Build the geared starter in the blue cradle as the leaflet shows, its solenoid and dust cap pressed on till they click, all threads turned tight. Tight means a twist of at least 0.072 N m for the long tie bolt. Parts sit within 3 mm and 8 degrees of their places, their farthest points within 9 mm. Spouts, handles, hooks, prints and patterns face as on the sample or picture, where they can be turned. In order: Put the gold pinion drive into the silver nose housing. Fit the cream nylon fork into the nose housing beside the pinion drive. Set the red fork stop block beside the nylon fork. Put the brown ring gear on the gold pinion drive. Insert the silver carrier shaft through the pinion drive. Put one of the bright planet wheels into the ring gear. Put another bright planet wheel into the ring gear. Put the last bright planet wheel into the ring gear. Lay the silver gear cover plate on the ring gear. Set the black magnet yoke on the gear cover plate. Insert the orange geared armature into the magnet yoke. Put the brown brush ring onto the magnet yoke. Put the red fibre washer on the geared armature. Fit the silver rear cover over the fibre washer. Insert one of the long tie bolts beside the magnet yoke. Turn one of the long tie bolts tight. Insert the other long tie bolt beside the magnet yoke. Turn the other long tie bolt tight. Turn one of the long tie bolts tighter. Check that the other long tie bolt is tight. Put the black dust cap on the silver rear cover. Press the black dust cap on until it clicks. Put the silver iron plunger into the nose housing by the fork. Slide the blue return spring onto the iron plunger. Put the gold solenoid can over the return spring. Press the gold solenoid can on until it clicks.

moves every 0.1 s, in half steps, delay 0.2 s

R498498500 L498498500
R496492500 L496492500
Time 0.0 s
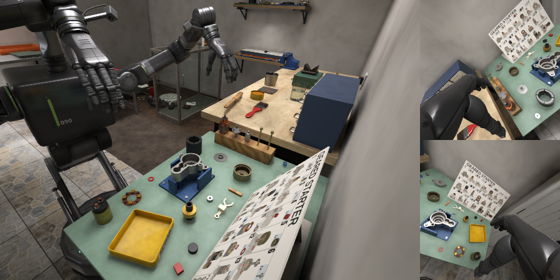C533 R446546364500600500572500431096t515488623i521606624m504606625r487607622l472604602e366516334 L517555450500600500428500569096t515512623i521394624m504394625r487393622l472396602e468546526

R494478502e506494500 L494478502e492476506
R492460502500500498500e508482500 L494458502500500498500e484450508
R494444502e506470504 L494442502e480430510
R494442502e504464508 L494440500e482426506
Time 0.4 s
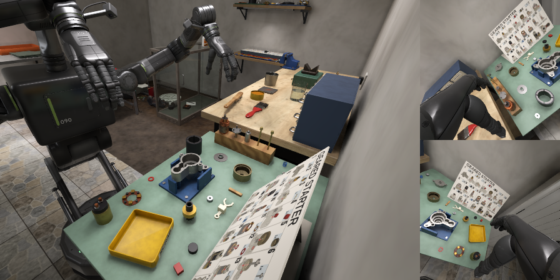C533 R446542364500600500572500431096t515488623i521606624m504606625r487607622l472604602e367515334 L517551450500600500428500569096t515512623i521394624m504394625r487393622l472396602e466541526

R498444500e504462510 L496444500e484428504
R500454498e502462508 L500452498e488438504
R500458498e500462506 L500456498e490442504
R500456498e500462506 L500454498e490442504
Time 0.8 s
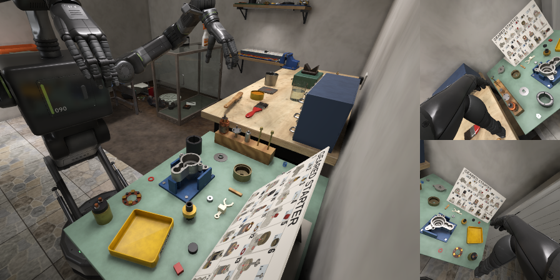C533 R445532364501600500572499431096t515488623i521606624m504606625r487607622l472604602e367509335 L516541451500600500428500569096t515512623i521394624m504394625r487393622l472396602e464530527

R498454498e502462506 L498454498e490442502
R498458496e502464506 L500458496e494444502
R500470496e502468502 L500468496e496452504
R500484496e504480500 L502482496e500470504
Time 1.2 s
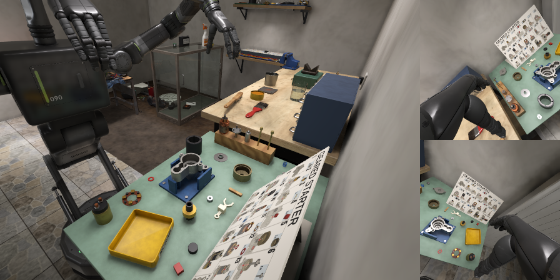C533 R446523364501600500572500431096t515488623i521606624m504606625r487607622l472604602e367500336 L517532451500600500428500569096t515512623i521394624m504394625r487393622l472396602e461515528

R500496496e504494498
L500500498500500502500
hold
R498496500500500500500
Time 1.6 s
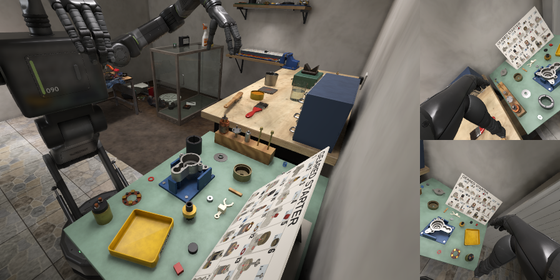C533 R446521364500600500572500431096t515488623i521606624m504606625r487607622l472604602e367498335 L517530450500600500428500569096t515512623i521394624m504394625r487393622l472396602e461511528

R496496500
B501501501
B505509503
B513521507
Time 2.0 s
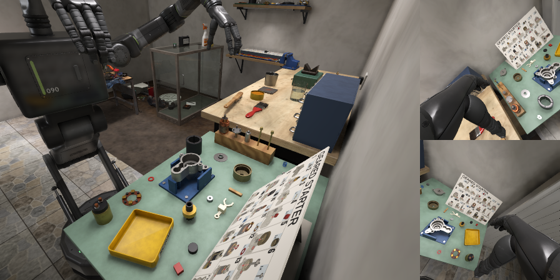C533 R446521364500600500572500431096t515488623i521606624m504606625r487607622l472604602e367498335 L517530450499600500428500569096t515512623i521394624m504394625r487393622l472396602e461511528

B521533511
B527542515
B530548517
B531551517
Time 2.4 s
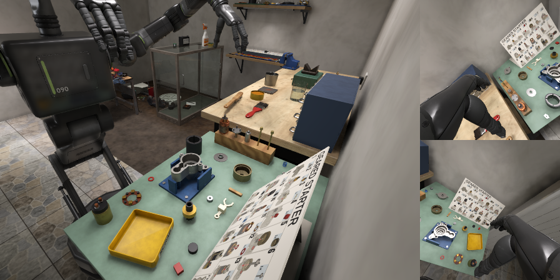C533 R458521368501600500574499433096t515488623i521606624m504606625r487607622l472604602e378498338 L527529457500600500426500567096t515512623i521394624m504394625r487393622l472396602e468511532

B530549516
B526542515
B521533512
B514522508
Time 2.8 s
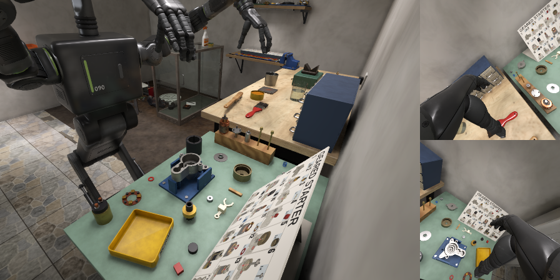C533 R491521382500600500578500437096t515488623i521606624m504606625r487607622l472604602e413498347 L555530474499600500422499563096t515512623i521394624m504394625r487393622l472396602e492511546

B506510503
hold
hold
hold
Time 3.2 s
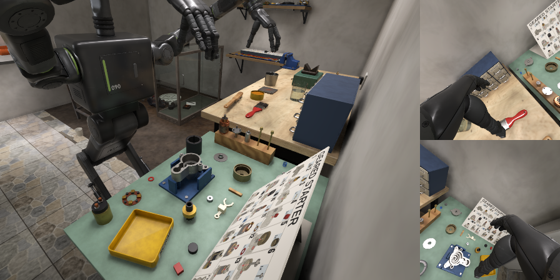C533 R497521385500600500578500438096t515488623i521606624m504606625r487607622l472604602e421498348 L560530477499600500422500562096t515512623i521394624m504394625r487393622l472396602e497510550

L504502502500500500500
hold
hold
hold
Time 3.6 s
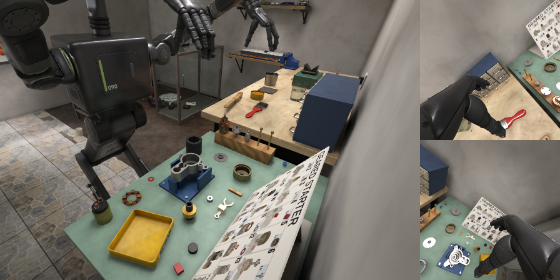C533 R497521385500600500579500438096t515488623i521606624m504606625r487607622l472604602e421498349 L559529477500600500422500562096t515512623i521394624m504394625r487393622l472396602e497511549

hold
hold
hold
hold
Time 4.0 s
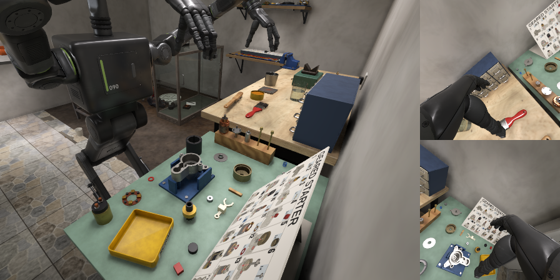C533 R497521385500600500578500438096t515488623i521606624m504606625r487607622l472604602e421498349 L560530477500600500422500562096t515512623i521394624m504394625r487393622l472396602e497511550

L500500502
L500506506
L500514512498500502500
L500526520496502504500e498534518
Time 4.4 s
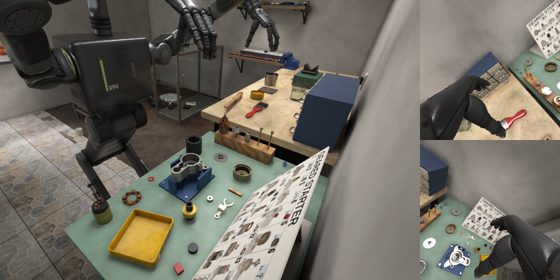C533 R497521385500600500578500438096t515488623i521606624m504606625r487607622l472604602e421498349 L560530478500600500422500562096t515512623i521394624m504394625r487393622l472396602e497511550

L500538524494502506500e500544520
L498550522494504506500e502560522
L498560514494508508500e510570516
L496568500494514508500e514574510
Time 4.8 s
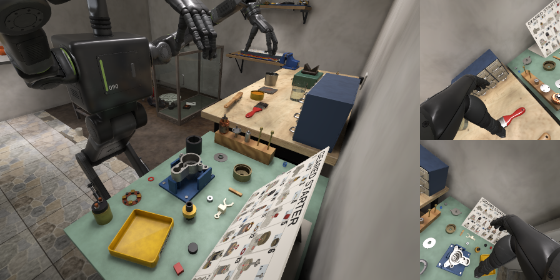C533 R497521385500600500578500438096t515488623i521606624m504606625r487607622l472604602e421498349 L560536482497600497422500563096t515512623i521394624m504394625r487393622l472396602e497517553

L492572482492518508500e522584502
L487574460492524508500e530590491
L481570440494528506500e538586477
L474564422496534504500e543578465
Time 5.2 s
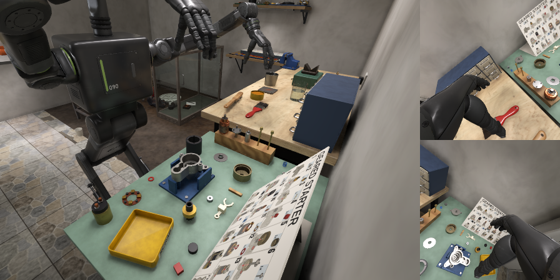C533 R497521385500600500578500438096t515488623i521606624m504606625r487607622l472604602e421497349 L559552480490599492431499572096t515512623i521394624m504394625r487393622l472396602e501536554

L470554407496538500500e547568453
L464540395498542496500e553556439
L458528391500542494500e551544435
L454516393502542490500e547528435
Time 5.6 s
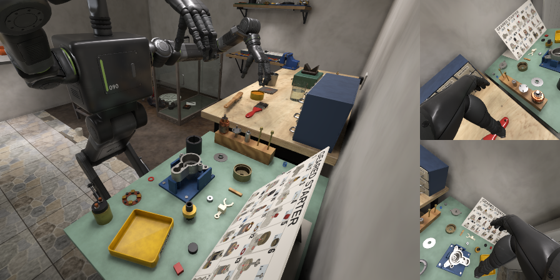C533 R497521385500600500578500438096t515488623i521606624m504606625r487607622l472604602e421498349 L554562465487599492448500585096t515512623i521394624m504394625r487393622l472396602e508548548

L452508399502540488500e545518431
L452502411504536488500e539508437
L454498425504532488500e533500441
L461494439504526488500e525494453
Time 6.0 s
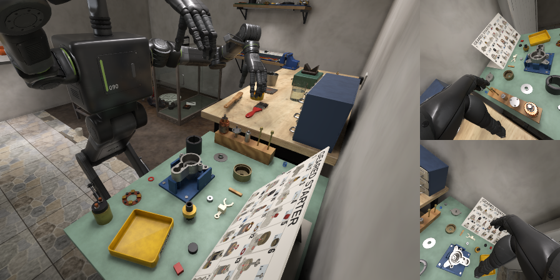C533 R497521385500600500578500438096t515488623i521606624m504606625r487607622l472604602e421498349 L545566443493600497477501597096t515512623i521394624m504394625r487393622l472396602e520555531

L469492455502520490500e517494466
L477494468500514494500e512494476
L488496484500508496500
L494498494500502498500
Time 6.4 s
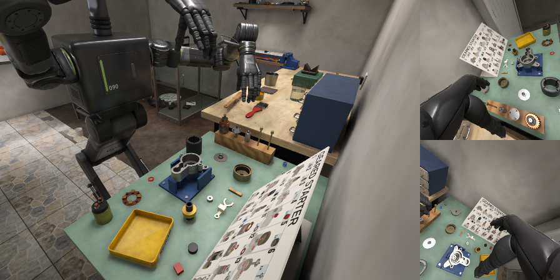C533 R497521385500600500578500438096t515488623i521606624m504606625r487607622l472604602e421498349 L539566433499600500492500600096t515512623i521394624m504394625r487393622l472396602e524554523

hold
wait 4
L496496500
L494494500
hold
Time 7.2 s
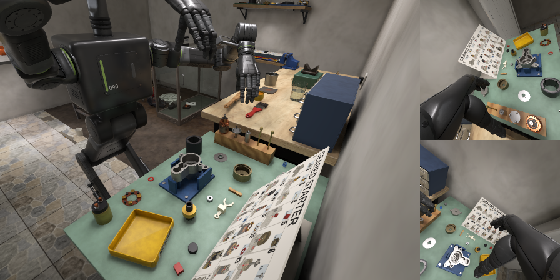C533 R497521385500600500578500438096t515488623i521606624m504606625r487607622l472604602e421498349 L539566432500600500492500600096t515512623i521394624m504394625r487393622l472396602e524554523

hold
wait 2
R496500502502500500500
R498502506506500498500
R500508514514502498500e500504496
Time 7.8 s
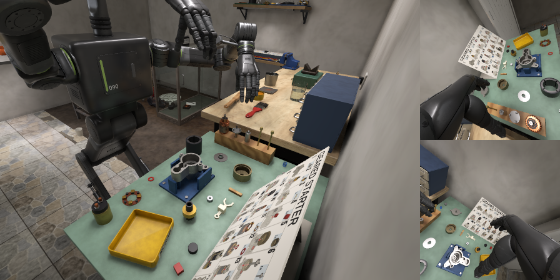C533 R497521385500600500578500438096t515488623i521606624m504606625r487607622l472604602e421498349 L538565432500600500492500600096t515512623i521394624m504394625r487393622l472396602e524553523

R500512524524502498500e498504494
R501516534532504497500e496508492
R501520544542506497500e496512488
R501520554552510497500e494516484
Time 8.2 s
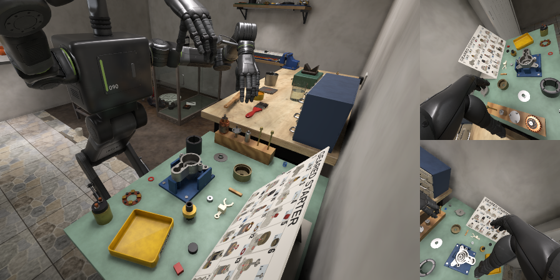C533 R498523388501600509578505437096t515488623i521606624m504606625r487607622l472604602e421498348 L538565432500600500492500600096t515512623i521394624m504394625r487393622l472396602e524553523

R499516562562512499500e494516482
R495512568572518503500e492520480
R493502574580522508500e490522478
R492492576588528514500e490526476
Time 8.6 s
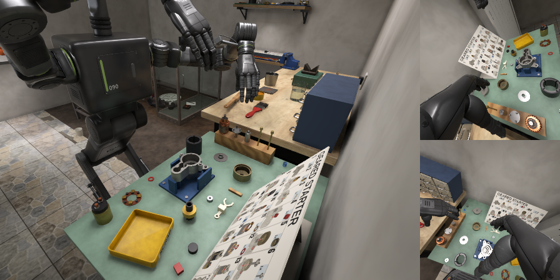C533 R499527399505591541574524438096t515488623i521606624m504606625r487607622l472604602e420501345 L538565432500600500492500600096t515512623i521394624m504394625r487393622l472396602e524553523

R491476574596534520500e490528476
R491460566605538530500e487532474
R497444556611542538500e487534474
R505426542617542544500e487536474
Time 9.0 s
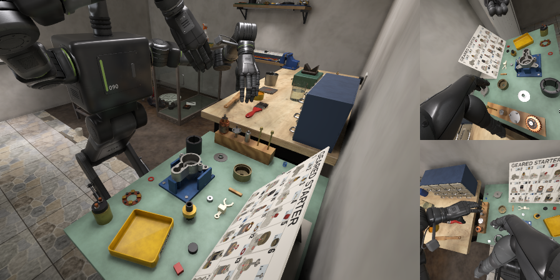C533 R498523418512547588557569455096t515488623i521606624m504606625r487607622l472604602e417507340 L538565432500600500492500600096t515512623i521394624m504394625r487393622l472396602e524554523

R512412522619540546500e490538476
R524400498623538548500e492544476
R533392469625536548500e494546478
R543392441625536548500e496548480
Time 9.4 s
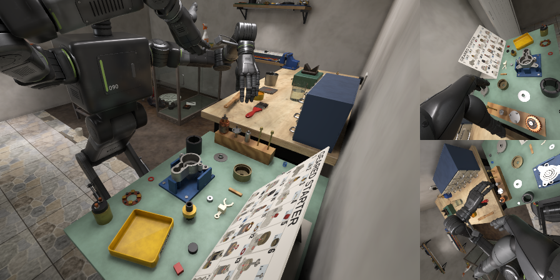C533 R501509425531487594530595503096t515488623i521606624m504606625r487607622l472604602e415512336 L538565432500600500492500600096t515512623i521394624m504394625r487393622l472396602e524553523

R550406413623534548500e498550482
R556428387623534550500
R557458367623534554500
R555492355621532556500
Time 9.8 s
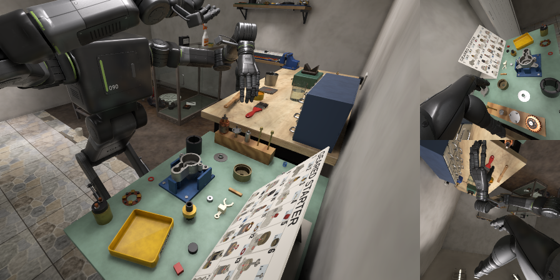C533 R512485411567438539510560579096t515488623i521606624m504606625r487607622l472604602e414523332 L538565432500600500492500600096t515512623i521394624m504394625r487393622l472396602e524553523

R549524351619532558500
R541556353617532558500e492550488
R529584365611532558500e494552490
R520608378607532560500e494550492
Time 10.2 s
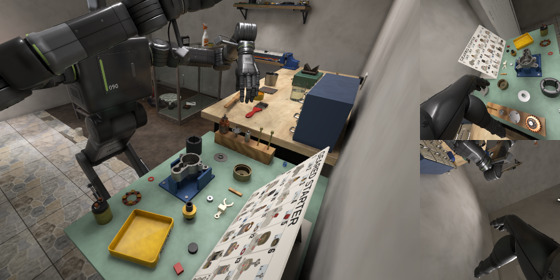C533 R523485384589457482518497598096t515488623i521606624m504606625r487607622l472604602e413530330 L538565432500600500492500600096t515512623i521394624m504394625r487393622l472396602e524553523

R506624396601532558500e490546492
R490634416595530558500e490542494
R477640434587530558500e488540494
R463638447579530556500e486536494
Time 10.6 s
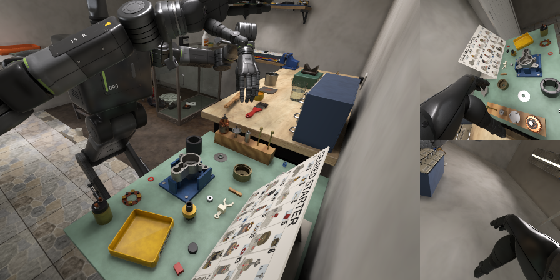C533 R528507358586520454549445568096t515488623i521606624m504606625r487607622l472604602e411539328 L538565432500600500492500600096t515512623i521394624m504394625r487393622l472396602e524553523

R453638459569530555500
R445632469561530553500
R440622477553528551500
R434612481545528549500
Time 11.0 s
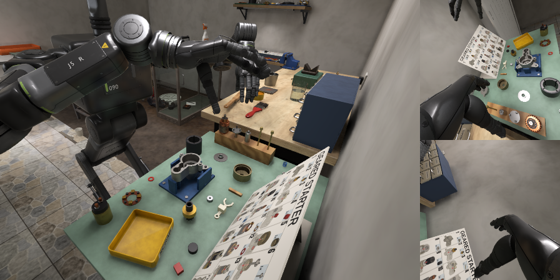C533 R521538347559573465581445522096t515488623i521606624m504606625r487607622l472604602e408547327 L538565432500600500492500600096t515512623i521394624m504394625r487393622l472396602e524554523

R434600485537524547500
R438584487531522541500
R444568491525518536500
R452554493519516528500
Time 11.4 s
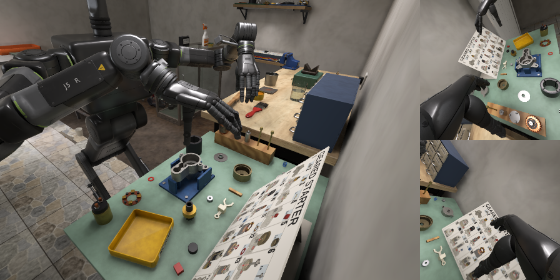C533 R506564344522597487597477489096t515488623i521606624m504606625r487607622l472604602e403552325 L538565432500600500492500600096t515512623i521394624m504394625r487393622l472396602e524554523

R462538497512512520500
R474524499508508514500
R486512500
hold
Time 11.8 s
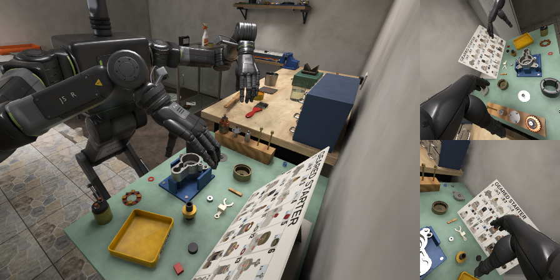C533 R497574343505600498597494478096t515488623i521606624m504606625r487607622l472604602e401553325 L538565432500600500492500600096t515512623i521394624m504394625r487393622l472396602e524554523

hold
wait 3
R496494500
hold
hold
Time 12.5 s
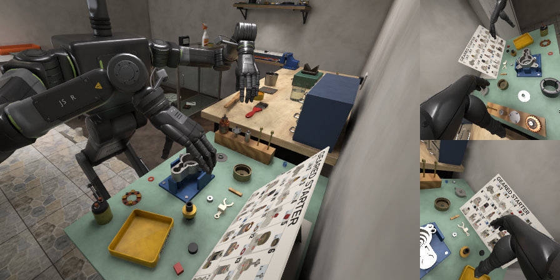C533 R496576343502600499597498476096t515488623i521606624m504606625r487607622l472604602e400554325 L538565432500600500492500600096t515512623i521394624m504394625r487393622l472396602e524554523

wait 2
Rr500499500
Ri501500500m501500500r500480501l501492504
Ri502500500m502500500r501448487l503463506
Ri502500500r502438457l507439486
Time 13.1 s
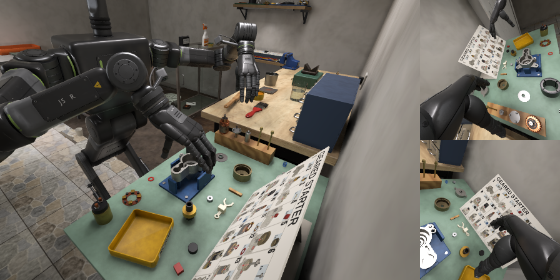C533 R496575343502600499597498476096t515488623i521606624m504606625r487601622l472603603e400553325 L538565432500600500492500600096t515512623i521394624m504394625r487393622l472396602e524554523

Rr502459447l506448460
Rl504475456
Rr501499488l501496474
Rr501500498
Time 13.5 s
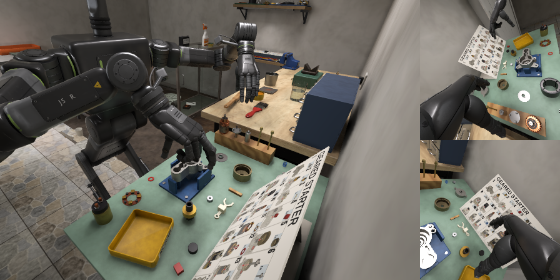C533 R496575343502600499597498476096t515488623i523606624m506606625r490540571l479538571e400553325 L538565432500600500492500600096t515512623i521394624m504394625r487393622l472396602e524554523

R496500500t500502501i500494501m500497500r500501497l500500495
R496514500t500508501i500489501m500492500
R498532500t500511501i501486501m500488500
R498560500t500512501i501488500m500488500r500500499
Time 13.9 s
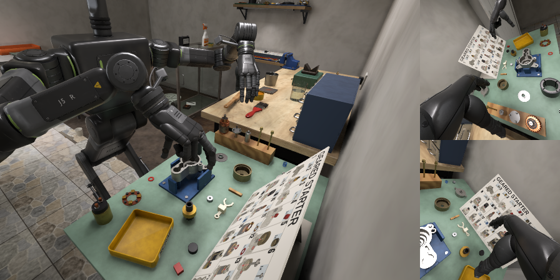C533 R495576343502600499597498476095t515491624i523599625m506603625r490540567l479539560e400554325 L538565432500600500492500600096t515512623i521394624m504394625r487393622l472396602e524554523

R498584498t500512500i500489500m500488500
R498600498t500512500i500489500m500488500
R498602498t500512500i500488500m501488500
R498592498500500500500t500512500i500494500m501488500
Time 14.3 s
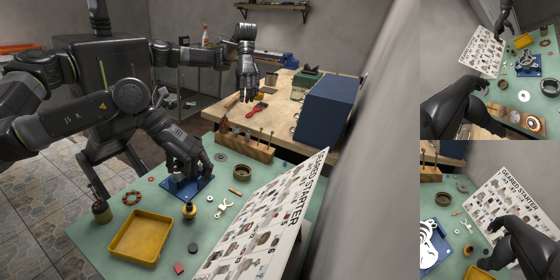C533 R496589343502600499597498476067t515505625i524585626m506589625r490540566l478539560e398559325 L538565432500600500492500600096t515512623i521394624m504394625r487393622l472396602e524554523

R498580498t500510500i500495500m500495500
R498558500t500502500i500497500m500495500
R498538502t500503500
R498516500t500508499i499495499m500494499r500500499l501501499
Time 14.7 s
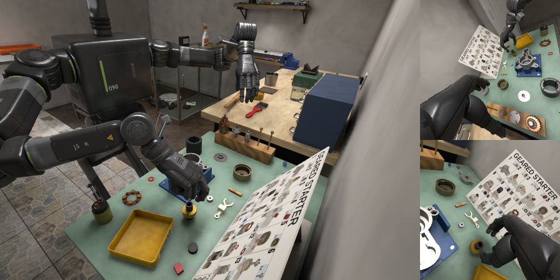C533 R496608343501600500597499476043t515518625i524575626m506577625r490540566l478539560e395569327 L538565432500600500492500600096t515512623i521394624m504394625r487393622l472396602e524554523

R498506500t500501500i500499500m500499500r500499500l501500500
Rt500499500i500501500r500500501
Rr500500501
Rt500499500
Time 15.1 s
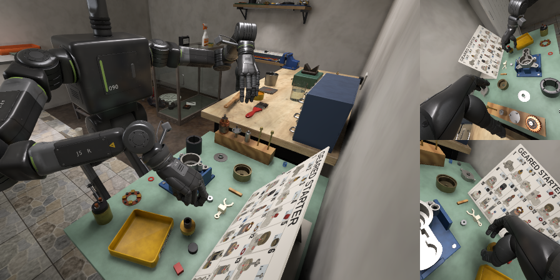C533 R496610343502600499597498476036t515521624i523572625m506573625r490540566l479539559e395570328 L538565432500600500492500600096t515512623i521394624m504394625r487393622l472396602e524554523

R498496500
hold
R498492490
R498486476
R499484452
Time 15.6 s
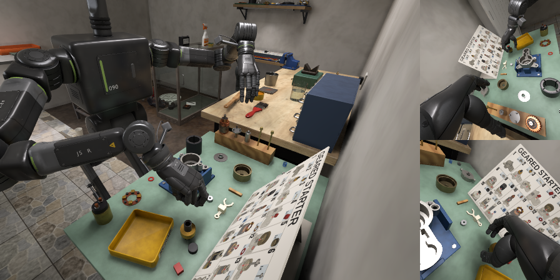C533 R496610343502600499597498476039t515520624i524574625m507574625r490540567l479539560e395570328 L538565432500600500492500600096t515512623i521394624m504394625r487393622l472396602e524554523

R501490432
R501500428502500500500
R499510446
R497510470
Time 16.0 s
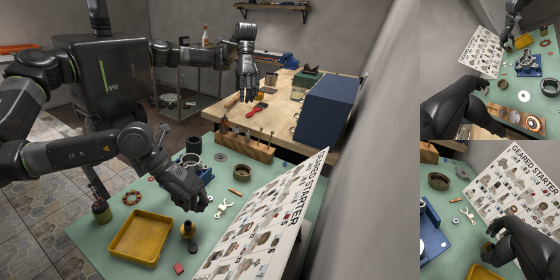C533 R496608335502600500597498476039t515520624i524574625m507574625r490540567l479539560e394568327 L538565432500600500492500600096t515512623i521394624m504394625r487393622l472396602e524554523

hold
R498500498
hold
hold
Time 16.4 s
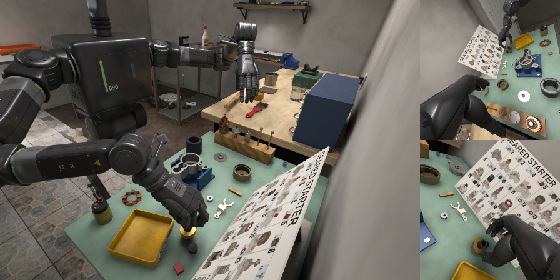C533 R496610327502600501597499476039t515520624i524574625m507574625r490540567l479539560e393568327 L538565432500600500492500600096t515512623i521394624m504394625r487393622l472396602e524554523

hold
R498510502498500500500t500503500i500497500m500497500
R498520504t500505500i500495500m500495500
R498526504t500505500i500495500m500495500
R500520500t500505500i500495500m500495500
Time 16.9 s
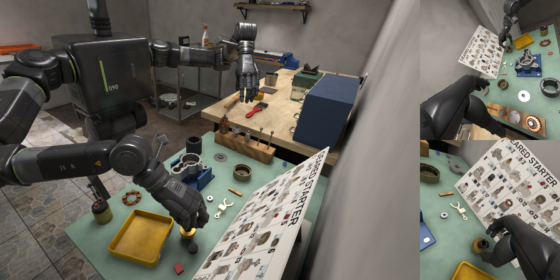C533 R496612327501600500597499476036t515521624i524572625m506572625r490540567l479539560e393569327 L538565432500600500492500600096t515512623i521394624m504394625r487393622l472396602e524554523

R500512500t500504500i500495500m500495500
R498504500t500504500i500495500m500495500
Rt500504500i500495500m500495500
Rt500504500i500495500m500495500
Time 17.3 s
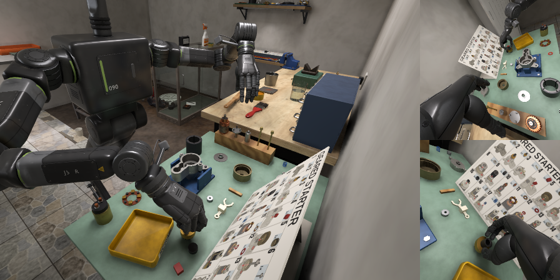C533 R496615327501600499597498476024t515527624i524566625m506566625r490540567l479539560e393571328 L538565432500600500492500600096t515512623i521394624m504394625r487393622l472396602e524554523

Rt500504500i500495500m500495500
Rt500505500i500494500m500499500
Rt500505499i500498499m500498499r500500499
Rt500510497i499496498m500496498r500500497l500500498
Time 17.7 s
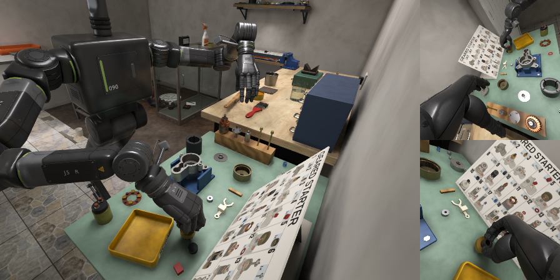C533 R496615327502600499597498476016t515530625i524561626m507561626r490540567l479539560e393571328 L538565432500600500492500600096t515512623i521394624m504394625r487393622l472396602e524554523

Rt501512496i498495498m499494497
Rt501509497i499495498r500500497l501500497
Rr500500497
R498488504m500495498r500500497l501501497e500492498
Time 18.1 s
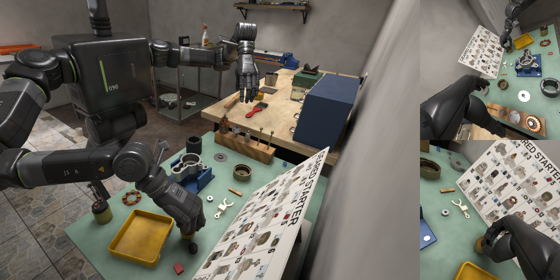C533 R496616327501600499597498476014t515532624i524561626m506561625r490540564l479539557e393571328 L538565432500600500492500600096t515512623i521394624m504394625r487393622l472396602e524554523

R498470510r500500497e500482494
R497448528
R495432556t501510497r500500497l500500498
R496424582500502500500t501511497i499495499m500494498l500500498
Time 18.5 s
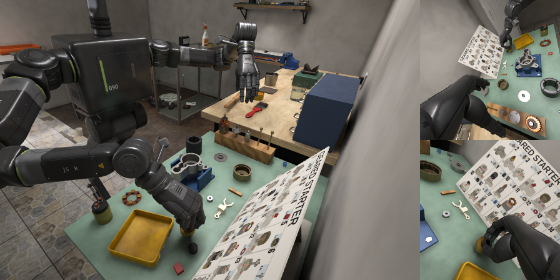C533 R496611330501600500597499476014t515532624i524560625m506561625r490540560l479540554e393568327 L538565432500600500492500600096t515512623i521394624m504394625r487393622l472396602e524554523

R496424598t501513496i498494498m500494497r500501497
R494432604500502500500l500501499
R494438606500502500500l500501499
R492446608500502500500r499501499
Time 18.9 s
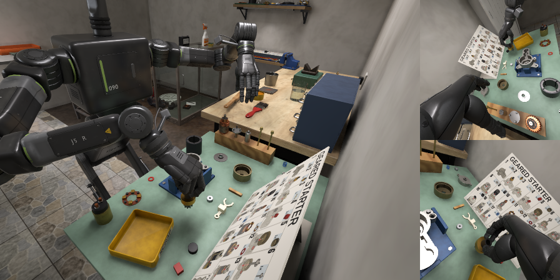C533 R496599345502600499597498475013t516532624i524560625m506560625r491540558l479540552e396566326 L538565432500600500492500600096t515512623i521394624m504394625r487393622l472396602e524554523

R492450612500502500500
R492462614500502500500r499502499l500501499
R492476612500502500500e571492529
R494500594500502500500e559500527
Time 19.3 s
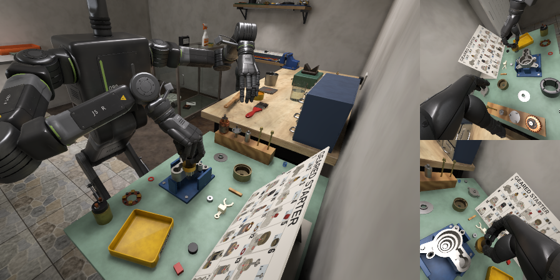C533 R495588369502600499596498474013t516532624i523560625m506560625r490542556l478541551e409563330 L538565432500600500492500600096t515512623i521394624m504394625r487393622l472396602e524554523

R495526564e534514521
R495544534e512524514
R494544514
R496530502
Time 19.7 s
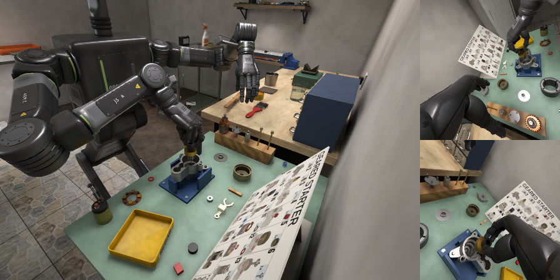C533 R494592384502600499596498473013t516532624i523560625m506560625r490543556l478542551e417565334 L538565432500600500492500600096t515512623i521394624m504394625r487393622l472396602e524553523

hold
hold
hold
hold
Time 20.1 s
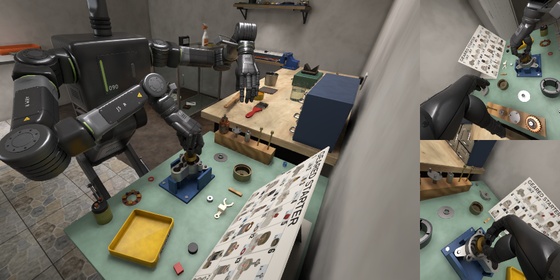C533 R494596384502600499596498473013t516532624i523560625m506560625r490543556l478542551e417567334 L538565432500600500492500600096t515512623i521394624m504394625r487393622l472396602e524553523

hold
R498500498502502502500
R500504498
R500508500t500512496m500494498
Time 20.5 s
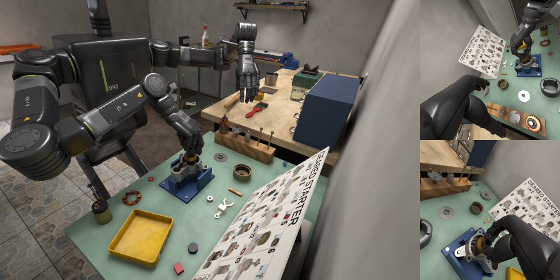C533 R494596384502600499596498473013t516532624i523560625m506560625r490543556l478542551e417567334 L538565432500600500492500600096t515512623i521394624m504394625r487393622l472396602e524553523

R498508500
R496508500
R496508500
R496508500
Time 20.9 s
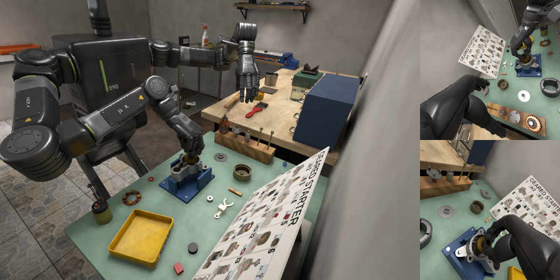C533 R494599384501600500596499472013t515532624i523560625m506561625r490543556l478542551e416569335 L538565432500600500492500600096t515512623i521394624m504394625r487393622l472396602e524553523

R498508500
R498508500
R498508500
R496508500
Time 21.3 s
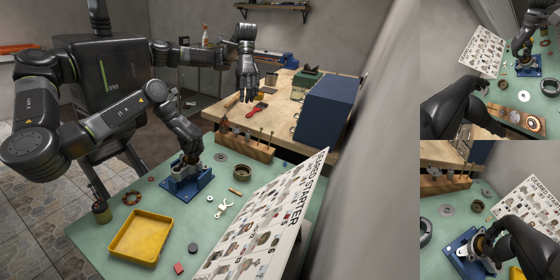C533 R494601384501600500596499472013t515532624i523560625m506561625r490543556l478542551e416570335 L538565432500600500492500600096t515512623i521394624m504394625r487393622l472396602e524553523

R496508498
R498508498
R498508500
R498508500
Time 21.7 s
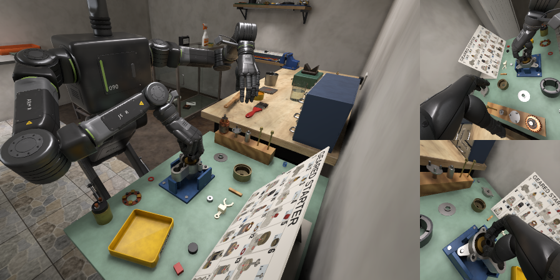C533 R494603384501600500596499472013t515532624i523560625m506561625r490543556l478542551e415571335 L538565432500600500492500600096t515512623i521394624m504394625r487393622l472396602e524553523

R498508500
R498508500
R496508500
hold
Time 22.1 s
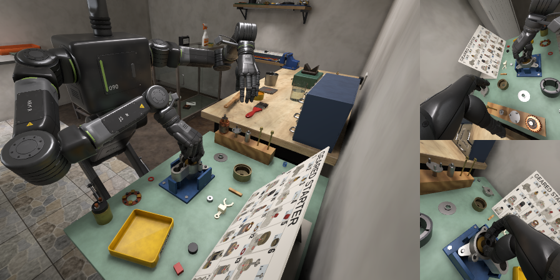C533 R494605384501600500596499472013t515532624i523560625m506561625r490543556l478542551e415572335 L538565432500600500492500600096t515512623i521394624m504394625r487393622l472396602e524553523

hold
hold
R498498500t501509498i499495499m500495498
Rt500503499i500498499m500498499
Rt500499500i500501500m500501500
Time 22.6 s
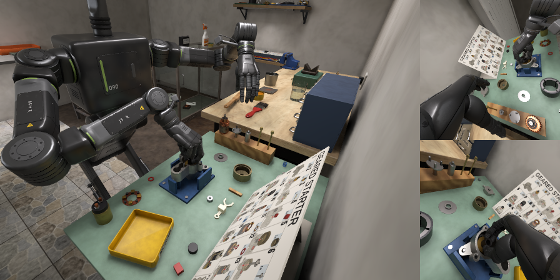C533 R494606384501600500596499472013t515532624i523560625m506561625r490543556l478542551e414573335 L538565432500600500492500600096t515512623i521394624m504394625r487393622l472396602e524553523

Rt500499500
Rt500499500i500502500m500502500
Rt500494500i500507500m500507500r500500503l500499503
Rt500495500r500499504
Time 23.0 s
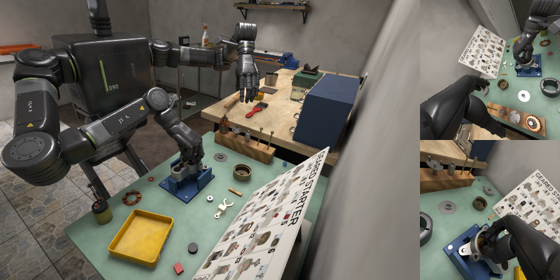C533 R494606384501600500596499472016t515531624i523561625m506562625r490543556l478542551e415573335 L538565432500600500492500600096t515512623i521394624m504394625r487393622l472396602e524553523

Rr500498507l501498506
hold
Rr500501503l500500503
Rr500500502l500500502
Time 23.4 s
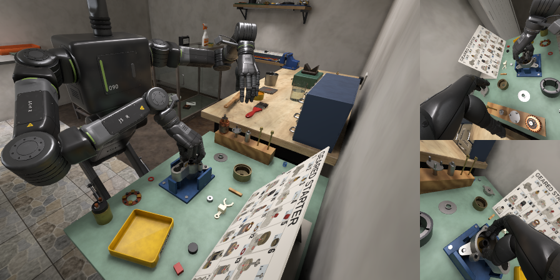C533 R494606384501600500596499472026t514526624i523568625m506567625r490541563l479539557e415573335 L538565432500600500492500600096t515512623i521394624m504394625r487393622l472396602e524553523

Rm501503500r500500502
R498496498m501503501r500499502
R498488498l501500501
R498480498m500503501
R498472500m500501500
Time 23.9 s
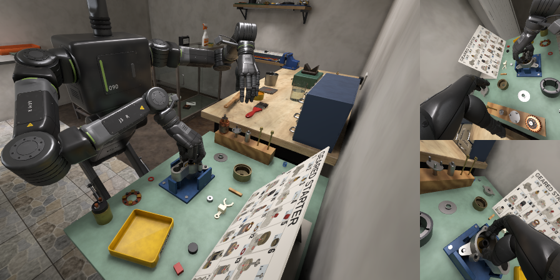C533 R494606384501600500596499472027t514526624i523568625m507568625r490541565l478539559e415573335 L538565432500600500492500600096t515512623i521394624m504394625r487393622l472396602e524553523

R496468500m500499500
R496472500
R496480500
R498488500
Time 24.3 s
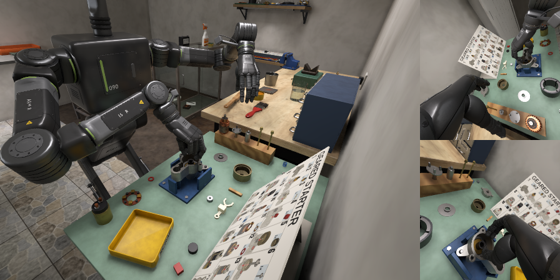C533 R494601384501600500596499472028t514526624i523568625m507569626r490541566l479539559e416571335 L538565432500600500492500600096t515512623i521394624m504394625r487393622l472396602e524553523

R498494500
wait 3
Ri500501500
Rt501495501i500506501m499496497
Rt500484503i498518503m498483486
Rt500472501i496529501m499475467
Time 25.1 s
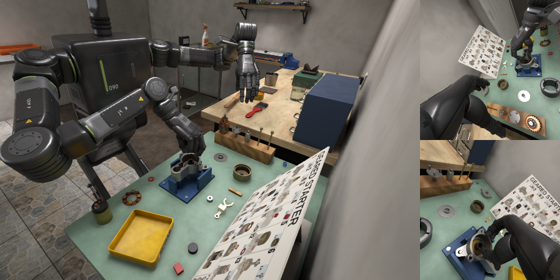C533 R494599384501600500596499472027t514526624i523568625m507569626r490541566l479539559e416569335 L538565432500600500492500600096t515512623i521394624m504394625r487393622l472396602e524553523

Rt500469498i494529497m500483462
Rt501478496i494518495m501493467
Rm501499485
Rt500496499m501499493
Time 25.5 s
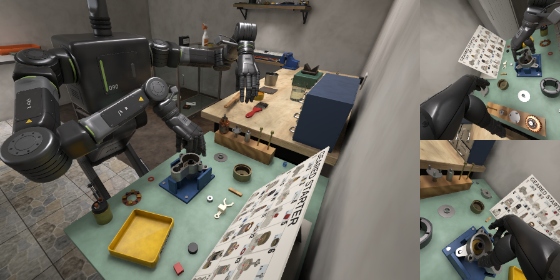C533 R494599384501600500596499472062t515495625i518600626m505544587r490541566l479539559e416570335 L538565432500600500492500600096t515512623i521394624m504394625r487393622l472396602e524553523

Rm500500496
hold
hold
hold
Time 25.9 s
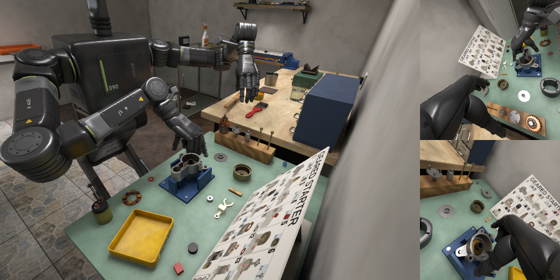C533 R494599384501600500596499472069t515488623i516601625m506543576r490541566l479539559e416570335 L538565432500600500492500600096t515512623i521394624m504394625r487393622l472396602e524553523

hold
R504490492500490500500t500509501i499497500
R512486480500480498500t500514501i499491500
R525494461500464498500t500515501i500491500e472482481
R537512447502450498500t500513500i500494499e466486479
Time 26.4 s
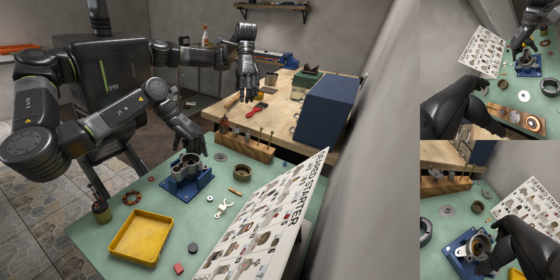C533 R496598382501600500598499478059t515496624i515596627m506543574r490541566l479539559e415568334 L538565432500600500492500600096t515512623i521394624m504394625r487393622l472396602e524553523

R545526435502438498500t500513500i500493499
R549536431502432496500t500513500i500490500
R551538429502432494500t500512500i500489500
R551542429502432494500t500503500i500489500
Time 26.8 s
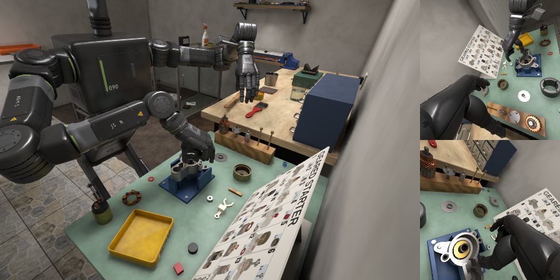C533 R504603371501600501599498517037t515513624i515585625m506543574r490541566l479539559e410566331 L538565432500600500492500600096t515512623i521394624m504394625r487393622l472396602e524554523

R549544431502432496500t500502500i500496500
R549546433502434496500t500498500i500499500
R543544441502440494500t500503500i500497500
R537542449500448494500t500502500i500495500
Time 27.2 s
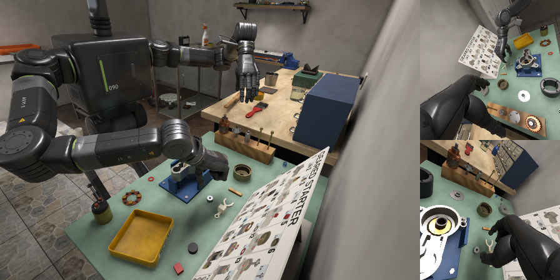C533 R513610359502600503584496554027t515517624i515576626m506543574r490541566l479539559e414568333 L538565432500600500492500600096t515512623i521394624m504394625r487393622l472396602e524553523

R525534459498460496500t501508499i501490498m500500498r500500498l500500498
R517528470498472498500t500501500i500498500m501500500r500500501l500500501
R508518482500484498500i500502500m500500501r500500501l500500501
Ri499504501
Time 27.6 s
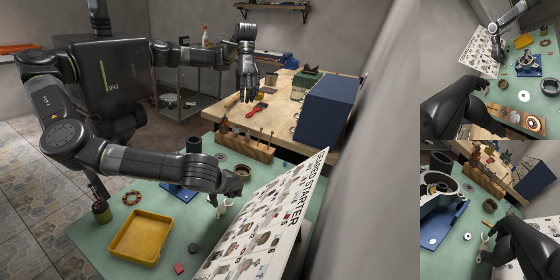C533 R520618350503600505563494578019t516522624i516569625m506543573r490541565l479539558e430568344 L538565432500600500492500600096t515512623i521394624m504394625r487393622l472396602e524553523

Rt500499500
R496498498498500500500
hold
hold
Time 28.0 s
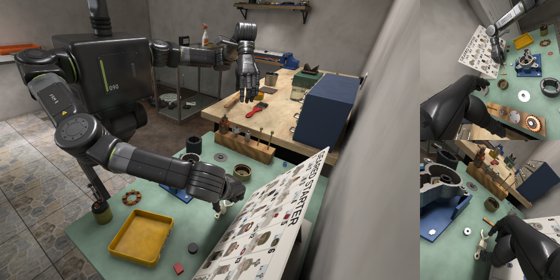C533 R521620349504600506559493581023t515520624i515573626m506543574r490541566l478539560e435567348 L538565432500600500492500600096t515512623i521394624m504394625r487393622l472396602e524553523

R498500500t500501500i500498500
R498508500t500505500i500494500
R498518500i500494500
R496524500t500505500i500493500
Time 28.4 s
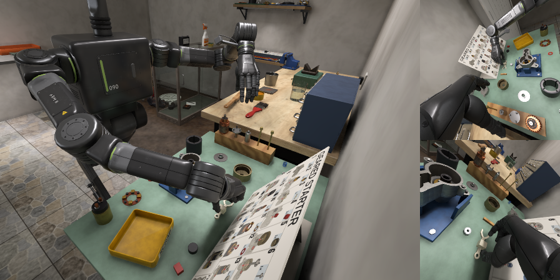C533 R521621348504600505559494581021t515521624i515571626m506543574r490541566l478539560e436567348 L538565432500600500492500600096t515512623i521394624m504394625r487393622l472396602e524553523

R496520500t500504500i500493500
R498510500t499504500i500493500
R498502500t500504500i501493500
Rt500504500i501493500
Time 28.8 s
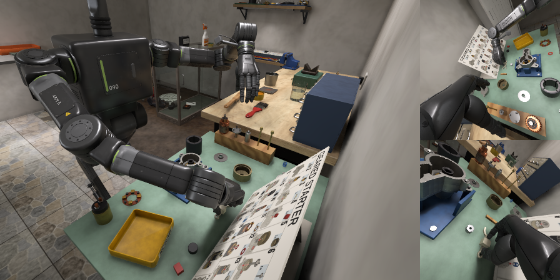C533 R521625348503600505559494581012t515527624i515564626m506543574r490541566l478539560e436568350 L538565432500600500492500600096t515512623i521394624m504394625r487393622l472396602e524553523

Rt500504500i501493500
Rt500502500i500496499
Rt500504499i500494498m500500499r500500499l500500499
Rt501509497i501491496m500500497r500500497l500500498
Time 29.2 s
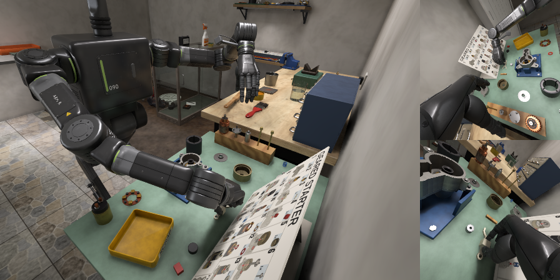C533 R521625348504600505559494581006t515529625i516557627m506543574r490541566l478539560e437568350 L538565432500600500492500600096t515512623i521394624m504394625r487393622l472396602e524553523

Rt501513496i502488495l501500497
Rm500500497r500500497
Ri502488496m500500497r500500497l501501497
Rm500500497
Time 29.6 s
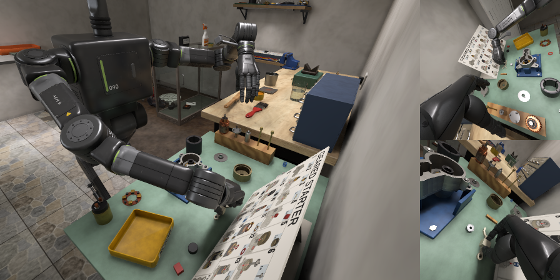C533 R521625348503600505559494581005t515530624i516556625m506543572r490541564l479539557e437568350 L538565432500600500492500600096t515512623i521394624m504394625r487393622l472396602e524553523

R496488500m500500497r500500497l500500498
R496470500m500500497l500500498
R492444506498500500500m500500497r500501497l500501498
R480420516494500500500
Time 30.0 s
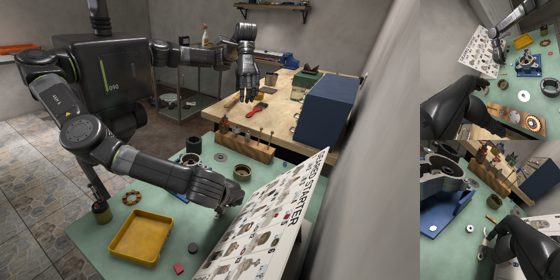C533 R521623348503600505559494581005t515530624i516556626m506544568r490540560l479540554e436568349 L538565432500600500492500600096t515512623i521394624m504394625r487393622l472396602e524553523

R465408529490500500500m500500497r500501498l500501498e447476443
R449410543488498500500
R435422557486498502500m500501498r500501498
R427436567484498502500
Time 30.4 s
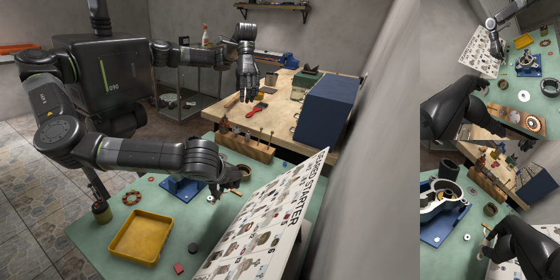C533 R516607353503600499559499581005t515530624i516556626m506544564r490542557l478541552e426564339 L538565432500600500492500600096t515512623i521394624m504394625r487393622l472396602e524553523

R421452572482500504500
R418466576480500504500e457476471
R417480574480498504500
R425496566482498502500
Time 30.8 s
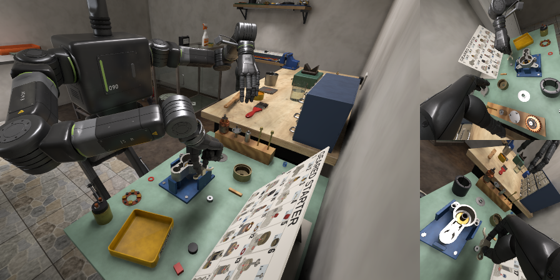C533 R501597366501599486558511580005t515530624i516556626m506545564r490542556l478541551e415560332 L538565432500600500492500600096t515512623i521394624m504394625r487393622l472396602e524553523

R443510549488498502500
R463520531492500502500
R482518514
hold
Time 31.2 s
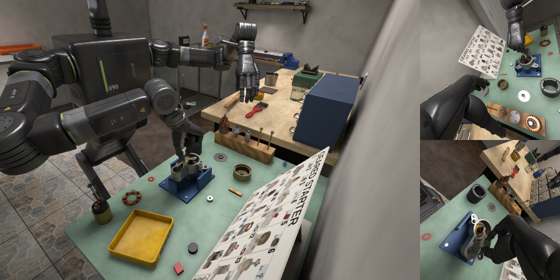C533 R490598376500597477557519580005t515530624i516556626m506545564r490542556l478541551e412559330 L538565432500600500492500600096t515512623i521394624m504394625r487393622l472396602e524554523

hold
hold
hold
R500502502496502500500
R502506502490504502500
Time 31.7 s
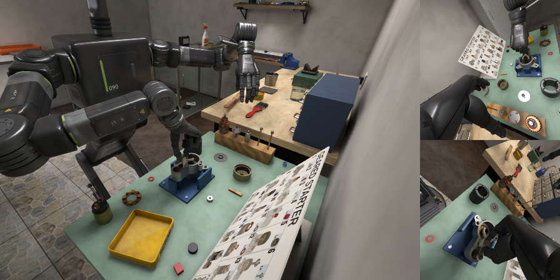C533 R489600377500597476558520579005t515530624i516556626m506545564r490542556l478541551e411560330 L538565432500600500492500600096t515512623i521394624m504394625r487393622l472396602e524554523

R500508502
R500508500496502500500
R496508500
R496508500
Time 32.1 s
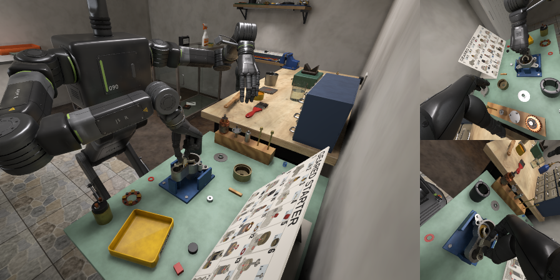C533 R489601377498596472559524577005t515530624i516556626m506545564r490542556l478541551e413559330 L538565432500600500492500600096t515512623i521394624m504394625r487393622l472396602e524554523

hold
hold
R496498502
R494498502500500502500
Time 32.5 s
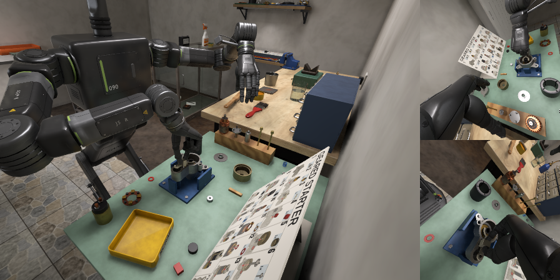C533 R489603377498596472559524577005t515530624i516556626m506545564r490542556l478541551e413560330 L538565432500600500492500600096t515512623i521394624m504394625r487393622l472396602e524554523

R498498498506504508500
R502500496512506516500
R504500496512506516500
R502500498510504512500
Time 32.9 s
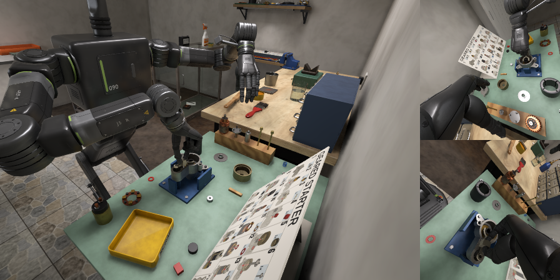C533 R489603377493597475560524577005t515530624i516556626m506545564r490542556l478541551e414560331 L538565432500600500492500600096t515512623i521394624m504394625r487393622l472396602e524554523

R500498500
R500498500506500500500
R498496498510500492500
R496498494516500488500
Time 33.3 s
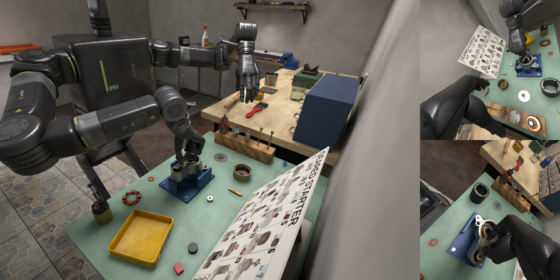C533 R490603377487597480560524577005t515530624i516556626m506545564r490542556l478541551e416561332 L538565432500600500492500600096t515512623i521394624m504394625r487393622l472396602e524554523

R492498492522500484500
R492500492524500482500
R492500492520500484500
R494502494514500490500
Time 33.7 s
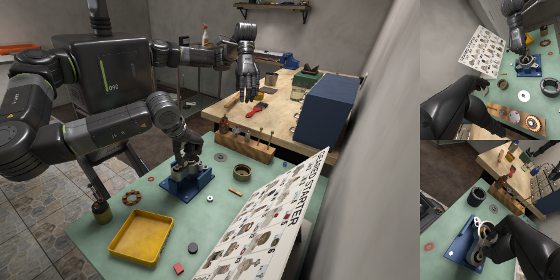C533 R490603377495600492561509579005t515530624i516556626m506545564r490542556l478541551e410564330 L538565432500600500492500600096t515512623i521394624m504394625r487393622l472396602e524554523

R496504496508500494500
R496506498504500498500
R496510500
R498510500
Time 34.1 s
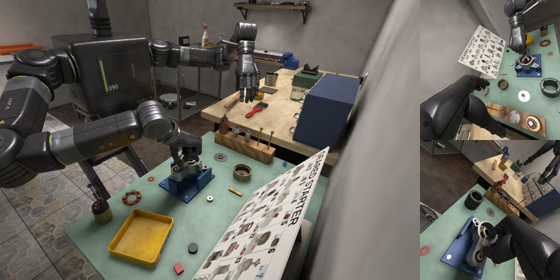C533 R489604376502600500561498579005t515530624i516556626m506545564r490542556l478541551e404568329 L538565432500600500492500600096t515512623i521394624m504394625r487393622l472396602e524554523

R498510500
R498514500e498500500
R498498500
Rt503512497i502489496m500500499r500501499
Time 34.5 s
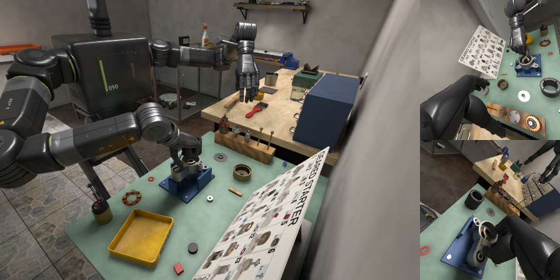C533 R489605376503600500561498579005t515530624i516556626m506545564r490542556l478541551e404569329 L538565432500600500492500600096t515512623i521394624m504394625r487393622l472396602e524554523

hold
hold
hold
hold
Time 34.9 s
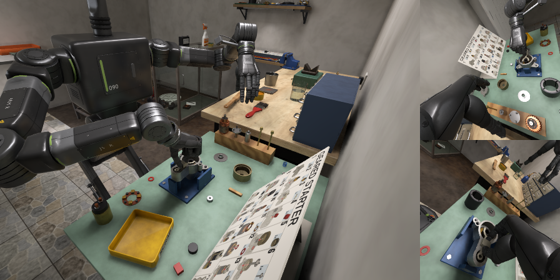C533 R489605376502600500561498579005t516530624i516556626m506545563r490543556l478541551e404568329 L538565432500600500492500600096t515512623i521394624m504394625r487393622l472396602e524553523

R498498500504500502500
R500498496510500508500
R500498496514500512500
R498502496
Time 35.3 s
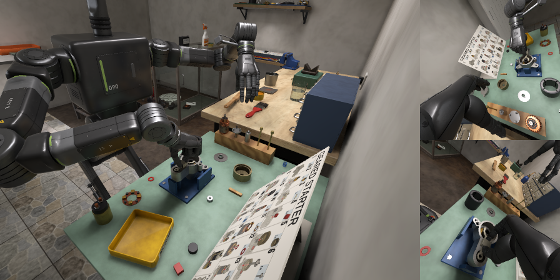C533 R489605376500600503561497579005t516530624i516556626m506545563r490543556l478541551e404568329 L538565432500600500492500600096t515512623i521394624m504394625r487393622l472396602e524553523

R498506500504500504500
R496510500
R496512500
R498498500
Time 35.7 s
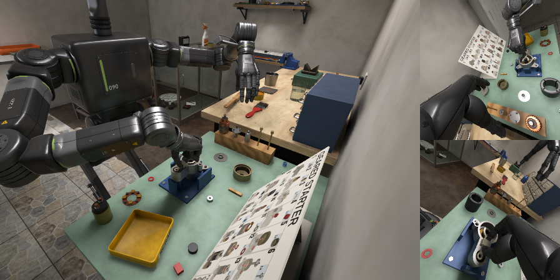C533 R489605376496600508562496579005t516531624i516556626m506545563r490543556l478541551e405568330 L538565432500600500492500600096t515512623i521394624m504394625r487393622l472396602e524553523

R498498500
hold
hold
hold
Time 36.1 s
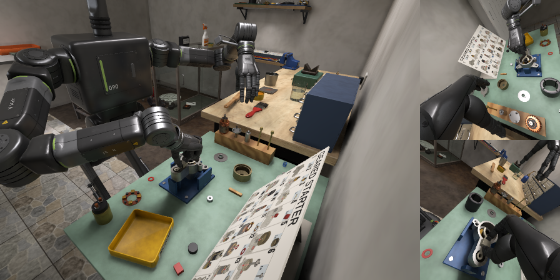C533 R490604376496600508561497579005t516531624i516557626m506545563r490543556l478541551e406568330 L538565432500600500492500600096t515512623i521394624m504394625r487393622l472396602e524553523

hold
R496500500500496500500
R494500500500494498500
hold
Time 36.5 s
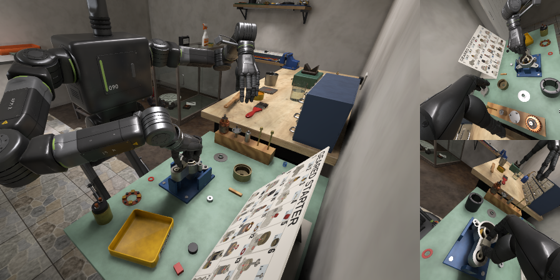C533 R489605376496600508561497579005t516531624i516557626m506545563r490543556l478541551e406568330 L538565432500600500492500600096t515512623i521394624m504394625r487393622l472396602e524553523

hold
hold
Rt500506499i501494498
Rt501500500i500499500
Rt500499500i500501500
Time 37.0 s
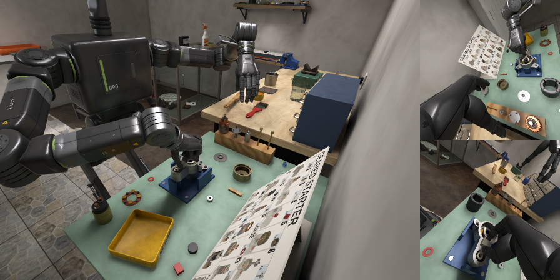C533 R489605376496600507559496580005t516531624i516557626m506545563r490543556l478541551e405568330 L538565432500600500492500600096t515512623i521394624m504394625r487393622l472396602e524553523

Rt500498500i500501500
Rt500497500i500501499
Rt501496500i500502499
Rt500491500i499510499m500499504r500498504l500499502
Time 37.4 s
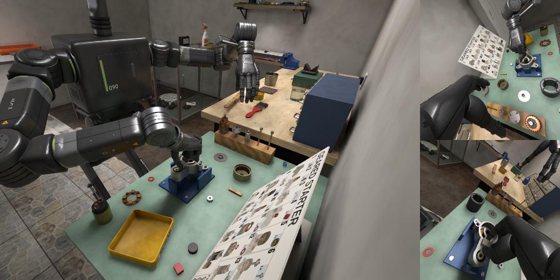C533 R489605376496600507559496580007t515530624i516559626m506545563r490543556l478541551e405568330 L538565432500600500492500600096t515512623i521394624m504394625r487393622l472396602e524553523

Rl501498505
Rt499497500i499506500m500499508r500498507
Rt500502500m500500505
Rt500504500i500499500m500501504r500499504l500500502
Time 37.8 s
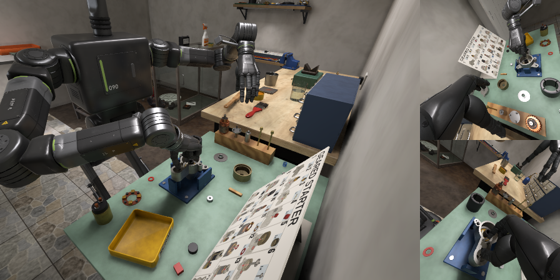C533 R489605376496600507559496580019t515522624i515568625m506544566r490541559l479540555e405569330 L538565432500600500492500600096t515512623i521394624m504394625r487393622l472396602e524553523

R498496500m500500502l500500502
R498492500m500499503r500500502
R498482500m500500502l500500502
R496474500m500500502r500500502
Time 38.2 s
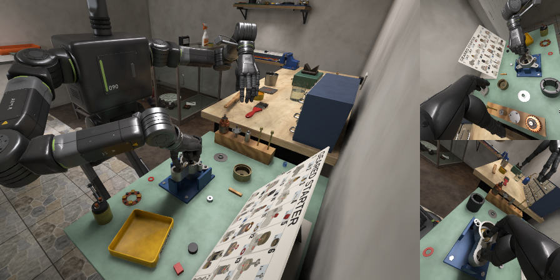C533 R489605376496600507559496580016t515525624i515568625m506544571r490540564l479539557e405569330 L538565432500600500492500600096t515512623i521394624m504394625r487393622l472396602e524553523

R498466500
R498468500
R498476500
R496486500
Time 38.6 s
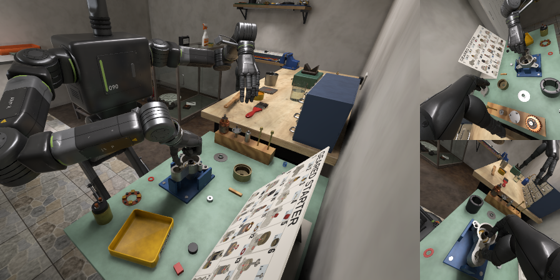C533 R489600376497600507559496580015t515526624i515568625m506543574r490540566l478539559e406566329 L538565432500600500492500600096t515512623i521394624m504394625r487393622l472396602e524553523

R498492500
hold
hold
hold
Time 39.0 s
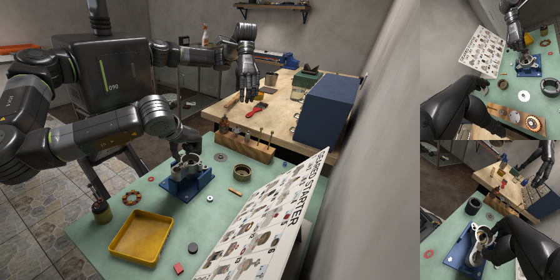C533 R489597376496600507559496580015t515526624i515568625m506543574r490540566l478539559e406565329 L538565432500600500492500600096t515512623i521394624m504394625r487393622l472396602e524553523

hold
hold
R496500500
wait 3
R498500480500504500500
R499506458500506500500
R501516428498512500500
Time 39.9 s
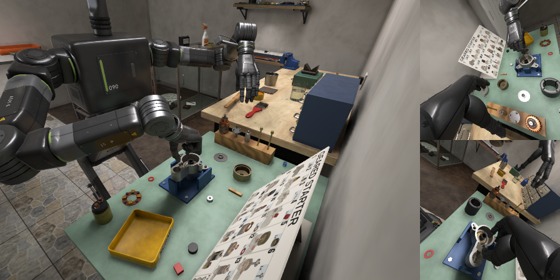C533 R489597376496600507559496580015t515526624i515568625m506543574r490540566l478539559e406566329 L538565432500600500492500600096t515512623i521394624m504394625r487393622l472396602e524553523

R500524408498514498500
R502530394496516498500
R504534390496518498500
R504536390496518498500e486500496
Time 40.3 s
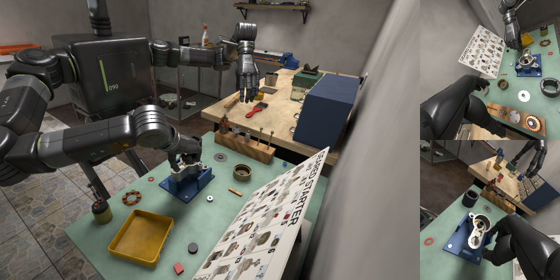C533 R489600364497600507565497576015t515526624i515568625m506543574r490540566l478539559e402566328 L538565432500600500492500600096t515512623i521394624m504394625r487393622l472396602e524553523

R504536392496518498500e492498496
R504538390494518498500
R504540390494518500500
R504540390496518498500
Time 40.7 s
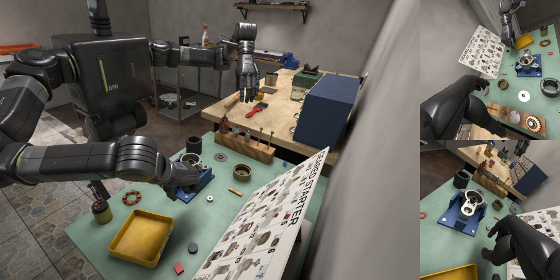C533 R491609339499600505574498567015t515526624i515568625m506543574r490540566l478539559e399567327 L538565432500600500492500600096t515512623i521394624m504394625r487393622l472396602e524554523

R504540394496516498500
R502538404496516498500
R502534418496514500500
R501526442496510500500
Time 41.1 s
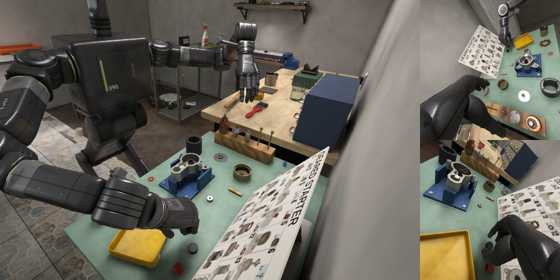C533 R492616320500600503581499559015t515526624i515568625m506543574r490540566l478539559e402568329 L538565432500600500492500600096t515512623i521394624m504394625r487393622l472396602e524554523

R501518464
R500510482498502498500
hold
hold
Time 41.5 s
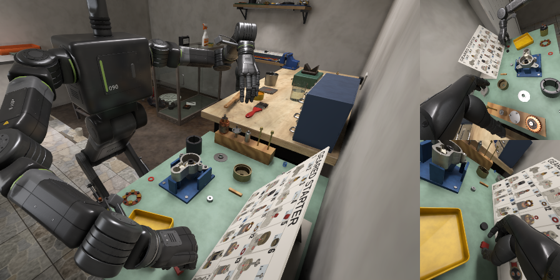C533 R492623307500600501585500553015t515526624i515568625m506543574r490540566l478539559e409568331 L538565432500600500492500600096t515512623i521394624m504394625r487393622l472396602e524553523

hold
R498500500498498500500
R498502500498494500500
R500504500498490500500
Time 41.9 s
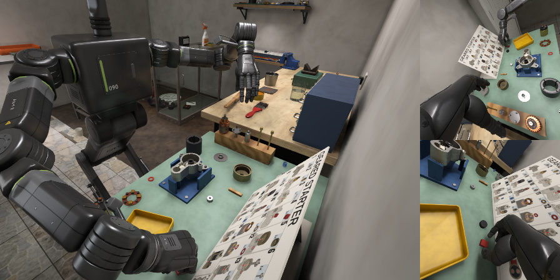C533 R492623306500600501585499553015t515526624i515568625m506543574r490540566l478539559e408568331 L538565432500600500492500600096t515512623i521394624m504394625r487393622l472396602e524553523

R500504500500490500500
R500508502500490500500
R500512502498492500500
R500516500498494500500
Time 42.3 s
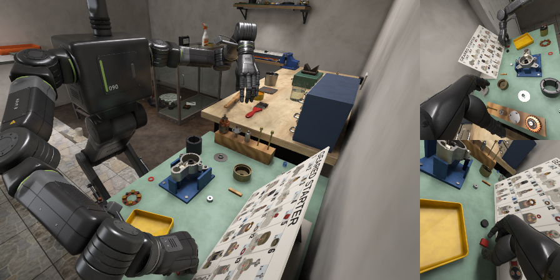C533 R492625306500600500581500558015t515526624i515568625m506543574r490540566l478539559e412568332 L538565432500600500492500600096t515512623i521394624m504394625r487393622l472396602e524553523

R498516500
R498510500
hold
hold
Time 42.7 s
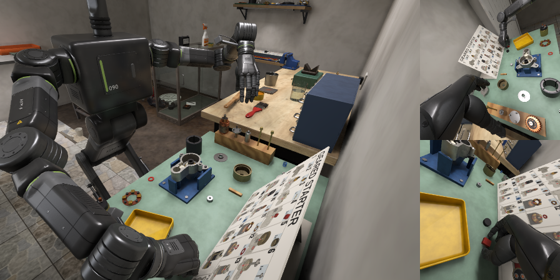C533 R493627306500600499580500561015t515526624i515568625m506543574r490540566l478539559e414569334 L538565432500600500492500600096t515512623i521394624m504394625r487393622l472396602e524553523

hold
Ri500498500
Rt500503500i500496500
hold
R496502500i500496500
Rt499503501i500495500
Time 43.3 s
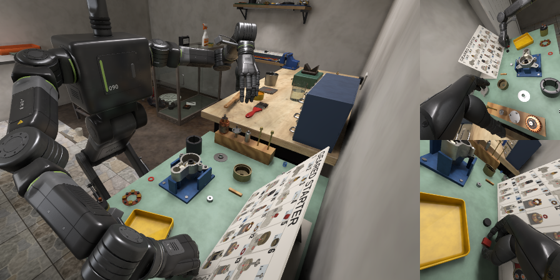C533 R493627306500600499580500561013t515527624i515567625m506543574r490540566l478539559e414569334 L538565432500600500492500600096t515512623i521394624m504394625r487393622l472396602e524554523

Ri500495500
Rt500503500i501494500
Rt500505500i501493500
Rt500505500i501493500
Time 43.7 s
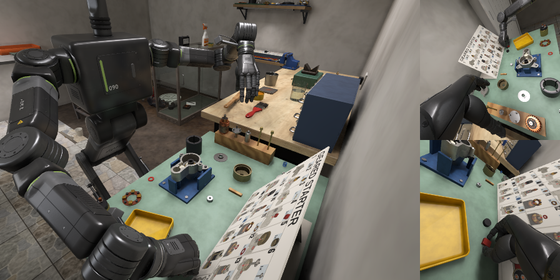C533 R493627306500600499580500561008t515530625i515563626m506543574r490540566l478539559e414569334 L538565432500600500492500600096t515512623i521394624m504394625r487393622l472396602e524554523

Rt500505500i501492499
Rt501503499i501493498r500500499
Rt501508497i502489496m500500498r500500498l501500498
Rt501512496i502486495m500500497r500500497
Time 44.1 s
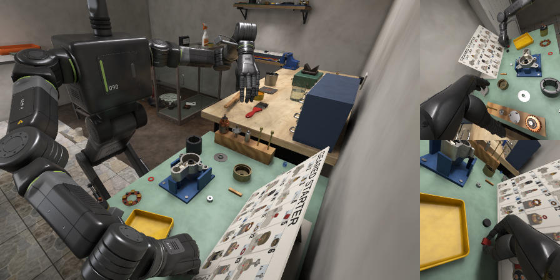C533 R493627306501600499580500561004t515533625i516560627m506543574r490540566l478539559e414569334 L538565432500600500492500600096t515512623i521394624m504394625r487393622l472396602e524554523

Rm500500497r500500497l501500497
Rt501513496i502486496m500500497r500500497
Rm500500497r500500497l500500498
Rm500500497r500500497l500500498
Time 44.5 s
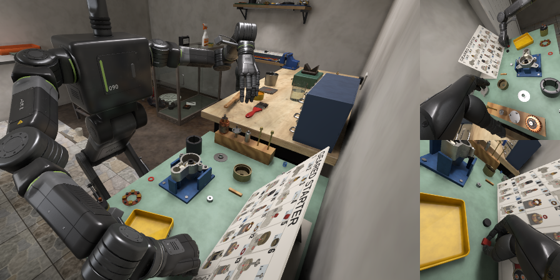C533 R493627306500600499580500561003t515533625i516559626m506543571r491540563l479539556e414569334 L538565432500600500492500600096t515512623i521394624m504394625r487393622l472396602e524554523

hold
Rm500500497r500500497l500501498
hold
Rm500500497r499501498l500501498
hold
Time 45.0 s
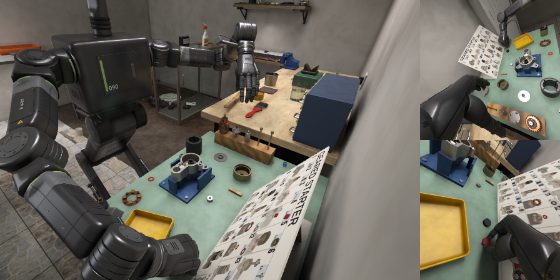C533 R493627306500600499580500561003t515533624i516559626m507544567r491540560l479540554e414569334 L538565432500600500492500600096t515512623i521394624m504394625r487393622l472396602e524554523

Rm500501498r500501499l500501498
hold
R496498500m500501498r500501499l500501499
R496488504
R496472520498498502500
R495458544494496502500t502512496r500502499e456490479
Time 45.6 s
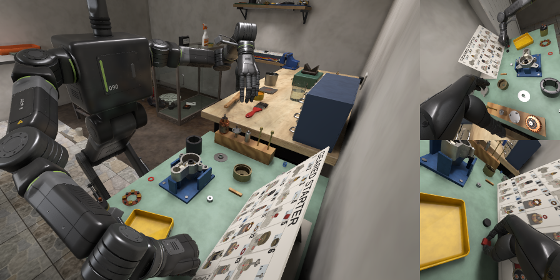C533 R493627306500600499580500561004t515533624i516559626m507545563r490541557l478542551e414569333 L538565432500600500492500600096t515512623i521394624m504394625r487393622l472396602e524554523

R493450572492492502500e445488475
R490444592490488502500
R490444602490488504500
R492444606488488504500
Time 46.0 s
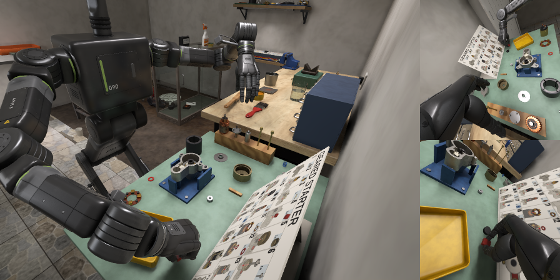C533 R492619316499600495577504563004t515533624i516559626m507545563r490543556l478542551e404567329 L538565432500600500492500600096t515512623i521394624m504394625r487393622l472396602e524553523

R492446608488486504500
R492448610488486504500
R490450610490486504500
R490454610490486502500
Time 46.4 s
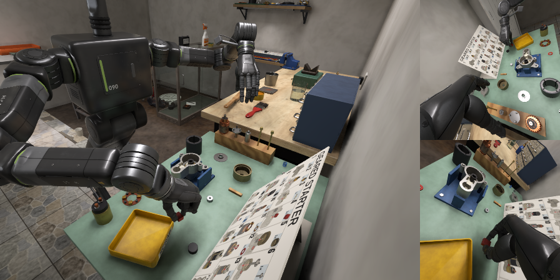C533 R491609336497599486571512569004t515533624i516559626m507545563r490543556l478542551e401563327 L538565432500600500492500600096t515512623i521394624m504394625r487393622l472396602e524553523

R490458610488486504500e530476503
R490464612488486504500e540476507
R490478606488488504500e546482513
R492494598490488502500
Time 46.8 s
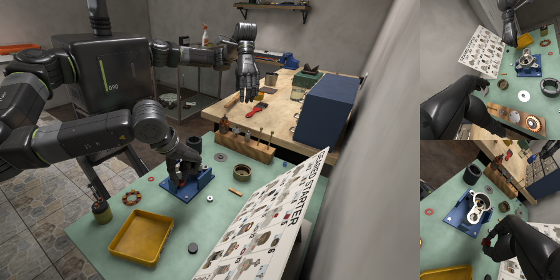C533 R489600358496597477564520574004t515533624i516559626m507545563r490543556l478542551e406559328 L538565432500600500492500600096t515512623i521394624m504394625r487393622l472396602e524553523

R493510574492492502500
R495522542496494502500
R496522516
R496512504
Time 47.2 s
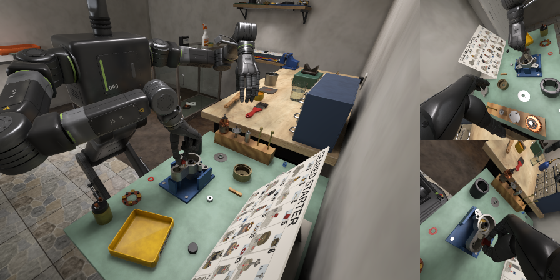C533 R488599374496596471559526577004t515533624i516559626m507545563r490543556l478542551e412559330 L538565432500600500492500600096t515512623i521394624m504394625r487393622l472396602e524553523

hold
hold
hold
hold
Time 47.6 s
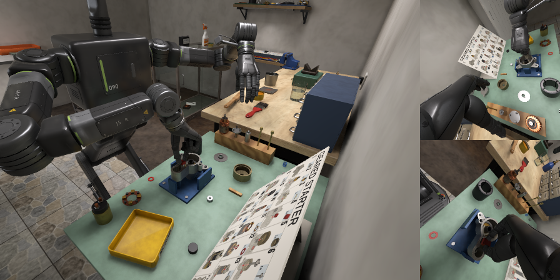C533 R488602376496596471558526577004t515533624i516559626m507545563r490543556l478542551e413560331 L538565432500600500492500600096t515512623i521394624m504394625r487393622l472396602e524553523

R500502500500498498500
R500506500
R500508500500498498500
R498506500
hold
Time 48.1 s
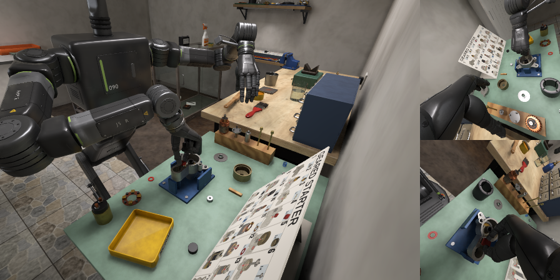C533 R489604376497596471557526578004t515533624i516559626m507545563r490543556l478542551e413561331 L538565432500600500492500600096t515512623i521394624m504394625r487393622l472396602e524553523

R496500500
hold
R496498502
R498498500506502508500
R500500498512504516500
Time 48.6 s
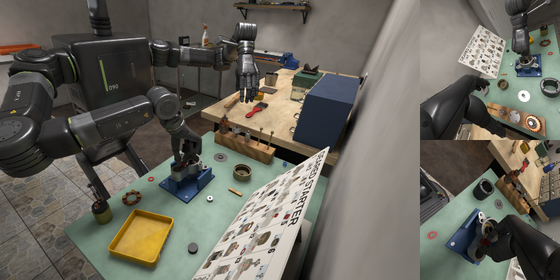C533 R488604376497596471557526578004t515533624i516559626m507545563r490543556l478542551e413561331 L538565432500600500492500600096t515512623i521394624m504394625r487393622l472396602e524553523

R502500496512506518500
R502500498508504512500
R500498500506502504500
R500498500506500500500
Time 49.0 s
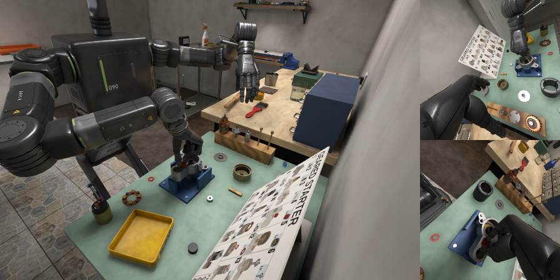C533 R488605376489597476557526578004t515533624i516559626m507545563r490543556l478542551e415562332 L538565432500600500492500600096t515512623i521394624m504394625r487393622l472396602e524553523

R498498498510500494500
R496498496516500488500
R494498494520500484500
R494500492522500484500
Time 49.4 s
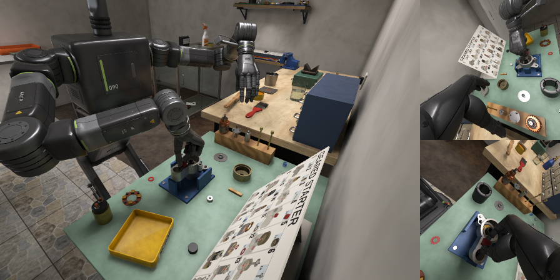C533 R489605377488597481557522579004t515533624i516559626m507545563r490543556l478542551e414562332 L538565432500600500492500600096t515512623i521394624m504394625r487393622l472396602e524553523

R494502494520500486500
R494502496516500488500
R494502498510500492500
R496504498
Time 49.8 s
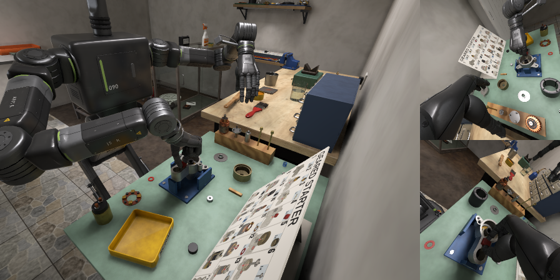C533 R489605376499600496559504581004t515533624i516559626m507545563r490543556l478542551e405568330 L538565432500600500492500600096t515512623i521394624m504394625r487393622l472396602e524553523

hold
hold
hold
Rt501508498i501492497
R496500500t500501500i500499500
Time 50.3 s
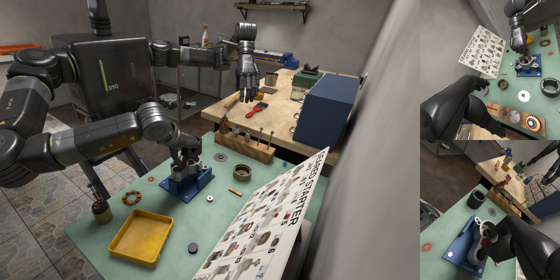C533 R489605376502600499559500581004t515533624i516559626m507545563r490543556l478542551e404569330 L538565432500600500492500600096t515512623i521394624m504394625r487393622l472396602e524553523

Rt500499500i500501500
R498498500t500498500i500501500
R498484498t500497500i500501500
R498470498t501497500i500502500
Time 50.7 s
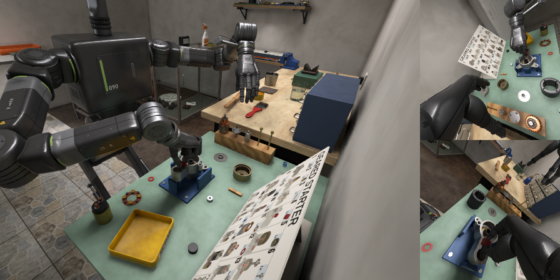C533 R489605376502600499559500581006t515532624i515561627m507545563r490543556l478542551e404569330 L538565432500600500492500600096t515512623i521394624m504394625r487393622l472396602e524553523

R498464500t500493500i499508499m500499503r500498502l500499502
R496470500t500494500m500500504r500499504l500499503
R496482502t500497500i500505499m500499508r500497505l501498506
Rr500499506l500499504
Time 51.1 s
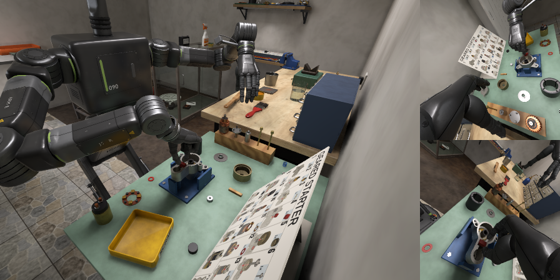C533 R489599376502600499559500581015t515525624i515567626m507544565r490542558l478541553e405566329 L538565432500600500492500600096t515512623i521394624m504394625r487393622l472396602e524553523

R498498500t500501500m499501504l500500503
Ri500499500m500500502r499501503l500500502
Rm500500502r500500502
R496500500502500500500t500504500i500495500m500499503r500500502l501499502
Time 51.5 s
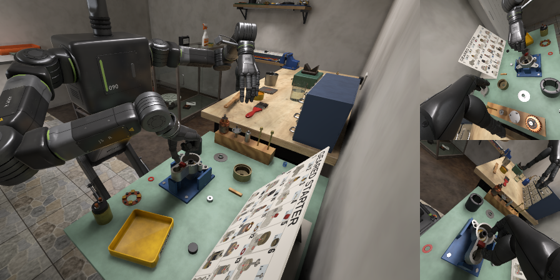C533 R489599376502600499559500581016t515526624i515568626m506544572r490541564l478540558e405566329 L538565432500600500492500600096t515512623i521394624m504394625r487393622l472396602e524553523

R496504502506502500500t500505499i500496499m500500502
R496512502t500502500i500498500r500500501e492504498
R496520500504502500500t500501500i500498500
R498522500t501505499i501494499m500500499r500500499l500500499
R498520500502500498500t501500500i500499500m500500501r500499500l500500501
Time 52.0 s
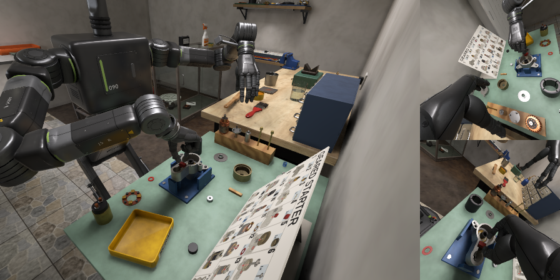C533 R488600376501600502559498581010t515529624i515565625m507544574r490541566l479539559e404567329 L538565432500600500492500600096t515512623i521394624m504394625r487393622l472396602e524553523

R498514500t500500501l500500501
Rr500500501
hold
hold
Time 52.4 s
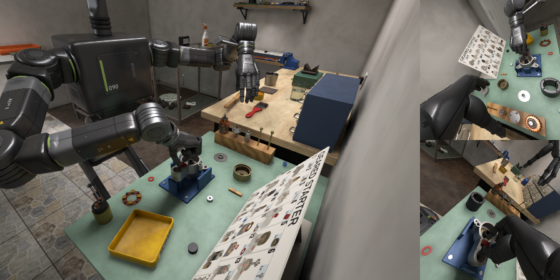C533 R488604376502600503559496580008t516530624i516563625m507544574r490540566l479539560e403569329 L538565432500600500492500600096t515512623i521394624m504394625r487393622l472396602e524553523

hold
R498500500
R498504502
R498506502
R498506500
R498504500
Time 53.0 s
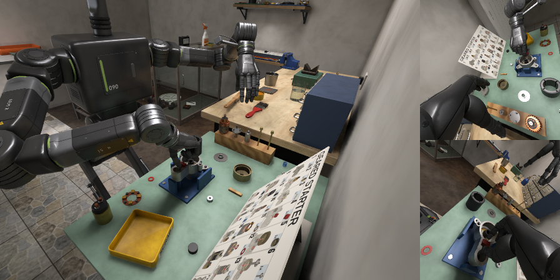C533 R488605376502600503559496580009t515530625i516564625m507544575r490540566l479539560e403569329 L538565432500600500492500600096t515512623i521394624m504394625r487393622l472396602e524553523

Rt500500499
hold
R498498500t500499499
hold
hold
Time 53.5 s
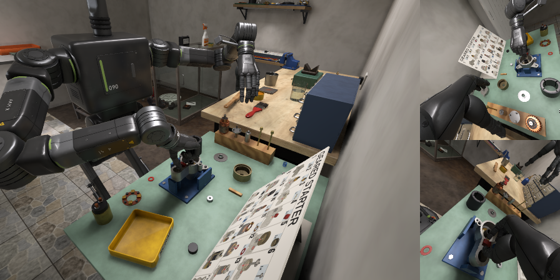C533 R488606376502600503559497580009t515530624i516564625m507544575r490540566l479539560e403569330 L538565432500600500492500600096t515512623i521394624m504394625r487393622l472396602e524553523

hold
Rt500500501
hold
Rt500503501i500496500
R496498500t500505500i500495500
Rt500506500i500495500
Rt500506500i500495500
R498498500t500506500i500495500
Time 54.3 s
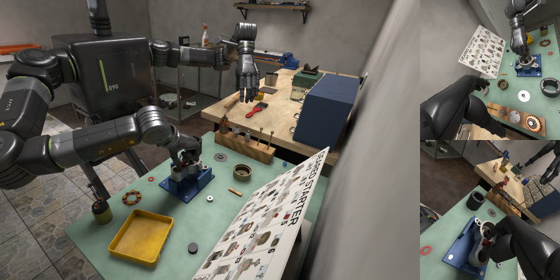C533 R488606376502600503559497580005t515532625i516560626m507544575r490540566l479539560e403569329 L538565432500600500492500600096t515512623i521394624m504394625r487393622l472396602e524553523

Rt500503500i500497500
Rt501506498i501495498m500500499r500500499l500500499
Rt501510496i502491496m500500497r500500497l500500497
Rl501500497
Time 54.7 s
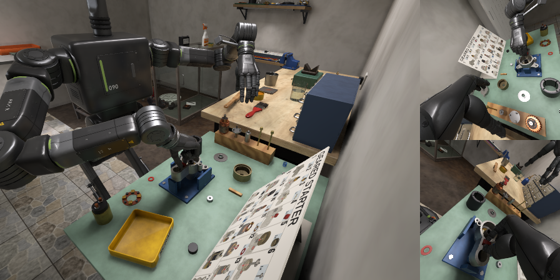C533 R488605376502600503559496580001t515535625i516558626m507544575r490540566l479539560e403569329 L538565432500600500492500600096t515512623i521394624m504394625r487393622l472396602e524553523

Rt501511497i501490497m500500497r500500497
Rt501510497m500500497r500500497l501501497
Rm500500497r500500497
hold
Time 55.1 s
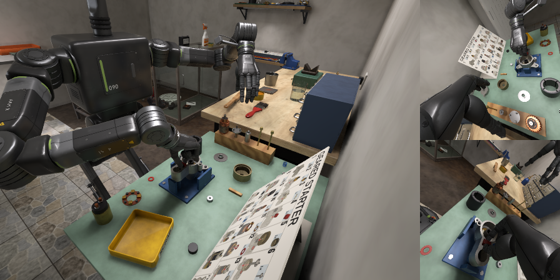C533 R488606376502600503559496580000t515536625i516557626m507544571r490540563l479539557e403569330 L538565432500600500492500600096t515512623i521394624m504394625r487393622l472396602e524553523

Rm500500497r500500497l500500498
hold
hold
R496490500m500500497r499501498l500501498
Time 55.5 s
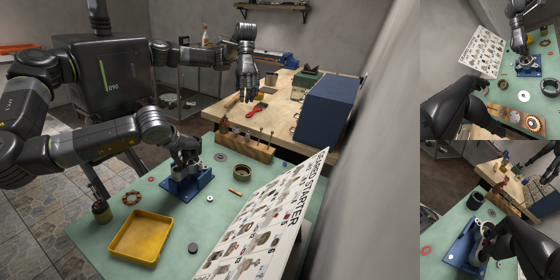C533 R488606376502600503559496580000t515536625i516557626m507544567r491540559l479540553e403569330 L538565432500600500492500600096t515512623i521394624m504394625r487393622l472396602e524553523

R496480498
R496474498
R496474500m500501498r500501499l500501499
R498476500
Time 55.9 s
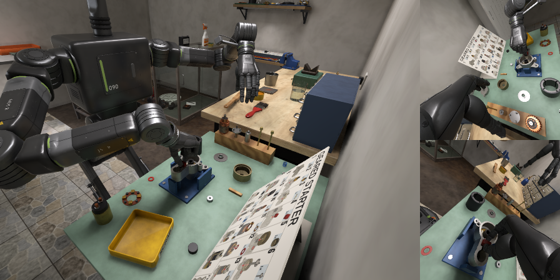C533 R488603376502600503559496580000t515536625i516557626m507544565r490541557l479541552e403568329 L538565432500600500492500600096t515512623i521394624m504394625r487393622l472396602e524553523

R498480500
R498488500r500502499
hold
hold
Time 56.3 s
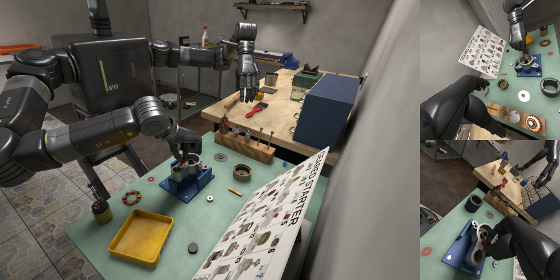C533 R488599376502600503559496580000t515536625i516557626m507545563r490542556l478542551e404567329 L538565432500600500492500600096t515512623i521394624m504394625r487393622l472396602e524553523

R500488492502500500500
R506480482504500498500
R519492458510500494500
R531516433516502488500
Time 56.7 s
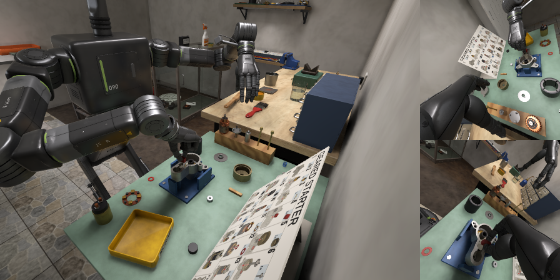C533 R489598375502600504559495580000t515536625i516557626m507545563r490543556l478542551e404566329 L538565432500600500492500600096t515512623i521394624m504394625r487393622l472396602e524553523

R538542415520502486500
R542556409522500484500
R542568411522500484500
R538572415520500484500
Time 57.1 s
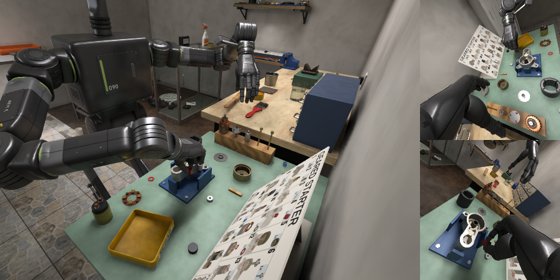C533 R495602362510598514559483579000t515536625i516557626m507545563r490543556l478542551e403570330 L538565432500600500492500600096t515512623i521394624m504394625r487393622l472396602e524553523

R535574425516500486500
R527570439512500488500
R517556462508500492500
R508540478
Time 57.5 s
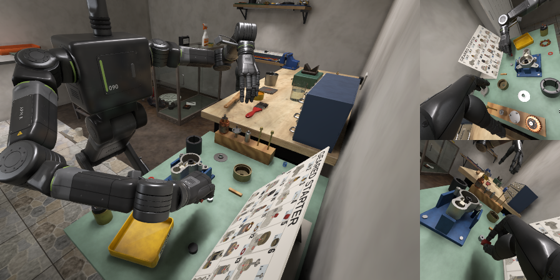C533 R504618346520594529556465575000t515536625i516557626m507545563r490543556l478542551e412579337 L538565432500600500492500600096t515512623i521394624m504394625r487393622l472396602e524553523

R502520492
hold
hold
hold
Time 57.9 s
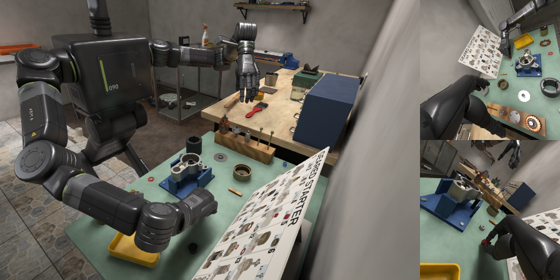C533 R506624343522593530555463575000t515536625i516557626m507545563r490543556l478542551e415580339 L538565432500600500492500600096t515512623i521394624m504394625r487393622l472396602e524553523

hold
hold
R498496500
hold
R498496500
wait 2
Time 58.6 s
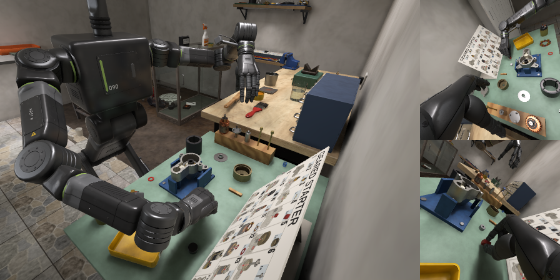C533 R506624343522593530555463575000t515536625i516557626m507545563r490543556l478542551e415580339 L538565432500600500492500600096t515512623i521394624m504394625r487393622l472396602e524553523

R498500500502500498500
R498504500
R496508502
R496508500
R498508500
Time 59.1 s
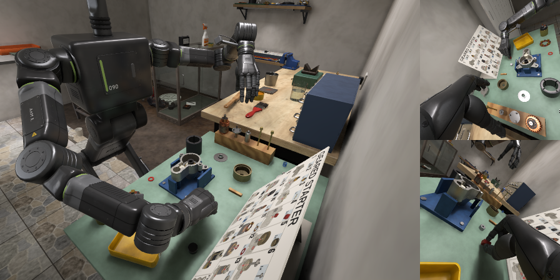C533 R506624343522593531555462574000t515536625i516557626m507545563r490543556l478542551e415580340 L538565432500600500492500600096t515512623i521394624m504394625r487393622l472396602e524553523

R498506500500502498500
R498506500
R498498500500500500500
hold
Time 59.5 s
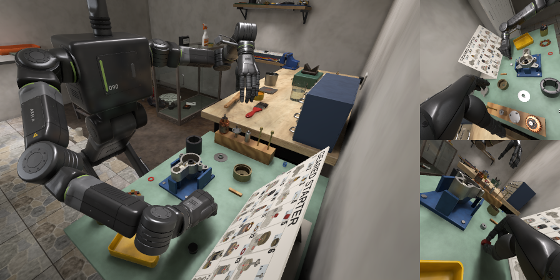C533 R506626343523592530555462574000t515537624i516557626m507545563r490543556l478542551e415581340 L538565432500600500492500600096t515512623i521394624m504394625r487393622l472396602e524553523

R498498500
hold
hold
hold
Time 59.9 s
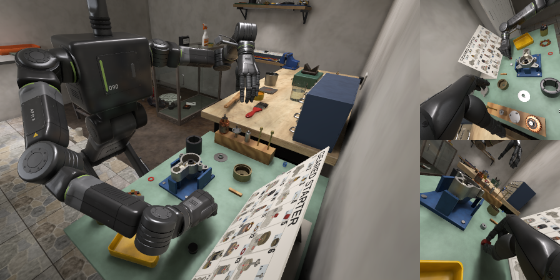C533 R506626343523592531555462574000t515537624i516557626m507545563r490543556l478542551e416581340 L538565432500600500492500600096t515512623i521394624m504394625r487393622l472396602e524553523

R494498494t501507498i501492497
R490498488498500500500t501503499i501497499
R488496486t500499500i500501500
R488496488t500499500i500501500
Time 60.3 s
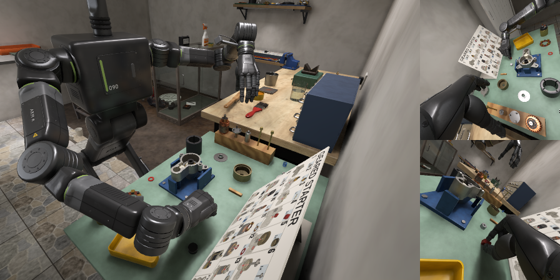C533 R505626342522593530555462574000t515536624i516557626m507545563r490543556l478542551e415581340 L538565432500600500492500600096t515512623i521394624m504394625r487393622l472396602e524553523

R488496488t500498500i500502500
R490498490t500498500i500502500
R492496492t500495500i499505500m500500501r500499501l500500501
R494496494t500492500i499509500m500498504r500498504l500498504
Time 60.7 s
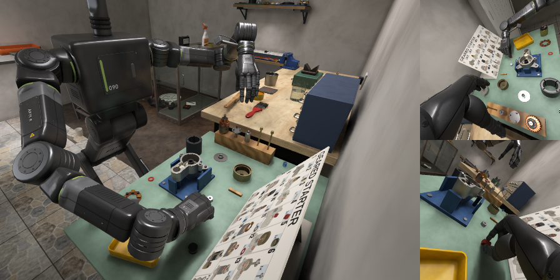C533 R503626340522593530555463575004t515534625i516560626m507545563r490543556l478542551e414580339 L538565432500600500492500600096t515512623i521394624m504394625r487393622l472396602e524553523

R496494498496500502500m500499503l500499503
R498494502492500504500m499499507r500499506l501498505
R500492504488500506500i500501500m499500505r500499505l500500503
R502494506488500508500m500500503r500499504l500500503
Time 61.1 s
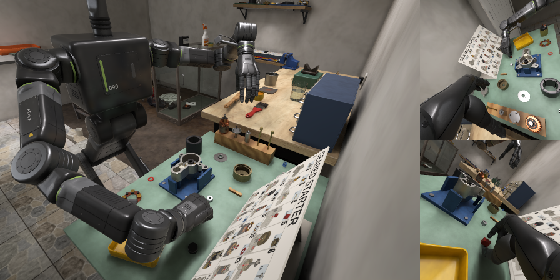C533 R503625339521594528556465575014t515526625i515568626m507543567r490541560l478540555e413580339 L538565432500600500492500600096t515512623i521394624m504394625r487393622l472396602e524553523

R502494506488500510500m500500502r500500502l500500502
R502494508488500510500m500500502r500500502
R502492506488502508500m500500502
R502492506488500508500m500500502l501500501
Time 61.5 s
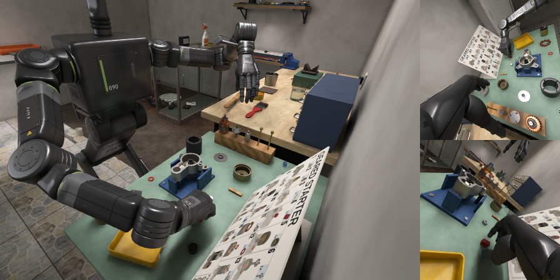C533 R503625340516597521557474578015t515526625i515569626m506543571r490540564l478540558e414578338 L538565432500600500492500600096t515512623i521394624m504394625r487393622l472396602e524553523

R502494506488500508500m500500502
R502494506486500508500
R502494506486500508500l500499501
R502494506488500510500
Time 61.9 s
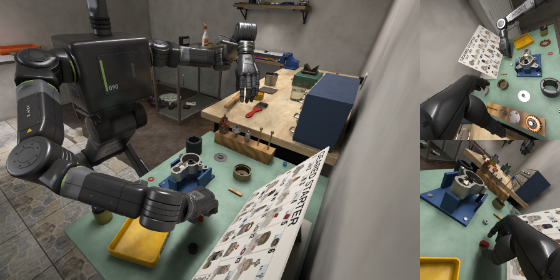C533 R504624341510599513559484579015t515526625i515569626m506543574r490540566l479540559e415576337 L538565432500600500492500600096t515512623i521394624m504394625r487393622l472396602e524553523

R502494508488500510500
R502494506488500508500
R500494504490500506500
R500496504494500504500
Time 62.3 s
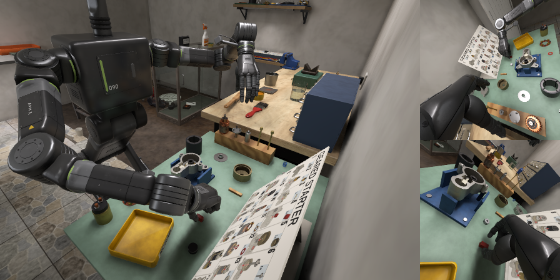C533 R504623342503600504560495580015t515526625i515569626m506543574r490540566l479539560e417574337 L538565432500600500492500600096t515512623i521394624m504394625r487393622l472396602e524553523

R498496502496500502500
hold
hold
hold
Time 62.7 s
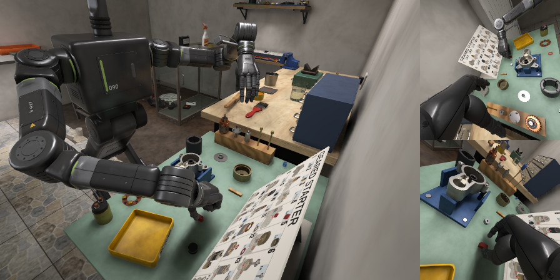C533 R505623342501600500560500580015t515526625i515569626m506543574r490540566l479539560e418572337 L538565432500600500492500600096t515512623i521394624m504394625r487393622l472396602e524553523

hold
R496502494
R494508490
R492512488
R490510490
R490506490
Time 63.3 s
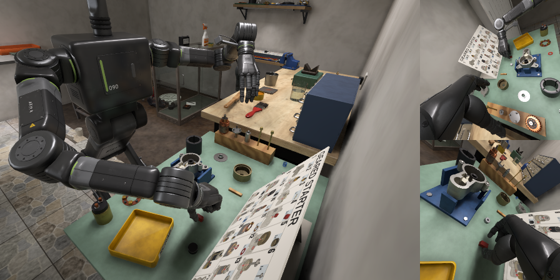C533 R504624341501600500560500580015t515526625i515569626m506543574r490540566l479539560e418573337 L538565432500600500492500600096t515512623i521394624m504394625r487393622l472396602e524553523

R490502490
R490498490
R490494490
R492492490
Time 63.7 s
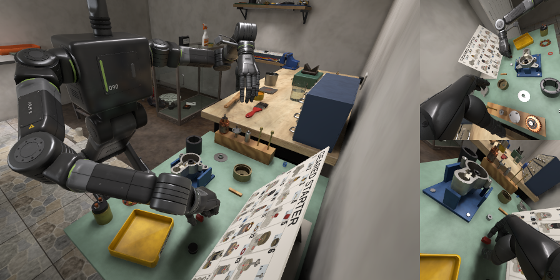C533 R503625339501600500560500580015t515526625i515569626m506543574r490540566l479539560e417573337 L538565432500600500492500600096t515512623i521394624m504394625r487393622l472396602e524553523

R492492490
R490494490
R490496492e496490492
R494492496e500490494
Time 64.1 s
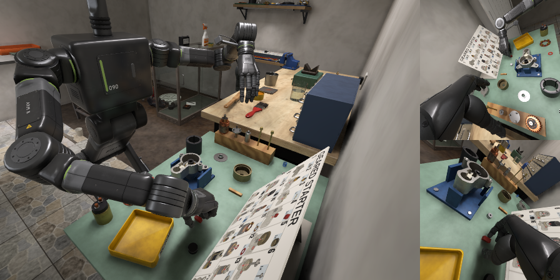C533 R501624337500600500560500580015t515526625i515569626m506543574r490540566l479539560e415573336 L538565432500600500492500600096t515512623i521394624m504394625r487393622l472396602e524553523

R500486500
R504488508
R506492512
hold
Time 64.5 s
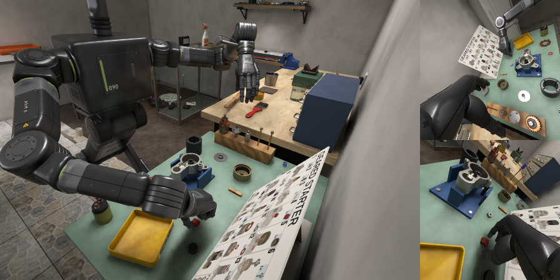C533 R501623336501600500560500580015t515526625i515569626m506543574r490540566l479539560e415572335 L538565432500600500492500600096t515512623i521394624m504394625r487393622l472396602e524553523

R500496504
hold
hold
hold
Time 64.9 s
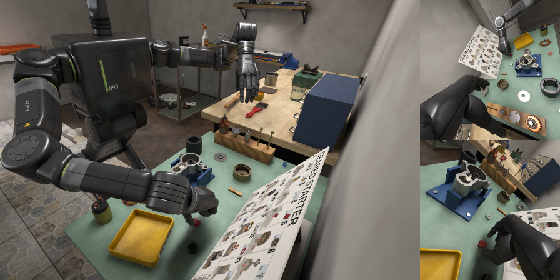C533 R502622338501600500560500580015t515526625i515569626m506543574r490540566l479539560e416571336 L538565432500600500492500600096t515512623i521394624m504394625r487393622l472396602e524553523

R496510498500500502500
R494520496
R496526496
R498522496
R498514500
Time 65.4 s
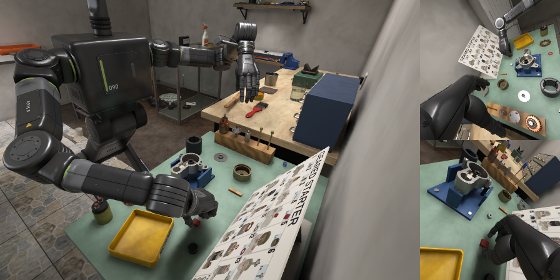C533 R501625337499600500560501580015t515526625i515569626m506543574r490540566l479539560e416572336 L538565432500600500492500600096t515512623i521394624m504394625r487393622l472396602e524553523

hold
R496502500500500500500
R496502498
Ri500500499
Rt500506500i500494500
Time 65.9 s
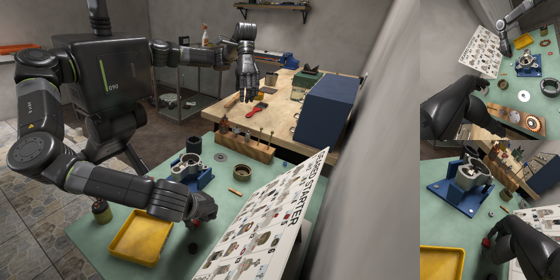C533 R502627337500600500560500580014t515526625i515568626m506543574r490540566l479539560e417573337 L538565432500600500492500600096t515512623i521394624m504394625r487393622l472396602e524553523

Ri500495500
Ri500495500
Rt500505500i500493500
Rt500505500i501493500
Rt500505500i501492500
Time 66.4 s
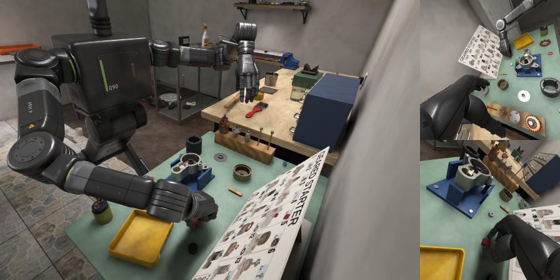C533 R502627337500600500560500580008t515531625i515565626m506543574r490540566l479539560e417573337 L538565432500600500492500600096t515512623i521394624m504394625r487393622l472396602e524553523

Rt500502499i501494498
Rt501506498i502490497m500500499r500500499l500500499
Rt501511496i502487495m500500497r500500497l501500497
Rt501513496i502486496
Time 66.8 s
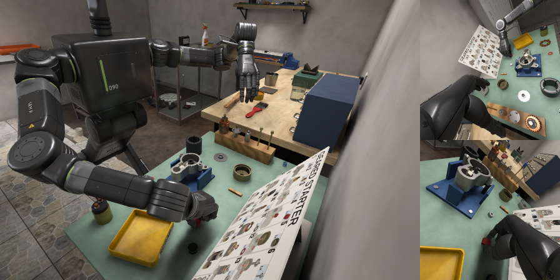C533 R502627338500600500560500580004t515534625i515561627m506543574r490540566l479539560e417573337 L538565432500600500492500600096t515512623i521394624m504394625r487393622l472396602e524553523

Rm500500497r500500497l501501497
Ri502487496m500500497r500500497l501500497
Rm500500497r500500497l500500498
Rt502512496m500500497r500500497l500500498
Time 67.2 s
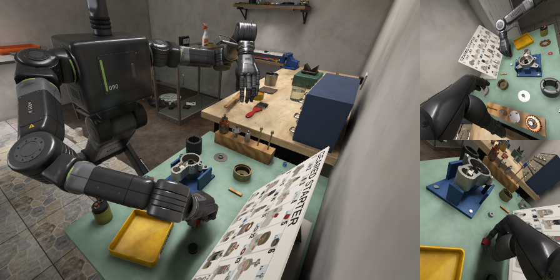C533 R502627337500600500560500580003t515534624i515560626m506543571r490540562l479539556e417573337 L538565432500600500492500600096t515512623i521394624m504394625r487393622l472396602e524553523

hold
Rm500500497r500501497l500501498
hold
Rm500500497l500501498
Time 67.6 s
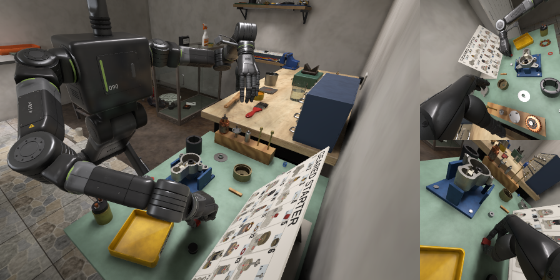C533 R502627337500600500560500580003t515534624i515560626m507543567r491540559l479539554e417573337 L538565432500600500492500600096t515512623i521394624m504394625r487393622l472396602e524553523

Rr499501499
hold
Rm500501498r499501499l500501499
R494500498
R494480500
R494456508r500502499
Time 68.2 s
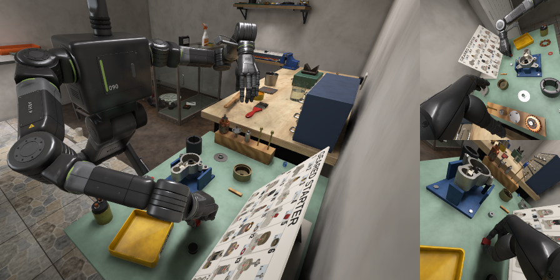C533 R502627337500600500560500580003t515534624i515560626m507544563r490542556l478541551e417573337 L538565432500600500492500600096t515512623i521394624m504394625r487393622l472396602e524553523

R491424530494500500500
R481412554488500502500
R470414577484498502500e467466473
R466424593480498502500
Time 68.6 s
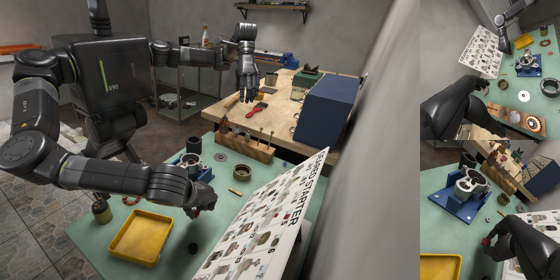C533 R500615342499600496560504580003t515534624i515560626m507545563r490543555l478542551e413570333 L538565432500600500492500600096t515512623i521394624m504394625r487393622l472396602e524553523

R462436603478498504500
R462446609478498504500
R462464605480498504500
R466480595482498502500
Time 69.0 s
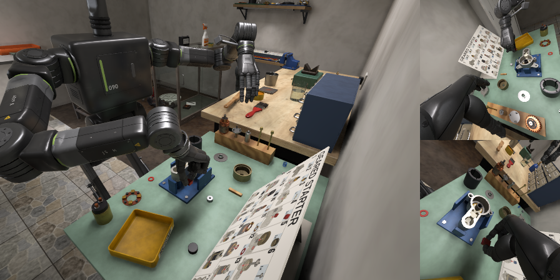C533 R494604359497599483559515580003t515534624i515560626m507545563r490543555l478542551e409565330 L538565432500600500492500600096t515512623i521394624m504394625r487393622l472396602e524553523

R475500567486500502500
R483512540492500502500
R490512516
hold
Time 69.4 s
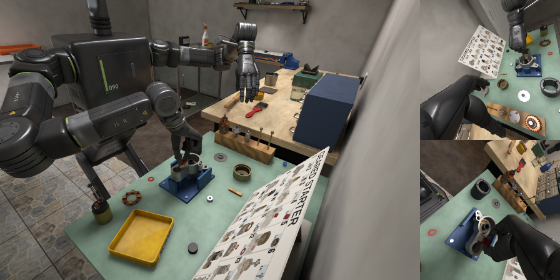C533 R489601375496596471558526577003t515534624i515560626m507545563r490543555l478542551e413562331 L538565432500600500492500600096t515512623i521394624m504394625r487393622l472396602e524553523

R498500500
hold
hold
hold
R498498498502500500500
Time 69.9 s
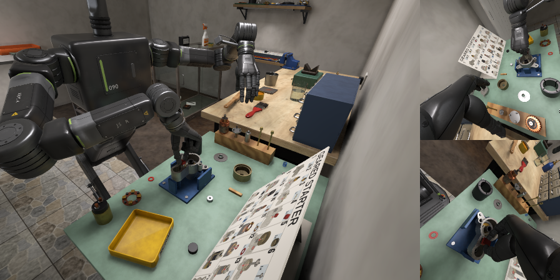C533 R488602376495596471558526578003t515534624i515560626m507545563r490543555l478542551e413563331 L538565432500600500492500600096t515512623i521394624m504394625r487393622l472396602e524553523

R500502498510504506500
R502506498516506512500
R502508498512506510500
R500506500
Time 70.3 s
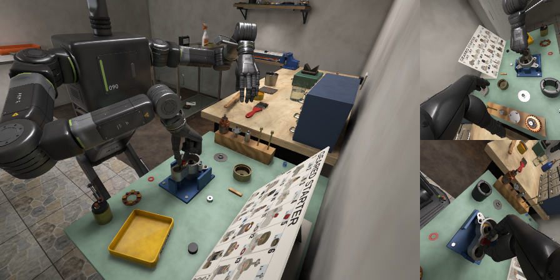C533 R488603376491597477558524578003t515534624i515560626m507545563r490543555l478542551e414564332 L538565432500600500492500600096t515512623i521394624m504394625r487393622l472396602e524553523

hold
R498500502
R498500502502500498500
R498500502506500496500
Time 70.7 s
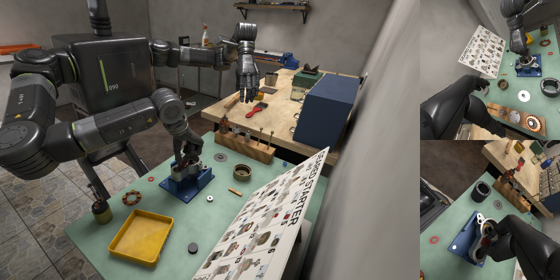C533 R489604376489597479559523577003t515534624i515560626m507545563r490543555l478542551e414564332 L538565432500600500492500600096t515512623i521394624m504394625r487393622l472396602e524553523

R496498498512500492500
R496498496516500488500e470510489
R494498494520500486500
R492500494522500484500
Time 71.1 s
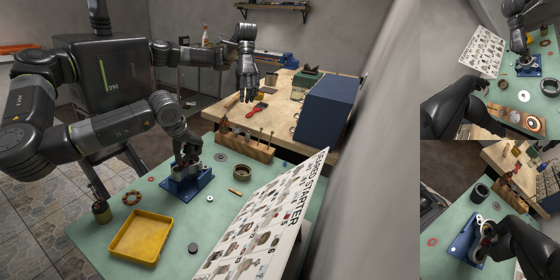C533 R489604376493598484560517578003t515534624i516559626m507545563r490543555l478542551e412566332 L538565432500600500492500600096t515512623i521394624m504394625r487393622l472396602e524553523

R494500494520500486500
R494502494516500488500
R496502496
R496502498504500498500
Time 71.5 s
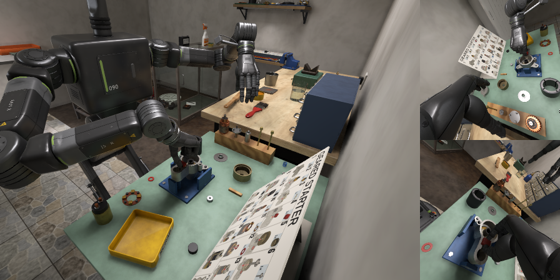C533 R489605376503600499560499580003t515534624i516559626m507545563r490543555l478542551e403570330 L538565432500600500492500600096t515512623i521394624m504394625r487393622l472396602e524554523

hold
hold
R496502500
R494502500
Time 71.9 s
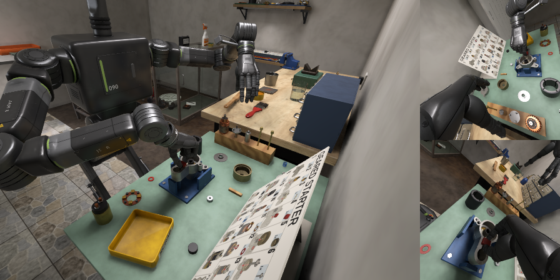C533 R488605376505600500560497580003t515534624i515560626m507545563r490543555l478542551e402571330 L538565432500600500492500600096t515512623i521394624m504394625r487393622l472396602e524554523

hold
hold
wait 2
R496500500
hold
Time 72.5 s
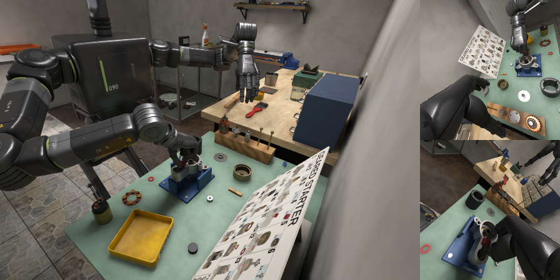C533 R488605376505600500560497580003t515534624i515560626m507545563r490543555l478542551e402571330 L538565432500600500492500600096t515512623i521394624m504394625r487393622l472396602e524554523

hold
Rt501506498i501493498
Rt499500500i500499500
Rt500499500i500501500
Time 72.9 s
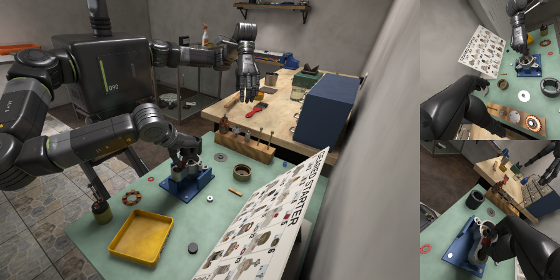C533 R488605376504600500560497580003t515534624i515560626m507545563r490543555l478542551e402571330 L538565432500600500492500600096t515512623i521394624m504394625r487393622l472396602e524554523

Rt500498500i500501500
Rt501497500i500501499
R498494500t501497500i500502500
R498482500t500496500i499505499m500499504r500498504l500499503
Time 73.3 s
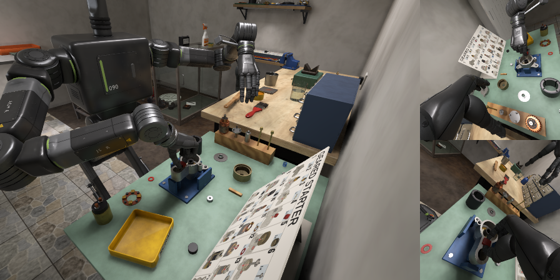C533 R488605376504600500560497580007t515532624i515562626m507545563r490543555l478542551e402571330 L538565432500600500492500600096t515512623i521394624m504394625r487393622l472396602e524554523

R498470500t500498500i500503499
R498466500m500499508r500498507l501498506
R498472500m500500505r500500504
R498482500i500499500r500500504l500500503
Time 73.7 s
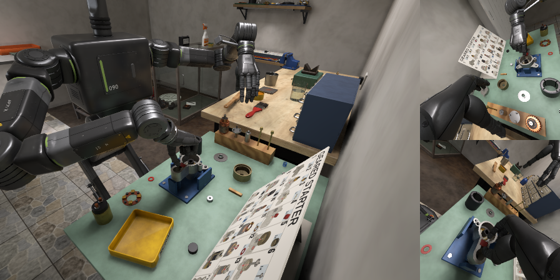C533 R488602376504600500560497580011t515529624i515565625m507544566r490541559l478540554e402570329 L538565432500600500492500600096t515512623i521394624m504394625r487393622l472396602e524554523

Rm500500502l500500502
Rm499500502r500500502
Rm499500502r500500502
Rm500500502l501500501
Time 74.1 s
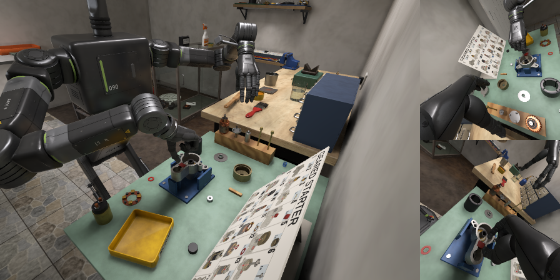C533 R488599376504600500560497580010t515529624i515565625m506543572r490541565l478539558e403568329 L538565432500600500492500600096t515512623i521394624m504394625r487393622l472396602e524554523

Rt500499501i500502501m500500503
Rt500491502i500512503m500501513
Rt500476502i501524502m498511532r500499500
Rt500466499i504531499m498539546
Rt500469497i508528496m500559537
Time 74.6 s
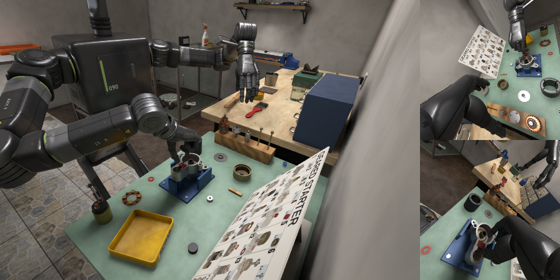C533 R488599376504600500560497580028t515519626i515578628m506544589r490541566l479539559e403568329 L538565432500600500492500600096t515512623i521394624m504394625r487393622l472396602e524554523

Rm502546517
Rm502528502r500500501
hold
hold
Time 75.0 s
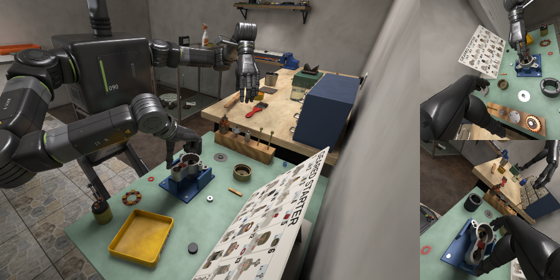C533 R488599376504600500560497580096t515489623i523606624m506601625r490540566l479539559e403568329 L538565432500600500492500600096t515512623i521394624m504394625r487393622l472396602e524554523

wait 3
R500498500t500503501i500498501m500499500
R512490504500502500500t500507501i500493501m500494500
R528484507500504500500
R558488515500510500500m500494500
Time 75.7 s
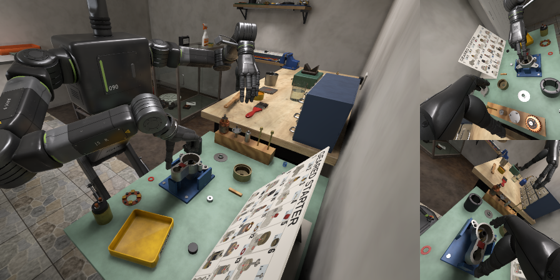C533 R488599376504600500560497580096t515489623i523605625m506606625r490540566l479539559e404568329 L538565432500600500492500600096t515512623i521394624m504394625r487393622l472396602e524554523

R584500522500514502500t500505501i500498500m500498500r500500499
R603514526500516502500t500500501i501500500m500499500
R607522526500516502500t500499500
R605530526500516500500
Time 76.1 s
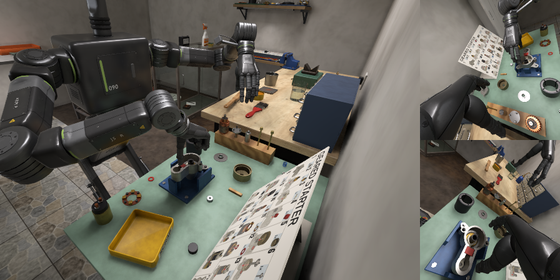C533 R499597378503600500565498576088t515496624i523599625m506599625r490540566l479539559e413567333 L538565432500600500492500600096t515512623i521394624m504394625r487393622l472396602e524554523

R605534526500518500500e581496562
R603538524500518500500e579494568
R598540522500516500500
R586546520500514500500
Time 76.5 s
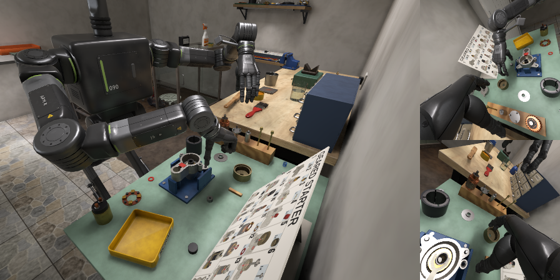C533 R523604384501600501574499567089t515495624i524599625m506599625r490540566l479539559e434566347 L538565432500600500492500600096t515512623i521394624m504394625r487393622l472396602e524553523

R572546517500512500500
R546540511e537496551
R524530506498504498500e523492528
R508516500e508494510
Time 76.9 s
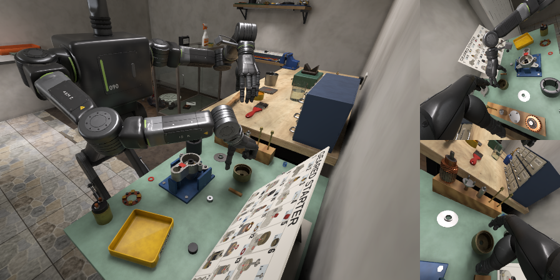C533 R539613388500600501580500561089t515495624i524599625m506599625r490540566l479539559e446566361 L538565432500600500492500600096t515512623i521394624m504394625r487393622l472396602e524553523

R500504500500502498500
hold
hold
hold
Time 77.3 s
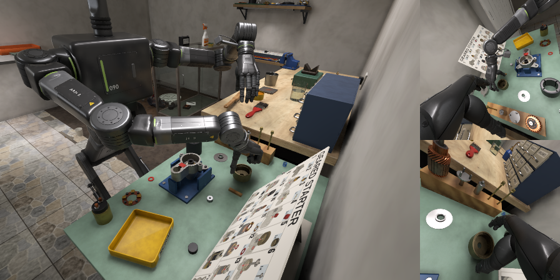C533 R542616388500600500580500560089t515495624i524599625m506599625r490540566l479539559e447566362 L538565432500600500492500600096t515512623i521394624m504394625r487393622l472396602e524553522

R498512498t500506500i499494500m500494500e502498504
R498526498e504498506
R498530500t500505500i500495500m500495500e504500508
R496526500t500505500i500495500m500495500e502504506
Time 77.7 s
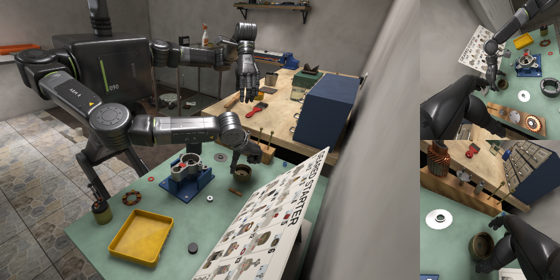C533 R542617388501600500580499559086t515496624i524597625m506598625r490540566l479539559e447566362 L538565432500600500492500600096t515512623i521394624m504394625r487393622l472396602e524553523

R496514500t500505500i500495500m500495500
Rt500505500i500495500m500495500
Rt500505500i500495500m500495500
Rt500505500i500495500m500495500
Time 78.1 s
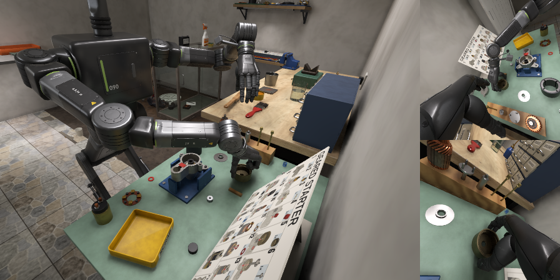C533 R542623388500600500580499559070t515504624i523589625m506590625r490540566l479539559e447566362 L538565432500600500492500600096t515512623i521394624m504394625r487393622l472396602e524553523

Rt500505500i500499500m500495500
Rt500501500i500499500m501500500
Rt500507500i500496500m500497500r500500499l500500499
Rt500514499i499492500m500494499r500500497l500500497
Rt501518499i499490500m500491499
Rr500500497l501500497
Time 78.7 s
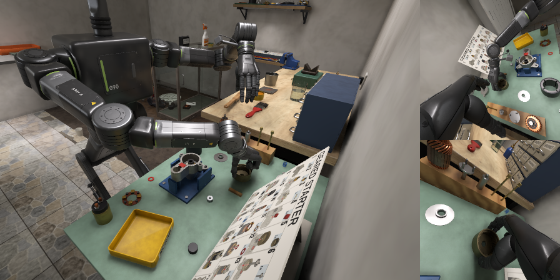C533 R542623388501600500580499559063t515508624i524586625m506586625r490540565l479539559e447566362 L538565432500600500492500600096t515512623i521394624m504394625r487393622l472396602e524553523

Rt501518499i499489500m500490499r500500497
R494488500t501518498l501501498
R490470498r500500497l500501498e496480484
R474446497
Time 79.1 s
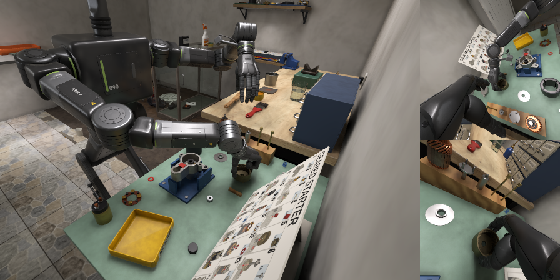C533 R542623388501600501580499559061t515509625i524585626m506585625r490540561l479539555e447566362 L538565432500600500492500600096t515512623i521394624m504394625r487393622l472396602e524553523

R448426495500502500500t501519498m500492498r500501497l500500498
R422418494
R408418492500504500500l500501498
R402424490r500501499e430460423
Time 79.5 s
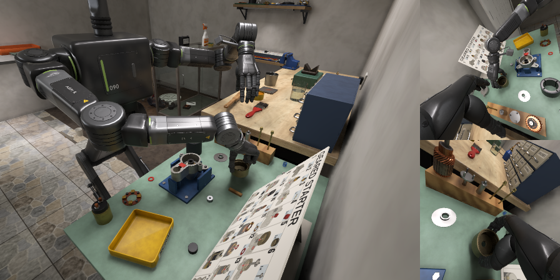C533 R535613388501600500581499559061t515509624i524585626m506585625r490541558l479540553e440560350 L538565432500600500492500600096t515512623i521394624m504394625r487393622l472396602e524553523

R398430490e427460429
R394438490500502502500e423466438
R390446490502504502500r499501499e419472444
R398462490
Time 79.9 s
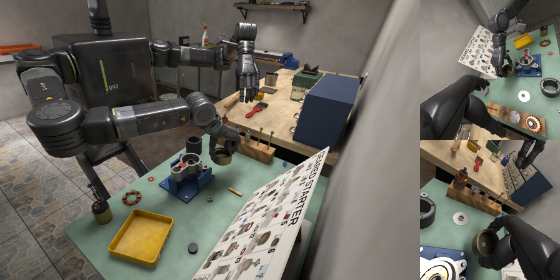C533 R516599386501600500582499557061t515509624i524585626m506585625r490542557l478541551e425553335 L538565432500600500492500600096t515512623i521394624m504394625r487393622l472396602e524554523

R408486490500502502500
R432506493500502500500
R460522497
R482522498
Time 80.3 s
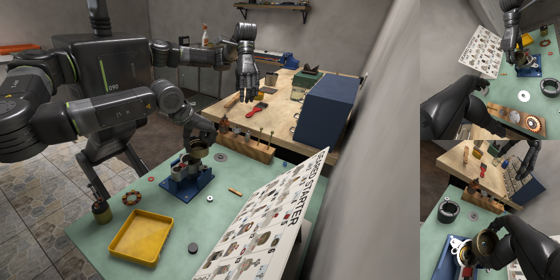C533 R499594384501600500583499556061t515509624i524585626m506585625r490542556l478541551e413551329 L538565432500600500492500600096t515512623i521394624m504394625r487393622l472396602e524553523

hold
hold
hold
hold
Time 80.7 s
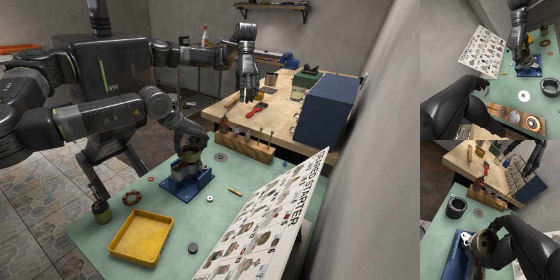C533 R494598384501600500583499555061t515509624i524585626m506585625r490542556l478541551e408553327 L538565432500600500492500600096t515512623i521394624m504394625r487393622l472396602e524553523

R498498500500500502500
R500502500
R500506500500500502500
R498508500
R496508500
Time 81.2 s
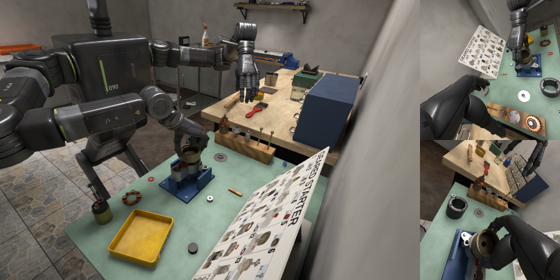C533 R494598384500600500583500555061t515509624i524585626m506585625r490542556l478541551e409553328 L538565432500600500492500600096t515512623i521394624m504394625r487393622l472396602e524553523

R496508500
R496506500
hold
hold
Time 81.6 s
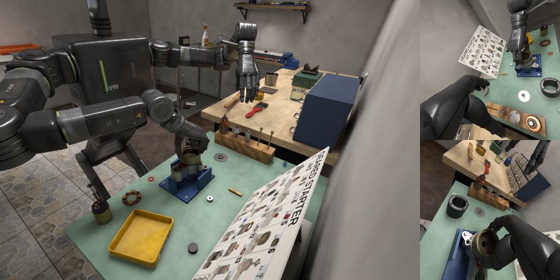C533 R494600384500600500583500555061t515509624i524585626m506585625r490542556l478541551e409554328 L538565432500600500492500600096t515512623i521394624m504394625r487393622l472396602e524553523

hold
R498500500t500509500i500495500m500496500
Rt501500500i500499500m500499500
R498498500t500499500i500501500m500501500
Rt500499500i500502500m500502500
Rt500499500i500503500m500503500
Rt500498500i500503500m500503500
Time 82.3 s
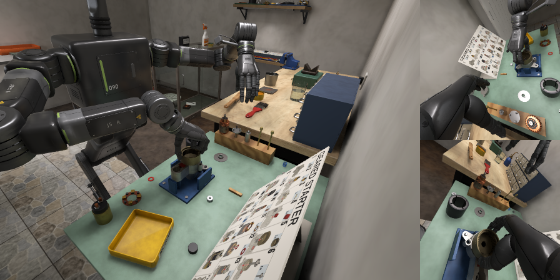C533 R494601384500600500583500555065t515506624i524586626m506586625r490542556l478541551e409554328 L538565432500600500492500600096t515512623i521394624m504394625r487393622l472396602e524553523

R496498500t500494500i500506500m500506500r500500503l500500502
Rr500499504l500499503
Rm500504500r500497504l501498506
Rr500499505
Rr500500504l500500503
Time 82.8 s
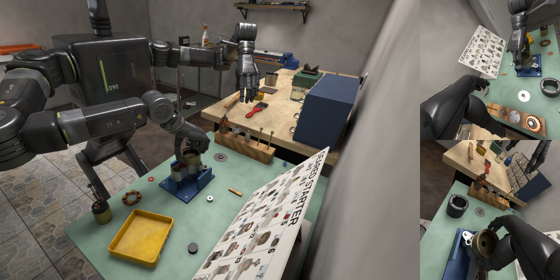C533 R494601384500600500583500555075t515501624i524592626m506592625r490542559l478541553e409554328 L538565432500600500492500600096t515512623i521394624m504394625r487393622l472396602e524553523

Rr500501503l500500502
R498490500r500500502l500500502
R498480500r500500502
R498470500
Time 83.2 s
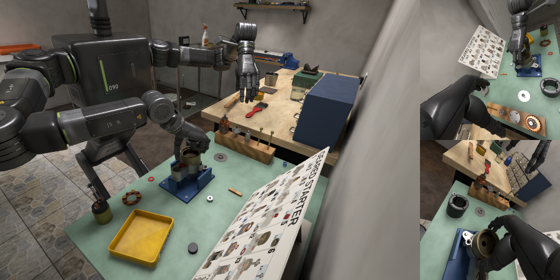C533 R494601384499600500583500555078t515500624i524593626m506593625r490541564l478540558e409554328 L538565432500600500492500600096t515512623i521394624m504394625r487393622l472396602e524553523

R496464500r500500501
R496464500
R498470498
R498482500
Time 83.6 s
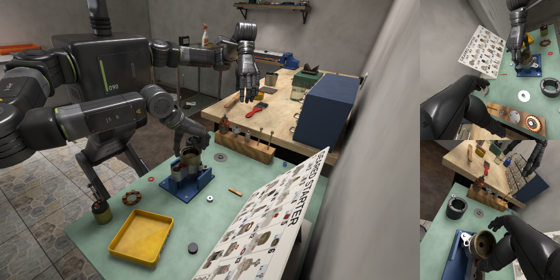C533 R494597384500600500583500555078t515500624i524593626m506593625r490541566l478540559e409552328 L538565432500600500492500600096t515512623i521394624m504394625r487393622l472396602e524553523

hold
hold
hold
R508494512t500506500i500496500m500494500e516488506 L512498488
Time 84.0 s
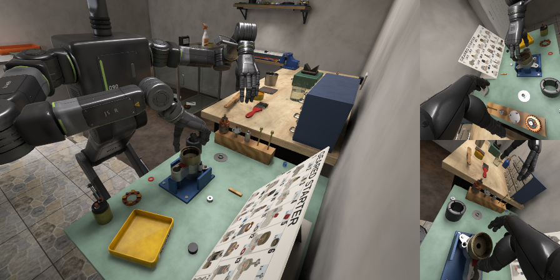C533 R494593384499600500583500555078t515500624i524593626m506593625r490540566l478540559e410551327 L538565432500600500492500600096t515512623i521394624m504394625r487393622l472396602e524553523

R523492528t500511500i500490500m500489500 L531500473500502500500
R543494551t500512500i500490500m500489500 L559508455
R557500569t500504500i500497500m500495500 L579518442500504500500
R568502581t500503500i500497500m500497500 L589526434
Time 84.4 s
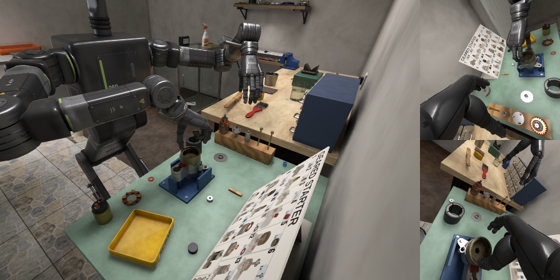C533 R499592389499600500583500555059t515509624i524584626m506584625r490540566l478540559e416549330 L544566428500600500493500600096t515512623i521394624m504394625r487393622l472396602e526554517

R570504585t500503500m500498500 L591530432500504498500
R570504585t500501500i500499500m500499500e583498564 L591532432
R568506585t500502500i500499500m500498500e579498570 L589534432500504498500
R570506585500500496500t499500500m501500500e576500577 L583534436
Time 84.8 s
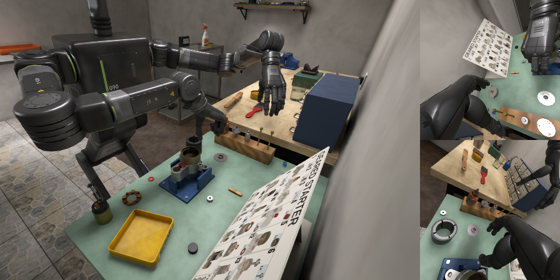C533 R513593405499600500583501555054t515513624i524582626m506581625r490540566l478540559e433549341 L563572415499600500496500600096t515512623i521394624m504394625r487393622l472396602e530556499

R570508587e572504585 L573532445
R570510585m500501500e564508589 L551526461
R568510583e558506593 L530518477500502496500
R562512575e548506589 L512508490
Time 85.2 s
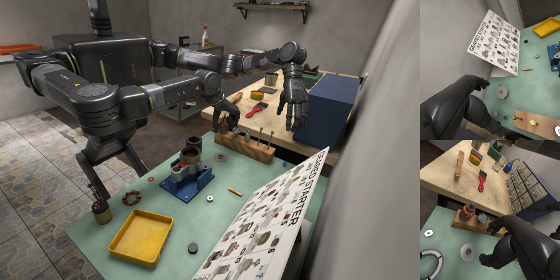C533 R526595420500600500583500555053t515513624i524581626m507580625r490540566l478540559e444549353 L576578404499600501497499600096t515512623i521394624m504394625r487393622l472396602e530554484

R551512565
R535512545
R523510528
R510504512
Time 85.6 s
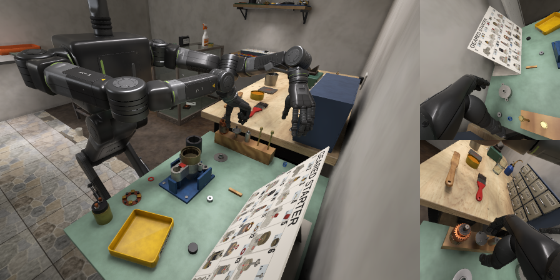C533 R539598435500600500583500555053t515513625i524581626m506581625r490540566l478540559e456551374 L579580402500600500498500600096t515512623i521394624m504394625r487393622l472396602e530553479

L498498498
hold
hold
hold
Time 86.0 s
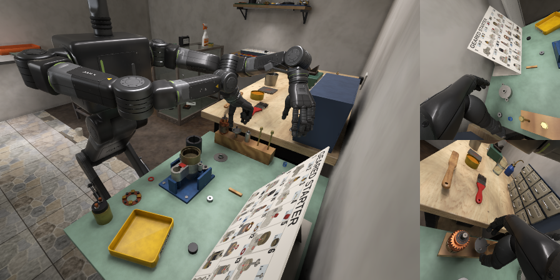C533 R540599437500600500583500555053t515513625i524581626m506581625r490540566l478540559e457551377 L580581402500600501498499600096t515512623i521394624m504394625r487393622l472396602e529552479

R496516500502502498500t500505500i500495500m500495500
R496534500
R494544500t500505500i500494500m500495500
R496536500t500504500i500494500m500495500
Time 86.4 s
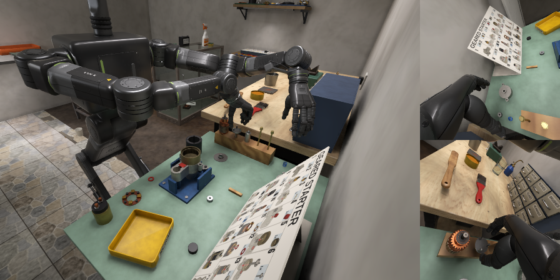C533 R540602437501600501584499555046t515516625i524578626m506577625r490540566l478540559e456553376 L580580402500600500498500600096t515512623i521394624m504394625r487393622l472396602e529552479

R496520500t500504500i500494500m500495500
Rt500504500i500493500m500495500
Rt500499500i500498500m500495500
Rt501504499i500497499m500499499
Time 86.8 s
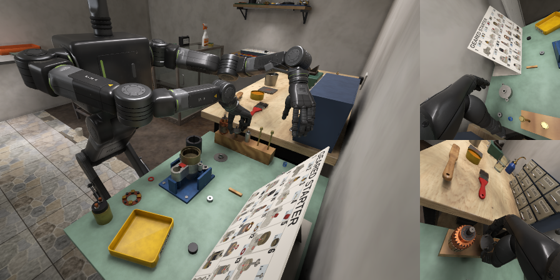C533 R540607437501600501584498555038t515519625i524572626m506572625r490540566l478540559e456556376 L580580402500600500498500600096t515512623i521394624m504394625r487393622l472396602e529552479

Rt501510498i499495498m500498498r500500498l501500498
Rt501515497i499493498m500496498r500500497
Rm500495499l501500497
R498498500i499492499r500500497
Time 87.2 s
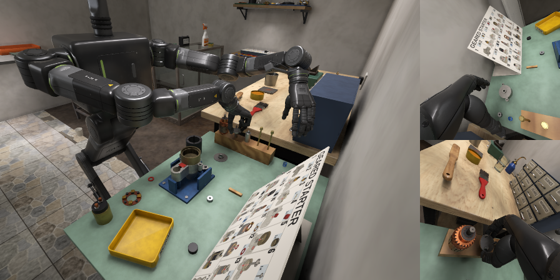C533 R540607437501600501584499555036t515520624i524571625m506571625r490540564l479540558e456556376 L580580402500600500498500600096t515512623i521394624m504394625r487393622l472396602e529552479

Rm500494499r500500497l501500498
Rl500500498
R496488500r500500497l500500498
R496470500
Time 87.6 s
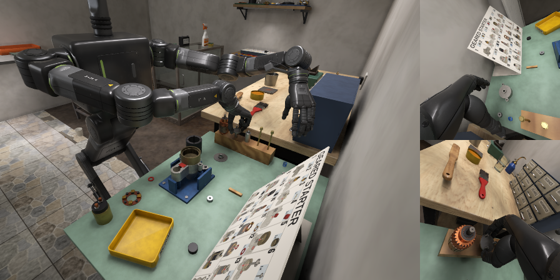C533 R540607437501600501584498555036t515521624i524571626m506571625r490540561l479540555e456556377 L580580402500600500498500600096t515512623i521394624m504394625r487393622l472396602e529552479

R498450498i499492498r500501497l500501498
R496438498e504464498
R494436498e504462498
R492444496r500501498l500501498e502468496
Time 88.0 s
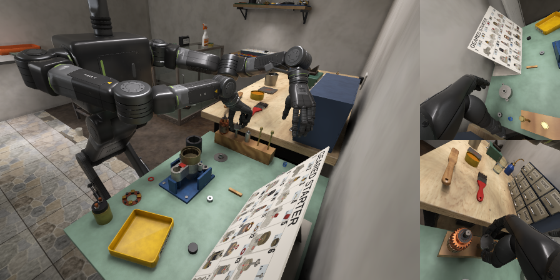C533 R540600437501600501584498555036t515520624i524571626m506571625r490541558l478541553e456552376 L580580402500600500498500600096t515512623i521394624m504394625r487393622l472396602e529552479

R482452482
R465452461
R447452437r499502499e466466425 L496496500
R432452423e452464411
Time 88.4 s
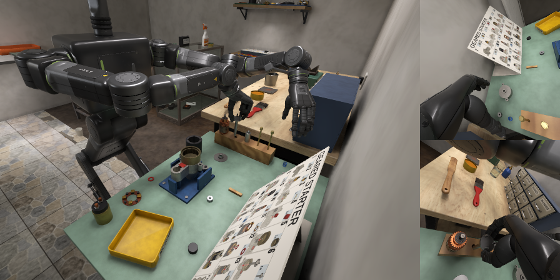C533 R538591435501600501584498555036t515520624i524571626m506571625r490542556l478542551e456548374 L580581402500600500498500600096t515512623i521394624m504394625r487393622l472396602e529553479

R422452416
R420452414500502500500
R420456412
R422458414e424482421
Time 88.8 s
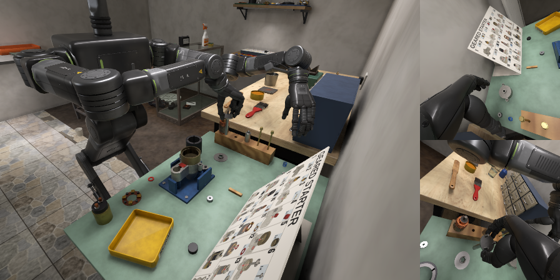C533 R523581417502600501584498554036t515520624i524571626m506571625r490543555l478542551e443541352 L579580402500600500498500600096t515512623i521394624m504394625r487393622l472396602e529552479

R420464412500500502500
R420468410
R420478410
R420490412500502502500
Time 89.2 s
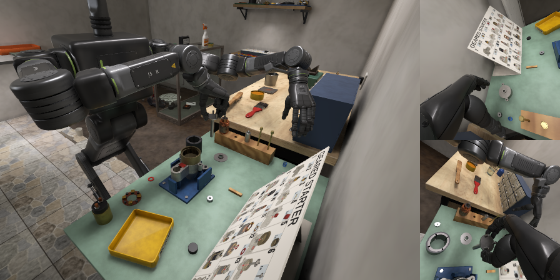C533 R508574400502600501584498554035t515520624i524571626m506571625r490543555l478542551e427538337 L580580402500600500498500600096t515512623i521394624m504394625r487393622l472396602e530553479

R430510423
R451534447e437522469
R473548473e462524483
R490546490e486522494
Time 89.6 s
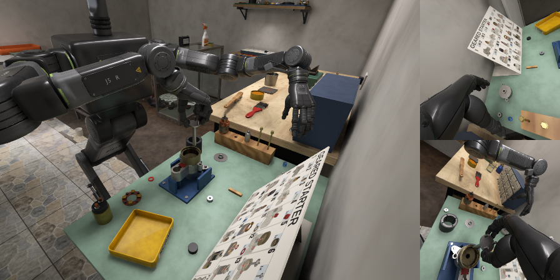C533 R495576385502600501585498553035t515520624i524571626m506571625r490543555l478542551e411542328 L579580402500600500498500600096t515512623i521394624m504394625r487393622l472396602e530553479

R498530498e498516500
R498514500e500508500
hold
hold
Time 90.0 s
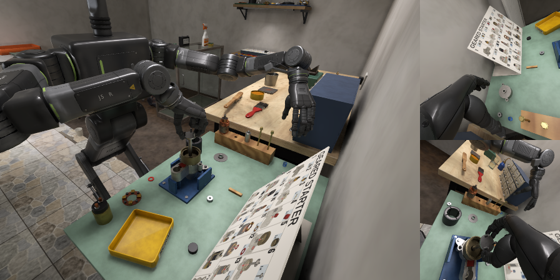C533 R494583384501600501585499553035t515520624i524571626m506571625r490543555l478542551e409545327 L580580402500600500498500600096t515512623i521394624m504394625r487393622l472396602e530553479

hold
R498498502500496500500
R500502502500492500500
R502508502500492500500
R500510500
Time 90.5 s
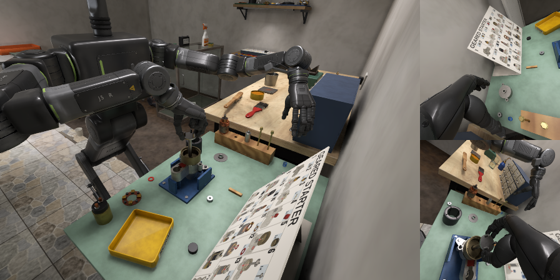C533 R494583384501600501584499554035t515520624i524571626m506571625r490543555l478542551e409545327 L579580402500600500498500600096t515512623i521394624m504394625r487393622l472396602e530553479

R498510500500498500500
R498508500
R498510500
R498510500
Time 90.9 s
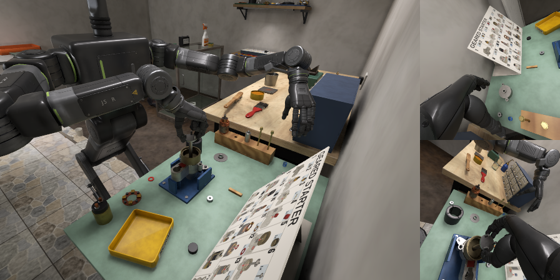C533 R495585384501600501582499557035t515520624i524571626m506571625r490543555l478542551e410547327 L580580402500600500498500600096t515512623i521394624m504394625r487393622l472396602e530553479

R496510500
R496508500
R498508500
R498510500
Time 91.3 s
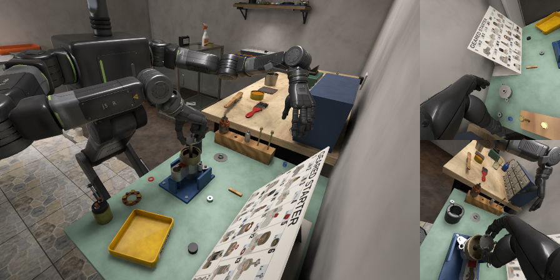C533 R495587384501600501582499557035t515520624i524571626m506571625r490543555l478542551e410548327 L579580402500600500498500600096t515512623i521394624m504394625r487393622l472396602e530553479

R498510502
R496510502
R498508500
R498508500
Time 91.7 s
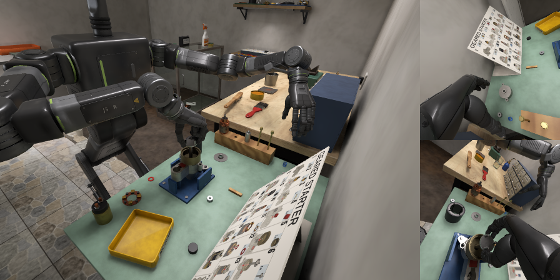C533 R495590384501600501582499557035t515520624i524571626m506571625r490543555l478542551e409549327 L579580402500600500498500600096t515512623i521394624m504394625r487393622l472396602e530553479

R498508500
R498510500
R498510500
R498510500
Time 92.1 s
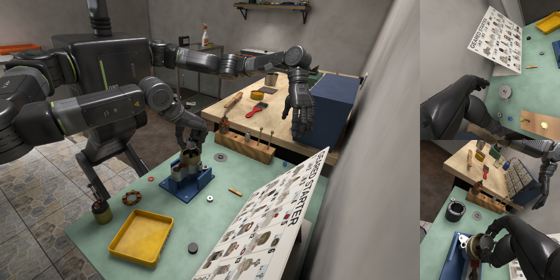C533 R495592384501600501582499557035t515520624i524571626m506571625r490543555l478542551e409550327 L579580402500600500498500600096t515512623i521394624m504394625r487393622l472396602e530553479

R496510500
R496510500
R496508500
R498508502
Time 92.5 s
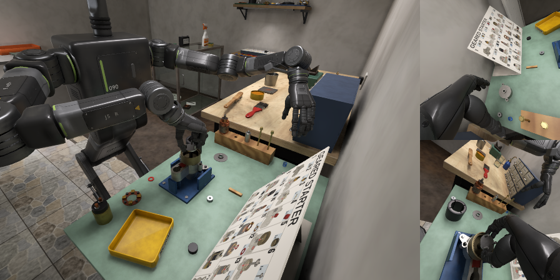C533 R495595384501600501582499557035t515520624i524571626m506571625r490543555l478542551e409552327 L579580402500600500498500600096t515512623i521394624m504394625r487393622l472396602e530553479

R498506502
hold
R498500500
hold
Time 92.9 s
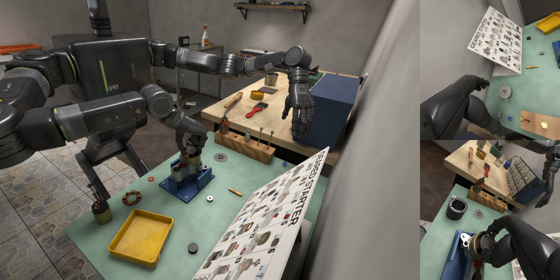C533 R495597384501600501582499557035t515520624i524571626m506571625r490543555l478542551e409553328 L579580402500600500498500600096t515512623i521394624m504394625r487393622l472396602e530553479

hold
Rt502510499i499494499m500496499
Rt501503500i500498500m500498500
Rt500499500i500501500m500501500
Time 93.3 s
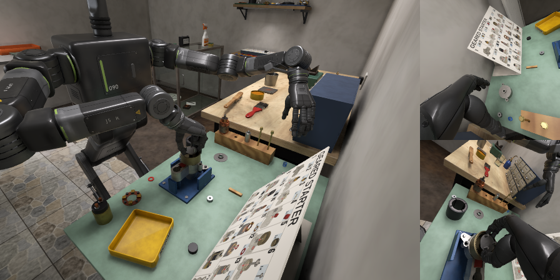C533 R495597384501600501582499557036t515520624i524571626m506571625r490543555l478542551e409553328 L579580402500600500498500600096t515512623i521394624m504394625r487393622l472396602e530553479

Ri500501500m500501500
Rt500498500i500502500m500502500
Rt500497500i500503500m500503500
Rt500493500i500508500m500507500r500499501l500499501
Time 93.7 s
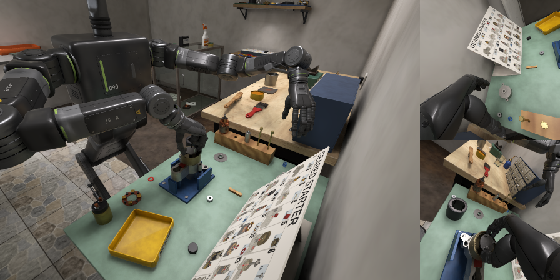C533 R495597384501600501582499557038t515519624i524572626m506572625r490543555l478542551e409553328 L579580402500600500498500600096t515512623i521394624m504394625r487393622l472396602e530553479

Rt500492500i500509500m500507500r500499502
Rt500491500i500509500m500506500r500498506l501498505
Rt500492500i500505500m500504500r500499504l501499504
Rt500492500i500499500m500501500r500499506
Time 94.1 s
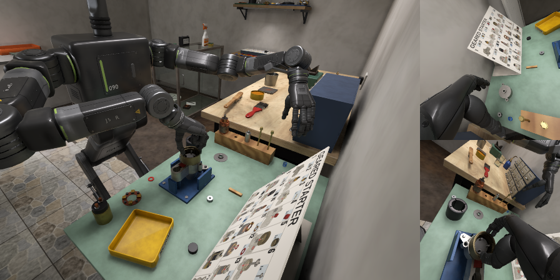C533 R495597384501600501582499557049t515516624i524581626m506579625r490542558l478540553e409553328 L579580402500600500498500600096t515512623i521394624m504394625r487393622l472396602e530553479

Rm500499500r500499505l501499503
R494498498t500492501
R494486498l501499502
R496472498r500500501l500500502
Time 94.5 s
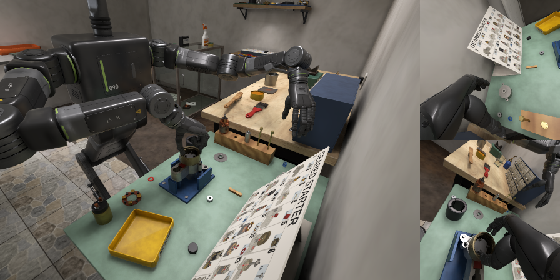C533 R495597384501600501582499557050t515515624i524580626m506580625r490540564l479539557e409553328 L580581402500600500498500600096t515512623i521394624m504394625r487393622l472396602e530553479

R498458500t500502500e502474498
R498454500t500506500
R498460500
R498472500
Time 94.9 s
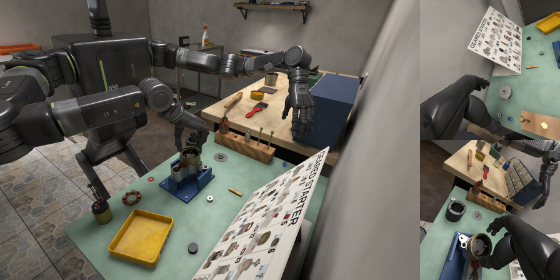C533 R495591384501600501582499557055t515509625i524580626m506580625r490540566l478539559e409550327 L579580402500600500498500600096t515512623i521394624m504394625r487393622l472396602e530553479

R498484500
hold
hold
hold
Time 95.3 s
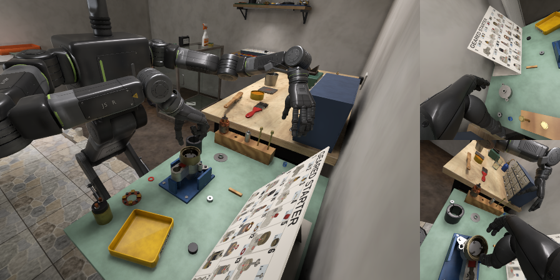C533 R495587384501600501582499557051t515514625i524580626m506580625r490540566l478539559e410547327 L579580402500600500498500600096t515512623i521394624m504394625r487393622l472396602e530553479

hold
hold
R496500502
hold
hold
R498498500
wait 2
Ri499501500m500499500
Rt500494500i498507501m499490497
Rt500485501i495517501m499471479
Rt500478499i494522498m500467460
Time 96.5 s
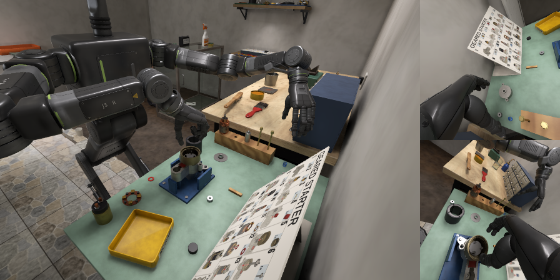C533 R494587384501600501582499557051t515514625i523581626m506579625r490540566l478539559e410547327 L579580402500600500498500600096t515512623i521394624m504394625r487393622l472396602e530553479

Rt501481498i494517497m500479461
Rt500489497m500493473
Ri498503499m501497490
Rm501499494
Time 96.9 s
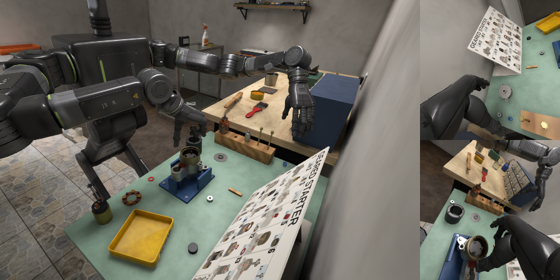C533 R494587384501600501582499557068t515491624i517604624m506544583r490540566l478539559e410547327 L579580402500600500498500600096t515512623i521394624m504394625r487393622l472396602e530553479

Rt500499500
Rm500501498
hold
hold
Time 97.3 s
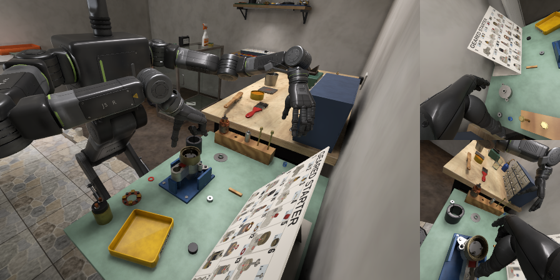C533 R494587384501600501582499557072t515488623i515606624m507543575r490540566l478539559e410547327 L579580402500600500498500600096t515512623i521394624m504394625r487393622l472396602e530553479

R498496520500498500500t500510502i500495502
R501498544500496498500t500512502i500489502
R504504576500492498500t500512501i500489501
R506514596500490498500t500510500i500488500
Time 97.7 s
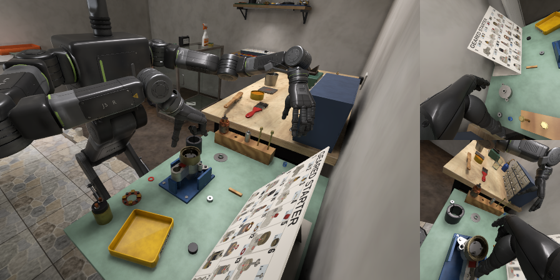C533 R495587385501600501582499557069t515490624i515604624m506544575r490540566l478539559e410547327 L579580402500600500498500600096t515512623i521394624m504394625r487393622l472396602e530553479

R506522610500490500500t500509499i500490499
R508528614500490500500t500510500i500488500e573510545
R506536616502490498500t500511500i500488500e571514549
R506540614502488498500t500511500i500488500
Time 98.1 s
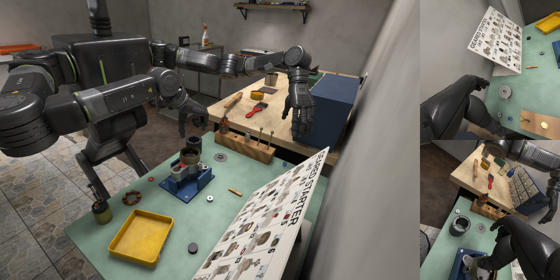C533 R496590402501600501579498562046t515505625i515588625m506544575r490540566l478539559e421549333 L579580402500600501498500600096t515512623i521394624m504394625r487393622l472396602e530553479

R506548608502490498500t500509500i500488500
R506554604500490498500t500509500i500495500
R506566596500492498500t500503500i500496500
R504574588502492498500t500502499i500495499m500500499
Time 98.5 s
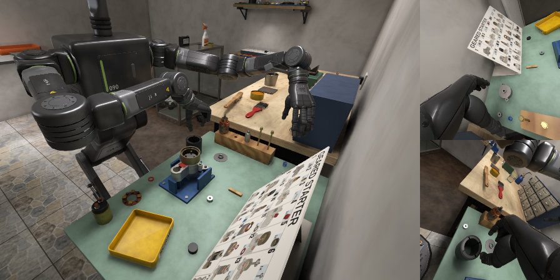C533 R499599427502600502573498568023t515519625i515571625m506544575r490540566l478539559e438554346 L580580402500600500498500600096t515512623i521394624m504394625r487393622l472396602e530553479

R503580568502494498500t500501500i499498500
R501576546502494498500t500503500i500499500
R498564524t501508499i501495499m500500499r500500499l501501499
R498544510t500501500i500499500m500500501r500500501l501500500
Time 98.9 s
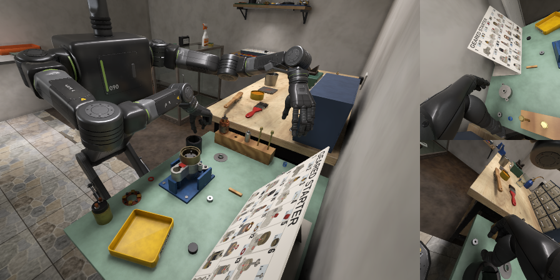C533 R500612442502600502570497571018t515522624i515568625m506544574r490540566l478539559e443562355 L580580402500600500498500600096t515512623i521394624m504394625r487393622l472396602e530553479

R498520502i499501500m500500501
R498506500t499498501i499503501r500500501l500500501
hold
hold
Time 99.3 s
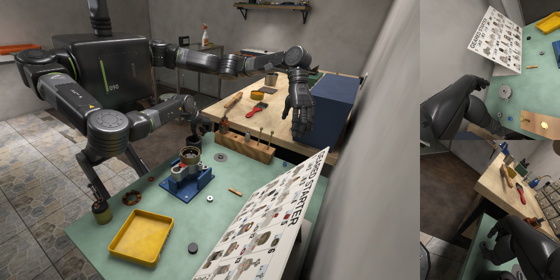C533 R500622446502600503569496572015t515526624i515567625m506543574r490540566l479539559e443569358 L579580402500600500498500600096t515512623i521394624m504394625r487393622l472396602e530553479

hold
hold
hold
R496496498
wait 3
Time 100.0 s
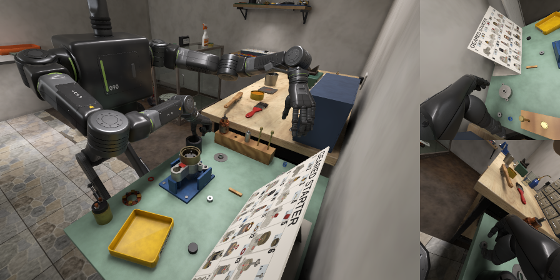C533 R500622446502600503569496572016t515525625i515569626m506543574r490540567l479539560e443569358 L580580402500600500498500600096t515512623i521394624m504394625r487393622l472396602e530553479

R498510498e502498502
R496520498
R496524498
R496522500
R498514500
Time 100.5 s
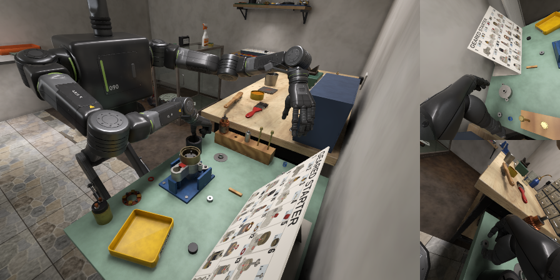C533 R500625445503600503569496572016t515525625i515569626m506543574r490540567l479539560e443569358 L580580402500600500498500600096t515512623i521394624m504394625r487393622l472396602e530553479

R498504500
hold
hold
R498498498498502500500t500508500i500494500
R498494498
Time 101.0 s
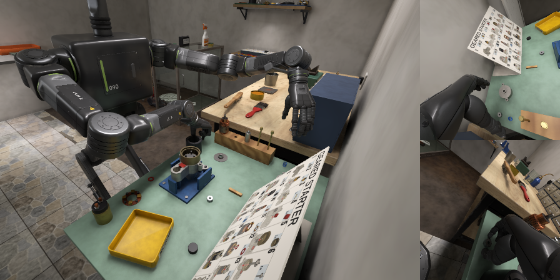C533 R500627445502600503569496572016t515525625i515569626m506543574r490540567l479539560e443571359 L579580402500600500498500600096t515512623i521394624m504394625r487393622l472396602e530553479

Ri500493500
Rt500507500i500493500
R498496500t500503499i500497499
Rt501507498i501494498m500500499r500500499l500500499
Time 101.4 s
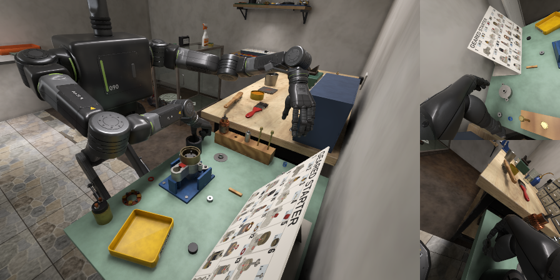C533 R500627445502600502569497572006t515532625i515563626m506543574r490540567l479539560e443570359 L580581402500600500498500600096t515512623i521394624m504394625r487393622l472396602e530553479

Rt502511496i502490496m500500497r500500497l501500497
Rt502513496i502488496
Rm500500497r500500497l501501497
Rm500500497r500500497l501500497
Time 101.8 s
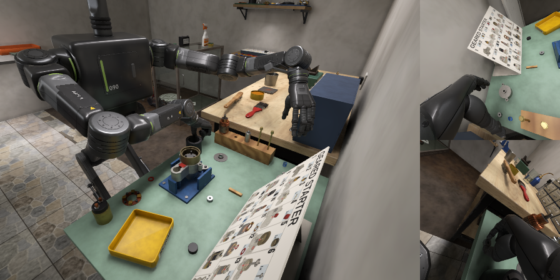C533 R500627445502600502569497572005t515533625i516562625m506544572r490540565l479539558e443570359 L579580402500600500498500600096t515512623i521394624m504394625r487393622l472396602e530553479

Rm500500497r500500497l500500498
R498488500m500500497r500500497l500500498
R498470498
R498442492m500500497r500501497l500501498
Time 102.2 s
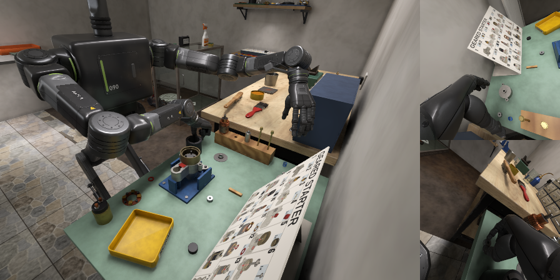C533 R500626445502600502569497572005t515533625i516562625m507544569r490540561l479539554e443570359 L580580402500600500498500600096t515512623i521394624m504394625r487393622l472396602e530553479

R496416482
R495402464500498498500m500500497r500501498l500501498
R493400446500496498500
R493410428498496498500m500501498r500501498l500501499e471440449
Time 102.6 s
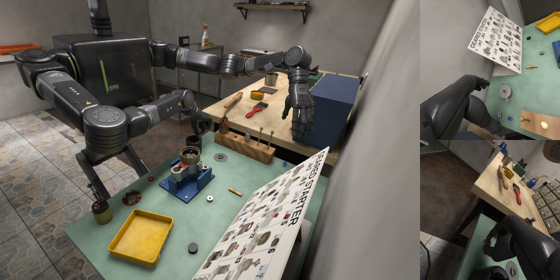C533 R500612442503600502569497572005t515533625i516562625m507544565r490541558l478540552e443562355 L580580402500600500498500600096t515512623i521394624m504394625r487393622l472396602e530553479

R494422414498494498500e459446443
R494436404498494498500e449458441
R492450398500494498500m500500499r499502499e441474443
R492462392498494498500e435484445
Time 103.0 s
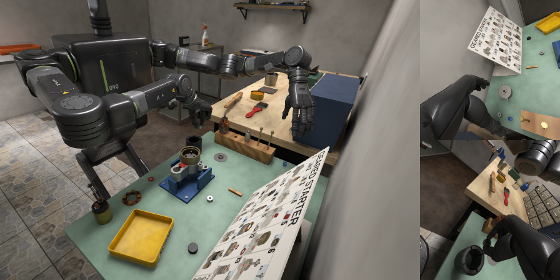C533 R499598428504600501567496574005t515533625i516562625m507545564r490542556l478541551e438553346 L579580402500600500498500600096t515512623i521394624m504394625r487393622l472396602e529552479

R492472386498492496500e435490451
R492482386498492496500
R492492384498494498500
R492502390498494498500
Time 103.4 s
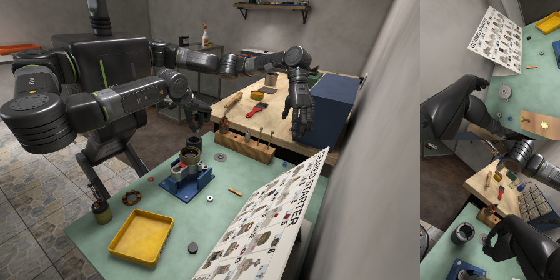C533 R498591407507600500563496577005t515533625i516562625m507545563r490543556l478542551e425549336 L579581402500600500498500600096t515512623i521394624m504394625r487393622l472396602e529552479

R492514402498494498500
R494520424
R495522454498498498500
R498518476
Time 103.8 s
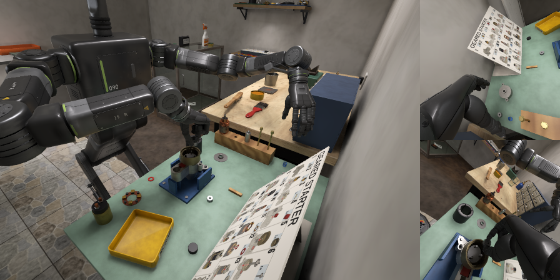C533 R497592386508600500560495580005t515533625i516562625m507545563r490543556l478542551e413552329 L579580402500600500498500600096t515512623i521394624m504394625r487393622l472396602e530553479

hold
hold
hold
hold
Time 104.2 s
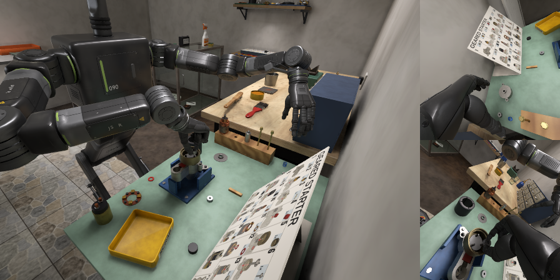C533 R497595381509600499560495580005t515533625i515562625m507545563r490543556l478542551e410554328 L579580402500600500498500600096t515512623i521394624m504394625r487393622l472396602e530553479

hold
R498498502
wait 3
R496500500
R498504500
R498508500
R498508500
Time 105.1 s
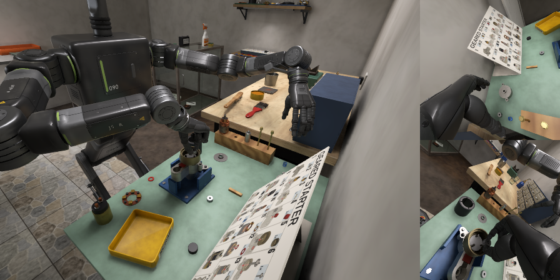C533 R497596381509600499560496580005t515533625i515562625m507545563r490543556l478542551e410554328 L579580402500600500498500600096t515512623i521394624m504394625r487393622l472396602e530553479

R498506500
R498506500
R498508500
R498508500
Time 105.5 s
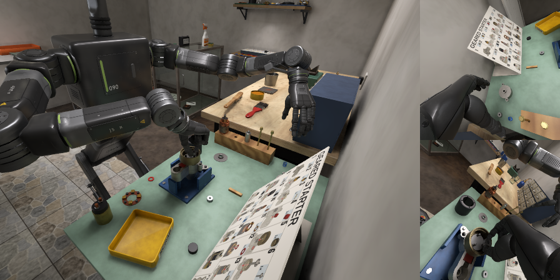C533 R497597381509600499560496580005t515533625i515562625m507545563r490543556l478542551e410555328 L579580402500600500498500600096t515512623i521394624m504394625r487393622l472396602e530553479

R498506500
hold
hold
R496498500
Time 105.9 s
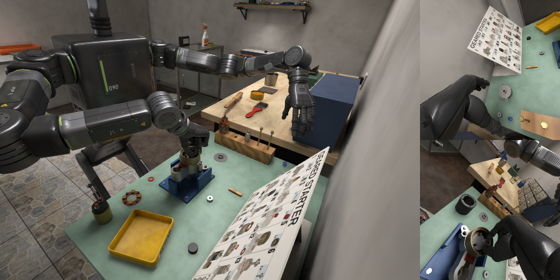C533 R497599381509600499560496580005t515533625i515562625m507545563r490543556l478542551e410556329 L579580402500600500498500600096t515512623i521394624m504394625r487393622l472396602e530553479

hold
Rt501509497i501492497
Rt500503499i500497499
Rt500499500i500501500
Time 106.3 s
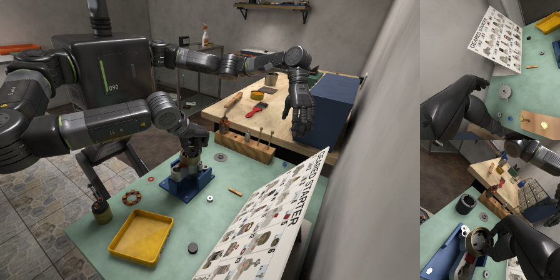C533 R497599381509600499560496580005t515533624i515562625m507545563r490543556l478542551e410556328 L579580402500600500498500600096t515512623i521394624m504394625r487393622l472396602e530553479

Rt500498500i500501500
Rt500498500i500501500
Rt500497500i500502500
Rt500497500
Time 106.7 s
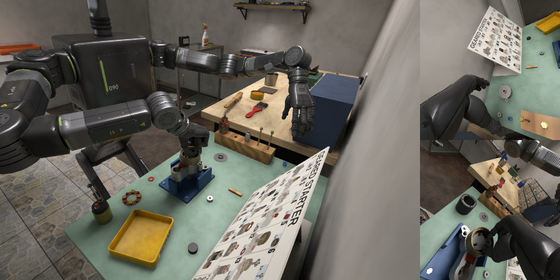C533 R497599382509600499560496580008t515532624i515564626m507545563r490543556l478542551e410556328 L579580402500600500498500600096t515512623i521394624m504394625r487393622l472396602e530553479

Rt500496500i500502500
hold
hold
Rt499497501i500502500
hold
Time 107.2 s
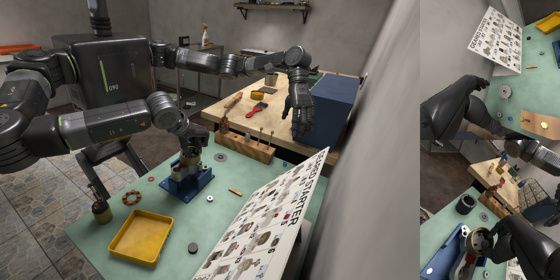C533 R497599381509600499560496580010t516530624i516565625m507545563r490543556l478542551e410556328 L579580402500600500498500600096t515512623i521394624m504394625r487393622l472396602e530553479

R498496500t498497501
R498482500t498496501
R498470500e504482500
R498464500i500499500e502478498
R498470500t500500499m500499504r500499502l500499502
R498482500t501502499m500498507r500498506l500499503
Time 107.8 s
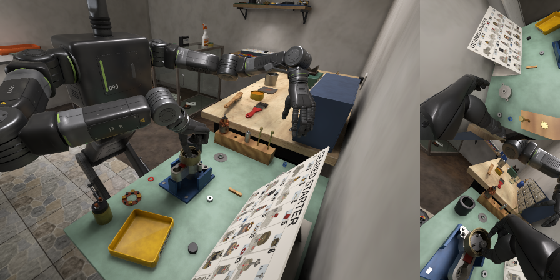C533 R497595381509600499560496580014t514526625i515567625m507545563r490543556l478542551e410553328 L580580402500600500498500600096t515512623i521394624m504394625r487393622l472396602e529552479

Rm500498507r500499504l501497504
Rm500500504r501497504l501499505
Rm499501504r501498504
Rl501500503
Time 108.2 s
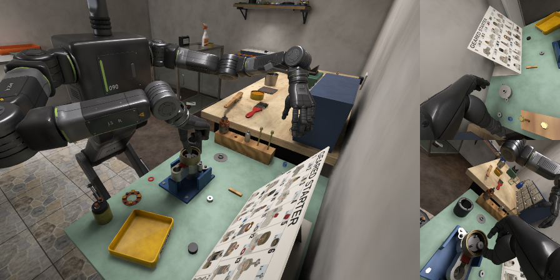C533 R497593381509600499560496580011t515528624i515566625m507542570r490542560l478539555e411552328 L579580402500600500498500600096t515512623i521394624m504394625r487393622l472396602e530553479

Rm500500502r500500502l500500502 Lm500501500
Rm500500502r499500502 Li498500500m500515500r500508501l500501501
Rl500500501 Li496500500m500547485r500538496l502520507
Rr500501501 Li495500500m501555465r502563471l505552498
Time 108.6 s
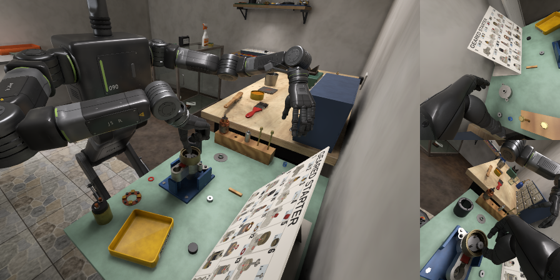C533 R497593381509600499560496580011t515528624i516566625m506543573r490539565l478539559e411552328 L579580402500600500498500600096t515512623i521394624m504398625r487395622l472396602e530553479

Rr500501501 Lm502540454r502552451l507562471
Li498500500m502516465r502525452l505540452
Lr501504474l502512464
Ll500499483
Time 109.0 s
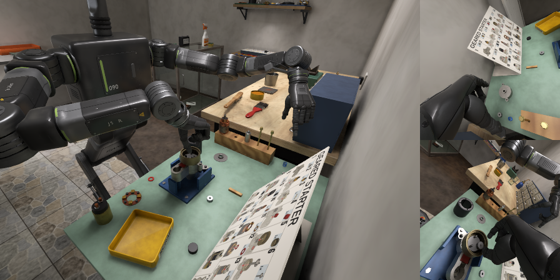C533 R497593381509600499560496580011t515528624i516566625m506543574r490540566l479539560e411552328 L579580402500600500498500600072t515512623i516396624m505454584r489459583l478458588e530553479

Lr500500498
R494494492502502500500 L500502498498494500500t500495501i500505501r500500498l500500497
R492488476502506502500 L508512498498484500500t500489501i500511501
R485482452502514502500 L518534496498470500500t500488501i500512501
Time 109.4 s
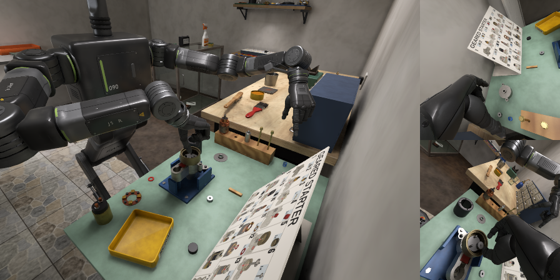C533 R497592381509600499560495580011t515528624i516566625m506543574r490540566l479539560e410552328 L580581402500600500497500600070t515511623i515396624m506456575r490460567l478461560e530553479

R479478426500522502500 L530560491498454500500t500487500i500512500
R474476406500528502500 L536580489498442498500t500488500i500513500
R472476397502532502500e438482481 L540590489498436498500t500487500i500513500
R470478395502532504500 L542596489498434498500t500487500i500513500
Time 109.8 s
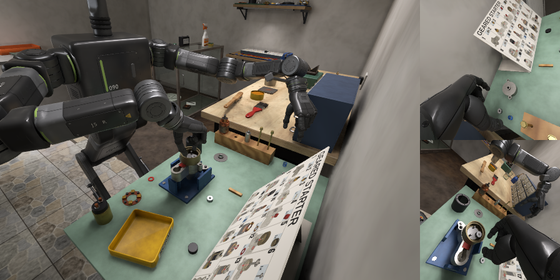C533 R494589371507600499568496573011t515528624i516566625m506543574r490540566l479539560e405551326 L584589401500600499474501597048t515497624i515411625m506456575r490460566l478461560e529556480

R470480395502532504500 L544598489498434498500t500489500i500512500
R472480395502532504500 L540596489498438496500t500491500i500510500
R472480393502532502500 L536584491498446496500t500492500i500504500e483522462
R472480395500532502500 L526568493498458496500t500497499i500505499e487514462
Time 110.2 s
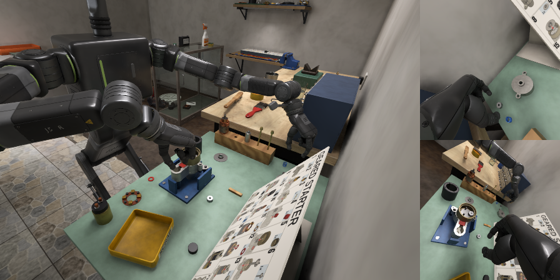C533 R488585349505600499583496556011t515528624i516566625m506543574r490540566l479539560e393548323 L593609399501600498435502576025t515482624i515427625m506456575r490460566l478461560e527564479

R470480393500532504500 L518546498498472498500t502478494i503524493m500500497r500500498l501499498
R470484395500532504500 L508526500498484498500t500499500i500501500m500501500r500500501l501500500
R472484395500532504500e478484498 L502510502t501487497i501510497m500500499r500500499l501500499
R474486403500532502500 Lt499509502i498487503m500500501r500500501l500500501
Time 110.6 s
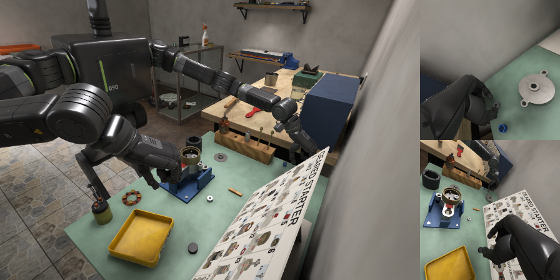C533 R483582328503600500593498537011t515528624i516566625m506543574r490540566l479539560e384547322 L598621397503600497418504557002t516467622i517444622m506456573r490460565l479461559e525568472

R476488412500528502500 Lt499507502
R481494430500522502500
R487498450500516502500
R491500474
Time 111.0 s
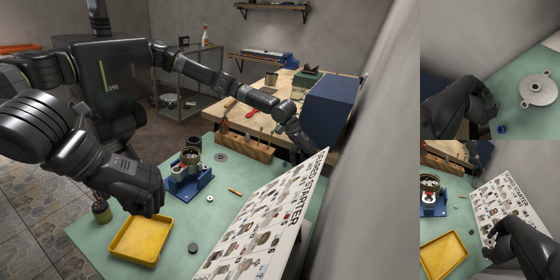C533 R478580309501600500599499517011t515528624i516566625m506543574r490540566l479539560e380545322 L598622397503600497417504555014t515473624i515433625m506456574r490460566l479461559e524569471

R496500492500504500500
R498498500
hold
hold
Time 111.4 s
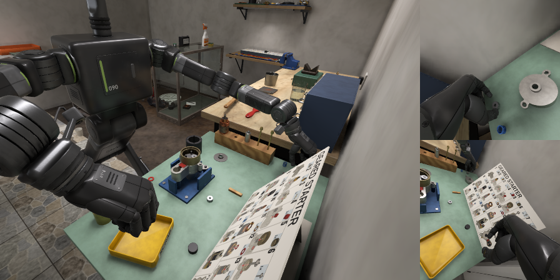C533 R476580303501600501599499511011t515528624i516566625m506543574r490540566l479539560e380545322 L598622397503600497417504555017t515475625i515431625m506456574r490460566l479461560e524569471

hold
hold
R502496504 L500498504
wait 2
R498498504
hold
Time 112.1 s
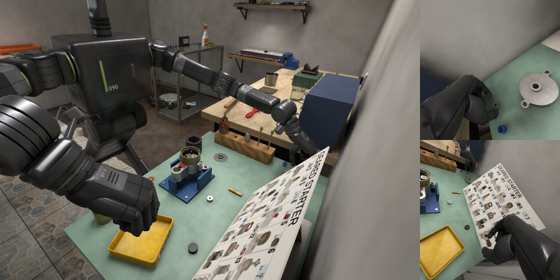C533 R477580304500600501599499511011t515528624i516566625m506543574r490540566l479539560e380545322 L599622397503600497417504555017t515475625i515431625m506456574r490460566l479461560e524569471

hold
L500508504502500500500
R500498502 L500520504
L500526504502500502500
L500522504
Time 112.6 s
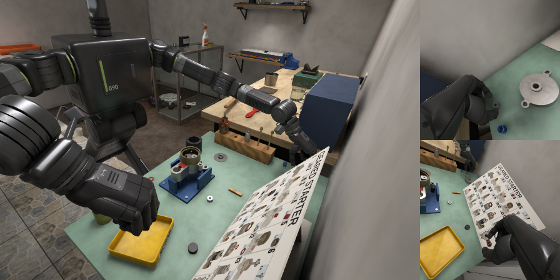C533 R476580304501600501599499511011t515528624i516566625m506543574r490540566l479539560e380545322 L599623398503600498417504555017t515475625i515431625m506456574r490460566l479461560e524569470

L498512502
hold
hold
hold
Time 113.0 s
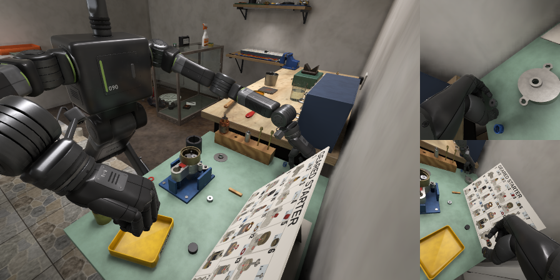C533 R477581304500600501599499511011t515528624i516566625m506543574r490540566l479539560e380545322 L599627398502600499417503555017t514475625i515431625m506456574r490460566l479461560e523570468

L500498502t501496500i500502500
L500494502498502498500t501494500i500504500
hold
Lt500495500i500504500
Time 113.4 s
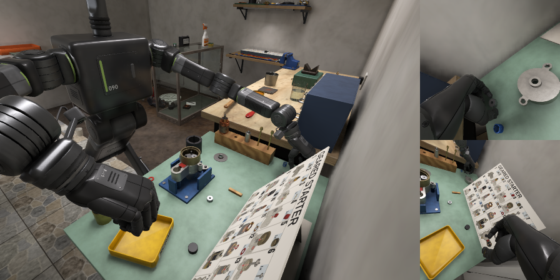C533 R477581304501600501599499511011t515528624i516566625m506543574r490540566l479539560e380545322 L599627398503600498417503556012t515472625i515433625m506456574r490460566l479461560e523570469

Lt500495500i500504500
Li500504500
Lt500499500i500501500
Lt500495498i500505498r500500499l500500499
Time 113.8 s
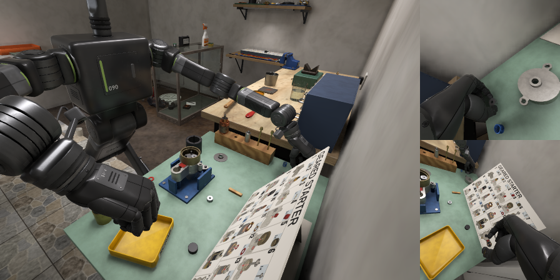C533 R477581304500600501599499511011t515528624i516566625m506543574r490540566l479539560e380545322 L599627398503600498417504556006t515467625i515436625m506456574r490460566l479461560e523570469

Lt500491497i501509497m500500497r500500497l500500497
Lt501489496i502511497l501500497
Lm500500497r500500497
L494488502500498500500t501489497m500500497r500500497l501499498
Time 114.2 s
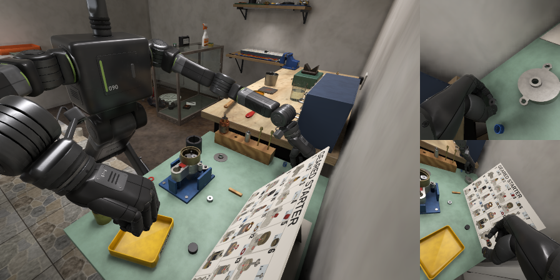C533 R477580304500600501599499511011t515528624i516566625m506543574r490540566l479539560e380545322 L599627398503600498417504556004t515466624i515437625m507456572r490460563l479461557e523570469

L486474500m500500497l501499498
L466458499500496500500m500500497r500500497l500500498
L436446495502492500500m500500497l500500498
L408442494502488500500m500500497r500499497l500500498
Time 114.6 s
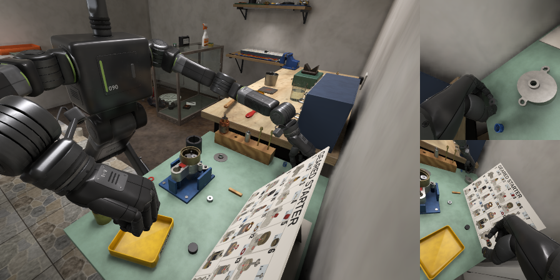C533 R477581304500600501599499511011t515528624i516566625m506543574r490540566l479539560e380545322 L597624397503600498417504555004t515466624i516437625m507456569r490460561l479460555e524570471

L392442490502486500500
L386446490502486500500m500500497r500499498l500499498
L384448488502484500500e502494510
L382452488502484500500
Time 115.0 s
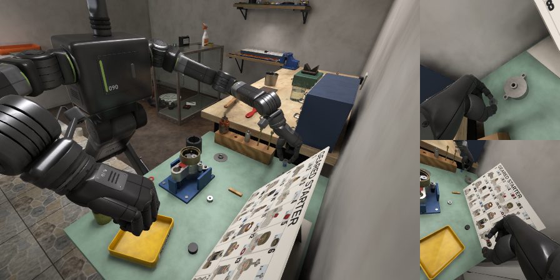C533 R477580304501600501599499511011t515528624i516566625m506543574r490540566l479539560e380545322 L579613396504600499413504548004t515466624i516437625m507456565r490459558l479460553e526570481

L382454488504484500500m500499499r499499499l500499499
L382458488504486502500
L382458486504486502500
L380458486502484500500r500498499
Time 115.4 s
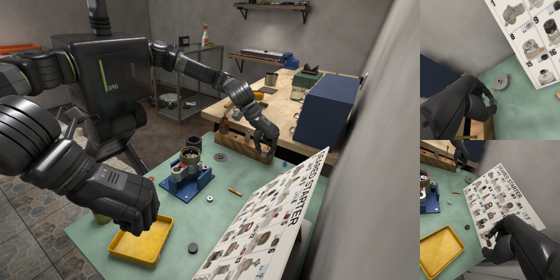C533 R477581304500600501599499511011t515528624i516566625m506543574r490540566l479539560e380544322 L557604394505600501408504539004t515466624i516437625m507455563r490459557l478458551e526570482

L380460486502484500500e489496440
L378464488504484500500e487492432
L376466486504484502500e489472426
L374470485504484502500e498418424
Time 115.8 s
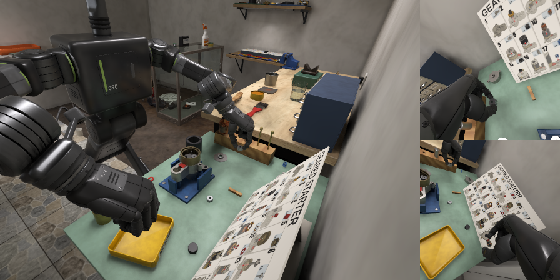C533 R477581304500600501599499511011t515528624i516566625m506543574r490540566l479539560e380544322 L530596391505600503404504528005t515466624i516437625m507455563r490457556l478458551e524570470

L374474487502484500500e500372422
L382486492504484500500e488372422
L392498494504486500500e472402423
L416510494504488502500e469436437
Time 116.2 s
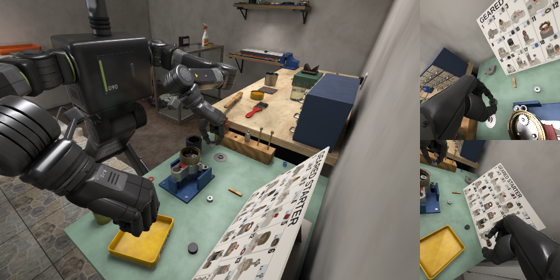C533 R477581304500600501599499511011t515528624i516566625m506543574r490540566l479539560e380545322 L506591388506600505402505517005t515466624i516437625m507455563r490457556l478458551e523551456

L448522495502492502500e475460456
L476520498e486478476
L492512502e494490490
hold
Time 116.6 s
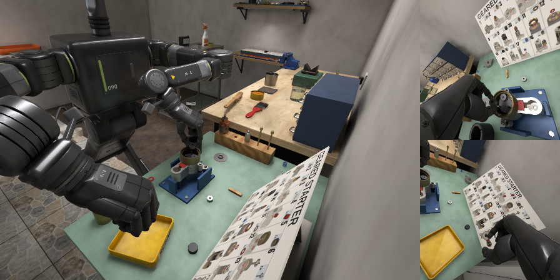C533 R476581304501600501599499511011t515528624i516566625m506543574r490540566l479539560e380544322 L495594387505600507401504512005t515466624i516437625m507455563r490457556l478458551e518542447

Lt502490497
hold
hold
L500500504
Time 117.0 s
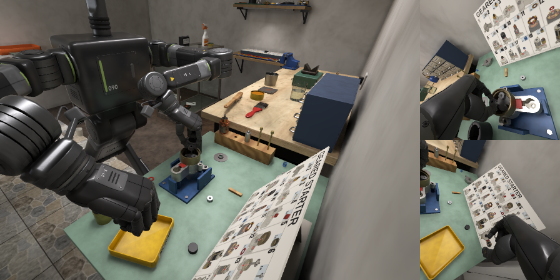C533 R477580304501600501599499511011t515528624i516566625m506543574r490540566l479539560e380545322 L494595387505600507401504512005t516466624i516437625m507455563r490457556l478458551e518541446

L500502506e498488498
L500502508e500482502
L498502506e496480496
L498504504e498484498
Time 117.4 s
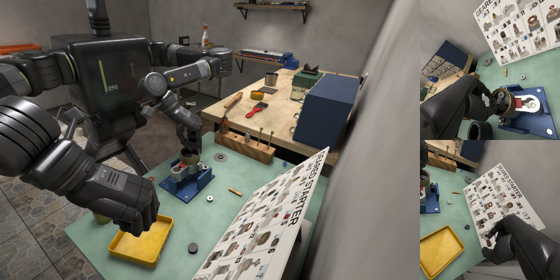C533 R477581304501600501599499511011t515528624i516566625m506543574r490540566l479539560e380544322 L494596387505600507401504512005t516466624i516437625m507455563r490457556l478458551e518539446

L500508504e498486498
L500506502e496484496
L500506502e496484496
L500508502e496486496
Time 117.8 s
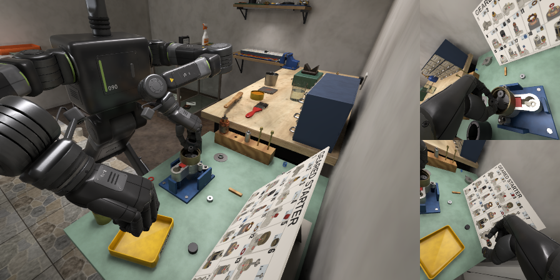C533 R477580304501600501599499511011t515528624i516566625m506543574r490540566l479539560e380544322 L494597388505600507401504512005t516466624i516437625m507455563r490457556l478458551e517537446

L500506504e494486494
L500504504
hold
hold
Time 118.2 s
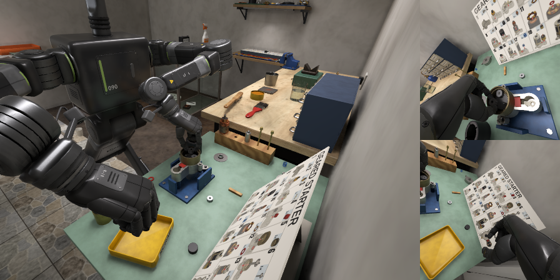C533 R477581304501600501599499511011t515528624i516566625m506543574r490540566l479539560e380544322 L494599388505600507401504512005t516466624i516437625m507455563r490457556l478458551e517534446

hold
Lt501493498i501508498
Lt500498499i500503499
Lt500501500i500499500
Lt500501500i500499500
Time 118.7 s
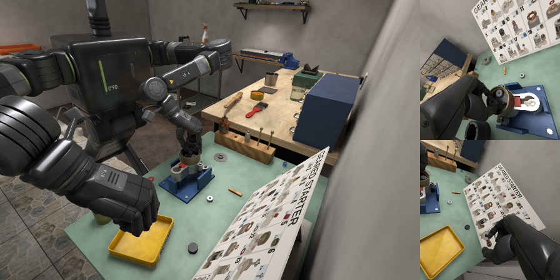C533 R477581304501600501599499511011t515528624i516566625m506543574r490540566l479539560e380545322 L494599388505600507401504512005t516466624i516437625m507455563r490457556l478458551e517534446

Lt500502500i500498500
Lt500502500
Lt500502500
Lt499503500i500498500
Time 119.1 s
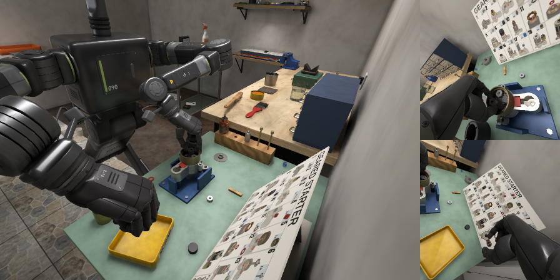C533 R477581304501600501599499511011t515528624i516566625m506543574r490540566l479539560e380545322 L494599388505600507401504512007t516467624i516436625m507455563r490457556l478458551e517534446

hold
Lt499503501
L500494502t499503501
L498482502e494478496
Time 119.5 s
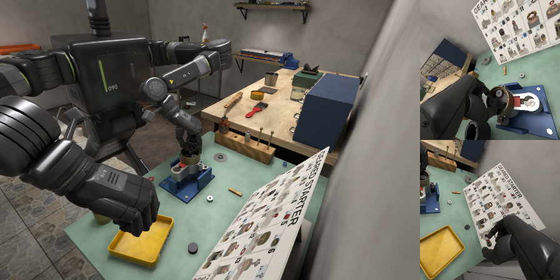C533 R477581304501600501599499511011t515528624i516566625m506543574r490540566l479539560e380545322 L494599388505600507401504512008t517468624i516435625m507455563r490457556l478458551e517534446

L498468504t499503501i500498501e492454500
L498464504t499503500i500501500m500501503r500501502l500501501e492454500
L500468502t500501500m500501507r500504504l501503503
L500484502m500502507r500501505l500501504
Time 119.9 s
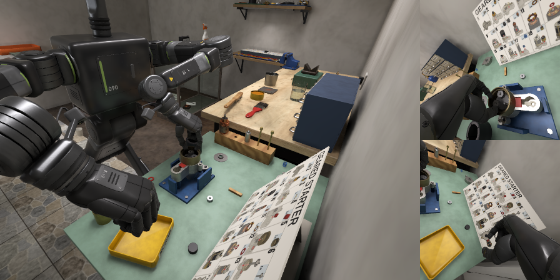C533 R477580304501600501599499511011t515528624i516566625m506543574r490540566l479539560e380544322 L494595388505600507401504512012t516471625i516433626m507455563r490457556l478458551e516527446

Li499501500r500501503l500501503
Lt499500500m500501503r500499505l500499504
L500496504l501501504
Lm499500502l501501504
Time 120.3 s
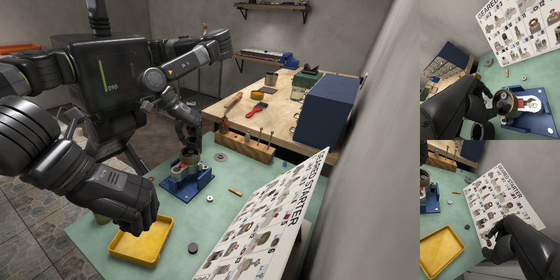C533 R477581304500600501599499511011t515528624i516566625m506543574r490540566l479539560e380545322 L494593388504600507401504512011t516471625i516435625m507457570r490459560l478460555e515526446

L504492494t500504500i500497500m499500502r500500502
L514486478498498500500m500499502
L529486453496498500500i500497500r500501501
L547494429494496500500m500499501r500501501
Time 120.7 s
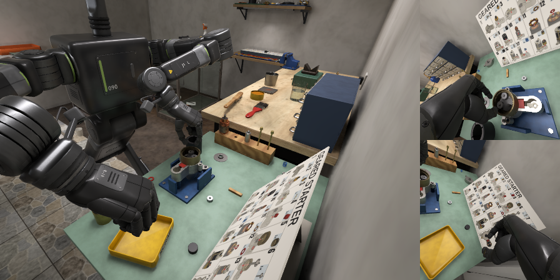C533 R477580304501600501599499511011t515528624i516566625m506543574r490540566l479539560e380544322 L494592387504600507401504512011t515472625i515434625m506458572r490459565l479461559e515526446

L556516415492496500500
L558540413492496500500e477534460
L550568423492496500500e475548458
L541590439e475568458
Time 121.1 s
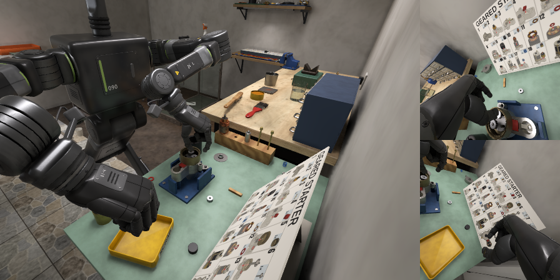C533 R477581304501600501599499511011t515528624i516566625m506543574r490540566l479539560e380544322 L502592374504600504400504509016t515475625i515431625m506457574r490460566l479461559e513528442

L527600459496498500500e483590474
L516602478e488608486
L508588492496500498500e492604498
L502564498e492582502
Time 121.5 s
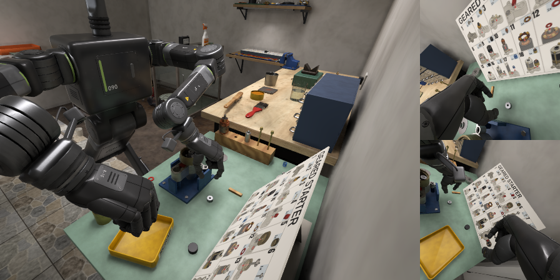C533 R477581304501600501599499511011t515528624i516566625m506543574r490540566l479539560e380544322 L511610360503600501400503507016t515475625i515431625m506457574r490460566l479461559e508546435

L500536502e492554500
L498516504e496524502
hold
hold
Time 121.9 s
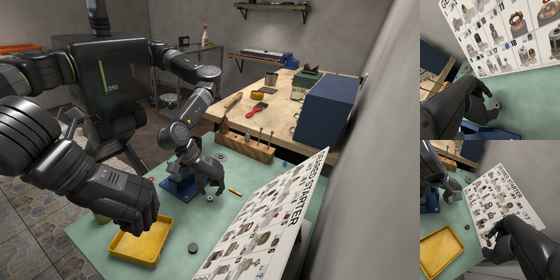C533 R477580304501600501599499511011t515528624i516566625m506543574r490540566l479539560e380544322 L512622359504600500400504507016t515475625i515431625m506457574r490460566l479461559e507557435

L500498502
L500500502
L500508502500498502500
L500520504e494524500
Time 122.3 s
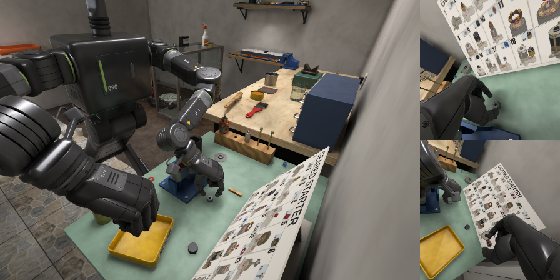C533 R477581304501600501599499511011t515528624i516566625m506543574r490540566l479539560e380544322 L512622359504600499400504507016t515475625i515431625m506457574r490460566l479461559e507557435

L500524504e492532500
L502522504e494530502
L502512504e494516500
Le496508500
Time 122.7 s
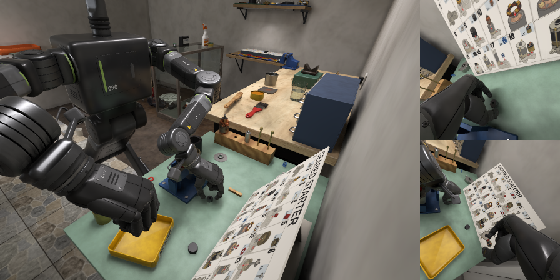C533 R477581304501600501599499511011t515528624i516566625m506543574r490540566l479539560e380545322 L512627359503600500400503506016t515475625i515431625m506457574r490460566l479461559e506562436

hold
hold
hold
L498496502t500495500i500505500
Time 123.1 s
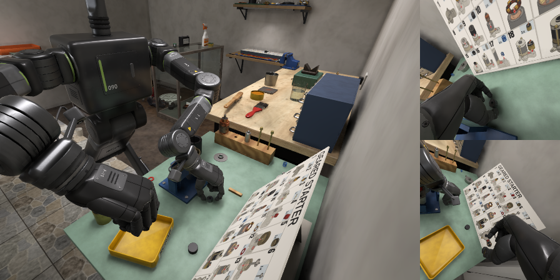C533 R476581304501600501599499511011t515528624i516566625m506543574r490540566l479539560e380544322 L512627359503600500400503506016t515475624i515431625m506457574r490460566l479461559e506563436

L498494502e498508500
Lt500495500i500505500
L500496504t500495500i500505500
Li501505500
Lt500495500i501506500
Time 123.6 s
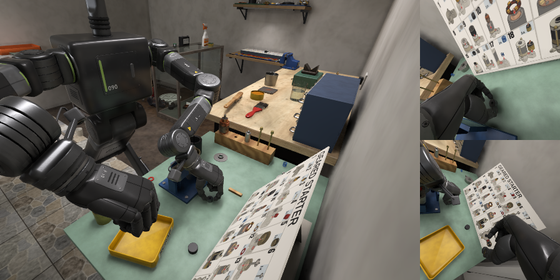C533 R477581304500600501599499511011t515528624i516566625m506543574r490540566l479539560e380545322 L512627359503600500400503506009t515470624i515436626m506457574r490460566l479461559e506564436

Lt500497499i500504499
Lt501492497i501508497m500500498r500500498l500499498
Lt501488496i502511496m500500497r500500497l501500497
Lm500500497r500500497l501500497
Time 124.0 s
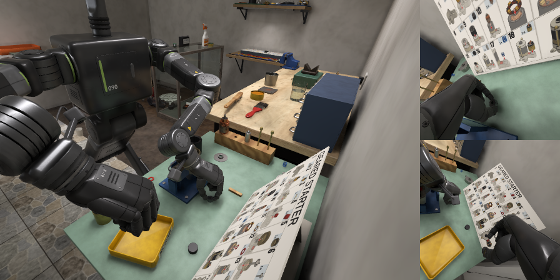C533 R477580304501600501599499511011t515528624i516566625m506543574r490540566l479539560e380544322 L512627359503600500400503506006t515469625i516439626m506457574r490460566l479461559e506564436

Lt501488497i501511497m500500497r500500497l501499497
L500488502m500500497r500500497l501500498
L500470502500502500500i501511496m500500497r500500497l500500498
L498442506500504500500m500500497r500500497l500500498
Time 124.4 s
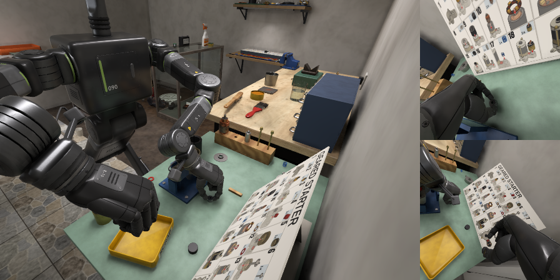C533 R477581304501600501599499511011t515528624i516566625m506543574r490540566l479539560e380544322 L512627359503600500400503506005t515468624i515439626m506456570r490460562l479460555e506564436

L494416510500508500500
L488400516498518500500m500500497r500499497l500499498
L480392524496530502500e543442539
L471398537492544504500m500500497e551444557
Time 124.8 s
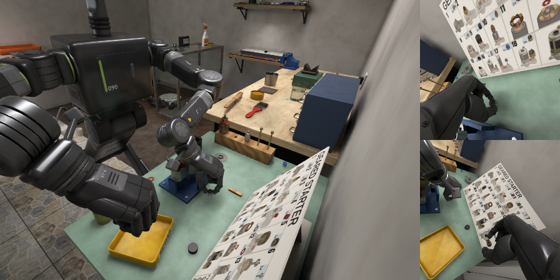C533 R477581304501600501599499511011t515528624i516566625m506543574r490540566l479539560e380544322 L511615360503600499401503510005t515468624i515439625m506456567r490460559l479460553e511557439

L463410545492556506500r499499499l500499499e556454575
L459430551490564506500e552470583
L457450553490566506500m500499499r500499499l500499499e544482583
L457468553490566506500e540494589
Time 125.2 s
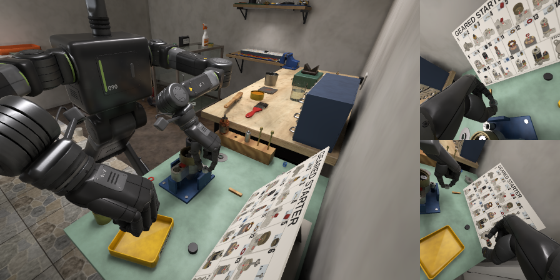C533 R477580304501600501599499511011t515528624i516566625m506543574r490540566l479539560e380544322 L506598366501600495407502535005t515468624i515439625m507456564r490459557l478459552e519549448

L455484551492566506500
L459496549492562506500
L463510543492556506500
L473520535492544506500
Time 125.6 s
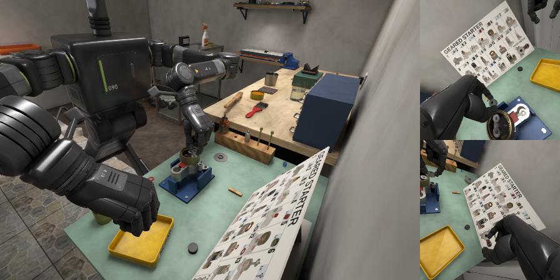C533 R477581304501600501599499511011t515528624i516566625m506543574r490540566l479539560e380545322 L497591375493599490431503573006t515468624i515439625m507455563r490458556l478458551e527547465

L482524522496528504500
L490520512498514502500
hold
L498502504
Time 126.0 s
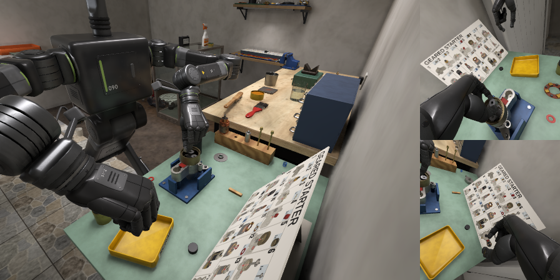C533 R477580304501600501599499511011t515528624i516566625m506543574r490540566l479539560e380545322 L491594382487598488457505590006t515468624i515439625m507455563r490458556l478458551e529551477

hold
hold
hold
hold
L502498502
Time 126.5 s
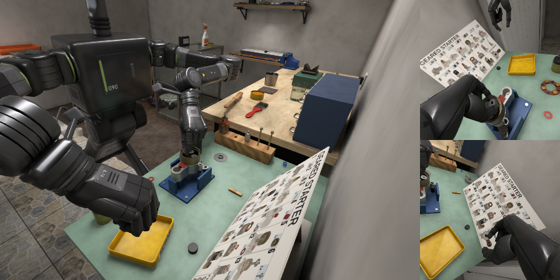C533 R477581304501600501599499511011t515528624i516566625m506543574r490540566l479539560e380545322 L491595382486598488459505591006t515468624i515439625m507455563r490458556l478458551e529552478

hold
Lt502488496r499499500
L500498502500502500500
hold
hold
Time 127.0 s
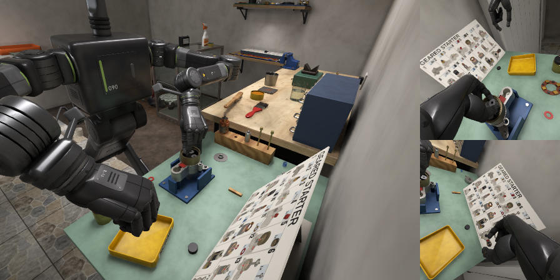C533 R477581304501600501599499511011t515528624i516566625m506543574r490540566l479539560e380545322 L491595382486598489459505591005t516468624i515439625m507455563r490457556l478458551e529552478

hold
L500502504
L500506504
L500508504
L500508504
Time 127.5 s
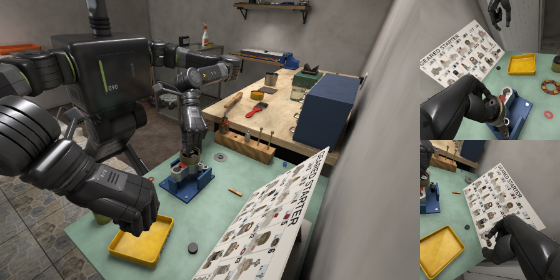C533 R477581304501600501599499511011t515528624i516566625m506543574r490540566l479539560e380545322 L491596382486598489459505591005t516468624i515439625m507455563r489457556l478458551e529552478

L500508502
L500508502
L498508502
L498508504
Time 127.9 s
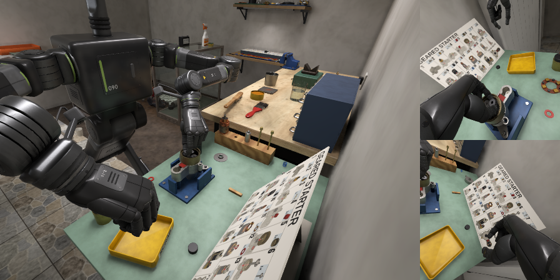C533 R477581304501600501599499511011t515528624i516566625m506543574r490540566l479539560e380545322 L491598382486598489459505591005t516468624i515439625m507455563r489457556l478458551e529554479

hold
hold
hold
Lt501494499i501506499
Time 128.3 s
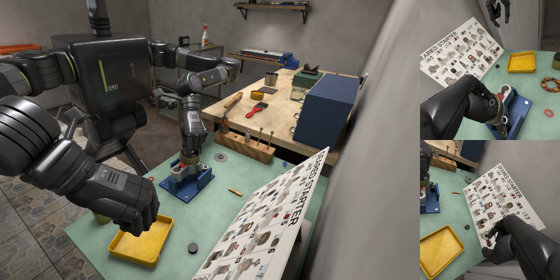C533 R477581304501600501599499511011t515528624i516566625m506543574r490540566l479539560e380545322 L491599382486598489459505591005t516467624i515439625m507455563r489457556l478458551e529555479

Lt500499500i500501500
Lt500501500i500499500
L500498502t500502500i500499500
Lt500503500i500498500
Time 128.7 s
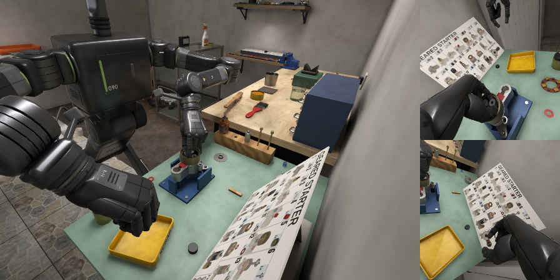C533 R477581304501600501599499511011t515528624i516566625m506543574r490540566l479539560e380545322 L491599382486598489459505591007t516468624i515438626m507455563r489457556l478458551e529555479

hold
hold
Li499498500
Lt500502500
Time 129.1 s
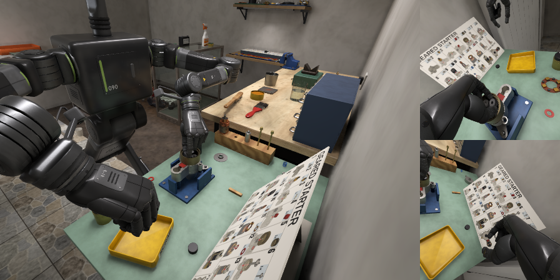C533 R477581304501600501599499511011t515528624i516566625m506543574r490540566l479539560e380545322 L491599382486598489459505591008t515469624i516437625m507455563r489457556l478458551e529555479

Lt500503500i499497499
Lt501503500
hold
L500488502t500502501i500497501m500501511r501502510l501503509e502488500
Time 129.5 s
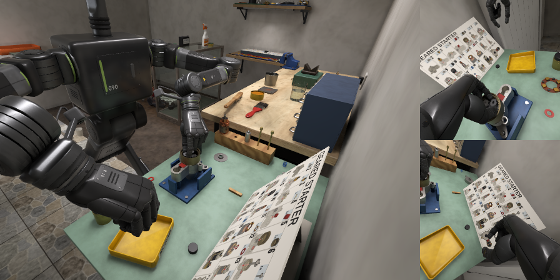C533 R477581304501600501599499511011t515528624i516566625m506543574r490540566l479539560e380545322 L491599382486598489459505591009t515470624i515436624m507455563r489457556l478458551e529555479

L500474502t500497500i500502500m500501510r501502509l501503508e502480498
L498464502t500492498i501507499m500500505r500501504l501501504e502480498
L498468504t501489497i502510497m500500497r500500497l501500497e502482500
L500476504t500504501i500497501m499500502r500500502l500500502
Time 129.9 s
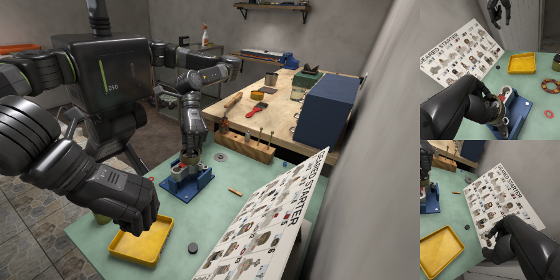C533 R477580304501600501599499511011t515528624i516566625m506543574r490540566l479539560e380545322 L491597382486598489459505591008t515469624i515436625m507456572r490459564l479461558e529553478

Li499493502m499500502r500500502l500500502
Lt499508502m500500502l500500503
L500498502m500500502r500500501
hold
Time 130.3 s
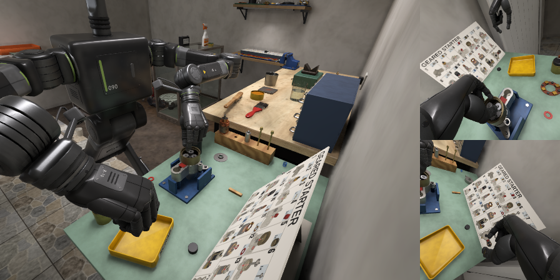C533 R477581304501600501599499511011t515528624i516566625m506543574r490540566l479539560e380544322 L491593382486598489459505591008t515470624i516436625m506456572r490459565l479461559e530550478

hold
Lt500505501i499494501
Lt500515502i499484502
Lt500530501i499470501
Lt500533498i499470498
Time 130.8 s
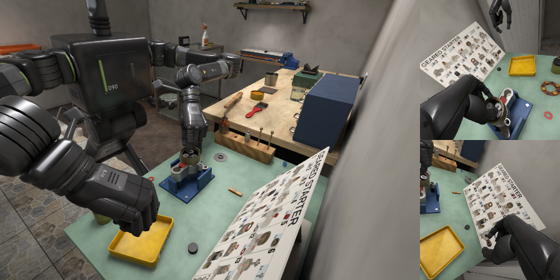C533 R477581304501600501599499511011t515528624i516566625m506543574r490540566l479539560e380544322 L491593382486598489459505591020t515477625i515428627m506456574r490460566l479461559e530550478

Li501480497
Lt500514497i501489497
hold
hold
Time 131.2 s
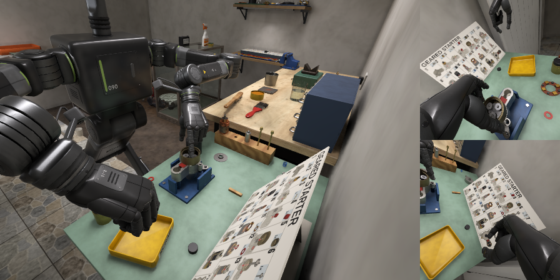C533 R477581304501600501599499511011t515528624i516566625m506543574r490540566l479539560e380544322 L491593382486598489459505591067t515510624i515398625m506456574r490460566l479461559e530550478

hold
L512500516500498500500t500497501i500503501
L527504531502494498500t500492502i500508502
L547516553504490496500t500489501i500511501
L559530567506488494500t500488501i500512500
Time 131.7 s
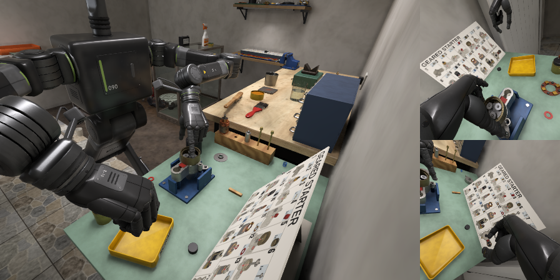C533 R477581304501600501599499511011t515528624i516566625m506543574r490540566l479539560e380544322 L492593383486598489459505591071t515512623i515395624m506456574r490460566l479461559e530550479

L568544575508488492500t500491498i500511493e502506578
L568550575508488492500t500491493i500512486
L567554573508486492500t500489486i501511484
L567560573508486492500t501489484i501510489
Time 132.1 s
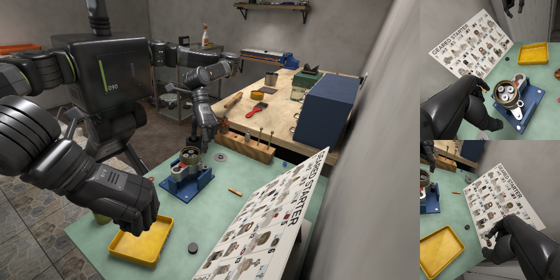C533 R477581304501600501599499511011t515528624i516566625m506543574r490540566l479539560e380545322 L504600396492599492452503588046t515496624i515414621m506456574r490460566l479461559e530552496

L563566569508488492500t501490489i501509496
L557570565508490494500t500495495i500503499
L547572553506490496500t500497498i500503500e487518540
L535570539504492496500t500495499e491518526
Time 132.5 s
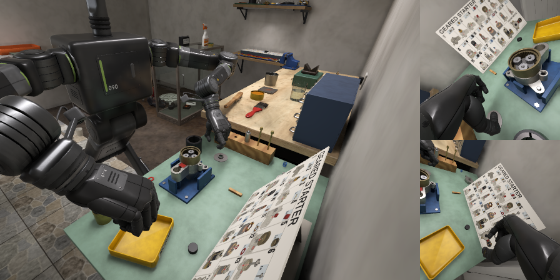C533 R477580304501600501599499511011t515528624i516566625m506543574r490540566l479539560e380545322 L516611408497600496445501584028t516484608i516426608m506456574r490460566l479461559e529555507

L518556522502496496500t501497500i500501500e494516510
L508540512t500498500i500503499m500500499
L502518504t500501500i500501500m501500500
Lt500501500i500501500m501500500
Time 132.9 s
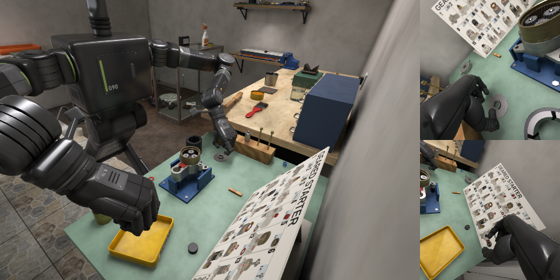C533 R477581304500600501599499511011t515528624i516566625m506543574r490540566l479539560e380545322 L524624417499600499441500581021t516479606i517428608m506456574r490460566l479461559e527558513

Lt501499500i500499500m500500501
hold
hold
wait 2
L498498500
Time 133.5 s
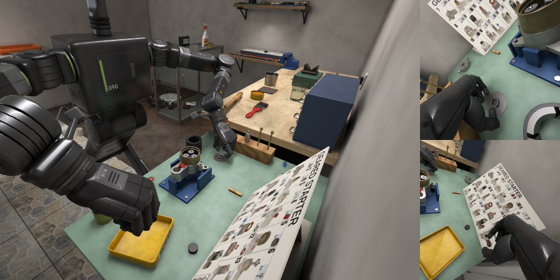C533 R477580304500600501599499511011t515528624i516566625m506543574r490540566l479539560e380544322 L524627417500600499441500581020t517477606i517429607m506456575r490460566l479461559e526559513

hold
L498498500
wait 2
L498508502
L498518502502500500500
L498524502
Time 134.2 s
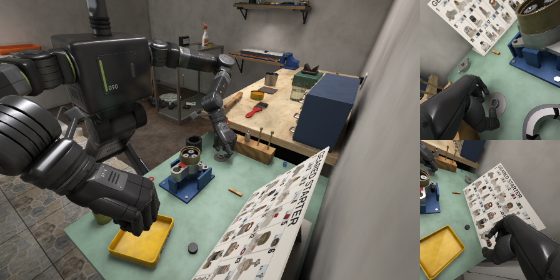C533 R477580304500600501599499511011t515528624i516566625m506543574r490540566l479539560e380544322 L524627417500600499441500581020t517477606i517429607m506456575r490460566l479461559e526560513

L500520502
L500512502
hold
hold
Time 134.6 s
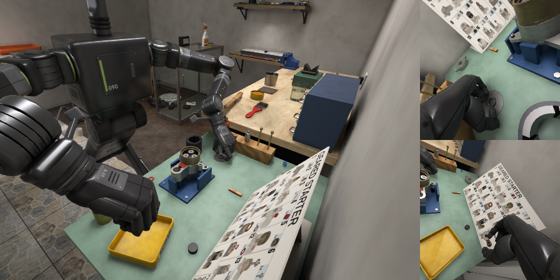C533 R477581304500600501599499511011t515528624i516566625m506543574r490540566l479539560e380544322 L524631417500600500441499581020t517477606i517429607m506456575r490460566l479461559e526562512

Lt500497500i500502501
Lt500495500i500504501
Li500505501
Lt500497500i500505500
Lt500502500i501505500
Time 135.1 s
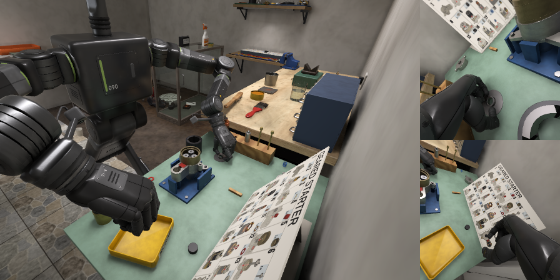C533 R477580304501600501599499511011t515528624i516566625m506543574r490540566l479539560e380544322 L524631417500600500441500581015t517474607i517432608m506456575r490460566l479461559e526562512

Lt500503500i501505500
Li501505500
Li500505500
Li500505500
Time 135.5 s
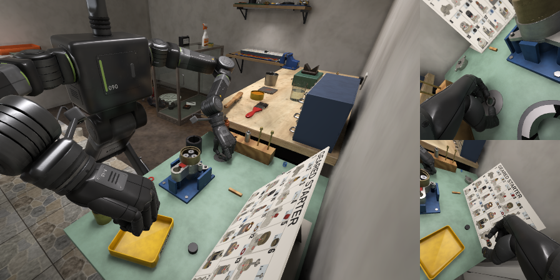C533 R477580304500600501599499511011t515528624i516566625m506543574r490540566l479539560e380545322 L524632417500600500441500581013t517475607i518438608m506456575r490460566l479461559e526562512

Lt500497499i500501499m500500499
Lt500494498i500502498m500500497r500500498l500500498
Lt500494498r500500497l501500497
Lt500495498i501505498m500500497
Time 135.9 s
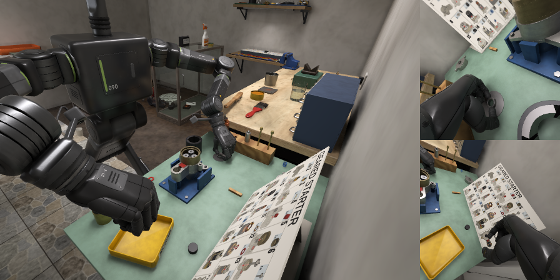C533 R477580304501600501599499511011t515528624i516566625m506543574r490540566l479539560e380545322 L524632417500600500441500581012t517475607i518440608m506456574r490460566l479461559e526562512

Lm500500497r500500497l501499497
Li501506498m500500497r500500497
Lm500500497l500500498
Lm500500497r500500497l500500498
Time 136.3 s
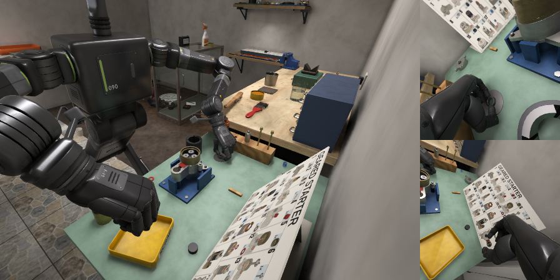C533 R477580304500600501599499511011t515528624i516566625m506543574r490540566l479539560e380545322 L524632417500600500441500581010t517472607i518438608m506456571r490460562l480461556e526562512

hold
Lm500500497r499499497l500499498
hold
Lt499498499m500500497l500499499
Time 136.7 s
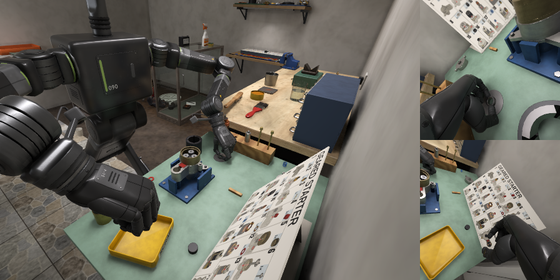C533 R477581304500600501599499511011t515528624i516566625m506543574r490540566l479539560e380545322 L524632417500600500441500581010t518472607i518438608m506456567r491460559l479460553e526562512

hold
Lm500499498r500499499l500499499
hold
L498488502
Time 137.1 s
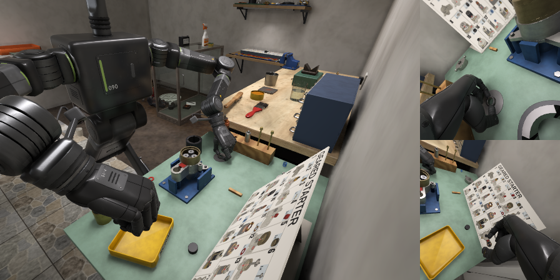C533 R477581304500600501599499511011t515528624i516566625m506543574r490540566l479539560e380545322 L524632417500600500441500581010t517472607i518438608m506456563r490459557l478459552e526562512

L498468502
L496436496
L490408490
L478392476e514456480
L465392463e517456458
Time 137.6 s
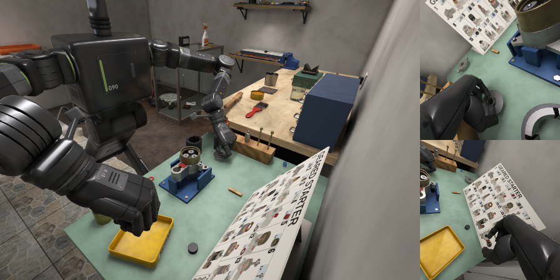C533 R477581304500600501599499511011t515528624i516566625m506543574r490540566l479539560e380545322 L524626417500600500441500580010t517472607i518438608m506455562r490458556l478458551e526560512

L453404447500502500500e519462434
L441420435e516472412
L430438423500504500500e512480394
L422456416e504486378
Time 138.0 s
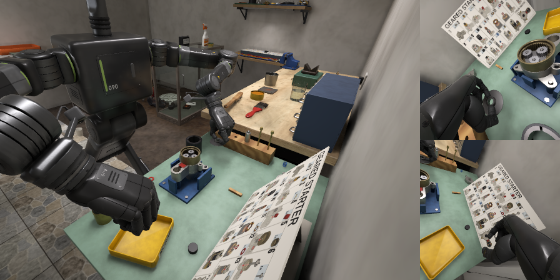C533 R477581304500600501599499511011t515528624i516566625m506543574r490540566l479539560e380545322 L517604408500600500441500581010t517472607i518438608m506455562r490458556l478458551e530550501

L424476418500504500500e496492382
L428490423
L443502439
L461510459
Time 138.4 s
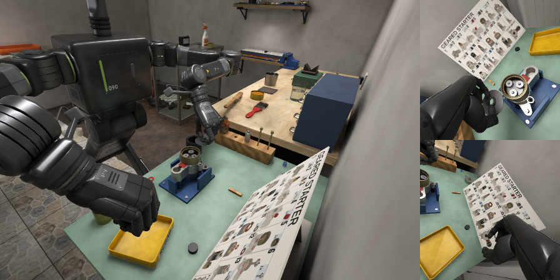C533 R477580304501600501599499511011t515528624i516566625m506543574r490540566l479539560e380545322 L502597392500600500443500582010t517472607i518438608m506455562r490458556l478458551e530548478

L480510478
hold
hold
hold
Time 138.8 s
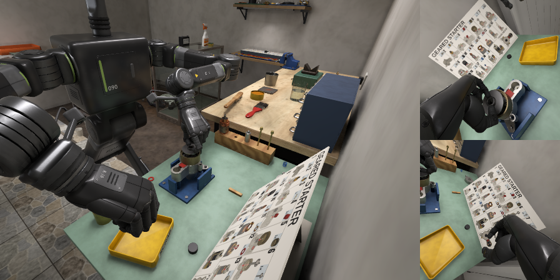C533 R476581304501600501599499511011t515528624i516566625m506543574r490540566l479539560e380545322 L495598384500600501443500582010t517472607i518438608m506455562r490458556l478458551e528550470

hold
L498498502500502500500
hold
L500500502506500504500
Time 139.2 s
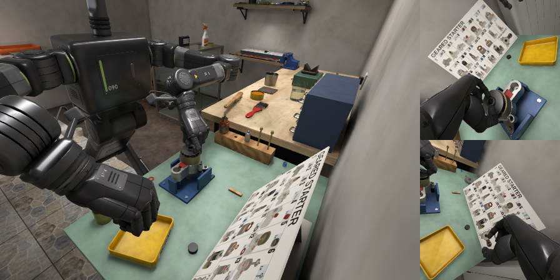C533 R477580304501600501599499511011t515528624i516566625m506543574r490540566l479539560e380545322 L495599384500600500444500583010t517472607i518438608m506455562r490458556l478458551e528550469

L500502504516500512500
L500504504518500514500
L500504504
L500504502
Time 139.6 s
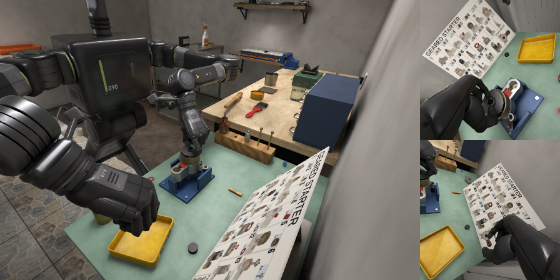C533 R477581304501600501599499511011t515528624i516566625m506543574r490540566l479539560e380545322 L495599384494599509444490582010t517472607i518438608m506455562r490458556l478458551e527550468

L502504500
L502504500
L500504498498500498500
L498502500494500496500
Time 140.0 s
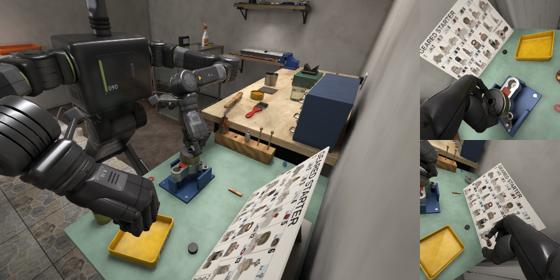C533 R477581304501600501599499511011t515528624i516566625m506543574r490540566l479539560e380545322 L495601384493599510444488582010t517472607i518438608m506455562r490458556l478458551e527550467

L498502502490500494500
L500502504488500492500
L498504506488500490500e502502508
L498502506490500492500
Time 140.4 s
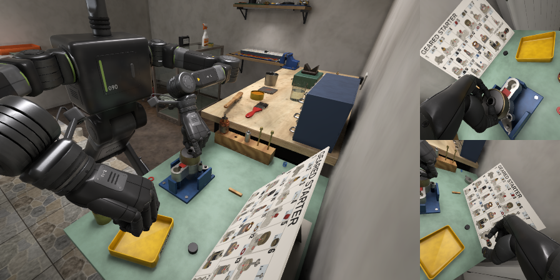C533 R477581304501600501599499511011t515528624i516566625m506543574r490540566l479539560e380545322 L495602384496600506444493582010t517472607i518439608m506455562r490458556l478458551e527551468

hold
hold
hold
hold
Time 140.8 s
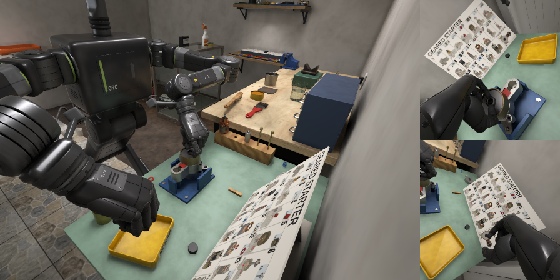C533 R477581304501600501599499511011t515528624i516566625m506543574r490540566l479539560e380545322 L495602384500600500444500583010t517472607i518438608m506455562r490458556l478458551e528552469

Lt499499499i501505498r500499499
Li501502499r500499500
Lt500501500i500499500r500501500
Lt500501500r500501500
Lt500502500i499498500
Lt500503500i500498500
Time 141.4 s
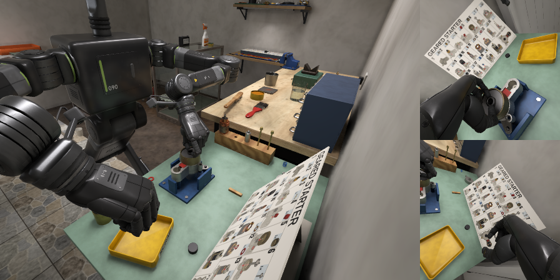C533 R477581304501600501599499511011t515528624i516566625m506543574r490540566l479539560e380545322 L495602384500600500444500583012t517473607i518437609m506455562r490458556l478458551e528552469

Lt500506500i499493500m500500502r500500502l500501501
Lt500507500i499491499m500501506r500501504
Lt500506500i499491499m500502507r500499505l501502505
Lt499504499i499494499m500501507r500501506l501501504
Lt500499500i500498500m500500506r500501506l501501507
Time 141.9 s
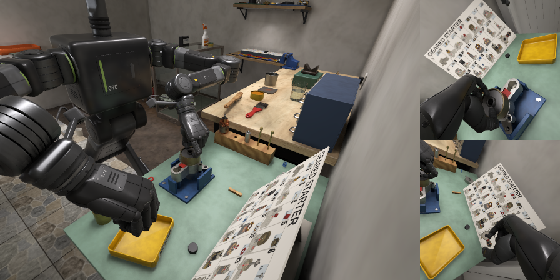C533 R477581304501600501599499511011t515528624i516566625m506543574r490540566l479539560e380545322 L495602384500600500444500583021t517479607i517430608m506456567r490459559l478459552e528552469

Lt500499500i500501500l500500504
Lt500496500i500504500m500499500r499500500l500500501
Lt500496499i500505499m500500497r500500497l501500497
L500496502t501496499i501504499l501500497
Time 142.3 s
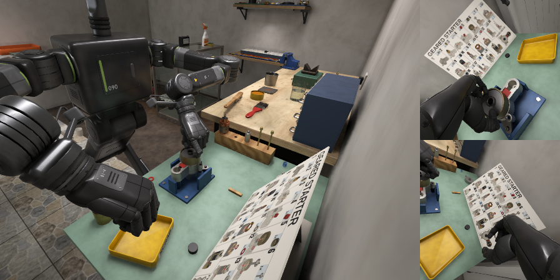C533 R477581304501600501599499511011t515528624i516566625m506543574r490540566l479539560e380545322 L495602384500600500444500583021t516479606i517429607m506457573r490460565l479461559e528552469

L498484502t501500500i499498501m500500502r500500502l500500502
L498470502t500501501r500500502l500500502
L500458502m500500503r500500502
L500454502r500500501l500500501
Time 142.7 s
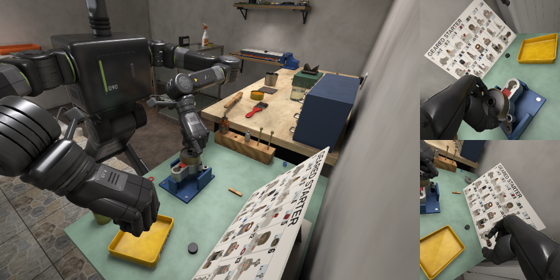C533 R477581304500600501599499511011t515528624i516566625m506543574r490540566l479539560e380545322 L495601384500600500444500583016t517476605i517432606m506457571r490460563l479461557e528551469

L500458502
L500470504
hold
hold
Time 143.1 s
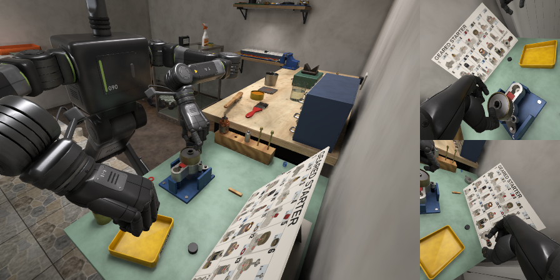C533 R477580304501600501599499511011t515528624i516566625m506543574r490540566l479539560e380545322 L495593384500600500444500583019t517477606i517429608m506457574r490460566l479461559e528547469

L500498502
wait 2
Lt500501501i500499502m500500501
Lt501506508i500492510m499499510
Lt501514516i502479517m498487533
Lt498526516i506470514m499459547
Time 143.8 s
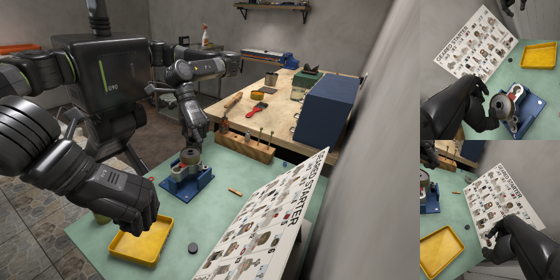C533 R477581304501600501599499511011t515528624i516566625m506543574r490540566l479539560e380545322 L495592384500600500444500583019t517477607i517429608m506457574r490460566l478461559e528546469

Lt499525509i504478506m501446538
Lt500520501i505491500m502457516
Lt499509498i503496499
Lt499505499m500488499
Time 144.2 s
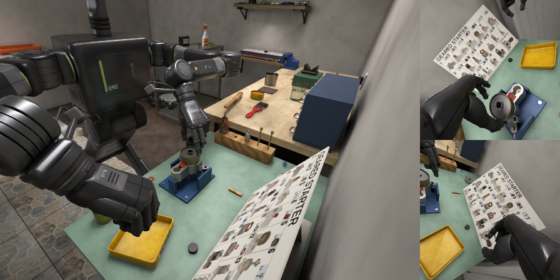C533 R477581304501600501599499511011t515528624i516566625m506543574r490540566l479539560e380545322 L495592384500600500444500583086t516505625i521397625m505411626r490460566l478461559e528546469

hold
hold
hold
L498494520500512500500t499495501i500505501m500505500
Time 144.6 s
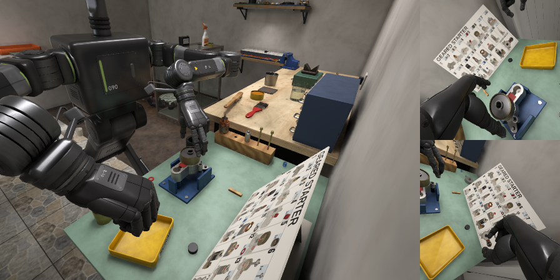C533 R477581304501600501599499511011t515528624i516566625m506543574r490540566l479539560e380545322 L495592384500600500444500583096t516512623i524394624m506395625r490460566l478461559e528546469

L499490540500524500500t499493501
L501492568498542500500i500505501m500505500e518494594
L500500588498558500500t500496501m500501500e514496622
L500510600500566500500t500492502i500504501m500503501r500500498l500500498
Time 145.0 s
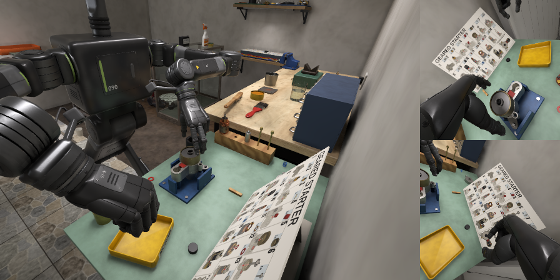C533 R477581304501600501599499511011t515528624i516566625m506543574r490540566l479539560e380545322 L495591387500600500450500587094t515508624i524399625m506398625r490460566l478461559e529546473

L498518604500570500500t500500501i500501500m500502500r500500501l501500500
L500530604500570502500m500501500r500500501
L500540602500568502500t500504499l500500501
L500554586500558502500
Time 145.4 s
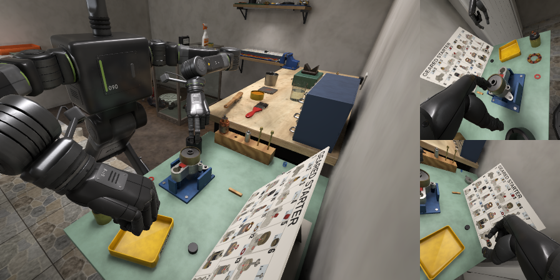C533 R477580304501600501599499511011t515528624i516566625m506543574r490540566l479539560e380545322 L495593407501600500496501600086t515503625i524402626m506402626r490460566l479461559e530547506

L497560568500548500500
L499556542500530500500
L500540520500514500500
L500522506
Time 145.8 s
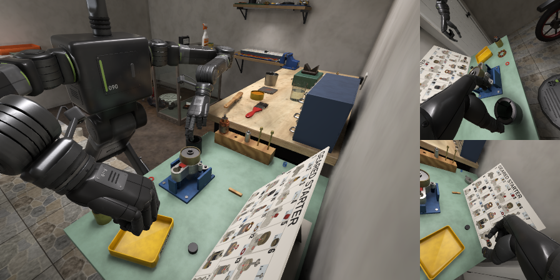C533 R477580304501600501599499511011t515528624i516566625m506543574r490540566l479539560e380545322 L495604423500600499533501595089t515505625i524401626m506401626r490460566l478461559e525550521

hold
hold
hold
L498514500t500498500i500502500m500502500
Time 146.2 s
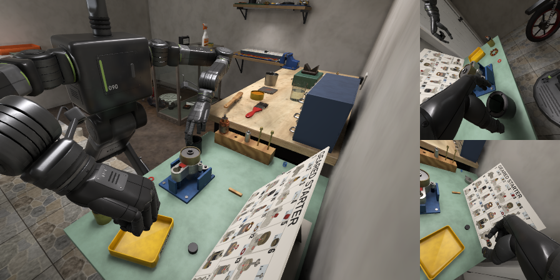C533 R477581304500600501599499511011t515528624i516566625m506543574r490540566l479539560e380545322 L495608424499600499536501593089t515506625i524401626m506401626r490460566l478461559e525552521

L498528500t500496500i500504500m500504500
L498536500t500496500m500504500
L498530500500502498500t500496500i500503500m500505500
L498518502t500496500i500503500m500505500
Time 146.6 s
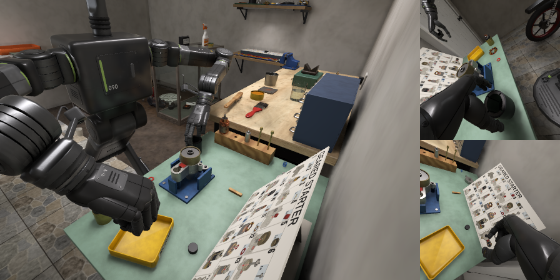C533 R477580304500600501599499511011t515528624i516566625m506543574r490540566l479539560e380545322 L495613424499600499536501593082t515502625i524405626m506405626r490460566l478461559e525554521

Li500503500m500505500
Lt500497500i500503500m500505500
Lt500497500i500503500m500505500
Lt500497500i500503500m500505500
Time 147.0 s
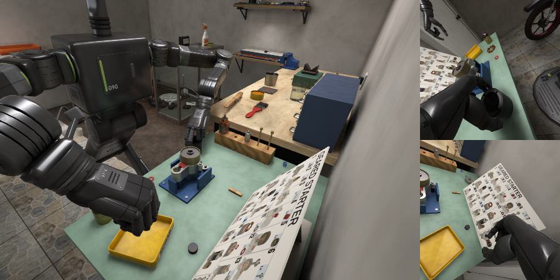C533 R477580304500600501599499511011t515528624i516566625m506543574r490540566l479539560e380545322 L495615424500600500536500593074t515498625i524408626m506410626r490460566l478461559e525555520

Lt500497500i500504500m500505500
Lt500497500m500505500
Lt500497500i500504500m501500500
Lt500497500i500504500
Lt500502500i500504500
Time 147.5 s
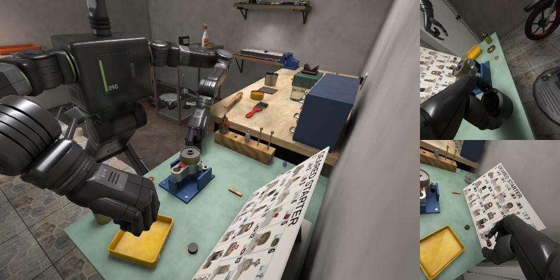C533 R477581304500600501599499511011t515528624i516566625m506543574r490540566l479539560e380545322 L495615424500600500536500593063t515494625i524415626m507415625r490460566l478461559e525555520

Lt500497500i500501500m500503499
Lt501488500i500505500m499508499r500500498l501500498
Lt501478498i499509499m499511498r500500497
Lt501477498i499511499m500512498r500500497l501500497
Lt501476497i499512499m500513498r500500497
Li499513499r500500497l501500497
Lr500500497
Lr500500497l500500498
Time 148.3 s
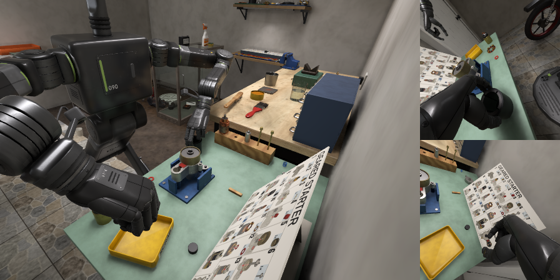C533 R477581304500600501599499511011t515528624i516566625m506543574r490540566l479539560e380545322 L495615424500600500536500593060t515491625i524416625m506417625r490460562l479461556e525555520

Lr500500497l500500498
hold
L498494502r500499498l500499498
L498478502e502484500
L500454500
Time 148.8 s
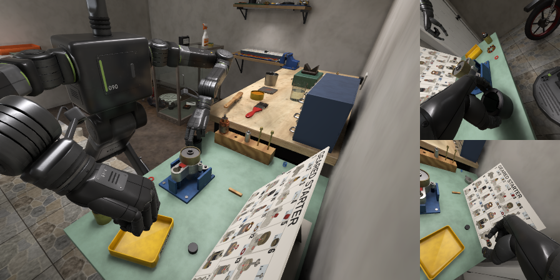C533 R477581304500600501599499511011t515528624i516566625m506543574r490540566l479539560e380545322 L495615424500600500536500593060t515491625i524416625m506417625r491460559l479461553e525555520

L500418490498498500500m500513497r499499499l500499499
L498390482
L497378464500498500500
L497384448500496500500t502476497r500498499l500499500
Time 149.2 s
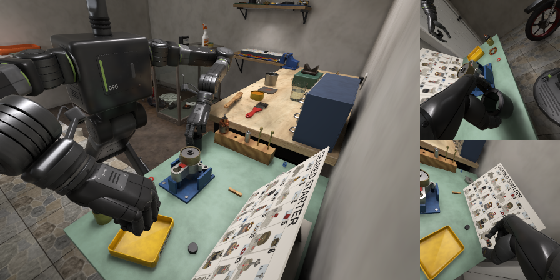C533 R477580304500600501599499511011t515528624i516566625m506543574r490540566l479539560e380544322 L495608423500600500536500593060t515492625i524416625m506417626r490459557l479460552e525551520

L499400430500496500500e522456422
L498414414500494500500e520456404
L498432400500494500500e516464390
L496452392500492500500e510476388
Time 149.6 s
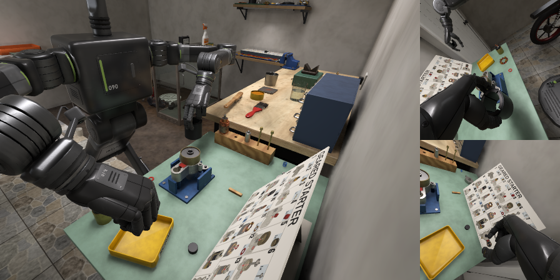C533 R477580304500600501599499511011t515528624i516566625m506543574r490540566l479539560e380544322 L495587414500600499534501594060t515492625i524416625m506417625r490458556l478458551e529543510

L496478398e502486396
L498498410498494500500e496494412
L499514440e495502440
L499520468
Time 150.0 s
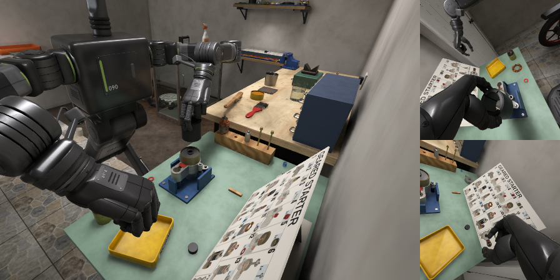C533 R477581304501600501599499511011t515528624i516566625m506543574r490540566l479539560e380544322 L494578391500600500530500596060t515492625i524416625m506417625r490457556l478458551e531537484

L500516492498498498500
hold
hold
L500494502
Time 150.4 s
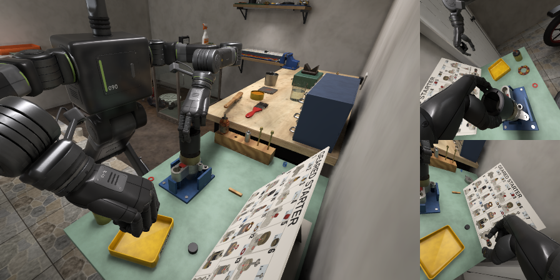C533 R477581304500600501599499511011t515528624i516566625m506543574r490540566l479539560e380544322 L494582384500600500528500596060t515492625i524416625m506417625r490457556l478458551e530539480

hold
hold
L500496502500502502500
L502498502
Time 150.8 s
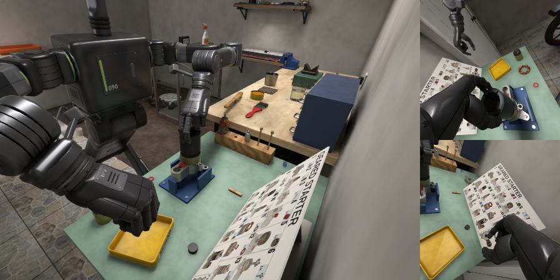C533 R477581304501600501599499511011t515528624i516566625m506543574r490540566l479539560e380544322 L494582384500600499527500596060t515492625i524416625m506417625r490457556l478458551e530539480

L502498500500502504500t500476497
L502500500
L500500500
L500502502
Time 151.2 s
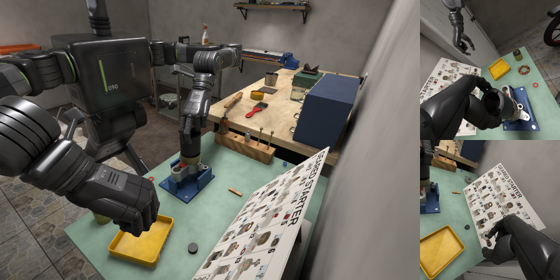C533 R477581304501600501599499511011t515528624i516566625m506543574r490540566l479539560e380544322 L495583383499600500529501596060t515492625i524416625m506417625r490457556l478458551e530540480

L498502504
L498504504
L500502504
L500500504
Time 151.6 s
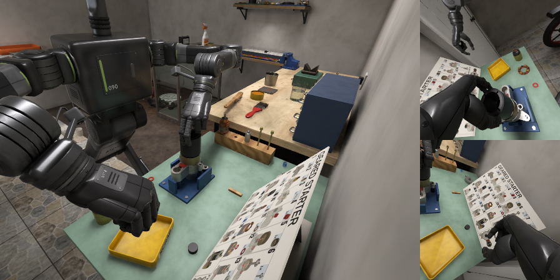C533 R477581304501600501599499511011t515528624i516566625m506543574r490540566l479539560e380544322 L495584383498600500529501596060t515492625i524416625m506417625r490457556l478458551e530541480

hold
hold
L500500502t501482498i499509499m500509498
Lt500494500i500503500m500503500
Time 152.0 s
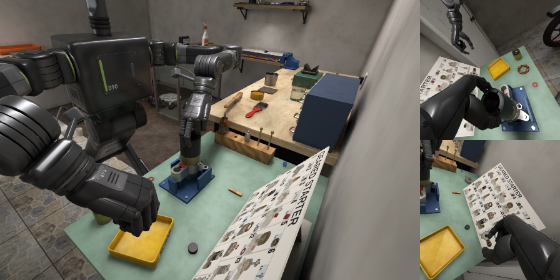C533 R477581304501600501599499511011t515528624i516566625m506543574r490540566l479539560e380544322 L495585383498600500529501596060t515492625i524416625m506417625r490457556l478458551e530541480

L500498502t500501500i500499500m500499500
Lt500501500i500498500
Lt500501500i500498500m500498500
Lt500502500i500498500m500498500
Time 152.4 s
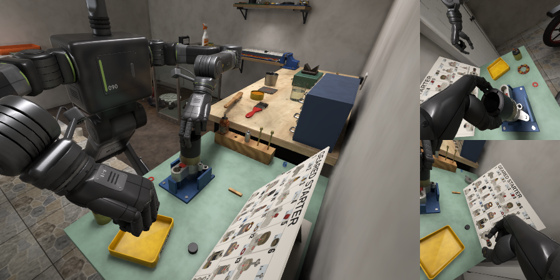C533 R477581304501600501599499511011t515528624i516566625m506543574r490540566l479539560e380544322 L495585383499600500529501596064t515494625i524415625m506416626r490457556l478458551e530541480

Lt500505500i500494500m500493500r500501501l500501501
L498498504t500506500i500493500m500492500r500503503l500500503
Lt500504500r500502506l500501504
Lr500500505l501503504
Lr500500503l501502504
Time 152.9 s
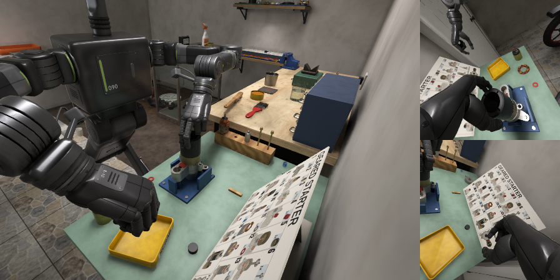C533 R477581304501600501599499511011t515528624i516566625m506543574r490540566l479539560e380544322 L495585383498600500529501596078t515500625i524407625m506407626r490460559l478459554e530541480

Lr500500502l501501504
L500496502r500500502
L500486502r500500502
L500474504r500500502l500500501
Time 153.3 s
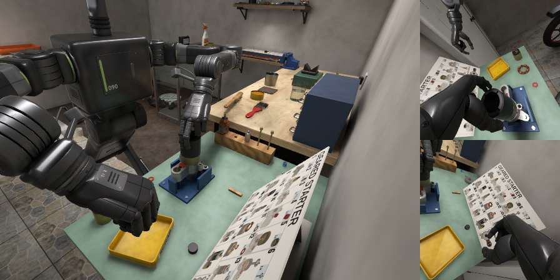C533 R477581304501600501599499511011t515528624i516566625m506543574r490540566l479539560e380544322 L495585383498600500529501596078t514500625i524407625m506407626r490460563l479461558e530541480

L500464504r500500502
L500462504
L498466502
L498476502
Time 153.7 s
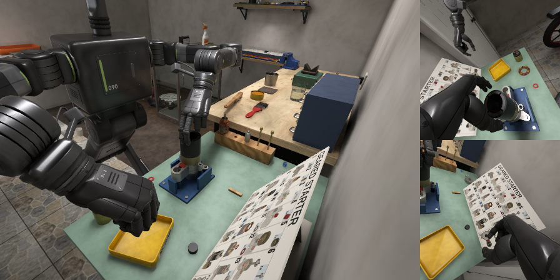C533 R477581304501600501599499511011t515528624i516566625m506543574r490540566l479539560e380544322 L495580383498600500529501596078t514500625i524407625m506407626r490460566l479461560e530540480

L500486502
hold
hold
hold
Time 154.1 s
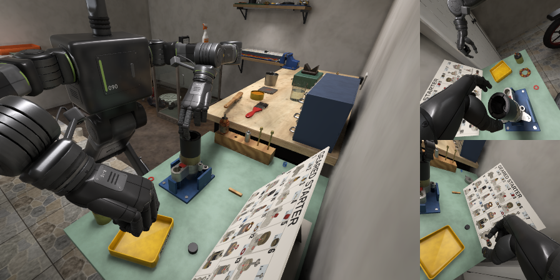C533 R477581304501600501599499511011t515528624i516566625m506543574r490540566l479539560e380544322 L495576383498600500529501596078t514500625i524407625m506407626r490459566l479461560e530537479

hold
hold
L500500506
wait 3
L506496520t501498500i500503500m500503500
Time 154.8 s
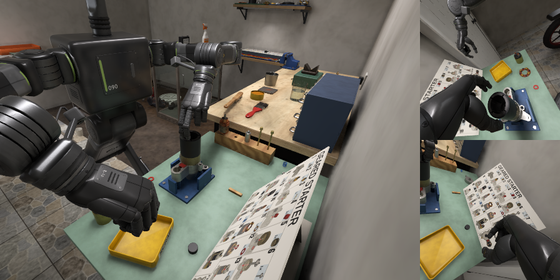C533 R477581304501600501599499511011t515528624i516566625m506543574r490540566l479539560e380544322 L495577384498600500529501596078t514500625i524407625m506407626r490459566l479461560e530538480

L519494540t501492500i500508500m500508500
L533496567t500489500i500512500m500512500e505500572
L544500587t500489500i500511500m500511500
L550504601498498500500t500497500i500505500m500505500
L552506603t500497500i500503500m500503500
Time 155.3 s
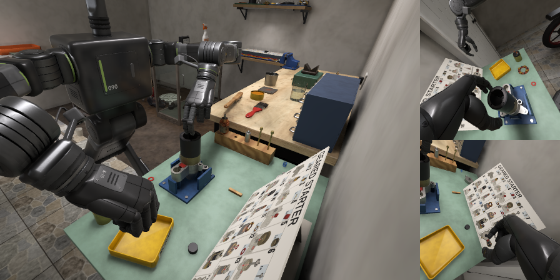C533 R477581304501600501599499511011t515528624i516566625m506543574r490540566l479539560e380545322 L499576392499600500529501596060t515492625i524417625m506417626r490459566l479461560e531538492

L552512605t500497500
L552512605
L552516605500500500500t500495499i499503499m500503499e466510605
L552516603t500499500i499500500m500500499e460506601
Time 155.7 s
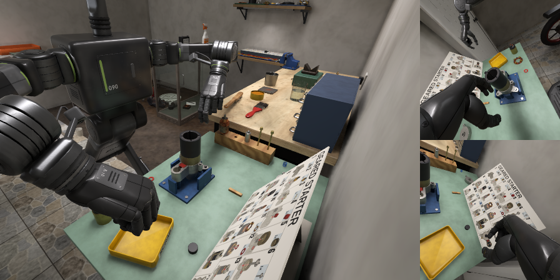C533 R477580304501600501599499511011t515528624i516566625m506543574r490540566l479539560e380545322 L510578412499600498528502596051t515487625i524421625m506421626r490459566l479461560e528542515

L550520601i500499500m500499500e454506597
L550522599500498500500
L544526589
L538530577
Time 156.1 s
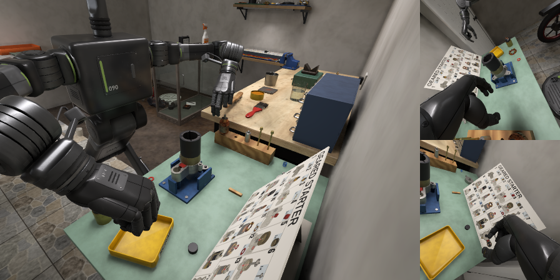C533 R477580304501600501599499511011t515528624i516566625m506543574r490540566l479539560e380544322 L520582432499600498528503596049t515485624i524421625m506421625r490459566l479461560e519543534

L525528552500500498500
L515524530
L504514512
hold
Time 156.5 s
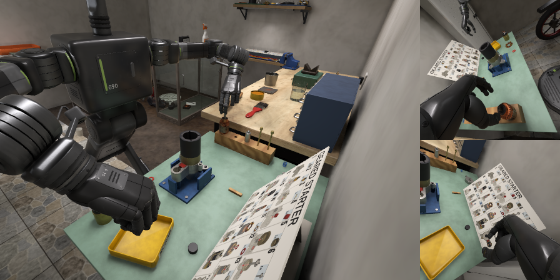C533 R477580304500600501599499511011t515528624i516566625m506543574r490540566l479539560e380544322 L527587445499600497527503596049t515485625i524421625m506421625r490459566l479461560e513544542

hold
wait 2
L498498498
hold
L498498498
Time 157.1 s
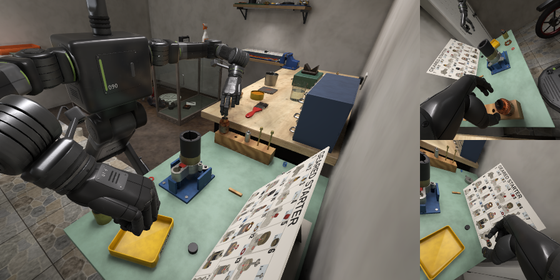C533 R477580304500600501599499511011t515528624i516566625m506543574r490540566l479539560e380544322 L528589447499600497527503596049t515485625i524421625m506421625r490459566l479461560e512544543

hold
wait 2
L498510500t500495500i500505500m500505500
L496522500500502500500
L496534500t500495500i500505500m500505500
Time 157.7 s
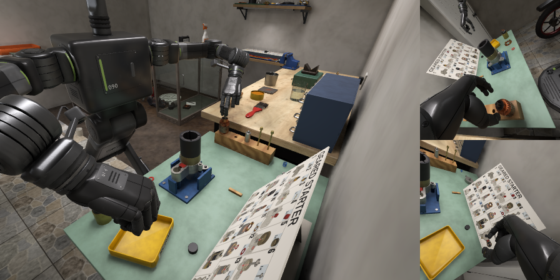C533 R477580304500600501599499511011t515528624i516566625m506543574r490540566l479539560e380544322 L527589446499600497527503596049t515485625i524421625m506421625r490459566l479461560e513544543

L498536500t500495500i500505500m500505500
L500534500t500496500i500505500m500505500
L500524502t500496500i500505500m500505500
L498512502t500495500i500505500m500505500
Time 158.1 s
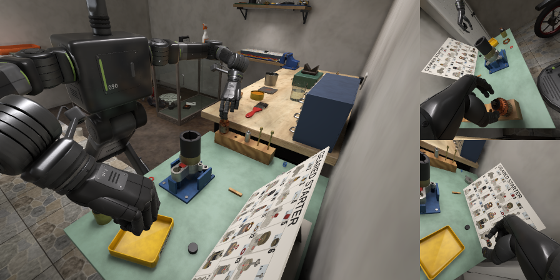C533 R477580304500600501599499511011t515528624i516566625m506543574r490540566l479539560e380544322 L527596446499600497528503596036t515479625i524428625m506428625r490459566l479461560e513545543

Lt500495500i500505500m500505500
Lt500495500i500505500m500505500
Lt500500499i500505500m500505500
Li499500500m500505500
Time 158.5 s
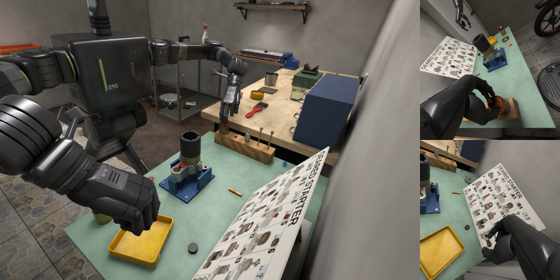C533 R477580304500600501599499511011t515528624i516566625m506543574r490540566l479539560e380544322 L527599446499600497528503596026t515475625i524434625m506434625r490459566l479461560e513546543

Lt500494499i499502499m500502499
Lt501485497i499505498m500504498r500500498l500500498
Lt502479495i499509498m500506497r500500497l501500497
Lt502484496i499507498m500506497
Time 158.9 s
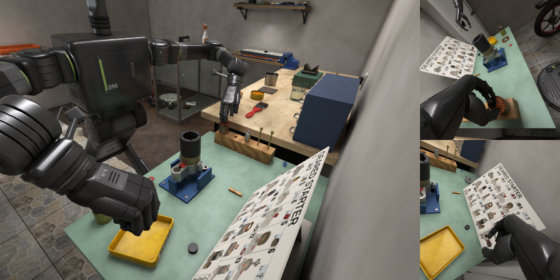C533 R477580304500600501599499511011t515528624i516566625m506543574r490540566l479539560e380544322 L527599446499600497528503596023t515474624i523435625m506437626r490459566l479461560e513546543

Li499508498r500500497l501499497
Lt501485496r500500497
L498488500t501484496m499507497l500500498
L498472500t502483495r500500497l500500498
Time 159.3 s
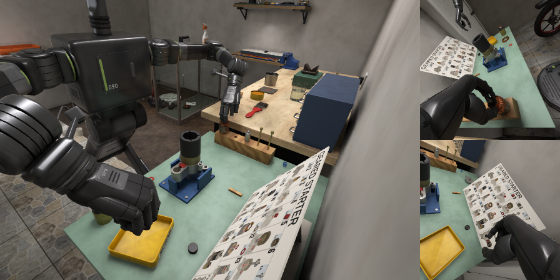C533 R477580304500600501599499511011t515528624i516566625m506543574r490540566l479539560e380544322 L527599446499600497528503596021t515473624i524436625m507437625r490460562l479460556e513546543

L498454498t502482495i499509497l500500498
L496440498t502480494i498510497m500509496r500499497l500499498
L490430484t502480494i498511497l500499498
L477424462
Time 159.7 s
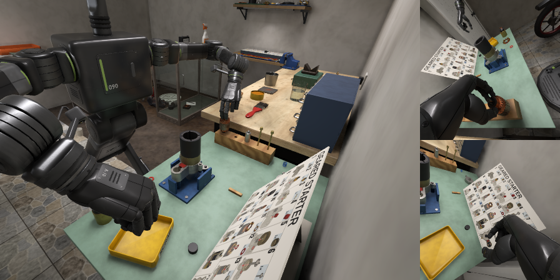C533 R477580304500600501599500511011t515528624i516566625m506543574r490540566l479539560e380544322 L527594446499600497528503596021t515472624i524436625m506437625r490460559l479460553e513545543

L467424439r499499499l500499499e537486449
L458426425e543482437
L454428417e545476429
L452430413r500499499
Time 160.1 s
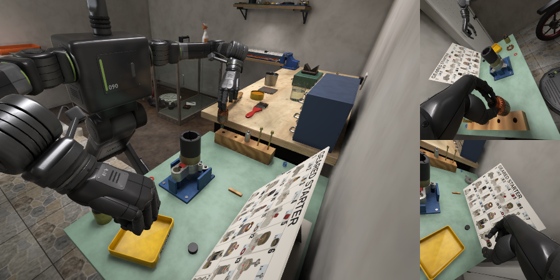C533 R477580304500600501599500511011t515528624i516566625m506543574r490540566l479539560e380544322 L523580438499600497528503596021t515472624i524436626m506437625r490458557l478459551e516544538

L452436413
L450436413
L450440413
L450442409
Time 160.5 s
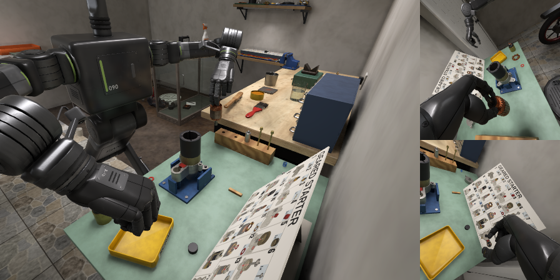C533 R477580304500600501599499511011t515528624i516566625m506543574r490540566l479539560e380545322 L514568421499600498528502596021t515472624i524436626m506437625r490457556l478458551e525539522

L448446407e516460394
L448452407e506456400
L448462409e500462402
L450476411e494472400
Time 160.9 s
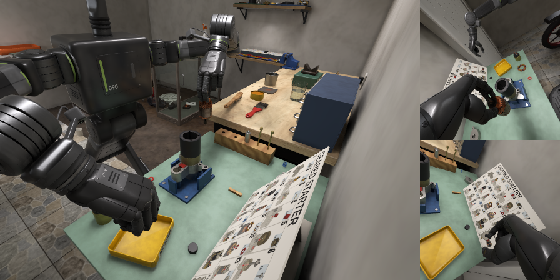C533 R477580304500600501599499511011t515528624i516566625m506543574r490540566l479539560e380544322 L503557400499600498528502596021t515472624i524436626m506437625r490457556l478458551e530530496

L459496427498500500500e492486420
L473522453e497506452
L488536478e502518478
L496534496e502520492
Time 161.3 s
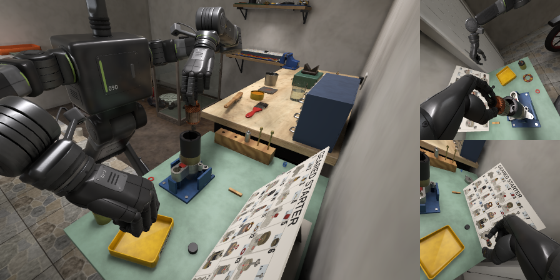C533 R476581303500600501599499511011t515528624i516566625m506543574r490540566l479539560e380545322 L495556385499600498528502596021t515472624i524436626m506437625r490457556l478458551e529527480

L498524504e502512500
L498510504e502506504
hold
hold
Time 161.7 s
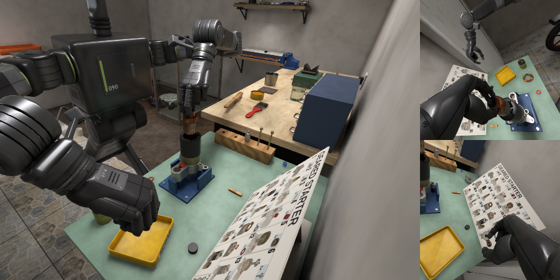C533 R477580304500600501599499511011t515528624i516566625m506543574r490540566l479539560e380545322 L494562384499600497528503596021t515472624i524436626m506437625r490457556l478458551e529529480

hold
L500494504
hold
L502494506
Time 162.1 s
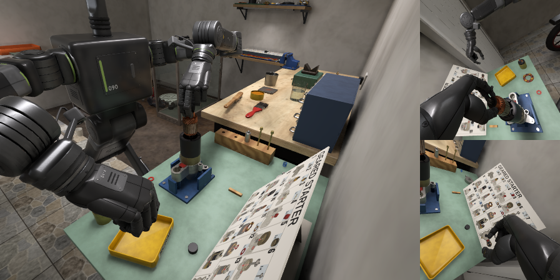C533 R477581304501600501599499511011t515528624i516566625m506543574r490540566l479539560e380545322 L494562383499600497528503596021t515472624i524436626m506437625r490457556l478458551e529530480

L502494508
Lt501480494
hold
hold
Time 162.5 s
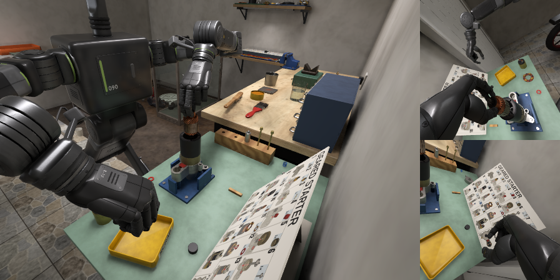C533 R477581304501600501599499511011t515528624i516566625m506543574r490540566l479539560e380545322 L494562384499600497528503596021t515472624i524436626m506437625r490457556l478458551e529530480

L500496502
L500500502496500502500
L498504502496500504500
L498506504
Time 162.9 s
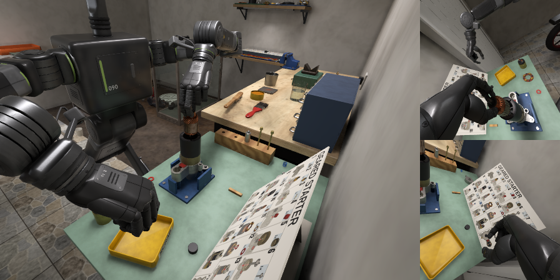C533 R477581304501600501599499511011t515528624i516566625m506543574r490540566l479539560e380545322 L494563384499600497528504596021t515472624i524436626m506437625r490457556l478458551e529530481

L498506504
L500508502
L500508502
L498506502
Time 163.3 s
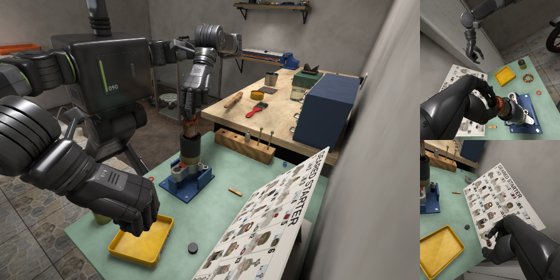C533 R477581304501600501599499511011t515528624i516566625m506543574r490540566l479539560e380545322 L494565384497600496528505596021t515472624i524436626m506437625r490457556l478458551e530532481

L498506504
L498506504
L500506504
L500506504
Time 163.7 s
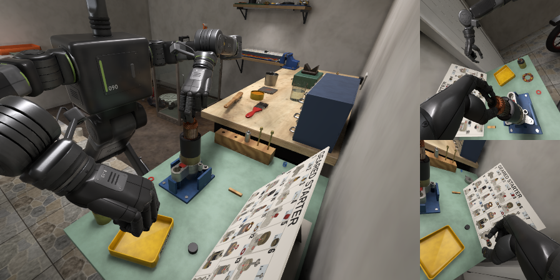C533 R477581304501600501599499511011t515528624i516566625m506543574r490540566l479539560e380545322 L494567384497600496528505596021t515472624i524436626m506437625r490457556l478458551e530533481

L500508504
L500508502
L500506502
L500506504
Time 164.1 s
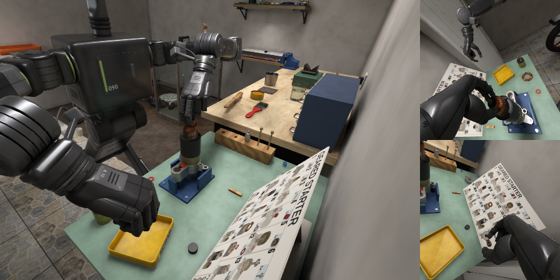C533 R477581304501600501599499511011t515528624i516566625m506543574r490540566l479539560e380545322 L494570384497600496528505596021t515472624i524436626m506437625r490457556l478458551e530535482

L498506504
L498508504
L498508504
L500508504
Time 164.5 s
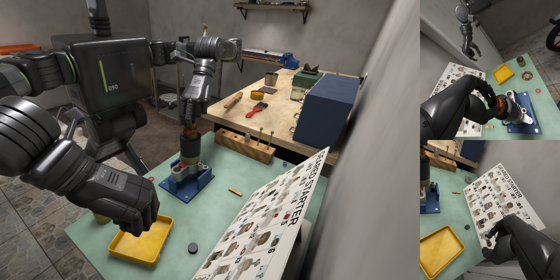C533 R477581304501600501599499511011t515528624i516566625m506543574r490540566l479539560e380545322 L494572384497600496528505596021t515472624i524436626m506437625r490457556l478458551e530535482

L500506502e500500500
L500506502e500500500
L500506504e500504500
L500506504e500504500
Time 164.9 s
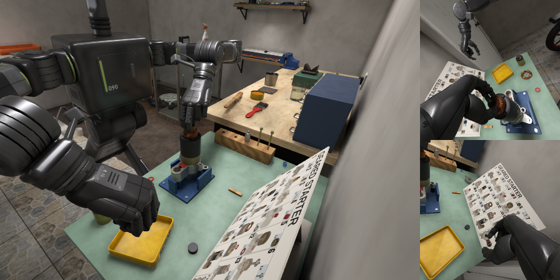C533 R477581304501600501599499511011t515528624i516566625m506543574r490540566l479539560e380545322 L494575384497600496528505596021t515472624i524436626m506437625r490457556l478458551e530536482

L498506504e500502500
L498506504e500504500
L500508504e500504500
L500506502
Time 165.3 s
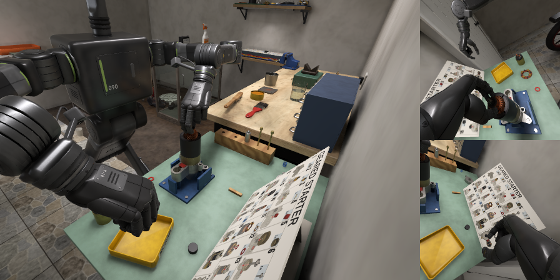C533 R477581304501600501599499511011t515528624i516566625m506543574r490540566l479539560e380544322 L494577384497600496528505596021t515472624i524436626m506437625r490457556l478458551e530538482

L500506502
L498506502
L500506504
hold
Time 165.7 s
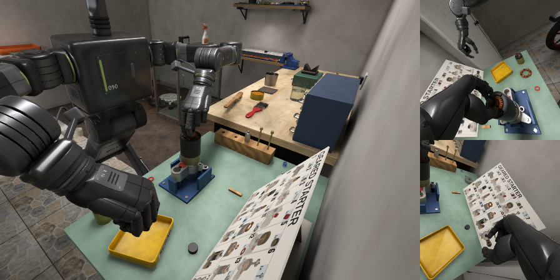C533 R477581304501600501599499511011t515528624i516566625m506543574r490540566l479539560e380544322 L494580384497600496528505596021t515472624i524436626m506437625r490457556l478458551e530538482

hold
hold
L498500502t500488497i499507498m500505498
Lt500498500i500501500m500501500
L500498504t500501500i500499500m500499500
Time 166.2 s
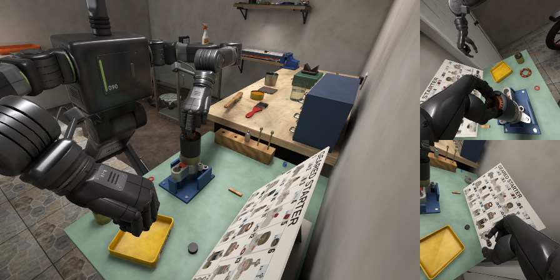C533 R477581304501600501599499511011t515528624i516566625m506543574r490540566l479539560e380544322 L494580384497600496528505596021t515472624i524436626m506437625r490457556l478458551e530539482

Lt500501500i500498500m500498500
Lt500502500i500498500m500498500
Lt500502500i500497500m500498500
Lt500507500i500493500m500493500r500501502l500501501
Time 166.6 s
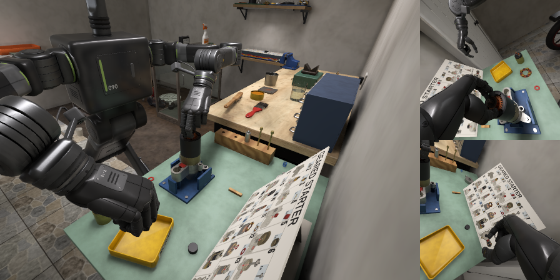C533 R477581304501600501599499511011t515528624i516566625m506543574r490540566l479539560e380544322 L494580384497600496528505596025t514474625i524434626m506435625r490457556l478458551e530539482

Lt501508500m500493500r500501504l501503503
Lt501508500r500503505l500502505
Lr500501506l500501503
Ll500500502
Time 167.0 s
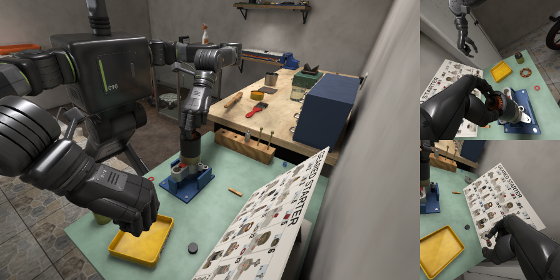C533 R477581304501600501599499511011t515528624i516566625m506543574r490540566l479539560e380544322 L494580384497600496528505596039t515481625i524427626m506428625r490459560l479461554e530539482

Lr500499503l501500502
Lt500498500r500500502
Lt500497500r500500502l500500502
L498492502l500500502
L498478502t500497500
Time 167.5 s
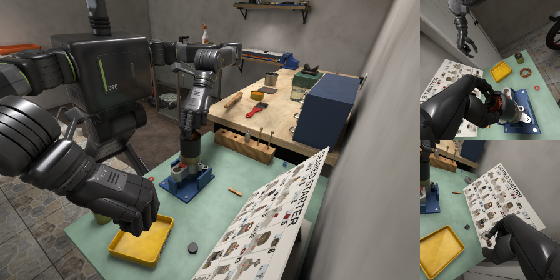C533 R477581304501600501599499511011t515528624i516566625m506543574r490540566l479539560e380544322 L494580384497600496528505596040t515482625i524427626m506427625r490460565l479461558e530539482

L500464502
L500454502
L500452502
L498460504
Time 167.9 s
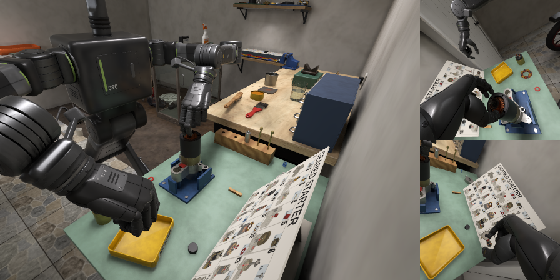C533 R477581304501600501599499511011t515528624i516566625m506543574r490540566l479539560e380544322 L494575384497600496528505596038t515480625i524427626m506427625r490459566l478461559e530537482

L498472504
hold
L500494502
hold
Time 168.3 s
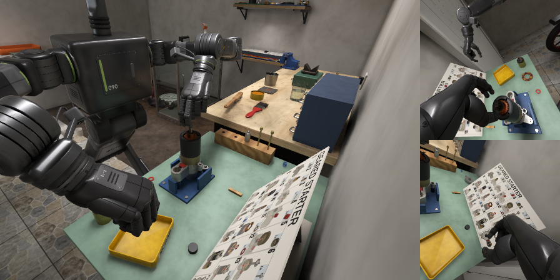C533 R477581304501600501599499511011t515528624i516566625m506543574r490540566l479539560e380544322 L494569384497600496528505596038t515480625i524427626m506427625r490459566l478461559e530534482

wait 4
L500498502
hold
hold
hold
L488498496500498500500t500504500i500496500m500496500
L472504489500494500500t500509500i500491500m500490500
L450524477500488500500t500514500i500486500m500486500e493492462
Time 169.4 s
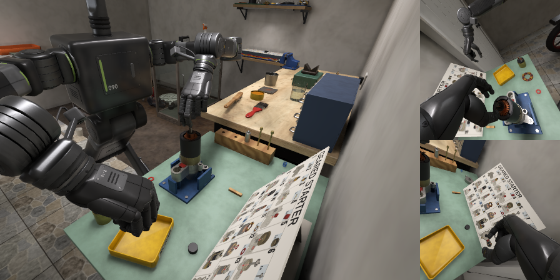C533 R477581304501600501599499511011t515528624i516566625m506543574r490540566l479539560e380544322 L494569384497600496527505596038t515480625i524426626m506427625r490459566l478461559e530534481

L433550467502482500500m500489500e489498442
L421570462502480498500t500507500e485508426
L419578460502478498500e478516416
L421582462500478500500
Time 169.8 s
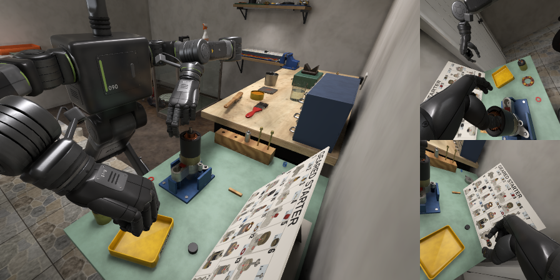C533 R477581304500600501599499511011t515528624i516566625m506543574r490540566l479539560e380545322 L484576378498600497519504598065t515493625i524413626m506413626r490459566l478461559e529533474

L421586462500478500500
L423588464502480500500
L425586463502480498500
L427588463500480498500
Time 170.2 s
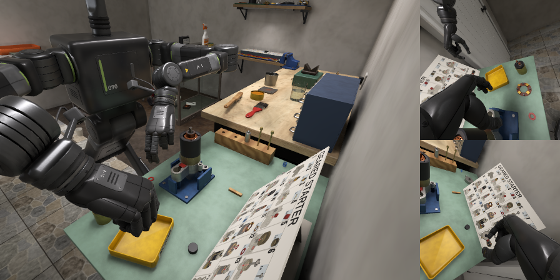C533 R477581304501600501599499511011t515528624i516566625m506543574r490540566l479539560e380544322 L468593370499600498504502600068t515495625i524412626m506412626r490459566l478461559e524538458

L431590465500482498500e442558423
L439586471500484500500e443556435
L449578475500486500500e447568453
L466560485500490500500e460576477
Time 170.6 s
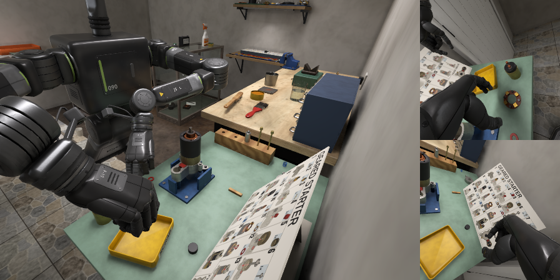C533 R476581304500600501599499511011t515528624i516566625m506543574r490540566l479539560e380545322 L453613362500600499490501600068t515495625i524412626m506412626r490459566l478461559e511552438

L480542494500494500500e472570493
L492520500e486542500
hold
L500498502
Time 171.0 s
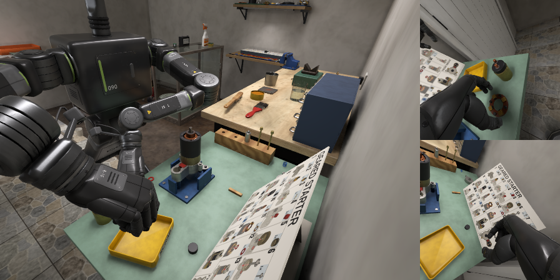C533 R477581304501600501599499511011t515528624i516566625m506543574r490540566l479539560e380544322 L448622359500600500485500599068t515495625i524412626m506412626r490459566l478461559e505563435

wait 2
L500510502e496514500
L502520502502498500500e492528504
L502526502e490536506
L500520502e490530506
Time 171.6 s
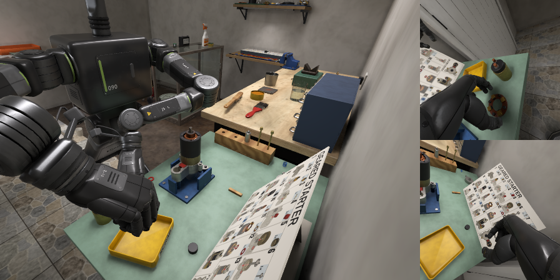C533 R477581304501600501599499511011t515528624i516566625m506543574r490540566l479539560e380544322 L448623359500600499485501599068t515495625i524412626m506412626r490459566l478461559e505566436

L500514502e494520504
hold
hold
Li499500499
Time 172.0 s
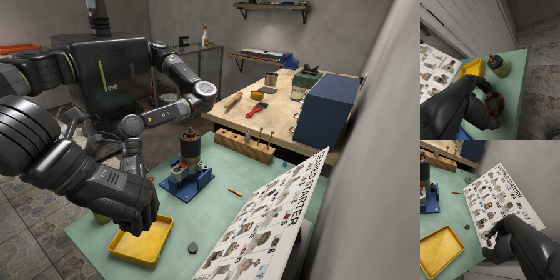C533 R477580304501600501599499511011t515528624i516566625m506543574r490540566l479539560e380544322 L448627359500600500484500599068t515495625i524412626m506412625r490459566l478461559e503572437

Lm501499500
Lt500496500i500503500m500505500
Li500506500
hold
Lt500496500i500505500m500505500
Li500505500m500505500
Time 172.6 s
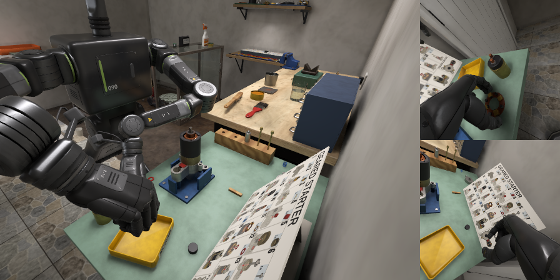C533 R477581304501600501599499511011t515528624i516566625m506543574r490540566l479539560e380544322 L448628359500600500484500599063t515493625i524415625m506415625r490459566l478461559e503572437

Lt500496500i500505500m500505500
Lt500496500i500505500m500505500
Lt500496500i500505500m500505500
Lt500501500i500499500m500505500
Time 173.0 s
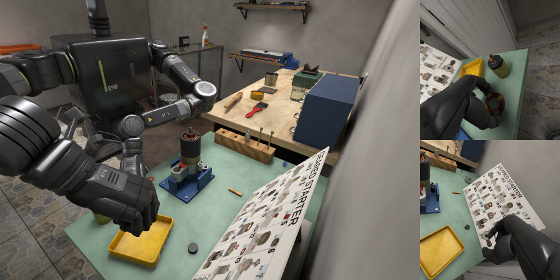C533 R477581304501600501599499511011t515528624i516566625m506543574r490540566l479539560e380544322 L448628359500600500484500599054t515490625i524421625m506422625r490459566l478461559e503572437

Lt500496500i500502500m500501500
Lt500488499i499505499m500503499r500500498l501500499
Lt501479497i499509499m500506498r500500497l501500497
Lt501479497i499510499m500508498
Lt502479497i499513498m500510498r500500497l501500497
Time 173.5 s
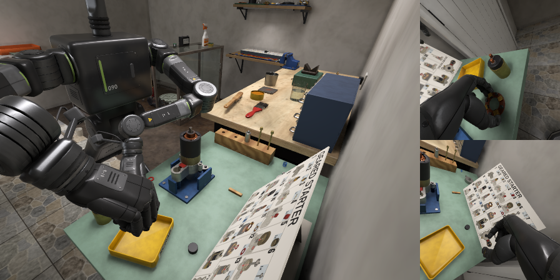C533 R477580304501600501599499511011t515528624i516566625m506543574r490540566l479539560e380544322 L448628359500600500484500599051t515488624i524421625m506424625r490459564l479461558e503572437

Li499514498r500500497
Ll500500498
Lr500500497l500500498
hold
Lr500499497l500499498
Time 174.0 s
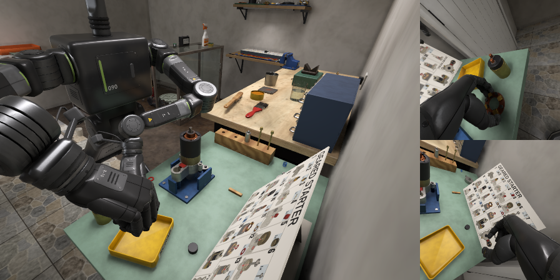C533 R477581304501600501599499511011t515528624i516566625m506543574r490540566l479539560e380544322 L448628359500600500484500599050t515488624i525422625m506424625r490460560l479461554e503572437

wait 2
L502482506r499499498l500499499e500506504
L508460508e504508510
L522432514
L536414521r500498499l500499499
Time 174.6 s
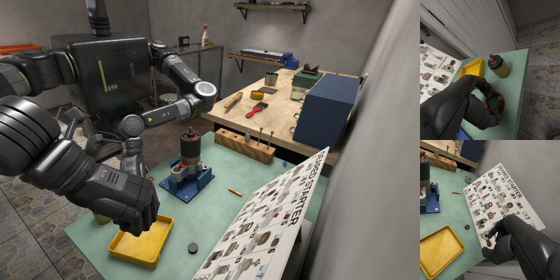C533 R477581304501600501599499511011t515528624i516566625m506543574r490540566l479539560e380544322 L449626359500600500484500599049t515488624i525422625m506424625r490458557l478459552e504573438

L549402529
L553402531
L557402533
L559402533e543442537
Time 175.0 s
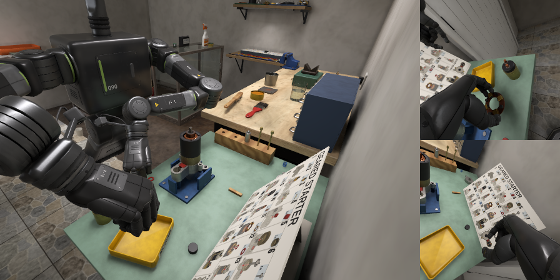C533 R477581304501600501599499511011t515528624i516566625m506543574r490540566l479539560e380544322 L456609363500600500484500599049t515488624i525422625m506424625r490457556l478458550e512565443

L561404535e541440541
L563406535e537444543
L565408537e535450549
L567412539e531454551
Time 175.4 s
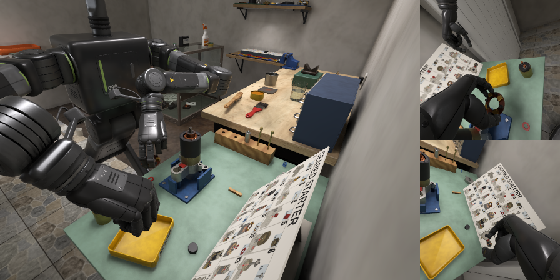C533 R477581304501600501599499511011t515528624i516566625m506543574r490540566l479539560e380544322 L468591369500600500484500599049t515488624i525422625m506424625r490457556l478458550e520554452

L569416541e529456555
L573420541
L569438541
L565462537
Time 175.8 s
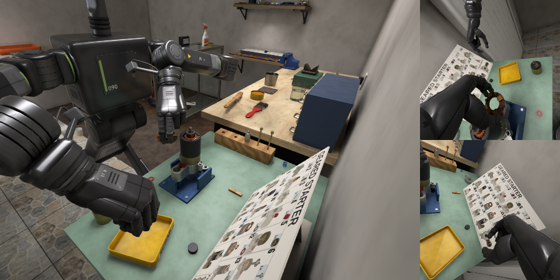C533 R477581304501600501599499511011t515528624i516566625m506543574r490540566l479539560e380545322 L482574376500600500484500599049t515488624i525422625m506424625r490457556l478458550e526545463

L549500529t503479497i497513498
L532530519
L516542512
L506536506
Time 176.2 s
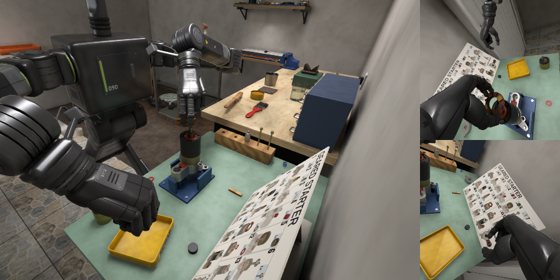C533 R477580304501600501599499511011t515528624i516566625m506543574r490540566l479539560e380545322 L493569383500600500484500599049t516488624i524422625m506424625r490457556l478458550e529546472

L500520502
hold
hold
hold
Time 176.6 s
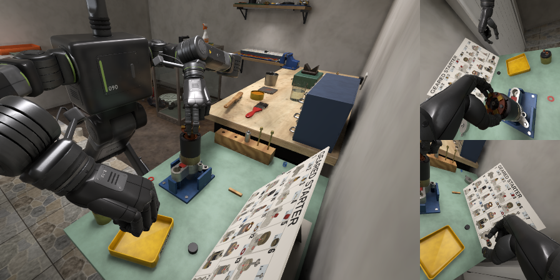C533 R477581304501600501599499511011t515528624i516566625m506543574r490540566l479539560e380545322 L495575383500600501484499599050t516488624i524422625m505425625r490457556l478458550e529549473

L500498504
L500502504498502500500
L500506504498504500500t500479497m501509498
L500510504
L500510504
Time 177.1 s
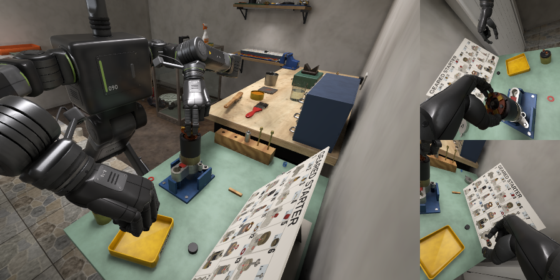C533 R477581304501600501599499511011t515528624i516566625m506543574r490540566l479539560e380545322 L495576383500600500485500599050t516488624i524422625m505425625r490457556l478458550e529549473

L500510504
L498508502
L498510504
L498512504
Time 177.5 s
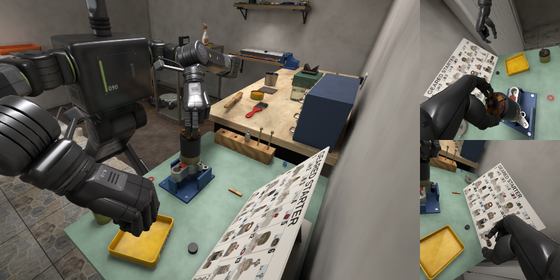C533 R477580304501600501599499511011t515528624i516566625m506543574r490540566l479539560e380545322 L495578383500600499486501599050t515488624i524422625m506424625r490457556l478458550e529551474

L500514504
L500514502
L500514502
L500512504
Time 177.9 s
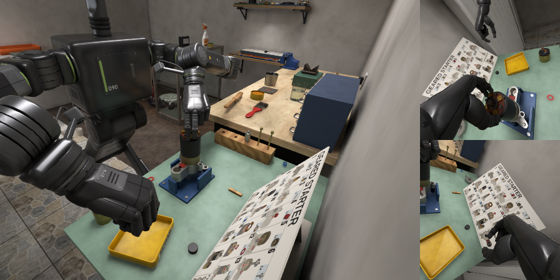C533 R477581304501600501599499511011t515528624i516566625m506543574r490540566l479539560e380545322 L494579383500600500486500599050t514488624i524422625m506424625r490457556l478458550e529552474

L498510504
hold
Lt503479497
hold
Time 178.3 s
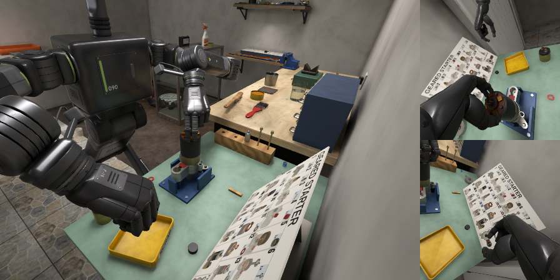C533 R477580304501600501599499511011t515528624i516566625m506543574r490540566l479539560e380545322 L494581383500600499486501599050t514488624i524422625m506424625r490457556l478458550e529553475

hold
L498504504t502489499i499506499m500505499
L500500504t499500500i500499500m500500501
Lt500501500m500499500
L500498504t500501500i500499500m500498500
L498484504t500501500i500498500m500497500
L498470504t500502500i500497500m500496500
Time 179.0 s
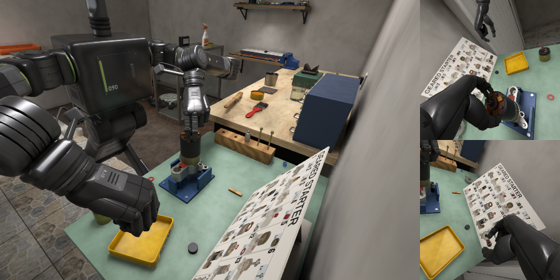C533 R477581304501600501599499511011t515528624i516566625m506543574r490540566l479539560e380545322 L494581383500600499486501599052t514490624i524421625m506424625r490457556l478458550e529553475

L500462502t500507500i500492500m500489500r500502504l500501503
L500468504t500505500r500501503
Lt501502500r500502507l501502506
L498492502r500501504l501501503
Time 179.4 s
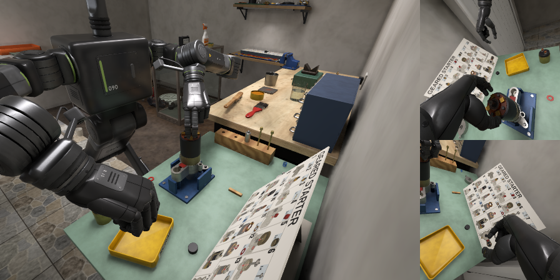C533 R477580304501600501599499511011t515528624i516566625m506543574r490540566l479539560e380545322 L494576383500600500486500599064t514494624i524414625m506416625r490458558l478459552e529550474

Lr500500504
Lr500500502l500500502
L500498504r500500502
Li500499500m500501500
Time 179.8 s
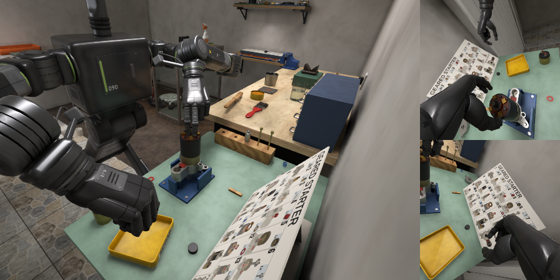C533 R477581304501600501599499511011t515528624i516566625m506543574r490540566l479539560e380545322 L494574383500600500486500599068t515495624i524412625m506412625r490459564l478460557e529549473

Lt500504501i498494501m500511498
Lt500510500i495488500m499533482
Lt500514499i493486499m500540463r500501501l501500501
Lt500513498i494490498m501528458
Lm501512473r500501501l500500501
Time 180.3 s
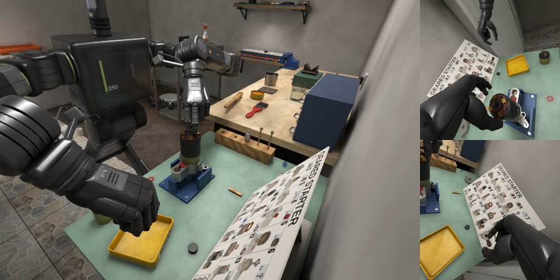C533 R477581304501600501599499511011t515528624i516566625m506543574r490540566l479539560e380545322 L494574383500600500486500599067t515502625i520402626m505437614r490459565l478460558e529549474

Lr500500501
Li499500500m500501494
Lm500500495
L490496502t500495501i499505501
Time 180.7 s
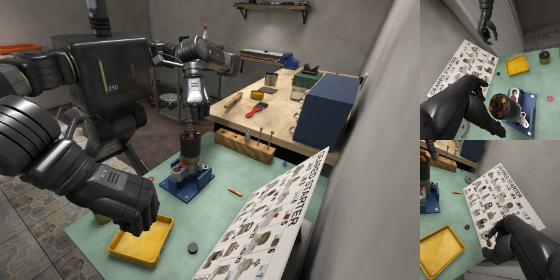C533 R477581304501600501599499511011t515528624i516566625m506543574r490540566l479539560e380545322 L494574383500600500486500599072t515512623i516395624m506457579r490460566l478460559e529549474

L474494501t500489502i500510502
L448502499500502500500t500488501i500511501e493492474
L422516500t500489499i500513495
L406538500500502498500t500490493i500511491
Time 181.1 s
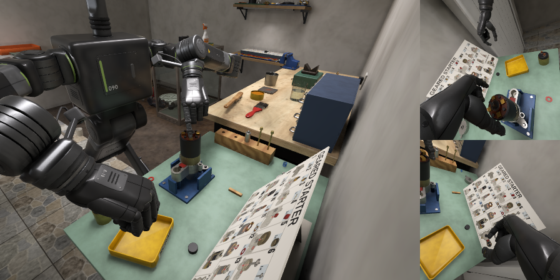C533 R477581304500600501599499511011t515528624i516566625m506543574r490540566l479539560e380545322 L491574383500600500486500599060t515505625i515403626m506457574r490460566l478460559e528548471

L406558498500502500500t500489487i501511485
L418574498500502500500t500489484i501511487
L430586499500502500500t501490489i501510492
L442594501t501492495i499500500
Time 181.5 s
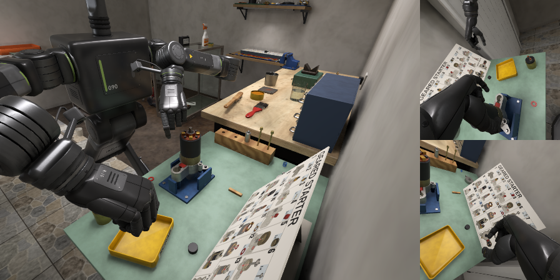C533 R476581304501600501599499511011t515528624i516566625m506543574r490540566l479539560e380544322 L474583382500600500488500599036t516489615i516420613m506457574r490460566l478460559e524553461

L452602501t500495497i500501498m500500499r500500499l501500500e478560480
L462604503t500498499i501503499m501500500r500501500e480562492
L472608503t500497499i500501498r500501500e480564500
L482604502500502500500i500504500r500500501l500501501
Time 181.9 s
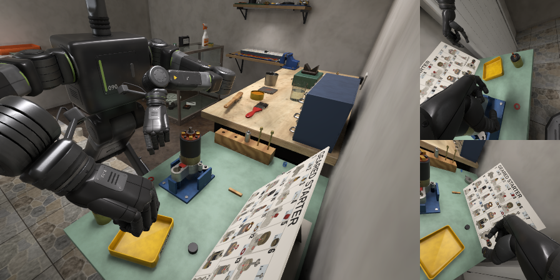C533 R477581304501600501599499511011t515528624i516566625m506543574r490540566l479539560e380544322 L464599382501600500488500599025t516481607i516424609m506456574r490460566l478460559e521562457

L490594502t500499500r500499500
L494574502t500496499i501507498m499500497r500499498l500500498
L496554502t500499500i500501500m499500500r500500499l500499500
L498532502t501497499i501503499m499500500l500500499
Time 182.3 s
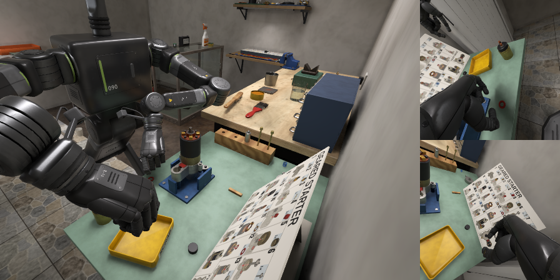C533 R477581304501600501599499511011t515528624i516566625m506543574r490540566l479539560e380544322 L459622382500600501489500599020t516478606i517429607m507457574r490460566l479461560e516576459

Lt501501500i500498501m500500502r500500501l500500501
Lt500501501
Li499498501
hold
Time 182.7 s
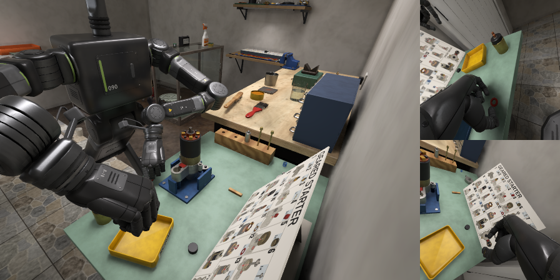C533 R477580304501600501599499511011t515528624i516566625m506543574r490540566l479539560e380544322 L459628382500600500489500599016t517475606i518432607m506457574r490460565l478461559e515579459

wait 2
L502508502
L502518502498498502500
L500524502
L500520502e498506502
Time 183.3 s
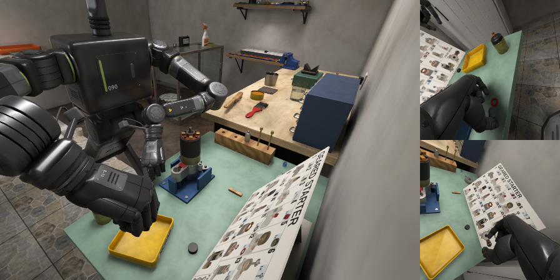C533 R477581304501600501599499511011t515528624i516566625m506543574r490540566l479539560e380544322 L459629382501600500489500599018t517477607i517430608m506457575r490460566l478461559e515580460

L500510502
hold
hold
Lt501495500i501505501
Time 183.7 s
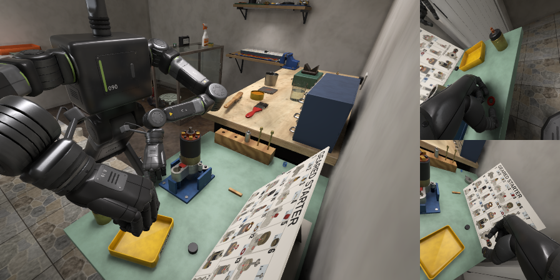C533 R477580304501600501599499511011t515528624i516566625m506543574r490540566l479539560e380545322 L459632382500600499488501599018t517477607i517430607m506457575r490460566l478461559e515581460

hold
hold
Lt500498500i500505500
Lt500498500i500505500
Lt500498500i500505500
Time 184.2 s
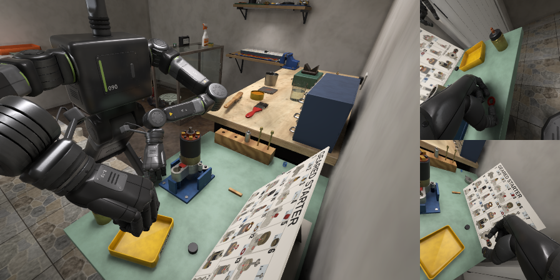C533 R477581304501600501599499511011t515528624i516566625m506543574r490540566l479539560e380545322 L459632381500600499488501599011t518472607i518435608m506457575r490460566l478461559e515581460

Lt500497500i500505500
Lt500500499i500501500
L500502504t500498498i500503498m500500498r500500498l501500499
Li501503498m500500497r500500497l501500497
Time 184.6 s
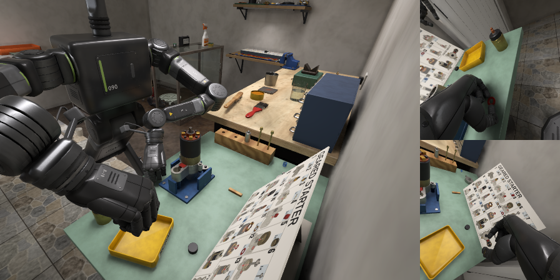C533 R477580304501600501599499511011t515528624i516566625m506543574r490540566l479539560e380545322 L459632381500600499488501599008t517471607i518439608m506457574r490460566l478461559e515581460

Lt501496499i501504499m500500497
Lm500500497r500500497l500500497
Lt500497499m500500497r500500497
Lm500500497l500500498
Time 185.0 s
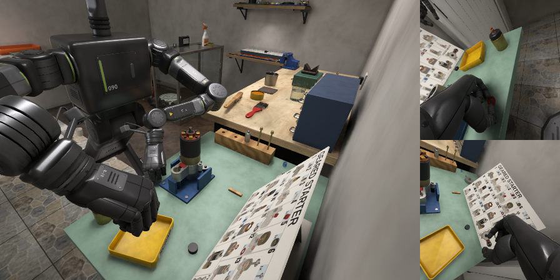C533 R477580304501600501599499511011t515528624i516566625m506543574r490540566l479539560e380545322 L459632382500600499488501599007t518470606i518438608m506457571r490460563l479461557e515581461

Lm500500497r500500497l501499498
hold
Lm500500497r500499498l500499498
hold
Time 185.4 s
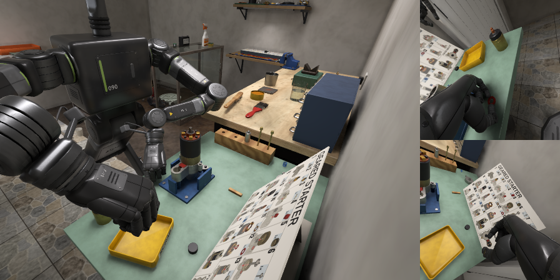C533 R477581304501600501599499511011t515528624i516566625m506543574r490540566l479539560e380545322 L459632382500600499488501599007t518470607i518438608m506456567r490460559l479460554e515581461

hold
L500482502m500499499r499499499l500499499
L500456502
L502422502t500498499
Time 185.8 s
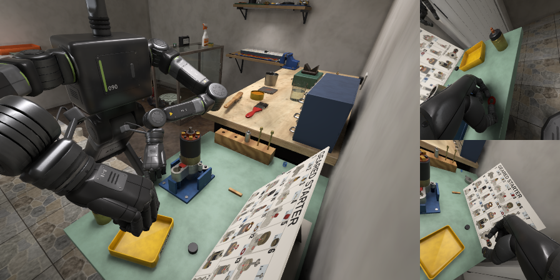C533 R477581304501600501599499511011t515528624i516566625m506543574r490540566l479539560e380545322 L459632382500600499488501599007t518470607i518438608m506456565r490459558l479459552e515581461

L508400504t500500499i500503498m500500501r500500501l500501501e520444486
L516386504m500500502r500500502l501501502e524430488
L522380504500502500500t500499499m500500503
L532384505
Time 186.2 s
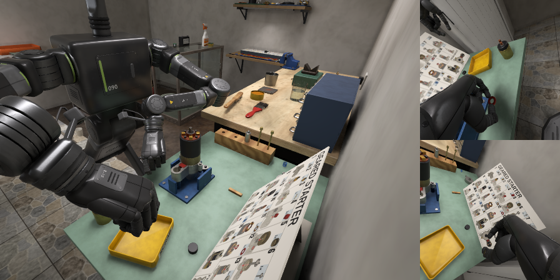C533 R477580304501600501599499511011t515528624i516566625m506543574r490540566l479539560e380545322 L460617382500600499488501599008t518470607i518439608m506456565r490458558l478459552e518574459

L542388505
L556392505500502500500
L564400507
L578412506500504500500
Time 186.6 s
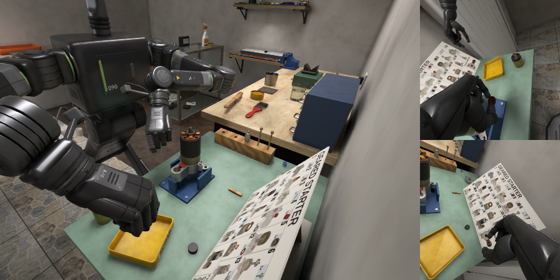C533 R477581304501600501599499511011t515528624i516566625m506543574r490540566l479539560e380544322 L467594382500600499489501599008t518470607i518439608m506456567r490458559l479459554e522561459

L588426508
L592446508500504500500
L586464508
L566484507e509488534
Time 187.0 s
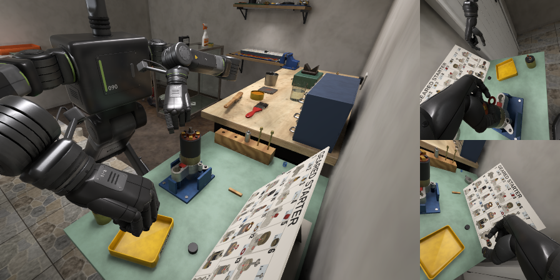C533 R477581304501600501599499511011t515528624i516566625m506543574r490540566l479539560e380544322 L483578383500600499492501600008t518470607i518439608m506456567r490458559l479459554e527551468

L542498505500502500500
L520504504
L508500502
hold
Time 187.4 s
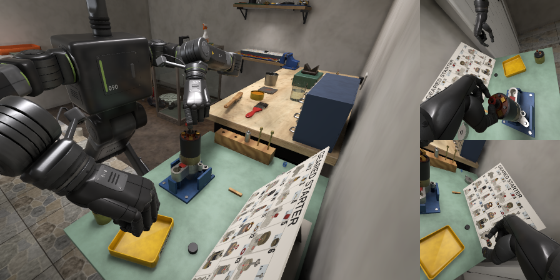C533 R477581304501600501599499511011t515528624i516566625m506543574r490540566l479539560e380545322 L495576384499600500493500600008t518470607i518439608m506456567r490458559l479459554e529548476

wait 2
L500502504
L500506504
L500508504
L500508502
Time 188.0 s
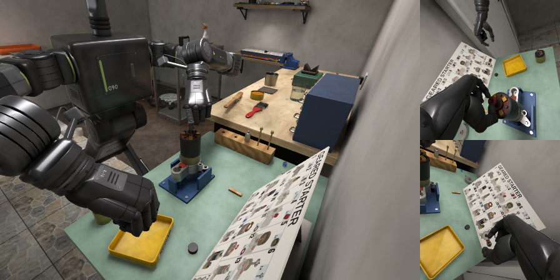C533 R477581304501600501599499511011t515528624i516566625m506543574r490540566l479539560e380545322 L496576383499600500493500600008t518470607i518439608m506456567r490458559l479459554e529549476

L500510502
L500510502
L500510504
L500510504
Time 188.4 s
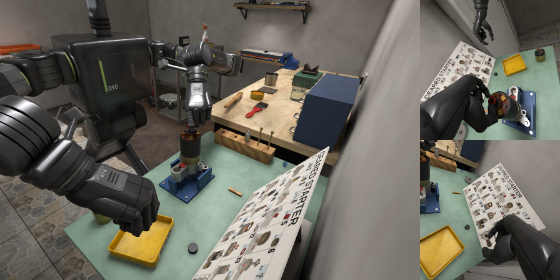C533 R477581304501600501599499511011t515528624i516566625m506543574r490540566l479539560e380545322 L496578383499600500493500600008t518470607i518439608m506456567r490458559l479459554e529550476

L500510504
L498510502
L498508502
hold
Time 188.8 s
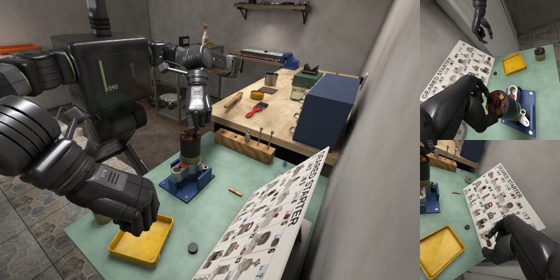C533 R477581304501600501599499511011t515528624i516566625m506543574r490540566l479539560e380545322 L496580384499600500493500600008t518470607i518439608m506456567r490458559l479459554e529552477

hold
hold
Lt500500499i500502499
Lt501500500i500501500
Lt500501500i500499500
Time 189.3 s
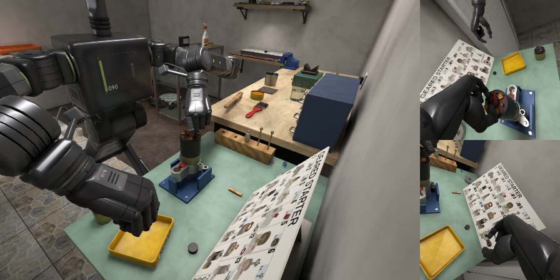C533 R477581304501600501599499511011t515528624i516566625m506543574r490540566l479539560e380545322 L496581383499600500493500600008t518470607i518439608m506456567r490458559l479459554e529552477

Lt500502500i500498500
Lt499503500i499496500
Lt499507501i499492500m500501503r500501503l500501502
Lt499505500i499493500m500501505r500501505l500502503
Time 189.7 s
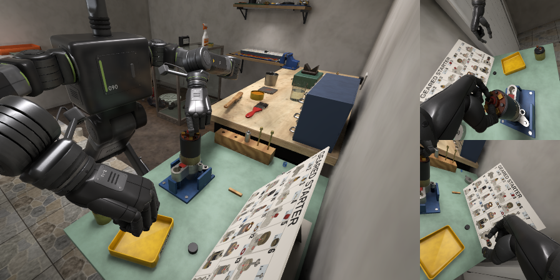C533 R477581304501600501599499511011t515528624i516566625m506543574r490540566l479539560e380545322 L496581383499600500493500600010t518471607i518437608m506456568r490458559l479459554e529552477

Lm500500505r500501505
Lr500500502l501501502
Lm500500502r500500502l501500502
hold
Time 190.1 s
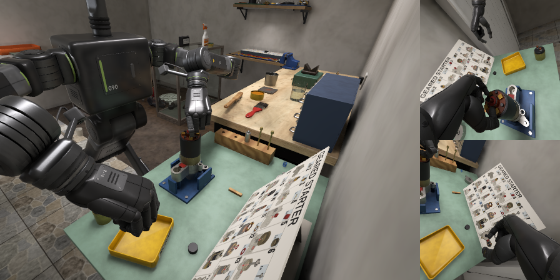C533 R477581304501600501599499511011t515528624i516566625m506543574r490540566l479539560e380545322 L496581383499600500493500600019t517477607i517430608m506457572r490460564l478461557e529552477

hold
Ll500500501
hold
L498492502
L498482504
L500468504
L500460502
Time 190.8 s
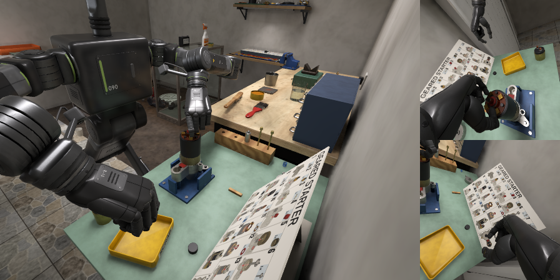C533 R477581304501600501599499511011t515528624i516566625m506543574r490540566l479539560e380545322 L495580383499600500493500600019t517477607i517430608m506457574r490460566l479461559e529551476

L500460502
L498468502
L500480504
L500492504
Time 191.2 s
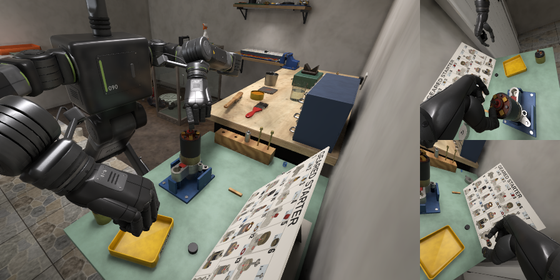C533 R477581304501600501599499511011t515528624i516566625m506543574r490540566l479539560e380545322 L495573383500600500493500600019t517477607i517430608m506457574r490460566l479461559e529548475

hold
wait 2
Lt501502504i500496506m500500505
Lt501511513i501485515m499495523
Lt500524517i503473516m499477542
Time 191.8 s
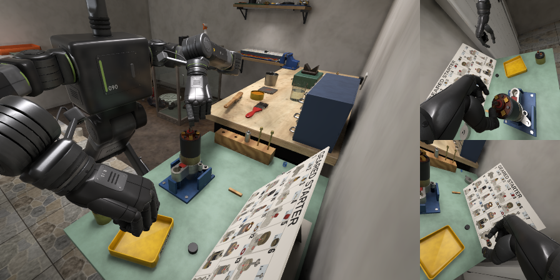C533 R477581304501600501599499511011t515528624i516566625m506543574r490540566l479539560e380545322 L495572383499600500493500600020t517477608i517429610m506457575r490460566l479461559e529547475

Lt499530511i504474509m500446543
Li506482501m501445526
Lt498511500m502464507
Lt498505499m501484499
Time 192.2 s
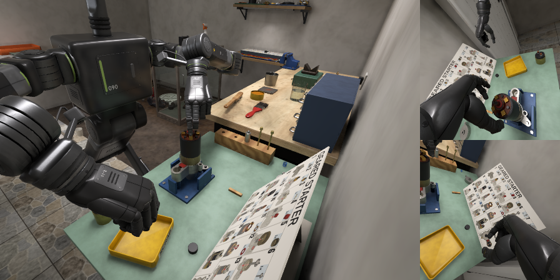C533 R477581304501600501599499511011t515528624i516566625m506543574r490540566l479539560e380545322 L495572383499600500493500600089t517507624i521397625m506410626r490460566l479461559e529547475

hold
Lm500497500
L502498502500498498500t500494501i500503501m500504500
L516502502500494498500i500505501m500506500
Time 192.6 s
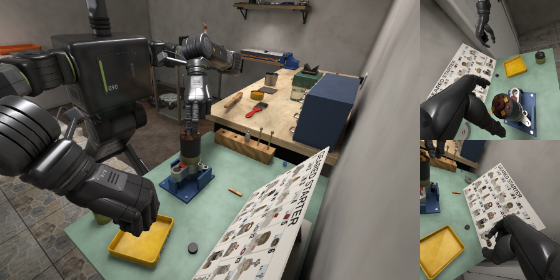C533 R477581304501600501599499511011t515528624i516566625m506543574r490540566l479539560e380545322 L495572383499600500493500600096t515512623i523394624m506394625r490460566l479461559e529547475

L536510501500490500500
L564524501498484500500t500496501i500501500
L586538498498478500500t500499500i500502500m500502500
L598546498500474500500
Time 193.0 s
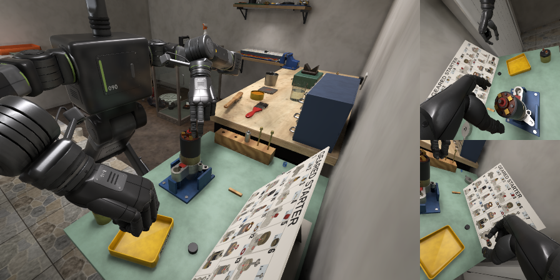C533 R476581304501600501599499511011t515528624i516566625m506543574r490540566l479539560e380545322 L502575383500600499487501599091t515505624i523399625m506400625r490460566l479461559e530549477

L602548496500474500500e500516518
L602550496500472498500
L602550498500472498500
L600552498500472498500
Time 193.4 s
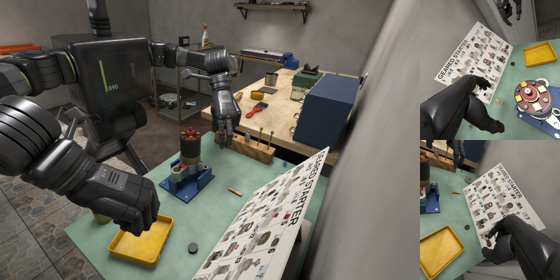C533 R477580304501600501599499511011t515528624i516566625m506543574r490540566l479539560e380544322 L522584382500600500469500595089t515505624i523401626m506401625r490460566l479461559e530552481

L602552496498474498500
L600554496498474500500
L600554496498474500500
L600552496500472498500
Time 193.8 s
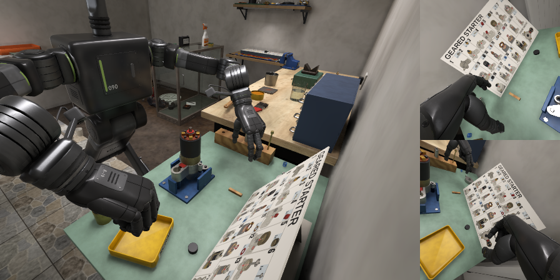C533 R477581304501600501599499511011t515528624i516566625m506543574r490540566l479539560e380544322 L542595380500600500452500588088t515505624i523401626m506401625r490460566l479461559e529557481

L600552496500472498500
L598554496500474498500e491512462
L596554496498474498500e489510456
L590550496498476498500
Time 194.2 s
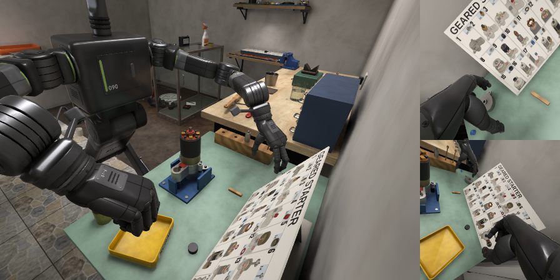C533 R477581304501600501599499511011t515528624i516566625m506543574r490540566l479539560e380544322 L562607379500600500437500578088t515505624i523401626m506401625r490460566l479461559e527561475

L576544496498480498500
L554534499500484498500
L532522499500490498500
L514508500
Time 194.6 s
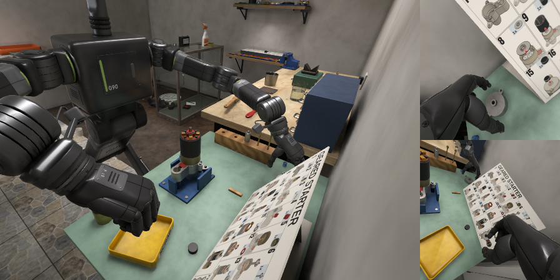C533 R477581304501600501599499511011t515528624i516566625m506543574r490540566l479539560e380544322 L578616379500600500427500568088t515505624i523401626m506401625r490460566l479461559e525563466

L504502502
hold
hold
L500516502t500494500i501505500m500506500
L502532504
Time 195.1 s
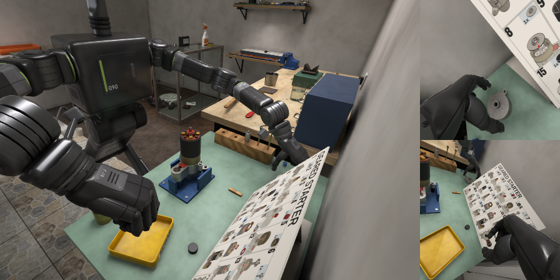C533 R477580304501600501599499511011t515528624i516566625m506543574r490540566l479539560e380544322 L580618378501600500425501567088t515505624i523401626m506401625r490460566l479461559e524563464

L500542504t500495500i500504500m500506500
L500534504498500500500t500495500i500504500m500505500
L498520502t500494500i500504500m500505500
Li500504500m500505500
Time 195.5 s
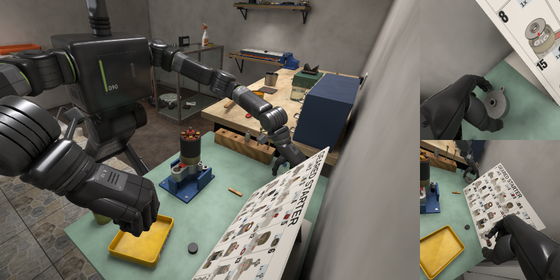C533 R477581304500600501599499511011t515528624i516566625m506543574r490540566l479539560e380544322 L580624378501600500425501567076t515499624i524407626m506408625r490460566l479461559e523565463

Lt500495500i500504500m500505500
Lt500495500i500504500m500505500
Lt500499500i500504500m500505500
Li500504500m500499500
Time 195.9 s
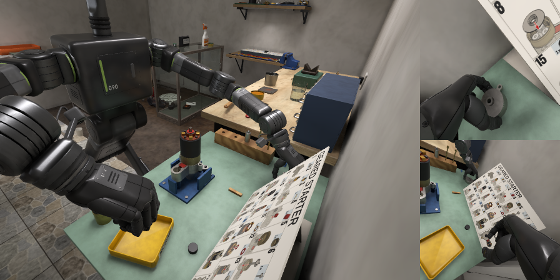C533 R477581304501600501599499511011t515528624i516566625m506543574r490540566l479539560e380544322 L580626378501600499426501567064t515493624i524413626m506414625r490460566l479461559e522567463

Lt500497500i500501500m500501500
Lt500489500i500502500m500504500r500500498l500499499
Lt501482499i499506500m500508499r500500497l501500497
Lt501481499i499508500m500509499l501499497
Li499509500m500510499r500500497
L496490502500502500500t501482498r500500497l501500498
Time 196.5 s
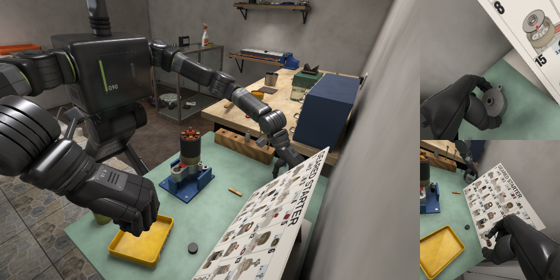C533 R477581304501600501599499511011t515528624i516566625m506543574r490540566l479539560e380544322 L580626378501600499426501567062t515491624i524414626m506414625r490460564l479461558e522567463

L492478502500504500500l500500498
L476460504500516500500r500500497l500500498
L452442505500530500500
L432428507500546500500t500482498r500499497l500499498e523476556
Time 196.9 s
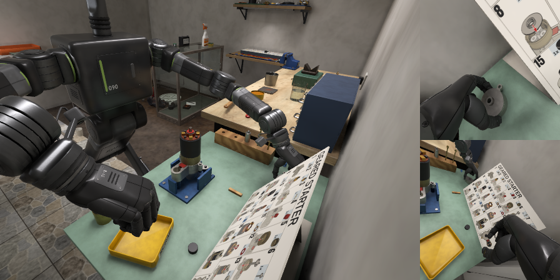C533 R477581304500600501599499511011t515528624i516566625m506543574r490540566l479539560e380544322 L579624378501600499426501568061t516491624i524414626m506415625r490460561l479461555e523566464

L420420508500554502500
L414418510500558502500
L410418508500560502500m500510498r500499498l500499499
L408420508500560502500
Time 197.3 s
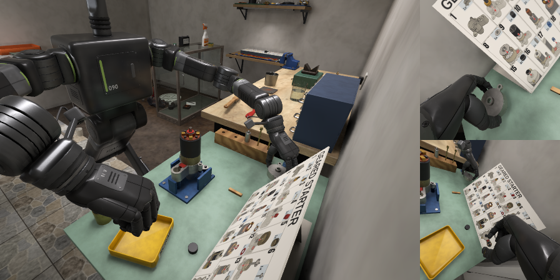C533 R477580304501600501599499511011t515528624i516566625m506543574r490540566l479539560e380544322 L568612379501600499447501585061t515491624i524414626m506415625r490459558l479460552e527562474

L406418506500562502500
L406422506500562500500r499499499l500499499
L404422506500564500500
L404422508500564502500
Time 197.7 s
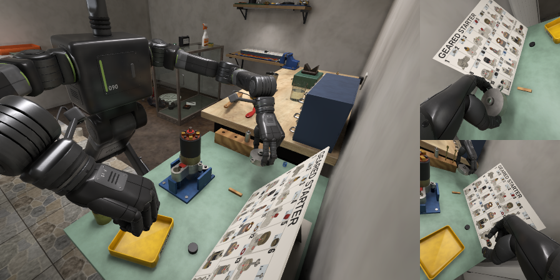C533 R477580304501600501599499511011t515528624i516566625m506543574r490540566l479539560e380544322 L550596380500600499485501599061t515491624i524414626m506415625r490458556l478459551e529558480

L404424508500566502500e502472478
L402426506500566502500e499470470
L400430506500566502500e495474462
L396432506500568502500e493474454
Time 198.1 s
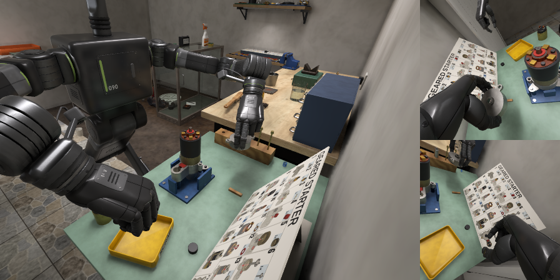C533 R477581304500600501599499511011t515528624i516566625m506543574r490540566l479539560e380545322 L530580382501600499533501594061t515491624i524414626m506415625r490458556l478458551e529552477

L396438508500570502500
L398450508500568502500
L404466506500564500500
L418494506502554500500
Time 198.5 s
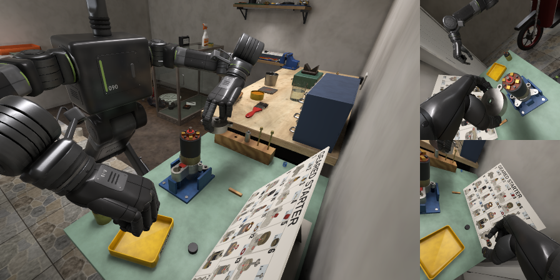C533 R477581304500600501599499511011t515528624i516566625m506543574r490540566l479539560e380545322 L512569383500600499567501574061t515491624i524414626m506415625r490458556l478458551e528549471

L442524505502540500500
L466542507500522502500
L486542506500510502500
L496528504
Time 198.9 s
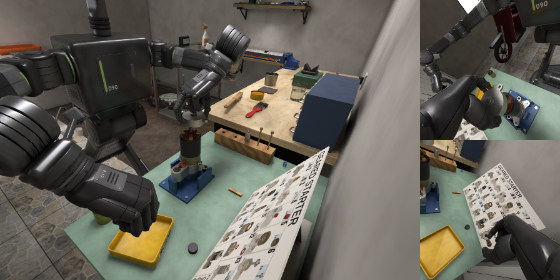C533 R476581304501600501599499511011t515528624i516566625m506543574r490540566l479539560e380545322 L496568383500600500590500544061t515491624i524414626m506415625r490458556l478458551e525549462

L500512502
hold
hold
hold
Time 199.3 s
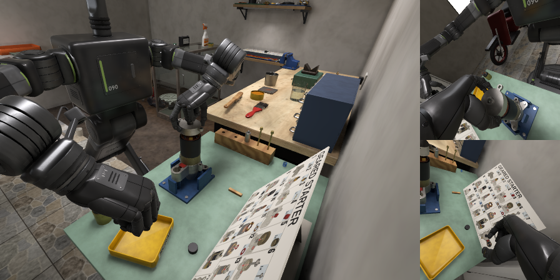C533 R477580304500600501599499511011t515528624i516566625m506543574r490540566l479539560e380545322 L494574384499600500592501540061t515491624i524414626m506415625r490458556l478458551e525553462

hold
L502502502
L502506502
L500508502
L500506502
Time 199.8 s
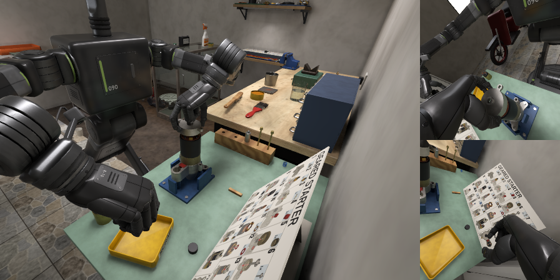C533 R477581304501600501599499511011t515528624i516566625m506543574r490540566l479539560e380545322 L494575383499600500592501540061t515491624i524414626m506415625r490458556l478458551e525553462

L500506502
L500508504
L500508504
L500508504
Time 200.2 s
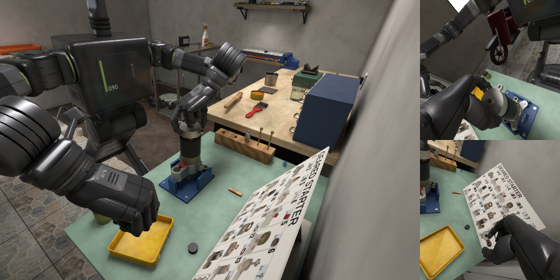C533 R477581304501600501599499511011t515528624i516566625m506543574r490540566l479539560e380545322 L495576383499600500592501540061t515491624i524414626m506415625r490458556l478458551e525554462

L500506502
L498506504
L498504504
hold
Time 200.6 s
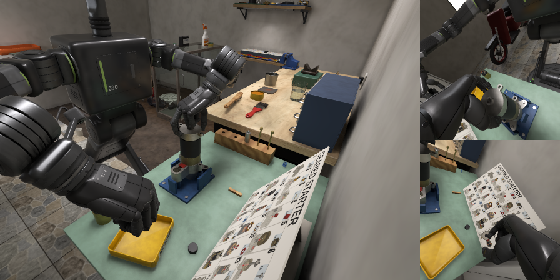C533 R477581304501600501599499511011t515528624i516566625m506543574r490540566l479539560e380545322 L495578383499600500592501540061t515491624i524414626m506415625r490458556l478458551e525556462

Lt502482498r500499500
hold
hold
Lt500491500i499505500m500505500
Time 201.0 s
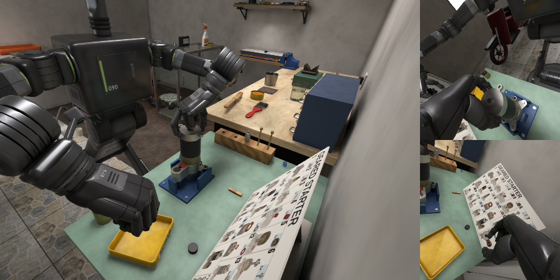C533 R477580304501600501599499511011t515528624i516566625m506543574r490540566l479539560e380545322 L494579383499600500592501540061t516491624i524414626m506415625r490457556l478458551e525556462

Lt499500500i500501500m500500501r500501500
Lt499501500i500499500m500499500
Lt500501500i500498500m500498500
Lt500501500i500497500m500498499
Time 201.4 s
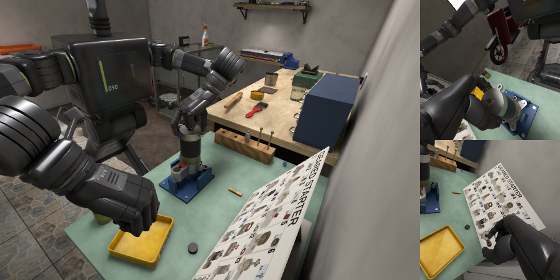C533 R477581304501600501599499511011t515528624i516566625m506543574r490540566l479539560e380545322 L494579383499600500592501540063t516493624i524414626m506414626r490457556l478458551e525556462

Lt500502500i500497500m500497500
Lt500507500i500494500m500494500r500501504l500502503
Lt500506500i500496500r500501503l500501503
Lr500501507l501502505
Lr500501505l501501503
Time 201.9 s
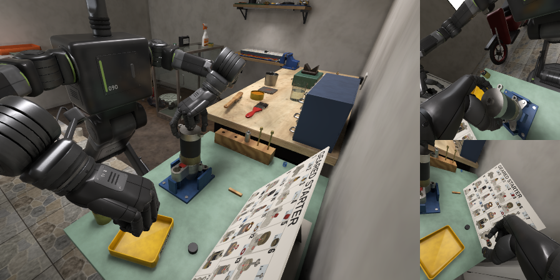C533 R477581304501600501599499511011t515528624i516566625m506543574r490540566l479539560e380545322 L494579383499600500592501540076t515499624i524407626m506408625r490459559l478459553e525556462

Lr500500504
Lr500500502l500500502
L500490502r500500502
L500478502r500500502
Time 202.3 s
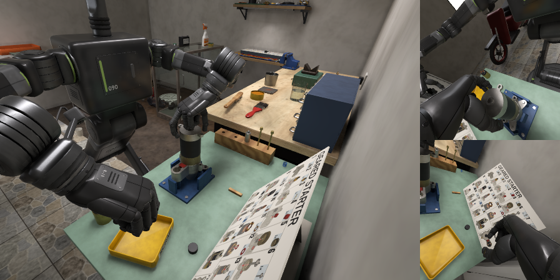C533 R477581304501600501599499511011t515528624i516566625m506543574r490540566l479539560e380545322 L494579383499600500592501540078t515500624i524407626m506407625r490459563l478460556e525556462

L500464502l500500502e502474498
L498454504r500500501e502470496
L500456504l501500501
L498466504
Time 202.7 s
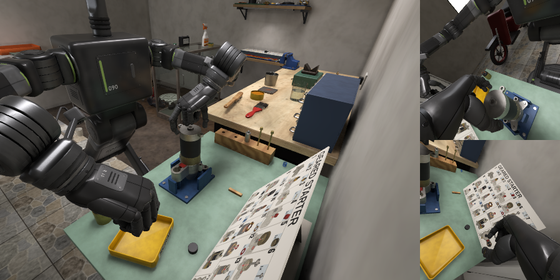C533 R477580304501600501599499511011t515528624i516566625m506543574r490540566l479539560e380544322 L495573383499600500592501540078t515500624i524407626m506407625r490459566l478460559e525552462

L500480502l501501501
L500490502
hold
hold
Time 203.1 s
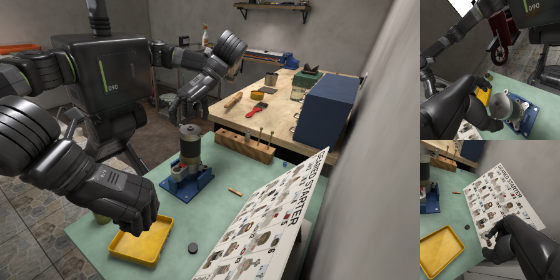C533 R477581304501600501599499511011t515528624i516566625m506543574r490540566l479539560e380545322 L494569383499600500592501540078t515500624i524407626m506407625r490460566l479461560e525550461

hold
Li500499500m500501500
Lt500503500i498496500m499514497
Lt500507500i495491500m499533484
Lt500510499i493490498m500544463
Lt500509499i494493498m501531458
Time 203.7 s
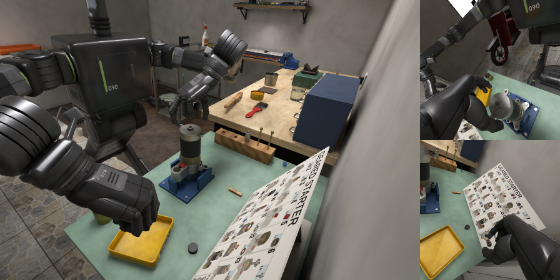C533 R477581304501600501599499511011t515528624i516566625m506543574r490540566l479539560e380545322 L494569383499600500592501540077t515502624i523404626m506416623r490460566l479461560e525550461

Lm501515471
hold
Lm500501493
hold
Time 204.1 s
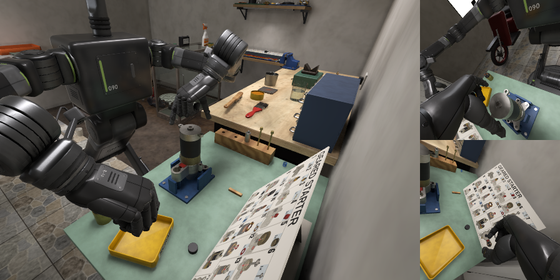C533 R477581304501600501599499511011t515528624i516566625m506543574r490540566l479539560e380545322 L494569383499600500592501540071t515512623i516395624m506456579r490460566l479461560e525550461

Lm500500497
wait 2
L502498504498498500500t500498501i499502501
L514496512498492500500t500489502i499512502
L532498521500486502500t500484501i500517501
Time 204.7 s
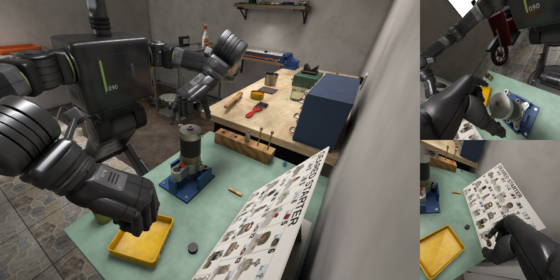C533 R477581304501600501599499511011t515528624i516566625m506543574r490540566l479539560e380545322 L495569383499600500592501540071t515512623i516395624m506456574r490460566l479461560e525550461

L559502537500474502500t500488500
L579508546498466500500t500493500i500510500
L591512554498458500500i500511500
L593516556500458500500t500498498i500513500e514508588
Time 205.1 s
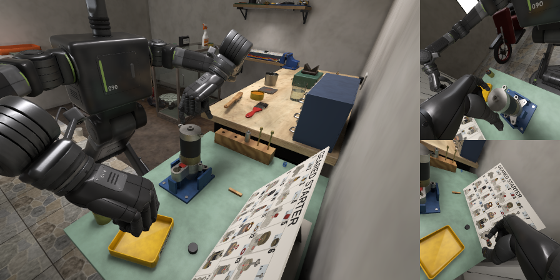C533 R477581304501600501599499511011t515528624i516566625m506543574r490540566l479539560e380545322 L503569388498600499586502552047t515497627i515412625m506456574r490460566l479461560e528551471

L595518556500456500500t500492499i500512500e510506586
L595520556500456500500t500489500i500505500e506506582
L595522556498458500500t500488500i500505500e502508576
L595524556498458500500t500489500
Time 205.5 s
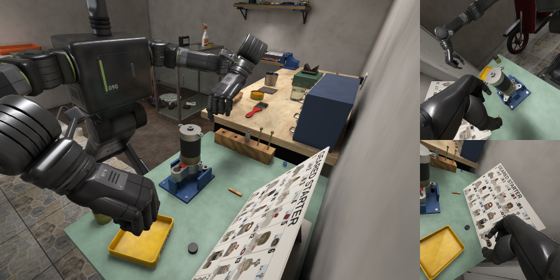C533 R477580304501600501599499511011t515528624i516566625m506543574r490540566l479539560e380544322 L519572397499600498570502572037t515493624i515425625m506457574r490460566l479461560e530552484

L593524556498458500500t500501500i500501500
L593528556500456500500t500497500i500507499m500500499r500500499l500500499
L593530554500458500500t500499500i499501500m500500501r500501500
L591532552500458500500t500495500m500500501r500501500
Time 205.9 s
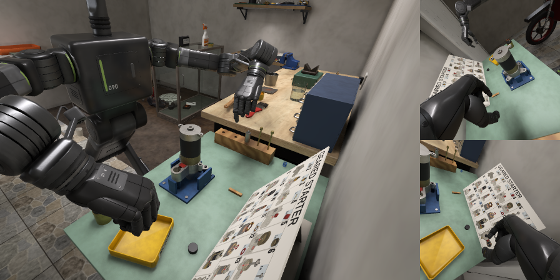C533 R477580304501600501599499511011t515528624i516566625m506543574r490540566l479539560e380544322 L538577407499600497546503589023t515481624i516429625m506457574r490460566l479461560e530554498

L579532544500464500500i500501500m500500501r500500501
L565534539500470498500t500491498i501509498m500500498r500499498l500499499
L543530527500480498500t500499500i500501500m500499500r500499500l500500501
L524524516498488498500t500500501i500496500l500500501e496502516
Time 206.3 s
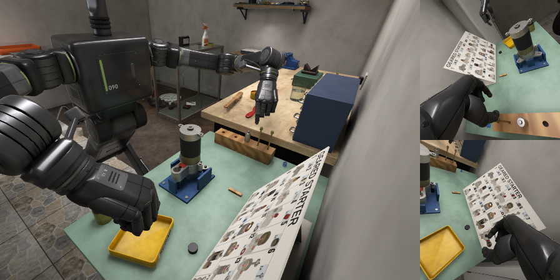C533 R477580304500600501599499511011t515528624i516566625m506543574r490540566l479539560e380544322 L558585418499600497517504598019t515478624i515432625m506457574r490460566l479461559e528557508

L508512508t500502501i499494501m500500501r500500501
L502504504
L498498500500500500500
hold
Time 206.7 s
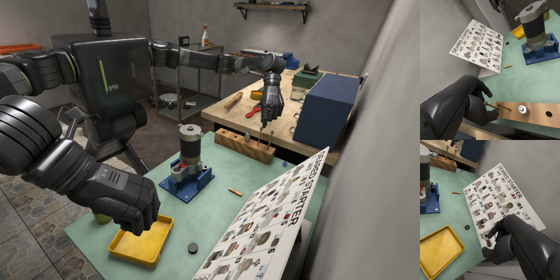C533 R477581304500600501599500511011t515528624i516566625m506543574r490540566l479539560e380545322 L563589421500600496509504599019t515477625i515431625m506456574r490459566l478461560e527557511

hold
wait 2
L496496498
hold
hold
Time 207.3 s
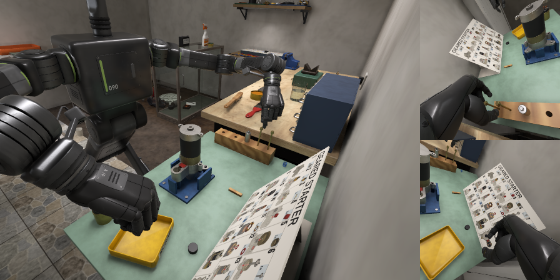C533 R477580304500600501599499511011t515528624i516566625m506543574r490540566l479539560e380545322 L563589421500600496509504599018t515477625i515430625m506457574r490460566l478461560e528557510

hold
L498510500t500496500i500503500
L498522500502502500500t500494500i500505500
L498526500t500494500i500505500
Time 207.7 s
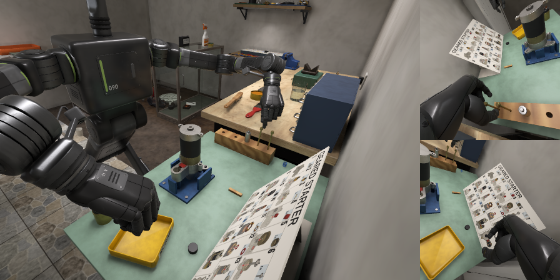C533 R477580304500600501599499511011t515528624i516566625m506543574r490540566l479539560e380545322 L562589420500600496509504599018t515477625i515430625m506457574r490460566l478461560e528557510

L500522502t500495500i500505500
Lt500495500i500505500
L498504502t500496500i501505500
Lt500495500i501506500
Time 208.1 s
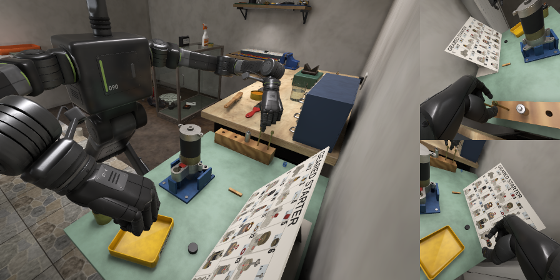C533 R477581304500600501599499511011t515528624i516566625m506543574r490540566l479539560e380545322 L562594420500600497510503599007t515469625i515436626m506457574r490460566l478461560e527559510

Lt500495500i501506500
Lt500495500i500506500
Lt500500499
Lt500495498i500505498r500500499l500500499
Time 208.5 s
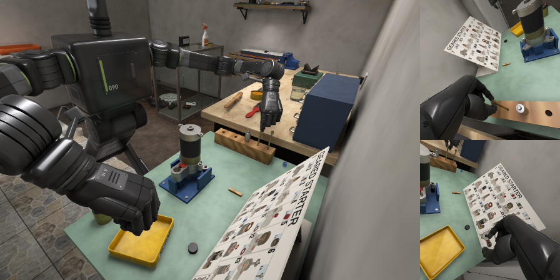C533 R477580304500600501599499511011t515528624i516566625m506543574r490540566l479539560e380545322 L562594420500600497510503599000t515465625i516442626m506457574r490460566l478461560e527559510

Lt501490496i502509496m500500497r500500497l501500497
Lt501489497
Lm500500497r500500497l501499497
Lm500500497r500500497l501499497
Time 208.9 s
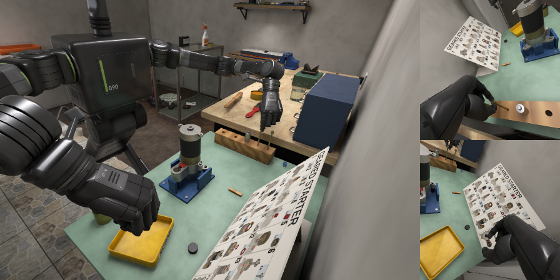C533 R477580304500600501599499511011t515528624i516566625m506543574r490540566l479539560e380545322 L562594420500600497510503599000t515464624i516444625m506457572r490460564l479461557e527559510

L498488502m500500497r500500497
L498470502m500500497r500500497l500500498
L498450500
L498438500m500500497r500499497l500500498
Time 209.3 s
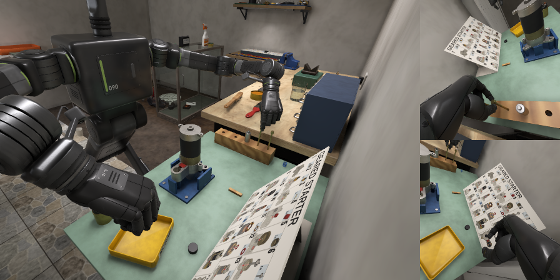C533 R477580304500600501599499511011t515528624i516566625m506543574r490540566l479539560e380545322 L562593420500600497510503599000t515464624i517443625m506456569r490460561l479460554e527559510

L496436498500498500500
L494444498500496500500m500500497l500499498
L478448486500488500500m500500497r499499498
L457444471500476500500
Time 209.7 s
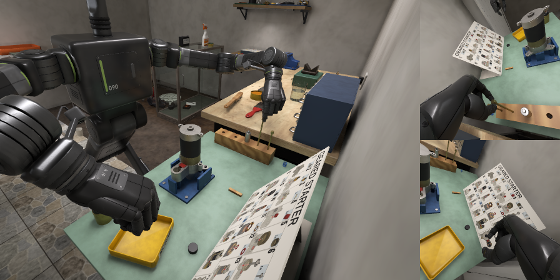C533 R477580304500600501599499511011t515528624i516566625m506543574r490540566l479539560e380545322 L562581420500600497509503600000t515464624i517443625m506456565r490459557l479460552e528554509

L435438457500464500500e504470496
L423432448498456500500m500499499r500498499l500499499
L417430442498452500500
L415430440498450502500
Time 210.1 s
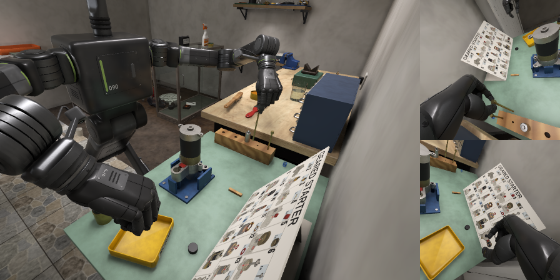C533 R477580304500600501599499511011t515528624i516566625m506543574r490540566l479539560e380544322 L551569412501600497487503599000t515464624i517443625m506456563r490458556l478459551e529549508

L413428438500450502500
L413430438500450500500
L411430438500450500500
L413432440498448500500e492434396
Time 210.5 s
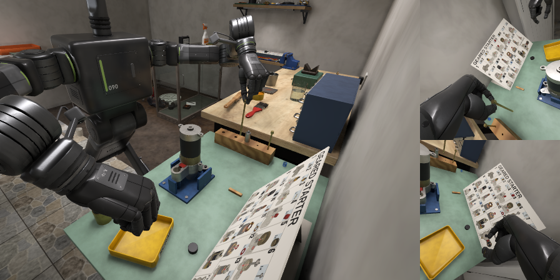C533 R477581304500600501599500511011t515528624i516566625m506543574r490540566l479539560e380544322 L534556400502600497455503589000t515464624i517443625m506455563r490457555l478458550e531541495

L411432440498448502500e482424388
L411434440498448500500e466416383
L415438442500450500500e452404391
L421444446500454500500e438388413
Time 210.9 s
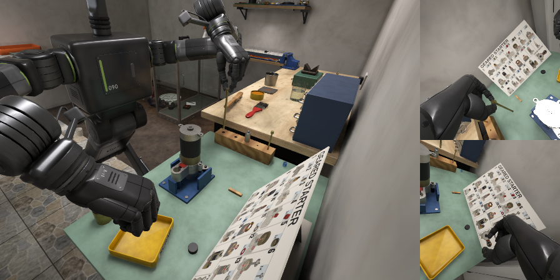C533 R477581304500600501599500511011t515528624i516566625m506543574r490540566l479539560e380545322 L517543388503600497427504569000t515464624i517443625m506455563r490457555l478458550e527526473

L437456457498462500500e437396437
L453470471498472500500e447422459
L474484487498484502500e466454477
L490492496
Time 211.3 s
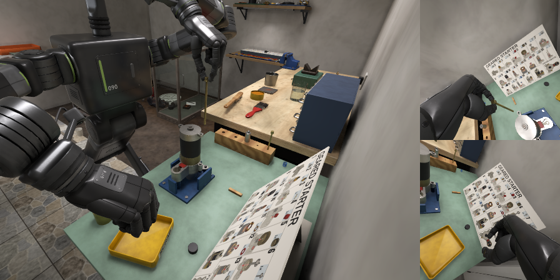C533 R476581304501600501599499511011t515528624i516566625m506543574r490540566l479539560e380545322 L505535379504600498413504549000t515464624i517443625m506455563r490457555l478458550e518511462

Lt503491497
L500498502500500500500
hold
L498500504
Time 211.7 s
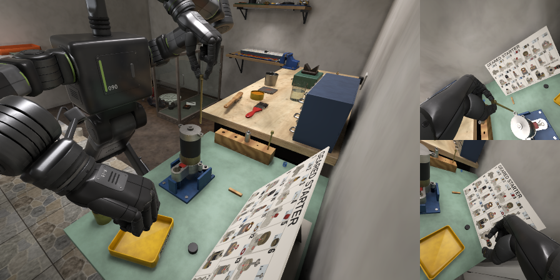C533 R477581304500600501599499511011t515528624i516566625m506543574r490540566l479539560e380544322 L503534377503600497410504544000t516464624i517443625m506455563r490457555l478458550e514505459

L500508506
L500518506t500491497
L502528506
L502532506502500500500
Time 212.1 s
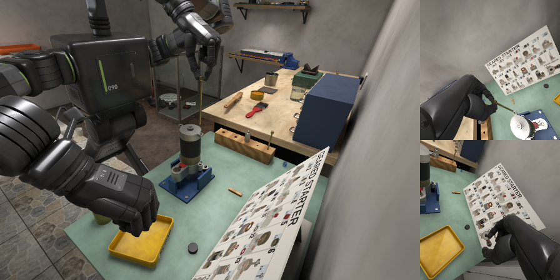C533 R476580304501600501599499511011t515528624i516566625m506543574r490540566l479539560e380544322 L503536377503600498410504544000t516464624i517443625m506455563r490457555l478458550e515506459

L500528506
L498518504
L498508504
hold
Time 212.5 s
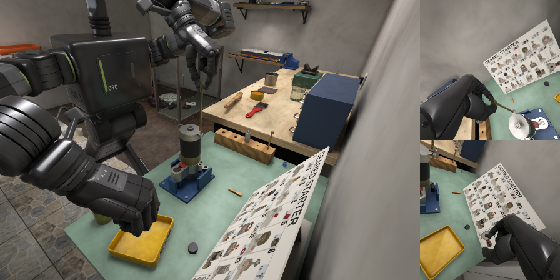C533 R477581304501600501599499511011t515528624i516566625m506543574r490540566l479539560e380544322 L503541378503600499410504544000t516464624i517443625m506455563r490457555l478458550e516508459

hold
hold
hold
L500498504
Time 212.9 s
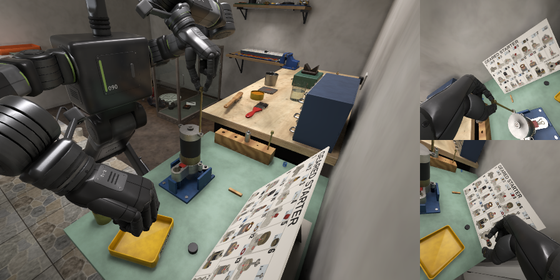C533 R477581304501600501599499511011t515528624i516566625m506543574r490540566l479539560e380544322 L503542378503600499410504544000t516464624i517443625m506455563r490457555l478458550e516508459

L502498506
hold
hold
hold
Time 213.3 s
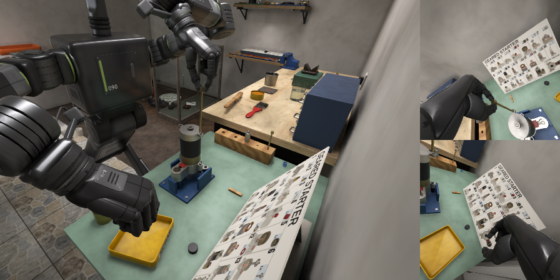C533 R477581304501600501599499511011t515528624i516566625m506543574r490540566l479539560e380544322 L503542378503600499410504544000t516464624i517443625m506455563r490457555l478458550e516509459

hold
L500502504
L500506504
L500508504
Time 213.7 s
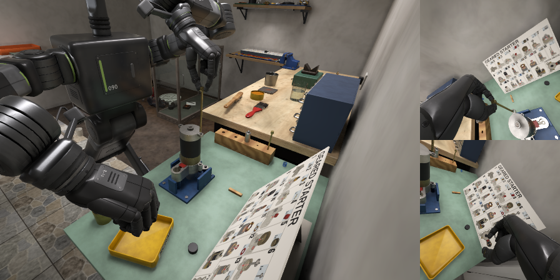C533 R477581304501600501599499511011t515528624i516566625m506543574r490540566l479539560e380544322 L503542378503600499410504544000t516464624i517443625m506455563r490457555l478458550e516509459

L500508502
L500508502
L498510502
hold
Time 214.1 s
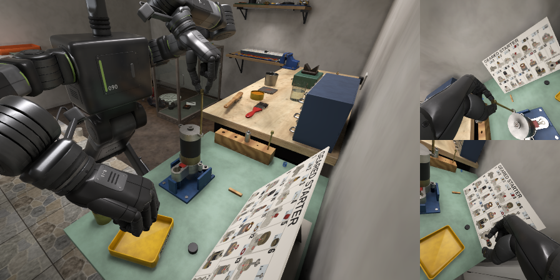C533 R477581304501600501599499511011t515528624i516566625m506543574r490540566l479539560e380544322 L503544378503600499410503544000t516464624i517443625m506455563r490457555l478458550e517510459

hold
L500498504
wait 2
L498514504498500502500
L498534504
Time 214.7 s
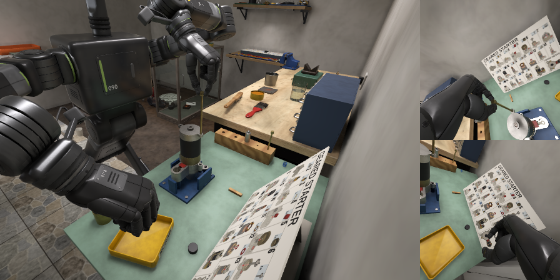C533 R477581304501600501599499511011t515528624i516566625m506543574r490540566l479539560e380544322 L503545378503600499410504544000t516464624i517443625m506455563r490457555l478458550e517510459

L498556504
L500570504e512532498
L500578504e512534498
L498578504e510536494
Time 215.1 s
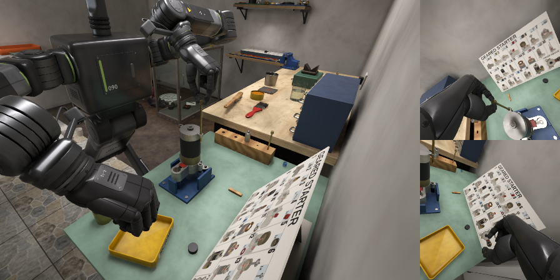C533 R477581304501600501599499511011t515528624i516566625m506543574r490540566l479539560e380545322 L503555378502600498410503544000t516464624i517443625m506455563r490457555l478458550e519515459

L498568504e508532494
L498556504
L500538504
L500526502
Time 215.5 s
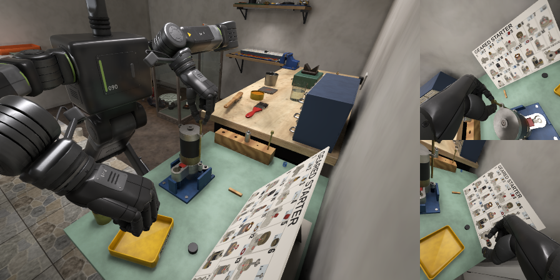C533 R477581304501600501599499511011t515528624i516566625m506543574r490540566l479539560e380545322 L503569378503600498410503544000t516464624i517443625m506455563r490457555l478458550e521522458

L500518502
L500516504
hold
hold
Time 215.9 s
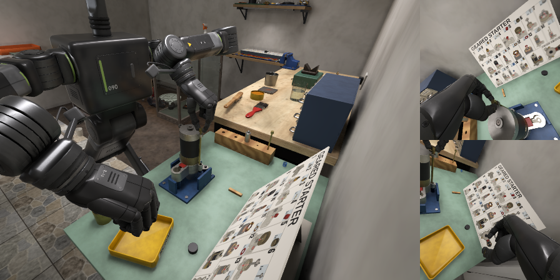C533 R477581304501600501599499511011t515528624i516566625m506543574r490540566l479539560e380545322 L503574378502600498410503544000t515464624i517443625m506455563r490457555l478458550e522524458

hold
L500498498500540500500t501488496i501513495l500500501
L500496496502582500500t502486496i502514495
L502496500500606500500e534522581
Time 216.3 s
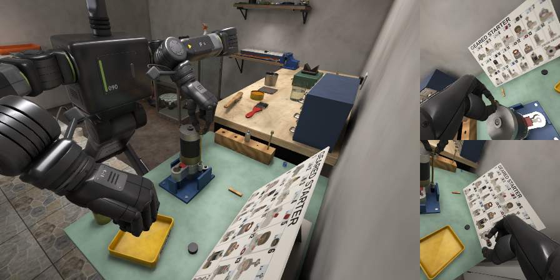C533 R477581304501600501599499511011t515528624i516566625m506543574r490540566l479539560e380545322 L503575378502600498411503546000t515464624i516443625m506455563r490457555l478458550e522525458

L500496500500608500500t503485495
L500496500498604500500l501500500
L498498500498600500500
L498496502498596500500
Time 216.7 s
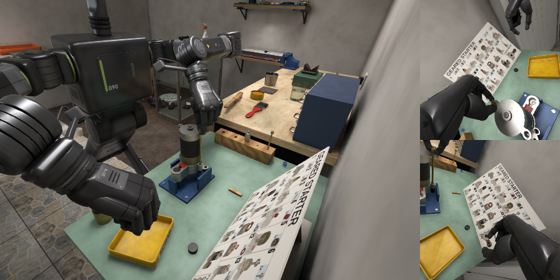C533 R477580304501600501599499511011t515528624i516566625m506543574r490540566l479539560e380544322 L503574378501600498461502592000t515464624i517444625m506455563r490456556l478458551e527528472

L498498502498596500500
L498498502500596500500
L498498502500600500500
L496498502500604500500
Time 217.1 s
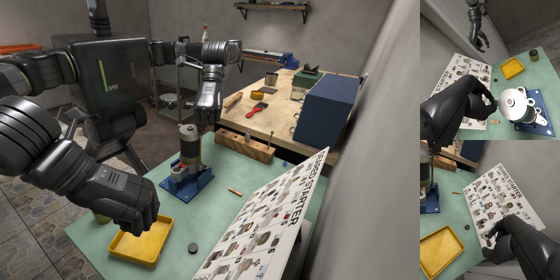C533 R477581304500600501599499511011t515528624i516566625m506543574r490540566l479539560e380544322 L503574377499600498525503597000t516463624i517443625m506455563r490456556l478458551e530536477

L496498502498606502500e478524420
L496496504498590502500
L498496504498552500500
hold
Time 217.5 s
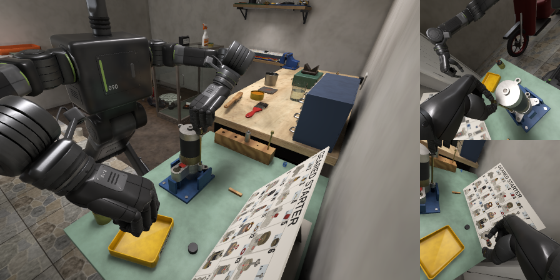C533 R477580304501600501599499511011t515528624i516566625m506543574r490540566l479539560e380544322 L503574377497600499585504553000t516463624i517443625m506455563r490456556l478458551e526543463

hold
hold
L498498504502500498500t501489497i501512496
Lt501496499i501505499
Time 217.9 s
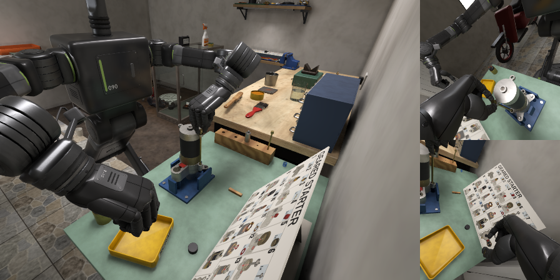C533 R477581304501600501599499511011t515528624i516566625m506543574r490540566l479539560e380544322 L503574377497600498588503547000t515463624i517443626m506455563r490456556l478458551e525543461

Lt500501500i501500500
L500498504500492498500i500499500
L500498504500456498500t501501500i500498500
L502498504500414498500t501502500i500497500e523482572
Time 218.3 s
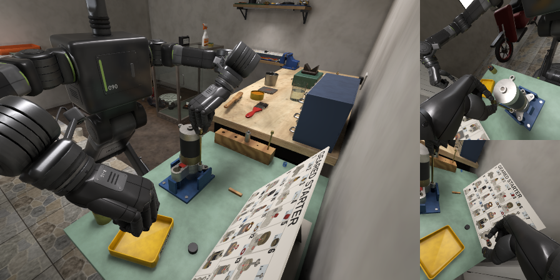C533 R477581304501600501599499511011t515528624i516566625m506543574r490540566l479539560e380544322 L503574377498600499588502548002t515466625i517442626m506455563r490456556l478458551e525543461

L502496506498394500500t501503500i500496500e522460578
L500496504498396500500
L498496502498402500500e505446544
L498500502498406502500i499500500m500500502r500501502l500500502
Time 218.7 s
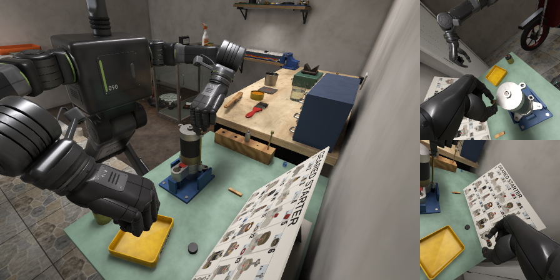C533 R477580304501600501599499511011t515528624i516566625m506543574r490540566l479539560e380544322 L503574378500600499543501590006t516468625i516438626m506455563r490456556l478458551e529537475

L500498502498406502500t499500500m500501507r500502506l501502505e492440506
L500494502498404500500m500501505r500501504l500501503
L498496504500402500500l500501502e479444460
L498498504500394500500m500500502r500501504l500501504
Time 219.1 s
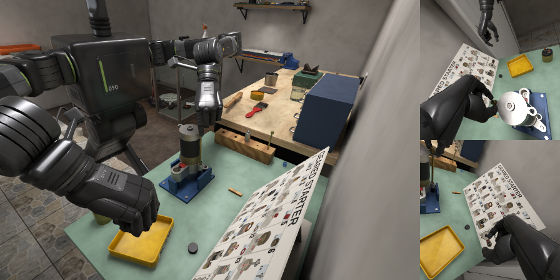C533 R477580304501600501599499511011t515528624i516566625m506543574r490540566l479539560e380544322 L503574378500600498481502598006t515469625i516438626m506456568r490458560l478459555e528526476

L500498502500386500500
L500498500500382500500m500500502r500502503l501501503e456466405
L500498502500380500500m500500502r500500502
L500496504500380500500m500500502r500500502l501500501
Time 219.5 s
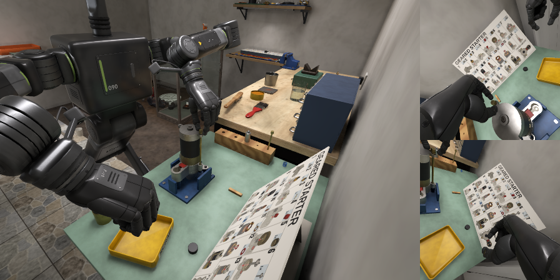C533 R477581304500600501599499511011t515528624i516566625m506543574r490540566l479539560e380545322 L503574378501600499420501560006t515469625i516438626m506457570r490459564l478461559e522518463

L498498504502380500500m500500502e440490405
L498500504502380500500m500500502
L496498504502380500500m500500502e440510417
L496500504500408500500m500500502
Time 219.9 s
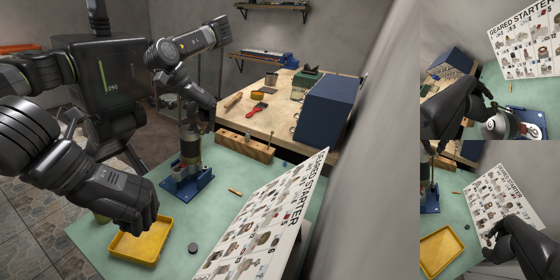C533 R477580304501600501599499511011t515528624i516566625m506543574r490540566l479539560e380544322 L503574378502600500401502483007t515469625i516438626m507457572r490459566l479461560e511516444

L498498504500452500500
L500498506500486500500
hold
hold
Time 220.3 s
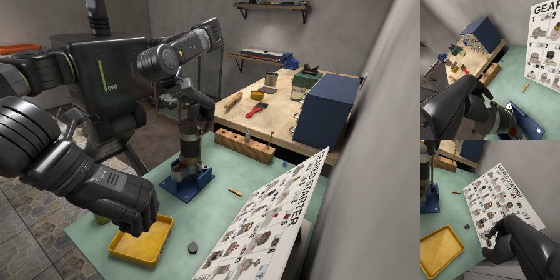C533 R477581304500600501599499511011t515528624i516566625m506543574r490540566l479539560e380544322 L503574378502600501417502444006t515469625i516438626m507457574r490459566l479461560e506518437

Lt500496500i500505500
L498500500t500494500i500507500
Lt500494500i501507500
L498498502502508500500t500500499i501507499
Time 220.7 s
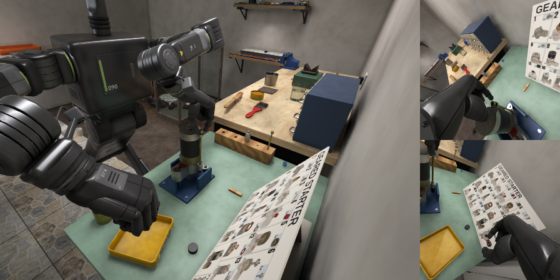C533 R477580304501600501599499511011t515528624i516566625m506543574r490540566l479539560e380544322 L503574378502600501417502445004t515467625i516440626m507457574r490459566l479461560e506518437

L500498502500546500500t501495498i501506498e498452524
L500498504500586500500t502489497i502511496m500500498r500500498l500500498e511432552
L500498506500612500500t502483495i503515494m500500497r500500497
L500498504500618500500m500500497r500500497l501500497
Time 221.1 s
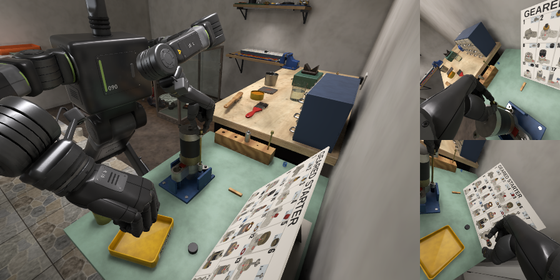C533 R477581304500600501599499511011t515528624i516566625m506543574r490540566l479539560e380544322 L503574378502600501405502470000t515465624i516444626m507457574r490459565l479461559e506511442

L502498502500618500500i502515494m500500497r500500497
L502498502498620500500m500500497r500500497l501500498
L500498502498620500500t501485495m500500497r500500497l500500498e558530601
L500498504498618500500
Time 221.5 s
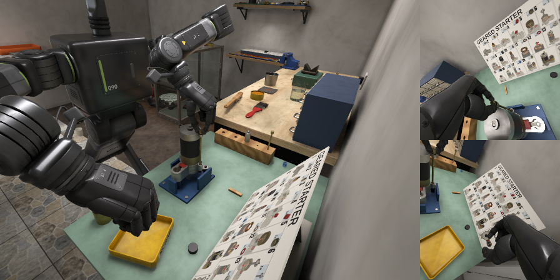C533 R477580304501600501599499511011t515528624i516566625m506543574r490540566l479539560e380544322 L503575378502600500413502549000t516465625i516445626m507457569r490460562l479461556e517511459

L500498504500608500500m500500497r500500497l500500498
L500498502500600502500e529538561
L502498502500594502500m500500497r500499497l500499498
L502496502498590502500
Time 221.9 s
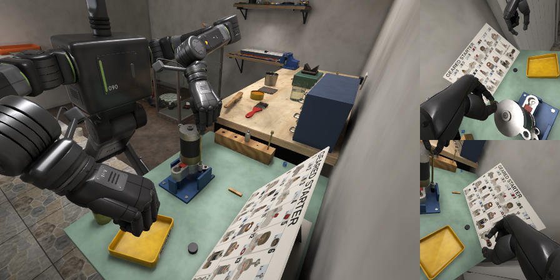C533 R477580304501600501599499511011t515528624i516566625m506543574r490540566l479539560e380544322 L503575378501600499470502595000t515464624i516444626m507456566r490460558l479461553e525518475

L502498502498584502500
L502498500498588502500i503516494m500499498r499499499l500499499e516592488
L500496502500594502500e509616464
L500498502500602500500e495612436
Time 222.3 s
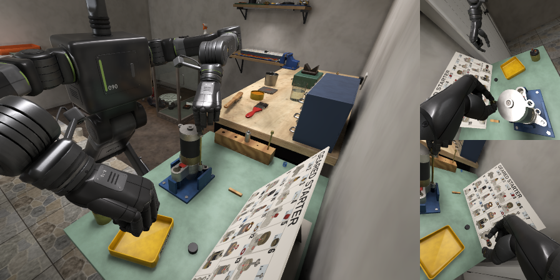C533 R477580304501600501599499511011t515528624i516566625m506543574r490540566l479539560e380545322 L503574377500600498529502596000t516464625i516444626m507456564r490459557l478459552e529529477

L500498502500608500500t500485495r500498499l500499499
L500498502500600502500
L498498504500562502500
hold
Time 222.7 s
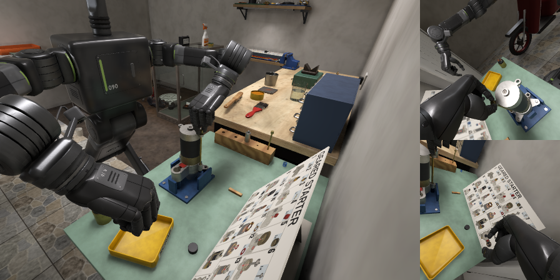C533 R477580304501600501599499511011t515528624i516566625m506543574r490540566l479539560e380544322 L503574377498600498579502561000t516464625i517444626m507455563r490457556l478458551e527543468

hold
hold
L500496502t501488496i502513495
L500496500500498498500t501495498i501506498
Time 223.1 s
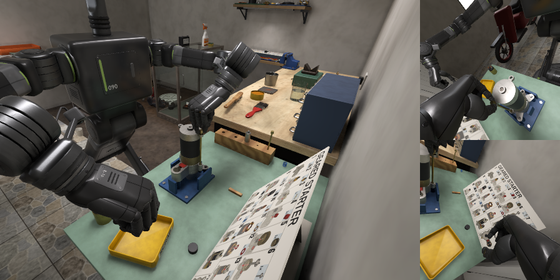C533 R477580304501600501599499511011t515528624i516566625m506543574r490540566l479539560e380544322 L502574378497600499589503546000t514464624i517444626m507455563r490457555l478458551e525545461

Lt500501500i500499500
L500498502500492498500t500501500
L502498504500454498500t500501500i500498500
L502498504500414498500t500502500i499498500e523484570
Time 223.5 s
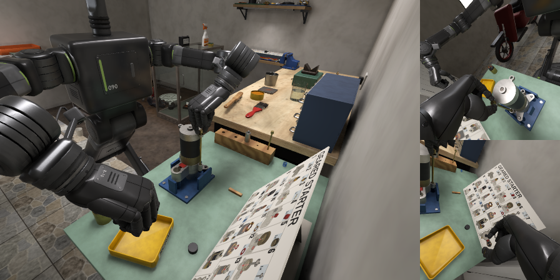C533 R477581304501600501599499511011t515528624i516566625m506543574r490540566l479539560e380544322 L502574377498600499588502548002t515466625i517443626m507455563r490457555l478458551e525544461

L502498506498396500500t500504500i499495500m500500501
L500496506498398502500t500503500i498494499m500502504r500501502l500501501
L498496504498400502500t500501500i499497499m500501507r500502506l501502505
L498498502500402500500m500500505r500502504l500502504
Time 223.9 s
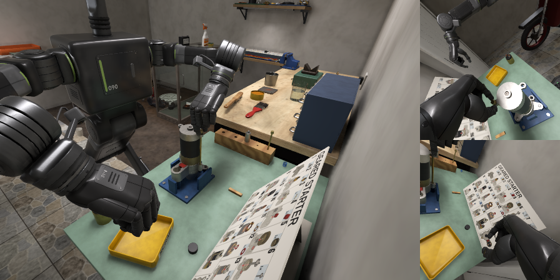C533 R477580304501600501599499511011t515528624i516566625m506543574r490540566l479539560e380544322 L503574378500600499544501590007t515469625i516438626m507456564r490457556l478458551e529540474

L498498502500404500500i500501500m500500503r500502506l501502506
L500498502500400500500m500500502r500501505
L500498502498396500500m499500502r500501505l501500504
L498498502498390500500m499500502r500500502
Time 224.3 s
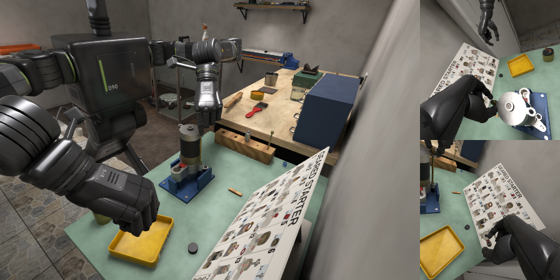C533 R477581304501600501599499511011t515528624i516566625m506543574r490540566l479539560e380544322 L503574378501600499479501598007t515469625i515437625m507457570r490460563l478461558e529533475

L498496502498386500500m500500502r500500501
L500498502500382500500m500500502
L500498502502378500500m500500502e446460397
L498498504502378500500m500500502e430424405
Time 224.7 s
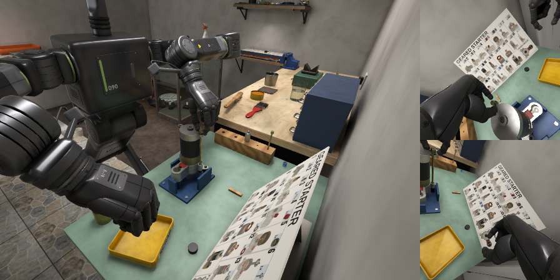C533 R477581304500600501599499511011t515528624i516566625m506543574r490540566l479539560e380544322 L503574378501600498424502565007t515469625i515437625m506457572r490460566l479461559e526529465

L498496504502378500500e422424412
L500496504502380498500
L500496504500382500500e440502423
L498498504500418500500
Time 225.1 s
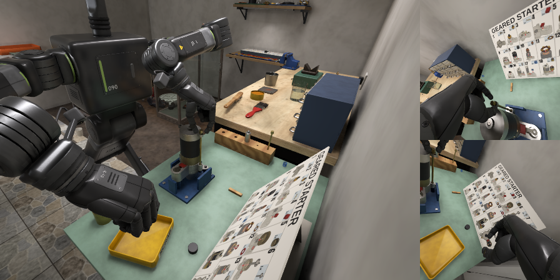C533 R476580304501600501599499511011t515528624i516566625m506543574r490540566l479539560e380544322 L503574378502600500402502478007t515469625i515437625m506457574r490460566l479461560e510517443

L500498504500460500500
hold
hold
hold
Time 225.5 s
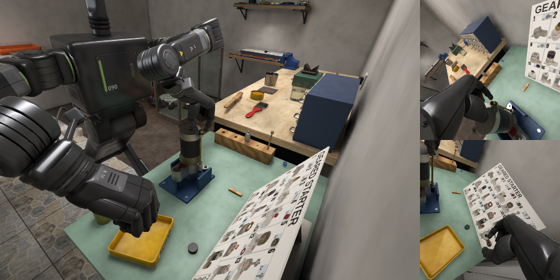C533 R477581304500600501599499511011t515528624i516566625m506543574r490540566l479539560e380544322 L503574378501600501417502444007t515469625i515438625m506457574r490460566l479461560e506518437

L498498502t500495500i500505500
L498500502500502498500t500494500
Lt500494500i500506500
L498498504500508498500t501499500i501506500e496490500
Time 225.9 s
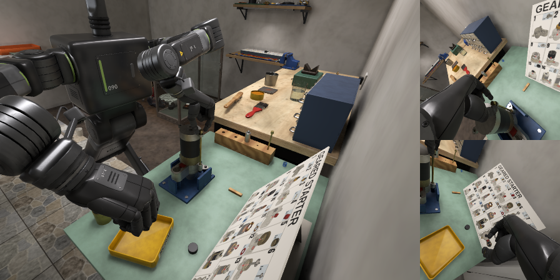C533 R477581304501600501599499511011t515528624i516566625m506543574r490540566l479539560e380544322 L503574378502600501417502445002t515466625i516441626m506457574r490460566l479461560e505519437

L500496502500544500500t501496499i501503499e496448524
L500498504500586500500t501491497i501507497m500499499r500500499l500500499e511432552
L500498504500612500500t501485495i502512495m500500497r500500497l500500497
L500498504500618500500t501484494i502514494l501500497
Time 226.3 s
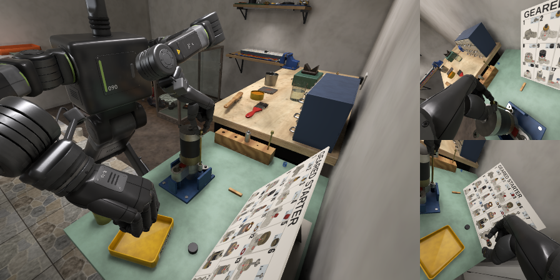C533 R477581304501600501599499511011t515528624i516566625m506543574r490540566l479539560e380544322 L503575377503600501405503470000t515465625i516443626m506457574r490460566l479461559e506511441

L502496504500620502500t501485495m500500497r500500497
L502496504500618502500m500500497r500500497l501499498
L502496502498618500500m500500497l500500498
L500496502498616500500m500500497r500500497l500500498e550536595
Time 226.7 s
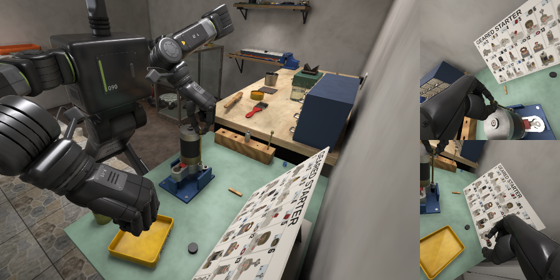C533 R477581304501600501599499511011t515528624i516566625m506543574r490540566l479539560e380544322 L503575378502600500413502549000t516464624i516443625m507456570r490460562l479460556e517510459

L502496502498608500500m500500497l500500498
L502496502498600500500t500486495m500500497r500499497l500499498
L502496500498594502500
L502496500498590502500m500500497l500499498
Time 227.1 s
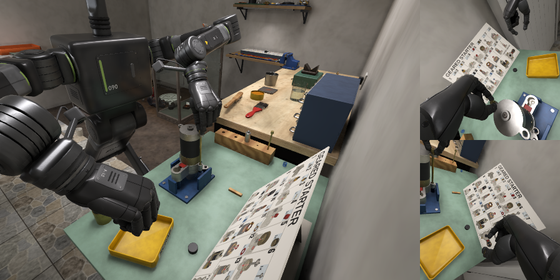C533 R477580304501600501599499511011t515528624i516566625m506543574r490540566l479539560e380544322 L502575378501600499462502592000t516463624i516443625m507456567r490460559l479460554e524516472

L502496500498586502500r500499499
L502496500498590500500e514586486
L502496500500594500500m500499499r499499499l500499499e507608462
L502496502500600502500e495606438
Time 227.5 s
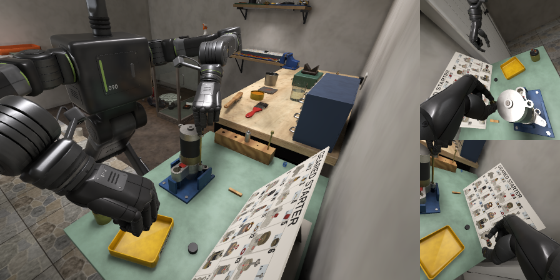C533 R477580304501600501599499511011t515528624i516566625m506543574r490540566l479539560e380544322 L502575377500600498530502596000t515464624i516443625m507456564r490459557l478459551e529530477

L500496502500608502500
L498496502500598502500r500499499
L498496502500562502500
L498496502500524502500
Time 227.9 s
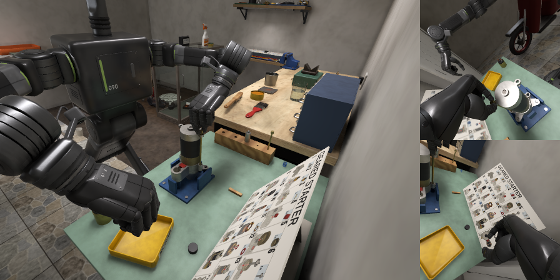C533 R477580304501600501599499511011t515528624i516566625m506543574r490540566l479539560e380544322 L503575377499600498579502561000t516464624i516443625m507455563r490458556l478458551e528543468

hold
hold
L500496502502498500500t499487496i502511496
Lt500495499i501505499
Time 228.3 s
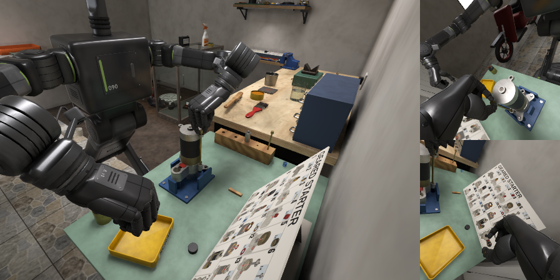C533 R477580304501600501599499511011t515528624i516566625m506543574r490540566l479539560e380544322 L502575377498600498589503546000t516464624i516444625m507455563r490457556l478458551e525545461

L500496502502498500500t500501500i500499500
L500496502500492500500t500501500
L500498502500454500500t500502500i500498500
L500498504500414500500e523486570
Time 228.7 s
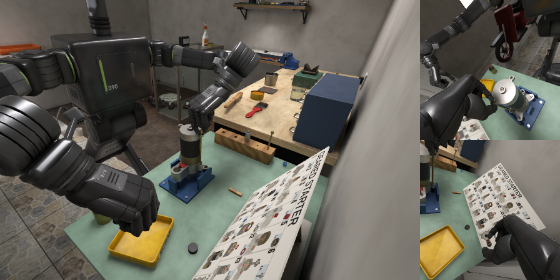C533 R477581304501600501599499511011t515528624i516566625m506543574r490540566l479539560e380544322 L502574377498600499588502547002t516465625i516442625m507455563r490457556l478458551e525544461

L500498506500394500500t500502500i499497500
L500496506498396500500t500502499
L498498504498402500500m500500501r500500501l500500501
L498498502498404502500i500499500m500502504r500500503l500502504
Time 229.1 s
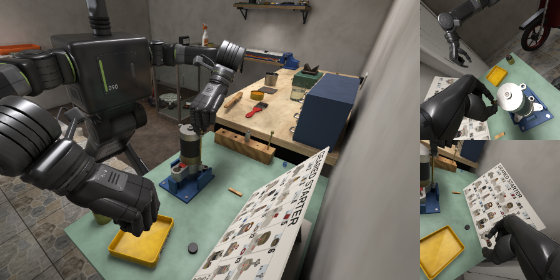C533 R477580304500600501599499511011t515528624i516566625m506543574r490540566l479539560e380544322 L503574377499600499551502586005t516468625i516440625m507455563r490457556l478458551e529542471

L498498502500402502500i500499500m500501507r500501504l501503504
L500496502500400502500i500499500m500500504r500502507l501501503
L500496502500398500500m500500503r500501504l500500502
L500498502500392500500m499500502r500499503l500500502
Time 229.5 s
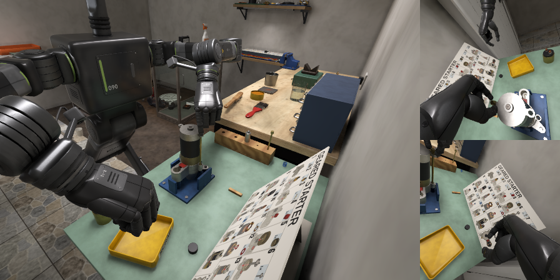C533 R477581304501600501599499511011t515528624i516566625m506543574r490540566l479539560e380544322 L503575378500600498487502599006t516469624i516438625m507457568r490458559l478460554e529534477

L500498502500384498500r500500502
L500498504500380498500m500500502r500500502l500500502
L498496504500380498500m500500502e450474399
L498498504500380500500m500500502r500501501l501500502e434444401
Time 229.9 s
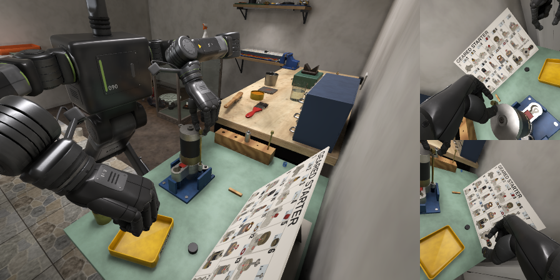C533 R477581304500600501599499511011t515528624i516566625m506543574r490540566l479539560e380544322 L503574377501600498423502564006t516469624i516438625m506457570r490459564l478460557e526529465

L498498504502380500500m500500502r500501501e422426410
L500496504502378500500m500500502r500501501e426458415
L498496504500382500500l500501501e436492423
L498498504500418500500
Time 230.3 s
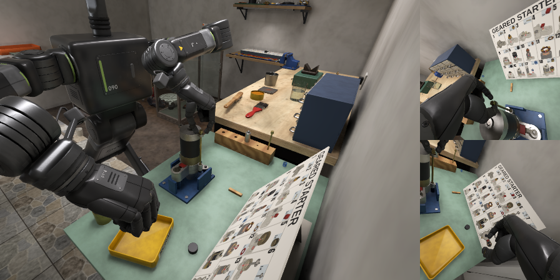C533 R477581304501600501599499511011t515528624i516566625m506543574r490540566l479539560e380545322 L503575378502600500401502488006t516469624i516438625m506457573r490460565l479460559e514519447

L500498504500462500500
hold
L498498504
hold
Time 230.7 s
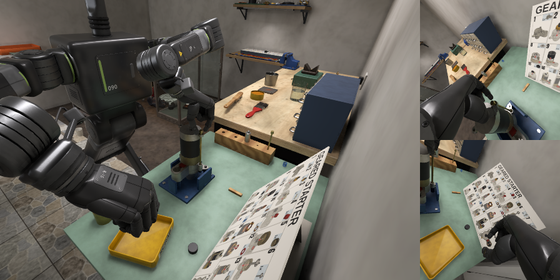C533 R477581304500600501599499511011t515528624i516566625m506543574r490540566l479539560e380544322 L503574378502600501417502444006t516469624i516438625m506457574r490460566l478461560e506519437

hold
L500498502
L500498502
L500500502
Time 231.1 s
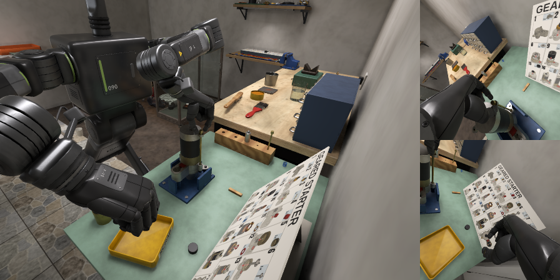C533 R477581304501600501599499511011t515528624i516566625m506543574r490540566l479539560e380544322 L502574378502600501417502444006t516469624i516438625m506457574r490460566l478461560e505519437

hold
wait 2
L500496504t499497500i500504500
L500496504502502498500
Lt499497500i500505500
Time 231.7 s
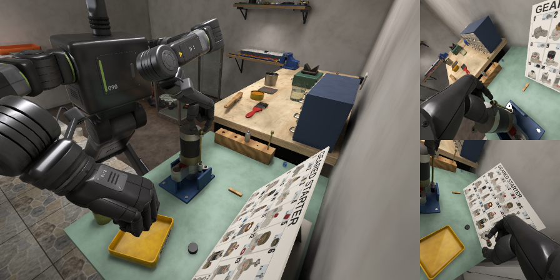C533 R477581304501600501599499511011t515528624i516566625m506543574r490540566l479539560e380544322 L502575378502600501417502444005t515468624i516439625m506457574r490460566l478461560e505519437

L500498504500508500500t500497500i501505500
L500498504498544500500t500497500i500505500e513472528
L500498504500586500500t501500500i500502499
L500498504500612500500t501495498i501507497m500500499r500500499l501500499
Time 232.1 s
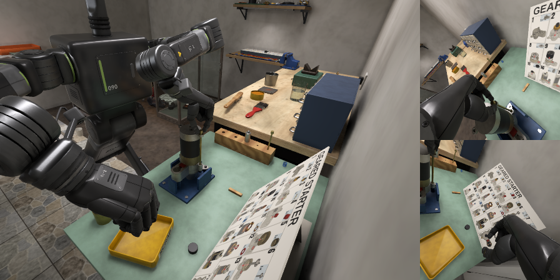C533 R477581304501600501599499511011t515528624i516566625m506543574r490540566l479539560e380544322 L503575378503600501411503454001t515465624i516443626m506457574r490460566l478461560e506517438

L500498504500618500500t501489496i502512495m500500497r500500497l501500497e552486583
L500496502500620500500t500486496i502514495
L500496502500620500500t500487496m500500497r500500497l501500497e554506599
L500496502500618502500m500500497r500500497l501499497
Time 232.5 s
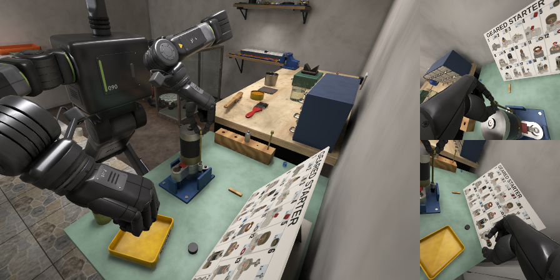C533 R477581304500600501599499511011t515528624i516566625m506543574r490540566l479539560e380545322 L503575378503600499405503530000t516465624i516444625m506457572r490460563l479461557e516513454

L500496502500618502500m500500497r500500497
L500496502498610500500m500500497r500500497l500500498e538540581
L500496502498602500500m500500497r500499497l500500498
L500496502498594502500
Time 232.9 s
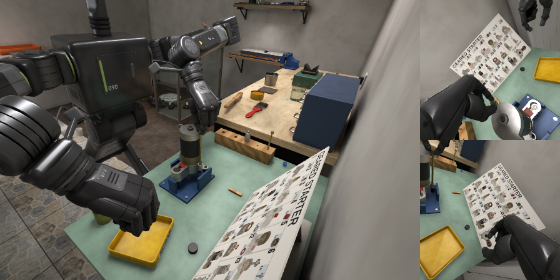C533 R477581304501600501599499511011t515528624i516566625m506543574r490540566l479539560e380545322 L503575378501600498454502589000t515464624i516444625m506457568r490460560l479460554e525519472

L500496502498590502500m500500497r500499498l500499498
L502496502498588502500
L500496502500592500500e510582480
L500496502500596500500m500499498r499499499l500499499e503608456
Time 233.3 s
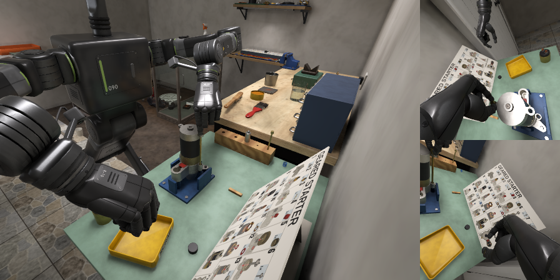C533 R477581304501600501599499511011t515528624i516566625m506543574r490540566l479539560e380545322 L502575377500600497508503600000t515464624i516444625m507456565r491459558l479460552e528525478

L500498502500602500500e491602432
L500498502500610500500
L498496502498598500500r500498499l500499500
L498496502498560500500
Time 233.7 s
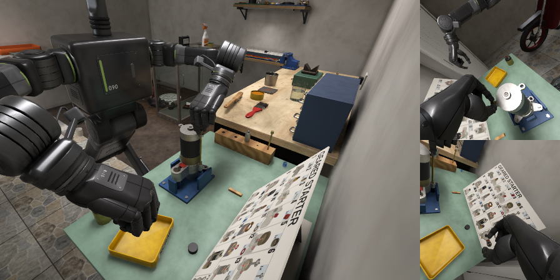C533 R477581304500600501599499511011t515528624i516566625m506543574r490540566l479539560e380544322 L503575377498600498567502574000t515465624i516444625m507455563r490459557l478459551e529543471

L500496504500522500500
L500496504
hold
hold
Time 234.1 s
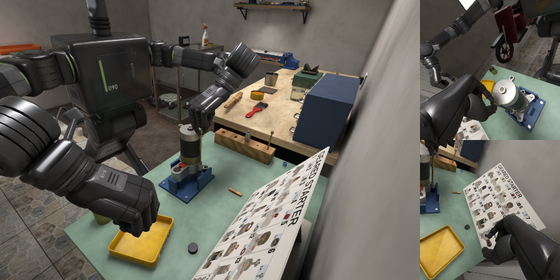C533 R477581304501600501599499511011t515528624i516566625m506543574r490540566l479539560e380544322 L502575377497600499589504546000t515465624i516444625m507455563r490457556l478458551e525546461

hold
hold
hold
L500494504
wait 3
Lt500493498i501507498
L500496502500500498500t500499500i500501500
Lt500501500i500499500
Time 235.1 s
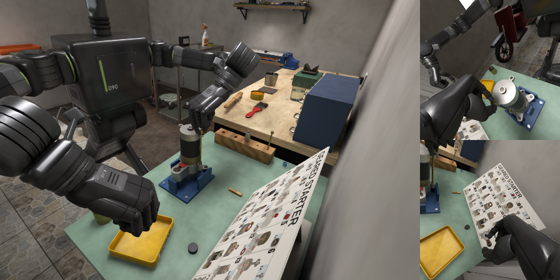C533 R477581304501600501599499511011t515528624i516566625m506543574r490540566l479539560e380544322 L502574377497600499589503546000t515465624i516444625m507455563r490457556l478458551e525546461

L500496504500492498500t500502500i500499500
L502498504500454500500t500502500i500498500
L502498504500414500500t500502500i500498500e523490572
L502500506498394500500i500498500
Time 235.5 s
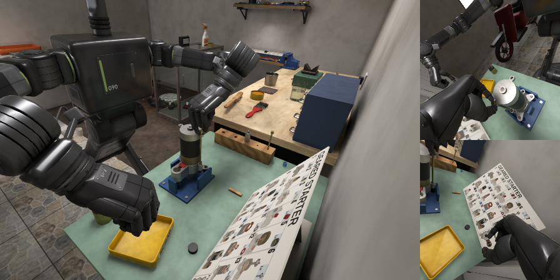C533 R477581304501600501599499511011t515528624i516566625m506543574r490540566l479539560e380544322 L502574377498600499588502548003t515467624i516442626m507455563r490457556l478458551e525545461

L500496506498396500500
L498498504498400500500i499499499
L498498500498400500500t500499500
L498498500498400500500
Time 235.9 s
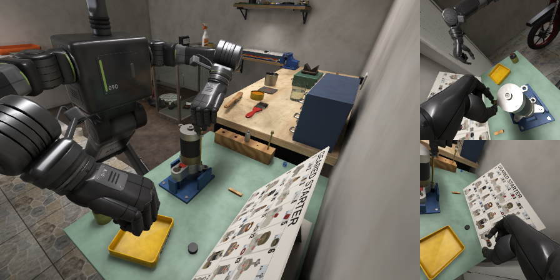C533 R477580304501600501599499511011t515528624i516566625m506543574r490540566l479539560e380544322 L503574378500600498536502593006t515468624i516439626m507455563r490457556l478458551e530540476

L498498502500396500500t500500499i500498500m500500502r500501502l500501501
L498496502500392500500t500501500m500501507r500502506l501502505
L500496502498388500500m500500505r500501504l500501503
L500496502498382500500m500500503r500503504l501501505
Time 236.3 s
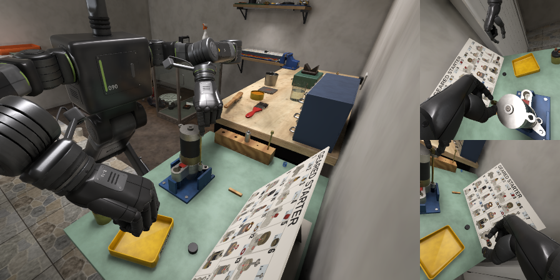C533 R477581304501600501599499511011t515528624i516566625m506543574r490540566l479539560e380544322 L503574378501600498477502597005t515468624i515439625m507455563r490457556l478458551e529535475

L500498504500382500500m500502504r500502504l501501504e458476401
Re500498500 L498498504502380500500m500502504e446454399
L498498504502380500500l500500502e430424405
L498498504502378500500m500499502r500500502l500500501e416412410
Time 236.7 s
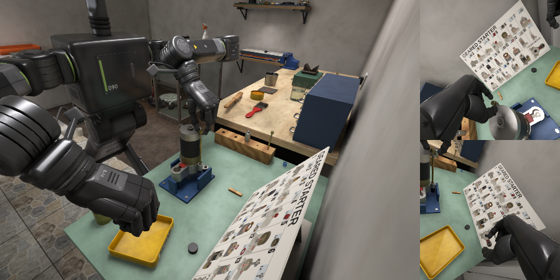C533 R477580304501600501599499511011t515528624i516566625m506543574r490540566l479539560e380544322 L503574378502600499410502545006t515469624i516437625m507457570r490461563l479460558e521528455

L500494504500378498500r500499501e414428420
L500494504500388498500r500499501
L500498504500426500500m499499501
Lr500500501
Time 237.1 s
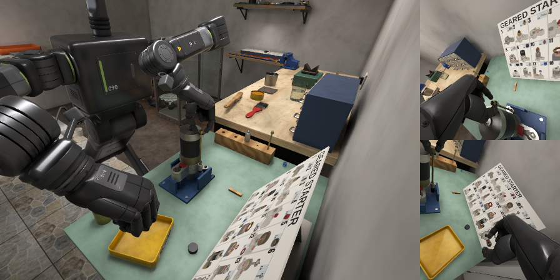C533 R476580304501600501599499511011t515528624i516566625m506543574r490540566l479539560e380544322 L503574378502600501403502474007t515469624i516437625m507457573r490460565l479461559e509515442

L500498504500494500500
hold
hold
hold
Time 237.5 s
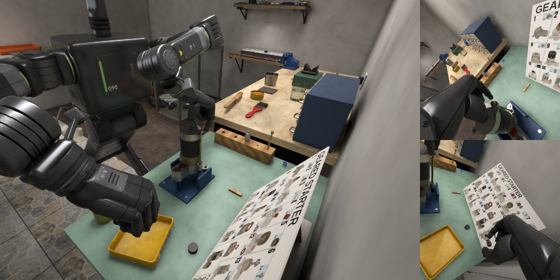C533 R477581304500600501599499511011t515528624i516566625m506543574r490540566l479539560e380544322 L503574378502600502417503444007t515469624i516437625m506456574r490460566l479461559e505517437

hold
L500500502
hold
hold
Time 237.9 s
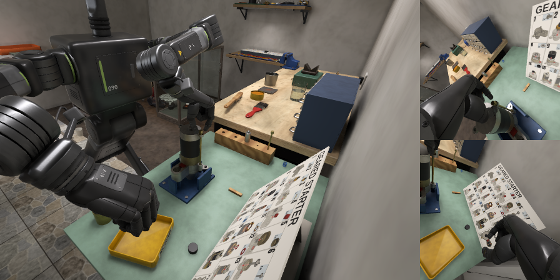C533 R476581304501600501599499511011t515528624i516566625m506543574r490540566l479539560e380544322 L503574378502600502417503444007t515469624i516437625m506456574r490460566l479461559e504517437

hold
L498498504t500495500i500504500
L498498504498500500500
Lt500495500i500504500
L500498504498508500500t500495500i500504500
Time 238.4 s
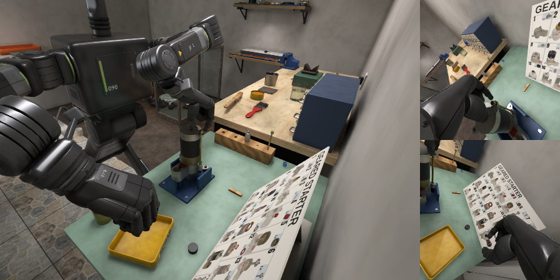C533 R477581304501600501599499511011t515528624i516566625m506543574r490540566l479539560e380544322 L503574378502600502417503445004t515467624i516439625m506456574r490460566l479461559e504517437

L500498504500544500500t500501500i501504500e512480524
L500498504500586500500t500497499i500502499
L500498504500612500500t500491497i501507497m500500499r500500498l500500499
L500498504500620502500t501485495i502512495m500500497r500500497l500500497e554486585
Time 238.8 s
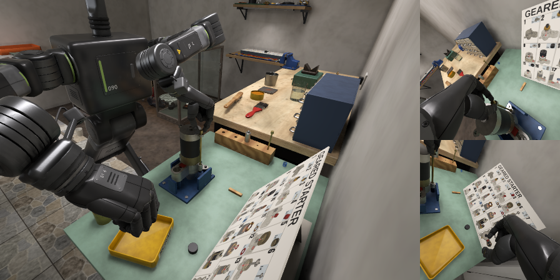C533 R477580304501600501599499511011t515528624i516566625m506543574r490540566l479539560e380544322 L503574378502600501405503469001t515466625i516442626m506456574r490460566l479461559e507514442

L500498502500620500500t501485495i502513495r500500497l501500497
L500496502500620500500m500500497r500500497
L500496502498618500500m500500497r500500497l501499498e552522599
L500496502498618502500m500500497r500500497l500500498
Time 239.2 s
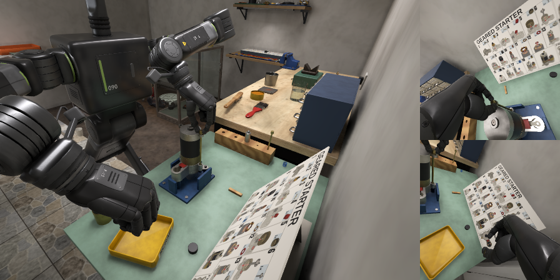C533 R477580304501600501599499511011t515528624i516566625m506543574r490540566l479539560e380544322 L503575378502600500408502539000t516463624i516443625m506456571r490460563l479461556e516512454

L500496502498610500500m500500497r500500497l500500498
L500496502498602500500m500500497r500500497l500500498
L500498502498596502500e521540546
L500496500500592502500m500500497r500499498l500499498
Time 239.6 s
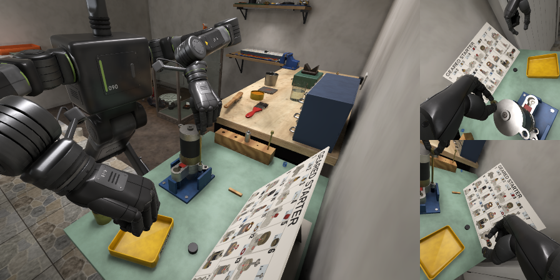C533 R477581304501600501599499511011t515528624i516566625m506543574r490540566l479539560e380544322 L503575378501600499469502595000t515463624i516443625m506456567r490460559l479460554e526520475

L500496500500590502500
L500496500498592500500m500500497e512586480
L500496502498596500500m500499498r499499499l500499499e505614458
L500498502498602500500e493606436
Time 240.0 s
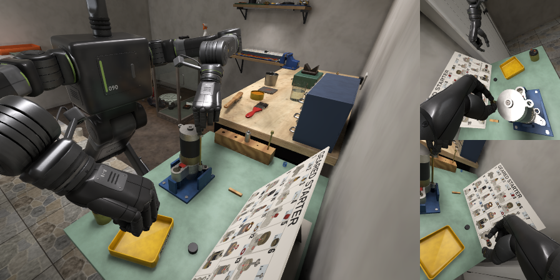C533 R477580304501600501599499511011t515528624i516566625m506543574r490540566l479539560e380544322 L502575378499600499522501597000t515463624i516443625m506456565r491459557l479459552e528526477

L498498502500610500500
L496498502500596500500r500498499
L496496502500560500500
hold
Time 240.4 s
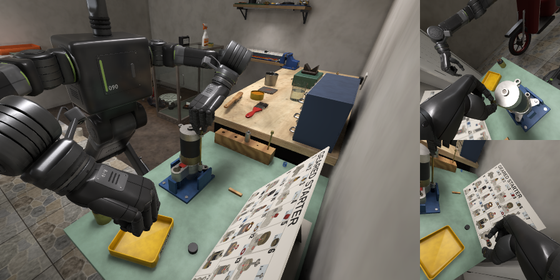C533 R477581304500600501599499511011t515528624i516566625m506543574r490540566l479539560e380544322 L503575377498600499579502561000t515463624i516443625m506455563r490459556l478458551e527544467

hold
hold
hold
L498496502500500500500
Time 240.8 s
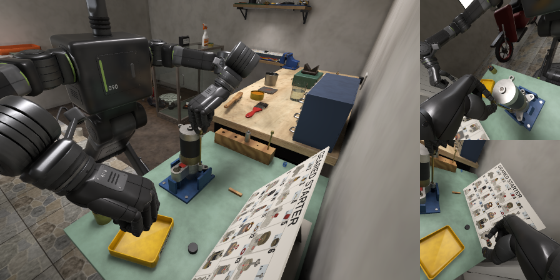C533 R477580304501600501599499511011t515528624i516566625m506543574r490540566l479539560e380544322 L502575377498600499589502546000t515464624i516443625m506455563r490457556l478458551e525545461

Lt500492498i501507498
Lt500499500i500501500
L500498504t500501500i500499500
L500498504t500501500i500498500
L500498504500480500500t500501499i500498499
L500498504500436500500t500502500i499497500
L502498504500404500500t500501499i499498500e523484574
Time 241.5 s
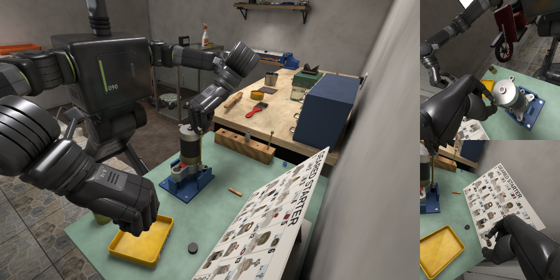C533 R477581304501600501599499511011t515528624i516566625m506543574r490540566l479539560e380544322 L502574377498600499587502550004t515467625i516442625m506455563r490457556l478458551e525545462

L502498506498394500500i500499500
L500496504498398500500t500501500i500499500m500502503r500501504l500501503
L498498502498402500500m500501504
L498498502500404502500m500500503r500501502l500501503
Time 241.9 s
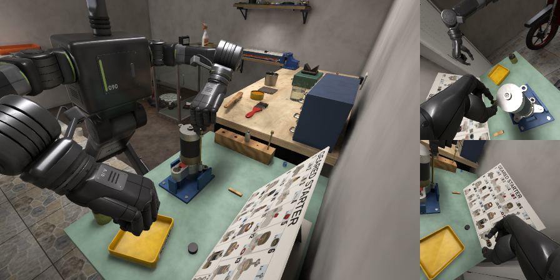C533 R477580304501600501599499511011t515528624i516566625m506543574r490540566l479539560e380544322 L503575378499600498545502589005t515468624i516440625m506455563r490457556l478458551e529542473

L498498502500402502500m500500502r500500502l500500503
L500498502500396500500i499499500m500500502
L500498502498392500500i500499500m500500502r500500502
L500496502498386500500m500500502r500500502l500500502
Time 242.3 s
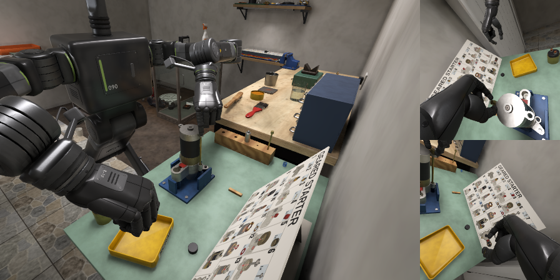C533 R477581304501600501599499511011t515528624i516566625m506543574r490540566l479539560e380544322 L503575378500600498481502598006t515469624i516439625m506456567r490458560l478459555e529536476

L500498502500382500500m500500502
L500498502502378498500m500500502r500500502e454476393
L498498504502380500500m500500502r500500502e440446399
L496498504502380500500m500500502e426416409
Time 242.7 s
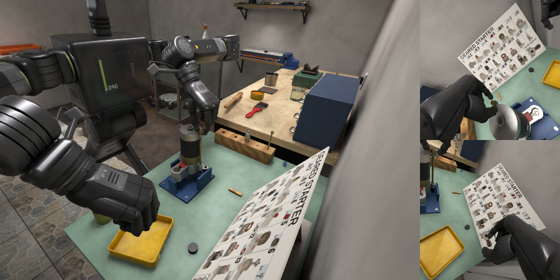C533 R477581304500600501599499511011t515528624i516566625m506543574r490540566l479539560e380544322 L503575378502600498412502548007t515469624i516437625m506456570r490458563l478459557e523529458

L498496506502378500500m500500502r500500502l501501501e418418416
L500496504502378498500m500500502r500501501
L500496504500398498500m500500502r500501501e449506435
L498500504500440500500m500500502r500501501l500501501
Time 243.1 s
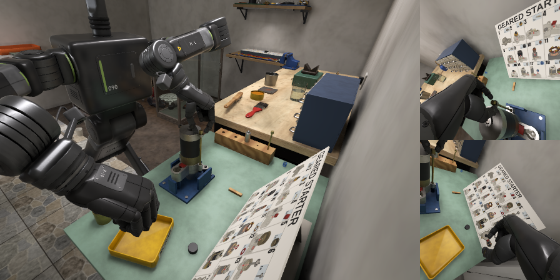C533 R476580304501600501599499511011t515528624i516566625m506543574r490540566l479539560e380544322 L503574378502600500405502468007t515469624i516437625m506456572r490459565l478460558e509517441

hold
hold
Ll501500500
hold
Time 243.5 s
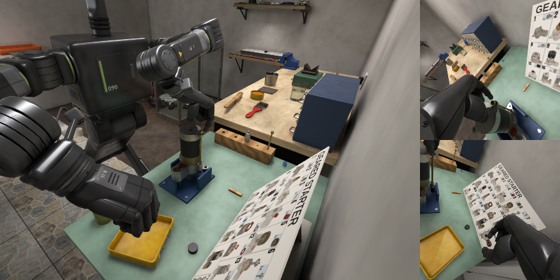C533 R477581304500600501599499511011t515528624i516566625m506543574r490540566l479539560e380544322 L503574378502600501417502444007t515469624i516437625m506456574r490460566l478461559e506519437

hold
Lt500495500i500503501
L502498502
Lt500495500i500505500
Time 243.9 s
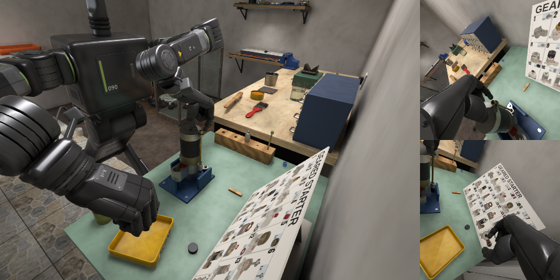C533 R476581304501600501599499511011t515528624i516566625m506543574r490540566l479539560e380544322 L502574378502600501417503445007t515468624i516437625m506456574r490460566l479461559e505519437

L500498504500508500500i500507500
L500498504500544500500t501500500i501506500e508476520
L502498502500586500500t501496499i501503499
L502498504500612500500t501490497i502508496m500500499r500500499l500500499e543468573
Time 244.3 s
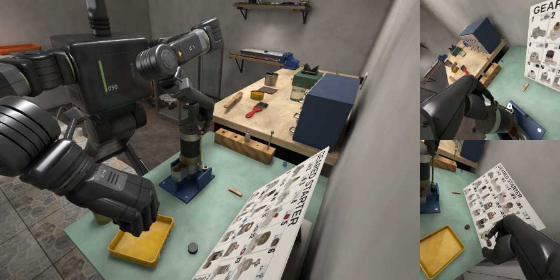C533 R477581304501600501599499511011t515528624i516566625m506543574r490540566l479539560e380544322 L502575378502600501411503454001t515465625i516442627m506456574r490460566l479461559e506517439

L500498504500618500500t501484494i502513494m500500497r500500497l500500497
L500496504500618500500t501484494i502514494e552494589
L500496502500618500500m500500497r500500497l501499497
L500496502498618500500m500500497r500500497e552522599
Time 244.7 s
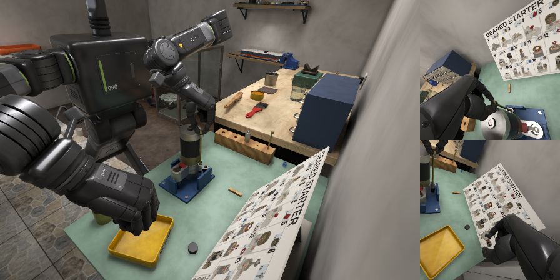C533 R477580304501600501599499511011t515528624i516566625m506543574r490540566l479539560e380544322 L503575378502600500402502520000t516464624i516443625m506456572r490460564l479461557e513513450

L500496502498618500500m500500497l501499498
L500496502498610500500m500500497r500500497l500500498
L502496502498602502500e527538563
L502496500498596502500m500500497r500499497l500500498
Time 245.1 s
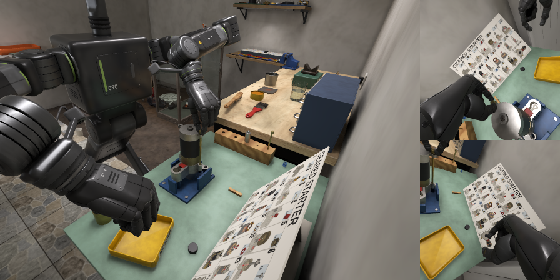C533 R477580304501600501599499511011t515528624i516566625m506543574r490540566l479539560e380544322 L503575378502600498454502589000t515463624i516443625m507456568r490460560l479460554e525519472

L502496500498590502500
L500496500498588500500m500500497l500499498
L500496500500592500500m500500497r499499498e512590484
L500496500500596500500e503612456
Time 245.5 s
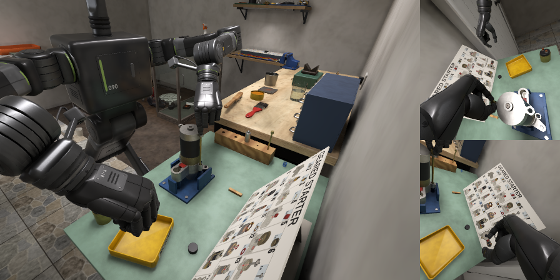C533 R477581304501600501599499511011t515528624i516566625m506543574r490540566l479539560e380544322 L503575378500600498507502600000t515463624i516443625m507456565r490459558l479460552e528524478

L500496502500602502500e491606432
L498496502500610500500
L496496502500596500500
L496496502500558500500
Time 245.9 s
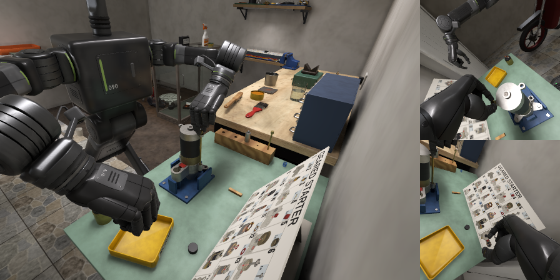C533 R477580304501600501599499511011t515528624i516566625m506543574r490540566l479539560e380544322 L503575377498600498567502574000t515463624i516443625m507456563r490458556l478459551e528543471

hold
L498496504500504500500
hold
Lt500488496i502511496m500499500r500499500l500499500
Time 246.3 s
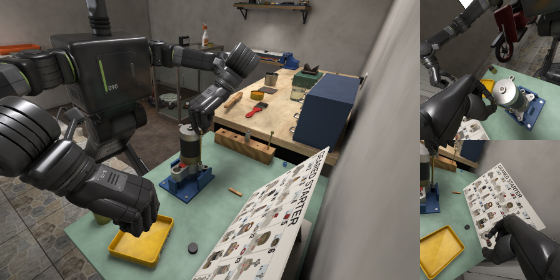C533 R477581304501600501599499511011t515528624i516566625m506543574r490540566l479539560e380544322 L502575377498600498589503546000t515464624i516443625m507456563r490458556l478459551e525546461

Lt500495499i501504499
Lt500501500i500499500m500501500r500501500l500501500
Lt500501500m500501500r500501500l500501500
L500496504500494500500t500501500i499498500
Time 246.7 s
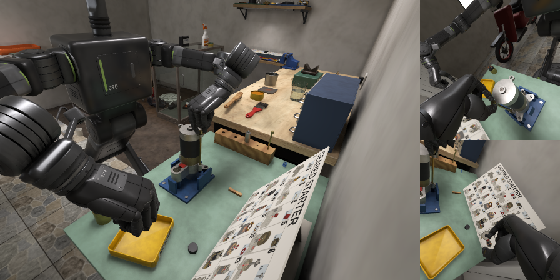C533 R477580304501600501599499511011t515528624i516566625m506543574r490540566l479539560e380544322 L502575377497600499589503546001t515465624i516443625m507455563r490458556l478458551e525546461

L500498504502458500500t500501500i499497500
L502498504500418498500t500502500e523486568
L502498506500396500500t501502499
L500496506498396500500i500499500m500500502r500500501l501500501
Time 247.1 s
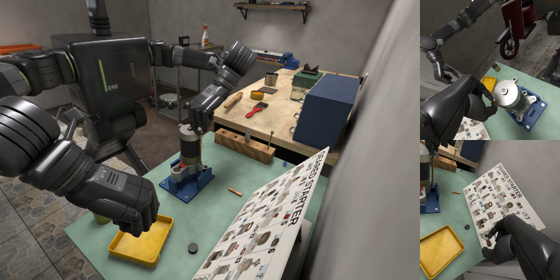C533 R477581304501600501599499511011t515528624i516566625m506543574r490540566l479539560e380544322 L502575377499600499574502568004t515467625i516440625m507456563r490459556l478459551e527545467

L498498504498400502500t500501500i500499500r500501502l501502503
L498498500498402500500i500499500m500501506r500499504l501501505
L498498500500404500500m500500505r500500504
L500496502500400500500m500500503l500500502
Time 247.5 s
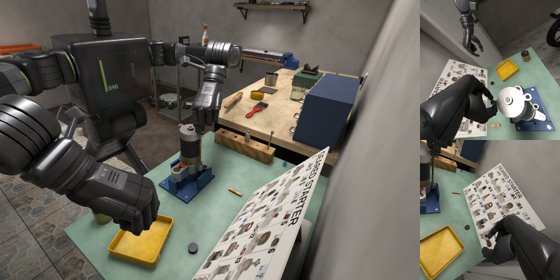C533 R477580304501600501599499511011t515528624i516566625m506543574r490540566l479539560e380544322 L503575378500600498522502598006t515469624i516439625m507456565r490459558l478460553e530540476

L500498504498394500500m500500502r500500502l500500502
L500498504498386500500m499500502r500500502
L500496502500382500500r500500502
L500498502500380500500m500500502r500500502l501500502
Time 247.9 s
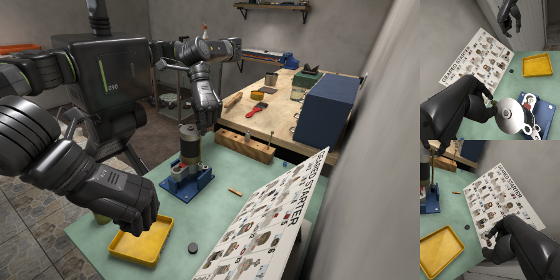C533 R477581304501600501599499511011t515528624i516566625m506543574r490540566l479539560e380544322 L503575378501600498455502589007t515469624i516438625m507457569r490459562l478461557e528534473

L498498502500380500500m500500502r500500502e450464395
L496498504502380500500m500500502e432430401
L498498504502380500500m500500502r500501501e418408410
L500496504502380500500m500500502r500501501e412418418
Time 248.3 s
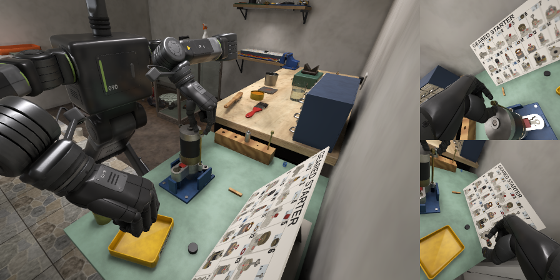C533 R477581304500600501599499511011t515528624i516566625m506543574r490540566l479539560e380544322 L503575378502600498404502529006t515469624i516438625m506457572r490459565l479461559e522529455

L500496504500384500500
L500496504500416498500
L500500504502460500500
L500498504
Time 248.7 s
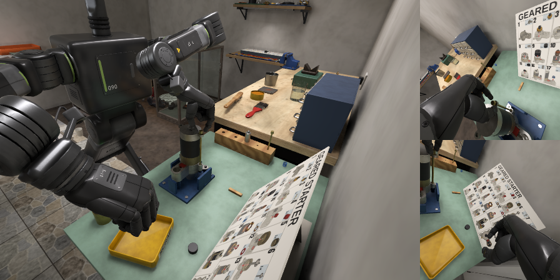C533 R476580304501600501599499511011t515528624i516566625m506543574r490540566l479539560e380544322 L502574378502600501412502453006t515469624i516438625m506457574r490460566l479461559e507515440

L498498504500500500500
hold
hold
L500498504t500495500i500504500
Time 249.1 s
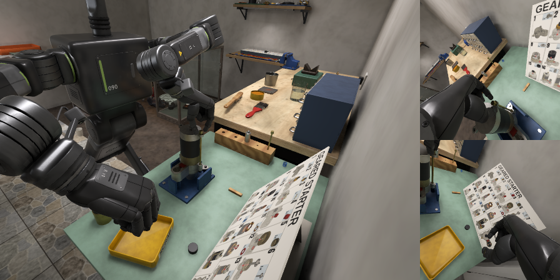C533 R477580304501600501599499511011t515528624i516566625m506543574r490540566l479539560e380544322 L502574378502600502417503444006t515469624i516438625m506457574r490460566l479461559e504517437

Li500505500
Lt500495500i500505500
L500498504498508500500t500499500i501505500
L500498502498546500500t500498499i500502499e512482522
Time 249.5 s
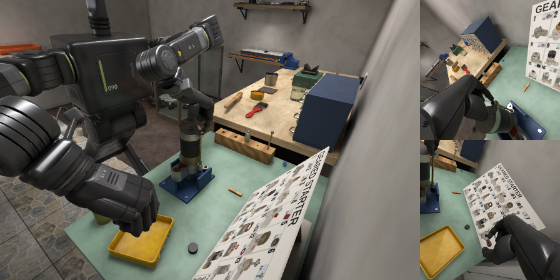C533 R477581304501600501599499511011t515528624i516566625m506543574r490540566l479539560e380544322 L502575378502600502417503445001t515466625i516442626m506457574r490460566l479461559e505517437

L500498502500586500500t501493498i501506498m500500499r500500499
L500498504500612500500t501487496i502511496m500500497r500500497l500500497
L500496504500618500500t501485495i502514495e554484587
L502496504500618500500m500500497r500500497
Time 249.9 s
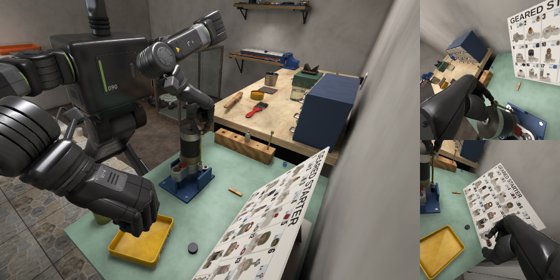C533 R476581304501600501599499511011t515528624i516566625m506543574r490540566l479539560e380544322 L503575378503600500401503489000t515464624i516443626m506457573r490460564l479461558e510513445

L500496502500618500500i502514494m500500497r500500497l501499498e554508597
L500496502500620500500t501486495m500500497l501499498
L500496502498618500500m500500497r500500497l501499498e546532595
L500496502498610502500m500500497l500500498
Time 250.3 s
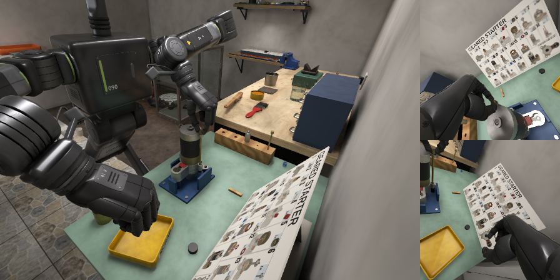C533 R477581304501600501599499511011t515528624i516566625m506543574r490540566l479539560e380544322 L503575378502600499418502557000t515464624i516444625m506457570r490460561l479460555e518513459

L500496502498602502500m500500497r500499497l500500498
L500496502498594502500
L500496502498590502500m500500497l500499498
L500496500500588500500
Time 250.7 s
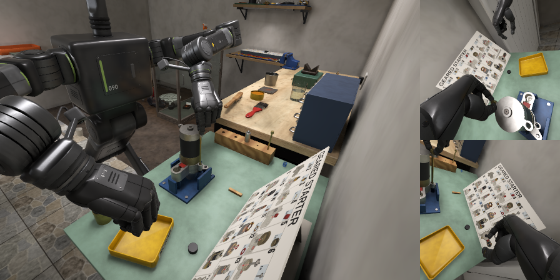C533 R477581304501600501599499511011t515528624i516566625m506543574r490540566l479539560e380544322 L503575378501600498478502597000t515463624i516443625m507456566r490459558l479460553e526520475

L500496500500592500500m500499498r499499499e510582478
L498496502500596500500e503608456
L500498504498602502500e493602436
L498498504498612500500r500498499
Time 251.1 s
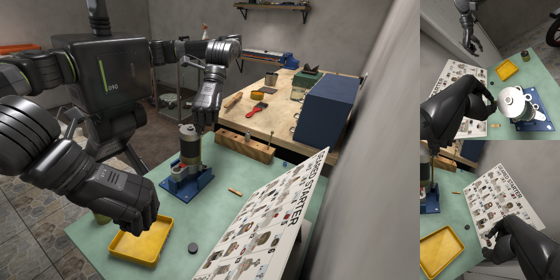C533 R477580304501600501599499511011t515528624i516566625m506543574r490540566l479539560e380544322 L503575377499600499537502593000t515464624i516443625m507456563r490459557l478459551e529531477

L498496502498596500500
L496496502500558500500
L498496504
hold
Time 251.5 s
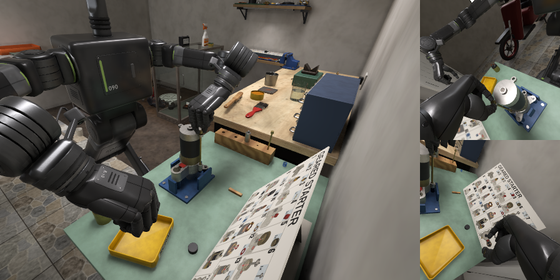C533 R477581304501600501599499511011t515528624i516566625m506543574r490540566l479539560e380544322 L502575377497600499587503550000t515464624i516444625m507455563r490457556l478459551e526545463

hold
hold
hold
hold
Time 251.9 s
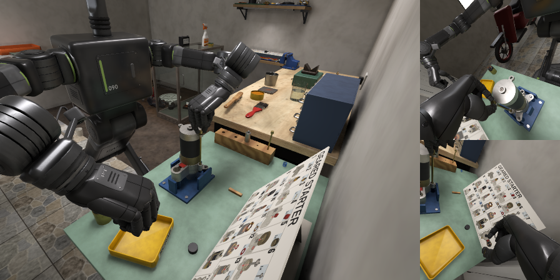C533 R477580304501600501599499511011t515528624i516566625m506543574r490540566l479539560e380544322 L502575378497600500589503546000t515464624i516444625m507455563r490457556l478459551e525545461

L500494504
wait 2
L498494504498500500500t502489496i502511496
Lt501496499i501504499
L500494504498500498500t500501500i500499500
L500496504498492498500t500501500i500499500
L500498504500454500500t500501500i500498500
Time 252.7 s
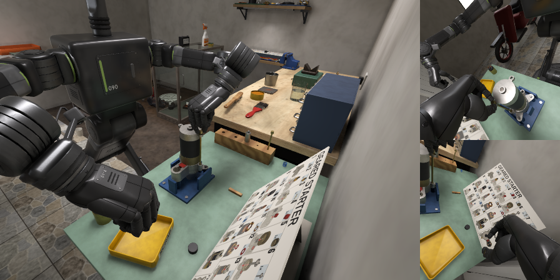C533 R477581304501600501599499511011t515528624i516566625m506543574r490540566l479539560e380544322 L502574378497600499589503546000t515464624i516443625m507455563r490457556l478459551e525545461

L500500504500414500500t500502500i499498500
L502498504500396500500e522476576
L500496504498398500500
L498498502498400500500
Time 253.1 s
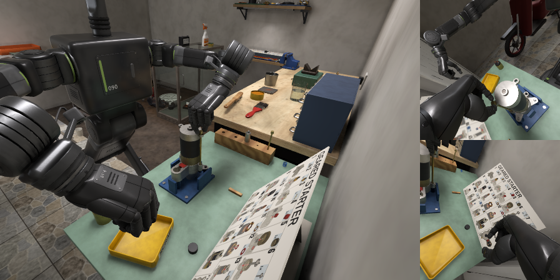C533 R477581304501600501599499511011t515528624i516566625m506543574r490540566l479539560e380544322 L503574378499600499572502569003t514466624i516441625m507455563r490457556l478459551e528545468

L498498502498402500500
L498498502498402502500i500500499e498472498
L500498502498398502500i500499500m500500502r500502502l500501501
L500498502500394500500r500502503l500501503
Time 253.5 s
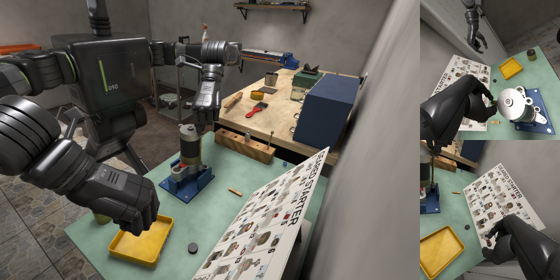C533 R477581304501600501599499511011t515528624i516566625m506543574r490540566l479539560e380544322 L503574378501600498504502600005t514468624i516440625m507455563r490457556l478459551e529536477

L500496502500388500500r500502503
L500496502500384500500t501501500i500499500m500503505r500501506l500501502
L500498502500380500500m500501508l501502503e458474399
Re502500500 L498498502502378498500r500500504l501502503e446454397
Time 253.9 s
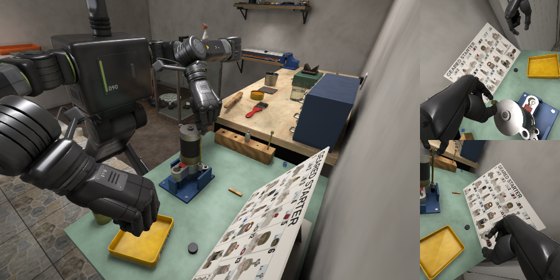C533 R477580304501600501599499511011t515528624i516566625m506543574r490540566l479539560e380544322 L503574378501600498437502577005t514468624i516438625m507456565r490459559l478460554e526531465

L498498504502380498500r500500502l501501503e430428401
L498496504502378498500m499500502r500500502e418414412
L500496506500378500500m499500502r500500502l500500502e422446418
L498496504500384500500
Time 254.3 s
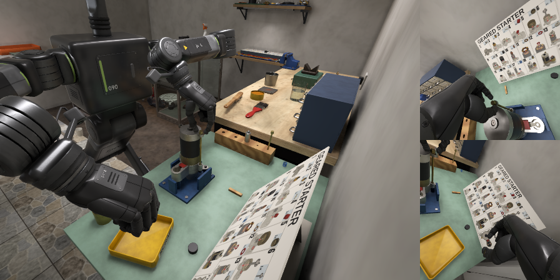C533 R477581304500600501599499511011t515528624i516566625m506543574r490540566l479539560e380544322 L503574378503600500400503508006t515468624i516438625m507457573r490460564l479462557e514519446

L498496504500422500500e461508451
L500498504500464500500l500499501
R500496504 L502496506500492500500
L498498504
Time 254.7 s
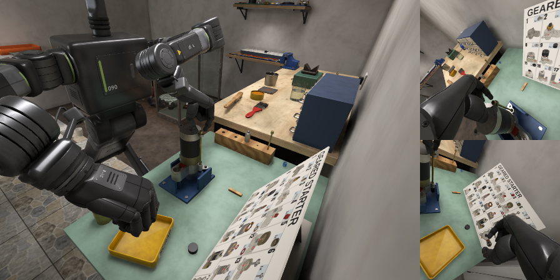C533 R477581304501600501599499511011t515528624i516566625m506543574r490540566l479539560e380544322 L502574378502600502416503445006t515468624i516438625m506457574r490460566l479462559e505518437

hold
Lt500495500i500505500
hold
Li500505500
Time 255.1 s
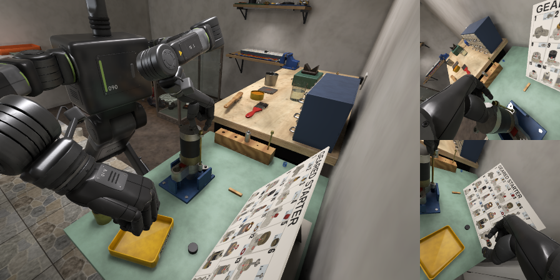C533 R477580304501600501599499511011t515528624i516566625m506543574r490540566l479539560e380544322 L502574378502600502417503444006t515468624i516438625m506457574r490460566l478461560e505518437

Lt499500500i501505500
L500498504498520500500t500496499i501504499e500476512
L500498504498564500500t501490497i502509497m500500497r500500497l501500498e505440538
L500498504500600500500t502485495i502513494e519436562
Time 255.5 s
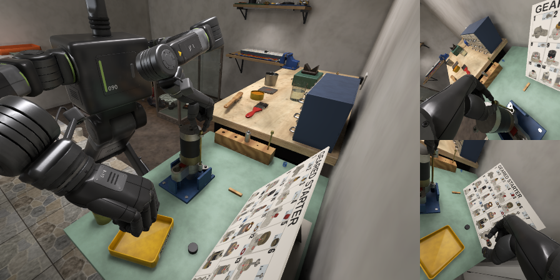C533 R477580304501600501599499511011t515528624i516566625m506543574r490540566l479539560e380544322 L502574378502600502416503445001t515465625i516443626m506457574r490460566l478461560e505516437

L500498504500616500500m501500497r500500497l501500497
L502498504500620500500t501485495i502514495m501500497r500500497
L502496502498618500500t501486495m500500497r500500497l501500497
L500496502500618500500m500500497r500500497
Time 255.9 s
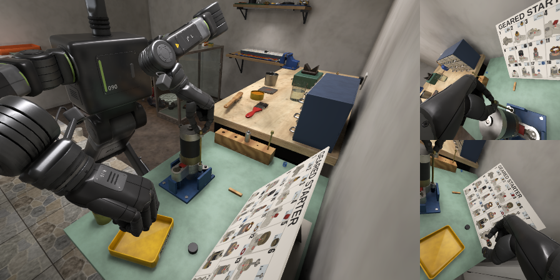C533 R476580304501600501599499511011t515528624i516566625m506543574r490540566l479539560e380544322 L502574378502600500400502508000t516463624i516443625m506457571r490460563l479461557e512508452

L498498502500618500500
L500498502500616500500m500500497r500499497l500500498e546538589
L500498502498606502500
L500498502498598502500
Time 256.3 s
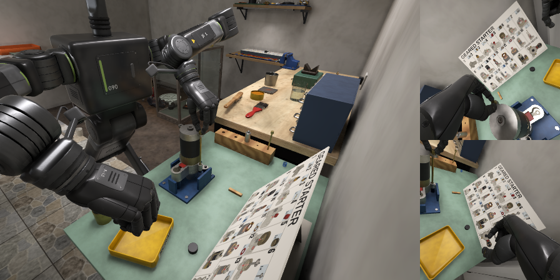C533 R477580304501600501599499511011t515528624i516566625m506543574r490540566l479539560e380544322 L503574378502600499437502578000t515463624i516443626m507456568r490460560l480461554e523514470

L500498502498590502500t502487496m500500497r499499498l500499499
L500498502498588500500
L498498502500588500500e514566498
L498498502500592500500m500499499r500499499l500499499e514600478
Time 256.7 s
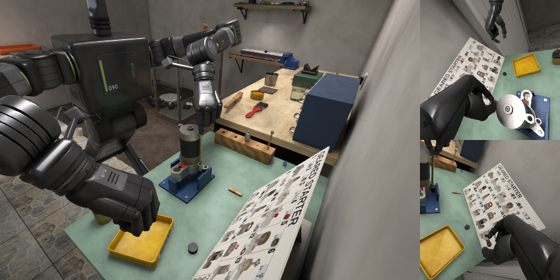C533 R477580304501600501599499511011t515528624i516566625m506543574r490540566l479539560e380544322 L503574378500600498498502600000t515463624i516443626m507456565r490459557l479460552e528523478

L498498502500598500500e503616448
L498500502500606500500
L498498502500612500500
L496498504498586500500
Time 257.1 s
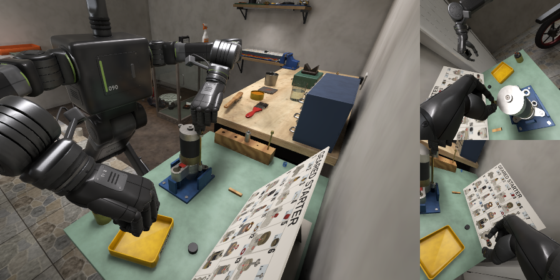C533 R477581304500600501599499511011t515528624i516566625m506543574r490540566l479539560e380544322 L503574378499600498549502587000t515463624i516443626m507455563r490458556l478459551e529538474

L496498504498544500500
hold
L498498506500502500500
L498498504
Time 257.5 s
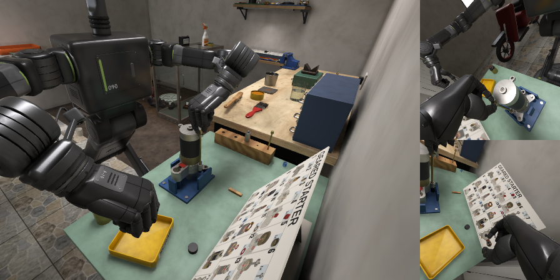C533 R477581303500600501599499511011t515528624i516566625m506543574r490540566l479539560e380544322 L502574377497600499589503546000t515464624i516444626m507455563r490458556l478459551e525544461

hold
hold
L500498504500498498500t502490497i501509497
L500498504500496496500t500498499i500502499
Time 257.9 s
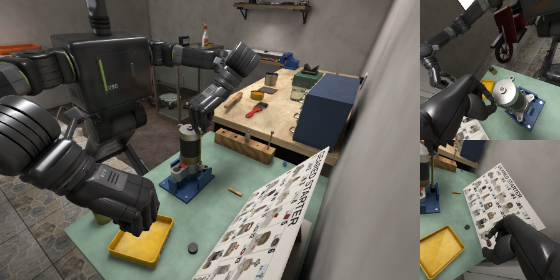C533 R477580304501600501599499511011t515528624i516566625m506543574r490540566l479539560e380544322 L502574378497600499589503546000t515464624i516444626m507455563r490458556l478459551e525544461

Lt500501500i500499500
L498498504500492498500t500501500i500499500
L500498504500454500500t501501500i500498500
L502498504500414500500t501502500i500497500
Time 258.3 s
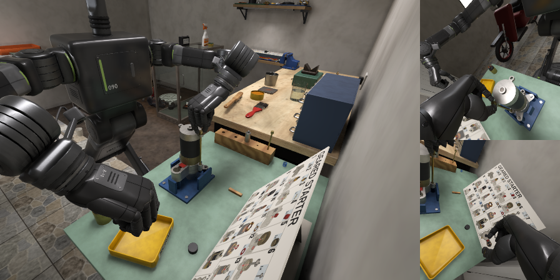C533 R477580304501600501599499511011t515528624i516566625m506543574r490540566l479539560e380544322 L502574378498600499588502547002t514466625i516442626m507455563r490458556l478459551e525543461

L502498504500394500500t501504500i500496500
L500496504498398500500t500503500
L498496502498402500500t500501500e507454540
L498498502498402500500m500500501r500500501l500500501
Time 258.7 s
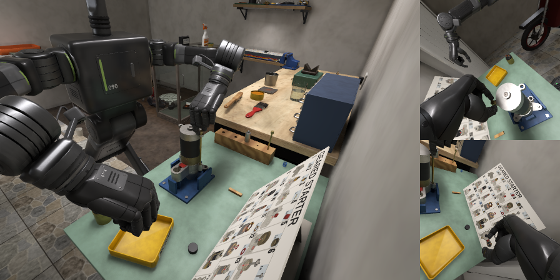C533 R477580304501600501599499511011t515528624i516566625m506543574r490540566l479539560e380544322 L503574378500600499550501586007t515469625i516439626m507455563r490458556l478459551e529542472

L500498502500404500500i499499500m500502504r500500503l500500503e498468500
L500496502500402500500m500501507r500501503l500501503
L500496502498398500500m500500505r500502507l501502505
L498498502498390500500m500500503l501501504
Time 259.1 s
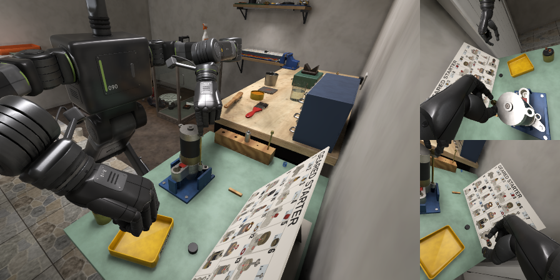C533 R477580304501600501599499511011t515528624i516566625m506543574r490540566l479539560e380544322 L503574378501600499479501598007t515469625i515437626m507457567r490458559l478459554e529533475

L500498502500384500500m500500502r500500504l500500503e468466413
L500498502500382500500m500500502r500500502l500500502
L500496502500378500500m500500502r500500502e446456399
L496498504502380500500m499500502e430430403
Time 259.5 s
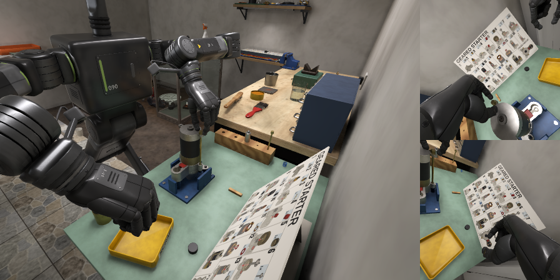C533 R477580304500600501599499511011t515528624i516566625m506543574r490540566l479539560e380544322 L503574378501600499423502564007t515469625i515437626m507457570r490459564l478460558e526529465

L498496504502378500500m499500502l501500501e422426412
L500496506502378500500m500500502
L500496504500382500500e440502423
L498498504500418500500
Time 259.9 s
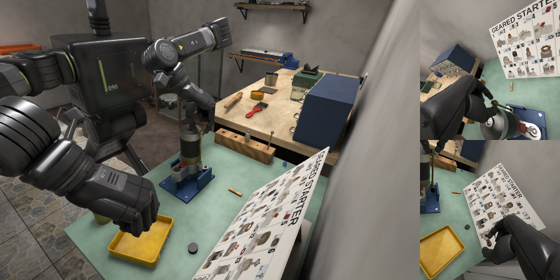C533 R476581304501600501599499511011t515528624i516566625m506543574r490540566l479539560e380544322 L503574378501600500403501477007t515469625i515437626m506457573r490460566l479461559e510517443

hold
hold
L500498504500500500500
hold
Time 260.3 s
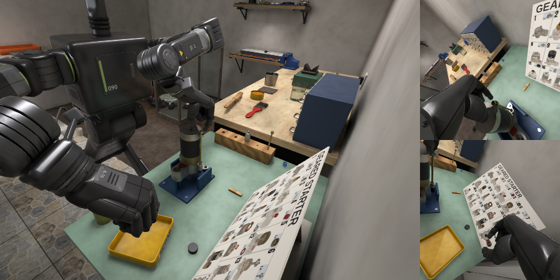C533 R477581304500600501599499511011t515528624i516566625m506543574r490540566l479539560e380544322 L503574378501600501417502444007t515469625i515437626m507457574r490460566l479461559e506518437

hold
hold
hold
L498500504
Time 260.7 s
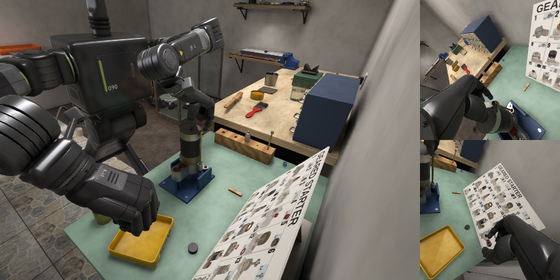C533 R477580304501600501599499511011t515528624i516566625m506543574r490540566l479539560e380544322 L503574378501600501417502444007t515469625i515437626m507457574r490460566l479461559e506518437

hold
L500500504
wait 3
L500498502500500498500t500495500i501505500
Lt500494500i501506500
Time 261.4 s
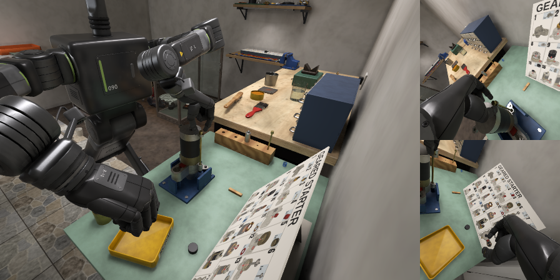C533 R477580304501600501599499511011t515528624i516566625m506543574r490540566l479539560e380544322 L503575378501600501417502444007t515469625i515437626m507457574r490460566l479461559e506518437

Lt500494500i501506500
L500496502500508500500t500499500i500506500e496490500
L500496502500544500500t500497499i500503499e498452524
L500498504500582500500t501492497i501507497m500500499r500500499l500500499e509434548
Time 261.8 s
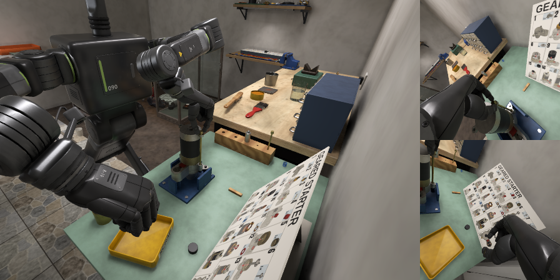C533 R476581304501600501599499511011t515528624i516566625m506543574r490540566l479539560e380544322 L503575378502600501416503445001t515465625i516442626m507457574r490460566l479461559e505518437

L500498506500606500500t502486495i502512495m500500497r500500497l500500497
L500498504500612500500t502484494i503515494
L502496502500612500500t501485495m500500497r500500497l501500497
L502496502498606500500t500486495m500500497r500500497l501499498
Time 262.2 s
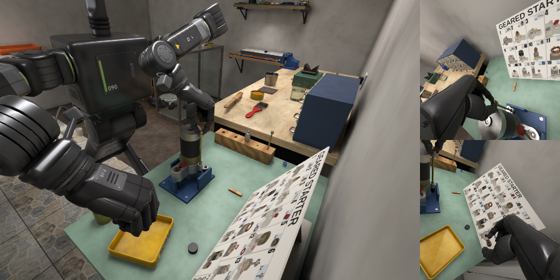C533 R476580304501600501599499511011t515528624i516566625m506543574r490540566l479539560e380544322 L503575378503600500400503496000t516464624i516443626m507457572r490460564l479461557e508509445

L500496504498570500500m500500497l501499498
L500496502498530500500m500500497r500500497l500500498
hold
L500496502m500500497r500499497l500500498
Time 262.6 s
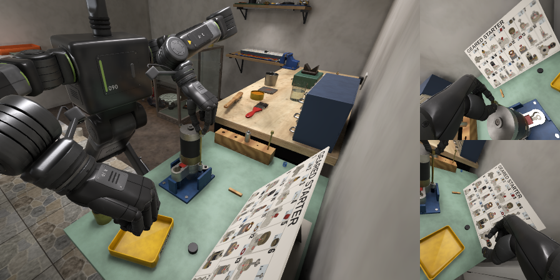C533 R477580304500600501599499511011t515528624i516566625m506543574r490540566l479539560e380544322 L503575378502600499416503554000t516464624i517443626m507457568r490460561l479460554e518511461

hold
Lt501493498i501507498m500500499r500500499
Lt501500500i500501500m500500502r500501501l500500501
Lt500501500i500499500
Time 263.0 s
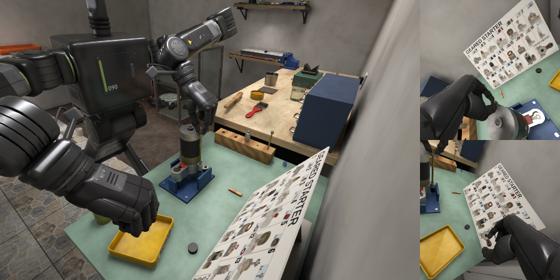C533 R476581304501600501599499511011t515528624i516566625m506543574r490540566l479539560e380544322 L503575378502600499415503553000t515464624i517443626m507457565r490459558l479460552e518511461

Lt500501500i500499500r500500501
Lt500502500i500498500
Lt500502500i500497500
Lt500506500i499493500m500500502r500500502l500500502
Lt500505500r500501503l501502503
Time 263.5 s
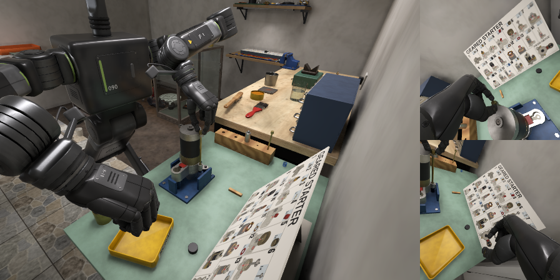C533 R477580304501600501599499511011t515528624i516566625m506543574r490540566l479539560e380544322 L503574378502600498415503553003t515467625i517441626m507456567r491460559l479460553e518511461

Li499496500m500500502
Lm500500502r500500502l501501503
Li499500500m500500502r500500502l500500502
Lm500500502
Lm500500502r500500502l500500501
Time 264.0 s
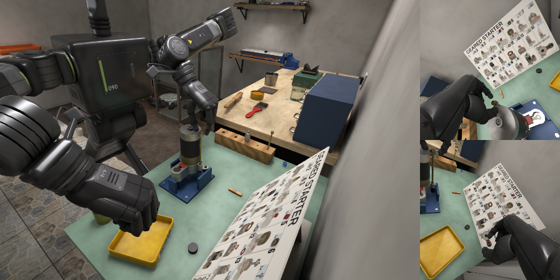C533 R477580304501600501599499511011t515528624i516566625m506543574r490540566l479539560e380544322 L503574378502600498415503553011t515472624i515435626m507457571r491461564l479462558e518511461

Li500500499m499500502
L500492502m499500502l500499501
L500484502m500500502r499499501
L498474502
L498466504
L498466504
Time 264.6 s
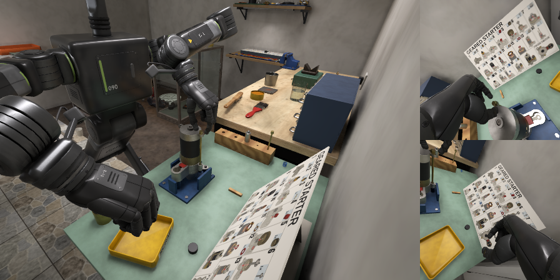C533 R477580304501600501599499511011t515528624i516566625m506543574r490540566l479539560e380544322 L503573378502600498415503553011t515472624i516435625m506457574r490460565l479461559e518510461

L500474504
L500484504
hold
hold
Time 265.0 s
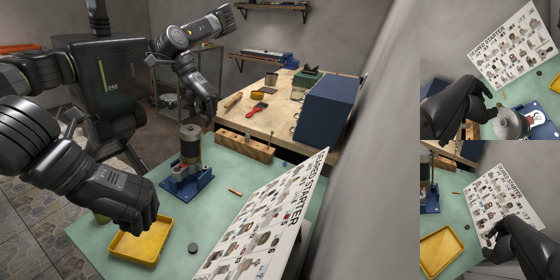C533 R476580304501600501599499511011t515528624i516566625m506543574r490540566l479539560e380544322 L503567378502600498415503553011t515472624i516435625m507457574r490460566l479461559e517508462

L500498502
hold
L502498504t500503500i500497500
L514500512t500505500i500495500
L532500521500502500500e511500528
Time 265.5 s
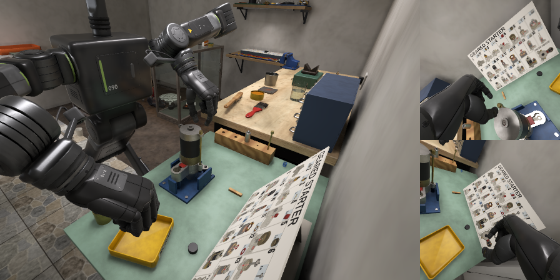C533 R477580304501600501599499511011t515528624i516566625m506543574r490540566l479539560e380544322 L503567378502600498415503553011t515472625i516434625m507457574r490460566l479461559e517508462

L557508535
L577514544500502500500
L591522552500502500500
L595524554e528528575
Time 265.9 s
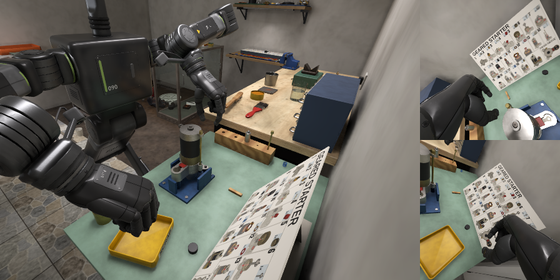C533 R476580304501600501599499511011t515528624i516566625m506543574r490540566l479539560e380544322 L513569383502600499416503554018t515477624i516430625m507457574r490460566l479461559e521510471

L595526554500502500500e524528576
L593526552500504498500e519532572
L593528552e515532568
L595530554e511532566
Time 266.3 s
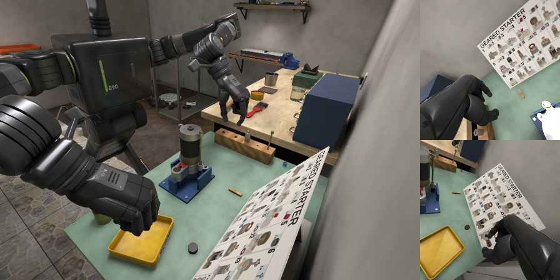C533 R477580304501600501599499511011t515528624i516566625m506543574r490540566l479539560e380544322 L529573392502600499417502555018t515477624i516430625m507457574r490460566l479461559e525514482

L595530554498502500500e507528560
L595530554
L593530554500502498500
L589532552500502498500
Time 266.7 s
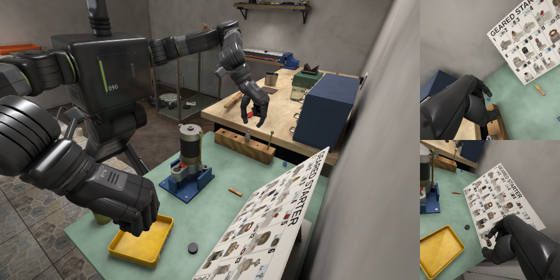C533 R477580304501600501599499511011t515528624i516566625m506543574r490540566l479539560e380544322 L548580402502600498418503557018t515477624i516430625m507457574r490460566l479461559e528521495

L581530546
L569528539500502500500
L551520527
L530514519
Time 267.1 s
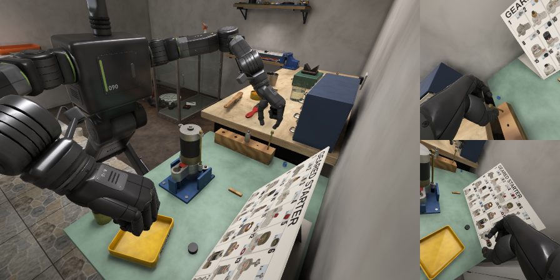C533 R477580304500600501599499511011t515528624i516566625m506543574r490540566l479539560e380544322 L566586411503600498419503558018t515477624i516430625m507457574r490460566l479461559e528527503

L514506510
L502502504
hold
hold
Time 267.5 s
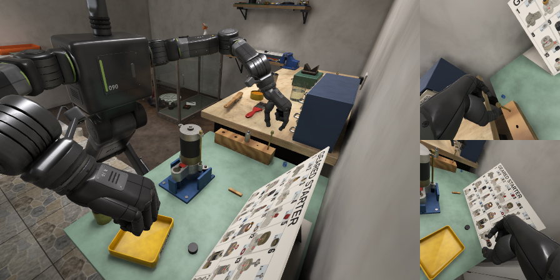C533 R477580304500600501599499511011t515528624i516566625m506543574r490540566l479539560e380544322 L572589415503600498419503558018t515477624i516430625m507457574r490460566l479461559e529530505

hold
hold
L498496500
hold
L498496500
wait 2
L498510502498500500500t500494500i500503500e500498498
L498520502
L498526502t500494500i500503500
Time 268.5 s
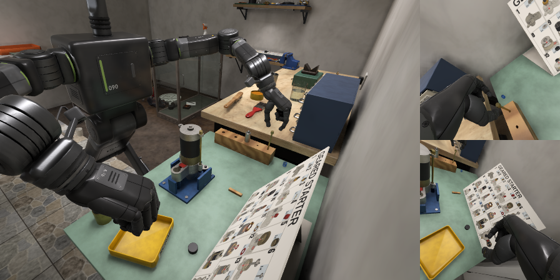C533 R477580304500600501599499511011t515528624i516566625m506543574r490540566l479539560e380544322 L572589414503600498419503558018t515476624i516430625m507457574r490460566l479461559e529529505

L498522502t500495500i500503500
L498514502t500496500i500503500
Lt500496500i500504500
Lt500496500i500504500
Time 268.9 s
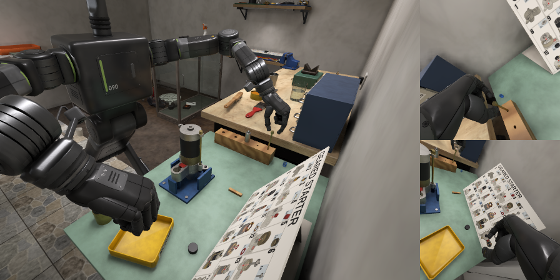C533 R477580304500600501599499511011t515528624i516566625m506543574r490540566l479539560e380544322 L572594414503600498419504558009t515469625i516434625m507457574r490460566l479461559e529531505

Lt500495500i500504500
Lt500497500i500504500
Lt500501499i500504500
Lt500501499i500504500
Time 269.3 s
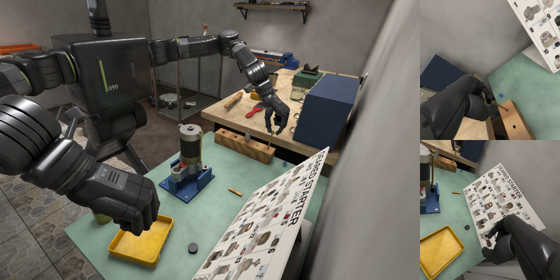C533 R477580304501600501599499511011t515528624i516566625m506543574r490540566l479539560e380544322 L571594414503600498419504558003t515465625i516438625m507457574r490460566l479461559e529531505

Li500504500
Li501504500
Lt500501500i501505500
Lt500497499i500503499
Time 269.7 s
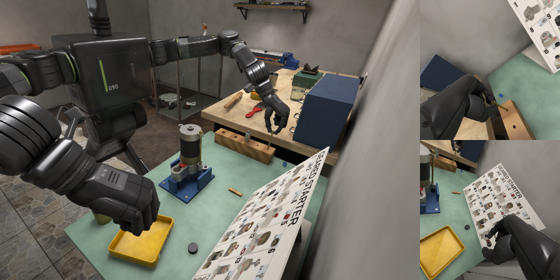C533 R477580304500600501599499511011t515528624i516566625m506543574r490540566l479539560e380544322 L571594414503600498419504558002t515466624i516442625m507457574r490460566l479461559e529531505

Lt501491498i501506498m500500497r500500498l500500498
Lt501489497i501506497r500500497l501500497
Li501507497m500500497
Li501508497m500500497r500500497l501499497
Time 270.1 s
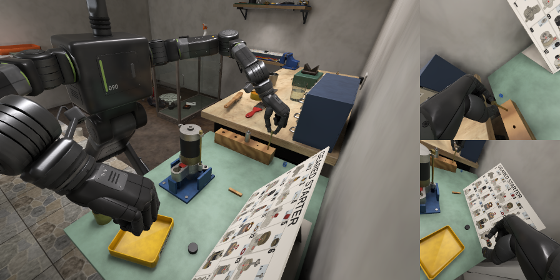C533 R477580304500600501599499511011t515528624i516566625m506543574r490540566l479539560e380544322 L571594414503600498419504558000t515466624i516444626m507457573r490460565l479461558e529531505

Lm500500497r500500497
Lm500500497l500500498
Lm500500497r500499497l500500498
L498494502
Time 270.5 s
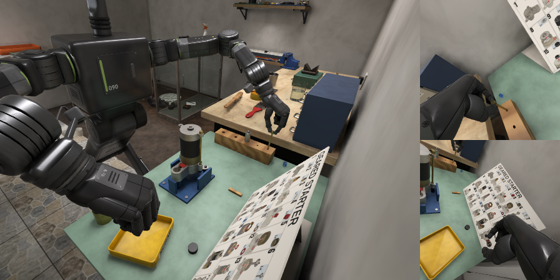C533 R477580304500600501599499511011t515528624i516566625m506543574r490540566l479539560e380544322 L571594414503600498419504558000t515465624i516444625m507456569r490460561l479460555e529531505

L498480502t501492498m500500497r500499497l500499498
L498464502
L498448500m500500497r500499498l500499498
L498440500
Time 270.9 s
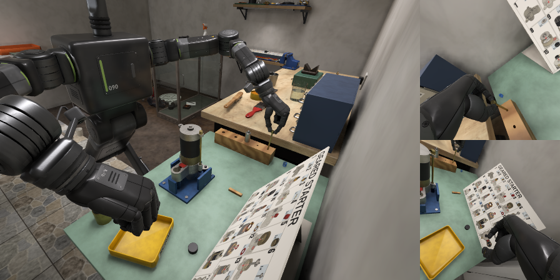C533 R477580304500600501599499511011t515528624i516566625m506543574r490540566l479539560e380544322 L571593414503600498419504558000t515465624i516444625m507456566r490459558l478460553e529530505

L498440500
L492448500m500499499r500499499e494474502
L474452495500496500500
L450454487500492500500
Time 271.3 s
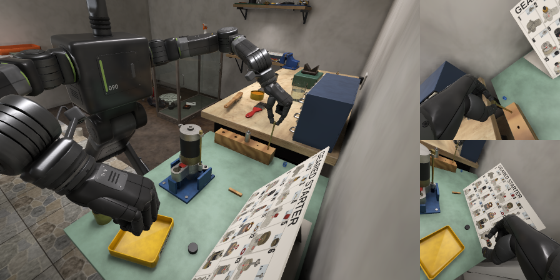C533 R477580304500600501599499511011t515528624i516566625m506543574r490540566l479539560e380544322 L571583414503600498419504558000t515465624i516444625m507456563r490458556l478459551e528527506

L426450479500488500500
L411444476498486500500
L403440474498484498500
L399442472500482498500e489452462
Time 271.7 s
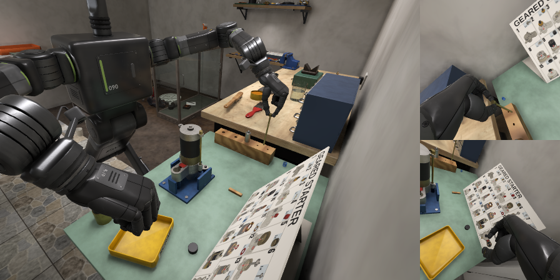C533 R477580304500600501599499511011t515528624i516566625m506543574r490540566l479539560e380544322 L561573411503600497416504553000t515465624i516444625m507455563r490457556l478459551e527520504

L399442472500482500500e485444454
L401444472500484502500
L399442474500484500500
L399446474500482500500
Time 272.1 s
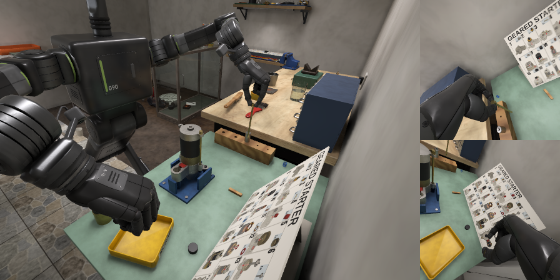C533 R477580304500600501599499511011t515528624i516566625m506543574r490540566l479539560e380544322 L541561406504600497410505543000t515465624i516444625m507455563r490457556l478459551e524510496

L399444474500482500500
L399444472500482500500e463442435
L399446474500484500500
L399446474498484500500
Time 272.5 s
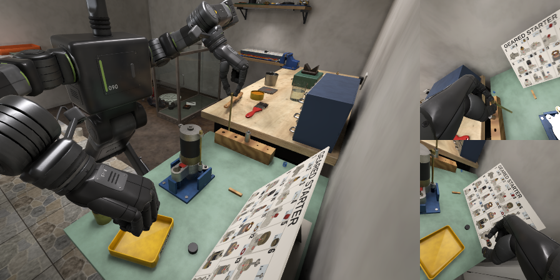C533 R477580304500600501599499511011t515528624i516566625m506543574r490540566l479539560e380544322 L524552401505600497406506533000t515465624i516444625m507455563r490457556l478459551e521503487

L399446474498482500500
L401448474500482500500
L410456478500484502500e441458439
L422462480500488502500e435454455
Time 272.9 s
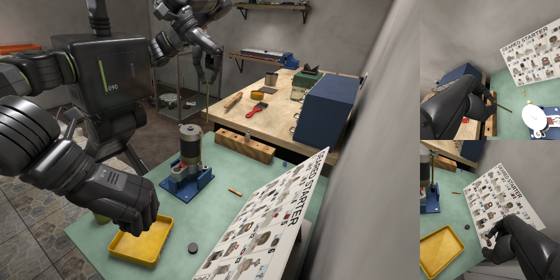C533 R477580304500600501599499511011t515528624i516566625m506543574r490540566l479539560e380544322 L502540394506600497402507520000t515465624i516444625m507455563r490457556l478459551e508490470

L442474487498490500500e439456473
L462484493e456472483
L480494498500496500500
hold
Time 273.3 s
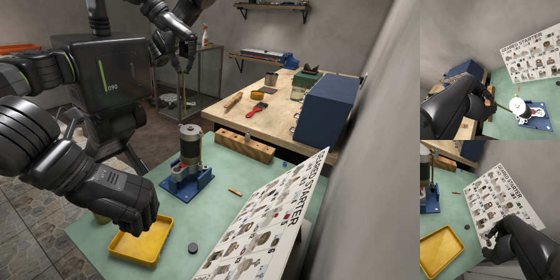C533 R476580304501600501599499511011t515528624i516566625m506543574r490540566l479539560e380544322 L488534390506600497401506512000t515465624i516444625m507455563r490457556l478459551e499483465

hold
hold
hold
hold
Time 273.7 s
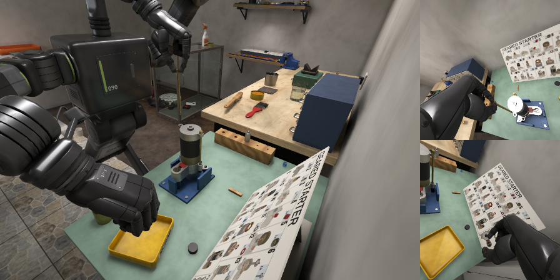C533 R477580304500600501599499511011t515528624i516566625m506543574r490540566l479539560e380544322 L486534390506600498401506510000t515465624i516444625m507455563r490457556l478459551e496482463

hold
L502498506
hold
hold
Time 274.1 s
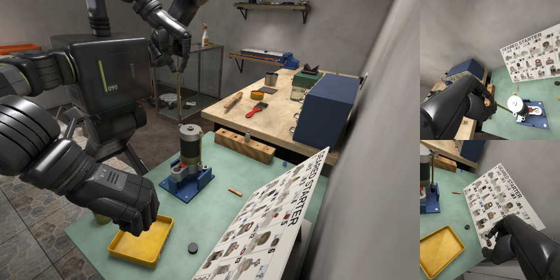C533 R476580304501600501599499511011t515528624i516566625m506543574r490540566l479539560e380544322 L486534390506600498401506511000t515465624i516444625m507455563r490457556l478459551e496482463

hold
hold
L500508506498500502500
L502520510496500504500
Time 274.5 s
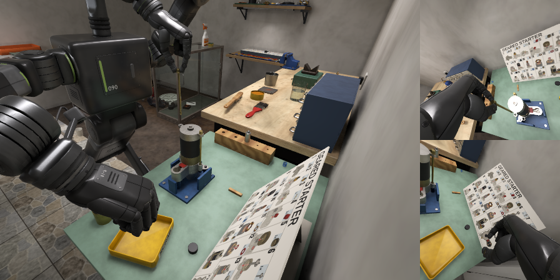C533 R477580304501600501599499511011t515528624i516566625m506543574r490540566l479539560e380544322 L486534390506600498401506511000t515465624i516444625m507455563r490457556l478459551e496482464

L506530512494500506500
L506532512494500506500
L506526510
L502518508496500502500
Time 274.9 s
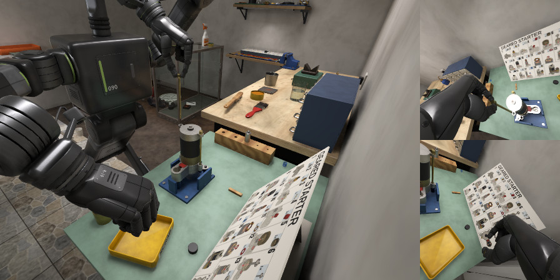C533 R477580304501600501599499511011t515528624i516566625m506543574r490540566l479539560e380544322 L487539391503600494401503511000t515465624i516444625m507455563r490457556l478459551e500484465

L500508506
hold
L500498504
hold
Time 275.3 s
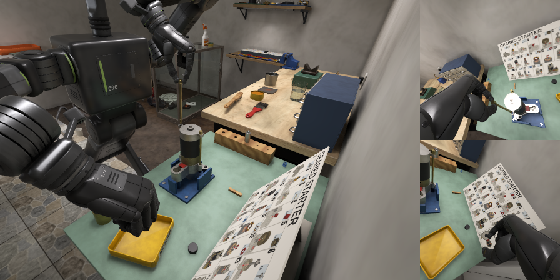C533 R477580304501600501599499511011t515528624i516566625m506543574r490540566l479539560e380544322 L487542392502600493401502510000t515465624i516444625m507455563r490457556l478459551e501485466

hold
L500500504
L500504504502500500500
L500508502
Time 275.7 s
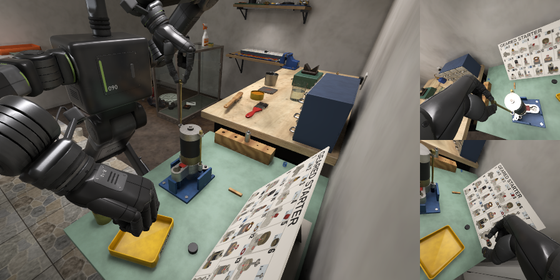C533 R477580304501600501599499511011t515528624i516566625m506543574r490540566l479539560e380544322 L487542392502600493401502510000t515465624i516444625m507455563r490457556l478459551e502485466

L500508502
L500508502
L500508504
L500508504
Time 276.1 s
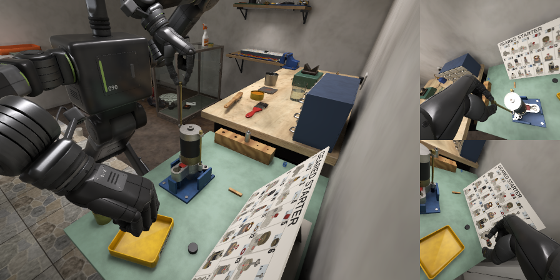C533 R477580304501600501599499511011t515528624i516566625m506543574r490540566l479539560e380544322 L487544392502600494401502511000t515465624i516444625m507455563r490457556l478459551e502486465

hold
hold
hold
L498514504
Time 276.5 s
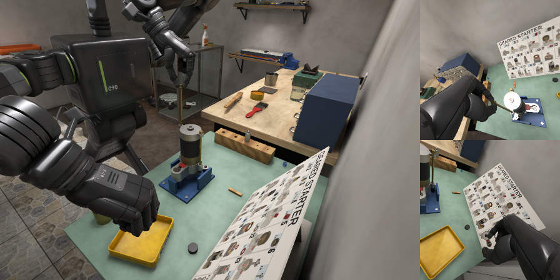C533 R477580304501600501599499511011t515528624i516566625m506543574r490540566l479539560e380544322 L487545392502600494401502510000t515465624i516444625m507455563r490457556l478459551e502486465

L498534504498500502500
L498556504e510514486
L498570502e510518480
L498576502
L498578502
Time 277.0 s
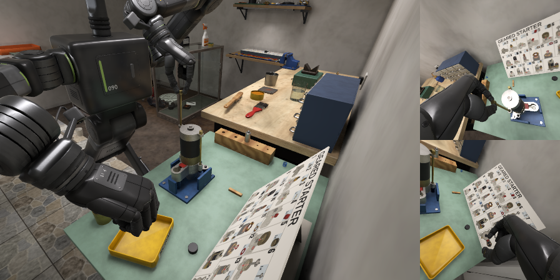C533 R477580304501600501599499511011t515528624i516566625m506543574r490540566l479539560e380544322 L487553392501600493401501510000t515465624i516444625m507455563r490457556l478459551e504489462

L498568502
L498556502
L498538502
L498526502
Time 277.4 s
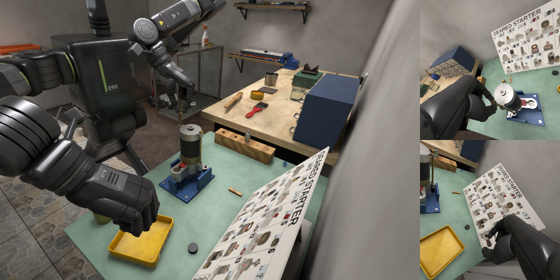C533 R477581304500600501599499511011t515528624i516566625m506543574r490540566l479539560e380544322 L487568392501600493401501510000t515465624i516444625m507455563r490457556l478459551e506495457

L498518502
L500514502
L500508504
L500502504
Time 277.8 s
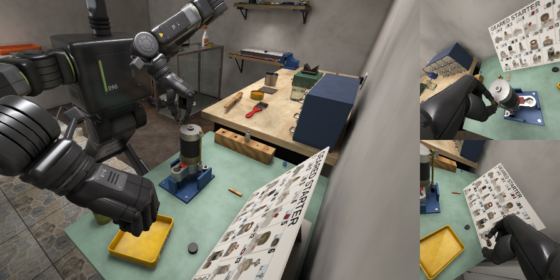C533 R477580304501600501599499511011t515528624i516566625m506543574r490540566l479539560e380544322 L487573391501600493401501511000t515465624i516444625m507455563r490457556l478459551e506496455

hold
hold
L496498496506546496500t502488496i502512496e508496520
L494496492512590494500t502486496i502513495
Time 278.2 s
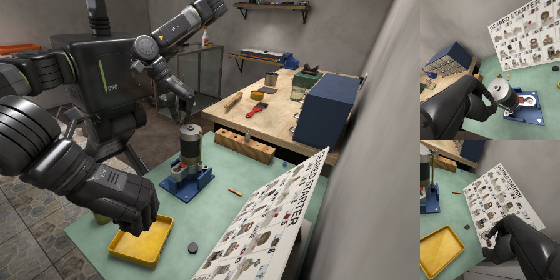C533 R477580304501600501599499511011t515528624i516566625m506543574r490540566l479539560e380544322 L487574392501600493401501510000t515465624i516444625m507455563r490457556l478459551e507497455

L496496494510616494500
L498498500504618496500i502513495e562532593
L500498502500618500500
L498498502498616500500e546536595
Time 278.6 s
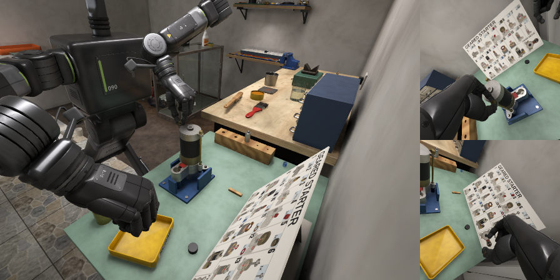C533 R477580304501600501599499511011t515528624i516566625m506543574r490540566l479539560e380544322 L486574390502600498429502571000t516464624i516444625m507455563r490457556l478459551e515500467

L498498502498602500500
L498498502498588500500
L498498502500580500500
L498496502498578500500
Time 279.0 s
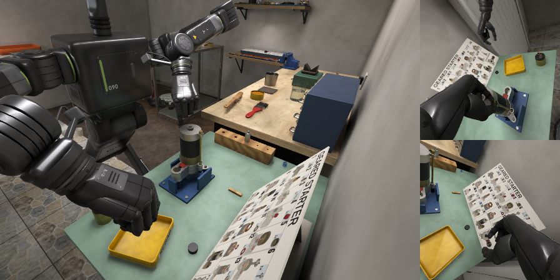C533 R477580304501600501599499511011t515528624i516566625m506543574r490540566l479539560e380544322 L486574390500600498492502600000t516464624i516444625m507455563r490457556l478459551e522507482

L498496502498578500500e530580505
L498498502498578500500e534612491
L500498504500586500500e525620467
L500498504500596500500
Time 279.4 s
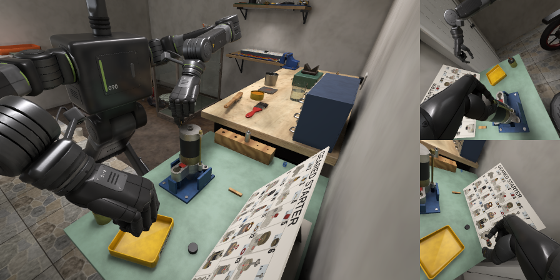C533 R477580304501600501599499511011t515528624i516566625m506543574r490540566l479539560e380544322 L486574390499600497537503593000t516464624i516444625m507455563r490457556l478459551e526516485

L498498504500608500500
L496498504500616500500
L496498504500620500500e474524397
L498498504500622500500
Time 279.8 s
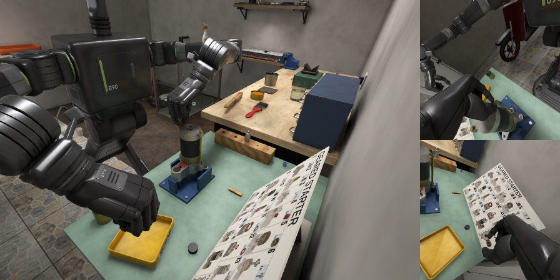C533 R477580304501600501599499511011t515528624i516566625m506543574r490540566l479539560e380544322 L486574390497600499591503542000t516464624i516444625m507455563r490457556l478459551e528537471

L498498506500596500500
L498498506500552500500
hold
hold
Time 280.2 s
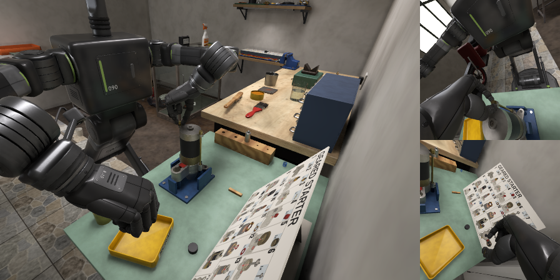C533 R476581303501600501599499511011t515528624i516566625m506543574r490540566l479539560e380544322 L485574390496600501598504482000t516464624i516444625m507455563r490457556l478459551e523539457

hold
L500498504500500498500t501490496i502511496
L500498504500498496500t501497499i501504499
Lt500501500i500499500
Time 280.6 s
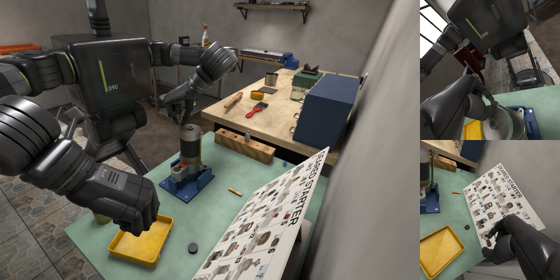C533 R477580304501600501599499511011t515528624i516566625m506543574r490540566l479539560e380544322 L485574390496600501598504479000t515464624i516444625m507455563r490457556l478459551e523539455

L502498506500492498500t500501500i500498500
L502498504500454498500t500501500i499498500e517492538
L502498502498412498500t500502500i499498500
L502498504498388500500t500503500i499497500e534482601
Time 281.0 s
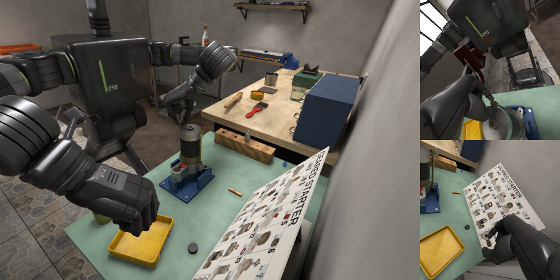C533 R476580304501600501599499511011t515528624i516566625m506543574r490540566l479539560e380544322 L485574390498600501599502490003t515466624i516442626m507455563r490457556l478459551e524539458

L500498504498382500500t501502500i500497500
L500496504498386500500
Re500500500 L498496502498390500500i500499499e505440574
L498496502498402502500i500499500m500501503r500501502l500501501
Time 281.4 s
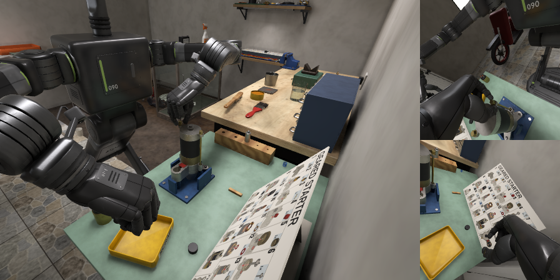C533 R477580304500600501599499511011t515528624i516566625m506543574r490540566l479539560e380544322 L486575390500600500584500554007t515469624i515439626m507455563r490457556l478459551e528536472

L498496502498410502500t499500500m500500504r500501504l500501503e489426536
L500496502498414502500m500503506r500503505l501503504
L500496502498414500500m499501507r500501506l501501505
L500498502498414500500m499499504e474432481
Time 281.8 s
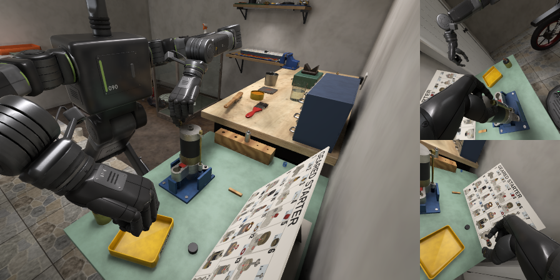C533 R476580304501600501599499511011t515528624i516566625m506543574r490540566l479539560e380544322 L486574390500600499533501594007t515469624i516437626m507456566r490459559l478460553e528523483

L500498502500412500500m500499504r500499503l500500502
L500498502500404500500r500500502l500500502
L498498502500396500500m500500502r500500502e460452423
L498496502498388500500m500500502l500500502
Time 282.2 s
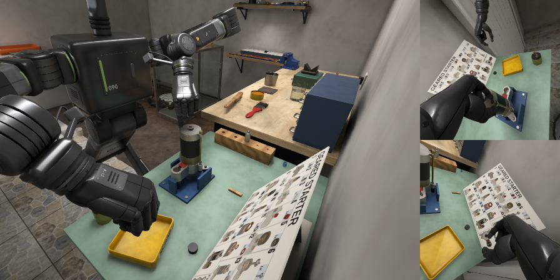C533 R477580304501600501599499511011t515528624i516566625m506543574r490540566l479539560e380544322 L486575390500600499467501595007t515469624i516437626m507457573r490459564l478461558e522509478

L498498504500382500500e438456395
L498498504500378500500
L498498504500384500500
L498498504502420500500
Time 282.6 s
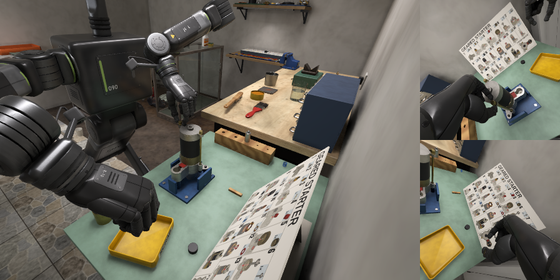C533 R476580304501600501599499511011t515528624i516566625m506543574r490540566l479539560e380544322 L486574390501600499410502544007t515469624i516437626m507457575r490459566l478461559e511500459

L498498504502464500500
hold
hold
L500498504500500500500
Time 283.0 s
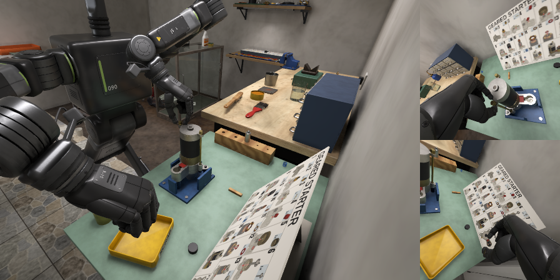C533 R477581304500600501599499511011t515528624i516566625m506543574r490540566l479539560e380544322 L486574390502600500401502511007t515469624i516437626m507457575r490459566l478461559e507500451

Lt500495500i500506500
L498500502
L498500502500500498500t500495500i500506500
Lt500501500i501506500
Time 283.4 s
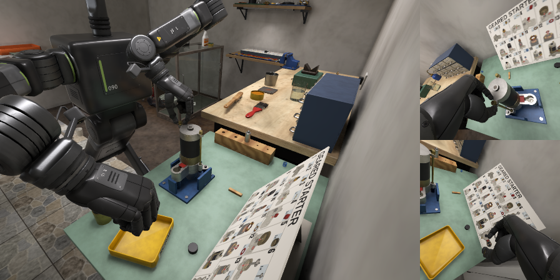C533 R477580304501600501599499511011t515528624i516566625m506543574r490540566l479539560e380544322 L486574390502600500401502511002t515466625i516441626m507457575r490459566l478461559e506500451

L500498504500520500500t501497499i501505499m500500499e504496512
L502500502500562500500t501491497i502509496m500500498r500500498l501500498
L502500502500598500500t501485495i502513494m500500497r500500497e552510579
L500498504500616500500t501485495i502514494m500500497l501499497
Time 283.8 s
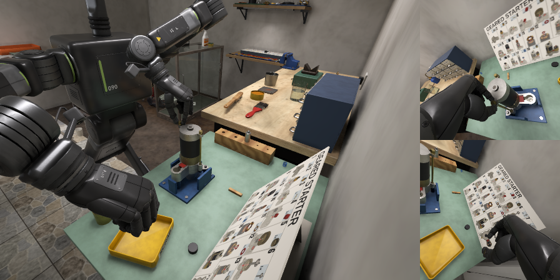C533 R476581304501600501599499511011t515528624i516566625m506543574r490540566l479539560e380544322 L486574390502600500402502519001t515466624i516444626m507457574r490459566l478461559e507500452

L500498504500620500500t501485495m500500497r500500497e564536607
L500498502498620500500m500500497r500500497l501500498
L500498502498612500500m500500497l500500498e538534589
L500498504498600500500m500500497r499500497l500500498
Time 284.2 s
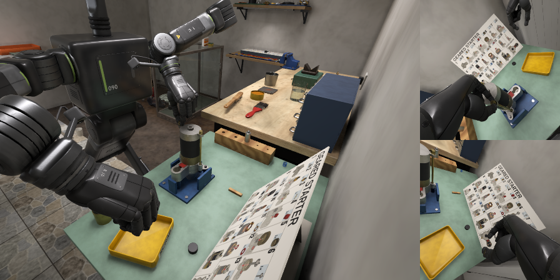C533 R477580304501600501599499511011t515528624i516566625m506543574r490540566l479539560e380544322 L486575390502600499452502588000t515464624i516444625m507457570r491459561l479460556e520506474

L500496504498586502500
L498498502500580502500m500500497r500499497l500499498
L500498500500578502500e526570509
L500498502500580502500m500500497r500499498l500499498e530602493
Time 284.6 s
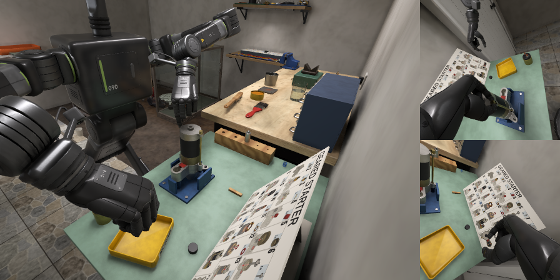C533 R476581304501600501599499511011t515528624i516566625m506543574r490540566l479539560e380544322 L486575390500600498506502600000t515464624i516444625m507457567r490460559l479460554e524511483

L500498504500584500500e526616477
L500498504500596500500
L498498502500606500500m500499499r500499499l500499499
L498498502500614500500
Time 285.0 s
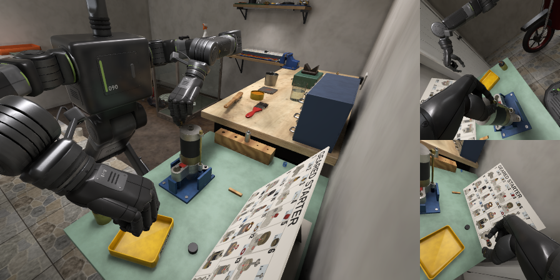C533 R477580304501600501599499511011t515528624i516566625m506543574r490540566l479539560e380544322 L486575390499600499565502576000t515464624i516444626m507456564r490459557l478459552e530532480

L498498504498616500500
L498498504498618500500e468514397
L498498504500606500500
L498496504500566500500
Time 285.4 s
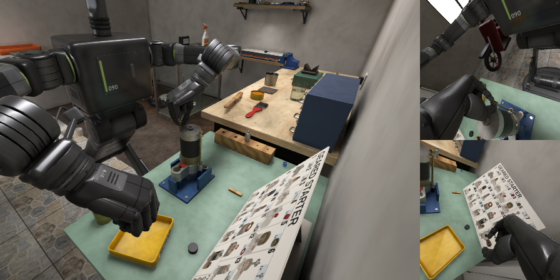C533 R477580304501600501599499511011t515528624i516566625m506543574r490540566l479539560e380544322 L486575390497600499598503518000t515464624i516444625m507455563r490458556l478458551e528539468

hold
hold
hold
hold
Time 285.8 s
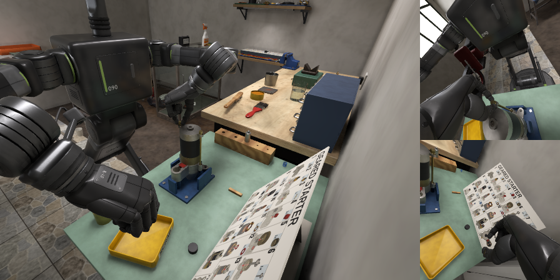C533 R477581304500600501599499511011t515528624i516566625m506543574r490540566l479539560e380544322 L485575390497600500598503479000t515464624i516444625m507455563r490458556l478458551e523540455

L500498504500500498500t502488496i502513495r499499500
Lt501494498i501506498r500499500
L500496504t500501500i500499500r500501500
L500496504500492500500t500501500r500501500
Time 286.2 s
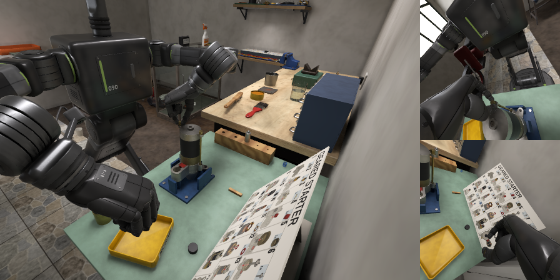C533 R477580304501600501599499511011t515528624i516566625m506543574r490540566l479539560e380544322 L485575390498600500598502479000t515464624i516444625m507455563r490457556l478458551e523540455

L500498502500456500500t500501500i500498500
L500500502500414500500t500502500i500498500e529492573
L502498504500388500500t500503500i499497500
L502496506500382500500
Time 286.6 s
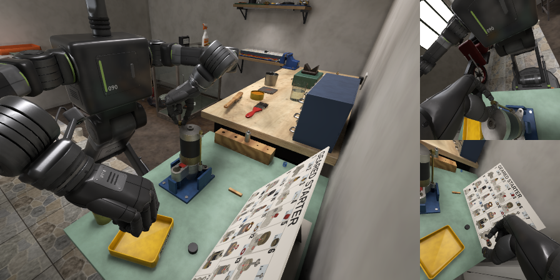C533 R476581304501600501599499511011t515528624i516566625m506543574r490540566l479539560e380544322 L485575390498600500600502498003t514466624i516442626m507455563r490458556l478458551e524540458

L500496504498386500500t500501500e518468590
Re502502500 L498498502498392500500e505440574
L498498500498400500500t500499500
L500496502498408502500i500499500m500500502r500501504l500502504e491430536
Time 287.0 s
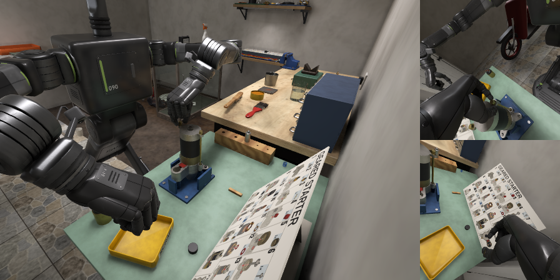C533 R477580304501600501599499511011t515528624i516566625m506543574r490540566l479539560e380544322 L486574390499600499573501569006t514469624i515439626m507455563r490458556l478458551e529536476

L500496504498414502500t501500500m500501507l500501503
L500496504500414500500m500501505r500501507l501502505e482430500
L498498502500414500500l500500503
L500498502500412500500m499501504r500500504l500500503e475446460
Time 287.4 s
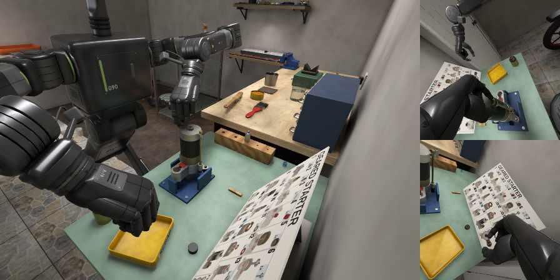C533 R476580304501600501599499511011t515528624i516566625m506543574r490540566l479539560e380544322 L486574390499600498519502598006t515468624i515438626m507456568r490459560l478459554e528522484

L500498502500402500500r500500502l500500502
L500498502498392500500r500500502
L498498502498384500500m500499502e450452401
L498498502500382500500l501500501
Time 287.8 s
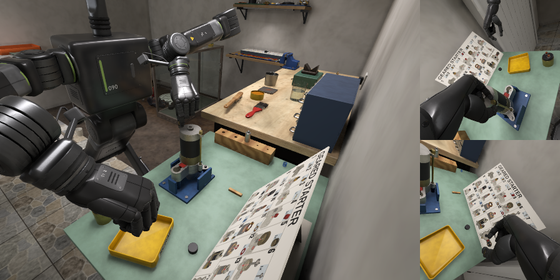C533 R477581304500600501599499511011t515528624i516566625m506543574r490540566l479539560e380544322 L486575390501600499449501586006t515468624i515438626m506458572r490460565l478460558e522509474

L498496504500380500500m500499502
L498496504500386500500e440482405
L498498504502424498500l500501501
L498498504502466500500
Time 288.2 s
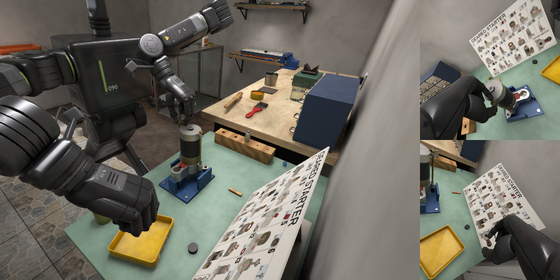C533 R476580304501600501599499511011t515528624i516566625m506543574r490540566l479539560e380544322 L486574390501600498406502534006t515468624i515438626m506457574r490460566l479460559e513504459

hold
hold
hold
Lt500496500i501506500
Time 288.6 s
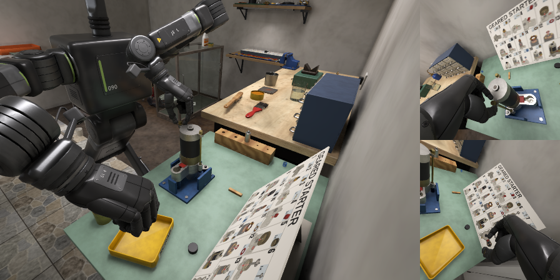C533 R477580304500600501599499511011t515528624i516566625m506543574r490540566l479539560e380544322 L486574391502600499401502510006t515468624i515438626m506456574r490460566l479461559e508503451

L498500502502502498500
Lt500496500i501506500
L500498504500508500500t499500500i500505500
L502498504500544500500t500495499i500507498m500500499
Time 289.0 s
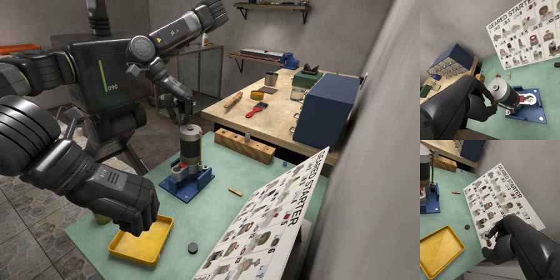C533 R476580304501600501599499511011t515528624i516566625m506543574r490540566l479539560e380544322 L486575390503600500401503511001t515466624i516442626m506456574r490460566l479461559e508503450

L502498502500586500500t501490496i502512495m500500497r500500497l501500498
L500498504500614500500t502485495i503514494e558518595
L500498504498618502500m500500497r500500497l501500497
L498498504498618500500t501485495i502514494m500500497r500500497l501500497e554540605
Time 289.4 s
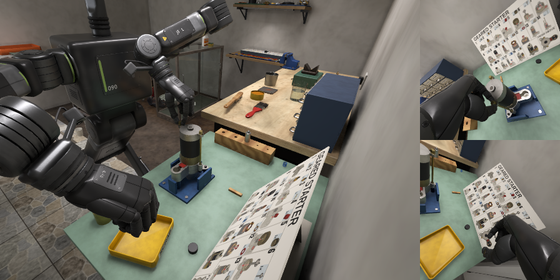C533 R476581304501600501599499511011t515528624i516566625m506543574r490540566l479539560e380544322 L486575390502600500412502547000t515465624i516445626m506456572r490460564l479461558e512504457

L498498502498614500500m500500497
L498498502498602500500i502515494m500500497r500500497l500500498e528530575
L500496502498590502500t500487496m500500497r500500497l500500498
L500496502500584502500
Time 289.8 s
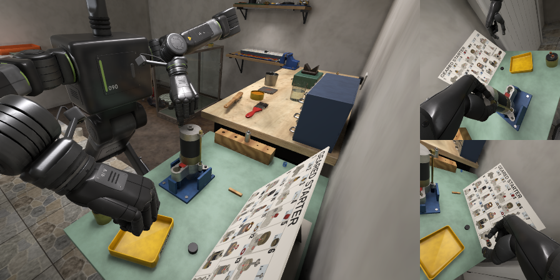C533 R477580304501600501599499511011t515528624i516566625m506543574r490540566l479539560e380544322 L486575390501600498471502596000t516464624i516444626m506456569r490460561l479461555e523511476

L500496502500582502500m500500497r500499497l500499498
L500496502498582502500e522578500
L498498502498584500500m500500497e524598484
L500498504500592500500
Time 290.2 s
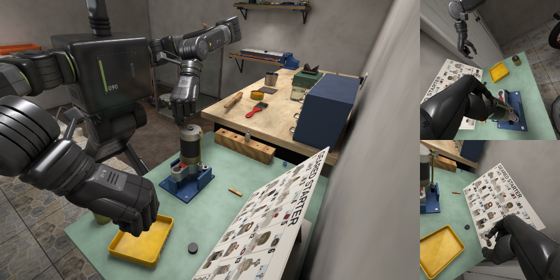C533 R476581304501600501599499511011t515528624i516566625m506543574r490540566l479539560e380544322 L486575390500600498527502596000t515464624i517444626m506456565r490459558l479460553e527517484

L498498504500600500500t502487495m500499498r499499499l500499499
L498498504500610500500
L498498502500616500500
L498498504500620500500r500498499l500499499e470520395
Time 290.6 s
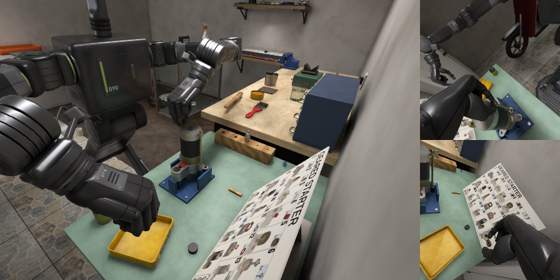C533 R477580304501600501599499511011t515528624i516566625m506543574r490540566l479539560e380545321 L486575390498600499579502562000t515464624i517444626m506455563r490459556l478459552e530534479

L498498504500616500500
L498496506500584500500
L498498506500540500500
hold
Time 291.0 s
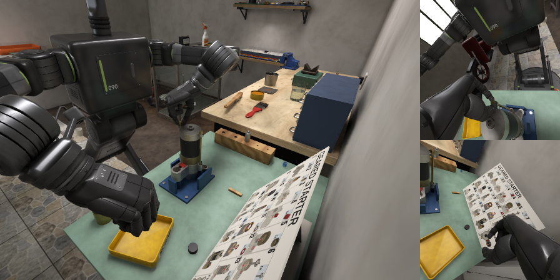C533 R476581303500600501599499511011t515528624i516566625m506543574r490540566l479539560e380544322 L485575390497600500599503483000t515464624i517444626m506455562r490457555l478458550e523540456

hold
L500496504
hold
Lt501491498i501509497
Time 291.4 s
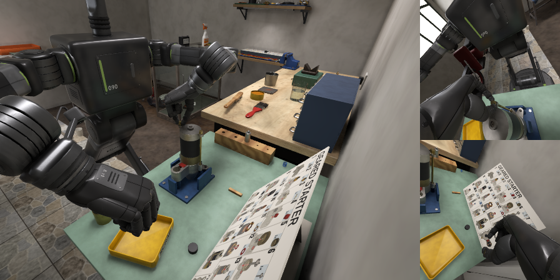C533 R477580304500600501599499511011t515528624i516566625m506543574r490540566l479539560e380544322 L485575390497600500598503479000t515464624i517444626m506455562r490457555l478458550e523540455

Lt500499500i500502500
Lt500501500i500499500
Lt500501500i500499500
L502498504500482500500t500502499i500498499
L502498502500442498500t500502500i500498500e523494554
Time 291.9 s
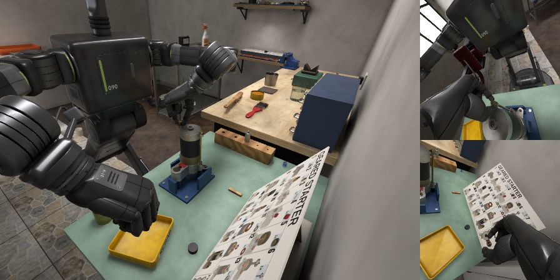C533 R477580304501600501599499511011t515528624i516566625m506543574r490540566l479539560e380544322 L485574390497600501598503479002t515466624i517443626m506455562r490457555l478458550e523540455

L502498502500404498500t501503500i500497500
L502498504500386500500t501500500i500498500e532482601
L500496504498382500500t500499500
L498496504498386500500e514456588
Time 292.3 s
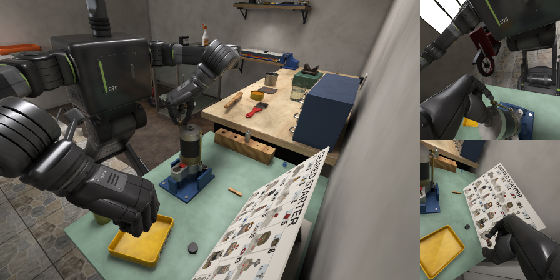C533 R477581304500600501599499511011t515528624i516566625m506543574r490540566l479539560e380545321 L486575390499600500597501523006t515469624i517440626m506455562r490457555l478458550e526539464

L498498502498392500500e503436574
L500498502496402502500m500500501
L500496502496410502500t500501500i499499500m500500502r500501502l500501501
L498498504498414502500m500501507r500502506l501502505e484436510
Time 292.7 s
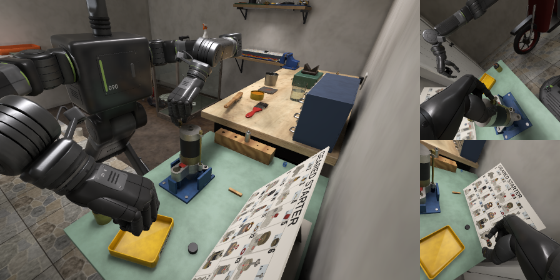C533 R476580304501600501599499511011t515528624i516566625m506543574r490540566l479539560e380544322 L486574390500600499549501587005t515467624i517439626m506455563r490457555l478458550e529527483

L498496502500414500500i499499500m500501505r500502504l501503505e476424488
L498498502500414500500m500501507r500502507l501501506
L500496502500410500500m500500505
L500498502500400500500m500500505r500500505e469452433
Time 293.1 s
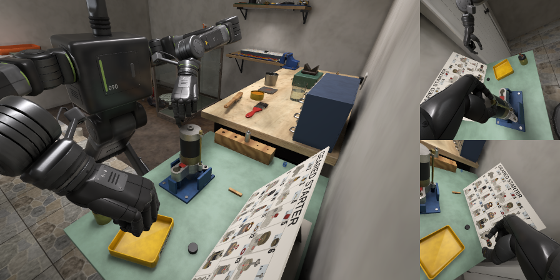C533 R477581304500600501599499511011t515528624i516566625m506543574r490540566l479539560e380544322 L486575390500600498493502600006t515468624i516438626m506456569r490459561l479461556e525514482

L500498502500390500500r500500502l500500502
L498498502500384500500e444450397
L500498502500380500500
L500498504500380498500
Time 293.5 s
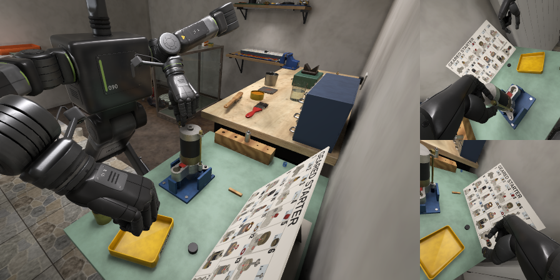C533 R477580304500600501599499511011t515528624i516566625m506543574r490540566l479539560e380544322 L486575390501600499429502571006t515468624i516438626m506457574r490460566l479461559e518505467

L498498504500396498500
L498498504502438500500e465494449
L498498504502476500500
hold
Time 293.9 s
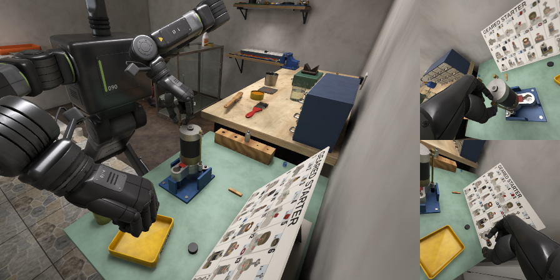C533 R476581304501600501599499511011t515528624i516566625m506543574r490540566l479539560e380544322 L486574390503600499401503515006t515468624i516438626m506457574r490460566l478461559e509502453

hold
Li500503500
L498500502500502502500t500496501i500506500
Li500506500
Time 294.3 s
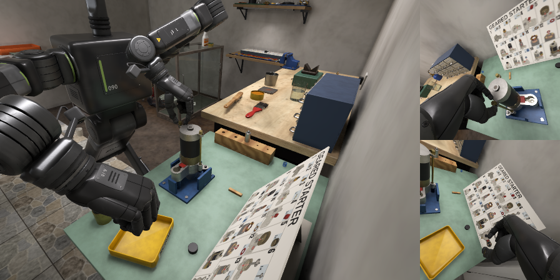C533 R477580304501600501599499511011t515528624i516566625m506543574r490540566l479539560e380544322 L486574391503600500401503510006t515468624i516438626m506457574r490460566l478461559e507501451

L500498504498508502500t500495500i501507500
L500498504498544500500t500498499i500504499
L500498502500586500500t501493497i502508497m500500499r500500499l500500499
L500498504500612500500t501487496i502512495m500500497r500500497l501500497e558520593
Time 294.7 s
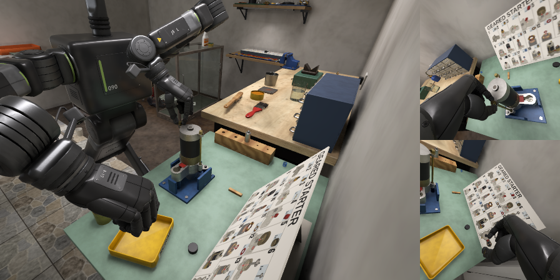C533 R476581304501600501599499511011t515528624i516566625m506543574r490540566l479539560e380544322 L486574390502600499402502521001t515466625i516443627m506456574r490460566l478461559e509502453

L500498504500618500500t501484495i503515494
L500498504500618500500m500500497r500500497l501499497e556542605
L500498502500618500500m500500497r500500497e544538597
L500496502498606500500i502515494m500500497r500500497l500500498
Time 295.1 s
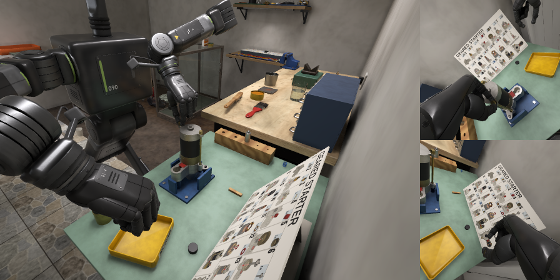C533 R477580304501600501599499511011t515528624i516566625m506543574r490540566l479539560e380544322 L486575390501600499437501578000t516464624i517444626m506456571r490460563l479461557e518505467

L500496502498592502500m500500497r500500497l500500498e521532554
L498498502498584502500
L498496502498582502500t501486495m500500497r500499497l500499498
L500496502500582502500e526586499
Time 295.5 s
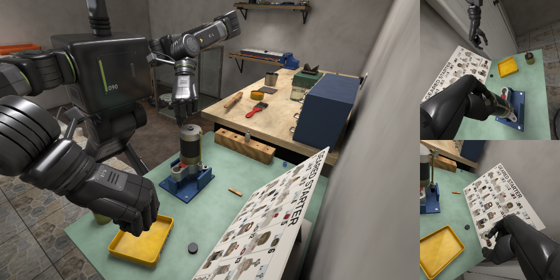C533 R477581304500600501599499511011t515528624i516566625m506543574r490540566l479539560e380544322 L486575390500600499502501600000t515464624i517444626m506456568r490460560l479460554e525513482

L500498502500586500500m500500497l500499498e524606480
L500498504500592500500m500499498r499499499
L498498504500600500500
L498498502500610500500
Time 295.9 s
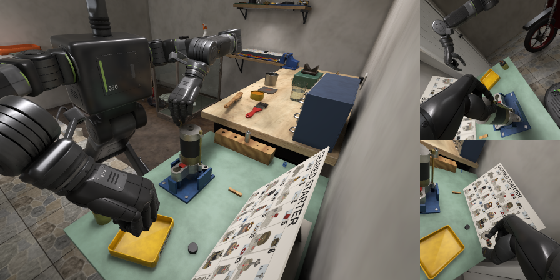C533 R477580304501600501599499511011t515528624i516566625m506543574r490540566l479539560e380544322 L486575390499600499555502584000t515464624i517444626m506456564r490459557l478459552e529527483

L498498502500618500500m500499499r500499499e480532406
L498498504498620500500
L498496504498614500500
L498496504500580500500
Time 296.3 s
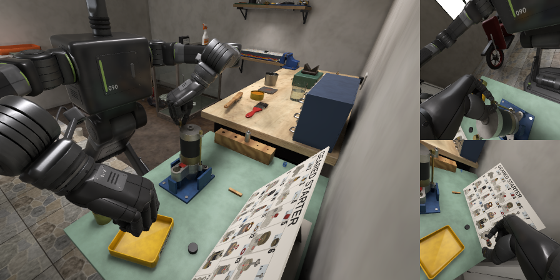C533 R477580304501600501599499511011t515528624i516566625m506543574r490540566l479539560e380544322 L486575390498600500597502524000t515464624i517444626m506455563r490458556l478459551e528538469

hold
Le496490492
hold
hold
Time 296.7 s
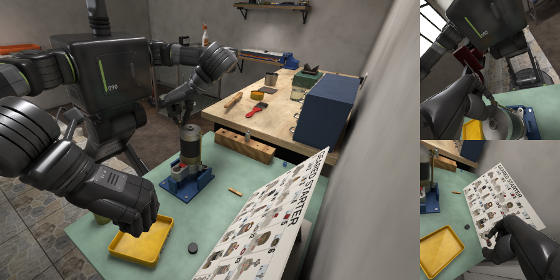C533 R477581304500600501599499511011t515528624i516566625m506543574r490540566l479539560e380544322 L485575390497600501598503479000t515464624i517444626m506454563r490458556l478459551e523540455

L500496504500500500500
Lt502492498i501509497
Lt500499500i500501500
Lt500501500i500499500
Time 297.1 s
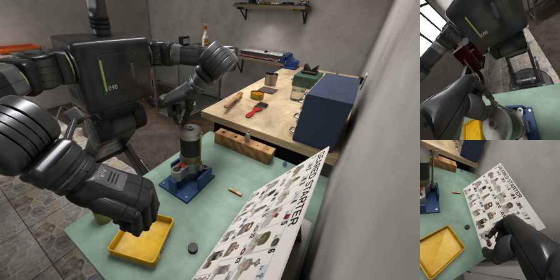C533 R477580304501600501599499511011t515528624i516566625m506543574r490540566l479539560e380544322 L485575390498600501598502479000t515464624i517444626m506454563r490458556l478459551e523539455

Lt500501500i500499500
L500498502500480500500t500502499i500498499
L500498502500438500500t500502500i500497500
L502500504500400500500t500504500i500496500e534494589
L502498506498384500500t500502500i499496500m500501503r500501502l500501502
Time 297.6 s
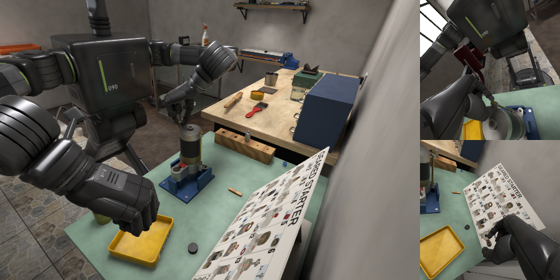C533 R476580304501600501599499511011t515528624i516566625m506543574r490540566l479539560e380544322 L485574390498600501599502488004t515467624i517442626m506454563r490458556l478459551e524539459

L500498504498384500500r500501504l501503503
L498496502498388500500i499499500m500501507l501502505e512452582
L498496500498396500500m500499505r500501506e501432566
L498496502498402500500m500501506l500501503
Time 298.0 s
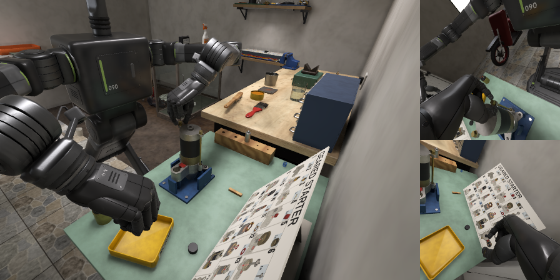C533 R477580304501600501599499511011t515528624i516566625m506543574r490540566l479539560e380544322 L486575390499600499580502560008t515469624i516437626m507455566r490459559l479461554e529534478

L498498504498410502500r500501505l500500502e487428528
L500498504498414502500m500501504r500500502l500500502
L500496504498416500500r500500502e478434490
L500498502500414500500l500500502
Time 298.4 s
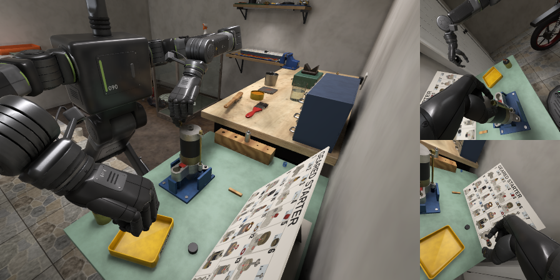C533 R476580304501600501599499511011t515528624i516566625m506543574r490540566l479539560e380544322 L486575390500600498528502596007t515469624i516437626m507457572r490460565l479461558e527519485

L500498502500406500500e473448451
L500498502500396500500
L498496502498390500500e454448411
L498498502498384500500
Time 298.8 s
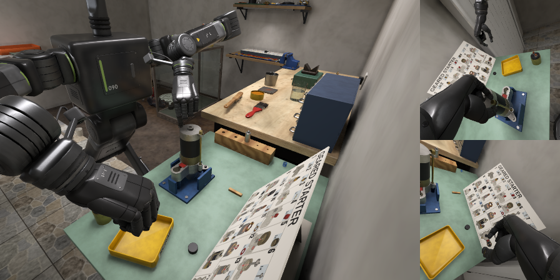C533 R477580304500600501599499511011t515528624i516566625m506543574r490540566l479539560e380544322 L486575390501600498468502595007t515469624i516437626m507456574r490460566l478461560e522509476

L500498502500382500500e436462391
L500498502502380500500
L498498504502400500500
L496498504502442500500
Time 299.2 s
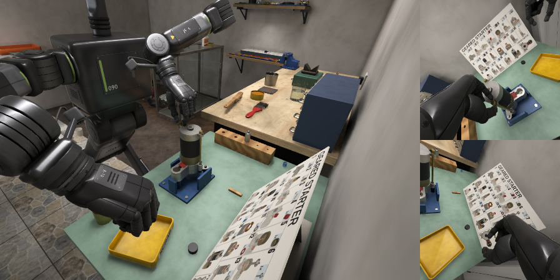C533 R476580304501600501599499511011t515528624i516566625m506543574r490540566l479539560e380544322 L486575390502600498416502554007t515469624i516437626m507456574r490460566l478461560e514503462

hold
L500498506500496500500
hold
hold
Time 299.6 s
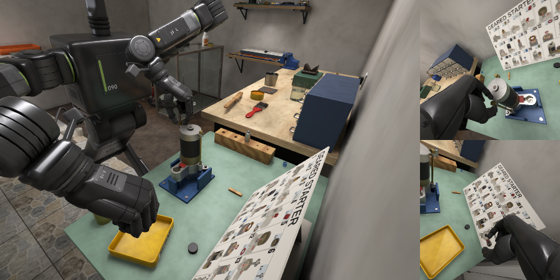C533 R477581304500600501599499511011t515528624i516566625m506543574r490540566l479539560e380544322 L486574390502600500401502511007t515469624i516437626m507456574r490460566l478461560e507502451

hold
hold
hold
L500500502
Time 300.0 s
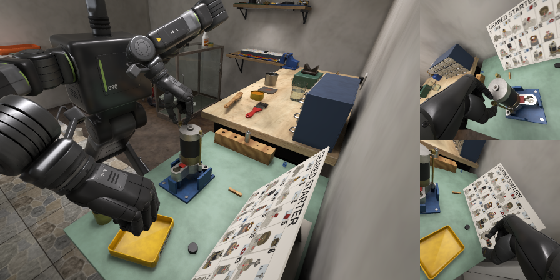C533 R477580304501600501599499511011t515528624i516566625m506543574r490540566l479539560e380544322 L486574390503600500401503510007t515469624i516437626m507456574r490460566l478461560e507502451

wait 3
Lt500496500i500506500
hold
Lt500496500i501507499
L500496504500508500500t500496500i501507499
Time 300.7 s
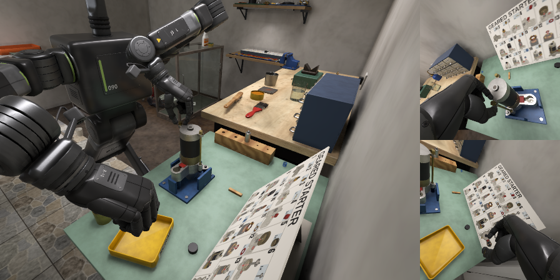C533 R477580304501600501599499511011t515528624i516566625m506543574r490540566l479539560e380544322 L486575390502600500401502511006t515468624i516439626m507456574r490460566l478461560e507502451

L500496502500544500500t500498499i500504499e519496534
L500498502500586500500t501493497i501508497m500500498r500500498l501499499
L500498504500612500500t501488496i502513495m500500497r500500497l501499497e558518593
L500498504498620500500t501486495i502514494m500500497r500500497
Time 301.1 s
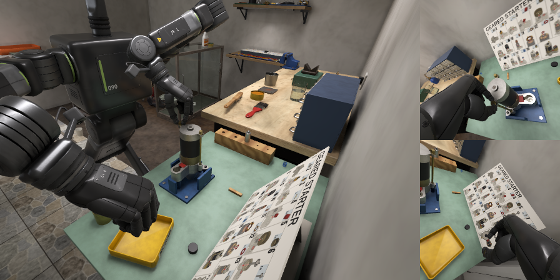C533 R476581304501600501599499511011t515528624i516566625m506543574r490540566l479539560e380544322 L486574390502600500402502521001t515466625i516444626m507456574r490460566l478461560e509502453

L500498504498618500500m500500497r500500497l501500497e556542605
L500498502500614500500m500500497r500500497
L500496502500604500500t501487496m500500497r500500497l500500498e530530577
L500496502498592502500m500500497r500500497l500500498
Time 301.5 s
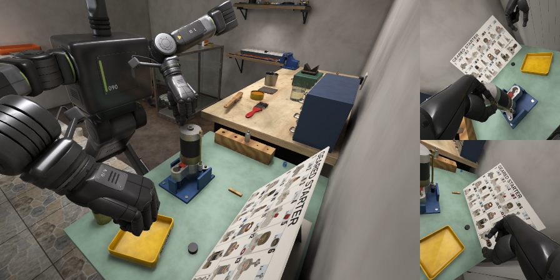C533 R477580304501600501599499511011t515528624i516566625m506543574r490540566l479539560e380544322 L486575390501600498453502588000t516465624i516444625m507456570r490460562l479460556e522509476

L500496502498584502500
L500496502498580502500m500500497r500499497l500499498
L500496502498580500500e524574504
L500496502498582500500m500500497l500499498e528600483
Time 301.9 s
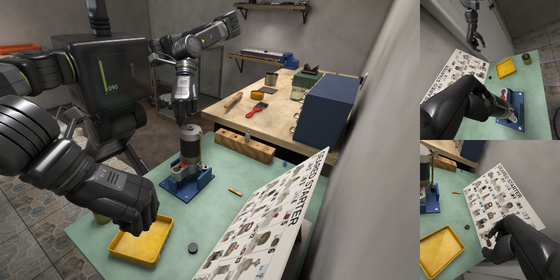C533 R476580304501600501599499511011t515528624i516566625m506543574r490540566l479539560e380544322 L486575390500600498514502599000t516465624i516444625m507456567r490460559l479460554e526516484

L500498502500592500500e519624462
L500498502500602500500m500499498r499499499l500499499
L500498502500610500500
L498498502500618500500
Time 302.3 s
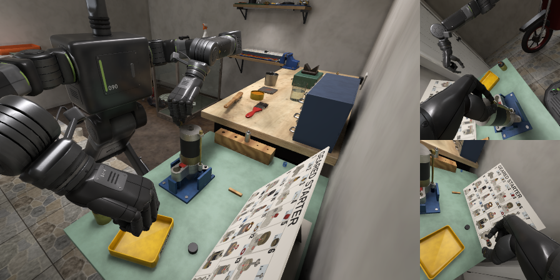C533 R477581304500600501599499511011t515528624i516566625m506543574r490540566l479539560e380544322 L486575390498600498566502575000t516465624i516444625m507456564r490459557l478459552e530537478

L498498502500620500500t500487496r500498499
L498496502500616500500e462496395
L498496502500584500500
L500496502502540498500
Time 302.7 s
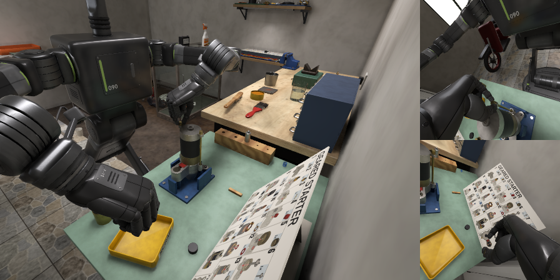C533 R477580304500600501599499511011t515528624i516566625m506543574r490540566l479539560e380544322 L485575390497600499600503507000t516465624i516444625m507455563r490458556l478458551e525542460

hold
hold
L500498504500500498500
hold
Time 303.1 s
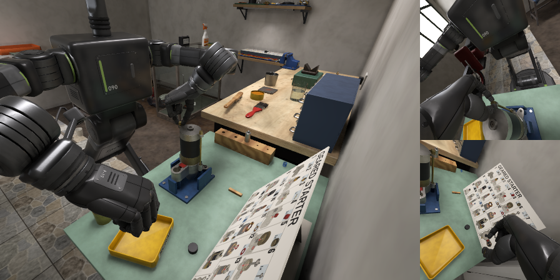C533 R477580304501600501599499511011t515528624i516566625m506543574r490540566l479539560e380544322 L485575390497600501598504479000t516465624i516444625m507455563r490457556l478458551e523541455

Lt500492497i502509497
L500496504500500498500t500499500i500501500
L500496504500500496500t500501500i500499500
Lt500502500i500499500
L498498502500484498500t500502500i500499500
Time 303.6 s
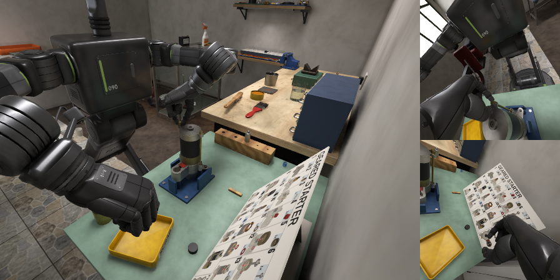C533 R477580304501600501599499511011t515528624i516566625m506543574r490540566l479539560e380544322 L485575390497600501598503479001t516465624i516443626m507455563r490457556l478458551e523541455

L500498502500442500500t500503500i500498500e521496548
L502500504498404500500i499498499
L502498506498384500500t500501500i499497499m500500502r500501502l500501502e534484603
L500498504498382500500m500499503r500500503l500501503
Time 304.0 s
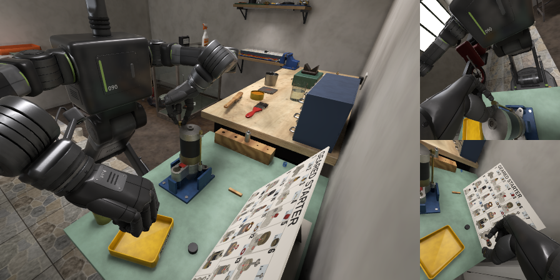C533 R476581303501600501599499511011t515528624i516566625m506543574r490540566l479539560e380544322 L485574390499600501600501503005t516468624i516441626m507455563r490457556l478458551e526539463

L500496502498388502500i500498500m500500502r500501502l501501502e516462586
L498496500498394502500m500500502r500500502l501500501e505440570
L498496502498402502500m500500502r500500502l500500502
L498496502498408500500m500502505r500500502l500500503
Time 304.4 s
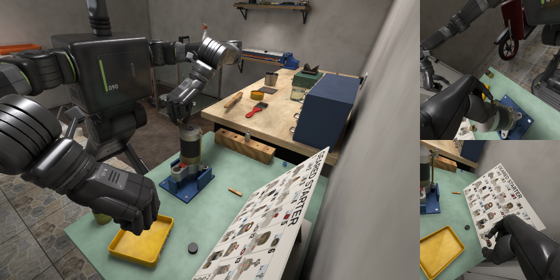C533 R477581304500600501599499511011t515528624i516566625m506543574r490540566l479539560e380544322 L486575390499600500569501572007t515469624i515438625m507455566r490458559l478459554e530532480

L498500504500410500500m499500504r500500502
L500498504500412500500m499499503r500502504e482434492
L500496502498410500500m500500502l500500502
L500496502498404500500m500500502r500502503e473444453
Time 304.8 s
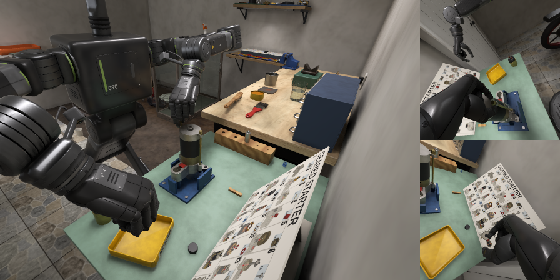C533 R476580304501600501599499511011t515528624i516566625m506543574r490540566l479539560e380544322 L486575390500600499521501598007t516469624i516438625m507456570r490458561l478460556e528523484

L500498502498394500500m500500502r500500502
L500498502500388500500m500500502l501501501e454446409
L498496502500382500500
L498496502500380500500m500501501
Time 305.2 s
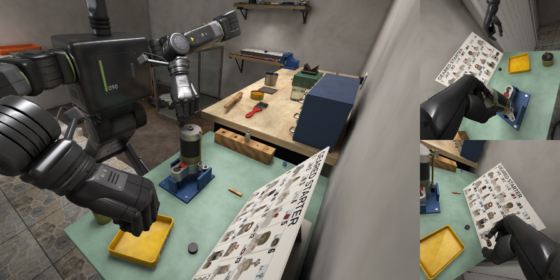C533 R477581304500600501599499511011t515528624i516566625m506543574r490540566l479539560e380544322 L486575390501600499458501591007t516469624i516438625m506455572r490460565l478460558e523512476

L498498504500380500500m500501501l500501501e438478397
L498498504500406500500
L498498506502446500500
hold
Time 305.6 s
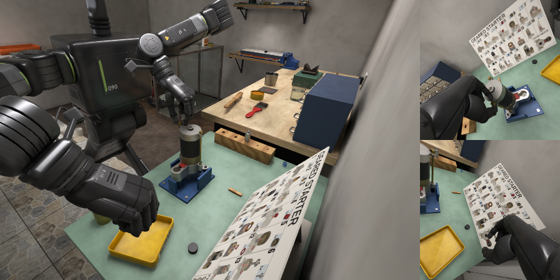C533 R476581304501600501599499511011t515528624i516566625m506543574r490540566l479539560e380544322 L486574390501600499406502534007t516469624i516438625m506456574r490460566l479461559e512504456

hold
hold
L498500502500500498500t500498500i500501500
Lt499496500i500504500
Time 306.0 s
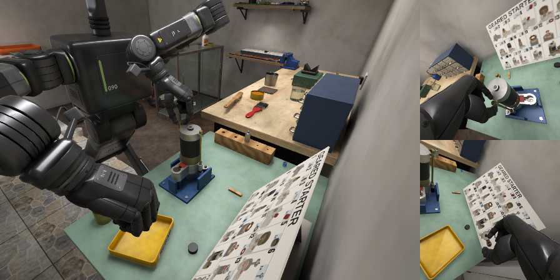C533 R477580304500600501599499511011t515528624i516566625m506543574r490540566l479539560e380544322 L486574391502600500401502511006t516469624i516438625m506457574r490460566l478461560e509504451

Lt499496500
L500498502500508500500t500496500i500504500
L502498502500546500500t500498500i500504500
L502498502498586500500t500501500i500504500
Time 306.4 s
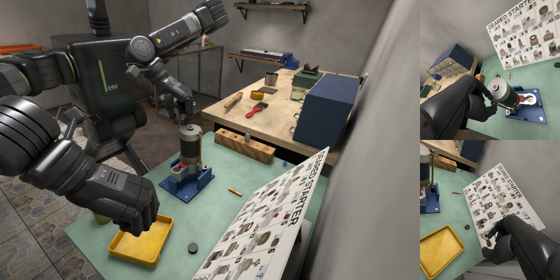C533 R476580304501600501599499511011t515528624i516566625m506543574r490540566l479539560e380544322 L486575390502600500401502511002t515465624i516441625m506457574r490460566l478461560e509504451

L502498504498612500500t500496499i500502499e558518595
L500498506500618500500t501490497i501507497m500500498r500500498l501499498
L500498504500618500500t501484495i502511496m500500497r500500497
L500498502500614500500t500484495i502513495m500500497l501500497e544544597
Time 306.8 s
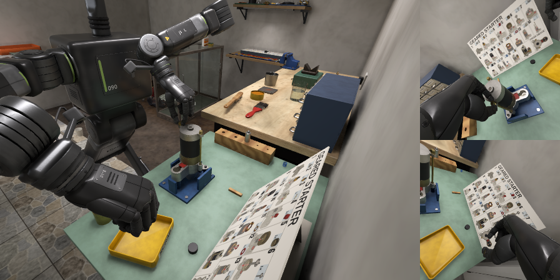C533 R477580304501600501599499511011t515528624i516566625m506543574r490540566l479539560e380544322 L486575390502600499423502564001t516466625i516442625m506457574r490460566l478461560e519507467

L500498502498606500500m500500497r500500497l501500497e528530581
L500498502498594502500t500486495i502514495m500500497r500500497
L502496502498586502500m500500497r500500497l500500498
L502496500498584502500m500500497r500500497l500500498
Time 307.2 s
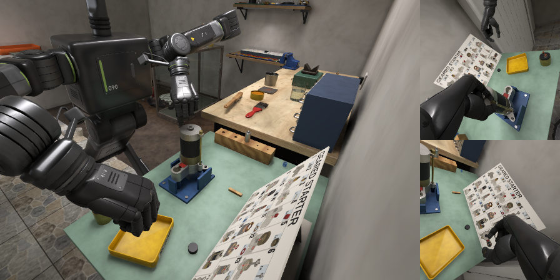C533 R477581304500600501599499511011t515528624i516566625m506543574r490540566l479539560e380544322 L486575390501600498479502598000t515464624i516443625m507456571r490460563l479461557e524513480

L500496500498582502500e522576502
L500498500500584502500m500500497r500499497l500499498e522600482
L500498502500592502500
L500498502500600502500i502513495m500500497l500499498
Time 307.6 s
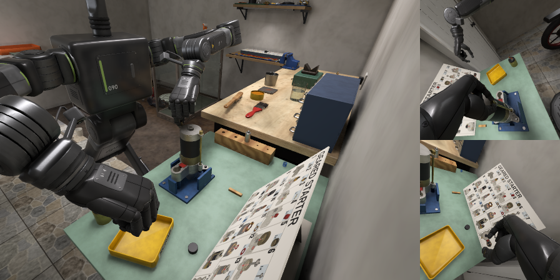C533 R476580304501600501599499511011t515528624i516566625m506543574r490540566l479539560e380544322 L486575390499600498542502591000t515464624i516443625m507456567r490460559l479460554e529528483

L498498502500610500500
L498498502502616500500m500499498r499499499l500499499
L498498502502618502500e468516391
L498496502502616502500
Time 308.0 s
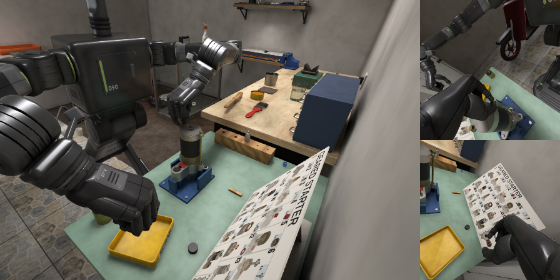C533 R477580304501600501599499511011t515528624i516566625m506543574r490540566l479539560e380544322 L486575390499600498585502552000t515463624i516443625m507456564r490459557l479459552e529537474

L496496502500582502500r500498499
hold
hold
hold
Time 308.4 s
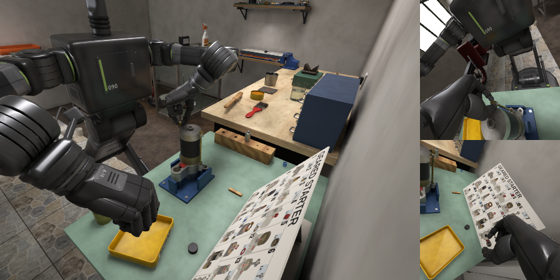C533 R477581304501600501599499511011t515528624i516566625m506543574r490540566l479539560e380544322 L486575390497600500598503483000t515463624i516443625m507455563r490458556l478459551e523540456

hold
hold
hold
L498496504
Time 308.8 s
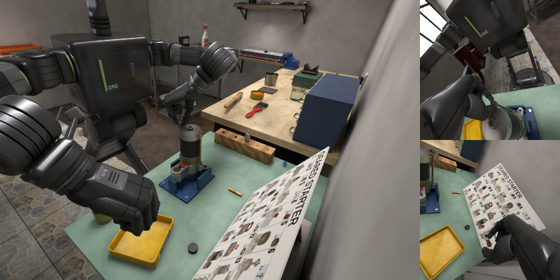C533 R477580304500600501599499511011t515528624i516566625m506543574r490540566l479539560e380544322 L485575390497600500598503479000t515464624i516443625m507455563r490457556l478458551e523540455

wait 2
L498496502500502500500t502489496i502510496
Lt501496499i501504499
Lt500501500i500499500
L500496504500492498500i499498500
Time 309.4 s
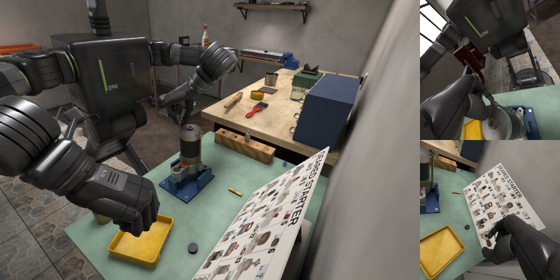C533 R477580304501600501599499511011t515528624i516566625m506543574r490540566l479539560e380544322 L485575390497600501598503479000t515464624i516443625m507455563r490457556l478458551e522540455

L500496504500454498500t499501500i499498500e519494542
L502498504500414500500t500501500i500497500
L502498506500388500500t500502500i500497500e536490603
L502498504498382500500
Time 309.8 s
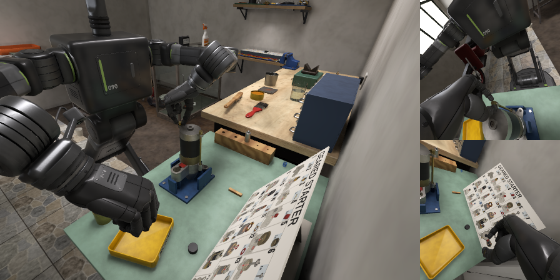C533 R476581303501600501599499511011t515528624i516566625m506543574r490540566l479539560e380544322 L485574390498600501600502497003t515467625i516441625m507455563r490457556l478458551e526539462

L500496504498386500500m500502503r500502504l500501501e518462592
L498498502498392502500m500502504r500501504l501503503e508440578
L498496502498400500500i499499500m500501507r500503504l501502505
L498498502498408500500r500501505
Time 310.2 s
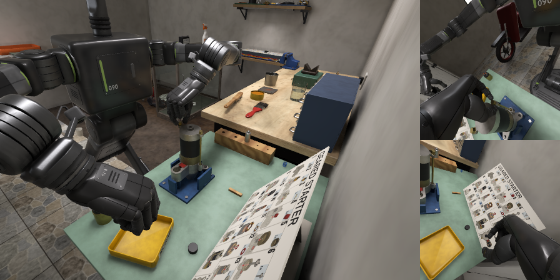C533 R477580304501600501599499511011t515528624i516566625m506543574r490540566l479539560e380544322 L486574390499600499573501568006t515468625i516439625m507456565r490458558l478459552e529532480

L500496502498412500500m500500504r500500504
L500498502498414502500r500499503l500500502e482432500
L500498502498414502500m499500502r500500502
L500498502500412500500m499500502l500500502
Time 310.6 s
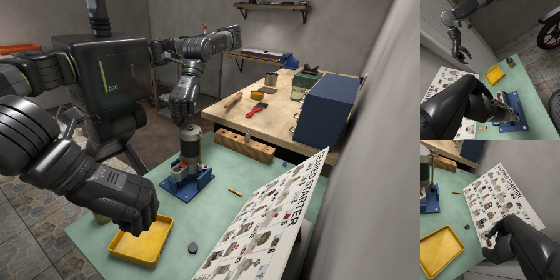C533 R476580304501600501599499511011t515528624i516566625m506543574r490540566l479539560e380544322 L486574390500600498519502598006t515468625i515438625m507457571r490459563l479461556e527519484

L498498502500404500500m500500502r500501501e471452439
L500496502500394500500m500499502r500501501l500500502
L500496502500384500500e448448401
L498498502500380500500r500500501
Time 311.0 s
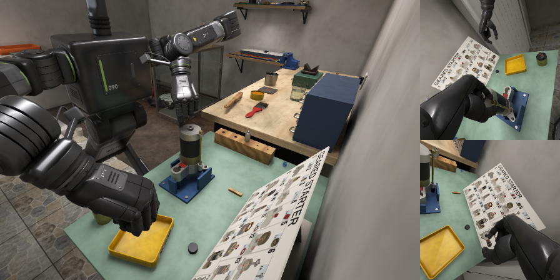C533 R477581304500600501599499511011t515528624i516566625m506543574r490540566l479539560e380544322 L486574390501600498467502594006t515468625i515437625m506457573r490459565l478461558e524512478

L498498504500380498500
L498498504500386498500e438482403
L498496504500424500500
L498498504502466500500
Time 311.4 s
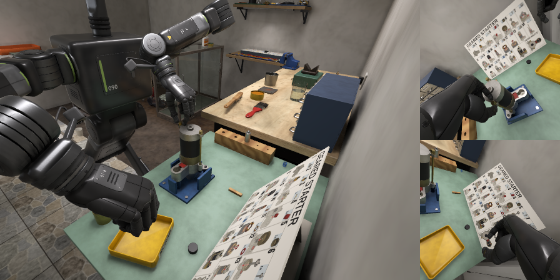C533 R476580304501600501599499511011t515528624i516566625m506543574r490540566l479539560e380544322 L486574390502600499406502534006t515468625i515438625m506456574r490460566l478461560e510503454

hold
hold
hold
L498498502
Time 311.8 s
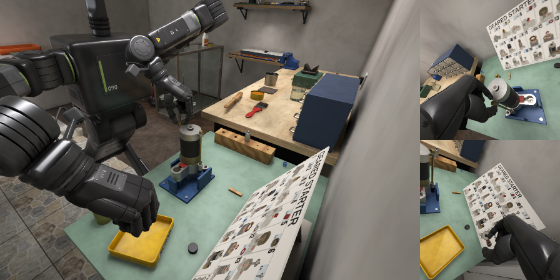C533 R477580304501600501599499511011t515528624i516566625m506543574r490540566l479539560e380544322 L486574390503600500401503510006t515468625i515438625m506456574r490460566l478461560e508502451

Lt500497500i500502500
Lt500495500i500504500
Lt500495500i500504500
Lt500495500i501505500
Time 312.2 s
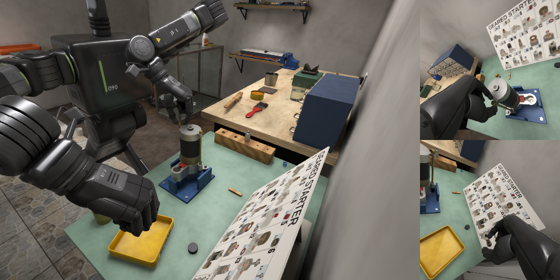C533 R477580304501600501599499511011t515528624i516566625m506543574r490540566l479539560e380544322 L486574390503600500401503511006t515468625i515438625m506456574r490460566l478461560e508502451

L500498504498508500500t500500499i501505500
L502498502498546500500t500497499i500502499
L502500502500586502500t501491497i501507497m500500498r500500499l501500499
L500498504500612500500t502485495i502511495m500500497r500500497l501500497e560520593
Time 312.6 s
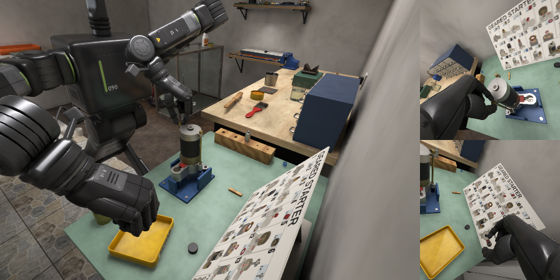C533 R476580304501600501599499511011t515528624i516566625m506543574r490540566l479539560e380544322 L486574390503600500401503512001t515465625i516442626m506456574r490460566l478461560e508502451

L500498504498620500500t501483494i502513495m500500497
L500498502498620500500t501484495m500500497r500500497l501500497e554538607
L500498502500616500500t501485495m500500497r500500497l501500497e540534597
L500496502498606500500m500500497r500500497
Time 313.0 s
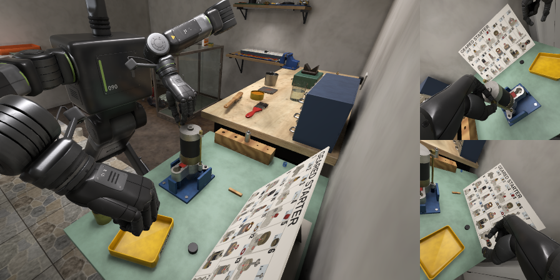C533 R477580304501600501599499511011t515528624i516566625m506543574r490540566l479539560e380544322 L486574390501600499430502571000t516463624i516443625m506456572r490460564l479461557e518506467

L500496500498592502500m500500497r500500497l500500498
L500498502498584502500m500500497r500500497l500500498
L500498502498584500500
L500496500498582500500m500500497r500499498l500499498e522576500
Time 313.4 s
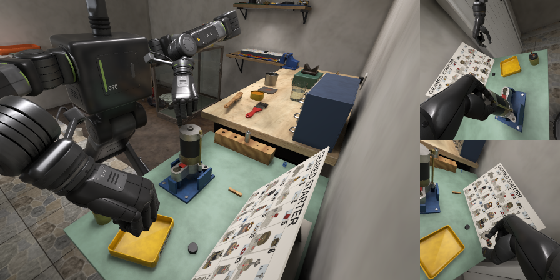C533 R477581304501600501599499511011t515528624i516566625m506543574r490540566l479539560e380544322 L486574390500600498494502600000t515463624i516443625m506456568r490460560l479461554e525514482

L498496500500586500500e522598480
L500498502500592500500
L498498502500602500500m500499498r499499499l500499499
L498498502500610500500
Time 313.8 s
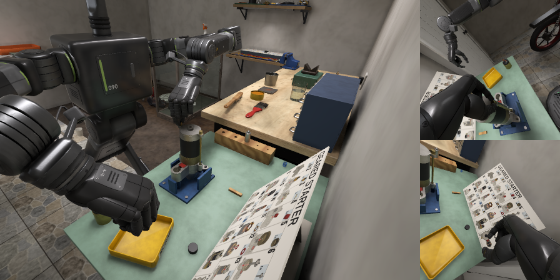C533 R477580304501600501599499511011t515528624i516566625m506543574r490540566l479539560e380544322 L486574390499600498548502588000t515463624i516443625m506456565r491459557l479460552e529527483

L496498502500616500500e480532408
L496498502500620500500r500498499l500499499
L496496504500616500500e462504397
L498496504500580500500
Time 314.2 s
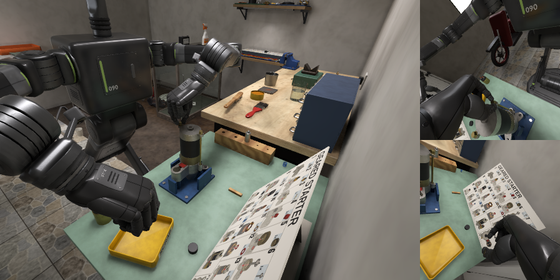C533 R477580304501600501599499511011t515528624i516566625m506543574r490540566l479539560e380544322 L486574390498600500594502534000t515463624i516443625m506455563r490459557l478459551e528539469

L498496504500536498500
L498496504500508498500
hold
hold
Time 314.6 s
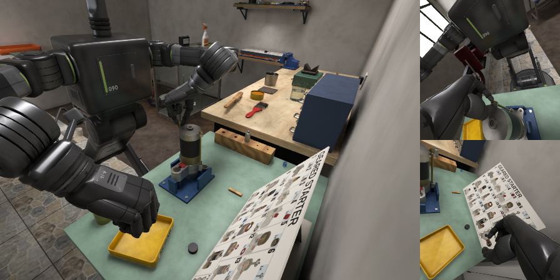C533 R477581303501600501599499511011t515528624i516566625m506543574r490540566l479539560e380544321 L485574390497600501598503479000t515463624i516443625m506455563r490457556l478458550e523540455

L498498504500500498500t501492498i501507498
Lt500499500i500501500
Lt500501500i500499500
L500498504500492498500t500501500i500498500
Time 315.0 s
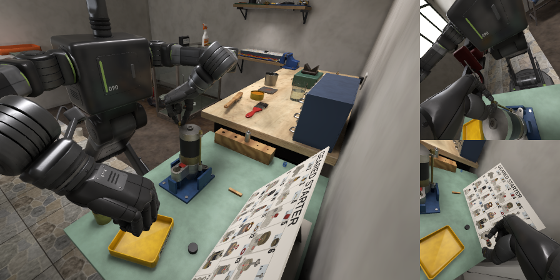C533 R477580304501600501599499511011t515528624i516566625m506543574r490540566l479539560e380544322 L485574390497600501598503479000t515464624i516443625m506455563r490457556l478458550e523539455

L502498504500454498500t501501499i500497499
L502498502500412498500t500501499i499497500e530492575
L502498504500388500500t500502499
L500498504498382500500t500501500
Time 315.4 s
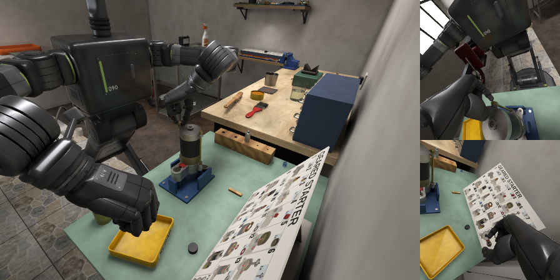C533 R476581304501600501599499511011t515528624i516566625m506543574r490540566l479539560e380544322 L485574390499600501599501490004t515466625i516441625m506455563r490457556l478458550e524539458

L500500504498386502500t500502500m500502503r500502504l500501503e518468590
L500498502498392502500i500499500m500501503r500501503e508440578
L500496502498400500500m500501507r500502507l501502506
L498496502498408500500m500499505l500501503
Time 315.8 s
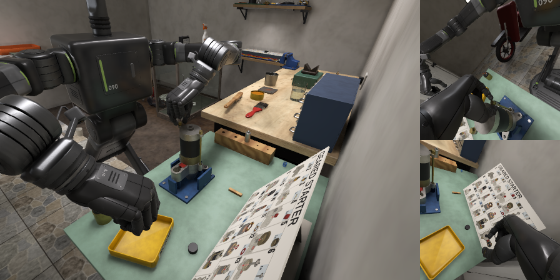C533 R477580304500600501599499511011t515528624i516566625m506543574r490540566l479539560e380544322 L486575390499600500579501561006t515468624i515439625m507455564r490458557l478458551e529535476

L498496502498412500500m500500503r500500504
L500496502498414500500m500500502r500500502l500500502e482434500
L500498502498414500500m500500502r500500502e478434482
L500498504500412500500m500500502
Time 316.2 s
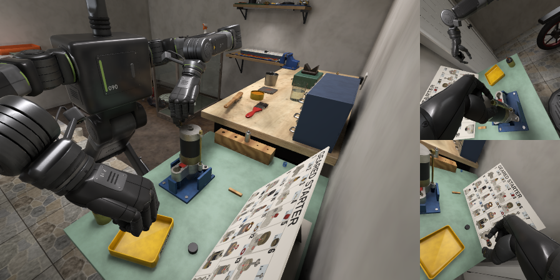C533 R476580304501600501599499511011t515528624i516566625m506543574r490540566l479539560e380544322 L486574390500600499519501598007t515469624i516438625m507456570r490459564l478460556e527519484

L498498502500402502500m500500502r500500501l501500502e469446441
L500498502500392500500m500500502
L500496502500384500500
L498496502500382500500m499500502l500501501e440458393
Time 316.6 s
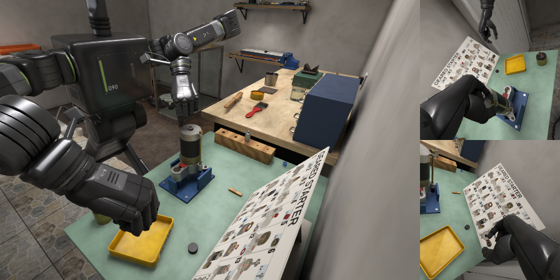C533 R477580304501600501599499511011t515528624i516566625m506543574r490540566l479539560e380544322 L486575390500600499467501594007t515469624i516438625m507456572r490459565l478460558e523511478

L498498504500380500500
L498498504500388498500m500500501
L498498504500424498500
L498498504502466500500
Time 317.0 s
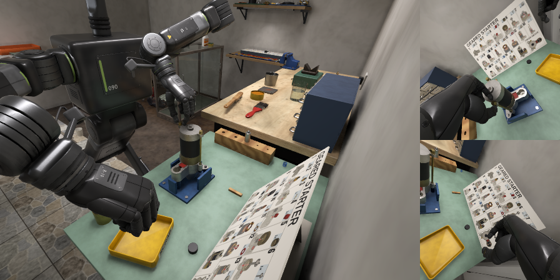C533 R476580304501600501599499511011t515528624i516566625m506543574r490540566l479539560e380544322 L486574390501600499406502534007t515469624i516438625m506456574r490459566l479461560e510502455

hold
hold
L500500504500500500500
hold
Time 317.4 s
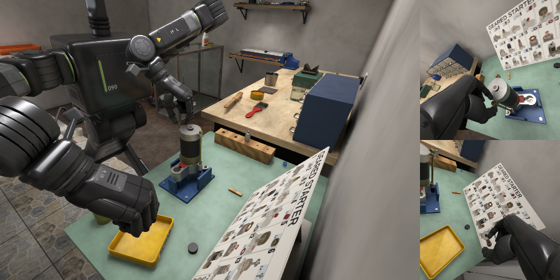C533 R477581304500600501599499511011t515528624i516566625m506543574r490540566l479539560e380544322 L486574390502600500401502511007t515469624i516438625m506456574r490459566l479461560e508502451

L498498502
Lt500496500i500504500
L500498502
L500500502500498500500i500504500
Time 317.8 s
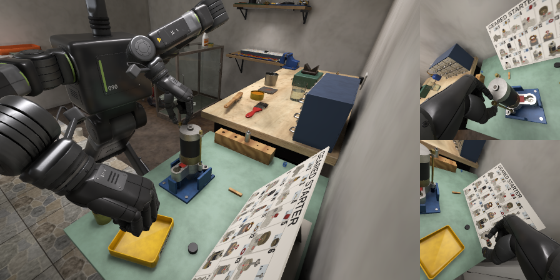C533 R477580304501600501599499511011t515528624i516566625m506543574r490540566l479539560e380544322 L486574390502600500401502511007t515469624i516438625m507456574r490459566l479461560e508502451

Lt500497500i501504500
L500498504500524500500t500501500i500504500
L502498504500568500500t500501500i500501500e529498551
L502498504500602500500t501494498i501505498m500500499l500500499
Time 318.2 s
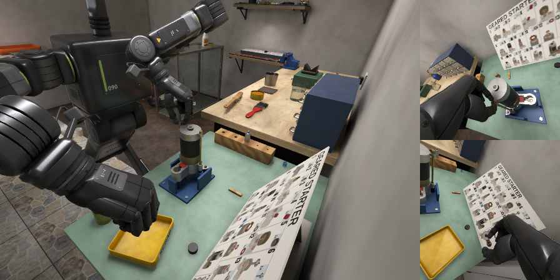C533 R476580304501600501599499511011t515528624i516566625m506543574r490540566l479539560e380544322 L486574390502600500401502511001t515466624i516442626m506456575r490459566l479461560e508502451

L500498504498616500500t501488497i502510496m500500497r500500497l501500497
L500498504498620500500t501485495i502513495e562540607
L500496502498618500500m500500497r500500497l501499497
L500496502498610500500i502513495m500500497r500500497l501499497e534534587
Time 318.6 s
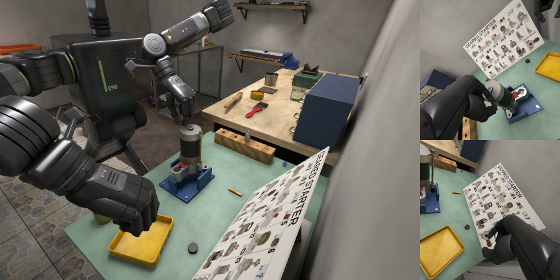C533 R477580304501600501599499511011t515528624i516566625m506543574r490540566l479539560e380544322 L486575390501600499429502570000t516465624i516443625m507456573r490459564l479461558e519506469

L498496502498596500500m500500497
L498496502498588500500m500500497r500500497l500500498
L500496502500584502500
L500496502500582502500t501488496m500500497r500499497l500500498e522562512
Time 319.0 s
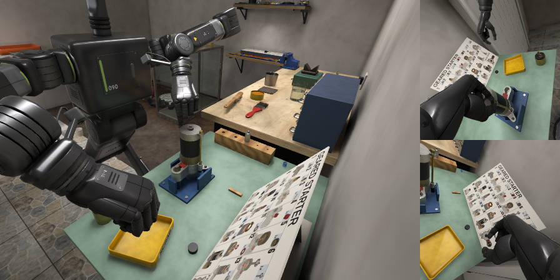C533 R477581304500600501599499511011t515528624i516566625m506543574r490540566l479539560e380544322 L486575390501600498485502599000t516464624i516443625m507456569r490459561l479460555e524511481

L500496500498582502500e524592490
L500496502498588500500i502514495m500500497l500499498
L500498504500596500500m500500497r499499498
L498498502500604500500
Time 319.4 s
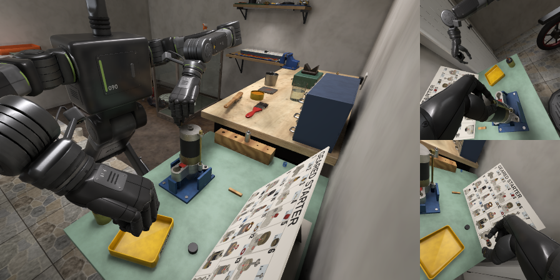C533 R477580304501600501599499511011t515528624i516566625m506543574r490540566l479539560e380544322 L486575390499600499540502592000t515464624i516443625m507456566r490459558l479460553e528524484

L498498502500612500500
L498498504498618500500m500499499r500499499l500499499
L498496504498620500500e466516393
L498496504500602500500
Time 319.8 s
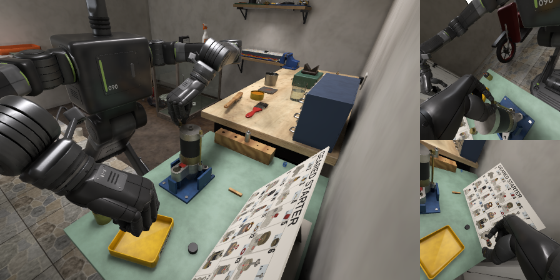C533 R477580304501600501599499511011t515528624i516566625m506543574r490540566l479539560e380544322 L486575390498600500593502536000t515464624i516444625m507456563r490458556l478459551e527538467

L498496504500560500500
L500498504500522500500
L500496506500504498500
L500496504
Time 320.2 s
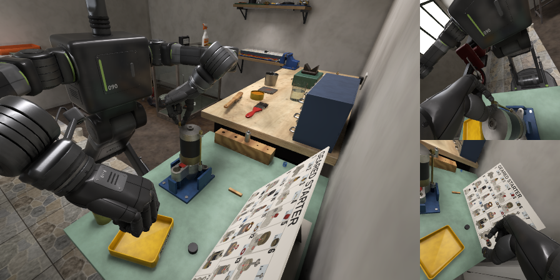C533 R477581303501600501599499511011t515528624i516566625m506543574r490540566l479539560e380544322 L485575390497600501598503481000t515465624i516444625m507455563r490457556l478458551e523539456

hold
hold
Lt502489497i502511496
Lt501495499i501505499
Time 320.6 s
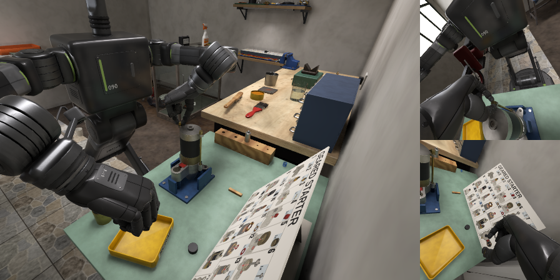C533 R477580304501600501599499511011t515528624i516566625m506543574r490540566l479539560e380544322 L485575390498600501598503479000t514464624i516444625m507455563r490457556l478458551e522539455

Lt500501500i500499500
Li500499500
Lt500502500i500499500
Lt500502500i499498500
hold
Lt500500499
Lt501500500i500498500m500502503r500501504l500501503
Lm500501504r500501503
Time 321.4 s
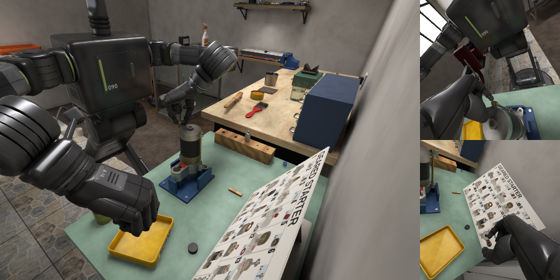C533 R477580304501600501599499511011t515528624i516566625m506543574r490540566l479539560e380544322 L485574390498600501598502480005t514468624i516440626m507455563r490457556l478458551e522539455

Lm500501507r500502507l501502506
Li500499500r500501504l501501503
L500498504500498498500
L500498504500464498500m499500502r500500502l500500502
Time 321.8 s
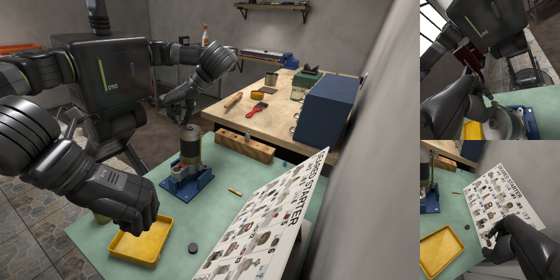C533 R477580304501600501599499511011t515528624i516566625m506543574r490540566l479539560e380544322 L485574390498600501598502480005t515468624i516439626m507457570r490459562l479461556e523539455

L500498504500422498500m499500502e529492571
L502498504500392500500m500500502r500500502
L502496504498384502500m500500502r500500502l500500502
L500496504494384506500m500500502e522474604
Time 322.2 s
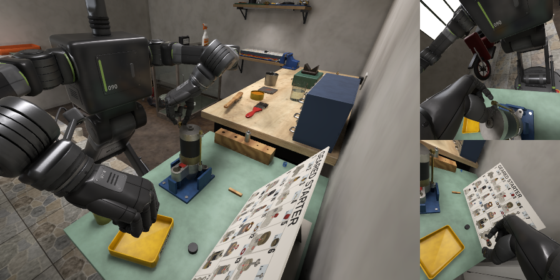C533 R477581304501600501599499511011t515528624i516566625m506543574r490540566l479539560e380544322 L485575390499600501599501513005t515468624i516438626m506457572r490459564l478461558e525539461

L500500504490388508500l501500501e512456598
L500500504490418508500
L498496504492460506500e501476538
hold
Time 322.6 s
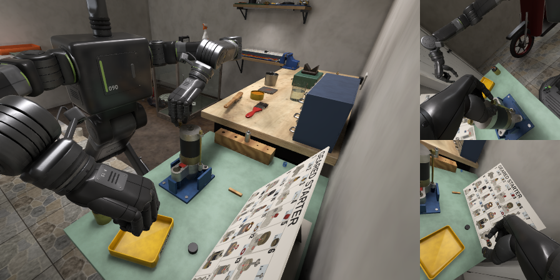C533 R477580304501600501599499511011t515528624i516566625m506543574r490540566l479539560e380544322 L486575390497600496562505578005t515468624i516438626m506457574r490459565l479461559e530533481

hold
hold
L500498504500500500500
Li500502500
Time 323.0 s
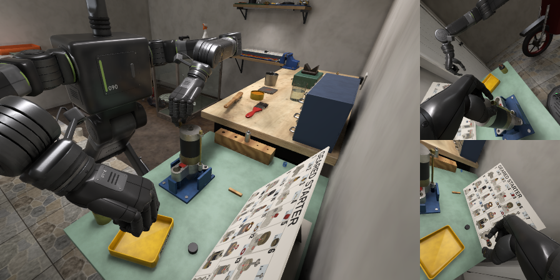C533 R477581304500600501599499511011t515528624i516566625m506543574r490540566l479539560e380544322 L486575390495600493555508583005t515468624i516438626m506457574r490459566l479461559e530530485

Lt500496500i500506500
L500498502
L500500500500498500500t500496500i501507500
L500500502t500499500i501503499
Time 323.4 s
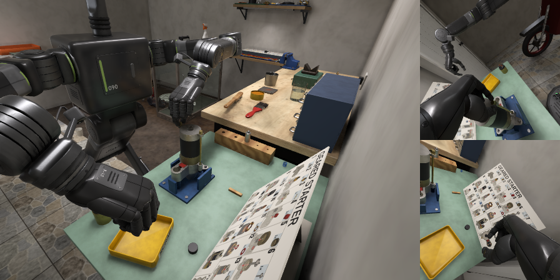C533 R477580304501600501599499511011t515528624i516566625m506543574r490540566l479539560e380544322 L486575390495600493554508583002t515466624i516441626m506457574r490459566l479461559e530530485

Lt501491497i502512496m500500499r500500499l500500499
L500498504t502481493i504519491m500500497r500500497l500500497
L500498504500514500500t502476490i504525488
L500498504500534500500m500500497r500500497l501500497
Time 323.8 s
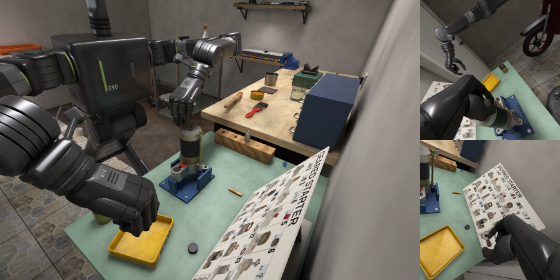C533 R477580304501600501599499511011t515528624i516566625m506543574r490540566l479539560e380544322 L486575390495600493554508584000t515464624i519444626m506457573r490459564l479461558e530530485

L498496502498548500500t505478491m500500497r500500497
L500496502498550500500t509478491m500500497l501499498
L502496502500550500500i502523489m500500497r500500497l500500498
L500496502500550500500e493512454
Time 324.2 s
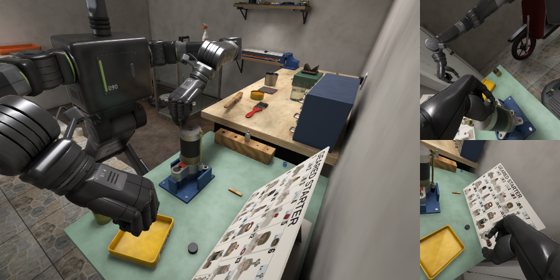C533 R476580304501600501599499511011t515528624i516566625m506543574r490540566l479539560e380544322 L485575390494600494574509566000t512463624i518445625m506456569r490460561l479460555e530536481

L500496502500538500500t508477491m500500497r500499497l500500498
L500498502
Lm500500497l500499498
Lm500499498r499499499
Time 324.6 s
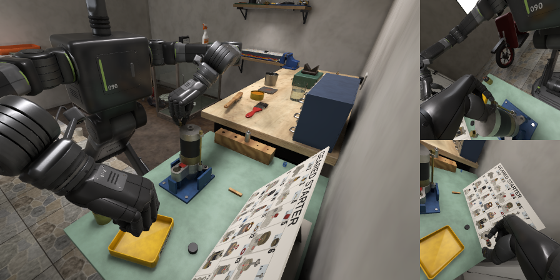C533 R477580304501600501599499511011t515528624i516566625m506543574r490540566l479539560e380544322 L486575390492600496588508546000t515464624i517445626m506456566r490459558l479460553e529537475

hold
hold
Lm500499499r500499499l500499499
L502498504
L502500504
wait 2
Lt505485495i502516494
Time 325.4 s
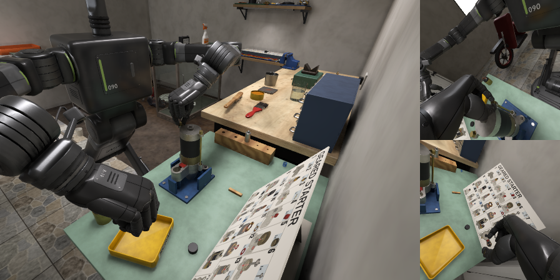C533 R476580304501600501599499511011t515528624i516566625m506543574r490540566l479539560e380544322 L486575390492600496588508546000t515463624i517444626m506455563r490457556l478458551e529538475

Lt501496499i500504499
Lt500501500i500499500
Lt500502500
Lt500503500i500499499
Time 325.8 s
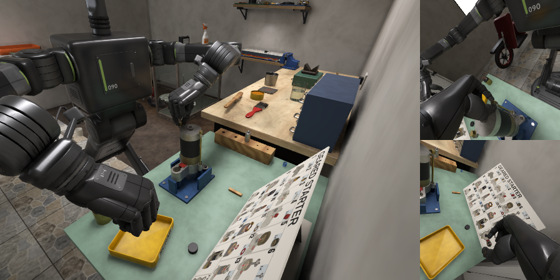C533 R477580304501600501599499511011t515528624i516566625m506543574r490540566l479539560e380544322 L486575390493600496588508546000t515464624i516442626m506455563r490457556l478458551e529538475

Lt500503500i500499499
Lt500505500i500497499
Lt500506501
L500498502500502498500t500506501i500498500
L498496502502502492500t500506501
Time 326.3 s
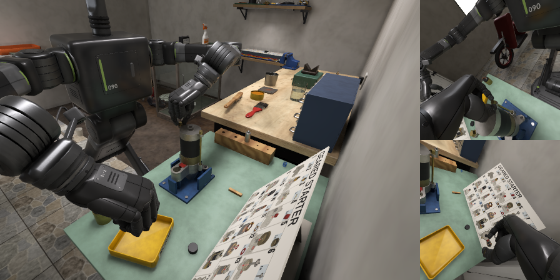C533 R477580304501600501599499511011t515528624i516566625m506543574r490540566l479539560e380544322 L486575390493600496588508546003t515465623i516440625m506455563r490457556l478458551e529538475

L498496502504488490500
L498496502506448492500t499504500
L500496504502414496500t499500500i500501500e503450554
L500496506498406500500t500498500i499500500m500500502r500501502l500501501e497432558
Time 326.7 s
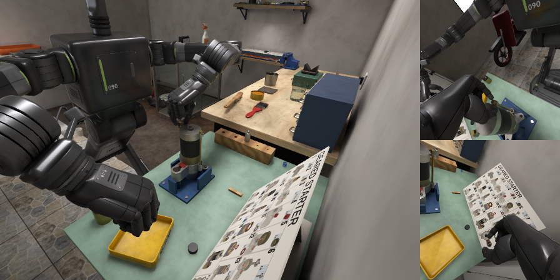C533 R477581304501600501599499511011t515528624i516566625m506543574r490540566l479539560e380544322 L486575390498600498586503551009t515471624i516438625m506455563r490457556l478458551e529534476

L498496504498410502500t500496500m500501505r500501504l500501503
L498498502496416502500m500501508l501502506
L498498502492420502500m500501504r500501506
L498502506490424502500m500502504l500500502e496486504
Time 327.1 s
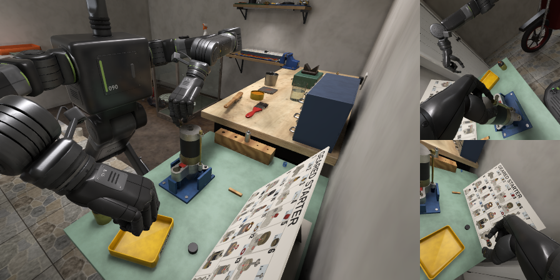C533 R477580304501600501599499511011t515528624i516566625m506543574r490540566l479539560e380544322 L486575390500600498541502591007t515469624i516438625m506456566r490458559l478459553e528521485

L500500504490442502500m500501504r500501505l500500502
Lr500500502
L502498502498490500500r500500502e502508496
Lm500499502l500500502
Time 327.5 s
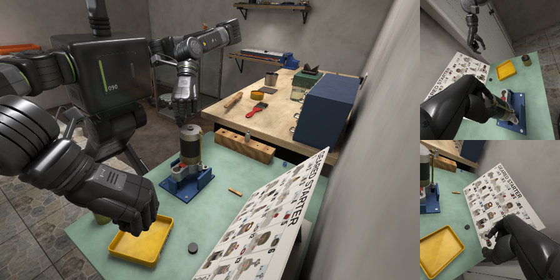C533 R476580304501600501599499511011t515528624i516566625m506543574r490540566l479539560e380544322 L486575390501600492497508600005t515468624i516438625m506457572r490460565l478460557e527519485

hold
Ll501500501
hold
Lt501501500
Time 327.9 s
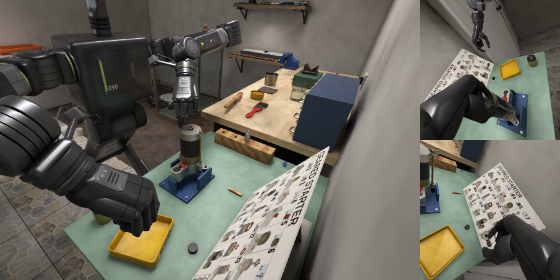C533 R477580304501600501599499511011t515528624i516566625m506543574r490540566l479539560e380544322 L486575390501600492495508600006t515468624i516438625m506456574r490459566l479461559e528520485

Lt500496500i500505500
L500498504498500500500
Li501505500
Li501505500
Lt501495499i501506498m500500499
Lt501486495i502515494m500500497r500500497l500500498
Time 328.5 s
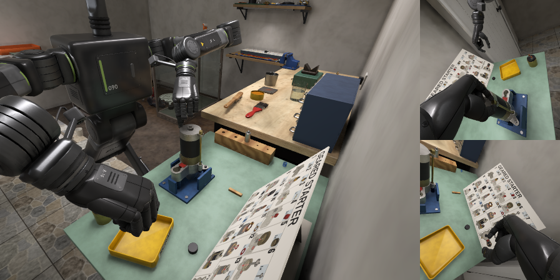C533 R477580304501600501599499511011t515528624i516566625m506543574r490540566l479539560e380544322 L486575390501600491495509599001t515465624i516442626m506456574r490459566l479461559e528520485

L498498504500514502500t503478491i504522489
L498498504500538502500t503478491m500500497r500500497l501500497
L500496504500554500500t503478491i504523489m500500497r500500497
L500496502500560500500m500500497r500500497l501499498
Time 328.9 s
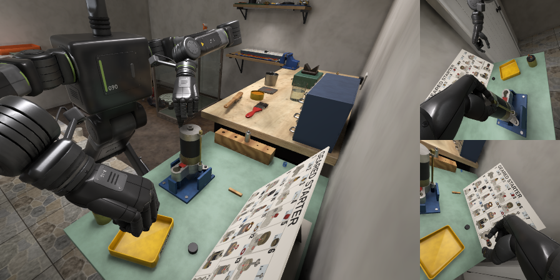C533 R477581304501600501599499511011t515528624i516566625m506543574r490540566l479539560e380544322 L486575390500600491498509600000t515464624i516444625m506456572r490459564l479460558e528521486

L500496502500562500500m500500497r500500497l500500498
L500496502498562500500m500500497r500500497l500500498
L498496504498548500500
Lm500500497r500499497l500499498
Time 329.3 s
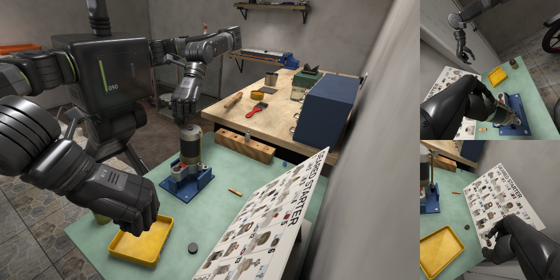C533 R477580304501600501599499511011t515528624i516566625m506543574r490540566l479539560e380544322 L486575390497600493535508593000t515463624i518444625m507456568r490460561l479460555e529526487

L498496504500508500500
Lt504479491m500500497l500499498
hold
L498496504500502500500m500499498r499499499l500499499
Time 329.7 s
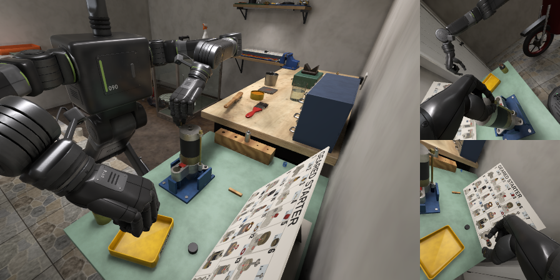C533 R477581304501600501599499511011t515528624i516566625m506543574r490540566l479539560e380544322 L486575390495600493554509583000t515463624i518444625m507456565r490459557l479459552e530531486

L498496504500512500500
L498496504500524500500e500508486
L498496504498530500500
L498496504498532498500
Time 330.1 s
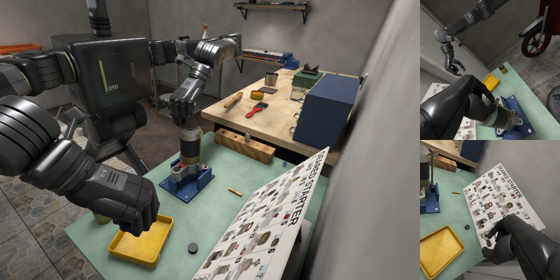C533 R477580304501600501599499511011t515528624i516566625m506543574r490540566l479539560e380544322 L486575390495600493557509582000t515463623i518444625m507455563r490458556l478458551e530531485

L498496504500532500500
L498496504500530500500
L498496504500520500500
hold
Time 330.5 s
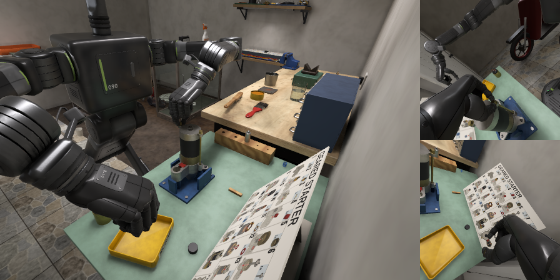C533 R477581304500600501599499511011t515528624i516566625m506543574r490540566l479539560e380544322 L486575390493600494575509566000t515463623i518444625m507455562r490458556l478458551e530535481

L498496506
hold
hold
L498496506502506500500t504474489i503527487r500499499
L498496506502514500500t505473488i504528486
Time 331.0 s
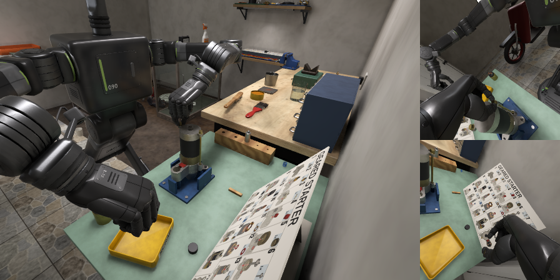C533 R477581304501600501599499511011t515528624i516566625m506543574r490540566l479539560e380544322 L486575390493600494579509561000t516463624i518444625m507455562r490458556l478458551e530536480

L498496506502522500500
L498496506500526498500
L498496506500520500500
L498496506500510500500t504473488
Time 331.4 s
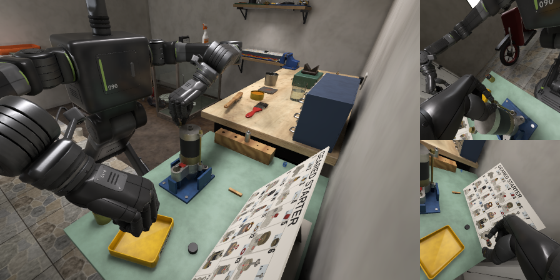C533 R477581304501600501599499511011t515528624i516566625m506543574r490540566l479539560e380544322 L486575390492600496584509553000t516463624i516444625m507455562r490457556l478458551e530537478

hold
hold
L498498504500500500500
hold
Lt502474488
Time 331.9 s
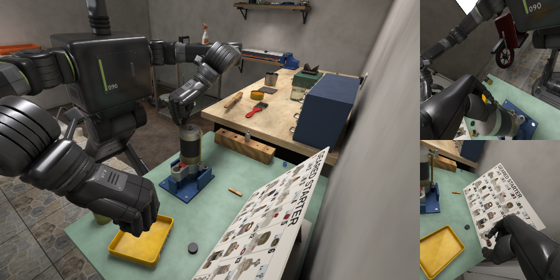C533 R477580304501600501599499511011t515528624i516566625m506543574r490540566l479539560e380544322 L486575390492600496588509547000t518463624i516444625m507455562r490457556l478458551e529538475

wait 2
Lt501485494i503516493
Lt500499500i500502500
Lt500501500i500499500
Lt500501500i500499500
Lt501501499i500498499
Lt501502500
Lt500503500i499497500
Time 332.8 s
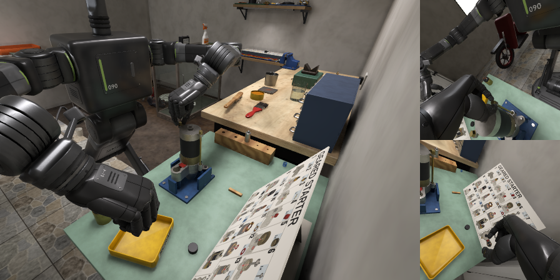C533 R477580304501600501599499511011t515528624i516566625m506543574r490540566l479539560e380544322 L486575390492600496588509547002t517465624i516442626m507455562r490457556l478458551e529538475

Lt500502500m500500501r500500501
L500496502502500496500t499501500m500500502r500503503l500501501
L498494504504500490500t498500500i500499500m500501507r500502506l501502505
L498492504506480488500m500501505r500501504l500502504
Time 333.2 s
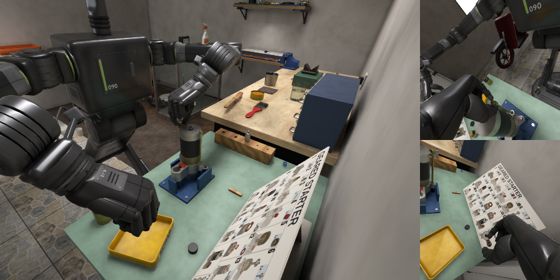C533 R477580304501600501599499511011t515528624i516566625m506543574r490540566l479539560e380544322 L486575390492600496588509547006t518468624i515439626m507455563r490457556l478458551e529538475

L498496504506442492500m500501507r500500506l500500504
L500496504502414498500m500500505l500501504e503452554
L500496504498408500500m499500505r500500504l501501504e497434554
L500496504498412502500
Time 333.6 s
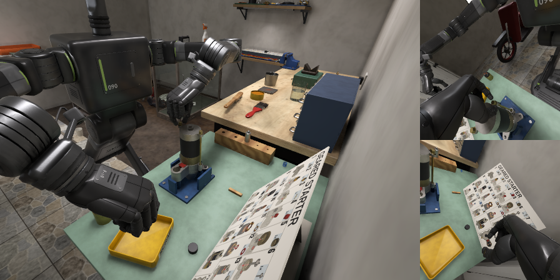C533 R477581304501600501599499511011t515528624i516566625m506543574r490540566l479539560e380544322 L486574390499600499580501560006t516468624i515438626m507456569r490460562l478460555e529534477

L498500504494416502500e487434526
L498500504490420502500
L498500506488430502500e496484506
L500500504492456502500
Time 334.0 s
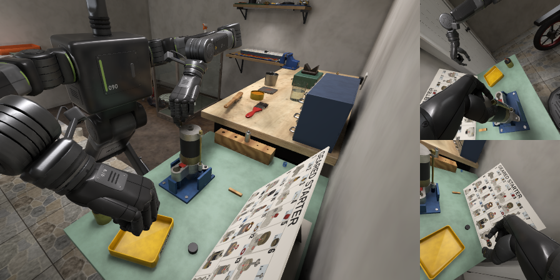C533 R477580304501600501599499511011t515528624i516566625m506543574r490540566l479539560e380544322 L486575390500600496524504597006t516468624i516438626m506456574r490460566l479461559e527518486

L502498502496480502500
hold
hold
hold
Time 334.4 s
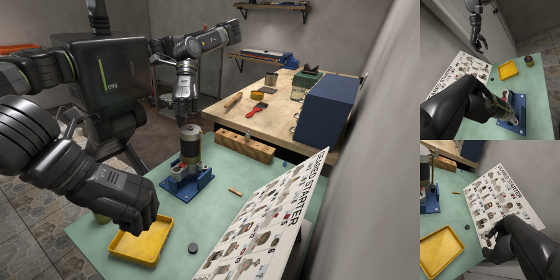C533 R477580304501600501599499511011t515528624i516566625m506543574r490540566l479539560e380544322 L486575390500600492498508600006t516468624i516438626m506456574r490460566l479461559e527519486

hold
hold
L498498502
hold
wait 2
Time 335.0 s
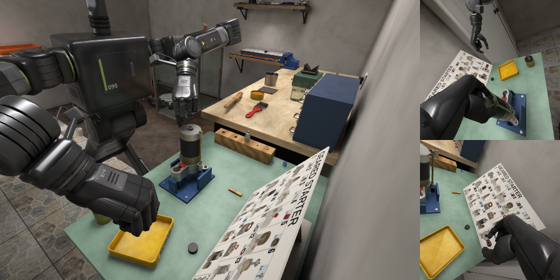C533 R477580304501600501599499511011t515528624i516566625m506543574r490540566l479539560e380544322 L486575390500600492498508600006t516468624i516438626m506456574r490460566l479461559e527519486

Lt499498501i500504500
L500498504498500500500t499497500i500505500
Lt499496500i500506500
Lt500495500i501506500
Lt500498500i500501499
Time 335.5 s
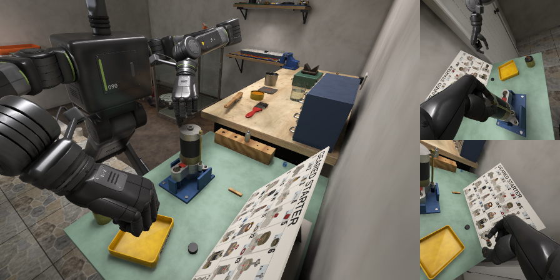C533 R477580304501600501599499511011t515528624i516566625m506543574r490540566l479539560e380544322 L486575390500600491498509600001t515466624i516442626m506456574r490460566l479461559e527519486

L500500504500502500500t501490496i502512495m500500499r500500499l500500499
L500500504500506500500t502480492i504523490m501500497r500500497l500500498
L498498502500510500500t503472487i506530485l501500497
L498496502500510500500m500500497r500500497
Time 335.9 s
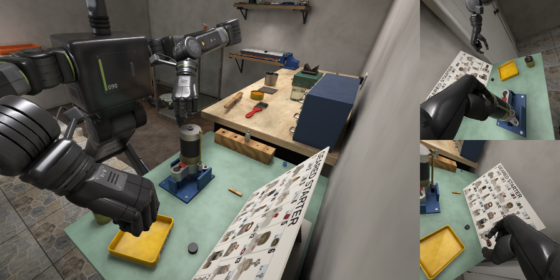C533 R477580304501600501599499511011t515528624i516566625m506543574r490540566l479539560e380544322 L486575390500600491500509600000t515463624i516443625m506456573r490460565l479461558e527519486

Li505529485m500500497r500500497l501499497
Lm500500497
Lm500500497r500500497l500500498
Lm500500497l500500498
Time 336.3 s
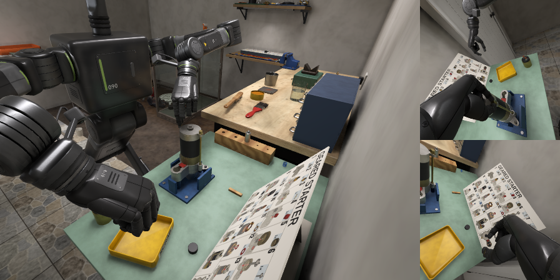C533 R477580304500600501599499511011t515528624i516566625m506543574r490540566l479539560e380544322 L486575390500600491504509600000t515463624i516444625m506456569r490460561l479460555e528520486

L498498504498506500500t504473487m500500497r500499497l500500498
L498498504498516500500
L500498502500524500500m500500497r500499498l500499499
L500498502500528500500
L498498502500530500500
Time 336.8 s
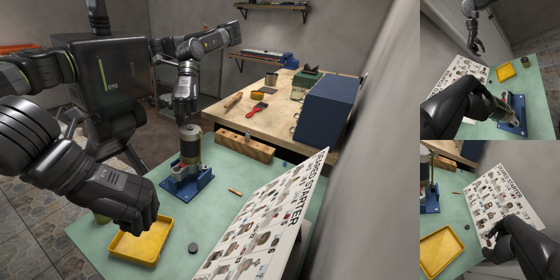C533 R477580304501600501599499511011t515528624i516566625m506543574r490540566l479539560e380544322 L486575390499600491511509599000t515463624i516444625m507456565r490459558l479460552e528521487

L498498502500530500500t503473488m500499499r499499499l500499499
L498498504500524500500
hold
hold
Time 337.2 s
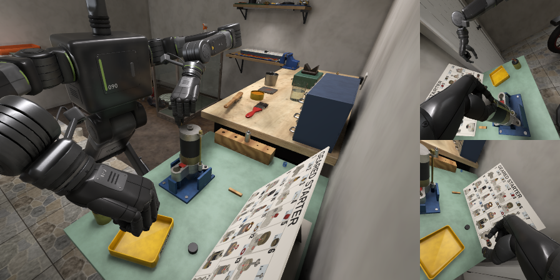C533 R477580304501600501599499511011t515528624i516566625m506543574r490540566l479539560e380544322 L486575390497600491527509596000t516463624i516444625m507456563r490458557l478459552e529523488

hold
L498498502500512500500
L498498502500526500500
L498498502500532500500
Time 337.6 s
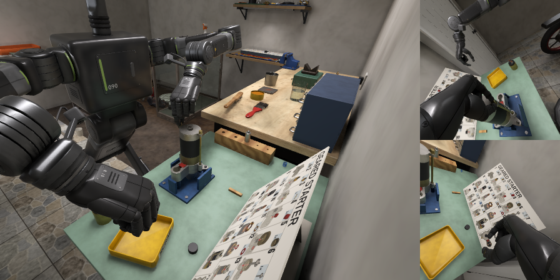C533 R477580304501600501599499511011t515528624i516566625m506543574r490540566l479539560e380544322 L486575390497600491533509594000t516463624i516444625m507455563r490458556l478459551e529525488

L498498502500528500500
L498498504500518500500
L498498504
hold
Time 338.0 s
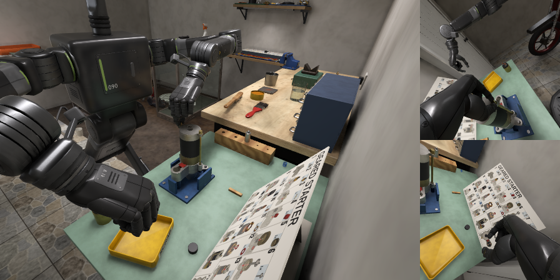C533 R477581304500600501599499511011t515528624i516566625m506543574r490540566l479539560e380544322 L486575390496600492550509586000t516463624i516444625m507455563r490458556l478459551e530529486

hold
L498498504500510500500t501471487i506531484r500499499
L498498502502520500500
L498498502502526500500
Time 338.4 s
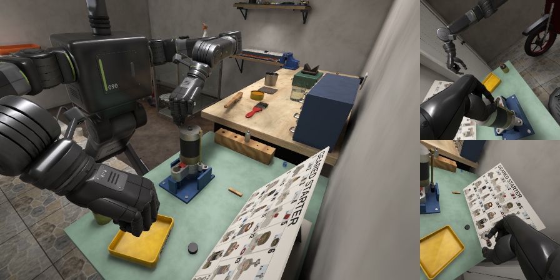C533 R477580304501600501599499511011t515528624i516566625m506543574r490540566l479539560e380544322 L486575390495600492552509585000t516463624i516444625m507455563r490458556l478459551e530529486

L500498502500526500500e500508484
L498498504500518500500
hold
hold
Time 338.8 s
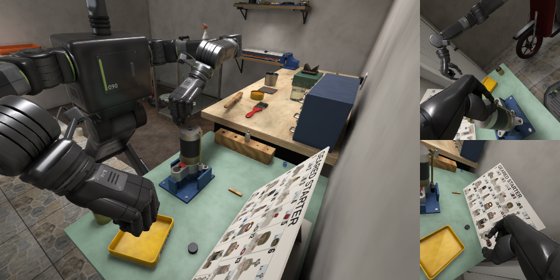C533 R477581304501600501599499511011t515528624i516566625m506543574r490540566l479539560e380544322 L486575390494600494566509575000t516463624i516444626m507455563r490457556l478459551e530531483

hold
L500498504498506500500t502467483i507534480
L500498504498512500500t503466482i508535479
hold
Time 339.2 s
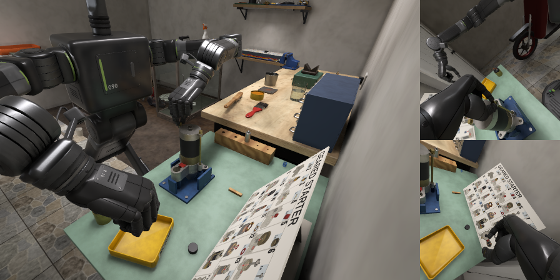C533 R477580304501600501599499511011t515528624i516566625m506543574r490540566l479539560e380544322 L486575390494600494568509573000t516463624i516444626m507455563r490457556l478459551e530532483

L498498504500506500500
hold
hold
L500498504500506500500
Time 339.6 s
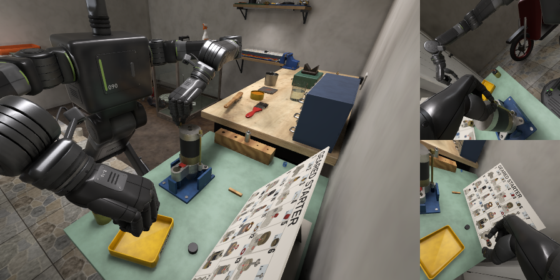C533 R477581304501600501599499511011t515528624i516566625m506543574r490540566l479539560e380544322 L486575390494600494571509570000t516463624i516444626m507455563r490457556l478459551e530533482

L500498504500512500500
L498498504500510500500
hold
hold
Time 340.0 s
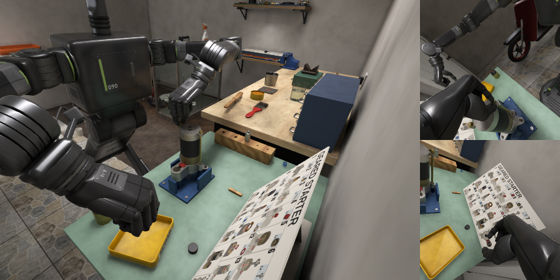C533 R477580304501600501599499511011t515528624i516566625m506543574r490540566l479539560e380544322 L486575390493600494574509566000t517463624i516444626m507455563r490457556l478459551e530533482

L498500504500512500500
L498500504500522500500
L498500504500520500500t501467483i508536478
hold
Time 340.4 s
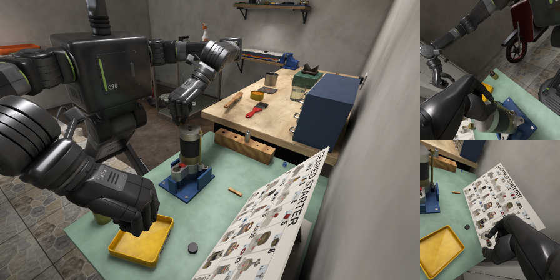C533 R477580304501600501599499511011t515528624i516566625m506543574r490540566l479539560e380544322 L486575390493600494579509561000t517463624i516444626m507455563r490457556l478459551e530535480

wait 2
Lt500482493i504520491
Lt501500500i500501500
Lt500501500i500499500
Lt500501500i500499500
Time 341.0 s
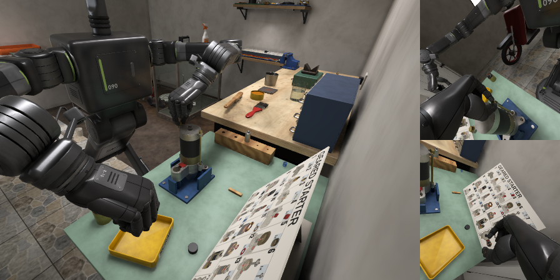C533 R477580304501600501599499511011t515528624i516566625m506543574r490540566l479539560e380544322 L486575390493600495581509557000t517464624i516444626m507455563r490457556l478459551e530536479

Lt500501499i500499499
Lt500502499i500498499
Lt500504500i499496500
Lt500503500
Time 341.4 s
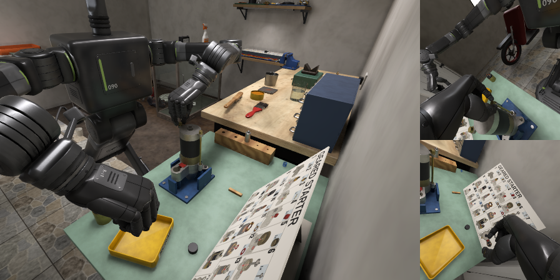C533 R476580304501600501599499511011t515528624i516566625m506543574r490540566l479539560e380544322 L485575390493600495582509557002t517466624i516442626m507455563r490457556l478459551e530536479

Lt500501500m500501503r500501502l500501502
Lt499500501m500502504r500501504l500501503
Lm500501508r501503505l501503504
Lr500501506l501501505
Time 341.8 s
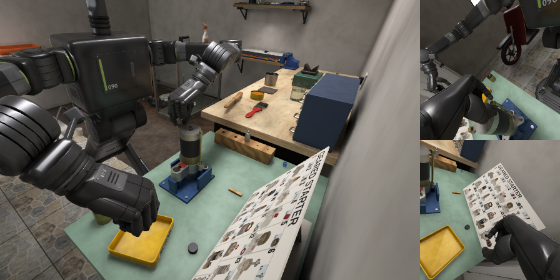C533 R477580304501600501599499511011t515528624i516566625m506543574r490540566l479539560e380544322 L485575390493600495582509557007t516469623i515438626m507456564r490458557l478459552e530536479

Lt499499500r500500504
Lm500500502r500499503l500499503
Lm499500502r500500502l500500502
L500494502t500501500i500499499m499500502r500500502
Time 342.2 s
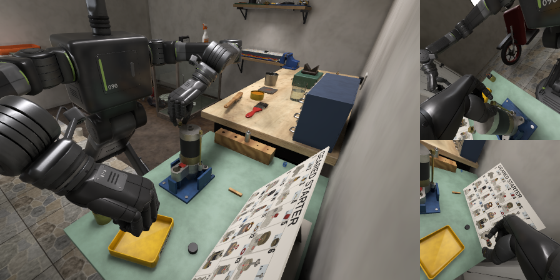C533 R477580304501600501599499511011t515528624i516566625m506543574r490540566l479539560e380544322 L485575390493600495582509557006t515468624i515437626m507456571r490459563l478461557e530536479

L502484502m500500502
L506472500i500499500r500501501l501500501
L522468488500498498500
L541470471
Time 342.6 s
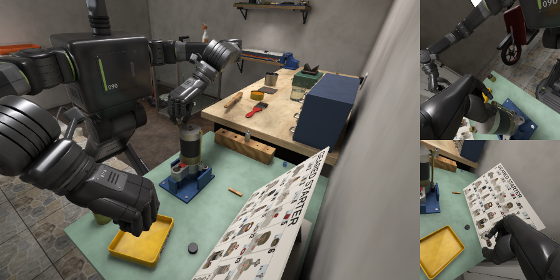C533 R477580304501600501599499511011t515528624i516566625m506543574r490540566l479539560e380544322 L486573390493600495582509557007t515469624i515437625m506457574r490459566l478461559e530535478

L559484457500496500500e493496466
L569496451e491502460
L561512459500496500500e491504460
L545520469e493512470
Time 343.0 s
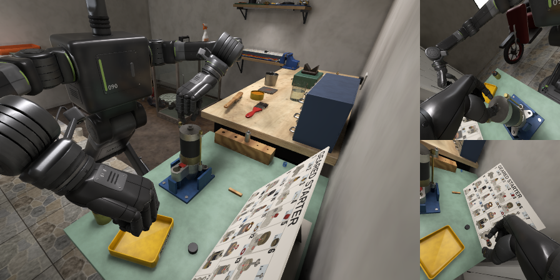C533 R476581304500600501599500511011t515528624i516566625m506543574r490540566l479539560e380544322 L496569382493600495580509559008t515469624i515436626m507457574r490460566l479461560e528534472

L524528488
L508526498
L500512502
hold
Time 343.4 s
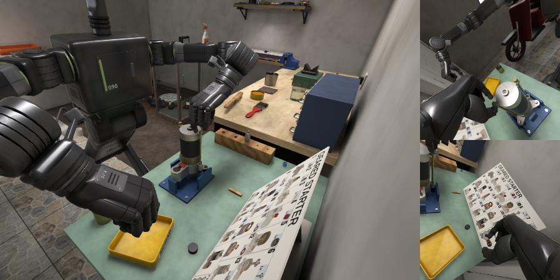C533 R477581304500600501599500511011t515528624i516566625m506543574r490540566l479539560e380544322 L502574378493600495580509560008t515469624i515436626m507457574r490460566l479461560e528536469

hold
hold
L500498502t500495500i500506500
hold
Lt500495500i501506500
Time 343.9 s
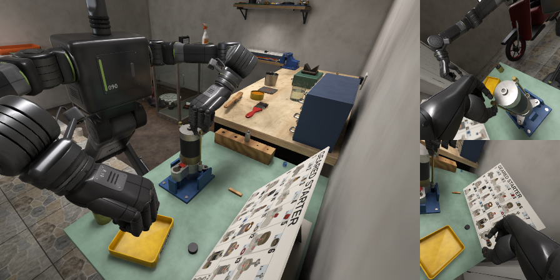C533 R476580304501600501599499511011t515528624i516566625m506543574r490540566l479539560e380544322 L502575378493600495580508560008t515469624i515437626m507457574r490460566l479461560e528537469

Lt500495500i501507500
Lt500499499i500503499
L500498502500502500500t501490497i502511496m500500499r500499499l500500499
L500498502500512500500t502481492i503518491m500500497r500500497l500500497
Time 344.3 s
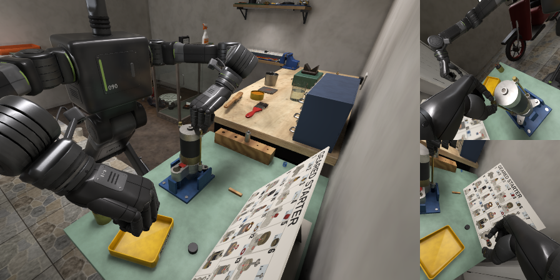C533 R477580304501600501599499511011t515528624i516566625m506543574r490540566l479539560e380544322 L502575378493600495580509560000t515465625i516443627m507457574r490460566l479461560e528537469

L500496502500522500500t503475490i505523489
L500496502500530500500m500500497r500500497l501500497
L500496504500528500500i505523489m500500497r500500497
L498496504500520500500m500500497r500500497l501499498
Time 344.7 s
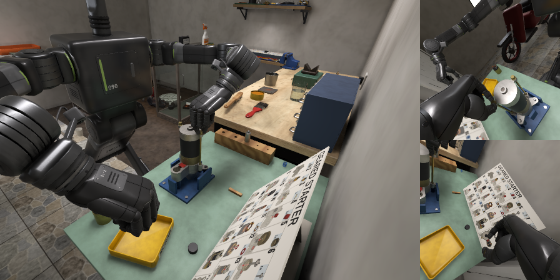C533 R477580304501600501599499511011t515528624i516566625m506543574r490540566l479539560e380544322 L503575377493600496585508552000t515463624i516444625m507457571r490460563l479461557e527538466

Lm500500497r500500497l500500498
hold
L500496504m500500497r500499497l500500498
hold
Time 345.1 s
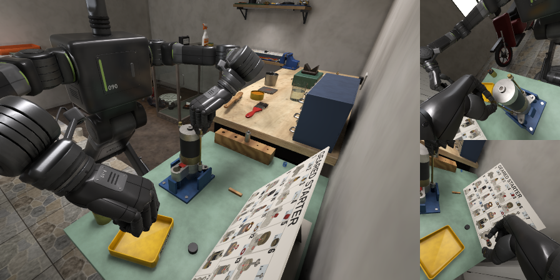C533 R477581304501600501599499511011t515528624i516566625m506543574r490540566l479539560e380544322 L502575377492600497591508541000t516463624i516444625m507456568r490460560l479460554e526539462

L500496504500508500500t502476490i505524489m500500497l500499498
L500496504498522500500
L498496502498526500500m500499498r499499499l500499499
L498496502
L500496504500506500500e496492492
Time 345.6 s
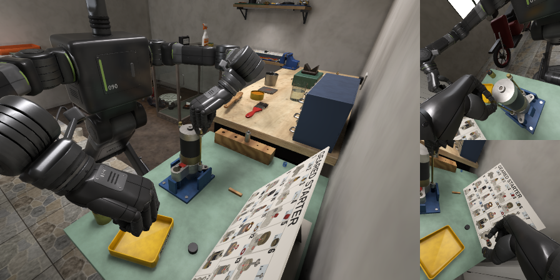C533 R477580304501600501599499511011t515528624i516566625m506543574r490540566l479539560e380544322 L503575377492600497594509533000t516463624i516444626m507456564r491459557l479459552e524539459

Li505525488r500498499l500499499
hold
Lt501482493i504519492r500499500
Lt500494498i501507498r500501500l500501501
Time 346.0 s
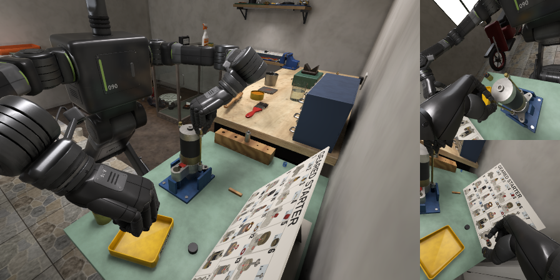C533 R477580304501600501599499511011t515528624i516566625m506543574r490540566l479539560e380544322 L503575378492600497595509529000t516463624i516444626m507455563r490458556l478459551e524538458

Lt500501500i498500500
Lt502502500i494498500r500501500
Lt503502500i498498500
Lt502501500i499498500
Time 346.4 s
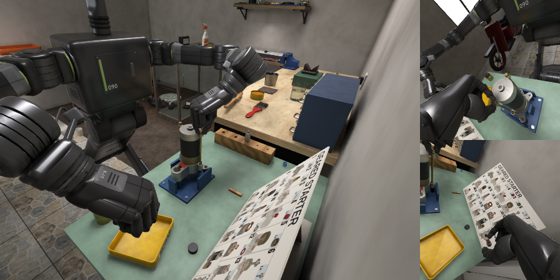C533 R477581304500600501599499511011t515528624i516566625m506543574r490540566l479539560e380544322 L503575377492600497595509529000t513464624i519443626m507455563r490458556l478459551e524538458

Lt501502500i498497499
L498498502t501502500
Lt500502500
Lt499500500m500501504r500501502l500500502
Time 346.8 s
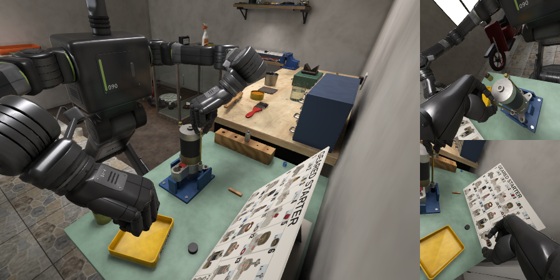C533 R477581304501600501599499511011t515528624i516566625m506543574r490540566l479539560e380544322 L503575378492600497595509529005t516467624i516440625m507455563r490458556l478459552e524538458

Lt499500500i500499500r500501506l501501503
L500496502502500494500m500502505
L498494502504492490500m499500506l501501505
L496494502506458490500r500500502
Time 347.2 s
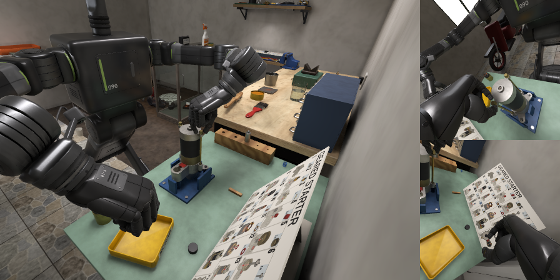C533 R477580304501600501599499511011t515528624i516566625m506543574r490540566l479539560e380544322 L502575378492600497595508529006t515468624i515438625m507456567r490459560l478460554e524538458

L500496504504420494500m500499504r500500502l500501504e523478572
L502498506500396498500r500500502l500500502
L502496506496394500500m500500502r500500502e518454584
Re500506500 L498500504492402504500r500500502e507444570
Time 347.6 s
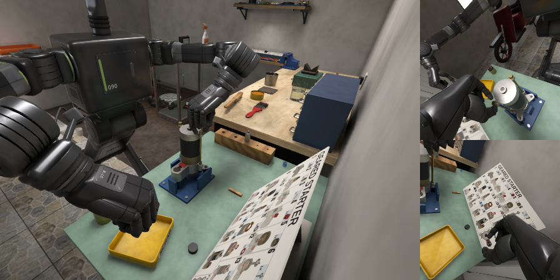C533 R476581303501600501599499511011t515528624i516566625m506543574r490540566l479539560e380543322 L502574377498600500585501553006t515468624i516438625m506456572r490459563l479461558e526535464

L498500502490414504500
L498498504488428504500e493442538
L500498504492456504500
L500498504
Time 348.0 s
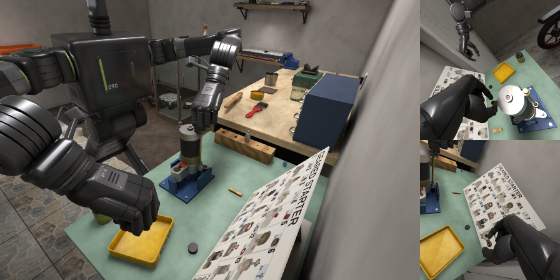C533 R476580304501600501599499511011t515528624i516566625m506543574r490540566l479539560e380544322 L503575378499600494528506596006t515468624i516438625m506457574r490460566l478461559e528522480

hold
hold
hold
Lt500495500i500504500
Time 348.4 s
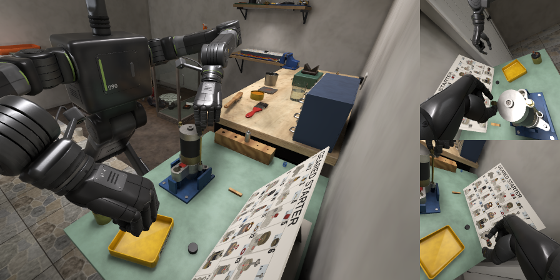C533 R477580304501600501599499511011t515528624i516566625m506543574r490540566l479539560e380544322 L503575378499600492515509598006t515468624i516438625m506457574r490459566l478461559e527520481

L500498504498498500500
Li500504500
L500498502t500501500i501505500
Lt500495499i500504499
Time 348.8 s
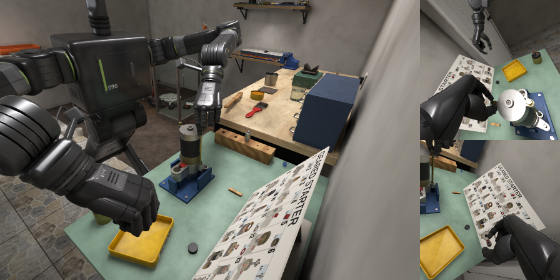C533 R477580304501600501599499511011t515528624i516566625m506543574r490540566l479539560e380544322 L503575378498600491515509598002t515466625i516441625m506457574r490459566l478461559e527520481

L500498502500502500500t501485495i502512495m500500498r500500498l501500498
L500498504500514500500t503475490i504520491m500500497r500500497
L498498504500524500500t503474489i504522490m500500497l501500497
L498498502500522500500t504475490m500500497r500500497
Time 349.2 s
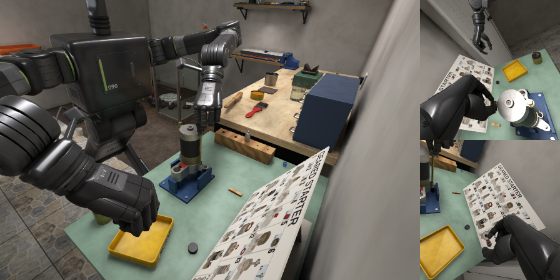C533 R477580304501600501599499511011t515528624i516566625m506543574r490540566l479539560e380544322 L503575378498600491516509598000t515465624i516443625m506456573r490459565l479461558e527520481

Li499521489m500500497r500500497l500500498
Lt505483494i500515494m500500497r500500497l500500498
L500496502t506489497i500508497m500500497r500500497l500500498
Lm500500497l500499498
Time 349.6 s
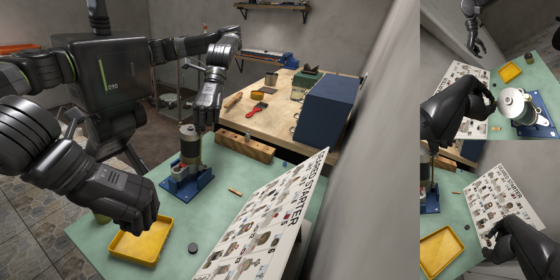C533 R477580304501600501599499511011t515528624i516566625m506543574r490540566l479539560e380544322 L503575378497600492527509596000t513463624i517444625m506456569r490460561l479461555e528524481

Lm500500497r500499497l500499498
Lm500500497l500499498
L500498502500506500500
L500498502500518500500m500499498r499499499l500499499e502512494
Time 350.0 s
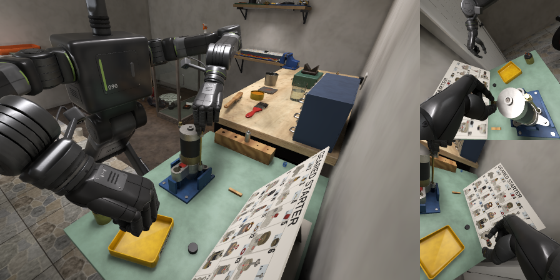C533 R477580304501600501599499511011t515528624i516566625m506543574r490540566l479539560e380544322 L503575378497600492527509596000t514464624i517444625m506456565r490459558l479460553e528524481

L500498502500528500500
L500498502498532500500t504485495i501511496r500499499l500499499
L500498502498534500500t504483494i501514495r500499499
L500498502500534500500t504481492i502516493
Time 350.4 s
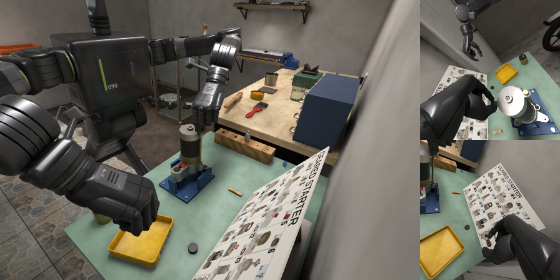C533 R477580304501600501599499511011t515528624i516566625m506543574r490540566l479539560e380544322 L503575378496600492540509591000t516464624i517443625m506455563r490458557l478459551e528526480

L500498502500528500500t504479491i504519492
Lt503477490i504521490r500499500
Lt502479492i502519491
Lt500487495i497513494
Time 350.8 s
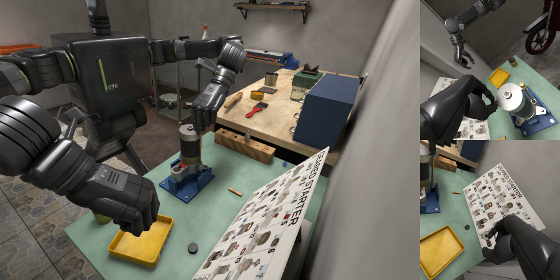C533 R477581304500600501599499511011t515528624i516566625m506543574r490540566l479539560e380544322 L503575378495600492557509581000t518463624i521443625m506455563r490457556l478458551e529532477

Lt501490497i497510496
Lt502487496i496513495
Lt503489497i499509497
L500498502500502500500t504486495i501511496
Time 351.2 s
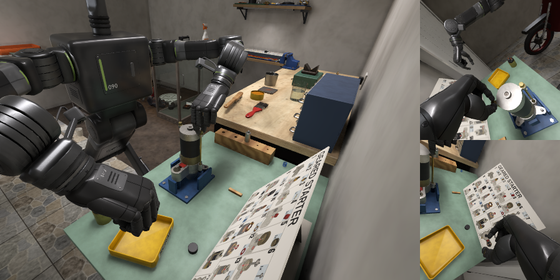C533 R477580304501600501599499511011t515528624i516566625m506543574r490540566l479539560e380544322 L503575378495600493558509581000t516464624i518444625m506455563r490457556l478458551e529532476

L498498502500512500500t504483494i501514495
L498498502502520500500i502514494
L498498502500518500500t505479492i503518492
L498498502500508500500t505476490i504521490
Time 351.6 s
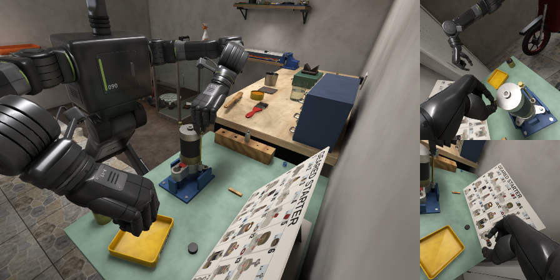C533 R477580304501600501599499511011t515528624i516566625m506543574r490540566l479539560e380544322 L503575378494600493562509578000t516463624i516443625m506455563r490457556l478458551e529533476

Lt504477490i503520491
Lt503483494i502514495
L498498504t502482493i499517493
Lt502479491i497515492
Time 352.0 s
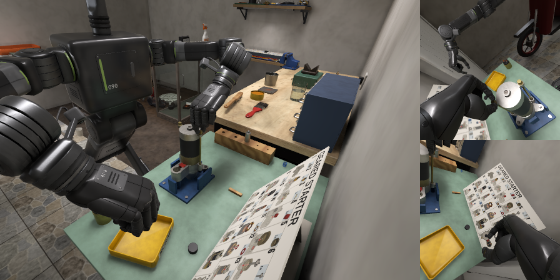C533 R477580304500600501599499511011t515528624i516566625m506543574r490540566l479539560e380544322 L503575378494600494566509575000t517463624i523445625m506455563r490457556l478458551e529534474

Lt501479490i502519490
Lt501476488i504521488
Lt502473486i504524486
L504496500500504498500t497506502i498498502m500501512r500503510l501503509
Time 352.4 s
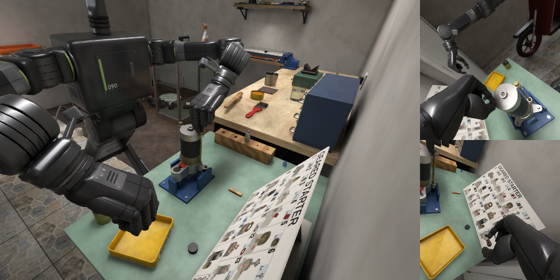C533 R476580304501600501599499511011t515528624i516566625m506543574r490540566l479539560e380544322 L502575378494600494566508574000t518458623i518449623m506455563r490457556l478458551e529534474

L504496500498512498500e498498490
L504498500498520498500i500500502
L506500500500522500500t499493498i501505498m500500502
L506498502500518500500t501478492i503519491m500500497r500500498l500499498
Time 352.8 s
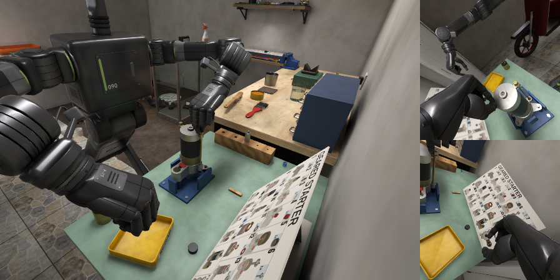C533 R476580304501600501599499511011t515528624i516566625m506543574r490540566l479539560e380544322 L502575378494600494570508571000t516463624i516447625m506457573r490460565l479461559e528534473

L506498500500510500500t503465483i506530481r500500497l501500497
L504498500t503466481i506531479m500500497r500500497l501500497
Li505531480m500500497r500500497l501500497
Lm500500497r500500497
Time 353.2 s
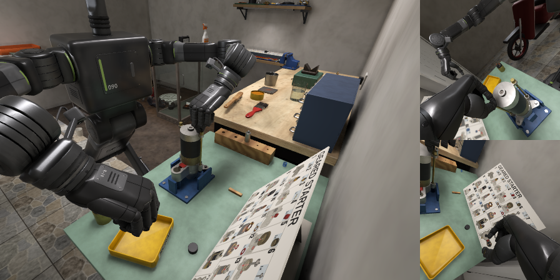C533 R477580304501600501599499511011t515528624i516566625m506543574r490540566l479539560e380544322 L502575378493600495577508563000t517459623i518450624m506456571r490460563l479461557e528535470

L500498502500500500500m500500497r500500497l500500498
Lt503467482m500500497r500500497l500500498
Lm500500497l500500498
Lm500500497r500499498l500499498
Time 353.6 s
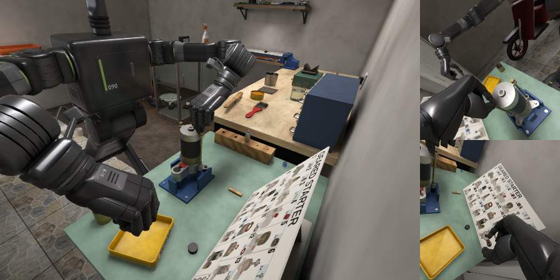C533 R477580304501600501599499511011t515528624i516566625m506543574r490540566l479539560e380544322 L502575378493600496578508563000t517458623i517450624m506456568r490460560l479461554e528535470

Lm500500497
Lt502474487i505525486m500501500r500499500l500500501
Lt499492496i501507496m500502503r500501504l501501504
Lt498508500i499491501m500500507l500501503
Lt498512501i499487502m500500506r500500507l500501506
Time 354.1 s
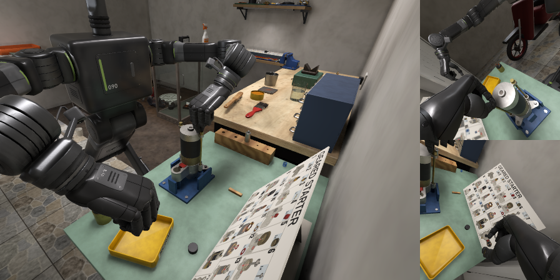C533 R477580304501600501599499511011t515528624i516566625m506543574r490540566l479539560e380544322 L502575378493600496578508562000t517458623i517449624m506457564r490459558l479460553e528535470

Li499489502m500500504r499499504l500500504
Lt496508501i499493501m500500502r499499503
Lt499502500i499498500m500500502r500500501
Lm500499502
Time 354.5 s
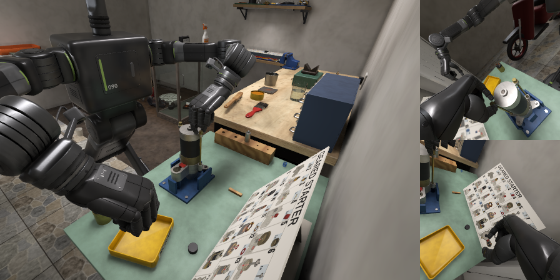C533 R477581304500600501599499511011t515528624i516566625m506543574r490540566l479539560e380544322 L502575378493600495578508563007t516469624i516437626m507458572r490460565l479461559e528535470

Lt500498500
hold
hold
hold
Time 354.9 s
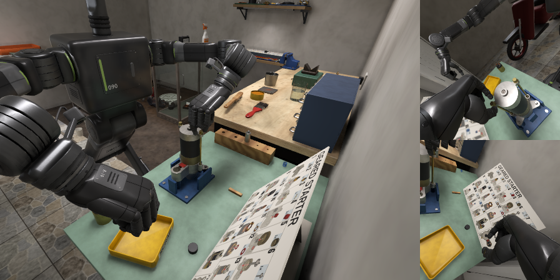C533 R477580304501600501599499511011t515528624i516566625m506543574r490540566l479539560e380544322 L502575378493600495578508563007t515469624i515436626m507457574r490460566l479461559e528535470

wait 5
L502498502498460498500
L504500502498422498500
L504496504496426500500e505456556
L500496504496462502500
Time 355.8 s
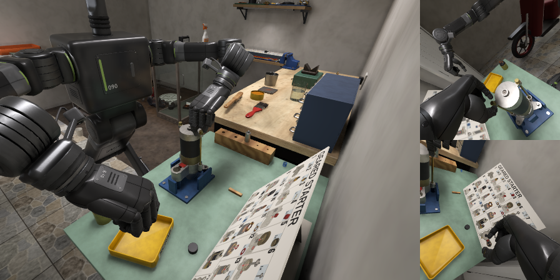C533 R477581304500600501599499511011t515528624i516566625m506543574r490540566l479539560e380544322 L503575378496600494560507580007t515469624i515436626m507457574r490460566l479461559e529532475

hold
hold
hold
hold
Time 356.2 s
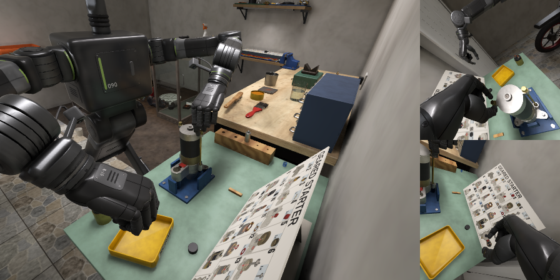C533 R476580304501600501599499511011t515528624i516566625m506543574r490540566l479539560e380543322 L503575378496600492545509589007t515469624i515436626m507457574r490460566l479461559e529529479

Li500501500
Lt500496500i500505500
L500496504500498500500
Lt500496500i501506500
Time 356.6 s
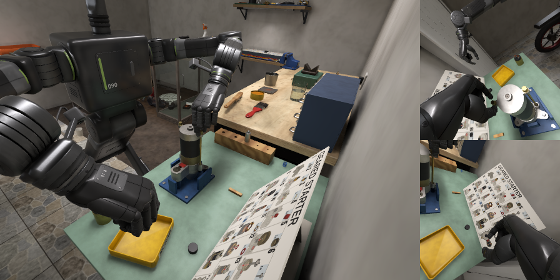C533 R477580304501600501599499511011t515528624i516566625m506543574r490540566l479539560e380543322 L503575378496600492546509589007t515469624i515437626m507457574r490460566l479461559e529529479

Lt500496500i501506500
Lt500499500i501504500
L498498502500502498500t502487495i503515494m500500499r500500499l500500499
L498500504500512500500t503474488i505528485m500500497r500500497l500500497
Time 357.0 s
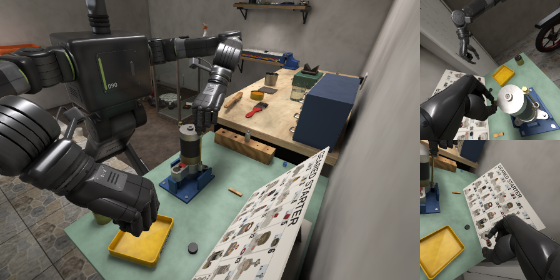C533 R477580304501600501599499511011t515528624i516566625m506543574r490540566l479539560e380543322 L503575378496600492545509589001t515465625i516442627m507457574r490460566l479461559e529528479

L498498504500524500500t505464481i507535478l501500497
L500498504500530500500m500500497r500500497
L498496504500528500500t505472487i505529485m500500497r500500497l501499498
L498496504500518500500t504480492i504521491m500500497l501500498
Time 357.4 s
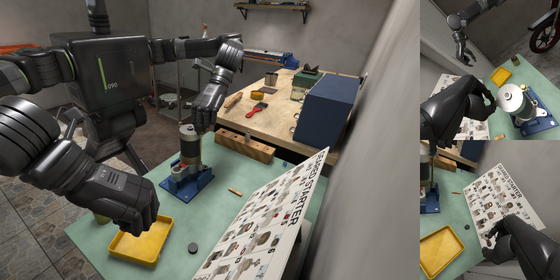C533 R477581304501600501599499511011t515528624i516566625m506543574r490540566l479539560e380543322 L503575378496600493554509584000t514463623i517444625m507457571r490460563l479461557e529530478

Lt503485495i503517494m500500497r500500497l500500498
Li503517493m500500497l500500498
Lm500500497r500499497l500500498
Lt502482493i503520491m500500497l500499498
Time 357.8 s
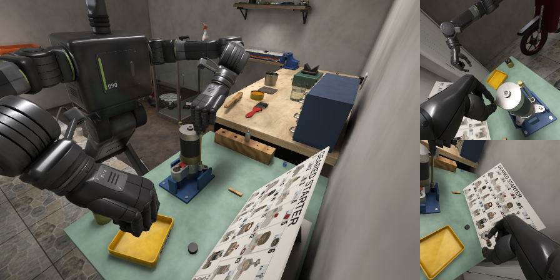C533 R477580304501600501599499511011t515528624i516566625m506543574r490540566l479539560e380543322 L503575378495600493562508578000t515463624i516444626m507456567r491460560l479461554e529533475

L500498504500508500500i504519492m500500497
L500498504500520502500t503483494i500517493m500499498r499499498l500499499
L498496500498530502500t503485494l500499499
L496496496500536502500t504484493i497507496m500499499r499499499
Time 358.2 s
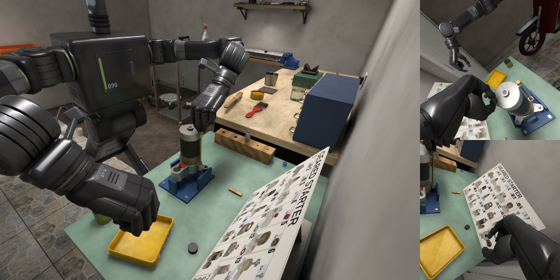C533 R477580304501600501599499511011t515528624i516566625m506543574r490540566l479539560e380543322 L503575379495600494566508574000t513459623i522457621m507456563r490459557l479459552e529534474

L498496494500536500500t506480491i500512492r500498499
L498496494498534500500t504505502i496490504m500501511r500502510l501502508e491504464
L496496496498528500500t505499500i497493503
Lt507484494i500505497m500501507r500501506l500501505
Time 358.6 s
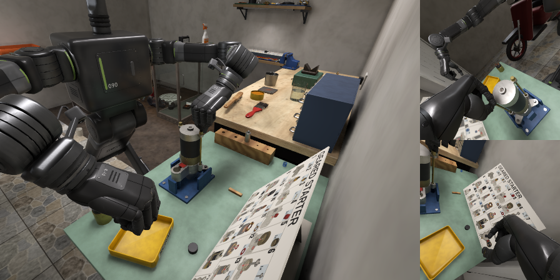C533 R477580304500600501599499511011t515528624i516566625m506543574r490540566l479539560e380543322 L503575379492600495582509557000t510460622i519457621m507456565r490458558l479460553e527537468

Lt509469486i504518489m500500498r500499498l500499498
Lt510465482i505522485r500500497
Lm500500497r500500497
Lt506503502i498489505m499500504r500500504l500501504
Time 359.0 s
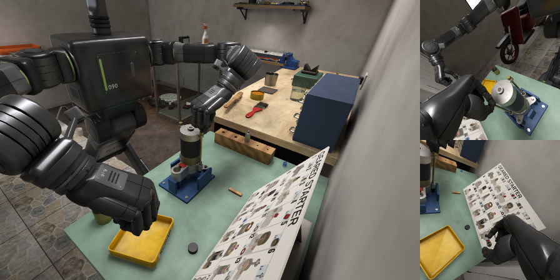C533 R477580304500600501599499511011t515528624i516566625m506543574r490540566l479539560e380544322 L503575379492600496585509551000t509460623i519458620m507457570r490459562l479460556e527536466

Lt507497500i499493503r500500504l500501504
Lt509486495i501504498m500500501r500500501l500500501
Lt511470485i504516489m500500497r500500497l501500497
L498498502t511468483i504519487l501499497
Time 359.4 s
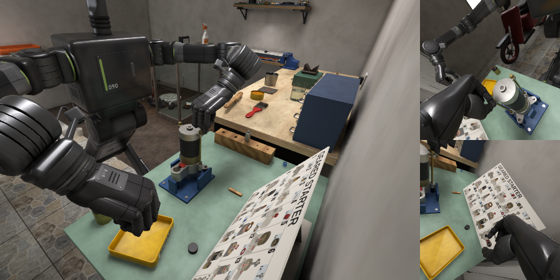C533 R477580304500600501599499511011t515528624i516566625m506543574r490540566l479539560e380544322 L503575378492600496585509551000t508457622i519460620m506457573r490460565l478461559e527536466

Li504517488m500500497r500500497l501499498
Lt510481489i502510493m500500497r500500497l501499498
Lm500500497l500500498
Lm500500497r500500497l500500498
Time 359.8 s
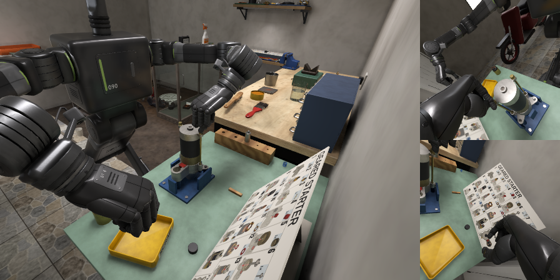C533 R476580304501600501599499511011t515528624i516566625m506543574r490540566l479539560e380544322 L503575378492600495585509551000t509445617i520467615m506456569r490460561l479460555e527536466

hold
Lt509488494i502506496
Lt506503503i499491503m500501501r500500502l500500502
Lt505520508i497476507m500500502r500500506l501502503
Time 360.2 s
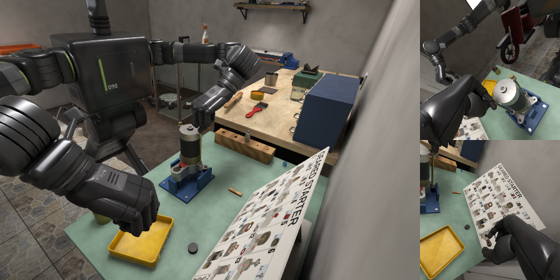C533 R477581304500600501599499511011t515528624i516566625m506543574r490540566l479539560e380544322 L503575378492600495585509551000t509444616i520467616m506455568r490460559l479460553e527536466

Lt504524509i497472508m500502505l500501505
Li498476507r500500504
Lt506521507m500501504l500500503
Lt508520506i499484505r500500502
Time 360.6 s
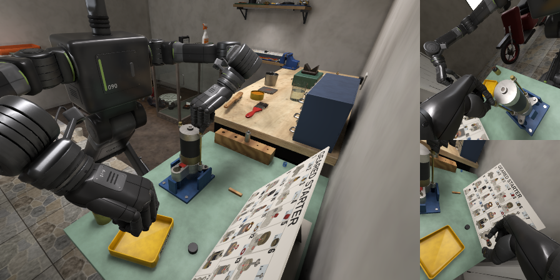C533 R476580304501600501599499511011t515528624i516566625m506543574r490540566l479539560e380544322 L503574378492600495585510551000t507454621i518450620m506457572r490460564l478461558e527536466

Lt504508501i498487504
Lt501500499i498486504
Lt499497499i497485505
L498500502t499497499i498498501
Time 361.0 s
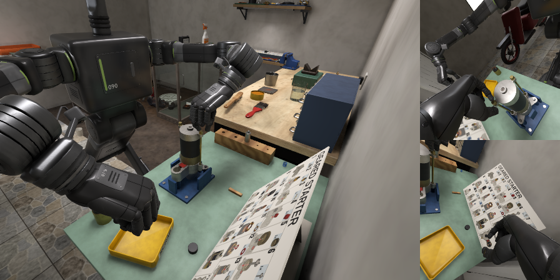C533 R477580304501600501599499511011t515528624i516566625m506543574r490540566l479539560e380544322 L503575378492600495585509551011t515472626i517435624m506456574r490460566l479461560e527536466

Li500505499
Li500507498
hold
Li500502499
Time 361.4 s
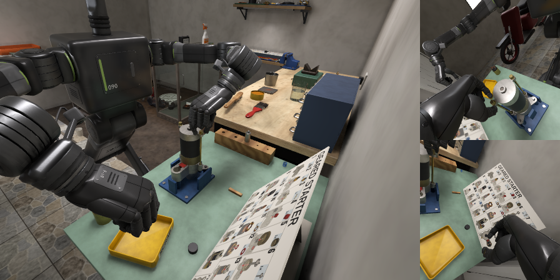C533 R476580304501600501599499511011t515528624i516566625m506543574r490540566l479539560e380544322 L503575378492600496585509551008t514469625i516435625m506457574r490460566l479461560e527537466

hold
Lt501500500
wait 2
L498498502500458498500
L496498500500420498500e513466564
L496494502498430500500
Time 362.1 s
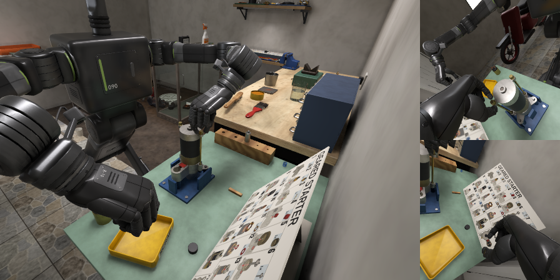C533 R477580304501600501599499511011t515528624i516566625m506543574r490540566l479539560e380544322 L503575378492600495585509551006t515468625i516437624m506457574r490460566l479461560e527536466

L496494504498468502500t500500499
hold
hold
hold
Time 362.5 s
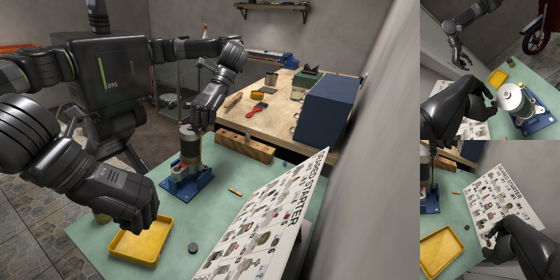C533 R476580304501600501599499511011t515528624i516566625m506543574r490540566l479539560e380543322 L502575378495600493559509580006t515468624i516437624m506457574r490460566l479461560e529532476

hold
hold
hold
hold
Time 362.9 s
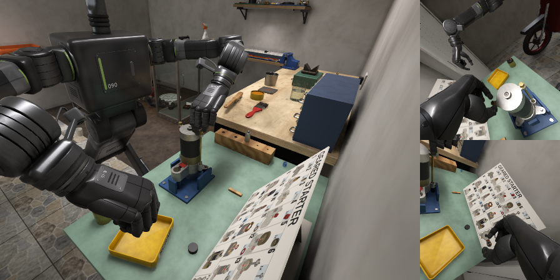C533 R477581304500600501599499511011t515528624i516566625m506543574r490540566l479539560e380543322 L503575377495600493559509580006t515468624i516437624m506457574r490460566l479461560e529532476

hold
L500498502
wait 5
L500498502498498498500t500498500i499497500
Lt500496500i499499500
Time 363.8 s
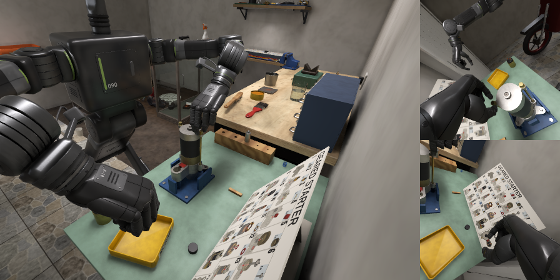C533 R477580304501600501599499511011t515528624i516566625m506543574r490540566l479539560e380543322 L503575378495600493559509580006t515468624i516437624m506457574r490460566l479461560e529532476

Li499499500
Lt500496500i500499500
Lt500502500
L498498504500502500500t500502500
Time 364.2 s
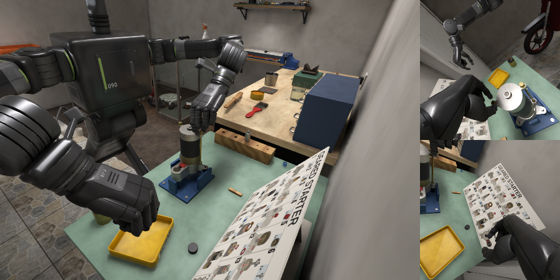C533 R477580304501600501599499511011t515528624i516566625m506543574r490540566l479539560e380543322 L503575377496600492558509581004t515465624i515436624m506456574r490460566l479461560e529531476

L498498504500512500500
L498498502500522500500i499499500
L500498502500528500500
L500498502500528500500i499496500
L500498504500520500500t501491497i501503498m500500499r500500499l500500499
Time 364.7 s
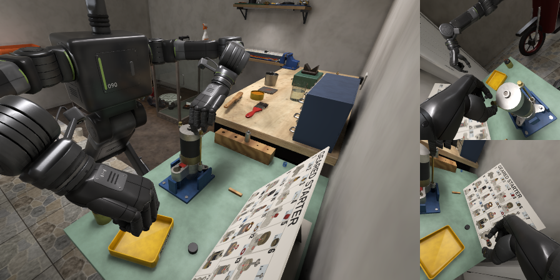C533 R477580304501600501599499511011t515528624i516566625m506543574r490540566l479539560e380543322 L502575377495600493566509575007t515468624i515435624m506456574r490460566l479461560e529533475

Lt500498500i500497500m500500499r499500500l501500500
Lt500502501i500498501m501500500
Li499497501m500500501
Lt500502500
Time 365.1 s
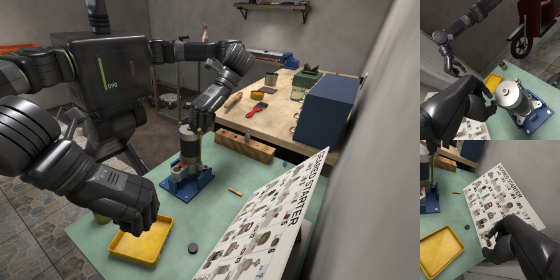C533 R477580304501600501599499511011t515528624i516566625m506543574r490540566l479539560e380543322 L503575378494600494574509567006t515466624i515433624m506456574r490460566l479461559e528535472

hold
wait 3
Li500505500
Lt501492498i501503499m500500499r500500499l500500499
Lt500501500i500496500r501500500l499500500
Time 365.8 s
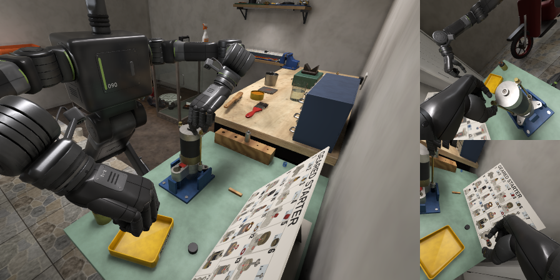C533 R477580304501600501599499511011t515528624i516566625m506543574r490540566l479539560e380543322 L503575378494600494574509567009t515468624i515432624m506456575r490460566l479461560e528535471

Lt500502500i500499500l500500501
Li499502501l500500501
Lt500495499i500501499l501500500
Lt502480493i502514495m500500498r500500498l501500498
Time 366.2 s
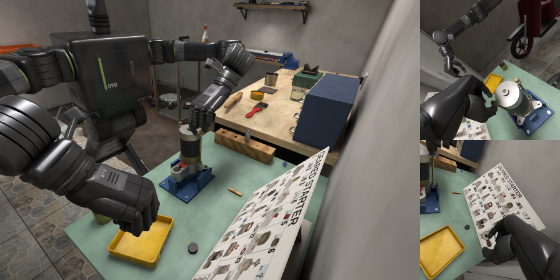C533 R477580304501600501599499511011t515528624i516566625m506543574r490540566l479539560e380543322 L503575378494600494574509567008t515468624i515432624m506456574r490460566l478461560e528535471

Lt504468486i505526488m500500497r500500497l501500497
Lt504468484i504526488m500500497
Li502521490m500500497r500500497l501500497
Lm500500497r499500497
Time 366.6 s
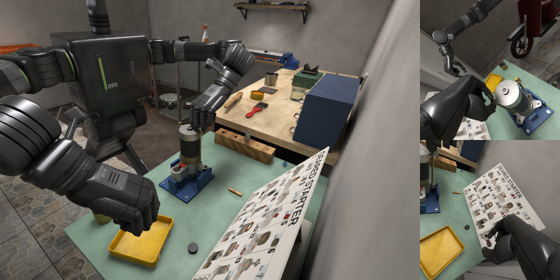C533 R477580304500600501599499511011t515528624i516566625m506543574r490540566l479539560e380543322 L503575378494600494574509567000t516460622i520443620m506456571r491460564l479461558e528535472

Lt504478488i499518491m500500497l500500497
Lm500500497r500500497
Lt504480489i499516493m500500497l500500498
Lt504482490i496513494m500500497r500499497l500499498
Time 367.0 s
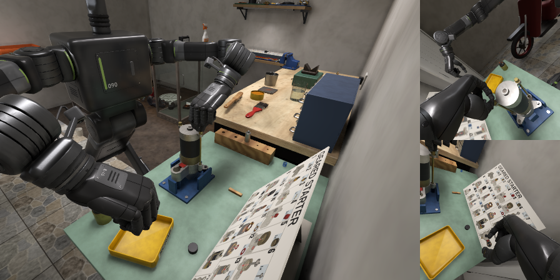C533 R477580304501600501599499511011t515528624i516566625m506543574r490540566l479539560e380543322 L503574378494600494574509567000t515454620i523445621m506456568r490460561l479461555e528535472

Lt506483491i497511495m500500497
Lt508488495i500508497m500499498l500499499
L498502496t507492497i499503499r500499499l500499499
Lt507496499i499499501m500499499
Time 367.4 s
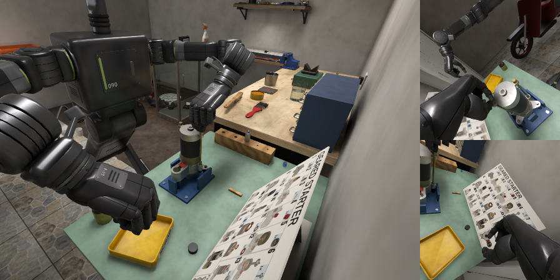C533 R477580304501600501599499511011t515528624i516566625m506543574r490540566l479539560e380543322 L503574378494600494574508567000t510454620i518446621m506456563r490460557l479460552e528535472

Lt506500501i498495502r500499499l500499499
Lt506502501i498492502r499499499l500499499
Lt504504502i498491502
Li499495501r500498500
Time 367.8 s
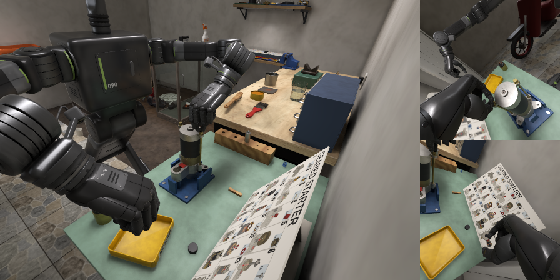C533 R477580304500600501599499511011t515528624i516566625m506543574r490540566l479539560e380543322 L503574378494600494574509567000t514456621i517443622m506455563r490459557l478459551e528534472

Lt501497499i500503499m500500501r500499501l501500501
Lt500514503i499500502m500501507r500502506l501502505
L498500504t500516503r500502506
L500494502t499519504m500501506r500501504
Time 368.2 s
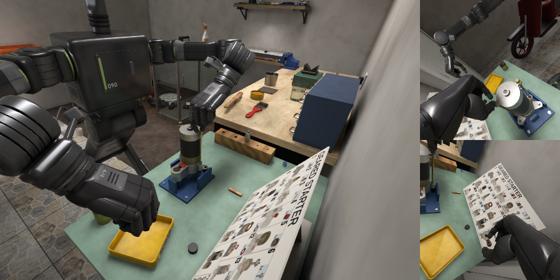C533 R477580304501600501599499511011t515528624i516566625m506543574r490540566l479539560e380543322 L503574378494600493574509567000t515457621i516439624m506456565r490458558l479459553e528534471

L502492502t500517503m500500502r500500502l500500502
L502488502t500502501m500500502r500500502l500500502
Lt500496500m500500502r500500502
L500496504t500494500m500500502r500500502l500500502
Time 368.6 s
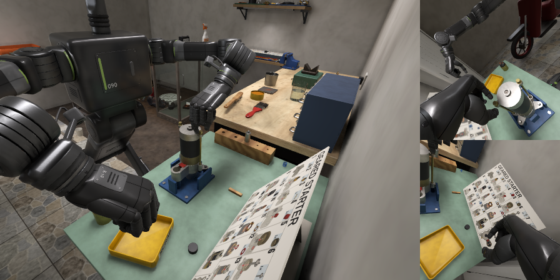C533 R477581304500600501599499511011t515528624i516566625m506543574r490540566l479539560e380543322 L503573377494600494574508567014t515476625i515436626m507457570r490459563l478460557e528534471

Lt500496499m500500502r500500502
Lm500500502
Lm500500502l501500501
hold
Ll500501501
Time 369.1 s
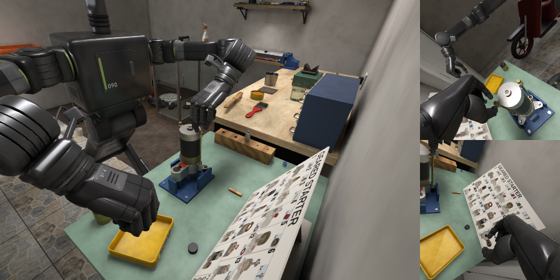C533 R477580304501600501599499511011t515528624i516566625m506543574r490540566l479539560e380543322 L503572377494600494574508567008t515470624i515437626m507457574r490459566l479461560e528534471

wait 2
L498506502506474496500t500499500i500503499
Re500500500 L496512502510448494500t500493499i501509498m500500499r500500499l501500499e500462524
L496512504502432498500t500498500i500503500m499500500r500501500l501500500e505456542
L498506506492436504500t500493498i501507498m500500499r500500499l500499498e503464548
L498502506490458506500t500502501i499496501m500500501r500500501l500499500
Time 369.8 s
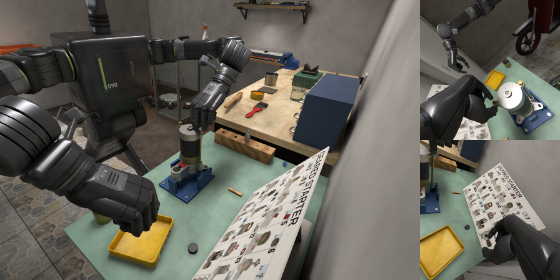C533 R477581304501600501599499511011t515528624i516566625m506543574r490540566l479539560e380543322 L503574377497600497562504578004t515468624i516440625m507457574r490459566l478461560e528531473

Lt500503501i499495501
L500500502498496500500i499495501l500500501
Li500498500
L500498502i500500499
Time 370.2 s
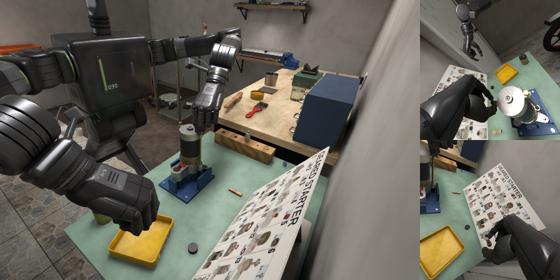C533 R477580304501600501599499511011t515528624i516566625m506543574r490540566l479539560e380543322 L503575378496600492536509593005t515468625i515438626m506457574r490460566l479460559e528526480

Li500501500
Lt500494500i500505500
hold
Lt501494500i501506500
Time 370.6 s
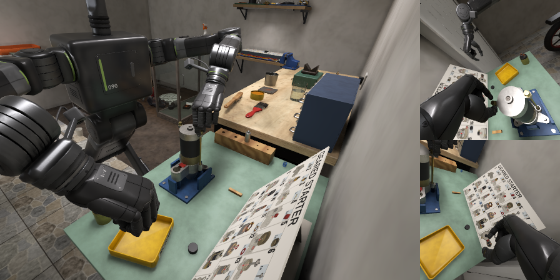C533 R477580304501600501599499511011t515528624i516566625m506543574r490540566l479539560e380543322 L503575377497600492535509593006t515469625i515438625m506457574r490460566l478461559e528526480

Lt500500499
Lt501485495i502513495m500500499r500500499l501500499
L498498504t503472488i505525488m500500497r500500497l501500497
L498498504500506500500t505462481i507533481
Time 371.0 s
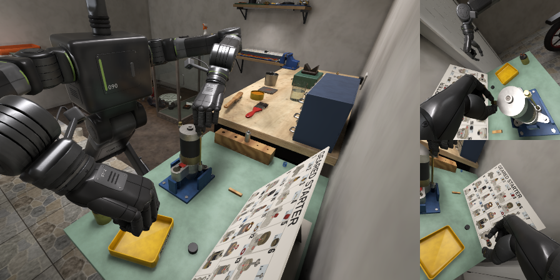C533 R477580304501600501599499511011t515528624i516566625m506543574r490540566l479539560e380543322 L503575377497600492535509593001t515466625i516443626m506457574r490460566l479461559e528526480

L496496504500518500500t507465482m500500497r500500497l500500497
L492498508502528500500t507475487m500500497r500500497l500500498
L494498510502530500500m500500497r500500497l500500498
L494498510500526502500t506510505i499495501m500500504r500500504l500501504
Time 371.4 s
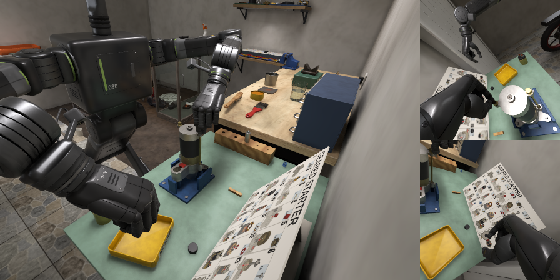C533 R477581303500600501599499511011t515528624i516566625m506543574r490540566l479539560e380543322 L503575377496600492544509589000t509451619i517447624m507457570r490460562l479460556e529528479

Lt506507504i500499500
Lt507493498i502514494m500500502r500499502l500500502
Lt509479490i505528486m500500497r500500497l501499498
Lt510475486i507532482r500500497
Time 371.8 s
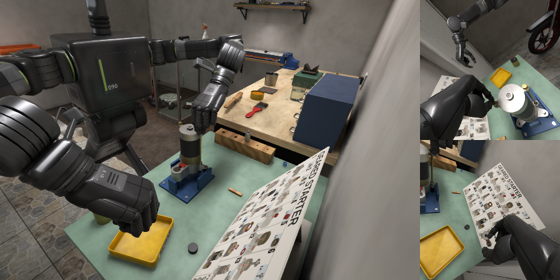C533 R477580304501600501599499511011t515528624i516566625m506543574r490540566l479539560e379543322 L503575377495600492553510584000t509452621i516445625m507457573r490460565l479461559e529531477

Lm500500497r500500497l501499497
Lm500500497r500500497
Li504522486m500500497l500500498
Li504520487m500500497r500500497l500500498
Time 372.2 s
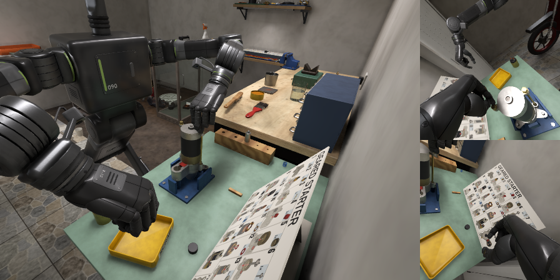C533 R476580304501600501599499511011t515528624i516566625m506543574r490540566l479539560e380543322 L502575377495600492554509584000t509446618i518456621m506455570r490460561l479460555e529531477

L506496504t506513507i497487505m500501505r500500506l500501505
L506494502t507507504i499495502m500502505r500500506l500501505
Lt508493497i501509495m500501501r499499503l500500502
Li502513494m500500497r500500497l500499498
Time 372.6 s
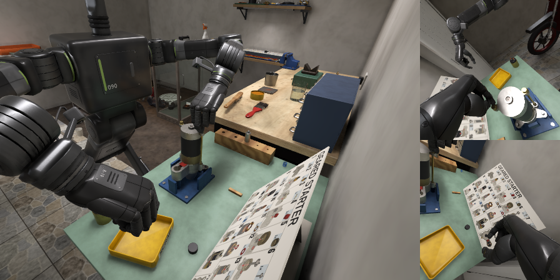C533 R476580304501600501599499511011t515528624i516566625m506543574r490540566l479539560e380543322 L502574377495600492554509584000t508449620i518451623m506456573r491460564l479461558e529531477

Lt508495499i501508497r500500497l501500497
Lt506505502i499499501m500500497r500500497l501499498
L500498504500500500500t505509503i498494502m500500497r500500497l501499498
Lt505508502i499495502m500500497l500500498
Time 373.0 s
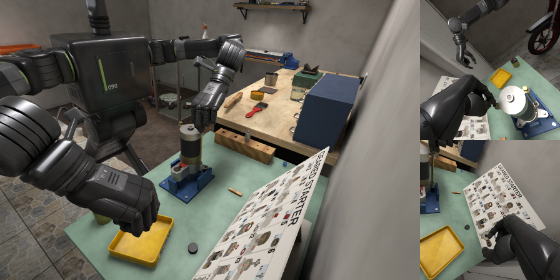C533 R477581304501600501599499511011t515528624i516566625m506543574r490540566l479539560e380543322 L502573377495600492554509584000t510448620i519454623m506456570r490460562l479460556e529531477

Lt505506502m500500498r500499498l500500499
Lt505506502i500495502r499499500
Lt504506502m500501500
Li501494503l500500501
L500492506t504508502i501493503m500501502r500500501
L498486510498500498500t504513503i501488504m500500504r500500502l501501502
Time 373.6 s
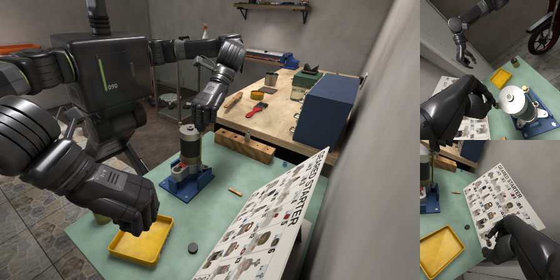C533 R477580304501600501599499511011t515528624i516566625m506543574r490540566l479539560e380543322 L503573377494600492554510584000t509452619i519453623m506456567r490459560l479460554e529531476

L498484510t503517503i500484503m500500506r500500504l501502503
Lt501513502i499489501m500500505
Lt501507501r500500502l500500502
Li498498500r500500502
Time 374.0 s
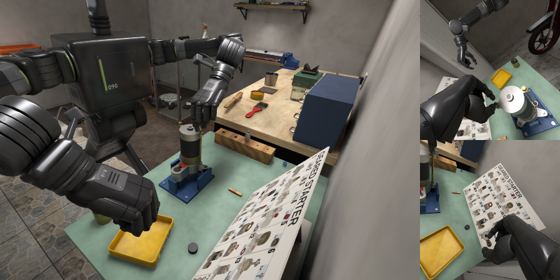C533 R477580304501600501599499511011t515528624i516566625m506543574r490540566l479539560e380543322 L503571378495600491554510584003t512466622i520439627m506457572r490459563l479461557e529530478

Ll500500501
Lt501500501i498500499l500500501
Li498501499l500500501
hold
Lt501499500i498501499r500501501
L500498502500498500500t501497500i499502499
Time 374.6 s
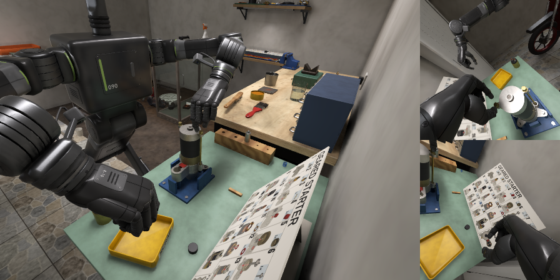C533 R477580304501600501599499511011t515528624i516566625m506543574r490540566l479539560e380543322 L503571378495600491554510584009t514470624i516436626m506457574r490459565l478461559e529530478

L500498502500494500500t501496499i500507498
L498500502500492500500t501501500i500499500
L498500504502490500500t501497499i501503499
L500502504502488500500t501485495i502513495m500500498r500499498l501499498
L500502504500488500500t503473490i505525489m500500497r500500497
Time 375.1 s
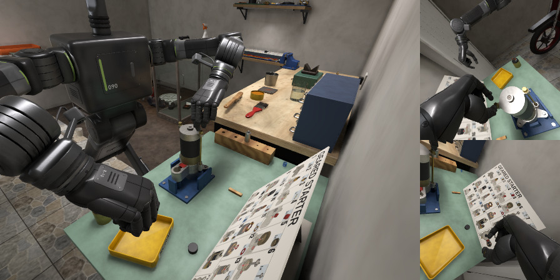C533 R477580304501600501599499511011t515528624i516566625m506543574r490540566l479539560e380543322 L502571377495600492551510585004t515468623i516441624m506457574r490460566l478461559e529529478

L500506504500488500500t503472487i505525487m500500497r500500497l501500497
L500514504t499511503i498489504m500500502r500500502l500501502
L498516502t499511503m500500502r500500502l500500502
L498514502m500500502l500500502
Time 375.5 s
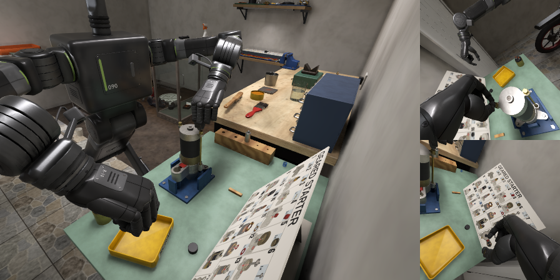C533 R477580304501600501599499511011t515528624i516566625m506543574r490540566l479539560e380543322 L503572378496600492544509589000t515458621i517449621m507457571r490460564l479460557e529528479

Lt500512504i499495502m500500501l500500501
Lt501513505i500498501
Lt501514505
Lt501515505i500499500
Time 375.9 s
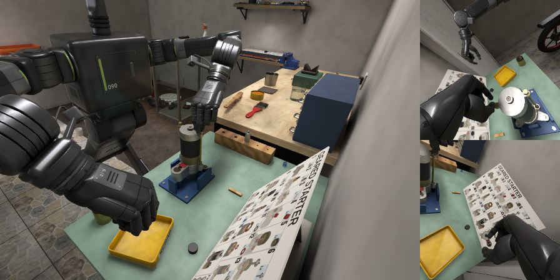C533 R476580304501600501599499511011t515528624i516566625m506543574r490540566l479539560e380543322 L502573377496600491543509590000t514460621i515438626m507457574r490460566l479461559e529528479

L500510508t501520504i500497500
L500502508504502500500t501521504
L500488504t500509500
Lt499495499
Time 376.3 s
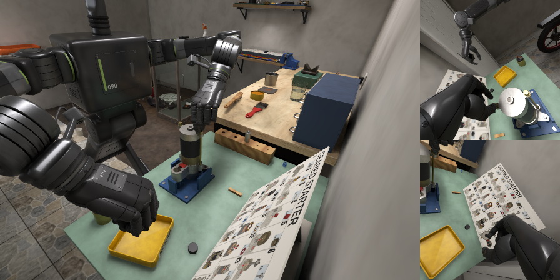C533 R476581304501600501599499511011t515528624i516566625m506543574r490540566l479539560e380543322 L502574378497600492543508590008t515470625i515436626m507457574r490460566l478461560e529528479

Lt499492498
Lt500493499
hold
hold
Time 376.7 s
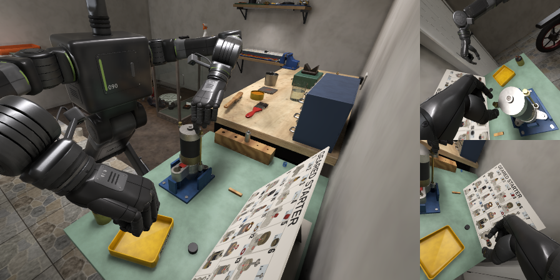C533 R477580304501600501599499511011t515528624i516566625m506543574r490540566l479539560e380543322 L502572378496600493543508590014t515474625i515434626m507457574r490460566l478461560e529528479

hold
L500508504e500502504
L500518504498500502500e502504504
L500516504e502504504
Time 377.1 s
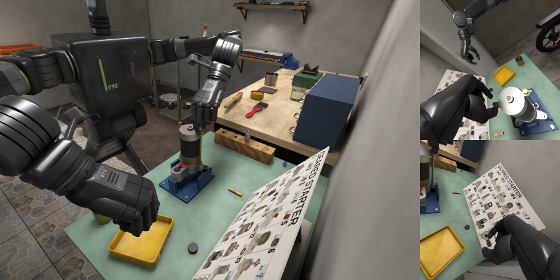C533 R477580304501600501599499511011t515528624i516566625m506543574r490540566l479539560e380543322 L502572378496600493544508590011t515471625i515434626m507457574r490460566l478461560e529528479

L500506504e500504502
Le500502498
hold
hold
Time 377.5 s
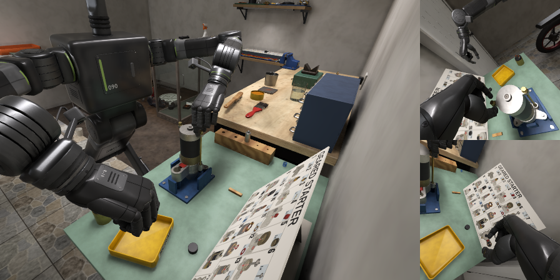C533 R477580304501600501599499511011t515528624i516566625m506543574r490540566l479539560e380543322 L503575378495600492543509590011t515471625i515434626m507457574r490460566l478461560e529528479

L500498502500498498500t500494500i500507500
hold
Lt500494500i501508500
Lt500494499i501508499
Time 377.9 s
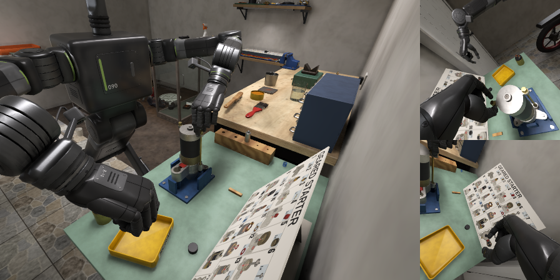C533 R477580304501600501599499511011t515528624i516566625m506543574r490540566l479539560e380543322 L503575378496600493543508590006t515468625i515438627m507457574r490460566l478461560e529528479

Lt500498499
Lt500494498i501508498m500500499l500500499
Lt501489496i502512495m500500497r500500497l501500497
Lt501485495i502515494
L500498504m500500497r500500497l501499497
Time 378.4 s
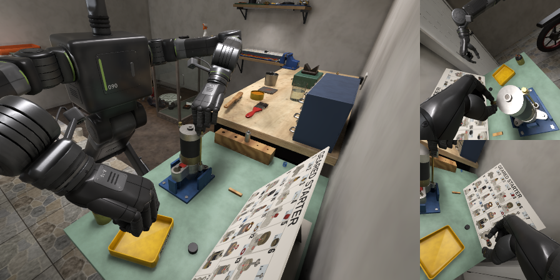C533 R477580304501600501599499511011t515528624i516566625m506543574r490540566l479539560e380543322 L503575378496600492543508590001t515466625i516443627m507456574r490460566l478461559e529528479

Lm500500497r500500497l501499497
Lt501488497i502512496m500500497
Lt501492498i501508497m500500497r500500497l500500498
Lt501493498i501507498m500500497l500500498
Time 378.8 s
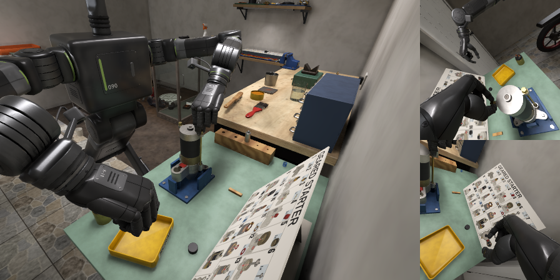C533 R477580304501600501599499511011t515528624i516566625m506543574r490540566l479539560e380543322 L502575378496600493543508590000t515465624i516443626m507456569r490460561l479460555e529528479

Lm500500497r500499498l500499499
hold
Lr500498500
L502498504
hold
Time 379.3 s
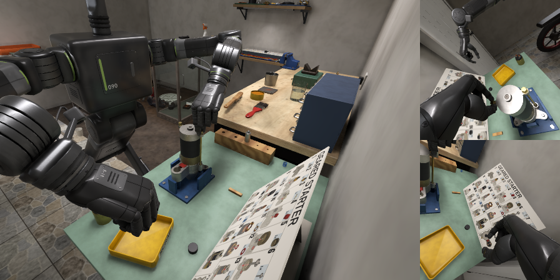C533 R477580304501600501599499511011t515528624i516566625m506543574r490540566l479539560e380543322 L503575378496600492543508590001t515465624i516442626m507456566r490458559l479459553e529528479

Li501509497r499500499
hold
Lm500499500l500500499
L500498502498504500500t501488496i502513495m500499499r500499499
L500498502498512500500t502486495i503516494m500499498r500499498
L500496502498516500500t502485495l500499499
L500496504500510500500t502483494i503518493
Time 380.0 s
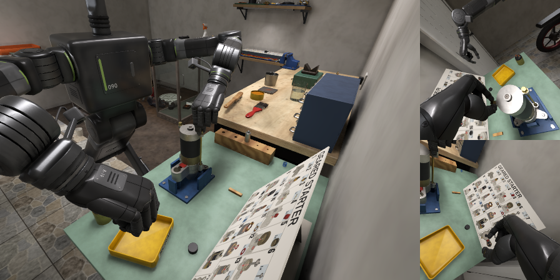C533 R476580304501600501599499511011t515528624i516566625m506543574r490540566l479539560e380543322 L503575378496600492546509589001t515465624i516443626m507455565r490458557l478459552e529529479

Lt502482494i503519493m500500499r500499499
Lt501485495i502517494l500500499
Lt501482494i503519493
Lt501489497i502512496m500500499
Lt501487496i502514495
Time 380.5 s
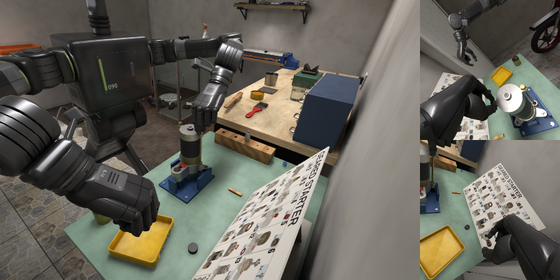C533 R477580304501600501599499511011t515528624i516566625m506543574r490540566l479539560e380543322 L503575378496600492550509586000t516464624i516443626m507455563r490457556l478458551e529530478

L500498502t501488496i502513495
L500498502500508500500t501487495i502514494
L500498502500514500500
L500498502500512500500
L500496502
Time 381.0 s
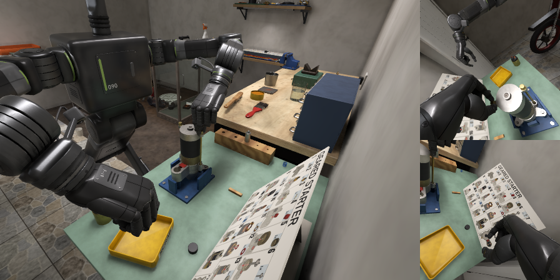C533 R477580304501600501599499511011t515528624i516566625m506543574r490540566l479539560e380543322 L503575378495600493554509584000t516465624i516444626m507455562r490457556l478458551e529531477

hold
hold
L500496504500508500500t502484495i503516494
L498496502500514500500t502483494i503517493
L498496502500512500500t501482494i503518493
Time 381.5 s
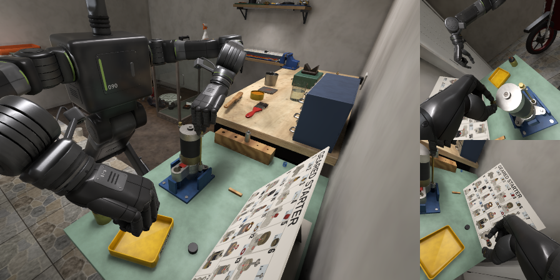C533 R477580304501600501599499511011t515528624i516566625m506543574r490540566l479539560e380543322 L503575378495600493557509582000t516465624i516444626m507455562r490457556l478458551e529532477

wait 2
Lt501481493i503519492
Li504520492
L500496504498504500500t502478492i504522491
L500496504498510500500t502477491i504522490
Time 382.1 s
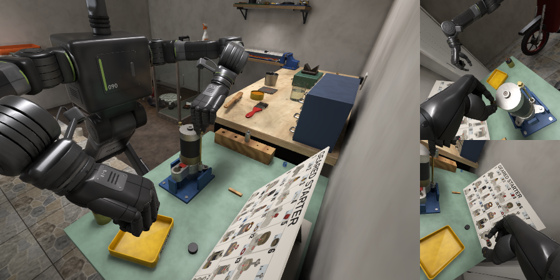C533 R477580304501600501599499511011t515528624i516566625m506543574r490540566l479539560e380543322 L502575378495600493561509579000t516464624i516444626m507455562r490457556l478458551e529533475

L500496502500512500500i504523489
L500496502t502476490i503524489
hold
Lt503475489i503524488
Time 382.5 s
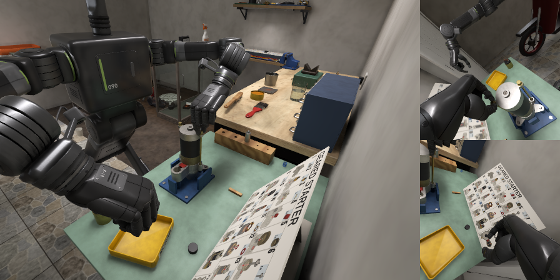C533 R477580304501600501599499511011t515528624i516566625m506543574r490540566l479539560e380543322 L503575378494600493565509576000t516464624i518445626m507455562r490457556l478458551e529534475

hold
Li504525488
L500496502500506500500t503474489
L500496502500512500500
Lt503471487i505528486
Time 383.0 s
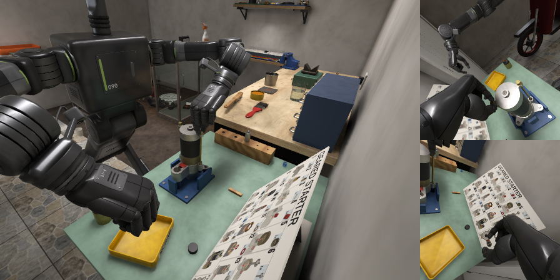C533 R476580304501600501599499511011t515528624i516566625m506543574r490540566l479539560e380543322 L502575378494600493566509575000t516464624i516445626m507455562r490457556l478458551e529534474

L500496502498504500500t504469486i506529485
L500496504t504469485i506530484
hold
hold
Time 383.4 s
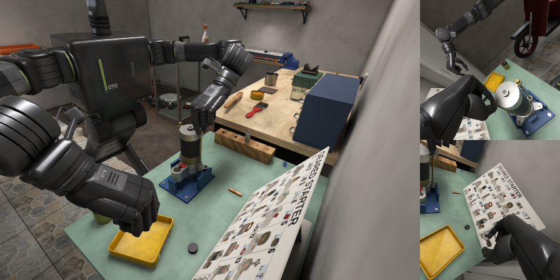C533 R477581304501600501599499511011t515528624i516566625m506543574r490540566l479539560e380543322 L503575378494600493570509571000t516464624i516445626m507455562r490457556l478458551e529535473

hold
L500496502502512500500
L500496502502522500500
L500496502500520500500
hold
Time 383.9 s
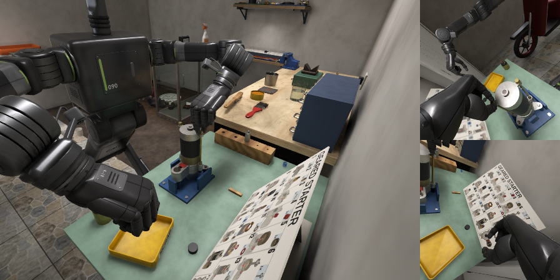C533 R477580304501600501599499511011t515528624i516566625m506543574r490540566l479539560e380543322 L503575378494600494573509568000t516463624i516445626m507455562r490457556l478458551e528536471

hold
hold
L500496504500508500500e498496488
L500496502500516500500e496498482
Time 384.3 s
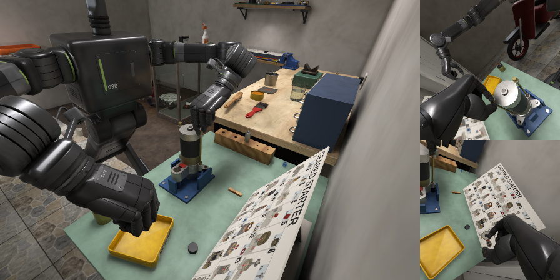C533 R477580304501600501599499511011t515528624i516566625m506543574r490540566l479539560e380543322 L503575378493600494577509563000t517463624i516445626m507455562r490457556l478458551e528536470

L498496502500514500500
hold
L500496504500502500500
hold
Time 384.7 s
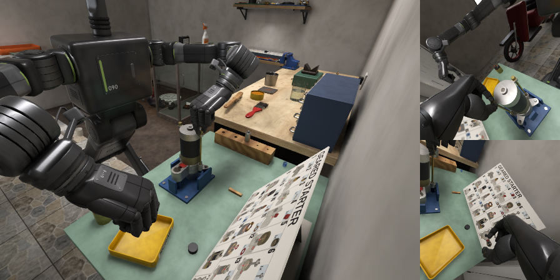C533 R477581304501600501599499511011t515528624i516566625m506543574r490540566l479539560e380544322 L503575378493600495582509557000t518463624i516445626m507455562r490457556l478458551e527536468

Lt500470485i506531483
hold
L498496504500504500500
L498496504500512500500
L498496504500514500500t500469485i506532482
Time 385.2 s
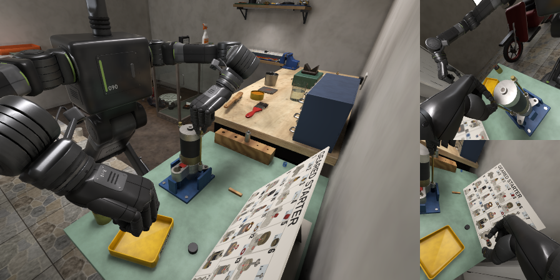C533 R477580304501600501599499511011t515528624i516566625m506543574r490540566l479539560e380544322 L503575378493600495582509556000t518463624i516444626m507455562r490457556l478458551e527536468

hold
hold
Lt501466483i507535480
hold
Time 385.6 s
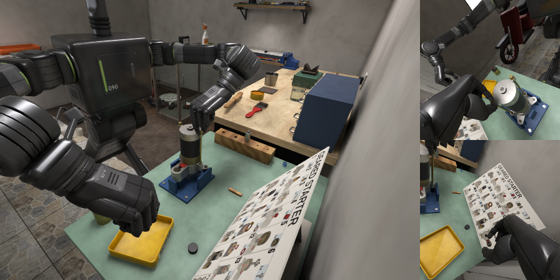C533 R477581304501600501599499511011t515528624i516566625m506543574r490540566l479539560e380544322 L502575378492600496586509551000t518463624i516445626m507455562r490457556l478458551e527537466

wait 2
L500496502500510500500
L500496502500516500500
L498496502498514500500
hold
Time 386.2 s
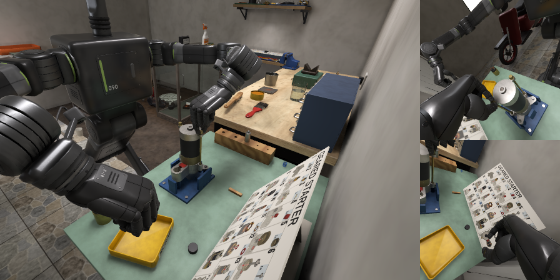C533 R477580304501600501599499511011t515528624i516566625m506543574r490540566l479539560e380544322 L503575378492600496588509547000t518463624i516444626m507455562r490457556l478458551e527537465

Lt499467483
hold
hold
L500496504502506500500t499466482i508536478
L500496504502512498500
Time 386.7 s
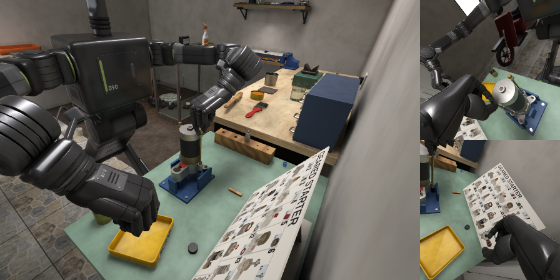C533 R477580304501600501599499511011t515528624i516566625m506543574r490540566l479539560e380544322 L502575378492600496590509544000t519463624i516445626m507455562r490457556l478458551e526538464

hold
L500496504500504500500
hold
Lt498466482
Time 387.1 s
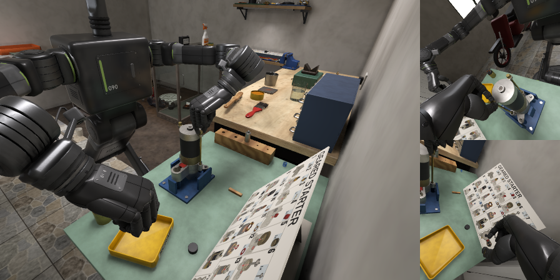C533 R476581304501600501599499511011t515528624i516566625m506543574r490540566l479539560e380544322 L503575378492600497592508539000t519463624i516445626m507455562r490457556l478458551e525538462

hold
L498496504500504500500
L498496504498512500500
L498496504498514500500
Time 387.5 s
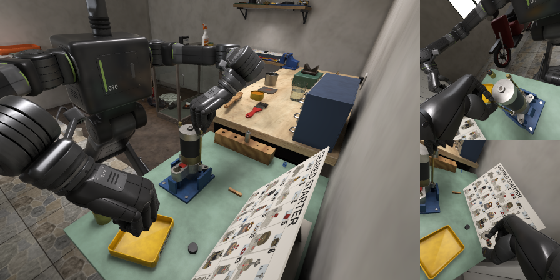C533 R477580304501600501599499511011t515528624i516566625m506543574r490540566l479539560e380544322 L503575378492600497592509538000t519463624i516444626m507455562r490457556l478458551e525538462

Lt497466482i508537477
hold
hold
hold
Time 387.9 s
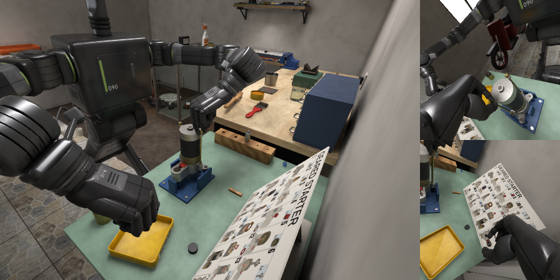C533 R477581304501600501599499511011t515528624i516566625m506543574r490540566l479539560e380544322 L502575378492600497594509533000t518463624i516445626m507455562r490457556l478458551e525538460

hold
hold
hold
L498496504500508500500e494490488
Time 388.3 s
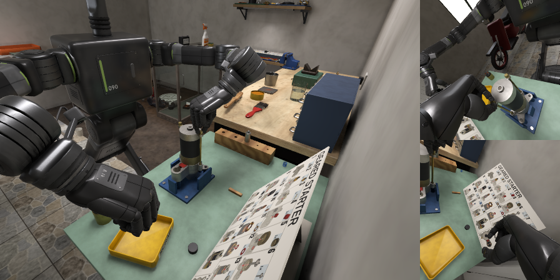C533 R477580304501600501599499511011t515528624i516566625m506543574r490540566l479539560e380544322 L502575378492600497594509533000t516463624i516444626m507455562r490457556l478458551e525538460

L498496504502512500500e492492482
L498496502502510500500
hold
hold
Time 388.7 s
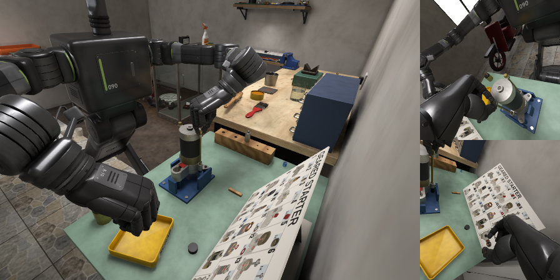C533 R476581304500600501599500511011t515528624i516566625m506543574r490540566l479539560e380544322 L502575378491600498596509528000t516463624i516444626m507455562r490457556l478458551e524537458

R500496504 L500496504
hold
L500496504498508498500
L500496504498520498500
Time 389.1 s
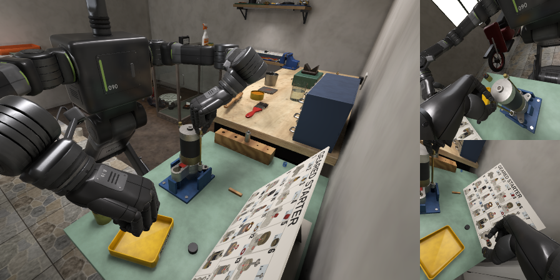C533 R477580304501600501599499511011t515528624i516566625m506543574r490540566l479539560e380543322 L502575378491600498596509528000t515463624i516444626m507455562r490457556l478458551e524537458

L500496504498522500500
hold
hold
hold
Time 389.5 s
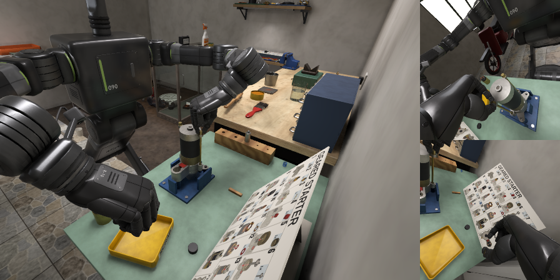C533 R477581304501600501599499511011t515528624i516566625m506543574r490540566l479539560e380544322 L502575378491600498598509517000t514463624i516444626m507455562r490457556l478458551e523538455

Lt501482493i504520491
Lt501500500i500501500
Lt501501500i500499500
Lt500501500i500499500
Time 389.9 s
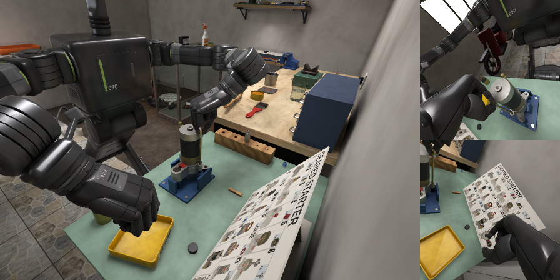C533 R477581304501600501599499511011t515528624i516566625m506543574r490540566l479539560e380544322 L503575378491600498598509517000t513463624i516444626m507455562r490457556l478458551e522538455

Lt500501499i500499499
Lt500502499i500498499
Lt500505500i499494499m500501504r500502503l501501503
L498498502t501504501r500503504
Lt501502501i500497500m500501508r500502507l501502506
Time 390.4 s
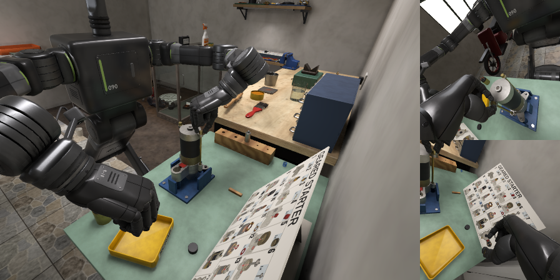C533 R477580304501600501599499511011t515528624i516566625m506543574r490540566l479539560e380544322 L503575378491600498598509517003t514466624i516441625m507455562r490457556l478458551e522538455

Lm500500504l500501503
Lr500500504l500500503
Lm499500502l500500502
L500496504502476496500r500500502
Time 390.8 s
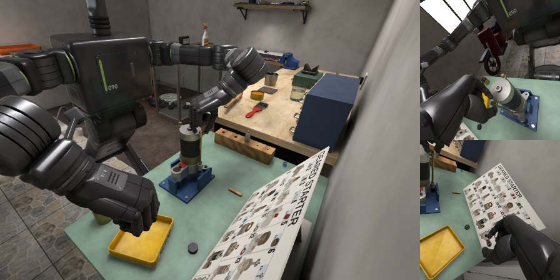C533 R477581304501600501599499511011t515528624i516566625m506543574r490540566l479539560e380544322 L502575378491600498598509517008t515470624i516436625m507456569r490460563l478460556e522538455

L500496502506432488500r500500502e523476562
L500494504506398488500m500500502l501500501
L498494504502386494500m500500502e526454595
L498498504498392500500m500500502
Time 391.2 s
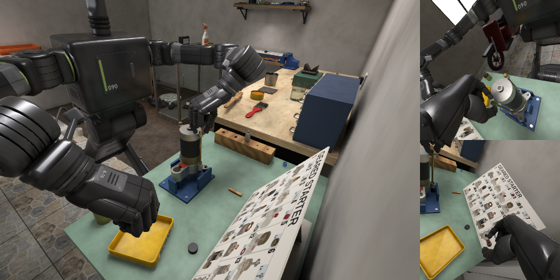C533 R477580304501600501599499511011t515528624i516566625m506543574r490540566l479539560e380542322 L503574378497600499590503544008t515470624i516437625m506457571r490460566l478460558e526534465

L500500504492404502500m500500502l500501501e503436566
L500498504488416504500
L500500506490432504500
L498500504494460504500
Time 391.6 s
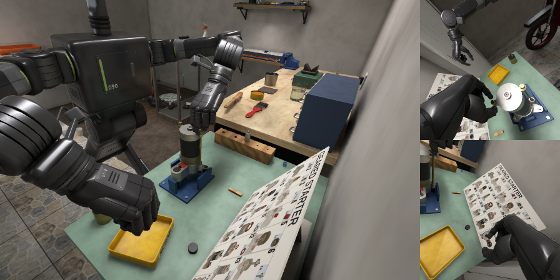C533 R477580304501600501599499511011t515528624i516566625m506543574r490540566l479539560e380543322 L503574378500600496540504591008t515470624i516437625m506457574r490460566l479461559e528522479

L498498502
hold
hold
hold
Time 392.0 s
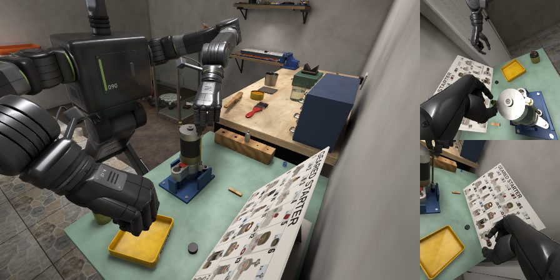C533 R477580304501600501599499511011t515528624i516566625m506543574r490540566l479539560e380543322 L503575378499600492517508598008t515470624i516437625m506457574r490460566l479461560e527518481

hold
L498498504498500500500t500495500i500503500
L500498504496500500500i500504500
Lt500495500i500504500
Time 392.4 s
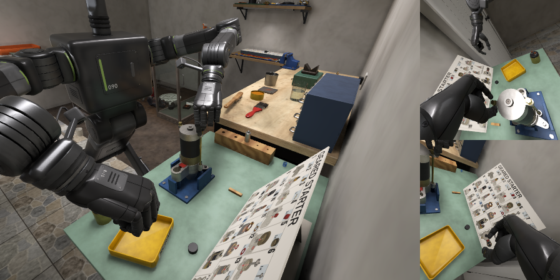C533 R477581304501600501599499511011t515528624i516566625m506543574r490540566l479539560e380543322 L503575378499600493517508598008t515469624i516437625m506457574r490460566l479461560e527518481

Lt500495500i500504500
Lt500495500
Lt500496499i500504499
L500498502500504500500t501488495i502512495m500500498r500500498l500499498
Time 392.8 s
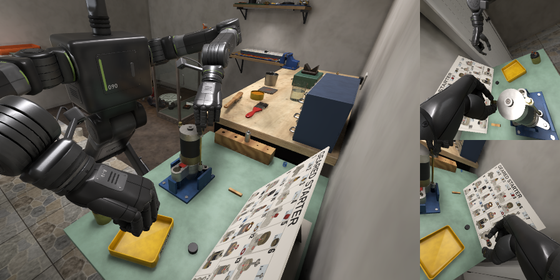C533 R477580304501600501599499511011t515528624i516566625m506543574r490540566l479539560e380543322 L503575378499600491517509598000t515464625i516440626m506457574r490460566l479461560e527519481

L500498502500510500500t503480491i504521491m500500497r500500497l501500497
Lt503477490i504522490m500500497r500500497l501499497
Lm500500497r500500497l501499497
L498496504498502500500m500500497r500500497
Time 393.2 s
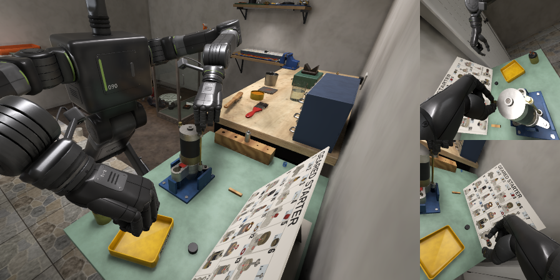C533 R477581304501600501599499511011t515528624i516566625m506543574r490540566l479539560e380543322 L503575378498600491521509597000t515462624i517442625m506457572r490460564l479461557e527520481

Lm500500497r500500497l500500498
Lt503478491m500500497r500500497l500500498
hold
L498498502502506500500t505472487i502527486m500500497r500499497l500499498
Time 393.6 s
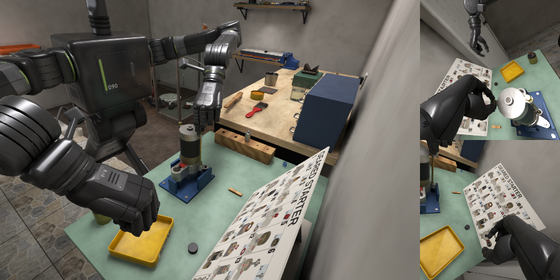C533 R477581304501600501599499511011t515528624i516566625m506543574r490540566l479539560e380543322 L503575378498600491522510597000t515462624i519443625m506456568r490460560l479460554e527521482

L498498502502516500500t505471486i502528485m500500497l500499498
L498498502502520500500i503529485
Lt506470485m500499498r500499499l500499499
hold
hold
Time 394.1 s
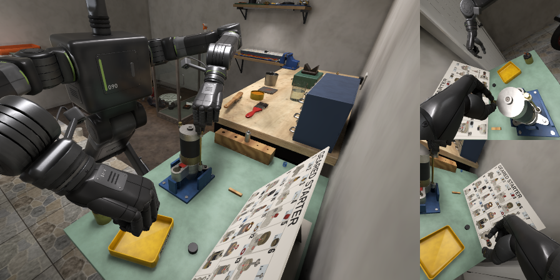C533 R477580304501600501599499511011t515528624i516566625m506543574r490540566l479539560e380543322 L503575378497600492531508595000t515462624i517443625m506456564r490459557l478459552e528523480

Lr499499499
hold
L500500502
hold
hold
L498500502
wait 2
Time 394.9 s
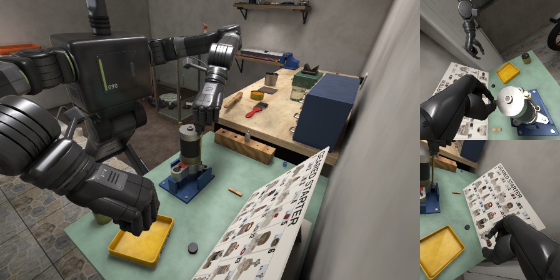C533 R477580304501600501599499511011t515528624i516566625m506543574r490540566l479539560e380543322 L503575378497600492532508595000t515461624i517443625m506455563r490458556l478458551e528524480

L498500502500514500500t506468483i506531483
L498500502498524502500t506467483e504522494
L500500502498520502500i506532483
hold
hold
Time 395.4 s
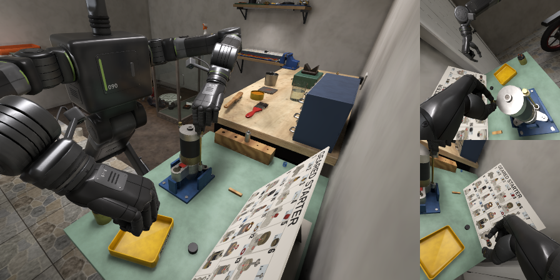C533 R477580304501600501599499511011t515528624i516566625m506543574r490540566l479539560e380543322 L503575378496600492540509591000t516461624i516443625m506455563r490458556l478458551e528526480

hold
L498500502500512498500t505466482i507533481
L498500502502520498500
L498500502502518500500
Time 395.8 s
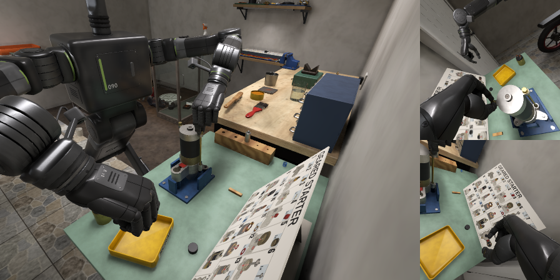C533 R477581304501600501599499511011t515528624i516566625m506543574r490540566l479539560e380543322 L503575378496600492544509589000t516461624i516443625m506455563r490458556l478458551e529527479

L498500502500508500500
hold
hold
hold
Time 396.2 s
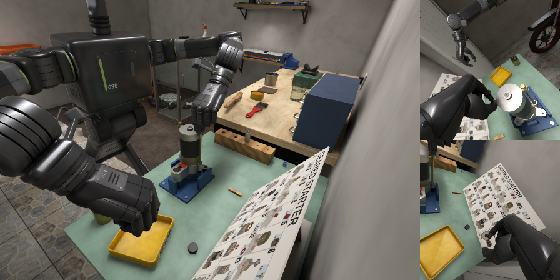C533 R477581304500600501599499511011t515528624i516566625m506543574r490540566l479539560e380543322 L503575378496600493551508586000t517462624i516443625m506455563r490458556l478458551e529529478

hold
L498500502500510500500
L498500504500518502500
L498500504500514502500t502466482
hold
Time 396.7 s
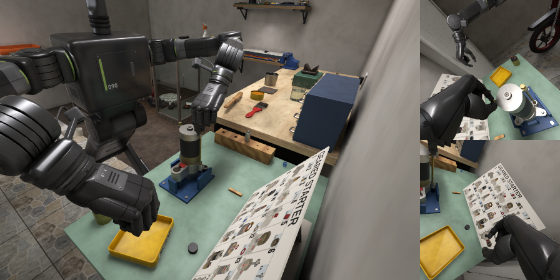C533 R477580304501600501599499511011t515528624i516566625m506543574r490540566l479539560e380543322 L503575378496600493554508584000t518461624i516443625m506455563r490458556l478458551e529530477

L498500502500502500500
hold
hold
L498502504500510498500
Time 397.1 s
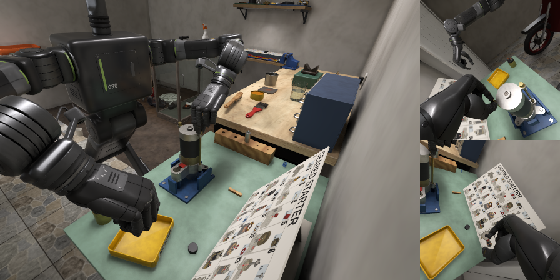C533 R477580304501600501599499511011t515528624i516566625m506543574r490540566l479539560e380543322 L503575378495600493558509581000t518461624i516443625m506455563r490458556l478458551e529531476

L498502504500520498500
hold
L498502504500508500500
Lt499467482
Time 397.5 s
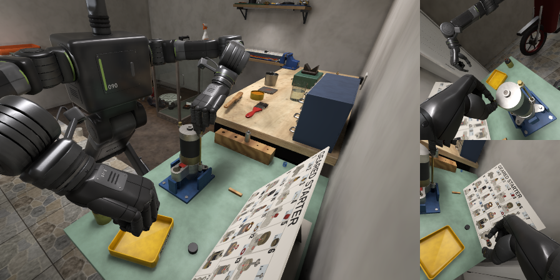C533 R477580304501600501599499511011t515528624i516566625m506543574r490540566l479539560e380543322 L503575378495600493564508576000t518461624i516443625m506455563r490458556l478458551e529532475

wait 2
L500498502500500500500
Li507534480
hold
L498498504
L500498504
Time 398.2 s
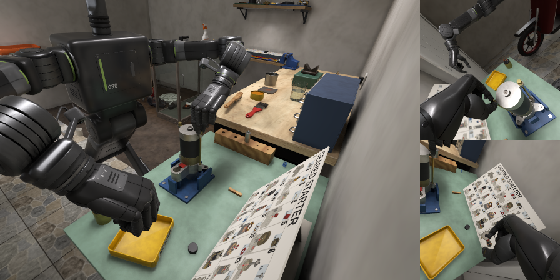C533 R477581304501600501599499511011t515528624i516566625m506543574r490540566l479539560e380543322 L503575378495600493565508575000t518461624i516443625m506455563r490458556l478458551e529532474

hold
L500498502t498467483
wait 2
Lt498482493i504519492
Lt500499500i500500501
Lt500501500i499499500
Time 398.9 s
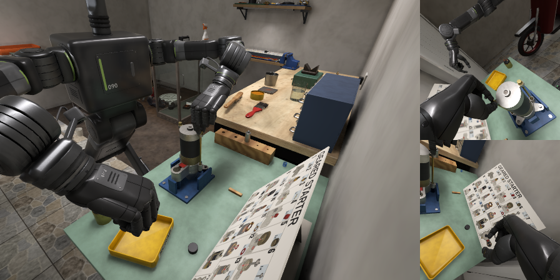C533 R477580304501600501599499511011t515528624i516566625m506543574r490540566l479539560e380543322 L503575378495600493565508575000t519462624i518442625m506455563r490458556l478458551e529532474

Lt502502500i496496500
Lt501502499i499497499
Lt500502499i499498499
Lt500502500i499498500
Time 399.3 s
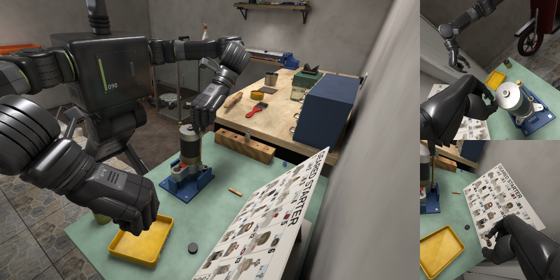C533 R476580304501600501599499511011t515528624i516566625m506543574r490540566l479539560e380543322 L503575378495600493565508575001t519464624i517440625m506455563r490458556l478458551e529532474

Li499499500
Lt499502500i499501500m500500501r500500501l500500501
Lt498502500i499500500m500500502r500501502l501502503
L498500504500492500500m500501507r500502506l501503504
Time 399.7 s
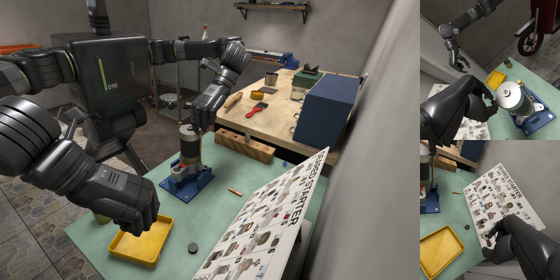C533 R477581304501600501599499511011t515528624i516566625m506543574r490540566l479539560e380543322 L503575378495600493565508575004t518467624i516439625m506455563r490458556l478458551e529532474

L498502506500478502500t498501500m500501505r500501504l500501504
L498502508500466502500l500500503
L498500506500462500500m500500502r500500502l500500503
L498496504500470500500m500500502
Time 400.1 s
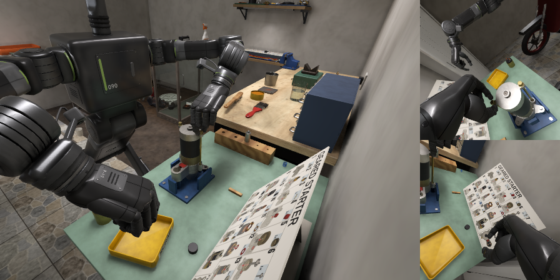C533 R477581304501600501599499511011t515528624i516566625m506543574r490540566l479539560e380543322 L503576378495600493555509583005t516468624i515438625m506457569r490459561l478460556e529531477

Lm500500502r500500502
Lt499501501m500500502r500500502l501500501
Lm500500502r500500502l501500501
Li500499500m500500502r500500502
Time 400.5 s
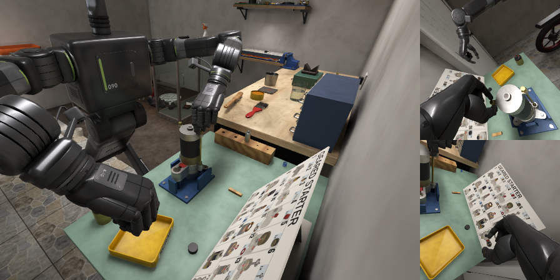C533 R477580304501600501599499511011t515528624i516566625m506543574r490540566l479539560e380543322 L503575378496600493544508590006t516468624i515438625m507457571r490459564l478461558e529528479

Lt500497500i500501501m500499503l500500501
L498498502498498500500t500494500i500504501
L498498502498498498500t500494500
Lt500494500i501507500
Lt500499499i501508499
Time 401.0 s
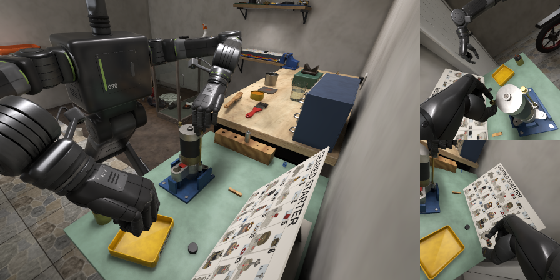C533 R477581304501600501599499511011t515528624i516566625m506543574r490540566l479539560e380543322 L503575378496600492543509590004t515466625i515439626m507456574r490459566l478461559e529528479

Lt501489496i502513495m500500499r500500499l501500499
Lt502478491i504522490m500500497r500500497l501500497
L500498504500506500500t504469486i506529485
L500498504500510500500m500500497r500500497l501500497
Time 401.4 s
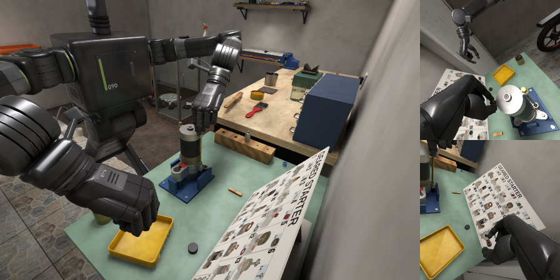C533 R477581304501600501599499511011t515528624i516566625m506543574r490540566l479539560e380543322 L502575378497600492543509590000t515464625i516443626m507456574r490459566l478461559e529528479

L500498504500510500500i504529485m500500497r500500497l501500498
Lm500500497l500500498e500500498
Lm500500497r500500497l500500498
hold
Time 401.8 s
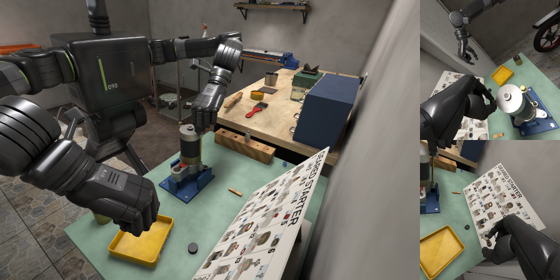C533 R477581304501600501599499511011t515528624i516566625m506543574r490540566l479539560e380543322 L503575378496600492547509588000t516463624i516444626m507456570r490459562l479461556e529529479

Lm500500497r500499497l500499498
hold
L498496504500506500500t504467483i507533481m500500497r500499498l500499498
L500496504500516500500t504466482i507534480m500500497r500499498
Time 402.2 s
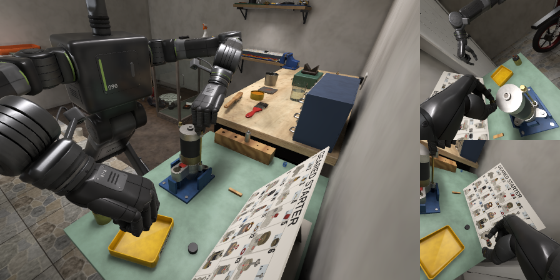C533 R477580304501600501599499511011t515528624i516566625m506543574r490540566l479539560e380543322 L503575378496600492548509587000t516462624i516444626m507456566r490459558l478460553e529529479

L500496504500520502500l500499499
Lt504466482m500499498r500499499l500499499
Lr499499499
hold
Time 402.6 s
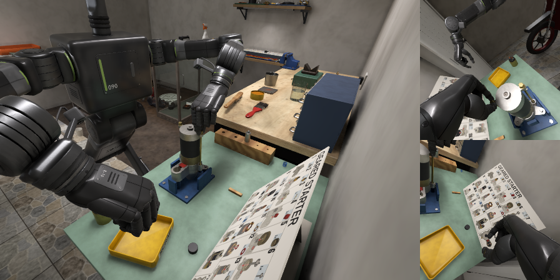C533 R477581304501600501599499511011t515528624i516566625m506543574r490540566l479539560e380543322 L503575378495600493556509583000t516462624i516444626m507456563r490458556l478459551e529531477

hold
L500496502500512498500t504465482i508536479
L500496502500520498500
L500496502498516500500
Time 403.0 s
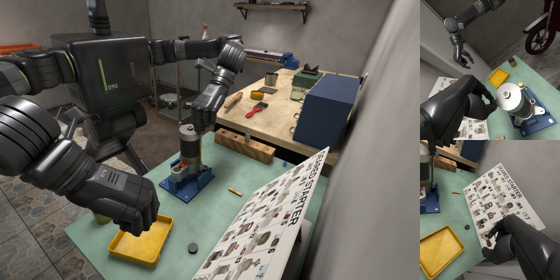C533 R477580304501600501599499511011t515528624i516566625m506543574r490540566l479539560e380543322 L503575378495600493556509582000t516462624i516443626m507455563r489457556l478458551e529531477

L498496504498508500500
hold
Lt502465481
hold
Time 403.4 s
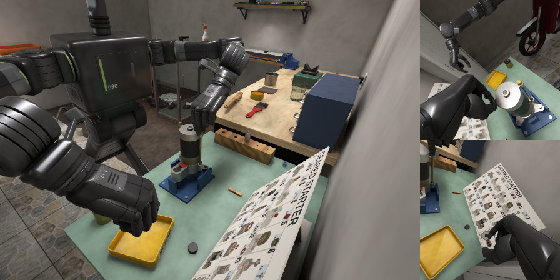C533 R477581304500600501599499511011t515528624i516566625m506543574r490540566l479539560e380543322 L503575378495600493564509576000t517462624i516444626m507455562r489457556l478458551e529533475

L500496504502504500500
L500496504502510500500
L500496502502512500500
L500496502500508500500
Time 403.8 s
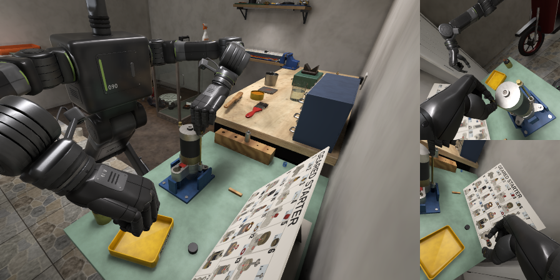C533 R477581304501600501599499511011t515528624i516566625m506543574r490540566l479539560e380543322 L503575378495600494566508574000t517462624i516444626m507455562r489457556l478458551e529533474

hold
hold
hold
hold
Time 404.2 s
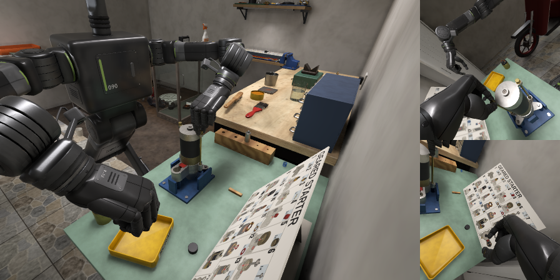C533 R477581304501600501599499511011t515528624i516566625m506543574r490540566l479539560e380543322 L503575378494600494569508572000t517462624i516444626m507455562r489457556l478458551e528534473

Lt501465481i508536478
L500494504
hold
hold
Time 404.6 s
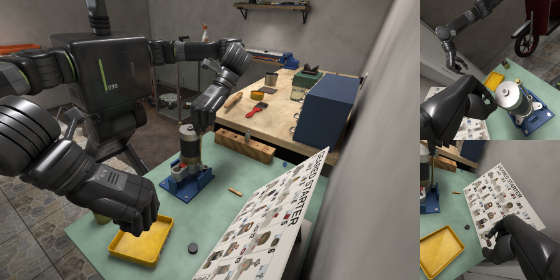C533 R477581304501600501599499511011t515528624i516566625m506543574r490540566l479539560e380543322 L503575378494600494569508572000t517462624i516444626m507455562r489457556l478458551e528534473

L498494504498508502500e498494492
L498494504498514502500
L500494504498512500500
L500494504500506500500
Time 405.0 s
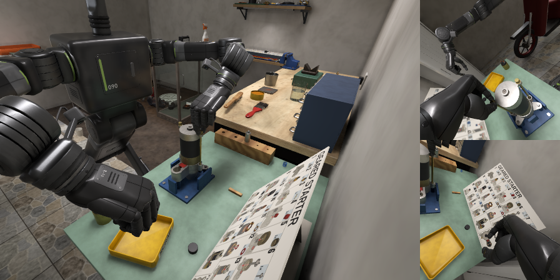C533 R477580304501600501599499511011t515528624i516566625m506543574r490540566l479539560e380543322 L503575378493600494571509570000t517462624i516444626m507455562r489457556l478458551e528534473

hold
hold
L498494504500508500500
L498494504500516498500
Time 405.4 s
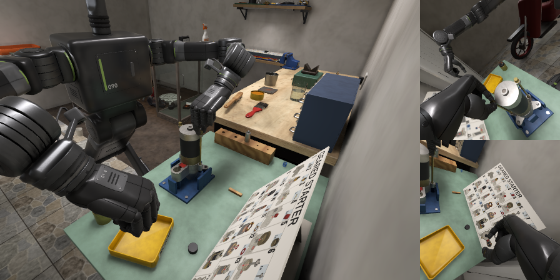C533 R477581304500600501599499511011t515528624i516566625m506543574r490540566l479539560e380543322 L503575378493600494573509567000t517462624i516444626m507455562r489457556l478458551e528534472

hold
L498494502500506500500
Lt500465482
L500494504
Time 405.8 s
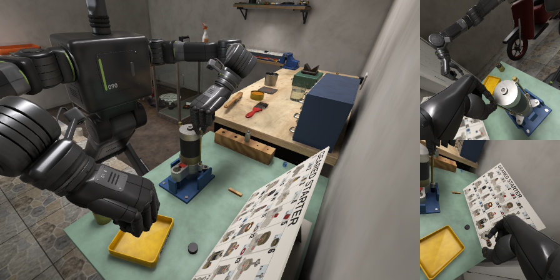C533 R477581304501600501599499511011t515528624i516566625m506543574r490540566l479539560e380543322 L503575378494600495578508562000t517462624i516444626m507455562r489457556l478458551e528534470

hold
hold
hold
hold
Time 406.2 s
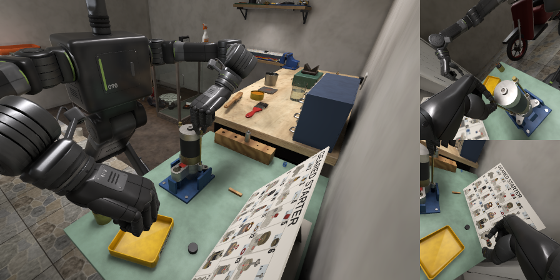C533 R477581304501600501599499511011t515528624i516566625m506543574r490540566l479539560e380543322 L503575378493600495578509562000t516462624i516444626m507455562r489457556l478458551e528535470

L500492504498508500500
L500492504498516500500
hold
hold
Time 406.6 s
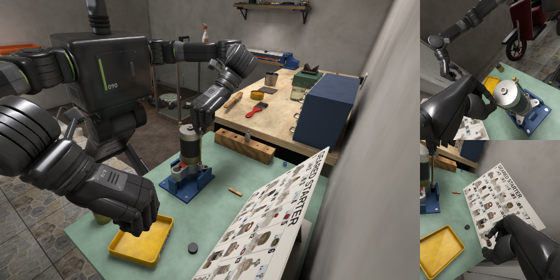C533 R477581304501600501599499511011t515528624i516566625m506543574r490540566l479539560e380543322 L503575378493600495581509558000t516462624i516444626m507455562r489457556l478458551e527535469

hold
hold
hold
hold
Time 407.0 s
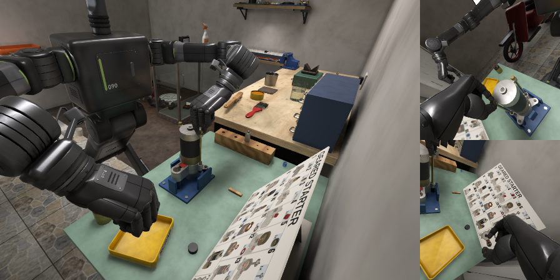C533 R477581304501600501599499511011t515528624i516566625m506543574r490540566l479539560e380543322 L503575378493600495582509556000t516462624i516444626m507455562r489457556l478458551e527536468

L500492504500510500500
L500492504500516500500
hold
L500492502500506500500
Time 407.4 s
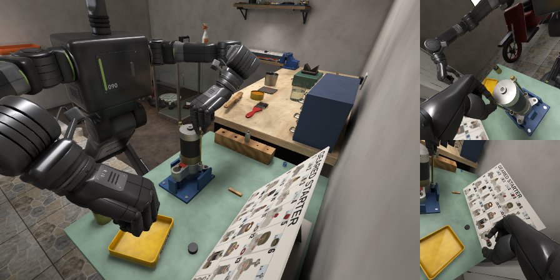C533 R477581304501600501599499511011t515528624i516566625m506543574r490540566l479539560e380543322 L503575378493600495584509553000t516462624i516444626m507455562r489457556l478458551e527536468

L498492504
hold
hold
hold
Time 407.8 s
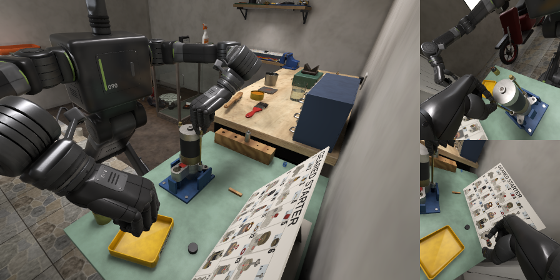C533 R477581304501600501599499511011t515528624i516566625m506543574r490540566l479539560e380543322 L502575378492600496586509550000t516462624i516444626m507455562r489457556l478458551e527536466

hold
hold
hold
L500492504500508500500
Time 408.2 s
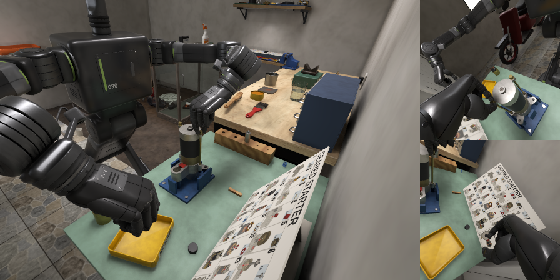C533 R477581304501600501599499511011t515528624i516566625m506543574r490540566l479539560e380543322 L502575378492600496586509550000t516462624i516444626m507455562r489457556l478458551e527536466

L500492504500514500500
hold
hold
hold
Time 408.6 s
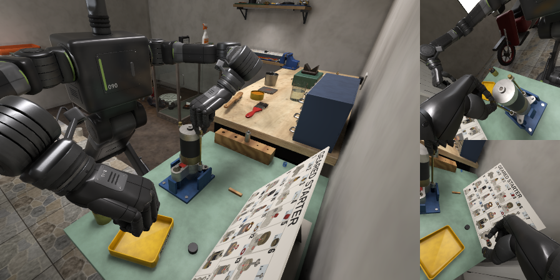C533 R477581304501600501599499511011t515528624i516566625m506543574r490540566l479539560e380543322 L503575378492600496589509545000t516462624i516444626m507455562r489457556l478458551e526537464

hold
hold
hold
L498492504500510500500
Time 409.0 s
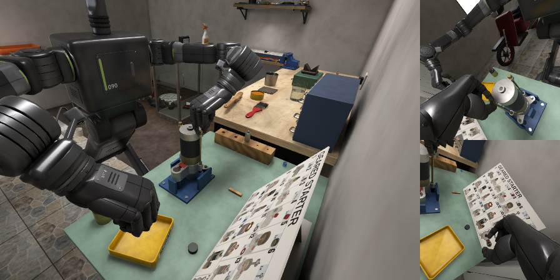C533 R477581304501600501599499511011t515528624i516566625m506543574r490540566l479539560e380543322 L503575378492600496589509545000t516462624i516444626m507455562r489457556l478458551e526537464

L498492504498516500500
L498492502498514500500
hold
hold
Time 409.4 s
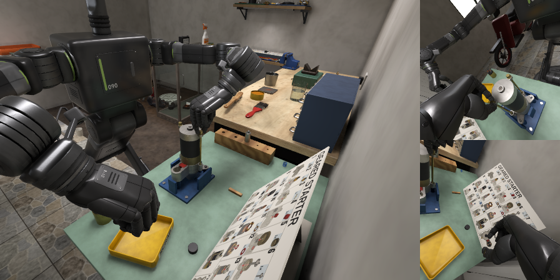C533 R477581304501600501599499511011t515528624i516566625m506543574r490540566l479539560e380543322 L502575378492600496592509539000t516462624i516444626m507455562r489457556l478458551e526537463

hold
hold
hold
hold
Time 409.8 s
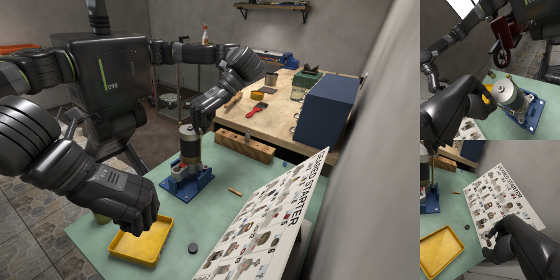C533 R477581304501600501599499511011t515528624i516566625m506543574r490540566l479539560e380543322 L502575378492600496592509538000t516462624i516444626m507455562r489457556l478458551e525537462

hold
hold
hold
hold
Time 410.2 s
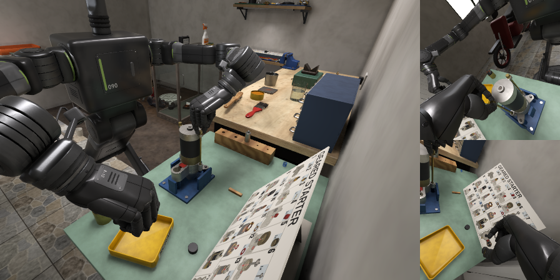C533 R477581304501600501599499511011t515528624i516566625m506543574r490540566l479539560e380543322 L502575378492600496592509538000t516462624i516444626m507455562r489457556l478458551e525537462

hold
hold
hold
hold
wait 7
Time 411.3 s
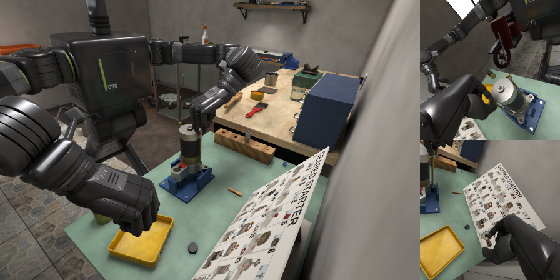C533 R477581304501600501599499511011t515528624i516566625m506543574r490540566l479539560e380543322 L502575378492600496592509538000t516462624i516444626m507455562r489457556l478458551e525537462

hold
hold
hold
hold
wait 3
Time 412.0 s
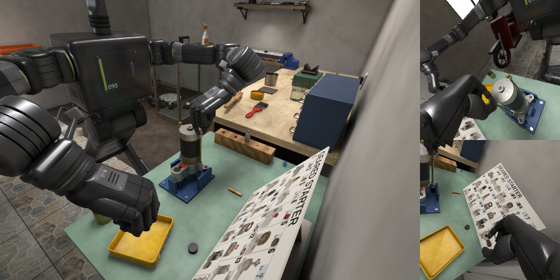C533 R477581304501600501599499511011t515528624i516566625m506543574r490540566l479539560e380543322 L502575378492600496592509538000t516462624i516444626m507455562r489457556l478458551e525537462

L500494504500508500500
L500494504502514500500
L498494504502512500500
hold
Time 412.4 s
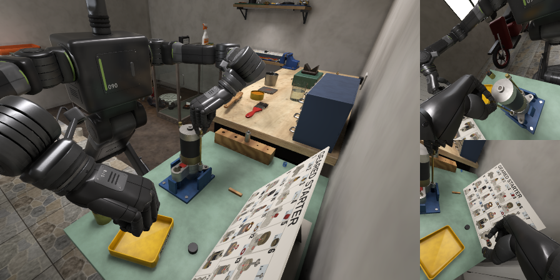C533 R477581304501600501599499511011t515528624i516566625m506543574r490540566l479539560e380543322 L503575378492600497594509534000t516462624i516444626m507455562r489457556l478458551e525537460

hold
hold
hold
L500494506500502500500
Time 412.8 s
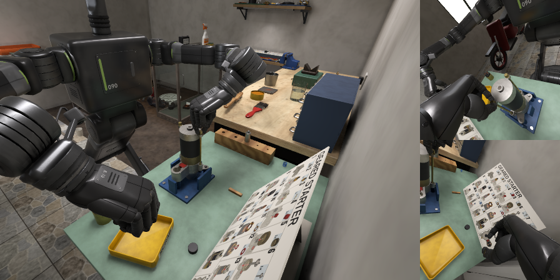C533 R477581304500600501599499511011t515528624i516566625m506543574r490540566l479539560e380543322 L502575378492600497594509532000t516462624i516444626m507455562r489457556l478458551e524537460

hold
hold
L498494504
hold
hold
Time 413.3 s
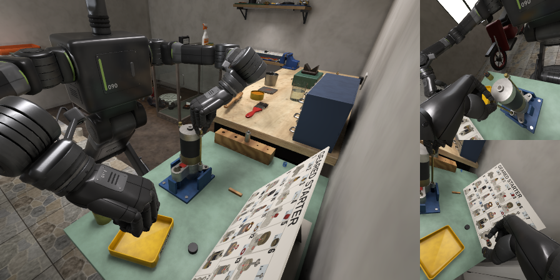C533 R477581304501600501599499511011t515528624i516566625m506543574r490540566l479539560e380543322 L503575378492600497595509531000t516462624i516444626m507455562r489457556l478458551e524537460

hold
hold
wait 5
Lt500470485i506532482
Lt500487495i503514494
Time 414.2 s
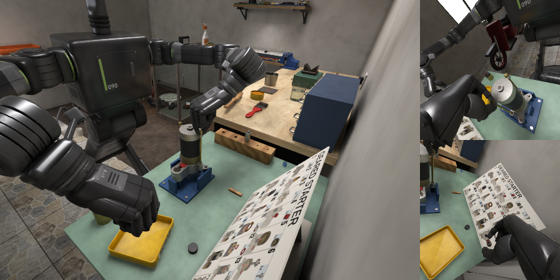C533 R477581304501600501599499511011t515528624i516566625m506543574r490540566l479539560e380543322 L503575378492600498595509531000t516463624i516444626m507455562r489457556l478458551e524537459

Lt500501500i500499500
Lt500501500
Lt499501500i499498500
Lt500501500i500498500
Lt500504500i499496500m500500501r500500501
Lt500505500i500496500m500500502r500501502l500501501
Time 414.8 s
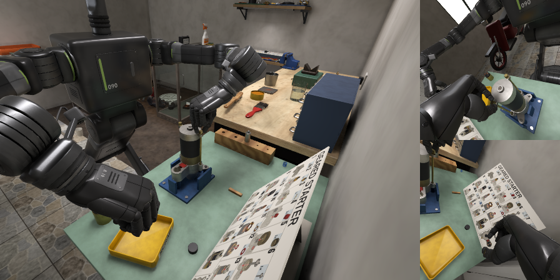C533 R477580304501600501599499511011t515528624i516566625m506543574r490540566l479539560e380543322 L502574378492600498595509531002t516465625i516441626m507455562r489457556l478458551e524537459

Lt499503500m500502507r500502506l501502505
L500498504m500502508r500501504l501501504
Lm499500505r500501507l501501506
Lm499499504
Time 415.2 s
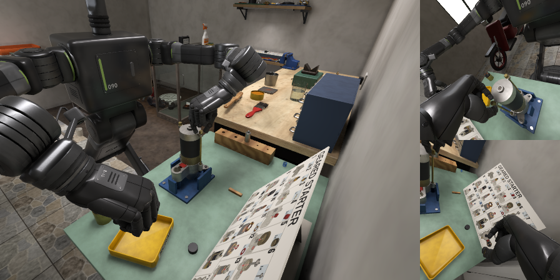C533 R477581304501600501599499511011t515528624i516566625m506543574r490540566l479539560e380543322 L502575378492600498595509531008t515470625i516437626m507456567r490459560l478460554e524537459

L500498502500498498500m500500502l501501503
L500496502502468494500m500500502r500500502e511484530
L498494502504428488500m500500502l500500501
L498492506504402490500e522454584
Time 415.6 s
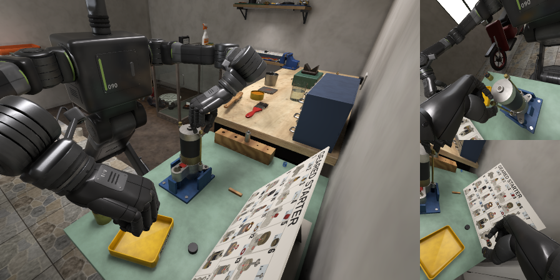C533 R477581304501600501599499511011t515528624i516566625m506543574r490540566l479539560e380543322 L502575378492600498595508531008t515470625i516437626m506456572r490460565l479461558e524537459

L498492506502394496500e516446578
L500496504496402502500e503438566
L500500504490416504500
L500502504488426504500e489432540
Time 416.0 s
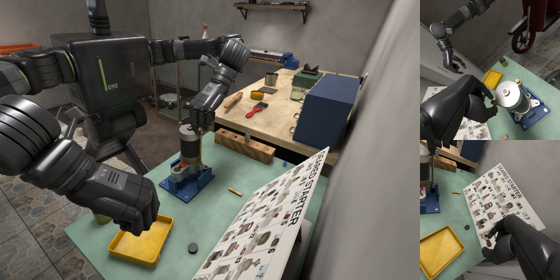C533 R477580304501600501599499511011t515528624i516566625m506543574r490540566l479539560e380543322 L503574378500600499556501583008t515470625i516437626m506456574r490460566l478461559e528526476

L498496504490450504500
hold
hold
hold
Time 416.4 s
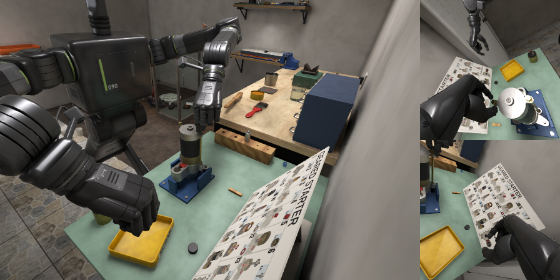C533 R477580304501600501599499511011t515528624i516566625m506543574r490540566l479539560e380543322 L503574378499600492518508598008t515470625i516437626m506456574r490460566l478461559e526516481

hold
hold
L498498502
L498500502
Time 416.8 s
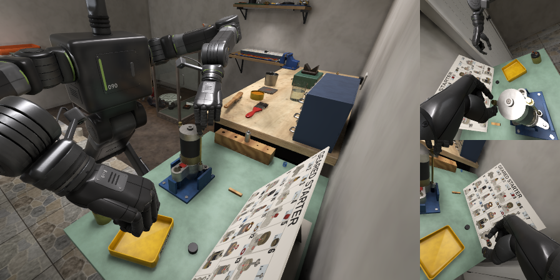C533 R477581304500600501599499511011t515528624i516566625m506543574r490540566l479539560e380543322 L503574378499600492516508598008t515470625i516437626m506456574r490460566l478461559e526516481

hold
hold
L500498504
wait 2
L500498502500498500500t500494500i500506500
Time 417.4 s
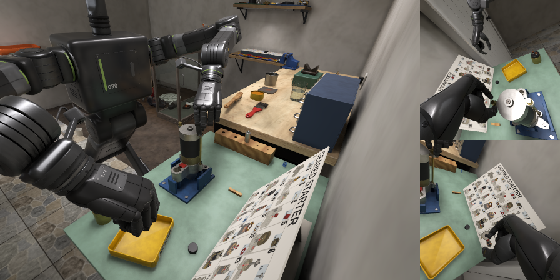C533 R477581304501600501599499511011t515528624i516566625m506543574r490540566l479539560e380543322 L503575378499600492516508598008t515470625i516437626m506456574r490460566l478461559e526516481

hold
Lt500494500i500507500
Lt500494500i500503500
Lt500495499i501507498
Lt502487495i503516494m500500498r500500498l500500498
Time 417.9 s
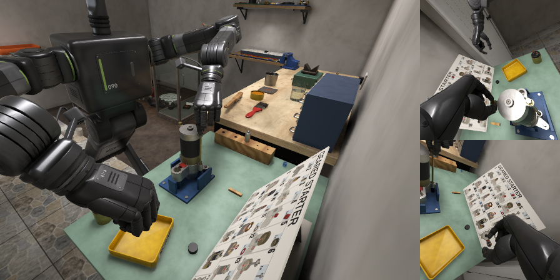C533 R477581304501600501599499511011t515528624i516566625m506543574r490540566l479539560e380543322 L503575378499600492515508598001t515465625i516441626m506456574r490460566l478461559e526516481

L498498504498504500500t503479490i505524489m500500497r500500497l501500497
L498498504498506500500t503476489i505525488m500500497
L498498504500506500500m500500497r500500497l501499497
Lm500500497r500500497
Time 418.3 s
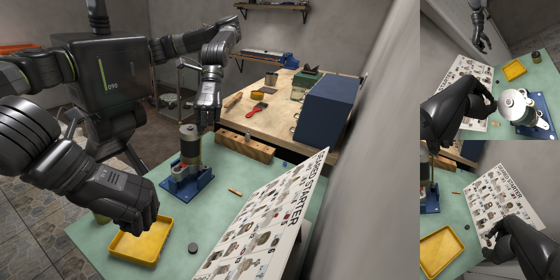C533 R477581304501600501599499511011t515528624i516566625m506543574r490540566l479539560e380543322 L503575378499600492516508598000t515463624i516443626m506456572r490460564l478461558e526516481

L498496504m500500497l500500498
Lm500500497r500499497l500500498
hold
L498496504498506502500t503472487i506530485m500500497r500499497l500499498
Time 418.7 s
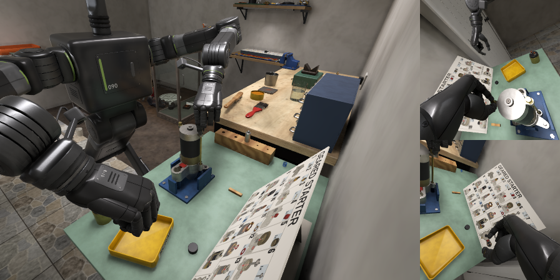C533 R477581304501600501599499511011t515528624i516566625m506543574r490540566l479539560e380543322 L503575378499600492518508598000t515463624i516443626m506456569r490460561l479460555e526517481

L498498504498514502500t503470485i506531483m500500497l500499498
L498498504498516502500r500499498
Lm500499497l500499499
L498498504500504500500
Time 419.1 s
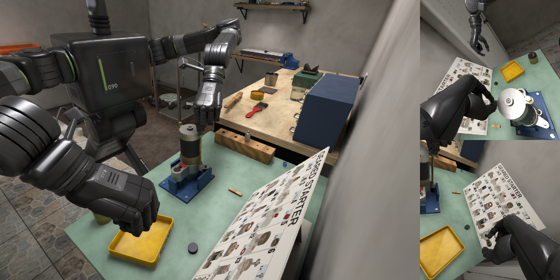C533 R477581304501600501599499511011t515528624i516566625m506543574r490540566l479539560e380543322 L503575378498600491522509597000t516462624i516443626m506456565r490459558l478459552e527519481

Lt502471486i506532483r500499499
hold
L498498504500504500500t502469485i507534481
L498498504500514500500t502468483i507535480
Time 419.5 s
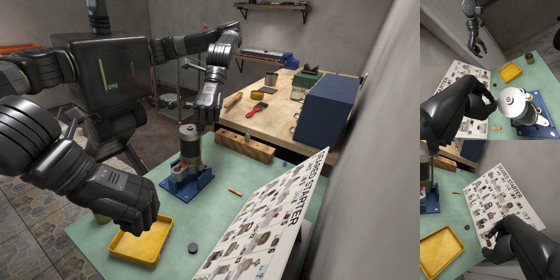C533 R477581304501600501599499511011t515528624i516566625m506543574r490540566l479539560e380543322 L503575378497600491526509596000t516462624i516443626m506454562r490458556l478458551e527521481

L498498502502522500500t503467483
L498498502502518500500
L496498504500510500500
L496498504
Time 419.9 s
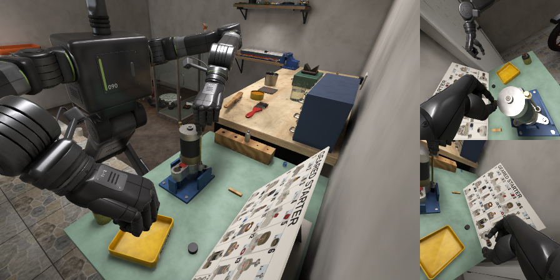C533 R477581304501600501599499511011t515528624i516566625m506543574r490540566l479539560e380543322 L503575378497600492533509594000t517462624i516443626m506454562r490457556l478458551e528523481

hold
hold
L496498504500512500500t501466482i508536478
L496500504500520500500
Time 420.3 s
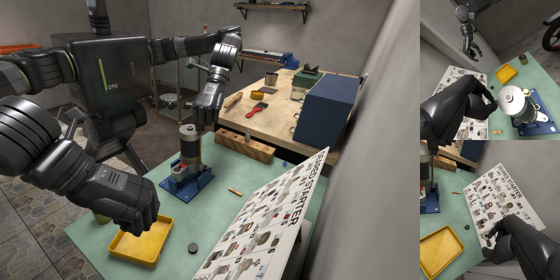C533 R477581304500600501599499511011t515528624i516566625m506543574r490540566l479539560e380543322 L503575378496600492537509592000t518462624i516443626m506454562r490457556l478458551e528524480

L496500504500518500500t500466482
hold
hold
hold
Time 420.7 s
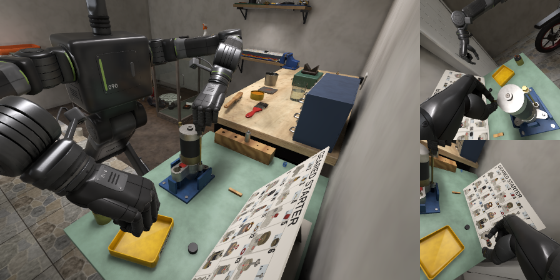C533 R477581304500600501599499511011t515528624i516566625m506543574r490540566l479539560e380543322 L503575378496600492546509588000t518462624i516443626m506454562r490457556l478458551e529527479

L498498504500500500500
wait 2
L498498504
Lt498479491i505524489
Lt500496499i501504499
Lt500501500i500499500
Lt500501500i500499500
Lt500502500i500499500
Lt500502499i500499499
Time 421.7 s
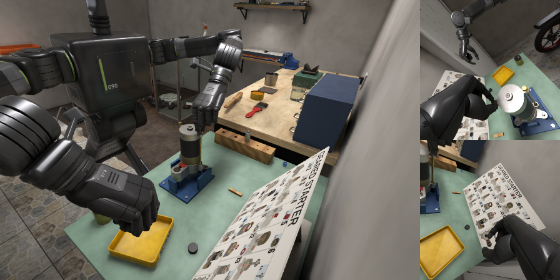C533 R477580304501600501599499511011t515528624i516566625m506543574r490540566l479539560e380543322 L503575378496600492546509589001t519464624i516442626m506454562r490457556l478458551e529527479

Lt499506500i499494499m500501503r500501502l500501502
Lt498505500i499494499m500500504r500503503l501502503
Lt497504501i499496500m500501505r500502506l501502506
Li500499500m500501507r500501504l500500504
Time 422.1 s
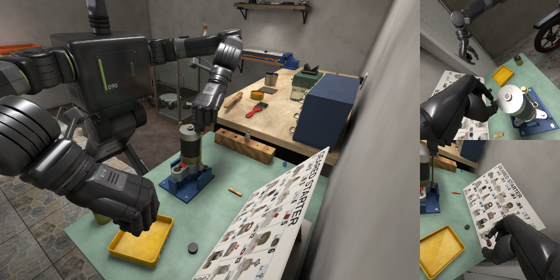C533 R477581304501600501599499511011t515528624i516566625m506543574r490540566l479539560e380543322 L503575378496600492546509588007t518468624i515438625m506455564r490458557l478459552e529527479

Ll500500503
Li500501500m500499504r500500502l500500502
L498492502m500500502r500500502
L496480504500502500500m500500502r500500502
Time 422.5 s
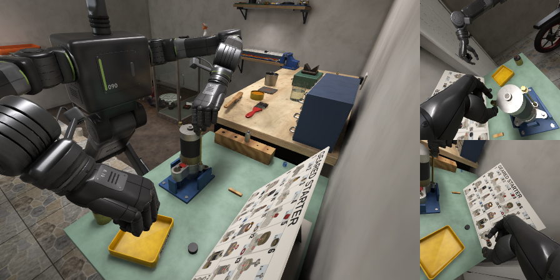C533 R477581304501600501599499511011t515528624i516566625m506543574r490540566l479539560e380543322 L503575378496600492546509588010t515471625i515435625m507456571r490460562l478460557e529527479

L486470510502504500500r500500502l501500501
L468468525502506498500m500500502r500500502
L447474539500510498500
L431484551500512500500l500501501e501484532
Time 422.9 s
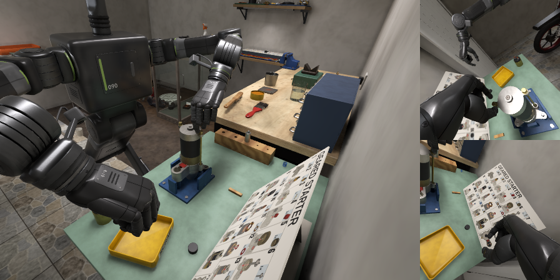C533 R477581304501600501599499511011t515528624i516566625m506543574r490540566l479539560e380543322 L502572378496600493547508588010t515471625i515435625m507456573r490460565l478460559e528526479

L429500553500512502500e501488530
L445516543500510500500
L465526529500508500500
L482528514
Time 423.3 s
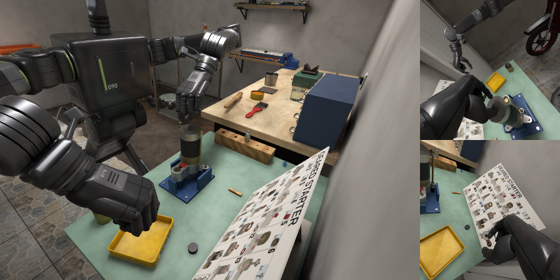C533 R476580304501600501599499511011t515528624i516566625m506543574r490540566l479539560e380543322 L488570388496600493554508584010t515471625i515435625m507456575r490460566l479461560e528523485

L494524506
L498512504
hold
hold
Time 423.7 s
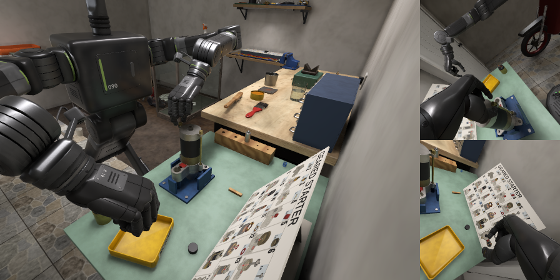C533 R477581304500600501599499511011t515528624i516566625m506543574r490540566l479539560e380543322 L485575390496600493556508582010t515471625i515435625m507456575r490460566l479461560e529525485

L500498502
Lt500497500i500502500
L502500502t500494500i501505500
L504498502500498502500t500494500
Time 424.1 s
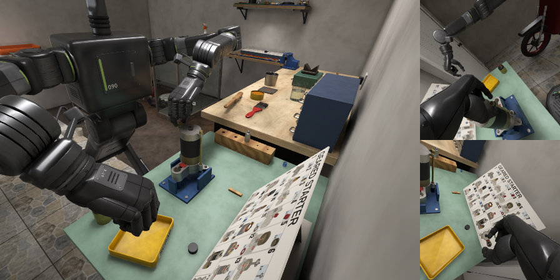C533 R477580304501600501599499511011t515528624i516566625m506543574r490540566l479539560e380543322 L485575390496600493556508582009t515470625i515436625m507456575r490460566l479461560e529525485

L504498502t500494500i501505500
Lt499494499i500505500
Lt499499499i500505500
Lt500496499i500503499
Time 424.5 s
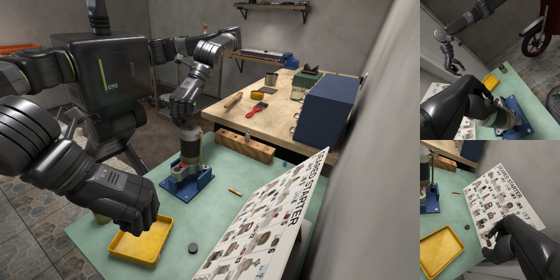C533 R477581304501600501599499511011t515528624i516566625m506543574r490540566l479539560e380543322 L486575390495600493555508583001t516465625i516441626m507456575r490460566l479461560e529525485

Lt501487496i502511496m500500498r500500498l500499498
Lt502478492i503518492m500500497r500500497l501500497
L500498502498506500500t503476490i504521490m500500497r500500497l501500497
L498498502498514500500t503476490i504522490m500500497r500500497l501499497
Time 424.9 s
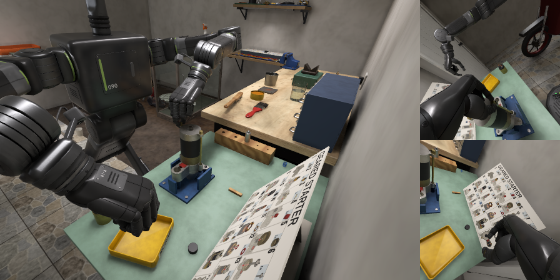C533 R477581304501600501599499511011t515528624i516566625m506543574r490540566l479539560e380543322 L486575390495600493555508583000t515463625i516443625m507456573r490460564l479461558e529525485

Lm500500497r500500497l501500497
L498498502500506500500m500500497r500500497l500500498
Lm500500497r500500497l500500498
hold
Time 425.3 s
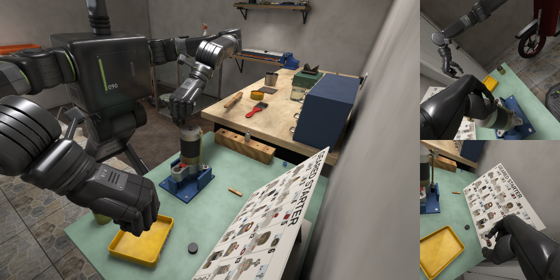C533 R477581304500600501599499511011t515528624i516566625m506543574r490540566l479539560e380543322 L486575390495600493560509579000t516462624i518443625m507456570r490460561l479461555e529527485

Lm500500497r500499498l500499498
hold
Lm500500497r499499498l500499498
hold
L498498502500502500500t503475489i503523489m500499498r499499499l500499499
L498496502500510500500t503470486i504528485r500498499
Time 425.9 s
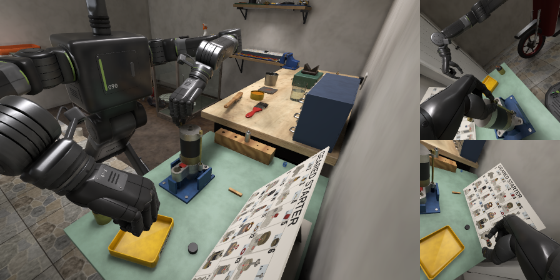C533 R477580304501600501599499511011t515528624i516566625m506543574r490540566l479539560e380543322 L486575390494600493561509579000t516462624i518443625m507456564r490459557l479459552e529527485

L498496502500522500500
L498496502498520500500t504469485
Li506528485
hold
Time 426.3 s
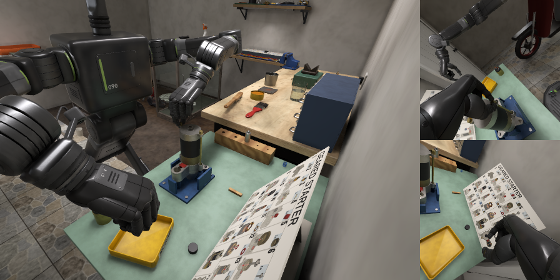C533 R477580304501600501599499511011t515528624i516566625m506543574r490540566l479539560e380543322 L486575390494600494567508573000t516462624i516443625m507455563r490458556l478458551e529529483

L498496504500500500500
hold
hold
hold
Lt502470485i506529485
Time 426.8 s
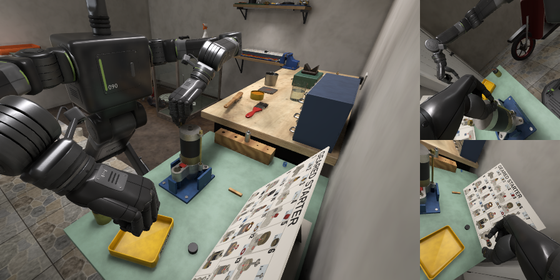C533 R477581304501600501599499511011t515528624i516566625m506543574r490540566l479539560e380543322 L486575390494600494569509572000t517462624i516443625m507455563r490458556l478458551e530530483

L498496502500502500500t502467484i506531483
L498496502500508500500t503466482i507533481
L498496504500516500500t503465482
L498496504500514500500e500504492
L498496504500508500500
hold
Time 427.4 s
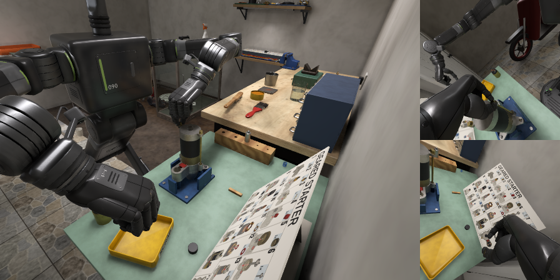C533 R477581304501600501599499511011t515528624i516566625m506543574r490540566l479539560e380543322 L486575390494600494574509567000t517462624i516443625m507455563r490458556l478458551e530531481

hold
hold
hold
hold
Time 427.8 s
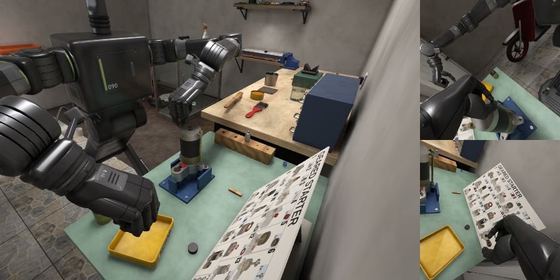C533 R477581304501600501599499511011t515528624i516566625m506543574r490540566l479539560e380543322 L486575390494600495575508566000t517462624i516443625m507455563r490458556l478458551e529530481

Lt501465482
hold
L498496502500504500500t501465481i507534480
L498496502500514500500
L498496502498518500500t501464481
L498496504
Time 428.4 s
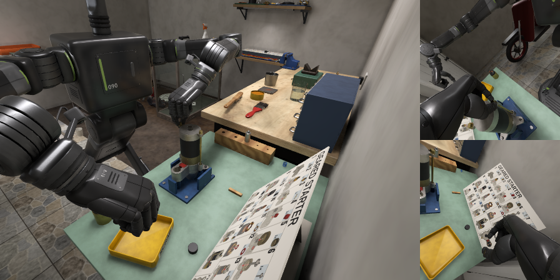C533 R477580304501600501599499511011t515528624i516566625m506543574r490540566l479539560e380543322 L486575390493600495577508563000t517462624i516443625m507455563r490458556l478458551e529531480

hold
L498496504500502500500
hold
hold
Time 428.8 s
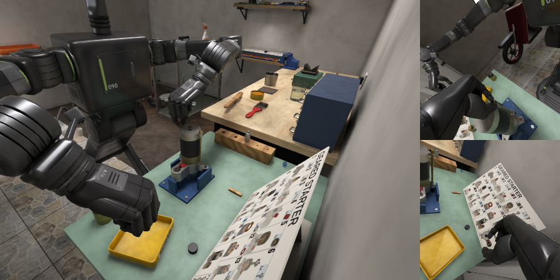C533 R477581304500600501599499511011t515528624i516566625m506543574r490540566l479539560e380543322 L486575390493600495580509559000t517462624i516443625m507455563r490458556l478458551e529532479

hold
hold
hold
hold
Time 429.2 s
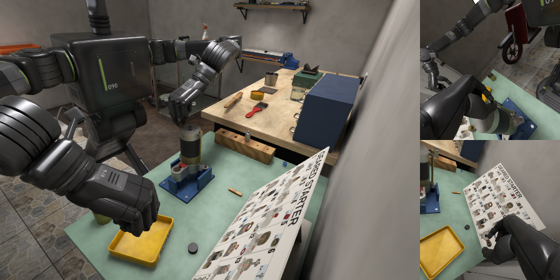C533 R477581304501600501599499511011t515528624i516566625m506543574r490540566l479539560e380543322 L486575390493600495580509559000t517462624i516443625m507455563r490458556l478458551e529532479

hold
Lt500465481i507535479
L498496502500504500500
L498496502500512502500
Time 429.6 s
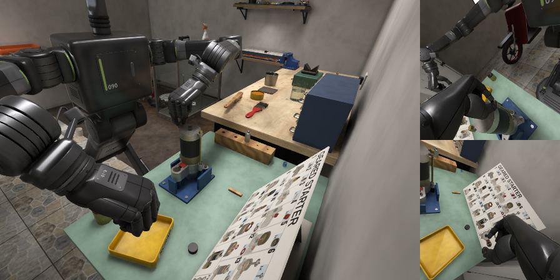C533 R477581304501600501599499511011t515528624i516566625m506543574r490540566l479539560e380543322 L486575390493600495580509559000t517462624i516443625m507455563r490458556l478458551e529532479

L498496504500514502500
hold
hold
hold
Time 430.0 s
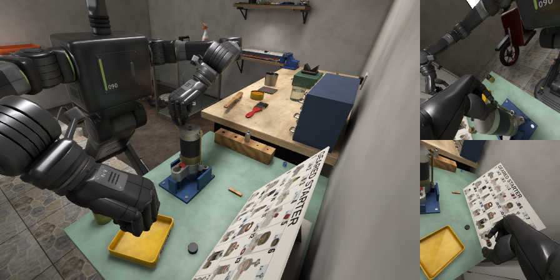C533 R477581304500600501599499511011t515528624i516566625m506543574r490540566l479539560e380543322 L486575390492600495584509554000t517462624i516443625m507455563r490458556l478458551e529533478

hold
hold
hold
L498496502500510498500
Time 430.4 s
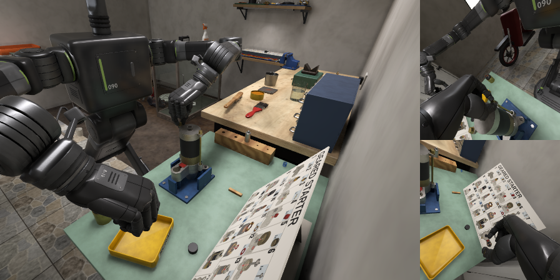C533 R477581304501600501599499511011t515528624i516566625m506543574r490540566l479539560e380543322 L486575390492600496584509554000t517462624i516443625m507455563r490458556l478458551e529533478

L498496504500516498500
L498496504500514500500
hold
hold
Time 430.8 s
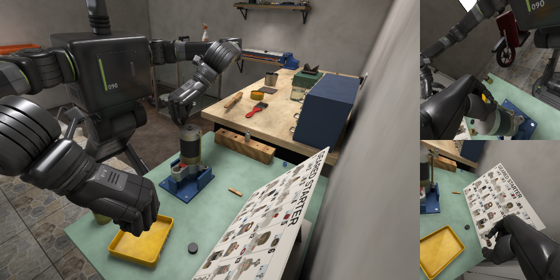C533 R477581304501600501599499511011t515528624i516566625m506543574r490540566l479539560e380543322 L486575390493600496588508548000t517462624i516443625m507455563r490458556l478458551e529534476

hold
hold
hold
hold
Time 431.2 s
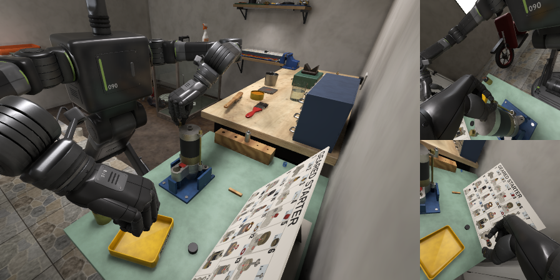C533 R477581304501600501599499511011t515528624i516566625m506543574r490540566l479539560e380543322 L486575390492600496588508547000t517462624i516443625m507455563r490458556l478458551e529534476

hold
hold
hold
hold
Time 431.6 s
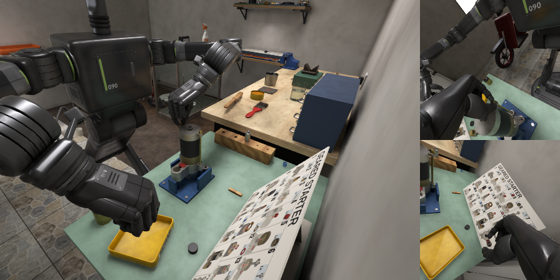C533 R477581304501600501599499511011t515528624i516566625m506543574r490540566l479539560e380543322 L486575390492600496588508547000t516462624i516443625m507455563r490458556l478458551e529534476

Lt499469485i506531483
Lt499487495i502514494
Lt500501500i500499500
Li500499500
Lt500501500i500498500
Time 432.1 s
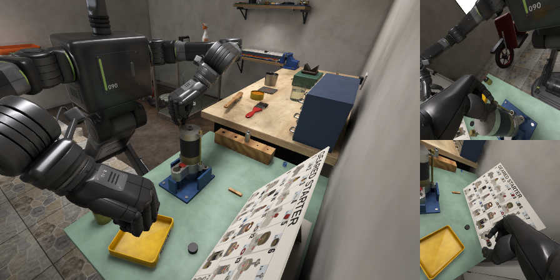C533 R477581304501600501599499511011t515528624i516566625m506543574r490540566l479539560e380543322 L486575390492600496588508547000t516463624i516443625m507455563r490458556l478458551e529534476

L500498502t501501500i500498500
Lt501503499i500496500m500500501
L500498502t500508499i499494500m500499503r500502503l500501504
Lm500501507r500502506l500501503
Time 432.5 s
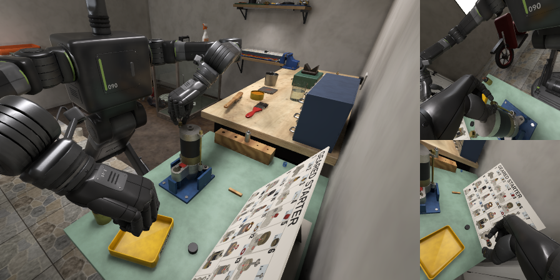C533 R477580304501600501599499511011t515528624i516566625m506543574r490540566l479539560e380543322 L485575390492600496588509547004t516466625i516440625m507455563r490458556l478458551e529534475

Lt499504500m500501504l501502506
Lm499501506l501501504
Lm499501504r500500502l500500503
Lt499499500m500501504r500500502l500500502
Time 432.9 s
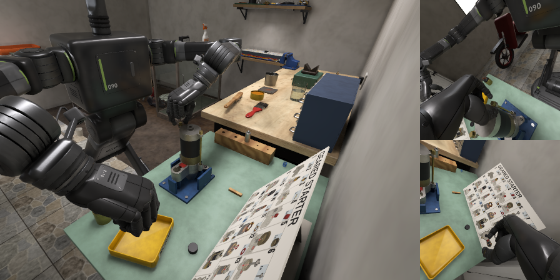C533 R477581304501600501599499511011t515528624i516566625m506543574r490540566l479539560e380543322 L485575390492600496588509547012t516472624i515435625m507456569r490460562l479460556e529534475

L500490502m500500502r500500502
L500480502t499499501m500500502r500500502e498484498
L500470502r500500502
L500466504r500500502
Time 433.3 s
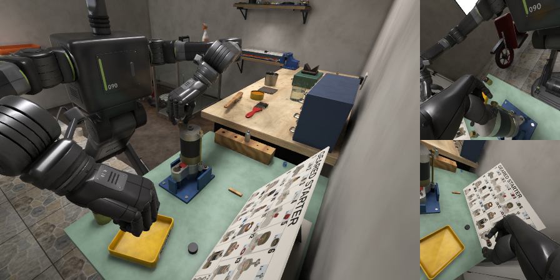C533 R477581304501600501599499511011t515528624i516566625m506543574r490540566l479539560e380543322 L486574390492600496588509547011t515472624i515434625m506457573r490460564l478461559e529534475

L498470504l500500501
L500476504t500500499
L500486504m500499500
hold
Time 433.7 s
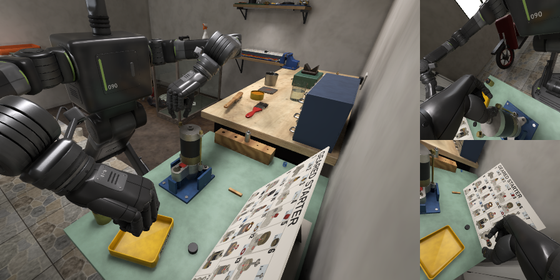C533 R477580304501600501599499511011t515528624i516566625m506543574r490540566l479539560e380543322 L485568390492600496588508547010t515471625i515434625m506457574r490460566l478461560e528530475

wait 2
Ri499500500
Rt500493502i499509502
Rt500479502i499523502
Rt500468500i500533499
Rt500468497i501529496
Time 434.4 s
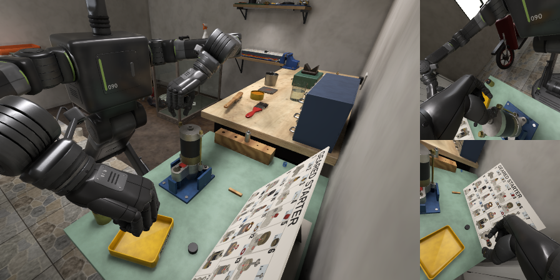C533 R477581304501600501599499511018t515524625i515572627m506543574r490540566l479539560e380543322 L486567390492600496588509547011t515471624i515434625m506456574r490460566l478461560e528530475

hold
hold
hold
hold
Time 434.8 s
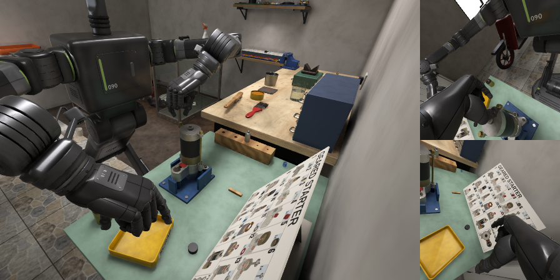C533 R477581304501600501599499511067t515491624i515604624m506543574r490540566l479539560e380543322 L486567390492600496588509547011t515471624i515434625m506456574r490460566l478461560e528530475

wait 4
R510512510t500507501i499490502 L516490502500490500500
R522532518t500513501i499484501 L538482501500478498500
R537562527t500514499i500483495 L568478503502460498500
R549584533t500512495i500487489 L592478502502446500500e503478550
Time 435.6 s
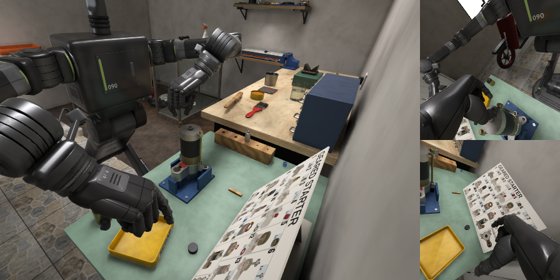C533 R478582304501600501599499511064t515492624i515599625m506543574r490540566l479539560e380543322 L487566390493600496586508550011t515471624i515434625m506456574r490460566l478461560e529530476

R553598537t500511488i501488484 L608476502502436500500e501474552
R553600537t501511484i501490488 L612476500502434498500e497470544
R551604537498500500500t501510488i502491494 L612480500504432498500
R549602533i500498499e552542515 L612480500504432498500
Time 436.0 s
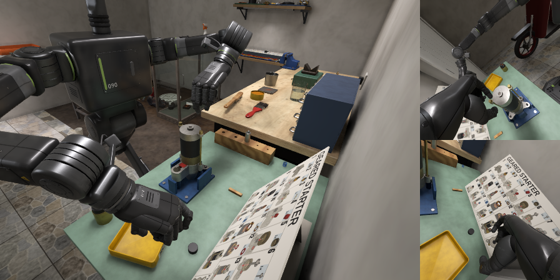C533 R487599310500600501599500511036t515510616i516578611m506543574r490540566l479539560e387549322 L506562390495600495562507578011t515471624i515434625m506456574r490460566l478461560e529526485

R545594531i500498500e550534517 L612478500504432498500
R539584527t500504499e546536519 L614480500504432498500
R526566521t500503499i500497499m500500499r500500499 L614484500504432498500
R518542512t500501500i500499500m500500501r500499500 L612482498504432498500
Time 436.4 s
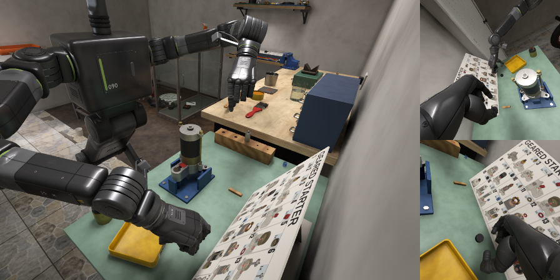C533 R497619316500600500599500511025t516518607i516573608m506543574r490540566l479539560e397557325 L529559389497600497520504598011t515471624i515434625m506456574r490460566l478461560e528520490

R506520506i500499500m500501500r500499500 L610484498504432496500
Rt500502499i500497499m500500499r500500499l500500499 L608484498504434496500
Rt500499500i500499500m501500500r500501500l501500500 L600488498502438496500e489476462
Rt501501500i500501500m500500501 L586492498502446498500
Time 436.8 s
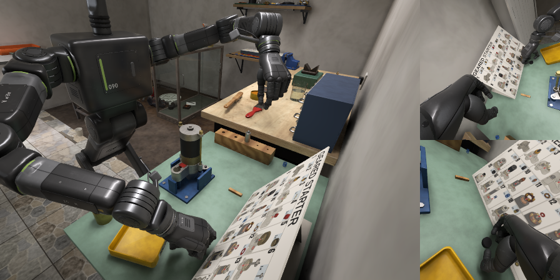C533 R500627319500600500599500511022t516520606i517571607m506544574r490540566l478539559e402563327 L554556389499600499468501595011t515471624i515434625m506456574r490460566l478461560e526515487

Rm500500501l500500501 L564496499502460498500
Rt500501500 L540500499502474498500
L520502500502488498500
hold
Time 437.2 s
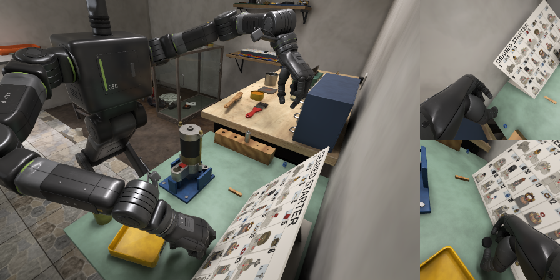C533 R500627319500600500599500511021t517521606i517572607m506544574r490540566l479539560e401563327 L568555388500600500444500583011t515471624i515434625m506456574r490460566l478461560e525512482

hold
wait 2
R500498500
R498498500 L496498500
R498498500 L496498498
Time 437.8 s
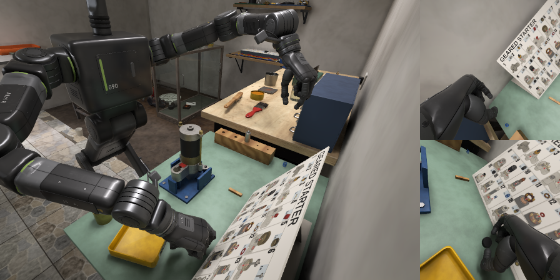C533 R500627319500600500599500511021t517522606i517572607m506544574r490540566l478539560e401563327 L569555388500600501441500581011t515471624i515434625m506456574r490460566l478461560e524512480

hold
hold
hold
R500508500
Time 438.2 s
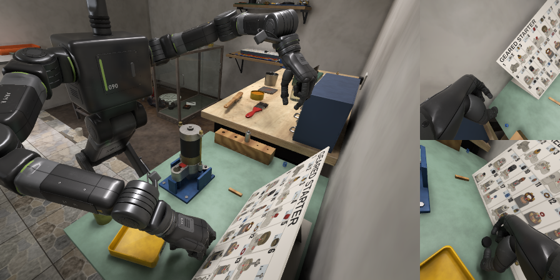C533 R500627318500600500599500511021t517522606i517572607m506544574r490540566l478539560e401563327 L569555388500600501441500581011t515471624i515434625m506456574r490460566l478461560e524512480

R502518500
R500524500
R500520502
R498512500
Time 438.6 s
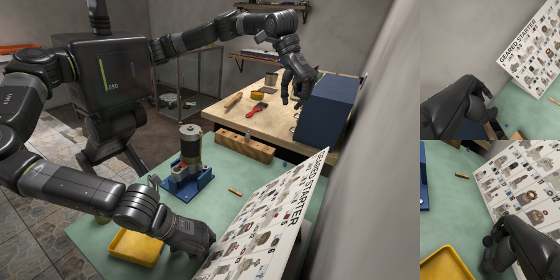C533 R500631318500600500599500511021t517522606i517572607m506544574r490540566l478539560e402565328 L569555388500600501441500581011t515471624i515434625m506456574r490460566l478461560e524512480

hold
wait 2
Rt500503500i500498501
Rt500505500i500496501
Rt501505500 L498498502
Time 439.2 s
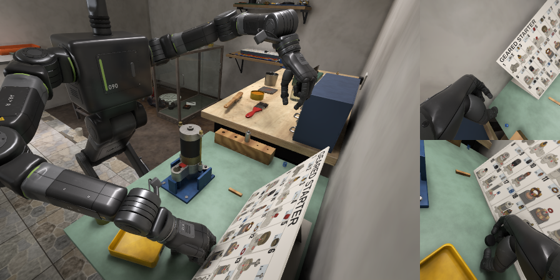C533 R500632318500600500599500511021t517522606i517571607m506544574r490540566l478539560e403566328 L569555388500600501441500581011t515471624i515434625m506456574r490460566l478461560e524512480

Ri501495500
Ri501495500
Rt500501500i500495500
Rt500498500i499500500
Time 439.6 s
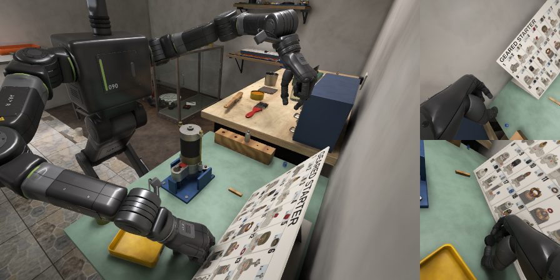C533 R500632318500600500599500511013t517527606i517567607m506544574r490540566l478539560e403566328 L569555388500600501441500581011t515471624i515434625m506456574r490460566l478461560e524512480

Rt500500499i500499499m500500499r500500499l501500499
Rt500504498i500497498m500500497r500500497l501500497
Rt500505498i501495498
Rt500504499m500500497r500500497l501500497
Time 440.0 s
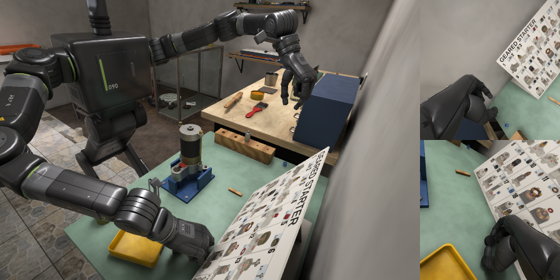C533 R500632318500600500599500511013t517526606i518565607m506544574r490540566l479539559e403566328 L569555388500600501441500581011t515471624i515434625m506456574r490460566l478461560e524512480

Rt500505499i501494499m500500497r500500497l501500497
Rm500500497
Ri501493498m500500497r500500497l500500498
Rm500500497l500500498
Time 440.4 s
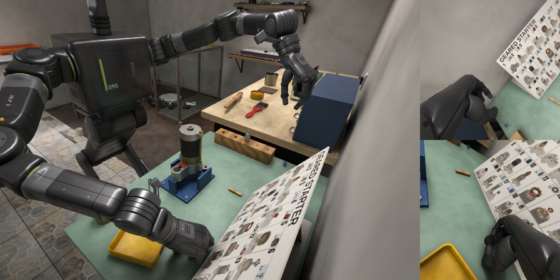C533 R500632318500600500599500511011t517528606i518564607m506544570r490540561l479539555e403566328 L569555388500600501441500581011t515471624i515434625m506456574r490460566l478461560e524512480

Rm500500497r500501497l500500498
hold
Rm500500497r500501498l500501498
hold
hold
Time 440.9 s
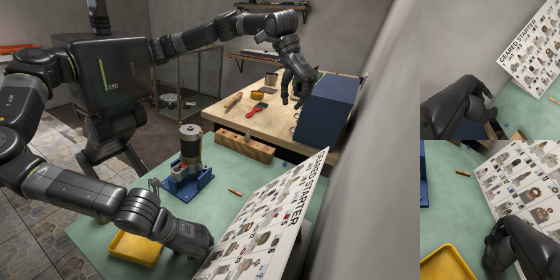C533 R500632318500600500599500511010t517528606i518564607m506544566r490541558l479539553e403566328 L569555388500600501441500581011t515471624i515434625m506456574r490460566l478461560e524512480

R498480504m500501499r499501499l500501499
R498458510
R496430524
R495414542e484452484
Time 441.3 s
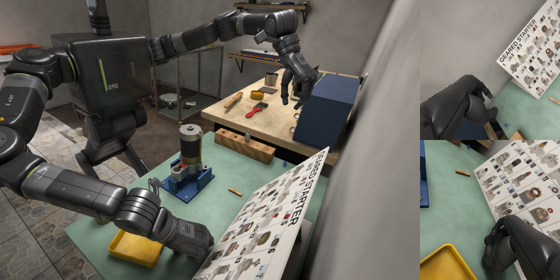C533 R500632318500600500599500511011t517529606i518564608m506544563r490541557l478541551e402565328 L569555388500600501441500581011t515471624i515434625m506456574r490460566l478461560e524512480

R493406558500502500500
R491406568
R491412574500502502500
R492412578
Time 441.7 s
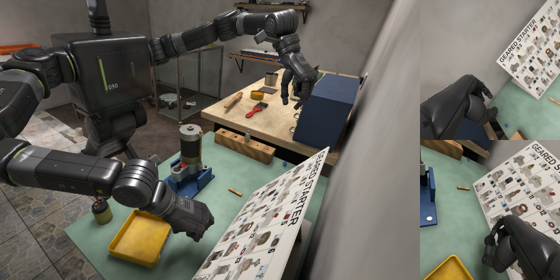C533 R500614327501600500599499510011t517529606i518564608m506545563r490542556l478541551e398555325 L569555388500600501441500581011t515471624i515434625m506456574r490460566l478461560e524512480

R492416582
R490418584500502500500e506458498
R492420588
R490420590500502500500
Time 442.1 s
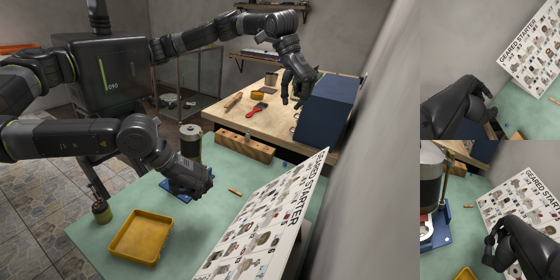C533 R498599340500600500600500510011t517529606i518564608m506545563r490542556l478541551e397549324 L569555388500600501441500581011t515471624i515434625m506456574r490460566l478461560e524512480

R490426592
R490430592502502500500
R490434596
R490442596
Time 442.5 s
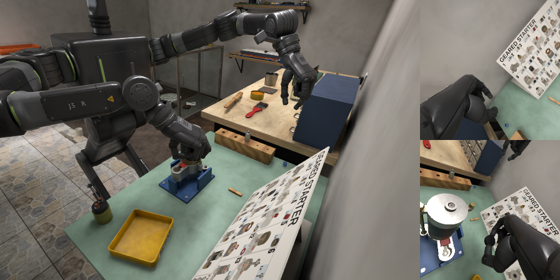C533 R496583360500600499600500508011t517529606i518564608m506545563r490542556l478541551e402540325 L569555388500600501441500581011t515471624i515434625m506456574r490460566l478461560e524512480

R490460588500502502500e542464517
R490480576
R493502552
R497514528
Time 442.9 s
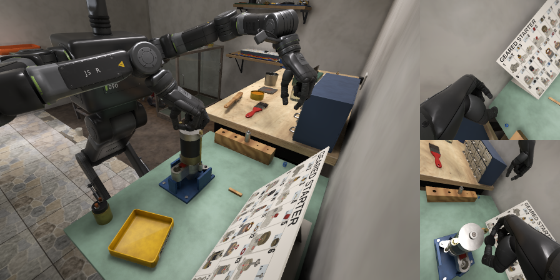C533 R495573376500600500600500507011t517529606i518564608m506545563r490542556l478541551e408535327 L569555388500600501441500581011t515471624i515434625m506456574r490460566l478461560e524512480

R496514510
R496506502
hold
hold
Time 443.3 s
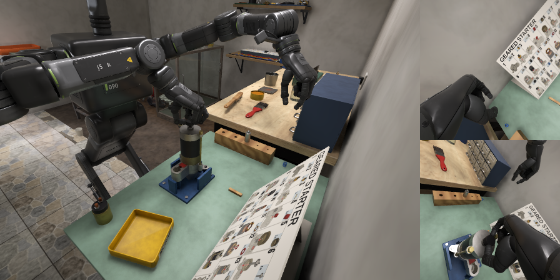C533 R494575383499600500600501507011t517529606i518564608m506545563r490542556l478541551e411534328 L569555388500600501441500581011t515471624i515434625m506456574r490460566l478461560e524512480

hold
R498500502500500498500
R500504502
R498508502
R498510502
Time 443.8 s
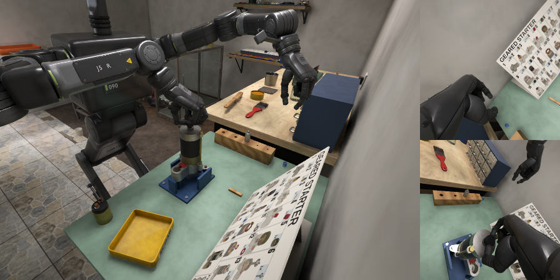C533 R494575383500600500600500507011t517529606i518564608m506545563r490542556l478541551e411534328 L569555388500600501441500581011t515471624i515434625m506456574r490460566l478461560e524512480

R498508502
R498508502
R498508500
R498508500
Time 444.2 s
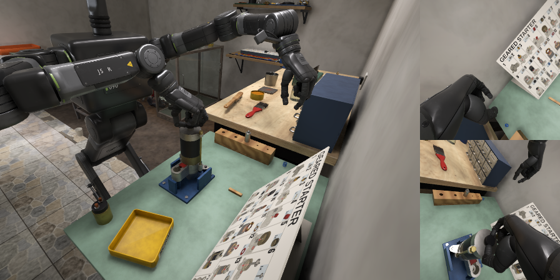C533 R494577383500600500600500507011t517529606i518564608m506545563r490542556l478541551e411535328 L569555388500600501441500581011t515471624i515434625m506456574r490460566l478461560e524512480

R498504500
hold
hold
Rt501502499i501496499
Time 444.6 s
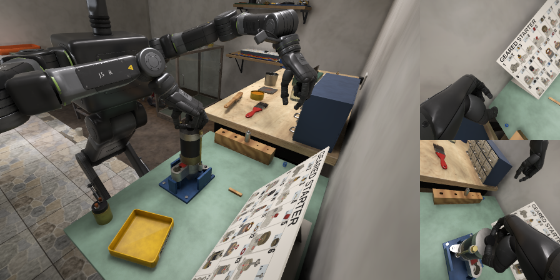C533 R495579383500600500600500507011t517529606i518564608m506545563r490542556l478541551e411536328 L569555388500600501441500581011t515471624i515434625m506456574r490460566l478461560e524512480

Rt500499500i500499500
Ri500501500
Rt499498500i499502500
Rt500498500i500502500
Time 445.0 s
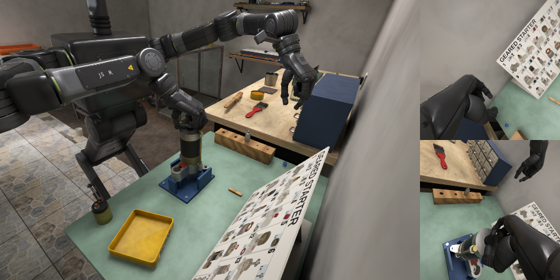C533 R495579383500600500600500507012t518528607i518565608m506545563r490542556l478541551e411536328 L569555388500600501441500581011t515471624i515434625m506456574r490460566l478461560e524512480

Rt500497500i500503500
Rt500496500i500505500m500499504r500499504l500500502
Rm500498507l500499503
Rm500498507r501497504l501498506
Rm500500506r500499505l500499504
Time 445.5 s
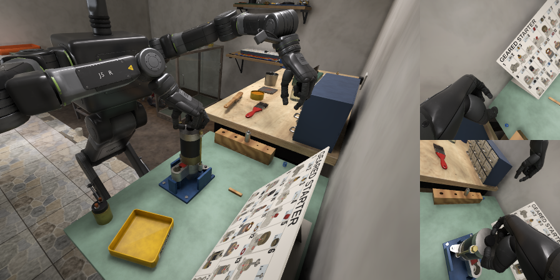C533 R495579383500600500600500507019t517523607i517571608m506543567r490541559l478541553e411537328 L569555388500600501441500581011t515471624i515434625m506456574r490460566l478461560e524512480

Rm500501504l500500503
Rm500501503r500501503l500500502
R498496500r500500502
R498492500m500500501r500500502l501500502
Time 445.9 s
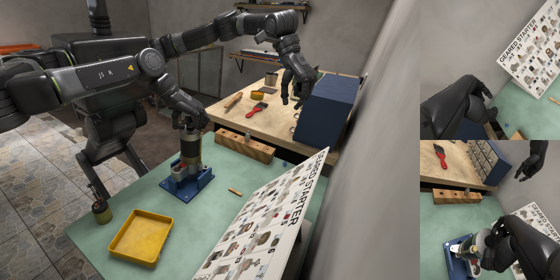C533 R495579383500600500600500507020t517522607i517571608m506543573r490540564l478540557e411537328 L569555388500600501441500581011t515471624i515434625m506456574r490460566l478461560e524512480

R498488500
R498482500
R498482502l500499501
R498486502
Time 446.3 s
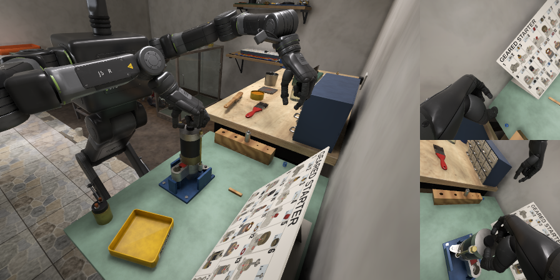C533 R495578383500600500600500507020t517522607i517571608m506543574r490540566l479540559e411536328 L569555388500600501441500581011t515471624i515434625m506456574r490460566l478461560e524512480

R498492500
hold
hold
hold
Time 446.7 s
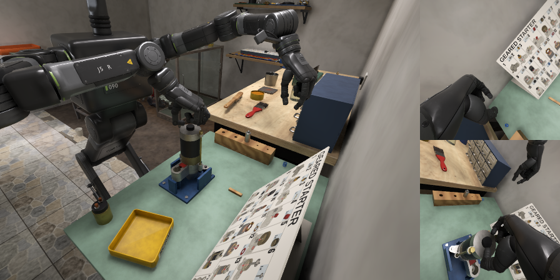C533 R495576383500600500600500507020t517522607i517571608m506543574r490540566l479539560e411535328 L569555388500600501441500581011t515471624i515434625m506456574r490460566l478461560e524512480

R496498502t500505500i500495500
hold
Ri500495500
Rt500502500i500495500
Ri500495500
Rt501502500i501495500
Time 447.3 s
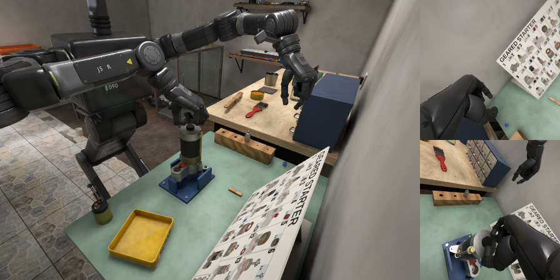C533 R494576383500600500600500507013t517527607i517567608m506543574r490540566l478539560e411535328 L569555388500600501441500581011t515471624i515434625m506456574r490460566l478461560e524512480

Rt501503500i501495500
Rt500504500i501495500
Rt500504500i501495500
Rt500504500i501495500
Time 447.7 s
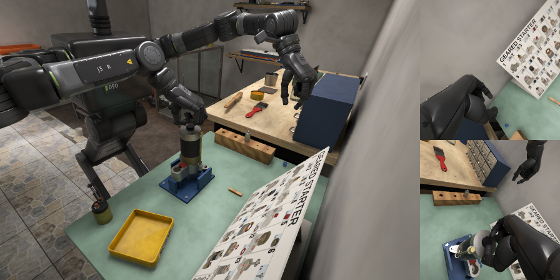C533 R494576383500600500600500507007t518530607i518560608m506543574r490540566l479539560e411535328 L569555388500600501441500581011t515471624i515434625m506456574r490460566l478461560e524512480

Rt500503500i500495500
Rt500503499i500495499
Rt500503499
Rt500504500
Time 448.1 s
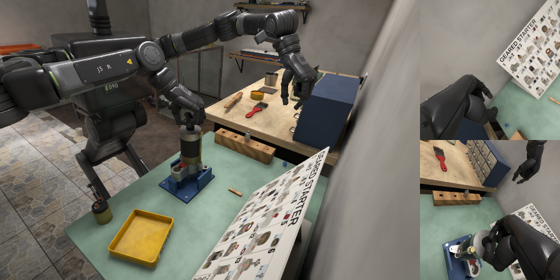C533 R494576383500600500600500507000t518534607i519554608m506543574r490540566l478539560e411535328 L569555388500600501441500581011t515471624i515434625m506456574r490460566l478461560e524512480

Ri500499500
R498500500t500504500
R498504500t500505500
R498510500t500501499
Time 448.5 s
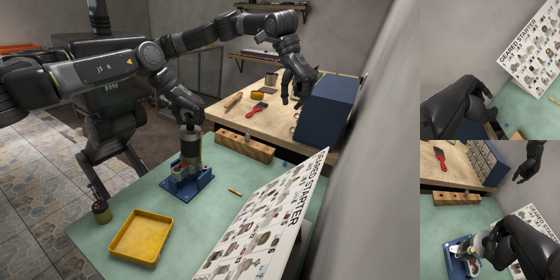C533 R494576383500600500600500507000t518538607i519552608m506543574r490540566l478539560e411535328 L569555388500600501441500581011t515471624i515434625m506456574r490460566l478461560e524512480

R498512500t500502498i501497498m500500499r500501499l500501498
R496514500t501504497i501495497m500500497r500500498
R496516500t501510494i502490494r500500497l501500497
R496520500t502515491i503486491m500500497r500500497l501501497
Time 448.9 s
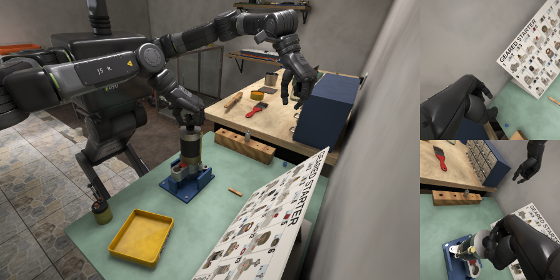C533 R495577383501600500600499507000t518540606i519551607m506543574r490540566l478539560e411536328 L569555388500600501441500581011t515471624i515434625m506456574r490460566l478461560e524512480

R496524500m500500497r500500497
R496528500i503487492m500500497r500500497l501500498
R494532500m500500497r500500497l500500498
R494536500m500500497l500500498
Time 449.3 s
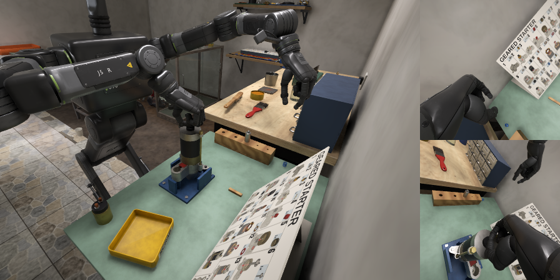C533 R495577383502600500600498507000t517540605i520551606m507544570r490540562l479540556e411536328 L569555388500600500441500581011t515471624i515434625m506456574r490460566l478461560e524512480

R494540500m500500497r500501497l500500498
R494546500m500500497l500501498
R500500500500500500500t502514493r500501498l500501498
Rm500501498
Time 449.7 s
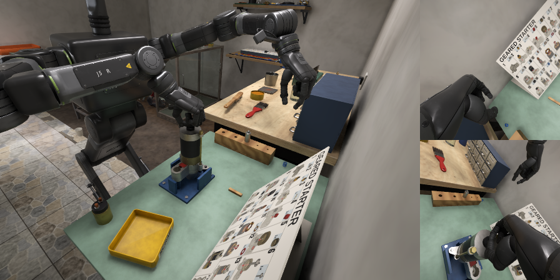C533 R495577383503600500600497507000t518540604i520551605m507544565r490541558l479540553e411537328 L569555388500600500441500581011t515471624i515434625m506456574r490460566l478461560e524512480

R502500500r500501499l500501499
R498502500t502515492i503487492
Rr499501499 L496496502
Rr499501499
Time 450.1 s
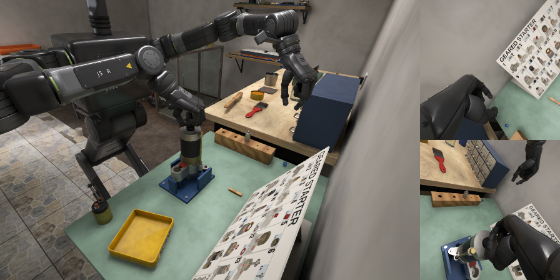C533 R495577383503600501600497507000t517540605i520550606m507544563r490541557l478541551e411537328 L569556388500600501441500581011t515471624i515434625m506456574r490460566l478461560e524512480

R498496500500500502500t502513492i502489492r500501500
R496482500498500504500t501503497i500500497m500499504r500500503l501498502
R494470500498500504500t500490500i498513500m500500506r500498508l501498506
R494464502498500504500t499484501i497519501m500499507r500499505l501498507
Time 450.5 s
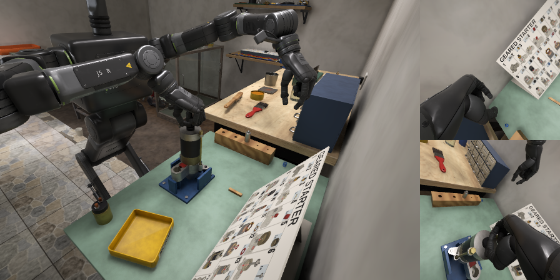C533 R495577383503600501600497507000t517541606i520550607m507545563r490542556l478542551e411537328 L569555388500600500441500581011t515471624i515434625m506456574r490460566l478461560e524512480

R494472502m500500503l500499505
Rm499500505r500500502
Rt500497500l500500502
Rr500500502
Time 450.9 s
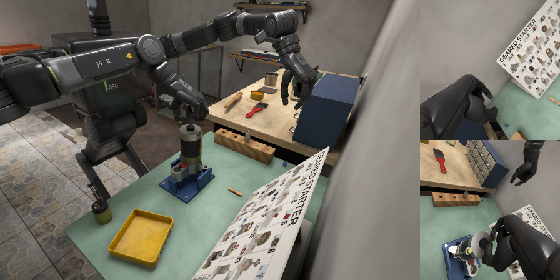C533 R494571383500600500600500507015t517526606i517569608m507544570r490541562l479539558e412533329 L569555388500600501441500581011t515471624i515434625m506456574r490460566l478461560e524512480

R498498500r500500502
Rm500500501
Rt501498504i500503505m500500504
Rt501490512i500513514m499504520
Rt501477517i501526516m499525542
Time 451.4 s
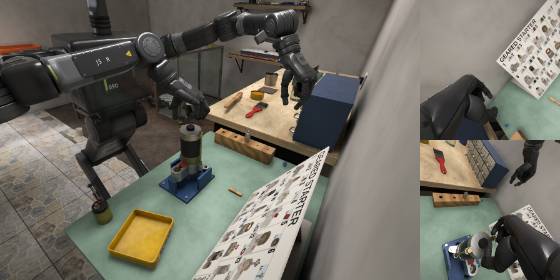C533 R494571383500600500600500507017t517524606i517570608m506544574r490541565l479539560e412533329 L569555388500600501441500581011t515471624i515434625m506456574r490460566l478461560e524512480

Rt500469512i503530509m500549544
Rt498475504i505517503m501557528r500499501
Rt497486500i505508500m501536508
Ri504502500m501518500
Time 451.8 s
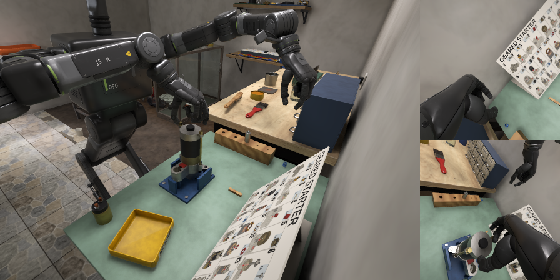C533 R494571383500600500600500507065t518502624i518597625m505567617r490541566l479539560e412533329 L569555388500600501441500581011t515471624i515434625m506456574r490460566l478461560e524512480

hold
Ri501501500
R498496502t500502501i500498501m500497500
R504486506t500507501i500492501m500491500
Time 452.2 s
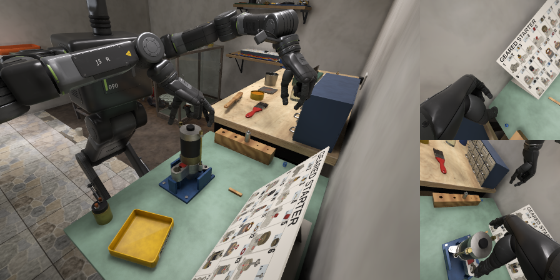C533 R494571383500600500600500507096t515488623i524605625m506606625r490540567l479539560e412533329 L569555388500600501441500581011t515471624i515434625m506456574r490460566l478461560e524512480

R512474512500498500500t500512501i500488501m500488500
R535476529500496500500t500513501i500489500m500488500
R557490549500494500500i500490499m500488500e565484537
R575510565500494500500i500490500m500488500
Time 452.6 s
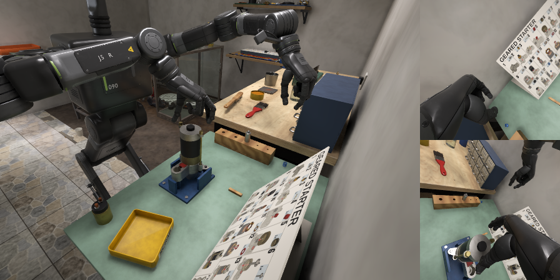C533 R498568386500600500600500508079t515499626i523593626m506594625r490540567l479539560e416531331 L569555388500600501441500581011t515471624i515434625m506456574r490460566l478461560e524512480

R581524568500492498500t500503498i500489500m500488500
R581536570500492498500t500508499i500489500m500489500
R581540568500492498500t500510500i500496500m500495500
R579544566500492498500t500511500i500496500m500497500
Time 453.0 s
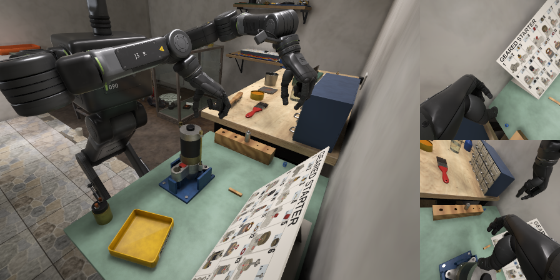C533 R511571397499600500599501512060t515505625i523581626m506581625r490540567l479539560e428531338 L569556388500600501441500581011t515471624i515434625m506456574r490460566l478461560e524512480

R579548564500494498500t500505500i500496500m500497500r500500499l500500499e565524571
R577552564502494496500t500499500i500498500m500499500l501500500
R577550564502492496500t500502500
R573554563500492498500t501510499i500496499m500496499r500500499l500500499
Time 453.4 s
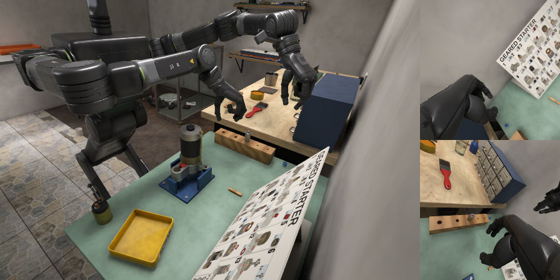C533 R530581411500600500598500518044t515515624i523574626m506575625r490540566l479539559e446537355 L569555388500600500441500581011t515471624i515434625m506456574r490460566l478461560e524512480

R573554561500494498500t500502500i500501500m501500500r500501500l500499500
R565552555500494498500t499500500i500501500m500501500l500499500
R555546547500494496500t499497500r500500501l500500501
R539536533
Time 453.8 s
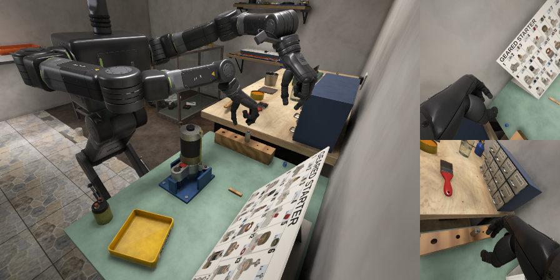C533 R543591422500600500598500522039t515520624i523574625m506574625r490540565l479539559e454542368 L569556388500600501441500581011t515471624i515434625m506456574r490460566l478461560e524512480

R524526520
R512514508
hold
hold
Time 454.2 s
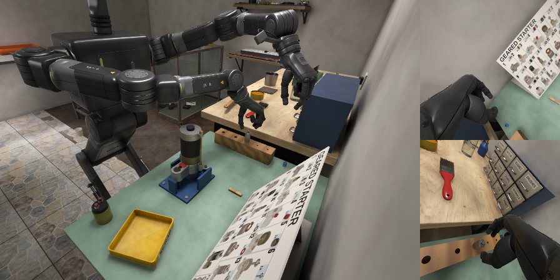C533 R551598429501600500597499524042t515518624i523575625m506575625r490540566l479539560e459548383 L569555388500600500441500581011t515471624i515434625m506456574r490460566l478461560e524512480

R496498500
hold
hold
R496498500
hold
R494498498
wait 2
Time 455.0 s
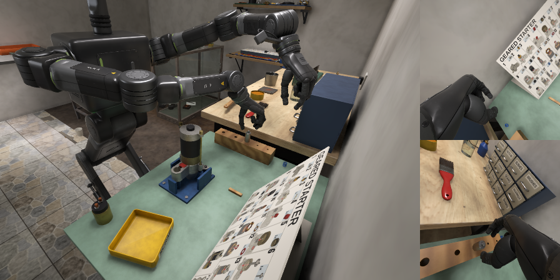C533 R551598429502600500597498524042t515518624i523575625m506575625r490540566l479539560e459548383 L569555388500600500441500581011t515471624i515434625m506456574r490460566l478461560e524512480

hold
R496514502502498500500t500505500i500495500m500495500
R496530502
R496538502t500505500i500495500m500495500e500516506
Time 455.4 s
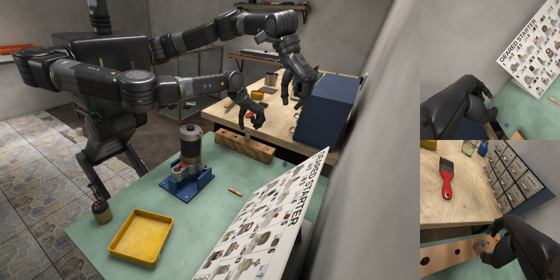C533 R551599429502600500597498524040t515519624i523574625m506574625r490540566l479539560e459549382 L569555388500600500441500581011t515471624i515434625m506456574r490460566l478461560e524512480

R496530500t500504500i500495500m500495500
R496518500t500504500i500495500m500495500
Ri500495500m500495500
Rt500504500i500495500m500495500
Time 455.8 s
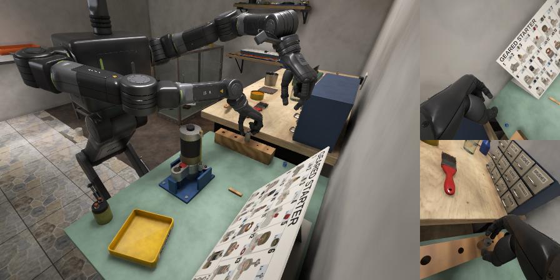C533 R551606429501600501597498525027t515525624i523567625m506567625r490540566l479539560e458552383 L569556388500600500441500581011t515471624i515434625m506456574r490460566l478461560e524512480

Rt500504500i500495500m500495500
Rt500504500i500495500m500495500
Rt500504500i500494500m500495500
Rt500502499i500498499m500499499l500500499
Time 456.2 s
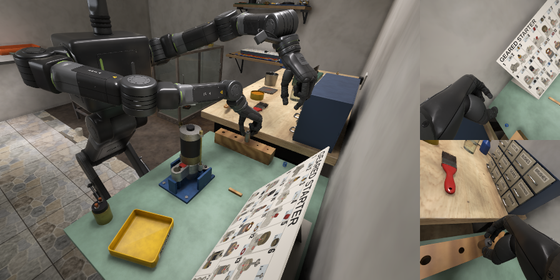C533 R551606429501600501597498525018t515529624i524562626m506562625r490540566l479539560e458552383 L569555388500600500441500581011t515471624i515434625m506456574r490460566l478461560e524512480

Rt501508498i499497498m500498498r500500498l500500498
Rt502514496i499495497m500496497r500500497l501500497
Ri499494498m500495498r500500497
Rt501513496i499493498m500494498r500500497l501501497
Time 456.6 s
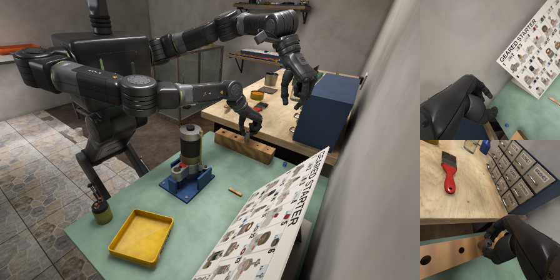C533 R551606429501600501597498525016t515530624i524561625m506561625r490540565l478539559e458552383 L569555388500600500441500581011t515471624i515434625m506456574r490460566l478461560e524512480

R496488500r500500497
R496474498i499492498r500500497l500500498
R488456492500502500500r500500497l500500498
R474442481500504500500
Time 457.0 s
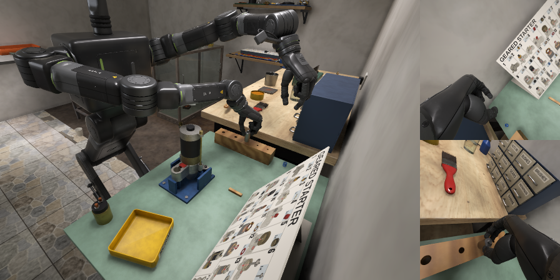C533 R551604429501600501597498525015t515531624i524561625m506561625r490540561l479540555e458551382 L569556388500600500441500581011t515471624i515434625m506456574r490460566l478461560e524512480

R459430465500508500500r500501497l500501498
R447418453500512500500
R439410447500514500500e468444425
R433410445500514500500t502512497r499501499l500501498e463442427
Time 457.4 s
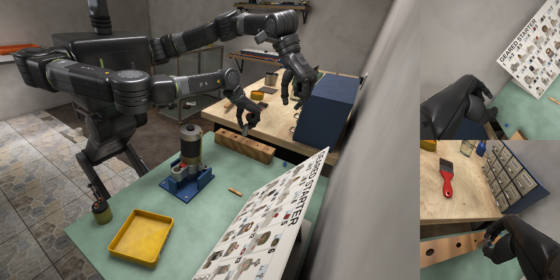C533 R546594424502600501598498521015t515531624i524560626m506561625r490540558l479540553e457546375 L569555388500600500441500581011t515471624i515434625m506456574r490460566l478461560e524512480

R431412443500514502500e457444431
R431412441500514502500
R429418439500516502500r500501499
R427422437500516502500
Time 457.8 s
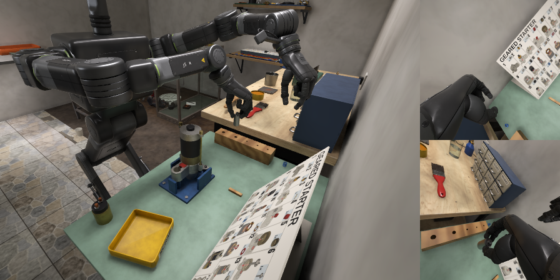C533 R532575412502600501599498510015t515531624i524560625m506561625r490541557l478541551e446533357 L569555388500600500441500581011t515471624i515434625m506456574r490460566l478461560e524512480

R425424435500516500500
R423428434500518500500
R419436432500518502500e431462447
R417444428500518502500e427468449
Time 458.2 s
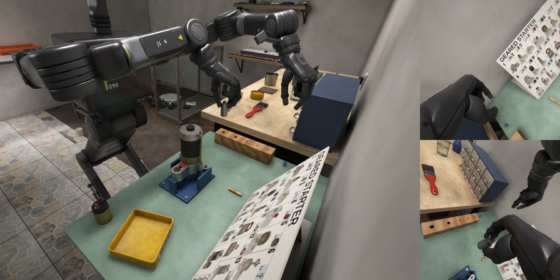C533 R517560400503600501600497499015t515531624i524560625m506561625r490542556l478542551e435526345 L569555388500600500441500581011t515471624i515434625m506456574r490460566l478461560e524512480

R412460424500520502500e419478448
R410478424500520502500e415492448
R412508424500520502500e413506450
R419540430500518502500
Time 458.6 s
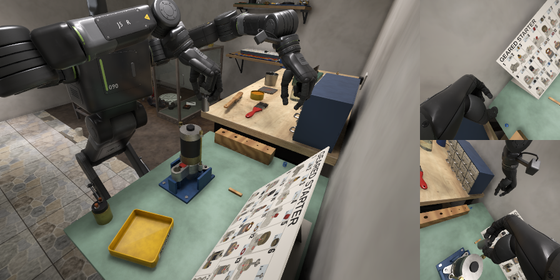C533 R503553387502600500599498487015t515531624i524560625m506561625r490542556l478542551e423522337 L569555388500600500441500581011t515471624i515434625m506456574r490460566l478461560e524512480

R431572441500514502500
R449592457500510500500
R463606471500508500500
R476612480498506502500
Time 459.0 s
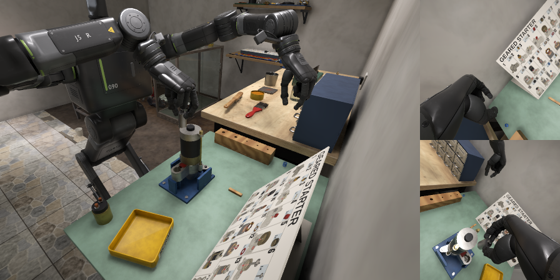C533 R487565373502600500597498476015t515531624i524560625m506561625r490542556l478542551e404529326 L569555388500600501441500581011t515471624i515434625m506456574r490460566l478461560e524512480

R484608490e484554490
R490596496500502500500e488546494
R494576498
R496556500
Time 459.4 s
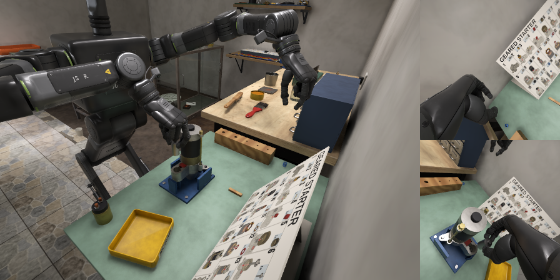C533 R484584370501600500596499473015t515531624i524560625m506561625r490542556l478542551e400538324 L569555388500600501441500581011t515471624i515434625m506456574r490460566l478461560e524512480

R498536500
hold
hold
hold
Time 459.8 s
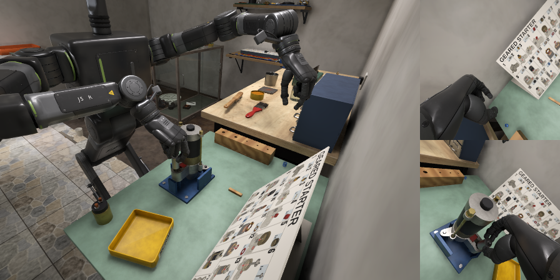C533 R484595370501600500596499472015t515531624i524560625m506561625r490542556l478542551e399544324 L569555388500600501441500581011t515471624i515434625m506456574r490460566l478461560e524512480

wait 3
R500496502
hold
Rt503513496i498492497r500501500
hold
hold
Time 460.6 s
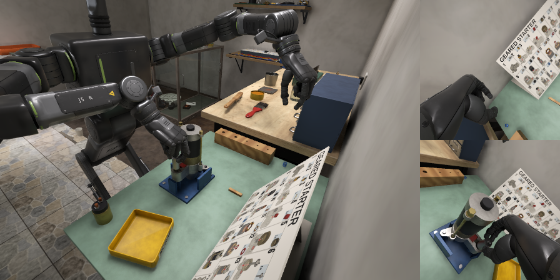C533 R484595370502600500596499472015t515531624i524560625m506561625r490542556l478542551e399545324 L569555388500600501441500581011t515471624i515434625m506456574r490460566l478461560e524512480

R498500502
R500502502
R500506502
R500506500
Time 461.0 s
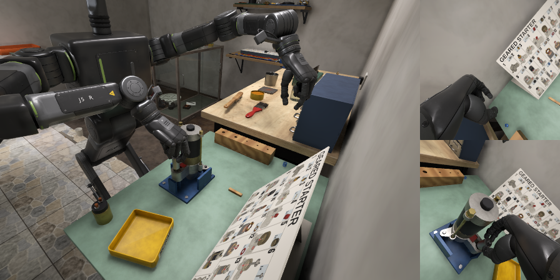C533 R484595370502600500596498472015t516531624i524560625m506560625r490543556l478542551e399545324 L569555388500600501441500581011t515471624i515434625m506456574r490460566l478461560e524512480

R498508500
R498508500
R498508502
R498508502
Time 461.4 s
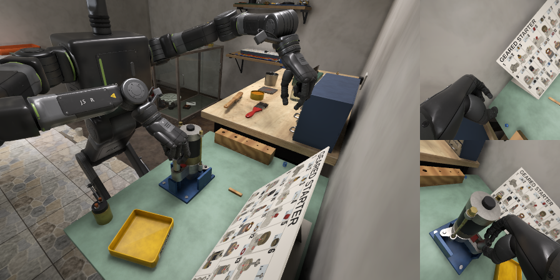C533 R484597370502600500596499472015t516531624i524560625m506560625r490543556l478542551e400546324 L569555388500600501441500581011t515471624i515434625m506456574r490460566l478461560e524512480

R498508502
R498508500
R500508500
R498508500
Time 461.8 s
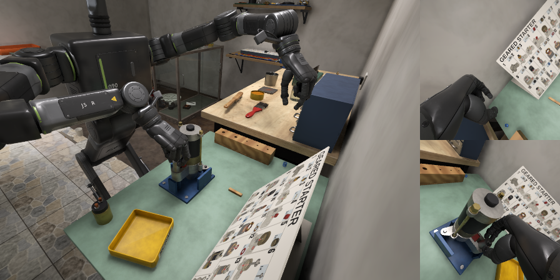C533 R484599370502600500596499472015t516531624i524560625m506560625r490543556l478542551e400547324 L569555388500600501441500581011t515471624i515434625m506456574r490460566l478461560e524512480

R498508502t501513496
R498508502
R498508502
R498508500
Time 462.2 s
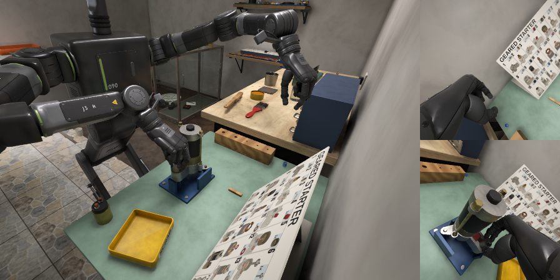C533 R484601370502600500596499472015t516531624i524560625m506560625r490543556l478542551e400548324 L569555388500600501441500581011t515471624i515434625m506456574r490460566l478461560e524512480

R498506500
hold
hold
hold
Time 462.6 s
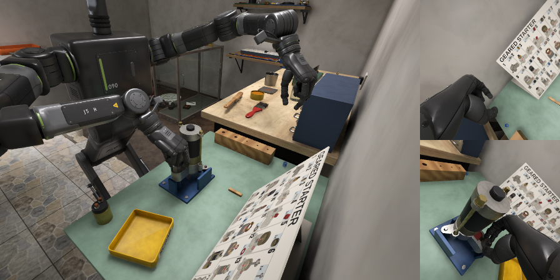C533 R484603370502600500596499472015t516531624i524560625m506560625r490543556l478542551e400550325 L569555388500600501441500581011t515471624i515434625m506456574r490460566l478461560e524512480

Rt501506498i499496499m500497499
Rt500501500i500499500m500499500
Rt500499500i500501500m500501500
Rt500499500i500502500m500502500
Rt500498500i500502500m500503500
Rt500498500i500503500m500503500
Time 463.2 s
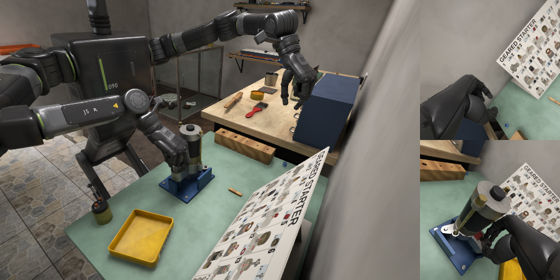C533 R484603370502600500596499472018t515528624i524562626m506562625r490543556l478542551e400550325 L569555388500600501441500581011t515471624i515434625m506456574r490460566l478461560e524512480

Rt500495500i500507500m500507500r500498503l500499503
Rt500497500r500497504
Rt500498500r500498506l501498506
Rt500499500l500499504
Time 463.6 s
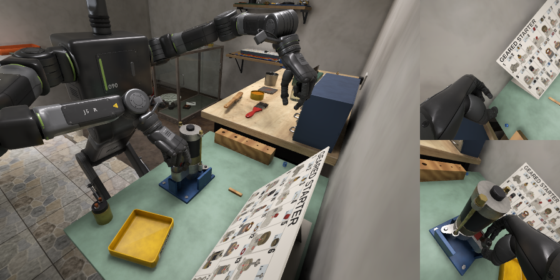C533 R484603370502600500596499472029t515525624i524568626m506568625r490541559l478541553e400550325 L569555388500600501441500581011t515471624i515434625m506456574r490460566l478461560e524512480

Rl500500502
Rr500500502l500500502
R498490502r500500502
R498478502r500500502
R498466500r500500502l501500501
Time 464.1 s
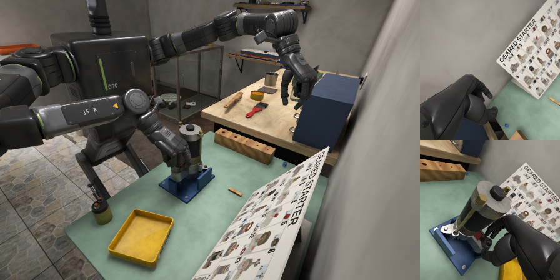C533 R484603370502600500596499472031t515524624i524570626m506570625r490540563l478540557e400550325 L569555388500600501441500581011t515471624i515434625m506456574r490460566l478461560e524512480

R498458500l501500501e500474498
R498458502e504472500
R500466502l500500501
R498480502
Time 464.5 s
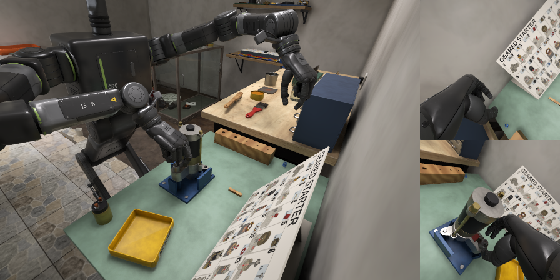C533 R484597370502600500596498472031t515524624i524570626m506570625r490540566l479539559e400545324 L569555388500600501441500581011t515471624i515434625m506456574r490460566l478461560e524512480

R498490500
hold
hold
hold
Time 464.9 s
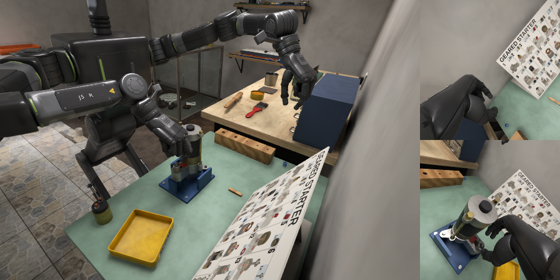C533 R484593370502600500596499472031t515524624i524570626m506570625r490540566l479539560e400544324 L569555388500600501441500581011t515471624i515434625m506456574r490460566l478461560e524512480

hold
hold
R498500502
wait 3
Lt500502501i500498501m500500501
Lt500510502i500488502m499499512
Lt500524502i502476502m498491532
Lt500533499i506468499m498462546
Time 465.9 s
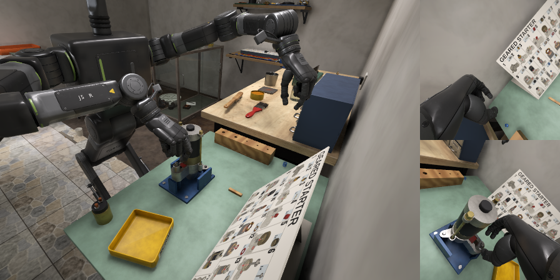C533 R484594370502600500596499472031t515524624i524570626m506570625r490540566l479539560e400544324 L569555388500600501441500581013t515473625i515433626m506456575r490460566l478461560e524512480

Lt500530497i506474497m500440536
Li506485497m502456517
Lm502472502
hold
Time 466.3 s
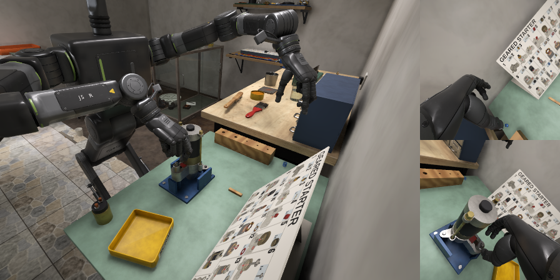C533 R484594370502600500596499472031t515524624i524570626m506570625r490540566l479539560e400544324 L569555388500600501441500581089t515508624i521398625m504410625r490460566l478461560e524512480

R498498500
R492494496498494500500 L502506504t500495501i501506501m500509500
R480486488498482500500 L506520510t500490501i501511500m500512500
R460478479500464500500 L514544516t500486501i500510500m500512500
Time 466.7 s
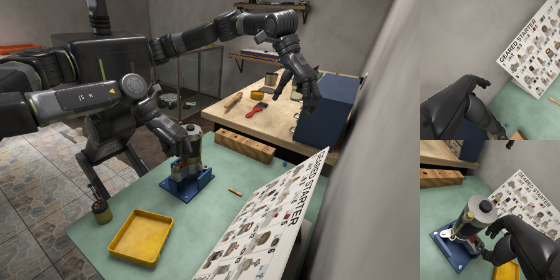C533 R484594370502600500596499473031t515524624i524570626m506570625r490540566l479539560e399544324 L569555388500600501441500581096t515512623i523396625m506394625r490460566l478461560e525512480

R439474465500446500500 L520570524498500500500t500487500i500506498m500511500
R425474455500434500500 L527590527t500488500i500507499m500512500
R421474454500428500500 L529598531498500498500t500488500i500512500m500512500e514544524
R423474454500426500500 L529602531t500488500i500513500m500512500e512544518
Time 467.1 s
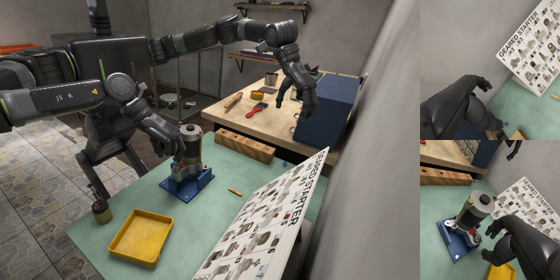C533 R475590365501600500600499500031t515524624i524570626m506570625r490540566l479539560e381542322 L573566391500600500441500581071t515496624i524409625m506411625r490460566l478461560e527519484

R423474452500426500500 L531602531t500489500i500512500m500512500e510548516
R423476452500426500500 L531604531498500500500t500491500i500510500m500505500e510552512
R421476454500426500500 L531604531t500498500i500505500m500505500
R419478456500424502500 L529602531498500498500t500498500i500503500
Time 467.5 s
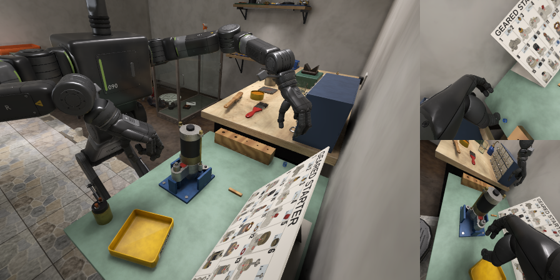C533 R462586357501600500591499541031t515524624i524570626m506570625r490540566l479539560e366541323 L578584396501600499441501581044t515483624i524423625m506425625r490460566l478461560e529526486

R419480456500424502500 L529602529t500497499i500502499m500503499
R423482456500428502500 L527596527498500498500t501485497i499508499m500507498r500500498l501500498
R431486459500434502500 L524586524t500498500i500501500m500501500r500500499l501500500e500548492
R441492467500446504500 L518568520t501491498i500504499m500504499r500500498l500500498
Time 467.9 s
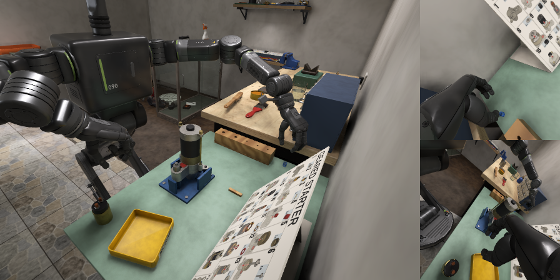C533 R447582347502600500560499580031t515524624i524570626m506570625r490540566l479539560e358542325 L584605402501600498441502581034t515479624i524429625m506429625r490460566l478461560e531537487

R458498477500462504500 L510546514t499506501i501496501m500496501r500500501l500500501
R474502487500476504500 L504528508
hold
Lt500503501i500499500
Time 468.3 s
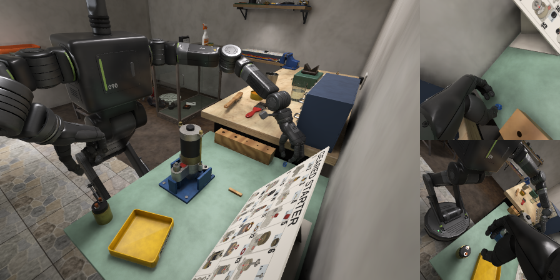C533 R435580341502600501527499596031t515524624i524570626m506570625r490540566l479539560e357542325 L588619405502600498441503581023t516470623i524433624m506433624r490460565l479461558e531546486

hold
hold
L500510502498498498500t500497500i500503500m500502500
L502522504t500494500i500505500m500505500
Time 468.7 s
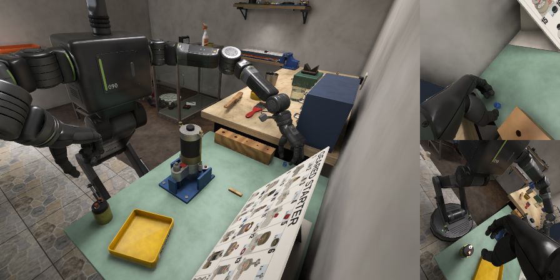C533 R434581340500600501522499598031t515524624i524570626m506570625r490540566l479539560e357542325 L588621406502600498441503581033t515477624i524429625m506429625r490460566l479461560e531547486

L502528504i500505500
L500522502t500495500i500505500m500505500
Lt500495500i500505500m500505500
Lt500496500i500505500m500505500
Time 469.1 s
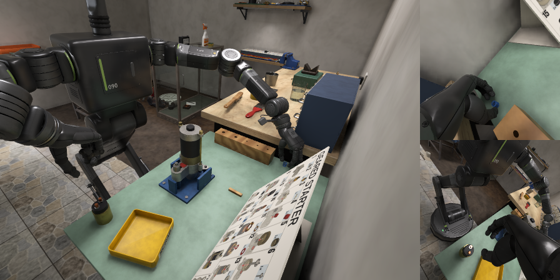C533 R434581340500600501522499598031t515524624i524570626m506570625r490540566l479539560e357542325 L589626406502600497440504580022t515471625i524435625m506434625r490460566l479461560e530550485

Lt500495500i500505500m500505500
Lt500495500i500505500m500505500
Lt500495500i500506500m500505500
Lt500497500i500502500m500505500
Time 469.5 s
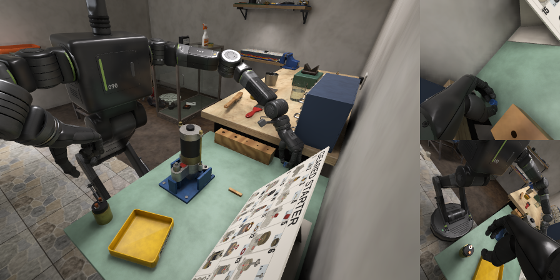C533 R434580340500600501522499598031t515524624i524570626m506570625r490540566l479539560e357542325 L589626406503600497440504580010t515466625i524441626m506441625r490460566l479461560e530550485

L500500502i499502499m500500499
Lt501493498i499503499m500501499r500500499l500500499
Lt501489496i499505498m500503498r500500497l500500497
L498498502l501500497
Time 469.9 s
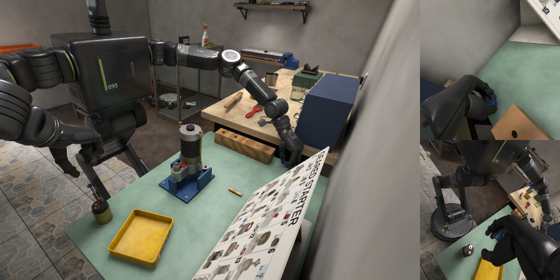C533 R434581340500600501522499598031t515524624i524570626m506570625r490540566l479539560e357542325 L589626406503600497440504580008t515465625i524442626m506443625r490460566l479461560e530550485

Li499507498m500505498r500500497
L496488502500502500500r500500497l501499498
L494470500500504500500l500500498
L482444494500512500500i498506498r500500497l500500498
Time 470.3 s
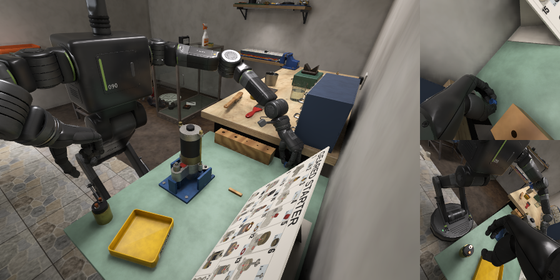C533 R434581340500600501522499598031t515524624i524570626m506570625r490540566l479539560e357542325 L589626406502600497441504580005t514463624i525443626m506443625r490460562l479460556e530550485

L462422487500526500500t502492498m500503499r500500497l500500498
L442410481500538500500t502493498i498505498l500499498e503460528
L430410479500548500500t502492498i498506498r500499498l500499498e501468528
L421412476500554502500t502491498e500474516
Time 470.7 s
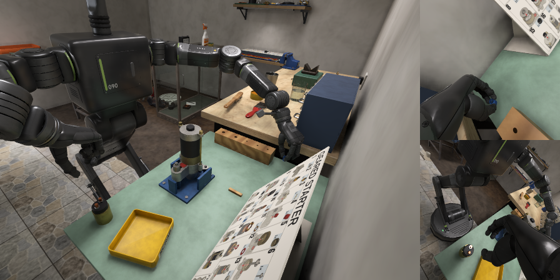C533 R434581340500600501522499598031t515524624i524570626m506570625r490540566l479539560e357542325 L582613404502600497454504589006t514464624i524443626m506444625r490460559l479460553e531544490

L417416474500556502500t502490497i498507498l500499498e500482508
L415420472500558502500t502489497r499499499e500482496
L413424472500560500500m500504498e500482488
L409424470498562502500r500499499
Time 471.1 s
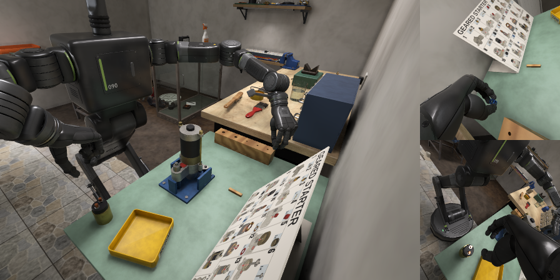C533 R434581340500600501522499598031t515524624i524570626m506570625r490540566l479539560e357542325 L569598399501600496484504599006t515464624i524442626m506444625r490459558l478459552e531540493

L407428470500562502500
L407432470500564502500
L405434468500564500500r499499499
L403438468500566502500e493478440
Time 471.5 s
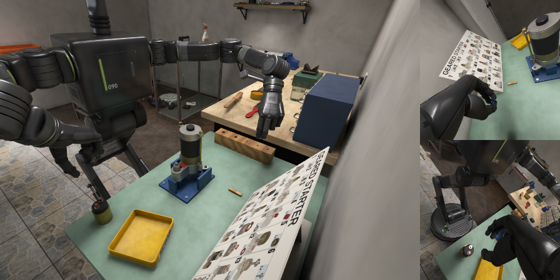C533 R434581340500600501522499598031t515524624i524570626m506570625r490540566l479539560e357542325 L549583392499600496531504595005t515463625i524442626m506444625r490458557l478458551e531536488

L401442468500566502500
L399446468500568500500
L399452468500568500500t501493498i499507498m500502499
L399460468500568500500
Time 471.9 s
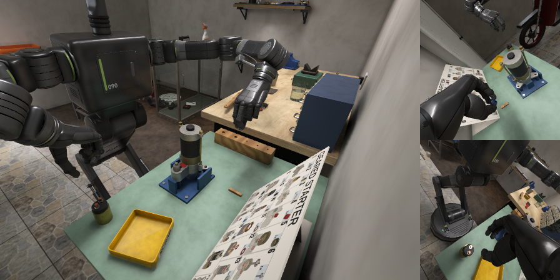C533 R434581340500600501522499598031t515524624i524570626m506570625r490540566l479539560e357542325 L532572386498600497566504575005t515463625i524442626m506444625r489457556l478458551e529533479

L399468468500570502500r500500501l500500501e468488407
L397480468500570502500e462490405
Re498494500 L399494468500570500500e454494403
L401516468500568500500e448504403
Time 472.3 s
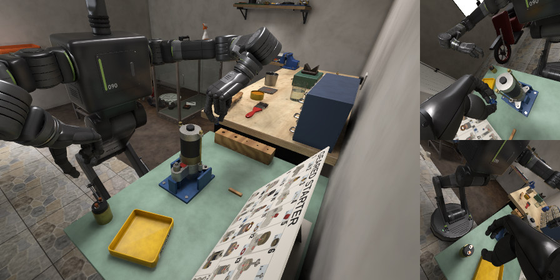C533 R434581340500600501522499598031t515524624i524570626m506570625r490540566l479539560e357543325 L509565379496600498595504531006t514464625i525443626m506443625r490457557l478458551e523530458

L405536470500564500500e446516409
L417566476500556500500e450532421
L436590481500544500500
L458592489500530500500
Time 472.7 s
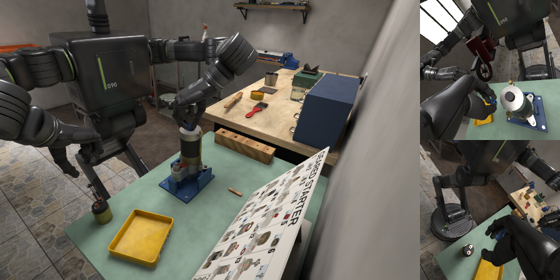C533 R434581340500600501522499598031t515524624i524570626m506570625r490540566l479539560e357541325 L492570373496600500600504491006t514464625i525443626m506443625r490457557l478458552e515531444

L474594497500518500500
L488574500
L494556502
L498532502
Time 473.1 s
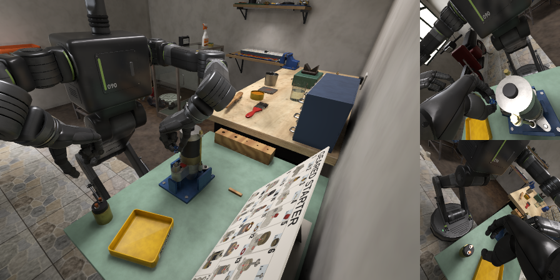C533 R434581340500600501522499598031t515524624i524570626m506570625r490540566l479539560e357541325 L484590370496600501596504472006t514464625i525443626m506443625r490457557l478458552e509543435

L498512502
hold
hold
L500498504500502500500t503493498
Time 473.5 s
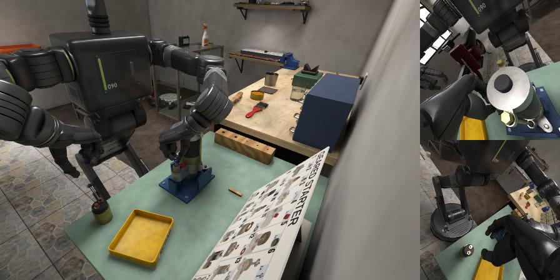C533 R434581340500600501522499598031t515524624i524570626m506570625r490540566l479539560e357541325 L484594370496600501596504472006t514464625i525443626m506443625r490457557l478458552e509545435

hold
hold
hold
hold
hold
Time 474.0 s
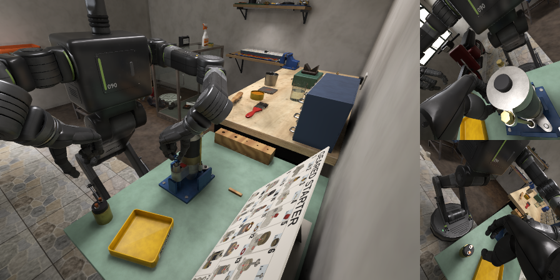C533 R434581340500600501522499598031t515524624i524570626m506570625r490540566l479539560e357541325 L484594370496600501596504471006t515464625i525443626m506443625r490457557l478458552e508546435

L500498504t501492497i498507497
Lt501491497e500492498
hold
Lt502491498r500500499
hold
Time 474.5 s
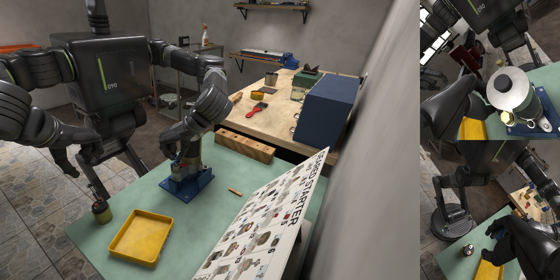C533 R434581340500600501522499598031t515524624i524570626m506570625r490540566l479539560e357541325 L484595370496600501596504471006t515464624i524443626m506443625r490457557l478458552e509545435

Ll501500499
L500498504500504500500t503490497
L500498504500510500500r500499499
L500498502500514500500i498508497
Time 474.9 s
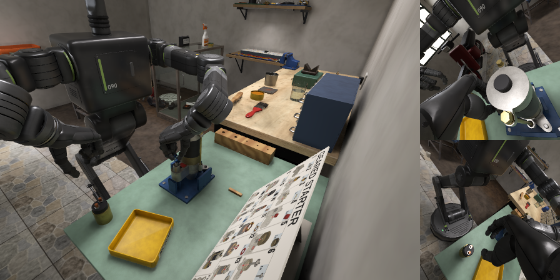C533 R434581340500600501522499598031t515524624i524570626m506570625r490540566l479539560e357541325 L484594370496600501596504471006t515464625i524443626m506443625r490458556l478458551e509544435

L498498502500516500500
L500500504500516500500t502490497
L498500504500516500500m500503499
L500498504500516500500
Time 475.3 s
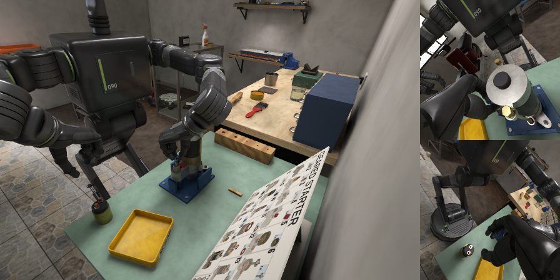C533 R434581340500600501522499598031t515524624i524570626m506570625r490540566l479539560e357541325 L484594370496600502593504464005t515464625i524443626m506443625r490457556l478458551e507544433

L500498502500516500500
L500498502500516500500
L500500502500516500500
L498498504498512500500
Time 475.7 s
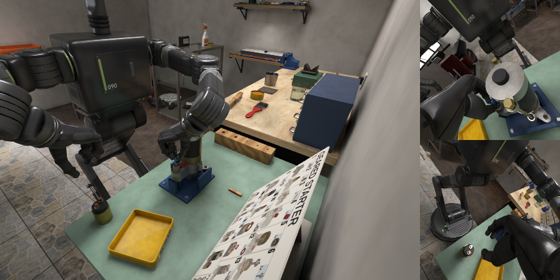C533 R434581340500600501522499598031t515524624i524570626m506570625r490540566l479539560e357541325 L484595370496600502588505452005t515464625i524443626m506444625r490457556l478458551e503545430

L498498504500510500500
L500498504
L500498502500502498500
hold
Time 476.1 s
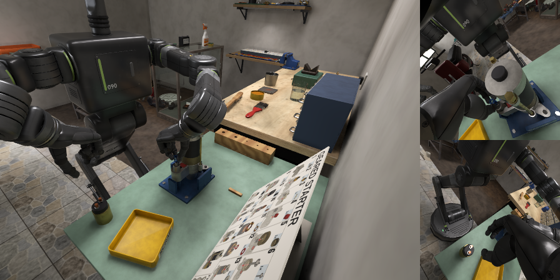C533 R434581340500600501522499598031t515524624i524570626m506570625r490540566l479539560e357541325 L484595371496600502584505446005t515464625i524443626m506444625r490457556l478458551e502545429

hold
L500498504
L500500504
L500504502
L500506500
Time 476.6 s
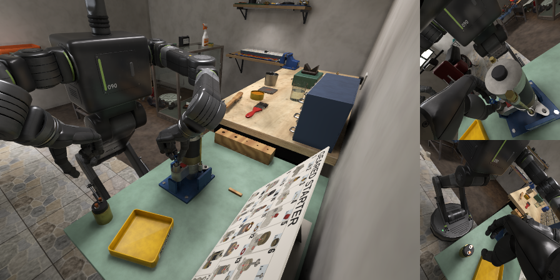C533 R434581340500600501522499598031t515524624i524570626m506570625r490540566l479539560e357541325 L484595370497600502583504445005t515464625i524443626m506444625r490457556l478458551e501544428

L500508500
L500508502
L500508504
L500508504
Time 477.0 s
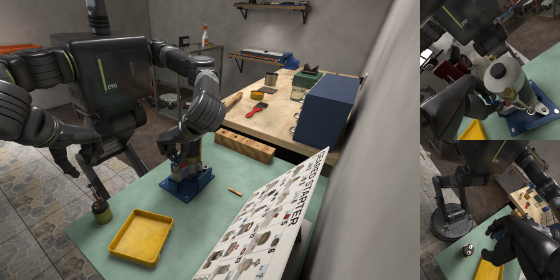C533 R434581340500600501522499598031t515524624i524570626m506570625r490540566l479539560e357541325 L485596370497600502584504445005t515464625i524443626m506444625r490457556l478458551e501545428

L500508504
L498506504
hold
hold
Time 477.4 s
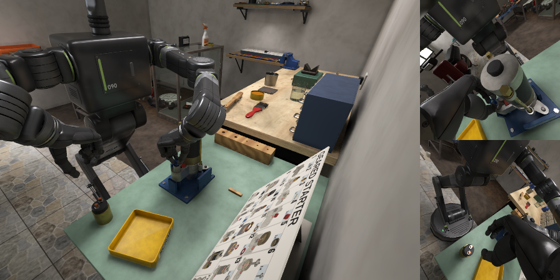C533 R434581340500600501522499598031t515524624i524570626m506570625r490540566l479539560e357541325 L485598370497600502584504445005t515464625i524443626m506444625r490457556l478458551e501547428

hold
Lt501495499i499504499m500501500
Lt501500500i500501500m500501500
L500498504t500501500i500499500m500499500
L500496502t500501500i500498500m500498500
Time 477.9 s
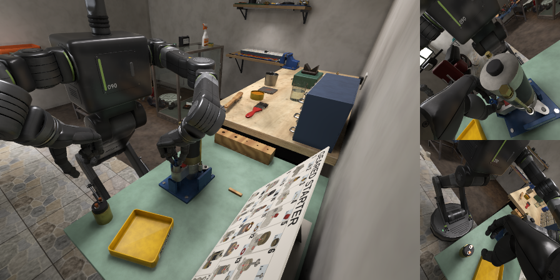C533 R434581340500600501522499598031t515524624i524570626m506570625r490540566l479539560e357541325 L484599370497600502584504445007t515464625i524442626m506443625r490457556l478458551e501547428

L500488502t500502500i500497500m500497500
L500478502t500502500i500497500m500497500
L500468504t500506500i499494500m500492500r500502504l500501503
L500466504m500494500r500501503e500478500
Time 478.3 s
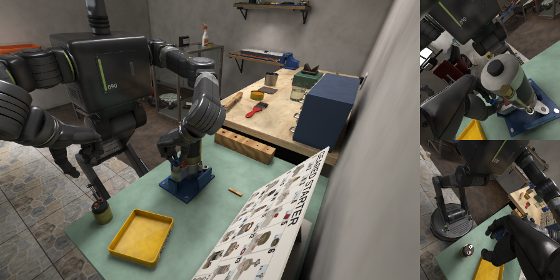C533 R434581340500600501522499598031t515524624i524570626m506570625r490540566l479539560e357541325 L484598370497600502584504445011t515466625i525440626m506441625r490457556l478458551e501546428

L498470504t500504499r500502507l501502506
L498480504r500500504l501501504
L498488504i500500499r500500504l500500503
Lr500500502l500500502
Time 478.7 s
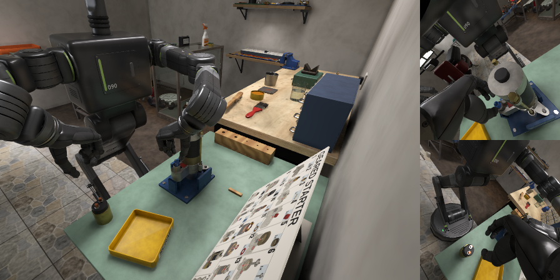C533 R434581340500600501522499598031t515524624i524570626m506570625r490540566l479539560e357542325 L484592370497600502584504445022t515472624i524434626m506435625r490459562l479460556e501542428

Lr500500502
L500498502
Lr500501501l500500501
Lr500501501
R500506502t500494500i500506500m500506500 L500486504
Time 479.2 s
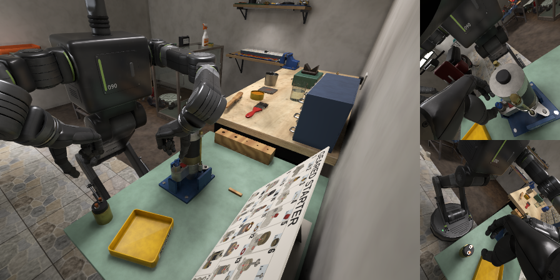C533 R434581340500600501522499598031t515524624i524570626m506570625r490540566l479539560e357542325 L484591370497600502584504445022t515472624i524435625m506435625r490459565l478460558e501542428

R498522502t500489500i500511500m500511500 L502466506498498500500
R498548502t500486500i500514500m500514500 L506438510498488500500
R500576504 L514410518500474500500e531456531
R500590504 L525398526500456500500e547448551
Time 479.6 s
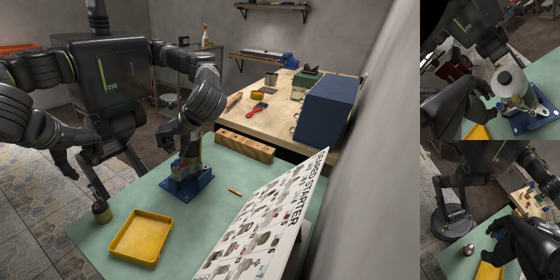C533 R434584339500600501522499598046t515516624i524578626m506578625r490540566l479539560e357543325 L485587370497600502584504446022t515472624i524435625m506435625r490460566l478460559e503540429

R500588504 L533404535500440500500e564452575
R500570504e502516500 L537420541500432500500e566462591
R500552506e502510500 L539438543502428500500e562472597
R500526502 L539446541500428500500e554472599
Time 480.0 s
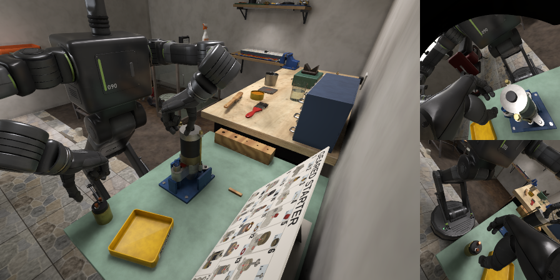C533 R434599339500600501522499598061t515509624i524585626m506585625r490540566l479539560e357546325 L489571374497600501595503469022t515472624i524435625m506435625r490460566l478460559e511532438

R498514502 L539460543500426500500
L539466543500426498500
L539474541502428498500
L539476541500426500500e524480602
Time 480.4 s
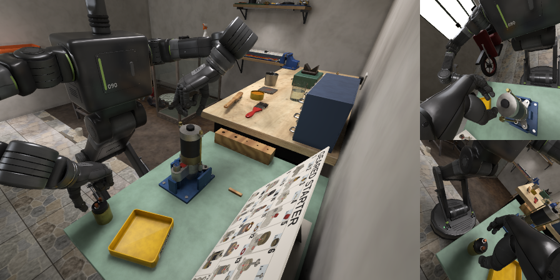C533 R434606340500600501522499598061t515509624i524585626m506585625r490540566l479539560e357547325 L497560382497600500598503518022t515472624i524435625m506435625r490460566l478460559e522526458

L539480541500426500500e514472602
L537484541500428500500
L537488541502428498500
R500494502 L539488541500428498500
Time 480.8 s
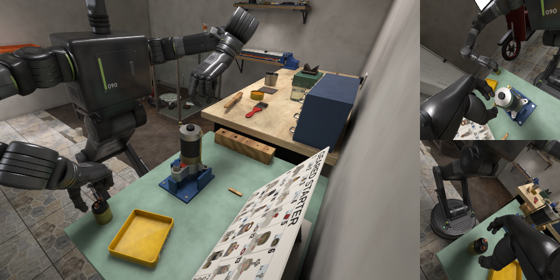C533 R434607340500600501522499598061t515509624i524585626m506585625r490540566l479539560e357548325 L506556391499600499573501568022t515472624i524435625m506435625r490460566l478460559e528521483

L539492541500426498500e492474580
L537496541500430500500e487472572
L533498537500436500500e485472558
L527504529500450500500
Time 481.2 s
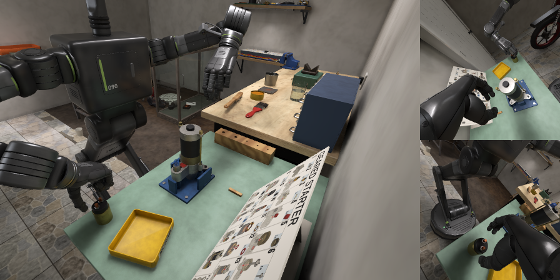C533 R434606340500600501522499598061t515509624i524585626m506585625r490540566l479539560e357548325 L513554398500600499532500595022t515472624i524435625m506435625r490460566l478460559e526516499

L518506520500464500500
L510504512500478498500
hold
L500498504
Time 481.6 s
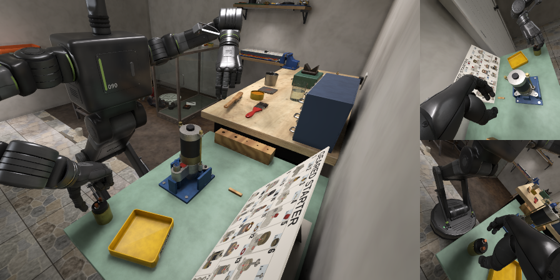C533 R434606340500600501522499598061t515509624i524585626m506585625r490540566l479539560e357548325 L518555403500600499502501600022t515472624i524435625m506435625r490460566l478460559e525514505

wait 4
R500498502
hold
hold
R504510502t500507500i500496500m500495500
R506522502500498500500
R504534502t500506500i500496500m500495500
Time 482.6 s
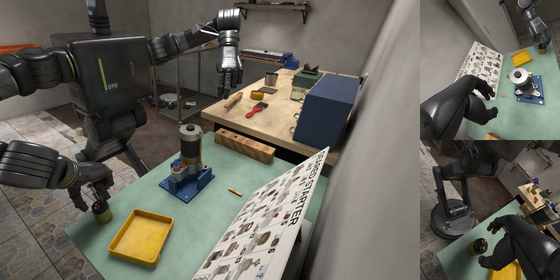C533 R434606340500600501522499598061t515509624i524585626m506585625r490540566l479539560e357548325 L519555403501600499498501600022t515472624i524435625m506435625r490460566l478460559e525514506

R500538502t500504500i500495500m500495500
R498534502t500503500i500495500m500495500
R500524500t500503500i500494500m500495500
R500512502t500503500i500494500m500495500
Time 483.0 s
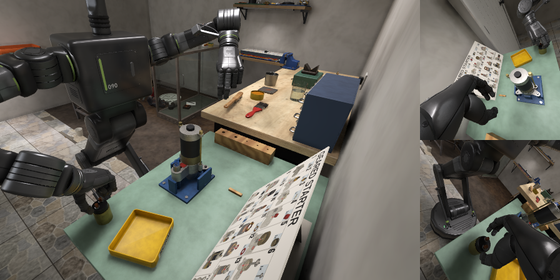C533 R435612340500600501521499598048t515516624i524580626m506579625r490540566l479539560e359550325 L519555403501600500498501600022t515472624i524435625m506435625r490460566l478460559e525514506

Rt500504500i500494500m500495500
Rt500504500i500494500m500495500
Rt500504500i500494500m500495500
Rt500502499i499497499m500499499
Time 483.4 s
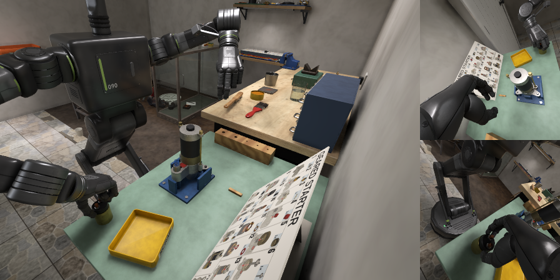C533 R435616340500600501521499598036t515520624i524571626m506572625r490540566l479539560e360551325 L519555403501600500498501600022t515472624i524435625m506435625r490460566l478460559e525514506

Rt501510498i499494498m500496498r500500498l500500498
Rt501518496i498491497m500493497r500500497
Rt501520495i499490497m500491497r500500497l501500497
Ri499489497m500490497r500500497
R502490502500502500500r500500497l501501498
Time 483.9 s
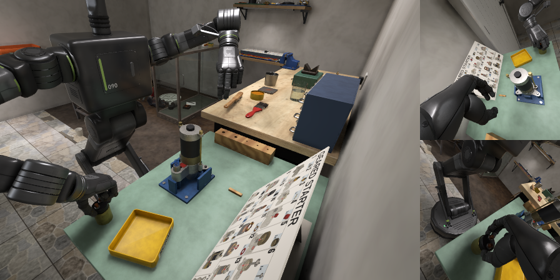C533 R435616340500600501521499598033t515522624i524569625m506570625r490540563l479539557e360551325 L519555403501600500498501600022t515472624i524435625m506435625r490460566l478460559e525514506

R504480506500506500500r500500497l501500498
R516466512500520500500i498490498m499490497r500500497l500500498
R530452521500540500500
R543442529500556500500t502519496r500501497l500500498
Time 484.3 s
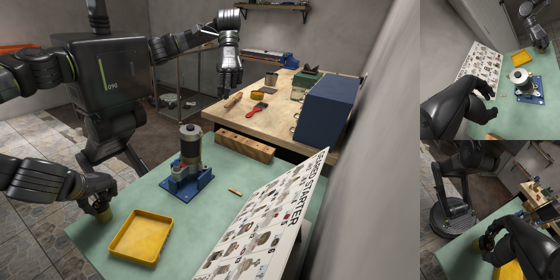C533 R436613341500600501526499596032t515522624i524569625m506570625r490540560l479540555e359550325 L519555403501600500498500600022t515472624i524435625m506435625r490460566l478460559e525514506

R549440535500566500500
R555440537500572498500
R555442537500572498500r499501499l500501499
R555442537500572500500e508480498
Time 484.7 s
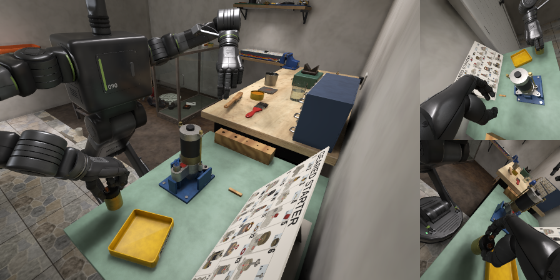C533 R445603346500600501564499577032t515522624i524569626m506570625r490541557l479540553e356547325 L519555403501600500498500600022t515472624i524435625m506435625r490460566l478460559e525514506

R555446537500572500500e520476494
R557448539500574500500r500501499l500501499e532476489
R555452537500574500500e546480487
R555450537500574500500 L500496502
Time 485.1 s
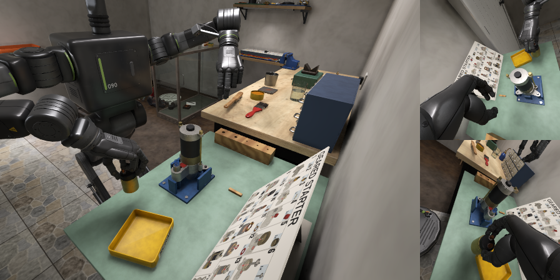C533 R455594352501600500590500544032t515522624i524569626m506570625r490542557l478541552e358544325 L518555403501600500498500600022t515472624i524435625m506435625r490460566l478460559e525513506

R555452537500574500500
R557454537500574498500
R557458537500574498500
R557462535500574498500
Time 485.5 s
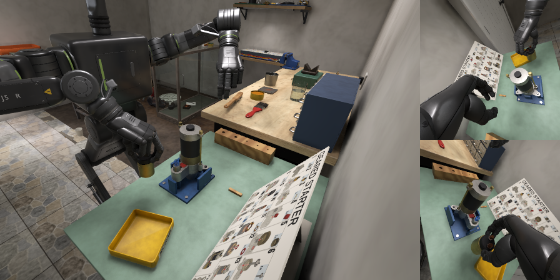C533 R468584360500600499599500489032t515522624i524569626m506570625r490542556l478541551e375539322 L519555403501600500498500600022t515472624i524435625m506435625r490460566l478460559e525514506

R555468535500574500500e638466521
R553476535500570500500e635466531
R545488531500564500500e619474538
R534502523500548498500
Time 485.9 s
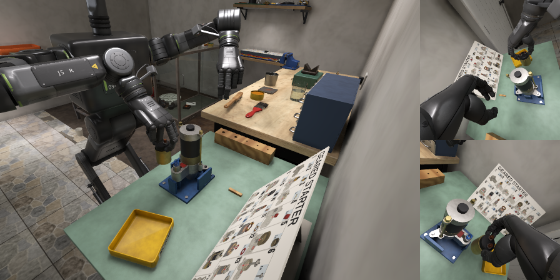C533 R479579367500600499582499443032t515522624i524569626m506570625r490542556l478541551e402534325 L519556403501600500498500600022t515472624i524435625m506435625r490460566l478460559e525514506

R520516514500530500500
R508520506500516500500
hold
hold
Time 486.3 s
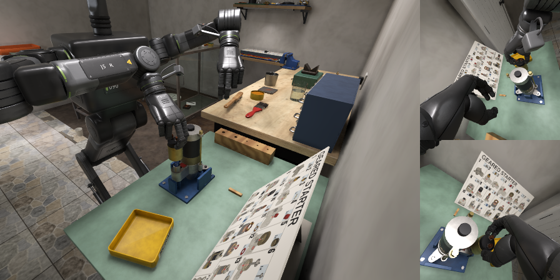C533 R484581370500600499567499426032t515522624i524569626m506570625r490542556l478541551e413533329 L519556404501600499498501600022t515472624i524435625m506435625r490460566l478460559e525514506

hold
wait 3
R496496500
hold
hold
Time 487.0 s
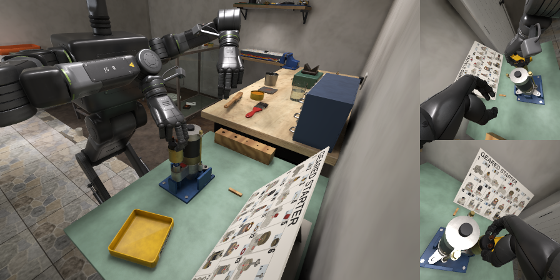C533 R484582370500600499566499425032t515522624i524569626m506570625r490542556l478541551e415534330 L519555404501600499498501600022t515472624i524435625m506435625r490460566l478460559e525514506

hold
R498498500500498500500
R498502502502494500500
R498504502
R498506502500496500500
R498506500
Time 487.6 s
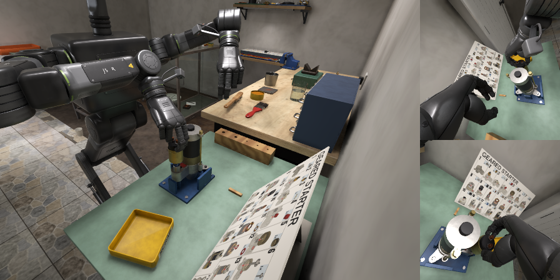C533 R484583370500600500568500426032t515522624i524569626m506570625r490542556l478541551e414535329 L519555404501600499498501600022t515472624i524435625m506435625r490460566l478460559e525514506

R498508500
R498508500
R498508502
R498506502
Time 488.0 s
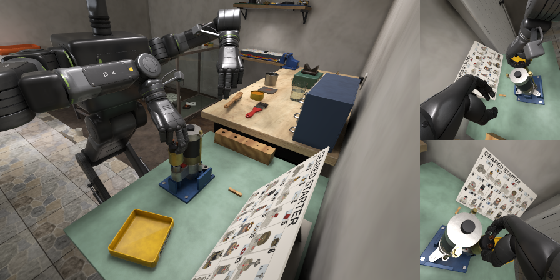C533 R484585370500600500568499427032t515522624i524569626m506570625r490542556l478541551e414536329 L519555404501600499498501600022t515472624i524435625m506435625r490460566l478460559e525514506

R498506502
R498506500
R498508500
R496508500
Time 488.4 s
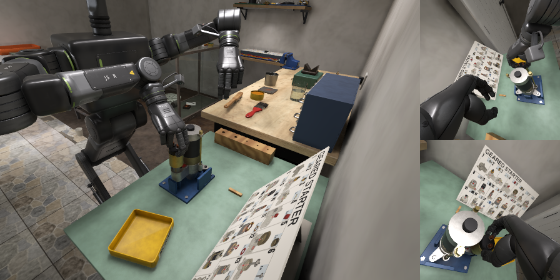C533 R484587370500600500568500427032t515522624i524569626m506570625r490542556l478541551e414537329 L519555404501600499498501600022t515472624i524435625m506435625r490460566l478460559e525514506

R496508500
R496506500
R498506500
R498506500
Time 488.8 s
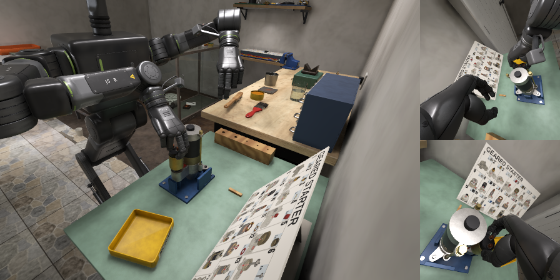C533 R484590370500600500568500427032t515522624i524569626m506570625r490542556l478541551e414538329 L519555404501600499498501600022t515472624i524435625m506435625r490460566l478460559e525514506

R498508500
R498508502
R498508502
R498504502
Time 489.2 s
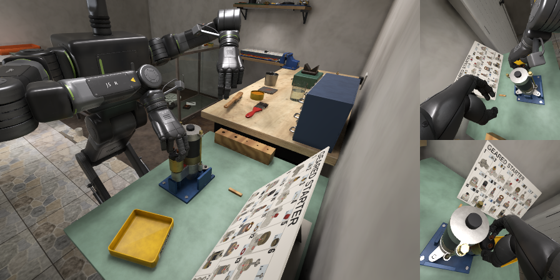C533 R484592370500600499568499427032t515522624i524569626m506570625r490542556l478541551e414540329 L519555404501600499498501600022t515472624i524435625m506435625r490460566l478460559e525514506

hold
R498496500
hold
R498496500
hold
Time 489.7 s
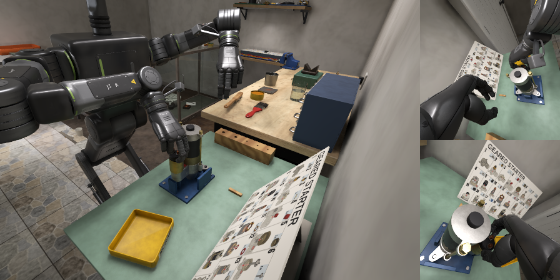C533 R484593370500600499568499427032t515522624i524569626m506570625r490542556l478541551e414540329 L519555404501600499498501600022t515472624i524435625m506435625r490460566l478460559e525514506

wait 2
R498498500t501510498i499494499m500495498
Rt499500500i500499500m500499500
Rt500499500i500501500m500501500
Rt500499500i500502500m500502500
Rt500499500i500502500m500503500
Rt500498500i500503500m500503500
Rt500494500i500507500m500506500r500500503l500499501
Rt500495500r500499504l501498505
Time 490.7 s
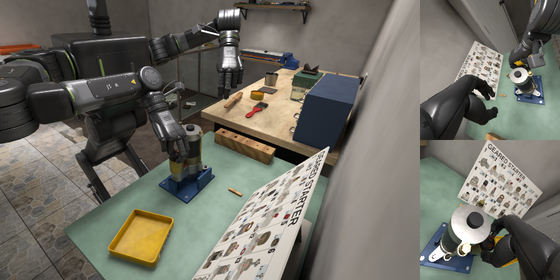C533 R484593370500600500568499427037t515520624i524572626m506572625r490542556l478541551e414540329 L519555404501600499498501600022t515472624i524435625m506435625r490460566l478460559e525514506

Rt501497500r500497505l500499504
Rr500499505l500499502
Rr500500504l500500502
Rm501500500r500501503
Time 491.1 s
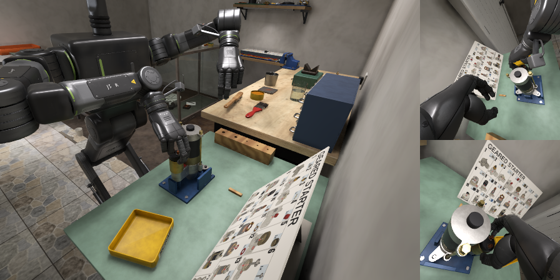C533 R484593370500600500568499427048t515515624i524578626m506578625r490541560l478540555e414540329 L519555404501600499498501600022t515472624i524435625m506435625r490460566l478460559e525514506

R496494502r500500502
R496486502t500501500r500500502l501500502
R498472500
R498462500
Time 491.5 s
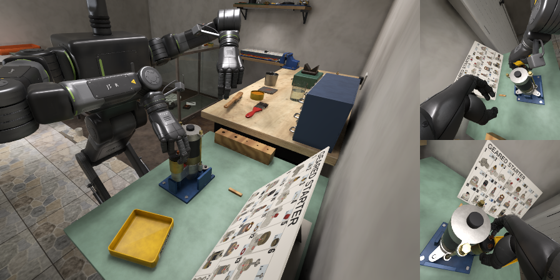C533 R484592370500600500568500427049t515515624i524578626m507578625r490541565l478540557e414540329 L519555404501600499498501600022t515472624i524435625m506435625r490460566l478460559e525514506

R498460500l500500501
R498466500
R498478500
R498488500
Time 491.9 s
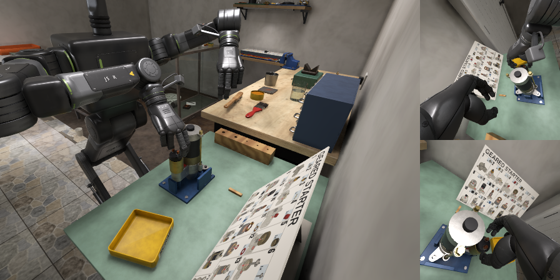C533 R484586370500600500568499427048t515515624i524578626m507578625r490541566l479540559e414537329 L519555404501600499498501600022t515472624i524435625m506435625r490460566l478460559e525514506

hold
hold
hold
R498498500500498500500t500506500i500493500m500494500
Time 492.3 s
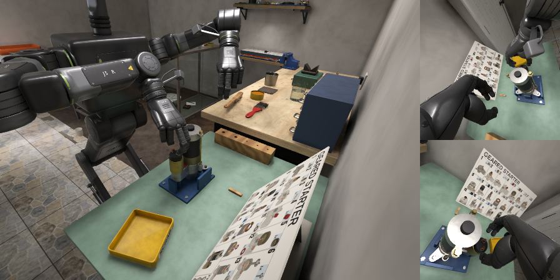C533 R484584370500600500568500427048t515515624i524578626m507578625r490541566l479540559e414536329 L519555404501600499498501600022t515472624i524435625m506435625r490460566l478460559e525514506

R498498500500496500500t500511500i500488500m500489500
R498498500500494500500t500512500i499486500m500488500
R498500500500492500500t500511500i499486500m500488500
R498500500500492500500t500510500i500493500m500489500
R498500500500490500500t500506500i500494499m500494500
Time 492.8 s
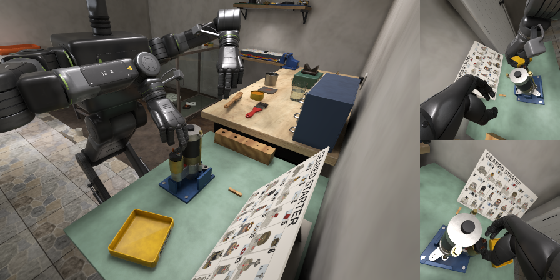C533 R484584370500600500570500429025t515526625i524565626m507566626r490541566l479540559e413536329 L519555404501600499498501600022t515472624i524435625m506435625r490460566l478460559e525514506

R498498500500490500500t500504500m500496500
R498498500500490500500t500502499i500496499m500498499
R498498500500490500500t500511496i499494498m499494497r500500498l500500499
R498500500500490500500t500502499i500499500m500499499r500499500l500500501
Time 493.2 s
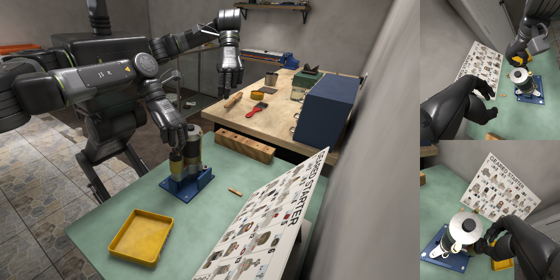C533 R484584370500600499575500434009t516534625i524558625m507558626r490541566l479540559e412536328 L519555404501600499498501600022t515472624i524435625m506435625r490460566l478460559e525514506

R498500500500492498500t500508498i499498499m500496499r500500499l501500499
R498498500500494498500t501513496i499495498m500494498r500500497l501500497
R498498500500494500500t502516494i499493497m499493497l501500497
Rt499493503i501504502m500505502r500500502l500500502
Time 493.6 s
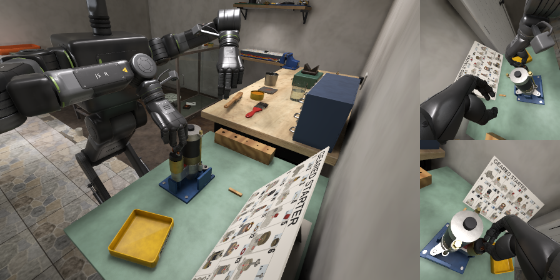C533 R485584370500600499579499439000t516543622i523554624m506553623r490540564l479540558e410537328 L519555404501600499498501600022t515472624i524435625m506435625r490460566l478460559e525514506

Rr500500502l500500502
Rr500500502
Ri500501500r500500501l500500501
hold
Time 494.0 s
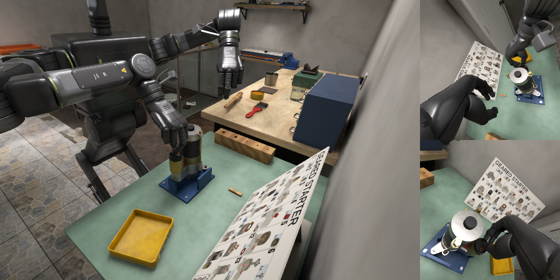C533 R485584370500600499580500440003t515538624i524557626m506557625r490540565l479539559e410537327 L519555404501600499498501600022t515472624i524435625m506435625r490460566l478460559e525514506

hold
R498500502
R498506502
R498510500
R498512500
R498514500
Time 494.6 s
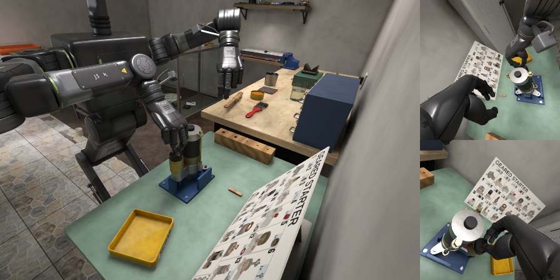C533 R485585370500600499580500440006t515537625i524557625m506557625r490540566l479539559e410538327 L519555404501600499498501600022t515472624i524435625m506435625r490460566l478460559e525514506

R498518500
R498522498t501499500e498504498
R498526498
R498532496
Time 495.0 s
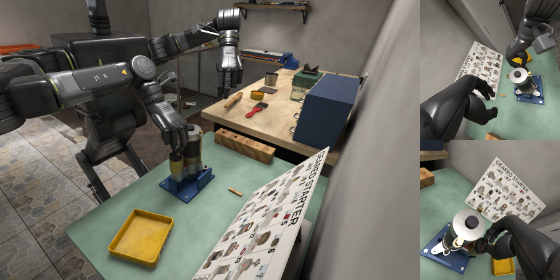C533 R485585370501600499580499440005t514537624i524557625m506557625r490540566l479539559e410538327 L518555404501600499498501600022t515472624i524435625m506435625r490460566l478460559e525514506

R498534496t501499500
R498540496t503498501
R498544496
R502500496500500502500
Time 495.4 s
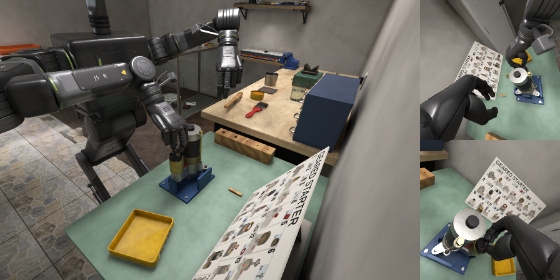C533 R485586370501600499580499440005t513537624i524557625m506557625r490540566l479539559e410537327 L518555404501600499498501600022t515472624i524435625m506435625r490460566l478460559e525514506

R500500496t504497501
Rt503496502
R498502500t500499500
Rt500501500
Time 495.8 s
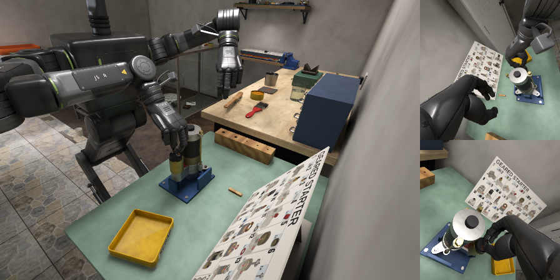C533 R485585370500600500580500440006t516536624i524557625m506558625r490540566l479539559e410538327 L519556404501600499498501600022t515472624i524435625m506435625r490460566l478460559e525514506

L496498502
R496498500t500496500i500504500m500504500
R494484500t499489500i500510500m500510500
R494472500t499484500i500511500m500511500
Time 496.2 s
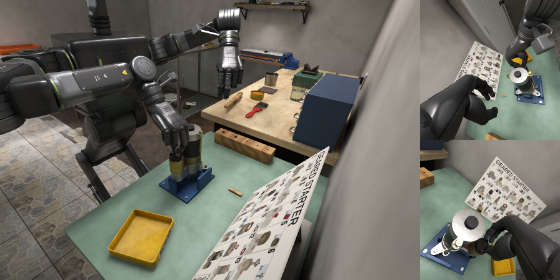C533 R485585370500600500580499440006t516536624i524557625m506558625r490540566l479539559e410538327 L519555404501600499498501600022t515472624i524435625m506435625r490460566l478460559e525514506

R494466500t499491500
R494472502t500497500
R496482502t500501500
hold
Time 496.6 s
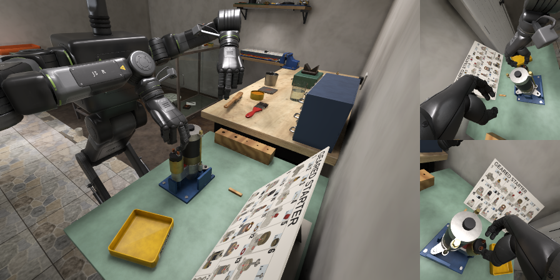C533 R484582370500600500580499440030t515523624i524568625m507568625r490540566l479539559e409536327 L519556404501600499498501600022t515472624i524435625m506435625r490460566l478460559e525514506

hold
hold
R496484498t500499500i500502500m500501500
R490468496t500494500i500507500m500507500
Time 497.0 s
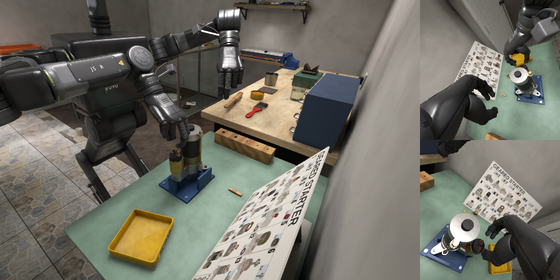C533 R484580370500600499580499440030t515524624i524569625m507569625r490540566l479539559e409535327 L519556404501600499498501600022t515472624i524435625m506435625r490460566l478460559e525514506

R472452487t500488500i500512500m500512500
R453446475t500484500i500516500m500516500e448470487
R437448463t500482500i500517500m500517500
R427456459t500486500i500513500m500513500
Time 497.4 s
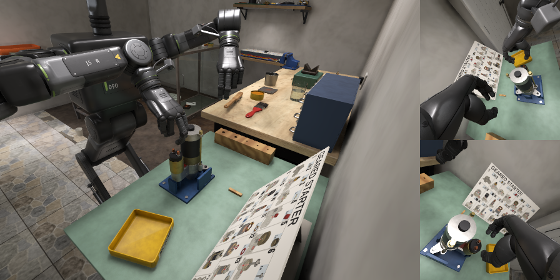C533 R482575369501600499580499440043t515518624i524576625m507576626r490540566l479539559e407532327 L519556404501600499498501600022t515472624i524435625m506435625r490460566l478460559e525514506

R427472461
R439480465
R455488475
R470492485
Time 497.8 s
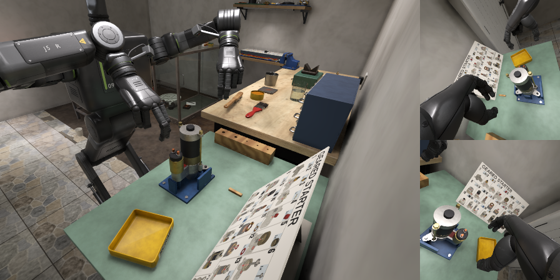C533 R469566362501600499580499440078t515500624i524593626m507593626r490540566l479539559e391529323 L519556404501600499498501600022t515472624i524435625m506435625r490460566l478460559e525513506

R486496494
hold
hold
hold
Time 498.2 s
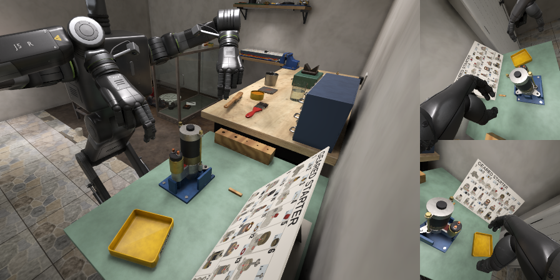C533 R463565358501600499580499440080t515499624i524594626m507594626r490540566l479539559e382530323 L519556404501600499498501600022t515472624i524435625m506435625r490460566l478460559e525513506

hold
hold
hold
hold
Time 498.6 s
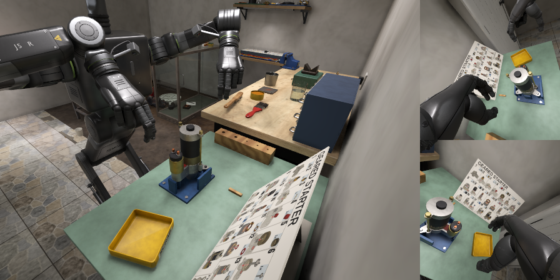C533 R463565358500600499580499440080t515499624i524594626m507594626r490540566l479539559e382530323 L519556404501600499498501600022t515472624i524435625m506435625r490460566l478460559e525513506

hold
hold
hold
hold
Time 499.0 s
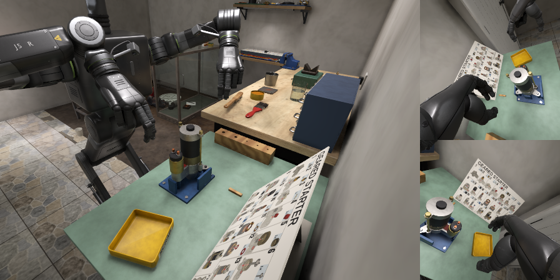C533 R463565358500600499580499440080t515499624i524594626m507594626r490540566l479539559e382530323 L519556404501600499498501600022t515472624i524435625m506435625r490460566l478460559e525513506

done
